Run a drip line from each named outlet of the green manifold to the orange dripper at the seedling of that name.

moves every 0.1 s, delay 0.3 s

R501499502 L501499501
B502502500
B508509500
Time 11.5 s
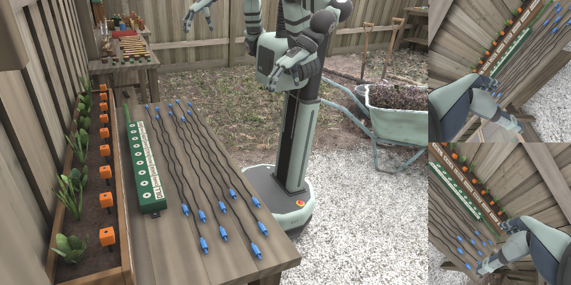C531 R486547539500600500406500466081t513490603i518589604m503590605r489590602e542515606 L553575460501600501594499534080t513510603i518411604m503410605r489410602e569512525

L500500501 B517518500
B526527500
R500502497 B533534500
B537540500
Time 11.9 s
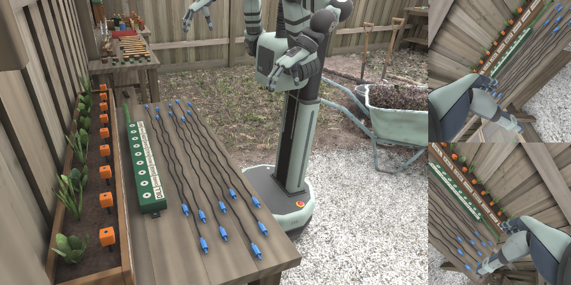C531 R485546537500600500406500466081t513490603i518589604m503590605r489590602e541515604 L552575458500600501594499534080t513510603i518411604m503411605r489410602e568512523

B540544500
B543546500
B544548500
B543547500
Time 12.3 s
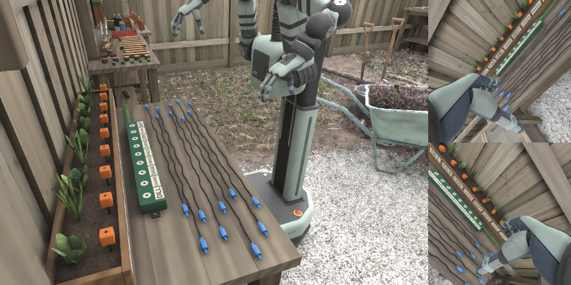C531 R476546513500600500406500466081t513490603i518589604m503590605r489590602e531515580 L543575435500600501594499534080t513510603i518411604m503411605r489410602e558512499

B542545500
B538540501
B532534501
B525527500
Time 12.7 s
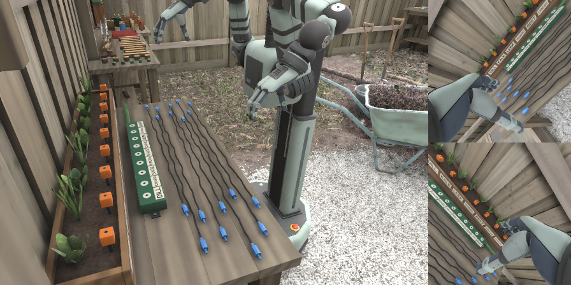C531 R465547490501600501406501466081t513490603i518589604m503590605r489590602e522516560 L532576412501600501594499534080t513510603i518411604m503410605r489410602e550512480

B518520499
B510511500
hold
hold
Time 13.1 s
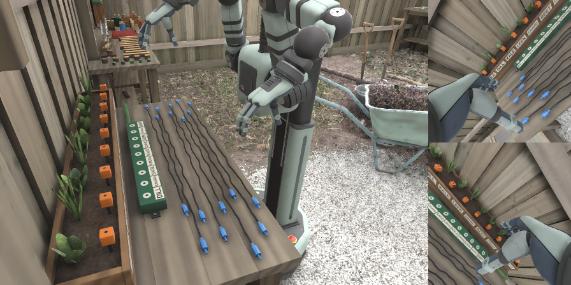C531 R458547472500600501406501465081t513490603i518589604m503590605r489590602e514515542 L525576394501600501594499534080t513510603i518411604m503410605r489410602e541512461

hold
hold
hold
hold
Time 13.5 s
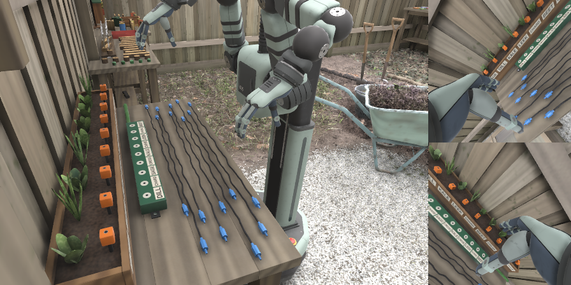C531 R457546472500600500406500466081t513490603i518589604m503590605r489590602e513515539 L525575393500600501594499534080t513510603i518411604m503410605r489410602e540512458

hold
hold
hold
hold
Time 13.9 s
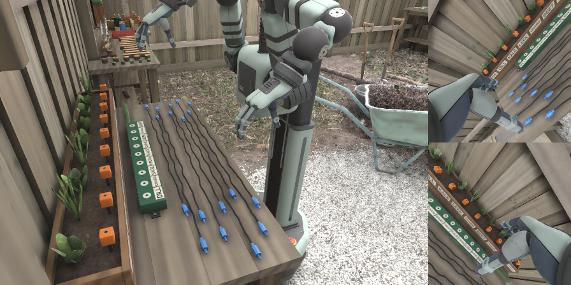C531 R457547470500600501406501465081t513490603i518589604m503590605r489590602e513516538 L524576392501600501594499534080t513510603i518411604m503411605r489410602e540512457

R500499501 L500498501
R500495501e500496498 L500494500e500495499
R501488501e499488499 L501488501e499488499
R502481502e499481499 L501482502e499482498
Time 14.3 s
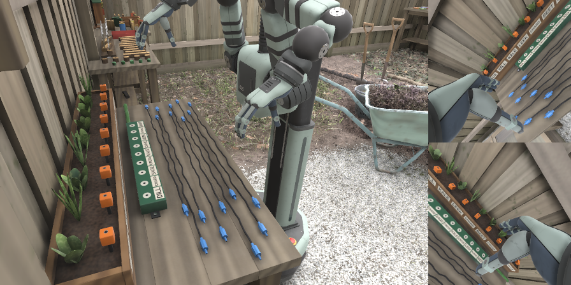C531 R457547471500600500406500465081t513490603i518589604m503590605r489590602e513515538 L524575392501600501594499534080t513510603i518411604m503411605r489410602e540512457

R501477503e500480498 L501477502e500479499
R501473502e502481495 L501472502e502479501
R501475501e502481495 L501474502e501479500
R501478501e500480498 L501478501e500479499
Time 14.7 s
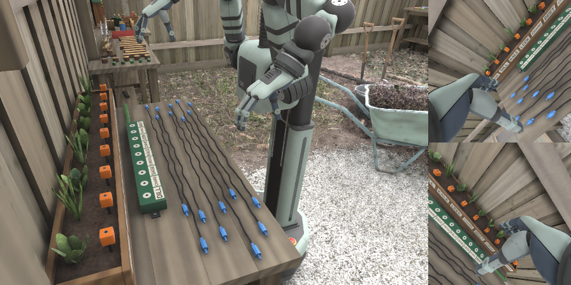C531 R457541471500600500406500465081t513490603i518589604m503590605r489590602e513511538 L524569392501600501594499534080t513510603i518411604m503411605r489410602e540507457

R501480502e499480499 L500480501e499479498
R500479502e499480499 L500479502e500480499
R500479502e500480498 L501479502e500480499
R501479502e500480498 L501478502e500480499
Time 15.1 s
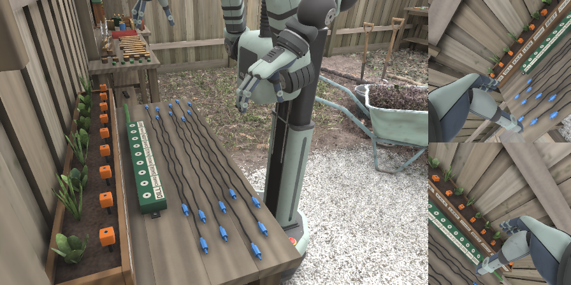C531 R457530471500600500406500466081t513490603i518589604m503590605r489590602e514502537 L524559392501600501594499534080t513510603i518411604m503410605r489410602e541498458

R502479502e500480499 L501479502e499480499
R501480501e499480499 L501480501e499480499
R501480502e499480499 L501479501e499480498
R501479502e500480498 L500478502e500480499
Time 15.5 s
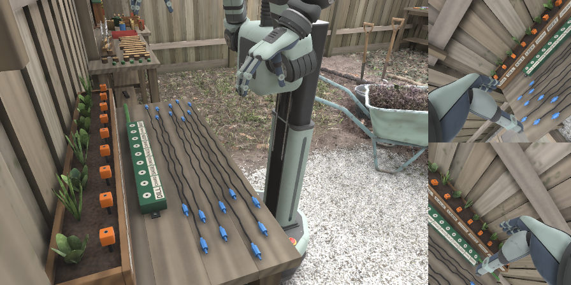C531 R457521471500600500406500466081t513490603i518589604m503590605r489590602e513493537 L524550392501600501594499534080t513510603i518411604m503410605r489410602e541489458

R501479502e500480499 L501479502e500480499
R501481502e499480499 L501481502e499480498
R501484502e497479501 L501484502e497481497
R500490502e497484502 L501490502e497486497
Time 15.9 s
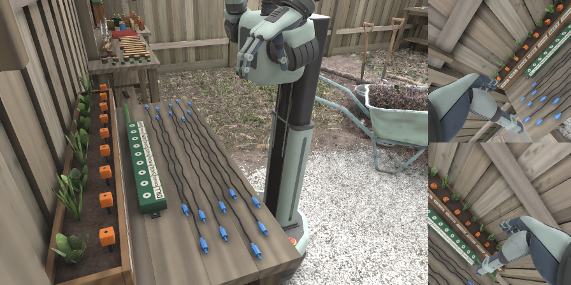C531 R457512471500600500406500466081t513490603i518589604m503590605r489590602e514484537 L524541392501600501594499534080t513510603i518411604m503410605r489410602e541480458

R500496502e498494500 L501496501
L500498501
hold
hold
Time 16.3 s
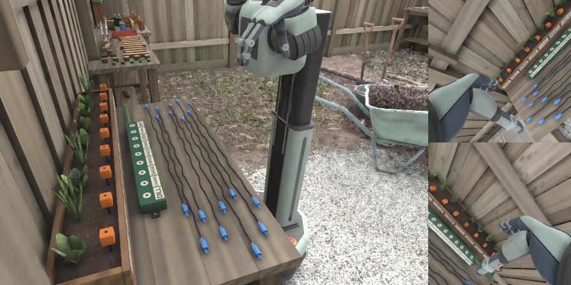C531 R457507471500600500406500466081t513490603i518589604m503590605r489590602e513476538 L524536392501600501594499534080t513510603i518411604m503411605r489410602e540472457

hold
hold
Li499500500m500508500r500503501
Li497500500m500529494r500520500
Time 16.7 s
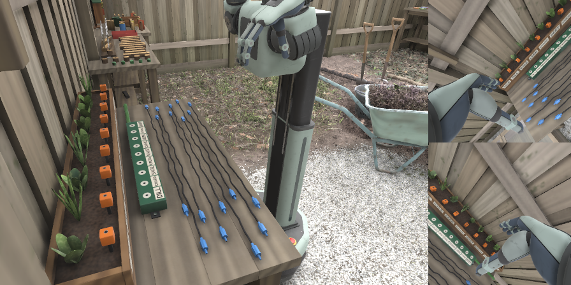C531 R457507471500600500406500465081t513490603i518589604m503590605r489590602e513476538 L524536392501600501594499534080t513510603i518411604m503411605r489410602e540472457

Li496500500m501547476r501549484
Li496500500m502543463r502552463
Lm502525466r502536457
hold
Lm500502493
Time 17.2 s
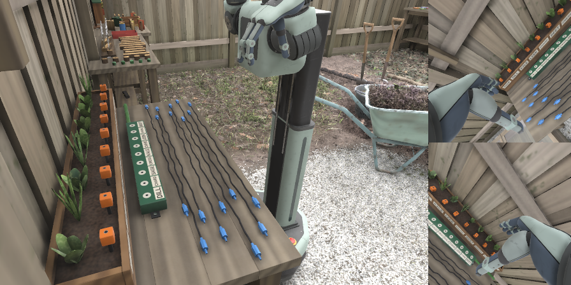C531 R457507471500600500406500465081t513490603i518589604m503590605r489590602e513476538 L524536392501600501594499534068t513510603i515411604m503448593r490444597e540472457

Lm500501495r500500495
Lr500499496
Ri499500500m500492500r500497501
Ri497500500m500471494r500480499
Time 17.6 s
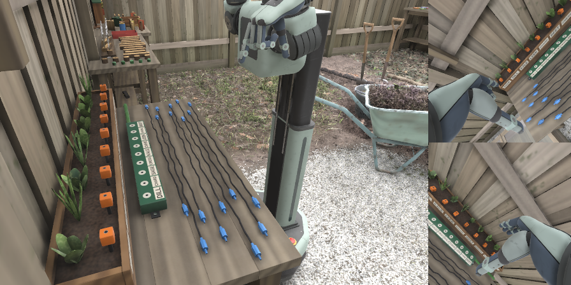C531 R457507471500600500406500465081t513490603i518589604m503590605r489590602e513476538 L524536392501600501594499534060t513511603i513412604m505463566r491467560e540472457

Ri496500500m501453476r501451484
Ri496500500m502457463r502448462
Rm502475466r502465457
hold
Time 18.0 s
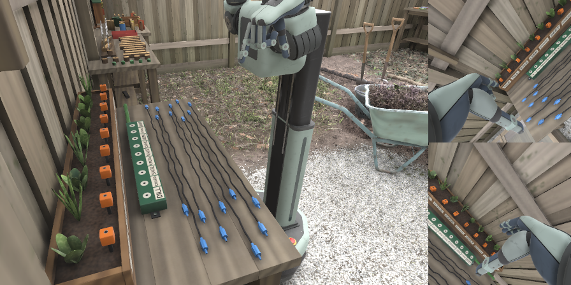C531 R457507471500600500406500465081t513490603i517589604m503580605r489585603e513476538 L524536392501600501594499534060t513511603i513412604m505464562r491466556e540472457

Rm500498493r500500486
Rm500499495r500500494
R500502504t500501500i500501500 L500501502t500499500i500499500
R498510509501500501500 L497507502498500500500e499500503
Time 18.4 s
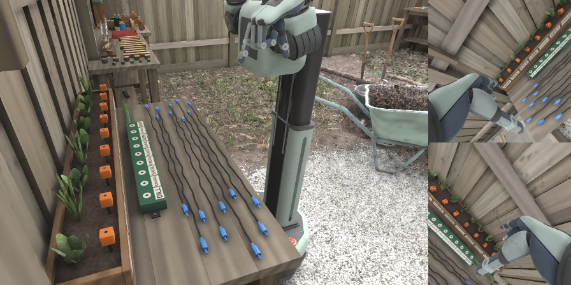C531 R457507471500600500406500465060t513489603i513588604m505537566r491533560e513476538 L524535392501600501594499534060t513511603i513412604m505464562r491466556e540472457

R494519516503500501500t500502501i500498501 L493514502496500499500t500498501i500502501e496500505
R491529525505500502500t500505502 L488521502495500498500t500495501i500501500
R489537530506500503500t500515503i500489503m500500499r500500499 L485527502494500498500t500486503i500510503m500500499r500500499
R488540530506500503500t500504500i500499500m501500500r500501500 L484530502493500498500t500496501i500501500m500499500
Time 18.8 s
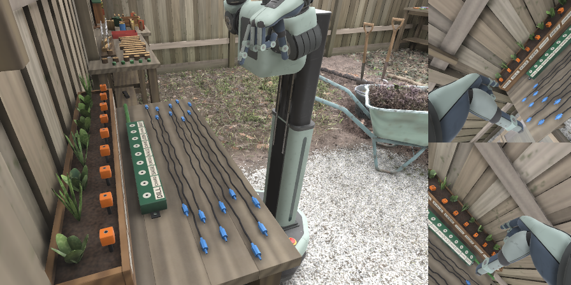C531 R457509472500600501406500465059t513490603i513588604m505537563r491534556e512475540 L524537392501600500594499534059t513510603i513412604m505464562r491466556e540472458

R488539530506501503500t500503500i500498500m500500501 L485530501493500499500t500497500i500502500m500500501
R489539530506501503500t500499499i500500499m500500501 L486530501493500499500t500501499i500500499m500500501
R490539530506500503500t500499499i500500499 L486529501493500498500t500498499i500500499r500500501
R489540531506500502500t500500499i500501499r500499500 L485529502493500498500t500497500i500498499
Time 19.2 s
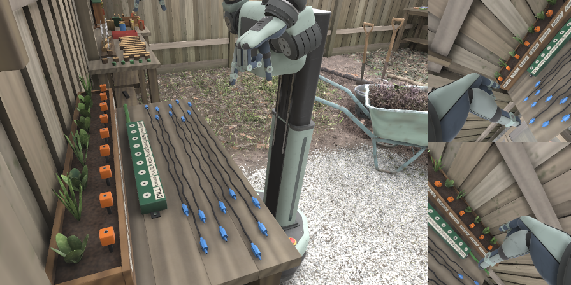C531 R452524483496600509406500466047t513499606i513581606m505537562r491534555e505473550 L518548392504600492594500534047t513501605i513419606m505463562r491466555e532475459

R488540531506500502500t500503499i500500498 L484529502493500499500t500496500i500500499
R488540530506500503500t500504500i500498498 L484530502493499499500t500496500i500503498
R489539529506500503500t500504500i500508498 L485530501494499498500t500490500i500502500m500500499r500500499e473523501
R489540530506501503500t500505500 L486530501494500498500t500501500i500491498r500500499e472525502
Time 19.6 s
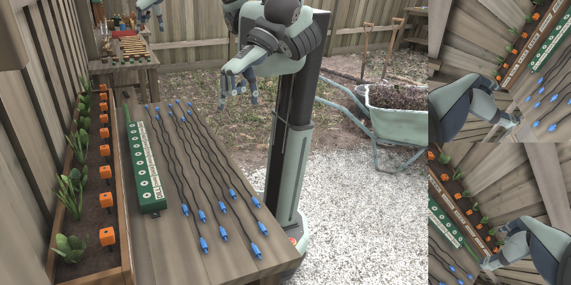C531 R446543498492598519406499466046t513498605i513577607m505536563r491534556e496475557 L510563392506598480594501534044t513500605i513423607m505463563r491466556e519482459

R489539530506501503500 L485530501493500498500t500499500i500492499
R489539530506500503500t500504500 L485529502493500499500t500498500i500499499
R489540530506500503500t500504500e477516497 L485529502493500499500i500507499r500500501e481522505
R489540530506500503500t500504500 L485530501493500499500i500510500e486517504
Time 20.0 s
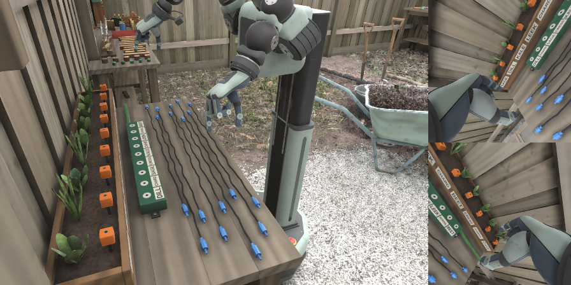C531 R441559509488596527406498466045t513503605i513584605m505536563r491533556e491477558 L504575391509596472594501535038t513494605i513423607m505463562r491466555e511489460

R488539530506500503500 L485530501493500498500t500496500i500509500m500500501e488515504
R489539530506500503500t500503500 L486529501493500498500t500493500i500510500e489516504
R489540530506501502500t500504500 L486529501493500498500t500491500i500510500e489518504
R489540530506501502500t500507500 L485530501493500498500t500497500i500504500e488520503
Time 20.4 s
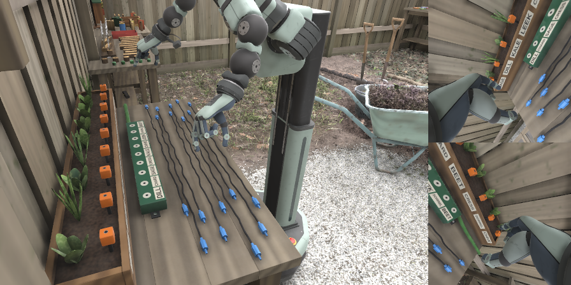C531 R436576522485592535406497466041t513507605i513586605m505536563r491533556e482483557 L498588391511592462594503534035t513492605i513425606m505463562r491466556e503498462

R489540529506500503500t500505500i500491502m500500499r500500499 L485530501493500499500t501485497i501515497m500500498r500500498e488521501
R489540529506500503500t500497500i500499500r500501500 L486530501493500499500t500501500i500502500m500500499r500500499e489522498
R489540529506500503500t500498500i500498500 L487530500493500498500t499499500i499504500e490523495
R489539529506500504500t500502500i500498499 L488530500493500498500t499500501i499499501m500500501r500500501e491524491
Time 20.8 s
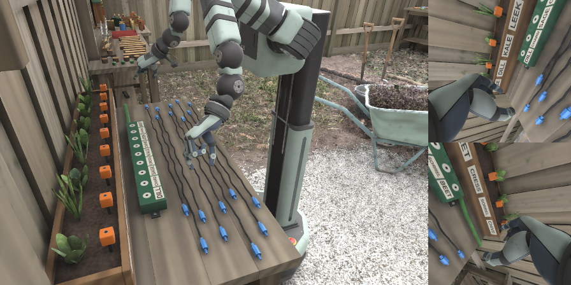C531 R430593535482588543406497467037t513512605i513586605m505536563r491533556e472493553 L491601391514587453594503534023t513485605i513436606m505463563r491466556e498505463

R490538528506500504500t500507500i500493500 L489530500493499499500t501488497i501512497m500500499r500500499e492525488
R491535525506500503500t500509500i500490500 L490527500494499499500t501500500i500501500m501500500r501500500e494524486
R492530521506500502500i500489500 L492523500495500499500t500499500i500499500m500500501r500500501e496521486
R495522516504500502500t500501500i500489500 L495517500496500499500t499504501i499495501r500500501e497517490
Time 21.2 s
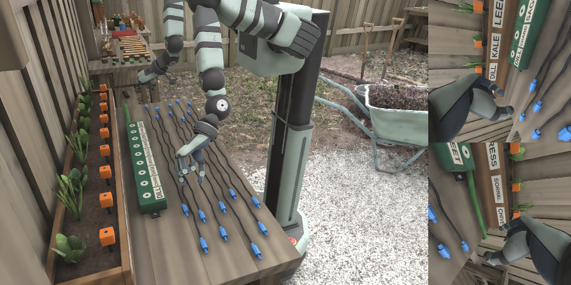C531 R424613549477582552406495467033t513513605i513580606m505537562r491534556e461513549 L484616391516581444594504533016t512481605i513441606m505464562r491466555e493518459

R497514511503500502500t500501500i500489500 L498511500497500499500e498512493
R499508507t500501500i500489500 L499506500e500507493
R500504504t500508498i500492499r500500499 L500503500e501503493
Rt500499500i500499500r500499500 Le501501495
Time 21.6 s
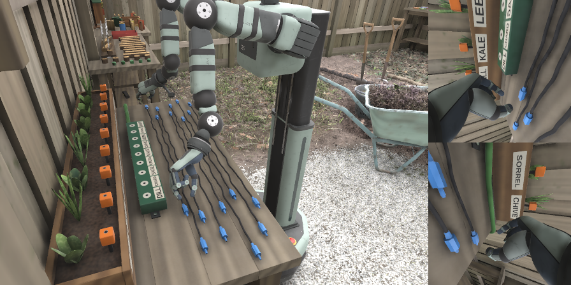C531 R421624557475578558406495466020t513520605i513569606m505537562r491534556e458522548 L481625391517578440594505534013t513479604i513443605m505464562r492466555e492524455

R501500500t499500500i500498500
Rt501512497i502485496m500500499r500500499
Rt500499500i500499500r500500499
Ri499501500m500500501r501500500
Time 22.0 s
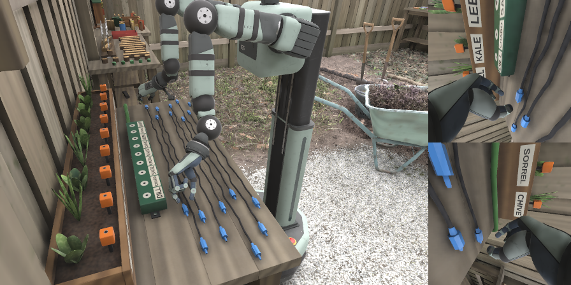C531 R420627559474577559406495466011t513524604i513559605m505536562r491534555e457525548 L480627391518577438594505534013t513479604i513442605m505464563r492466556e492525453

Rr500500501
R502498501r500500501 L502499501
hold
hold
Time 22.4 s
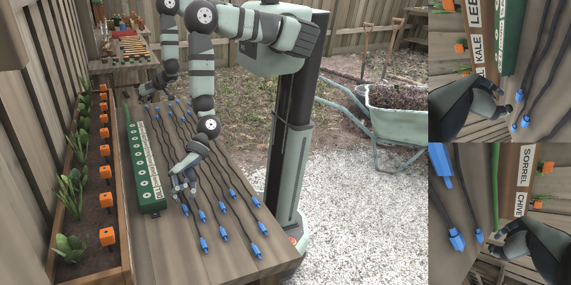C531 R420627559475577559406495466008t513525604i514555605m505536561r491534555e457525548 L480627391518577438594505533013t513479604i513442605m505464563r492466556e492525453

hold
R505507494 L501507503499501500500
R508514488500499500500 L500515504t500499500i500501500
R506515490 L500517503500501500500t501489498i501510498m500500499r500500499
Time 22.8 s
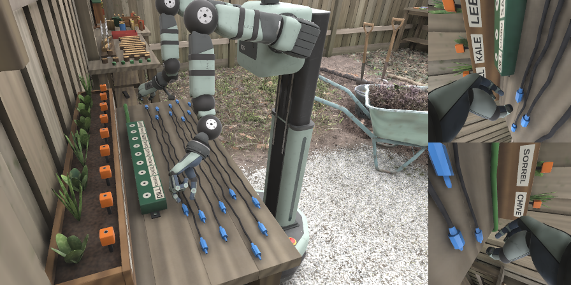C531 R420627559474577559406495466013t513521604i513557605m505536563r492534556e457525548 L480627391518577438594505533013t513479604i513442605m505464563r492466556e492525453

R502513497 L500514501t500499500i500501500r500499500
R501509501 L498509500t500496499i500503499r500499500
R501505501 L495504499t501484495i502515495m500500498r500500499
R501503501 L495503499t500502501i500499501m500500501r500501500
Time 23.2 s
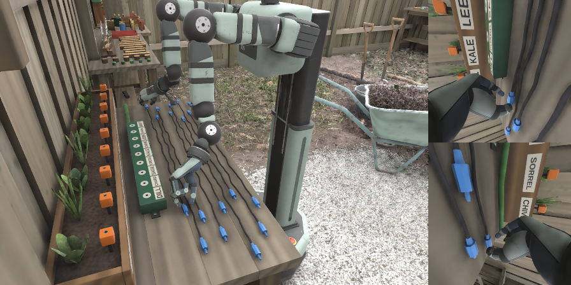C531 R422632555474577559406495465013t513521604i513557605m505536563r492534556e458530544 L480633392517576438595505532007t513475604i513447604m505464562r492466555e491530453

R501504501 L496504499t501495499i501504499m500499500
R501505500 L498506500t501506502i499494502m500500501
R501505499 L500506500t501505501i499495501
R501503500 L501504500t501506501i499494501
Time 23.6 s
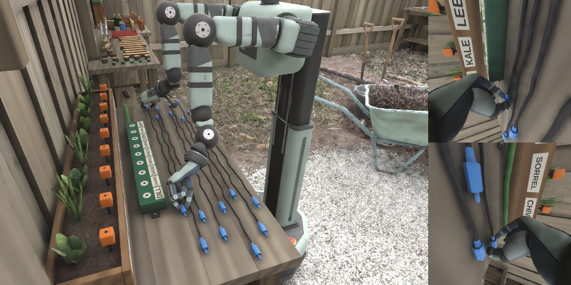C531 R422635556474577559406495465013t513521604i513557605m505536563r492534556e457533544 L478635391517576438595505532003t512472603i513449604m505464561r492466555e491533452

Li499498500
Rt503501501 Lt503506502
Rt504501501 Lt504507502
hold
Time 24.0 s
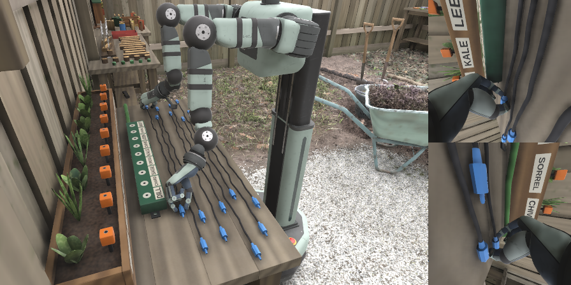C531 R422636555474577559406495465013t510521604i513557605m505536563r492534556e457535543 L477636391517576437595505532007t510474603i513444605m505463562r492467555e491535452

R500501502t505501500 L501502500t505507502
R499501504t506500500 L500500500t505508502i500501500
Lt506508502
R500502502 Li500499500
Rt506500500 L501501500t506507501
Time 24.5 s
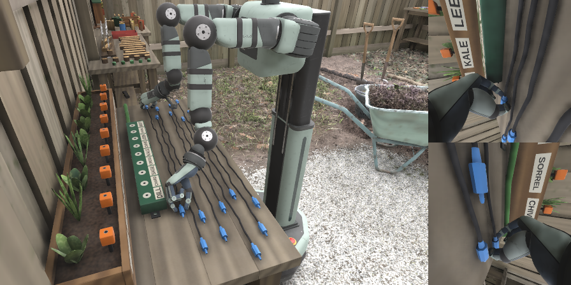C531 R422636556474577559406495465013t510521604i513557605m505536563r492534556e457534543 L477636391517576437595505532007t510475604i513445605m505464562r492467555e491534452

Rt502503500i500497500 Lt503497500i500503500
Rt501505500i500496500 Lt502494500i500504500
Rt501504500i500496500 Lt501494500
Rt502504500i500496500 Lt502493499i501505500
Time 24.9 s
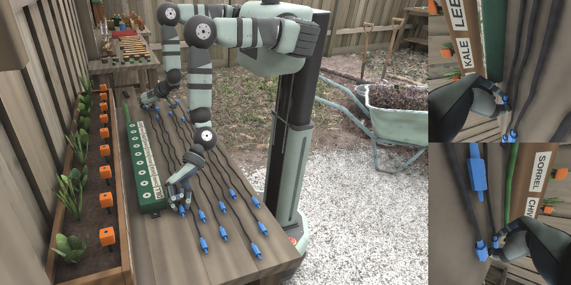C531 R422636556474576559406495465013t511521604i513557605m505536563r492534556e457534544 L477636391517576437595505532009t511477605i513447605m505464562r492467555e491534452

Rt502504500i500496500 Lt502496499i500502500
Rt503505500i501495500 Lt503492498i501506498m500500499r500499499
Ri501495500 Lt503490497i501508497m500500497r500500497
Rt502505500i501494500
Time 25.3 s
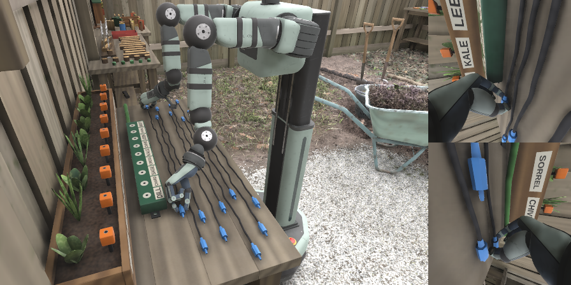C531 R422636556474576559406495465008t510524604i513553605m505536563r492534556e457534544 L477636391517576438595505532004t510474605i513450606m505464562r492467555e491534452

Rt502501500i500496500 Lt503489497i501509497m500500497r500500498
Rt502505499i501494498m500500499r500500499 Lm500500497r500500498
Rt503509497i502490496m500500497r500500497
Lm500500497r500500498
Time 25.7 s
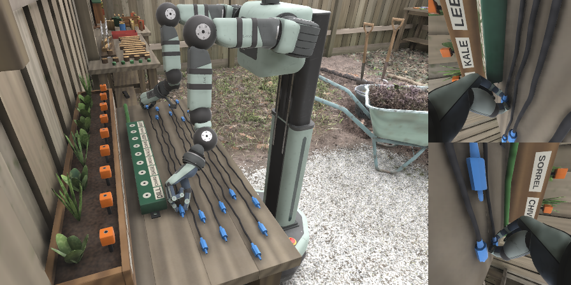C531 R422636556474576559406494465005t511526605i513551607m505536563r492534556e457534544 L477636391517576438595505532003t510473605i513450605m505463559r492466552e491534452

Rt503510497i502489496m500500497
Rt502509498i502489497m500500497r500500498 Lm500500497r500500498
Rr500500498
Lt504490497m500500498r500499498
Rm500500497r500500498
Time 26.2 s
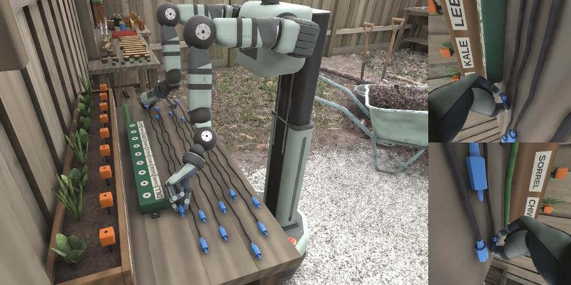C531 R421636556474576559406494465003t511527604i513550606m505537559r492534552e457534544 L477636391517576438595505532003t510473605i513450605m506463555r492466550e491534452

R501498499498500499500t503515495i503484494r500500498 L500496502502500501500t504484495i502515495m500499499
R499490496494500498500t504523491i505476489 L499489504505499502500t505476491i504522490m500499500r500499499
R495477491489501497500t503521492i503479490m500500498r500501498 L497480506509499504500t504478492i504520491m500499500
R494463487485502496500t503514495i502486494m500500498 L495472509514498506500t503486496i503514495m500500499r500499499
R494454484482503496500t503512497i502489496 L494469511516498508500t503489497i502511496
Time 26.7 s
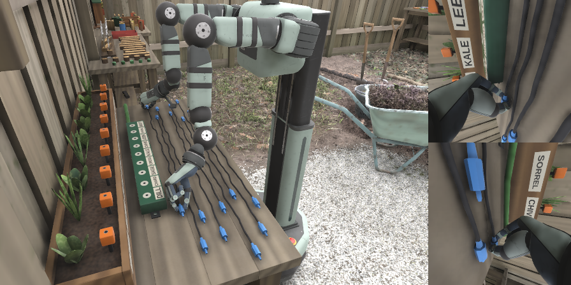C531 R421635556474578557406495465003t511527604i514549606m505537556r492534550e457534544 L477635391516578439594505532003t511472604i513450605m506463553r492465548e491533452

R494450482481503496500t503512496m500501498r500501499 L493472512517498508500t503487496i502512495
R494449481481502495500r500501499e516455544 L492475512517498508500t502488497i501511496
R493449481482502495500e518463545 L490475512517498508500t502487496
R493450482482503495500 L490476512517498508500
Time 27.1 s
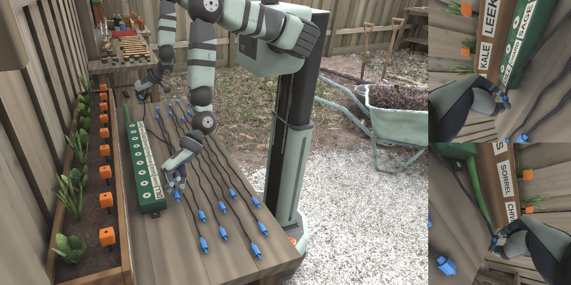C531 R418619549480590539405492470003t511527604i515549606m505537554r492535548e459515555 L474624396510590457593507536003t512473605i514451606m506462552r492464547e495518449

R494451482481503495500 L491478512517498508500
R494454482481503495500 L492481511517498507500
R494460483482502495500 L492483510517498507500
R493469484482502496500 L492485510517498508500
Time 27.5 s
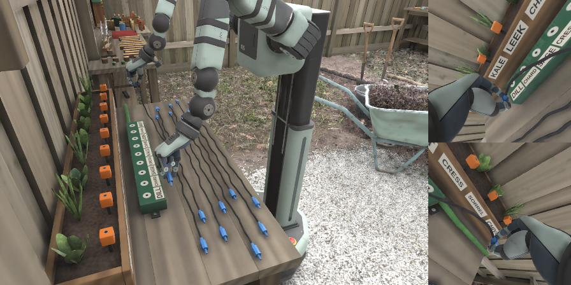C531 R415598540488598513403492476004t511527604i514549606m505538552r491536547e467498573 L469614402500598481591508542003t512472605i514450605m506463552r492464547e504504442

R493477484481503496500 L492487510517498508500
R494484485481503495500 L492490510517498508500
R495489486481503495500 L493493510517498508500
R495495486481503496500 L493496510517498508500
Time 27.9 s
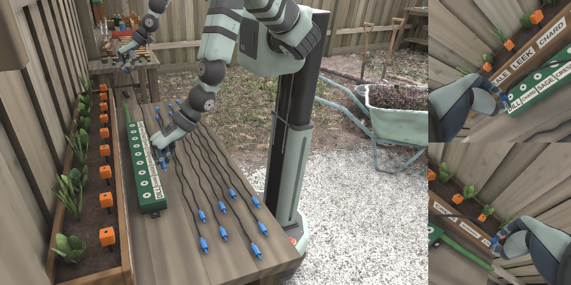C531 R412582531495599486402492481004t511527604i514549606m505538552r491536547e473493586 L464607407489599506588507546003t512472605i514450605m506463552r492464547e513498435

R494499485481503496500 L493499510517498508500
R493502481482502495500 L492501511517498508500
R490503474482502495500 L489502514517498508500
R486505466483502496500 L483504519516498507500
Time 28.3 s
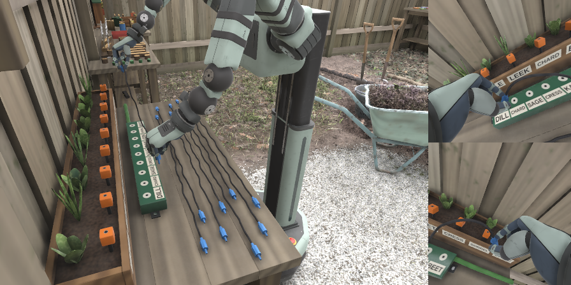C531 R410578524500591459401495488004t511527604i514549606m505538552r491536547e472498594 L460605412477592530586505551003t512472605i514450605m506463552r492464547e519500426

R483507457487502498500 L475507527514498506500
R482508455491502499500 L471509531511498505500
R483508459494501499500t504515496i502486495 L472509530507499504500
R487509469t504513496i501488496r500501499 L478510523504500502500
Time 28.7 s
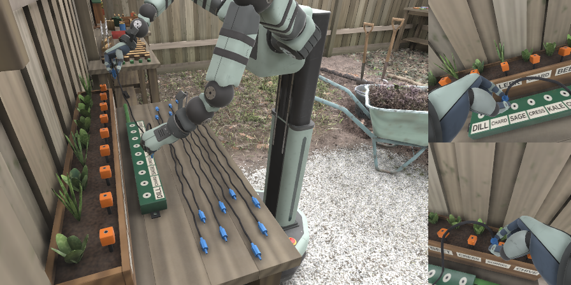C531 R404579510504578437400499492004t511527604i514549606m505538552r491536547e466506594 L453606420466579550584501554003t512472605i514450605m506463552r492464547e521507418

R492511482498500500500 L486512514
R496511493 L493511507
R499508498 L498507502
R500504500t502512497 L500503500
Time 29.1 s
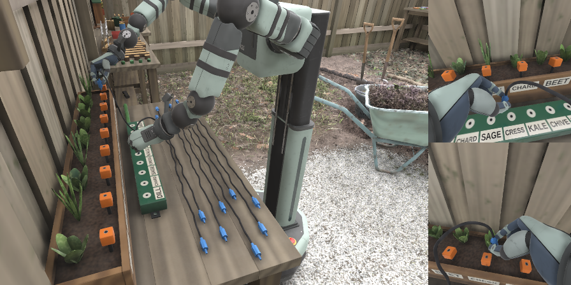C531 R397584493505573431400500493004t512527604i513550606m505538552r491536547e458514578 L441611431462573557583500555003t512472605i514450605m506463552r492464547e513516420

L501501500
hold
hold
hold
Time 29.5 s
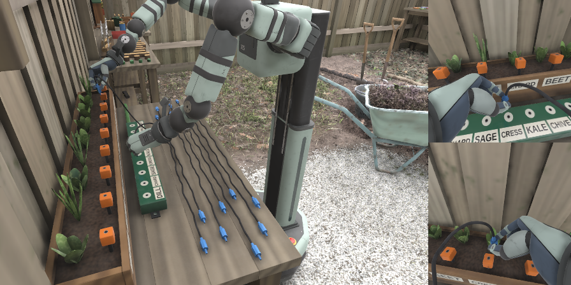C531 R396586493505572431400500493004t513527605i513550606m505538552r491537546e457516576 L440613432462573557583500556003t512472605i514450605m506463552r492464547e511519420

Lt502488497i502512496
Rt501512496
R501499502
hold
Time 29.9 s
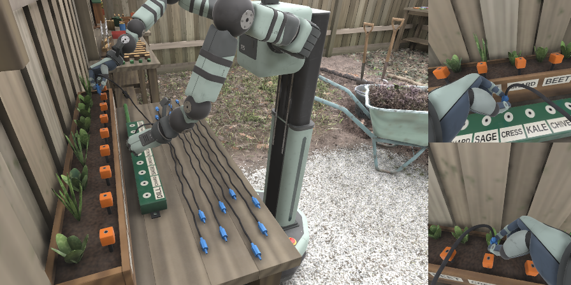C531 R396587493505572431400500493004t512527605i513549606m506538552r491537546e457516576 L440614432462573557583500556003t512472605i514450605m506463552r492464547e511519420

hold
hold
hold
hold
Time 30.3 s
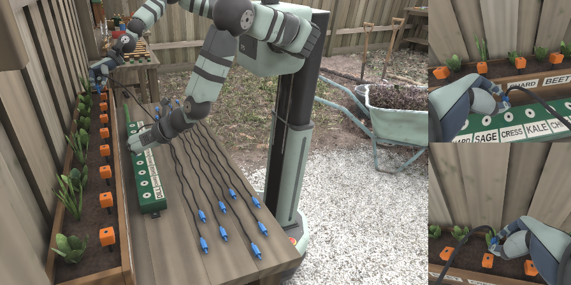C531 R396586493505572431400500493004t512527605i513549606m506538552r491537546e457516576 L440614432462573557583500556003t511472605i515450606m506463552r492464547e511519420

hold
hold
hold
R507502493t501512496i502488496 L502505507t504488496
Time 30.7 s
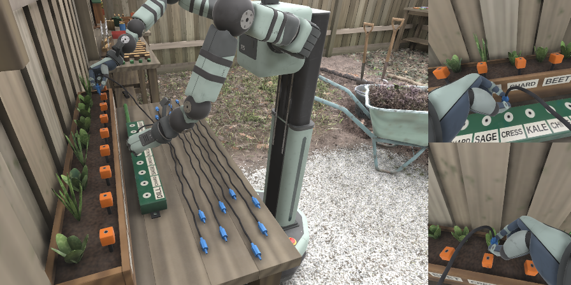C531 R396586493505572431400500493004t512527605i513549606m506538552r491537546e457516576 L440614432462573557583500556003t511472605i515450606m506463552r492464547e511519420

R512506486 L503510512i500511496
R509511489i502489496 L502513510501500501500t504489497
R504513496t502511497 L501514504
R501511500 L501511501
R501508501 L501507501
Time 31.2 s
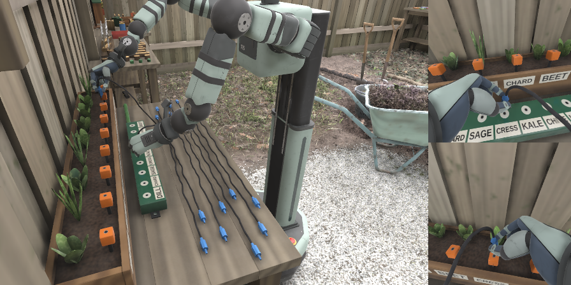C531 R399588489505572431400500493004t511527604i513549606m506538552r491537546e457516574 L441616435462573557583500556003t512472605i514450606m506463552r492464547e510520421

R501505502 L501504501
R501503502 L501503501
R501502501 L501502500t501489496
R501502501501500500500 L502503500499500499500
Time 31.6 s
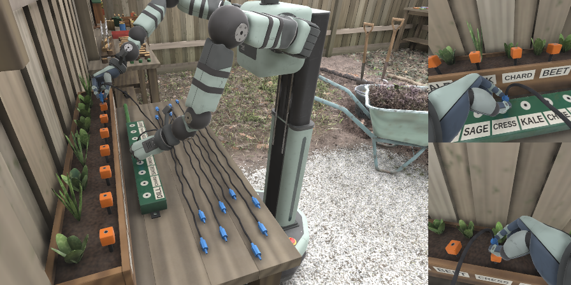C531 R399593489505572431400500493004t510527605i514549606m505538552r491537546e456519573 L441621435461572558583500556004t513473605i513450605m506463552r492464547e509525420

R501501502504500500500t502513496 L502502498497500498500t500487496i502512496
R501501504507500501500t503515495i502487495 L503502497494500496500t500485495i502514494
R501501505512501502500t502517494i502485494 L504501496489499493500t500482494i503516493
R500500505517501502500t503519493i503483493 L504501497485499491500t500481493i503518492
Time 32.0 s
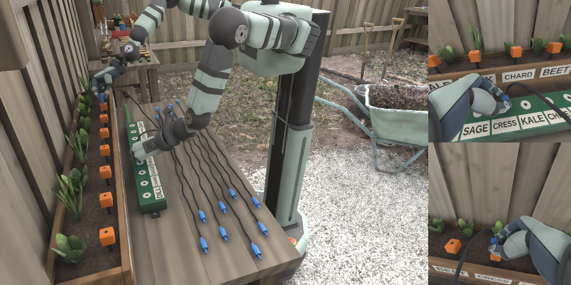C531 R399594489505574432400500493004t511527605i514549606m505538552r491537546e456519572 L441622435462573556583501556003t513473605i513451605m506463552r492464547e508526421

R501500503519501502500t503521492i503481492e505489475 L502501499483499490500t501478492i504520491
R501500500519501503500t503523491i503479491 L500501500483499490500
R501498498519501503500t503516495i499485494 L499500502483499490500t501481493i500518492
R501499498520501503500t504518494i501483493 L500501502482499490500t502478492i503519491
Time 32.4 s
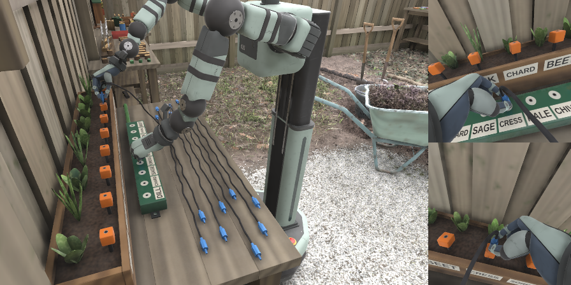C531 R399594491502585447400498493003t511528604i516549606m505538552r491537546e457515567 L442622433469584544583502556003t513473605i516451605m506463552r492464547e506520426

R501499498519501503500t504520492i502481492 L501501501482499490500t502477491i504520491
R501499498518500503500t503514495i498487495 L500501501483499491500
R500499498511500502500t503511497i496489496 L500501501489500494500i504519492
L501501501496500497500
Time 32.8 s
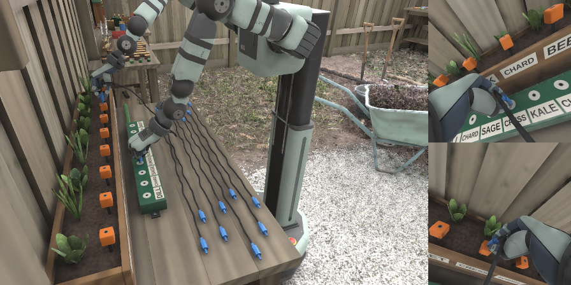C531 R399594491498596473400496493002t511528604i519548606m505538552r491537546e461511554 L441622434481596521583504556003t513473605i514452605m506463552r492464547e501513439

R501501501501500500500t503515496i502486495
Rt503518494i503484493
Rt503520493i503482492
Rt503522492i503480491
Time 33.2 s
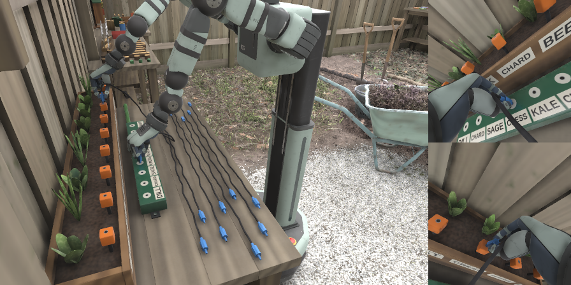C531 R398594490496599485400495493004t512526605i514548606m505538552r491537546e464510545 L441622434488599509583505556003t513472605i513451605m506463552r492464547e498512448

R501500500t503524491i502478490
hold
hold
R500502500t503525490i504477489 L501503499t502476490i504521490
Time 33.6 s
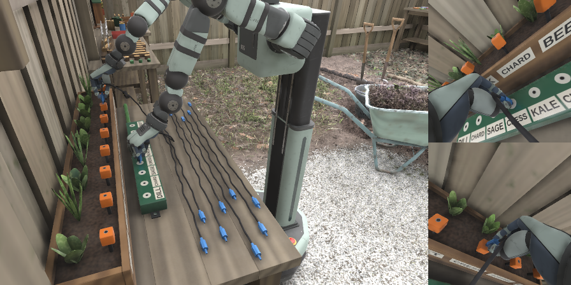C531 R399594491496599486400495493004t512527605i514548605m506538552r491537546e464510545 L441622434488599509583505556003t513472605i513451605m506463552r492464547e498512448

R500504500t503526489i505476488 L501505499t502475490i504522490
R500506501 L501507498
R499508502 L501509497i504522489
R499509501 L500509498
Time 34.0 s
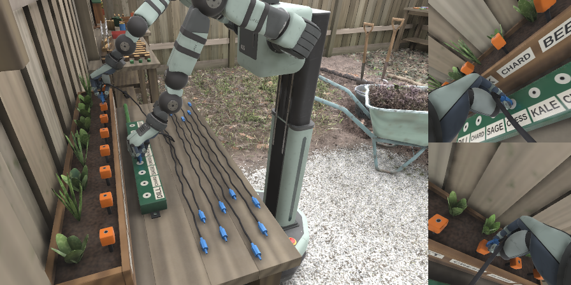C531 R398594490495599485400494493003t512527605i514548606m505538552r491537546e463511545 L441622434487599509583505556003t513472605i514451605m506463552r492464547e498512448

R499510499 L500509500
R500510498 L501509501
R502509499 L502509501
R502509501 L503509499
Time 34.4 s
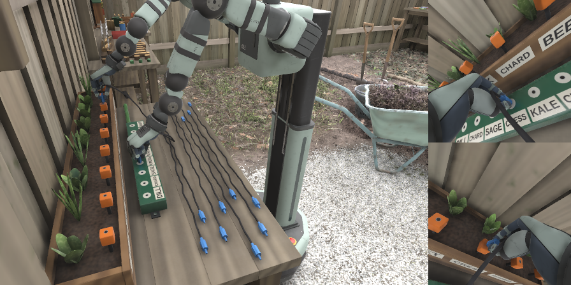C531 R398595490495599485400494493003t512527605i513548605m506538552r491537546e463512544 L440623434487599509583506556002t513472605i513451605m506463552r492464547e497514448

R502509502 L504509498
R501508502 L504509497
R500508501 L502508497
hold
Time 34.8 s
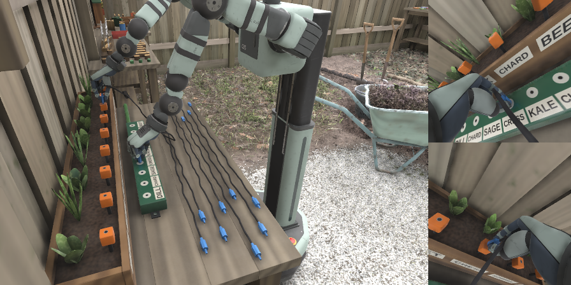C531 R399596490495599485400494493003t512527605i513548606m506538552r491537546e463512544 L441623434487599509583506556002t513472605i513451605m506463552r492464547e497514448

hold
R501505501 L502505499
R501502501r500500501 L502502499t501480493i503517493
R501500500t502519493i503483492m500500502r500499502 L501501499t500493498i501506498
R501499500t501507498i501496498m500499506r500499504 L502499499t500501500i500499500
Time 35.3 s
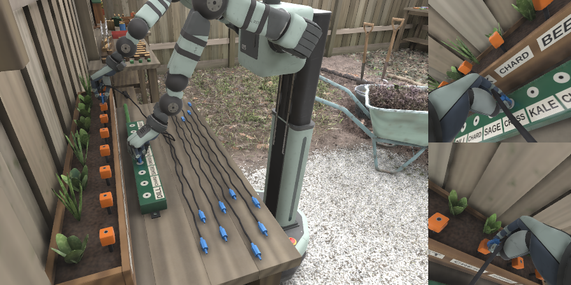C531 R398596490495599485400494493003t512527605i513548606m506538552r491537546e463512544 L441623434487599509583506556002t514472605i513451605m506463552r492464547e497514448

R501495499t501498500i499505500m500500506r500498507 L502495499
R501490498t501497500i497507500m500498507 L502491499
R501488498t501497500i498506500m500500505 L501489500t500500499i500499500
R503489498i498504500m500499503r500499503 L501489501t500502500i500497500
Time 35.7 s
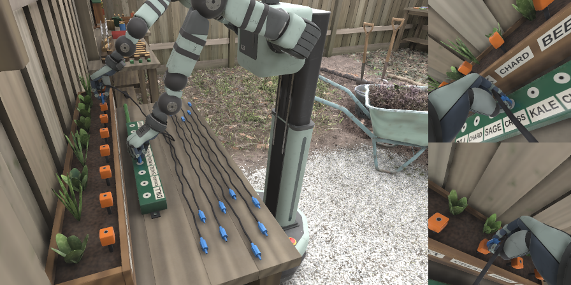C531 R398595490496599486400495493003t512527605i516548606m506537554r492536548e463511545 L441623434488599509583505556004t514473605i513450605m506463552r492464547e497513448

R502493499i499501500m500500502 L501493501i500498500
R501497500 L501497501t500502500i500498500m500501503r500501503
Ri500499500 Li499499500m500502506r500501504
Lt499500499i499498500m500501507r500501504
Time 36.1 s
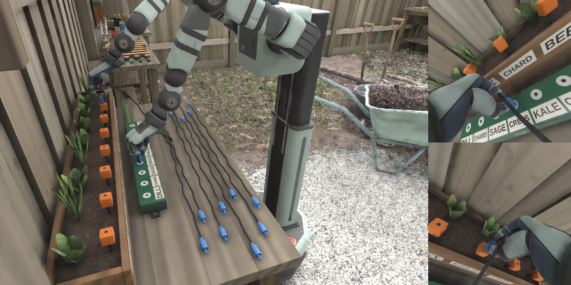C531 R398592489496599486400495493009t513524605i513555606m506536561r492534554e464509545 L441619434488599509583505556006t514475604i513449605m506463552r492464547e499510449

Lt499500500r500501505
Lm500499503r500501504
Lm500499503r500501504
Lm500500502
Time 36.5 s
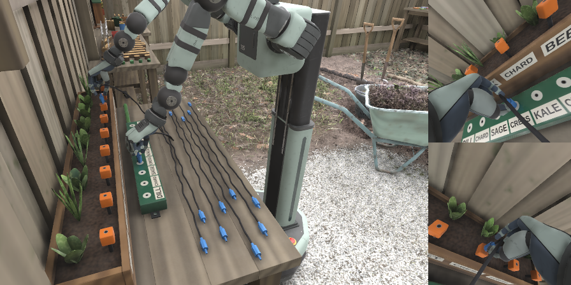C531 R398591489496599486400495493009t513524605i513555606m506536562r492534556e465509544 L440619434488599509583505556008t513477604i513446605m506464557r492465551e499509449

Lt500499500
Lm499500501
Rt500502500i500497500 Lt500498500i500501500
R501499502t500506500i501494500 L501499502t500495500i501504500
R501500504i501494500 L501499503t500495500
Rt500505500i501495500 L501499503t500495500i500504500
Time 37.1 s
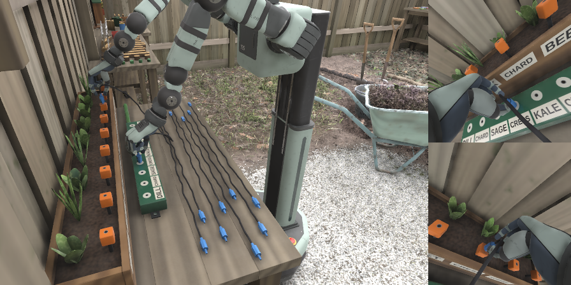C531 R398591489496599486400495493009t513524605i513555606m506536562r492534556e465509544 L440619434488599509583505556009t513476605i513445605m506464561r492466556e499509449

Rt500502499i500497499 Lt500496500i500504500
R501500501t500506498i501493498m500500499r500500499 L501500501i500504500
R502501500t500501500i500499500m500501500r500501500 L501501500t500496499i500504499r500500499
R502503500t500504499i500496499r500500499 L501503500t500499500i500501500r500499500
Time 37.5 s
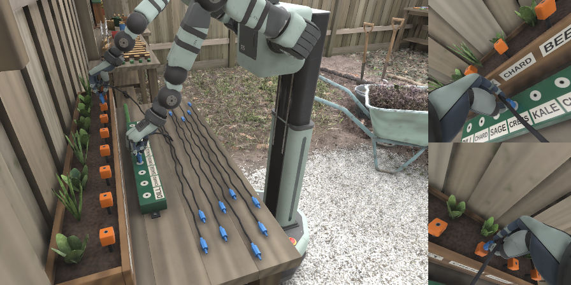C531 R398591490496599486400495493001t513529605i514549606m506536562r492534556e464509545 L441619435488599509583505556002t513471605i513449605m505464562r492466556e499509449

R502505500t500508498i501492497m500500498r500500498 L501505500t500498499i500501499
R501506501t501511496i502488495m500500497 L501506500t500494498i501505498m500500499r500500499
R501507501i502489496r500500497 L501506500t501489496i502510496m501500497r500500497
Rm500500497 Lt501489496i502511496
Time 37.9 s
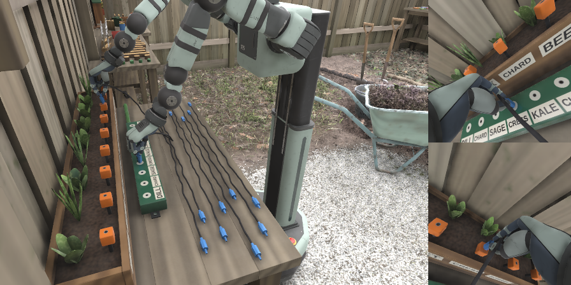C531 R398592490496599486400495493000t513530604i513547605m506537562r492534555e464509545 L440619435488599509583505556000t513469605i513452605m505464562r492466555e498510449

Rm500500497r500500498
Rr500500498 Li501510497m500500497r500500498
Lr500500498
R501507500m500500497r500500498 L501505500m500500497r500500498
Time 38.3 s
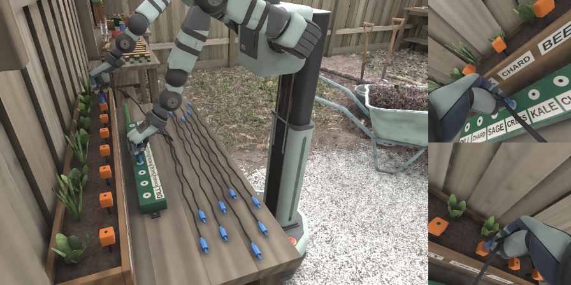C531 R399592490495599485400494493000t513531604i514546605m506537559r492534552e464510545 L441620435487599509583506556000t513468604i514452605m505463560r492466553e498511449

R502510499 L502508500
R503513499r500501498 L504512500m500500497r500500498
R504515499m500500498r500501498 L504515501
R504517499 L504517502
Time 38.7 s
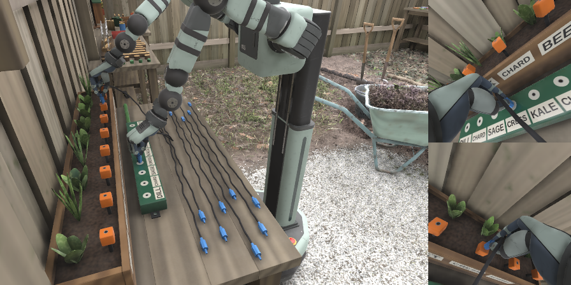C531 R398592490495599485400494493000t513531604i514546605m506537556r492534550e464510545 L441620435487599509583506556000t513468604i514453605m506463557r492466551e498511449

R504518500 L504515501m500499498r500499498
R505518502m500501499r500501499 L506515501
R504518503 L506515500
R502517504 L505515498
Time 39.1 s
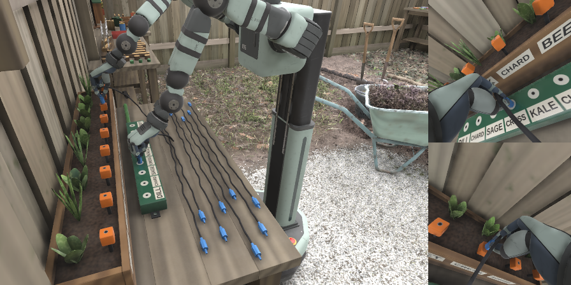C531 R399593489493599484401492493000t513532604i514546605m506537554r492535548e464511544 L441621435486599508583507556000t513467604i514453605m506463554r492466549e497513449

R501514501 L504515498r500499499
R501514500 L502515499
R502514499
L503515501
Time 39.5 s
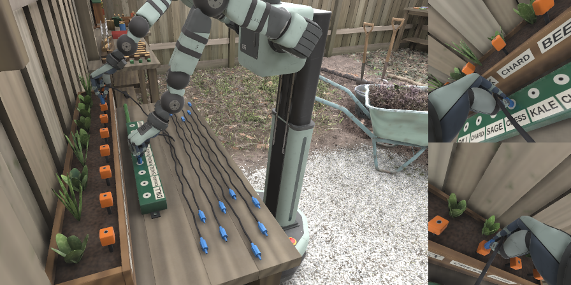C531 R399594490493598484401492493000t513532603i514546605m506538553r492536547e463511545 L441622434485599508583508555000t513467604i514453605m506462553r492465547e497513448

R503514499
hold
hold
R502511499t501508498i501491497m500500501 L503512501t500491497i501508497m500500501r500500501
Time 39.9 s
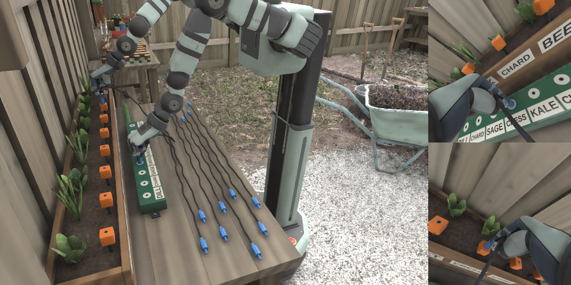C531 R399594490494599484401492493000t513532603i514546605m506538553r492536547e463511544 L441622434486599508583508556000t513468604i514453605m506462553r492464547e497513448

R502508500t500503499i500496498m500500502r500499503 L503509500t500496499i501503499m500500502r500501504
R502502501t500496501i499504500m500500505r500498507 L502503500t499504500i499496500m500501505r500502506
R501496504m500499505r500499506 L502497498t499505501i499496501m500501508r500501505
R501488510501500499500t500492501i499507500r500499505 L505490494t499509501i499492501r500501505
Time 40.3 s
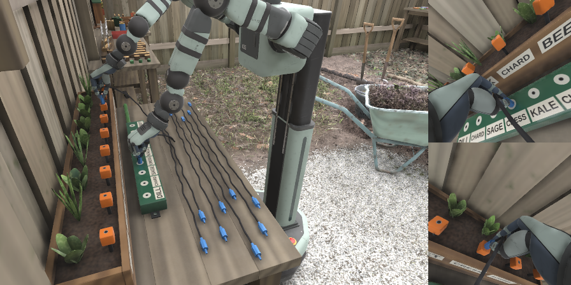C531 R399594490494599485400493493000t513532604i514546605m506538553r492536547e464511544 L441621434486599508583507556000t513468604i514453605m506462553r492464547e497513448

R503480515502500500500t500495501i500504501m500500502r500500503 L511483490498500499500t499506501i499496501r500501504
R509472517507498502500t500494500i500505500m500500502 L516474492494501497500t500506500i500495500
R514468515513497503500t500495500i500505500 L519467496489503495500t500505500i500496500m499500501
R517468514516496503500m499500502 L519463498486504494500t500503500
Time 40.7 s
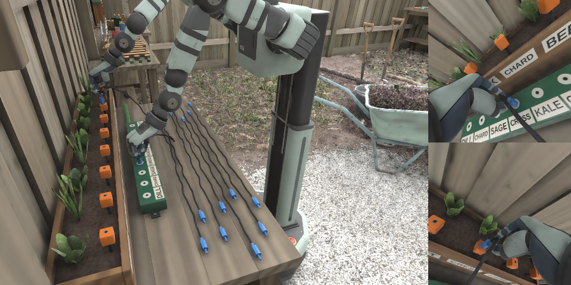C531 R398591492496599486400495493005t513527604i513552605m506537558r492534554e464508546 L442619432488599509583505556005t513474605i513448606m506464561r492466554e499510448

R518473516517496503500m499500502 L519461497485504493500
R520486525517496503500 L518459491487503493500
R523499535517497503500 L519461485489503494500
R526508540516497504500m500500501 L523479476489503495500
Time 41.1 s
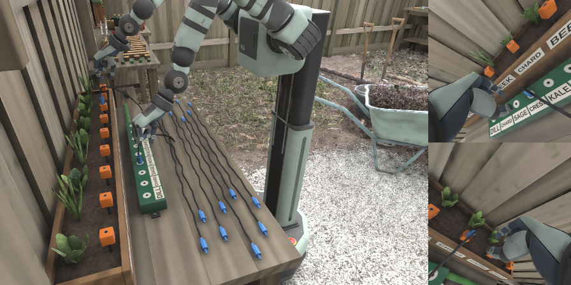C531 R404578499492600505401493487013t513522605i513557605m505537560r492534555e471498546 L449605430496600493586508551013t513479605i513443606m505463562r492467556e504498454

R527513541515496503500 L528501469488503494500
R525518540515497503500e502497502 L528519467489503494500
R523522538514497503500e499502497 L526529469489503495500
R522528536512497502500 L525532470490503495500
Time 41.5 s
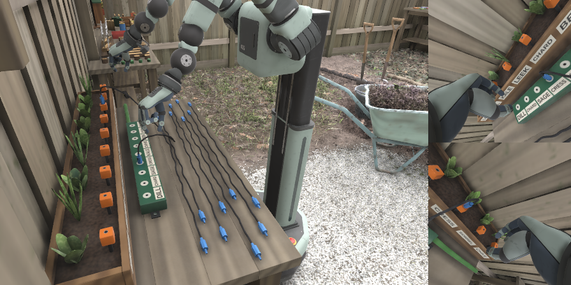C531 R415579518485594531403492478014t513521605i513558605m505537562r492534555e479489547 L461593419505596473589508544013t512479605i513443606m505463562r492467556e512488460

R521532535511498501500 L526531470490503495500
R520536532509498502500 L528528469490503495500
R519540528508498502500 L529526468490503496500
R517542526507499501500 L530523467490502496500
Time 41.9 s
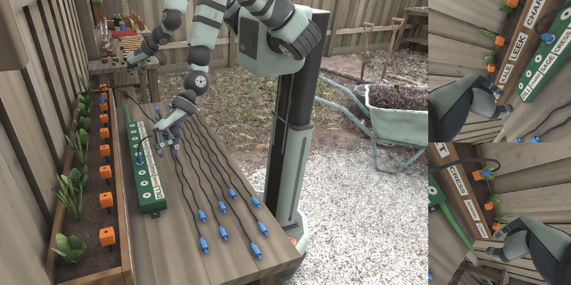C531 R424590534481586547404493473014t513521605i513558605m505537562r492534555e478491544 L472606405510590458592507539013t512479605i513443606m505463562r492467556e504498454

R516542524506499501500 L530520466491502496500
R514538522505499501500 L527516468492502496500
R512533520504499501500 L524512473493502497500
R509526515503499501500 L519508480495502498500
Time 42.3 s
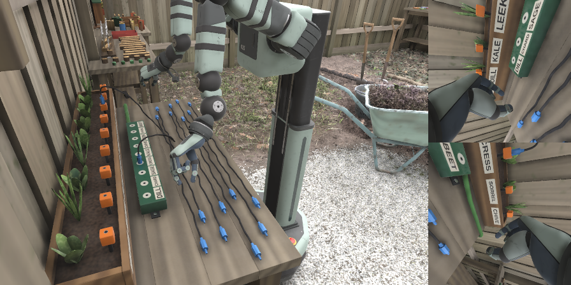C531 R430605544478581555405494471014t513521605i513558605m505537562r492534555e473501537 L483615392514583447593507535013t512479605i513443606m505463562r492467556e500507448

R507518511502500501500 L514504486497501498500
R505510508502500500500e493516502 L508502492498500499500
R503506505e493509506 L505501497
R501503503500500500500e495505505 L502500500499500500500
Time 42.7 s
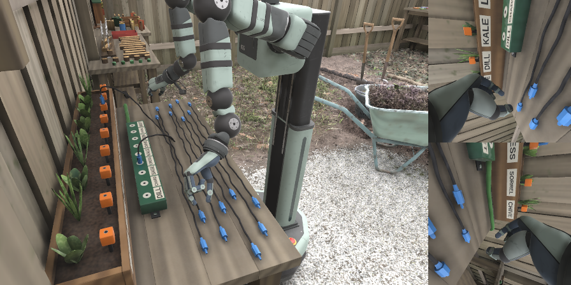C531 R435618552476577559405495469014t513521605i513558605m505537562r492534555e469517529 L492620380516578439595505531013t512479605i513443606m505463562r492467556e500516440

hold
hold
hold
hold
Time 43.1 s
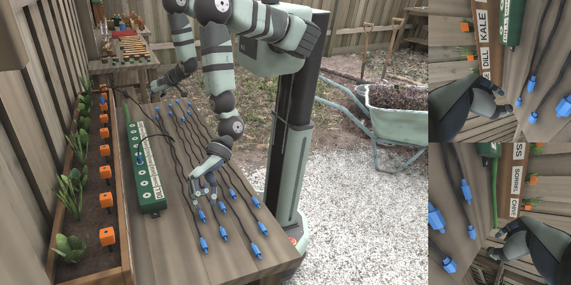C531 R435621553476577560405495469014t513521605i513558605m505537562r492534555e466521530 L494621379516577438595505531013t512479605i513443606m505463562r492467556e500517438

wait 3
B501504499
B505515498
B509529496
B511538495
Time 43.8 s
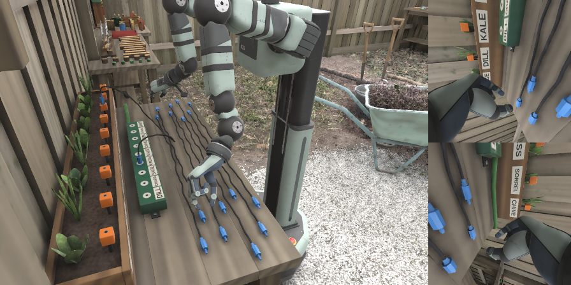C531 R435621553476577560405495469014t513521605i513558605m505537562r492534555e467521530 L494621378516576438595505531013t512479605i513443606m505463562r492467556e500517437

B511538494
B509528496
B504513498
hold
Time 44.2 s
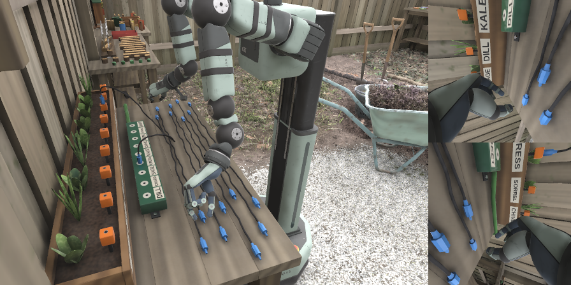C531 R436621542477577560405495470014t513521605i513558605m505537562r492534555e467521520 L492621366516576437595505530013t512479605i513443606m505463562r492467556e499518428

hold
hold
hold
hold
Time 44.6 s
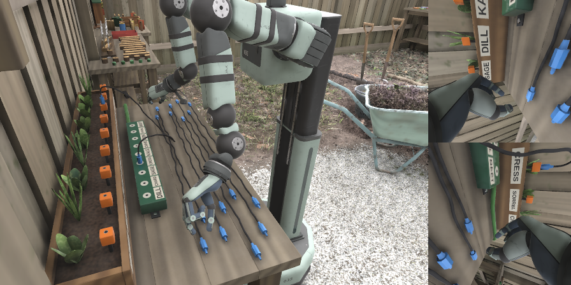C531 R437621538477577560405495471014t513521605i513558605m505537562r492534555e467521514 L492620362515576437595505529013t512479605i513443606m505463562r492467556e499517421

hold
hold
hold
hold
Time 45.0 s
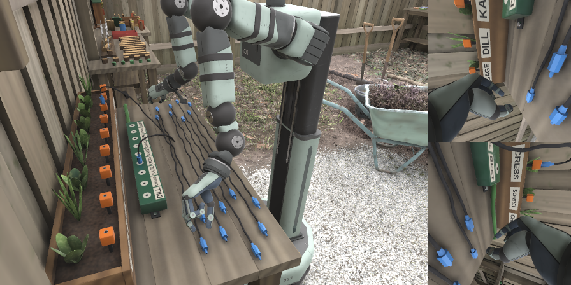C531 R437621536477576560405495470014t513521605i513558605m505537562r492534555e468521513 L492621361515577438595505530013t512479605i513443606m505463562r492467556e499518420

R500505499500499500500 L503505500
R499511495 L506511498500499500500
R499512494500499500500 L507512497
R500509496 L505508498500499500500
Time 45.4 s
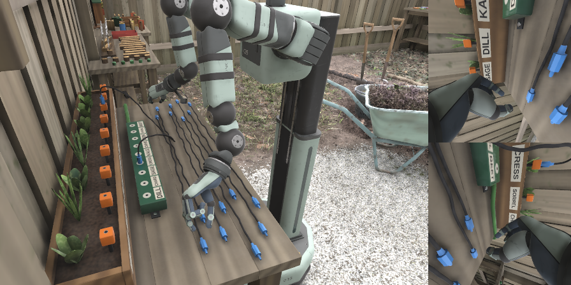C531 R437621537477577560405495470014t513521605i513558605m505537562r492534555e468521513 L492621361515576437595505530013t512479605i513443606m505463562r492467556e499517420

R501505499 L504504500
R501502501 L502501502
hold
hold
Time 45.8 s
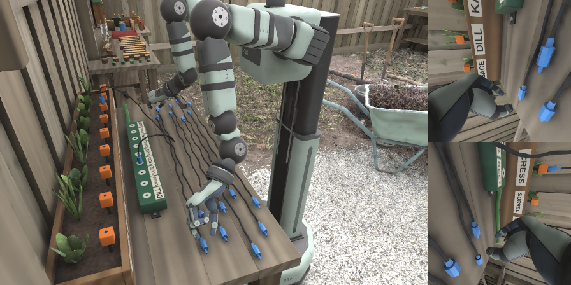C531 R436626535477577560405495469014t513521605i513558605m505537562r492534555e467526512 L494625360516577438595505531013t512479605i513443606m505463562r492467556e499522418

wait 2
R506509489500499500500t500502500i500499500 L497509506
R510518478 L495518511
R508519483t500507499i500495499m500500499r500500499 L496519508
R503514494t500502500i500498500m500499500r500499500 L499515503
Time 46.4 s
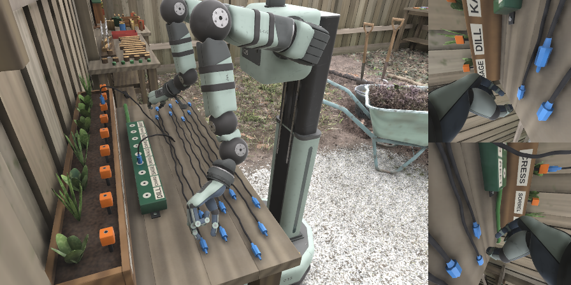C531 R436626534476577560405495469014t513521605i513558605m505537562r492534555e468528510 L494626360516576438595505531013t512479605i513443606m505463562r492467556e498524418

R498509499t500503499i500498499r500499500e496512504 L500509502
R495505500t501506499i501495499m500500499r500500499e493507509 L501504502
R495504500t500499500i500501500m500500501r500501500e493506509 L501502501
R496504500t500502500i500498500m500501500e494505508 L500503501
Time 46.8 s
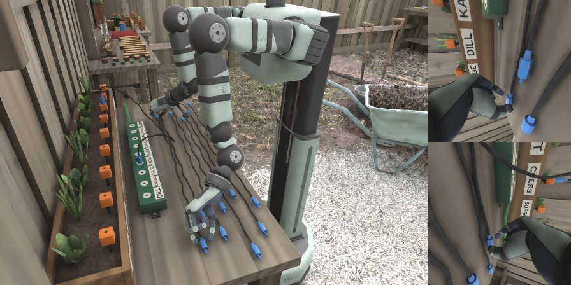C531 R439633528476576560405495468008t513525604i513555605m505537561r492534555e469534507 L493633363516576438595505531013t512479605i513443606m505463562r492467556e497529417

R498504500t500496501i499502501m500500501r500500501 L500504501
R500504501 L501504501
R501503501
Rt502496501 Lt503501500
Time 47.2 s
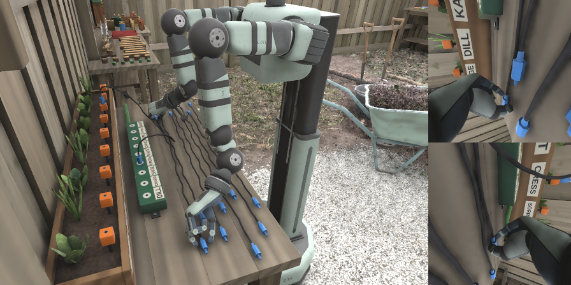C531 R437635527476577560405495468006t513527604i513554605m505536562r492534555e467536510 L493635363516576437595505531013t512479605i513443606m505463562r492467556e497531417

hold
Rt503495501 Lt504501500
Rt503495501
R501502502t504494501 L502501501t505501501
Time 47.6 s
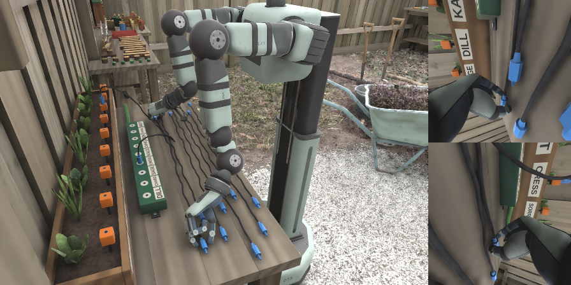C531 R436636527476576560405495468007t511526604i513555605m505536562r492534555e466537510 L493636363516576437595505531012t510478604i513443606m505463562r492467556e497532417

R500501502 L503501501t506501501
L503501501t506502501i499499500
Rt505495501
R502502502 Lt506503501
Rt503498501i500499500 Lt504500501i500503500
Rt501503501i500495500 Lt502496501i501506500
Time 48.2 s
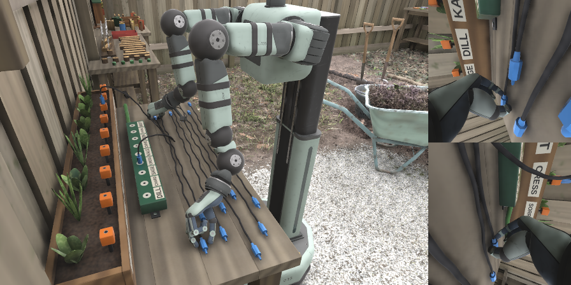C531 R436636527476576560405495468009t511524604i513555605m505536562r492534555e466537510 L493636363516576437595505531012t511477604i512442606m505463562r492467556e497532417

Lt502496500i501506500
Rt501504500i500495500 Lt502495500i501507500
Ri500499500 Lt502494500i500506500
Rt503505499i501495499 Li500507500
Rt503509497i502491497m500500498r500500498 Lt502497499i500504498
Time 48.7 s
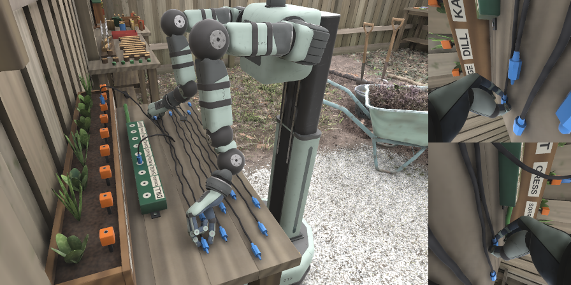C531 R436636527476577560405495468005t510526605i513552606m505536562r492534555e466537510 L494636363516576437595505531007t511475605i513447606m505463562r492467556e497532417

Rm500500497 L501501501t503493498i502508497m500500499r500499498
Rt503510498i502490497r500500497 Lt503490497i502510496m501500497r500500497
Rt502509498m500500497 Lt503490497
Ri501491497m500500497r500500498 Lt503489497i502510497r500500498
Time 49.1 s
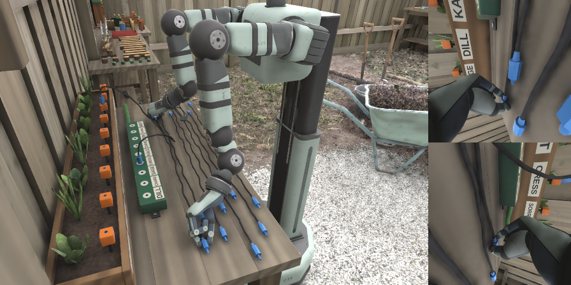C531 R436636527476576560405495468003t511528604i513551606m505537561r492534554e466537510 L493636363516576437595505531004t510474605i513450606m505463562r492466555e497532417

Lt503490497m500500497r500500498
Rm500500497r500500498
R501500501499500500500t503511497i502488496r500500498 L501500502501500500500t503488497i502513496m500500497r500500498
R499494498496500499500t504518493i504481492m500500498r500500498 L500494504504500501500t503481493i503520492m500500497r500500498
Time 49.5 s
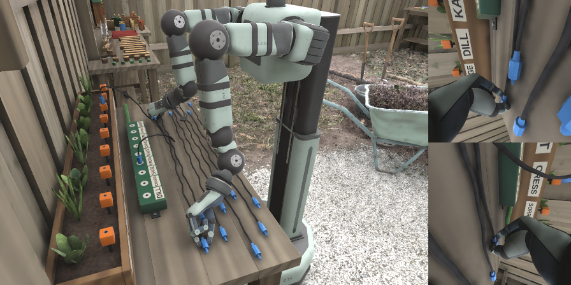C531 R436636527476576560405495468003t511528604i513551606m505537558r492534552e466537510 L493636363516576437595505531003t511473604i514450606m506463559r492466553e497532416

R497485495492501498500t504523490i504476489m500500498r500500498 L498486506507499503500t503476490i504525488r500500498
R494471492488501497500t503517494i501483493r500501498 L495477508511499505500t503479491i503521490m500500498r500500498
R494461491484502497500t505509498i494489496m500501498 L494472510514498506500t503486495i503514494m500500498r500499498
R496455492482502496500t509508498i497489496 L492471512515498507500t503489497i502512496m500499498
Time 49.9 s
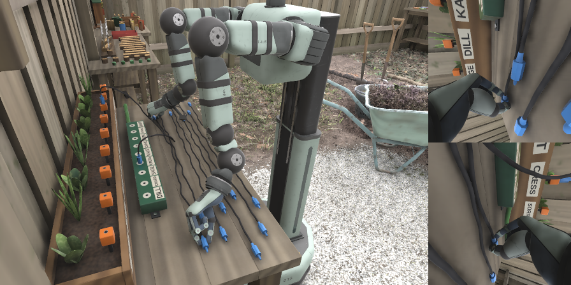C531 R435634526477579557405494469001t511529604i520549606m505537555r492534550e466535511 L493634364515579440595505531003t511473605i513451606m506463556r492466550e497530417

R498452494482502496500t510509498r500501499 L490473513516498507500
R499451494482502496500i500489496e509449556 L489475513516498507500r500499499
R499451494483502495500t504512496r500501499e513456560 L489477512516498508500
R498452494483502495500e517464560 L489478512516498508500
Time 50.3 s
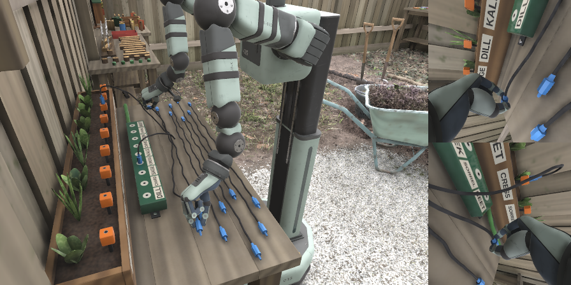C531 R433618522482591537404492473003t511528604i514550606m505538553r492535548e465514523 L489624368509590458593507536003t511473604i515451606m506463553r492465548e501516417

R498452493482502496500t500512496e520472558 L489479512516498507500
R498456490482502496500e520482550 L490481512516498507500
R497459485483502496500e517489540 L490482512516498507500
R495466477483502496500 L490485511516498507500
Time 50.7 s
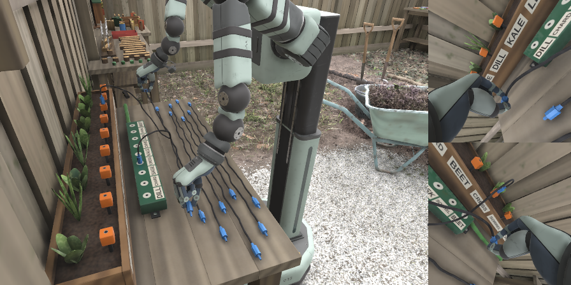C531 R432597518489599513403492478004t515528605i513550606m505538553r492536547e471494548 L484614374499598481591508541004t511473605i514451606m506462553r492465547e509504414

R493473470483503496500t500511496 L489488510516498507500t504487496i501511496r500499499
R491483462483502496500 L490491509516498507500
R490490455484502496500 L491493509516498508500
R491496453485502497500t500513496i502488495 L491495509516498508500
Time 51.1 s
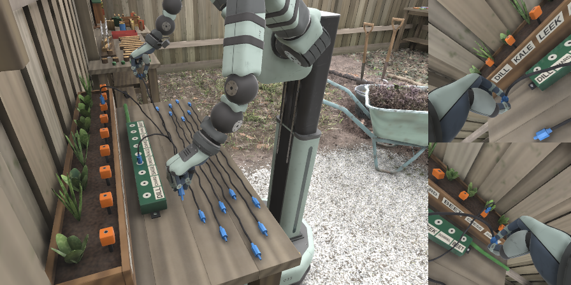C531 R430579507496599484402493484004t514528605i513550606m505538553r492536547e479488566 L478607381488599507588507546004t511473605i514451606m506462553r492464547e519498409

R491499452486502497500 L491497509516498507500
R491500452486501497500t501515495i503486494 L491499511516498507500
R491500452486501497500t502517494i503484493 L490501513516498507500
R490501453486502497500t502520493i503482492 L486503516515498507500
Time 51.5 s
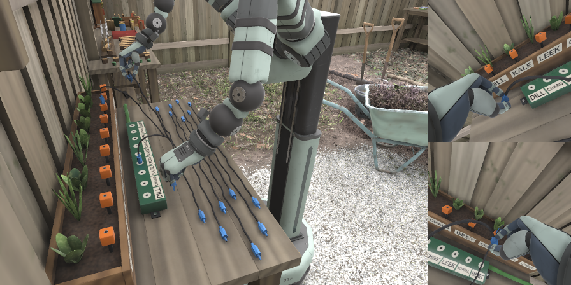C531 R426576489500594465401495487004t513528604i513550605m505538553r492536547e475491562 L474605384478594527586506550003t512473605i514451606m506462553r492464546e523499403

R490502453486502498500t503522491i503480491 L479503520515498507500
R489503454487502498500t504524490i503478490 L473505527513498506500
R488505455487501497500t505517494i503484494 L468507532509498504500
R488509461490501498500t504511497i501490497 L468508530506499503500
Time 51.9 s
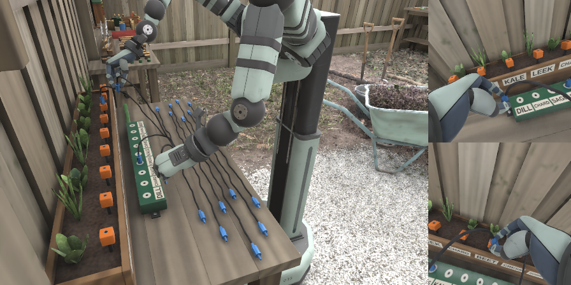C531 R421577464503583445400498491003t510528604i514549605m505538553r492536547e467499548 L466605392467580549584502554003t512473605i514451606m506462553r492464546e526507395

R488512469492501499500t505513496i500487495 L472509526504500502500
R491513480495501499500t505511497i498489496 L482511516
R495513490i501489496 L490511508
R498510497499500500500 L496508504
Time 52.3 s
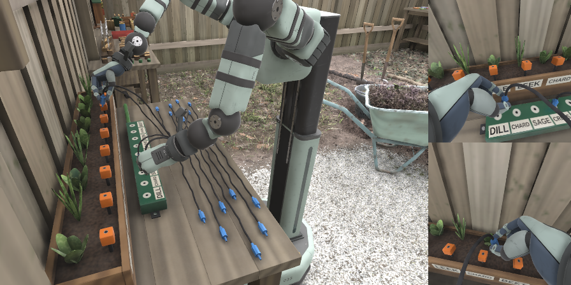C531 R416580447505575434400500493003t509528604i515550606m505538553r492536547e464507539 L454609403462573557583500555003t512473605i514451606m506462553r492464546e520512396

R500506501499500501500 L499505501
L500502501
hold
hold
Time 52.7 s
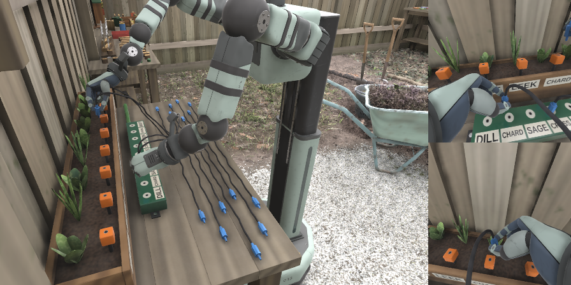C531 R413585442505572431400500493004t511527604i513550605m505538553r492536547e461514533 L449613406462573557583500555003t512473605i514451606m506462553r492464546e515518398

hold
R505505496 L501505508
R509512492 L501511514
R507515494t503511497i501490497 L501514511
R503514499 L501514505t503489497
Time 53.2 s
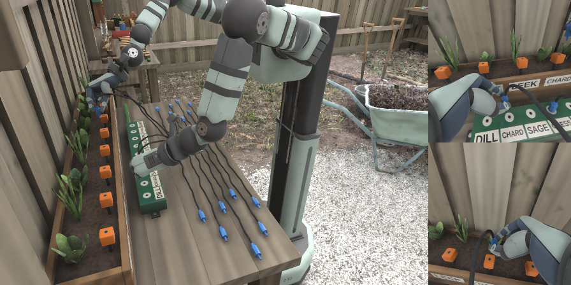C531 R413585442505572431400500493004t511527604i514550605m505538553r492536547e461515533 L449614406462573557583500555003t512473605i514451606m506462553r492464546e515518398

R501511501 L501511502
R501507501 L501507501
R502505502 L501504501i500510496
R501503502t502510497 L501503501
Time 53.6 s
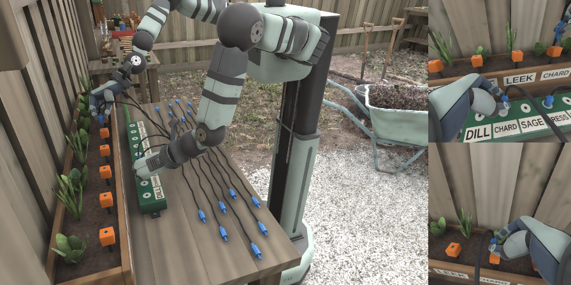C531 R416592440504572431400500493004t512527604i513550606m505538553r492536547e461519530 L449620409462573557583500555004t512473605i514451606m506462553r492464546e513524398

R501502502 L501503501
R500502501501500500500 L501503501t502486496i502512496
R500502503503500500500 L502503500497499498500t502484495i503514495
R500501505507500501500t502511497i502489496 L504502498494499496500t502482494i503516494
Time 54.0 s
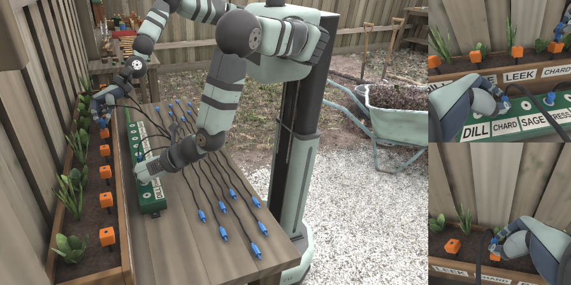C531 R416594440505572431400500493004t512528604i513550606m505538553r492536547e461520529 L449622409462573557583500555004t512473605i513451606m506462553r492464546e512525398

R500500505512500502500t501513496i502487495 L505502497489500493500t501481492i503519492
R500500504517501502500t501515495i503485494 L504502498485500491500t501479492i502521491
R501500502519501502500t501518494i503483493 L502502500483499490500t501478491i503522490
R501499500519501503500t501520492i503482492 L501502502483499490500
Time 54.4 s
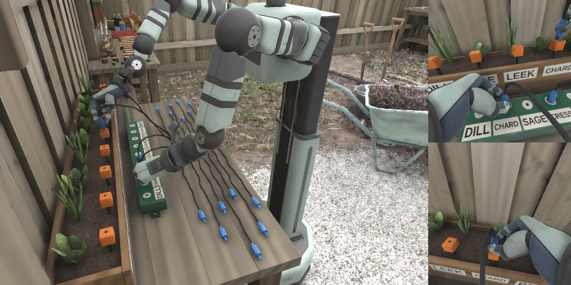C531 R416594441504575435400499493004t513528604i513550606m505538553r492536547e461519528 L449622409463576554583501556003t514473605i515451606m506462553r492464546e512524399

R500499499519501503500t501522492i503480491 L501503503483499490500
R500500499519501503500t502522492 L500502503483499490500
R500500500520501503500 L501501502482499489500
R500501500518501502500t502522491i504480491 L501501502483499490500
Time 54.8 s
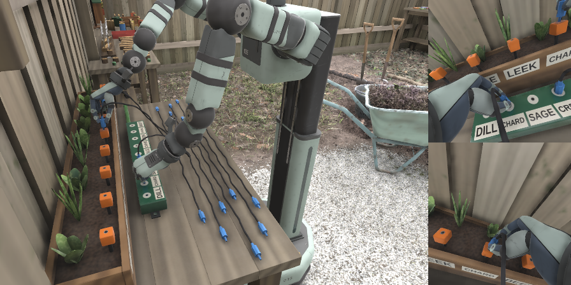C531 R416594441500590456400497493003t513528604i514549605m505538553r492536547e467515518 L450622408473590535583503556003t513472604i513451606m506462553r492464546e507515409

R501501500512501502500 L501502502489500494500
R501501501505500501500
hold
R500501502
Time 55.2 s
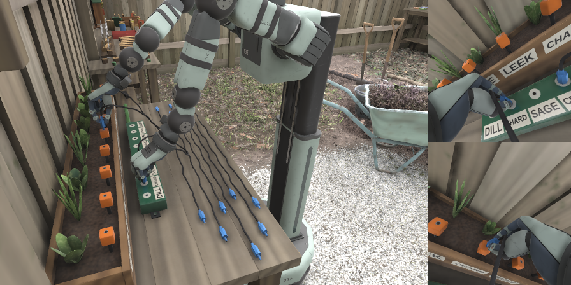C531 R415594441496599483400495493003t514528605i513549605m505538553r492536547e476518503 L449622408486598510583506556002t514472604i513451606m506462553r492464546e500510425

R500501502
hold
Rt501523490i504478490 Lt501477491i505523489
R500503502t501524490i504477489 L502504500t501477490i505524488
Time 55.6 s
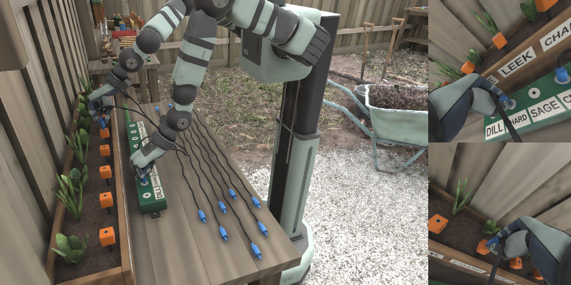C531 R415594441496599485400495493003t514528604i513549605m505538553r492536547e477518503 L449622408487599509583506555002t514472604i513451606m506462553r492464546e500510425

R500504501 L502505499t501476490
R499506502i504477489 L502507498
R499508503 L502509497
R498510502 L501510498
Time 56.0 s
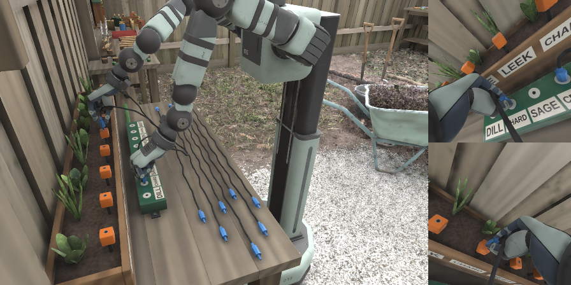C531 R415594441496599485400495493003t514528604i514549605m505538553r492536547e477519503 L449622408487599509583506555002t515472604i513451605m506462553r492464546e500510426

R499511500 L500509500
R500511500 L501509501
R501509500 L503509501
R502509502 L504509500
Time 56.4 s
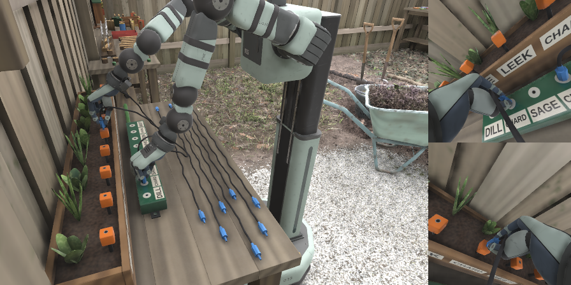C531 R415595441495599485400494493003t514528604i513549605m505538553r492536547e476520502 L449623408486599509583507555002t516472604i513452605m506462553r492464546e499512425

R502509504 L505509499
R500509504
L503508498
hold
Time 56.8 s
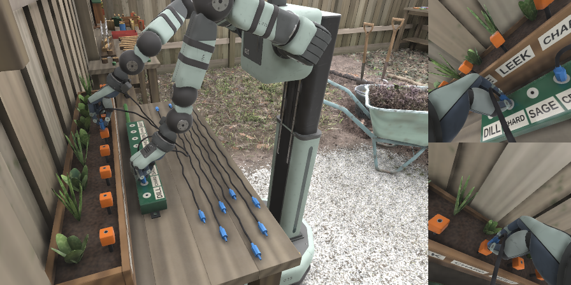C531 R415596440495599485400494493003t514528604i513549605m505538553r492536547e477521502 L449624409486599509583507555002t516472604i513451605m506462553r492464546e499512425

R500509501
hold
hold
R500505502 L503505499
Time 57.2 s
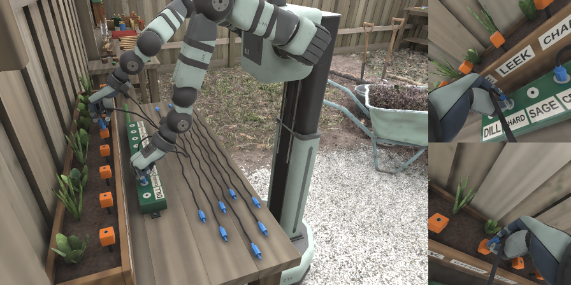C531 R415596441495599484400494493003t515528604i513549605m505538553r492536547e476520502 L449624409486599509583507555002t516471604i513451605m506462553r492464546e499512425

R500502501t501524490 L502502500i505524489
R500501501t500518493i503483493m500500502r500500502 L502500500t498483494i503518493m500500502r500501502
R501499502t499506498i501496498m500500504r500498505 L503499500t497495498i501505498m500500504r500503505
R501495502t498497500i499504500m500499507r500498507 L503495500t497503500i500496499m500502507r500502505
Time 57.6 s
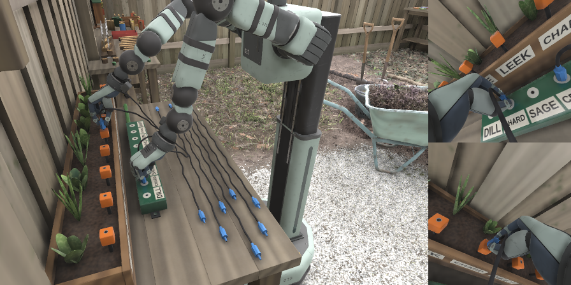C531 R415596440495599485400494493003t515528604i513549605m505538553r492536547e477520502 L449623409486599509583506555002t516472604i513451605m506462553r492464546e499512425

R501491501t498496500i499505500m500499505r500499505 L503491500t497504500i500495499m499501507r500502506
R502489500t498496500i499505500r500500504 L503488501t497504500i499495500r500500505
R502490500t499497500i500503500m500500502r500500502 L503489502m500500503
R502494501i500501500m500500502 L502493501m500500502
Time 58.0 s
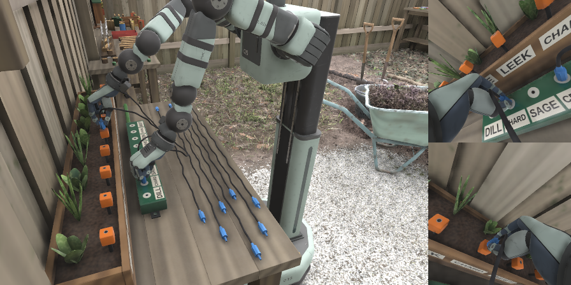C531 R415595440496599486400495493004t514527604i513551605m505537556r492534551e477519502 L449623408488599509583505555004t515473604i513449605m506463556r492466550e500510426

R501497501t501500500 L501497501t500500501i500501500
Rt500501500m500500502 Lt501500500i500501500
hold
hold
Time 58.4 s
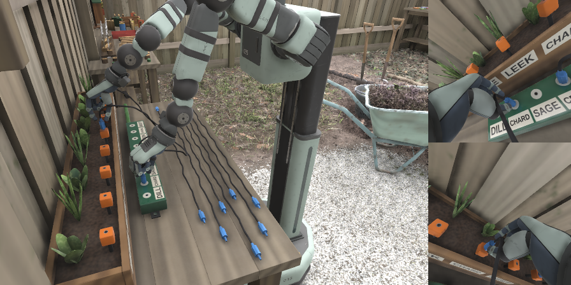C531 R415591440496599486400495493010t512523604i513555605m505537560r492534555e478517502 L450619408487599509583506555009t512477604i512445605m505464562r492466555e501507426

hold
Rt500502500i500499500 L500499501t500499500i500502500
Rt500505500i500495500 L499499500t500496500i501505500
L499500500i501505500
R501500501t500505500i500495500 Lt500496500i501506500
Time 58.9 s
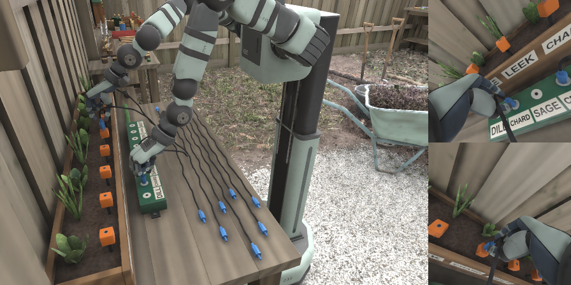C531 R415591439496599486400495493009t512524604i513555605m505536562r492534555e478517502 L450619408488599509583506555009t513476604i513445605m505464562r492466555e501507426

R501501501i500496500 L501501501t500496500
R501502502t501504499i501495499 L501501501t500496500
R501503502t501509497i502491497m500500497r500500498 L501503501t500499500i500502499
R501504502t501512496i502489496 L500504502t500495499i501507498m500500499r500500499
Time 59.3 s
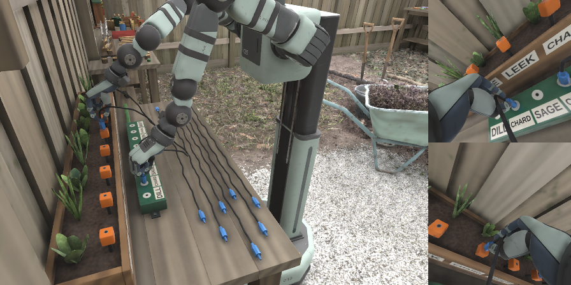C531 R415591439496599486400495493003t512528604i513551605m505537562r492534555e478518502 L449619408488599509583506555003t513473604i514450606m505464563r492466555e501507426

R501505502r500500497 L500505502t501491497i502511496m500500497r500500497
R501507502m500500497 L500506502t501489497i502512496
Rr500500498 L501506501500500499500m500500497
Rm500500497r500500498 Lm500500497r500500498
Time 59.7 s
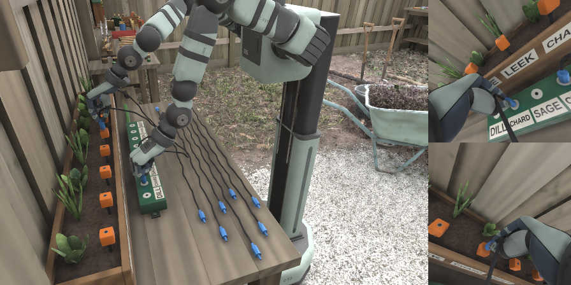C531 R415592439496599485400494493000t513532604i514547605m505537560r492534554e478518502 L450620408487599509583506555000t513470604i514453605m505464562r492466555e501508426

Rm500500497r500500498 L500506501i501512496r500500498
Lt500491497i501511496m500500497r500500498
Rm500500498r500500498 Lt500492498i501509497r500500498
R501510502m500500498r500501498 L502509503t500494498i501507498m500500497r500500498
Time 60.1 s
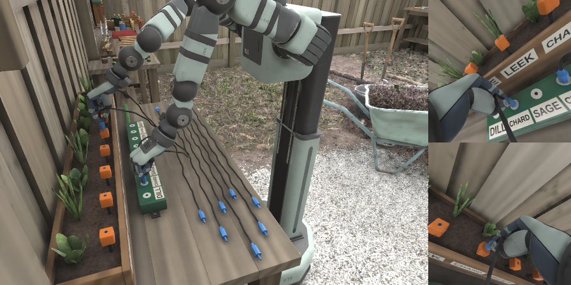C531 R416592440495599485400494493000t513532604i514547605m505537557r492534551e478519502 L450620408487599509583506555000t513469604i514454605m505463559r492466552e500509426

R502513502 L502512504t500496499i501506499m500499498r500499498
R503515501 L502515505t500497499i501505499m500499500r500499500
R504517500m500501499r500501499 L502517505i501504499m500500502r500499501
R504518501 L504517503i501505498m500500503r500500502
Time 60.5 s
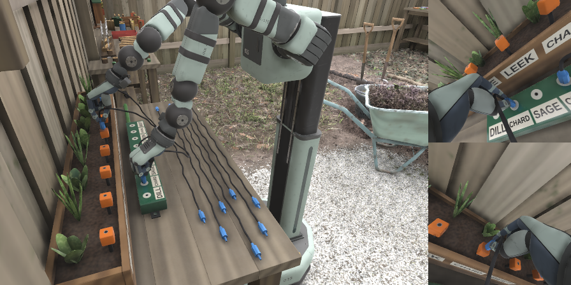C531 R415593440495599485400494493000t513532604i514547605m506537555r492534549e477519502 L449620408487599508583506555000t513470604i514454606m505463556r492466550e500509426

R505517503 L505514502m500501503r500501503
R504517504 L505514501i500503499e496508502
R501514504 L505514500t500497500m500500502r500501502
R501514503 L503514500m500500502r500500502
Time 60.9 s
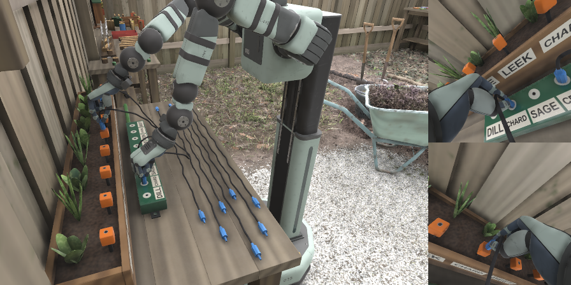C531 R416593440493599484401492494000t514533603i514547605m506538553r492536548e477519502 L449621409486599508583507556000t512470604i514455606m505463557r492465550e499510426

R500514502 L502514500
R501514501 L502514502
L503514503m500500501
hold
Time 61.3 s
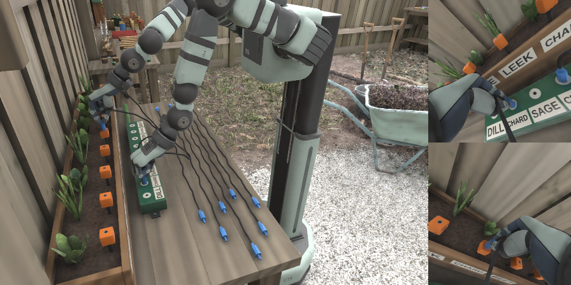C531 R416594440494598484401493493000t514533603i514547605m506538553r492536548e477520502 L449621408486599508583507555000t513471605i514456606m505463559r492466553e499511426

R502514501
hold
Lr500500501
R502513501t500508497r500501499
R501511501t500505498i501493497m500500502r500500501 L503512502i500501500m500500501
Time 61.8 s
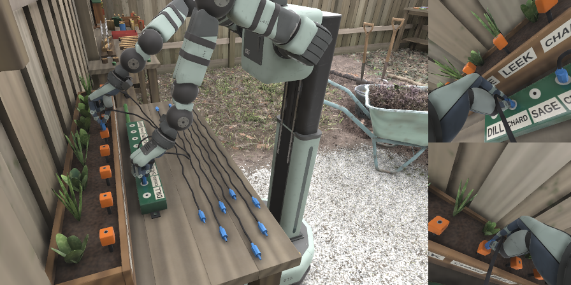C531 R416594440494599484401493493000t514533603i514547605m506538553r492536548e477520502 L449621408486599508583507555000t512471605i514455606m505463561r492466554e499511427

R501507501t499499500i500499499m500497504r500499504 L502509502i500499500r500500501
R501501503t499493501i499506500m500499508r500497506 L502505502t500501500i499495500m500500502
R500494506t499494501i499504501r500498506 L502501501t500497500i500498499m500500501
R501486512502500500500t498490501i498508501r500499505 L503496498t500501500i499494499
R503478516503499501500t499495501i499503501 L506491495t501496499i500497498
R509471517508498502500t500494500i500505500m500500502e506479506 L509486492498500500500t500499499i499494497
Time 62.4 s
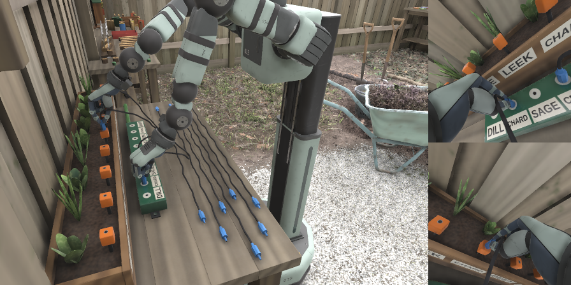C531 R416594440495599485400494493000t514532603i514549605m506536557r492535551e477519502 L449621408487599509583506555000t512471605i514455606m505464562r492466555e500510427

R514466516514497503500i500503500e513481498 L511482493497500499500t500498500i500499500
R516469520517496503500e513483498 L513478495494501497500t500504500i500496501
R514475528517496503500e510482503 L514475498490503495500t500507500i499495501
R510488540514497502500e503480514 L513472501488503494500t500509500i499493500
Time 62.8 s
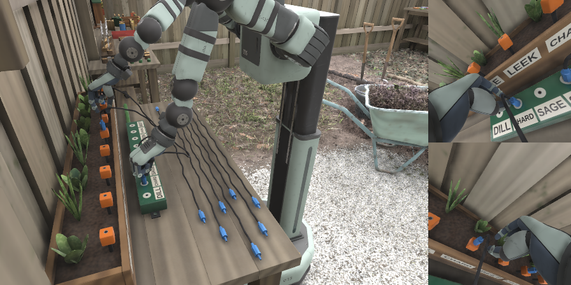C531 R416586446494599492401493491010t512523605i513555606m506537561r492534556e478510506 L451618406488599508583505555000t513470604i514452604m505464562r492466555e502506426

R507499551511498502500e497480523 L513469503487503494500
R505505555509498502500 L513466502489503494500
R505507554509498501500 L512464499491502495500
R506508552509498501500 L513465494491502496500
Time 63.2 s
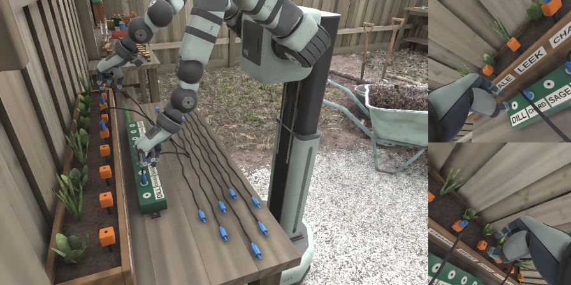C531 R422576461489598517402492483013t513521604i513557606m506537563r492534556e482498512 L457606404496600494586507551009t513477604i513445605m505463562r492466555e507494437

R506509551508498502500e499488521 L515470490490502495500
R506509552508498502500 L517480488489503495500
R506509553508498501500 L519490488489503494500
R505510552508498501500 L520498488488503494500e498501503
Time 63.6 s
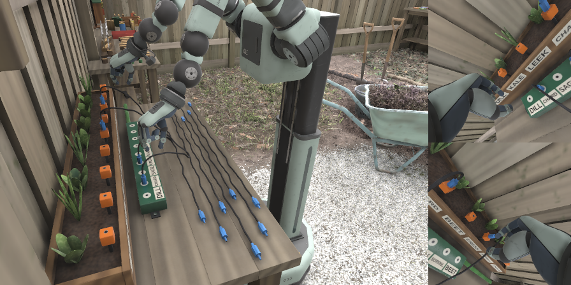C531 R424579484486595529403492479013t513521604i513557606m506537563r492534556e481491523 L463591402502598479588508547013t513479605i512443605m505463562r492466555e515484445

R505513552508499501500 L520505487488503494500e494504496
R506517550508499502500 L521515487488503494500e487511492
R507521547508498502500 L522523487489503495500e482518487
R508527543507498501500 L522529489491502496500e476525488
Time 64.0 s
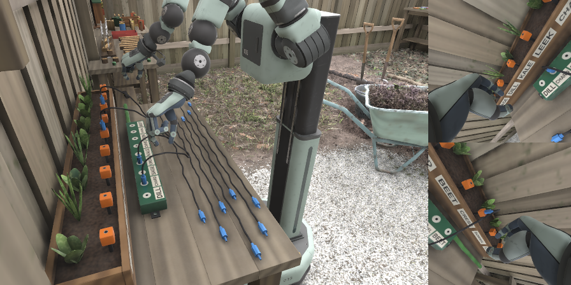C531 R426582504483591538403492475013t513521604i513557606m506537563r492534556e480489530 L470587397508593464590508542013t513479605i512443605m505463562r492466555e516483448

R508533540506499501500 L520533491493502496500
R508539537506499501500 L517535493494502497500
R508541534506499501500 L516536494495501498500e472540491
R509543532506498501500 L516536494495501498500e476542485
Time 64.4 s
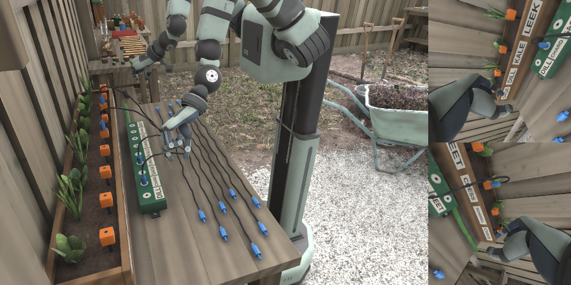C531 R429593527480585548404493472013t513521604i513557606m506537563r492534556e474494535 L480598390514585449593507537013t513479605i512443605m505463562r492466555e506493443

R508541530505498502500 L516535494496501498500e479544489
R508537527505499502500 L514532495496501498500e482544496
R508533524504499501500 L512528496496501499500
R506525518503499501500 L510521498
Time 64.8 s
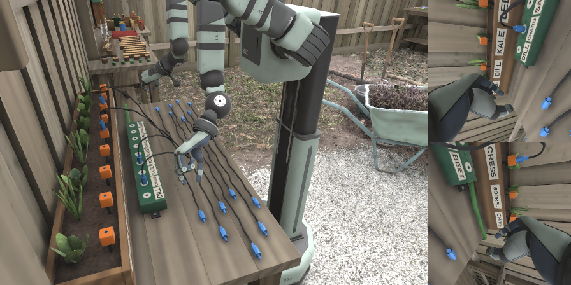C531 R432611542477581555405494469013t513521604i513557606m506537563r492534556e464510530 L487613387516580442594506534013t513479605i512443605m505463562r492466555e496511439

R504518514 L508514499498500499500
R503510508502500500500 L505508499
R503505504 L503505499
R502502502
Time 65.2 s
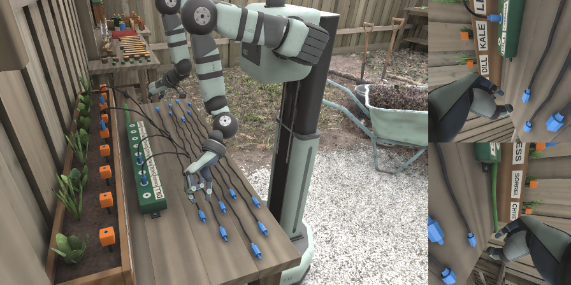C531 R434623551475578558406494468013t513521604i513557606m506537563r492534556e460523527 L491623385516577439594506533013t513479605i512443605m505463562r492466555e491523438

hold
hold
hold
hold
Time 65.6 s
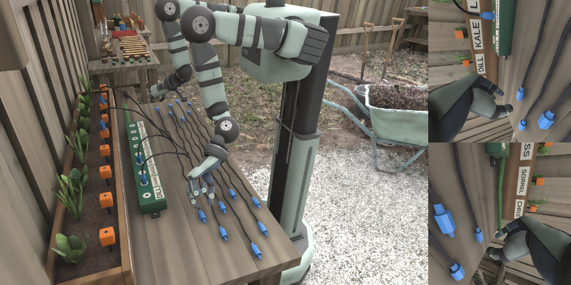C531 R435626553475577559406495467013t513521604i513557606m506537563r492534556e460527527 L492626385517576438594505533013t513479605i512443605m505463562r492466555e491527438

hold
R501499499 L502500500
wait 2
R502500500
hold
R501501499 L501501501
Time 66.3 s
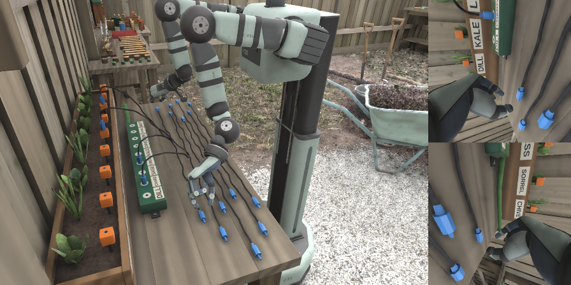C531 R434626553476577559406495467013t513521604i513557606m506537563r492534556e460527527 L492626384517576438594505533013t513479605i512443605m505463562r492466555e491527438

R502509495 L498510503500501500500
R502517491500499500500 L496518505
R501518493 L497519504
R501514498 L499515501
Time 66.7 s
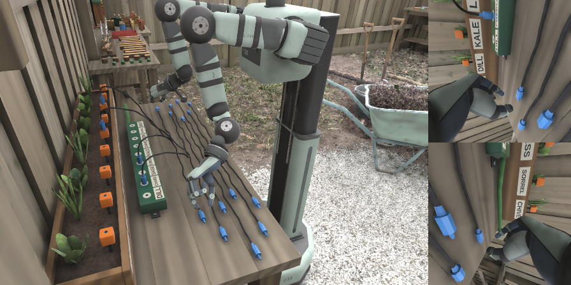C531 R434627553475577559406495467013t513521604i513557606m506537563r492534556e460527527 L492626385517576438594505533013t513479605i512443605m505463562r492466555e491527438

R501509500 L501509501
R502505501 L502504501
R501503500 L501503501
R501504500 L501504500
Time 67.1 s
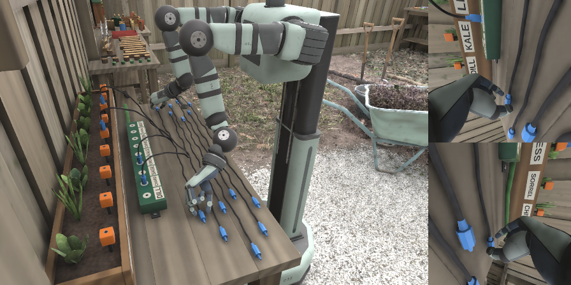C531 R435634550475577559406495467013t513521604i513557606m506537563r492534556e459536524 L491634386517576438595505532013t513479605i512443605m505463562r492466555e489536438

R501504500 L501504500
R502504501 L501504500
hold
Rt503499501 Lt503501500
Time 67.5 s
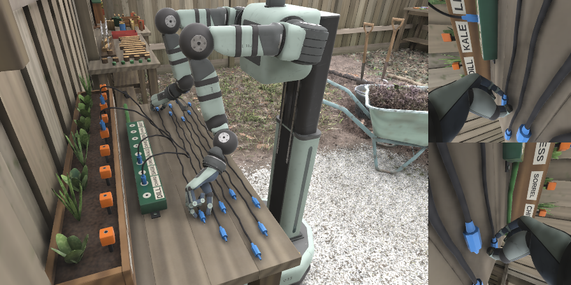C531 R435636550475577559406495467013t511521604i513557606m506537563r492534556e459537524 L491635386517576438595505532013t512479604i512443605m505463562r492466555e489537438

Lt504501500
Rt504498501 Lt505501500
Lt506501501i500499500
R501502502t505497501 L501501501
R502502502i500500499 L502501501t507501501
Rt506497501 L502501501
Rt506497501 Lt508502501
Rt507496501i500501500
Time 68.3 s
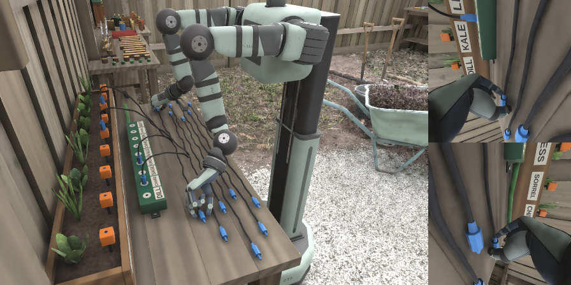C531 R435636550475576560406495467012t510522604i512558606m506537563r492534556e459537524 L491636386517576437595505532012t510478604i513443605m505463562r492466555e489538438

Rt503502501i500498501 Lt504498500i500503500
Rt502504501i500497501 Lt502496500i500504500
Li500504500
Rt502505500i500494500 Lt502496500i500504500
Rt503506500i501493500 Lt503496500i501504500
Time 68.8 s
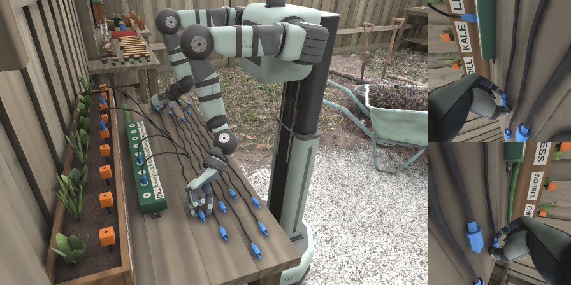C531 R435636550475576560406495467011t510523604i513557605m506537563r492534556e459537524 L491636386517576437595505532011t511478604i513443605m505464562r492466555e489538438

Rt503507500i501493500 Lt503495500i501505500
Ri501492499 L501501501t503495500i501505500
Rt503504499i501494498 Lt502495500i500505500
Rt503508497i502490496m500500498r500500498 Lt502498500i500503499
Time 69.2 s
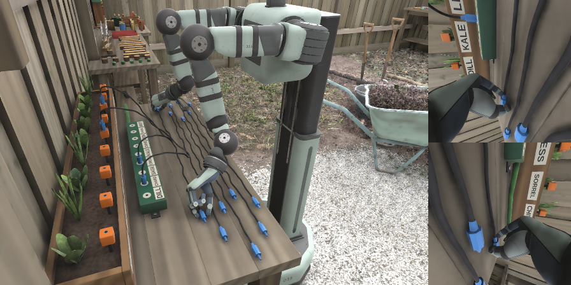C531 R435636550475576559406495466006t510527605i512554606m506537563r492534556e459538524 L492636386517576437595505532007t510475604i513447605m505464562r492466555e489538438

Rt503510496i502487496m500500497 Lt503494498i501508497m500500499r500500499
Rr500500497 Lt503492497i502510496m500500497r500500497
Ri502488497m500500497
Rm500500497r500500498 Lt503490497m500500497
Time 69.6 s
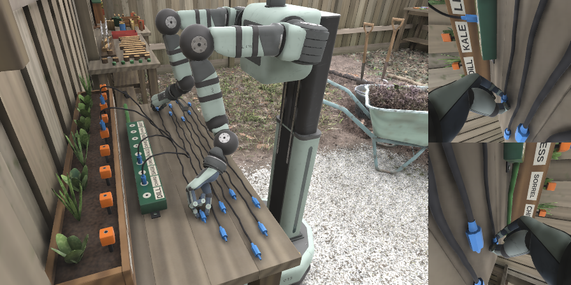C531 R435636550475576559406495466003t510528605i513552606m506537562r492534555e459538523 L491636386517576437595505532004t510473605i513448606m505464562r492466555e489538439

Lt503491498m500500497r500500498
Rm500500497r500500498
hold
Lm500500497r500500498
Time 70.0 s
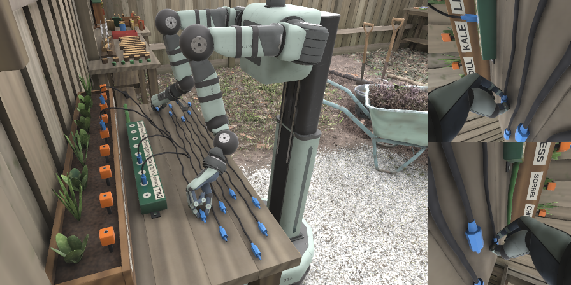C531 R435636550474576559406495466003t511529604i513551606m506537558r492534552e459538523 L491636386517576437595505532003t511473604i513450605m505463559r492466552e489538439

R502498500497501499500t503516495i503483494m500500498r500500498 L499497501502500501500t503485495i502515495
R501490498494501498500t504523491i505476489e497481513 L494490502505499502500t504478491i504522490r500500498
R500478493490501497500t503521492i504478491m500500498r500501498e497461523 L489478502509498504500t504479492i504520492m500500498r500499498
R500467488485502496500t503515495i503485494m500501498r500501498 L485466503513498506500t502486496i502513496
R501460484482503496500t502512496i502488496 L485458505515498507500t502488496i502512496m500499498
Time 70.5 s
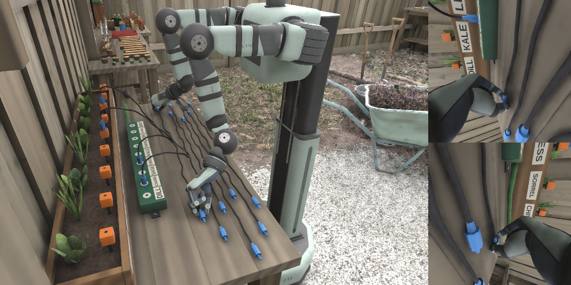C531 R435635550475578557406494467002t511529604i513551606m506537555r492534550e459537524 L491635386516578439595505532003t511472604i513450605m505463555r492466550e489537438

R501458481481503496500r500501499 L486454506516498508500r500499499
R500458479481502495500 L486452506517498508500
R499459479481502495500r500501499 L486451506517499508500t503485495i503515494
R498459479481502496500 L486451506516499507500t502487496i502512496
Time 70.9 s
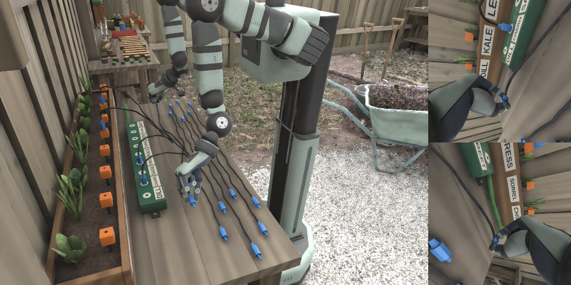C531 R434619542482592536404492473003t511529604i513551606m506538553r492535548e462509541 L483618388509590458593508537003t511472604i513450606m505462553r492465548e499507431

R498460478481502496500 L486452506516498507500t502489496i501511496
R498464476481502495500 L485455506516498508500
R498469474481503495500 L484459506517498508500i502511496
R497474471481503495500 L481465507517498507500
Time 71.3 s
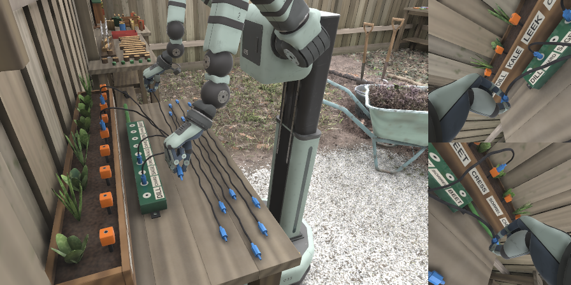C531 R434603533488598513403491477003t511529604i513551606m506538553r492536547e470496558 L477600391501598478591508541003t511472604i514450605m505462553r492464547e515490426

R497479468481502495500e504503518 L478472508516498507500
R496484466481502496500e497508511 L474478510516498507500
R496489463481503496500e491510502 L472484512516498508500
R497494460482503496500t503514496i502486495e486513496 L470490513516498508500
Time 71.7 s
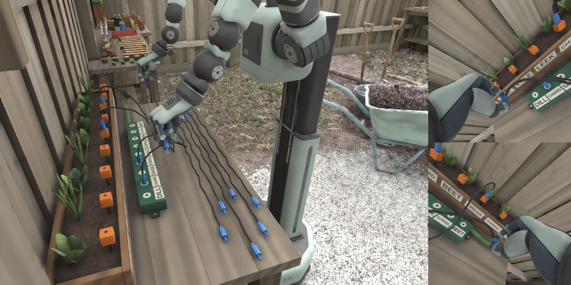C531 R433590518496598482402493483003t511529604i513551606m506538553r492536547e479490572 L467583396489599506588507546003t511473604i514451605m505462553r492464547e533480422

R497498458482502496500e483516492 L468495513516498508500
R496504456481502496500 L466498514516498507500
R496511455481502496500t503513496i502488496 L465499516516498507500
R495521459483502496500t503515495i503485495 L463502517516498508500
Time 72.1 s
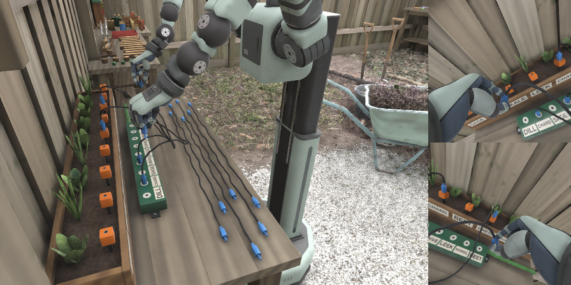C531 R431586503501591459401495488003t511529605i513551606m506538553r492536547e476493572 L455578401479594526586506550003t511473604i514451605m505462553r492464547e534482417

R494534466487502497500t503517493i503483493 L462504517516498508500
R494541473491501498500t503520492i503481492 L463507515514498507500
R495541481495501499500t504522491i503478490 L466512512511498505500t504488497i501510497
R497534488497501500500t505524490i505476489 L474515508507499504500
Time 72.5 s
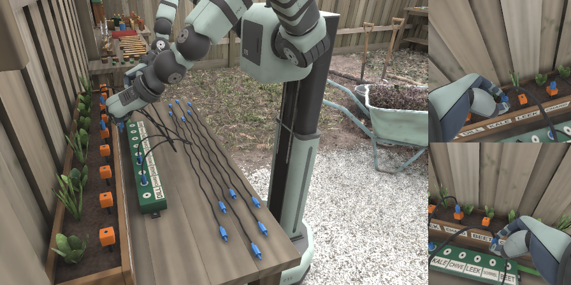C531 R429593484504577437400499492003t511529605i514551606m506538553r492536547e466504566 L439578408468583546584502554003t510473604i514451605m505462553r492464547e527490410

R498525494t505522491i504478490 L485515504503500502500
R498516498t505515495i502485494m500500499r500501500 L493511502501500501500
R499509500t505512497i502488496 L498507501
R500504501 L500504501
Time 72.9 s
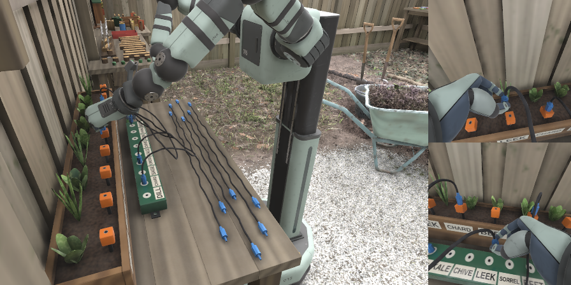C531 R426609475505573431400500493002t509529604i513550606m506538553r492536547e457520557 L425583412462573557583500556003t511472604i514450606m505462553r492464547e518501407

hold
hold
hold
hold
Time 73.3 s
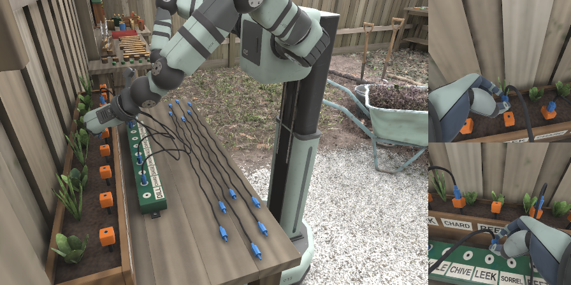C531 R425613475504573431400500493003t510528605i514550606m506538552r492537547e456525555 L424587412462573557583500556003t511472604i513450606m505462553r492464547e515505406

hold
R507503494 L502504506
R511507489 L502510511
R509511492 L501514509t502490497
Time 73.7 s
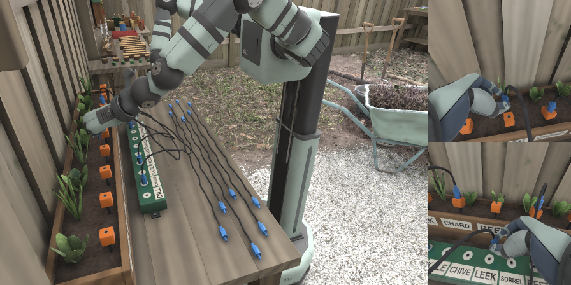C531 R425613475504573431400500493003t510528605i514550606m506538552r492537547e456525555 L423587412462573557583500556003t511472604i513450606m505462553r492464547e515505406

R503513498 L501514504
R501511500 L501511501
R501508501 L501508501
R501505501t503512496i501488496 L502504501i501510496
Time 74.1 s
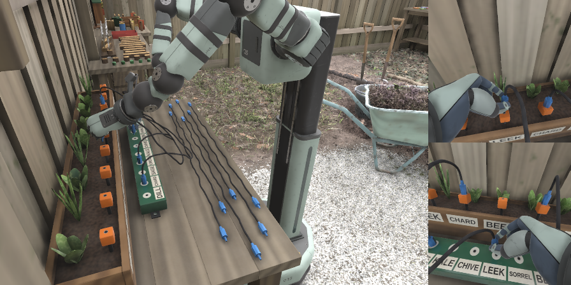C531 R428617472505573431400500493003t510528605i514550606m506538552r492537547e455528551 L424592415462573557583500556003t511472604i513450606m505462553r492464547e513508407

R501504501 L502503501
R501502501
R501501501 L501502500
R500500503503500500500 L502501499497500498500
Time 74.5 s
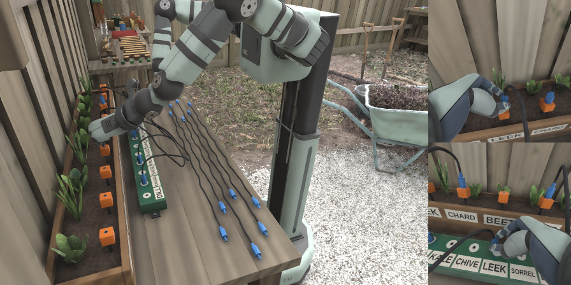C531 R428620472504573431400500493003t510528605i513550606m506538552r492537547e455531550 L424595415462573557583500556003t511472604i513450605m505462553r492464547e512510406

R500500504507500501500 L503501498494500496500t502489497i502511497
R501500504512500502500 L503500498489499494500t501486496i502513496
R501500504516500502500 L503500498485499492500t501489497i502511497
R500499502519500503500t502513496i502487496 L502500500483499491500t501486495i502513495
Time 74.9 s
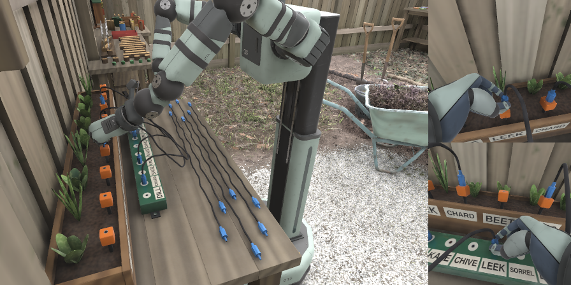C531 R428621472504575434400500493003t511528605i513550606m506538552r492537547e455530550 L424595415463575555583500556003t512472604i513450605m505462553r492464547e511510407

R500499500519501503500t502515495i503485494 L501500502483499490500t501484494i502515494
R501499498519501503500t502517494i503483493 L500500503483499490500t501482494i502517493
R500499498519501503500t501515495i502485494 L500501503483499490500t501481493i503519492
R500500498519501503500t501513496i501488496 L500501503483499490500t503478492i504521491
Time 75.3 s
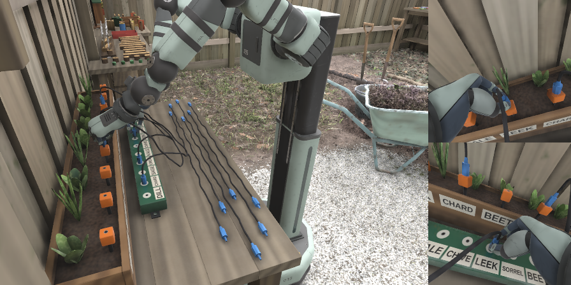C531 R428621474501590456400497493003t512528605i513550606m506538552r492537547e457523539 L425595414473590535583503556003t512472604i513450605m505462553r492464547e508502419

R501500499518501503500 L501501502484499491500
R501500499512501502500 L500501502490500494500
R500500499t502516495i502486495
Rt503518494i503484494
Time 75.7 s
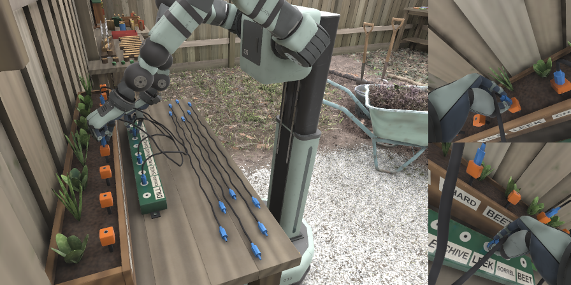C531 R428621473497598478400495493003t512528605i513550606m506538552r492537547e461521528 L424595414484598515583505556002t512472604i516451606m505462553r492464547e504500430

Rt503520493i503482493 L502502499
Rt503522492i503480491
Rt503523491i501478490
hold
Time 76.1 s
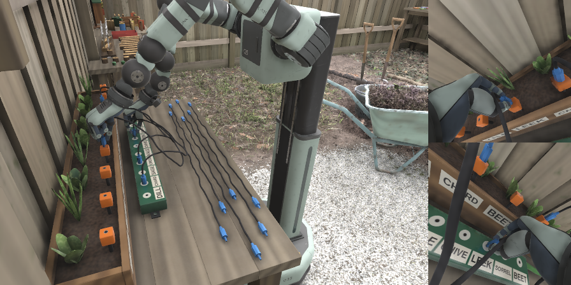C531 R428621473496599485400495493003t512529605i515550606m506538552r492537547e463521522 L424595415488599509583505555003t512472605i514451605m505462553r492464547e503500435

hold
hold
R500502501t504524490i504477489 L501504500t503476490i504522489
R500504501t504525489i504476488 L500505499i504523489
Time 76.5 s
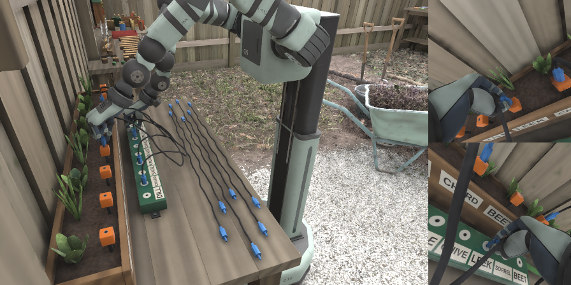C531 R428621473496599485400495493002t511529605i514549606m506538552r492537547e463521522 L424595415488599509583505555003t512472605i514451605m505462553r492464547e503500435

R500506502 L501507498t503475490
R499508502 L501508497
R499509500 L500510498
R499510499 L500511500
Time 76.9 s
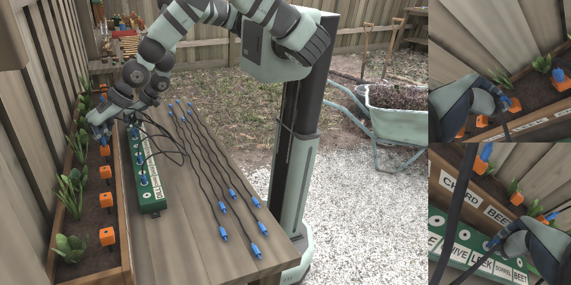C531 R428621473495599485400494493002t511529605i514549605m506538552r492537547e463521522 L424595415487599509583506555003t512472605i513451605m505462553r492464547e502501435

R500510499 L500510501
R502509500 L501509501
R502508501 L503509500
R502508503 L504509498
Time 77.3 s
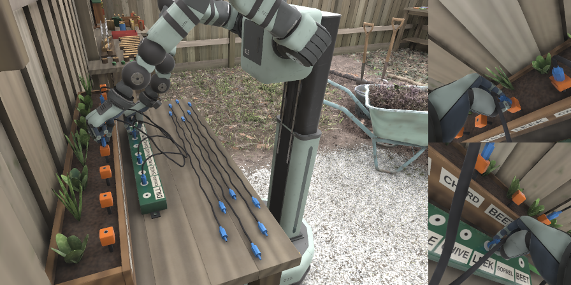C531 R428622473495599485400494493002t511528605i514549605m506538552r492537547e463522522 L424596415487599509583506555003t513472605i513451605m505462553r492464547e502502435

R501508503 L503509498
R500508502 L502509498
L501509499
hold
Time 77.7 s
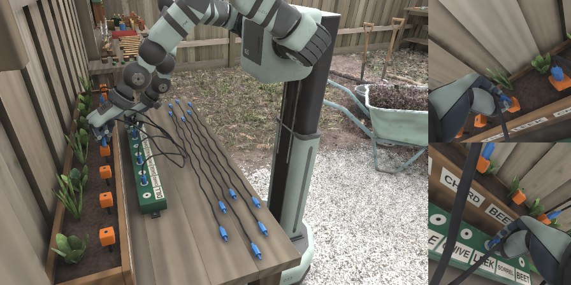C531 R428623473495599485400494493002t511529604i514549605m506538552r492537547e463522522 L424596415487599509583506555003t513472605i513451605m505462553r492464547e502502435

hold
R500505501 L502505499
R501502501i504477489m500500501 L502501499
R501500501t504519493i503483493m500499502r500499502 L501500499t502482493i503516493m500500502r500500501
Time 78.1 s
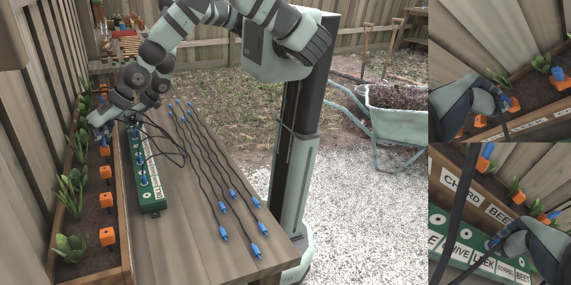C531 R428623473495599485400494493002t511529604i514549605m506538552r492537547e463523522 L424596415487599509583506555003t513472605i513451605m505462553r492464547e502502435

R501499501t502506498i500496498m500499504r500499504 L501499500t501494498i501504498m500500504r500502505
R501495500t502496500i498504500m500497507r500497506 L502494500t500502500i499495500m500502507r500502507
R501491498t502494500i493507500m499499507r500499505 L501490501t500503500i499494500m500501507r500500506
R501489498t502495500i495505499m499500506r500499505e499497504 L500488501t500504500i499495500r500500504
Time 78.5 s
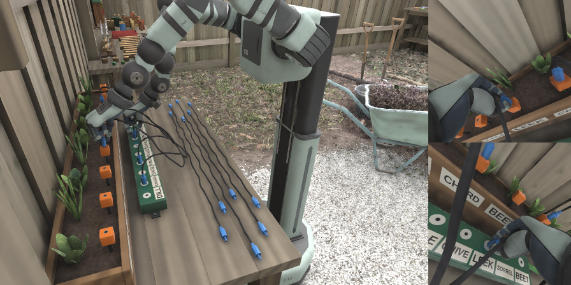C531 R428622473496599486400495493001t511529604i520548606m506537554r492536548e463522522 L424596415488599509583505555003t513473605i514451605m505462554r492465548e502501435

R502490499i498503500m500500502e499498503 L501489502m500499503
R501494500t500499500m500500502 L501493502i500499500m500500502
Rm500501501 Lt500499500
Rt500501500i500499500m500501501 Lt500499500i500501500
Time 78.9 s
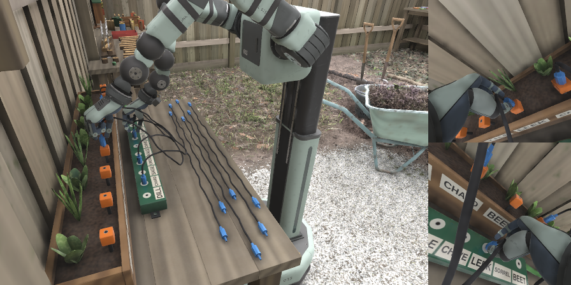C531 R428619472496599486400495493009t513523604i513555605m505536561r492534554e463519523 L424592415488599509583505556010t513477605i513445605m506463561r492466555e504498435

hold
L501499501
hold
hold
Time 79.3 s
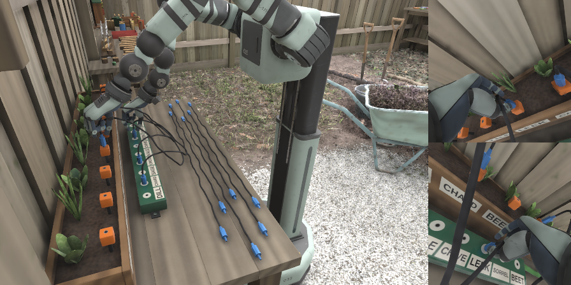C531 R428618472496599486400495493010t513523604i512555605m505537562r492534555e463519523 L424591415488599509583505555009t513476605i513445605m506464562r492466555e504498436

hold
hold
R502500503t500503500i501496500 L502499501t500496500i500503500
R503500505t500504500i501495500 L503499501t500495500i500504500
R502499504t500504500i501495500 Lt500495500i500504500
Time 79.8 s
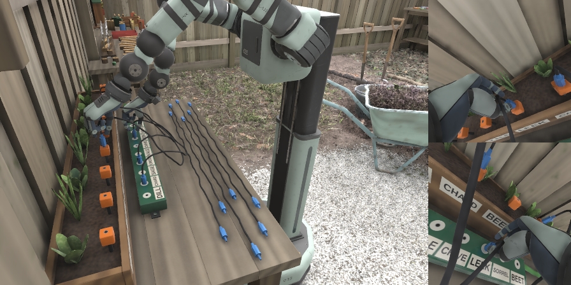C531 R428618472496599486400495493009t513524604i513555605m505537562r492534555e463519523 L424591415488599509583505555009t513476605i513445605m506464562r492466555e504498436

Rt500504500i500495500 Lt500495500i501504500
R501500501t500504500 L501501501t500499500i500502500
R501502501t500503499i500496499 L501502500t500495499i501505499m500500499
R501504500t500507498i501492497m500500498r500500498 L501503500t500499500i500501500m499500500
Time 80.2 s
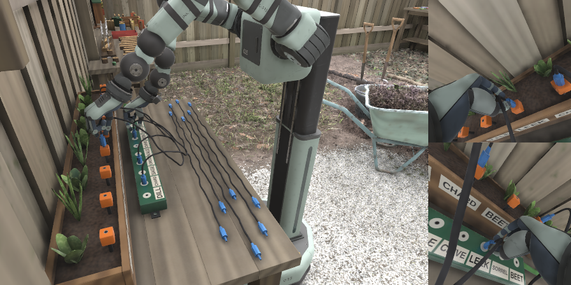C531 R428618473496599486400495493003t513528604i514550606m505537562r492534555e463519524 L424591415488599509583505555002t513472605i513449605m506464562r492466555e504498436

R501505500t501511496i502488495m500500497 L501504501t500498500
R501506500i502489496r500500498 L501505501t500494498i500504499m500500499r500500499
R501506501m500500497r500500498 L501505501t501489497i502509497m500500497r500500497
R501506501m500500497r500500498 Lt500492498i501507498
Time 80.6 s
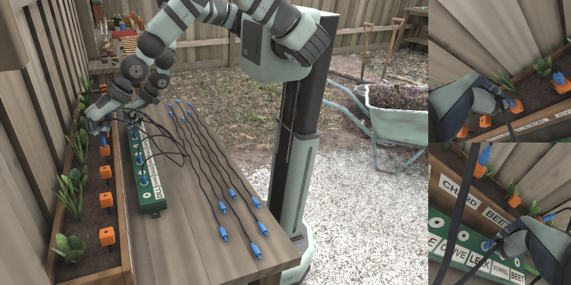C531 R428619473496599485400495493000t513531604i514546605m505537561r492534554e463519524 L424592415488599509583505555000t513469605i514452605m505464562r492466555e504498436

Rr500500498 L500504500t500492497i501508497m500500497
Lt501491497i501510497m500500497r500500498
Rm500500497r500500498 Lt501490496i502511496r500500498
R501507501 L501505500
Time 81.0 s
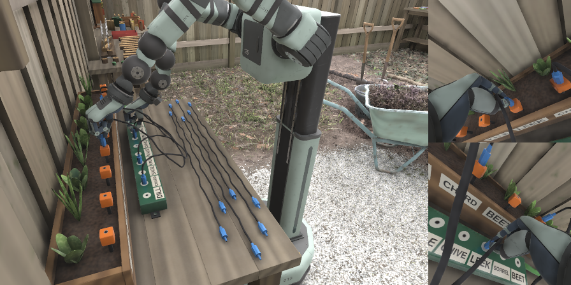C531 R428619473495599485400494493000t513531604i514546605m505537558r492534552e463520523 L424593415487599509583506555000t513467604i514452605m505464560r492466553e503499435

R502509500 L501508501t501489496m500500497r500500498
R502512499m500500498r500501498 L502511501
R502515499 L502514502
R503516500 L502516502m500500498r500499498
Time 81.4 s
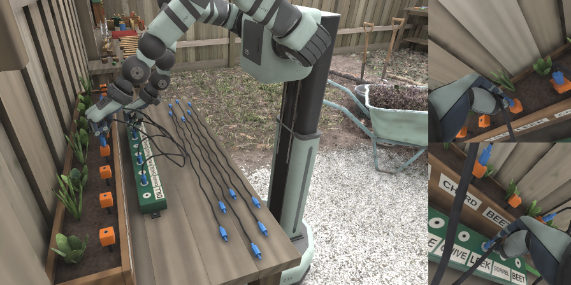C531 R428619473495599485400494493000t513531604i514546605m506537555r492534550e463520523 L424593415487599509583506555000t513468604i514452605m505463557r492466551e503499435

R505517502 L504517502
R505517503m500501499r500501499 L505517500
R504517505 L505517498m500499499r500499499
R503517506 L505517497
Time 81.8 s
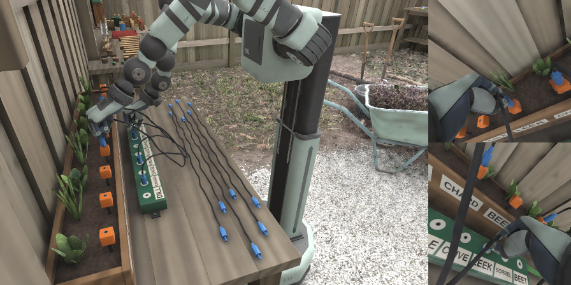C531 R428620472493599484400492494000t513532603i514546605m506537553r492535548e463521522 L424593416485599508583508555000t513466604i514452605m505463554r492465549e502500435

R502517504 L501513498
R502513501 L501513499
R502513500 L501513500
R503513500 L501513501
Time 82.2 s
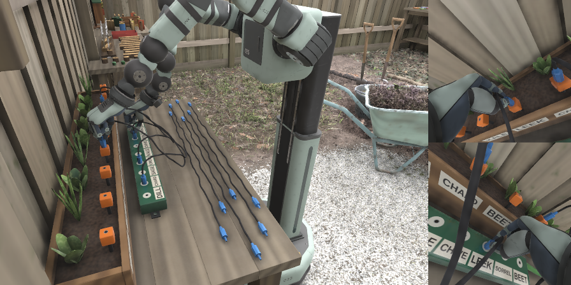C531 R428621473494599484400493494000t513532603i514546605m506538553r492536547e462522523 L424594415486599508583507555000t513466604i514452605m505462553r492464547e502501435

hold
L502513501
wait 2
R503511500t500508498i501491497m500500501 L502510501t500492497i501510497
R502507500t500503499i500497498m500498503r500499503 L502506500t500497499i500505499m500501504r500501503
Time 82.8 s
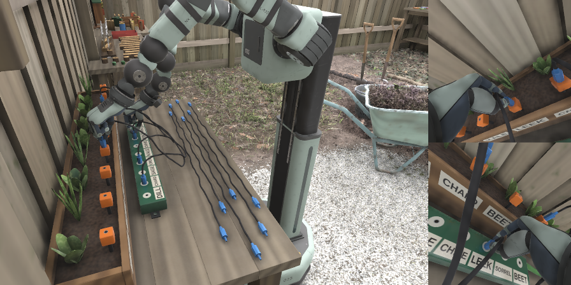C531 R428621473494599484400493494000t513532603i514546605m506538553r492536547e463522523 L424594415486599508583507556000t513466604i514452605m505462553r492464547e502501435

R502502501t499496501i499505500m500500505r500499505 L502500499t500506501i499497500m500501508r500500505
R501496504m500499505r500498507 L505494496500500498500t499505501i499498500m500501506r500502508
R501489509t500492501i499508501m500500504r500498506 L510485491498500499500t500509501i499494500
R502482514502500501500t500494501i499504501r500499504 L514476490496500499500t499504500i499498500m500500502
R508475516506498502500t500494500i499505500m500500502 L518469495491502496500t500505500i500496500
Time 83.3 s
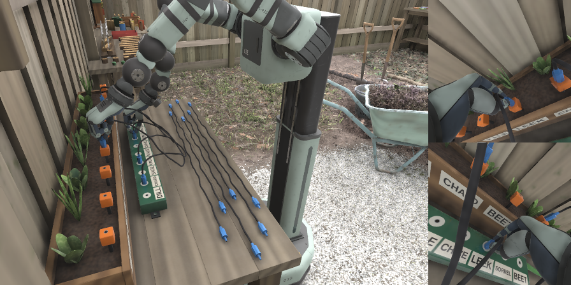C531 R427621473496599486400495493001t513529604i513549605m506537557r492535552e463521523 L425594414488599509583505555000t513470604i513450605m505464559r492465552e504499435

R511469515511497502500t500495500i500504500m500500502 L521466499487504493500t500505500i500494500m500500502
R513465513515497503500t500497500i500504500 L525470497484504492500m500500502
R513463512516497503500m500500502 L529478491484504492500
R511460515514497503500 L536490482485504492500
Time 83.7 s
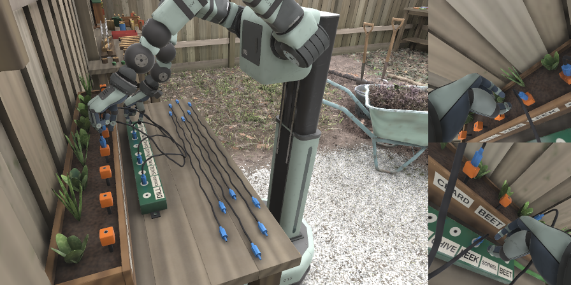C531 R429612479494599492401494491009t512523605i513554605m506537560r492534556e464514526 L430584411492600499585507553007t513475605i513447605m505464561r492466556e508492437

R510460520512497502500 L542502475487504493500
R511469530511498502500 L545510472488504494500
R512480539511498502500e508482517 L545512473488503495500
R512491545511498502500 L544514474488503495500
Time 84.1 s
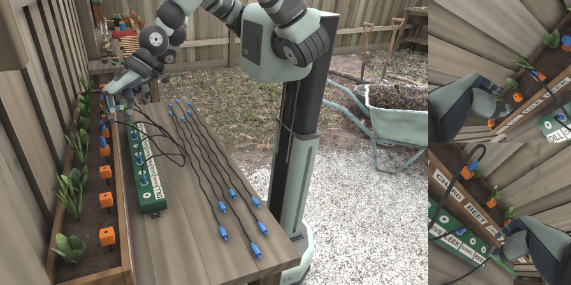C531 R433596486490599512402492485013t512521605i513557605m506537562r492534556e472501524 L444576405503597477589508546013t513479605i513442605m505464563r492466556e515484447

R511499546511498502500 L543516475489503494500
R512505547511498502500 L542521476490503495500
R513509546511498502500 L541526477491503496500
R513515543512498502500 L539532479492502496500
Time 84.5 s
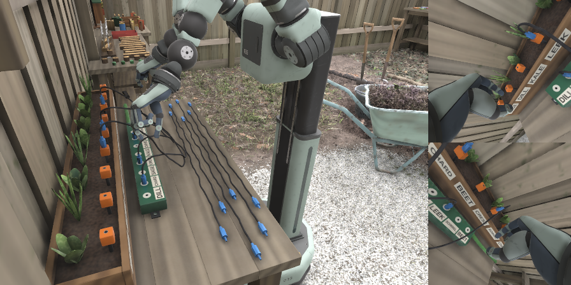C531 R439589506486594530402492479014t512521605i513558605m506537562r492534556e478491532 L466582391510591459592508539013t513479605i513442605m505464563r492466556e517483446

R513522539511498502500 L536536481493501496500
R513531533510498502500e490527469 L533539483494502497500
R512537528510498502500e492537456 L532540485495502498500
R511541521509498501500e492549454 L532541485496501498500
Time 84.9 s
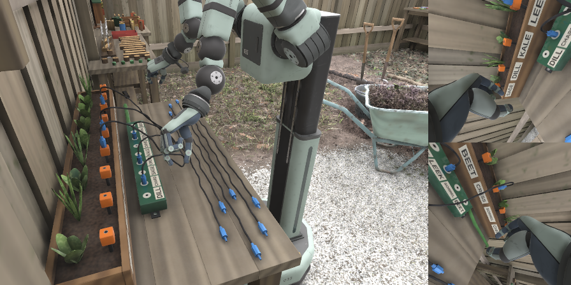C531 R443593523482589543403492475014t512521605i513558605m506537562r492534556e477491531 L481593382513585449593507535013t513479605i513442605m505464563r492466556e513487441

R511543516507498501500e491558461 L531541485496501498500
R510541513506499502500 L528537487496501498500
R508537511505499501500 L524532490496501499500
R506528509504499501500 L518524493497501499500
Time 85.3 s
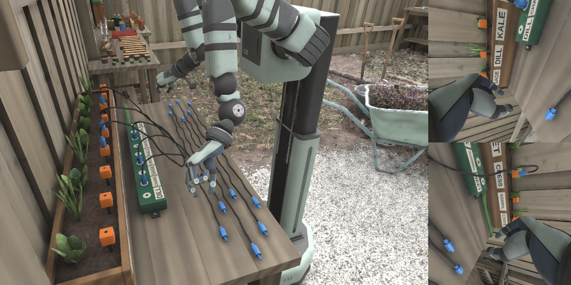C531 R448609534479582554404494472014t512521605i513558605m506537562r492534556e473507515 L495611375515580442594506532013t513479605i513442605m505464563r492466556e502503430

R505519507 L513517496
R503511505501500501500 L509509498499500500500
R502506503501500500500 L505505499499500500500e498509498
R501503502 Le499506501
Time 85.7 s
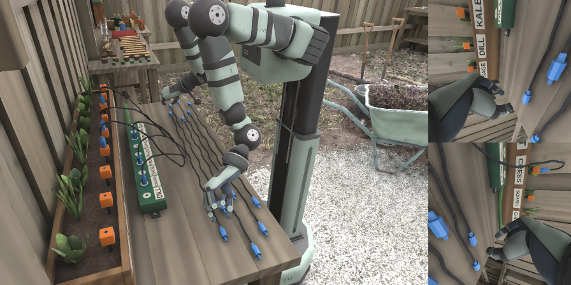C531 R451624538477577559405495470014t512521605i513558605m506537562r492534556e472531504 L505624370516577438595505530013t513479605i513442605m505464563r492466556e497523420

L501500501
hold
hold
hold
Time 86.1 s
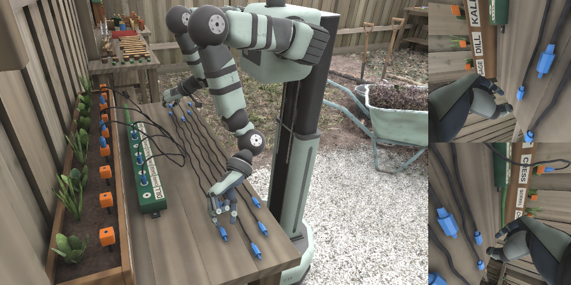C531 R451626539477577560405495470014t512521605i513558605m506537562r492534556e472533503 L506626369516577438595505530013t513479605i513442605m505464563r492466556e497525419

hold
L500499502
R501500502
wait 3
R504509498t500503500i500498500 L499509505500501500500
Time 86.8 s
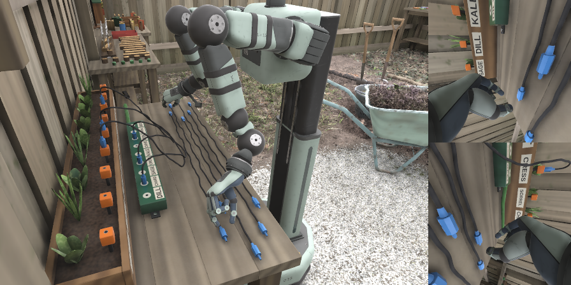C531 R451626539477577560405495470014t512521605i513558605m506537562r492534556e472533503 L506626370516577438595505530013t513479605i513442605m505464563r492466556e497525420

R506517496t501507499i501494499r500500499 L497518508500502500500
R504518497t500502500i500498500r500500499 L497519506
R501514499i500499500r499500500 L499514503
R498509500r500500501 L501509502
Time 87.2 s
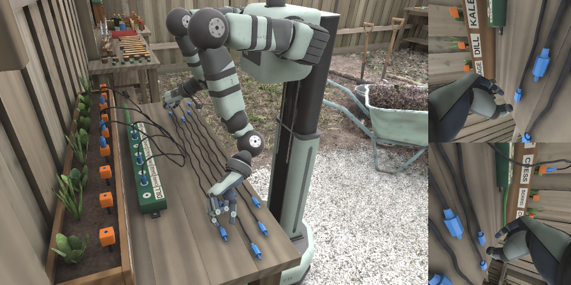C531 R452630538477577560405495470010t513523605i513556605m506537562r492534556e473537502 L505630371515577438596505529013t513479605i513442605m505464563r492466556e497529418

R496505500t500499500 L501505502
R496504500 L500503502
R497504500 L501504502
R499505500 L501504501
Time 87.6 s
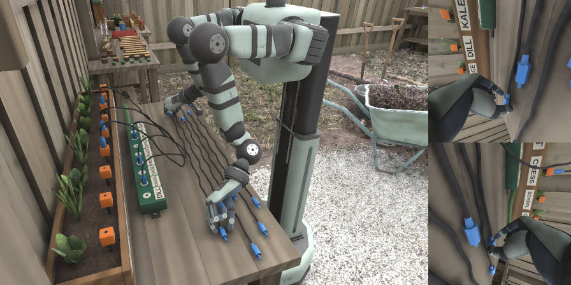C531 R452634537477576560405495470009t513524605i513555605m506537562r491534556e473541502 L505634371515577437596505529013t513479605i513442605m505464563r492466556e497533416

R499505501t502502500 L500503501
R499505502 L500503501t502501500
R499504503t505503500
Rt506504500 Lt504501500
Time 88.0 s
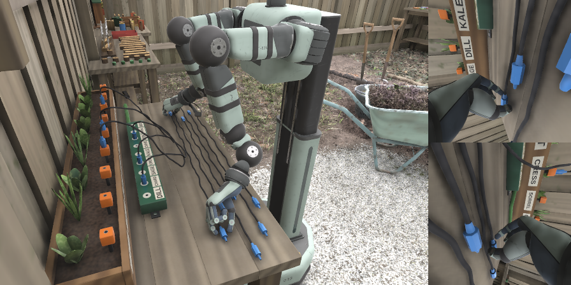C531 R451635537477576560405495470011t509522604i513555605m506537562r492534556e472541503 L505636372515577437596505529012t511478604i513442605m505464563r492466556e497535416

Rt507504500 Lt505501500
Rt508504500 Li499500500
R500502502t508505500 L501501501t506501501
R501501501t509505500 L501500501t505501501i500501500
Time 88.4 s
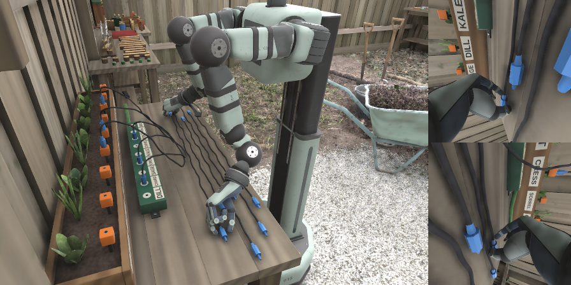C531 R451636537477576560405495470011t509522604i513555605m506537562r492534556e472541503 L505636372515576437596505529013t510478604i513442605m505464563r492466556e497535416

L501500501t504496500i501505499m500500499r500500499
R501502501t509505499 Lt504501501i500501500m500499500r499500500
Rt506504499i500498500 Lt504499500i500501500r499500500
Rt503503500i500495500 Lt503496501i500502501r500500501
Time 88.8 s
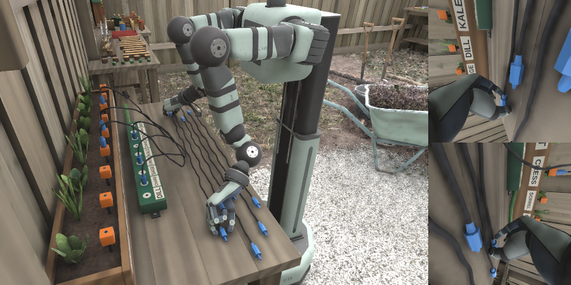C531 R451635537477576560405496470010t510523605i513555605m506537562r492534556e472541503 L505636372515576437596505529013t510478604i513442605m505464563r492466556e497535416

Rt503501500 Lt503496500i500504500
Rt503501500i501495500 Lt503495500i500505500r501500500
Ri500495500 Lt503493500i501506500m500501500
Ri500495500
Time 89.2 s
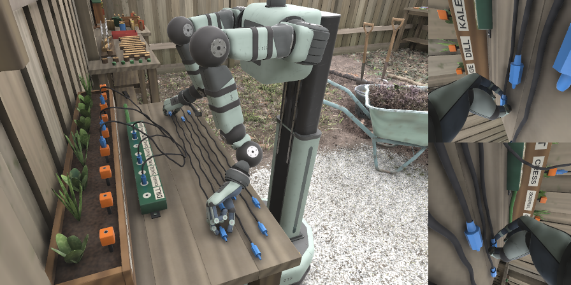C531 R451635537477576560405495470008t509523605i513551605m506537562r492534556e472541502 L505636372515576437596505529010t510477605i513445606m505463562r491466556e497535416

Ri500494500 Lt503494500i501506500
Rt504506499i501495498r500500499 L501501501t502497499i500504499
Rt504511498i502491496m500500498r500500497 Lt503492497i501508497m500500498r500500498
Rt504513498i502490496m500500497 Lt503490497i502510496m500500497
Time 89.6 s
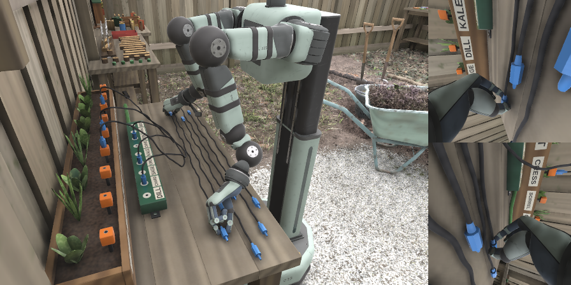C531 R451635537477576560405495470007t509523604i513548606m506537562r492534556e472542502 L505636372515576437596505529005t510473605i513449606m505464563r492466556e497535416

Lr500500497
Rm500500497r500500498 Li502511497m500500497
Rt505512497m500500497r500500498 Lm500500497r500500498
Rr500500498 Lr500500498
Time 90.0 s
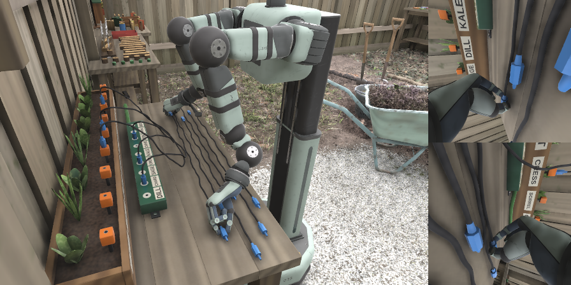C531 R451635537477576560405495470005t509524605i514546605m506537559r492534553e472542502 L505636372514576437596505528003t511472604i513449606m505464560r492466554e497535415

hold
R500501501t505512497m500500497r500500498 Lm500500497r500500498
R500496501
R500492501 Lr500500498
R497493501m500501498r500501498 Lt502490497m500500498r500500498
R495497501
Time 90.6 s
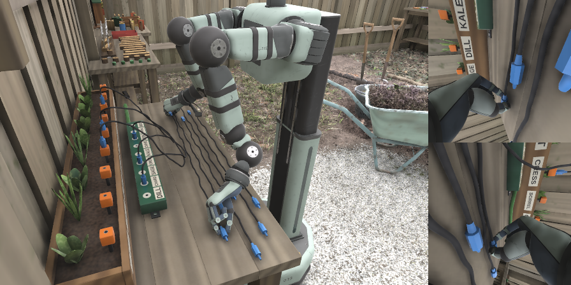C531 R451635537477576560405495470005t509524605i514546606m506537556r492534551e472542502 L505636372514576437596505528003t511472604i513450606m505463557r492466551e497535415

R496502501
R499505501t502509498i501493497 Lm500499499r499499499
R501505501t500503499i500497499
Rt500499500i500501500m500500501r500500501
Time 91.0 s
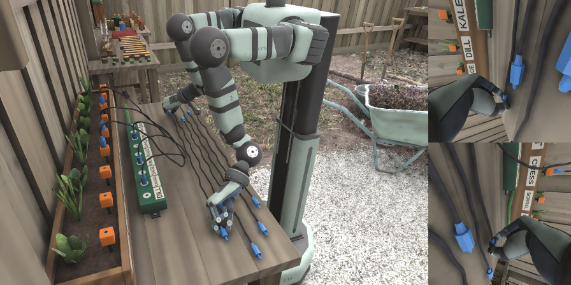C531 R450633537477577560405495470005t511524605i514546606m506538553r492535549e472539503 L505636372514576437596505529003t511472604i513450606m506463554r492466549e497535415

R501502501
R501503501t500499500i500501500 Lr500499499
Rt500499500i500501500
Rt500497500i500503500
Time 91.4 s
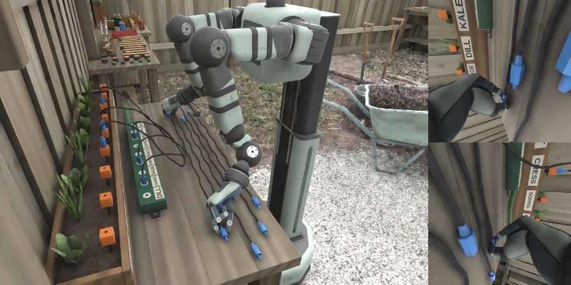C531 R449635537477577560405495470007t511523605i514547606m506538553r492535548e472541503 L505636372514576437596505529003t511472604i513450606m506462553r491465548e497535415

Rt502503500i500498500m499499509r500499506
Ri500495500
Rt502503500
Rt502505499i500497499
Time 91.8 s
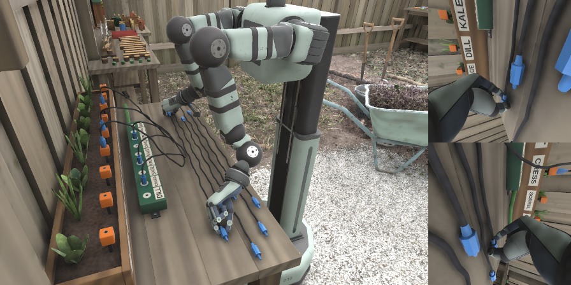C531 R449636537477577560405495470009t510521605i514548606m506538554r492535549e472541503 L505636372514576437596505529003t511472604i513450606m506462553r491464547e497535415

Rt502509498i501494497m500500499
Rt503512497i502491496m500500497r500500497
R501501501i502493496
Ri501494497m501500497
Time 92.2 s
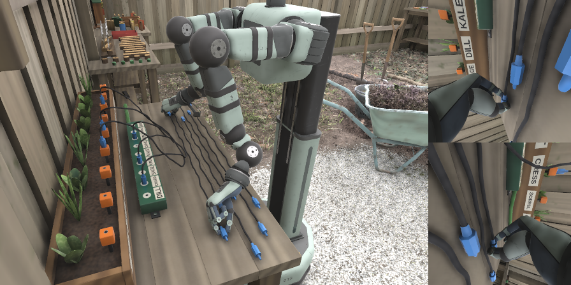C531 R449636537477577560405495470007t511522605i514546606m505537563r492534555e472541503 L505636372514576437596505529003t511472604i513450606m506462553r491464547e497535415

Rm501500497r500500498
Ri501492497r500500498
hold
R500500500499501500500t502513497i502489496m500500497r500500498 L501500501t502489497i502513495
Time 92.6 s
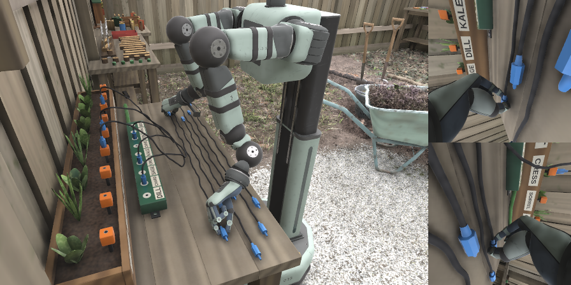C531 R449636537477576560405495470006t511523605i514546606m505537560r492534552e472541503 L505636372514576437596506529003t511472604i513450606m506462553r491464547e497535415

R499493498496501499500t503520494i503482492r500501498 L497494502503499501500t503481493i504520491r500500501
R497483495492501498500t504525491i505477488 L492486503506499503500t504476491i505525488
R496473493488501498500t503518494i503483492m500500498r500501498e491460519 L488477503509499504500t503478492i504521491
R497468492486502497500t503511497i501488495 L486470504511498504500t503485495i503514495r500499499e501461518
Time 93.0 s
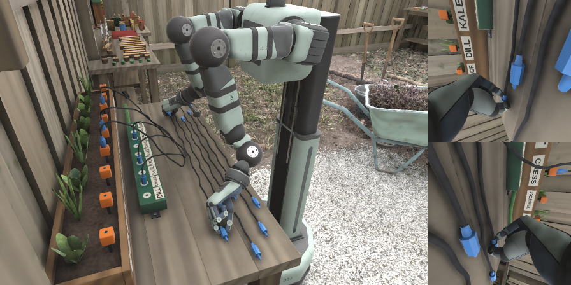C531 R449635536477577559405495470005t511524604i514546606m506537556r492534550e471539504 L505636372515577438596505529003t511472604i513450606m506462553r491464547e497534416

R498465493484502496500i502489496m500501498r500501499 L483463505513498505500t502487496i502512496e511453506
R499462492483502496500 L482459505515498507500t503488497i502512496e519451499
R500460492482502496500r500501499 L481456505516498508500t503487496i501513495
R500459492481502496500 L481455505516498507500t503488496i501512495
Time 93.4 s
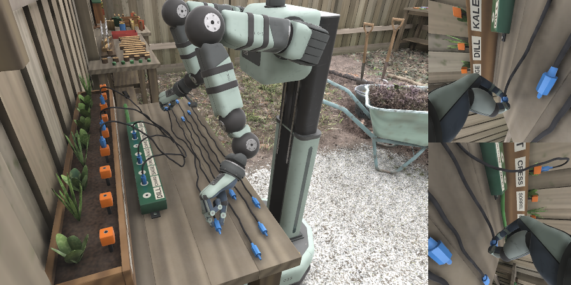C531 R447626533481586547404493473004t511524604i514546605m506537554r492535548e469525510 L500627372512584447595506532003t510472605i514451606m506462553r491464547e496523423

R500461490481502496500 L482456505515498507500
R499463487481502495500 L482455505515498507500
R498467482482502495500 L482457505515498506500
R497470475482502496500 L482459504515498506500
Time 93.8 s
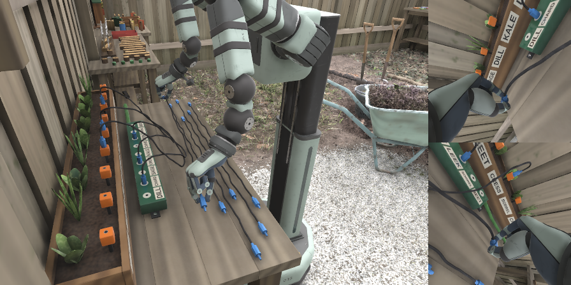C531 R447607527488597520403492479005t511524604i514546606m506538553r492536547e471495540 L490607375503595470593508537003t510473605i513451605m506462553r491463546e509497424

R496475465482502496500 L481464503515498507500
R495481456483502496500 L479469503515498507500
R495488451485502496500e494505491 L476475504515498506500
R495493449486502497500t502513497i502487495 L475481504515498506500
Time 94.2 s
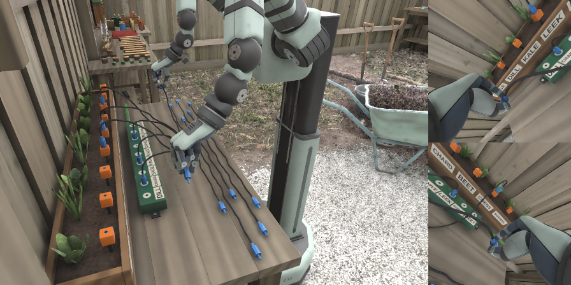C531 R446595519494600497402493483005t511524604i514546606m506538553r492536547e477489558 L483591377496599489591509541004t510473605i513451605m506462553r491463546e518488425

R494496449487502497500t502515495i503484493 L474486505515498507500
R495496449487502497500t502518495i503482492 L473490506515498507500
R495496449487502498500t503520493i504480490 L472493507515497507500
R495497449487502498500t503518494i503483492 L471496508515497507500
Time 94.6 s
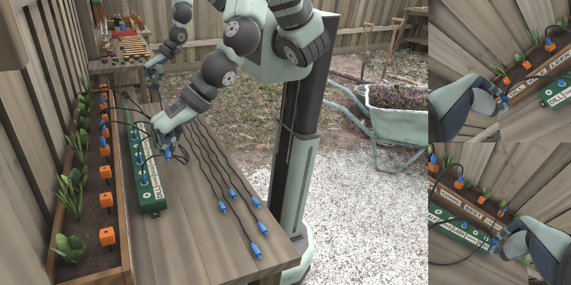C531 R443588498499597474401495487005t511524604i514546606m506538553r492536547e476489556 L472580380486598511589507546003t510473605i513451605m506462553r491463546e524484423

R495503450487501498500t505520494i503481491 L470499508514498507500
R494510451487501498500t506522492i504480489 L468501508514498507500
R493522457489501498500t506520493i503482491 L466503508515498507500
R492533465492501498500t505513496i502489495 L465504508515498507500
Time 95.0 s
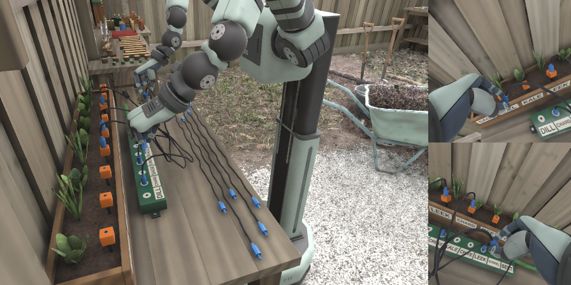C531 R441587475502590456400497491004t509524604i514545605m506538553r492536547e472493544 L459577383475591532586505551003t510473605i513451605m506462553r491463546e525487416

R493539474494501499500t506516495i503487494 L466508507513498506500
R495538481496500500500t506518494i503484493 L468512506509499504500
R496531488497500500500t505516496i502486494 L476514505505499503500
R496523495t504511498i498489496 L486513503
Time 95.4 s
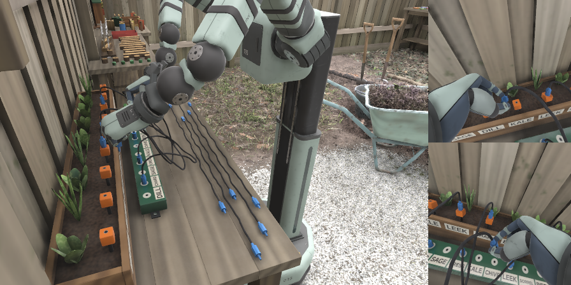C531 R437598453504581442400500493005t509524604i514545605m506538553r492536547e464510529 L442579386465578552584501555003t510473604i513451605m506462553r491463546e520499406

R498515499t505511498 L494510502501499501500
R499508501 L499506501
R500503501t506512497 L501503500500500500500t504486496i502510497
hold
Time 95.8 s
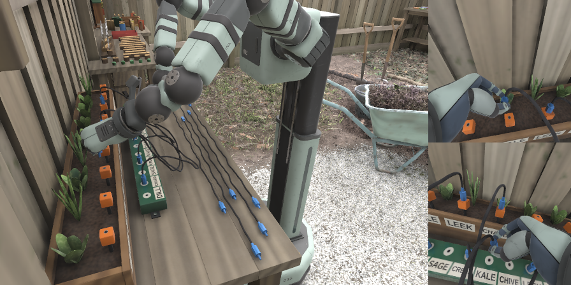C531 R435610448504579439400500493004t510525604i518546605m506538553r492536547e462519525 L432584387462573557583500556003t510473604i513451605m506462553r491463546e516507403

hold
Rt502513497i502489496
L501499502t503488497i501512496
hold
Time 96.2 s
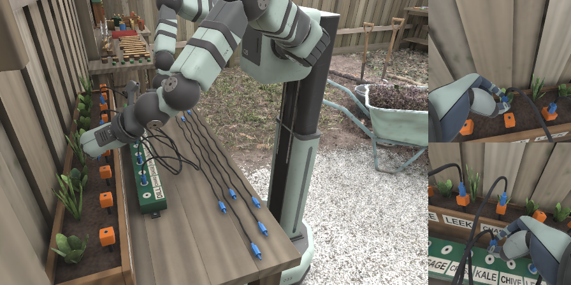C531 R435612448504579439400500493006t512524605i514546606m506538553r492536547e462521524 L432586387461572557583500556003t510472604i514450605m506462553r491463546e516509403

hold
hold
hold
hold
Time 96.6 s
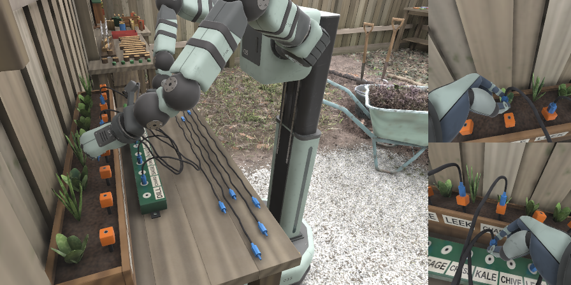C531 R435612448504579439400500493005t512524605i514546606m506538553r492536547e462521524 L432586387461572557583500556003t510473605i513450606m506462553r491463546e516509403

R503504498 L502504509t504487496
R506510494t501511497 L503509516i502511496
R505513495 L503512513
R502513499 L501513506t503488496
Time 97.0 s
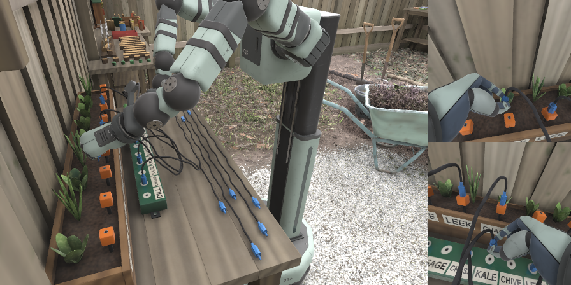C531 R435612448504579439400500493005t512524605i514546606m506538553r492536547e462521524 L432586387461572557583500556003t510473605i513451606m506462553r491463546e516509403

R501511501 L501511502
R500507501 L501507501
R501505501i502490496 L501504501
R501503502 L501502501
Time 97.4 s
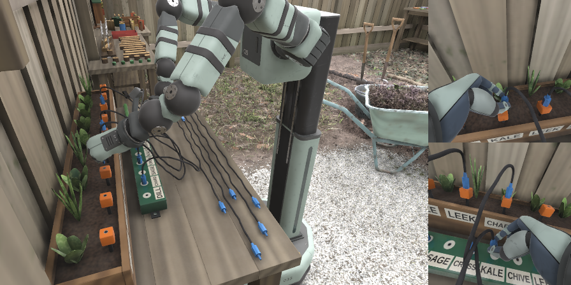C531 R436618446504579439400500493006t511524605i514546606m506538553r492536547e462526521 L432592391461572557583500556003t511473605i514451606m506462553r491463546e514510404

R501502502 L501502502
R500501502 L501501501499500500500
R500500504502500500500 L502501499497500498500
R500499507506500501500 L503501497494500496500t502486496i501512496
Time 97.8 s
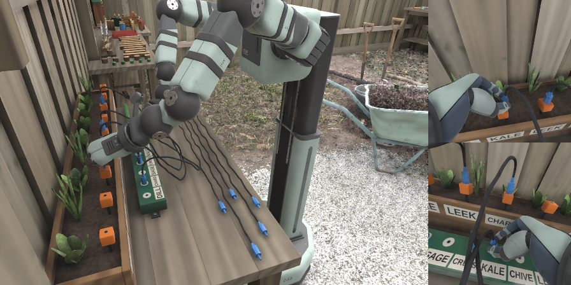C531 R436620446504579439400500493005t511524605i515546606m506538553r492536547e462528520 L432594391461572557583500556003t511473605i514451605m506462553r491463546e513512403

R500499508510500502500 L504500497489499494500t502484495i502514495
R500499507514501502500 L503500498485499491500t502482494i503516494e487487525
R500499503515501502500 L502500500483499490500t502480493i503518493
R500499500515501503500t502512497i501489496 L500499502483499490500t502483494i502517494
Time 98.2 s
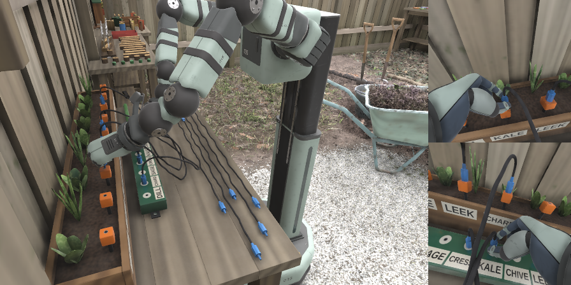C531 R436621447503583444400499493005t511524605i515546606m506538553r492536547e462527520 L433594390464577553583501556003t512473605i513451605m506462553r491463546e513511404

R501499499516500503500t502511497i501490496 L500500503483499490500t501489497i500510497m500500499
R501499498516500503500e513504479 L500500503483499490500t501487496i502512496
R501498497515501503500e511509481 L500501503483499491500t501485495i502515494
R501499498514501503500e509512484 L500501504485500491500t501482494i503517493
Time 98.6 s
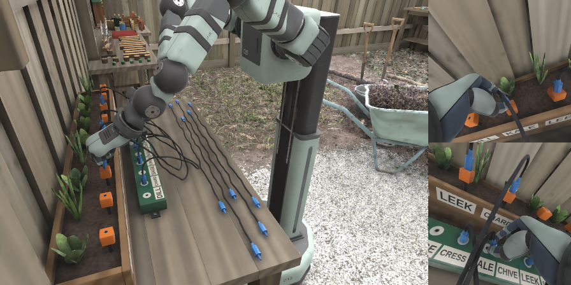C531 R435621449499594467400497493005t511524605i515546606m506538553r492536547e468525511 L433594389476593529583503556003t512472605i513451606m506462553r491463546e506503420

R501499499509500501500 L500501503490500494500t503479493i504519492
Re500508498 L500501502t503477492i504521491
R501499500 Lt503476491i504522490
hold
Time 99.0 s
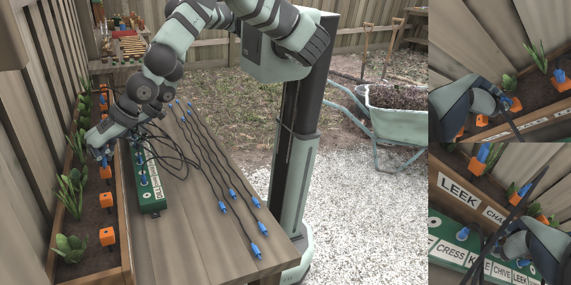C531 R435621448496599484400495493005t511524605i515546605m506538553r492536547e472527505 L433594390487599510583505555003t512473605i513451606m506462552r491463546e503502430

hold
hold
hold
R500500500
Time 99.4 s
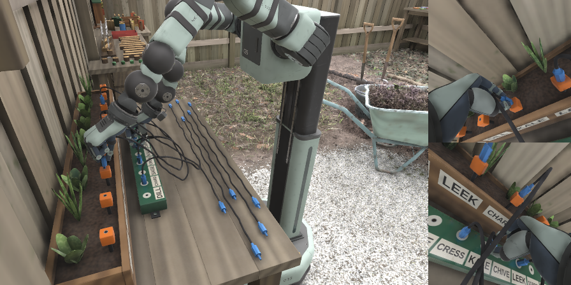C531 R436621448496599485400495493005t511524605i515546605m506538553r492536547e472528505 L433594390488599508583506556003t512472605i514451606m506462552r491463546e502502432

hold
hold
hold
R501496501t503510497i500491497e498502501
R501493501i500492497
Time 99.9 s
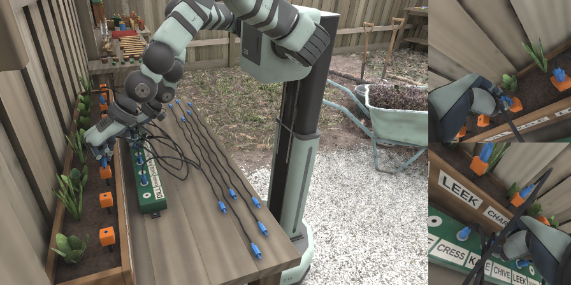C531 R435621448496599485400495493005t511524605i515546605m506538553r492536547e472528505 L433595390488599508583506556003t512472605i515451606m506462552r491463546e502502432

R501489501497500500500
R500487502493500499500t503509498
R499489503489500498500r500500501
R499493503486500498500t502508498i501492497m500500501
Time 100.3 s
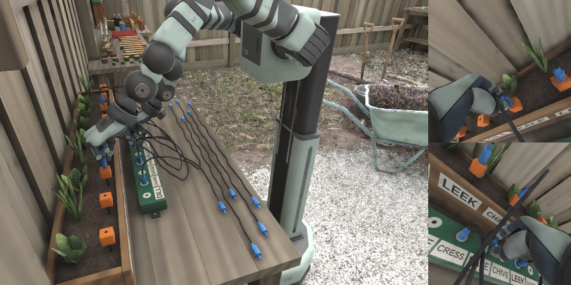C531 R436619448496599485400495493006t512524604i513547606m506538553r492536547e471528505 L433595390488599508583506556003t512472605i515451606m506462552r491463546e502502432

R499495503484500498500
R499496503483499497500
R499497504483499497500
R500497503484500497500
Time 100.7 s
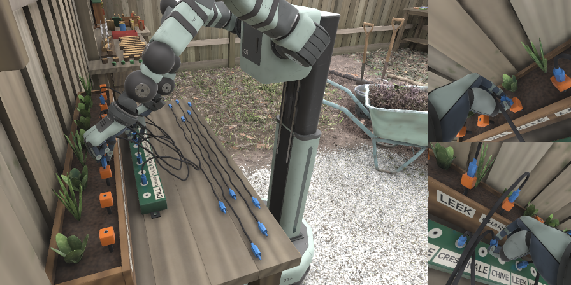C531 R435615448499595468400496494006t512524605i514546605m506538553r492536547e467524513 L433595390488599508583506555003t512472605i515451606m506462552r491463546e502502432

R500497503485500498500
R500497503487499498500
R500498502490499498500
R500499501493500499500
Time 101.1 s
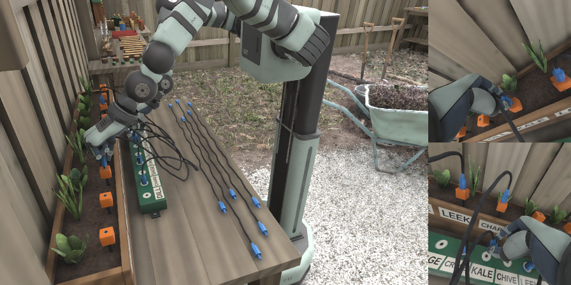C531 R435613448502584446400499494006t512523605i514546605m506538554r492536548e461524524 L433595390488599508583506556003t512472605i515451606m506462552r491463546e502502432

R501499500496500500500
R501499500498500500500
hold
hold
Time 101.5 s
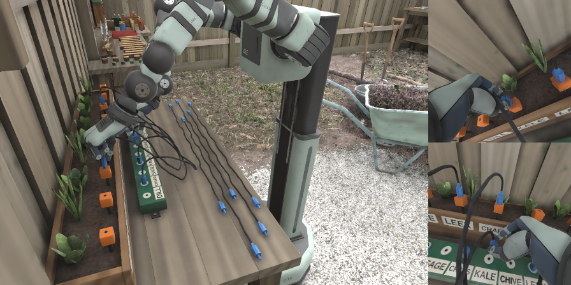C531 R434613449504576435400500493006t512523605i514546605m506538554r492536548e458526531 L433595390488599508583506556003t512472605i515451606m506462552r491463546e502502432

R504505495t501510498i502492497
R507510491t501511497i502491496
R505513493
R502513497m500500499
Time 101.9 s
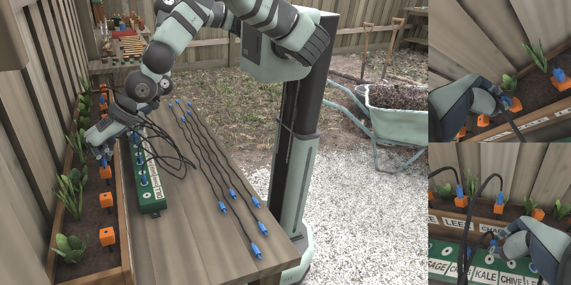C531 R434613449504575434400500493006t512523605i514546605m506538554r492536548e458527531 L433595390488599508583506556003t512472605i515451606m506462552r491463546e502502432

R501511500i501490497r500500499
R501508501
R501505500
R501504500
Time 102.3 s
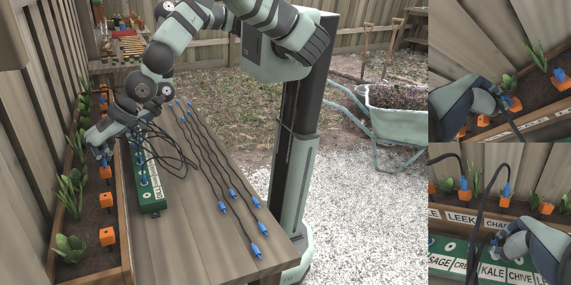C531 R436618446504575435400500493005t510524604i514546605m506538553r492536548e459531528 L433595390488599508583506556003t511472605i515451606m506462552r491463546e502502432

hold
R501501501
R501501503503500500500
R500501504506500501500t503511497i501489495
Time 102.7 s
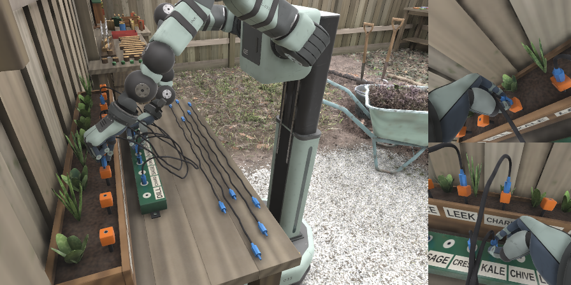C531 R436621446504575434400500493005t510524604i514546606m506538553r492536547e459533527 L433595390488599508583506555003t511472605i515451606m506462552r491463546e502502432

R501501504511500502500t503514496i502487494
R501500504516500502500t503516495i503485493
R501500502518501502500t503519494i503484493
R500499499518501503500t503521493i501482492
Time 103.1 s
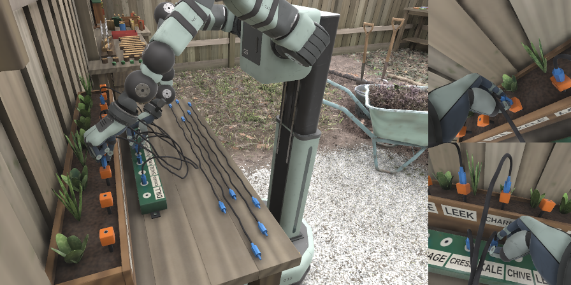C531 R436621447503579439400499493005t511524604i514546605m506538553r492536547e459532526 L433595390488599508583506556003t511472605i515451606m506462552r491463546e502502432

R500498498518501503500t504513497i495489495
R501499498518501503500t507509498i499490496
R501499498518501503500i501491496
R501499498516501503500t506511497i501490496
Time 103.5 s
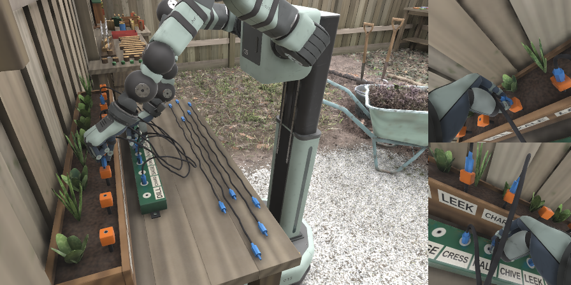C531 R435621448500592461400497493003t508526604i515545605m506538553r492536547e463529518 L433595390488599508583506556003t511472605i515451606m506462552r491463546e502502432

R501499498510500502500i501491497
R501499499t503511497
hold
hold
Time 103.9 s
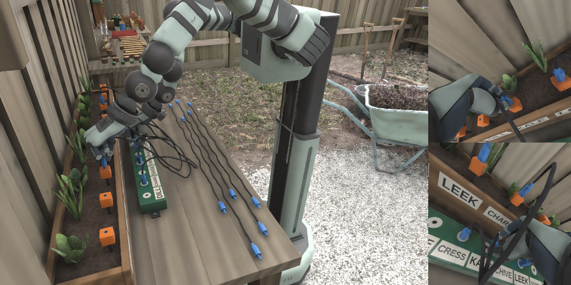C531 R436621448496599484400495493005t512524604i514546605m506538553r492536547e470529507 L433595390488599508583506555003t511472605i515451606m506462552r491463546e502502432

R500496501t502509498
R501492500499500500500t501509498
R501487500496500499500t501508498i501491497
R501485500493500498500t501509498i501492497
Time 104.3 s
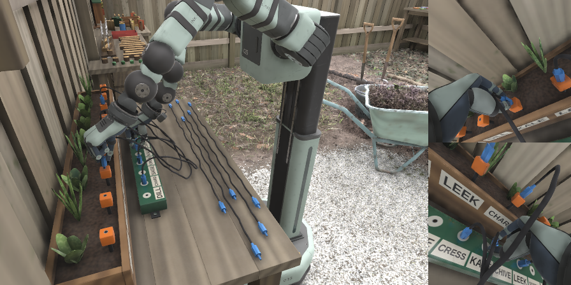C531 R435621447496599486400495493005t512524604i514546606m506538553r492536547e471530505 L433595390488599508583506555003t511472605i515451606m506462552r491463546e502502432

R500487500489500497500r500500501e487494521
R500490499485500497500m500500501
R499493499484500497500t502509498i501493497
R500494498486499497500
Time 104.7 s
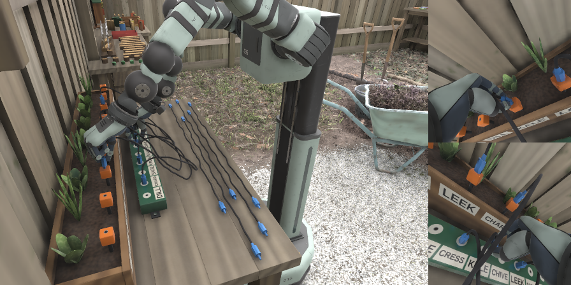C531 R436616447497598478400496493005t511524605i514546605m506538553r492536547e470526508 L433595390488599508583506555003t511472605i515451606m506462552r491463546e502502432

R501496499490499497500
R501497499493500498500i501493498
R501498500495500499500
R501499500
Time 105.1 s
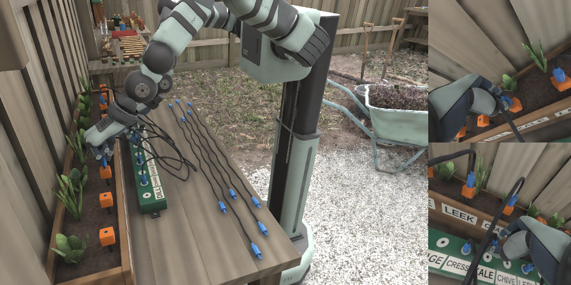C531 R435613445502591458400499493006t511524605i514546605m506538554r492536548e464525518 L433595390488599508583506555003t511472605i515451606m506462552r491463546e502502432

hold
hold
hold
R502506501t502510497i502490496
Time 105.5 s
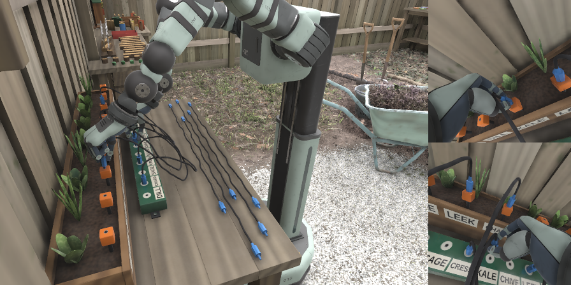C531 R435612445503588453400500493006t511524605i514546606m506538554r492536548e462525521 L433595390488599508583506556003t511472605i515451606m506462552r491463546e502502432

R502512501
R501514501m500500499
R501513500t501511497r500500499
R501511500
R501508500
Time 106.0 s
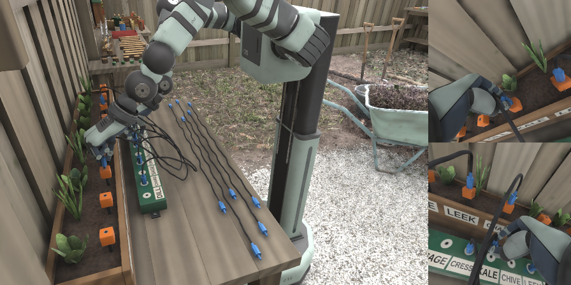C531 R436615445503588453400500493005t511524604i514546605m506538554r492536548e462527521 L433595390488599508583506555003t511472605i515451606m506462552r491463546e502502432

R501506501
R501504501
Rt504511498
R501501501
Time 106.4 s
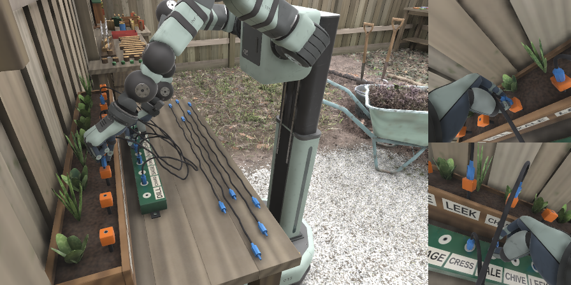C531 R435620445503588453400500493005t510524604i514545605m506538553r492536547e462530520 L433595390488599508583506555003t511472605i515451606m506462552r491463546e502502432

R501501505503500501500
R501501508507500502500
R501501506513501503500t503513496i501489496
R501501502517501503500t503516495i502488495
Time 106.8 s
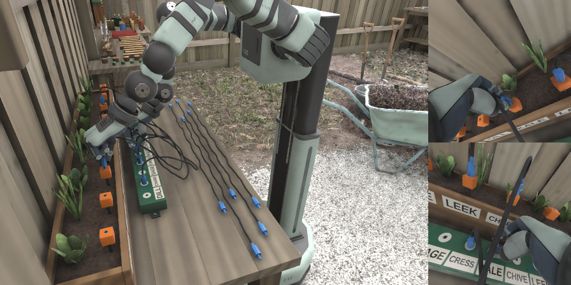C531 R436621445503588453400500493005t510524604i514545605m506538553r492536547e462531520 L433595390488599508583506555003t511472605i515451606m506462552r491463546e502502432

R502501500519501504500t502518494i502485493
R502501499519501504500t503520493i503483492
R501501499513501503500t502522492i501481491
R501501501505500501500t503523492i500481490
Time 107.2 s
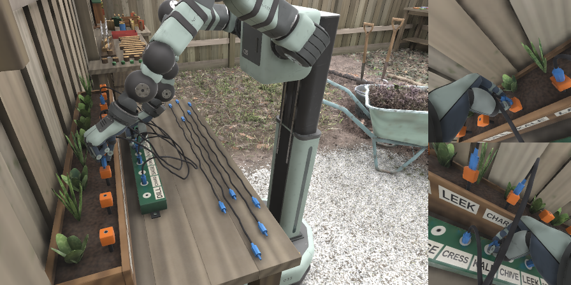C531 R435621447499596471400497493005t512524605i515545605m506538553r492536547e467530511 L433595390488599508583506556002t511472605i515451606m506462552r491463546e502502432

R500501503
Ri503480490
hold
R500501502
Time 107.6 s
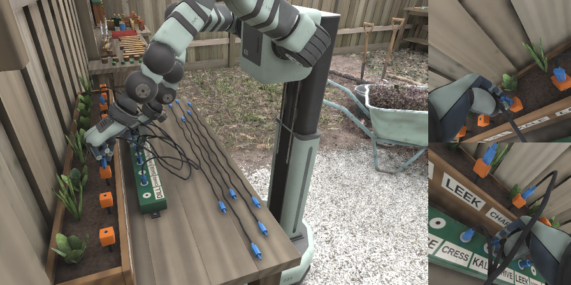C531 R436621446496599485400495493004t511525604i515544605m506538553r492536547e471530505 L433595390488599509583506555002t511472605i515451606m506462552r491463546e502502432

Rt504525491i503479490 Lt504475490i503523489
R498503502t504526490i504478489 L501502501t504474489i503524488
R497505503 L500504501
R497506504t505527490i504478488 L500506500i504525488
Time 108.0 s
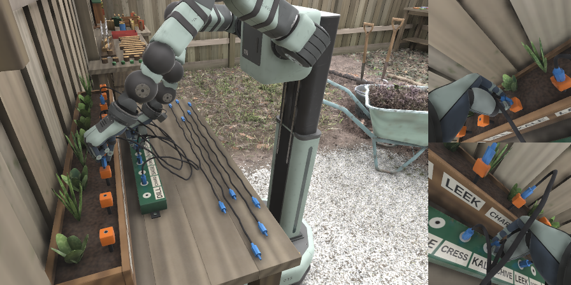C531 R436621446496599485400495493004t511524605i514544605m506538553r492536547e471530505 L433595390488599508583506555002t511472605i515451606m506462552r491463546e502502432

R497508504 L500508499
R497510503 L499510500
R497510501 L498511501
R498508500 L499509502
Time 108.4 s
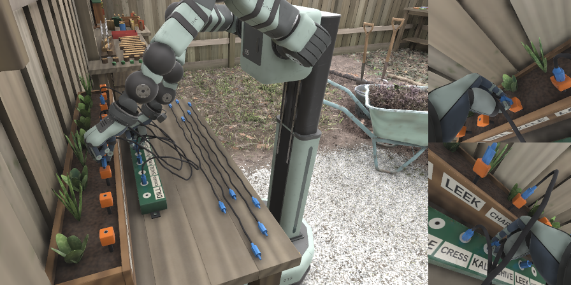C531 R435621446496599485400494493004t511524605i514543605m506538553r492536547e471531505 L433595390487599508583506555002t512472605i514451606m506462552r491463546e502503432

R500508501 L501509503
R501507503 L502509502
R500507505 L502509500
hold
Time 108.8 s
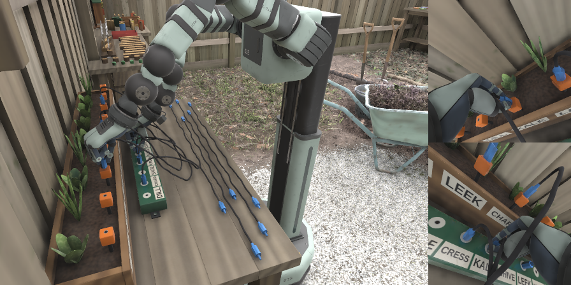C531 R435623446496599485400495493004t513524605i514543605m506538553r492536547e471533504 L433596390487599508583506556002t512472605i514451606m506462552r491463546e501504432

R499507504 L501508500
R498507503
hold
R499507503
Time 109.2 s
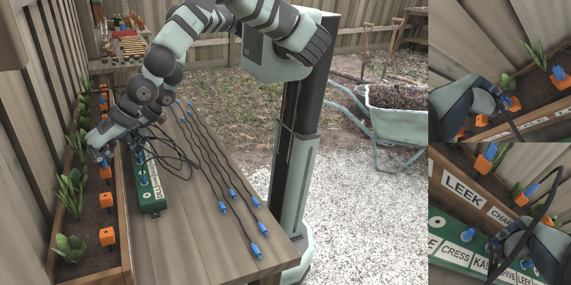C531 R436623446496599484400494493004t513524605i514543605m506538553r492536547e471533505 L433596390487599508583507555002t512472605i514451606m506462552r491463546e501504432

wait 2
R499504502 L501505501
R500502502 L501502501i504524488m500500501
R500501502t501522493i503485493m500499502r500499502 L501500501t503481492i503518492m500500502r500501502
R500499502t500510497i500500498m500498506r500499504 L501499501t501494497i500505497m500501503r500501504
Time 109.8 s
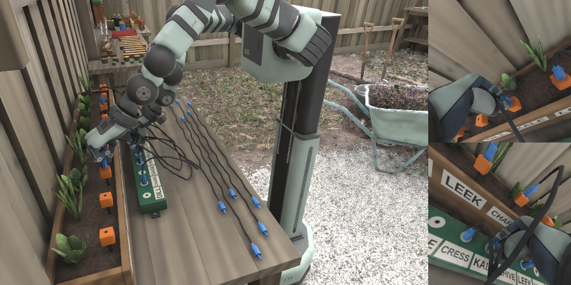C531 R435623446496599485400495493004t513524605i514543605m506538553r492536547e471533505 L433596390487599508583506555002t512472605i514451606m506462552r491463546e501504432

R500495503t500502499i499510500m499500507r500498508 L500495502t501503499i499496499m500502507r500502507
R499490504t500500499i499511500m499499507 L500491503t500504500i498494500m500502507r500501506
R499487503i499510500 L500488504i499494500m500500503
R501489503i499506501m500500503r500500502 L500488504t501502500i499496500m500500502r500501503
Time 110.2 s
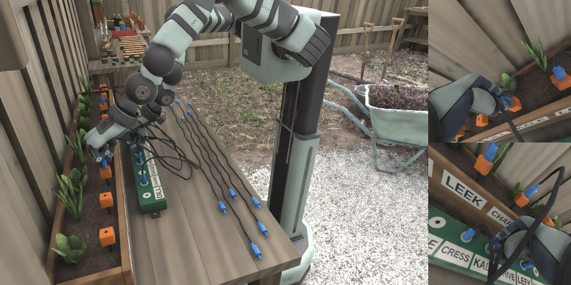C531 R435623446496599485400495493004t513524605i514546605m506536556r492535549e471531505 L433596390488599509583505556003t512473604i514450605m506463554r491464549e502503432

R501493502t499501500i499501500 L500493503i499499500m500500502
R500497501i500499500 Lt501500500i500501500m500500502
L500499501
Ri500499500 Lm499499501
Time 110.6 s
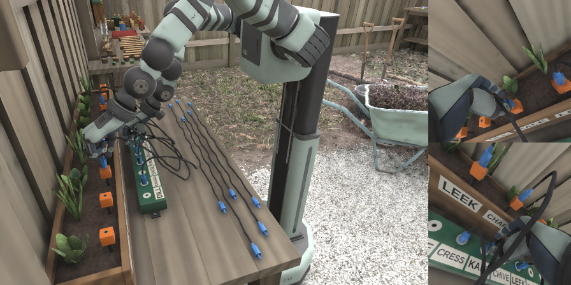C531 R435618447496599485400495493010t513523604i513556605m505536562r492534555e471528506 L432592391488599508583505556009t513476604i513444605m506464560r491466555e503500433

Lt500499500
hold
hold
hold
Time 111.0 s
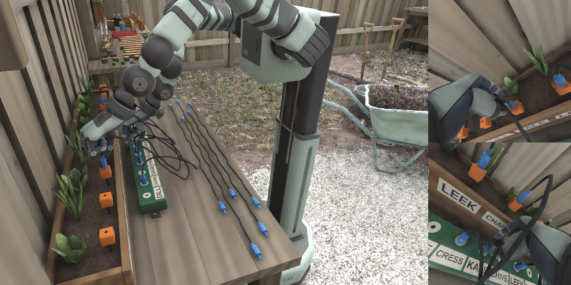C531 R435618447496599486400495493010t512524604i513555605m505537562r492534555e471528506 L432591390488599509583505556009t513476604i513445605m505464562r491466555e503500433

R503500502t500503500i500497500 L503500500t500497500i500503500
R505500503t500504500i500496500 L504500499t499495500i500504500
Ri500495500 Li500504500
R502499502t501504500i501495500 L502499501t499496500i500504500
R501500501t500504500i500496500 L501500501t500496500i500504500
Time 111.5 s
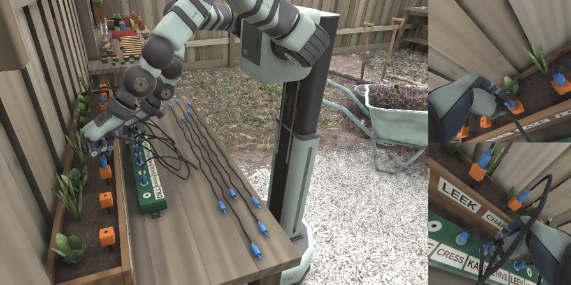C531 R436618447496599486400495493007t512526604i513553605m505537562r492534555e471528506 L433592390488599509583505556006t513474604i513447605m505464562r491466555e503500433

R501501501t500504500i500497500 L501501501t501496499i501504499
R501503501t501503499i501496499m500500499 L501503502t500499500i500501500
R501505501t501508498i502491497m500500497r500500498 L501505502t500499500i500501500
R502506502t501511496i502488495 L500505502t501495499i501505499m500500499r500500499
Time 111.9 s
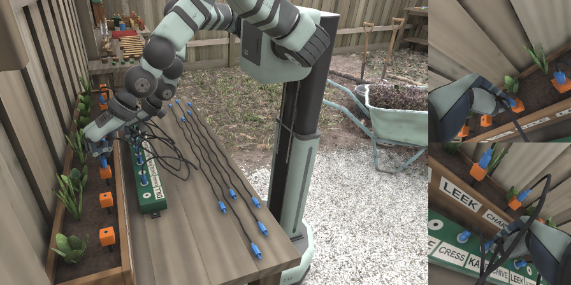C531 R436618447496599486400495493001t512529604i513548605m505537562r492534555e471528506 L433592390488599509583505556000t512470605i513451605m505464562r491466555e503500433

R502506502i502489496m500500497r500500497 L500504501t501491497i501509497m501500497r500500497
R501506502m500500497 L500505501t501492498i501507498
Rt501509497r500500498 Lt501492497i501508497m500500497
Ri501489496m500500497r500500498 Lt501491497i502509497m500500497r500500498
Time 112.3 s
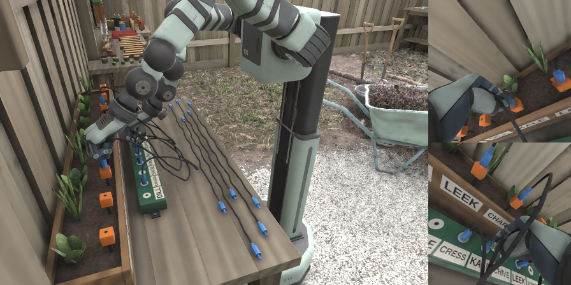C531 R436619447495599485400494493000t513532604i514547605m505537560r492534554e471529506 L433593390488599508583506556000t513469604i514452605m505464562r491466555e503501433

Rr500500498 Lt501489496i502510496r500500498
R501506501
R502509501m500500498r500500498 L501508503i501510496m500500497r500500498
R504512501 L500512503
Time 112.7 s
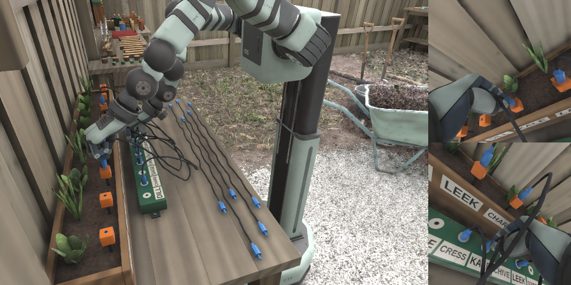C531 R436619447495599485400494493000t513532604i514547605m505537556r492534551e471529505 L433593390487599508583506556000t513468604i514453605m505463557r491466552e503502432

R505515501e498514499 L501515504r500499498
R504517500m500500498r500501498e497517500 L502517505m500500498r500499498
R504517502e497514501 L503518504
R505514502e497511502 L504516502
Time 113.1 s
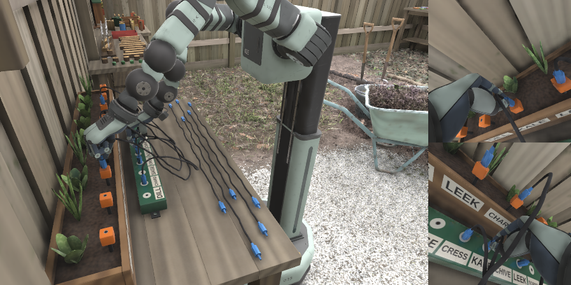C531 R437620447494599484400493493000t513532603i514546605m505537555r492534549e471530505 L433593390486599508583507556000t512467604i514453605m505463555r491466550e502502432

R505514503e497510503 L505514500m500499499r500499499
R503514504m500501499r499501499 L504514499
R502514503 L502514499
R501514502 L501514500
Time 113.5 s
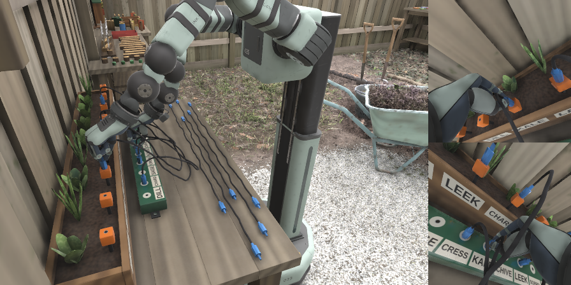C531 R437621447494599484400492494000t513533603i514547605m505537553r492535547e470533506 L433594390486599507583508555000t512467603i513452605m505463554r491465548e502503432

hold
R503514501 L502514501
hold
hold
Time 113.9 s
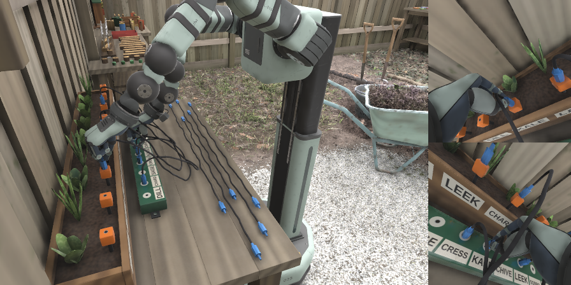C531 R437621447494598484400493493000t513532603i514546605m505538552r491536547e469533507 L433594390486599508583508555000t512467604i514453605m505462553r491464547e502503432

R503511501t500508498i501491497m500499501r500500501 L502511501t502492497i502509497
R502507501t500503499i500496498m500500502r501499504 L502508501t501497499i501504499m500501504r500501503
R501502502t500495501i499504500m500497506r501498506 L501504501t501504500i500497500m500501508r500502507
R500495505t500496501m500499509r500499505 L502499501t500505501i499496501m500501506
R501487511502500500500t500492501i499507500m500499507r500499505 L505493498t500509501i498492501
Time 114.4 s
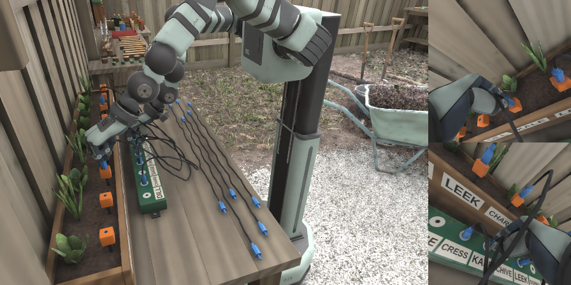C531 R437621447494599484400493493000t513533603i514547605m505538552r491536547e469533507 L433594390486599508583508555000t512467604i514453605m505462553r491464547e502503432

R503479516503500501500t500495501i500504501r500499504 L508487494t500507501m500500502r500500503
R509471517508498502500t500494500i500505500m500500502 L512480493497500499500t500507501i499494500
R513464516514496503500t500495500i500505500m500500501 L515476494494501497500t500505500i500495500m500500502
R515460517516496503500 L516474498490503495500t500503500i500497500m500500502
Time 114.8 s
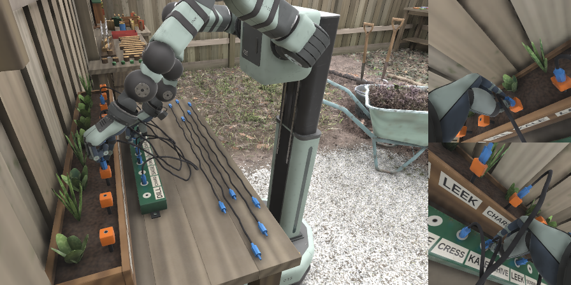C531 R436619449496599486400495493002t513528604i513551605m505536561r491534553e469530509 L433594389488599509583505556002t513472604i513449605m506463559r491466554e503501432

R512459522516497503500 L515473501488503494500
R507460530513497502500e512464508 L516475504487503494500
R503465538510498502500e512460516 L520480505487503494500e509486522
R502475546508499502500e511463520 L529490505488503494500e513485512
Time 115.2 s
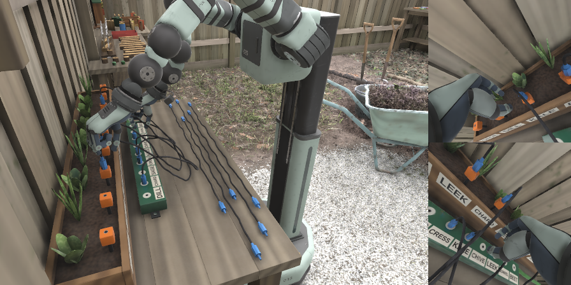C531 R440604456492600503401492487012t513522605i513557605m505536562r492533556e472518509 L439584386492600501584506553013t513479605i513443606m506464562r491466556e507495436

R502485550508498501500e511469520 L538501505489503494500e516485505
R502493552509498501500e506477521 L542508504490503495500e513488503
R502499553509498501500e499487521 L542512505491502495500e511491501
R502503553509498502500e495492521 L541513505492502496500e509493500
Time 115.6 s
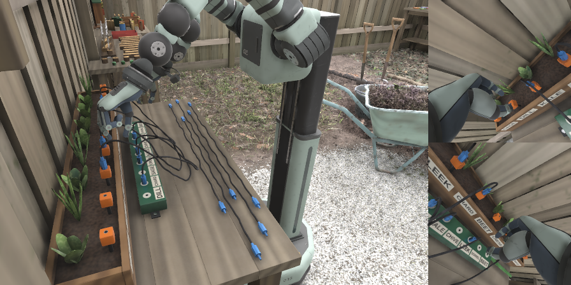C531 R442590472488597519402491482013t513521605i513558605m505536562r492533556e478501515 L448576387501598482587508548013t513479605i513443606m506464562r491466556e512488446

R502504553509498502500e500491516 L540513505492502496500e504496504
R502504553508498502500e504490512 L541514505492502496500e500499505
R503505553508499501500 L541515505492502496500e500500497
R503509552508499501500 L540518505492502496500e495504495
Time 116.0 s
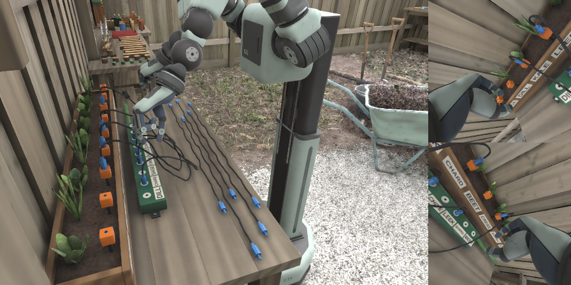C531 R443589498485593533403492477013t513521605i513558605m505536562r492533556e479492526 L468581388507594467590508543013t513479605i513443606m506464562r491466556e518482447

R503515551508498502500 L537522505492502496500e485512499
R504522548508498502500 L533528504493502496500e476521495
R505527545508498501500e486523485 L529532504493501496500e469529490
R505532541507499501500e486531475 L525535504493501496500e462542493
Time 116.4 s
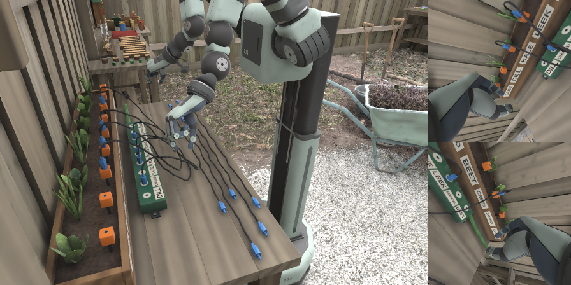C531 R443591518482589542404493475013t513521605i513558605m505536562r492533556e478490530 L483587390510590457592508539013t513479605i513443606m506464562r491466556e518482447

R506535539506499501500 L522538504494502497500e457556501
R507537537505499501500 L517540503494502497500e458568505
R507538537505498502500e488562469 L514540504495501498500e464575502
R506534534505498502500e494562471 L512537505495501498500e475571499
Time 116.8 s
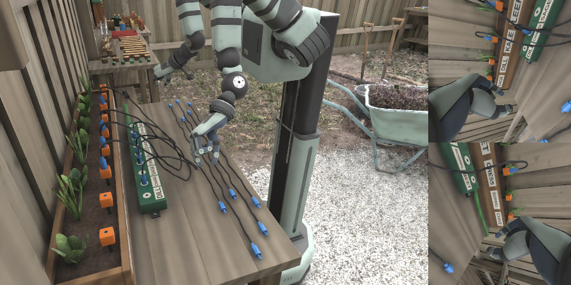C531 R445604540479583552404494471013t513521605i513558605m505536562r492533556e470505523 L498602391515583447593506536013t513479605i513443606m506464562r491466556e500501444

R506528527504499501500 L511532503496501499500e486561497
R506522521503500501500 L509524502497501499500e494544494
R505516516503500501500 L507517502497501499500e497530496
R503510510 L505510501
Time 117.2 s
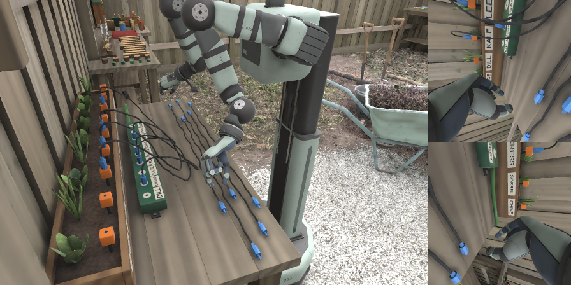C531 R447619556476579557405495468013t513521605i513558605m505536562r492533556e465531513 L503619392517579440594505533013t513479605i513443606m506464562r491466556e489531445

R502505506 L503505501
R501501503 L502501500
hold
hold
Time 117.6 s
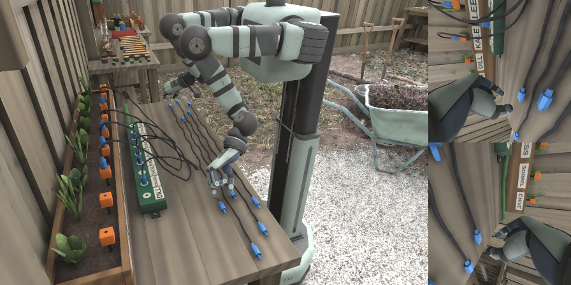C531 R448626562476577559405495468013t513521605i513558605m505536562r492533556e464541513 L505625393517577438595505532013t513479605i513443606m506464562r491466556e489540444

hold
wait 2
R503499500 L502500500
hold
R502500500
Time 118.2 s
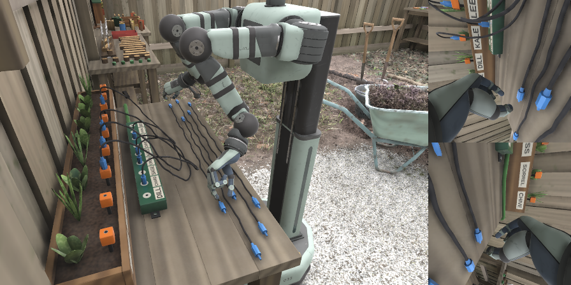C531 R448626562476577559405495468013t513521605i513558605m505536562r492533556e464541513 L505626393517576438595505532013t513479605i513443606m506464562r491466556e489540444

hold
hold
R503509495500501500500 L500509504t500498500i500503500
R505517489500502500500 L499518506500501500500t500495499i500505499r500500499
R504517491 L500519505t500498500i500502500r501500500
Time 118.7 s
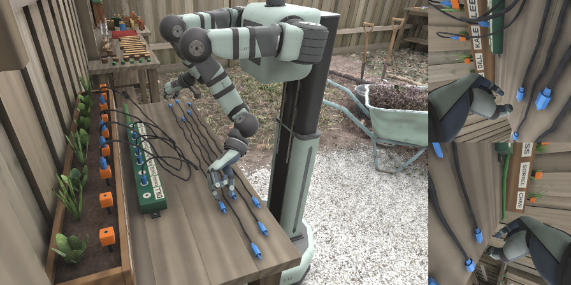C531 R449626562476577559405495468013t513521605i513558605m505536562r492533556e464541513 L506626393517576438595505532013t513479605i513443606m506464562r491466556e489541444

R502513497 L501515502500501500500t500499500
R501509500 L501509501
R502505501 L500505500
R501504501 L500504500r499500500
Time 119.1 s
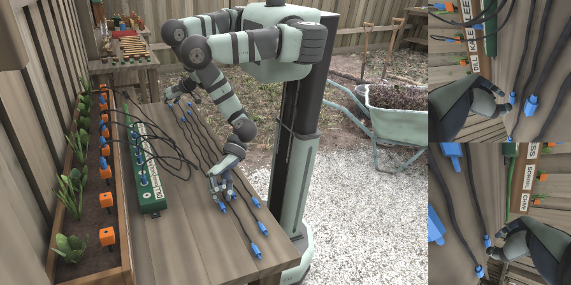C531 R450632559477577560405495470013t513521605i513558605m505536562r492533556e466546512 L505632394516576438595505531008t513476604i513446605m506464562r492466555e489548445

R501504500 L500504500
R501504500 L500504500
R501504500 L501504501
hold
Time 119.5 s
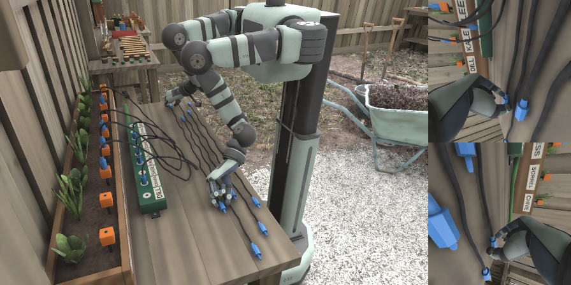C531 R450635559477577560405495470013t513521605i513558605m505536562r492533556e466548512 L505635394516576437595505530009t513476604i513445606m506464562r492466556e489549445

hold
Rt503499500 Lt504501501
R501501501t504499500
Lt505501501
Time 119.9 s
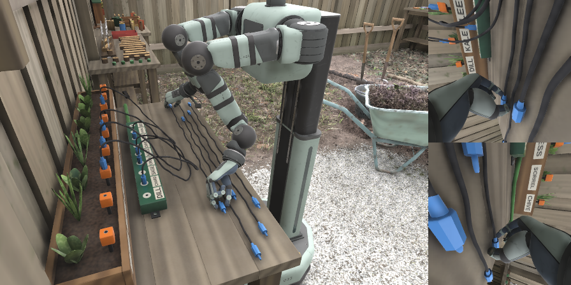C531 R450636559477577560405495470012t510522604i513558605m505536562r492533556e466549512 L504636394516576437595505530009t510476604i513445606m506464562r491466556e489549445

Rt505498501
L502501500t506501500
R502500501t505498501 Lt507501500i500501499
Rt506498501
hold
Lt507501501i500499501
Rt503500500i500499500 Lt505500501i500499501
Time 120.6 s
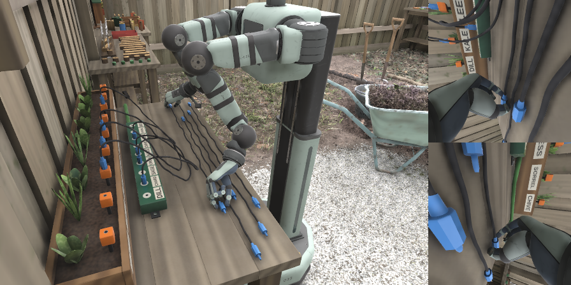C531 R450636559477577560405495470012t511522604i513558605m505536562r492533556e466549512 L505636394516576437595505530008t511476604i513445605m506464562r491466556e489549445

Rt502504500i500496500 Lt502496501i500503501
Rt501504500 Lt502495500i501506500
Ri500496500 Lt502494500i501507500
Rt501504500i500496500 Lt502493500i501507500
R500501500t502504500i500496500 Lt502496499i500504499
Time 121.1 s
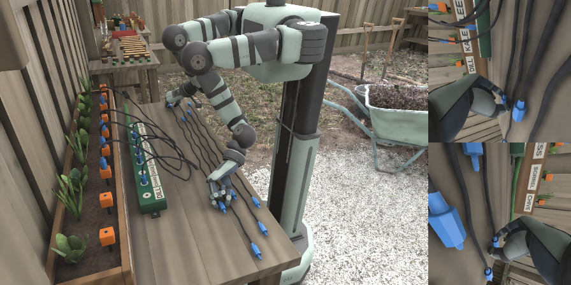C531 R450636559477577560405495470010t511523604i513556605m505536562r492533556e466549512 L505635394516576437595505530007t510475605i513446606m506464563r491466556e489549445

Rt502505500i500495500 Lt503492497i501508497m500500498r500500499
Rt502505500i500495500 Lt503490496i502510496m500500497r500500497
Rt502502499i500498499
Rt503506498i501494498m500500499r500501499 L502501501t503489497i502511496m500500497
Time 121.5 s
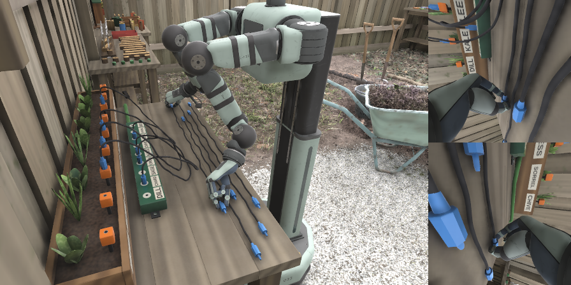C531 R450636559477577560405495470006t510526604i513552605m505536562r492533556e466549512 L504635394516576437595505530004t510473605i513449607m506464563r491466556e489549445

Rt503509497i502492497m500500497r500500497 Lm500500497r500500498
hold
Ri501492497m500500497r500500498 Lt502490498m500500497r500500498
Rm500500497r500500498
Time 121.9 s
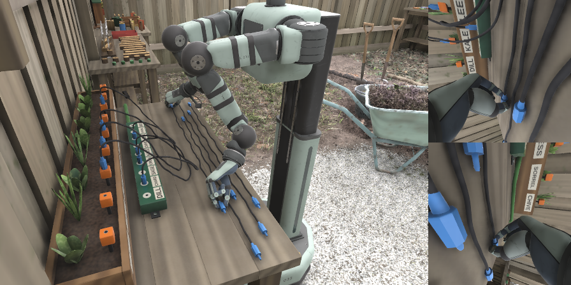C531 R450636559477577560405495470004t511527604i513551605m505536562r492534555e466549512 L504635394516576437595505530003t511472604i513449606m506463559r491466553e489550445

Lm500500497r500500498
R501499499t503511497i502490497m500500497r500500498 L501500501501500501500t503488496i502514495r500499498
R499494497497500500500t503518494i503483493r500500498 L497493501504499502500t504481493i504521492m500499498
R497487494493501499500t503520493i503481493m500500497r500500498 L492484502507499503500t505475489i505525488r500499498
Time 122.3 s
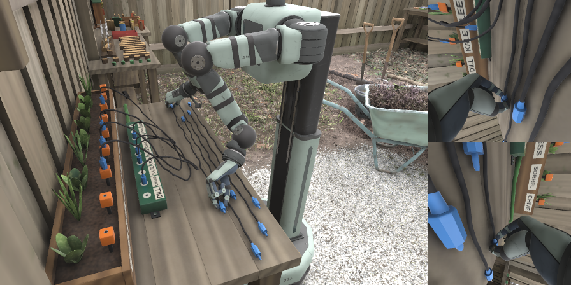C531 R450636559477577560405495470003t511528604i513550605m506537558r492534552e466549512 L504635394516576437595505530002t511472605i513449606m506463556r491466551e489550445

R494478492490501497500t502513496i502488496r500500498 L488471502511498505500t503481493i503519493m500499499
R492471490487502497500t502510497i502490497m500500498r500501498 L488461503515498506500t502488496i502512496m500500499r500499498
R493469488485502497500t502511497i502489496m500501498 L489454505516498507500t503487495i503514495e542398446
R495468487485502497500t502510497i502490496 L491451507516498508500t503484495i503517494r500499499e568403438
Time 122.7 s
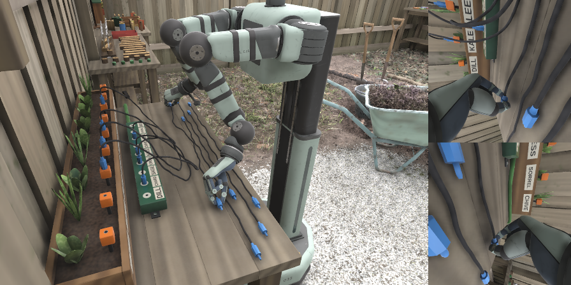C531 R448632557479581555404494471002t511528604i513550605m506537555r492534550e465545513 L502631395514581443595506532002t511471605i513450606m506462554r491465548e489543443

R495468486485501497500t502511497i501488496r500501499 L492450508517498508500t503481493i503519492e586420441
R495468486485501496500t502511497i501490497 L492450509518498508500t504479492i503521491e592439455
R494469486485501496500t502512496i501489496 L491450508518498508500t504477491i504523490e588456473
R493470486485501496500t502514495i502487495r500501499 L490451508517498507500t505479492i504520491e578469488
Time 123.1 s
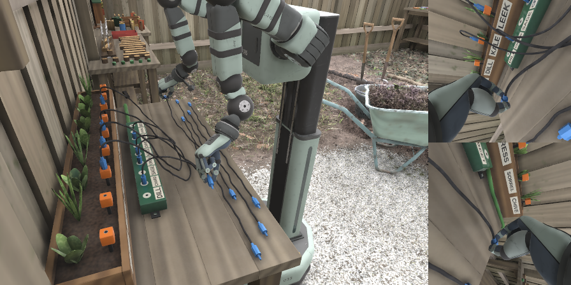C531 R444618550484592535403492476003t511528604i514550605m506538553r492535548e463509537 L495610397505594467592508538002t510472605i513450606m506462553r491464547e514496417

R492471486485501496500t502512496i502488496 L487454510516498507500t503486495i502513495
R492472486485501497500t502511497i502490497 L482459513516498507500t503487496i502512496
R492474485485501497500 L474466518516498507500t503487496
R491477485485501497500 L468474523515498507500
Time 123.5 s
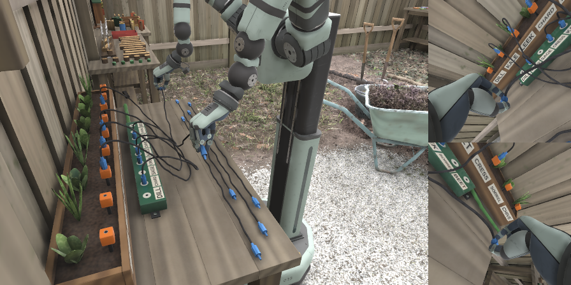C531 R442606544489598516403492479003t511528604i513550605m506538553r492536547e471495559 L491591402496599489590508542002t510472605i513451606m506462553r491464547e542483410

R490480484485502496500 L463484528513498506500
R490482483485502496500 L461493530512499505500t503486496i502514495
R490485482486502497500 L460498531510499505500t504484495i503517494
R490487480486502497500 L460500531510499505500t504481493i504519492
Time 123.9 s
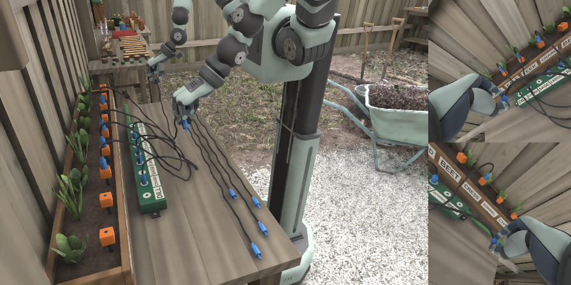C531 R438595537494600494402492482003t511528604i514550605m506538553r492536547e482489576 L479578411485598512588507547003t510472605i513450606m506462553r491464547e553478413

R490490479485501497500 L460500531510499505500t504479492i504521491
R490493479485501497500 L461500531509498505500t504477491i504523490
R489496479485502497500 L461500531509498505500t504479492i502520491
R488499478485502497500 L461500531510499505500t505481493i503518492
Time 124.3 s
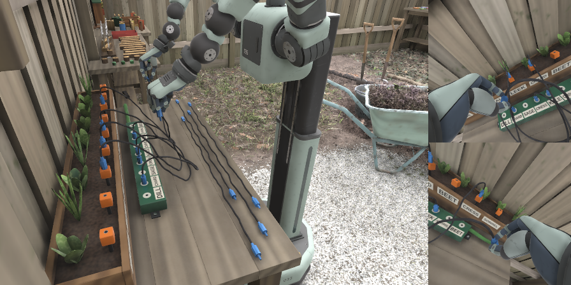C531 R433589527498596473401495486003t511528604i514550605m506538553r492536547e485490582 L460577425479594527587505550002t511472605i514451606m506462553r491464547e540479417

R488502476485502497500 L460500531510499505500t505484495i503516494
R487506475486502497500 L460500530509499504500t506482493i501517492
R487513474486501497500 L461500530509499504500t506487496i498511495
R487521475487501498500 L461501530509499505500i496512495
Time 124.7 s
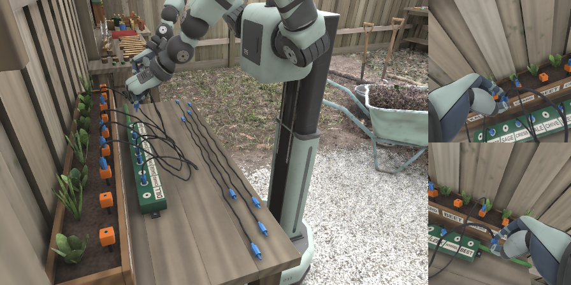C531 R428588517502588452401497490003t511528604i514550605m506538553r492536547e481496585 L442577438472588539585504552001t509471604i517451606m506462553r491464547e526484421

R488530480490501498500t502511496i501488495 L460504529509499505500t508489497i494512495
R489536484493501499500t503514495i502486494 L460506528509499504500i499513496
R492535487496501500500t503516494i502484493 L464509524507499503500t506486496
R494530490497500500500t503515495i502487495 L470511518505499503500t503487496i501512496
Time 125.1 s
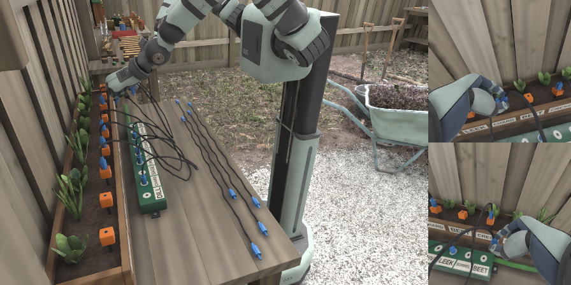C531 R421594506505577436400499492003t511528604i514550605m506538553r492536547e471507583 L424578452466580550584502554002t509471604i514450606m506462553r491464547e514491426

R496522494t502511496i501491497 L480513510i502512496
R498516497 L490513504502500501500
R500509498t502511497 L497509500501500501500t501487496
R500504499 L500505498i502513495
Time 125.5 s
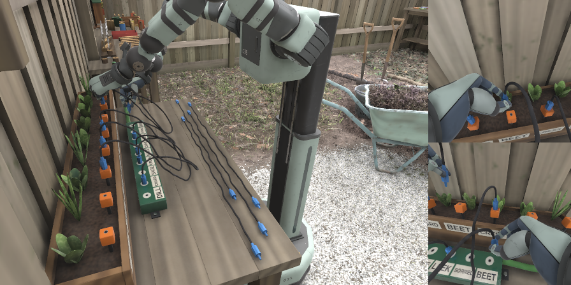C531 R417609501505572431400500493003t511528604i513549605m506538553r492536547e462520577 L408582462462573556583500556003t514472605i513450606m506462553r491464547e502502431

R501501499 L501502499
hold
hold
hold
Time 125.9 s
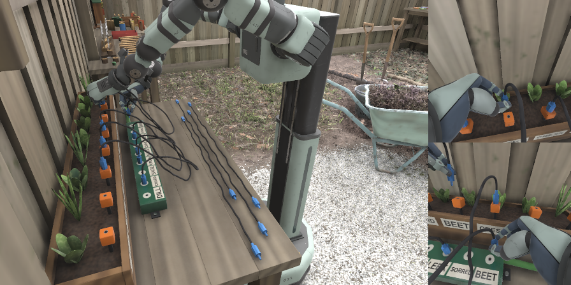C531 R416613500505572431400500493004t511527604i513550605m506538553r492536547e460525574 L406586462462573557583500556003t513472605i514450606m506462553r491464547e499508432

hold
hold
L502499498
R501498499 L502499497
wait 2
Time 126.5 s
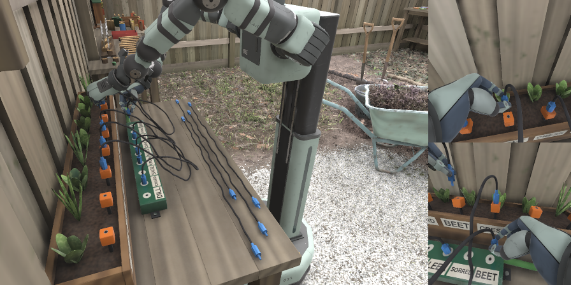C531 R416613500505572431400500493004t511527604i513550605m506538553r492536547e460525574 L406586462462573557583500556003t513472605i514450606m506462553r491464547e499508432

hold
R506504493 L501504505t501487496
R510509488 L501510510
R508512491i502492498 L502514508t501488496i501512496
R503513497499501500500 L502514502
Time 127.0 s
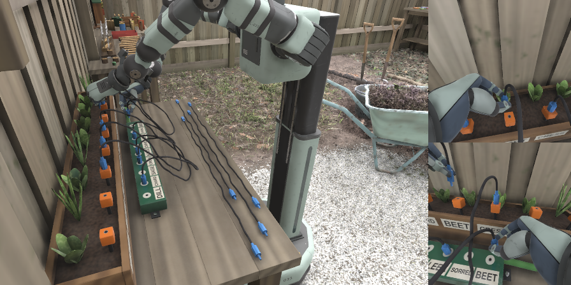C531 R416613500505572431400500493004t511527604i513550605m506538553r492536547e460524574 L406586461462573557583500556003t513472605i514450606m506462553r491464547e499508432

R502511499 L502510499
R502507499t503509497i501491497 L502507499
R502504499 L502505499
R501503500 L502503500
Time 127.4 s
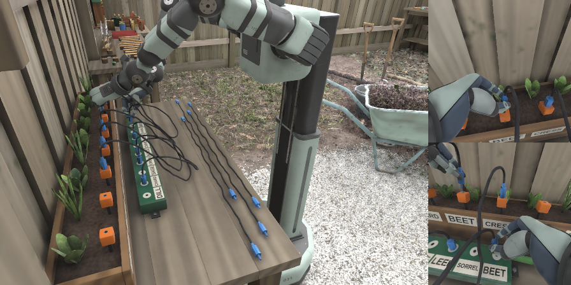C531 R419618497505572430400500493003t511528604i514551606m506538553r492536547e458530571 L406592464462573557583500556003t511472605i513450606m506462553r491464547e497512434

R501503500 L501503500
R501503500501500500500t502511497i501490497 L501503499t502486495i502514495
R501502502504500500500t502513496i501488496 L502503498497500498500t502484494i503516494
R501502504508500500500t502515495i502486495 L504502496494499496500t502482494i503518493
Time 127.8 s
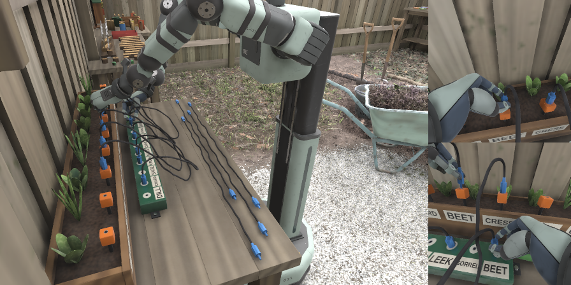C531 R419620497504571430400500494003t512528604i514550605m506538553r492536547e457531570 L406594464461573557583501556003t511472605i513450606m506462553r491464547e496513434

R501502505513500501500t502517494i502484493 L504502496489499493500t502480493i504520492
R501501505517500502500t502518493i502482492e500483484 L504502497485499491500t502478492i504521491
R501501502520501503500t502520492i502481491e500482477 L503502499483499490500t502477491i504522490
R501502500520501503500t502521492 L502503500483499490500
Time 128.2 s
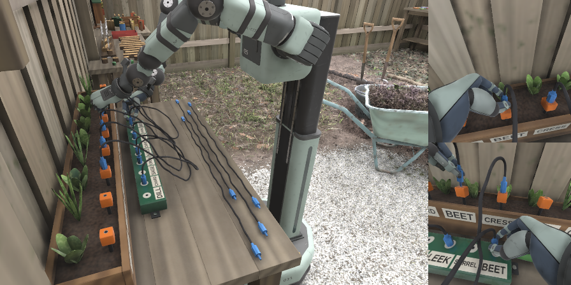C531 R419620498504575434400499493003t512528604i514550605m506538553r492536547e457529569 L407594464463576554583501556002t512472604i513450606m506462553r491464547e496512435

R502502499521501503500i503482492 L501503501483499490500t501478491e495506525
R501502498521501503500 L501503501483499490500e494511520
R500501497521501503500 L501504500483499489500t503478491e493516520
R500500497519501503500 L501504500484499490500e493519521
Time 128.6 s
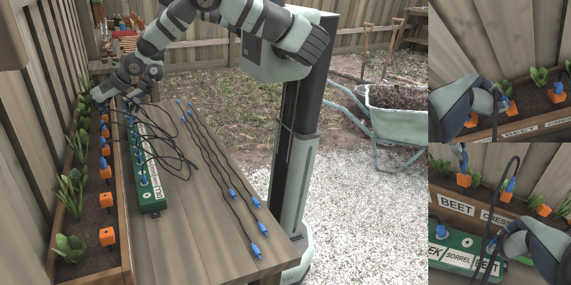C531 R418620499500589454400497494003t513528604i515549605m506538553r492536547e458521561 L407594463473590535583503556002t513471605i514451606m506462553r491464547e496509446

R500499497512500502500t508515494i492488494 L502504501489500493500e496515514
Rt508506498i491493497 Le497510504
Rt509499502i491496499
R502499499t511501501i496492497
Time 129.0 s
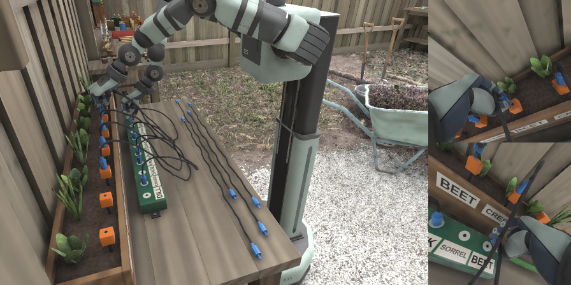C531 R418621499496598482400495493000t505537601i524544604m506538553r492536547e459516545 L407594464485598512583505556002t513471605i515451606m506462553r491464547e494514454

hold
hold
hold
Rt504511497i501491497
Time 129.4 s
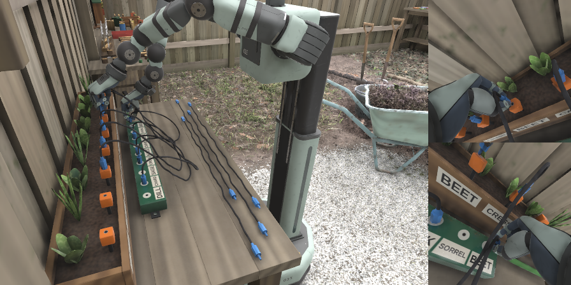C531 R418621499496599485400495493001t506530603i514550606m506538553r492536547e459516542 L407594464487599509583506555002t513471605i515451606m506462553r491464547e493515455

hold
R501500498
hold
Rt503511497
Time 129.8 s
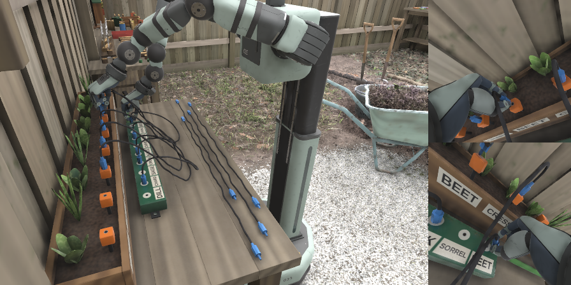C531 R418621499496599485400495493003t508528604i514549605m506538553r492536547e459516542 L407594464487599509583506555002t513471605i515451606m506462553r491464547e493515455

hold
hold
R501496499t503510497i501492497 L503503498t502479492i502521491
R501493499 L503501498t502480493i502520492
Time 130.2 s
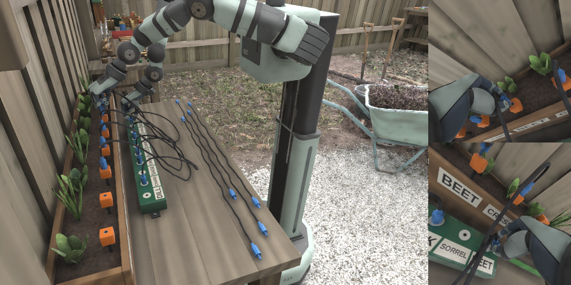C531 R418621498496599485400495493003t508528604i514549605m506538553r492536547e459516542 L407594464487599509583506555002t513471605i515451606m506462553r491464547e493515455

R500489499498500499500t502509498i500493498 L504497498t502481493i502519492
R500485500494500499500 L502492499t502484495i502516494
R500486501490500498500 L501488501501500501500t502489497i502511497
R501491501487500497500t503508498r500500501 L500487503503500501500t502491497i502509497
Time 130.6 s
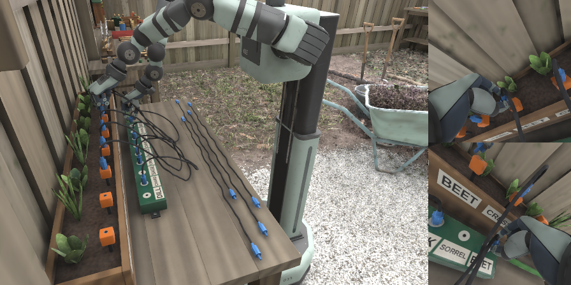C531 R418620498496599485400495493003t507528604i514549605m506538553r492536547e459515542 L407594464488599508583505555002t512471605i514450606m506462553r491464547e493515455

R499493500485500497500m500500501 L498488504505500501500
R499494499484499497500 L496491505507500502500i501509497m500500501r500500501
R499495499485499498500 L496493505508500503500
R500496499488500498500 L497494504507500502500
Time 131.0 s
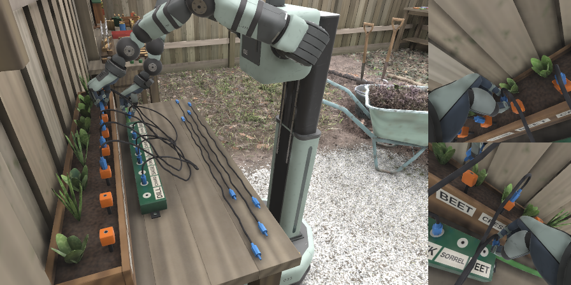C531 R418615498499596472400497493003t506528604i513550605m506538553r492536547e460513551 L407590464487599510583505556003t511472605i514450606m506462553r491464547e494513455

R501497499491500498500 L498495503506500501500
R501497499493500499500 L499496503504500501500
L500497501502500501500
R501499500498500500500 L501498501501500501500
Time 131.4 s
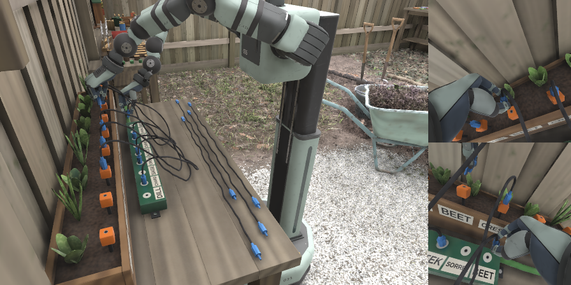C531 R417613497502588453400499493003t506528604i513550605m506538554r492536548e459516563 L404587467485597520583502556003t511472605i513450606m506463554r491464548e494512452

hold
hold
hold
hold
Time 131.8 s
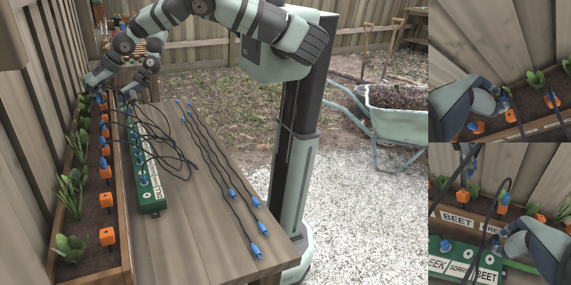C531 R417612497503584447400500493003t506528604i513550605m506538554r492536548e460518566 L403586468483596524583500556003t511472605i513450606m506463554r491464548e494512451

R506503498t503510497i502491497 L507505493506500504500t503488497i501510497
R510508496i502490497 L511511488511500507500i501511496
R508511496m500500499r500500499 L509513489512500508500m500500499r500500499
R504512497 L505513495511500507500
R501511500i501491497 L502511500i502511496
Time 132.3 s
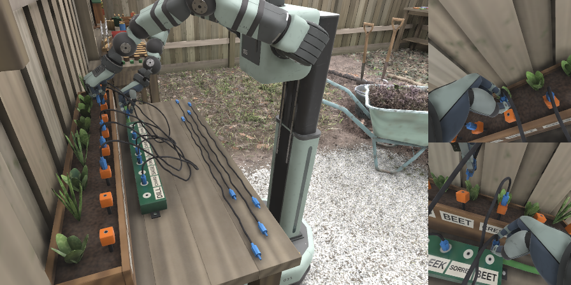C531 R417613497503584446400500493003t506529604i513550605m506538554r492536548e459518566 L404587468481594527583500556003t511472605i513450606m506463554r491464548e495511448

R500508502 L501508501502500501500
R501505502 L501505501
R501503500 L502503500
R502502499 L502503499
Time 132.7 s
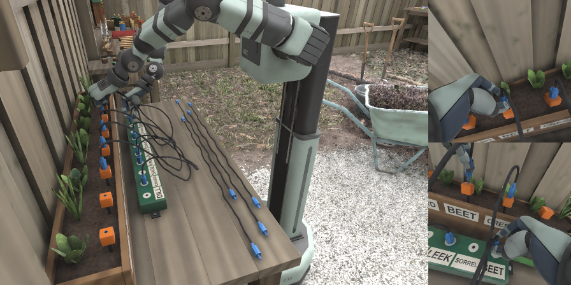C531 R419618496503584447400500493002t506529604i514549605m506538553r492536547e458523565 L406593465473587540583500556003t511473605i513451606m506462553r491464547e495514437

R502501499 L502503498t503486496i502511496
R501501502503500500500 L504502496498500499500t503484494i502513495
R500500504506500501500 L505502495495500497500t502482493i502515494
R501500504511500502500 L505502496491500495500t502480493i502518493
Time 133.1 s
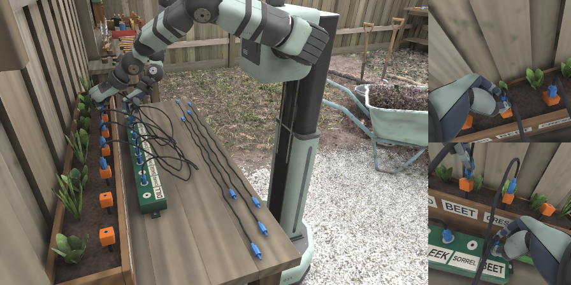C531 R419620496503584446400500493002t506529604i514549605m506538553r492536547e457524564 L406594466472587540583500556003t512473605i514451606m506463553r491464547e495514437

R501501502515500503500 L504503497488500494500t502479492i503520491
R501500500517501503500t504513496i501490496 L502503499486500493500t502478491i504522490
R501500498517501503500t504515495i501488496 L501502500486499493500t502478491
R500501498517501503500t508517495i501485494 L501502500486499493500
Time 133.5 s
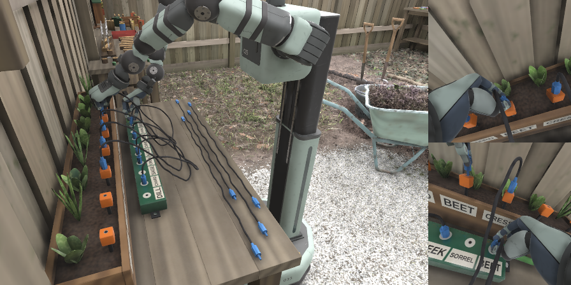C531 R419620498502590456400498493002t506528604i514549605m506538553r492536547e458520559 L407594464476592532583502556002t513471605i513450606m506463553r491464547e494513442

R500501498516501503500t508515496i501487495 L501502500487499493500
R501501498511500502500t508517495i502485494 L501503500492500495500
Rt507520493i503483493 L501503499496500498500
Rt507523492i504482492 L502502498
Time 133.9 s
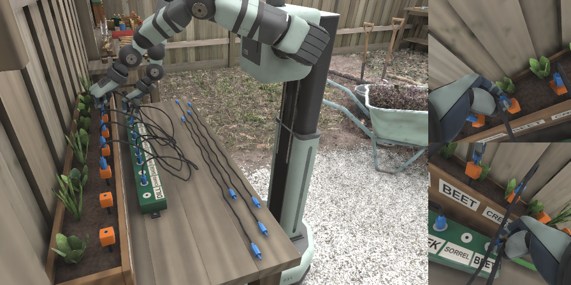C531 R419620498498597476400496493002t505528604i514548605m506538553r492536547e458517548 L407595464484597516583505556002t513471604i515451606m506463553r491464547e493514451

Rt507524491i504481491
hold
hold
R502499499t506522492i503482492
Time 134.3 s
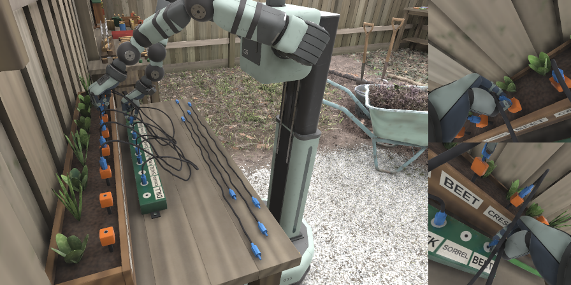C531 R419621498496599485400495493002t508527604i515547605m506537553r492536547e459516542 L407595464488599509583506555002t513471604i515451606m506463553r491464547e493516456

R502496499t506521492i503483493
R502495497t506518494i502487495
R502495496t506511497i499492497
Rt506508498i498494497
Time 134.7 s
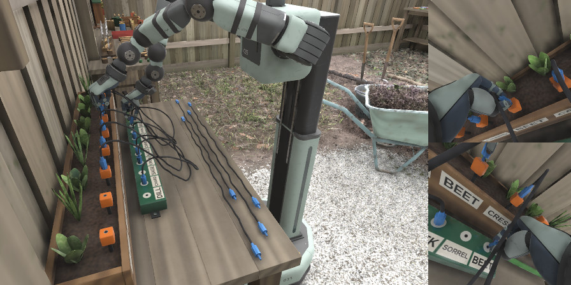C531 R419621498496599486400495493002t508527604i514547605m506537553r492536547e459516542 L407595464488599509583506555002t513471604i515451606m506463553r491464547e493516456

R501498497
Rm500500501r500500501
Rt503509498
hold
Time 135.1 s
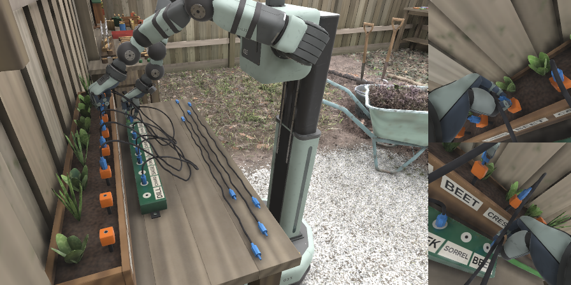C531 R419619497496599486400495493003t508528604i514549605m506537553r492536547e460515542 L407595465488599509583506555002t513471604i515451606m506463553r491464547e493516456

hold
Rt501509498i501492498
R501500498t501511497i502490497
R502500495i502489497
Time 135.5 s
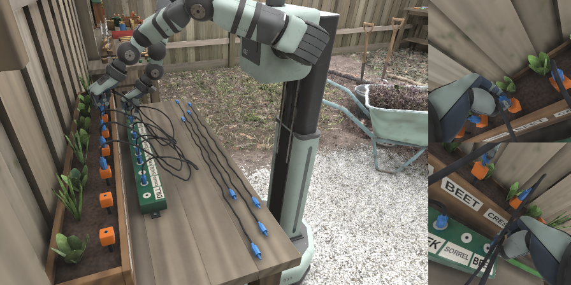C531 R419619497496599486400495493003t509527605i513549605m506537553r492536548e460515542 L407595465488599509583506555002t513471604i515451606m506463553r491464547e493516456

R502501495m500500499r500500499
R501502497t502511497
R501503499
R501503499
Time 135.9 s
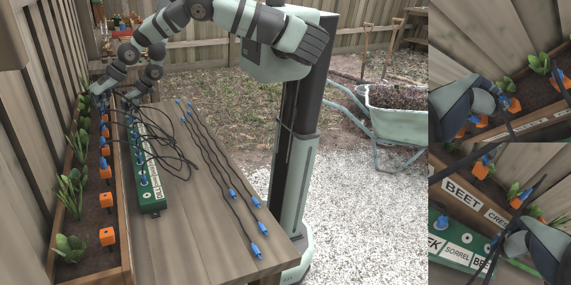C531 R419619496496599485400495493003t508528604i514549605m506537554r492536548e460515541 L407595465488599509583506555002t513471604i515451606m506463553r491464547e493516456

R501502499
R500501500
R500500501
R502500503
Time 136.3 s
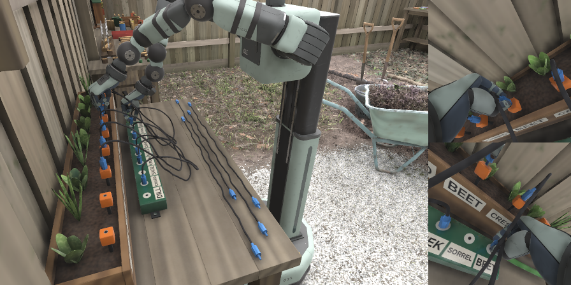C531 R419620496496599485400495493002t506528604i514548605m506537553r492536547e459516540 L407595465488599509583506555002t513471604i515451606m506463553r491464547e493516456

R503500503t503513496i501488495
R502501503t507516495i501486494
R500501503t507512497i501490497
R500501504t508513497i502490497
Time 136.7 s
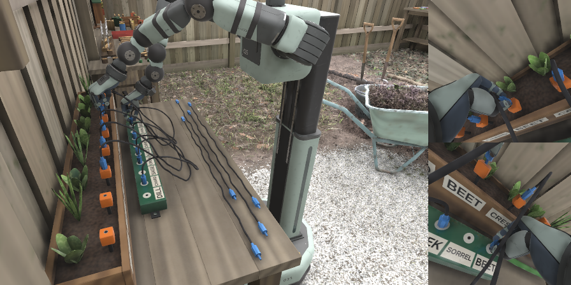C531 R420621496496599485400495493002t506528604i514548605m506537553r492536547e459516541 L407595464488599509583506555002t513471604i515451606m506463553r491464547e493516456

R500501503t507515495i502488495
Rt506518494i503485494
Rt505520493i503483493
Rt505522492i503481492
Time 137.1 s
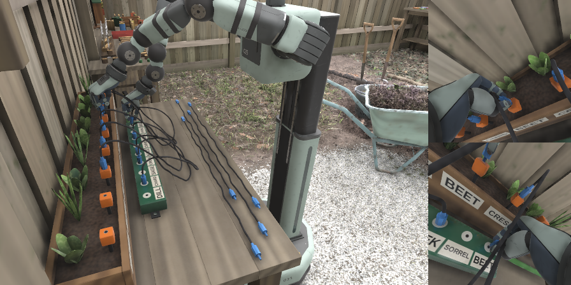C531 R419621498496599485400495493003t508528605i514548605m506537553r492536547e459516542 L407595464487599509583506555002t513471604i515451606m506463553r491464547e493516456

Rt505523491i499480490
Rt506514495i494488494
Rt508508499i498491497
hold
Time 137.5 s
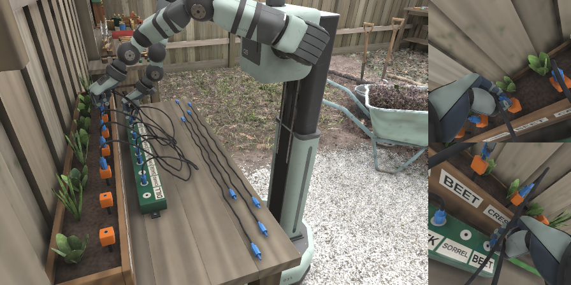C531 R419621498496599485400495493000t508532603i522546605m506537553r492536547e459516542 L407595465488599509583506555002t513471604i515451606m506463553r491464547e493516456

hold
Rt505507498i501494498
Rt505510496i502491496
Rt505511496i502490496
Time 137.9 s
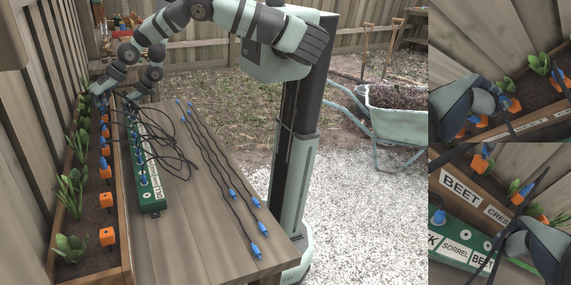C531 R419621498496599485400495493000t509535603i514542604m506537553r492536547e459516542 L407595465488599509583506555002t513471604i515451606m506463553r491464547e493516456

Rt504513495i502488495
Rt505515494i502486493
Rt505517493i502484492
Rt506513495i502488494
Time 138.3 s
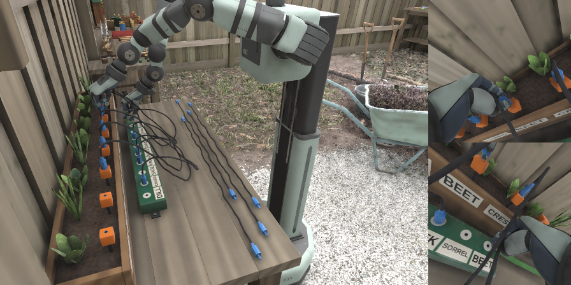C531 R419621498496599485400495493000t510536603i515542604m506537553r492536547e459516542 L407595465488599509583506555002t513471604i515451606m506463553r491464547e493516456

Rt506506498i501495498
Rt506503499i500498499
R501499499
R501497499t506503499i500498499 L503498497t501480492i502520491
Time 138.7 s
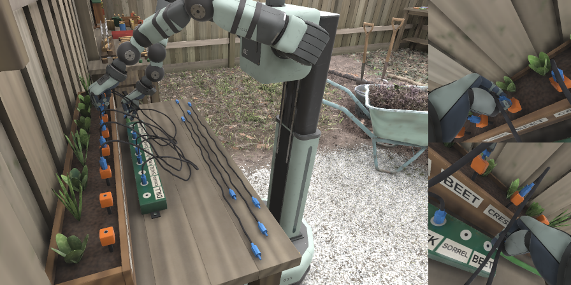C531 R419621498496599485400495493000t507539602i515538603m506537553r492536547e459516542 L407595465488599509583506555002t513471604i515451606m506463553r491464547e493516456

R502492500 L505491496499500499500t501481493i502519492
R504485503501500500500t506503500i500499500 L512476493496501498500
R506477507502499501500 L521463490493502497500t502482494i502518493
R509471512503499501500m500500501r500500501 L531461486490502495500t502487496i502513496
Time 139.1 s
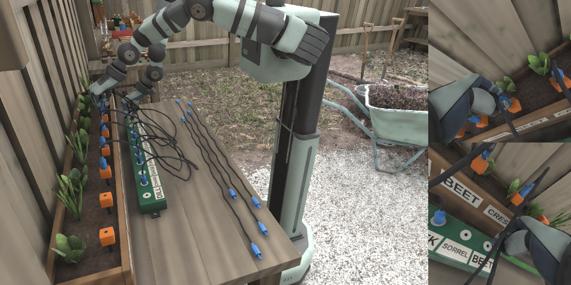C531 R419620498496599486400495493000t507538602i515539603m506537553r492536547e459515542 L407594464488599509583505555002t513471604i515451606m506463553r491464547e493515455

R511468515504498501500 L538470480488503494500t502492497i500509497
R510467515505498501500e513475515 L541485473488503494500t503493498
R509467513505498501500 L542499468490502495500m500500501r500500501
R508466511504498501500 L543506466492502495500i500508497
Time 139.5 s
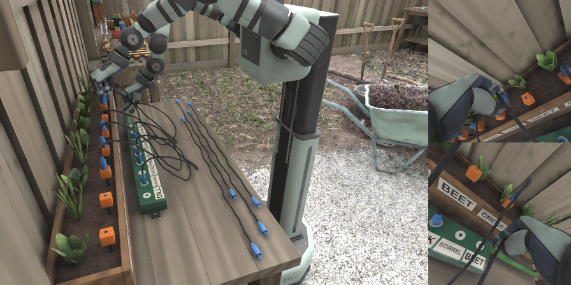C531 R421612501495599488401494492000t507537603i515540604m506537553r492536547e462508545 L414582460492600500585507553000t510470604i519452606m506463553r491464547e499503455

R508466512505498501500 L544507465493502496500
R511471517506497501500 L544506467493501496500t501490497
R514477523508497501500 L544507468493501496500e513490482
R516487529509496501500 L544507468493502496500e512492482
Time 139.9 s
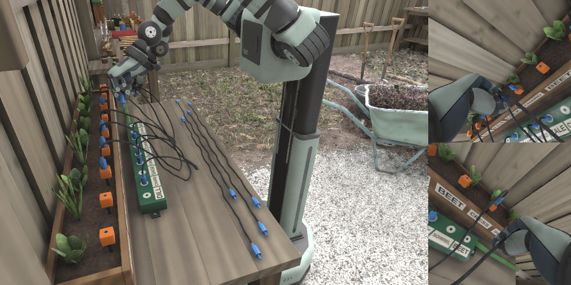C531 R424598508494600494401493488000t507537603i515540604m506537553r492536548e469496552 L433579447500599484587508548003t511473605i514451606m506463553r491464547e507492449

R517496530510495502500 L543507467493502497500t500491497i502509497e512492484
R517505530510495502500 L543508468493502497500e510493486
R516512529509496502500 L543508467493501496500e509495487
R515518526508497501500 L543508467493501496500e508497487
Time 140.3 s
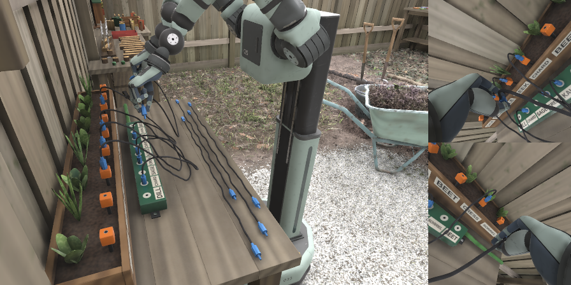C531 R430588519492599506402493481000t507537603i515540604m506537553r492536548e478487560 L454583431505596473589508544003t511472605i513451606m506463554r491464548e515485440

R514522524507497501500 L543509468493502496500e506500487
R512526521506497501500 L541514469492502496500e498505488
R511529519505498501500 L539521471492502496500
R510531518504498501500 L534530474492502496500
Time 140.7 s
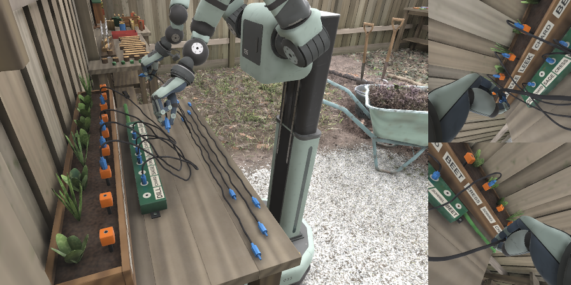C531 R436593531489598518403493475000t507537603i515540604m506537553r492536548e478488562 L470586418508593464591508542003t509472604i514451606m506463554r491464548e519483436

R509532516504498501500 L529538478491502496500
R508533516503498501500 L523545483491502495500
R508531515503499501500 L518548488492502496500
R508528514503499501500e484530503 L514545492493501497500
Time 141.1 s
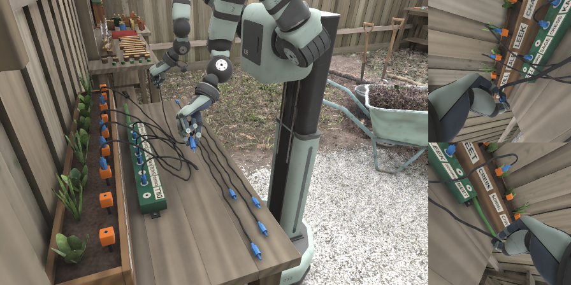C531 R441607540486596525405494471000t507537603i515540604m506537553r492536548e468499560 L488597404513587452593507537002t509472604i514451606m506463554r491464548e508494433

R508524511e488526507 L512539494494502497500
R507517509502499500500e492519505 L510530495495501498500
R506511506 L508521497497501499500
R504507503 L505512498
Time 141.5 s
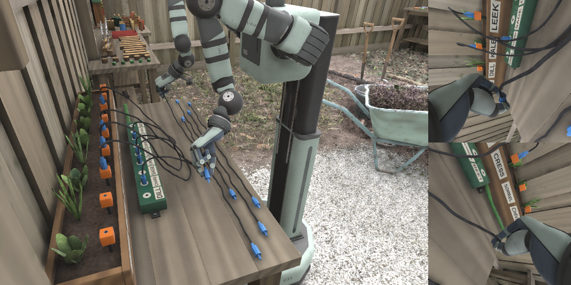C531 R443619546485595529405494469000t507537603i515540604m506537553r492536548e462509560 L495614399516580442594506534002t509472604i514451606m506463554r491464548e494515440

R502504501 L503507498499500500500
hold
hold
R501499499
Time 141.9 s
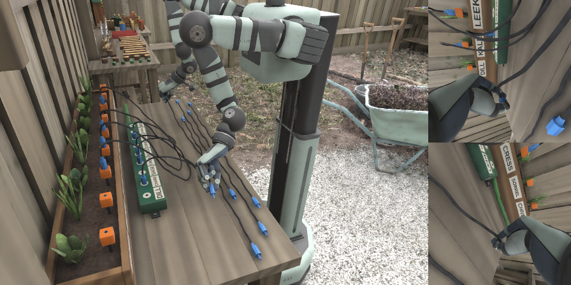C531 R445625549485594530405495468000t507537603i515540604m506537553r492536548e460515562 L498624397517577438595505532002t509472604i514451606m506463554r491464548e489531443

hold
hold
L502500501
hold
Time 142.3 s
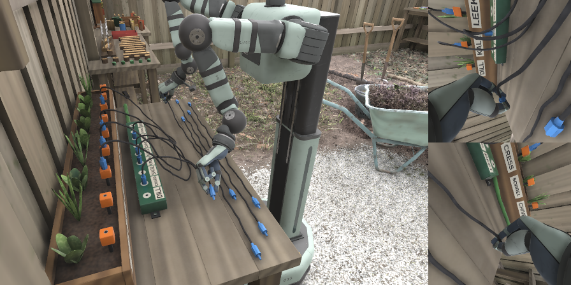C531 R445625549485594530405495468000t507537603i515540604m506537553r492536548e459516562 L498625397517576438594506533002t509472604i514451606m506463554r491464548e489532443

hold
hold
R501502500 L502503499
R501505501 L502506497
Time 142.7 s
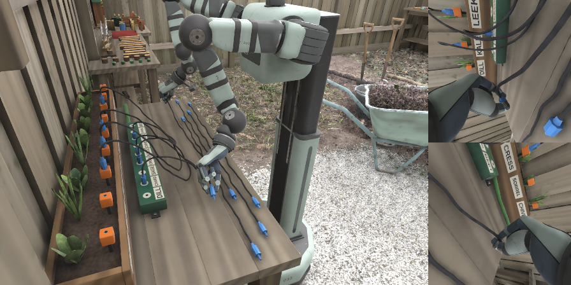C531 R445625549485594530405495468000t507537603i515540604m506537553r492536548e459516562 L498625397517576438594506533002t509472604i514451606m506463554r491464548e489533443

R501508501 L503509495
R500510502 L503511494
R500511502500500501500 L504511494
R501509502 L503509494
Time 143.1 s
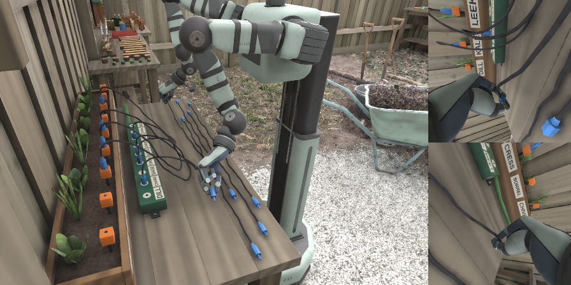C531 R445626550485594530405495468000t507537603i515540604m506537553r492536548e459517562 L498626396517576438594505533002t509472604i514451606m506463554r491464548e489534443

R501507501 L503507496
R501504500 L503505497
R501503500 L502503498
R501501500
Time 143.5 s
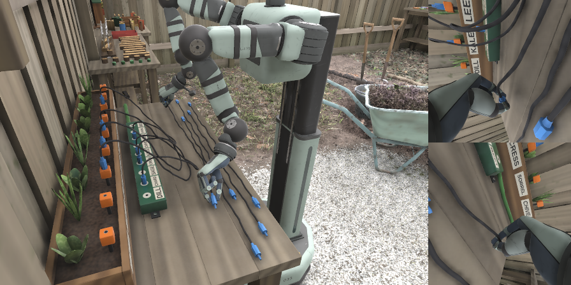C531 R445631550484594530405495468000t507537603i515540604m506537553r492536548e458521563 L499631394517576438594505532002t509472604i514451606m506463554r491464548e489539441

hold
hold
hold
L502500500
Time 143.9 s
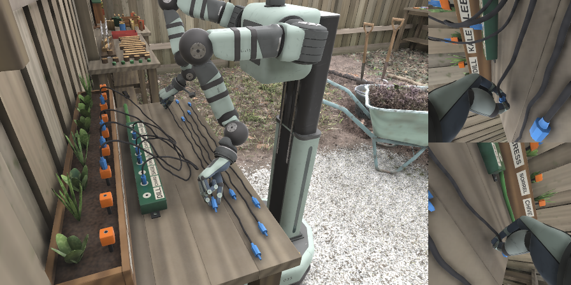C531 R445633551484594530405494468000t507537603i515540604m506537553r492536548e457523562 L499632393517576438594505533002t509472604i514451606m506463554r491464548e489540440

hold
R501500500
R501501501 L501502499
R501503501 L502505499
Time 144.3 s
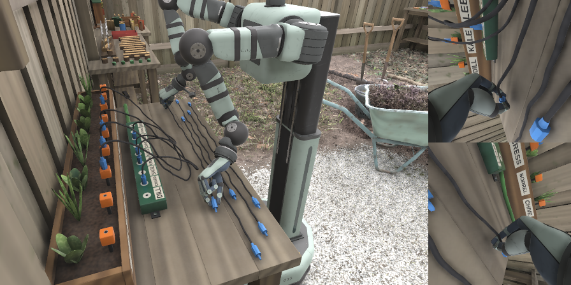C531 R445633551484594530405494468000t507537603i515540604m506537553r492536548e457523562 L499632393517576438594505533002t509472604i514451606m506463554r491464548e489541440

R501503501 L502505499
R501503501m500500501 L501504499t500493498i500506498
R501502500t506498500i500503500m500500503r500499502 Lt500498500i500502500
Rt505488502i498513502m500499506r500498505 L502500500t500501500i500499500
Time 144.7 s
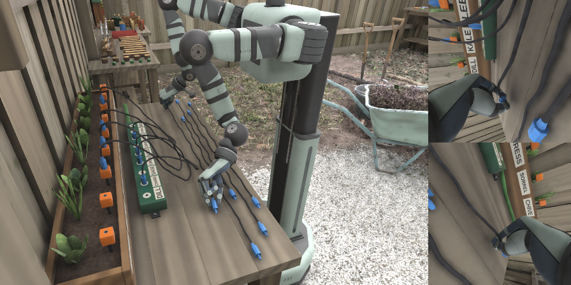C531 R445634551484594530405494468000t507537603i515540604m506537553r492536548e457523562 L499633393517576438594505533002t509472604i514451606m506463554r491464548e489542439

Rt505482502i498520502m499499507r500499506
Rt504484501i498518501m499500506 Lt500501500
Ri499511500r500499504 Lt500501500i500499500
Rt501495500 Lt500503500i500497500
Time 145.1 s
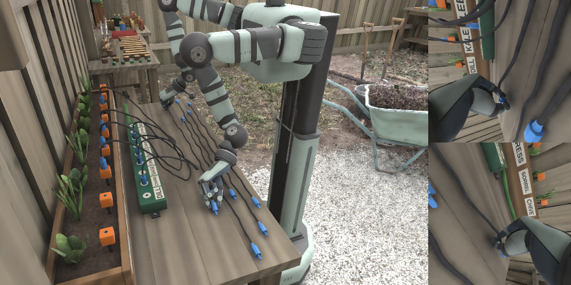C531 R444635551484594530405494468000t508534603i515542604m506537556r492535549e457524562 L499635392517576438594505533004t509473605i514450606m506463554r491464548e489543439

Rm500500501 Lt501507500i499493500m500501503r500501502
Lt502506500m500500505r500501504
Lt503503500m500501506r500501504
Lm499500505r500501505
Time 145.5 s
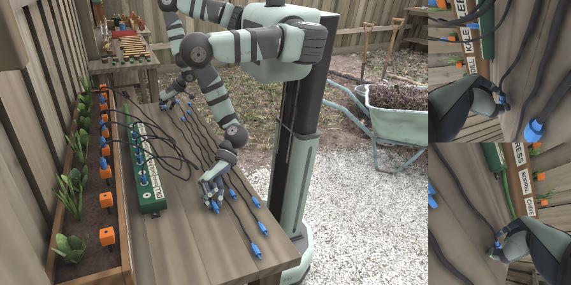C531 R444635551484594530405494468017t512519604i513560605m505537562r492534555e457524562 L499634392517576438594505533006t509474604i514448606m506463554r491464548e489543439

Lm499500504
Lr500501503
hold
hold
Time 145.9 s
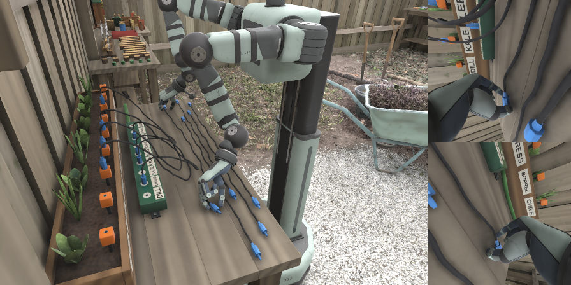C531 R444635551484594530405494468018t512518605i513560605m505537563r492533556e457524562 L499634392517576438594505533014t512480604i513442606m506464560r491465552e489543439

hold
hold
hold
R501499501t501499500
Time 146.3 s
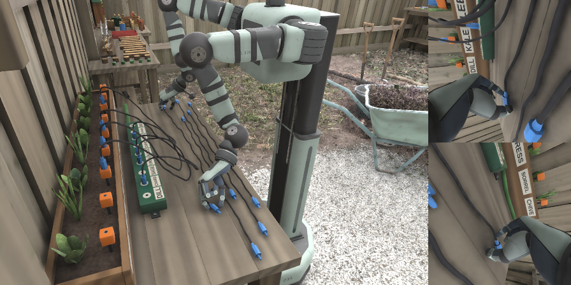C531 R444635551484594530405494468018t512518605i513560605m505537563r492533556e457524562 L499634392517576438594505533014t512479604i513442606m505463562r491466555e489543439

hold
Rt500499500
hold
hold
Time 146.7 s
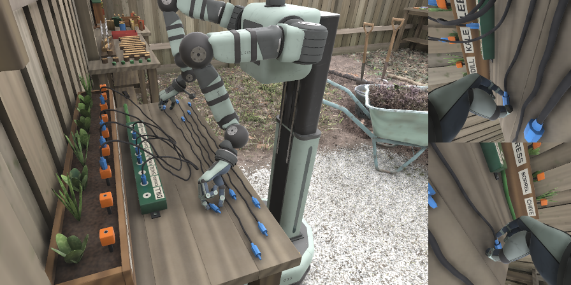C531 R444634551484594530405494468018t513518605i513560605m505537563r492533556e457524562 L499634392517576438594505533014t512479604i513442606m505463562r491466555e489543439

hold
Rt500501500
hold
hold
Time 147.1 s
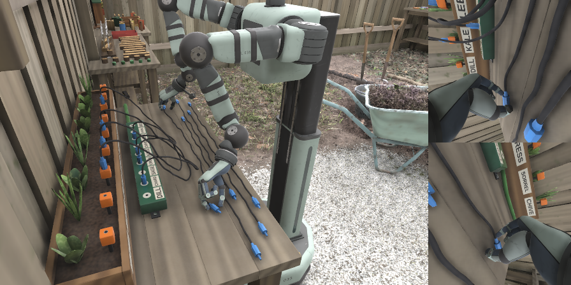C531 R444634551484594530405494468018t513518605i513560605m505537563r492533556e457524562 L499634392517576438594505533014t512479604i513442606m505463562r491466555e489543439

R502496498 L501498500
R502493498501500500500 L502497499
R502488500503500501500 L502495499
R500485503506500502500t500501500i500499500 L502493498
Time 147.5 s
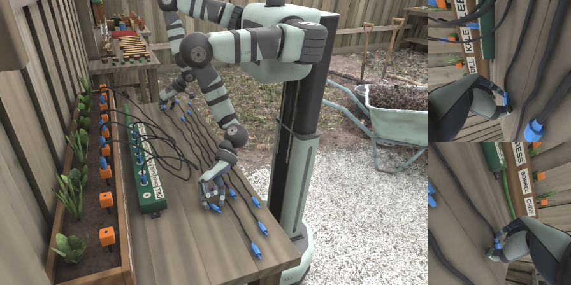C531 R444634551484594530405494468018t513518605i513560605m505537563r492533556e457524562 L499634392517576438594505533014t512479604i513442606m505463562r491466555e489543439

R497487510511501504500t500505499i501495499m500500499r500500499 L502492498
R495491516515501505500t500502500i500498500m500499500r500501500 L503491497
R494493516515501506500t500503499i500497499m500500499e495521457 L502490497
R494494515514501505500t500507499i500494499m500500498r500500498e499517455 L502489498
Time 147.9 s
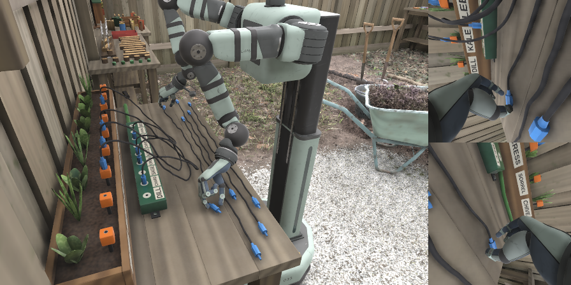C531 R444629552483592536406495468017t513519605i513560605m505537563r492533556e456524558 L499632392517576438594505532014t512479604i513442606m505463562r491466555e489540439

R496495512511500504500t500501500i500499500m500501500r500499500e501512465 L502489499
R498497509507500503500t500505499i500495499m500500499r500500499e502509476 L502490500
R500499506504501502500t499496501i499503501m500500502r500500501e502506483 L502494501
R500499503503501502500m500500501e501503487 L502497501
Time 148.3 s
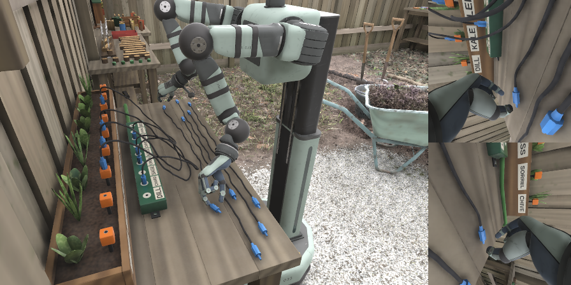C531 R442627559478582553405495468011t513523604i513556605m505537562r492534555e455530545 L500628391517576438594505532014t512479604i513442606m505463562r491466555e489536438

L501498500
R501499500t500498500
hold
hold
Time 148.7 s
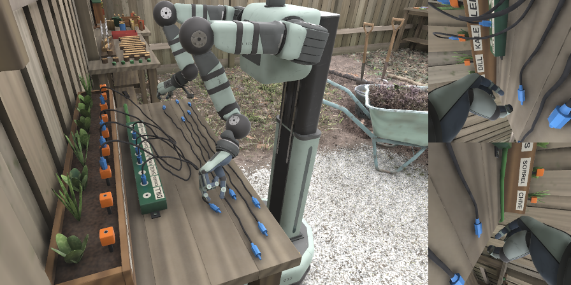C531 R441626562476577559405495468011t513523604i513556605m505536562r492534555e456533537 L500626391517576438594505533014t512479604i513442606m505463562r491466555e490533438

R502502496500503500500e502499493 L500503501500493500500e501496495
R502505491500507500500e503499485 L499506502500485500500
R501506488500508500500e505501481 L498508501500482500500
R501507488500509500500e505503483 L498508501500482500500
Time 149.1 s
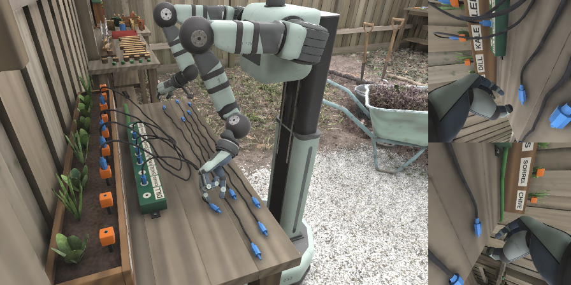C531 R441626562476577560405494470013t512521604i512557605m505537562r492534555e456533535 L500626391520576438593505536014t512479604i513442606m505463562r491466555e490533438

R502507488500509500500e505503484 L499508502500481500500
R502507490500508500500e505502485 L499508502500483500500
R502509494e504506488 L500509502500490500500
R502510497e503510491 L501511501
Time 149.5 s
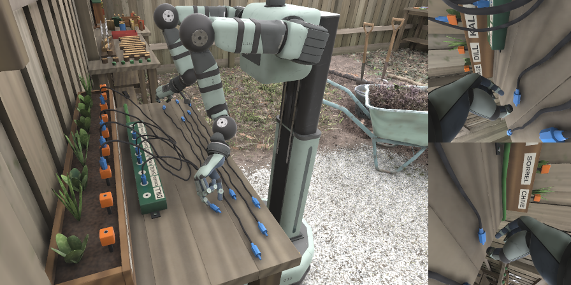C531 R441629557483576562402495481013t512521604i512557605m505537562r492534555e458534529 L499629391534576445582506557014t512479604i513442606m505463562r491466555e490531437

R501508500e502505493 L501508500500499500500
R501505501e503503492 L501505500
R501504501e503504493 L501504501
R501504500e503503493 L501504501
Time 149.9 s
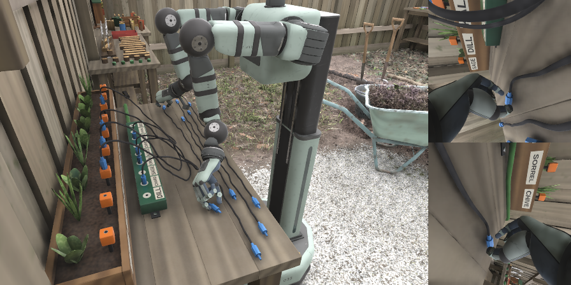C531 R441633554487576563401495486013t512521604i512557605m505537562r492534555e460537523 L499634392541576449574505567014t512479604i513442606m505463562r491466555e490534436

R501504500499501500500 L500503500
R501503500 L501503500
R501502500500500500500 L501503500
Lt503500500
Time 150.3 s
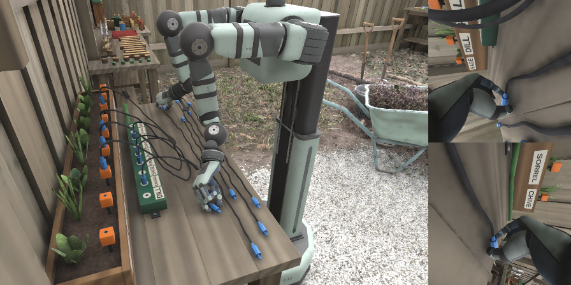C531 R441636555487577563401495486013t512521604i512557605m505537562r492534555e461539519 L499635392541576450573505568014t511480604i513442606m505463562r491466555e490536436

Rt502499501
Rt503499501 Lt505500500
R501501501 Li499500499
R502501501t504499501 L502501501t506499500
R503501502 L503501502t506499501
Lt506499501
R502501501t504498500 Lt506500501
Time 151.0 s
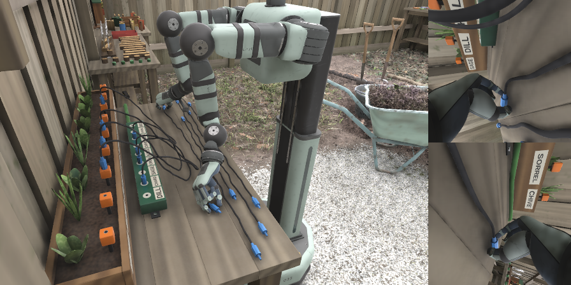C531 R441636554487576563401495486013t511521604i512557605m505537562r492534555e461539519 L499636392541576450573505568014t510480604i513442606m505463562r491466555e490537436

Rt504497500 Lt507501501i500500501
Rt502503500i500496500 Lt503498500i500502500
Rt501504500i500494500 Lt502495500i500504500
Li501505500
Rt502504500i501494500 Li500504500
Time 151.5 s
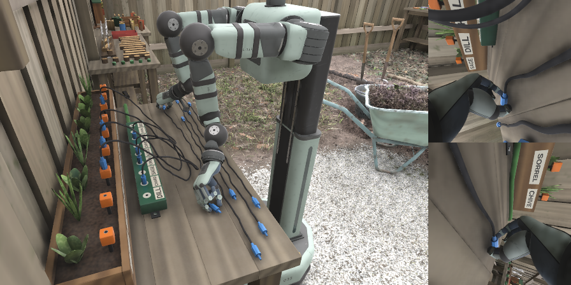C531 R442636555487576563401495486012t511523604i512557605m505537562r492534555e461539519 L499635392541576449573505568012t511478604i512442605m505463562r491466555e490537436

Rt502504500i501494500 Lt503495500i501504500
Rt502504500i501494500 Lt503495500i501505500
Rt502501500i501497499 Lt503494500
Rt502506498i501493497m500500499r500500499 Lt502494500i500505500
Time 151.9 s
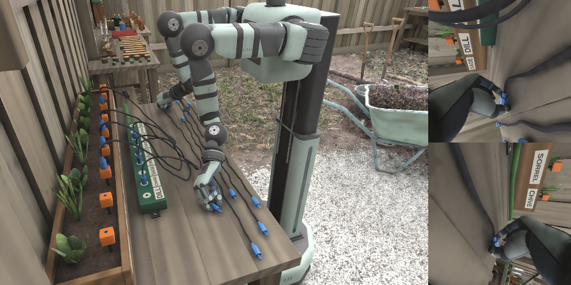C531 R442636555487577563401495486006t511525604i513552606m505537562r492534555e461539519 L499636393541576450573505568008t510475604i513446605m505463562r491466555e490537437

Rt502509497i501490496m500500497r500500497 Lt502495499i500504499
Ri501491497 Lt503491497i501508497m500500498r500500498
Rm500500497 Li502509496m500500497
Rm500500497r500500498 Lt503489497i502511497r500500497
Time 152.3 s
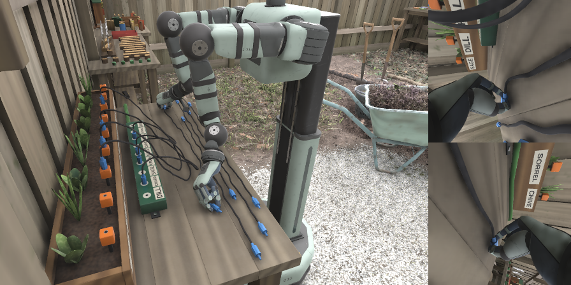C531 R442636555487576563401495486005t511526604i513549605m505537562r492534555e461539519 L499636392541576449573506568004t510472605i513448606m505463562r491466555e490537437

Lm500500497
Lr500500498
Rm500500497r500500498 Lm500500497r500500498
R500497499498500500500t503515496i502486495 L499497501503501502500t504483494i503516494r500500498
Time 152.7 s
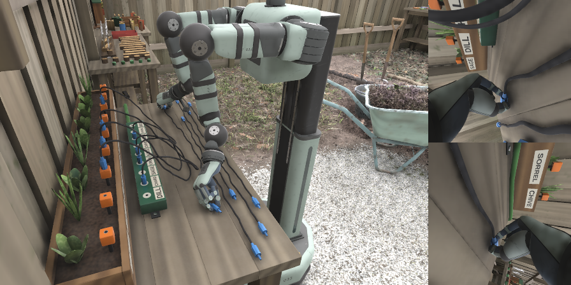C531 R442636555487576563401495486004t511526604i513549605m505537559r492534552e461539519 L499636392541576449573506568003t510472604i513449605m505463560r491466553e490537437

R499490496495500499500t504523491i504479490r500500498 L494489502506501504500t504476490i504523489m500500498r500499498
R498481493491500499500t504521492i504480491m500500498r500501498 L489476502509501506500t504478491i504522490m500500498r500499498
R497472491487500498500t502513496i502487495m500500498 L487463504512502509500t503485495i501515494m500500498r500499498
R496467489485500498500t502510497i502490496 L488454505514502511500t503487496i501512496m500500498r500499498
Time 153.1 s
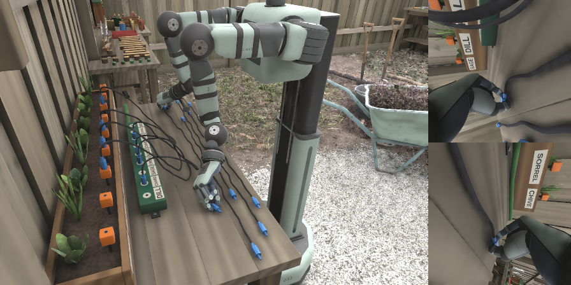C531 R441635554487578561401495486004t511527604i513549605m505537555r492534550e461536520 L498635393539578451574505567002t511471605i514449606m505463556r491466550e490533435

R495465488484500498500m500501499r500501499 L491449506515502511500t504487496m500500498
R496466487484501498500t502511497 L492448507515502511500i502512496m500499498r500499499e557435464
R495465486483501498500 L493447507516502512500t503487496r500499499e570443463
R495466487483500497500 L493448507516502512500e576454468
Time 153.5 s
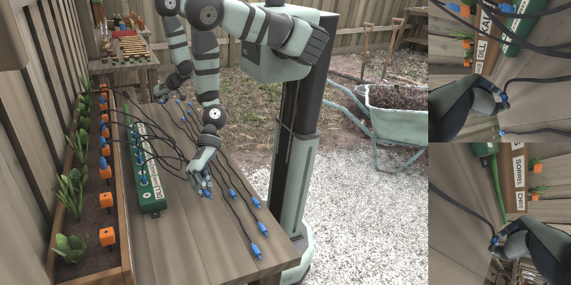C531 R439623549490588546401495487004t511527604i513549605m505537553r492535548e462514533 L492619395527590466575503566002t510472605i513450606m505463554r491465548e502506425

R495466488484500497500 L491448507515502512500e577467474
R495467487484500498500 L487451511515502511500e569479479
R494470486484500498500 L482456515515503511500e554490486
R493473485484500498500 L474464520515503511500
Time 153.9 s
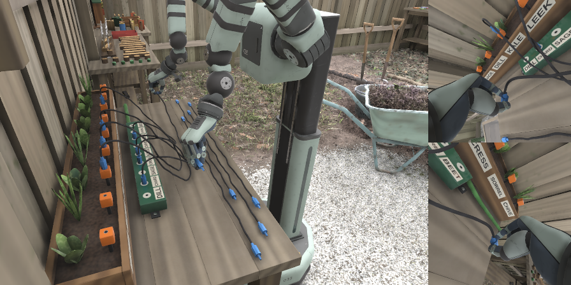C531 R437610543493596525401495489004t511526604i514549605m505538553r492536547e467499551 L488600398511598485576501565003t511472605i513449606m505462553r491464547e526488414

R492476485484500498500 L467475526514502510500
R492480484484500497500 L462485531512501509500
R491483483484500497500 L459494534510501508500
R492486482484500498500 L459498535509501507500t502484495i503515495
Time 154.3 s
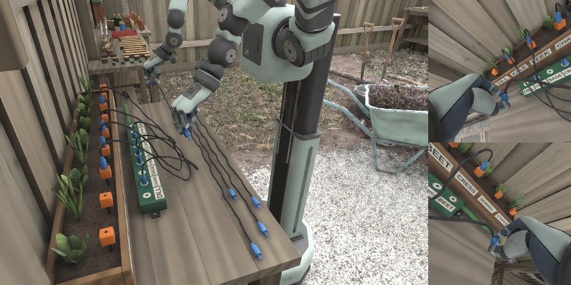C531 R434596535496600499401496490004t511526604i514549605m505538553r492536547e480491575 L478580407493599510579499561003t511472605i513449606m505462553r491464547e550483407

R492489481484501498500 L459500535510501507500t502482493i503517493
R492492479484501498500 L460500535510502507500t502480492i503519492
R491495478484500498500 L460500534509502507500t503478491i503521490
R491498477484500498500 L460500534509501508500t505475490i504523489
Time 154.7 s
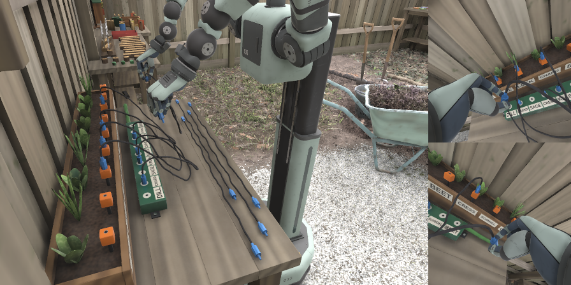C531 R430589528499598478400497491004t511526604i514549605m505538553r492536547e482493582 L462577420483596524580499560003t511472605i513450606m505462553r491464547e540484409

R491501476484500498500 L460500535509501508500t506477491i504521491
R490507476484500498500 L460500534509502507500t507476490i504522490
R488515475484500498500 L460501534509502507500t507482494i502516494
R488525476486501499500t502513496i501489496r500501499 L459503533509501507500t508480493i503518493
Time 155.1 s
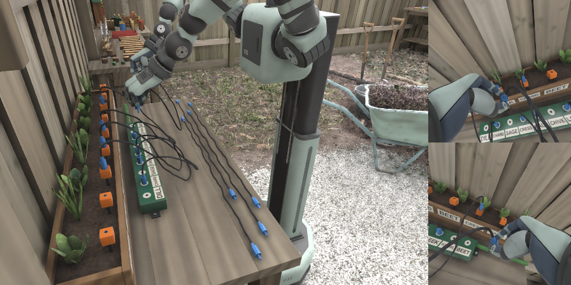C531 R426587518502590456400499492004t511526604i514549605m505538553r492536547e479499587 L443577435474589537581499559002t508471604i514451605m505462552r491464547e526488413

R490535480490501499500 L458505532509501506500t508482494i503516494
R492538485493500499500t503515495i502487495 L460507529508501506500t508480493i502518492
R494535489496500500500t504518494i503484494 L465509524506501505500t508478491i502521490
R496528492498500501500t503516495i502486495 L474512516504500504500t508476490i502523489
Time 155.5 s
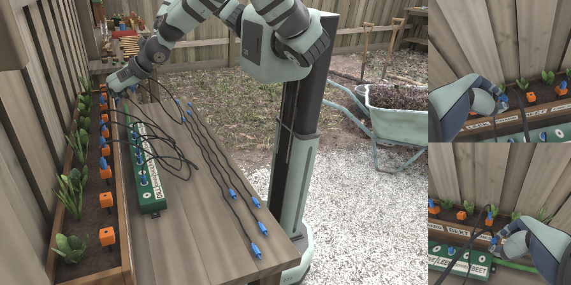C531 R421593507504577437400500493004t511526604i514549605m505538553r492536547e471511586 L425578450467581549582500557002t508471604i515450606m505462552r491464547e513496419

R497520495t503511497i501490497m500500499 L485513509t508478491i503520491
R499513497 L494512502501500501500t508480493i504518493
R500507498500500500500 L498508499t507487496i502511496
R500503499 L500504499
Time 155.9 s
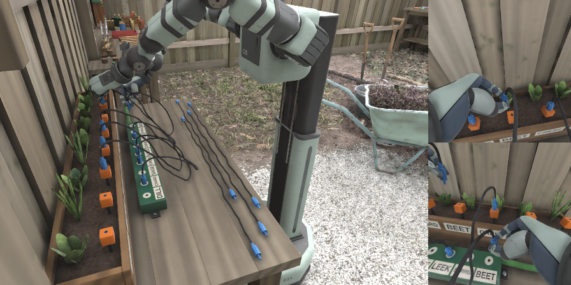C531 R417609501505573431400500493004t511527604i513549605m505538553r492537547e462525579 L408583461462573556583500556002t509471604i513451605m505462552r491464547e501508426

Li494512495
R502500500 Lt508489497i498513495
hold
hold
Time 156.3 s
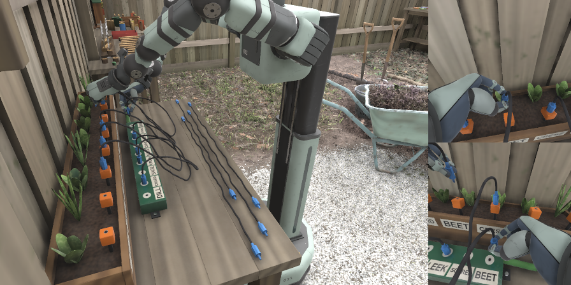C531 R416613500505572431400500493004t512527604i513549606m505538552r492537547e461526578 L406586462462573557583500556002t510470604i516449606m505462552r491464547e499511426

Lt503486496i501512496
hold
L502498498t500486495
hold
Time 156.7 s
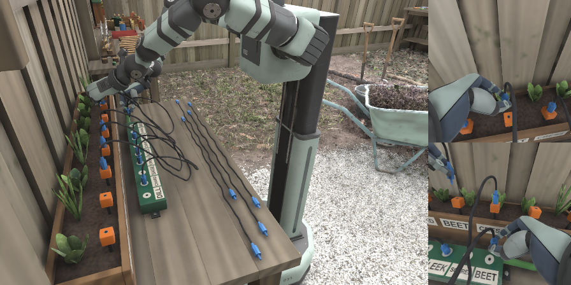C531 R416613501505572431400500493004t512527604i513549606m505538552r492537547e461527578 L406586462462573557583500556003t514472605i514450606m505462552r491464547e499511426

hold
hold
R504505494 L502507504t500487496
R507510490 L503515507
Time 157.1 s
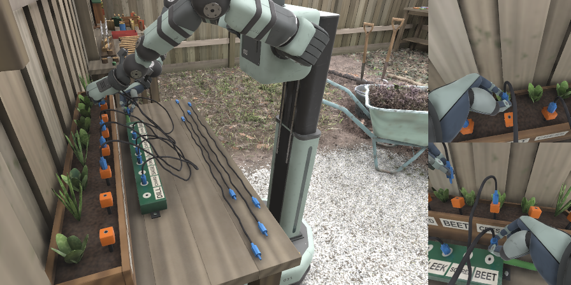C531 R416613501505572431400500493004t512527604i513549606m505538552r492537547e461527578 L406586461462573557583500556003t514471605i513449606m505462552r491464547e500511426

R506513492t501510497 L502517506
R503513497 L501514501
R502510499 L502510500
R502507500i502490497 L503507500t501488496i502512496
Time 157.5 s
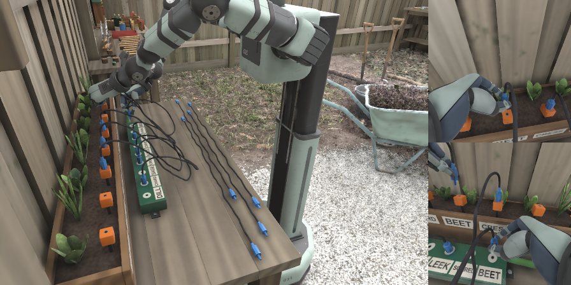C531 R418615498505572431400500493004t512527604i513549606m505538552r492537547e460528575 L407589463462573557583500556003t513472605i513449606m505462552r491464547e498512427

R502505500 L502505500
R501504500 L501504499
L501503499
R501502500 L502503498t502486495i502514495
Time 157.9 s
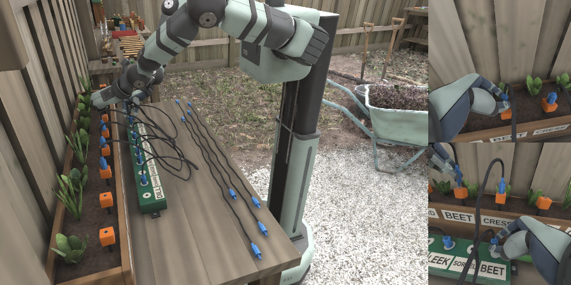C531 R418620498505572431400500493004t511527604i513549606m505538552r492537547e458532574 L407594464462573557583500556003t511471605i513449606m505462552r491464547e497516427

R501502501503500500500t502510497 L502503498497500498500t501484494i502516494
R501502503507500501500t502511497e500495498 L503502497494500496500t502482493i503517493
R501502503513500502500t502513496i501487495 L503502497489500494500t502480493i504519492
R501501503517501502500t502515495i502485494 L503502498485499491500t502478492i504521491
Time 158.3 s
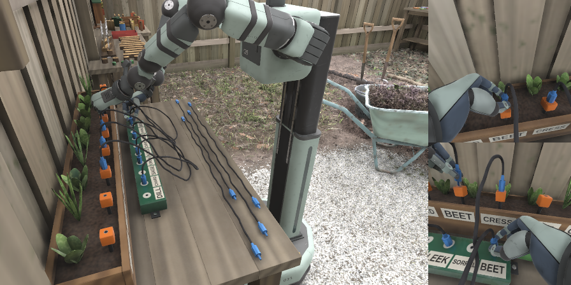C531 R418621498505572431400500493004t511527604i514549606m505538552r492537547e458533573 L407595464461573557583500556003t512471605i513449606m505462552r491464547e496517428

R502502501519501502500t502518494i502483493 L502501499483499490500t501477491i501522490
R502502499520501503500t502520492i503482492 L501501500483499490500t503478491
R502501498520500503500t502522491i503480491 L501502501483499490500
R502501498520500503500 L501503500483499490500
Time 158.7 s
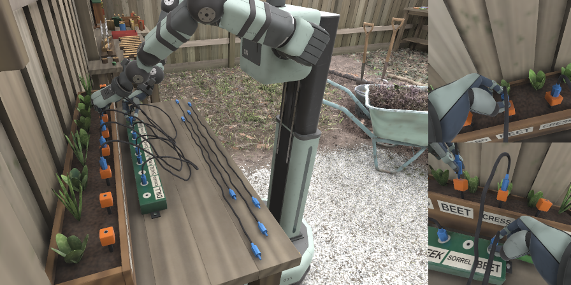C531 R418621499502582443400498493004t512527604i514549606m505538552r492537547e458528570 L408595463468583546583502556001t511470604i519451606m505462552r491464547e496513434

R501501498520501503500t502521492i502479490 L501503500483499490500
R501500498519501503500 L501503501484499491500e493515530
R501500499512501502500 L500499503490499495500t507484495i500515494
L501499502496500498500t507490497i499509497
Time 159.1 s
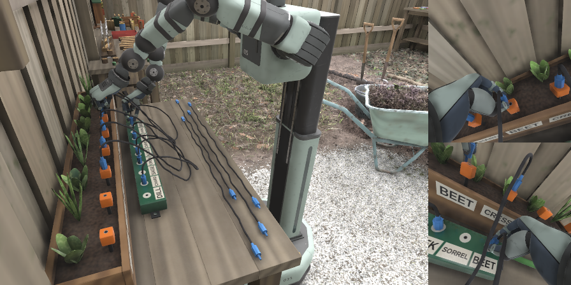C531 R418622499499595468400496493003t513528604i516549606m505538552r492537547e457521556 L407595463479595524583504556001t509470604i516451605m505462552r491464547e494512447

R501501502502500500500 Le498505499
hold
Lt504488497
hold
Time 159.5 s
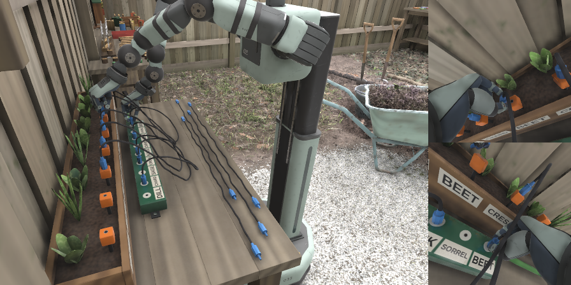C531 R418622498496599484400495493003t512527604i516548606m505538552r492537547e458518546 L408596463488599509583505556002t507471604i514451605m505462552r491464547e493516456

hold
hold
L501499501
Lt502488496i501511496
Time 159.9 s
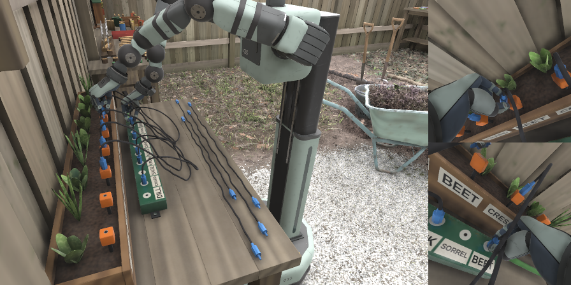C531 R418622498496599485400495493003t512527604i516548606m505538552r492537547e458518545 L408596463488599509583505555003t509472605i514450606m505462552r491464547e493516455

L501499501
hold
hold
hold
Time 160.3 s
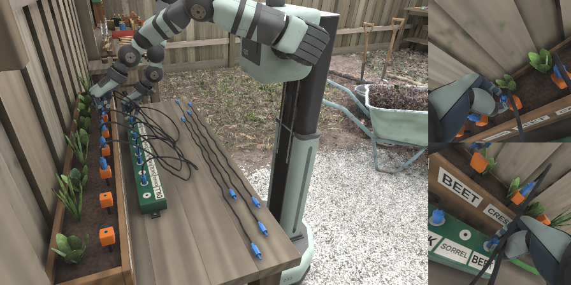C531 R418622498496599485400495493003t512527604i516548606m505538552r492537547e458518545 L407596463488599509583505555003t508472605i513450606m505462552r491464547e493516455

L501496500t503489497i502510497
L501492500i502509497
L501487500503500501500t503490497
L501485499506500503500
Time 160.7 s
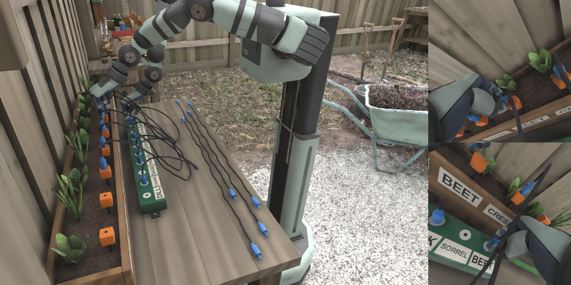C531 R418622498496599485400495493003t512527604i516548606m505538552r492537547e458518545 L407596464488599509583505555003t507472604i513451605m505462552r491464547e493516455

L500487498510500506500i501508497m500500501
L500490498514500507500t503491498r500500501
L500492497516501508500
L499493498516501508500
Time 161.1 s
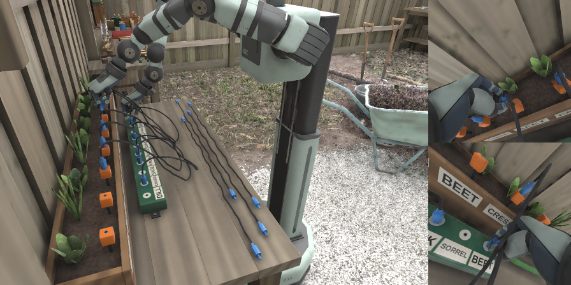C531 R418622498496599485400495493003t512527604i516548606m505538552r492537547e458518545 L407591464486598513583505556002t506471604i514451605m505462552r491464547e494513453

L499493498514500507500
L500494499512500506500
L501496500509501505500
L501498500506501504500
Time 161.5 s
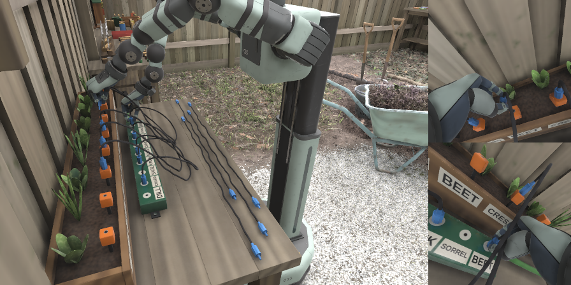C531 R419622498496599485400495493003t512527604i516548606m505538552r492537547e458518545 L406588463475591534583502556002t506472604i515451605m505462553r491464548e496510440

L500498500504500502500
hold
L501499501501500500500
hold
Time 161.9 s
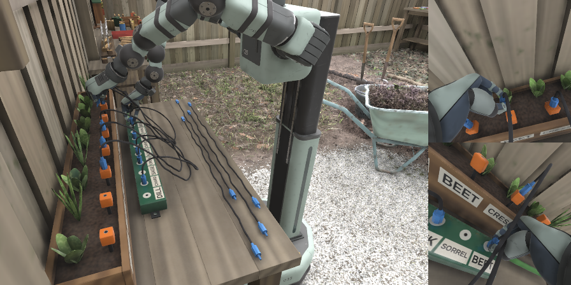C531 R419622498496599485400495493003t512527604i516548606m505538552r492537547e458518545 L406586463468583546583501556002t506472604i515451605m505462553r491464548e498510432

hold
hold
R500503502t503523491i502477489
R500505502t503524490i502476488
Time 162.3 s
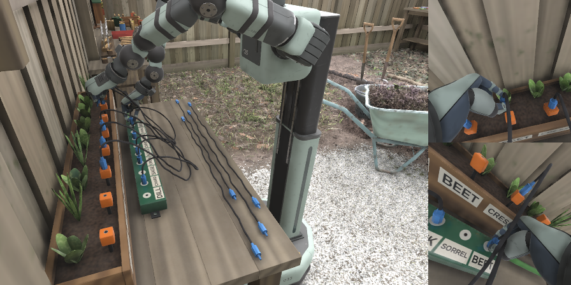C531 R419622498496599485400495493003t512527604i516548606m505538552r492537547e458518545 L406585463468582548583500556002t506472604i515451605m505462553r491464548e498510431

R500506503
R499508504
R499509503
R500510502
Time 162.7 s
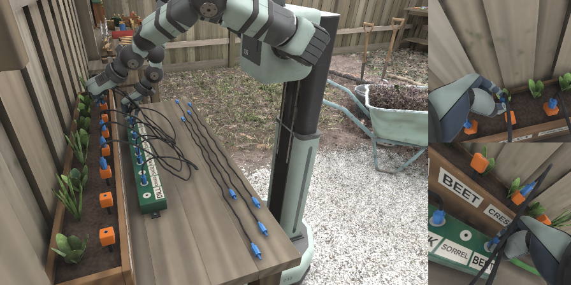C531 R418622498496599485400495493003t513527604i514548605m505538552r492537546e458519545 L406585463468582548583500556002t506472604i515451605m505462553r491464548e498510431

R502508501
R503509501
R503509503
R503508505
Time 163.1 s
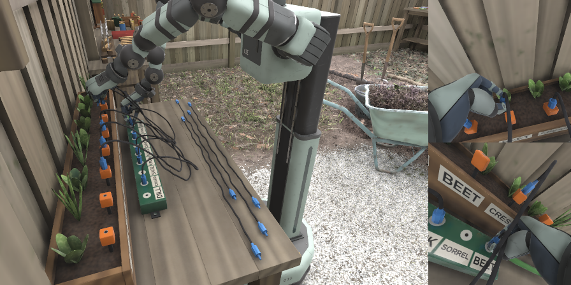C531 R418623498496599485400494493003t515527604i513548605m505538552r492537547e458520545 L406585463468582548583500556002t506472604i515451605m505462553r491464548e498511431

R502508505
R501508504
hold
hold
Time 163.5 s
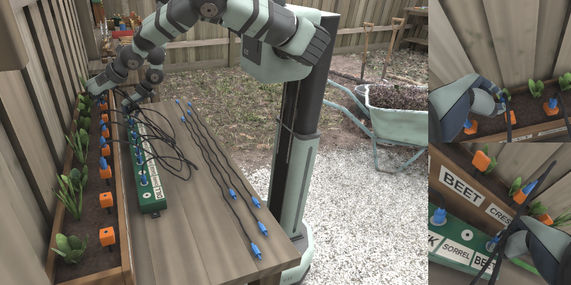C531 R418623498495599484400494493003t515528604i513548605m505538552r492537546e458520544 L406585463468582548583500556002t506472604i515451605m505462553r491464548e498511431

hold
R501509506 Li500507498m500501501
R501509508
R500510508
R500511507
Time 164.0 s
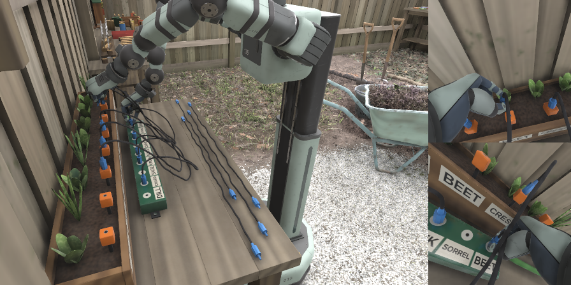C531 R418623498495599484400494493003t515528604i513548605m505538552r492537547e458520545 L406585463468582548583500556002t506472604i515451605m505462553r491464548e498511431

R501511506
R501512504
R502512503
R503511503
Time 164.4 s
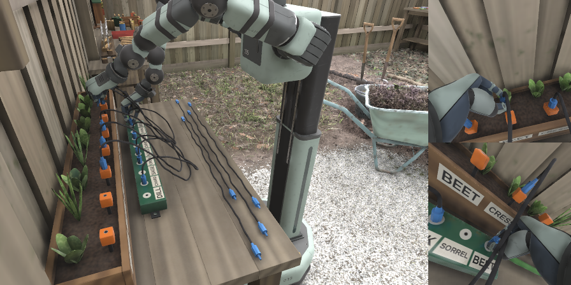C531 R418624498495599484400494493003t517528604i513548605m505538552r492537547e457520545 L406585463468582548583500556002t506471604i514450605m505463554r491464548e498511431

R504511504
R504511506
R503511506
R502511505
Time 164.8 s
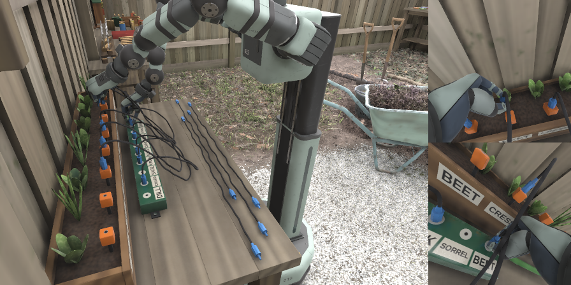C531 R418624498495599484400494493002t518528604i513549605m505538552r492537547e457520545 L406585463468582548583500556002t506471604i514450605m505463554r491464548e498511431

hold
L499500501
hold
hold
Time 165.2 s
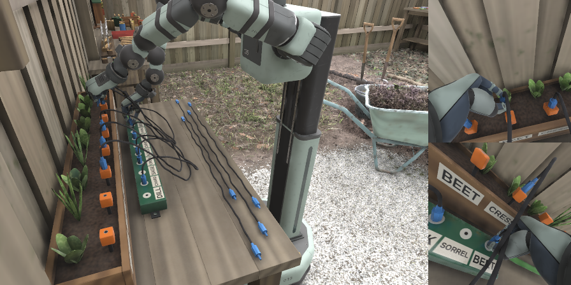C531 R418624498495599484400494493002t518529604i513549606m505538552r492537547e457520545 L406585463468582548583500556002t506471604i514450605m505463554r491464548e498511431

R502506503
R502502502t498517494i504481492
R501501502t499506498i501493498
R502499502t500499500i501500500
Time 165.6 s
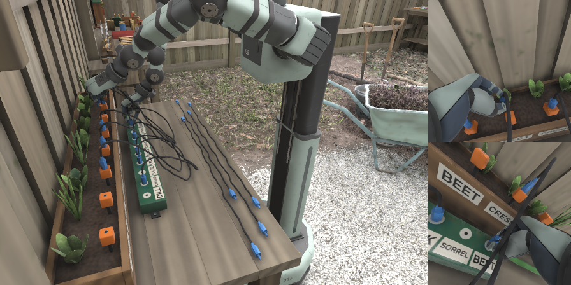C531 R418624498495599484400494493002t518529604i513549606m505538552r492537546e457520545 L406585463468582548583500556002t506471604i514450605m505463554r491464548e498511431

R503494502i500501500
R503489502
R503487500t500500499i500500499
R503487499t500498499i499502499e501495504
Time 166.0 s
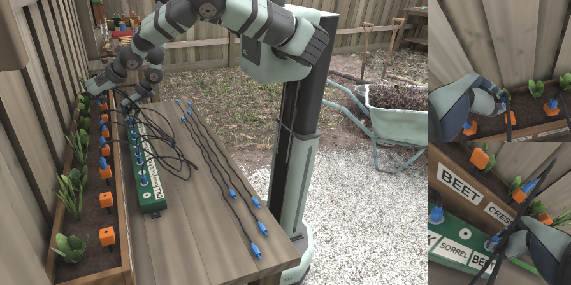C531 R418623499496599485400495493005t518527604i513550606m505538552r492537547e458519545 L405586463468582548583500556002t506471604i514450605m505463554r491464548e498511431

R502491499t500497500i499503500
Rt498497501i499504500m500499504r500499503
Rt497499501m500499503r500497505
Rt496500501i500501500m500500505r500498506
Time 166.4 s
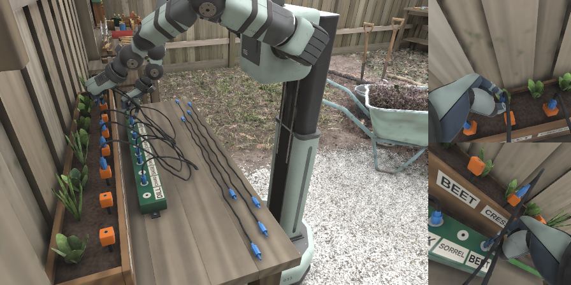C531 R419618499496599485400495493006t518526603i513551605m505538552r492537546e459515547 L405585464468582548583500556002t506471604i514450605m505463554r491464548e498510431

Rt496501500m500500503r500498505
Rm500498504r500500504
Rm500498504r500500503
Rt499501500i500497500m500500505
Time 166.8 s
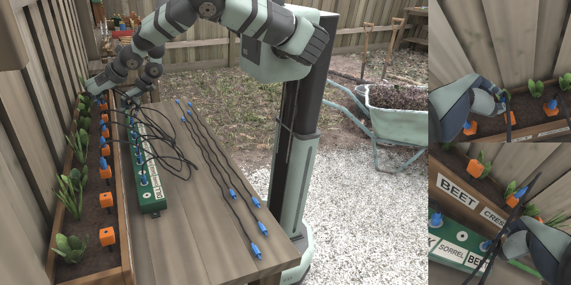C531 R419618499496599486400495493010t516524604i513555605m505537555r492534551e459515547 L405586463468582548583500556002t506471604i514450605m505463554r491464548e498510431

R502499499t500504500i501494500
R502499497i501494500
Ri501494500
R502500499t500503500
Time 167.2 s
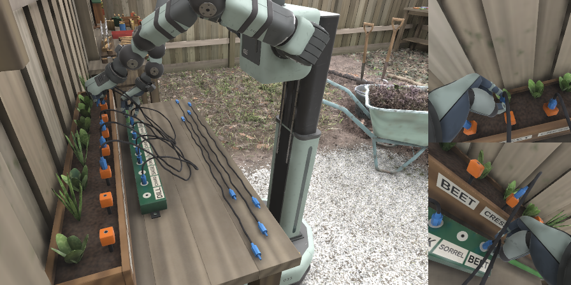C531 R419618499496599486400495493008t513525604i513555606m505535560r492534555e459515547 L405586464468582548583500556002t506471604i514450605m505463554r491464548e498510431

Rt500503500
R501502500t499500500i500497499
R501504500t500504499i501492498m500500499r500500499
R501505500t501509497i502488496m500500497r500500497
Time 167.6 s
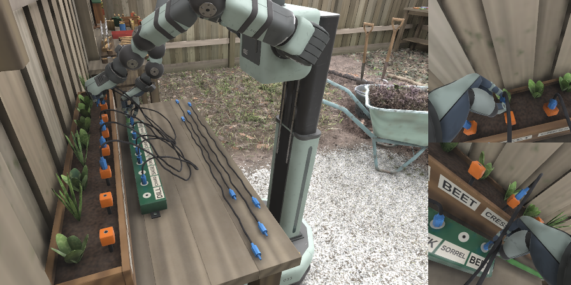C531 R419618498496599486400495493001t513528604i514548606m505537562r492534555e459515546 L405586463468582548583500556002t506471604i514450605m505463554r491464548e498510431

R501505500t501511497i502488496
R502506500m500500497
Rm500500497r500500498
Rt500509498i501491497r500500498
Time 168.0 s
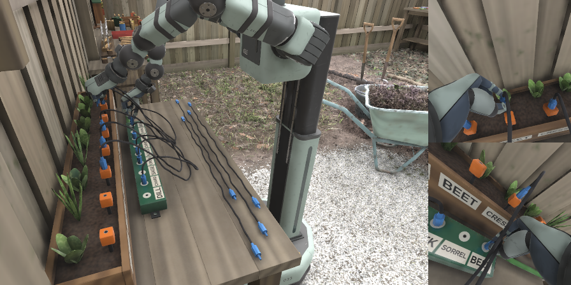C531 R419619498496599485400495493000t513529604i514544605m505537561r492534554e458516546 L405585463468582548583500556002t506471604i514450605m505463554r491464548e498510431

Rt500507498i501493498m500500497r500500498
Rt500505498i500495498r500500498
R501506502t500504499i500496499r500501499
R501509502i500497499m500500501r500501500
R501512501t500504499r500500501
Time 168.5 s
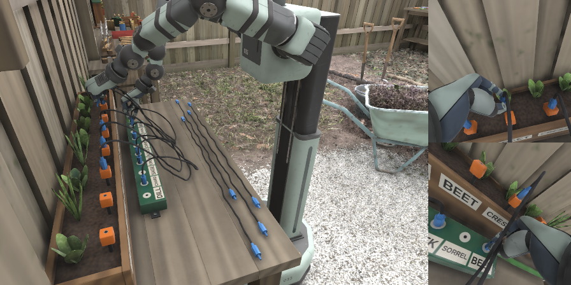C531 R419619498495599485400494493000t513529605i514544605m505537557r492534551e458517546 L406586463468582548583500556002t506471604i514450605m505463554r491464548e498511431

R502514501i500498499m500500503r500500502
R503516502t500504500i500499500r500499502
R504516504m500500502r500500502
R505516506t500505499i500498499
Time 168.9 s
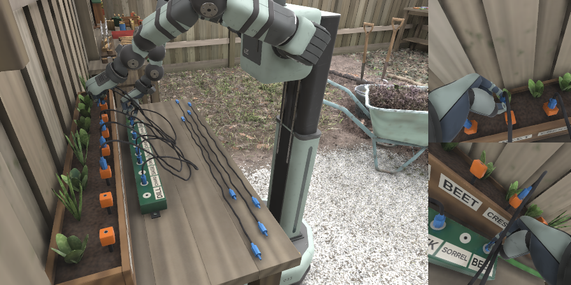C531 R419620497495599484400494493000t513528605i514543605m505537557r492535550e458517545 L406585463468582548583500556002t506471604i514450605m505463554r491464548e498511431

R503517507
R502517508
R501516507i500498500
R500516506t500506499
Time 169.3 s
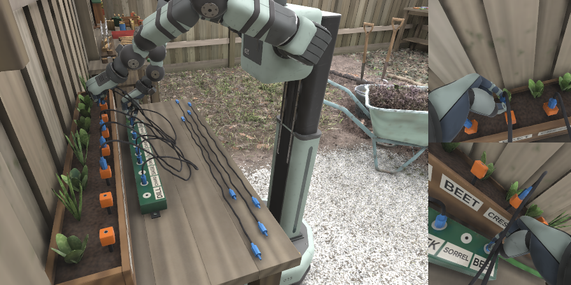C531 R419620497494599484400493493000t513528605i514543605m505537559r492534552e458518545 L406585463468582548583500556002t506471604i514450605m505463554r491464548e498511431

R502516505t500508498i501494498
R503514502t500507499i501495498m500500499r500500499
Rt500506499
Rt500505499i501496499
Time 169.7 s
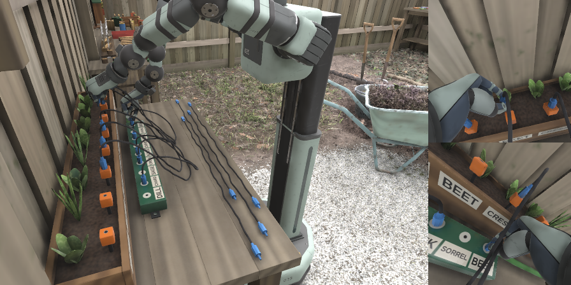C531 R418621498495599484400494493000t513528604i514544606m505537559r492534553e458518546 L406585463468582548583500556002t506471604i514450605m505463554r491464548e498511431

Rt500504499i501496499
Rm500500501r500500501
R503512502501500499500t500503500i500497499 L500499500
R503511502i500498500m500500502r500500502 L504491499499500500500
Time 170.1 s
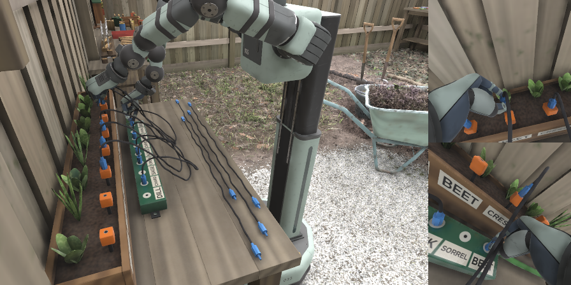C531 R418621498495599485400494493000t513529604i514545606m505537558r492534552e458518545 L406585464468582548583500556002t506471604i514450605m505463554r491464548e498511431

R503508501t500502500i500501500m500500503r500499502 L509482495497500499500
R502505501t500499500i499506500r500499503 L519482485492501496500
R501502501t500503500i500502500m500500502 L529486475487502493500
R501498502t500500499i499507499 L536492469485501493500
R501494505t500504499i499504498 L540497467486501493500i501509497
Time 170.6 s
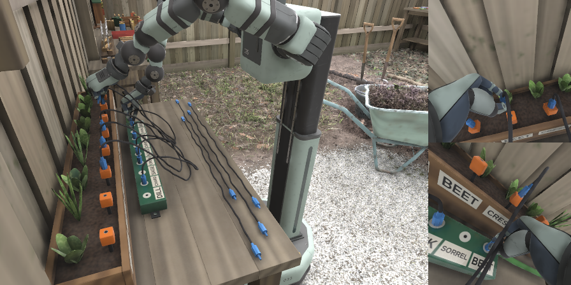C531 R418621498495599485400494493000t513529605i514545606m505537560r492534553e458518545 L408582463468583546583501556002t506471604i514450605m505463554r491464548e500507430

R501490509t500500499i499507496 L540501467488501494500t504489497i502511496m500499499
R501487511t499502499i499503499 L540503468489502494500t503490497i501509497
R504484512499499500500t499497500i499504501 L541505469489502494500t504491498i501508498e518489486
R506479512498497499500t500493500i499505502 L540505469489501495500
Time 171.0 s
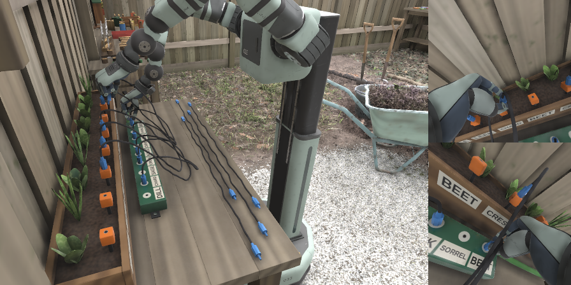C531 R418620499496599485400495493001t513529605i514548605m505537562r492533556e458517546 L422578450478593529584503554002t506471604i514450605m505463554r491464548e509496428

R509475511496496498500t500491500i499506501 L540506469490501495500m500500501
R510472512495495497500 L540506468490501495500
R507473514494493497500t500496500i500503500 L540506469489501495500
R502475516493492497500 L539505469489501495500
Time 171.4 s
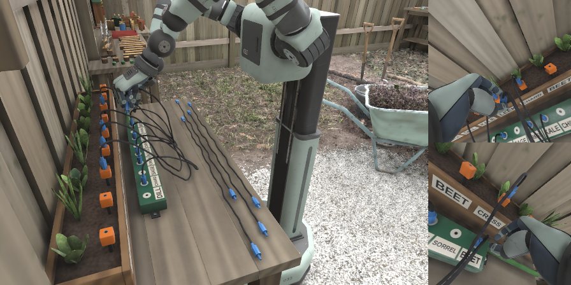C531 R419613503497599484401495491004t512528604i513553605m506537562r492533556e461511553 L439580436486598514586505551002t506471604i514450606m505462553r491464548e518489422

R498479518492492496500 L539505469490501495500
R496481517492492496500 L540506469490501495500
R494483516493491496500 L540507469490501494500
R493483516493491496500e512510531 L540507468489501494500
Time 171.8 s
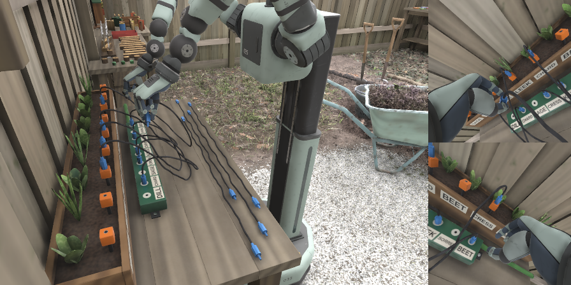C531 R422601509503597475402498482013t512521604i513557605m506537562r492533556e467505570 L456583421493600499587507548002t507471604i514450606m505462554r491464548e526485418

R493484516493492497500 L539510469489501495500
R492485516492492497500 L538514470488501495500e504506488
R490487514492492496500 L535523472488501494500e490512489
R487490512493492496500 L530532476488501493500e473519494
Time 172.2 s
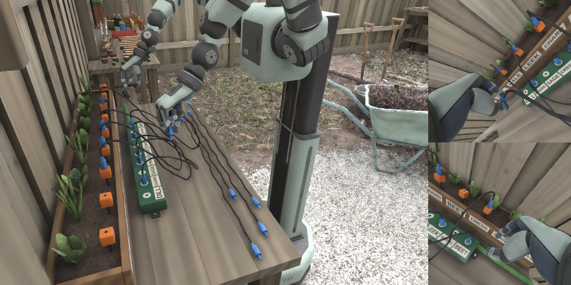C531 R419594516512593466405501469014t512521604i513557605m506537562r492533556e473507586 L474586408501599484589507545002t507471604i514450606m505462554r491464548e534483414

R484492508493492496500 L524539481487501493500e455529501
R480494504493492496500 L519544485487501494500e441540509
R477498501493492497500 L515548488488501494500e435553518
R474500497493492497500 L513548490488502495500e438563524
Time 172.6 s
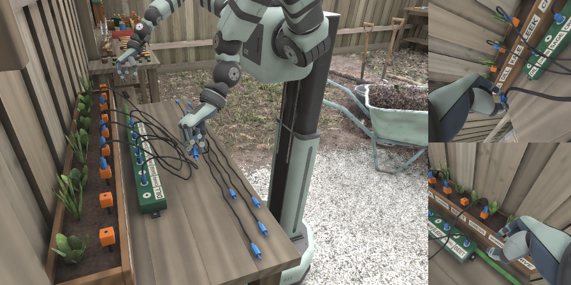C531 R415588522521588457409502458014t512521604i513557605m506537562r492533556e475511593 L489595395509594466590507543002t507471604i514450606m505462554r491464548e531488409

R474501495493493497500 L512545493489502495500e450567524
R478502494494494497500 L511539494491501496500
R484501494496496498500 L510530496493501497500
R489500495497497499500 L508520497495501498500
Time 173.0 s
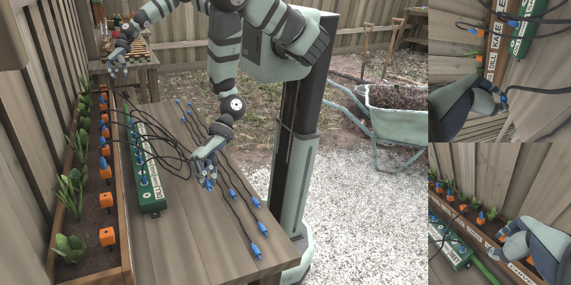C531 R405586523532582452415501447014t512521604i513557605m506537562r492533556e469517589 L496615389516584449592506539002t507471604i514450606m505462554r491464548e505510416

R495499497498498500500 L506512498497500499500
R498500499499499500500 L504507498
L502503499
hold
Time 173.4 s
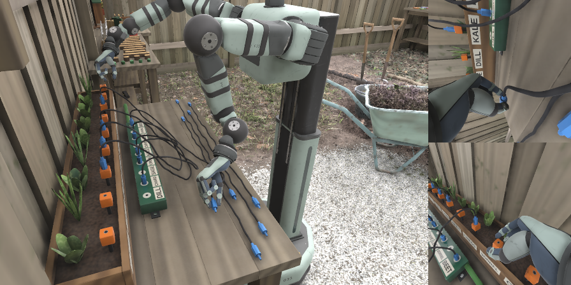C531 R396587520538577449420500440014t512521604i513557605m506537562r492533556e463526582 L500629386520577439593505537002t507471604i514450606m505462554r491464548e494533423

hold
hold
hold
hold
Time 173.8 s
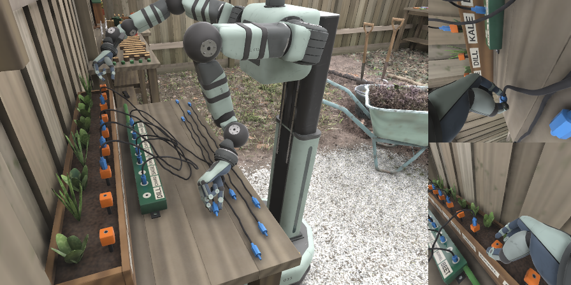C531 R396587520539577449420500440014t512521604i513557605m506537562r492533556e462527581 L500630386520577439593505537002t507471604i514450606m505462554r491464548e494534423

R502499499
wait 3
L503500495
L505501488
L507502481
L508502476
L508503473500500500500
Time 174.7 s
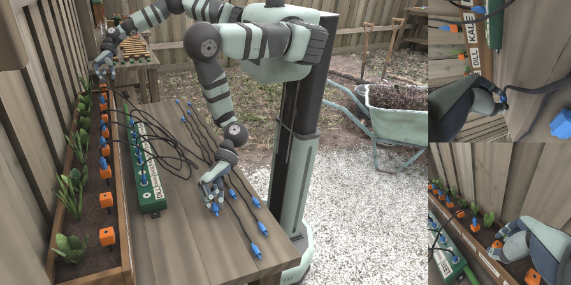C531 R396587520539577449420500440014t512521604i513557605m506537562r492533556e462527581 L500630385520577439593505537002t507471604i514450606m505462554r491464548e494534422

L507503475
R502499500 L505505482
L504507490
L503506497
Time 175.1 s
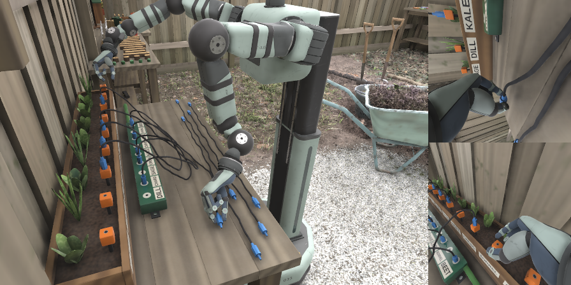C531 R396587520539577449420500440014t512521604i513557605m506537562r492533556e462527581 L503631375520576439593505537003t507471604i514450606m505462554r491464548e498531415

L501504500
L501503501
hold
hold
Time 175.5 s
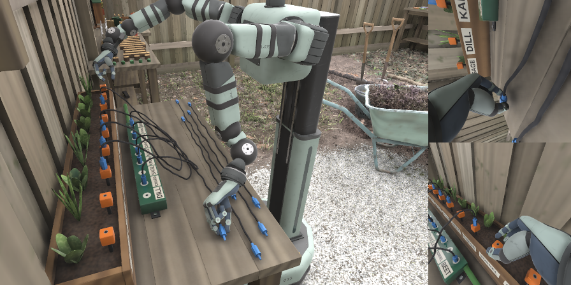C531 R396587520539577449420500440014t512521604i513557605m506537562r492533556e462527581 L504634370520576439593505537003t507471604i514450606m505462554r491464548e500532412

L501500500
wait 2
Lt502493499i500506498
Lt501498499i500502499
Lt500501500i500499500
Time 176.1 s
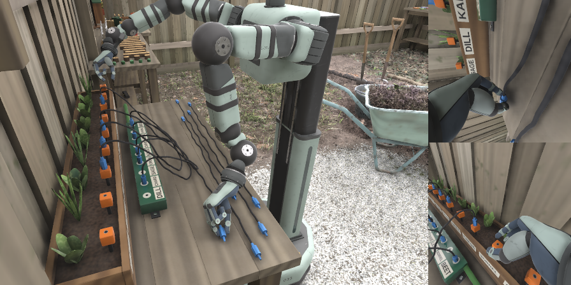C531 R396587520539577449420500440014t512521604i513557605m506537562r492533556e462527581 L504635370520576439593505537003t507471604i514450606m505462554r491464548e500533412

hold
Lt500501500i500499500
Lt500501500
Lt500503500i500497500
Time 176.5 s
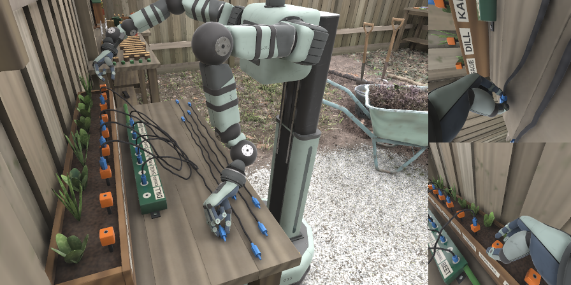C531 R396587520539577449420500440014t512521604i513557605m506537562r492533556e462527581 L504635370520576439593505537005t507473605i514449606m505462554r491464548e500533412

Lt502506500i500494500m500500502r500501502
Lt503506500i499494500m500499503r500502505
Lt504504500m500501505r500502506
Lt503501500i499499500m500500504r500501505
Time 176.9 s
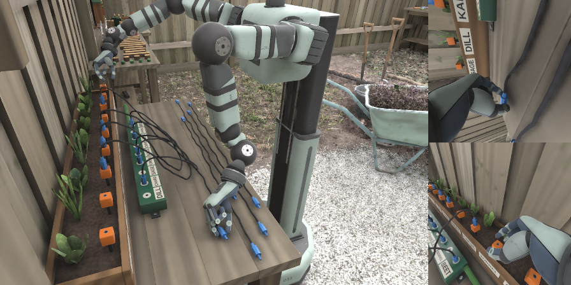C531 R396587520539577449420500440014t512521604i513557605m506537562r492533556e462527581 L504635370520576439593505537008t507475605i514447606m505462554r491464548e500533412

Li499500499
Lt502500500m500500502r500500502
hold
L502499500t501500500
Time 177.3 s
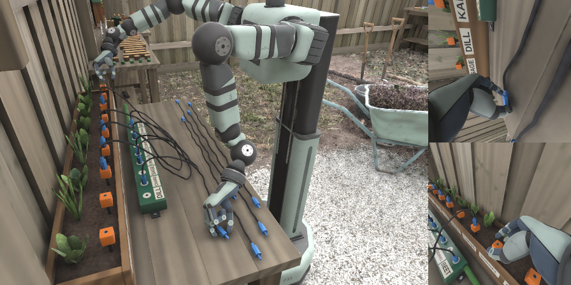C531 R396587520539577449420500440014t512521604i513557605m506537562r492533556e462527581 L504635370520576439593505537014t511479605i513442606m505462559r491466554e500533412

L502494498m500500501
L502487497m500500501
L502481499
L501478502
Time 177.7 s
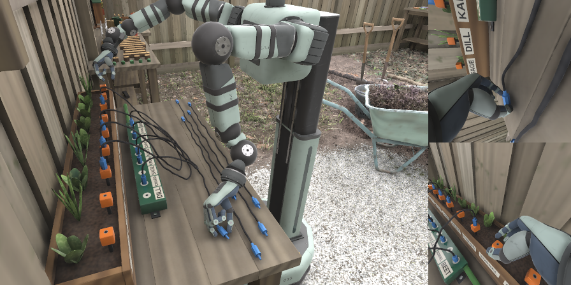C531 R396587520539577449420500440014t512521604i513557605m506537562r492533556e462527581 L504634370520576439593505537014t513479605i512442605m505463560r491466555e500533412

L501484502m500501501
L501492501
hold
hold
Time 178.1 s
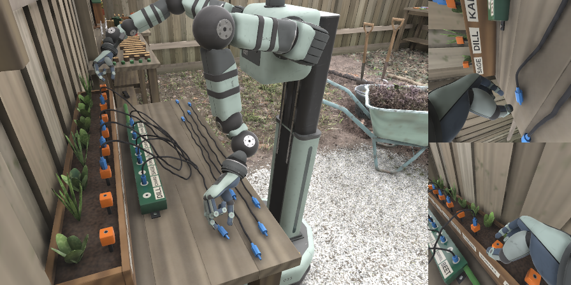C531 R396587520539577449420500440014t512521604i513557605m506537562r492533556e462527581 L504626370520577439593505537014t513479605i512442605m505463561r491466555e501523414

L501500500
hold
L501501501500499500500
L500505502500493500500
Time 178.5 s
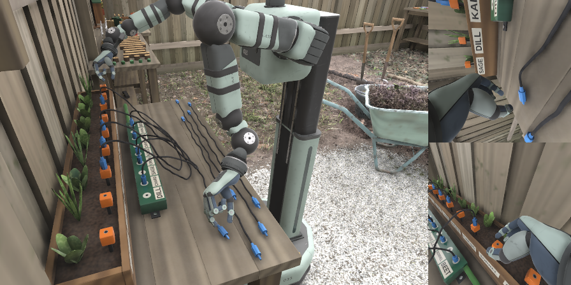C531 R396587520539577449420500440014t512521604i513557605m506537562r492533556e462527581 L504625370520577439593505537014t513479605i512442605m505464562r491466555e501523414

L499510503500486500500e497514498
L499512504500483500500
L499512504500484500500
L500512503500490501500
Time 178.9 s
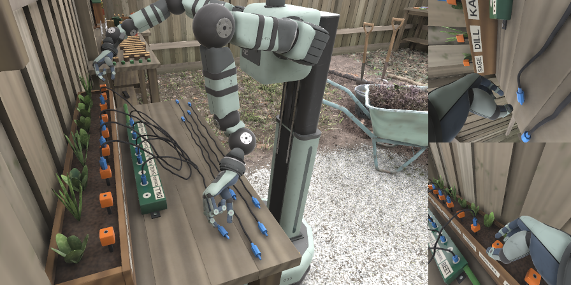C531 R396587520539577449420500440014t512521604i513557605m506537562r492533556e462527581 L504628370527577441588505546014t513479605i512442605m505464562r491466555e500526413

L501511501
L501509500500499500500
L501506500
L501504500
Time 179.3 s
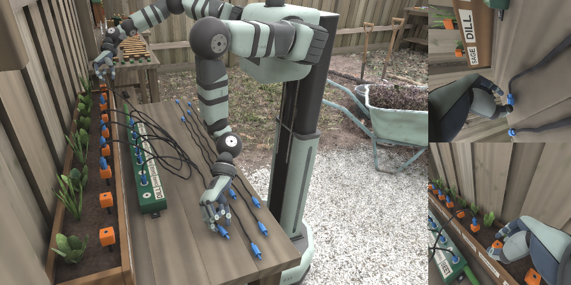C531 R396588520539577449420500440014t512521604i513557605m506537562r492533556e462527581 L504633372535577446580505560014t513479605i512442605m505464562r491466555e498532415

L501504500
L501504500
L501504500
hold
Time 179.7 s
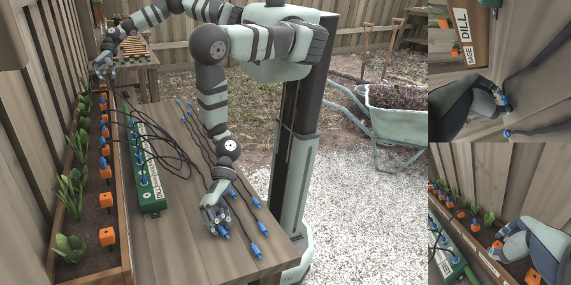C531 R396587520539577449420500440014t512521604i513557605m506537562r492533556e462527581 L504635372535576446580505560014t512479605i512442605m505464562r491466555e498534415

Lt503500500
hold
Lt504500500
Lt505500500
L503498501
L504495503t506500500
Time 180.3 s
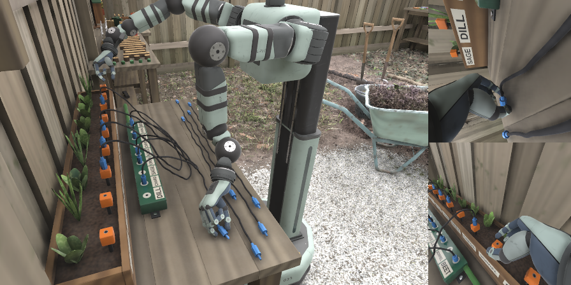C531 R396587520539577448420500440014t512521604i513557605m506537562r492533556e462527581 L504636372536576446580505560013t510479604i512442605m505464562r491466555e497535415

L503495503
Lt501500500
Lt498500500
hold
Lt498498500i500503500
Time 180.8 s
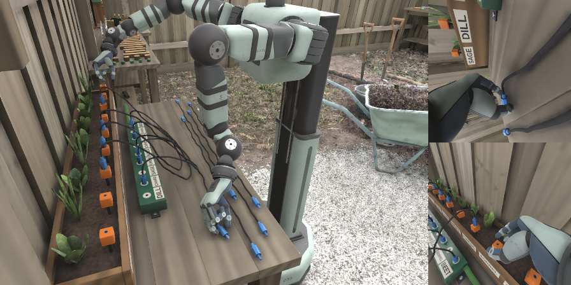C531 R396587520539577449420500440014t512521604i513557605m506537562r492533556e462527581 L504634373536576446580505560013t515479604i512442605m505464562r491466555e497534416

Lt499497500i500504500
Lt499496500i500504500
Li500505500
Lt500497500i501505500
Lt500497500i501505500
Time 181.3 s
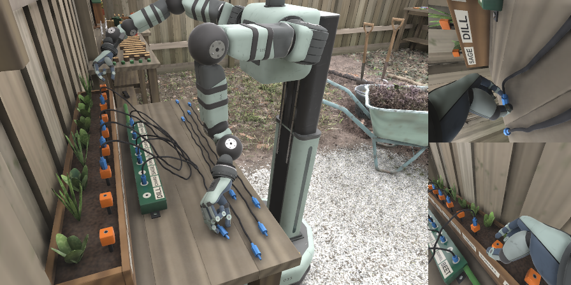C531 R396587520539577449420500440014t512521604i513557605m506537562r492533556e462527581 L504634373535576446580505560010t513477604i513444605m505464562r491466555e497534416

Lt500497500i501505500
Lt500501500i500501500
Lt500497499i500504498
Lt501492498i501508497m500500497r500500497
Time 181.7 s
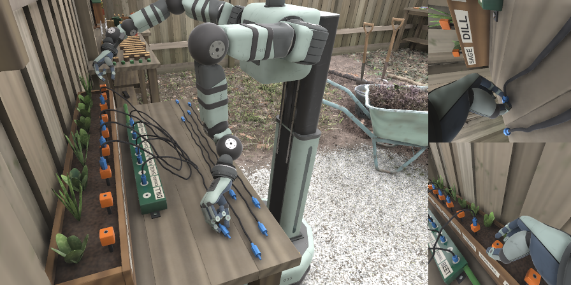C531 R396587520539577449420500440014t512521604i513557605m506537562r492533556e462527581 L504634373535576446580505560005t513474604i513448605m505464562r491466555e497534416

hold
hold
Lm500500497r500500498
L498495500501500501500t501487495i502513495r500500498
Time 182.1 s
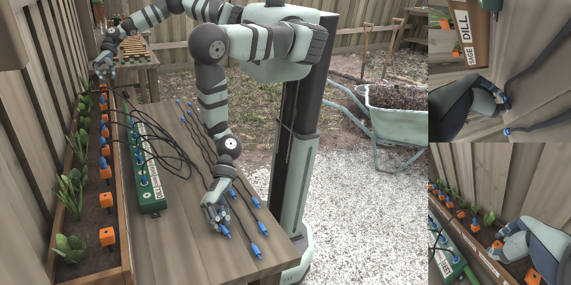C531 R396587520539577449420500440014t512521604i513557605m506537562r492533556e462527581 L504634373535576446580505560004t513474604i513450605m505464562r491466555e497534416

L493486501505501503500t502479492i504520491m500500497r500500498
L488473503509501506500t502478491i504521490m500500497r500500498
L485459506512501509500i504522490r500499498
L484451509514501510500t502478491m500500498r500499498
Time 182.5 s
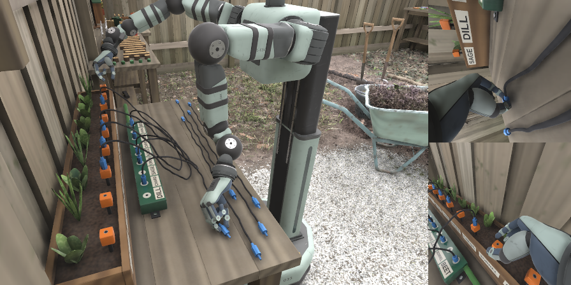C531 R396587520539577449420500440014t512521604i513557605m506537562r492533556e462527581 L503633373535578447580505560003t513473604i513451605m505463558r491466551e499529414

L486449512515501509500m500500498r500499498e556436484
L488448513515501509500m500499498r500499498e562445487
L489448513514501510500e563454492
L487448513514501510500e561464497
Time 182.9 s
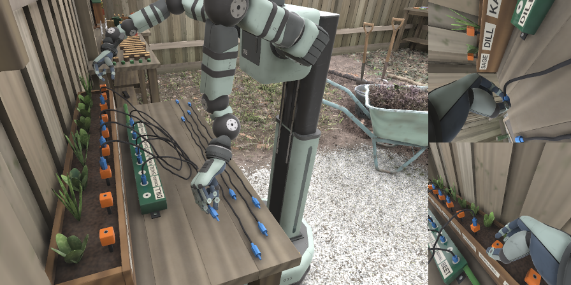C531 R396587520539577449420500440014t512521604i513557605m506537562r492533556e462526581 L497619376525588460580505560002t513472604i514451605m505463555r491465549e510508410

L486450514514501509500
L483453518514501509500
L478458523514501509500
L472468528513501508500
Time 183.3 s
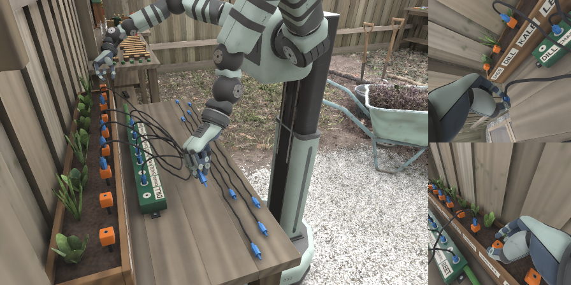C531 R396587520539577449420500440014t512521604i513557605m506537562r492533556e462527581 L489594384509598483581503559002t512472604i514451605m505462553r491464547e543485406

L467478532511501508500
L465488535510501507500
L464496537509501506500t504478491i503521490
L464499538508500505500
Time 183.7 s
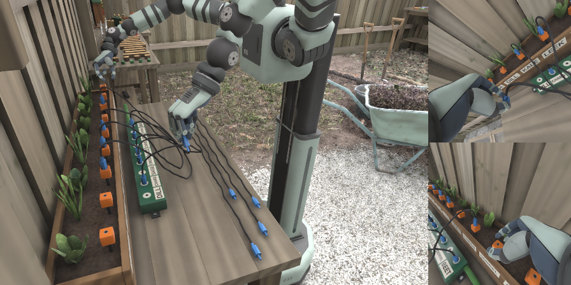C531 R396587520539577449420500440014t512521604i513557605m506537562r492533556e462527581 L478578395497600502581501558002t512472604i514451605m505462553r491464547e550480410

L464500538507500505500
L464500538507501505500
L464500538508501505500
L464500538508501505500
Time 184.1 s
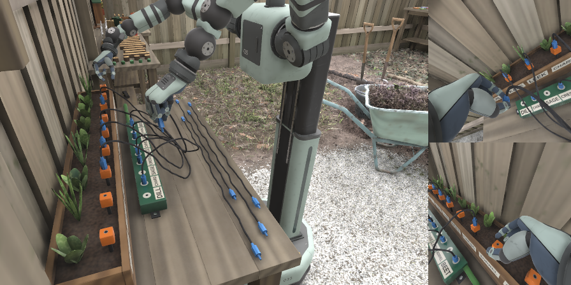C531 R396587520539577449420500440014t512521604i513557605m506537562r492533556e462527581 L462577411489598515582501558002t512472604i514451605m505462553r491464547e538481414

L465500537507500505500
L464500537507500506500t505478490
L464500538508501506500
L464500538508501505500
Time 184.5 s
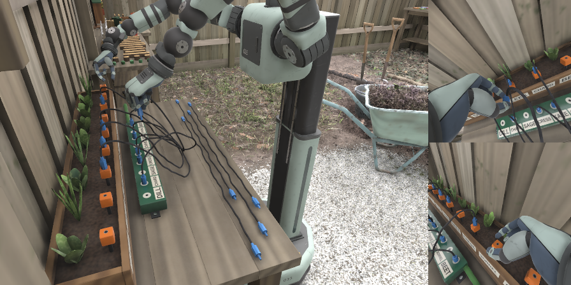C531 R396587520539577449420500440014t512521604i513557605m506537562r492533556e462527581 L447577426483595524582500557002t512472604i514451605m505462553r491464547e528483419

L464501536507501505500
L464502536507500505500
L463504536507500505500
L464507532506501504500
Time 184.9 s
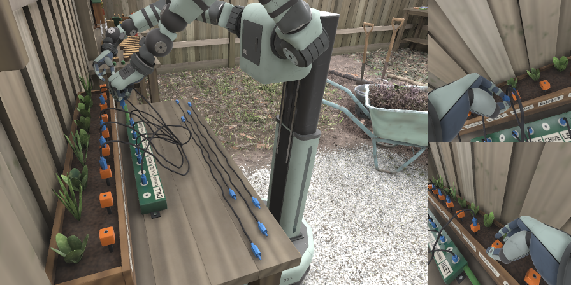C531 R396587520539577449420500440014t512521604i513557605m506537562r492533556e462527581 L431577443476591535583500556002t513472604i514451605m505462553r491464547e516489425

L468509527505501504500
L476511519503500503500
L485513509502500502500
L493512503
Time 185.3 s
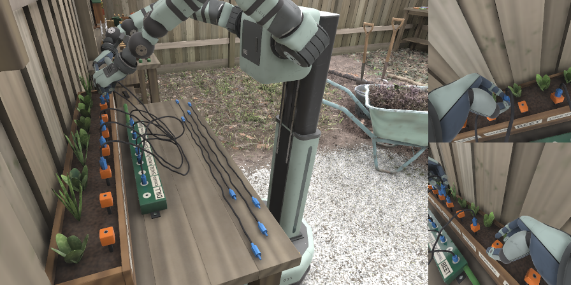C531 R396588520539577449420500440014t512521604i513557605m506537562r492533556e462526581 L412579460471585544583500556002t513472604i514451605m505462553r491464547e502501435

L498508499
L500503499
L501501499
hold
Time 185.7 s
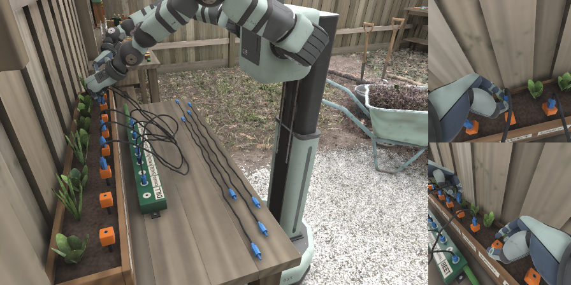C531 R396588520539577449420500440014t512521604i513557605m506537562r492533556e462526581 L406584464469583546583500556002t513472604i514451605m505462553r491464547e499506437

hold
hold
hold
hold
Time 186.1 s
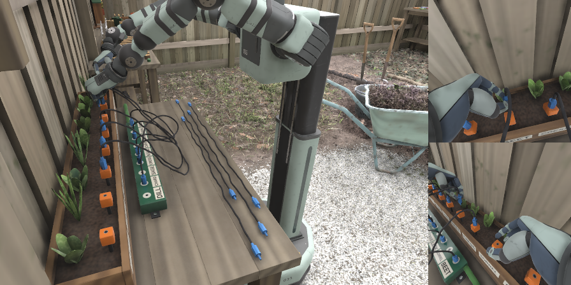C531 R396587520539577449420500440014t512521604i513557605m506537562r492533556e462526581 L405586464469583546583500556002t513472604i514451605m505462553r491464547e498507437

L502499498
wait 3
L505504502t505479492i503520491
L508510503
L506514503
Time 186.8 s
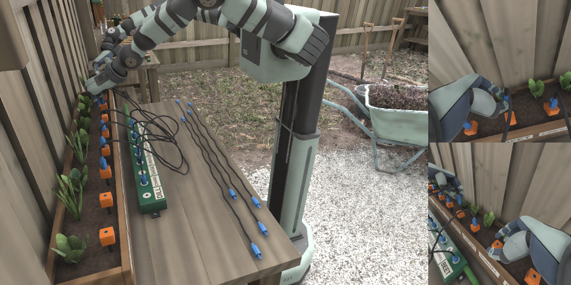C531 R396587520539577449420500440014t512521604i513557605m506537562r492533556e462526581 L405586464469583546583500556002t513472604i514451605m505462553r491464547e498507437

L503513501
L501510499t503480492i503519491
L501508499
L502505499
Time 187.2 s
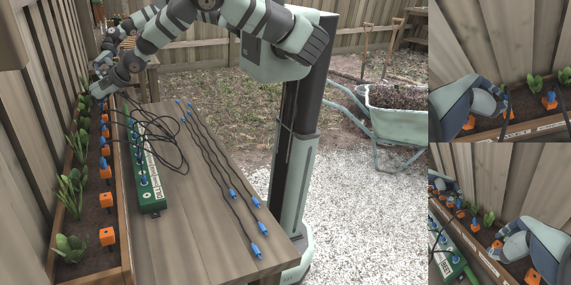C531 R396587520539577449420500440014t512521604i513557605m506537562r492533556e462526581 L407590465469583546583500556002t515472604i514451605m505462553r491464547e497508437

L502503499t501481492i504519492
L502502499
L502502499
L503502497497500498500
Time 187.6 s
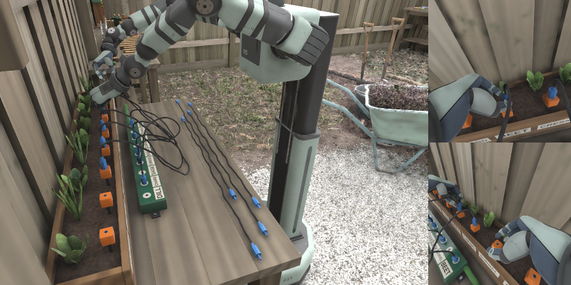C531 R396588520539577449420500440014t512521604i513557605m506537562r492533556e462526581 L407594465469583546583500556002t516472604i513451605m505462553r491464547e496511437

L504501495494499496500t499482493
L504501495490499494500
L503501497486500493500
L502501499483500492500t498481493i504521491
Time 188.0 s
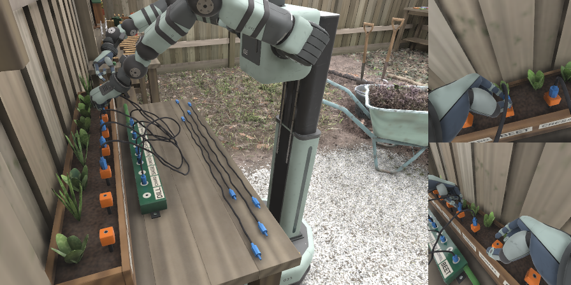C531 R396587520539577449420500440014t512521604i513557605m506537562r492533556e462526581 L407594464471585543583501556002t517471604i513451605m505462553r491464547e496510439

L501501501483499491500
L500501501483499491500e494513529
L500502501485499492500
L501502500490499495500e495514514
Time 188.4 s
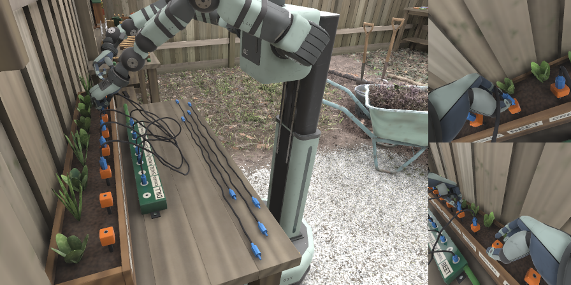C531 R396587520539577449420500440014t512521604i513557605m506537562r492533556e462527581 L408594463479594526583503556001t517471603i513451605m505462553r491464547e496509446

hold
hold
L501502498
hold
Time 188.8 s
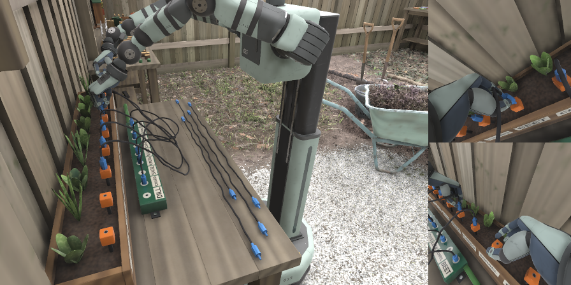C531 R396587520539577448420500440014t512521604i513557605m506537562r492533556e462526581 L408594463488599509583506556001t516470603i513451605m505462553r491464547e494514456

hold
L502499499
L502497498t499484494i503519492
L502496496i503518492
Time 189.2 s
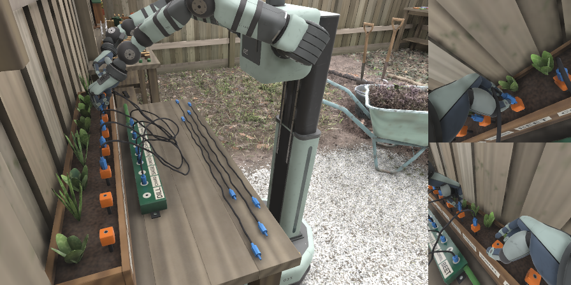C531 R396587520539577449420500440014t512521604i513557605m506537562r492533556e462526581 L407594463488599509583506556000t515470603i513451605m505462553r491464547e494514456

L502496495t499490497i501513495
Lt501494499i498508498
L502498498t501499500i498501500
Lt502496499i500504499
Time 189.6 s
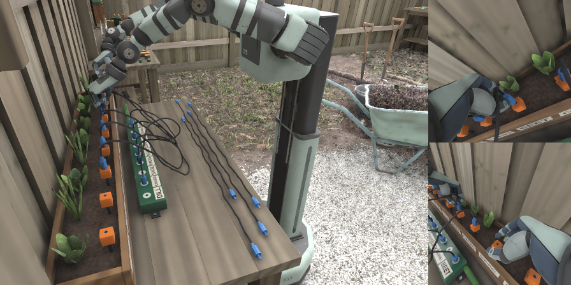C531 R395588520539577449420500440014t512521604i513557605m506537562r492533556e462526581 L407593462488599508583505556000t512468603i517454605m505462553r491464547e494513456

Lt501502502i499498502m500501509r501502508
Lt501500501i499500501
Lt501499501
Lt501496500r500500503
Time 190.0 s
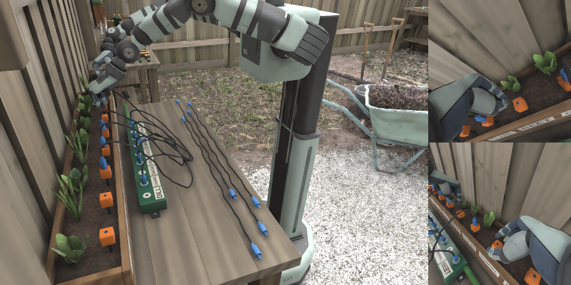C531 R396587520539577449420500440014t512521604i513557605m506537562r492533556e462526581 L407593462488599508583506556000t511466603i514458604m505462553r491464547e494513455

hold
Lt501497499i501504499
Lt501496498i501505498m500500499r500500498
Li501506498m500500497
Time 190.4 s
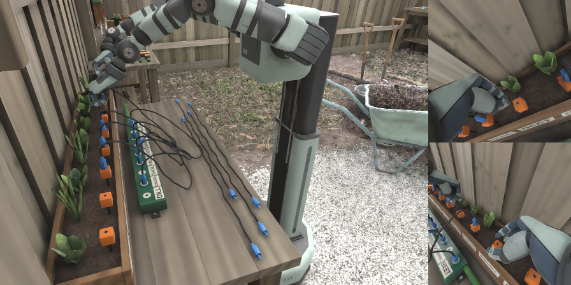C531 R396587520539577449420500440014t512521604i513557605m506537562r492533556e462526581 L407593462488599508583506556000t512467604i514456605m505463562r492466555e494513455

Lt501496499r500500497
Lm500500497
L502499499500501500500t501496499r500500498
L504494500500504500500t501498499i501502499m499500500r499500500
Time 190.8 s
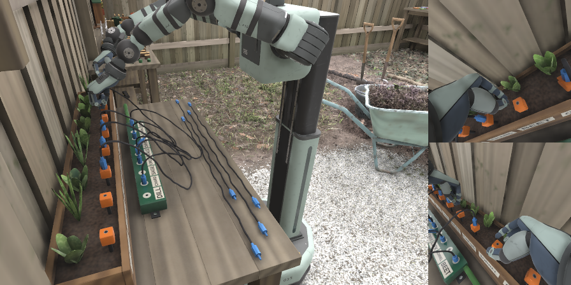C531 R396587520539577449420500440014t512521604i513557605m506537562r492533556e462526581 L407593462488599508583506556000t512466604i514457605m506463560r492466553e494513455

L507489501499508501500t501500500i500499500m500500503r500500502
L510484501497513501500t500505500i499493500m500500504r500500503
L513482501496517501500t500502500i499496500r500500503
L515484501497519501500t500504500i499494500
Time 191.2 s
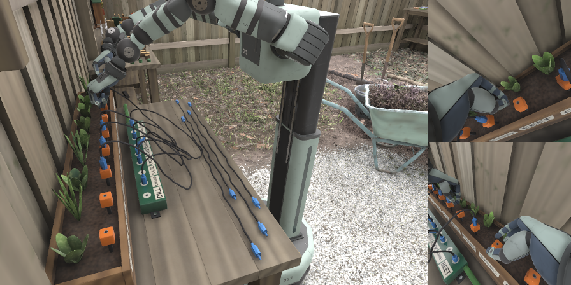C531 R396588520539577449420500440014t512521604i513557605m506537562r492533556e462526581 L408591462488599508585506552000t512467604i514457605m505463558r492466552e495511454

L515488501497519501500t500501500i499498500
L515492499497519501500t500505500i499495500
L516495499496519501500t501502500i500498500
L516497498496518501500t500505500i499495500
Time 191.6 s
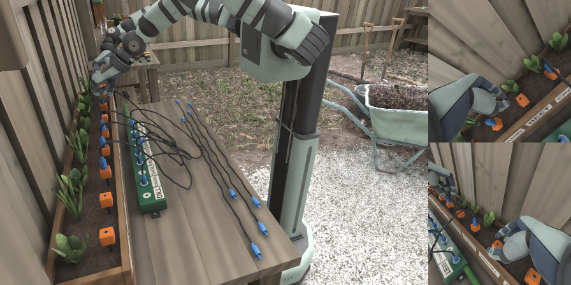C531 R396587520539577449420500440014t512521604i513557605m506537562r492533556e462526581 L413585463488599506595509529000t512470604i513452605m505463562r492466555e499502449

L516498498497518501500t500502500i500498500
L516499498497519501500t500505500i500495500
L516500497497519501500t500502500i500498500
L516500498497519501500t500504500i499495500
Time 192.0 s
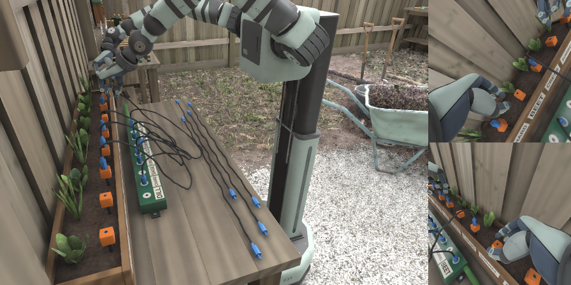C531 R396587520539577449420500440014t512521604i513557605m506537562r492533556e462526581 L419583463488599504599512501005t513474604i513448605m505463562r491466555e504496443

L517500498496519501500t500502500i499498500
L517500498496519501500t500503500i500497500
L516500498497518501500e504502484
L516500498497518501500t500502500i500498500
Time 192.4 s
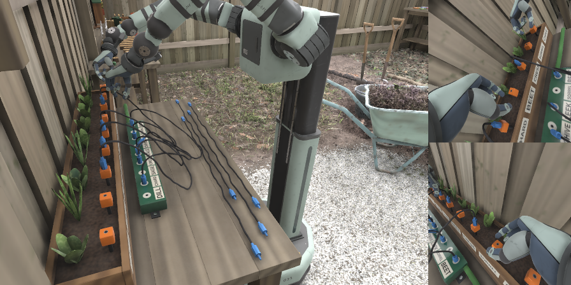C531 R396587520539577449420500440014t512521604i513557605m506537562r492533556e462526581 L426583462487599502594513469011t512477604i513444605m505463562r491466555e508493435

L517500497497519501500t500502500i500498500
L516500497496519501500
L516500498496519501500
L515501499496519501500
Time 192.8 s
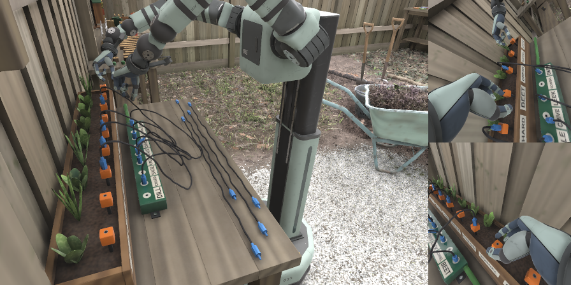C531 R396587520539577449420500440014t512521604i513557605m506537562r492533556e462526581 L432583461486599501584512446014t512479604i513442605m505463562r491466555e510493430

L513503498497519501500
L511507498497519501500
L509509498497518501500
L506511499497516500500
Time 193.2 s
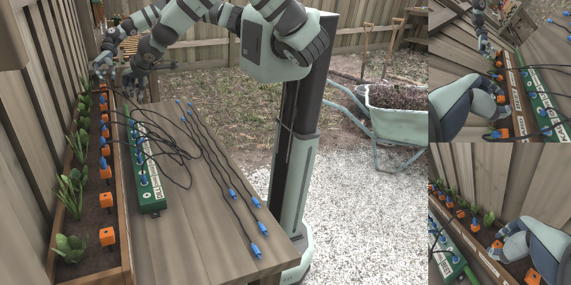C531 R396587520539577449420500440014t512521604i513557605m506537562r492533556e462526581 L438584461484599500565510424015t512480604i513441605m505463562r491466555e512492427

L503511500497514501500
L502509500498511501500
L502506499499508500500
L502504499499505500500
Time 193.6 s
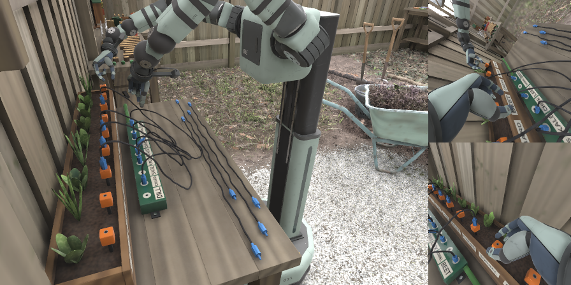C531 R396587520539577449420500440014t512521604i513557605m506537562r492533556e462526581 L441588460483599499543507410015t512480604i513441605m505463562r491466555e510495425

L502502499
L502500500500501500500
hold
hold
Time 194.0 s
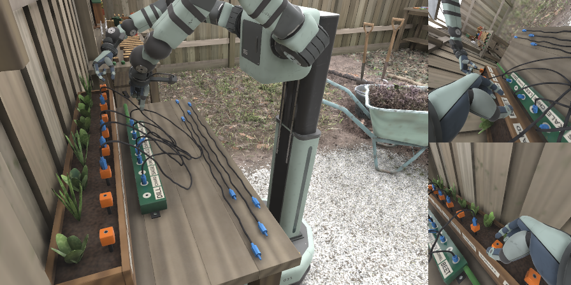C531 R396587520539577449420500440014t512521604i513557605m506537562r492533556e462526581 L441591460482598499533505406015t512480604i513441605m505463562r491466555e507498425

hold
L499505500499500497500
L496513501499500494500
L493522503498500490500
L492528503498501487500
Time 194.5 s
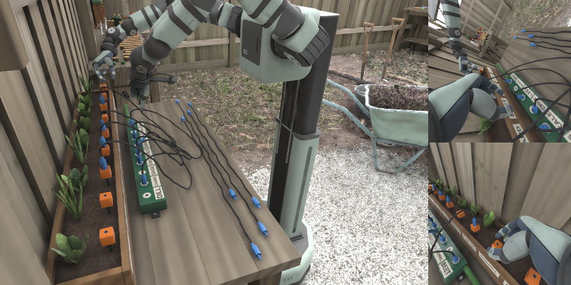C531 R396587520539577449420500440014t512521604i513557605m506537562r492533556e462526581 L441591460483598499532505405015t512480604i513441605m505463562r491466555e507499425

L494531501498501489500t501496500i500503500
L497531498499500492500t501500500i500501500
L500527496
L502521495i500499500
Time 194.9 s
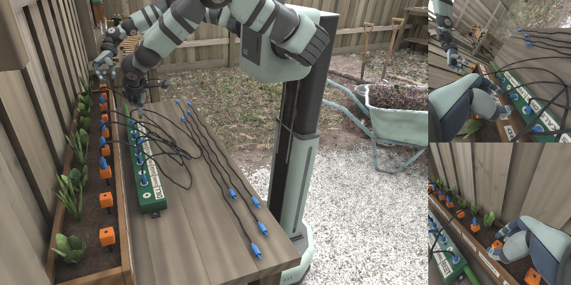C531 R396587520539577449420500440014t512521604i513557605m506537562r492533556e462526581 L438600461497600497532498405015t512480604i513441605m505463562r491466555e500508428

L503515496t500501500
L503510497
L502506498
L501503499
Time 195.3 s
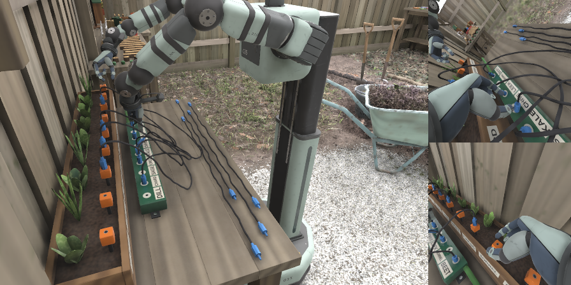C531 R396588520539577449420500440014t512521604i513557605m506537562r492533556e462526581 L437612460504600496531495405015t513480604i513442605m505463562r491466555e495518429

hold
hold
L502499499
hold
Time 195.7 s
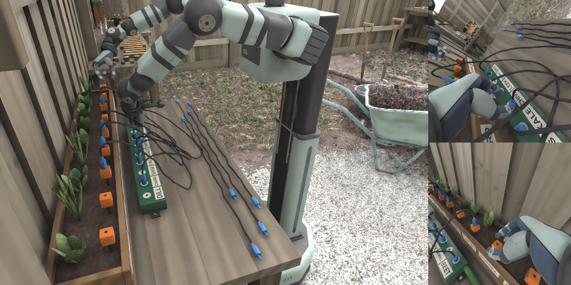C531 R396587520539577449420500440014t512521604i513557605m506537562r492533556e462526581 L438615459504600496531495405015t513480604i513441605m505463562r491466555e495520429

hold
L502502499
L502505499
L501509499500499500500
L501511498
L501511498500499500500
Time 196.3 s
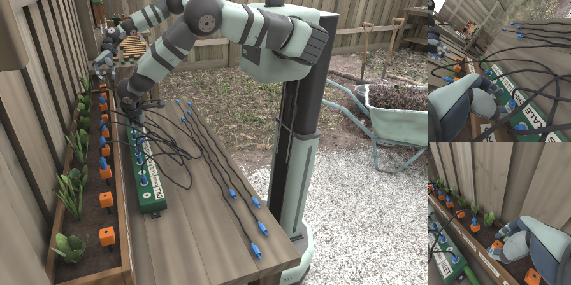C531 R396587520539577449420500440014t512521604i513557605m506537562r492533556e462526581 L438616459504600496531495405015t513480604i513441605m505463562r491466555e495521429

L501509499500498500500
L501507499
L502505499
L501503499
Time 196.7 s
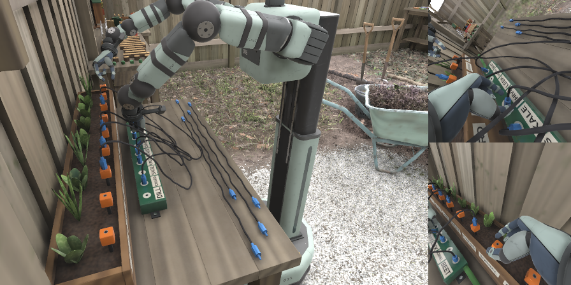C531 R396587520539577449420500440014t512521604i513557605m506537562r492533556e462526581 L438620459504600496533495406015t513480604i513441605m505463562r491466555e494524429

L501501499
hold
hold
L501500499t500499500
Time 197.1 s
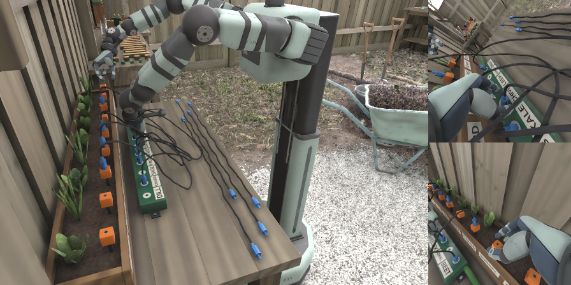C531 R396587520539577449420500440014t512521604i513557605m506537562r492533556e462526581 L437623459504600496534494406015t513480604i513441605m505463562r491466555e493526429

L501501499t500495499i500505499m500500499r500500499
Lt500499500i500501500m500500501r501500500
Lt500498500i500502500m499500500r501500500
Lt500496499i500504499m500500498r500500498
Lt500499500i500501500m500500501r499500500
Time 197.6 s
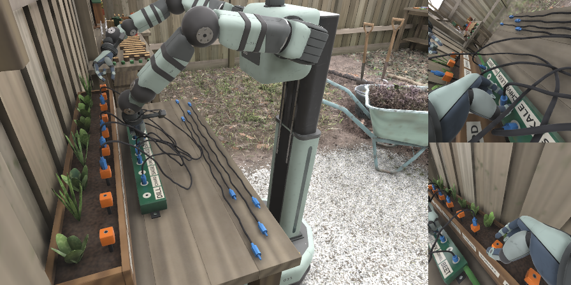C531 R396587520539577449420500440014t512521604i513557605m506537562r492533556e462526581 L437624458504600496534494406012t513478604i513443605m505463562r492466555e493527429

Lt500497501i500503501m500500501
hold
Lt500497500i500503500r500500501
Lt499495500i500506500
Lt499495500i500506500
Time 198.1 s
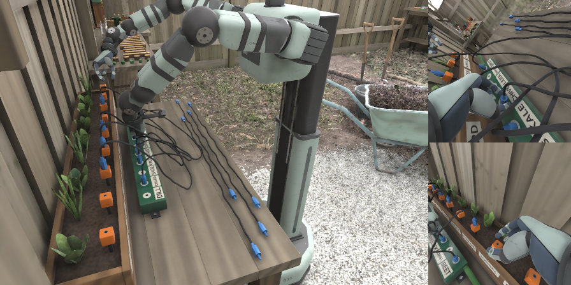C531 R396587520539577449420500440014t512521604i513557605m506537562r492533556e462526581 L437624458504600496534494406009t513476604i513445605m505464562r491466555e493527429

hold
Lt501497499i501504498m500500499
Lt501492497i501508496m500500497r500500498
Li502508496
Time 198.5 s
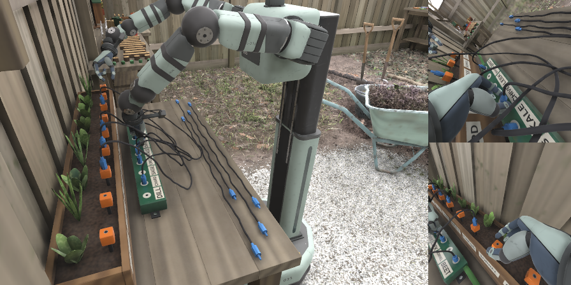C531 R396587520539577449420500440014t512521604i513557605m506537562r492533556e462526581 L437624458504600496534494406004t512473605i513449606m505463563r491466555e493527429

Lt501489497i501509497m500500497r500500497
Lt501490497m500500497
Li501509498r500500498
Lm500500497r500500498
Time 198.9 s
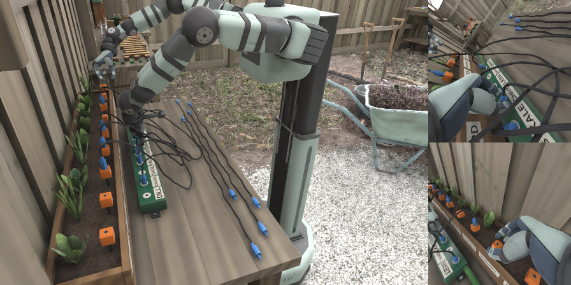C531 R396587520539577449420500440014t512521604i513557605m506537562r492533556e462526581 L437624458504600496534494406003t513472604i513450605m505463561r491466554e493527429

Lt501493498i501507498
Lt500498499i500503499m500500501r500500501
Lt500501500i500500499
Li500499500
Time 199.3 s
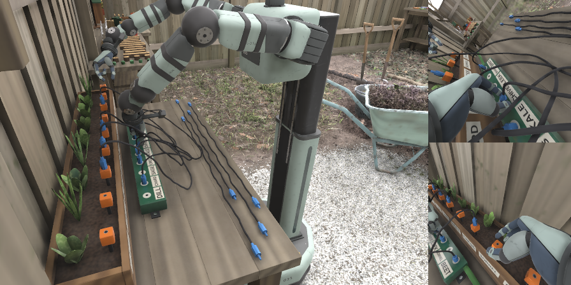C531 R396587520539577449420500440014t512521604i513557605m506537562r492533556e462526581 L437624458504600496534494406002t513471604i513450606m505463558r491466552e493527429

Lt500501500
Li500499500
Lt500503500i500497500
hold
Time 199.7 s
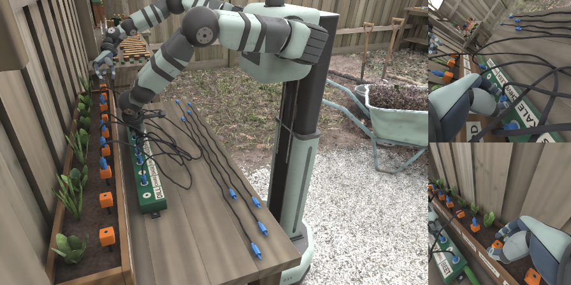C531 R396587520539577449420500440014t512521604i513557605m506537562r492533556e462526581 L437624458504600496534494406004t513473604i513449605m505463558r491466553e493527429

hold
Lm500500502r500500501
Lm500500503r500500502
L501499499
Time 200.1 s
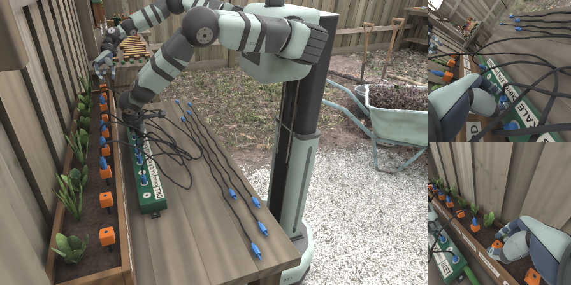C531 R396587520539577449420500440014t512521604i513557605m506537562r492533556e462526581 L437624458504600496534494406008t512476604i513446606m505463559r491466553e493527429

L500498499r500500502
Lm500500501
hold
Lt500498500i500503500
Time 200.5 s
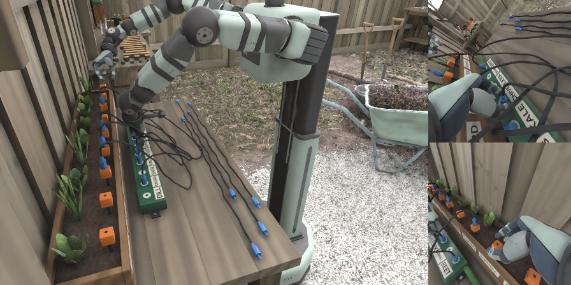C531 R396587520539577449420500440014t512521604i513557605m506537562r492533556e462526581 L437624458504600496534494406009t512476604i513445606m505463561r491466554e493527429

Lt500495500i500506500
Li500506500
Lt500495500i501507500
Lt501498499i501505498
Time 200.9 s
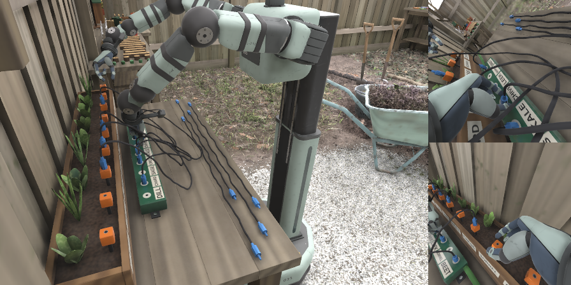C531 R396587520539577449420500440014t512521604i513557605m506537562r492533556e462526581 L437623458504600496534494406009t512476604i513446606m505463562r491466555e493527429

Lt501493498i502508497m500500499r500500499
Lt501491497i501510496m500500497r500500497
Li501508497
Lt501490497i501509497m500500497
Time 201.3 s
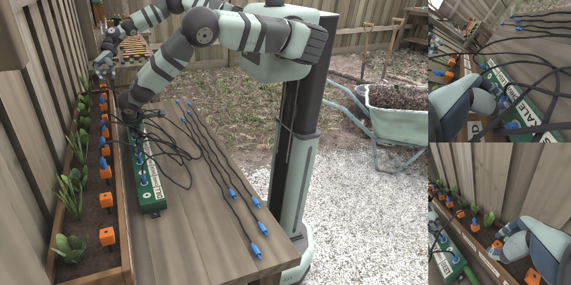C531 R396587520539577449420500440014t512521604i513557605m506537562r492533556e462526581 L437623458504600496534494406004t513474605i513450606m505463562r491466555e493527429

Lm500500497r500500498
Lr500500498
Lt500493498i501507498
Lt500498499i500502499m500500501r500500501
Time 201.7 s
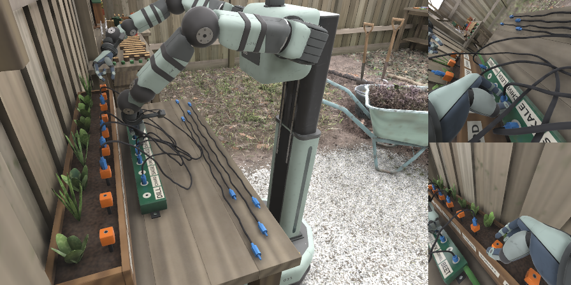C531 R396587520539577449420500440014t512521604i513557605m506537562r492533556e462526581 L437623458504600496534494406003t513473604i513451605m505463559r491466553e493527429

Lt500501500i500499500
hold
Lt500501500i500499500
Lt500501500i500499500
Lt500503500i499497500
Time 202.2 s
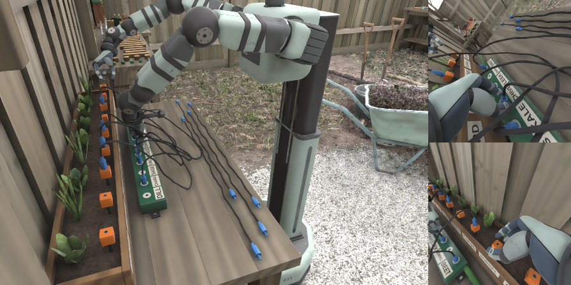C531 R396587520539577449420500440014t512521604i513557605m506537562r492533556e462526581 L437623458504600496534494406005t513474604i513450606m505463558r491466552e493527429

Lt500504500i499496500
Lt500503500i499496500m500500501
Lt500501500i500497500m500500502r500500502
hold
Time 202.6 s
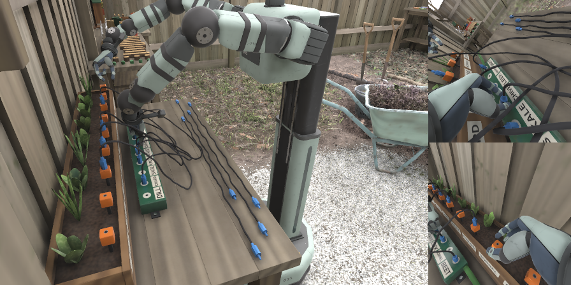C531 R396587520539577449420500440014t512521604i513557605m506537562r492533556e462526581 L437623458504600496534494406007t513476604i513448606m505463558r491466552e493527429

Lm500500502r500500502
Lr500500502
hold
Lm500500501
L502498499
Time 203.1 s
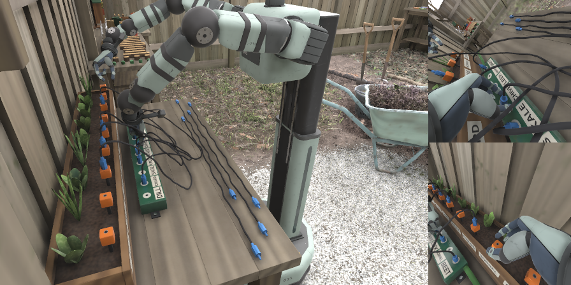C531 R396587520539577449420500440014t512521604i513557605m506537562r492533556e462526581 L437623458504600496534494406012t512478604i513444606m505463561r491466555e493527429

L501497498
L501497498
hold
hold
hold
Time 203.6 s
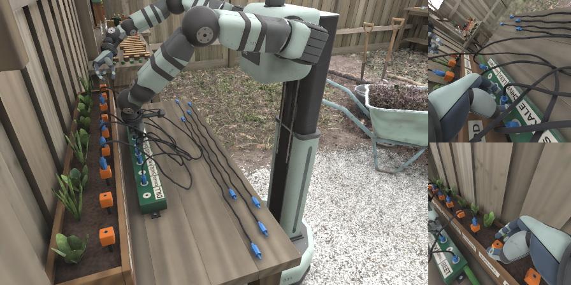C531 R396587520539577449420500440014t512521604i513557605m506537562r492533556e462526581 L437623458504600496534494406012t512478604i513444606m505463562r491466556e493526428

L502499500
Lt500498500i500503500
Lt500495500i500506500
Lt500495500
Lt500495500i501506500
Lt500497500i501505500
Lt500496499i501506498r500500499
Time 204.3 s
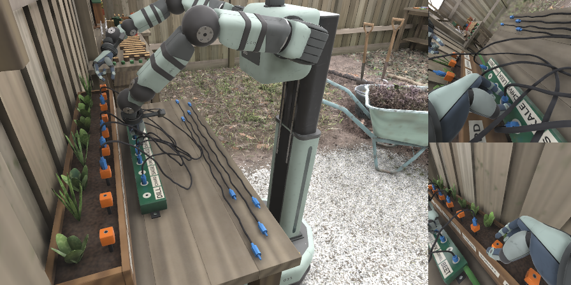C531 R396587520539577449420500440014t512521604i513557605m506537562r492533556e462526581 L437623458504600496534494406007t513475604i513448606m505463562r491466556e493526428

Lt501492497i502510496m500501498r500500497
Lt501491497i501509496m500500497
Lt501489497i501510497
Lm500500497r500500498
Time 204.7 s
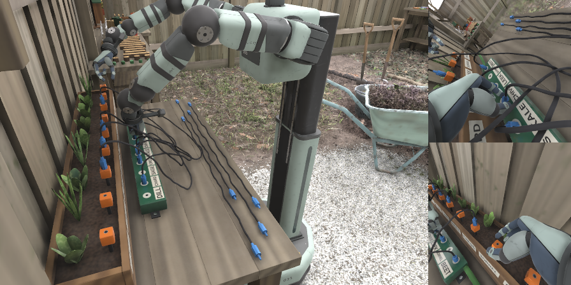C531 R396587520539577449420500440014t512521604i513557605m506537562r492533556e462526581 L437623458504600496534494406005t513474605i513451606m505463562r491466555e493526428

Lt501491498i501508498m500500497r500500498
Lt501495499i501506498r500500498
Lm500500498r500499498
L502497500t501493498i501507498
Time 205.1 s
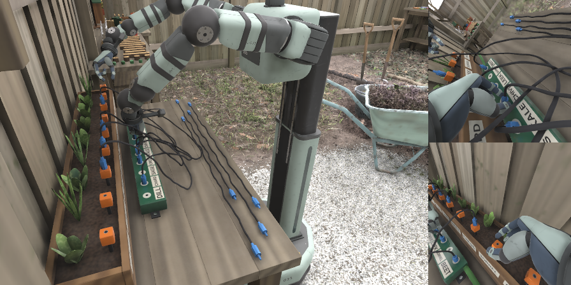C531 R396587520539577449420500440014t512521604i513557605m506537562r492533556e462526581 L437623458504600496534494406004t513473604i513451606m505463558r491466552e493526428

L501492501t501488496i502511496m500500499
L501484502t501487496i502512496m500500498r500499498
L501475503
L501466504501499500500m500500498r500499498
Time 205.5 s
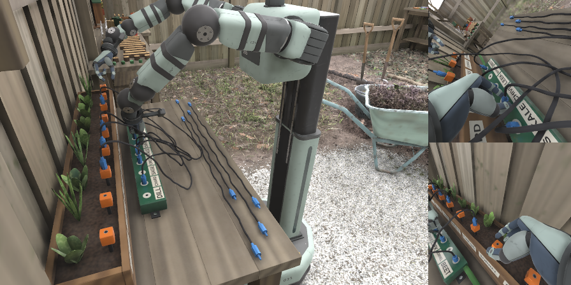C531 R396587520539577449420500440014t512521604i513557605m506537562r492533556e462526581 L437622458504600496534494406004t513474605i513451606m506463556r491465550e493526428

L500457504502496499500
L500452503503493499500
L499453502505489499500
L497458503506486498500
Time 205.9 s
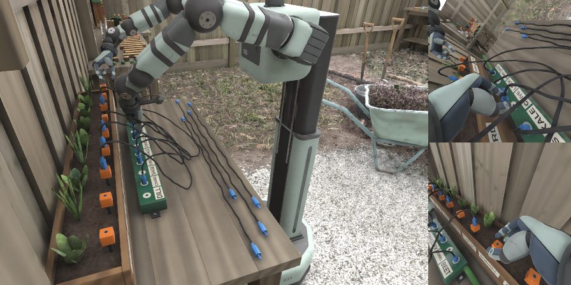C531 R396588520539577449420500440014t512521604i513557605m506537562r492533556e462526581 L436610460504600497535495406003t513473604i513451606m506463554r491464548e495518429

L494469502507484498500e510491488
L493479501508483498500
L492485500508483498500
L492488500507483499500
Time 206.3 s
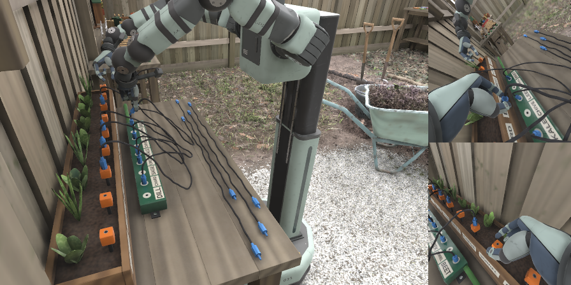C531 R396587520539577449420500440014t512521604i513557605m506537562r492533556e462526581 L435591462507600505551501414003t513473604i513451606m506463554r491464548e501507426

L493490501507483499500
L493492500508483498500
L492492500508483499500
L492494500508482499500
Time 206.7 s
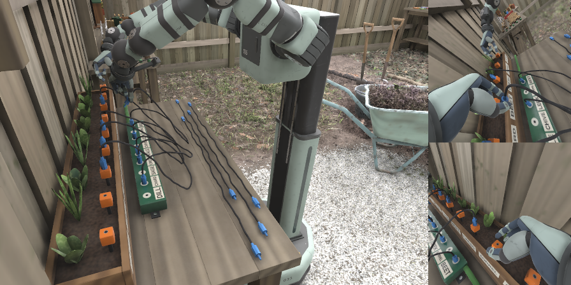C531 R396588520539577449420500440014t512521604i513557605m506537562r492533556e462526581 L430585462506598518572508431003t513473604i513451606m506463554r491464548e505505422

L493494501508483498500
L493494500507483498500
L492494500507483499500
L493494501508483499500
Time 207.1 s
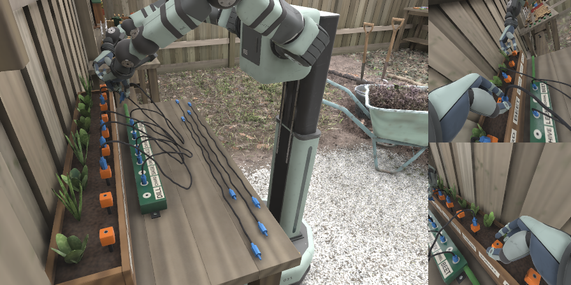C531 R396587520539577449420500440014t512521604i513557605m506537562r492533556e462526581 L426582463502595532589513456003t513473604i513451606m506463554r491464548e506505419

L493495500508482498500
L493495500507483498500
L492495500507483499500
L492495501508483499500
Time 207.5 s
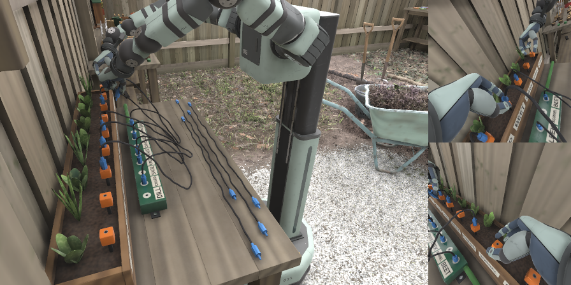C531 R396587520539577449420500440014t512521604i513557605m506537562r492533556e462526581 L422580464496591541597514478003t513473604i513451606m506463554r491464548e507504418

L492497500508483498500
L492498499507482498500
L492499499507482499500
L491500499508483499500
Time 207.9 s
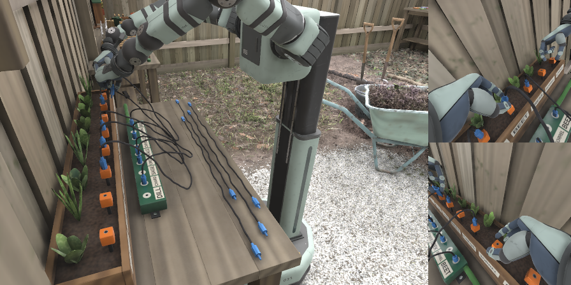C531 R396587520539577449420500440014t512521604i513557605m506537562r492533556e462526581 L418578464486586549599512506003t513473604i513451606m506463554r491464548e507504418

L490503497508483498500
L490505496507483498500
L490507496506484499500
L491510496506487499500
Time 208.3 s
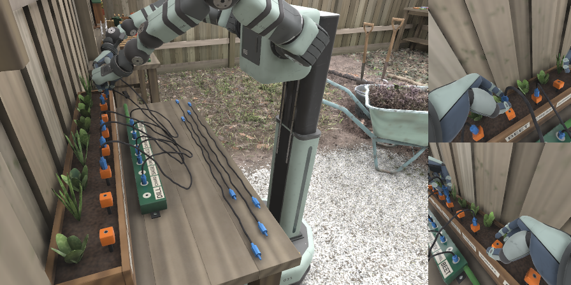C531 R396587520539577449420500440014t512521604i513557605m506537562r492533556e462526581 L412578464474580553593506536003t513473604i513451606m506463554r491464548e504506421

L492512497505491499500
L494512496503494500500
L497509497501497500500
L500506498
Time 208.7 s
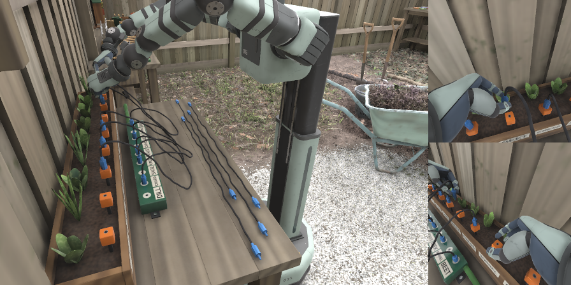C531 R396587520539577449420500440014t512521604i513557605m506537562r492533556e462526581 L407583463465577554585501553003t513473604i513451606m506463554r491464548e501510424

hold
hold
hold
R503491496 L503507506
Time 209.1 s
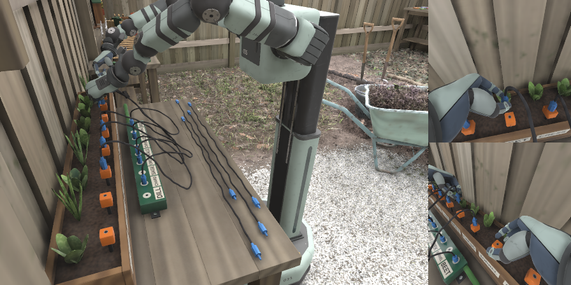C531 R396587520539577449420500440014t512521604i513557605m506537562r492533556e462526581 L406586462464576554583500556003t513473604i513451606m506463554r491464548e499512424

R504483492 L504514511
R505479490 L503516508t502489497i502511496m500499499r500500499
R506480490 L502514502
R505484492 L502510499
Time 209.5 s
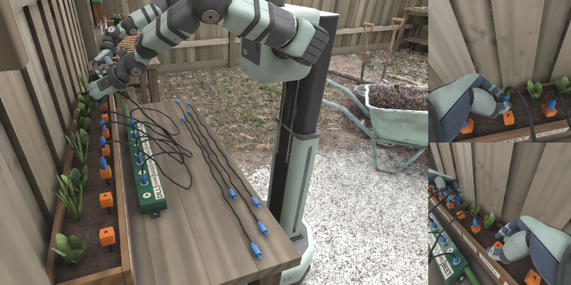C531 R396585519539577448420500440014t512521604i513557605m506537562r492533556e462526581 L406588464464576554583500555003t513473604i513451606m506463554r491464548e499513425

R503489494 L502504499
R502494497
hold
hold
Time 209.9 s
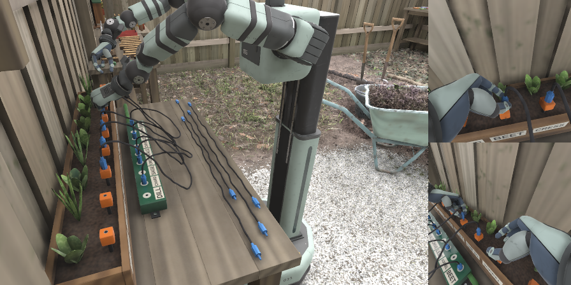C531 R397578515539577449420500440014t512521604i513557605m506537562r492533556e464520581 L407593465464576554583500556004t513473604i514451606m506462553r491464547e497517426

L501501499
L502502499
L502503499
L502503499
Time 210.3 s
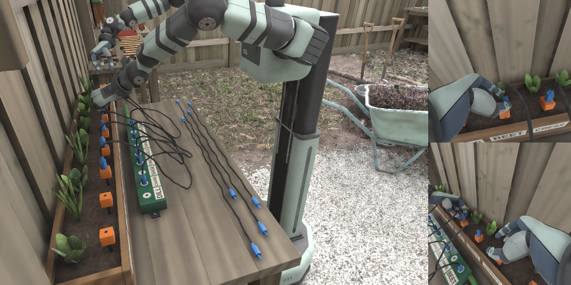C531 R397577515539577449420500440014t512521604i513557605m506537562r492533556e464520581 L407594465464576554583500555004t513473604i514451606m506462553r491464547e497517426

L502503500
L502503499i501511496
L502502497498499498500t502486495i502513495
L504501495494499497500t502484494i502515494
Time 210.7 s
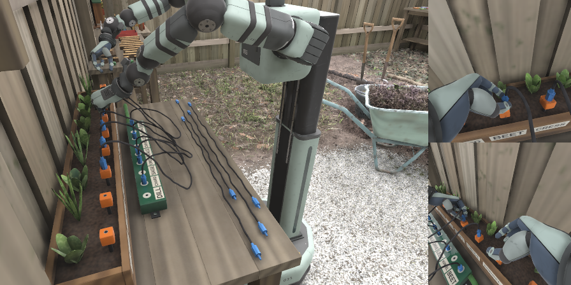C531 R397577515539577449420500440014t512521604i513557605m506537562r492533556e464520581 L407595465464576554583500556004t513473604i514451606m506462553r491464547e496518426

L504501496490500495500t502481493i503517493
L504501497486500492500t501480493i503519492
L503502498484499491500t501479492i504521491
L502502500484499491500
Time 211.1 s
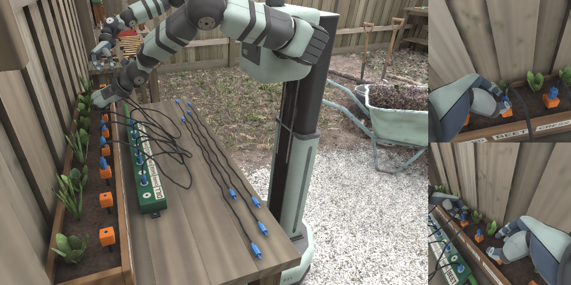C531 R397577515539577449420500440014t512521604i513557605m506537562r492533556e464520581 L407595464465580549583501556004t514473604i513451605m506462553r491464547e496517428

L501502500484499491500i501522490
L501502500484499491500
L501503500484499491500
L501503500485499491500
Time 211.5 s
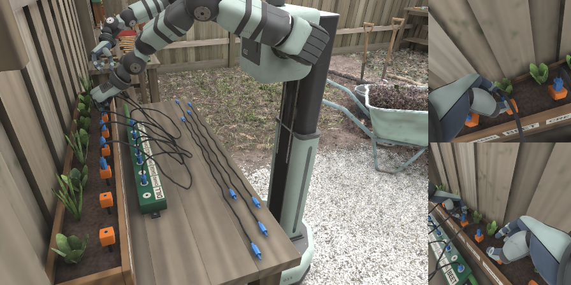C531 R397577516539577448420500440014t512521604i513557605m506537562r492533556e464520581 L407595464476592530583504556003t515472604i514451606m506462553r491464547e495514438

L502503500490500494500
L503503499496500497500
L503503498
hold
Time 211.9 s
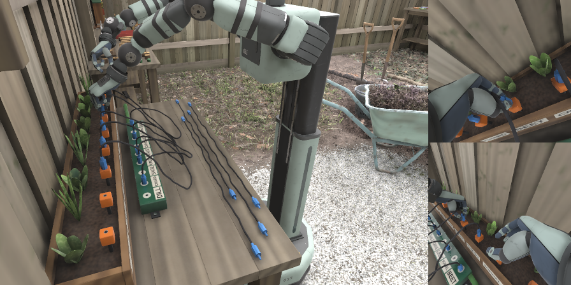C531 R397577516539577448420500440014t512521604i513557605m506537562r492533556e464520581 L407595464487599509583506556003t515472604i513451605m506462553r491464547e493516454

hold
Lt499479492
Lt499478491i504522489
L501505499t499477491i504523489
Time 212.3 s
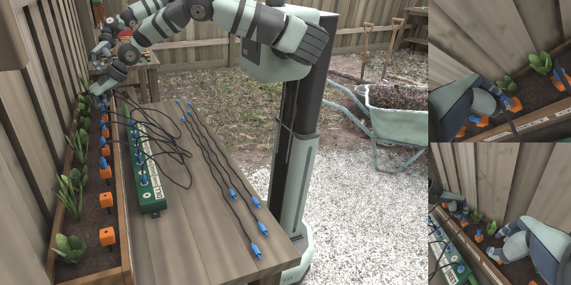C531 R397577515539577449420500440014t512521604i513557605m506537562r492533556e464520581 L407595464487599509583506556003t515472604i513451605m506462553r491464547e493516454

L500506499t499476490
L501508498
L502508497
L502509497
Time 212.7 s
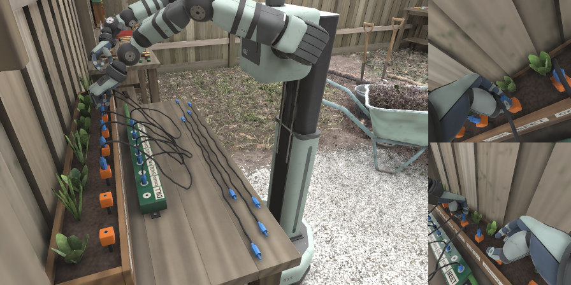C531 R397577515539577449420500440014t512521604i513557605m506537562r492533556e464520581 L407595464487599509583506556003t515472604i514452605m506462553r491464547e493516455

L501510498
L502510499
L503510499
L504510498
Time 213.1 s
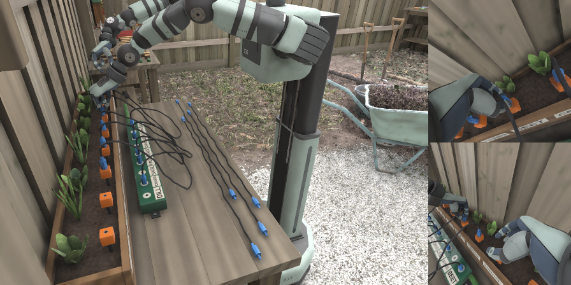C531 R398577516539577448420500440014t512521604i513557605m506537562r492533556e464520581 L406596464487599509583506556003t515472604i514452605m506462553r491464547e492518455

L505510497
Lt501477490i504524488
L503509497
hold
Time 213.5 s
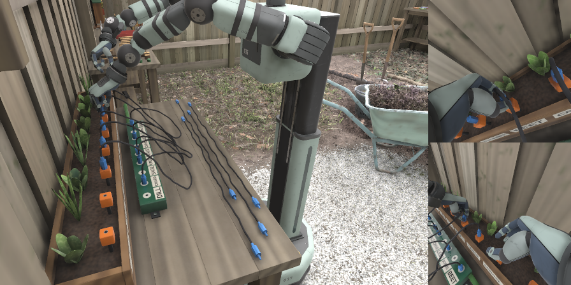C531 R398577516539577449420500440014t512521604i513557605m506537562r492533556e464520580 L406596465487599509583506556002t515472604i514451606m506462553r491464547e492518455

hold
L504509497
hold
hold
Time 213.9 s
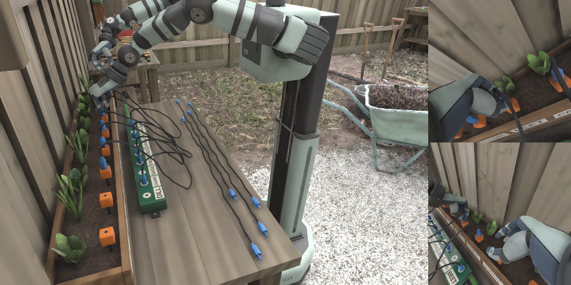C531 R398577516539577449420500440014t512521604i513557605m506537562r492533556e464520580 L406596465487599509583506556002t516472604i513451605m506462553r491464547e492518455

L503505498t499477491
L502502499t498483494i503519492
L502501499t499494498i501507498
L503499498t500500499i499500500
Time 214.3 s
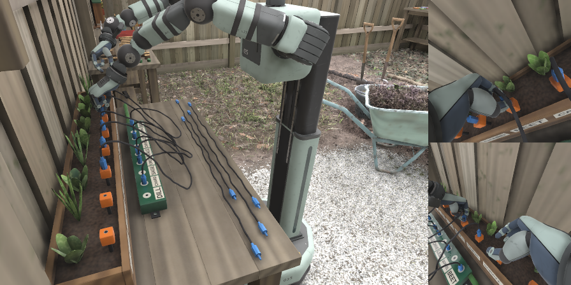C531 R397577516539577449420500440014t512521604i513557605m506537562r492533556e464520580 L406596464487599509583506556002t516472604i513451605m506462553r491464547e492518455

L503495498t500501500i497499500
L504491498
L504489498i500499499
L503489499t501502499i500497499
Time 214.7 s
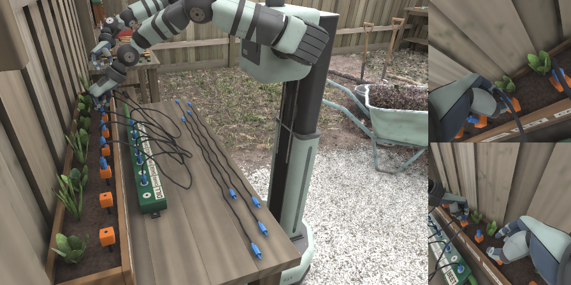C531 R397577515539577449420500440014t512521604i513557605m506537562r492533556e464520581 L406596464488599509583505556006t516474604i513450606m506462553r491464547e493517455

L502493499
L502497499t499502500i500496500m500502503r500501503
Lt497500501i499498500m500501503r500502505
Lm500501506r500502507
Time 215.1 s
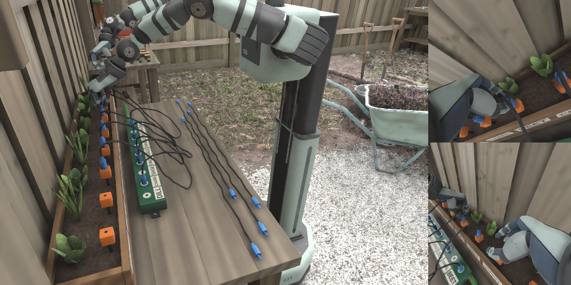C531 R397577515539577449420500440014t512521604i513557605m506537562r492533556e464520581 L407592464488599508583505556007t517475604i513448605m506462553r491464547e493514455

Lt497500500
Lt498500500r500500504
L502499500t499499500i500501500m499500504
L501499501t499496500i500504500
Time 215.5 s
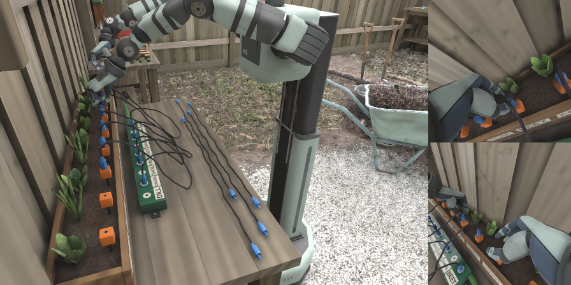C531 R397577515539577449420500440014t512521604i513557605m506537562r492533556e464520581 L407592464488599508583505556009t514476604i513445605m506463557r491466552e494514455

L501499502
L502499502t500496500i501504500
Lt500496500i501505500m500500501
L502500499t500496500
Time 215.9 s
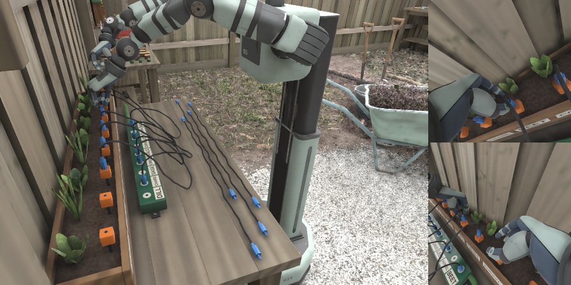C531 R397577515539577449420500440014t512521604i513557605m506537562r492533556e464520581 L407592464488599508583505556005t513473604i513448605m505464562r491466555e494514455

L502501499t500498499i500503499
L502503499t501493498i501507498m500500498r500500498
L502505499t501489496i502511496m500500497
L502506499t501493498i501507498r500500498
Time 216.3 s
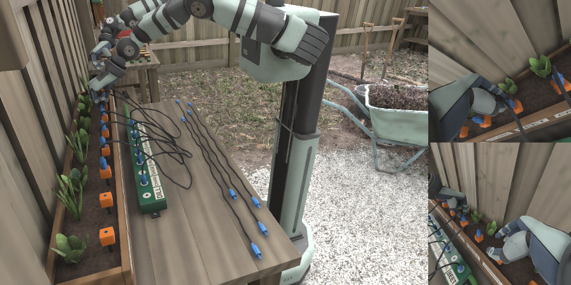C531 R397577515539577449420500440014t512521604i513557605m506537562r492533556e464520581 L407592465488599508583505556000t513470604i514452605m505464562r491466555e494514455

L502507499t501493498i501507498m500500497r500500498
Lt501492497i501508497r500500498
Lt501490497i501509496m500500497r500500498
Lr500500498
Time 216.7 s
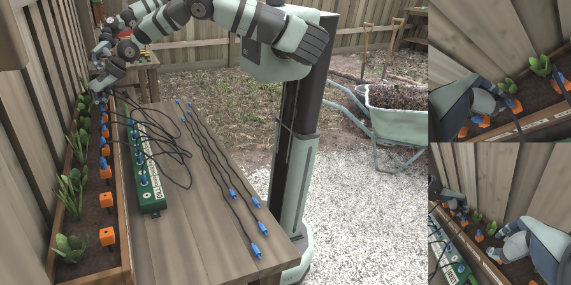C531 R398577516539577449420500440014t512521604i513557605m506537562r492533556e464520581 L407592465487599508583506556000t513468604i514454605m505464560r491466553e493515455

Lm500500497r500500498
Lr500500498
hold
L503509499m500500498r500499498
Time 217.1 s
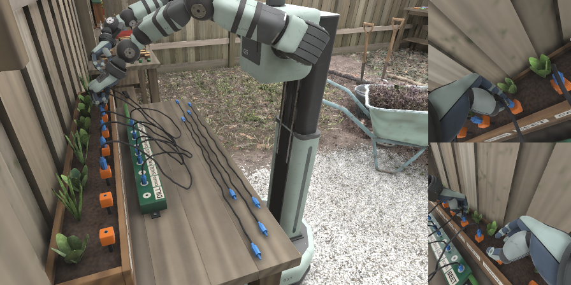C531 R397577515539577449420500440014t512521604i513557605m506537562r492533556e464520581 L407593465487599508583506556000t513467603i514453605m505463556r491466550e493516455

L504512499
L504515500
L504517501m500499499r500499499
L505517501
L506514500
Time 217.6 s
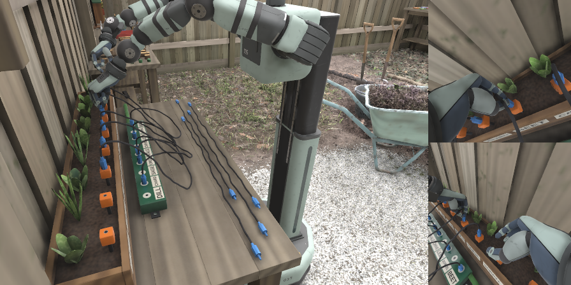C531 R398577515539577449420500440014t512521604i513557605m506537562r492533556e464520581 L407593465487599508583507556000t513467603i514453605m505463554r491465548e493516455

L507514498
L506514497
L505514497
L503514497
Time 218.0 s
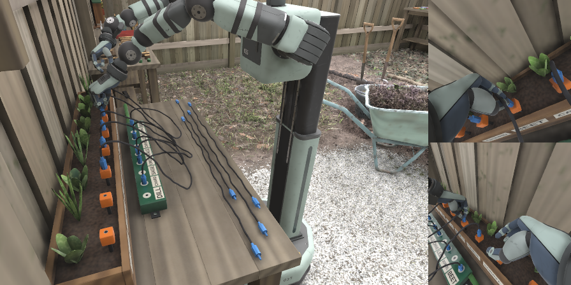C531 R398577515539577449420500440014t512521604i513557605m506537562r492533556e464520580 L407594465486599508583507556000t513466603i514452605m505462553r491464547e493516455

L503514498
L504514499
hold
hold
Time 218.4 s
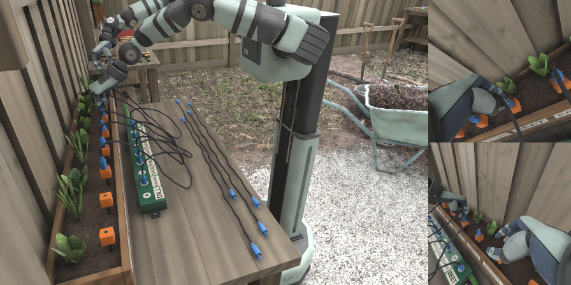C531 R398577516538577448420500440014t512521604i513557605m506537562r492533556e464520580 L407594465486599508583507556000t514467603i514453604m505462553r491464547e493516455

hold
R504500502 L504511499t500493498i501509498
R507500506500501500500 L503507499t500494498
R512500510500502500500 L503502498t500497499i501505499m500500501r500500501
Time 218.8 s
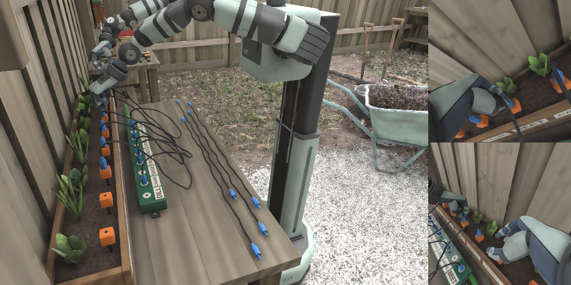C531 R398577516539577449420500440014t512521604i513557605m506537562r492533556e463520580 L407594465486599508583507556000t514467603i514453604m505462553r491464547e493516455

R516500512501503500500 L505495496t499501500i500500499m500501505r500501504
R518499513501503501500 L509487491499500499500t499507501i499493500m500500506
R519499514501504501500 L514479487497500499500t498504501i499497500m500501504r500502506
R520500514501505501500 L518470490492502496500t499506501i499494501m500500502r500501505e509481501
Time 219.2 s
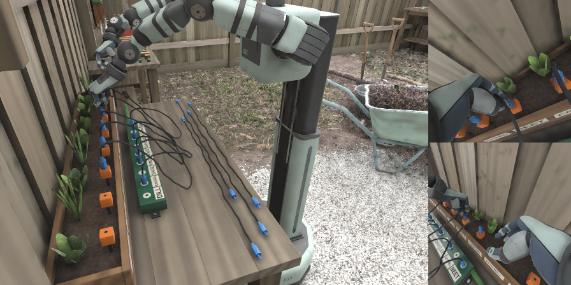C531 R401578519538577448419500442014t512521604i513557605m506537562r492533556e466519584 L407594465488599509583505556000t514468604i514453605m505462554r491464548e493516455

R519502514501506500500 L521466495488504494500t500507500i500493500m500500502
R516504513501506500500 L528470494491505495500
R513505511502507501500 L535477487496505497500m500500502
R512505509502507501500 L541489475504503501500m500500502
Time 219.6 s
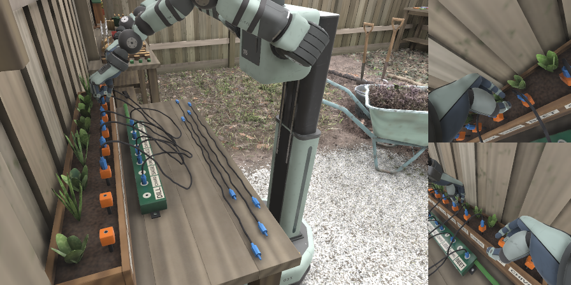C531 R408578525533578446415500447014t512521604i513557605m506537562r492533556e473515593 L412584460492600501584506553005t512473605i513448605m505463559r491466554e496508453

R513503507502507501500 L546500468512502504500
R514501508502507500500 L548506467515503505500
R515500511502507500500 L548508469514503505500
R516499514501507501500 L548508471513503505500
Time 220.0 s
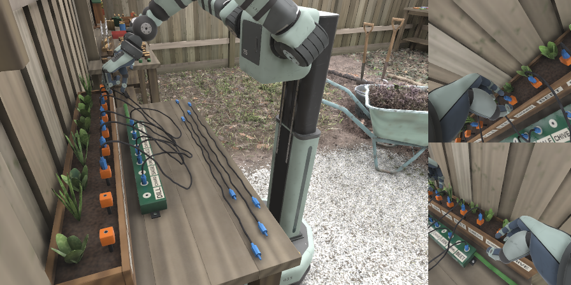C531 R413580530527579445410500457014t512521604i513557605m506537562r492533556e479515600 L427576454493600500588506548013t513478604i513443605m505463561r491466555e505494446

R517497516501506501500 L548507471514503505500
R518495515501506501500e520511518 L546504471515503505500
R517495512501505500500e519519519 L543501471516502505500e559528435
R515495508501503500500e514545520 L533498477515502505500
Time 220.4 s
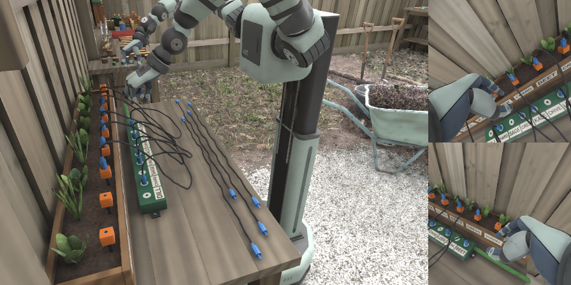C531 R419580536519580444405500468014t512521604i513557605m506537562r492533556e489517609 L450580440485596524589503545013t513479604i513442605m505463562r491466555e526490411

R513495509501503500500e511557517 L523496484513502504500
R510496511501503500500 L515495490509502503500
R508498509 L510495494507502503500
R506500506 L506496497505501502500
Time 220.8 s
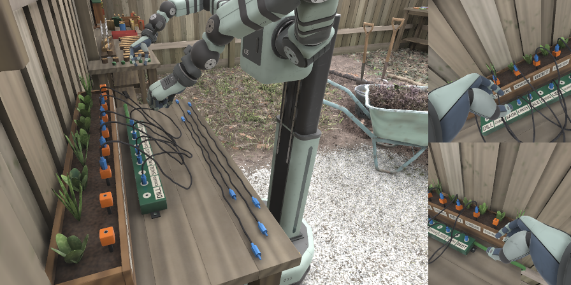C531 R425578540515581444404499473014t512521604i513557605m506537562r492533556e496528616 L463579431479588543590501543013t513479604i513442605m505463562r491466555e545499392

R504499503501501500500 L504497497504500501500
L503498498
R502499500
hold
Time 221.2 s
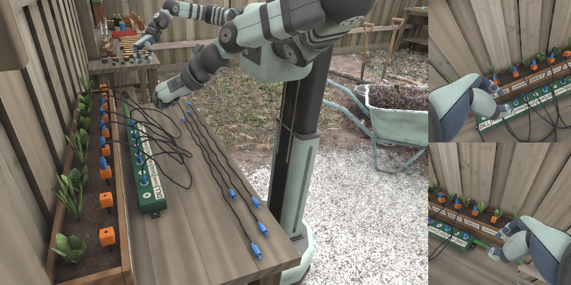C531 R427578543514582444403500475014t512521604i513557605m506537562r492533556e498543619 L467577429477583551591500541013t513479604i513442605m505463562r491466555e557508384

hold
hold
hold
L501500500
hold
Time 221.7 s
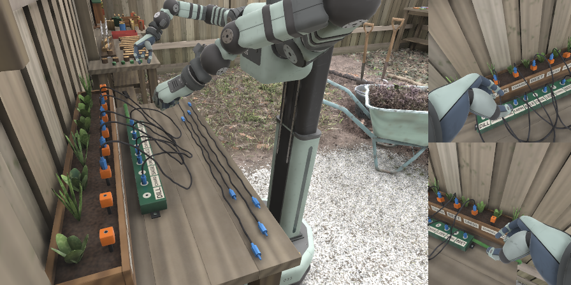C531 R427577543514582444403500476014t512521604i513557605m506537562r492533556e498543619 L467577429477582552591500541013t513479604i513442605m505463562r491466555e558509384

L501500500
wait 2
B500501500
B498508500
B495521500
B491535500
B488547500
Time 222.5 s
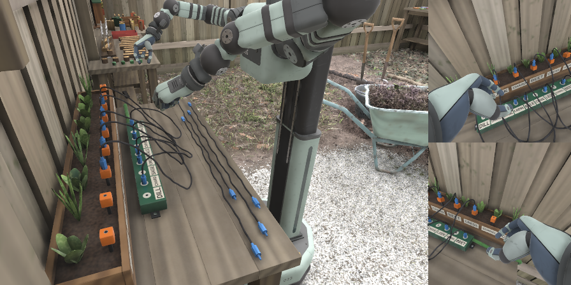C531 R427577543514582444403500476014t512521604i513557605m506537562r492533556e499543618 L467577429477582552591500541013t513479604i513442605m505463562r491466555e558509383

B486554500
B485558500
B485558500
B486554500
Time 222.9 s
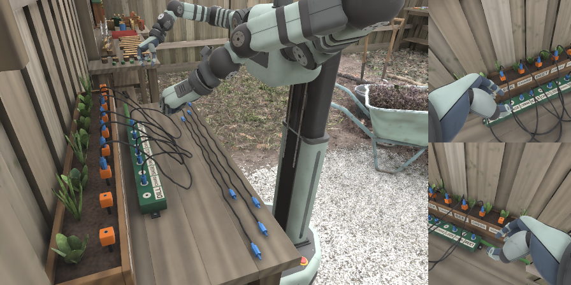C531 R435578532514582444403500476014t512521604i513557605m506537562r492533556e506543607 L474577418477582552591500541013t513479604i513442605m505463562r491466555e566510372

B488547500
B490537500
B494524500
B497511500
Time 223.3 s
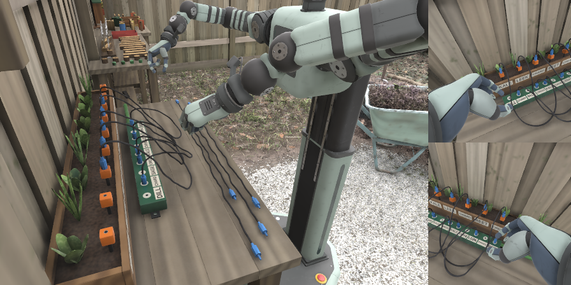C531 R449577509514582444403500476014t512521604i513557605m506537562r492533556e520543586 L489577395477582552591500541013t513479604i513442605m505463562r491466555e579509351

hold
hold
hold
hold
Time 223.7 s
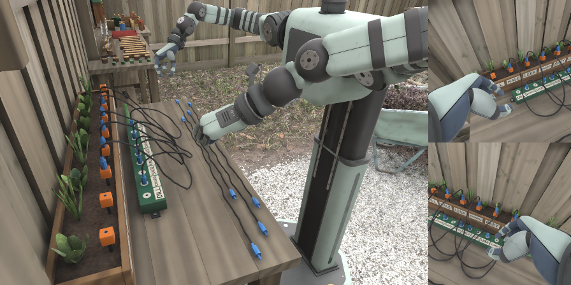C531 R456577499513582445403500476014t512521604i513557605m506537562r492533556e527543576 L496577385477582553591500541013t513479604i513442605m505463562r491466555e585508341

hold
hold
hold
hold
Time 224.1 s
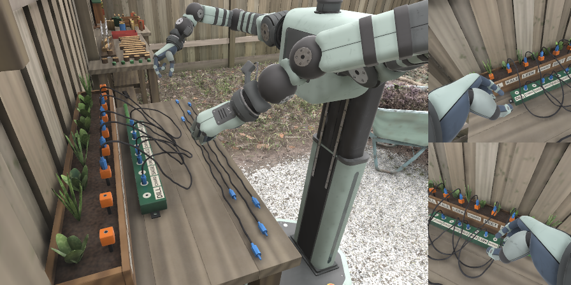C531 R455578501514582444403500476014t512521604i513557605m506537562r492533556e526543576 L494577387477582552591500541013t513479604i513442605m505463562r491466555e586509341

hold
R502501503503500501500 L504501498496500499500
R504502505508500503500 L507503493492500497500
R505504507512499504500 L510505490488500496500
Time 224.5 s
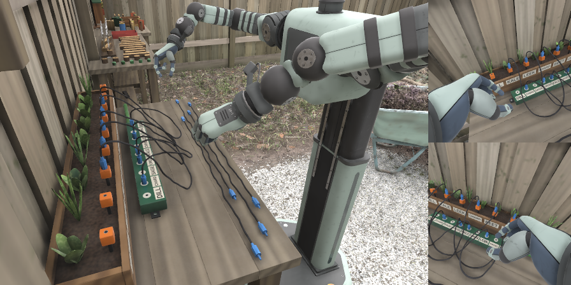C531 R455577500514582444403500476014t512521604i513557605m506537562r492533556e526543576 L495577386477582552591500541013t513479604i513442605m505463562r491466555e586509341

R505506509515499505500 L512507488485501495500
R505507510517500506500 L512507487484501494500
R505507510517500506500e496486498 L512507487484500494500
R505507510517500506500e495488497 L512508487483500494500
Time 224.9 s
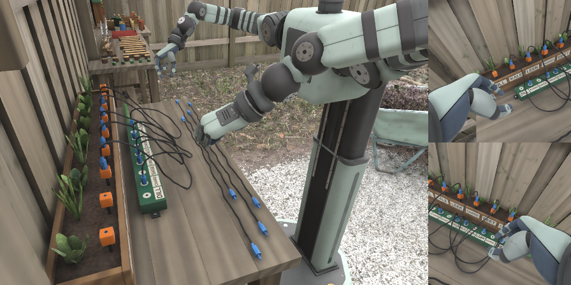C531 R456579502511588453403499475014t512521604i513557605m506537562r492533556e526541576 L497579384480588543591501541013t513479604i513442605m505463562r491466555e585505343

R505508509517499505500e493488496 L512508487483500494500
R505508509517499505500 L512508486483500494500
R505509510517499506500 L512509487483501494500
R505510510517500506500 L512509487483501494500
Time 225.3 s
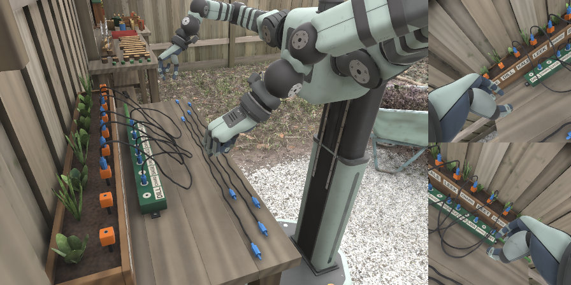C531 R458583507503597477403497475014t512521604i513557605m506537562r492533556e525536575 L502582377489597521592503539013t513479604i513442605m505463562r491466555e581498348

R506511509517500505500 L513510487483501494500
R506512509517500506500 L513512487483500494500
R506515510517499506500 L512513487484500494500
R506517510516499505500 L513516488484500494500
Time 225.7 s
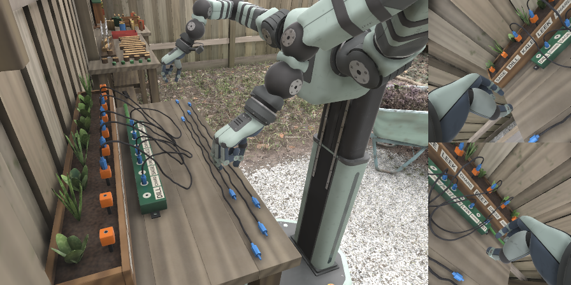C531 R459587512495600502404496473014t512521604i513557605m506537562r492533556e522531573 L507586371497600495593504537013t513479604i513442605m505463562r491466555e574491355

R506519510516500505500 L514520488483501494500
R507522510517500506500 L514526488483501494500
R507527510517500506500 L514532489484500495500e436533538
R508536509515500505500 L514540491486500495500e434551542
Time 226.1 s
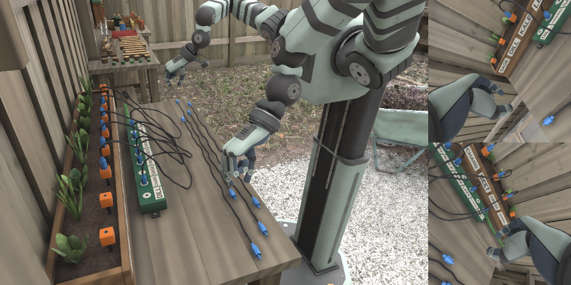C531 R461594517487596526404495471014t512521604i513557605m506537562r492533556e516523568 L513592364506595471593505536013t513479604i513442605m505463562r491466555e559488366

R509543508513499504500 L513545494488501496500e440565544
R509542506510499503500e454520431 L512544497490501497500e453566546
R509537504507500503500e462525428 L511539499493500498500e469560540
R507527502505500502500e476525441 L509529499495500499500
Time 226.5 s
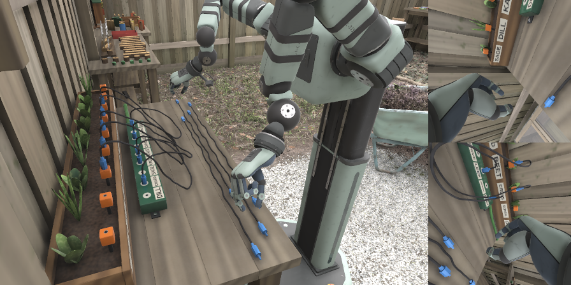C531 R463606523480585549405495470014t512521604i513557605m506537562r492533556e501518551 L519606359514585449594505534013t513479604i513442605m505463562r491466555e533502382

R506519501503500502500e486522457 L508520499
R505511500502500501500e493514471 L506512500498500500500
R504506500e497507482 L503507500
R502503500 L502503500
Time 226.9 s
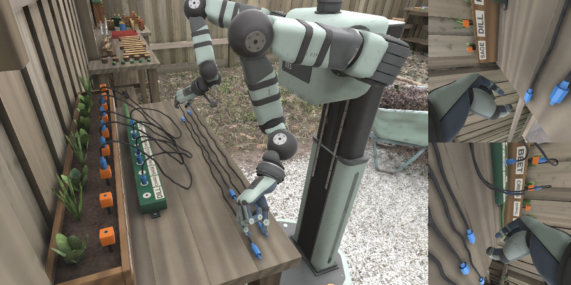C531 R466622525476578558405495468014t512521604i513557605m506537562r492533556e485528524 L523622358516578439595505532013t513479604i513442605m505463562r491466555e518527398

hold
hold
hold
R505508495500500501500t500503500i500498500e497513480 L500509503
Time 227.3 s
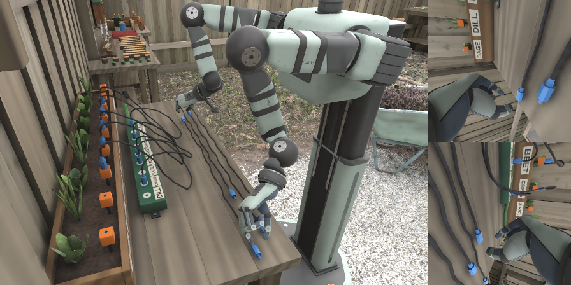C531 R467626525476577560405495468014t512521604i513557605m506537562r492533556e483532515 L524626357516577438595506532013t513479604i513442605m505463562r491466555e517533400

R507516491t501505499i501496499r500500499e497522466 L499518506500501500500
R505517492t500501500i500500501r500501500e499519471 L499519504
R502513497t500501500i500499500e499513485 L500514501
R499508499t501507498i501493498m500500499r500500499e500504491 L501508500
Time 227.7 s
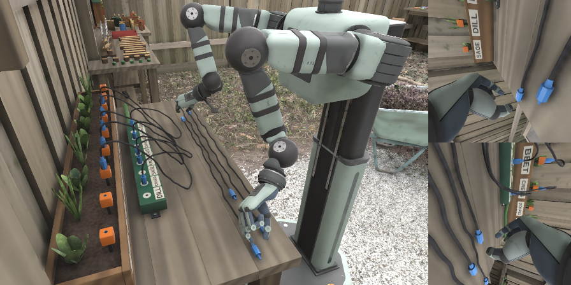C531 R468628524475577559405495468012t512522604i513557605m506537562r492533556e482537508 L524628359516577438595506532013t513479604i513442605m505463562r491466555e517537401

R497506498t500499501i500499500m499500500r500499500e500499493 L502506501
R495504497t500501500i500498500 L502504501
R496503497t500507498i500493498m500500499r500500499 L501504500
R499504499t500499500i499501500m500500501r500501500 L502505500
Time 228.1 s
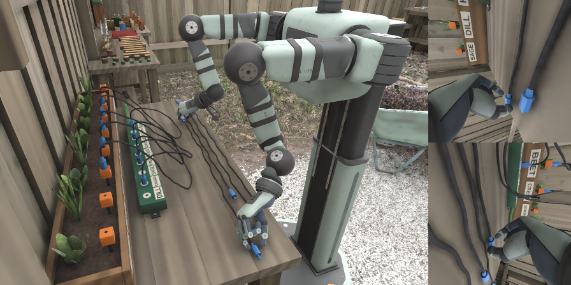C531 R467634523475576560405495468009t513524604i513554605m506537562r492534555e482540503 L523634359516576438595506531013t513479604i513442605m505463562r491466555e517541401

R501503500t500498501 L501503500
Rt500496501i499505501m500500501r500500501
Rt501496502 L501502499
R501501500t502495502i500501501
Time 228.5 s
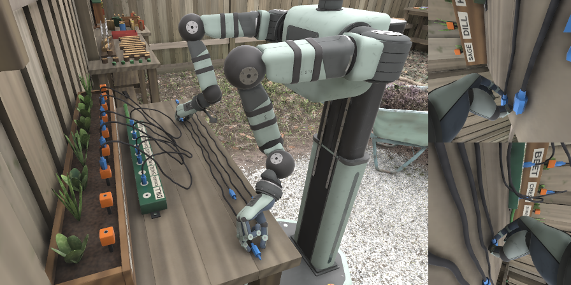C531 R465635522475576560405494468004t512527603i513551604m505537561r492534555e482539502 L523635359516576437595505531013t512479604i513442605m505463562r491466555e517543401

Lt504501501
Rt503494501i500499500
Rt504494501 Lt505501501
R501501501
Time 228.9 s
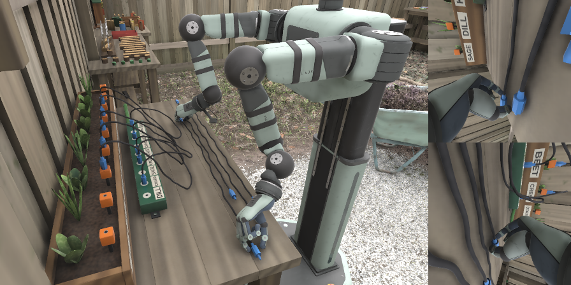C531 R465636522475576559406494468007t511526604i512555605m505537563r492534556e482539502 L523636359516576437595505531013t510478604i513442605m505463562r491466555e517543401

R501500500 L502501498t506502500
Rt505494501
Lt506502500
Rt503499501i500498500 L502502499t504499501
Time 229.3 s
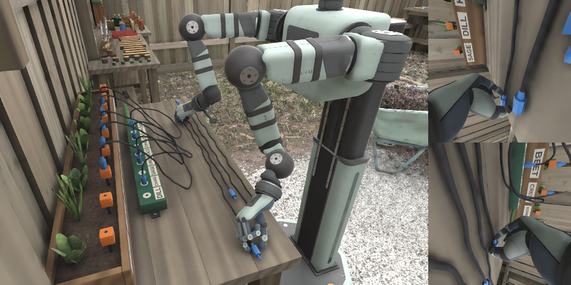C531 R465636522475576560406494468008t511525604i513554605m505537562r492534556e482539502 L523635359516576437595505531013t511479604i513442605m505463562r491466555e517543401

R502501501t502504500i500495500 Lt502496501i499503501
hold
Rt502505500i501495500 Lt502495500i500504500
Rt502500500i500498499 Lt502494500i501506500
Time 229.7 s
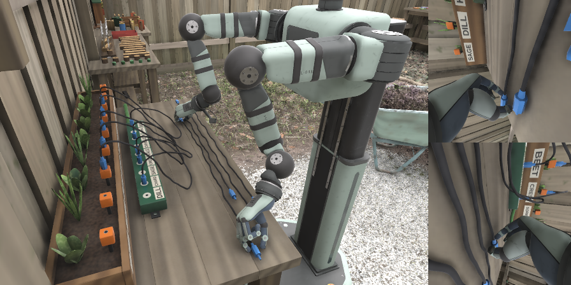C531 R465636522475576560406495468008t511524604i513554605m505537562r492534556e482539502 L523635359516576437595505531013t511479604i513442605m505463562r491466555e517543401

Rt502505499i501494498m500500499r500500499 Li501507500
Rt503509498i502491497m500500497r500500497 Lt503494500
Li501507500
Rt503509498m500500497 Lt503494498i501506498
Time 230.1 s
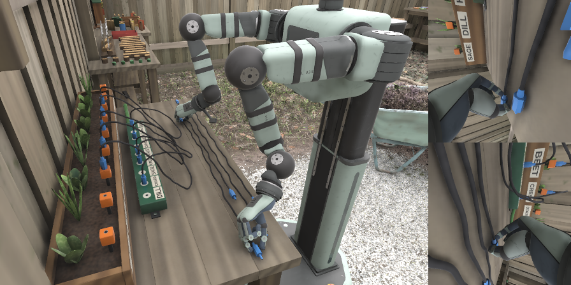C531 R465636522475576560405495468005t511526605i513551606m505537562r492534556e482539503 L523636359516576437595505531007t510474605i513447606m505463562r491466555e517543401

Ri501491497m500500497r500500498 Lt503490497i502510496m500500498r500500498
Rr500500498 Lt503489497i502510496m500500497
Lt503489497i502512496r500500497
Rm500500497r500500498 Lm500500497
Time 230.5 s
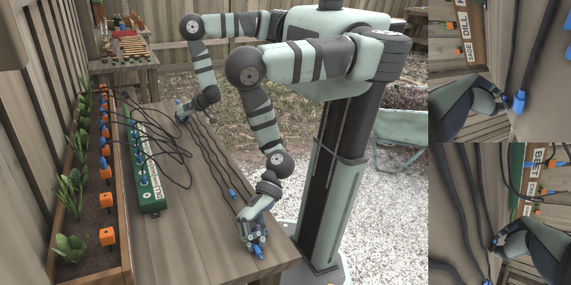C531 R465636522475576560406494468004t511527604i514550605m505537559r492534553e482539503 L523635359516576437595506531004t510473605i513449607m505463562r491466555e517543401

Lr500500498
hold
R501499499t504511497i502489497m500500498r500501498 L501501500t503487496i502514495m500500497r500500498
R498492496496501499500t504519493i503483493 L498495501503499501500t504480493i504521492r500500498
R495483493492502498500t504521492i503481492m500501498 L494487501507499503500t505475490i505526488
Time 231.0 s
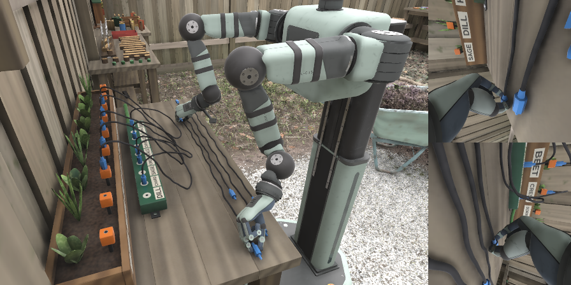C531 R465636522475576560406494468004t511527604i513550605m505537555r492534550e482539503 L523636359516576437595506531003t510472605i513449606m505463558r491466552e517543401

R494472489488502498500t502514495i502488495r500501499 L488477500510499504500t504478491i504522490m500500498r500499498
R495465486484503497500t502510497i500490497 L485469501512498505500t503484495i503515495m500500498r500499498
R498462486483503497500t504509497i497489496r500501499 L483464501513498506500t503487496i502512496m500500498
R500462486482503497500i500489496 L483462501513498506500r500499498
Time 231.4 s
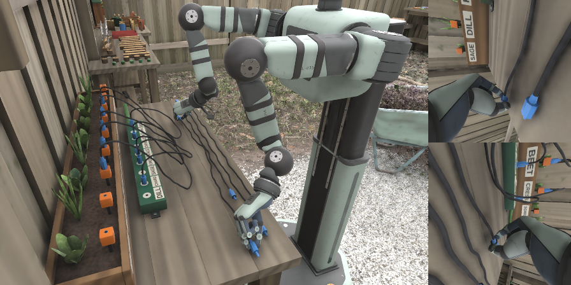C531 R462629519478583552405493471002t510529604i518549606m505538553r492535548e484526508 L519631359514582444594506533002t510472605i513451606m505463555r491466549e518532396

R500463486482503496500 L483461500513498506500t503486496i501514495
R500463485482503496500e533466545 L482461499514498506500t503487496i501513495r500499499
R500464483482503497500 L482461499514499506500
R500465481482504497500 L482461499513499506500
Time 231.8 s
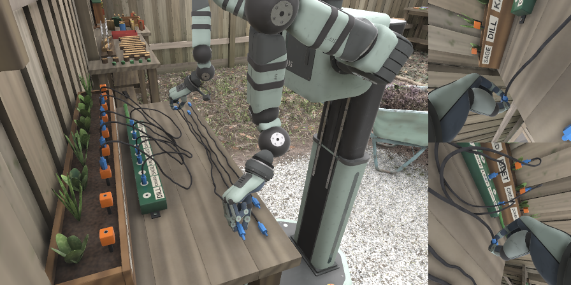C531 R461614513485594530403491477004t512527604i514550606m505538553r492536547e494502525 L511615360508592461592508537003t510472605i514450606m505463553r491464547e530505382

R499467476482504497500 L482461499513499506500e547475476
R498470469483503497500 L481462499513498506500e544482479
R498476461484503497500 L481465499514498506500e538489483
R497482456486503497500 L482469499514498506500
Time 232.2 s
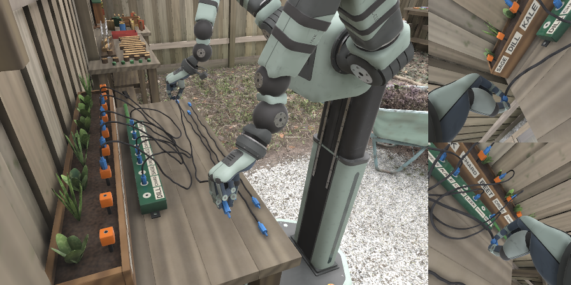C531 R461600505490599507402491484004t513527604i514549605m505538553r492536547e505494536 L503601360501598478591509540003t510472605i513450606m505463553r491464547e546492372

R497489452488502498500 L483473498513498506500
R497494450490502498500 L484478498513498506500
R498496449491502498500t501512497i501488496 L484482499513499506500
R498496449491502499500t501511497i501490496 L485486499514499507500
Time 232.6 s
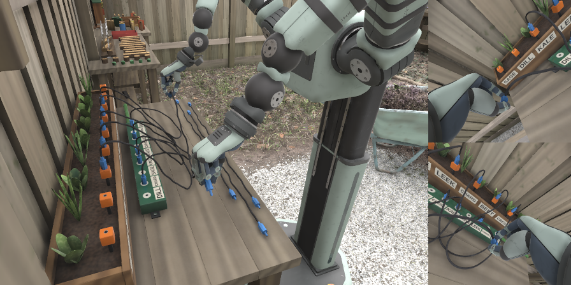C531 R460591487494599485401492490004t513527604i514549605m505538553r492536547e509489535 L495586361492600499589508545003t510472605i513450606m505463553r491464547e564486364

R499496450491501499500t502513496i502487495 L486490499514498507500
R499496450491501499500t502511497i502489496 L486493500513498506500
R498496451491502499500 L485496501513498506500
R498496451491502499500 L484499501514498506500
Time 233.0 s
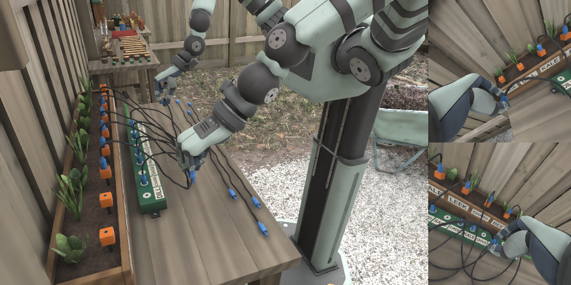C531 R459589464496596472400494494004t512527604i513550605m505538553r492536547e504488519 L487579361482597518587507548003t510472605i513450606m505463553r491464547e571488358

R498496451491502499500t502513495i502487495 L482501500514498506500
R498496450491501498500t502512496i502488496 L480501500513498507500
R498499451491501498500t501511497i501490497 L474502501513498507500
R497502451491502499500 L467503502512499506500
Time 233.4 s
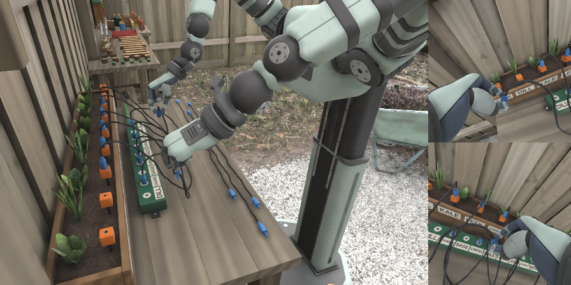C531 R457588439497591458400496497004t512527604i513549605m505538553r492536547e501491501 L478578361472588539585503553003t510472605i513450606m505463553r491464547e571496351

R496509453491502499500 L461504503510499505500
R495517455492501499500i502489496 L459504503507499503500
R495527461493501499500t502510497 L458505503505499502500
R495534468495501499500 L459505503503500502500
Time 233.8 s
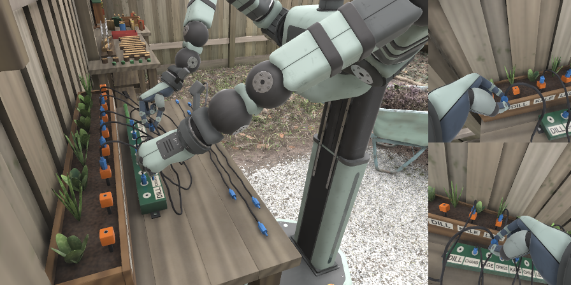C531 R456588419498586448400498500004t512528604i513550606m505538553r492536547e499496491 L467579361465578551584502555003t510472605i513450606m505463553r491464547e566502348

R496535474496501500500t502513496i502487495 L464506503502500502500t503485495i502514495
R496532480497500500500t502512496i502488495 L471506503t503487496i502513496
R497525488498500500500t502511497i502489496 L481508502501499501500
R497518495 L490509501
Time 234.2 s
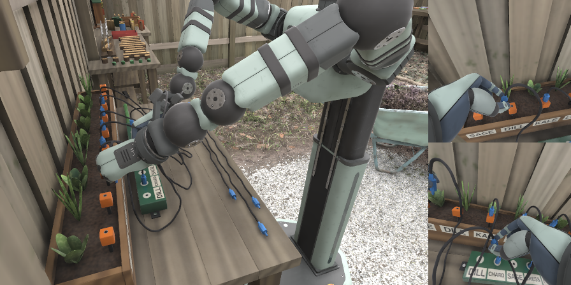C531 R454601402499581441400500501004t511527604i513550605m505538553r492536547e495510478 L448582362462573557583500555003t510472605i513450606m505463553r491464547e551510352

R499511499 L497508501
R499506501 L500504501
hold
hold
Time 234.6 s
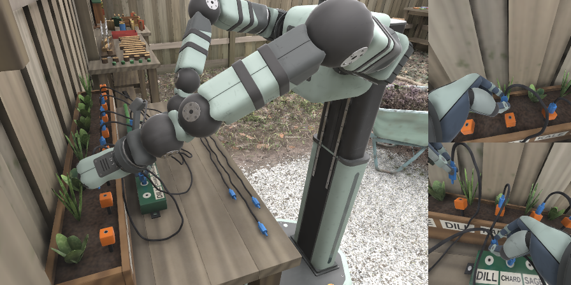C531 R452611397499579439400500502004t511527604i514549605m505538553r492536547e494522472 L440586361461572557583500556003t510472605i513450606m505463553r491464547e543517355

hold
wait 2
R500499503 L500498503
hold
hold
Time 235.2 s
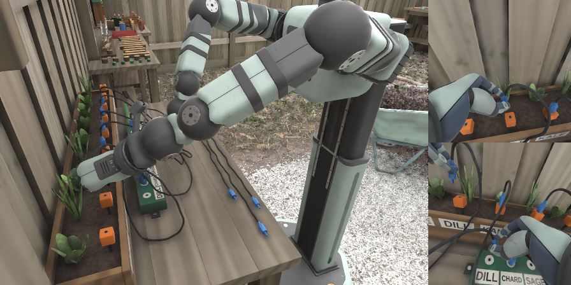C531 R452612397499579439400500502004t511527604i514549605m505538553r492536547e494524471 L440587361461572557583500556003t510472605i513450606m505463553r491464547e542518355

hold
R505504497 L502504510
R509510492i501490497 L502509517
R508514494 L501512514
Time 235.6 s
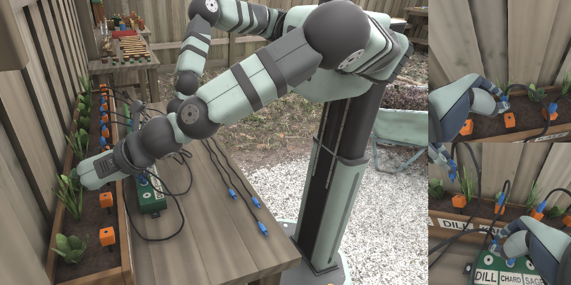C531 R451612397499579439400500502004t511527604i514549605m505538553r492536547e494523472 L440587362461572557583500556003t510472605i513450606m505463553r491464547e542518355

R504513499 L501513506t503488496
R501509502t503510497 L501510502i502512495
R500505501 L501504501
Ri501490497
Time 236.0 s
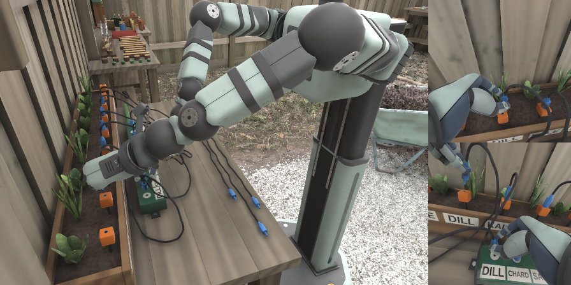C531 R454617395499579439400500502004t511528604i514550606m505538553r492536547e495528469 L440592366461572557583500556003t510472605i513450606m505463553r491464547e541520356

hold
hold
Rt502509497
hold
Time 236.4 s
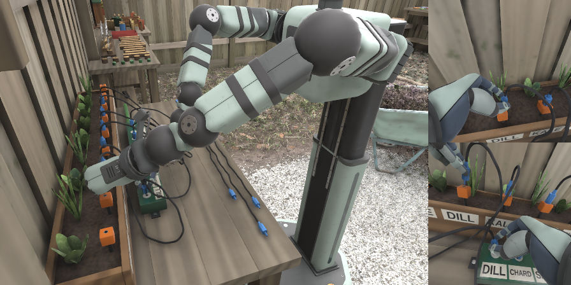C531 R454619394499579439400500502004t512527604i513550606m505538553r492536547e494529468 L440593366461572557583500556003t510472605i513450605m505463553r491464547e540521356

R502500502 L501500501
R503500501 L502500501
R502500501 L502500501i502511497
R501501501 L502500501
R501502501 L502502501
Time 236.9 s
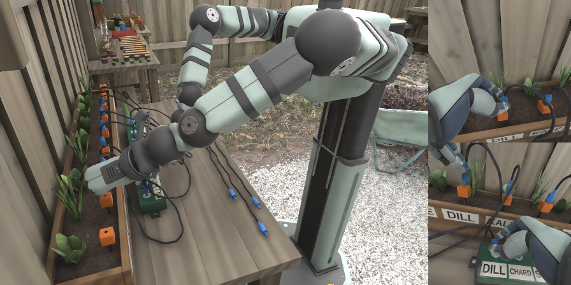C531 R454619395499579439400500502004t512527604i513550606m505538553r492536547e495529468 L440593366461572557583500556003t510472605i513450605m505463553r491464547e540521356

R501503501 L501503501t503488497
R501502501 L501503501
R501502501 L501501502
R501501503501500500500 L502501501498500499500
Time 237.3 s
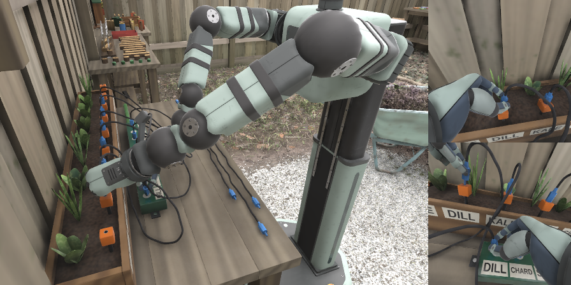C531 R454620394499579439400500502004t512527604i513550606m505538553r492536547e495530468 L441594366461572557583500556003t510472604i514450606m505463553r491464547e540521356

R501500507504500500500t501511497i502489496 L503500499496500497500
R500500508508500501500t501513496i502487495 L503500497492500495500t503487496i502513495
R500500508512500501500t502515495i503484494 L503500497487499493500t503485495i502515494
R500501507515500501500t502518494i503483493e507501490 L503500499484499491500t502487496i501513496
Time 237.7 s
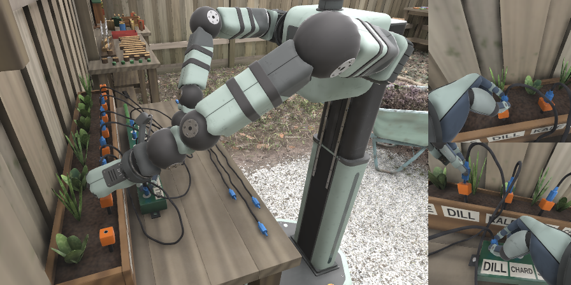C531 R454621395499580440400500502004t512527604i513550606m505538553r492536547e495531468 L441595366462574556583501556003t511472605i514450606m505463553r491464547e540521356

R500501503516499501500t502520493i503481492e507506489 L501500502483499490500t502485495i501514495
R500501501516499502500t503522492i503479490e508509488 L500501503483499490500t502482494i502516494
R500502500517500502500e510514485 L499501504483499490500t502481493i503519492
R500502500517500501500 L500502503483499490500t502479492i503521491
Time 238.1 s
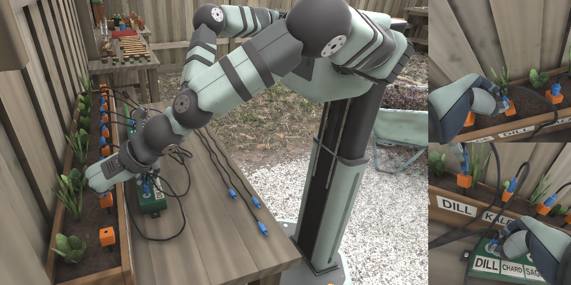C531 R454621397497591458400497500003t512527604i516549606m505538553r492536547e498529464 L442595364471588538583503556003t512472605i514450606m505463553r491464547e536514364

R501502500516500501500e514518481 L500502503483499490500t502477491i503522490
R502502500513500501500 L500502502486499492500t502477490
R502502501507500500500e504515493 L500502502
R501502501 L501503501498500498500t503477491
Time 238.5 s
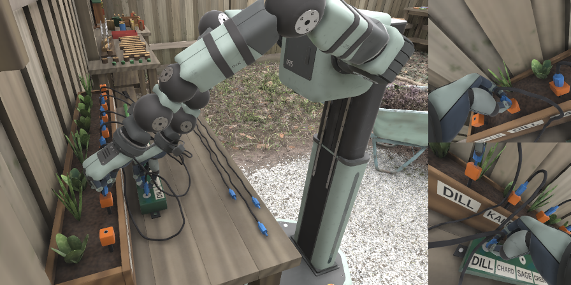C531 R454621397495598480400495499003t513527605i513548605m505538553r492536547e502534457 L442595365484598515583505556002t512472605i515451606m505463553r491464547e530510376

L502503500
hold
hold
hold
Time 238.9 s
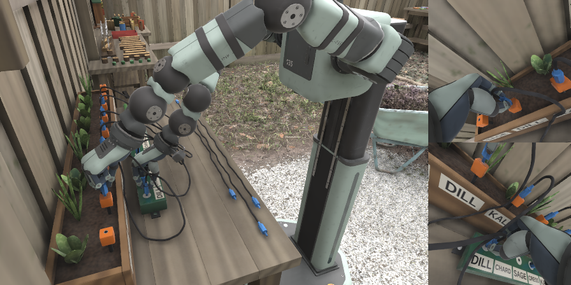C531 R454621397495599485400494498004t514527605i513548605m505538553r492536547e503537456 L441595365487599509583506556002t512472605i513451606m505463553r491464547e528510380

hold
R500504502t501524490i504478490 L501504500t502475489i504524489
R500505502i504478489 L501506501
R500507503t501525490e499511501 L501507500t502474489e497507501
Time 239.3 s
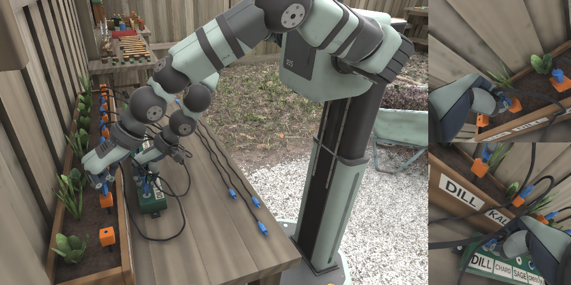C531 R454621397495599485400494498004t514527605i513548605m505538553r492536547e503537456 L441595365487599509583506556002t512472605i513451606m505463553r491464547e528510380

R499509503t501524490i504477489e498513502 L501509499i503525488e497509498
R498510502e500513500 L500510499
R499510501e501512499 L499511499e499508499
R501509500e501510499 L501512500
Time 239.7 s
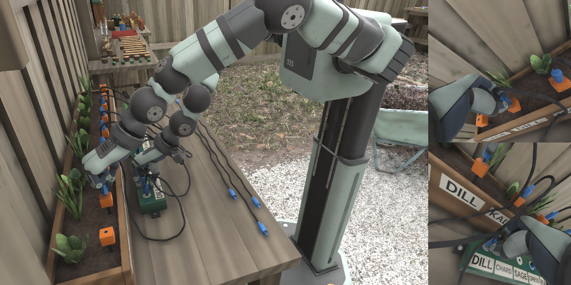C531 R454621396494599485400494498003t513527604i515548605m505538553r492536547e503538456 L441595365487599509583506556001t511471604i515451606m505463553r491464547e528510380

R502509501e500510500 L501510501
R502509502 L503509500t505475489
R502509504 L504509498
R501509504 L503509497
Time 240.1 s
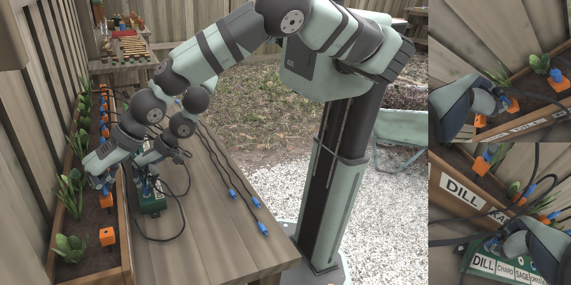C531 R454622396494599485400494498003t513527604i513548605m505538553r492536547e503541457 L441596366487599509583506556001t509471604i515451606m505463553r491464547e527512380

R500509503 L502509497
Lt506476490
hold
hold
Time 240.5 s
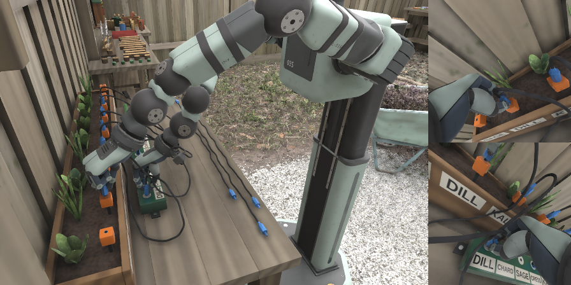C531 R454622396494599485400494498003t513527604i513548605m505538553r492536547e502541457 L441596366486599509583506556001t510471604i515451606m505463553r491464547e528512380

R500505502 L502505499
R501501502t501518493i503482492 L502502500t505481493i502519492
R501500502t500506498i501494498 L501501500t501493498i500507498
R501499502t500499500i499500500 L502499500t500501500i501500500
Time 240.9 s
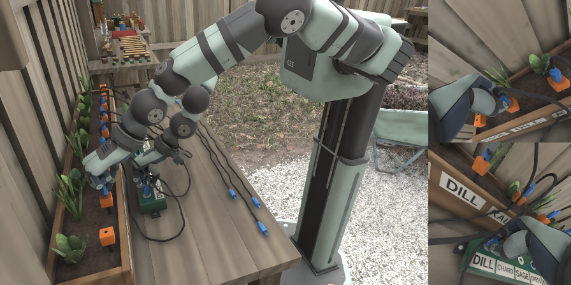C531 R454622396494599485400494498003t513527604i513548605m505538553r492536547e502541457 L441596366487599509583506556001t510471604i515451606m505463553r491464547e528512380

R501495502i497501500 L503495499i501499500
R502492501i499501500 L502491499
R502490500t501500500 L501489500t500500499i500499500
R502491500t500498499i499503499 L501489501t500502500i500497500
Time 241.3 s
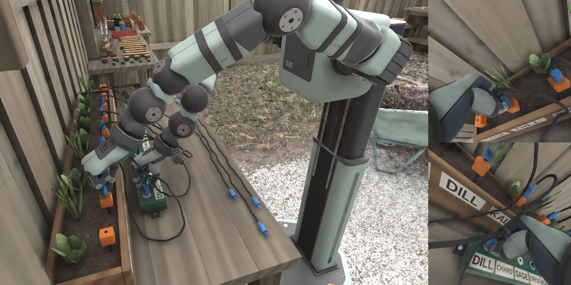C531 R454622396495599486400495498006t513525604i514549606m505538553r492536547e502540457 L441595366488599509583505556004t510473605i515450606m505463553r491464547e528511380

R502494501t500498500m500500501r500500501 L501493502t501504500i499495500m500501503r500501502
Rt500499500i499504500m500498503r500499504 L501497502t502503500i499497499m500500505r500501504
Rm500497505 Li498499499m500500505r500501504
Rm500500504r500499505 Lm500500505r500501505
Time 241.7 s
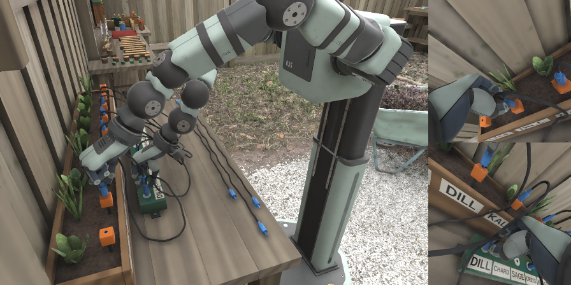C531 R454618396495599486400495498007t513524604i513551605m505538553r492536547e502538458 L441592365488599509583505556006t510474604i515448606m505463553r491464547e529509380

Rm500500503r500499504 Lt501500500m500500504r500501505
Rm500500502r500499504 Lm500501503
Rm500500502 Lm500500502
Rm500500502 Lm500500502r500500501
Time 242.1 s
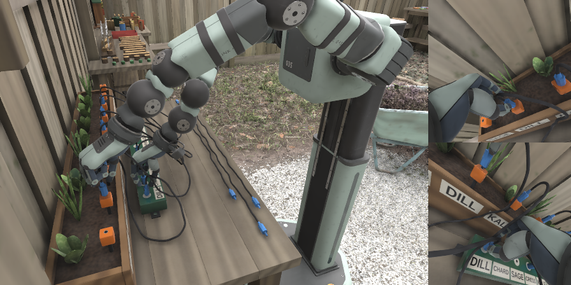C531 R454618396495599486400495498009t513524604i513554605m505536557r492535552e502537458 L441592365488599509583505556009t512476604i513445605m505463559r491466552e529508380

Rt499503500i500496500m500501504 L501499501t500497500i500503500
R501499503t499505500i500495500 L501499499t500495500i500504500
Ri501495500 Li500504500
Rt500504500i501495500 L502500500t500496500i500505500
R502500502t500501500i500499500 Lt500496500i500504500
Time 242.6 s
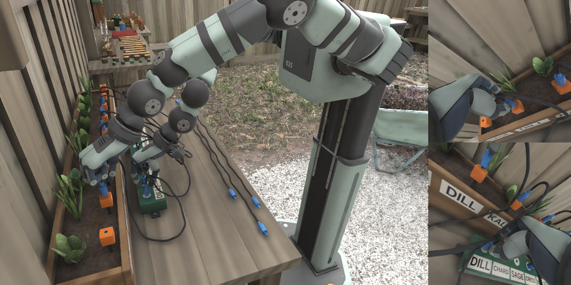C531 R454618396495599486400495498006t513526604i513552606m506536562r492534555e502537458 L441591365488599509583505556006t512474604i513447605m506464562r491466555e529508380

R501501502t501505499i501494499m500500499 L501501501t501497499i501503499m500500499
R501503502t501509497i501490496m500500497r500500498 L501502502t501500500i500501500m499500500
R501505501t501511497i502488496 L501504502t500499500i500501500
R501506501t501510497m500500497r500500497 L501505502t500496499i500505499m500500499
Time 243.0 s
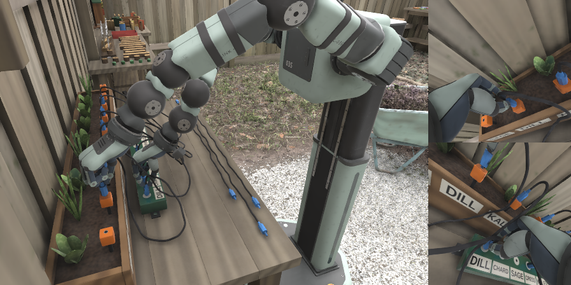C531 R454618396495599486400495498001t512529604i514548605m506537563r492534555e502537458 L441592364488599509583505556000t512470604i513452605m506464562r491466555e529509379

R501507501m500500497 L500505502t500492498i501509497m500500497r500500497
R501508502r500500498 L500506502t500494498i501507498
Rm500500497r500500498 Lt500492498i501508497m500500497
Rt501510497r500500498 Lt501491497i502508497m500500497r500500498
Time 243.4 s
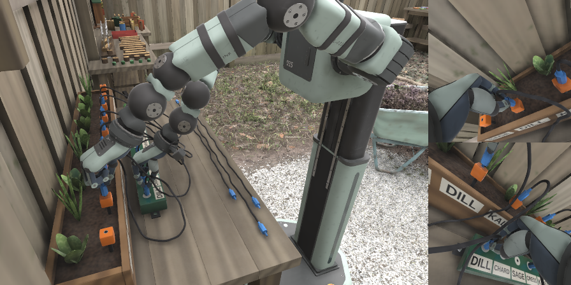C531 R454619396494599485400494498000t513531604i514545605m506537559r492534553e502538458 L441593364487599509583506556000t513469604i513453605m505464562r491466555e529509379

Lt501490497i502510496r500500498
Rm500500498r500500498
Lm500500497r500500498
hold
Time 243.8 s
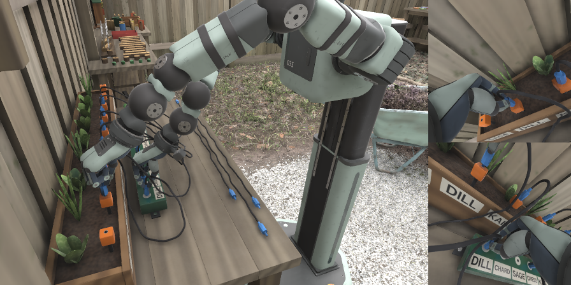C531 R454619396494599485400494498000t513531604i514545605m506537556r492534550e502539457 L441593365487599509583506556000t513469604i514453605m505463558r491466552e529510379

R501508502m500500498r500501498 L501507501i501510496r500499498
R502511501 L501511502m500500498r500499498
R502514500 L501514503
R503516500 L501516504
R503517501m500501499r499501499e500514501 L502517503m500499499r500499499
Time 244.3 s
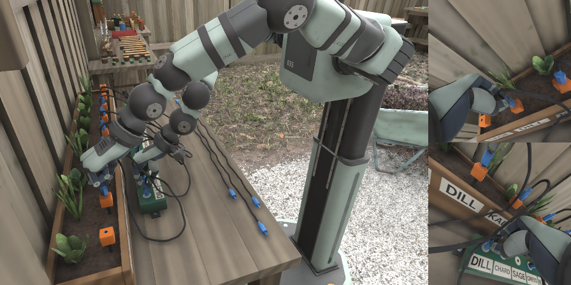C531 R454619396494599485400494499000t513531604i514545605m506537554r492534549e502539457 L441593365487599509583506556000t513469604i514454605m505463555r491466549e529510379

R504517503e499513501 L504518502
R504517505e497509504 L504518500
R503517506 L505518498
R502517505 L504518497
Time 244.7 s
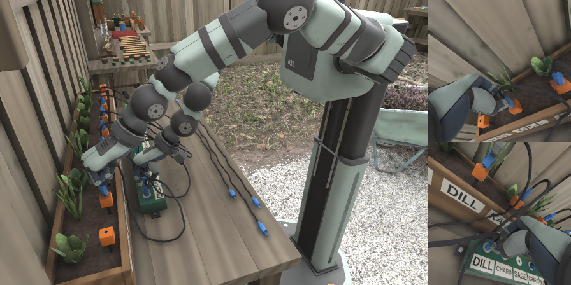C531 R454620395493599484400493499000t513531604i514545605m506538553r491535547e502541457 L441593366485599508583508556000t513468604i514454605m505463553r491465548e528511380

R501516502 L502517497
R502513500 L501517499
R503513500 L502517501
R503513500 L503517501
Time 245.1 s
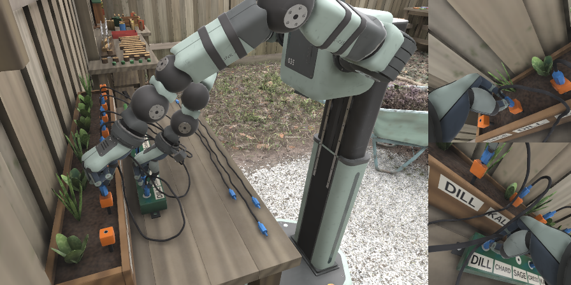C531 R454621397493598484400493499000t513531604i514545605m506538552r491536546e501541458 L441593365485599508583508556000t513468604i514454605m505462553r491464547e528511379

hold
hold
L505514500
L506511499
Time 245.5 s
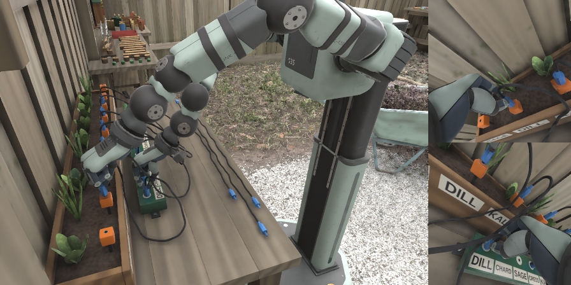C531 R454621396493599485400493499000t513531604i514545605m506538552r491536546e502542458 L441594365485599508583508556000t513467604i514454605m505462553r491464547e528511379

L506512499
L506514499
L505518500
L504521500
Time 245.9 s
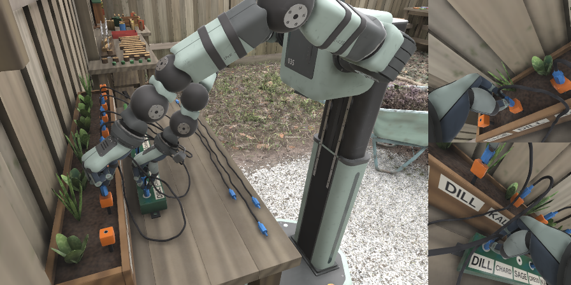C531 R453621396493599485400493499000t513531604i514545605m506538552r491536546e502542458 L441593365486599508583507556000t513467604i514453605m505462553r491464547e528510379

L504522501
L502518502
L503518503
L503518504
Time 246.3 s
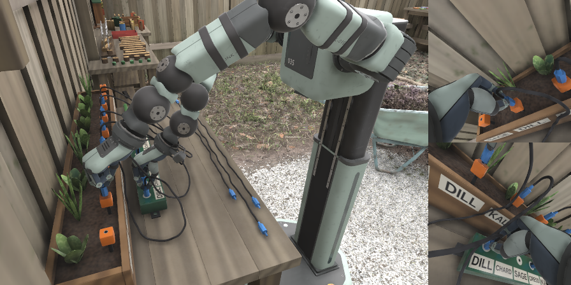C531 R454621396493599485400493499000t513532604i514546605m506538552r491536546e502542458 L442594365485599508582508556000t514467604i514453605m505462553r491464547e528510379

L505518504
L507518503
L507518500
L506518498
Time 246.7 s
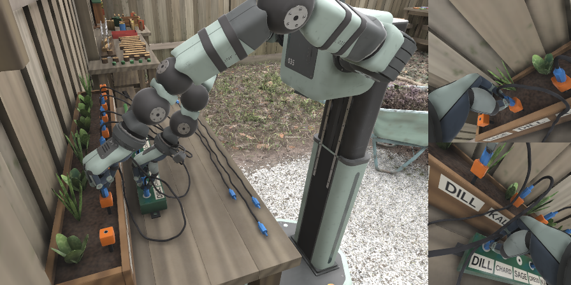C531 R454621396493599485400493499000t513532604i514546605m506538552r491536546e502542458 L442595365485599508582508556000t514467604i514453605m505462553r491464547e528511379

L505518498
L503518498
L503518500
L504518501
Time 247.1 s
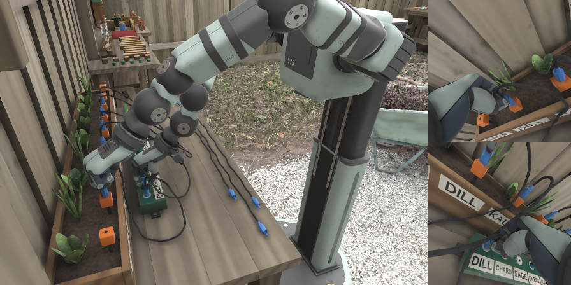C531 R454621396493599484400493499000t513532604i514546605m506538552r491536546e502542458 L442595365484598508583509556000t514466603i513452605m505462553r491464547e528510379

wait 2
R503510501t501508497i501491496m500500501r500500501 L504515501i502509497
R503506501t500504499i500496499m500498503r501499504 L504512501t500498499i501504499m500502503r500501503
R502500503t500496500i499505500m500499505r501497506 L503507501t499504500i500498500m500501507r500501504
R501494506t500496501m500499505r501497506 L502502501t499505501i499496501m500501508r500503506
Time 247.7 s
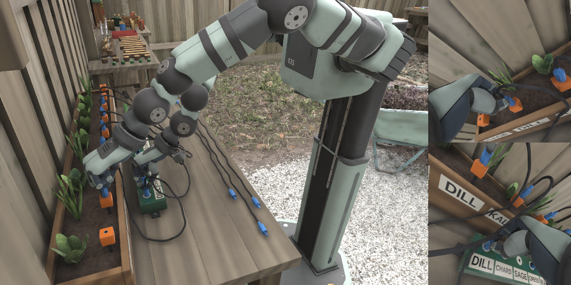C531 R454621396493599485400493499000t513532604i514546605m506538552r491536546e502542458 L442595365485599508582508556000t514467604i514453605m505462553r491464547e528511379

R501486512502500500500t500492501i499507500m500500504r500499505 L504496498t498509501i498492501r500502506
R503478517503499501500t500497500i500503500r500501504 L508489494t498507501m500500504r500501504
R509471517509497502500t500495500i499505500m500500502 L512481492497501499500t499508500i499493500
R514465515514496502500t500495500i500505500 L515475493494501498500t500505500i500495500m500500501r500499501
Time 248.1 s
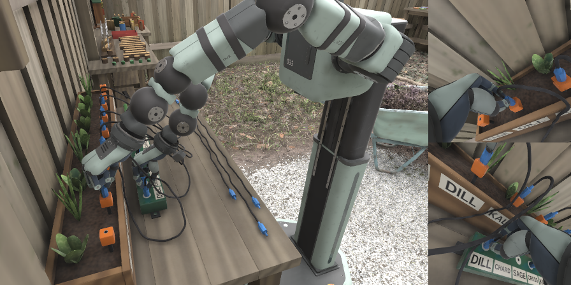C531 R454620397495599486400495498001t513530604i513549605m506537557r492533552e501540459 L441595364487599509583506556000t514469604i514453604m505464559r491466551e529510379

R515458514513495502500m500500502 L517472496491502495500
R511454517509496501500 L518470500489503494500
R505453522502497499500m499500502 L522474500492504496500
R500456528495497498500 L527481498498504498500
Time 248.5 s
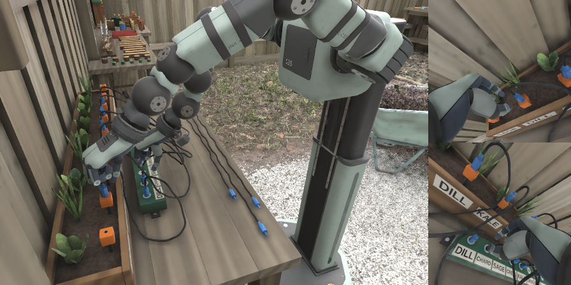C531 R457606404493600500401493493010t513523604i513556605m506537560r492534556e500525462 L446586361490599503584506554012t512478604i513444605m505464563r491466555e533500380

R497465538490497497500e484466557 L530491494506504501500
R497477547488497496500m500500501e482475570 L530501492512503504500
R497488553487497495500 L530507490515503506500
R496496555486497495500 L530507491516503506500
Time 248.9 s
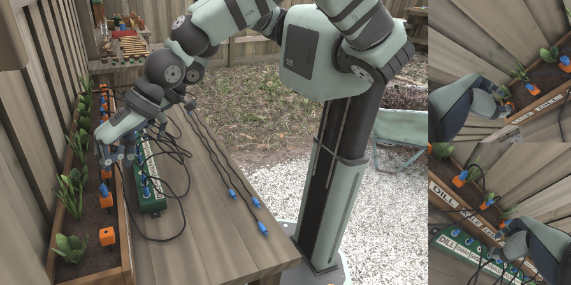C531 R459589412493600501401493488013t512521604i513558605m505537562r492534556e497512472 L455577360495600495587507549013t512479604i513443606m505464563r491466555e539492380

R496500556486497496500 L532507491516503506500
R497500556486497496500 L533505491515503506500
R497498554484496495500 L535502491515503506500
R497495549483496494500 L537499490515503505500
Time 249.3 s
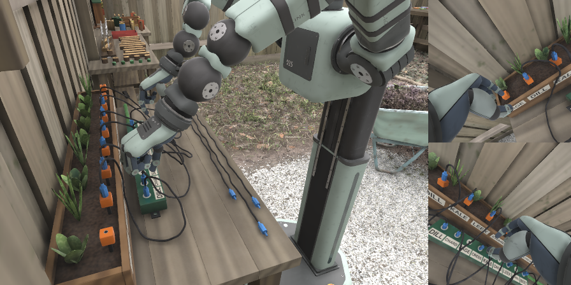C531 R457582436500598479401497484013t512521604i513558605m505536562r492534556e490506514 L469579356487597519589503546013t512479604i513443606m505464563r491466555e559492360

R497493539484497495500 L536496490513502505500
R498493529486497496500 L533495491511502505500
R499495518490498497500 L525495493509502503500e532515486
R499496511493498498500 L518496494507501502500e522512491
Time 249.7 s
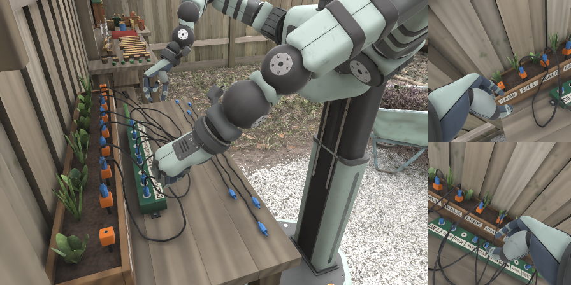C531 R455580455507591460402499480013t512521604i513558605m505536563r492534556e495514542 L482580353481590538590501543013t512479604i513443606m505464563r491466556e573496349

R499497506496499498500 L511498496504501501500e513507496
R499498503498500499500 L506499498
R500499502499500500500 L504499500501500500500
hold
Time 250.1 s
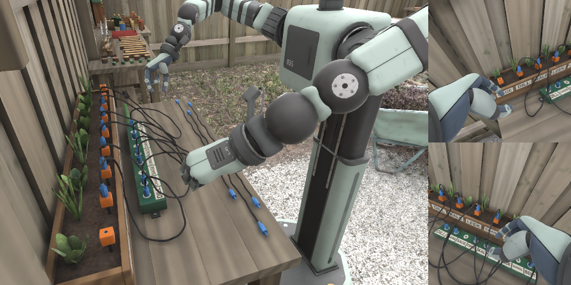C531 R455577464513583445403499476013t512521604i513558605m505536563r492534556e504523557 L493577350476582551591500541013t512479604i513443606m505464563r491466556e590503343

hold
hold
hold
hold
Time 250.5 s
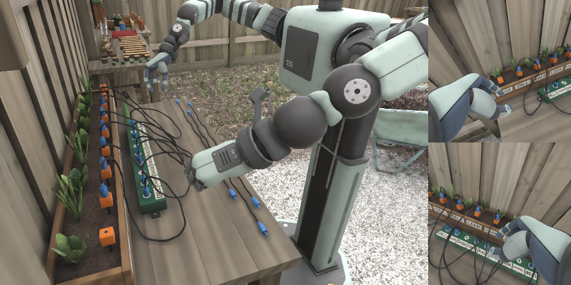C531 R454577464514582444403500476013t512521604i513558605m505536563r492534556e504523558 L494577350477582553591500541013t512479604i513443606m505464563r491466556e591503343

R501500500 L500500500
hold
R501500500 L501500500
hold
hold
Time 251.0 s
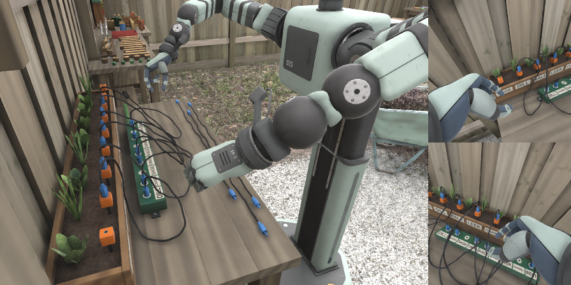C531 R455577464514582445403500476013t512521604i513558605m505536563r492534556e504523558 L494577350477582553591500541013t512479604i513443606m505464563r491466556e590503343

hold
B500497500
B500488500
B500476500
B500463500
B500453500
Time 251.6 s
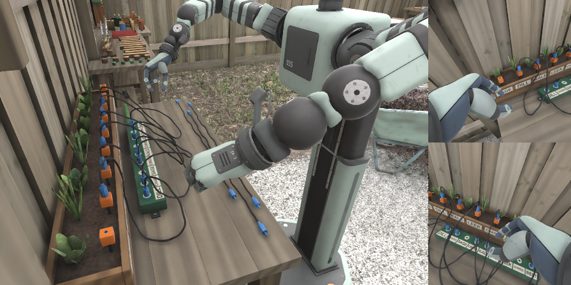C531 R455577464514582445403500476013t512521604i513558605m505536563r492534556e504523558 L494577350477582553591500541013t512479604i513443606m505464563r491466556e590503343

B500446500
B501441500
B501439500
R502499498500500500500 B500440500
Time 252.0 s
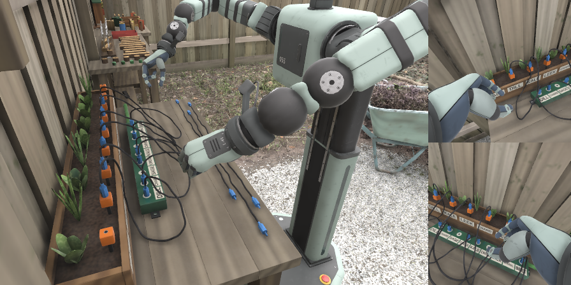C531 R449577481514582445403500476013t512521604i513558605m505536563r492534556e497524578 L488577366477582553591500541013t512479604i513443606m505464563r491466556e583503363

B500445500
R502499500 B500451500
B500460500
B500470500
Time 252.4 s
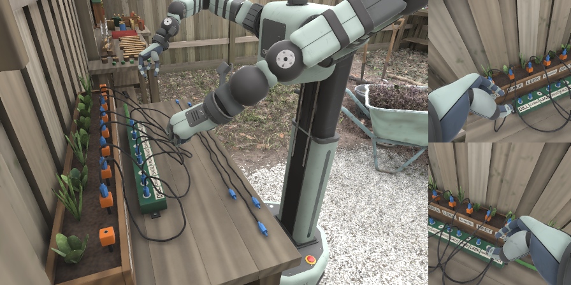C531 R440577505514582444403500476013t512521604i513558605m505536563r492534556e489523602 L479577391477582553591500541013t512479604i513443606m505464563r491466556e575503387

B501483500
hold
hold
hold
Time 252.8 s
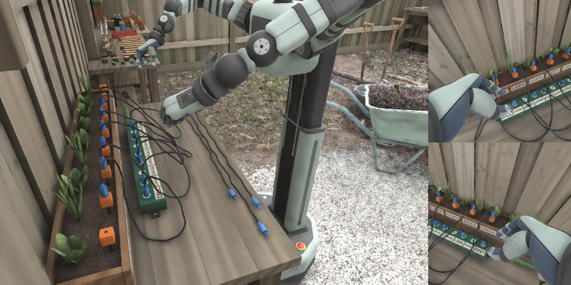C531 R435578522514582444403500476013t512521604i513558605m505536563r492534556e484523615 L474577407477582552591500541013t512479604i513443606m505464563r491466556e571504400

hold
hold
hold
hold
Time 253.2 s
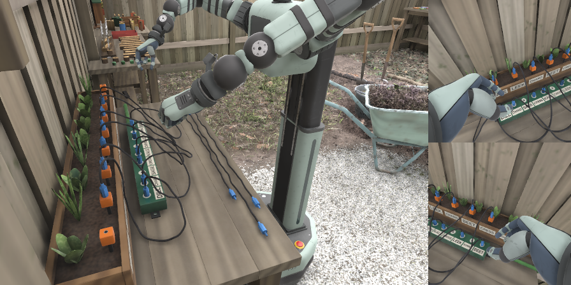C531 R435577520514582445403500476013t512521604i513558605m505536563r492534556e484523615 L474578406477582553591500541013t512479604i513443606m505464563r491466556e571504399

hold
hold
hold
R503501505503500501500 L505501501496500499500
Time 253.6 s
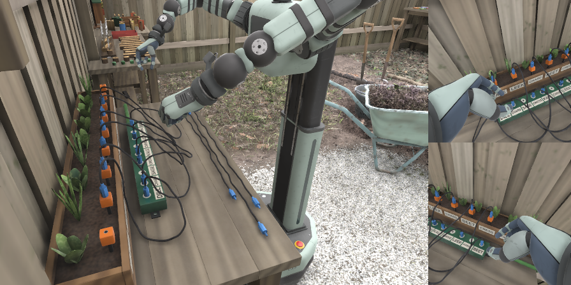C531 R435577521514582444403500476013t512521604i513558605m505536563r492534556e484523615 L474577407477582552591500541013t512479604i513443606m505464563r491466556e570503400

R505503512508500503500 L508502502492500497500
R508505518512500504500 L512504502488500496500
R510506521515499505500 L516506501485500495500
R510507523517499506500 L518507500483501494500
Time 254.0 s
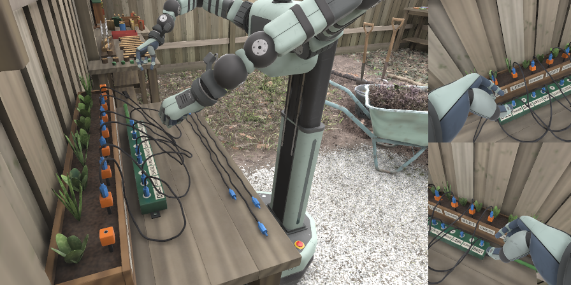C531 R435578521513583446403500476013t512521604i513558605m505536563r492534556e484523615 L475578406477583551591500541013t512479604i513443606m505464563r491466556e571503400

R510507523518499506500 L518508500483501494500
R509508523517500505500 L517508501483500494500
R509508522517500505500 L517508500483500494500
R510508522517499506500 L517508500483500494500
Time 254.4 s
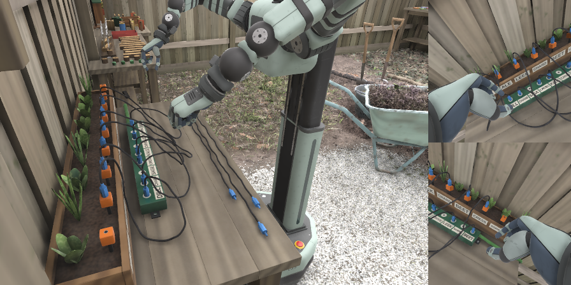C531 R438581530507593465403498475013t512521604i513558605m505536563r492534556e486520615 L481581406484593532592502540013t512479604i513443606m505464563r491466556e570496405

R510508523518499506500 L517508501484500494500
R510508523517500506500 L517509502484501494500
R510508522517500506500 L517511501483501494500
R510510522517499505500 L517513501483500493500
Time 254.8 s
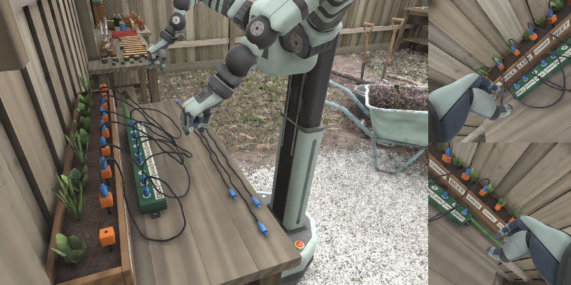C531 R442585541499599489404496473013t512521604i513558605m505536563r492534556e486516614 L488585405493599508592504539013t512479604i513443606m505464563r491466556e567488411

R510512522517499505500e490483474 L517515501484500494500
R511516522518500506500e486476463 L518517501483500494500
R512519522518500506500e482478448 L519520500483500494500
R512526522517500506500e478484429 L519525500483500494500
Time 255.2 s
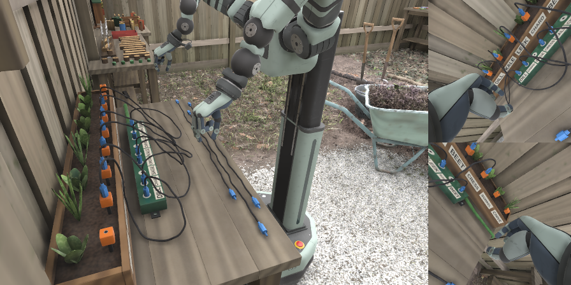C531 R445589551490598515404495471013t512521604i513558605m505536563r492534556e483512608 L496589405502599483593505537013t512479604i513443606m505464563r491466556e558484417

R512532522516500505500e474501410 L518531501484500494500
R512538518514499504500e474525399 L517538502486501495500
R511542514511499504500e481547395 L515542503488501496500
R510541510509500504500e494560405 L513543505491500497500
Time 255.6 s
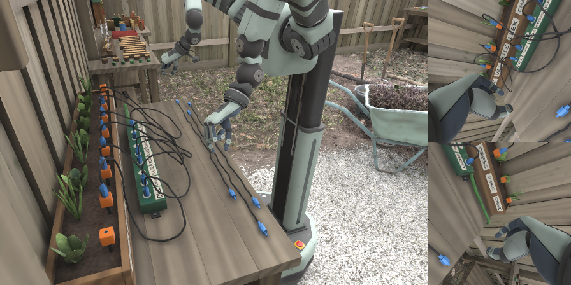C531 R450597562482590539405494470013t512521604i513558605m505536563r492534556e476503586 L504598404510590459593505535013t512479604i513443606m505464563r491466556e536487426

R510537507507500503500e506561426 L512539505493500498500
R510529505505500502500e511548450 L511530504495500499500
R508521504503500502500e511534467 L509522503497500500500
R505513503e510522480 L506514502498499500500
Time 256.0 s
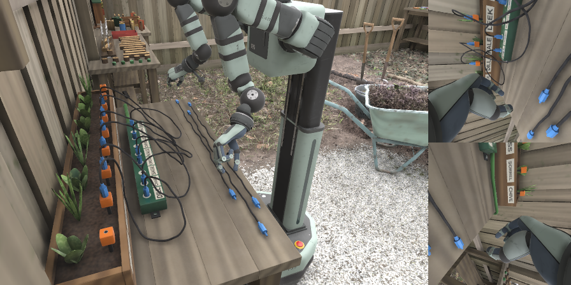C531 R454615569477580555405495468013t512521604i513558605m505536563r492534556e468520544 L510615404516581443594505533013t512479604i513443606m505464563r491466556e502517448

R503508502501500501500e505512489 L503508500498499500500
Re502505497
R501501501 L501501500
hold
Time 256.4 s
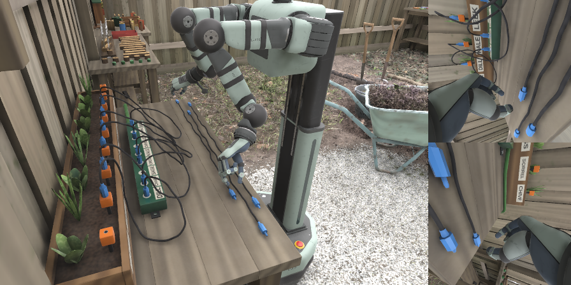C531 R456625571475577559406495467013t512521604i513558605m505536563r492534556e473537527 L513625405517577439594505533013t513479604i513443606m505464563r491466556e497537456

hold
L502499501
hold
R501503500 L501503502t500497500i500503500
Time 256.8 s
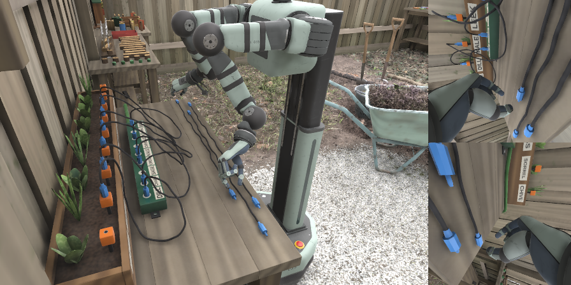C531 R456626571475576559406494467013t512521604i513558605m505536563r492534556e474539526 L513626405517577438594506533013t513479604i513443606m505464563r491466556e497539457

R500512501 L500512505500501500500t500495499i500505499m500500499
R500519502 L500518507t500499500i500501500
R501518501 L500516504t500499500i500501500
R501512501 L500512502
R501507500 L500507500m500500501
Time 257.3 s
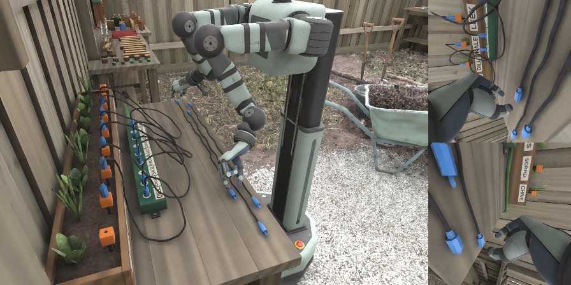C531 R456629571475577559406494467013t512521604i513558605m505536563r492534556e473543526 L513629406517577438595505532009t513476604i513446605m505464562r491466556e497544458

R501504500500501500500 L500504500
R502504500 L500504500
R502504501500500500500 L500505500
R501504501 L500504500
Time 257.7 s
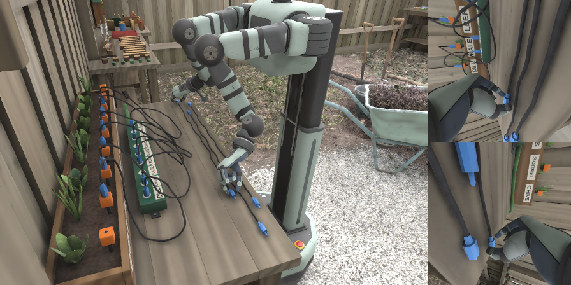C531 R456634572475576559406494467013t512521604i513558605m505536563r492534556e473547527 L512634406517576438595505532009t513476604i513445606m505464562r491466556e497547458

R501503500 L501504500
R501503500 L501503500
Rt503499500 Lt504500501
hold
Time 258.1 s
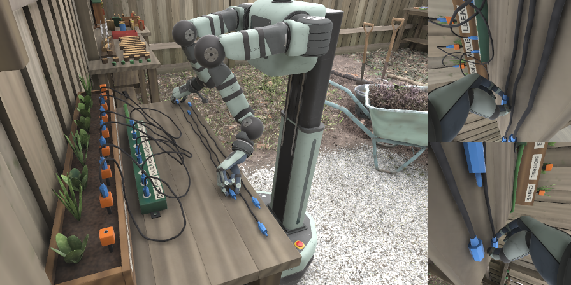C531 R456636572475576560406495468013t511521604i513558605m505536563r492534556e473548527 L512635406517576438595505532009t511476604i513445606m505464563r491466556e497548457

Rt505499501 Lt505500501
Rt505499501
R502501501t506499501 L502502500t506500500
R502501502 L502501500
Rt507498501 Lt507501500
hold
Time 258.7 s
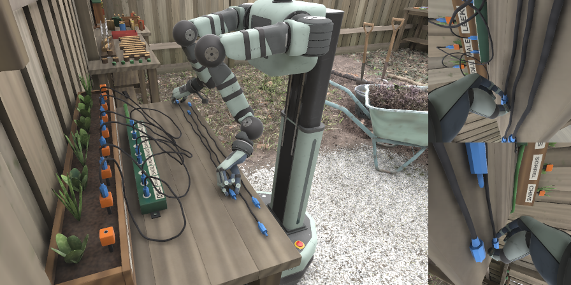C531 R456636572475576560406495468013t510522604i513558605m505536563r492534556e473548527 L512636406517576437595505532009t510476605i513445606m505464563r491466556e497548457

Rt505499501 Lt506500501i500502500
Rt503503500i500496500 Lt502496501i500505500
Rt502504500 Lt502496500i500506500
Rt502505500i500495500 L501502501t502494500i501506500
Ri500495500 Lt502497499i500502499
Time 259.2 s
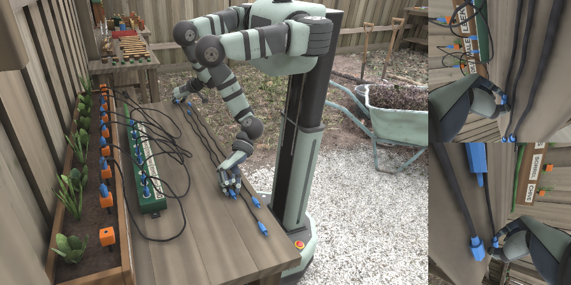C531 R456636572475576560406495468012t511523604i513558605m505537563r492534556e473548527 L512635406517576437595505532008t511475604i513446606m505464563r491466556e497548457

Rt502505500i500495500 Lt503493498i501506498m500500499r500500499
Rt502505500i500495500 Lt503489497i501509497m500500497r500500497
Rt503506500i501494500
Rt503503499i501496499 Lm500500497
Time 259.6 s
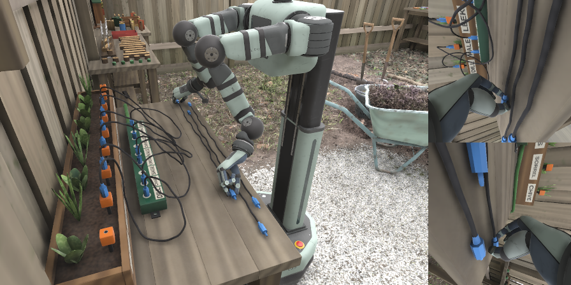C531 R457636572475576560405495468007t510525605i513554606m505537563r492534556e473548527 L512635407517576438595505532005t510474605i513449606m505464563r491466556e497548457

Rt503507498i501493498m500500498r500500498 Li502509497m500500497r500500498
Rt503510497i502490496m500500497
Rr500500497
Rt503510497i502490496m500500497 Lm500500497r500500498
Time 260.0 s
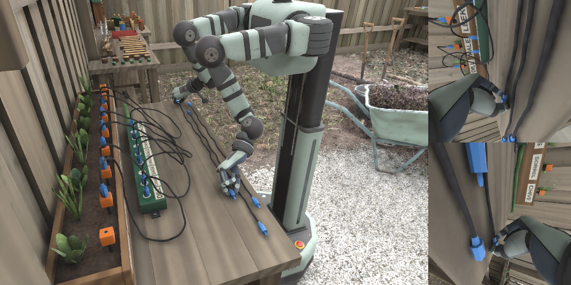C531 R456636572475576560406494468004t510527605i513551606m505537563r492534556e473548527 L512636406517576438595506532003t510472604i513450606m505463560r491466553e497548457

Ri502490497m500500497r500500498
hold
R502501500t503511497i502489497m500500497r500500498 Lt503490497i501510496m500500498r500499498
R500496497497500499500t503518494i503482493r500500498 L497495502503500501500t504483494i503517493m500499498
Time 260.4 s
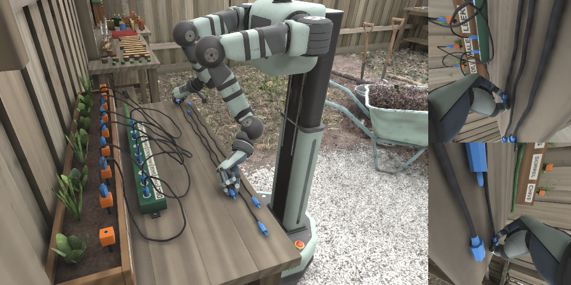C531 R456636572475576560406494468003t511528604i513551605m505537559r492534553e473548527 L512635406517576437595506532003t511472604i513450606m505463557r492466551e497548457

R496489494494501498500t504524490i504476489m500500497r500500498 L492486502507499503500t505476490i504523489
R491477492490502497500t503523491i503477490r500500498 L488474503511497505500t504481493i503518493r500499499e504442476
R488467489486502496500t503515495i501484494m500500498r500500498 L487465505514497507500t502489497i500512496m500500499r500499499e513423468
R486461487485502496500t503513496i501487495m500501498r500501498 L489460506516497508500t503489497
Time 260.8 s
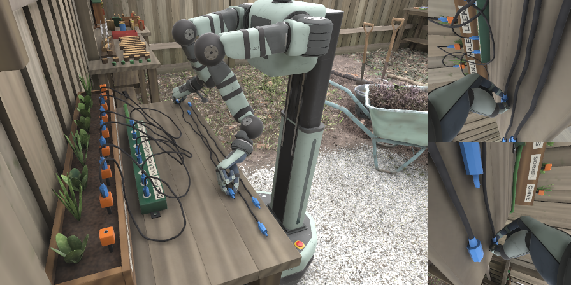C531 R456635571476578558405494468002t511528604i515550606m505537556r492534551e473547527 L511634407516578440594506532003t511472604i514450605m505463554r491465549e497546457

R486459487485502497500t504514496 L492461508516496508500t503486495i502515494r500499499
R486458487484502497500t504517494i503484493 L492462510517496509500t504483494i503517493
R484458486484501496500t504519493i503482493r500501499 L491463510517497509500t504480493i504519492
R483458485485501496500t505522491i504480491 L489463511517497509500t504478491i504520491
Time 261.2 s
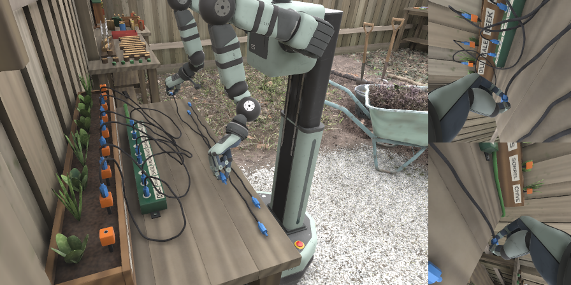C531 R448619565482590540404493473003t510528605i513550606m505538553r492535548e471510546 L504618409509592461591508540003t511472604i513450605m506462553r491464547e508509441

R483458486485501496500i504481492 L487465513517497508500
R482459487485501496500t503514495i502487495 L482468517517497508500t502486495i502513495
R482460488484501497500t503512496i502489496 L476470521516497509500t502489497i502511497
R482463489484502497500 L471476527515497508500i502511496
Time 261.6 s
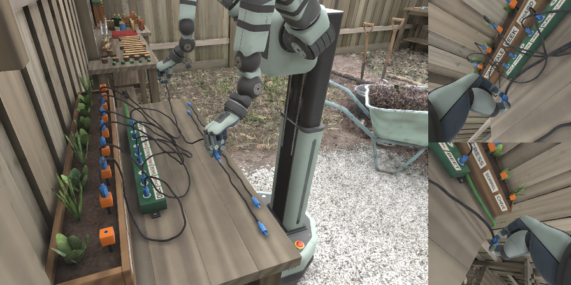C531 R442603559487597521403492477003t511528604i513550605m505538553r492536547e480492567 L500605414499598482588510546003t512472604i513451605m506462553r491463547e528491428

R482468489484502496500 L467482532514498507500
R482474489484502496500 L464489535511498505500t502488496i502512495
R484479489485502496500 L462494536509498505500i501511496
R485485489485502496500 L462496537509498505500i502511496
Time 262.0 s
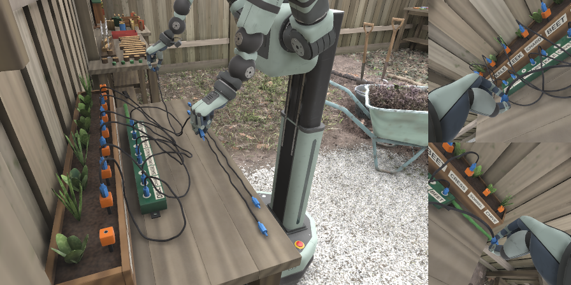C531 R435586553492600498402492481003t511528604i513550605m505538553r492536547e493483584 L488593425487599505585508552003t511472605i513450606m506462553r491463547e541482429

R485489489484502497500 L464496537509498505500t503485495i503514495
R486493490484502497500 L464495536509498505500i502514495
R487496490484502497500 L464495536509498505500t502489496i501511496
R485499489484502497500 L464496536509498505500t502487496i501513495
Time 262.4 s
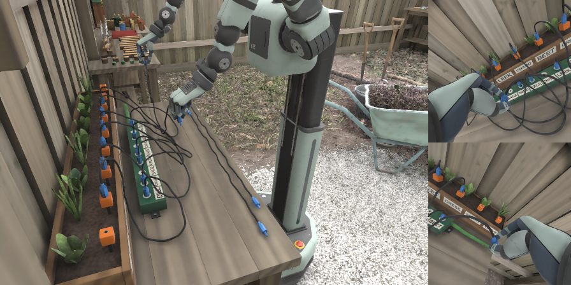C531 R426578546498596473401494485003t511528604i513550605m505538553r492536547e495485594 L469590443479596520582506556003t511472604i514450605m506462553r491463547e530482442

R483501486484502496500 L463496536509499505500t502488496i502512496
R478503482485502496500 L463497535509499504500
R472503478485502497500t501512496 L463500534509498504500
R469504475488502498500 L464507533509498505500t503485495i503514494
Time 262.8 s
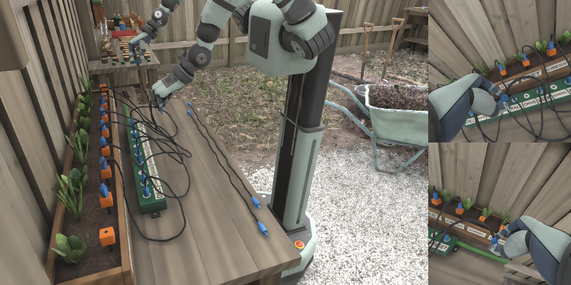C531 R420577542502588453401496489003t511528604i513550605m505538553r492536547e492491599 L455588457472591531581505559003t511472604i513450605m506462553r491463547e524485448

R466504472491501499500 L465515532508498505500t503483494i503517493
R465504470494501499500 L469526527506499504500i503516493
R466505471496501499500t503513496i502487496 L473535522505499503500t502489497i501510497
R469505474497500500500 L478537517504499502500
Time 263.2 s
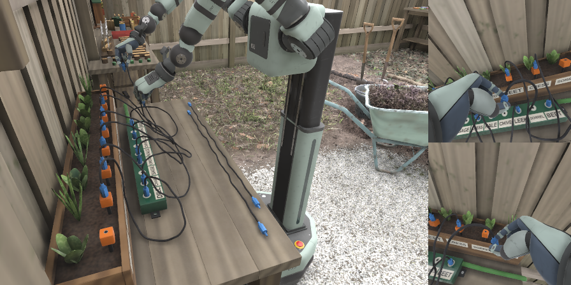C531 R407578532504577437400499492003t510528604i513550605m505538553r492536547e482501597 L438590473466585541579502561003t511472604i514451605m506463553r491463547e515492454

R474506477497500500500t503512496i502488496 L483534513503500502500t503486496i501512496
R482508485 L489527508502500502500t503487496i501513495e486534500
R490510492 L494520503t502489497i501511496e491528493
R497508496 L497513499e495519493
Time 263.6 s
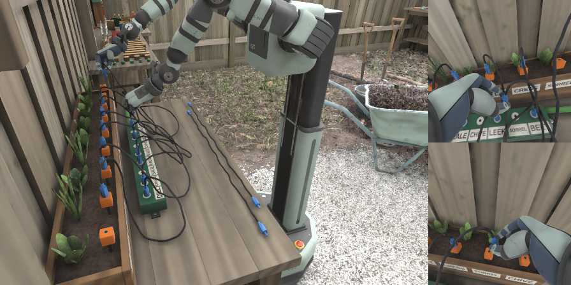C531 R392581520506573432400500492003t510528604i513550606m505538553r492536547e471510585 L426605482463580546578500563003t511472604i514450606m506463553r491463547e504508459

R500505498 L499507499e497512497
R501501499 L500502499
hold
hold
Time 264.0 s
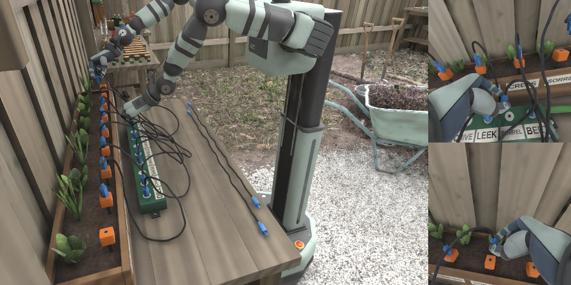C531 R388585516505572431400500492003t510528604i513550606m505538553r492536547e467517579 L422613483462579547578500563003t511472604i513450605m506463553r491463547e499520458

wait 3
L502499499
R503498499
hold
hold
R501499500
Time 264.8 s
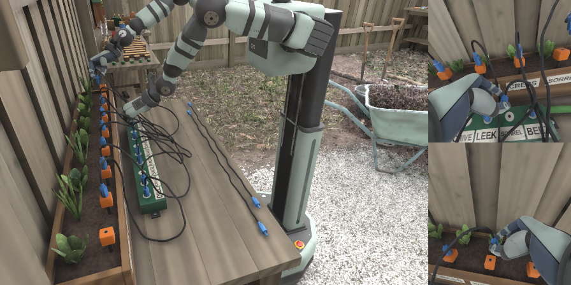C531 R387586516505572431400500492003t510528604i513550606m505538553r492536547e467518579 L422613483462580547578500563003t511472604i513450605m506463553r491463547e499520458

R503501498 L502502502
R508506493 L502508508
R511510490 L502513511
R508513493t503512497i502490496 L501514507
R503512498 L501512501e497516496
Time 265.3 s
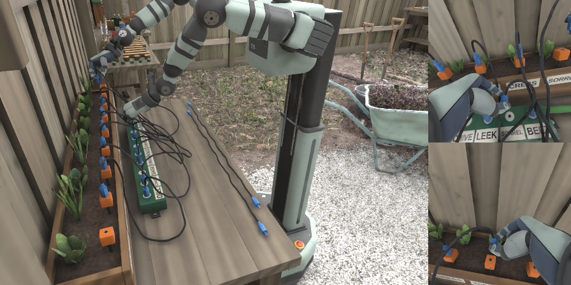C531 R388586516505572431400500493003t510528604i513550606m505538553r492536547e467517579 L422614483462579547578500563003t511472604i513450605m506463553r491463547e499521458

R501508500 L501507499e498513492
R501503499t502511497i501490497 L502503499e499509493
L502501499e500505496
L502500500e500503499
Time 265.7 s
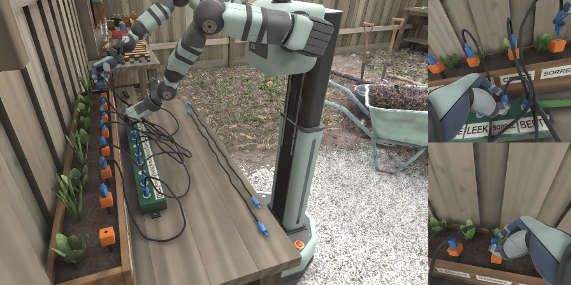C531 R390591514505573431400500492003t511528604i514550605m505538553r492536547e466519578 L422620487462580547578500563003t511472604i513450605m506463553r491463547e498526459

Le500502500
R502499500
hold
R502499500 L502500499
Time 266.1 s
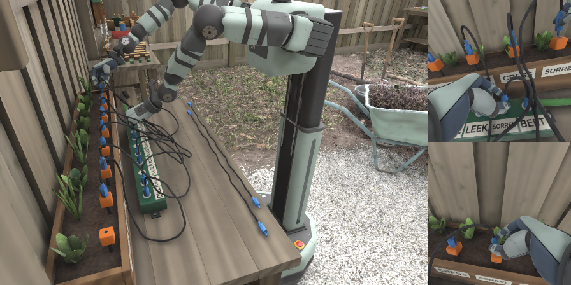C531 R390592513505572431400500492003t511528605i514550606m505538553r492536547e466520578 L422621486462580547578500563003t511472604i513450605m506463553r491463547e498528457

R503500501 L503500498
R503501501 L502501499
R502501500 L501501499
R502502499 L502503500
R502503499 L502503499
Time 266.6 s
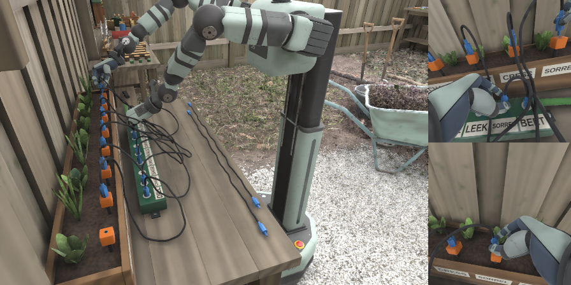C531 R390592514505572431400500493003t511528605i514550606m505538553r492536547e466520578 L423621486462580547578500563003t511472604i513450605m506463553r491463547e498528457

L501503499
R501501500501500500500 L502502499t503486495i502513495
R501501502504500501500 L504501497498500498500t503484495i503515494
R501501504509501502500 L505500495495500496500t503482494i503517493
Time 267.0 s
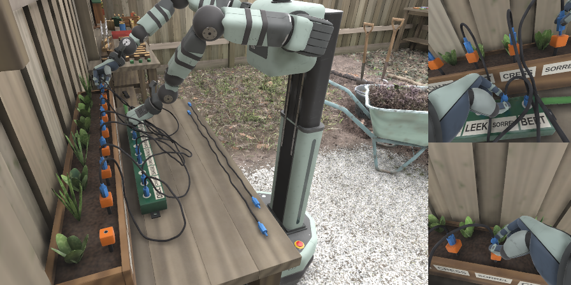C531 R391594514505572431400500493003t511528605i514550606m505538553r492536547e466521578 L423622486462580547578501563003t511472604i513450605m506463553r491463547e498529457

R501500504514501502500t502513496i501487495 L505500495490500494500t503480493i503519492
R501500502518501502500t502515495i502485494 L505500496487500492500t503478491i502521490e499500512
R501500500519501503500t502517494i502483493 L503501497487500491500e498506510
R502501498519501503500t502520493i503482493 L502501499487501491500i503521491e498508511
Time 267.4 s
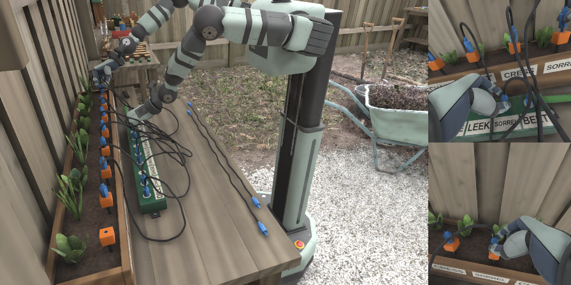C531 R390594515504576436400499493003t511528605i514550606m505538553r492536547e466519576 L423622485464582544578501563003t512472604i515450605m505463553r491463547e498528458

R502501498520501502500t502522492i504480492 L501501500486501491500e498511513
R501502498520500502500t502523491i504480491 L500502500485500491500
R501502498520500503500i504479491 L501502501486500491500e499515520
R502502499517501503500t501522491 L501502502488500492500
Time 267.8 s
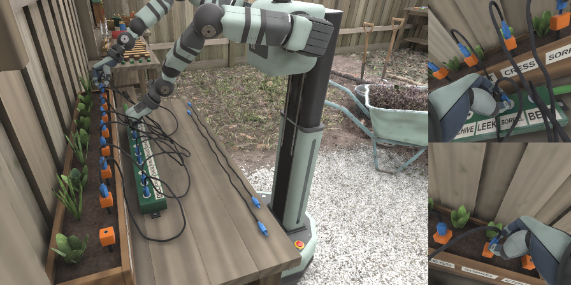C531 R390594515500590457400497493003t512528605i513549605m505538553r492536547e468512566 L424622484474592528579503562002t513472604i515451605m505463553r491463547e497528462

R501502500510501501500 Le500512508
R501502501
L502502499499500499500
hold
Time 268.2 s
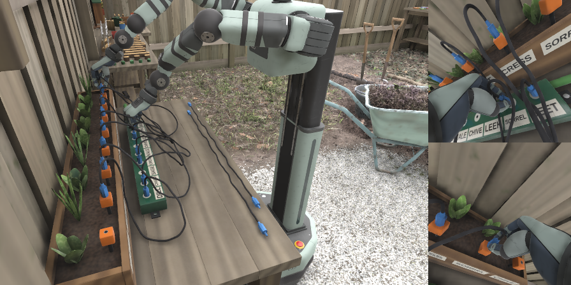C531 R390594515496598482400494493003t513528605i513549605m505538553r492536547e470509553 L424622484486598510579505561002t514471604i513450606m506463553r491463547e497533470

hold
hold
R501504501t500523490i504478489 L502504500t501478491i504523490e499509498
R500505502t500524490i504477489 L501505501t502477490i505524489e499511499
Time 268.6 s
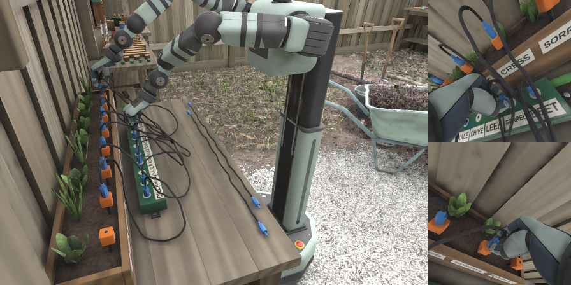C531 R390594515496599485400495493003t513528605i514550605m505538553r492536547e470509552 L424622485487599508580506560002t514471604i513450606m506463553r491463547e497534470

R500507503i504476489 L501507499e499512498
R500509503i504477489 L502509498e499512497
R499510502 L501510498e501511498
R499511501 L501510500e499511501
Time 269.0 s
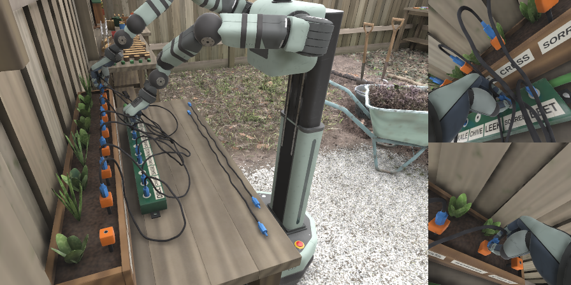C531 R390594514496599485400494493003t512528605i514549605m505538553r492536547e470509552 L423623485486599508580506560002t514471604i513450606m506463553r491463547e497536469

R501509501 L501509502e499511500
R502509501 L502509502
R502510503 L504509500
R502509505 L505509499
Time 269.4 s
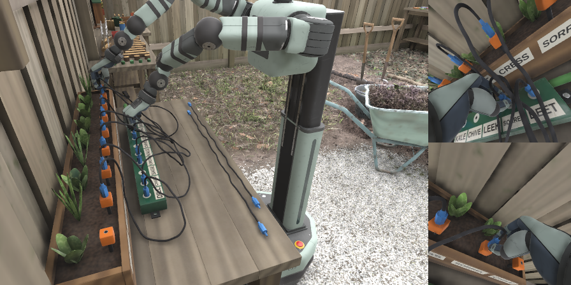C531 R390595514495599485400494493003t512528605i514549605m505538553r492536547e470511551 L423624485486599508580506560001t515470604i513450606m506463553r491463547e497539469

hold
R500509503 L503508499
R500509503
hold
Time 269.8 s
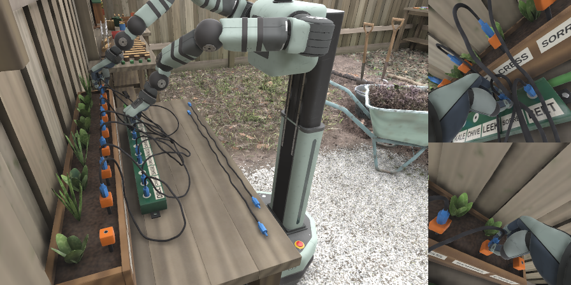C531 R390596514495599485400494493002t511528605i514549605m505538553r492536547e470510551 L423624485486599508579507560001t515470604i513449606m506463553r491463547e497539468

hold
hold
R501505503 L502505500
R501502502t501519493i502483493 L502502500i505524489
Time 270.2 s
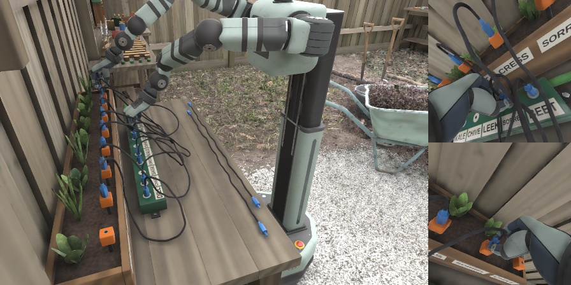C531 R390596514495599485400494493002t511528605i514549605m505538553r492536547e470511551 L423624485486599508579506560001t516470604i513449606m506463553r491463547e497539468

R501500501t500507498i500494498 L502500500t499484494i503518492m500500502r500501502
R501499502t500499500i500501500 L503499500t498496499i501506498m500500504r500502505
R501495502 L503494500t497505500i500497499m500501508
R501490501 L503489500t497506501i500496500r500502506
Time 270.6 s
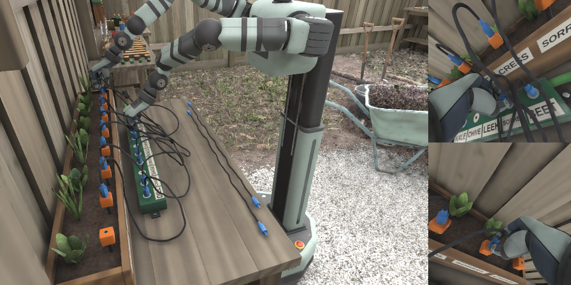C531 R390595514496599485400495493003t511528605i514549605m505538553r492536547e470510551 L423624485487599508580506560001t515470604i513450606m506463553r491463547e497539468

R502488500t500500499i500501500 L503487500t498506500
R503489499t500498500i500503500 L503488500t499503500r500501503
R502493499t501497500 L502493499t500501500m500500502r500500502
Ri499503500m500499504r500499504 L501497499
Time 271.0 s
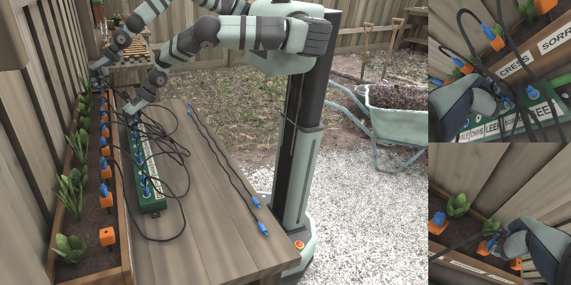C531 R390593515496599486400495493006t511526605i514551605m505538553r492536547e471508552 L423620485487599508580505560008t513476605i513446605m506464561r492466554e497535467

R501499499t501499500m500498506r500498505 L501499499t500499500
Rt501500500m500499507r500498506
Rm500500504r500499505
Rm500501503
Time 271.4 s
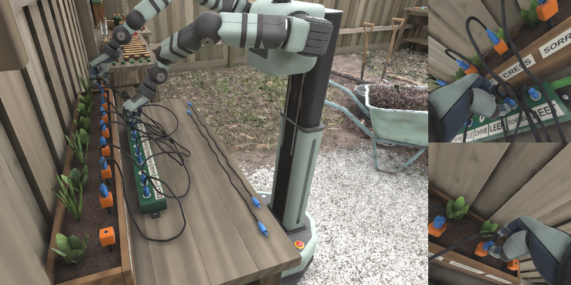C531 R390591514496599486400495493009t512523605i513554606m505537556r492535550e471507552 L424619485487599508580505560009t512477605i513445605m506464562r492466556e497534467

Rt501503500i500498500m500500503r500500502 Lt500498500i500502500
R501500498t500506500i500495500 L501499498t500495500i500505500
Ri500495500 L500500497i500506500
Rt500505500i500494500 Lt500495500i500506500
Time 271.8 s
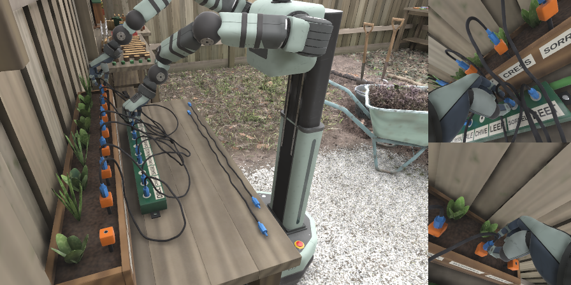C531 R390591514496599486400495493009t512524605i513555606m505537560r492534555e471507552 L424618485487599508580505560009t513476604i513445605m506464562r492466556e497534467

R502499499t500503499i500496499 L501500499t500499500i500502500
R502500499t501508498i501492498m500500498r500500499 Lt500495499i501506498m500500499r500500499
R502501499t501511496i502490496m500500497r500500497 L502501500t500499500i500501500m499500500r500500499
R502503499t501511496i502490496 L502504499i500502500
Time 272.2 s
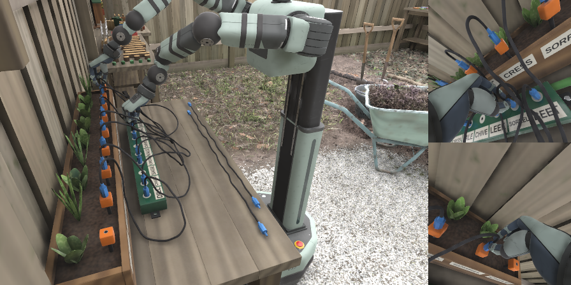C531 R390591514496599486400495493000t513530605i513548606m505536562r492534555e471507552 L423619485487599508580505560001t513471604i513451606m506464562r492466556e497534467

R502505500m500500497 L502505499t501495498i501506498m500500499
R502506500m500500497r500500498 L501505499t501490497i502512496m500500497r500500498
R502508500r500500498 L501506500t501489497
Rm500500497r500500498 Lt501489497i502511496m500500497r500500497
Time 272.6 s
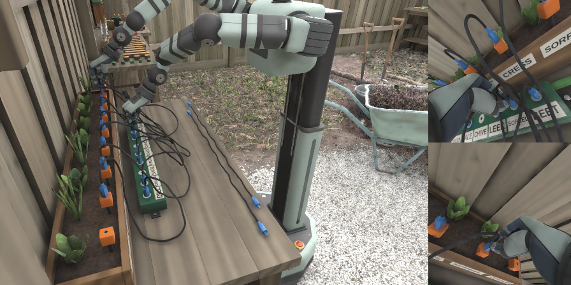C531 R390592514496599485400495493000t513532604i514546605m505536560r492534553e471507551 L423620485487599508580505560000t513470604i513452606m505464562r492466555e497535467

Rr500500498 Lm500500497
Lt501491497r500500498
Rm500500498r500500498 Lt500493497i501508497m500500497r500500498
L502506500t500495498i501506498r500500498
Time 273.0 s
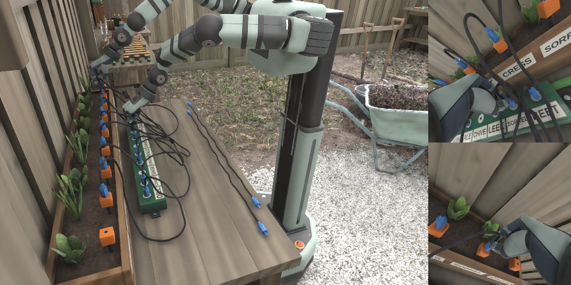C531 R390592514495599485400494493000t513532603i514547605m505536556r492534550e471508551 L423620485487599508579506560000t513469604i514454605m505464559r492466552e497536467

R503510502 L503509500m500500498r500499498
R504513502m500501498r500501499 L504512501t500492498i501508497m500499498
R504516502 L504515502t501489497i502511496r500499499
R503517501 L503517503m500499498r500499498
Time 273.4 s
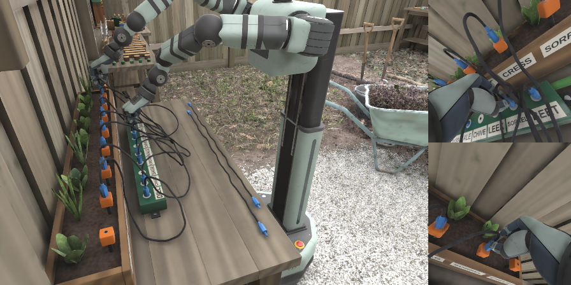C531 R390592514495599485400494493000t513532603i514547605m505537554r492534548e471508551 L423620485486599508579506560000t513469604i514454605m505463556r492466550e497536467

R503517502 L504517503i502511496
R503518504r499501499 L504515502
R503517506 L505514501t500492497i501511496m500500499r500499499
R502517507 L505514499t500493498i501509497
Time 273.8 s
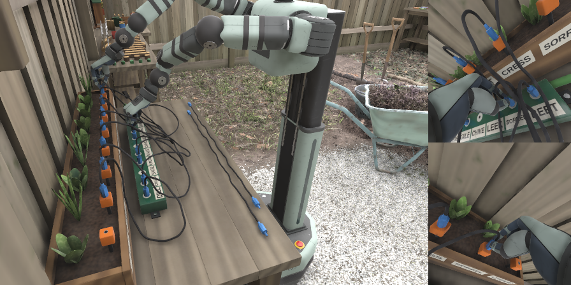C531 R391593513494599485401492493000t513533603i514547605m505538553r492535548e470509551 L424622485485599507579507561000t513467604i514454605m505462554r491465548e497537468

R500517505 L503514499t500494498
L502514499i501508497
R502513500 L503514500t500494498
L503514501m500500501r500500501
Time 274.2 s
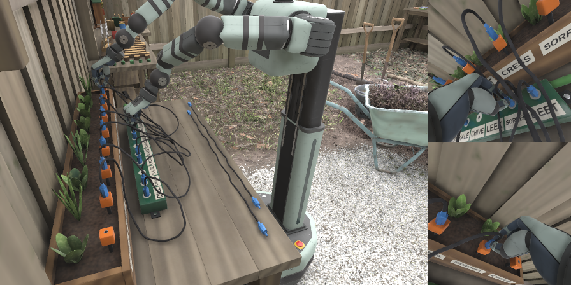C531 R390594515494599485401493493000t513533603i514547605m505538553r491536547e470509552 L424622485485599508579507560000t513468604i514454605m505462553r491464547e497537467

R503513500 Lt500491497i501510496
Lt500490497i501511496
Lm500500499r500500499
Lt501490497
hold
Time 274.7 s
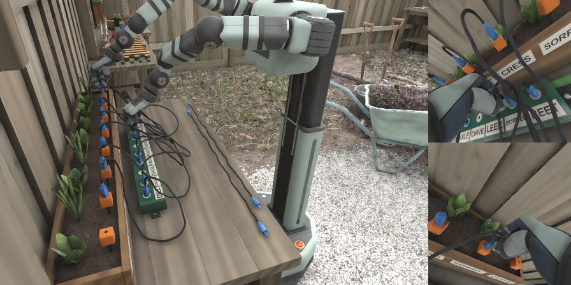C531 R390594515494599485401493493000t513533603i514547605m505538553r491536547e470510552 L423622485485599508579507561000t513468604i514454605m505462554r491464548e497537468

R502511500 L503511501t501493498i501508497m500500502r500501502
R502508500t501508498r500501500 L503508500t500499499i500501499m500501504r500502505
R502503500t501505499i501493498m500500502r500500502 L503502499t500506501i499494500m500502507r500501506
R501498501t500499501i499499500m500499506r501498505 L504496497t500503501i500496500m500501507r500500506
R501492506t500491501i499507500r500499506 L508488492499500499500t500507501i499493500r500501505
R502487512501500500500t500496501i499504501m500499507r500499505 L512480489498501499500t500504500i500496500m500499503
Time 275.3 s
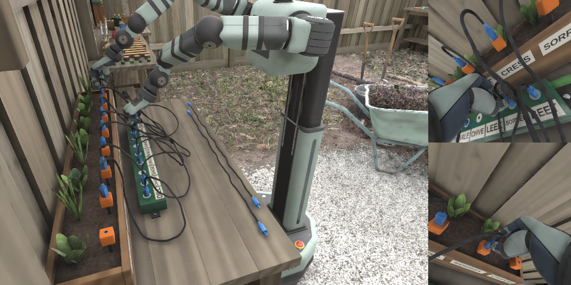C531 R390594515495599485400493493000t513533603i514547605m505538553r491536547e470509552 L423621485486599508579507560000t513468604i514454605m505462554r492465549e497537468

R506478515505499501500t500493500i499507500r500499505 L517473492493502496500t500505500i499495500
R510473514509498502500t500493500i499507500m500500504 L520466496489504494500t500506500i499494500m500500501
R513469511512497503500t500494500 L520460498488505494500
R516471511512497503500 L519456495490504495500t500503500e508470499
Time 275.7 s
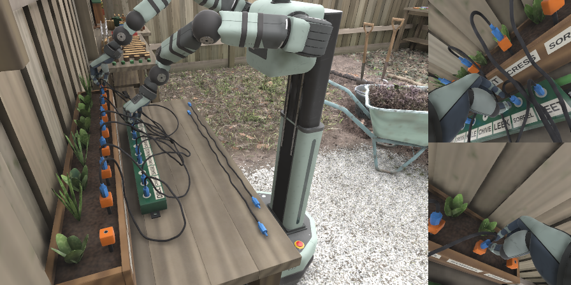C531 R389591517496599486400495493004t513527604i513551605m506536559r491535552e472506554 L426617482488599507580506560005t513474605i513448605m505463561r492466555e497531464

R520477514506496501500t500499500 L517453490497503497500
R523487519498496498500 L515454483503503500500
R525498524491496496500e506489544 L519462474508503503500
R528505527486497495500 L525472466512503505500
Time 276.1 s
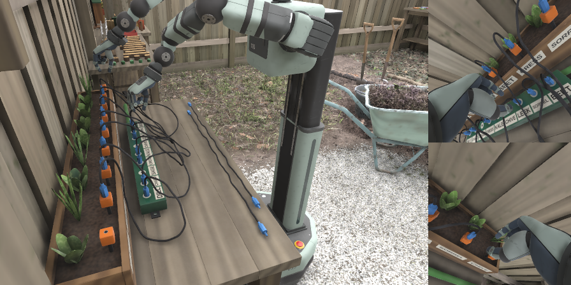C531 R394579523492600501401493488013t513521605i512557605m506536562r492533556e479495552 L434601480496600491584508553013t513479604i512442605m505463562r492466556e500517465

R529508528485497495500 L529483459514503505500
R530509527485497496500 L531492455515503505500
R529508526485498495500 L532497453515504505500
R527506524485498495500 L532498454515504506500e556521427
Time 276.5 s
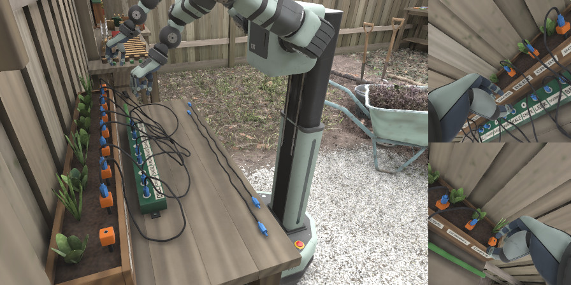C531 R405577533497599490402495483013t513521604i512558605m506536563r492533556e483489569 L441584470492600502586506550013t513479604i512442605m505463562r492466556e509503445

R523503522485497495500 L529497458516504506500
R520499519485497495500 L526495463517503506500
R516497515486497496500 L520493471515503506500
R511495511488498497500 L515493479513503505500
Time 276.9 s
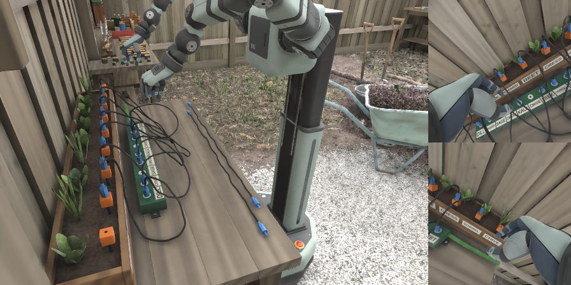C531 R417580544504595468402498480013t513521604i512558605m506536563r492533556e488491592 L454581452484596524589503546013t513479604i512442605m505463562r492466556e530506412

R506495508491499497500 L509493486510502504500
R503496505494499498500 L505495491507502503500
R502498503497499498500 L503497495504501501500
R502498502498500499500 L502499498502500500500
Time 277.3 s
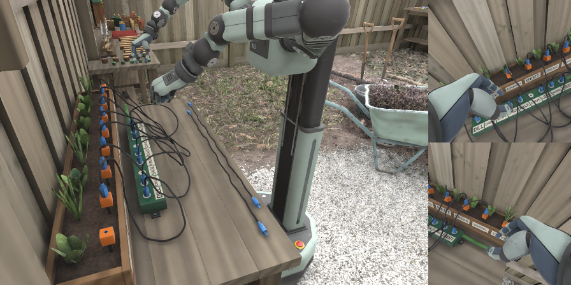C531 R424578550511586450403499477013t513521604i512558605m506536563r492533556e494497608 L463579440478586546591501542013t513479604i512442605m505463562r492466556e554518396

R502498501499500500500
L502499500
hold
hold
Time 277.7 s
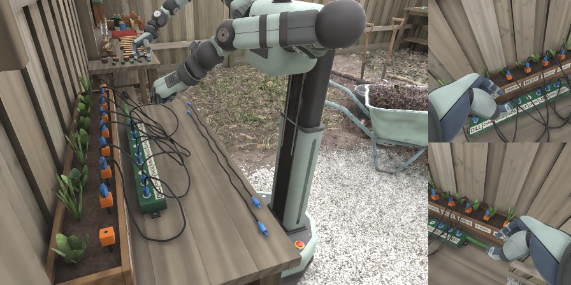C531 R424577551514582445403500476013t513521604i512558605m506536563r492533556e495499611 L464577437477582552591500541013t513479604i512442605m505463562r492466556e559521393

hold
hold
R501500500 L501500501
R501500501 L500500501
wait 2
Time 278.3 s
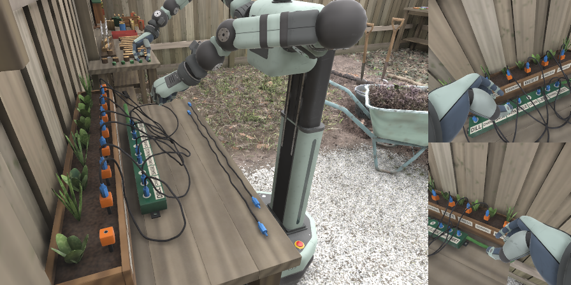C531 R425577551514582444403500476013t513521604i512558605m506536563r492533556e495499611 L464577437477582552591500541013t513479604i512442605m505463562r492466556e560521393

hold
B500503500
B498513500
L502500499 B496527500
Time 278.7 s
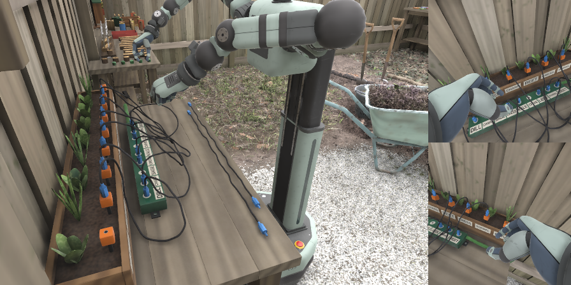C531 R424577551514582444403500476013t513521604i512558605m506536563r492533556e495499611 L464577437477582552591500541013t513479604i512442605m505463562r492466556e559521394

L504500496501500501500 B495540500
B495550500
B494556500
B493558499
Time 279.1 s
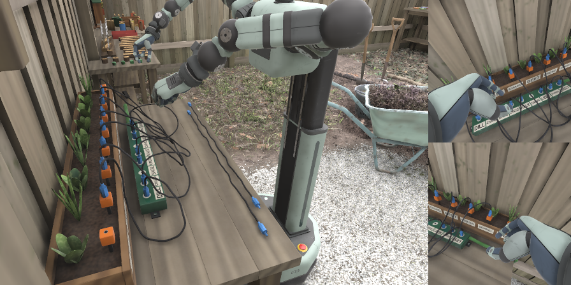C531 R427578546514582444403500476013t513521604i512558605m506536563r492533556e498499606 L466577432477583551591500541013t513479604i512442605m505463562r492466556e562521389

B493554499
B494547500
B496537500
B497525500
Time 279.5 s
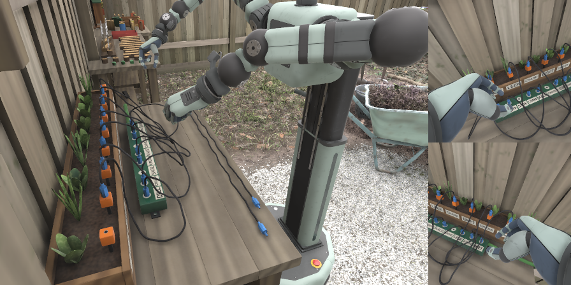C531 R439577522514582445403500476013t513521604i512558605m506536563r492533556e508499585 L478577408476582553591500541013t513479604i512442605m505463562r492466556e572521367

hold
hold
R499501505
hold
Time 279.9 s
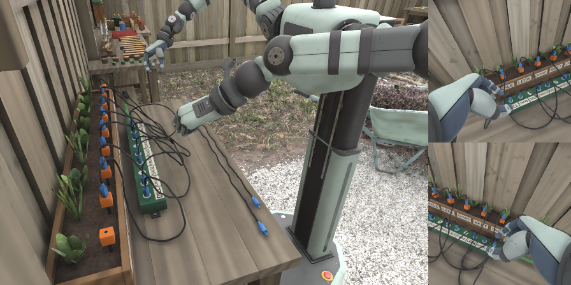C531 R445577509514582445403500476013t513521604i512558605m506536563r492533556e515499570 L484577395476582553591500541013t513479604i512442605m505463562r492466556e579521352

hold
hold
hold
hold
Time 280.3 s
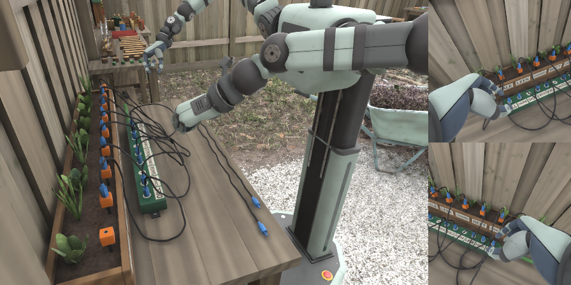C531 R444577511514582444403500476013t513521604i512558605m506536563r492533556e515499570 L483577397477582552591500541013t513479604i512442605m505463562r492466556e579521352

hold
hold
R504501503503500501500 L505501498496500499500
R507502506508500503500 L511503495492500497500
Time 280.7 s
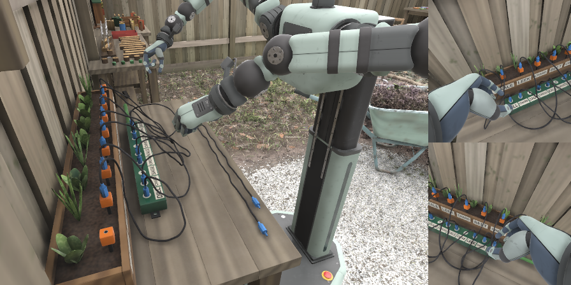C531 R444577510514582445403500476013t513521604i512558605m506536563r492533556e515499570 L484577396476582553591500541013t513479604i512442605m505463562r492466556e579521352

R510504509512499504500 L517505492488500496500
R512506512515499505500 L520507490485500495500
R513507513517500506500 L521507489484501494500
R513508514517500506500 L521507489483501493500
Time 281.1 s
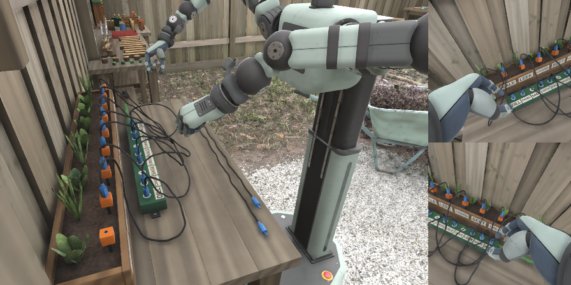C531 R446578512512586451403499476013t513521604i512558605m506536563r492533556e516497569 L486578395479586546591501541013t513479604i512442605m505463562r492466556e580520352

R513508514517499506500 L521508489483500494500
R513508513517499506500 L521508489483500494500
R513508513517500505500 L522509489483500494500
R513508513517500505500 L521508489483500494500
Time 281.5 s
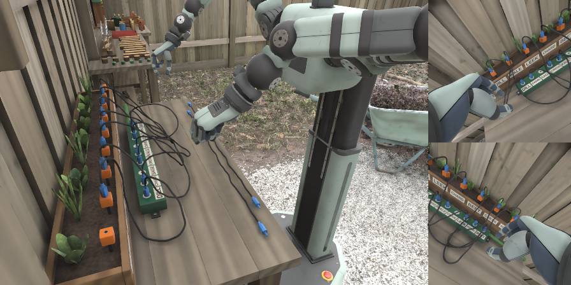C531 R451582518504596473403497474013t513521604i512558605m506536563r492533556e519490563 L495582389487596524592502539013t513479604i512442605m505463562r492466556e580516353

R513509513517499506500 L521509490483501493500
R513510514517499506500 L521509490483501493500
R513512514517499505500 L521511490483500494500
R513514513517499505500 L521512490482500494500
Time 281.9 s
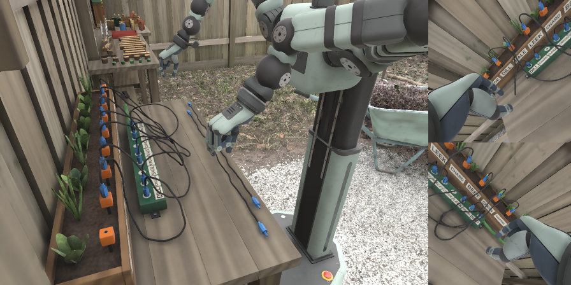C531 R456586525496600499404496473013t513521604i512558605m506536563r492533556e520484556 L504586383496600499592504538013t513479604i512442605m505463562r492466556e577511356

R513517513517500506500 L522516491483500494500e462482525
R513520514517500506500 L522520491483500494500e452480536
R513523514516500506500 L521525490484500494500e444499535
R513526513515499505500 L520529492485500494500e439524531
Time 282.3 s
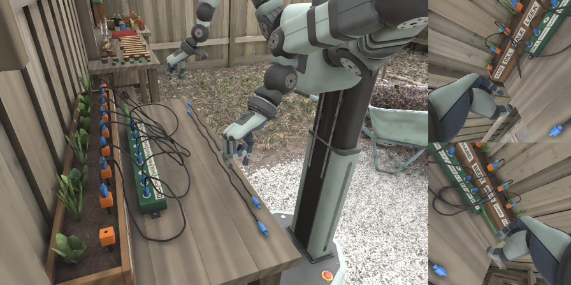C531 R461592531488596524405495470013t513521604i512558605m506536563r492533556e516482546 L514591378505596473593505536013t513479604i512442605m505463562r492466556e568505361

R513531511514499504500 L519534495487500495500e432533545
R512536509512500504500 L518538497490500496500e433538562
R511538508509500504500e464573430 L515538498491500497500e443546569
R510538506507500503500e476582442 L513538499493500498500e459553562
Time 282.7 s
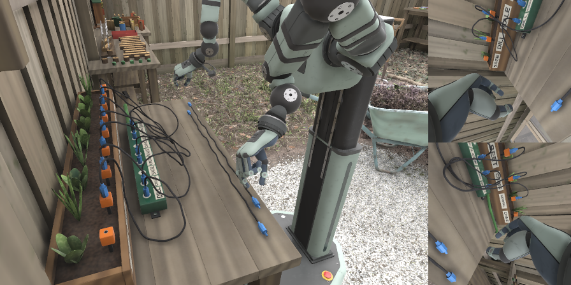C531 R466602538480587545405495469013t513521604i512558605m506536563r492533556e503489531 L523602374513587452594505535013t513479604i512442605m505463562r492466556e545505375

R510535505506500503500 L511534501494500499500e474552550
R508526504504500502500 L510525502496500499500e487539536
R507517502503500502500 L508517501497500499500e494526525
R505509502 L505510500e497513517
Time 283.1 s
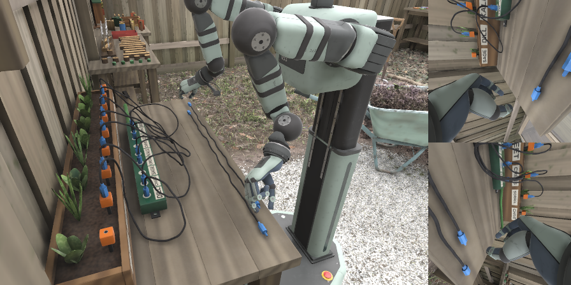C531 R470619541477579556406495467013t513521604i512558605m506536563r492533556e489517504 L529619372517579441594505533013t513479604i512442605m505463562r492466556e521525402

R503505501 L503506500499500500500
hold
hold
hold
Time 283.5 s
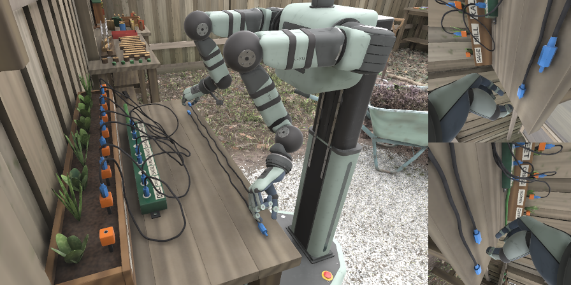C531 R472626542475577559406495467013t513521604i512558605m506536563r492533556e488537496 L531626372517576438594505533013t513479604i512442605m505463562r492466556e517539416

hold
hold
R505509496t500502500e504514489 L497509505e499504509
R507519492t500501500i500499500e509525480 L493518510500501500500e499510517
R505519494t500505499i501496499m500500499r500500499e507523486 L495518508e500512513
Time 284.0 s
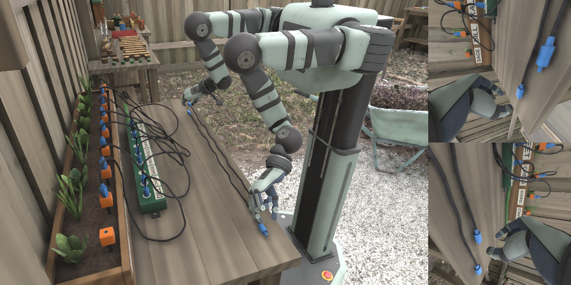C531 R472626542475577559406495467013t513521604i512558605m506536563r492533556e488537496 L531626372517576438594505533013t513479604i512442605m505463562r492466556e517539416

R502513498t500501500i500499500m499500500r500501500 L499514503
R502509501i500501500 L501509500
R502505501t500503499i500498500m500500499r500500499 L502505500
R501504500t501508498i501493498m500500497r500500497 L502504500
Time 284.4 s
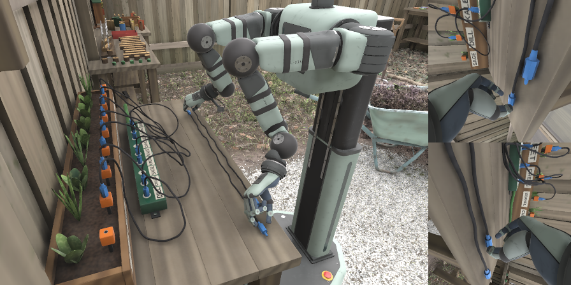C531 R473633540475577559406495467010t513524604i513556605m506536562r492533555e490545491 L529632374517576438595505532013t513479604i512442605m505463562r492466556e516543421

R501504500t501511497i501490497 L501504500
R502504500t500498501i500501501m500500501r500500501 L501504500
R502503500t500498501i500502501 L501504501
Rt501502500i500497500m500500501r500500501
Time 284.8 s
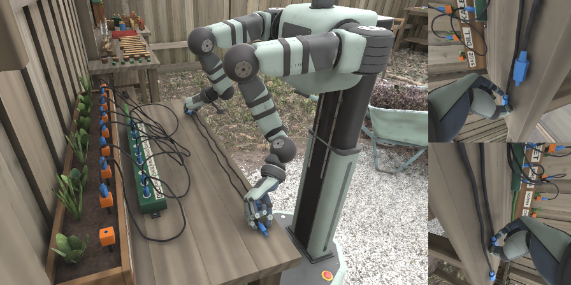C531 R473636540475577559406495467003t513528603i513552604m505536560r492534553e490548491 L529635374517576438595505532013t512479604i512442605m505463562r492466556e517546421

Rt502506498i501491497m500500497r500500498 Lt503501500
Rt502505499i501492498m500500497
R501502500i501494499m500500497r500500498 Lt504501501
Rt502502500i500497500m500500497r500500498 Lt505501501
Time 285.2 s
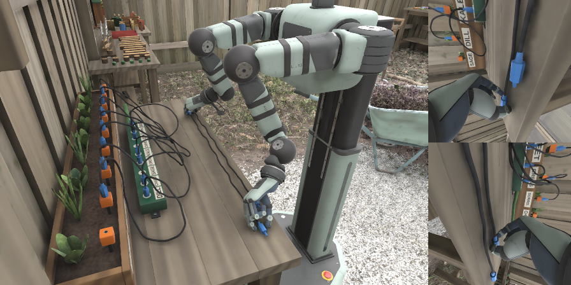C531 R473636540475577559406495467003t511529603i513553605m505536561r492534554e490549491 L529636375517576437595505532013t510478604i512442605m505463562r492466556e517547421

R500501499t502501500i500498500r500500498 L502501500t506501501
R500500499t502500500i500499500r500500498 L503501500
R500500499t502499500i500501500r500501499 L503501501t506502501
Rm500500501r500501500 Lt507502501
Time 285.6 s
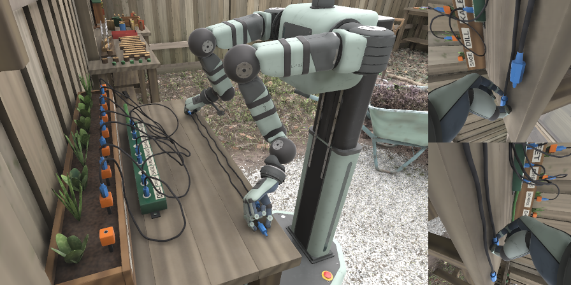C531 R473636540475576559406494467003t511529603i513552605m505536557r492534552e490549491 L529636375517576437595505532013t510478604i512442605m505463562r492466556e517547421

Rm500500502r500500501
Rt502500501m500500503r500500502 Lt507503501
Rt503505499i501497499 Lt503498500i500502500
Rt502506499i501493498m500501499r500500499 Lt502496500i500504500
Rt503507498m500500497r500500498
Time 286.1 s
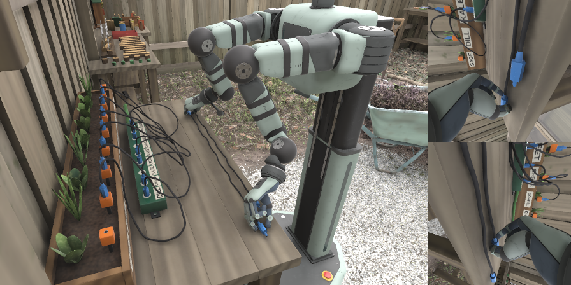C531 R473636539475577559406495467005t511527603i513553605m505536558r492534551e490548491 L529635375517576437595505532012t511477604i512442605m505463562r492466556e517547421

Rt502506499 L501501500t502496500i500504500
Rm500500497r500500498 Lt502495500i500504500
Rr500501498
Rm500500498 Lt503495500i501504500
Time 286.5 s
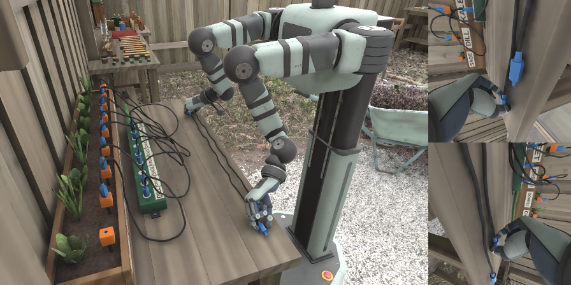C531 R473636539475577559406495467003t511529603i513552604m505536556r492534550e490548491 L529636375517576438595505532008t510475604i513446605m505463562r492466556e517547422

Lt503498500
Rm500501498r500501498 Lt503495499i501504499r500500499
Lt503491497i501508497m500500497r500500498
Lt503490497r500500497
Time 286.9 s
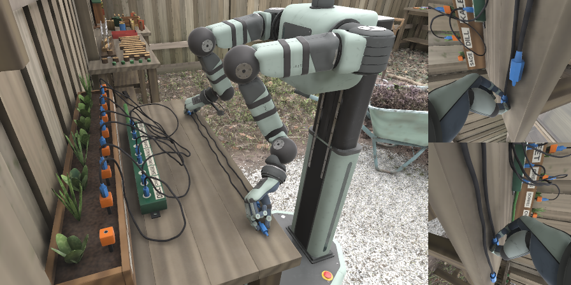C531 R473636539475577559406495467003t511529604i513552604m506537554r492535549e490548491 L529636375517576438595505532005t510473605i513448605m505463562r492466556e517547421

Lt503490497i501509497
Li501508498m500500497r500500498
Lr500500498
hold
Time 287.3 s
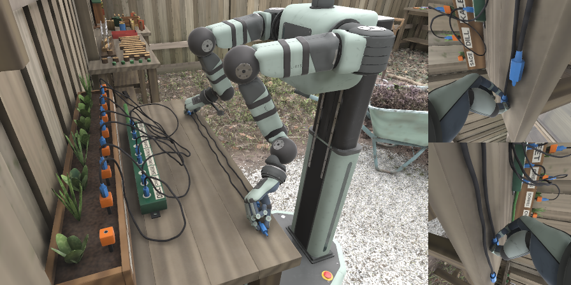C531 R473636539475577559406495467003t511529604i513552604m506538553r491536547e490548491 L529636375517576438595505532003t510472604i513449605m505463560r492466553e517547421

R499496498498500500500t504512496i502488497m500500501r500500501 L499497501502500501500t503485495i502514495m500500497r500500498
R495488494495501499500t504520492i503481493 L495490501505500502500t504477491i504521491r500500498
R493477491490502498500t504521491i504480492 L490480500509499504500t504479492i504519492r500500498
R493468489485503497500t503522491i504479491 L488470500512498506500t503486496i502512496m500500498r500499498
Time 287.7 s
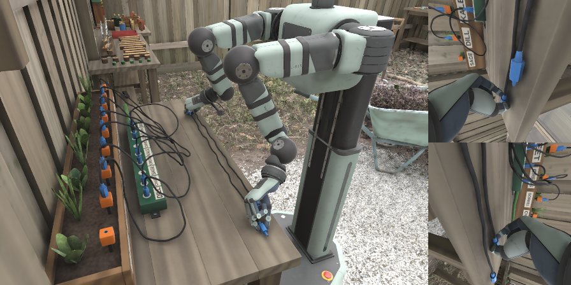C531 R473636539475577559406495467003t511529604i513552604m506538553r491536547e490548491 L529636375517576438595505532003t510472604i513449605m505463557r492466551e517547421

R495463487483504496500m500500499r500500499e501411547 L489462498514498507500t503490497i500510496m500500498r500499498
R498462486482504496500e510415561 L493457496515498506500t505492498i494510496
R499463485481503496500t505521491e519430562 L495455496515498507500t506490497m500499499r500499499
R499463485480503496500e526444559 L495455495515498507500m500499499r500499499
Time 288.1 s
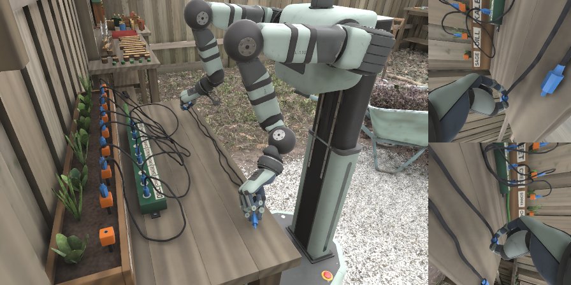C531 R469625535480586546404493472001t511530603i515551605m506538553r491536548e489528496 L524626375513586450594507535000t509469604i519450605m506463555r492466549e517532415

R498464483480503496500e530456551 L495456494515498507500t505486495i502514495e592445435
R498466480481503496500t505518493i503482493 L494456495515499507500t503488496i502512496r500499499e595462450
R496467476482503496500t504511496i502489496 L493457495515499507500t501489497i501510497e587476467
R493470471482503496500t504508497i501491497 L492459493515498507500e575487480
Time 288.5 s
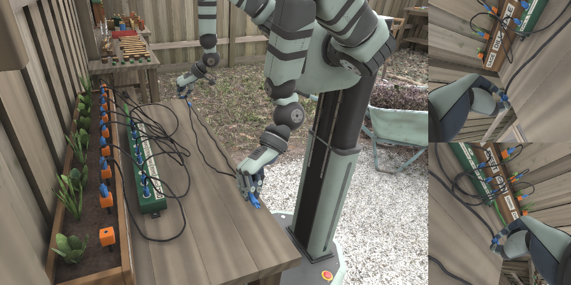C531 R468610528486597522403491480002t510530603i513551605m506538552r491536547e496497521 L520608373505595470591508540003t512471605i513449605m506462553r492465547e539498389

R491476463483503497500 L489463492515498507500
R490482456484503497500t502509497 L486469490515498507500
R490488452487503498500 L483475488515498507500
R490492449489502498500t501511497i502490497 L481480486514498507500e516505494
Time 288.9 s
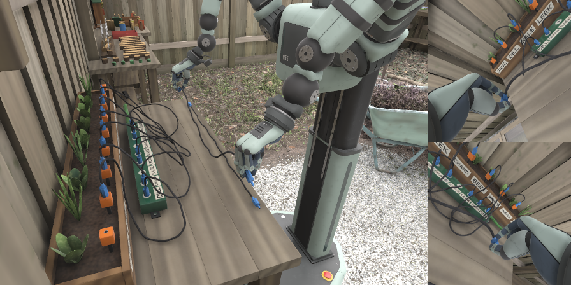C531 R465596516492600495401492486003t512529604i513552605m506538552r491536547e509484532 L517590372494600493589508544003t512471605i513449605m506462553r492464547e576486374

R490495449490502498500t501510497i502491497 L478485485514498507500e504506494
R489495449490502499500 L475489485515498507500e498513488
R490495450490502499500t501512496i501489496 L472493484515498507500e494520482
R491494450490502499500t501511497i501490497 L470497483514498507500e489523481
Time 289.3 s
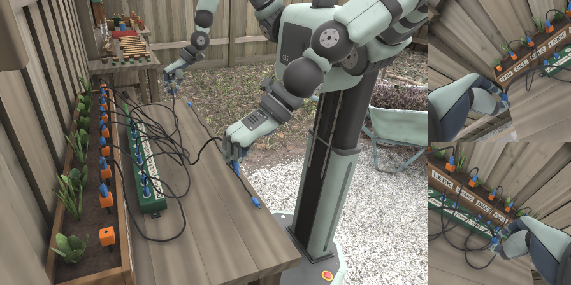C531 R461591493496597477401493491003t512529604i513552605m506538552r491536547e511481522 L508580367484598514587507548003t512471605i513449605m506462553r492464547e591488370

R491495449490502498500t501509497i501491497 L468500482514498507500e483526482
R490495449490502498500 L464501480515498507500e478527483
R489495450490502499500 L462501479514498506500t501489496i502511496e472527486
R489497451490502499500 L460502480511499506500t501488496i502513496
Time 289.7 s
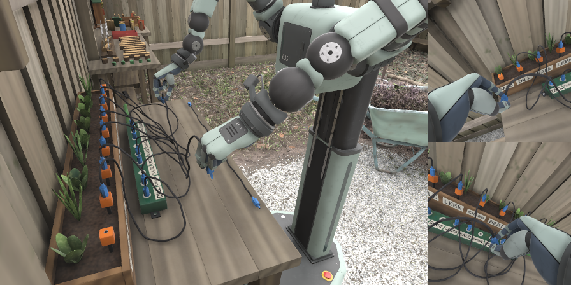C531 R456589468497592462400495496003t512529604i513552605m506538552r491536547e509485508 L493578359473589537585504552003t512471605i513449605m506462553r492464547e587497362

R490503452491501498500t502511497i502490497 L459503481509499505500t501486495i503515495
R490510452491501498500 L459503481507499504500t501488496i502512496
R489520456492501499500i501490497 L459503481505499503500t502489496i502511496
R489531462493501500500t501509497 L459504480504499503500t503487496i502513495
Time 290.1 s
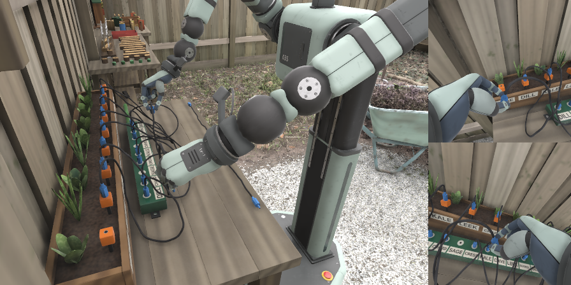C531 R452588447498587450400497499003t511529604i513552605m506538552r491536547e508489501 L478579351466579550584501555003t511471605i513449605m506462553r492464547e578506358

R490536470495501500500 L461505482503499502500t503489496i501511496
R492535477496501499500t502511496i502488496 L466506484502499501500t503488496i501511496
R494530484t502509497i502490497 L475507489501499501500t503489497i500510497
R496523492 L486510494
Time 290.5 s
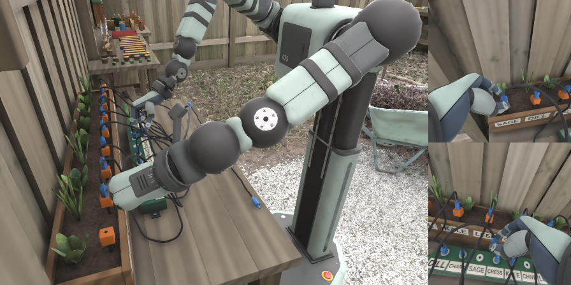C531 R447599429499581442400499500003t511530604i513552605m506538552r491536547e501502491 L460581342463574556583500555002t510471604i514450605m506462553r492464547e561518359

R498514497499500501500i501491497e493521498 L494508498
R499508500e492515504 L499505500
R500504502e494510504 L501502502
Re497506501 L501500503500500501500
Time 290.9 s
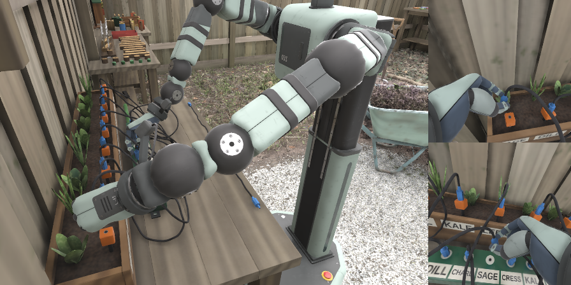C531 R444611422500579439400500501003t511529604i514552605m506538552r491536547e497518486 L449586336462573557583499556003t510471604i513449605m506462553r492464547e547534363

hold
hold
hold
hold
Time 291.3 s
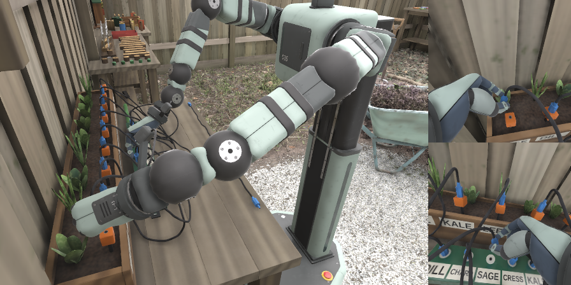C531 R444613422499579439400500501003t511529604i513552605m506538552r491536547e495520487 L449587336461572557583500556003t510471604i513449605m506462553r492464547e546535363

hold
R500498502 L503498504
L503497505
hold
R501499502
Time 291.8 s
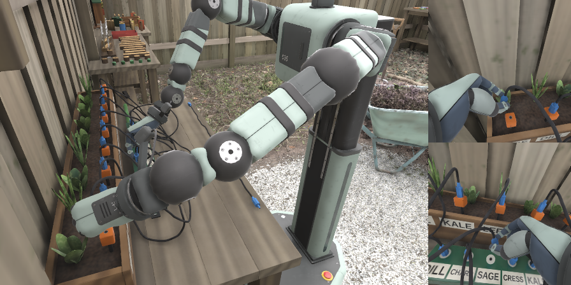C531 R444613422499579439400500501003t511529604i513552605m506538552r491536547e495520487 L449587336461572557583500556003t510471604i513449605m506462553r492464547e547535363

L502499502
hold
R504503499 L502502508
R509510495 L503508516501500500500t504490497
R509514495 L503511516
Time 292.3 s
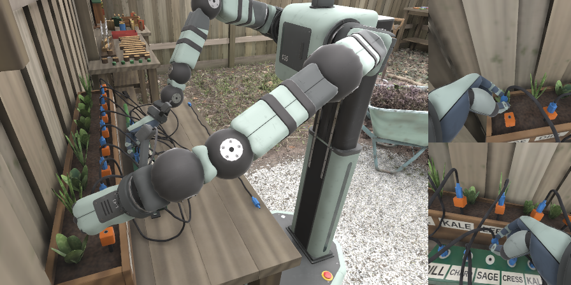C531 R443612422499579439400500501003t511529604i513552605m506538552r491536547e495520487 L449586337461572557583500556003t510471604i513449605m506462553r492464547e547534363

R504514498 L502512508501500501500
R501511500 L501511503
R501507501t501508498i501492498 L501507502i502509497
R501502502
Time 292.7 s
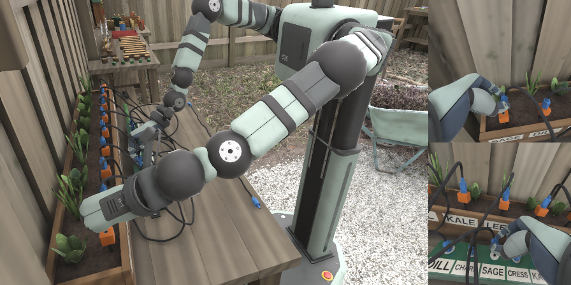C531 R446616420499579439400500501003t511529604i513552605m506538552r491536547e495523485 L450589341461572558583500556003t510471604i513449605m506462553r492464547e548532362

hold
R501499502t502508497 L502498502
hold
hold
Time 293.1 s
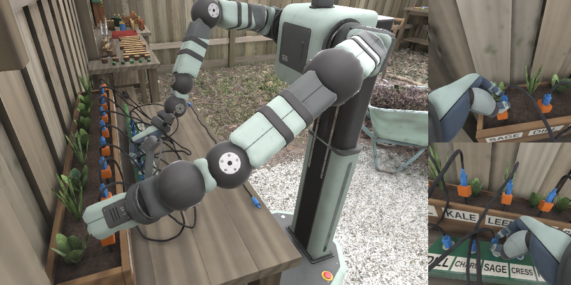C531 R446620420499579439400500501003t511529604i513552605m506538552r491536547e495526485 L450593341461571558583500556003t511472605i514449605m506462553r492464547e548535362

hold
hold
L501499502
hold
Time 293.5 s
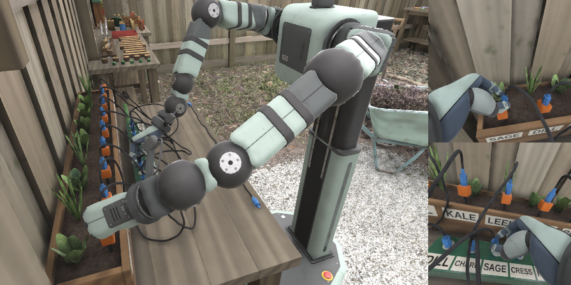C531 R446620420499579439400500501003t511529604i513552605m506538552r491536547e495526485 L450593341461571558583500556003t511471605i514449605m506462553r492464547e548535362

hold
hold
R501501502 L502500502
R501502502 L502501502
R501503501 L502502501
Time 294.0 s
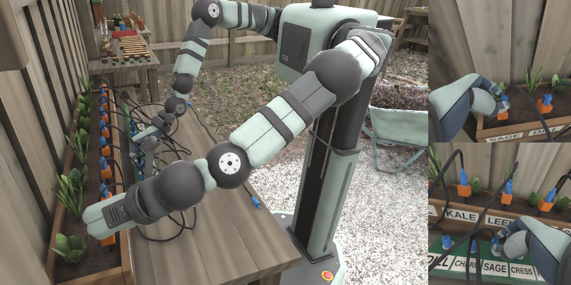C531 R446620420499579439400500501003t511529604i513552605m506538552r491536547e495526485 L449593341461571558583500556003t511471604i514449605m506462553r492464547e547536363

R501503501 L501502502
R501502501 L501501502
R501502502501500500500 L501500502
R501502505503500500500t503511497i502489496 L502500501497500498500
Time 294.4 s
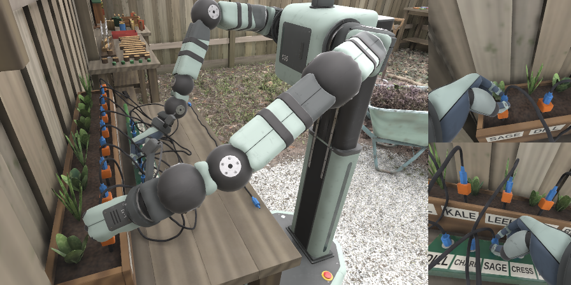C531 R446621420499579439400500501003t511529604i513552605m506538552r491536547e495527485 L450595341461571558583500556003t511471604i514449605m506462553r492464547e547537363

R500501507506500500500t503513496i502487495e499500503 L503500499494500496500
R500501508510500501500t503515495i503485494e500500501 L504499499489499494500
R500501508514500501500t503517494i503484494e504499495 L504499500485499492500
R501501505516500501500t502519493i503482493e506502490 L502499501483499490500t501488496i501511496
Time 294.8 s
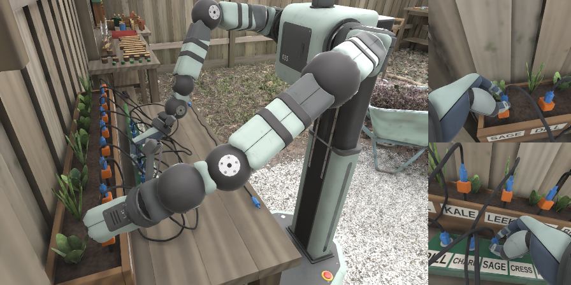C531 R446621421499582442400499501003t512529604i513551605m506538552r491536547e495527485 L450595340462574555583500556003t512471605i514449605m506462553r492464547e547535363

R501501502516500501500t502520492i502481492e506506489 L500499503482499490500t501490497i500509497
R501502500516499501500e506509489 L500500504482499490500
R501502500517499501500e507512487 L500500504483500490500t501488496i501511496
R501503500517500502500 L499501503483500490500t501486495i502513495
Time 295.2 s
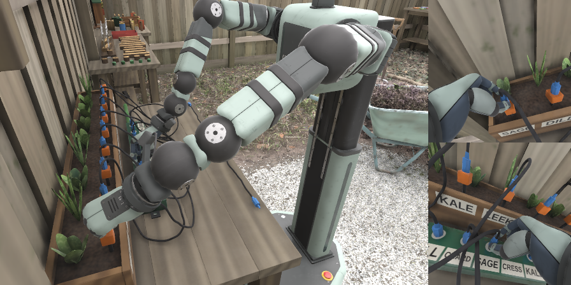C531 R446621423497592460400497500002t513529604i515551605m506538552r491536547e497526482 L451595340472589535582503557003t512472605i514450605m506462553r492464547e543525368

R501503500516500502500e510516486 L499501503484499490500t502484494i503515494
R502503501510500500500 L499501503490499494500t503481493i503516494
R501503502 Lt503479492i503518493
Lt503478491i503519492
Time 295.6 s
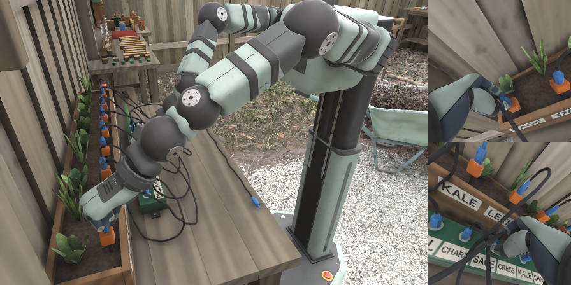C531 R446622422495598480400494498002t514529604i515551605m506538552r491536547e500529477 L451595340484598515583505556003t512472605i513450605m506462553r492464547e539519374

R501503502501500500500
hold
hold
hold
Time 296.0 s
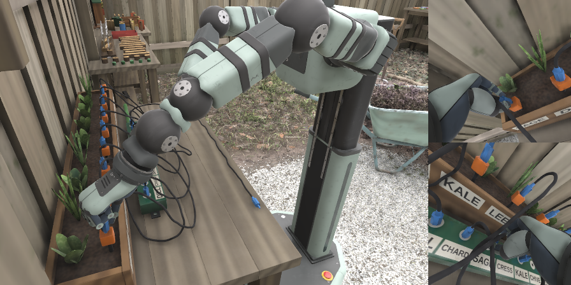C531 R446622422495599485400495498002t514529604i515551605m506538552r491536547e501531475 L450595340487599509583506556002t512471604i513450605m506462553r492464547e536518378

R500504503t502521491i502480491e496510502 L500503502t503477490i504520491
R499506503t502522491i502479491e496512502 L499505502t503476490i504521490
R499507504e497511501 L499507501500500499500
R500508504i504479491e497510503 L500509500
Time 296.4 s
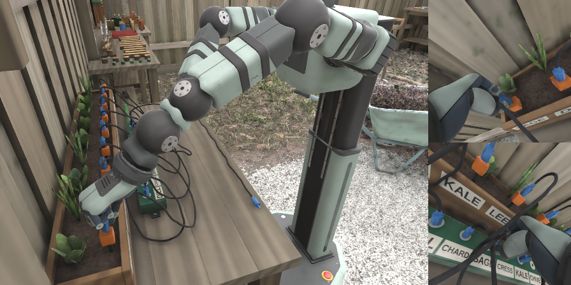C531 R446622422495599485400494498002t514529604i515551605m506538552r491536547e500532476 L450595340487599509583506556002t513471604i513450605m506462553r492464547e536518378

R499509502e498512501 L500510500
R499510500e499513501 L499511502
R501510500t499522491i504478490e499512499 L499512503
R502510501e499510499 L500511503
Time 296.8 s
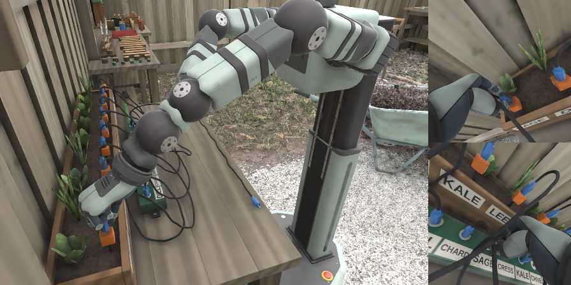C531 R445623422494599485400494498002t515530604i513551605m506538552r491536547e499534477 L450596340488599508583506556002t513471604i514451605m506462553r492464547e535519378

R503510503e498508501 L501510502
R503510505e497506503 L502510500
R502510504e497508502
Re497509501 L500509500
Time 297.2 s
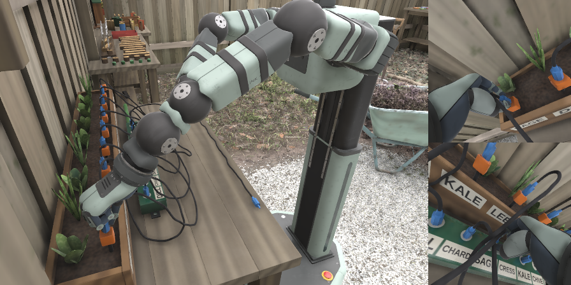C531 R445623421494599485400494498002t515530604i514551605m506538552r491536547e499536477 L450596340487599508583506556002t513471604i514450605m506462553r492464547e535520378

R500508502
hold
hold
hold
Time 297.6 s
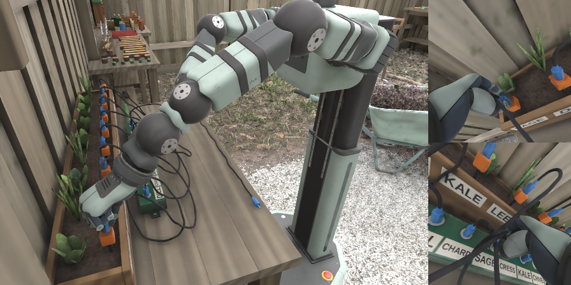C531 R445624422494599485400494498002t514530604i514551605m506538552r491536547e498537479 L450596340488599508583506556002t513471604i514451605m506462553r492464547e535520378

Rt499521491
hold
R501504502 L501505501
R501502502t499516494i502483493 L501502501
R501501502t499506498i500494498 L501501501t502482493i502515494m500501502r500501502
R501499502t501500500i500501500 L501499501t501495498i500504499m500500505r500501504
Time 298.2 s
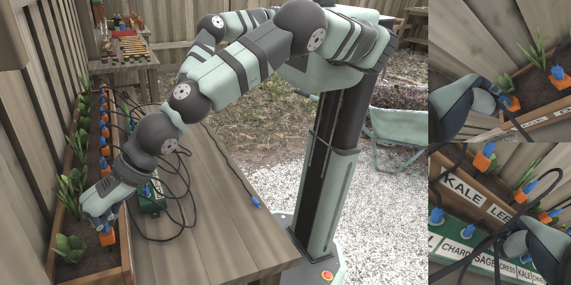C531 R445624422494599485400494498002t514530604i514551605m506538552r491536547e497537479 L450596340488599508583506556002t513471604i514450605m506462553r492464547e535520378

R501495501t500499500 L501495502t500504500i499496501m500502507r500502507
R501490501 L500491502t499505500i498495500m500501507r500501507
R501488501t500499500i500500499 L500488503i498495500m500500505
R502489501i500501500 L501488503t500503500i499497500
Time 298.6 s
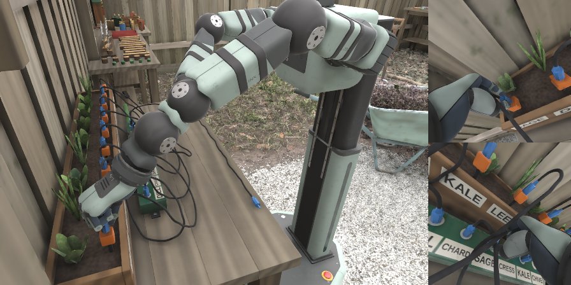C531 R445623422495599486400495498005t514528604i514553605m506538552r491536547e497536479 L450596340489599508583505556004t513473604i514449605m506463557r492465550e535518378

R502493501t500498500m500500502r500499502 Lt500501500i499499500r500500501
R501497501t499497500i499501501m500499505r500499504 L501497502
R500499501i499501500r500499504 Lt500499500i500501500
Rm500500505r500499505
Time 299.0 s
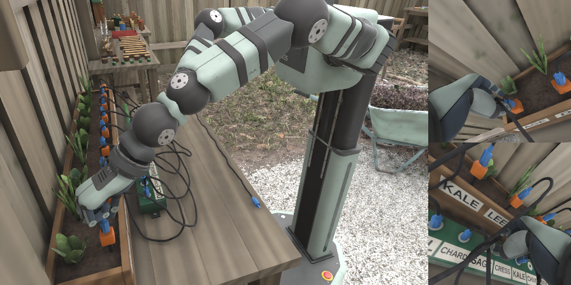C531 R445619421495599486400495498005t514527604i514553605m506538552r491536547e497533479 L450592340488599509583505556010t512477604i513445605m506463562r492466555e536516378

Rm500500502r500499504
Ri499500500m500500502r500499504
Rm500500502
hold
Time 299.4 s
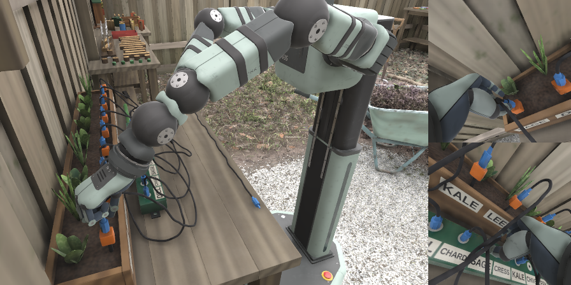C531 R445619421495599486400495498008t513525604i513554605m506537558r492535552e497533479 L449592340488599509583505556009t512476604i513445605m506463562r492466555e536516378

Rt499501500i500499500m500500504r500500501 Lt500499500i500502500
R501500501t499504500i500496500 L502499501t500495500i500505500
R501499500i500495500 L503498500
R501499500t500504500i501495500 Lt500495500i500505500
Rt500504500i500495500 Li500503500
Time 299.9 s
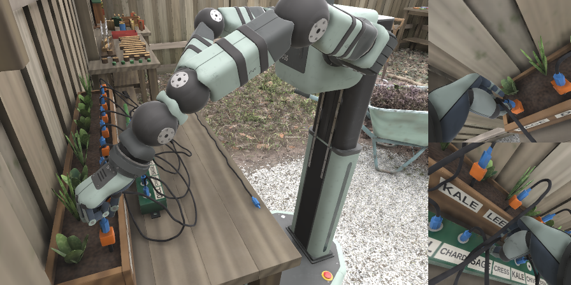C531 R445619421495599486400495498008t513525604i513554605m506537560r492534555e497533479 L450592340488599509583505556009t512476604i513446605m506463562r492466555e536515378

R501501502t500501500i500499500 L501500502t501496499i501505499r500500499
R501502502t501504499i501495499m500500499r500500499 L501501502t500499500i500502500r500501500
R501504502t500500501i500499500r500500501 L501503502t500498499i500502499
R501505502t500499500i500499500r500500501 L501505502t500495498i501505498m500500499r500500499
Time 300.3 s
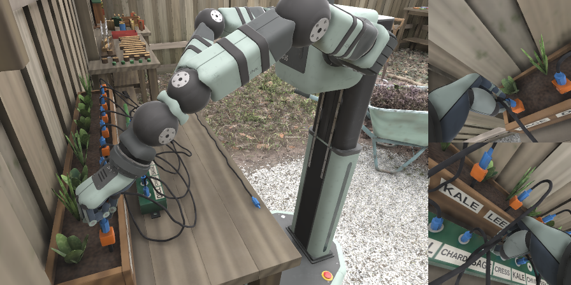C531 R445619421495599486400495498001t513529604i513549605m506536563r492534555e497533479 L450592340488599509583505556001t513471604i513451606m506463562r492466555e536515378

R501506502t500504499i501495498r500500499 L501506502t500494498i501506498m500500497r500500497
R501505502t500506498i501493498m500500497r500500497 L501506502t501494498i501506498
Rt500507498i501493498 Lt501493498i501507498m500500497
Rt500507498i501493498r500500498 Lt501492498i501508498m500500497r500500498
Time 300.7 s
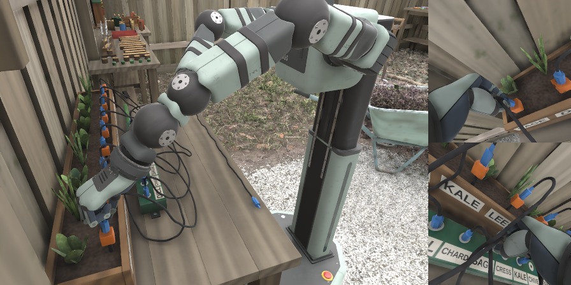C531 R445621421495599486400495498000t513530604i513548606m506536562r492534556e498535479 L450593340488599509583505556000t513469604i514454605m506463561r492466555e536516378

Rt500508498i501491497m500500497r500500498 Lt501491498i502509497r500500498
Rt501510497i502491497r500500498 Lt501489497i502510496m500500497r500500498
R501504501t501511496i502490496m500500497r500500498 Lr500500498
R501508502m500500497r500500498 L501509502m500500498r500500498
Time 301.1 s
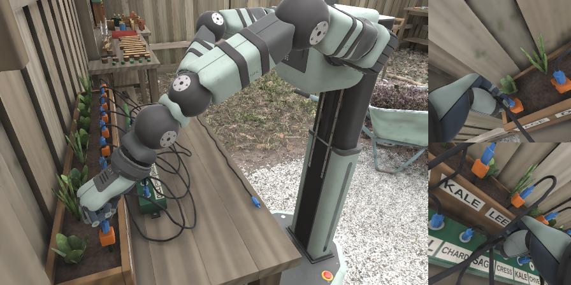C531 R445621421494599485400494498000t513531604i514546605m506537559r492534553e498535479 L450593340487599508583506556000t513469604i514454605m506463558r492466552e536517378

R501512503t500509497i501491497r500500498 L501513503m500500498r500499498
R502515502m500500498r500500498 L501516504
R503517501t500510497i501490496m500501498r500501498 L502518504
R504518502 L503519503m500499499r500499499
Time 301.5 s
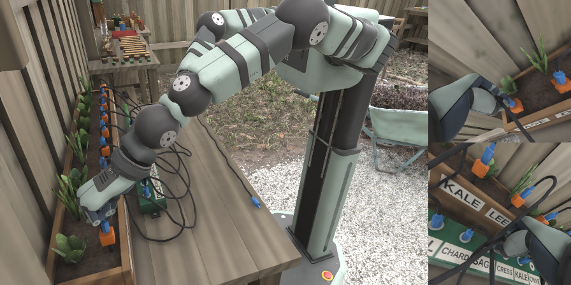C531 R445621421494599485400494498000t513532604i514546605m506537556r492534551e498535478 L450593340487599508582506556000t513469604i514454605m506463555r492466550e536517378

R504519503t501509497 L504519501
R503519505t501509497r500501499 L505519498
R502519506 L504519496
R501519506 L502519497r500499499
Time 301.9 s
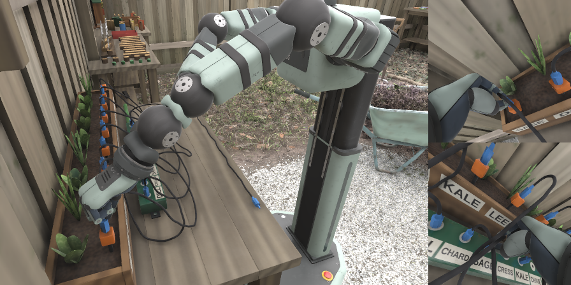C531 R445621421493598484400492498000t513532604i514546605m506538554r492535548e498537478 L450593341485599507582508556000t513467604i514453605m506463554r492465548e535518378

R500518505 L501519499
R501518504 L501518501
R502518503 L502518502
hold
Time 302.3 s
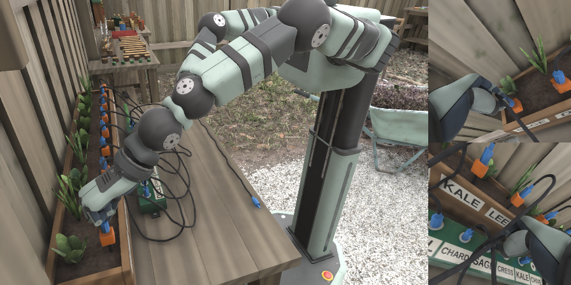C531 R445621421493598484400492498000t514532604i514546605m506538553r492536548e497536479 L450594340485599508582508556000t514467604i514453605m506462553r492465548e535519378

hold
hold
hold
hold
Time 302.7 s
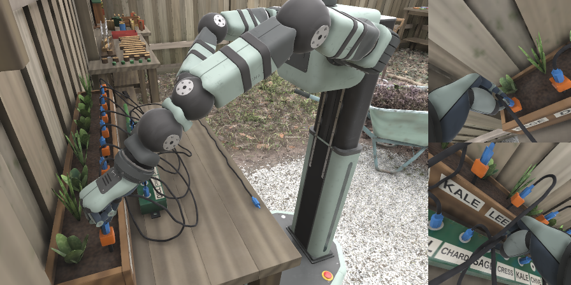C531 R445621421493598484400492498000t514532604i514546605m506538553r492536547e498536478 L450595340486599508582508556000t514467604i514453605m506462553r492464547e535519378

hold
R502515503t500509497 L501512502t500493497i501510496r500500501
R502512503t500504499i501496499m500500502r500499503 L501509501t500497499i500505498m500500502r500501504
R501506502t499497500i499504500m500499506r500500505 L502504501t499505501i499497500m500501505r500502506
R501500503t499497501i499505501m499499508r500500506 L503499500m500501505r500501506
R501494508t499493501i499509501r500499505 L505493496t499509501i498493500r500501505
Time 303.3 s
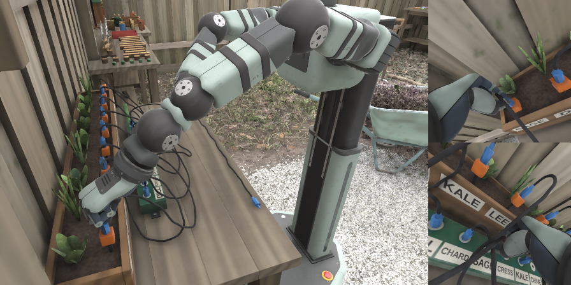C531 R445621421493599485400493498000t514532604i514546605m506538554r492535548e498536478 L450595340486599508583507556000t513467604i514453605m506462553r492464548e535519378

R501487513501500500500t499495501i499506501m500500504 L509486492t499506501i499496501
R505476517505499501500t499492500i500506500m500500502r500499502 L514477493496501499500t499507500i499495500m499500502r500501502
R511469518510497502500i500505500 L517472496492502497500t500506500i500495500
R513465516513496503500 L517470500489503495500t500504500
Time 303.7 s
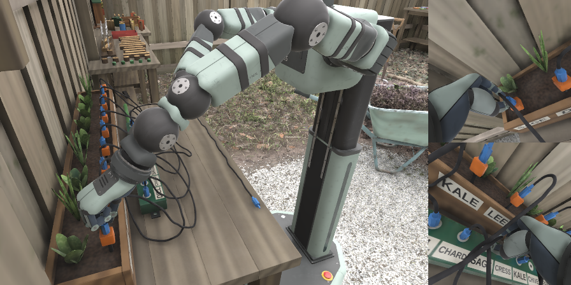C531 R444620423495599486400495498004t513527605i513552606m505537561r492535554e497534480 L451594339488599509583505556004t513473605i513448605m506463558r492466554e536517378

R512463515515495503500 L518471503487503493500m500500502
R506461520515496502500 L523477506486503493500
R501462527514496502500 L530483508486503493500
R502471538511497502500 L537494511489503494500m500500501
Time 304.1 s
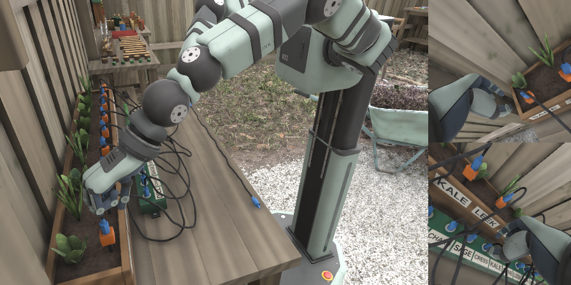C531 R448607430492600501401492492013t512521604i513557606m505537562r492534555e498522482 L457582336494600497585507553013t512479605i513443605m505463560r492466555e540506379

R506483547509498501500e495478527 L542503513491502495500e518480507
R509494551507498501500 L544509514493502496500e517484504
R511501551507498501500 L544511513494502497500e515486504
R513505550507498501500 L543513513494501497500e512488505
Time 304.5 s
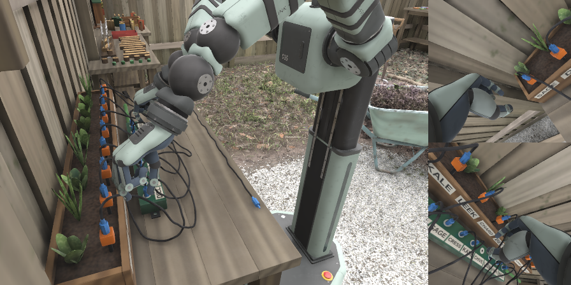C531 R449593443488597519402491485014t512521604i513558606m505537562r492534555e501508485 L471577339502598479588508547014t512479605i513442605m505463562r492466555e545493386

R514507550507498501500 L543514513494501497500
R514508550506498501500 L542513513494501497500
R515508550506498501500 L542512513495501496500
R515507550506499501500 L543512514495502496500
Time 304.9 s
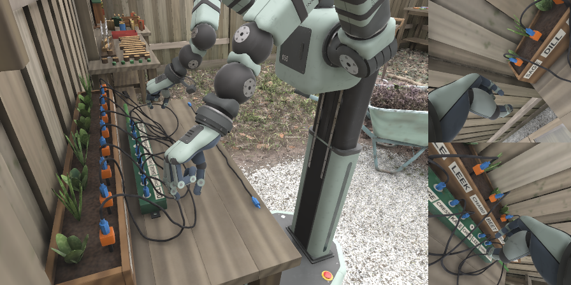C531 R454593465486595529402491481014t512521604i513558606m505537562r492534555e499501498 L490582344506595470589508544014t512479605i513442605m505463562r492466555e553485388

R515507550507499501500 L543513513494502497500
R515508549507498501500 L542515513494501497500
R516510549507498501500e493505514 L541517513494501497500
R518514547507498501500e495508499 L539520512493502496500
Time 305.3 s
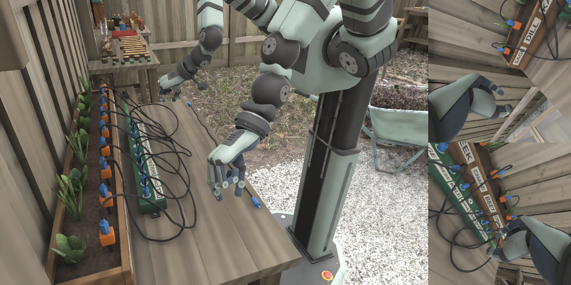C531 R460596487483592537403491478014t512521604i513558606m505537562r492534555e497498507 L508587350510592462591508541014t512479605i513442605m505463562r492466555e557482390

R520518544508498501500e498512479 L537525511493502496500
R524522540509497502500e500522455 L534530510492501496500
R526524536509497502500e503538438 L530533508492501496500e431556525
R523523529508498502500e504548442 L522531507493502496500e429572540
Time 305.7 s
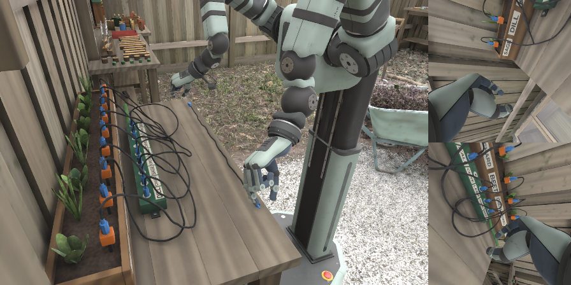C531 R467601508481587545404492473014t512521604i513558606m505537562r492534555e496499511 L526595355513587452592507538014t512479605i513442605m505463562r492466555e554483391

R520521522507499501500e504554455 L515528506494502497500e439586552
R517518518505499501500 L511523507495501498500e459583546
R514513514504499501500 L509518507496501499500e478568531
R512509509503499501500 L507513504e491545519
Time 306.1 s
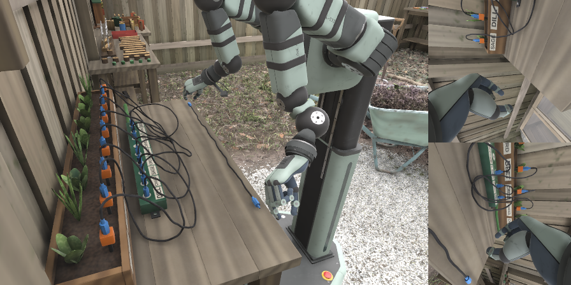C531 R478612523477579556405494469014t512521604i513558606m505537562r492534555e497520484 L538609357517579442594505534014t512479605i513442605m505463562r492466555e523515407

R508505505 L505508501
R504503502 L503504500499500500500
L502502501
hold
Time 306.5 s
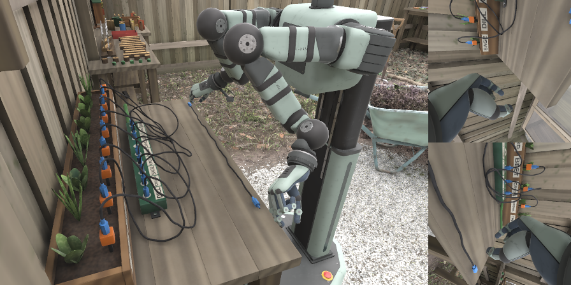C531 R482616528475577559406495467014t512521604i513558606m505537562r492534555e499534477 L540615359517577439594505533014t512479605i513442605m505463562r492466555e517536417

hold
hold
hold
hold
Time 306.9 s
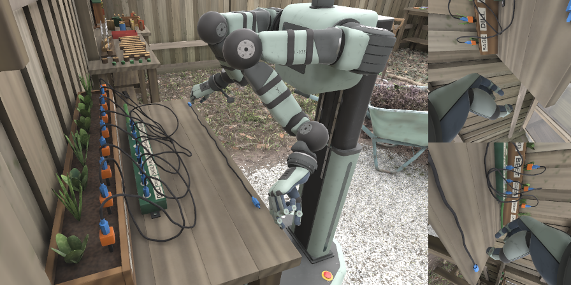C531 R482617528475577559406495467014t512521604i513558606m505537562r492534555e499535477 L540615359517577438594505533014t512479605i513442605m505463562r492466555e517537417

R502500501 L503500500
L503500499
hold
R502500500
hold
B500499500
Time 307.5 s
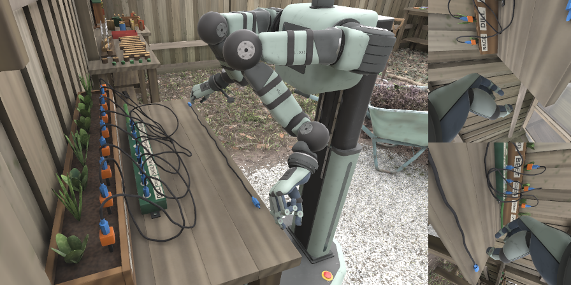C531 R482617528475577559406495467014t512521604i513558606m505537562r492534555e499535476 L540615358518577438594505533014t512479605i513442605m505463562r492466555e517538417

R501500501 B500491500
B499477500
B499462500
B498452500
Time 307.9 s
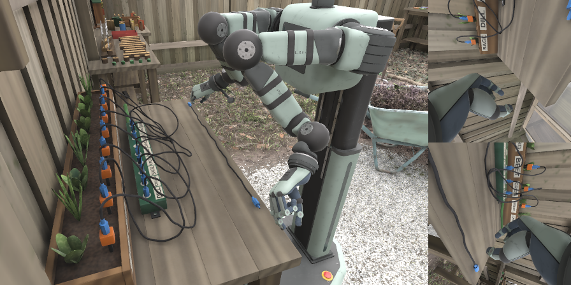C531 R483617528475577559406495467014t512521604i513558606m505537562r492534555e499535476 L540615358517577438594505533014t512479605i513442605m505463562r492466555e517537417

B498445499
B498444499
B499449500
B499459500
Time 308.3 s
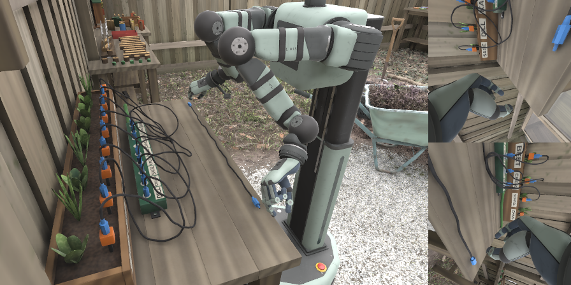C531 R478617541475577559406495467014t512521604i513558606m505537562r492534555e495535491 L536616371517577438594505533014t512479605i513442605m505463562r492466555e512537431

L503502497 B499471500
B499486500
hold
hold
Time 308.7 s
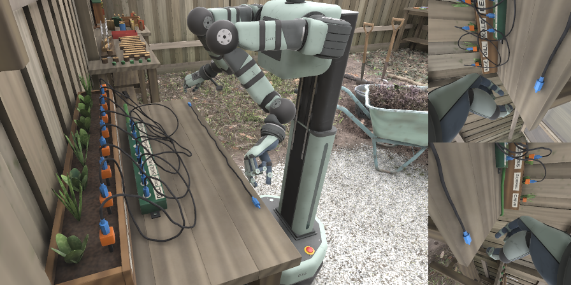C531 R472617564475577559406495467014t512521604i513558606m505537562r492534555e489535511 L529615394518576438594505533014t512479605i513442605m505463562r492466555e506537452

hold
hold
hold
hold
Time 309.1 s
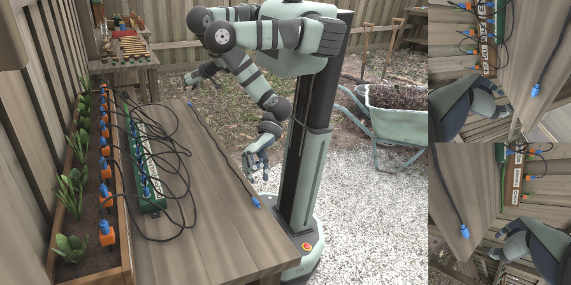C531 R471617565475577559406495467014t512521604i513558606m505537562r492534555e488535515 L529616396517577438594505533014t512479605i513442605m505463562r492466555e505538455

hold
hold
R501509498 L502512499
R501518498 L502522499
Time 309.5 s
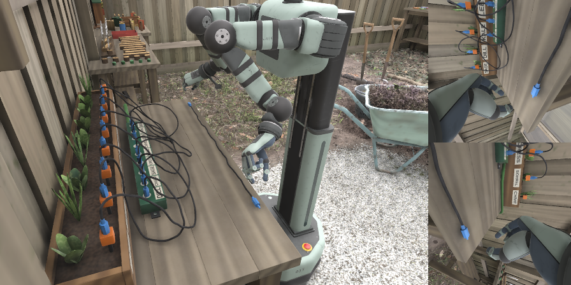C531 R471617566475577559406495467014t512521604i513558606m505537562r492534555e488535515 L529615397517577438594505533014t512479605i513442605m505463562r492466555e505538455

R501520498 L502523499
R501516498 L502518500
R501509499 L502511501
R501503500 L502504501
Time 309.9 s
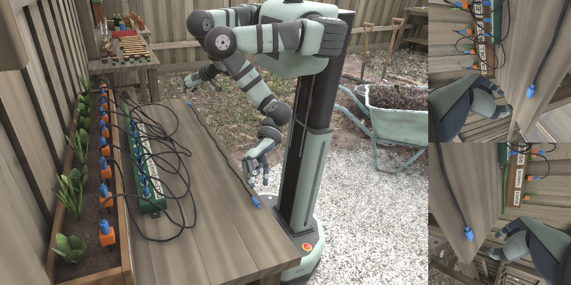C531 R471621565475577559406495467014t512521604i513558606m505537562r492534555e488539515 L529620396517577438594505533014t512479605i513442605m505463562r492466555e505543455

L502501501
hold
R501500501
hold
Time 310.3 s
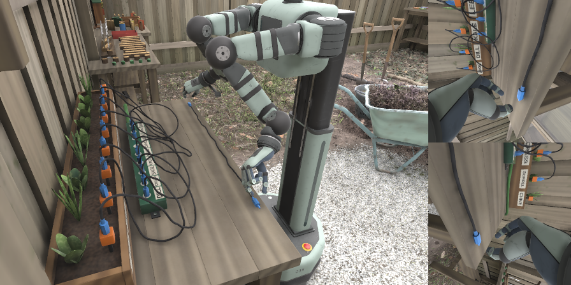C531 R471625565475577559406495467014t512521604i513558606m505537562r492534555e488542515 L529626396517576438594505533014t512479605i513442605m505463562r492466555e506548454

hold
hold
L501499501
L501499502
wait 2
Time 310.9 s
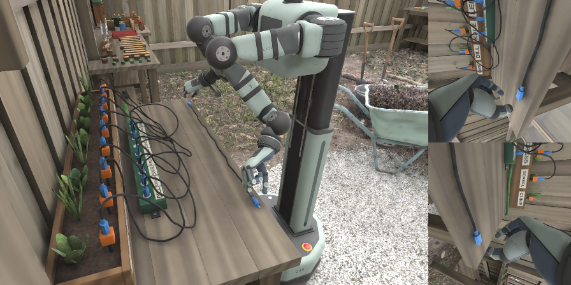C531 R471626565475577559406495467014t512521604i513558606m505537562r492534555e488543515 L529626396517577438594505533014t512479605i513442605m505463562r492466555e506548454

hold
R504509497 L499509506500501500500
R506518494 L497517510500502500500
R505519496 L499518507
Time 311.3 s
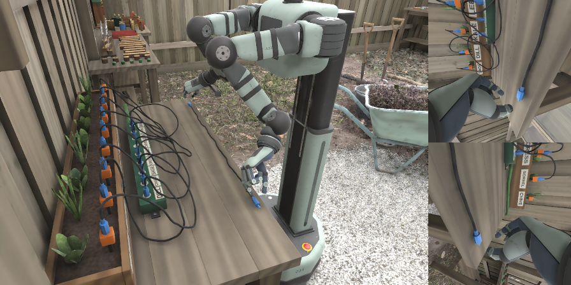C531 R471626565475577559406495467014t512521604i513558606m505537562r492534555e488543515 L529626396517577438594505533014t512479605i513442605m505463562r492466555e506548454

R502514499 L501514503
R501509500 L501509501
R501505501 L501505501
R501504501 L501503501
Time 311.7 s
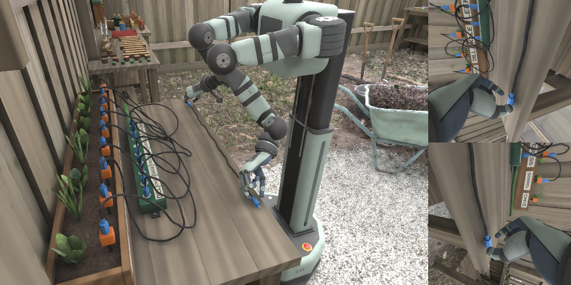C531 R472632563475577559406495467014t512521604i513558606m505537562r492534555e489548514 L528632398516577438595505531014t512479605i513442605m505463562r492466555e506553456

R501504501 L501504501
R501504501 L502504501
R501504500 L502503501
Rt501500500 L501503500t502501500
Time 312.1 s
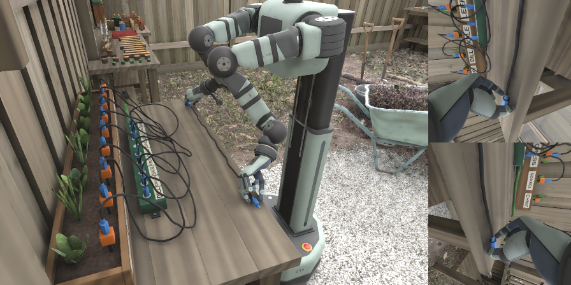C531 R472635563475577559406495467014t512521604i513558606m505537562r492534555e489551515 L528635398516576438595505531014t512479605i513442605m505463562r492466555e507555456

hold
Rt503500501 Lt504502500
Rt504500501 Lt505501500
R501501501 L502502500
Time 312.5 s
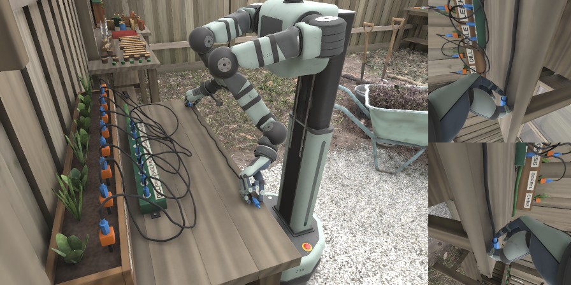C531 R472636563475577559406495467013t510521604i513558606m505537562r492534555e489552515 L528636399517576437595505531013t510478604i513442605m505463562r492466555e507556456

Rt505500500 L503501501t506501501
R502501502500500501500 L503500502t505501501i500501500
Rt506499500 Lt503497500i500505499r500500499
Lt503502501i500501500r500499500
Lt503503501i500499500r500500501
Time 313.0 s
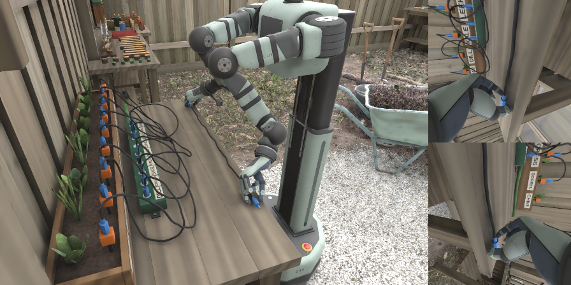C531 R472636563475577559406495467013t510521605i513558606m505537562r492534555e489551515 L528636399517576437595505531012t510478604i513442605m505463562r492466555e507556456

Rt506498501 Lt504504501r500500501
Rt504500501i500497500 Lt503501501i500501500
Rt502504501i500494500 Lt503497500i500504500
Lt502496500
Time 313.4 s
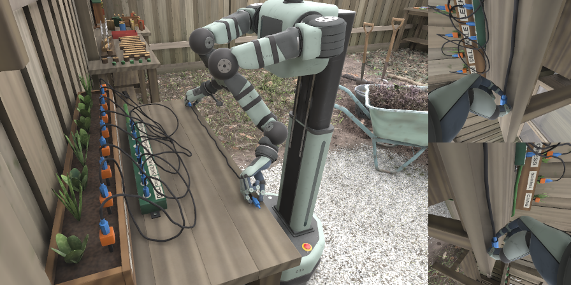C531 R472636563475576560406494467013t511522604i513558606m505537562r492534555e489552515 L528635399517576437595505531010t511476604i513444605m505463562r492466555e507556456

Rt501505500i500494500 Lt502496500i500504500
Rt502507500i501493500 Lt502496500i500504500
Rt502507500i500493500 Lt502496500i500504500
Rt502503499i500496499 Lt502495500i500505500
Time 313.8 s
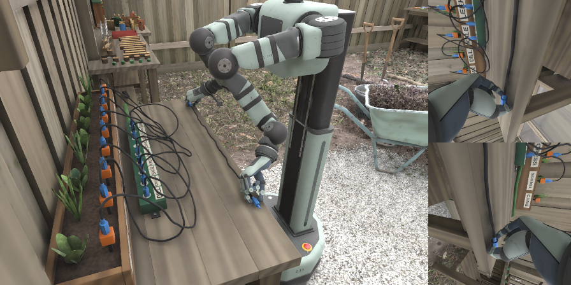C531 R473636563475576560406495467009t511524605i513554606m505537562r492534555e489552515 L529635399517576437595505531009t511476604i513445605m505463562r492466556e507556456

Rt503507497i501494497m500500499 Lt502497500i500505500
Rt503511496i502490495m500500497r500500497 Lt503496499i501504499r500500499
Ri502490496 Lt503492497i501508497m500500498r500500497
Rm500500497 Lt503491497m500500497
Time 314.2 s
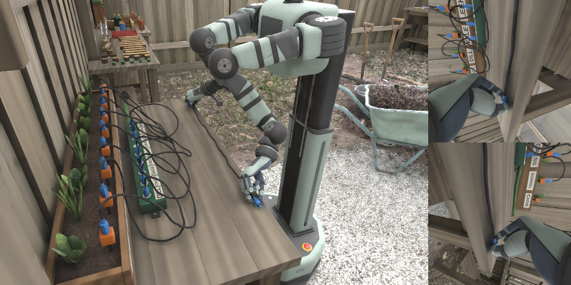C531 R473636563475576560406494467005t510526606i513550607m505537562r492534555e490552515 L528635399517576437595505531005t510473605i513448606m505463562r492466556e507556456

Rm500500497r500500498 Lt503489497i502509497
Lt502490498m500500497r500500498
Rm500500497r500500498 Lr500500498
hold
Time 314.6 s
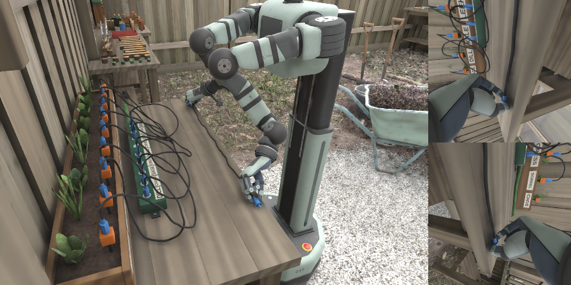C531 R472636563475576560406494467004t511527604i513549605m505537560r492534553e489553515 L528635399516576437595505531004t511472604i513449605m505463560r492466554e507556456

R501500500499500499500t503512497i502488496m500500497r500500498 L501499502501500501500t502489496i501512496m500500497r500500498
R499494497497500498500t503519493i503481492r500501498 L497493502504500502500t503481493i503519492r500500498
R495486494493500498500t504524490i504476489m500500498 L492484502507499503500t503480492i503521491r500500498e496464483
R492478493491501498500t503518494i501483493m500501498r500501498e493481504 L489476502509498504500t503486495i503514495m500500498r500499498e498442471
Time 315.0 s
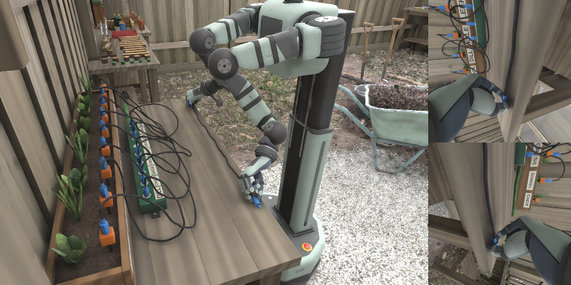C531 R472636563475576560406494467004t511527604i513550605m505537557r492534551e490553515 L528635399516576437595505531003t511472604i514449605m505463558r492466551e507556456

R491474494489502497500t505511497i498490496e485448519 L490473502511497505500t503489497i501511497m500500498r500499498e506426466
R490472494489502496500t508511497r500501498e481436532 L491474503511497506500m500500498e515419461
R491470495489502497500t507514496i502487495 L492475505511497506500t505487496i500513495r500499499e529421458
R493471499489502497500t505512497i502489496 L494476506511498505500t505484494i502516493r500499499e541430456
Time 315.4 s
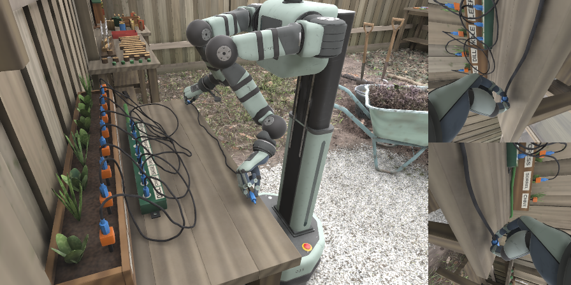C531 R470630561477583551405493468002t507528604i513548605m505537554r492535548e485538518 L524629400514583447594506534002t510471604i516450605m505463555r492466549e507535446

R492469500489501497500t503512496 L494475507511498506500t504481493i503519492e550441454
R490465500487501497500t502513496e510427584 L492472507513498507500t504478491i503520491r500499499e557451458
R488460499485502497500t502515495i502486495e529431589 L491469507515498507500t504476490i502523489e558457470
R488457497484502496500t502517494i502484493e541446593 L488468509516498508500t506477490e552463485
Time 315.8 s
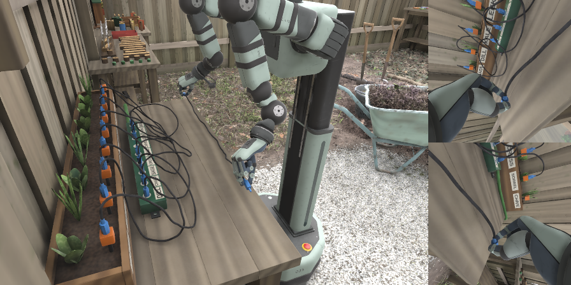C531 R465617558483591538404493473004t512527605i513549605m505538553r492536547e481510541 L520618401508592461591509539003t512472604i515450605m505463553r492464547e522505427

R487456496484501495500t502514496i502486495 L486468511516497508500t507480492i503520491e537469502
R484457497484500496500t502512497i502489496 L481469512516497508500t506487496i502513496m500499499e523473514
R482460498484501496500 L475473515516497508500t506489497i502510497
R480466498484502496500 L468478520515497507500
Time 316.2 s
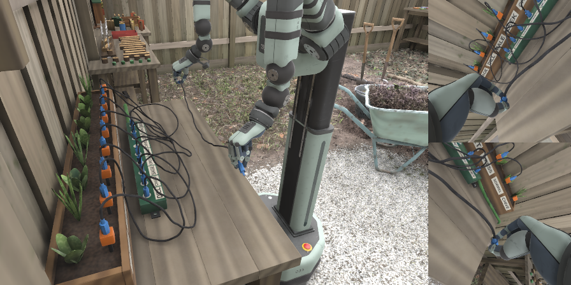C531 R460602557487597521403492477004t512527604i513549605m505538553r492536547e491489569 L516607404500598480589510544002t509471604i513451605m505463553r492464547e540492419

R477471497484502496500t502512496 L463482523514497507500t503488497i502511496
R474478496484502496500 L460488526512497506500t500488496
R472483496484502496500 L458492528510498505500t500487496i502513495
R470488497484502497500 L458494528509498505500t500488496i501511496
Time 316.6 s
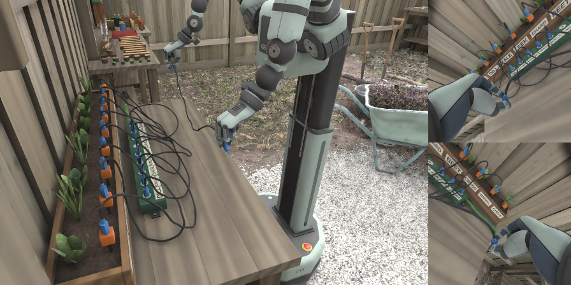C531 R453585555493600497402492480004t511527605i513549605m505538553r492536547e509483593 L505596412488599503586509551004t513472605i513450606m505462552r492464547e547482427

R468492496484502497500 L459494528509498505500
R466496494484502496500 L459495528509498505500t501487496i502513496e484507511
R464499494484502496500 L459495527509498505500t501489496i502512496e485508508
R461500493485502497500 L459494527509498505500
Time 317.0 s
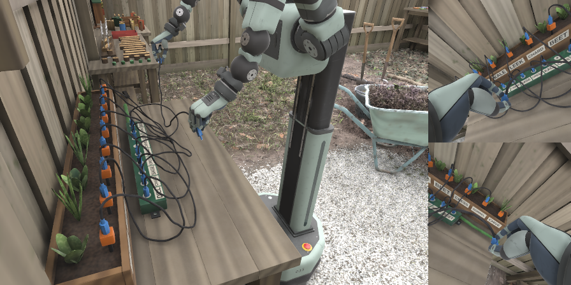C531 R440577552498596473401494485004t511527604i513549605m505538553r492536547e511488602 L486592424480596518583507555003t513472605i514450606m505462552r492464547e540482436

R459501492485502497500 L459495527509498505500t501487496i502513495
R457502492486502497500 L459497527510498505500t501488496i502512496
R456503492488502498500t502514496i502486495 L459500527509498505500t501487496
R456503491491502499500t502512496i502488496 L460508526509498505500t501488496i502511496
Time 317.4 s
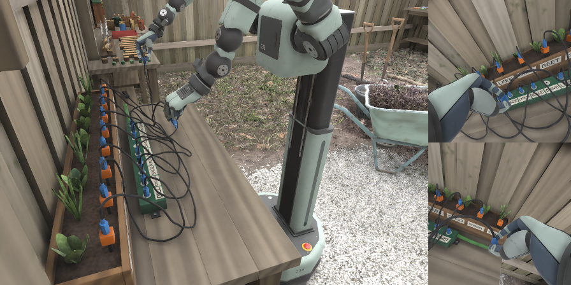C531 R424576549502588452401496488004t511527604i513549605m505538553r492536547e501498605 L467589436473592530581505559003t512472605i513450606m505462552r492464547e533485442

R456503490493501499500t502514496i502486495 L462517523508498504500
R455503490495501499500t502512497i502489496m500500499 L466528519506499503500t501487496i502512496
R457504490496501500500 L472535515505499503500
R462505491t503514496i503486495 L478536511504499503500
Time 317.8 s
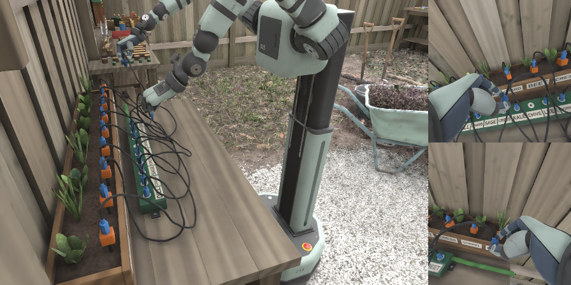C531 R405578546505577437400499491004t511527604i513549605m505538553r492536547e488510599 L449590449466585541579502562004t512472605i514450606m505462552r492464547e525492445

R469506493498501500500t504517494i503484494 L484532508t502488497i501511496
R481508496t503515495i501487495 L490525504501500501500
R491510498t503512496i500489496 L495518501
R498507499t504511497 L498510499
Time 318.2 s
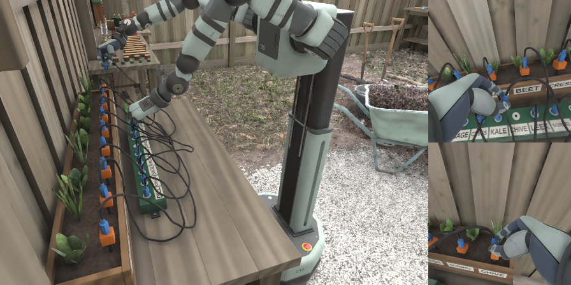C531 R386580541506573432400500491004t510527605i514549606m505538552r492536547e477525587 L435604456462580547578500563003t511472604i514450606m505462552r492464547e514508446

R501503499 L500505499
hold
R503499499
Lt503487496i501512496
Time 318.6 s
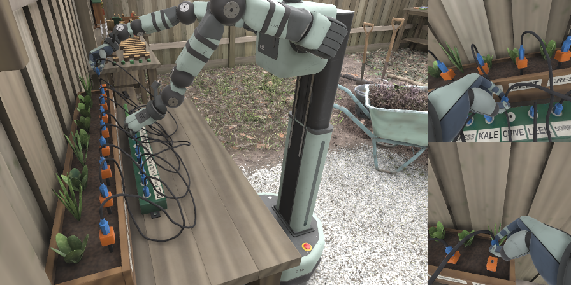C531 R379585540506572431400500492004t509527604i513549606m505538552r492536547e473537579 L431613457462579547578500563003t510472605i514450606m505462552r492464547e510517446

hold
hold
hold
R504498499 L501499498
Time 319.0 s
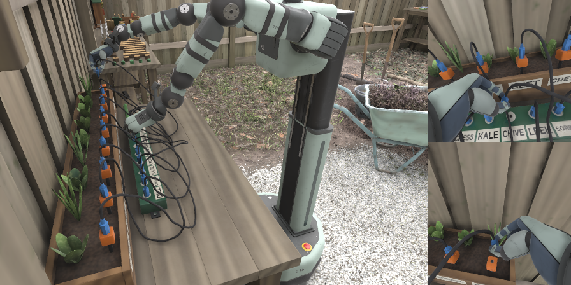C531 R379585540505572431400500492004t510527604i514549606m505538552r492536547e473537579 L431613457462579547578500563003t510472605i514450605m505462552r492464547e510518446

R505497498
Rt505513496
L502499499
hold
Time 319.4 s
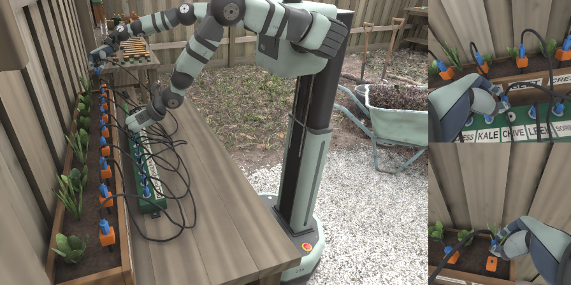C531 R379585540505572431400500492004t510527604i514549606m505538552r492536547e473537579 L431613457462579547578500563003t510472605i513450606m505462552r492464547e510518446

hold
hold
hold
L505478500
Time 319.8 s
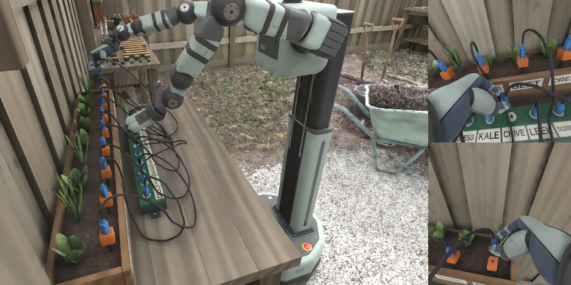C531 R379585540505572431400500492004t511527604i514549606m505538552r492536547e473536579 L431613456462579547578500563003t510472605i513450606m505462552r492464547e510518446

L508458501
L509455502t503486495i502514495
R504498500 L508466502t503487496i502512496
L504479501
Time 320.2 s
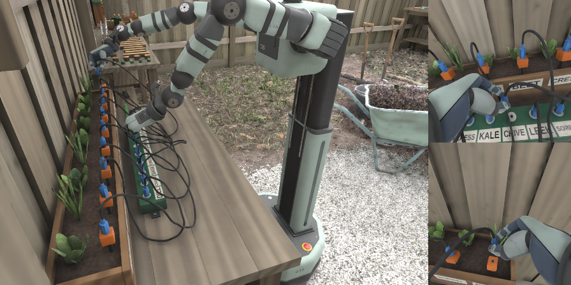C531 R379585540505572431400500492004t511527605i514549606m505538552r492536547e473536579 L432610457462579547578500563003t510472605i513450606m505462552r492464547e511515446

L502491499
L501497499
hold
hold
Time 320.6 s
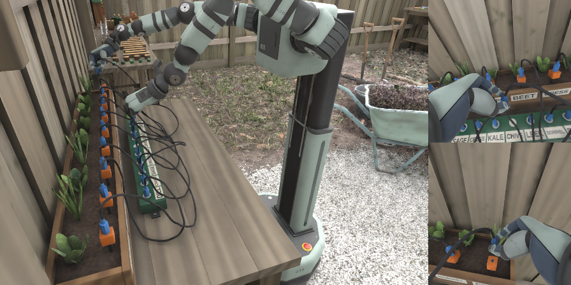C531 R379585540505572431400500492004t511527605i514549606m505538552r492536547e473536579 L434595458462579547578500563003t510472605i513450606m505462552r492464547e517502447

hold
Rt503512496
hold
hold
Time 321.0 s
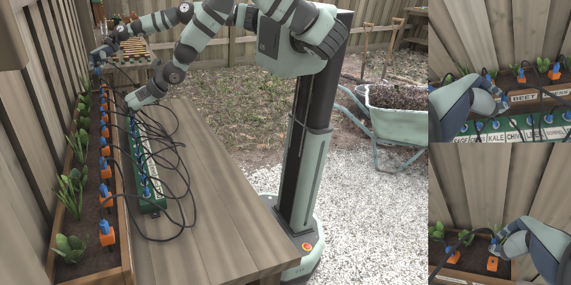C531 R379585540505572431400500492004t511527605i514549606m505538552r492536547e473536579 L434594458462579547578500563003t510472605i513450606m505462552r492464547e517502447

hold
hold
L497498503
L492497508t503488496
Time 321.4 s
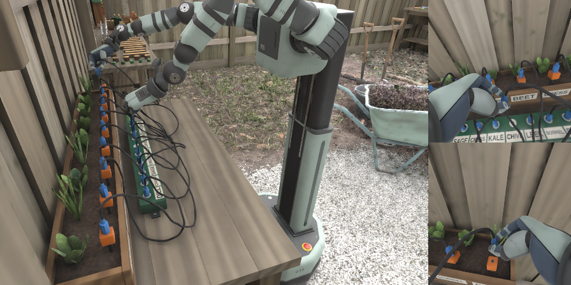C531 R379585540505572431400500492004t511527604i514549606m505538552r492536547e473536579 L434594458462579547578500563003t510472605i513450606m505462552r492464547e517502447

L489502512
L490508512
L494516508
L498523503
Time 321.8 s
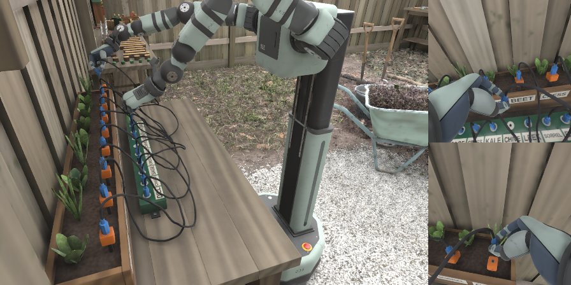C531 R379585540505573431400500492004t511527604i514549606m505538552r492536547e473536579 L431594460462579547578500563003t510472605i513450606m505462552r492464547e516503448

L502526499
L505527497
L506524496
L507521496
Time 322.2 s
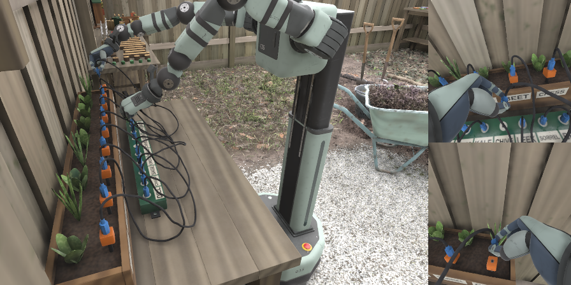C531 R379585540505572431400500492004t511527604i514549606m505538552r492536547e473536579 L428602463462580547578500563003t511472604i513450606m505462552r492464547e512509450

L505512497
hold
hold
Lt503488497i502511497
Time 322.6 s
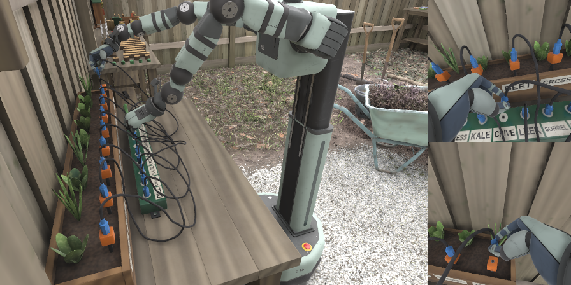C531 R379585540505572431400500492004t511527604i514549606m505538552r492536547e473536579 L430613461462580547578500563003t511472604i513450606m505462552r492464547e510517449

R504499499t502512497 L502500499
R508505497 L502505498i502511496
R511510495 L502511497
R509513496 L502514498e495515503
R504512498 L502514499
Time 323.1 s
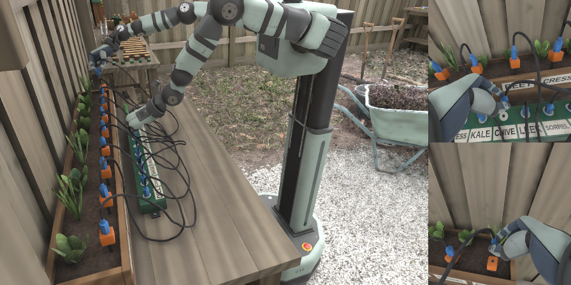C531 R380585540505572431400500492004t511527604i514549606m505538552r492536547e473535580 L431613461462579547578500563003t511472605i514450606m505462552r492464547e509518449

R503510499 L501510500
R503505499t503511497i502490496 L501505500
hold
hold
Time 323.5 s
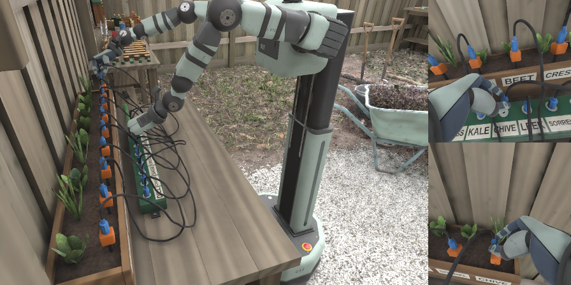C531 R382590539505572431400500492004t510527605i514549606m505538552r492536547e473536581 L431619461462580547578500563003t511472605i514450606m505462552r492464547e508522449

Ri501490497
hold
hold
R504499499 L502501499
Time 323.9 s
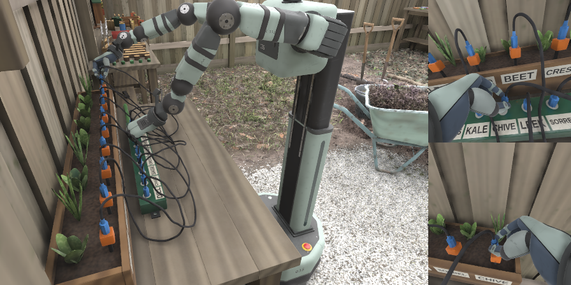C531 R382592539505572431400500492004t510527605i515549605m505538552r492536547e473537581 L431620461462580547578500563003t511472605i514450606m505462552r492464547e508523450

R505500498 L503502499
R504500499 L502503499
R503500499 L502503500
R503501499 L502502500
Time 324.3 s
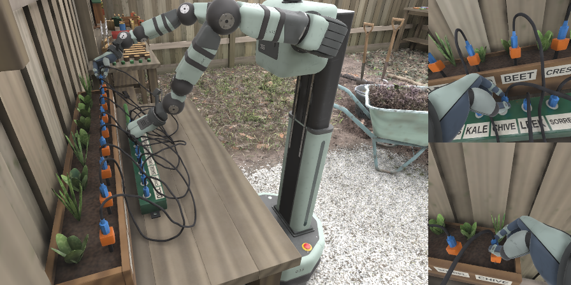C531 R382592538506572431400500492004t510527605i514549606m505538552r492536547e473537581 L431621461462580547578500563003t511472605i514450606m505462552r492464547e507524449

R502502499 L502502499t503485495i502514495
R502502499 L503502497499500499500t503483494i502516494
R502502500501500500500 L504501495496500497500t503481493i502518493
R502502501503500500500t503513496i501488495 L505501494492500494500t503479492i502520492
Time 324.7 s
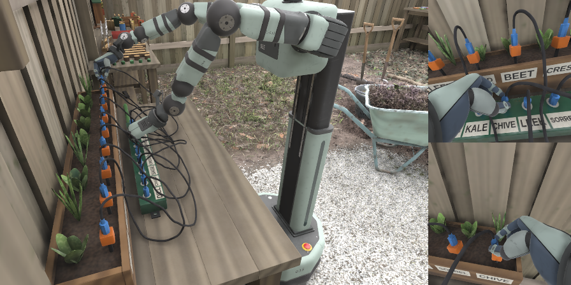C531 R382593538505572431400500492004t510527605i514549606m505538552r492536547e473538581 L431621461461580547578500563003t511472605i514450606m505462552r492464547e507524449

R502502503507500501500t503515495i501486494 L505501494488500492500t504477491i504521491
R502502504513501502500t503518494i502484493 L504501497486500491500i504522490e499498514
R502502503517501502500t503520493i503483493 L502501499486500491500i502522490e499501512
R502503501519501502500t503522492i504481492 L501502499486500491500e499504510
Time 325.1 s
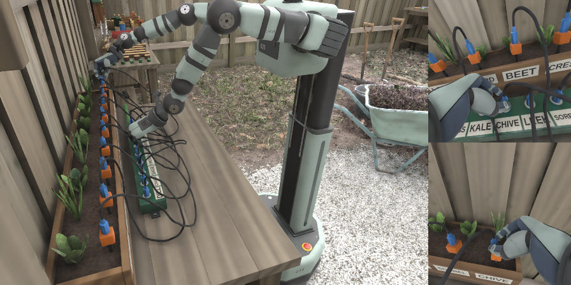C531 R382593539505574433400499492004t512527605i514548605m505538552r492536547e473536580 L432622459466585540578501563003t512472605i515451606m505462552r492464547e507522453

R502503498520501502500t502523491i503480491 L501502500486501491500e498507511
R502504498520501502500 L500502500486501491500e497510512
R503504499520500502500 L500502501487500491500e497512512
R503504500520500503500 L501503501492500494500
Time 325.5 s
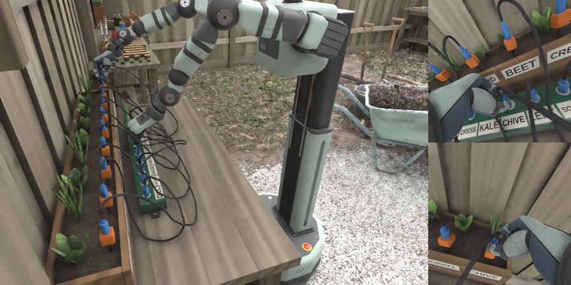C531 R382593540501588452400497493003t513527605i513548605m505538552r492536547e473526575 L433621459477595522579504562003t514472605i513451605m505462552r492464547e507523458

R502505500519501503500
R502505499513501501500 L502503499e499505499
Le499505498
R502505501
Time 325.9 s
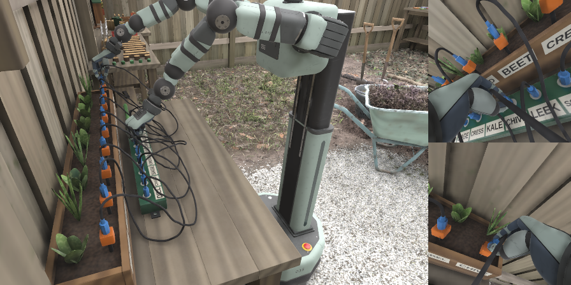C531 R382593540497597475400495492003t513528604i514548605m505538552r492536547e474521567 L432622459486599509579506561003t514472605i513451605m505462552r492464547e506525461

hold
hold
hold
hold
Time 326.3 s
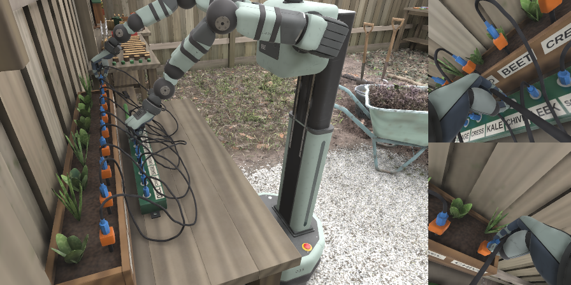C531 R382593539495599485400494492003t513528604i514549605m505538552r492536547e474519563 L432622459486599509580506560003t515472605i513451605m505462552r492464547e506525460

R503501501t502521492 L502502498499496499500
R503498500t502520493i503481492 L502502499499491499500t500478492i503520492e499510500
R501497500t502519493 L502503499500489499500t500479492i503519492
R500494498t502513496i502487495 L503502498500489499500t500480492e498514501
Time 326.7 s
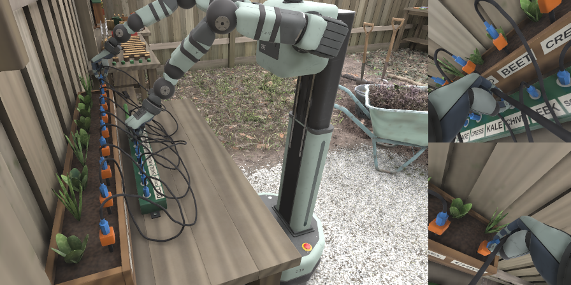C531 R382593539495599485400494492003t513528604i514549605m505538552r492536547e474519563 L432622459486599509580506560003t515472605i513451605m505462552r492464547e506525460

Rt501508498i501492498 L504502498500490500500t500481493i500519492
Rm500500501 L504502497500492500500i499518492e498513502
Rr500500501 Le499509500
Li496517493
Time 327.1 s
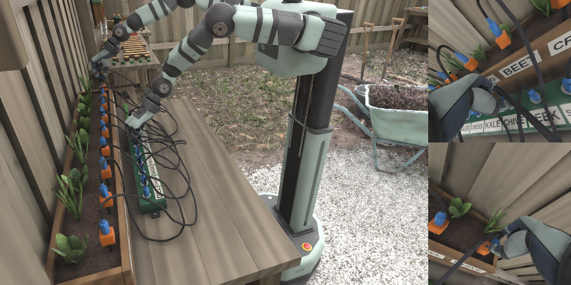C531 R381593539496599486400495492003t512527605i513549605m505538552r492536547e474518562 L432622459486599506569505572002t513471605i518451606m505462552r492464547e506529461

L501501498499499500500t504484494i492513494
hold
Li497516493
hold
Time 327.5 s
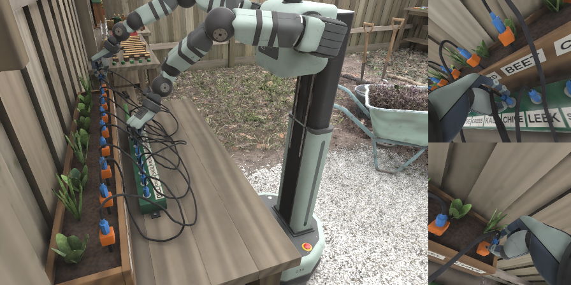C531 R382592539496599486400495492004t511527605i513549606m505538553r492536547e474518562 L433622459486599506566505575000t508468604i524454605m505462552r492464547e505530461

R502498499
hold
hold
hold
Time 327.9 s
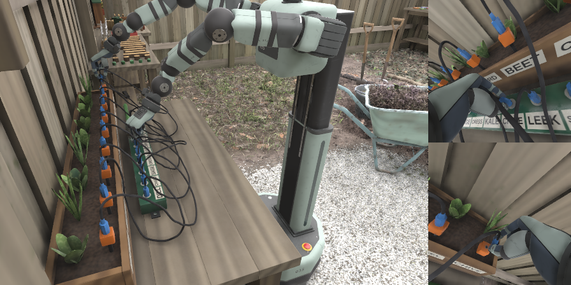C531 R381592539496599486400495492004t511527605i513549606m505538553r492536548e474518562 L432622459486599505565505576002t506472604i513451605m505462552r492464547e505531461

R502498498495500500500t503511497i502490496m500500501 L503501499500503500500t508478492i504520491
R502497497490500499500 L503500499500506500500t508477491i504521490e500501490
R502497497488500499500m500500499 L503500498500506499500t508476491
R502497497489500500500t502512496m500500499r500500499 L503501498500505499500
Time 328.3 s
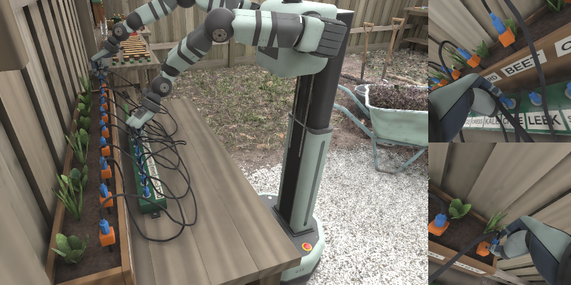C531 R381592539496599486400495492004t511527605i513549606m505538553r492536548e474518562 L432622459486599505565505576002t507472604i513452605m505462552r492464547e505531461

R502499498494500500500
R502501498498500500500
hold
hold
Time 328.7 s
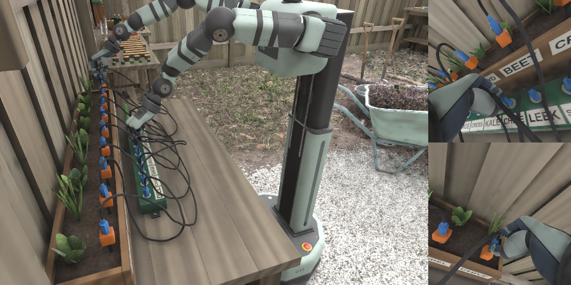C531 R381592538497595470400495493004t512527605i514548605m505538553r492536547e474520568 L432622459486599507571505570002t508472604i514452605m505462552r492464547e506530458

hold
hold
hold
R502499500
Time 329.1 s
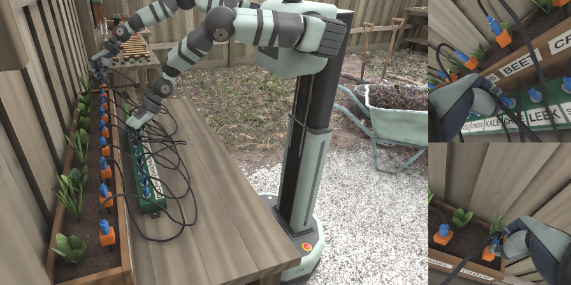C531 R381592537497595469400495493004t512527604i514549605m505538553r492536547e474521569 L432622459486599507571505570002t508472604i514452605m505462552r492464547e506529457

hold
hold
R502499499
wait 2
R502499500
R502500501t503511497
R502500501
R502501500
R502502499
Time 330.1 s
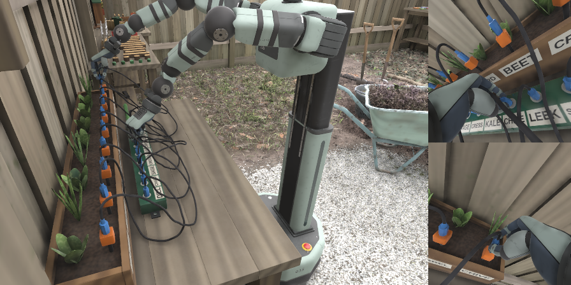C531 R381592538497595469400495493004t512527604i514549605m505538553r492536547e474521569 L432622459486599507571505570002t508472604i514452605m505462552r492464547e506529457

R502502499
R502501499
R502501500501500500500
R502502504503500500500t502512496i501489496
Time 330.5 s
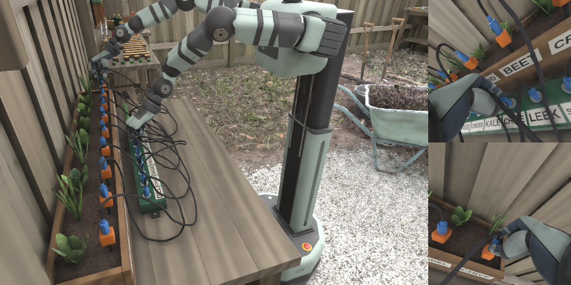C531 R381594538497595469400495493004t512527605i514549605m505538553r492536547e473522569 L432622459486599507571505570002t508472604i514452605m505462552r492464547e506529457

R502502507506500500500t502515495i502487495
R502502505511500501500t501517494i502485494
R502502500514500501500t501518494i503483493
R502502497510500501500t501520493i504481492
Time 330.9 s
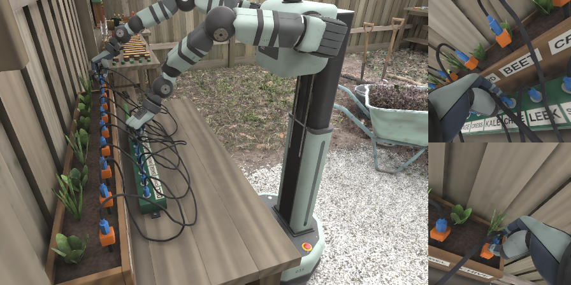C531 R381594539497596471400495493004t513527605i513549605m505538553r492536547e473522568 L432622459486599507571505570002t508472604i514452605m505462552r492464547e506530457

R502502498t501522491i504479490
hold
hold
hold
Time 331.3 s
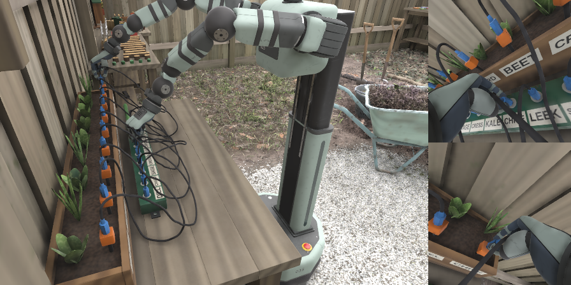C531 R381594539495599485400494492003t514528604i513548605m505538553r492536547e473520563 L432622459486599507571505570002t508472604i514452605m505462552r492464547e506530457

hold
hold
R502503499t501523490i504477489 L501502499t507474490i504523489
R502505498t501524490 L500504498t507474489
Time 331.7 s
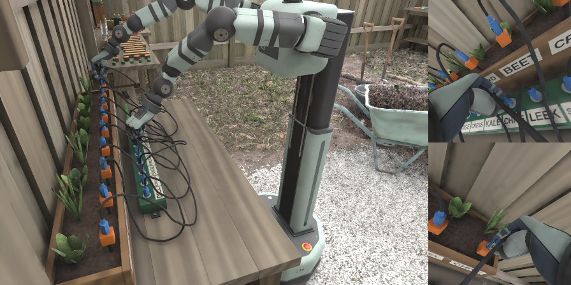C531 R381594539495599485400494492002t514528604i514548605m505538553r492536547e473520563 L432622459486599507571505570002t508472604i514452605m505462552r492464547e506530457

R501507499 L500506497
R500508501 L501508497
R500510500 L500510498
R500511499 L499511499
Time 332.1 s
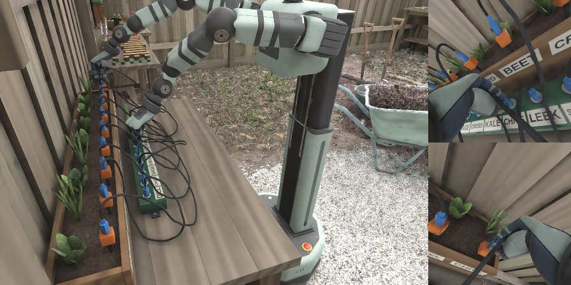C531 R381595539495599485401494492002t514528604i513548605m505538553r492536547e473521562 L432622459486599507571505570003t508472604i513452605m505462552r492464547e505531458

R501511498 L500511500
R502509499 L501511501
R503509501 L503511500
R502509503 L504511499
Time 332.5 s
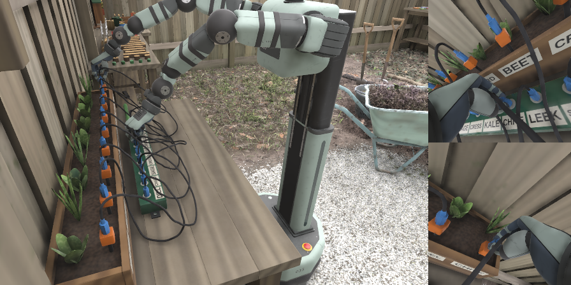C531 R381595539495599485401493492002t514528604i513548605m505538553r492536547e473523562 L432623459486599507571505570002t508472604i513452605m505462552r492464547e505532458

hold
R500509502 L502510498
hold
hold
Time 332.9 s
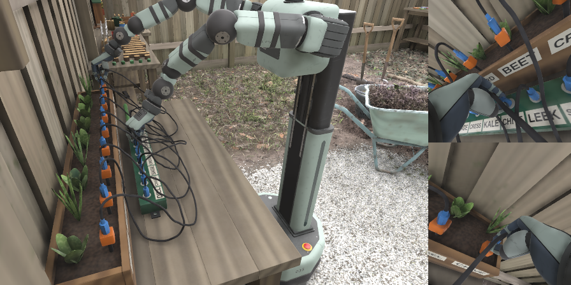C531 R381596538494599485401493492002t514528604i513548605m505538553r492536547e473522562 L432623459486599507571506570002t508472604i513452605m505462552r492464547e505532458

hold
R501505501 L501506499
R501501501t501518493i504482492 L501502499m500500501
R501500500t500506498i501494498 L501500499t506481493i503517493m500500502r500501502
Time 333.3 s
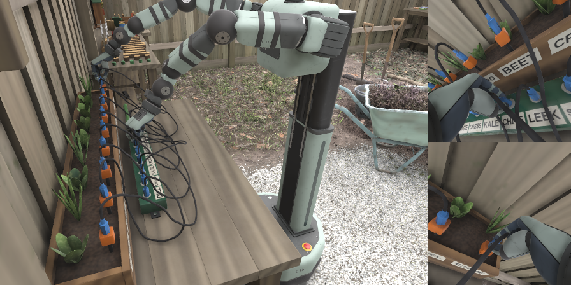C531 R381596539494599485401493492002t514528604i513548605m505538553r492536547e473523562 L432623459486599507571506570002t508472604i513452605m505462552r492464547e505532458

R501499501t500499500i500501500 L502499499t505494498i501504498m500501506r500502505
R502495501 L501495499t505503500i500495500m500503507r500502505
R502491502i500501500 L500491500t505504500i499493500m500501507r500501505
R502488501t500500499i500501500 L500488501t505503500i499494500r500501505
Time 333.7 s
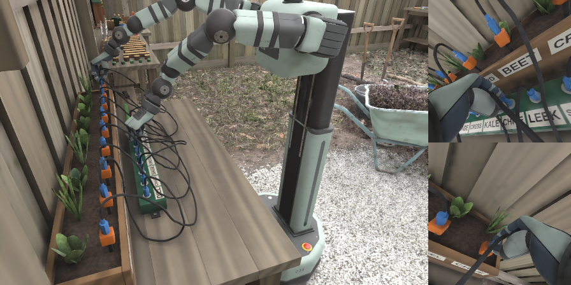C531 R381595539496599485400494492003t514527604i513549605m505538553r492536547e473522562 L432623459487599507571505570003t508472604i513452605m505462553r492464548e505531458

R503489501t500498500i500503500 L501490501t503502500m500499503
R503492500t500497500 L501494500t501501500i500499500
R502496500t499498500i499503500m500500502r500499503 L501497500t499500500
Rm500499506r500498505
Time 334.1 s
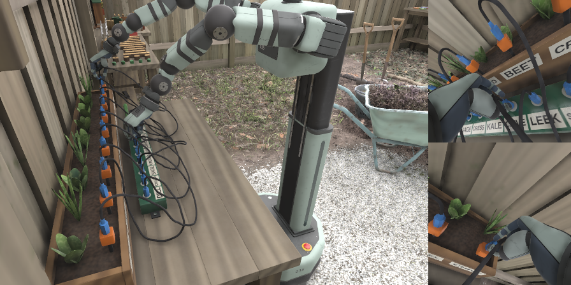C531 R381592539496599485400494492006t514526604i513551605m505538553r492536547e474518563 L431619460487599507571505570009t514476604i513445605m505463561r492466555e506528458

Ri500502500m500499504r500498506
Rt499500500i500501500m500498504r500499505
Rm500500504r500500504
Rm500500504
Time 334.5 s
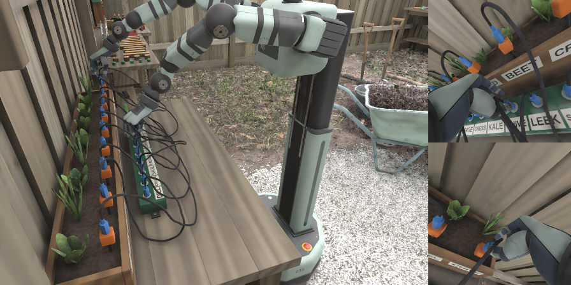C531 R381591539496599485400494492009t514524604i513554606m505537556r492534550e474518563 L431619460487599507571505570010t513477604i513445605m505463562r492467555e506528458

Rm500501504r500500502
Rt499503500i500496500 L503499498t500497500i500503500
R502499500t500504500i501495500 L505499497t500496500i500505500
Rt500504500i501494500 L505499497t500496500
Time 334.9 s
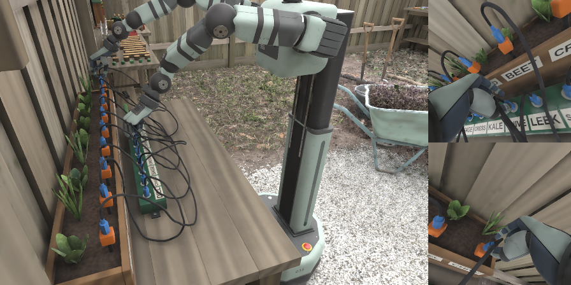C531 R381591539496599485400494492009t513524604i513555605m506536560r492534555e474518563 L431619460487599507571505570010t513476604i513445605m505463562r492467555e506528458

Rt500504500i500495500 L504500498t500496500i500505500
Rt500504500i500497500 Lt500496500i501504500
R502500500t500504500 L502501500t500496500
R502502500t500503499i501495498 L502503500t500497499i501504499
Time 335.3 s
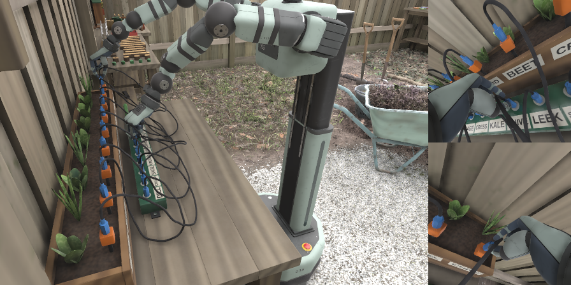C531 R381591539496599485400494492003t513527604i514550606m506537562r492534555e474518563 L432619459487599507571505570004t513473604i513449605m505463562r492467555e506527457

R503504499t501506498i502491497m500500498r500500498 L502504500t500493498i501508497m500500498r500500498
R503505499t501508497i502489496m500500497 L501505500t501490496i502512495m500500497
R502506499t501509497r500500497 L501506500r500500497
R502506499i501489496m500500497 L502506500m500500497
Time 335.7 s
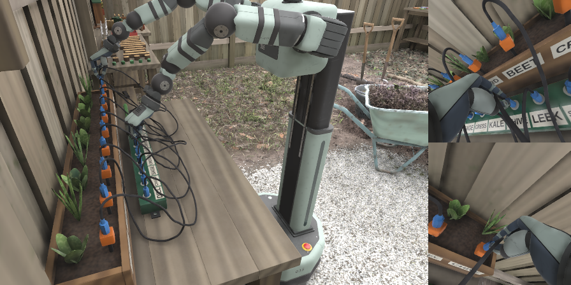C531 R381592540495599485400494492000t513530604i514547605m506537562r492534555e474518563 L432619459487599507571505570000t513469604i514453605m505463562r492467555e506527457

Rt500509497m500500497r500500498 Lm500500497r500500498
R501506500r500500498 Lr500500498
Rm500500497r500500498 Li501510497m500500497r500500498
hold
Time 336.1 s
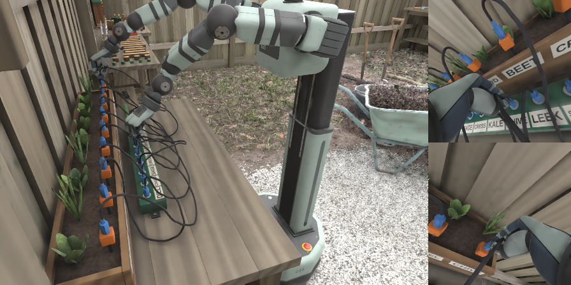C531 R381592539495599485401494492000t513531604i514545605m506537559r492534553e474519563 L432620459486599506571506570000t513468603i515454605m505463559r492466553e506528458

Rt501509497m500500498r500500498 Lm500500498r500500498
R503508499m500500498r500500498e497507501 L501507501m500500498r500500498
R503511499e498508501 L502511502
R504514499e498508500 L502514503
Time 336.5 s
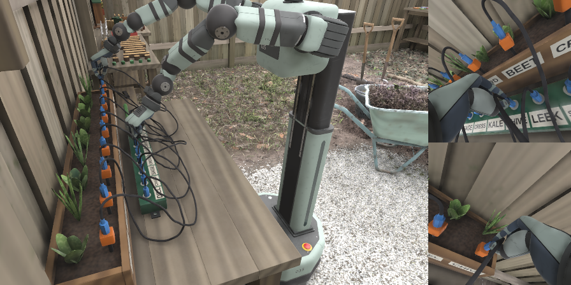C531 R381592539495599485401494492000t513531604i514545605m506537555r492534550e474520563 L432620459486599506571506570000t513468603i514454605m505463555r492466550e506529458

R504516498m500501498r500501499e498508498 L502516503m500499499r500499499
R504518499e497508498 L503517502
R504518501e498506500 L504514502
R504517503e498506502 L506514501
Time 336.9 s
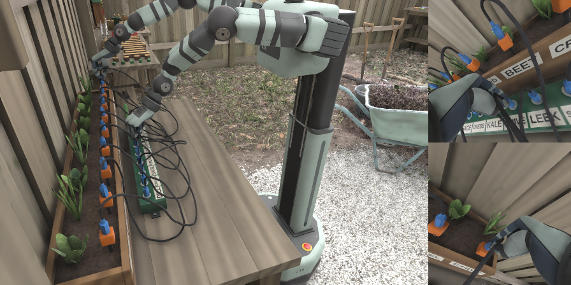C531 R382592539494599485401492492000t513531604i514545605m506537554r492534549e474520563 L432621460485599506571506570000t513468603i514454605m505463554r492466549e506530458

R502516504501500497500r500501499 L506514499r500499499
R501514504 L505514498
R501514502 L503514498
L503514499
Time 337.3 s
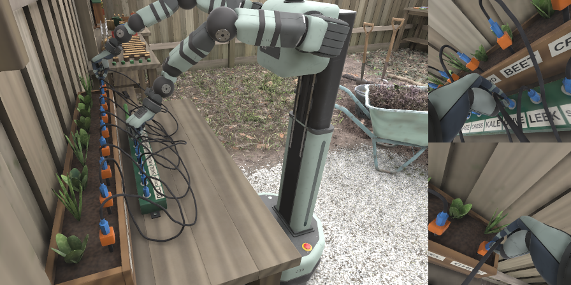C531 R382594539493599485401492492000t513532603i514545605m506538552r492535548e473520564 L432621459484599506571507570000t513468603i515454605m505462553r492465548e505530458

R502514501 L503514500
R503514501
L504514501
hold
hold
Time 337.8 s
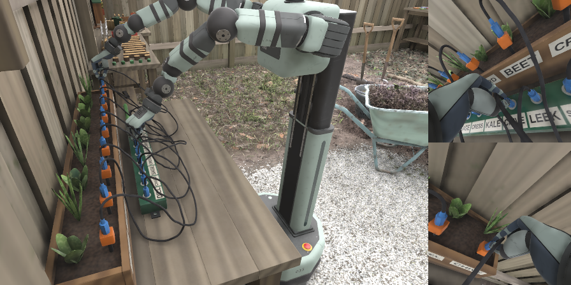C531 R381594539494599485401493492000t513532603i514545605m506538552r492536547e473521563 L432621459485599506571507570000t513468603i515454605m505462553r492465547e505531458

R502511501t500508498i501490497m500500501 L503511500t501492498i501509496
R502508500t500503499i501496498m500498503r500499503 L503508500t500497499i500503498m500501504r500501503
R502503500t499497501i499505500m500499505r500498506 L503502499t500504501i499495500m500502506r500500506
R501498501t499498501i499504500m500499505r500498506 L503496496t499504501m500501508r500501506
R501492506t499494501i499508501m500500504r500499505 L507489492t499509502i498492501r500501505e502489490
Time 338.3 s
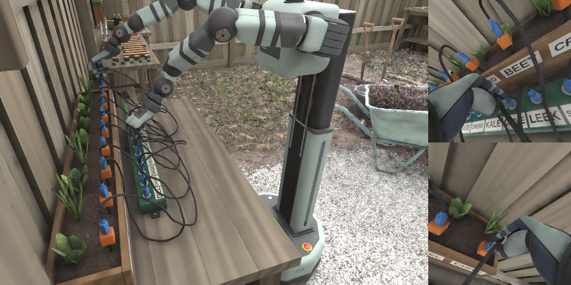C531 R381593539494599485401493492000t513531604i514545605m506538553r492536547e473521563 L432621459485599506571506570000t513468603i515454605m505462553r492465547e505531458

R503486511501500500500t499496501i499505501r500500504 L513482490498501500500t499506501i498495500m500500504r500501504e504483486
R507477514504499501500t499494500i499506500m500500502r500500502 L518474493494503497500t500507500i499494500e505477495
R510472513508498502500t500494500i500506500m500500502 L520468496490505494500i500496500r500500501
R513469511512497503500t500496500 L520463499489506493500
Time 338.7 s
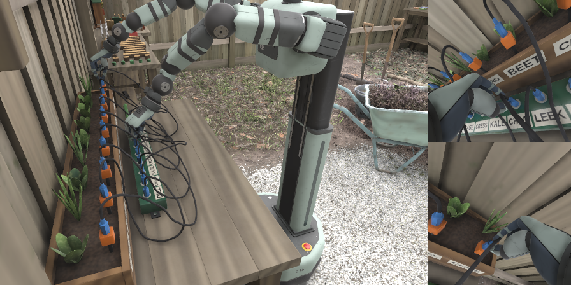C531 R381592541496599486400495492004t513527605i513551605m506537558r492534554e474519564 L433619457487599506571505570006t513474605i513447605m506463561r492466554e506527456

R516470511513496503500m499500502 L519459499490507493500
R522477513506496501500 L516455496495506496500
R528487517498496498500 L515454492501504500500
R533497522491497497500m500500501 L520459487508504503500
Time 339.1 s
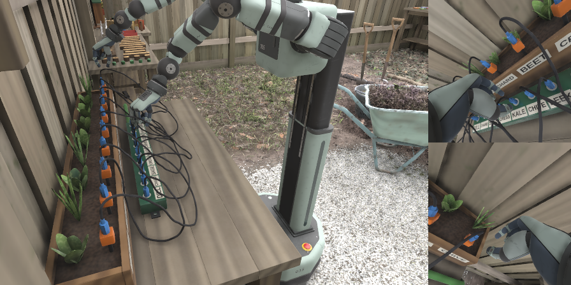C531 R384580547493600499401493488013t512521605i513557606m506537561r492534555e478509565 L441604456495600493577508563013t513479604i513443605m506464563r492466556e509514456

R537504525487497496500 L526467483513505505500
R539508524485497495500 L531479479515505506500
R539509524485497495500 L533490477515506507500
R536508523485498495500 L532497477516506507500
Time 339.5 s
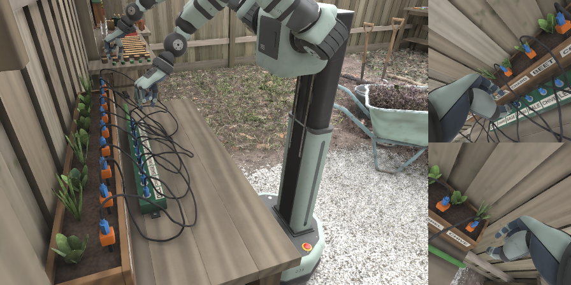C531 R398577557496599490402495483013t512521605i513558606m505537562r492534555e487497580 L450585451492600501582506556013t513479604i513443605m506464563r492466555e523494443

R534506522484498495500 L530498478516506507500
R530502519485497495500 L527496480516505506500
R526500517485497495500 L524495484515505506500
R520497513486497495500 L518494488514505506500
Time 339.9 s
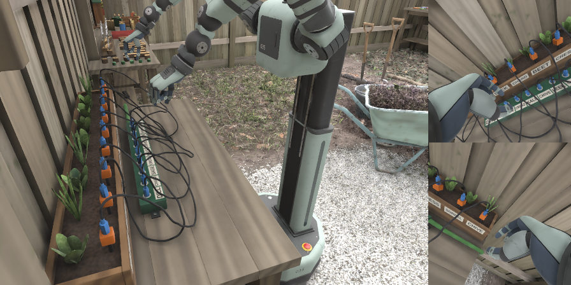C531 R414580566504595468402497480013t512521605i513558606m505537562r492534555e497499601 L463582443483595525587502550013t513479604i513443605m506464563r492466555e542493417

R515495510488497496500 L513493490512505506500
R509495506492498497500 L508494493509504504500e524520479
R506496504494499498500 L505495496507502503500
R503497502496500499500 L503497497504501501500
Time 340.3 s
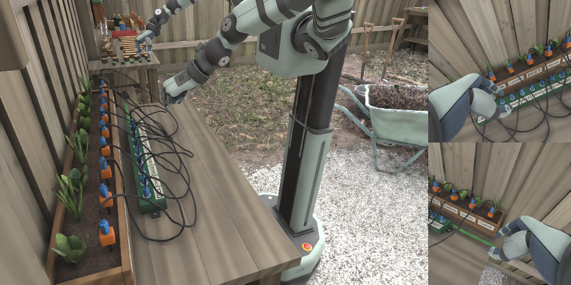C531 R423578572512586450403499476013t512521605i513558606m505537562r492534555e504504613 L471579438477586545590501544013t513479604i513443605m506464563r492466555e559502400

R502497501 L503498498502501501500
R502498501
L502500500
hold
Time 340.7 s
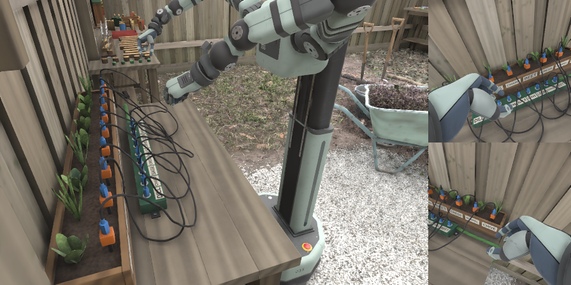C531 R424577573514582444403500475013t512521605i513558606m505537562r492534555e506506615 L472577437476582552591500541013t513479604i513443605m506464563r492466555e564506396

hold
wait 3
R501500500 L501500500
hold
hold
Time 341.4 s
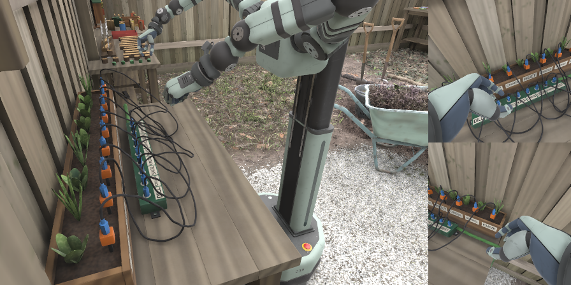C531 R424577573514582445403500475013t512521605i513558606m505537562r492534555e506506615 L472577437476582552591500541013t513479604i513443605m506464563r492466555e565506396

hold
hold
hold
hold
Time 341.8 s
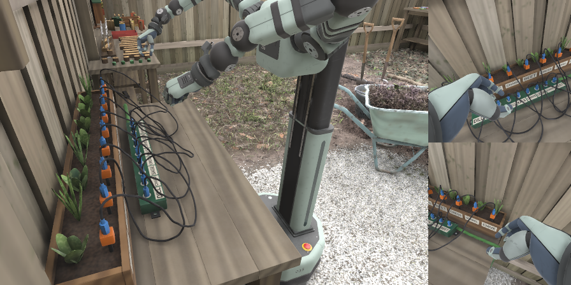C531 R424577573514582445403500475013t512521605i513558606m505537562r492534555e506506615 L472577437476582552591500541013t513479604i513443605m506464563r492466555e564506396

hold
hold
hold
hold
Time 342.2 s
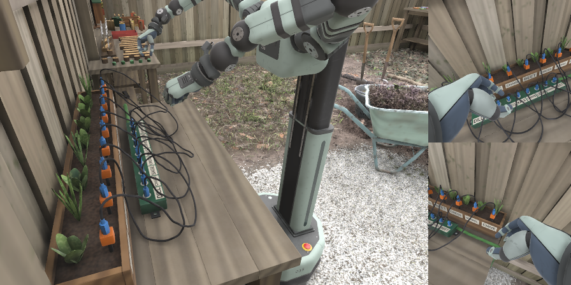C531 R424577573514582445403500475013t512521605i513558606m505537562r492534555e506506615 L472577437476582552591500541013t513479604i513443605m506464563r492466555e564506396

hold
hold
hold
hold
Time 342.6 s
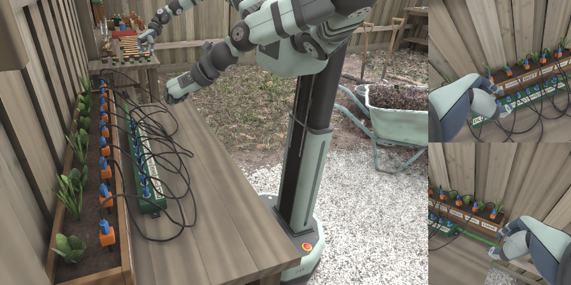C531 R424577573514582445403500475013t512521605i513558606m505537562r492534555e506506615 L472577437476582552591500541013t513479604i513443605m506464563r492466555e564506396

done
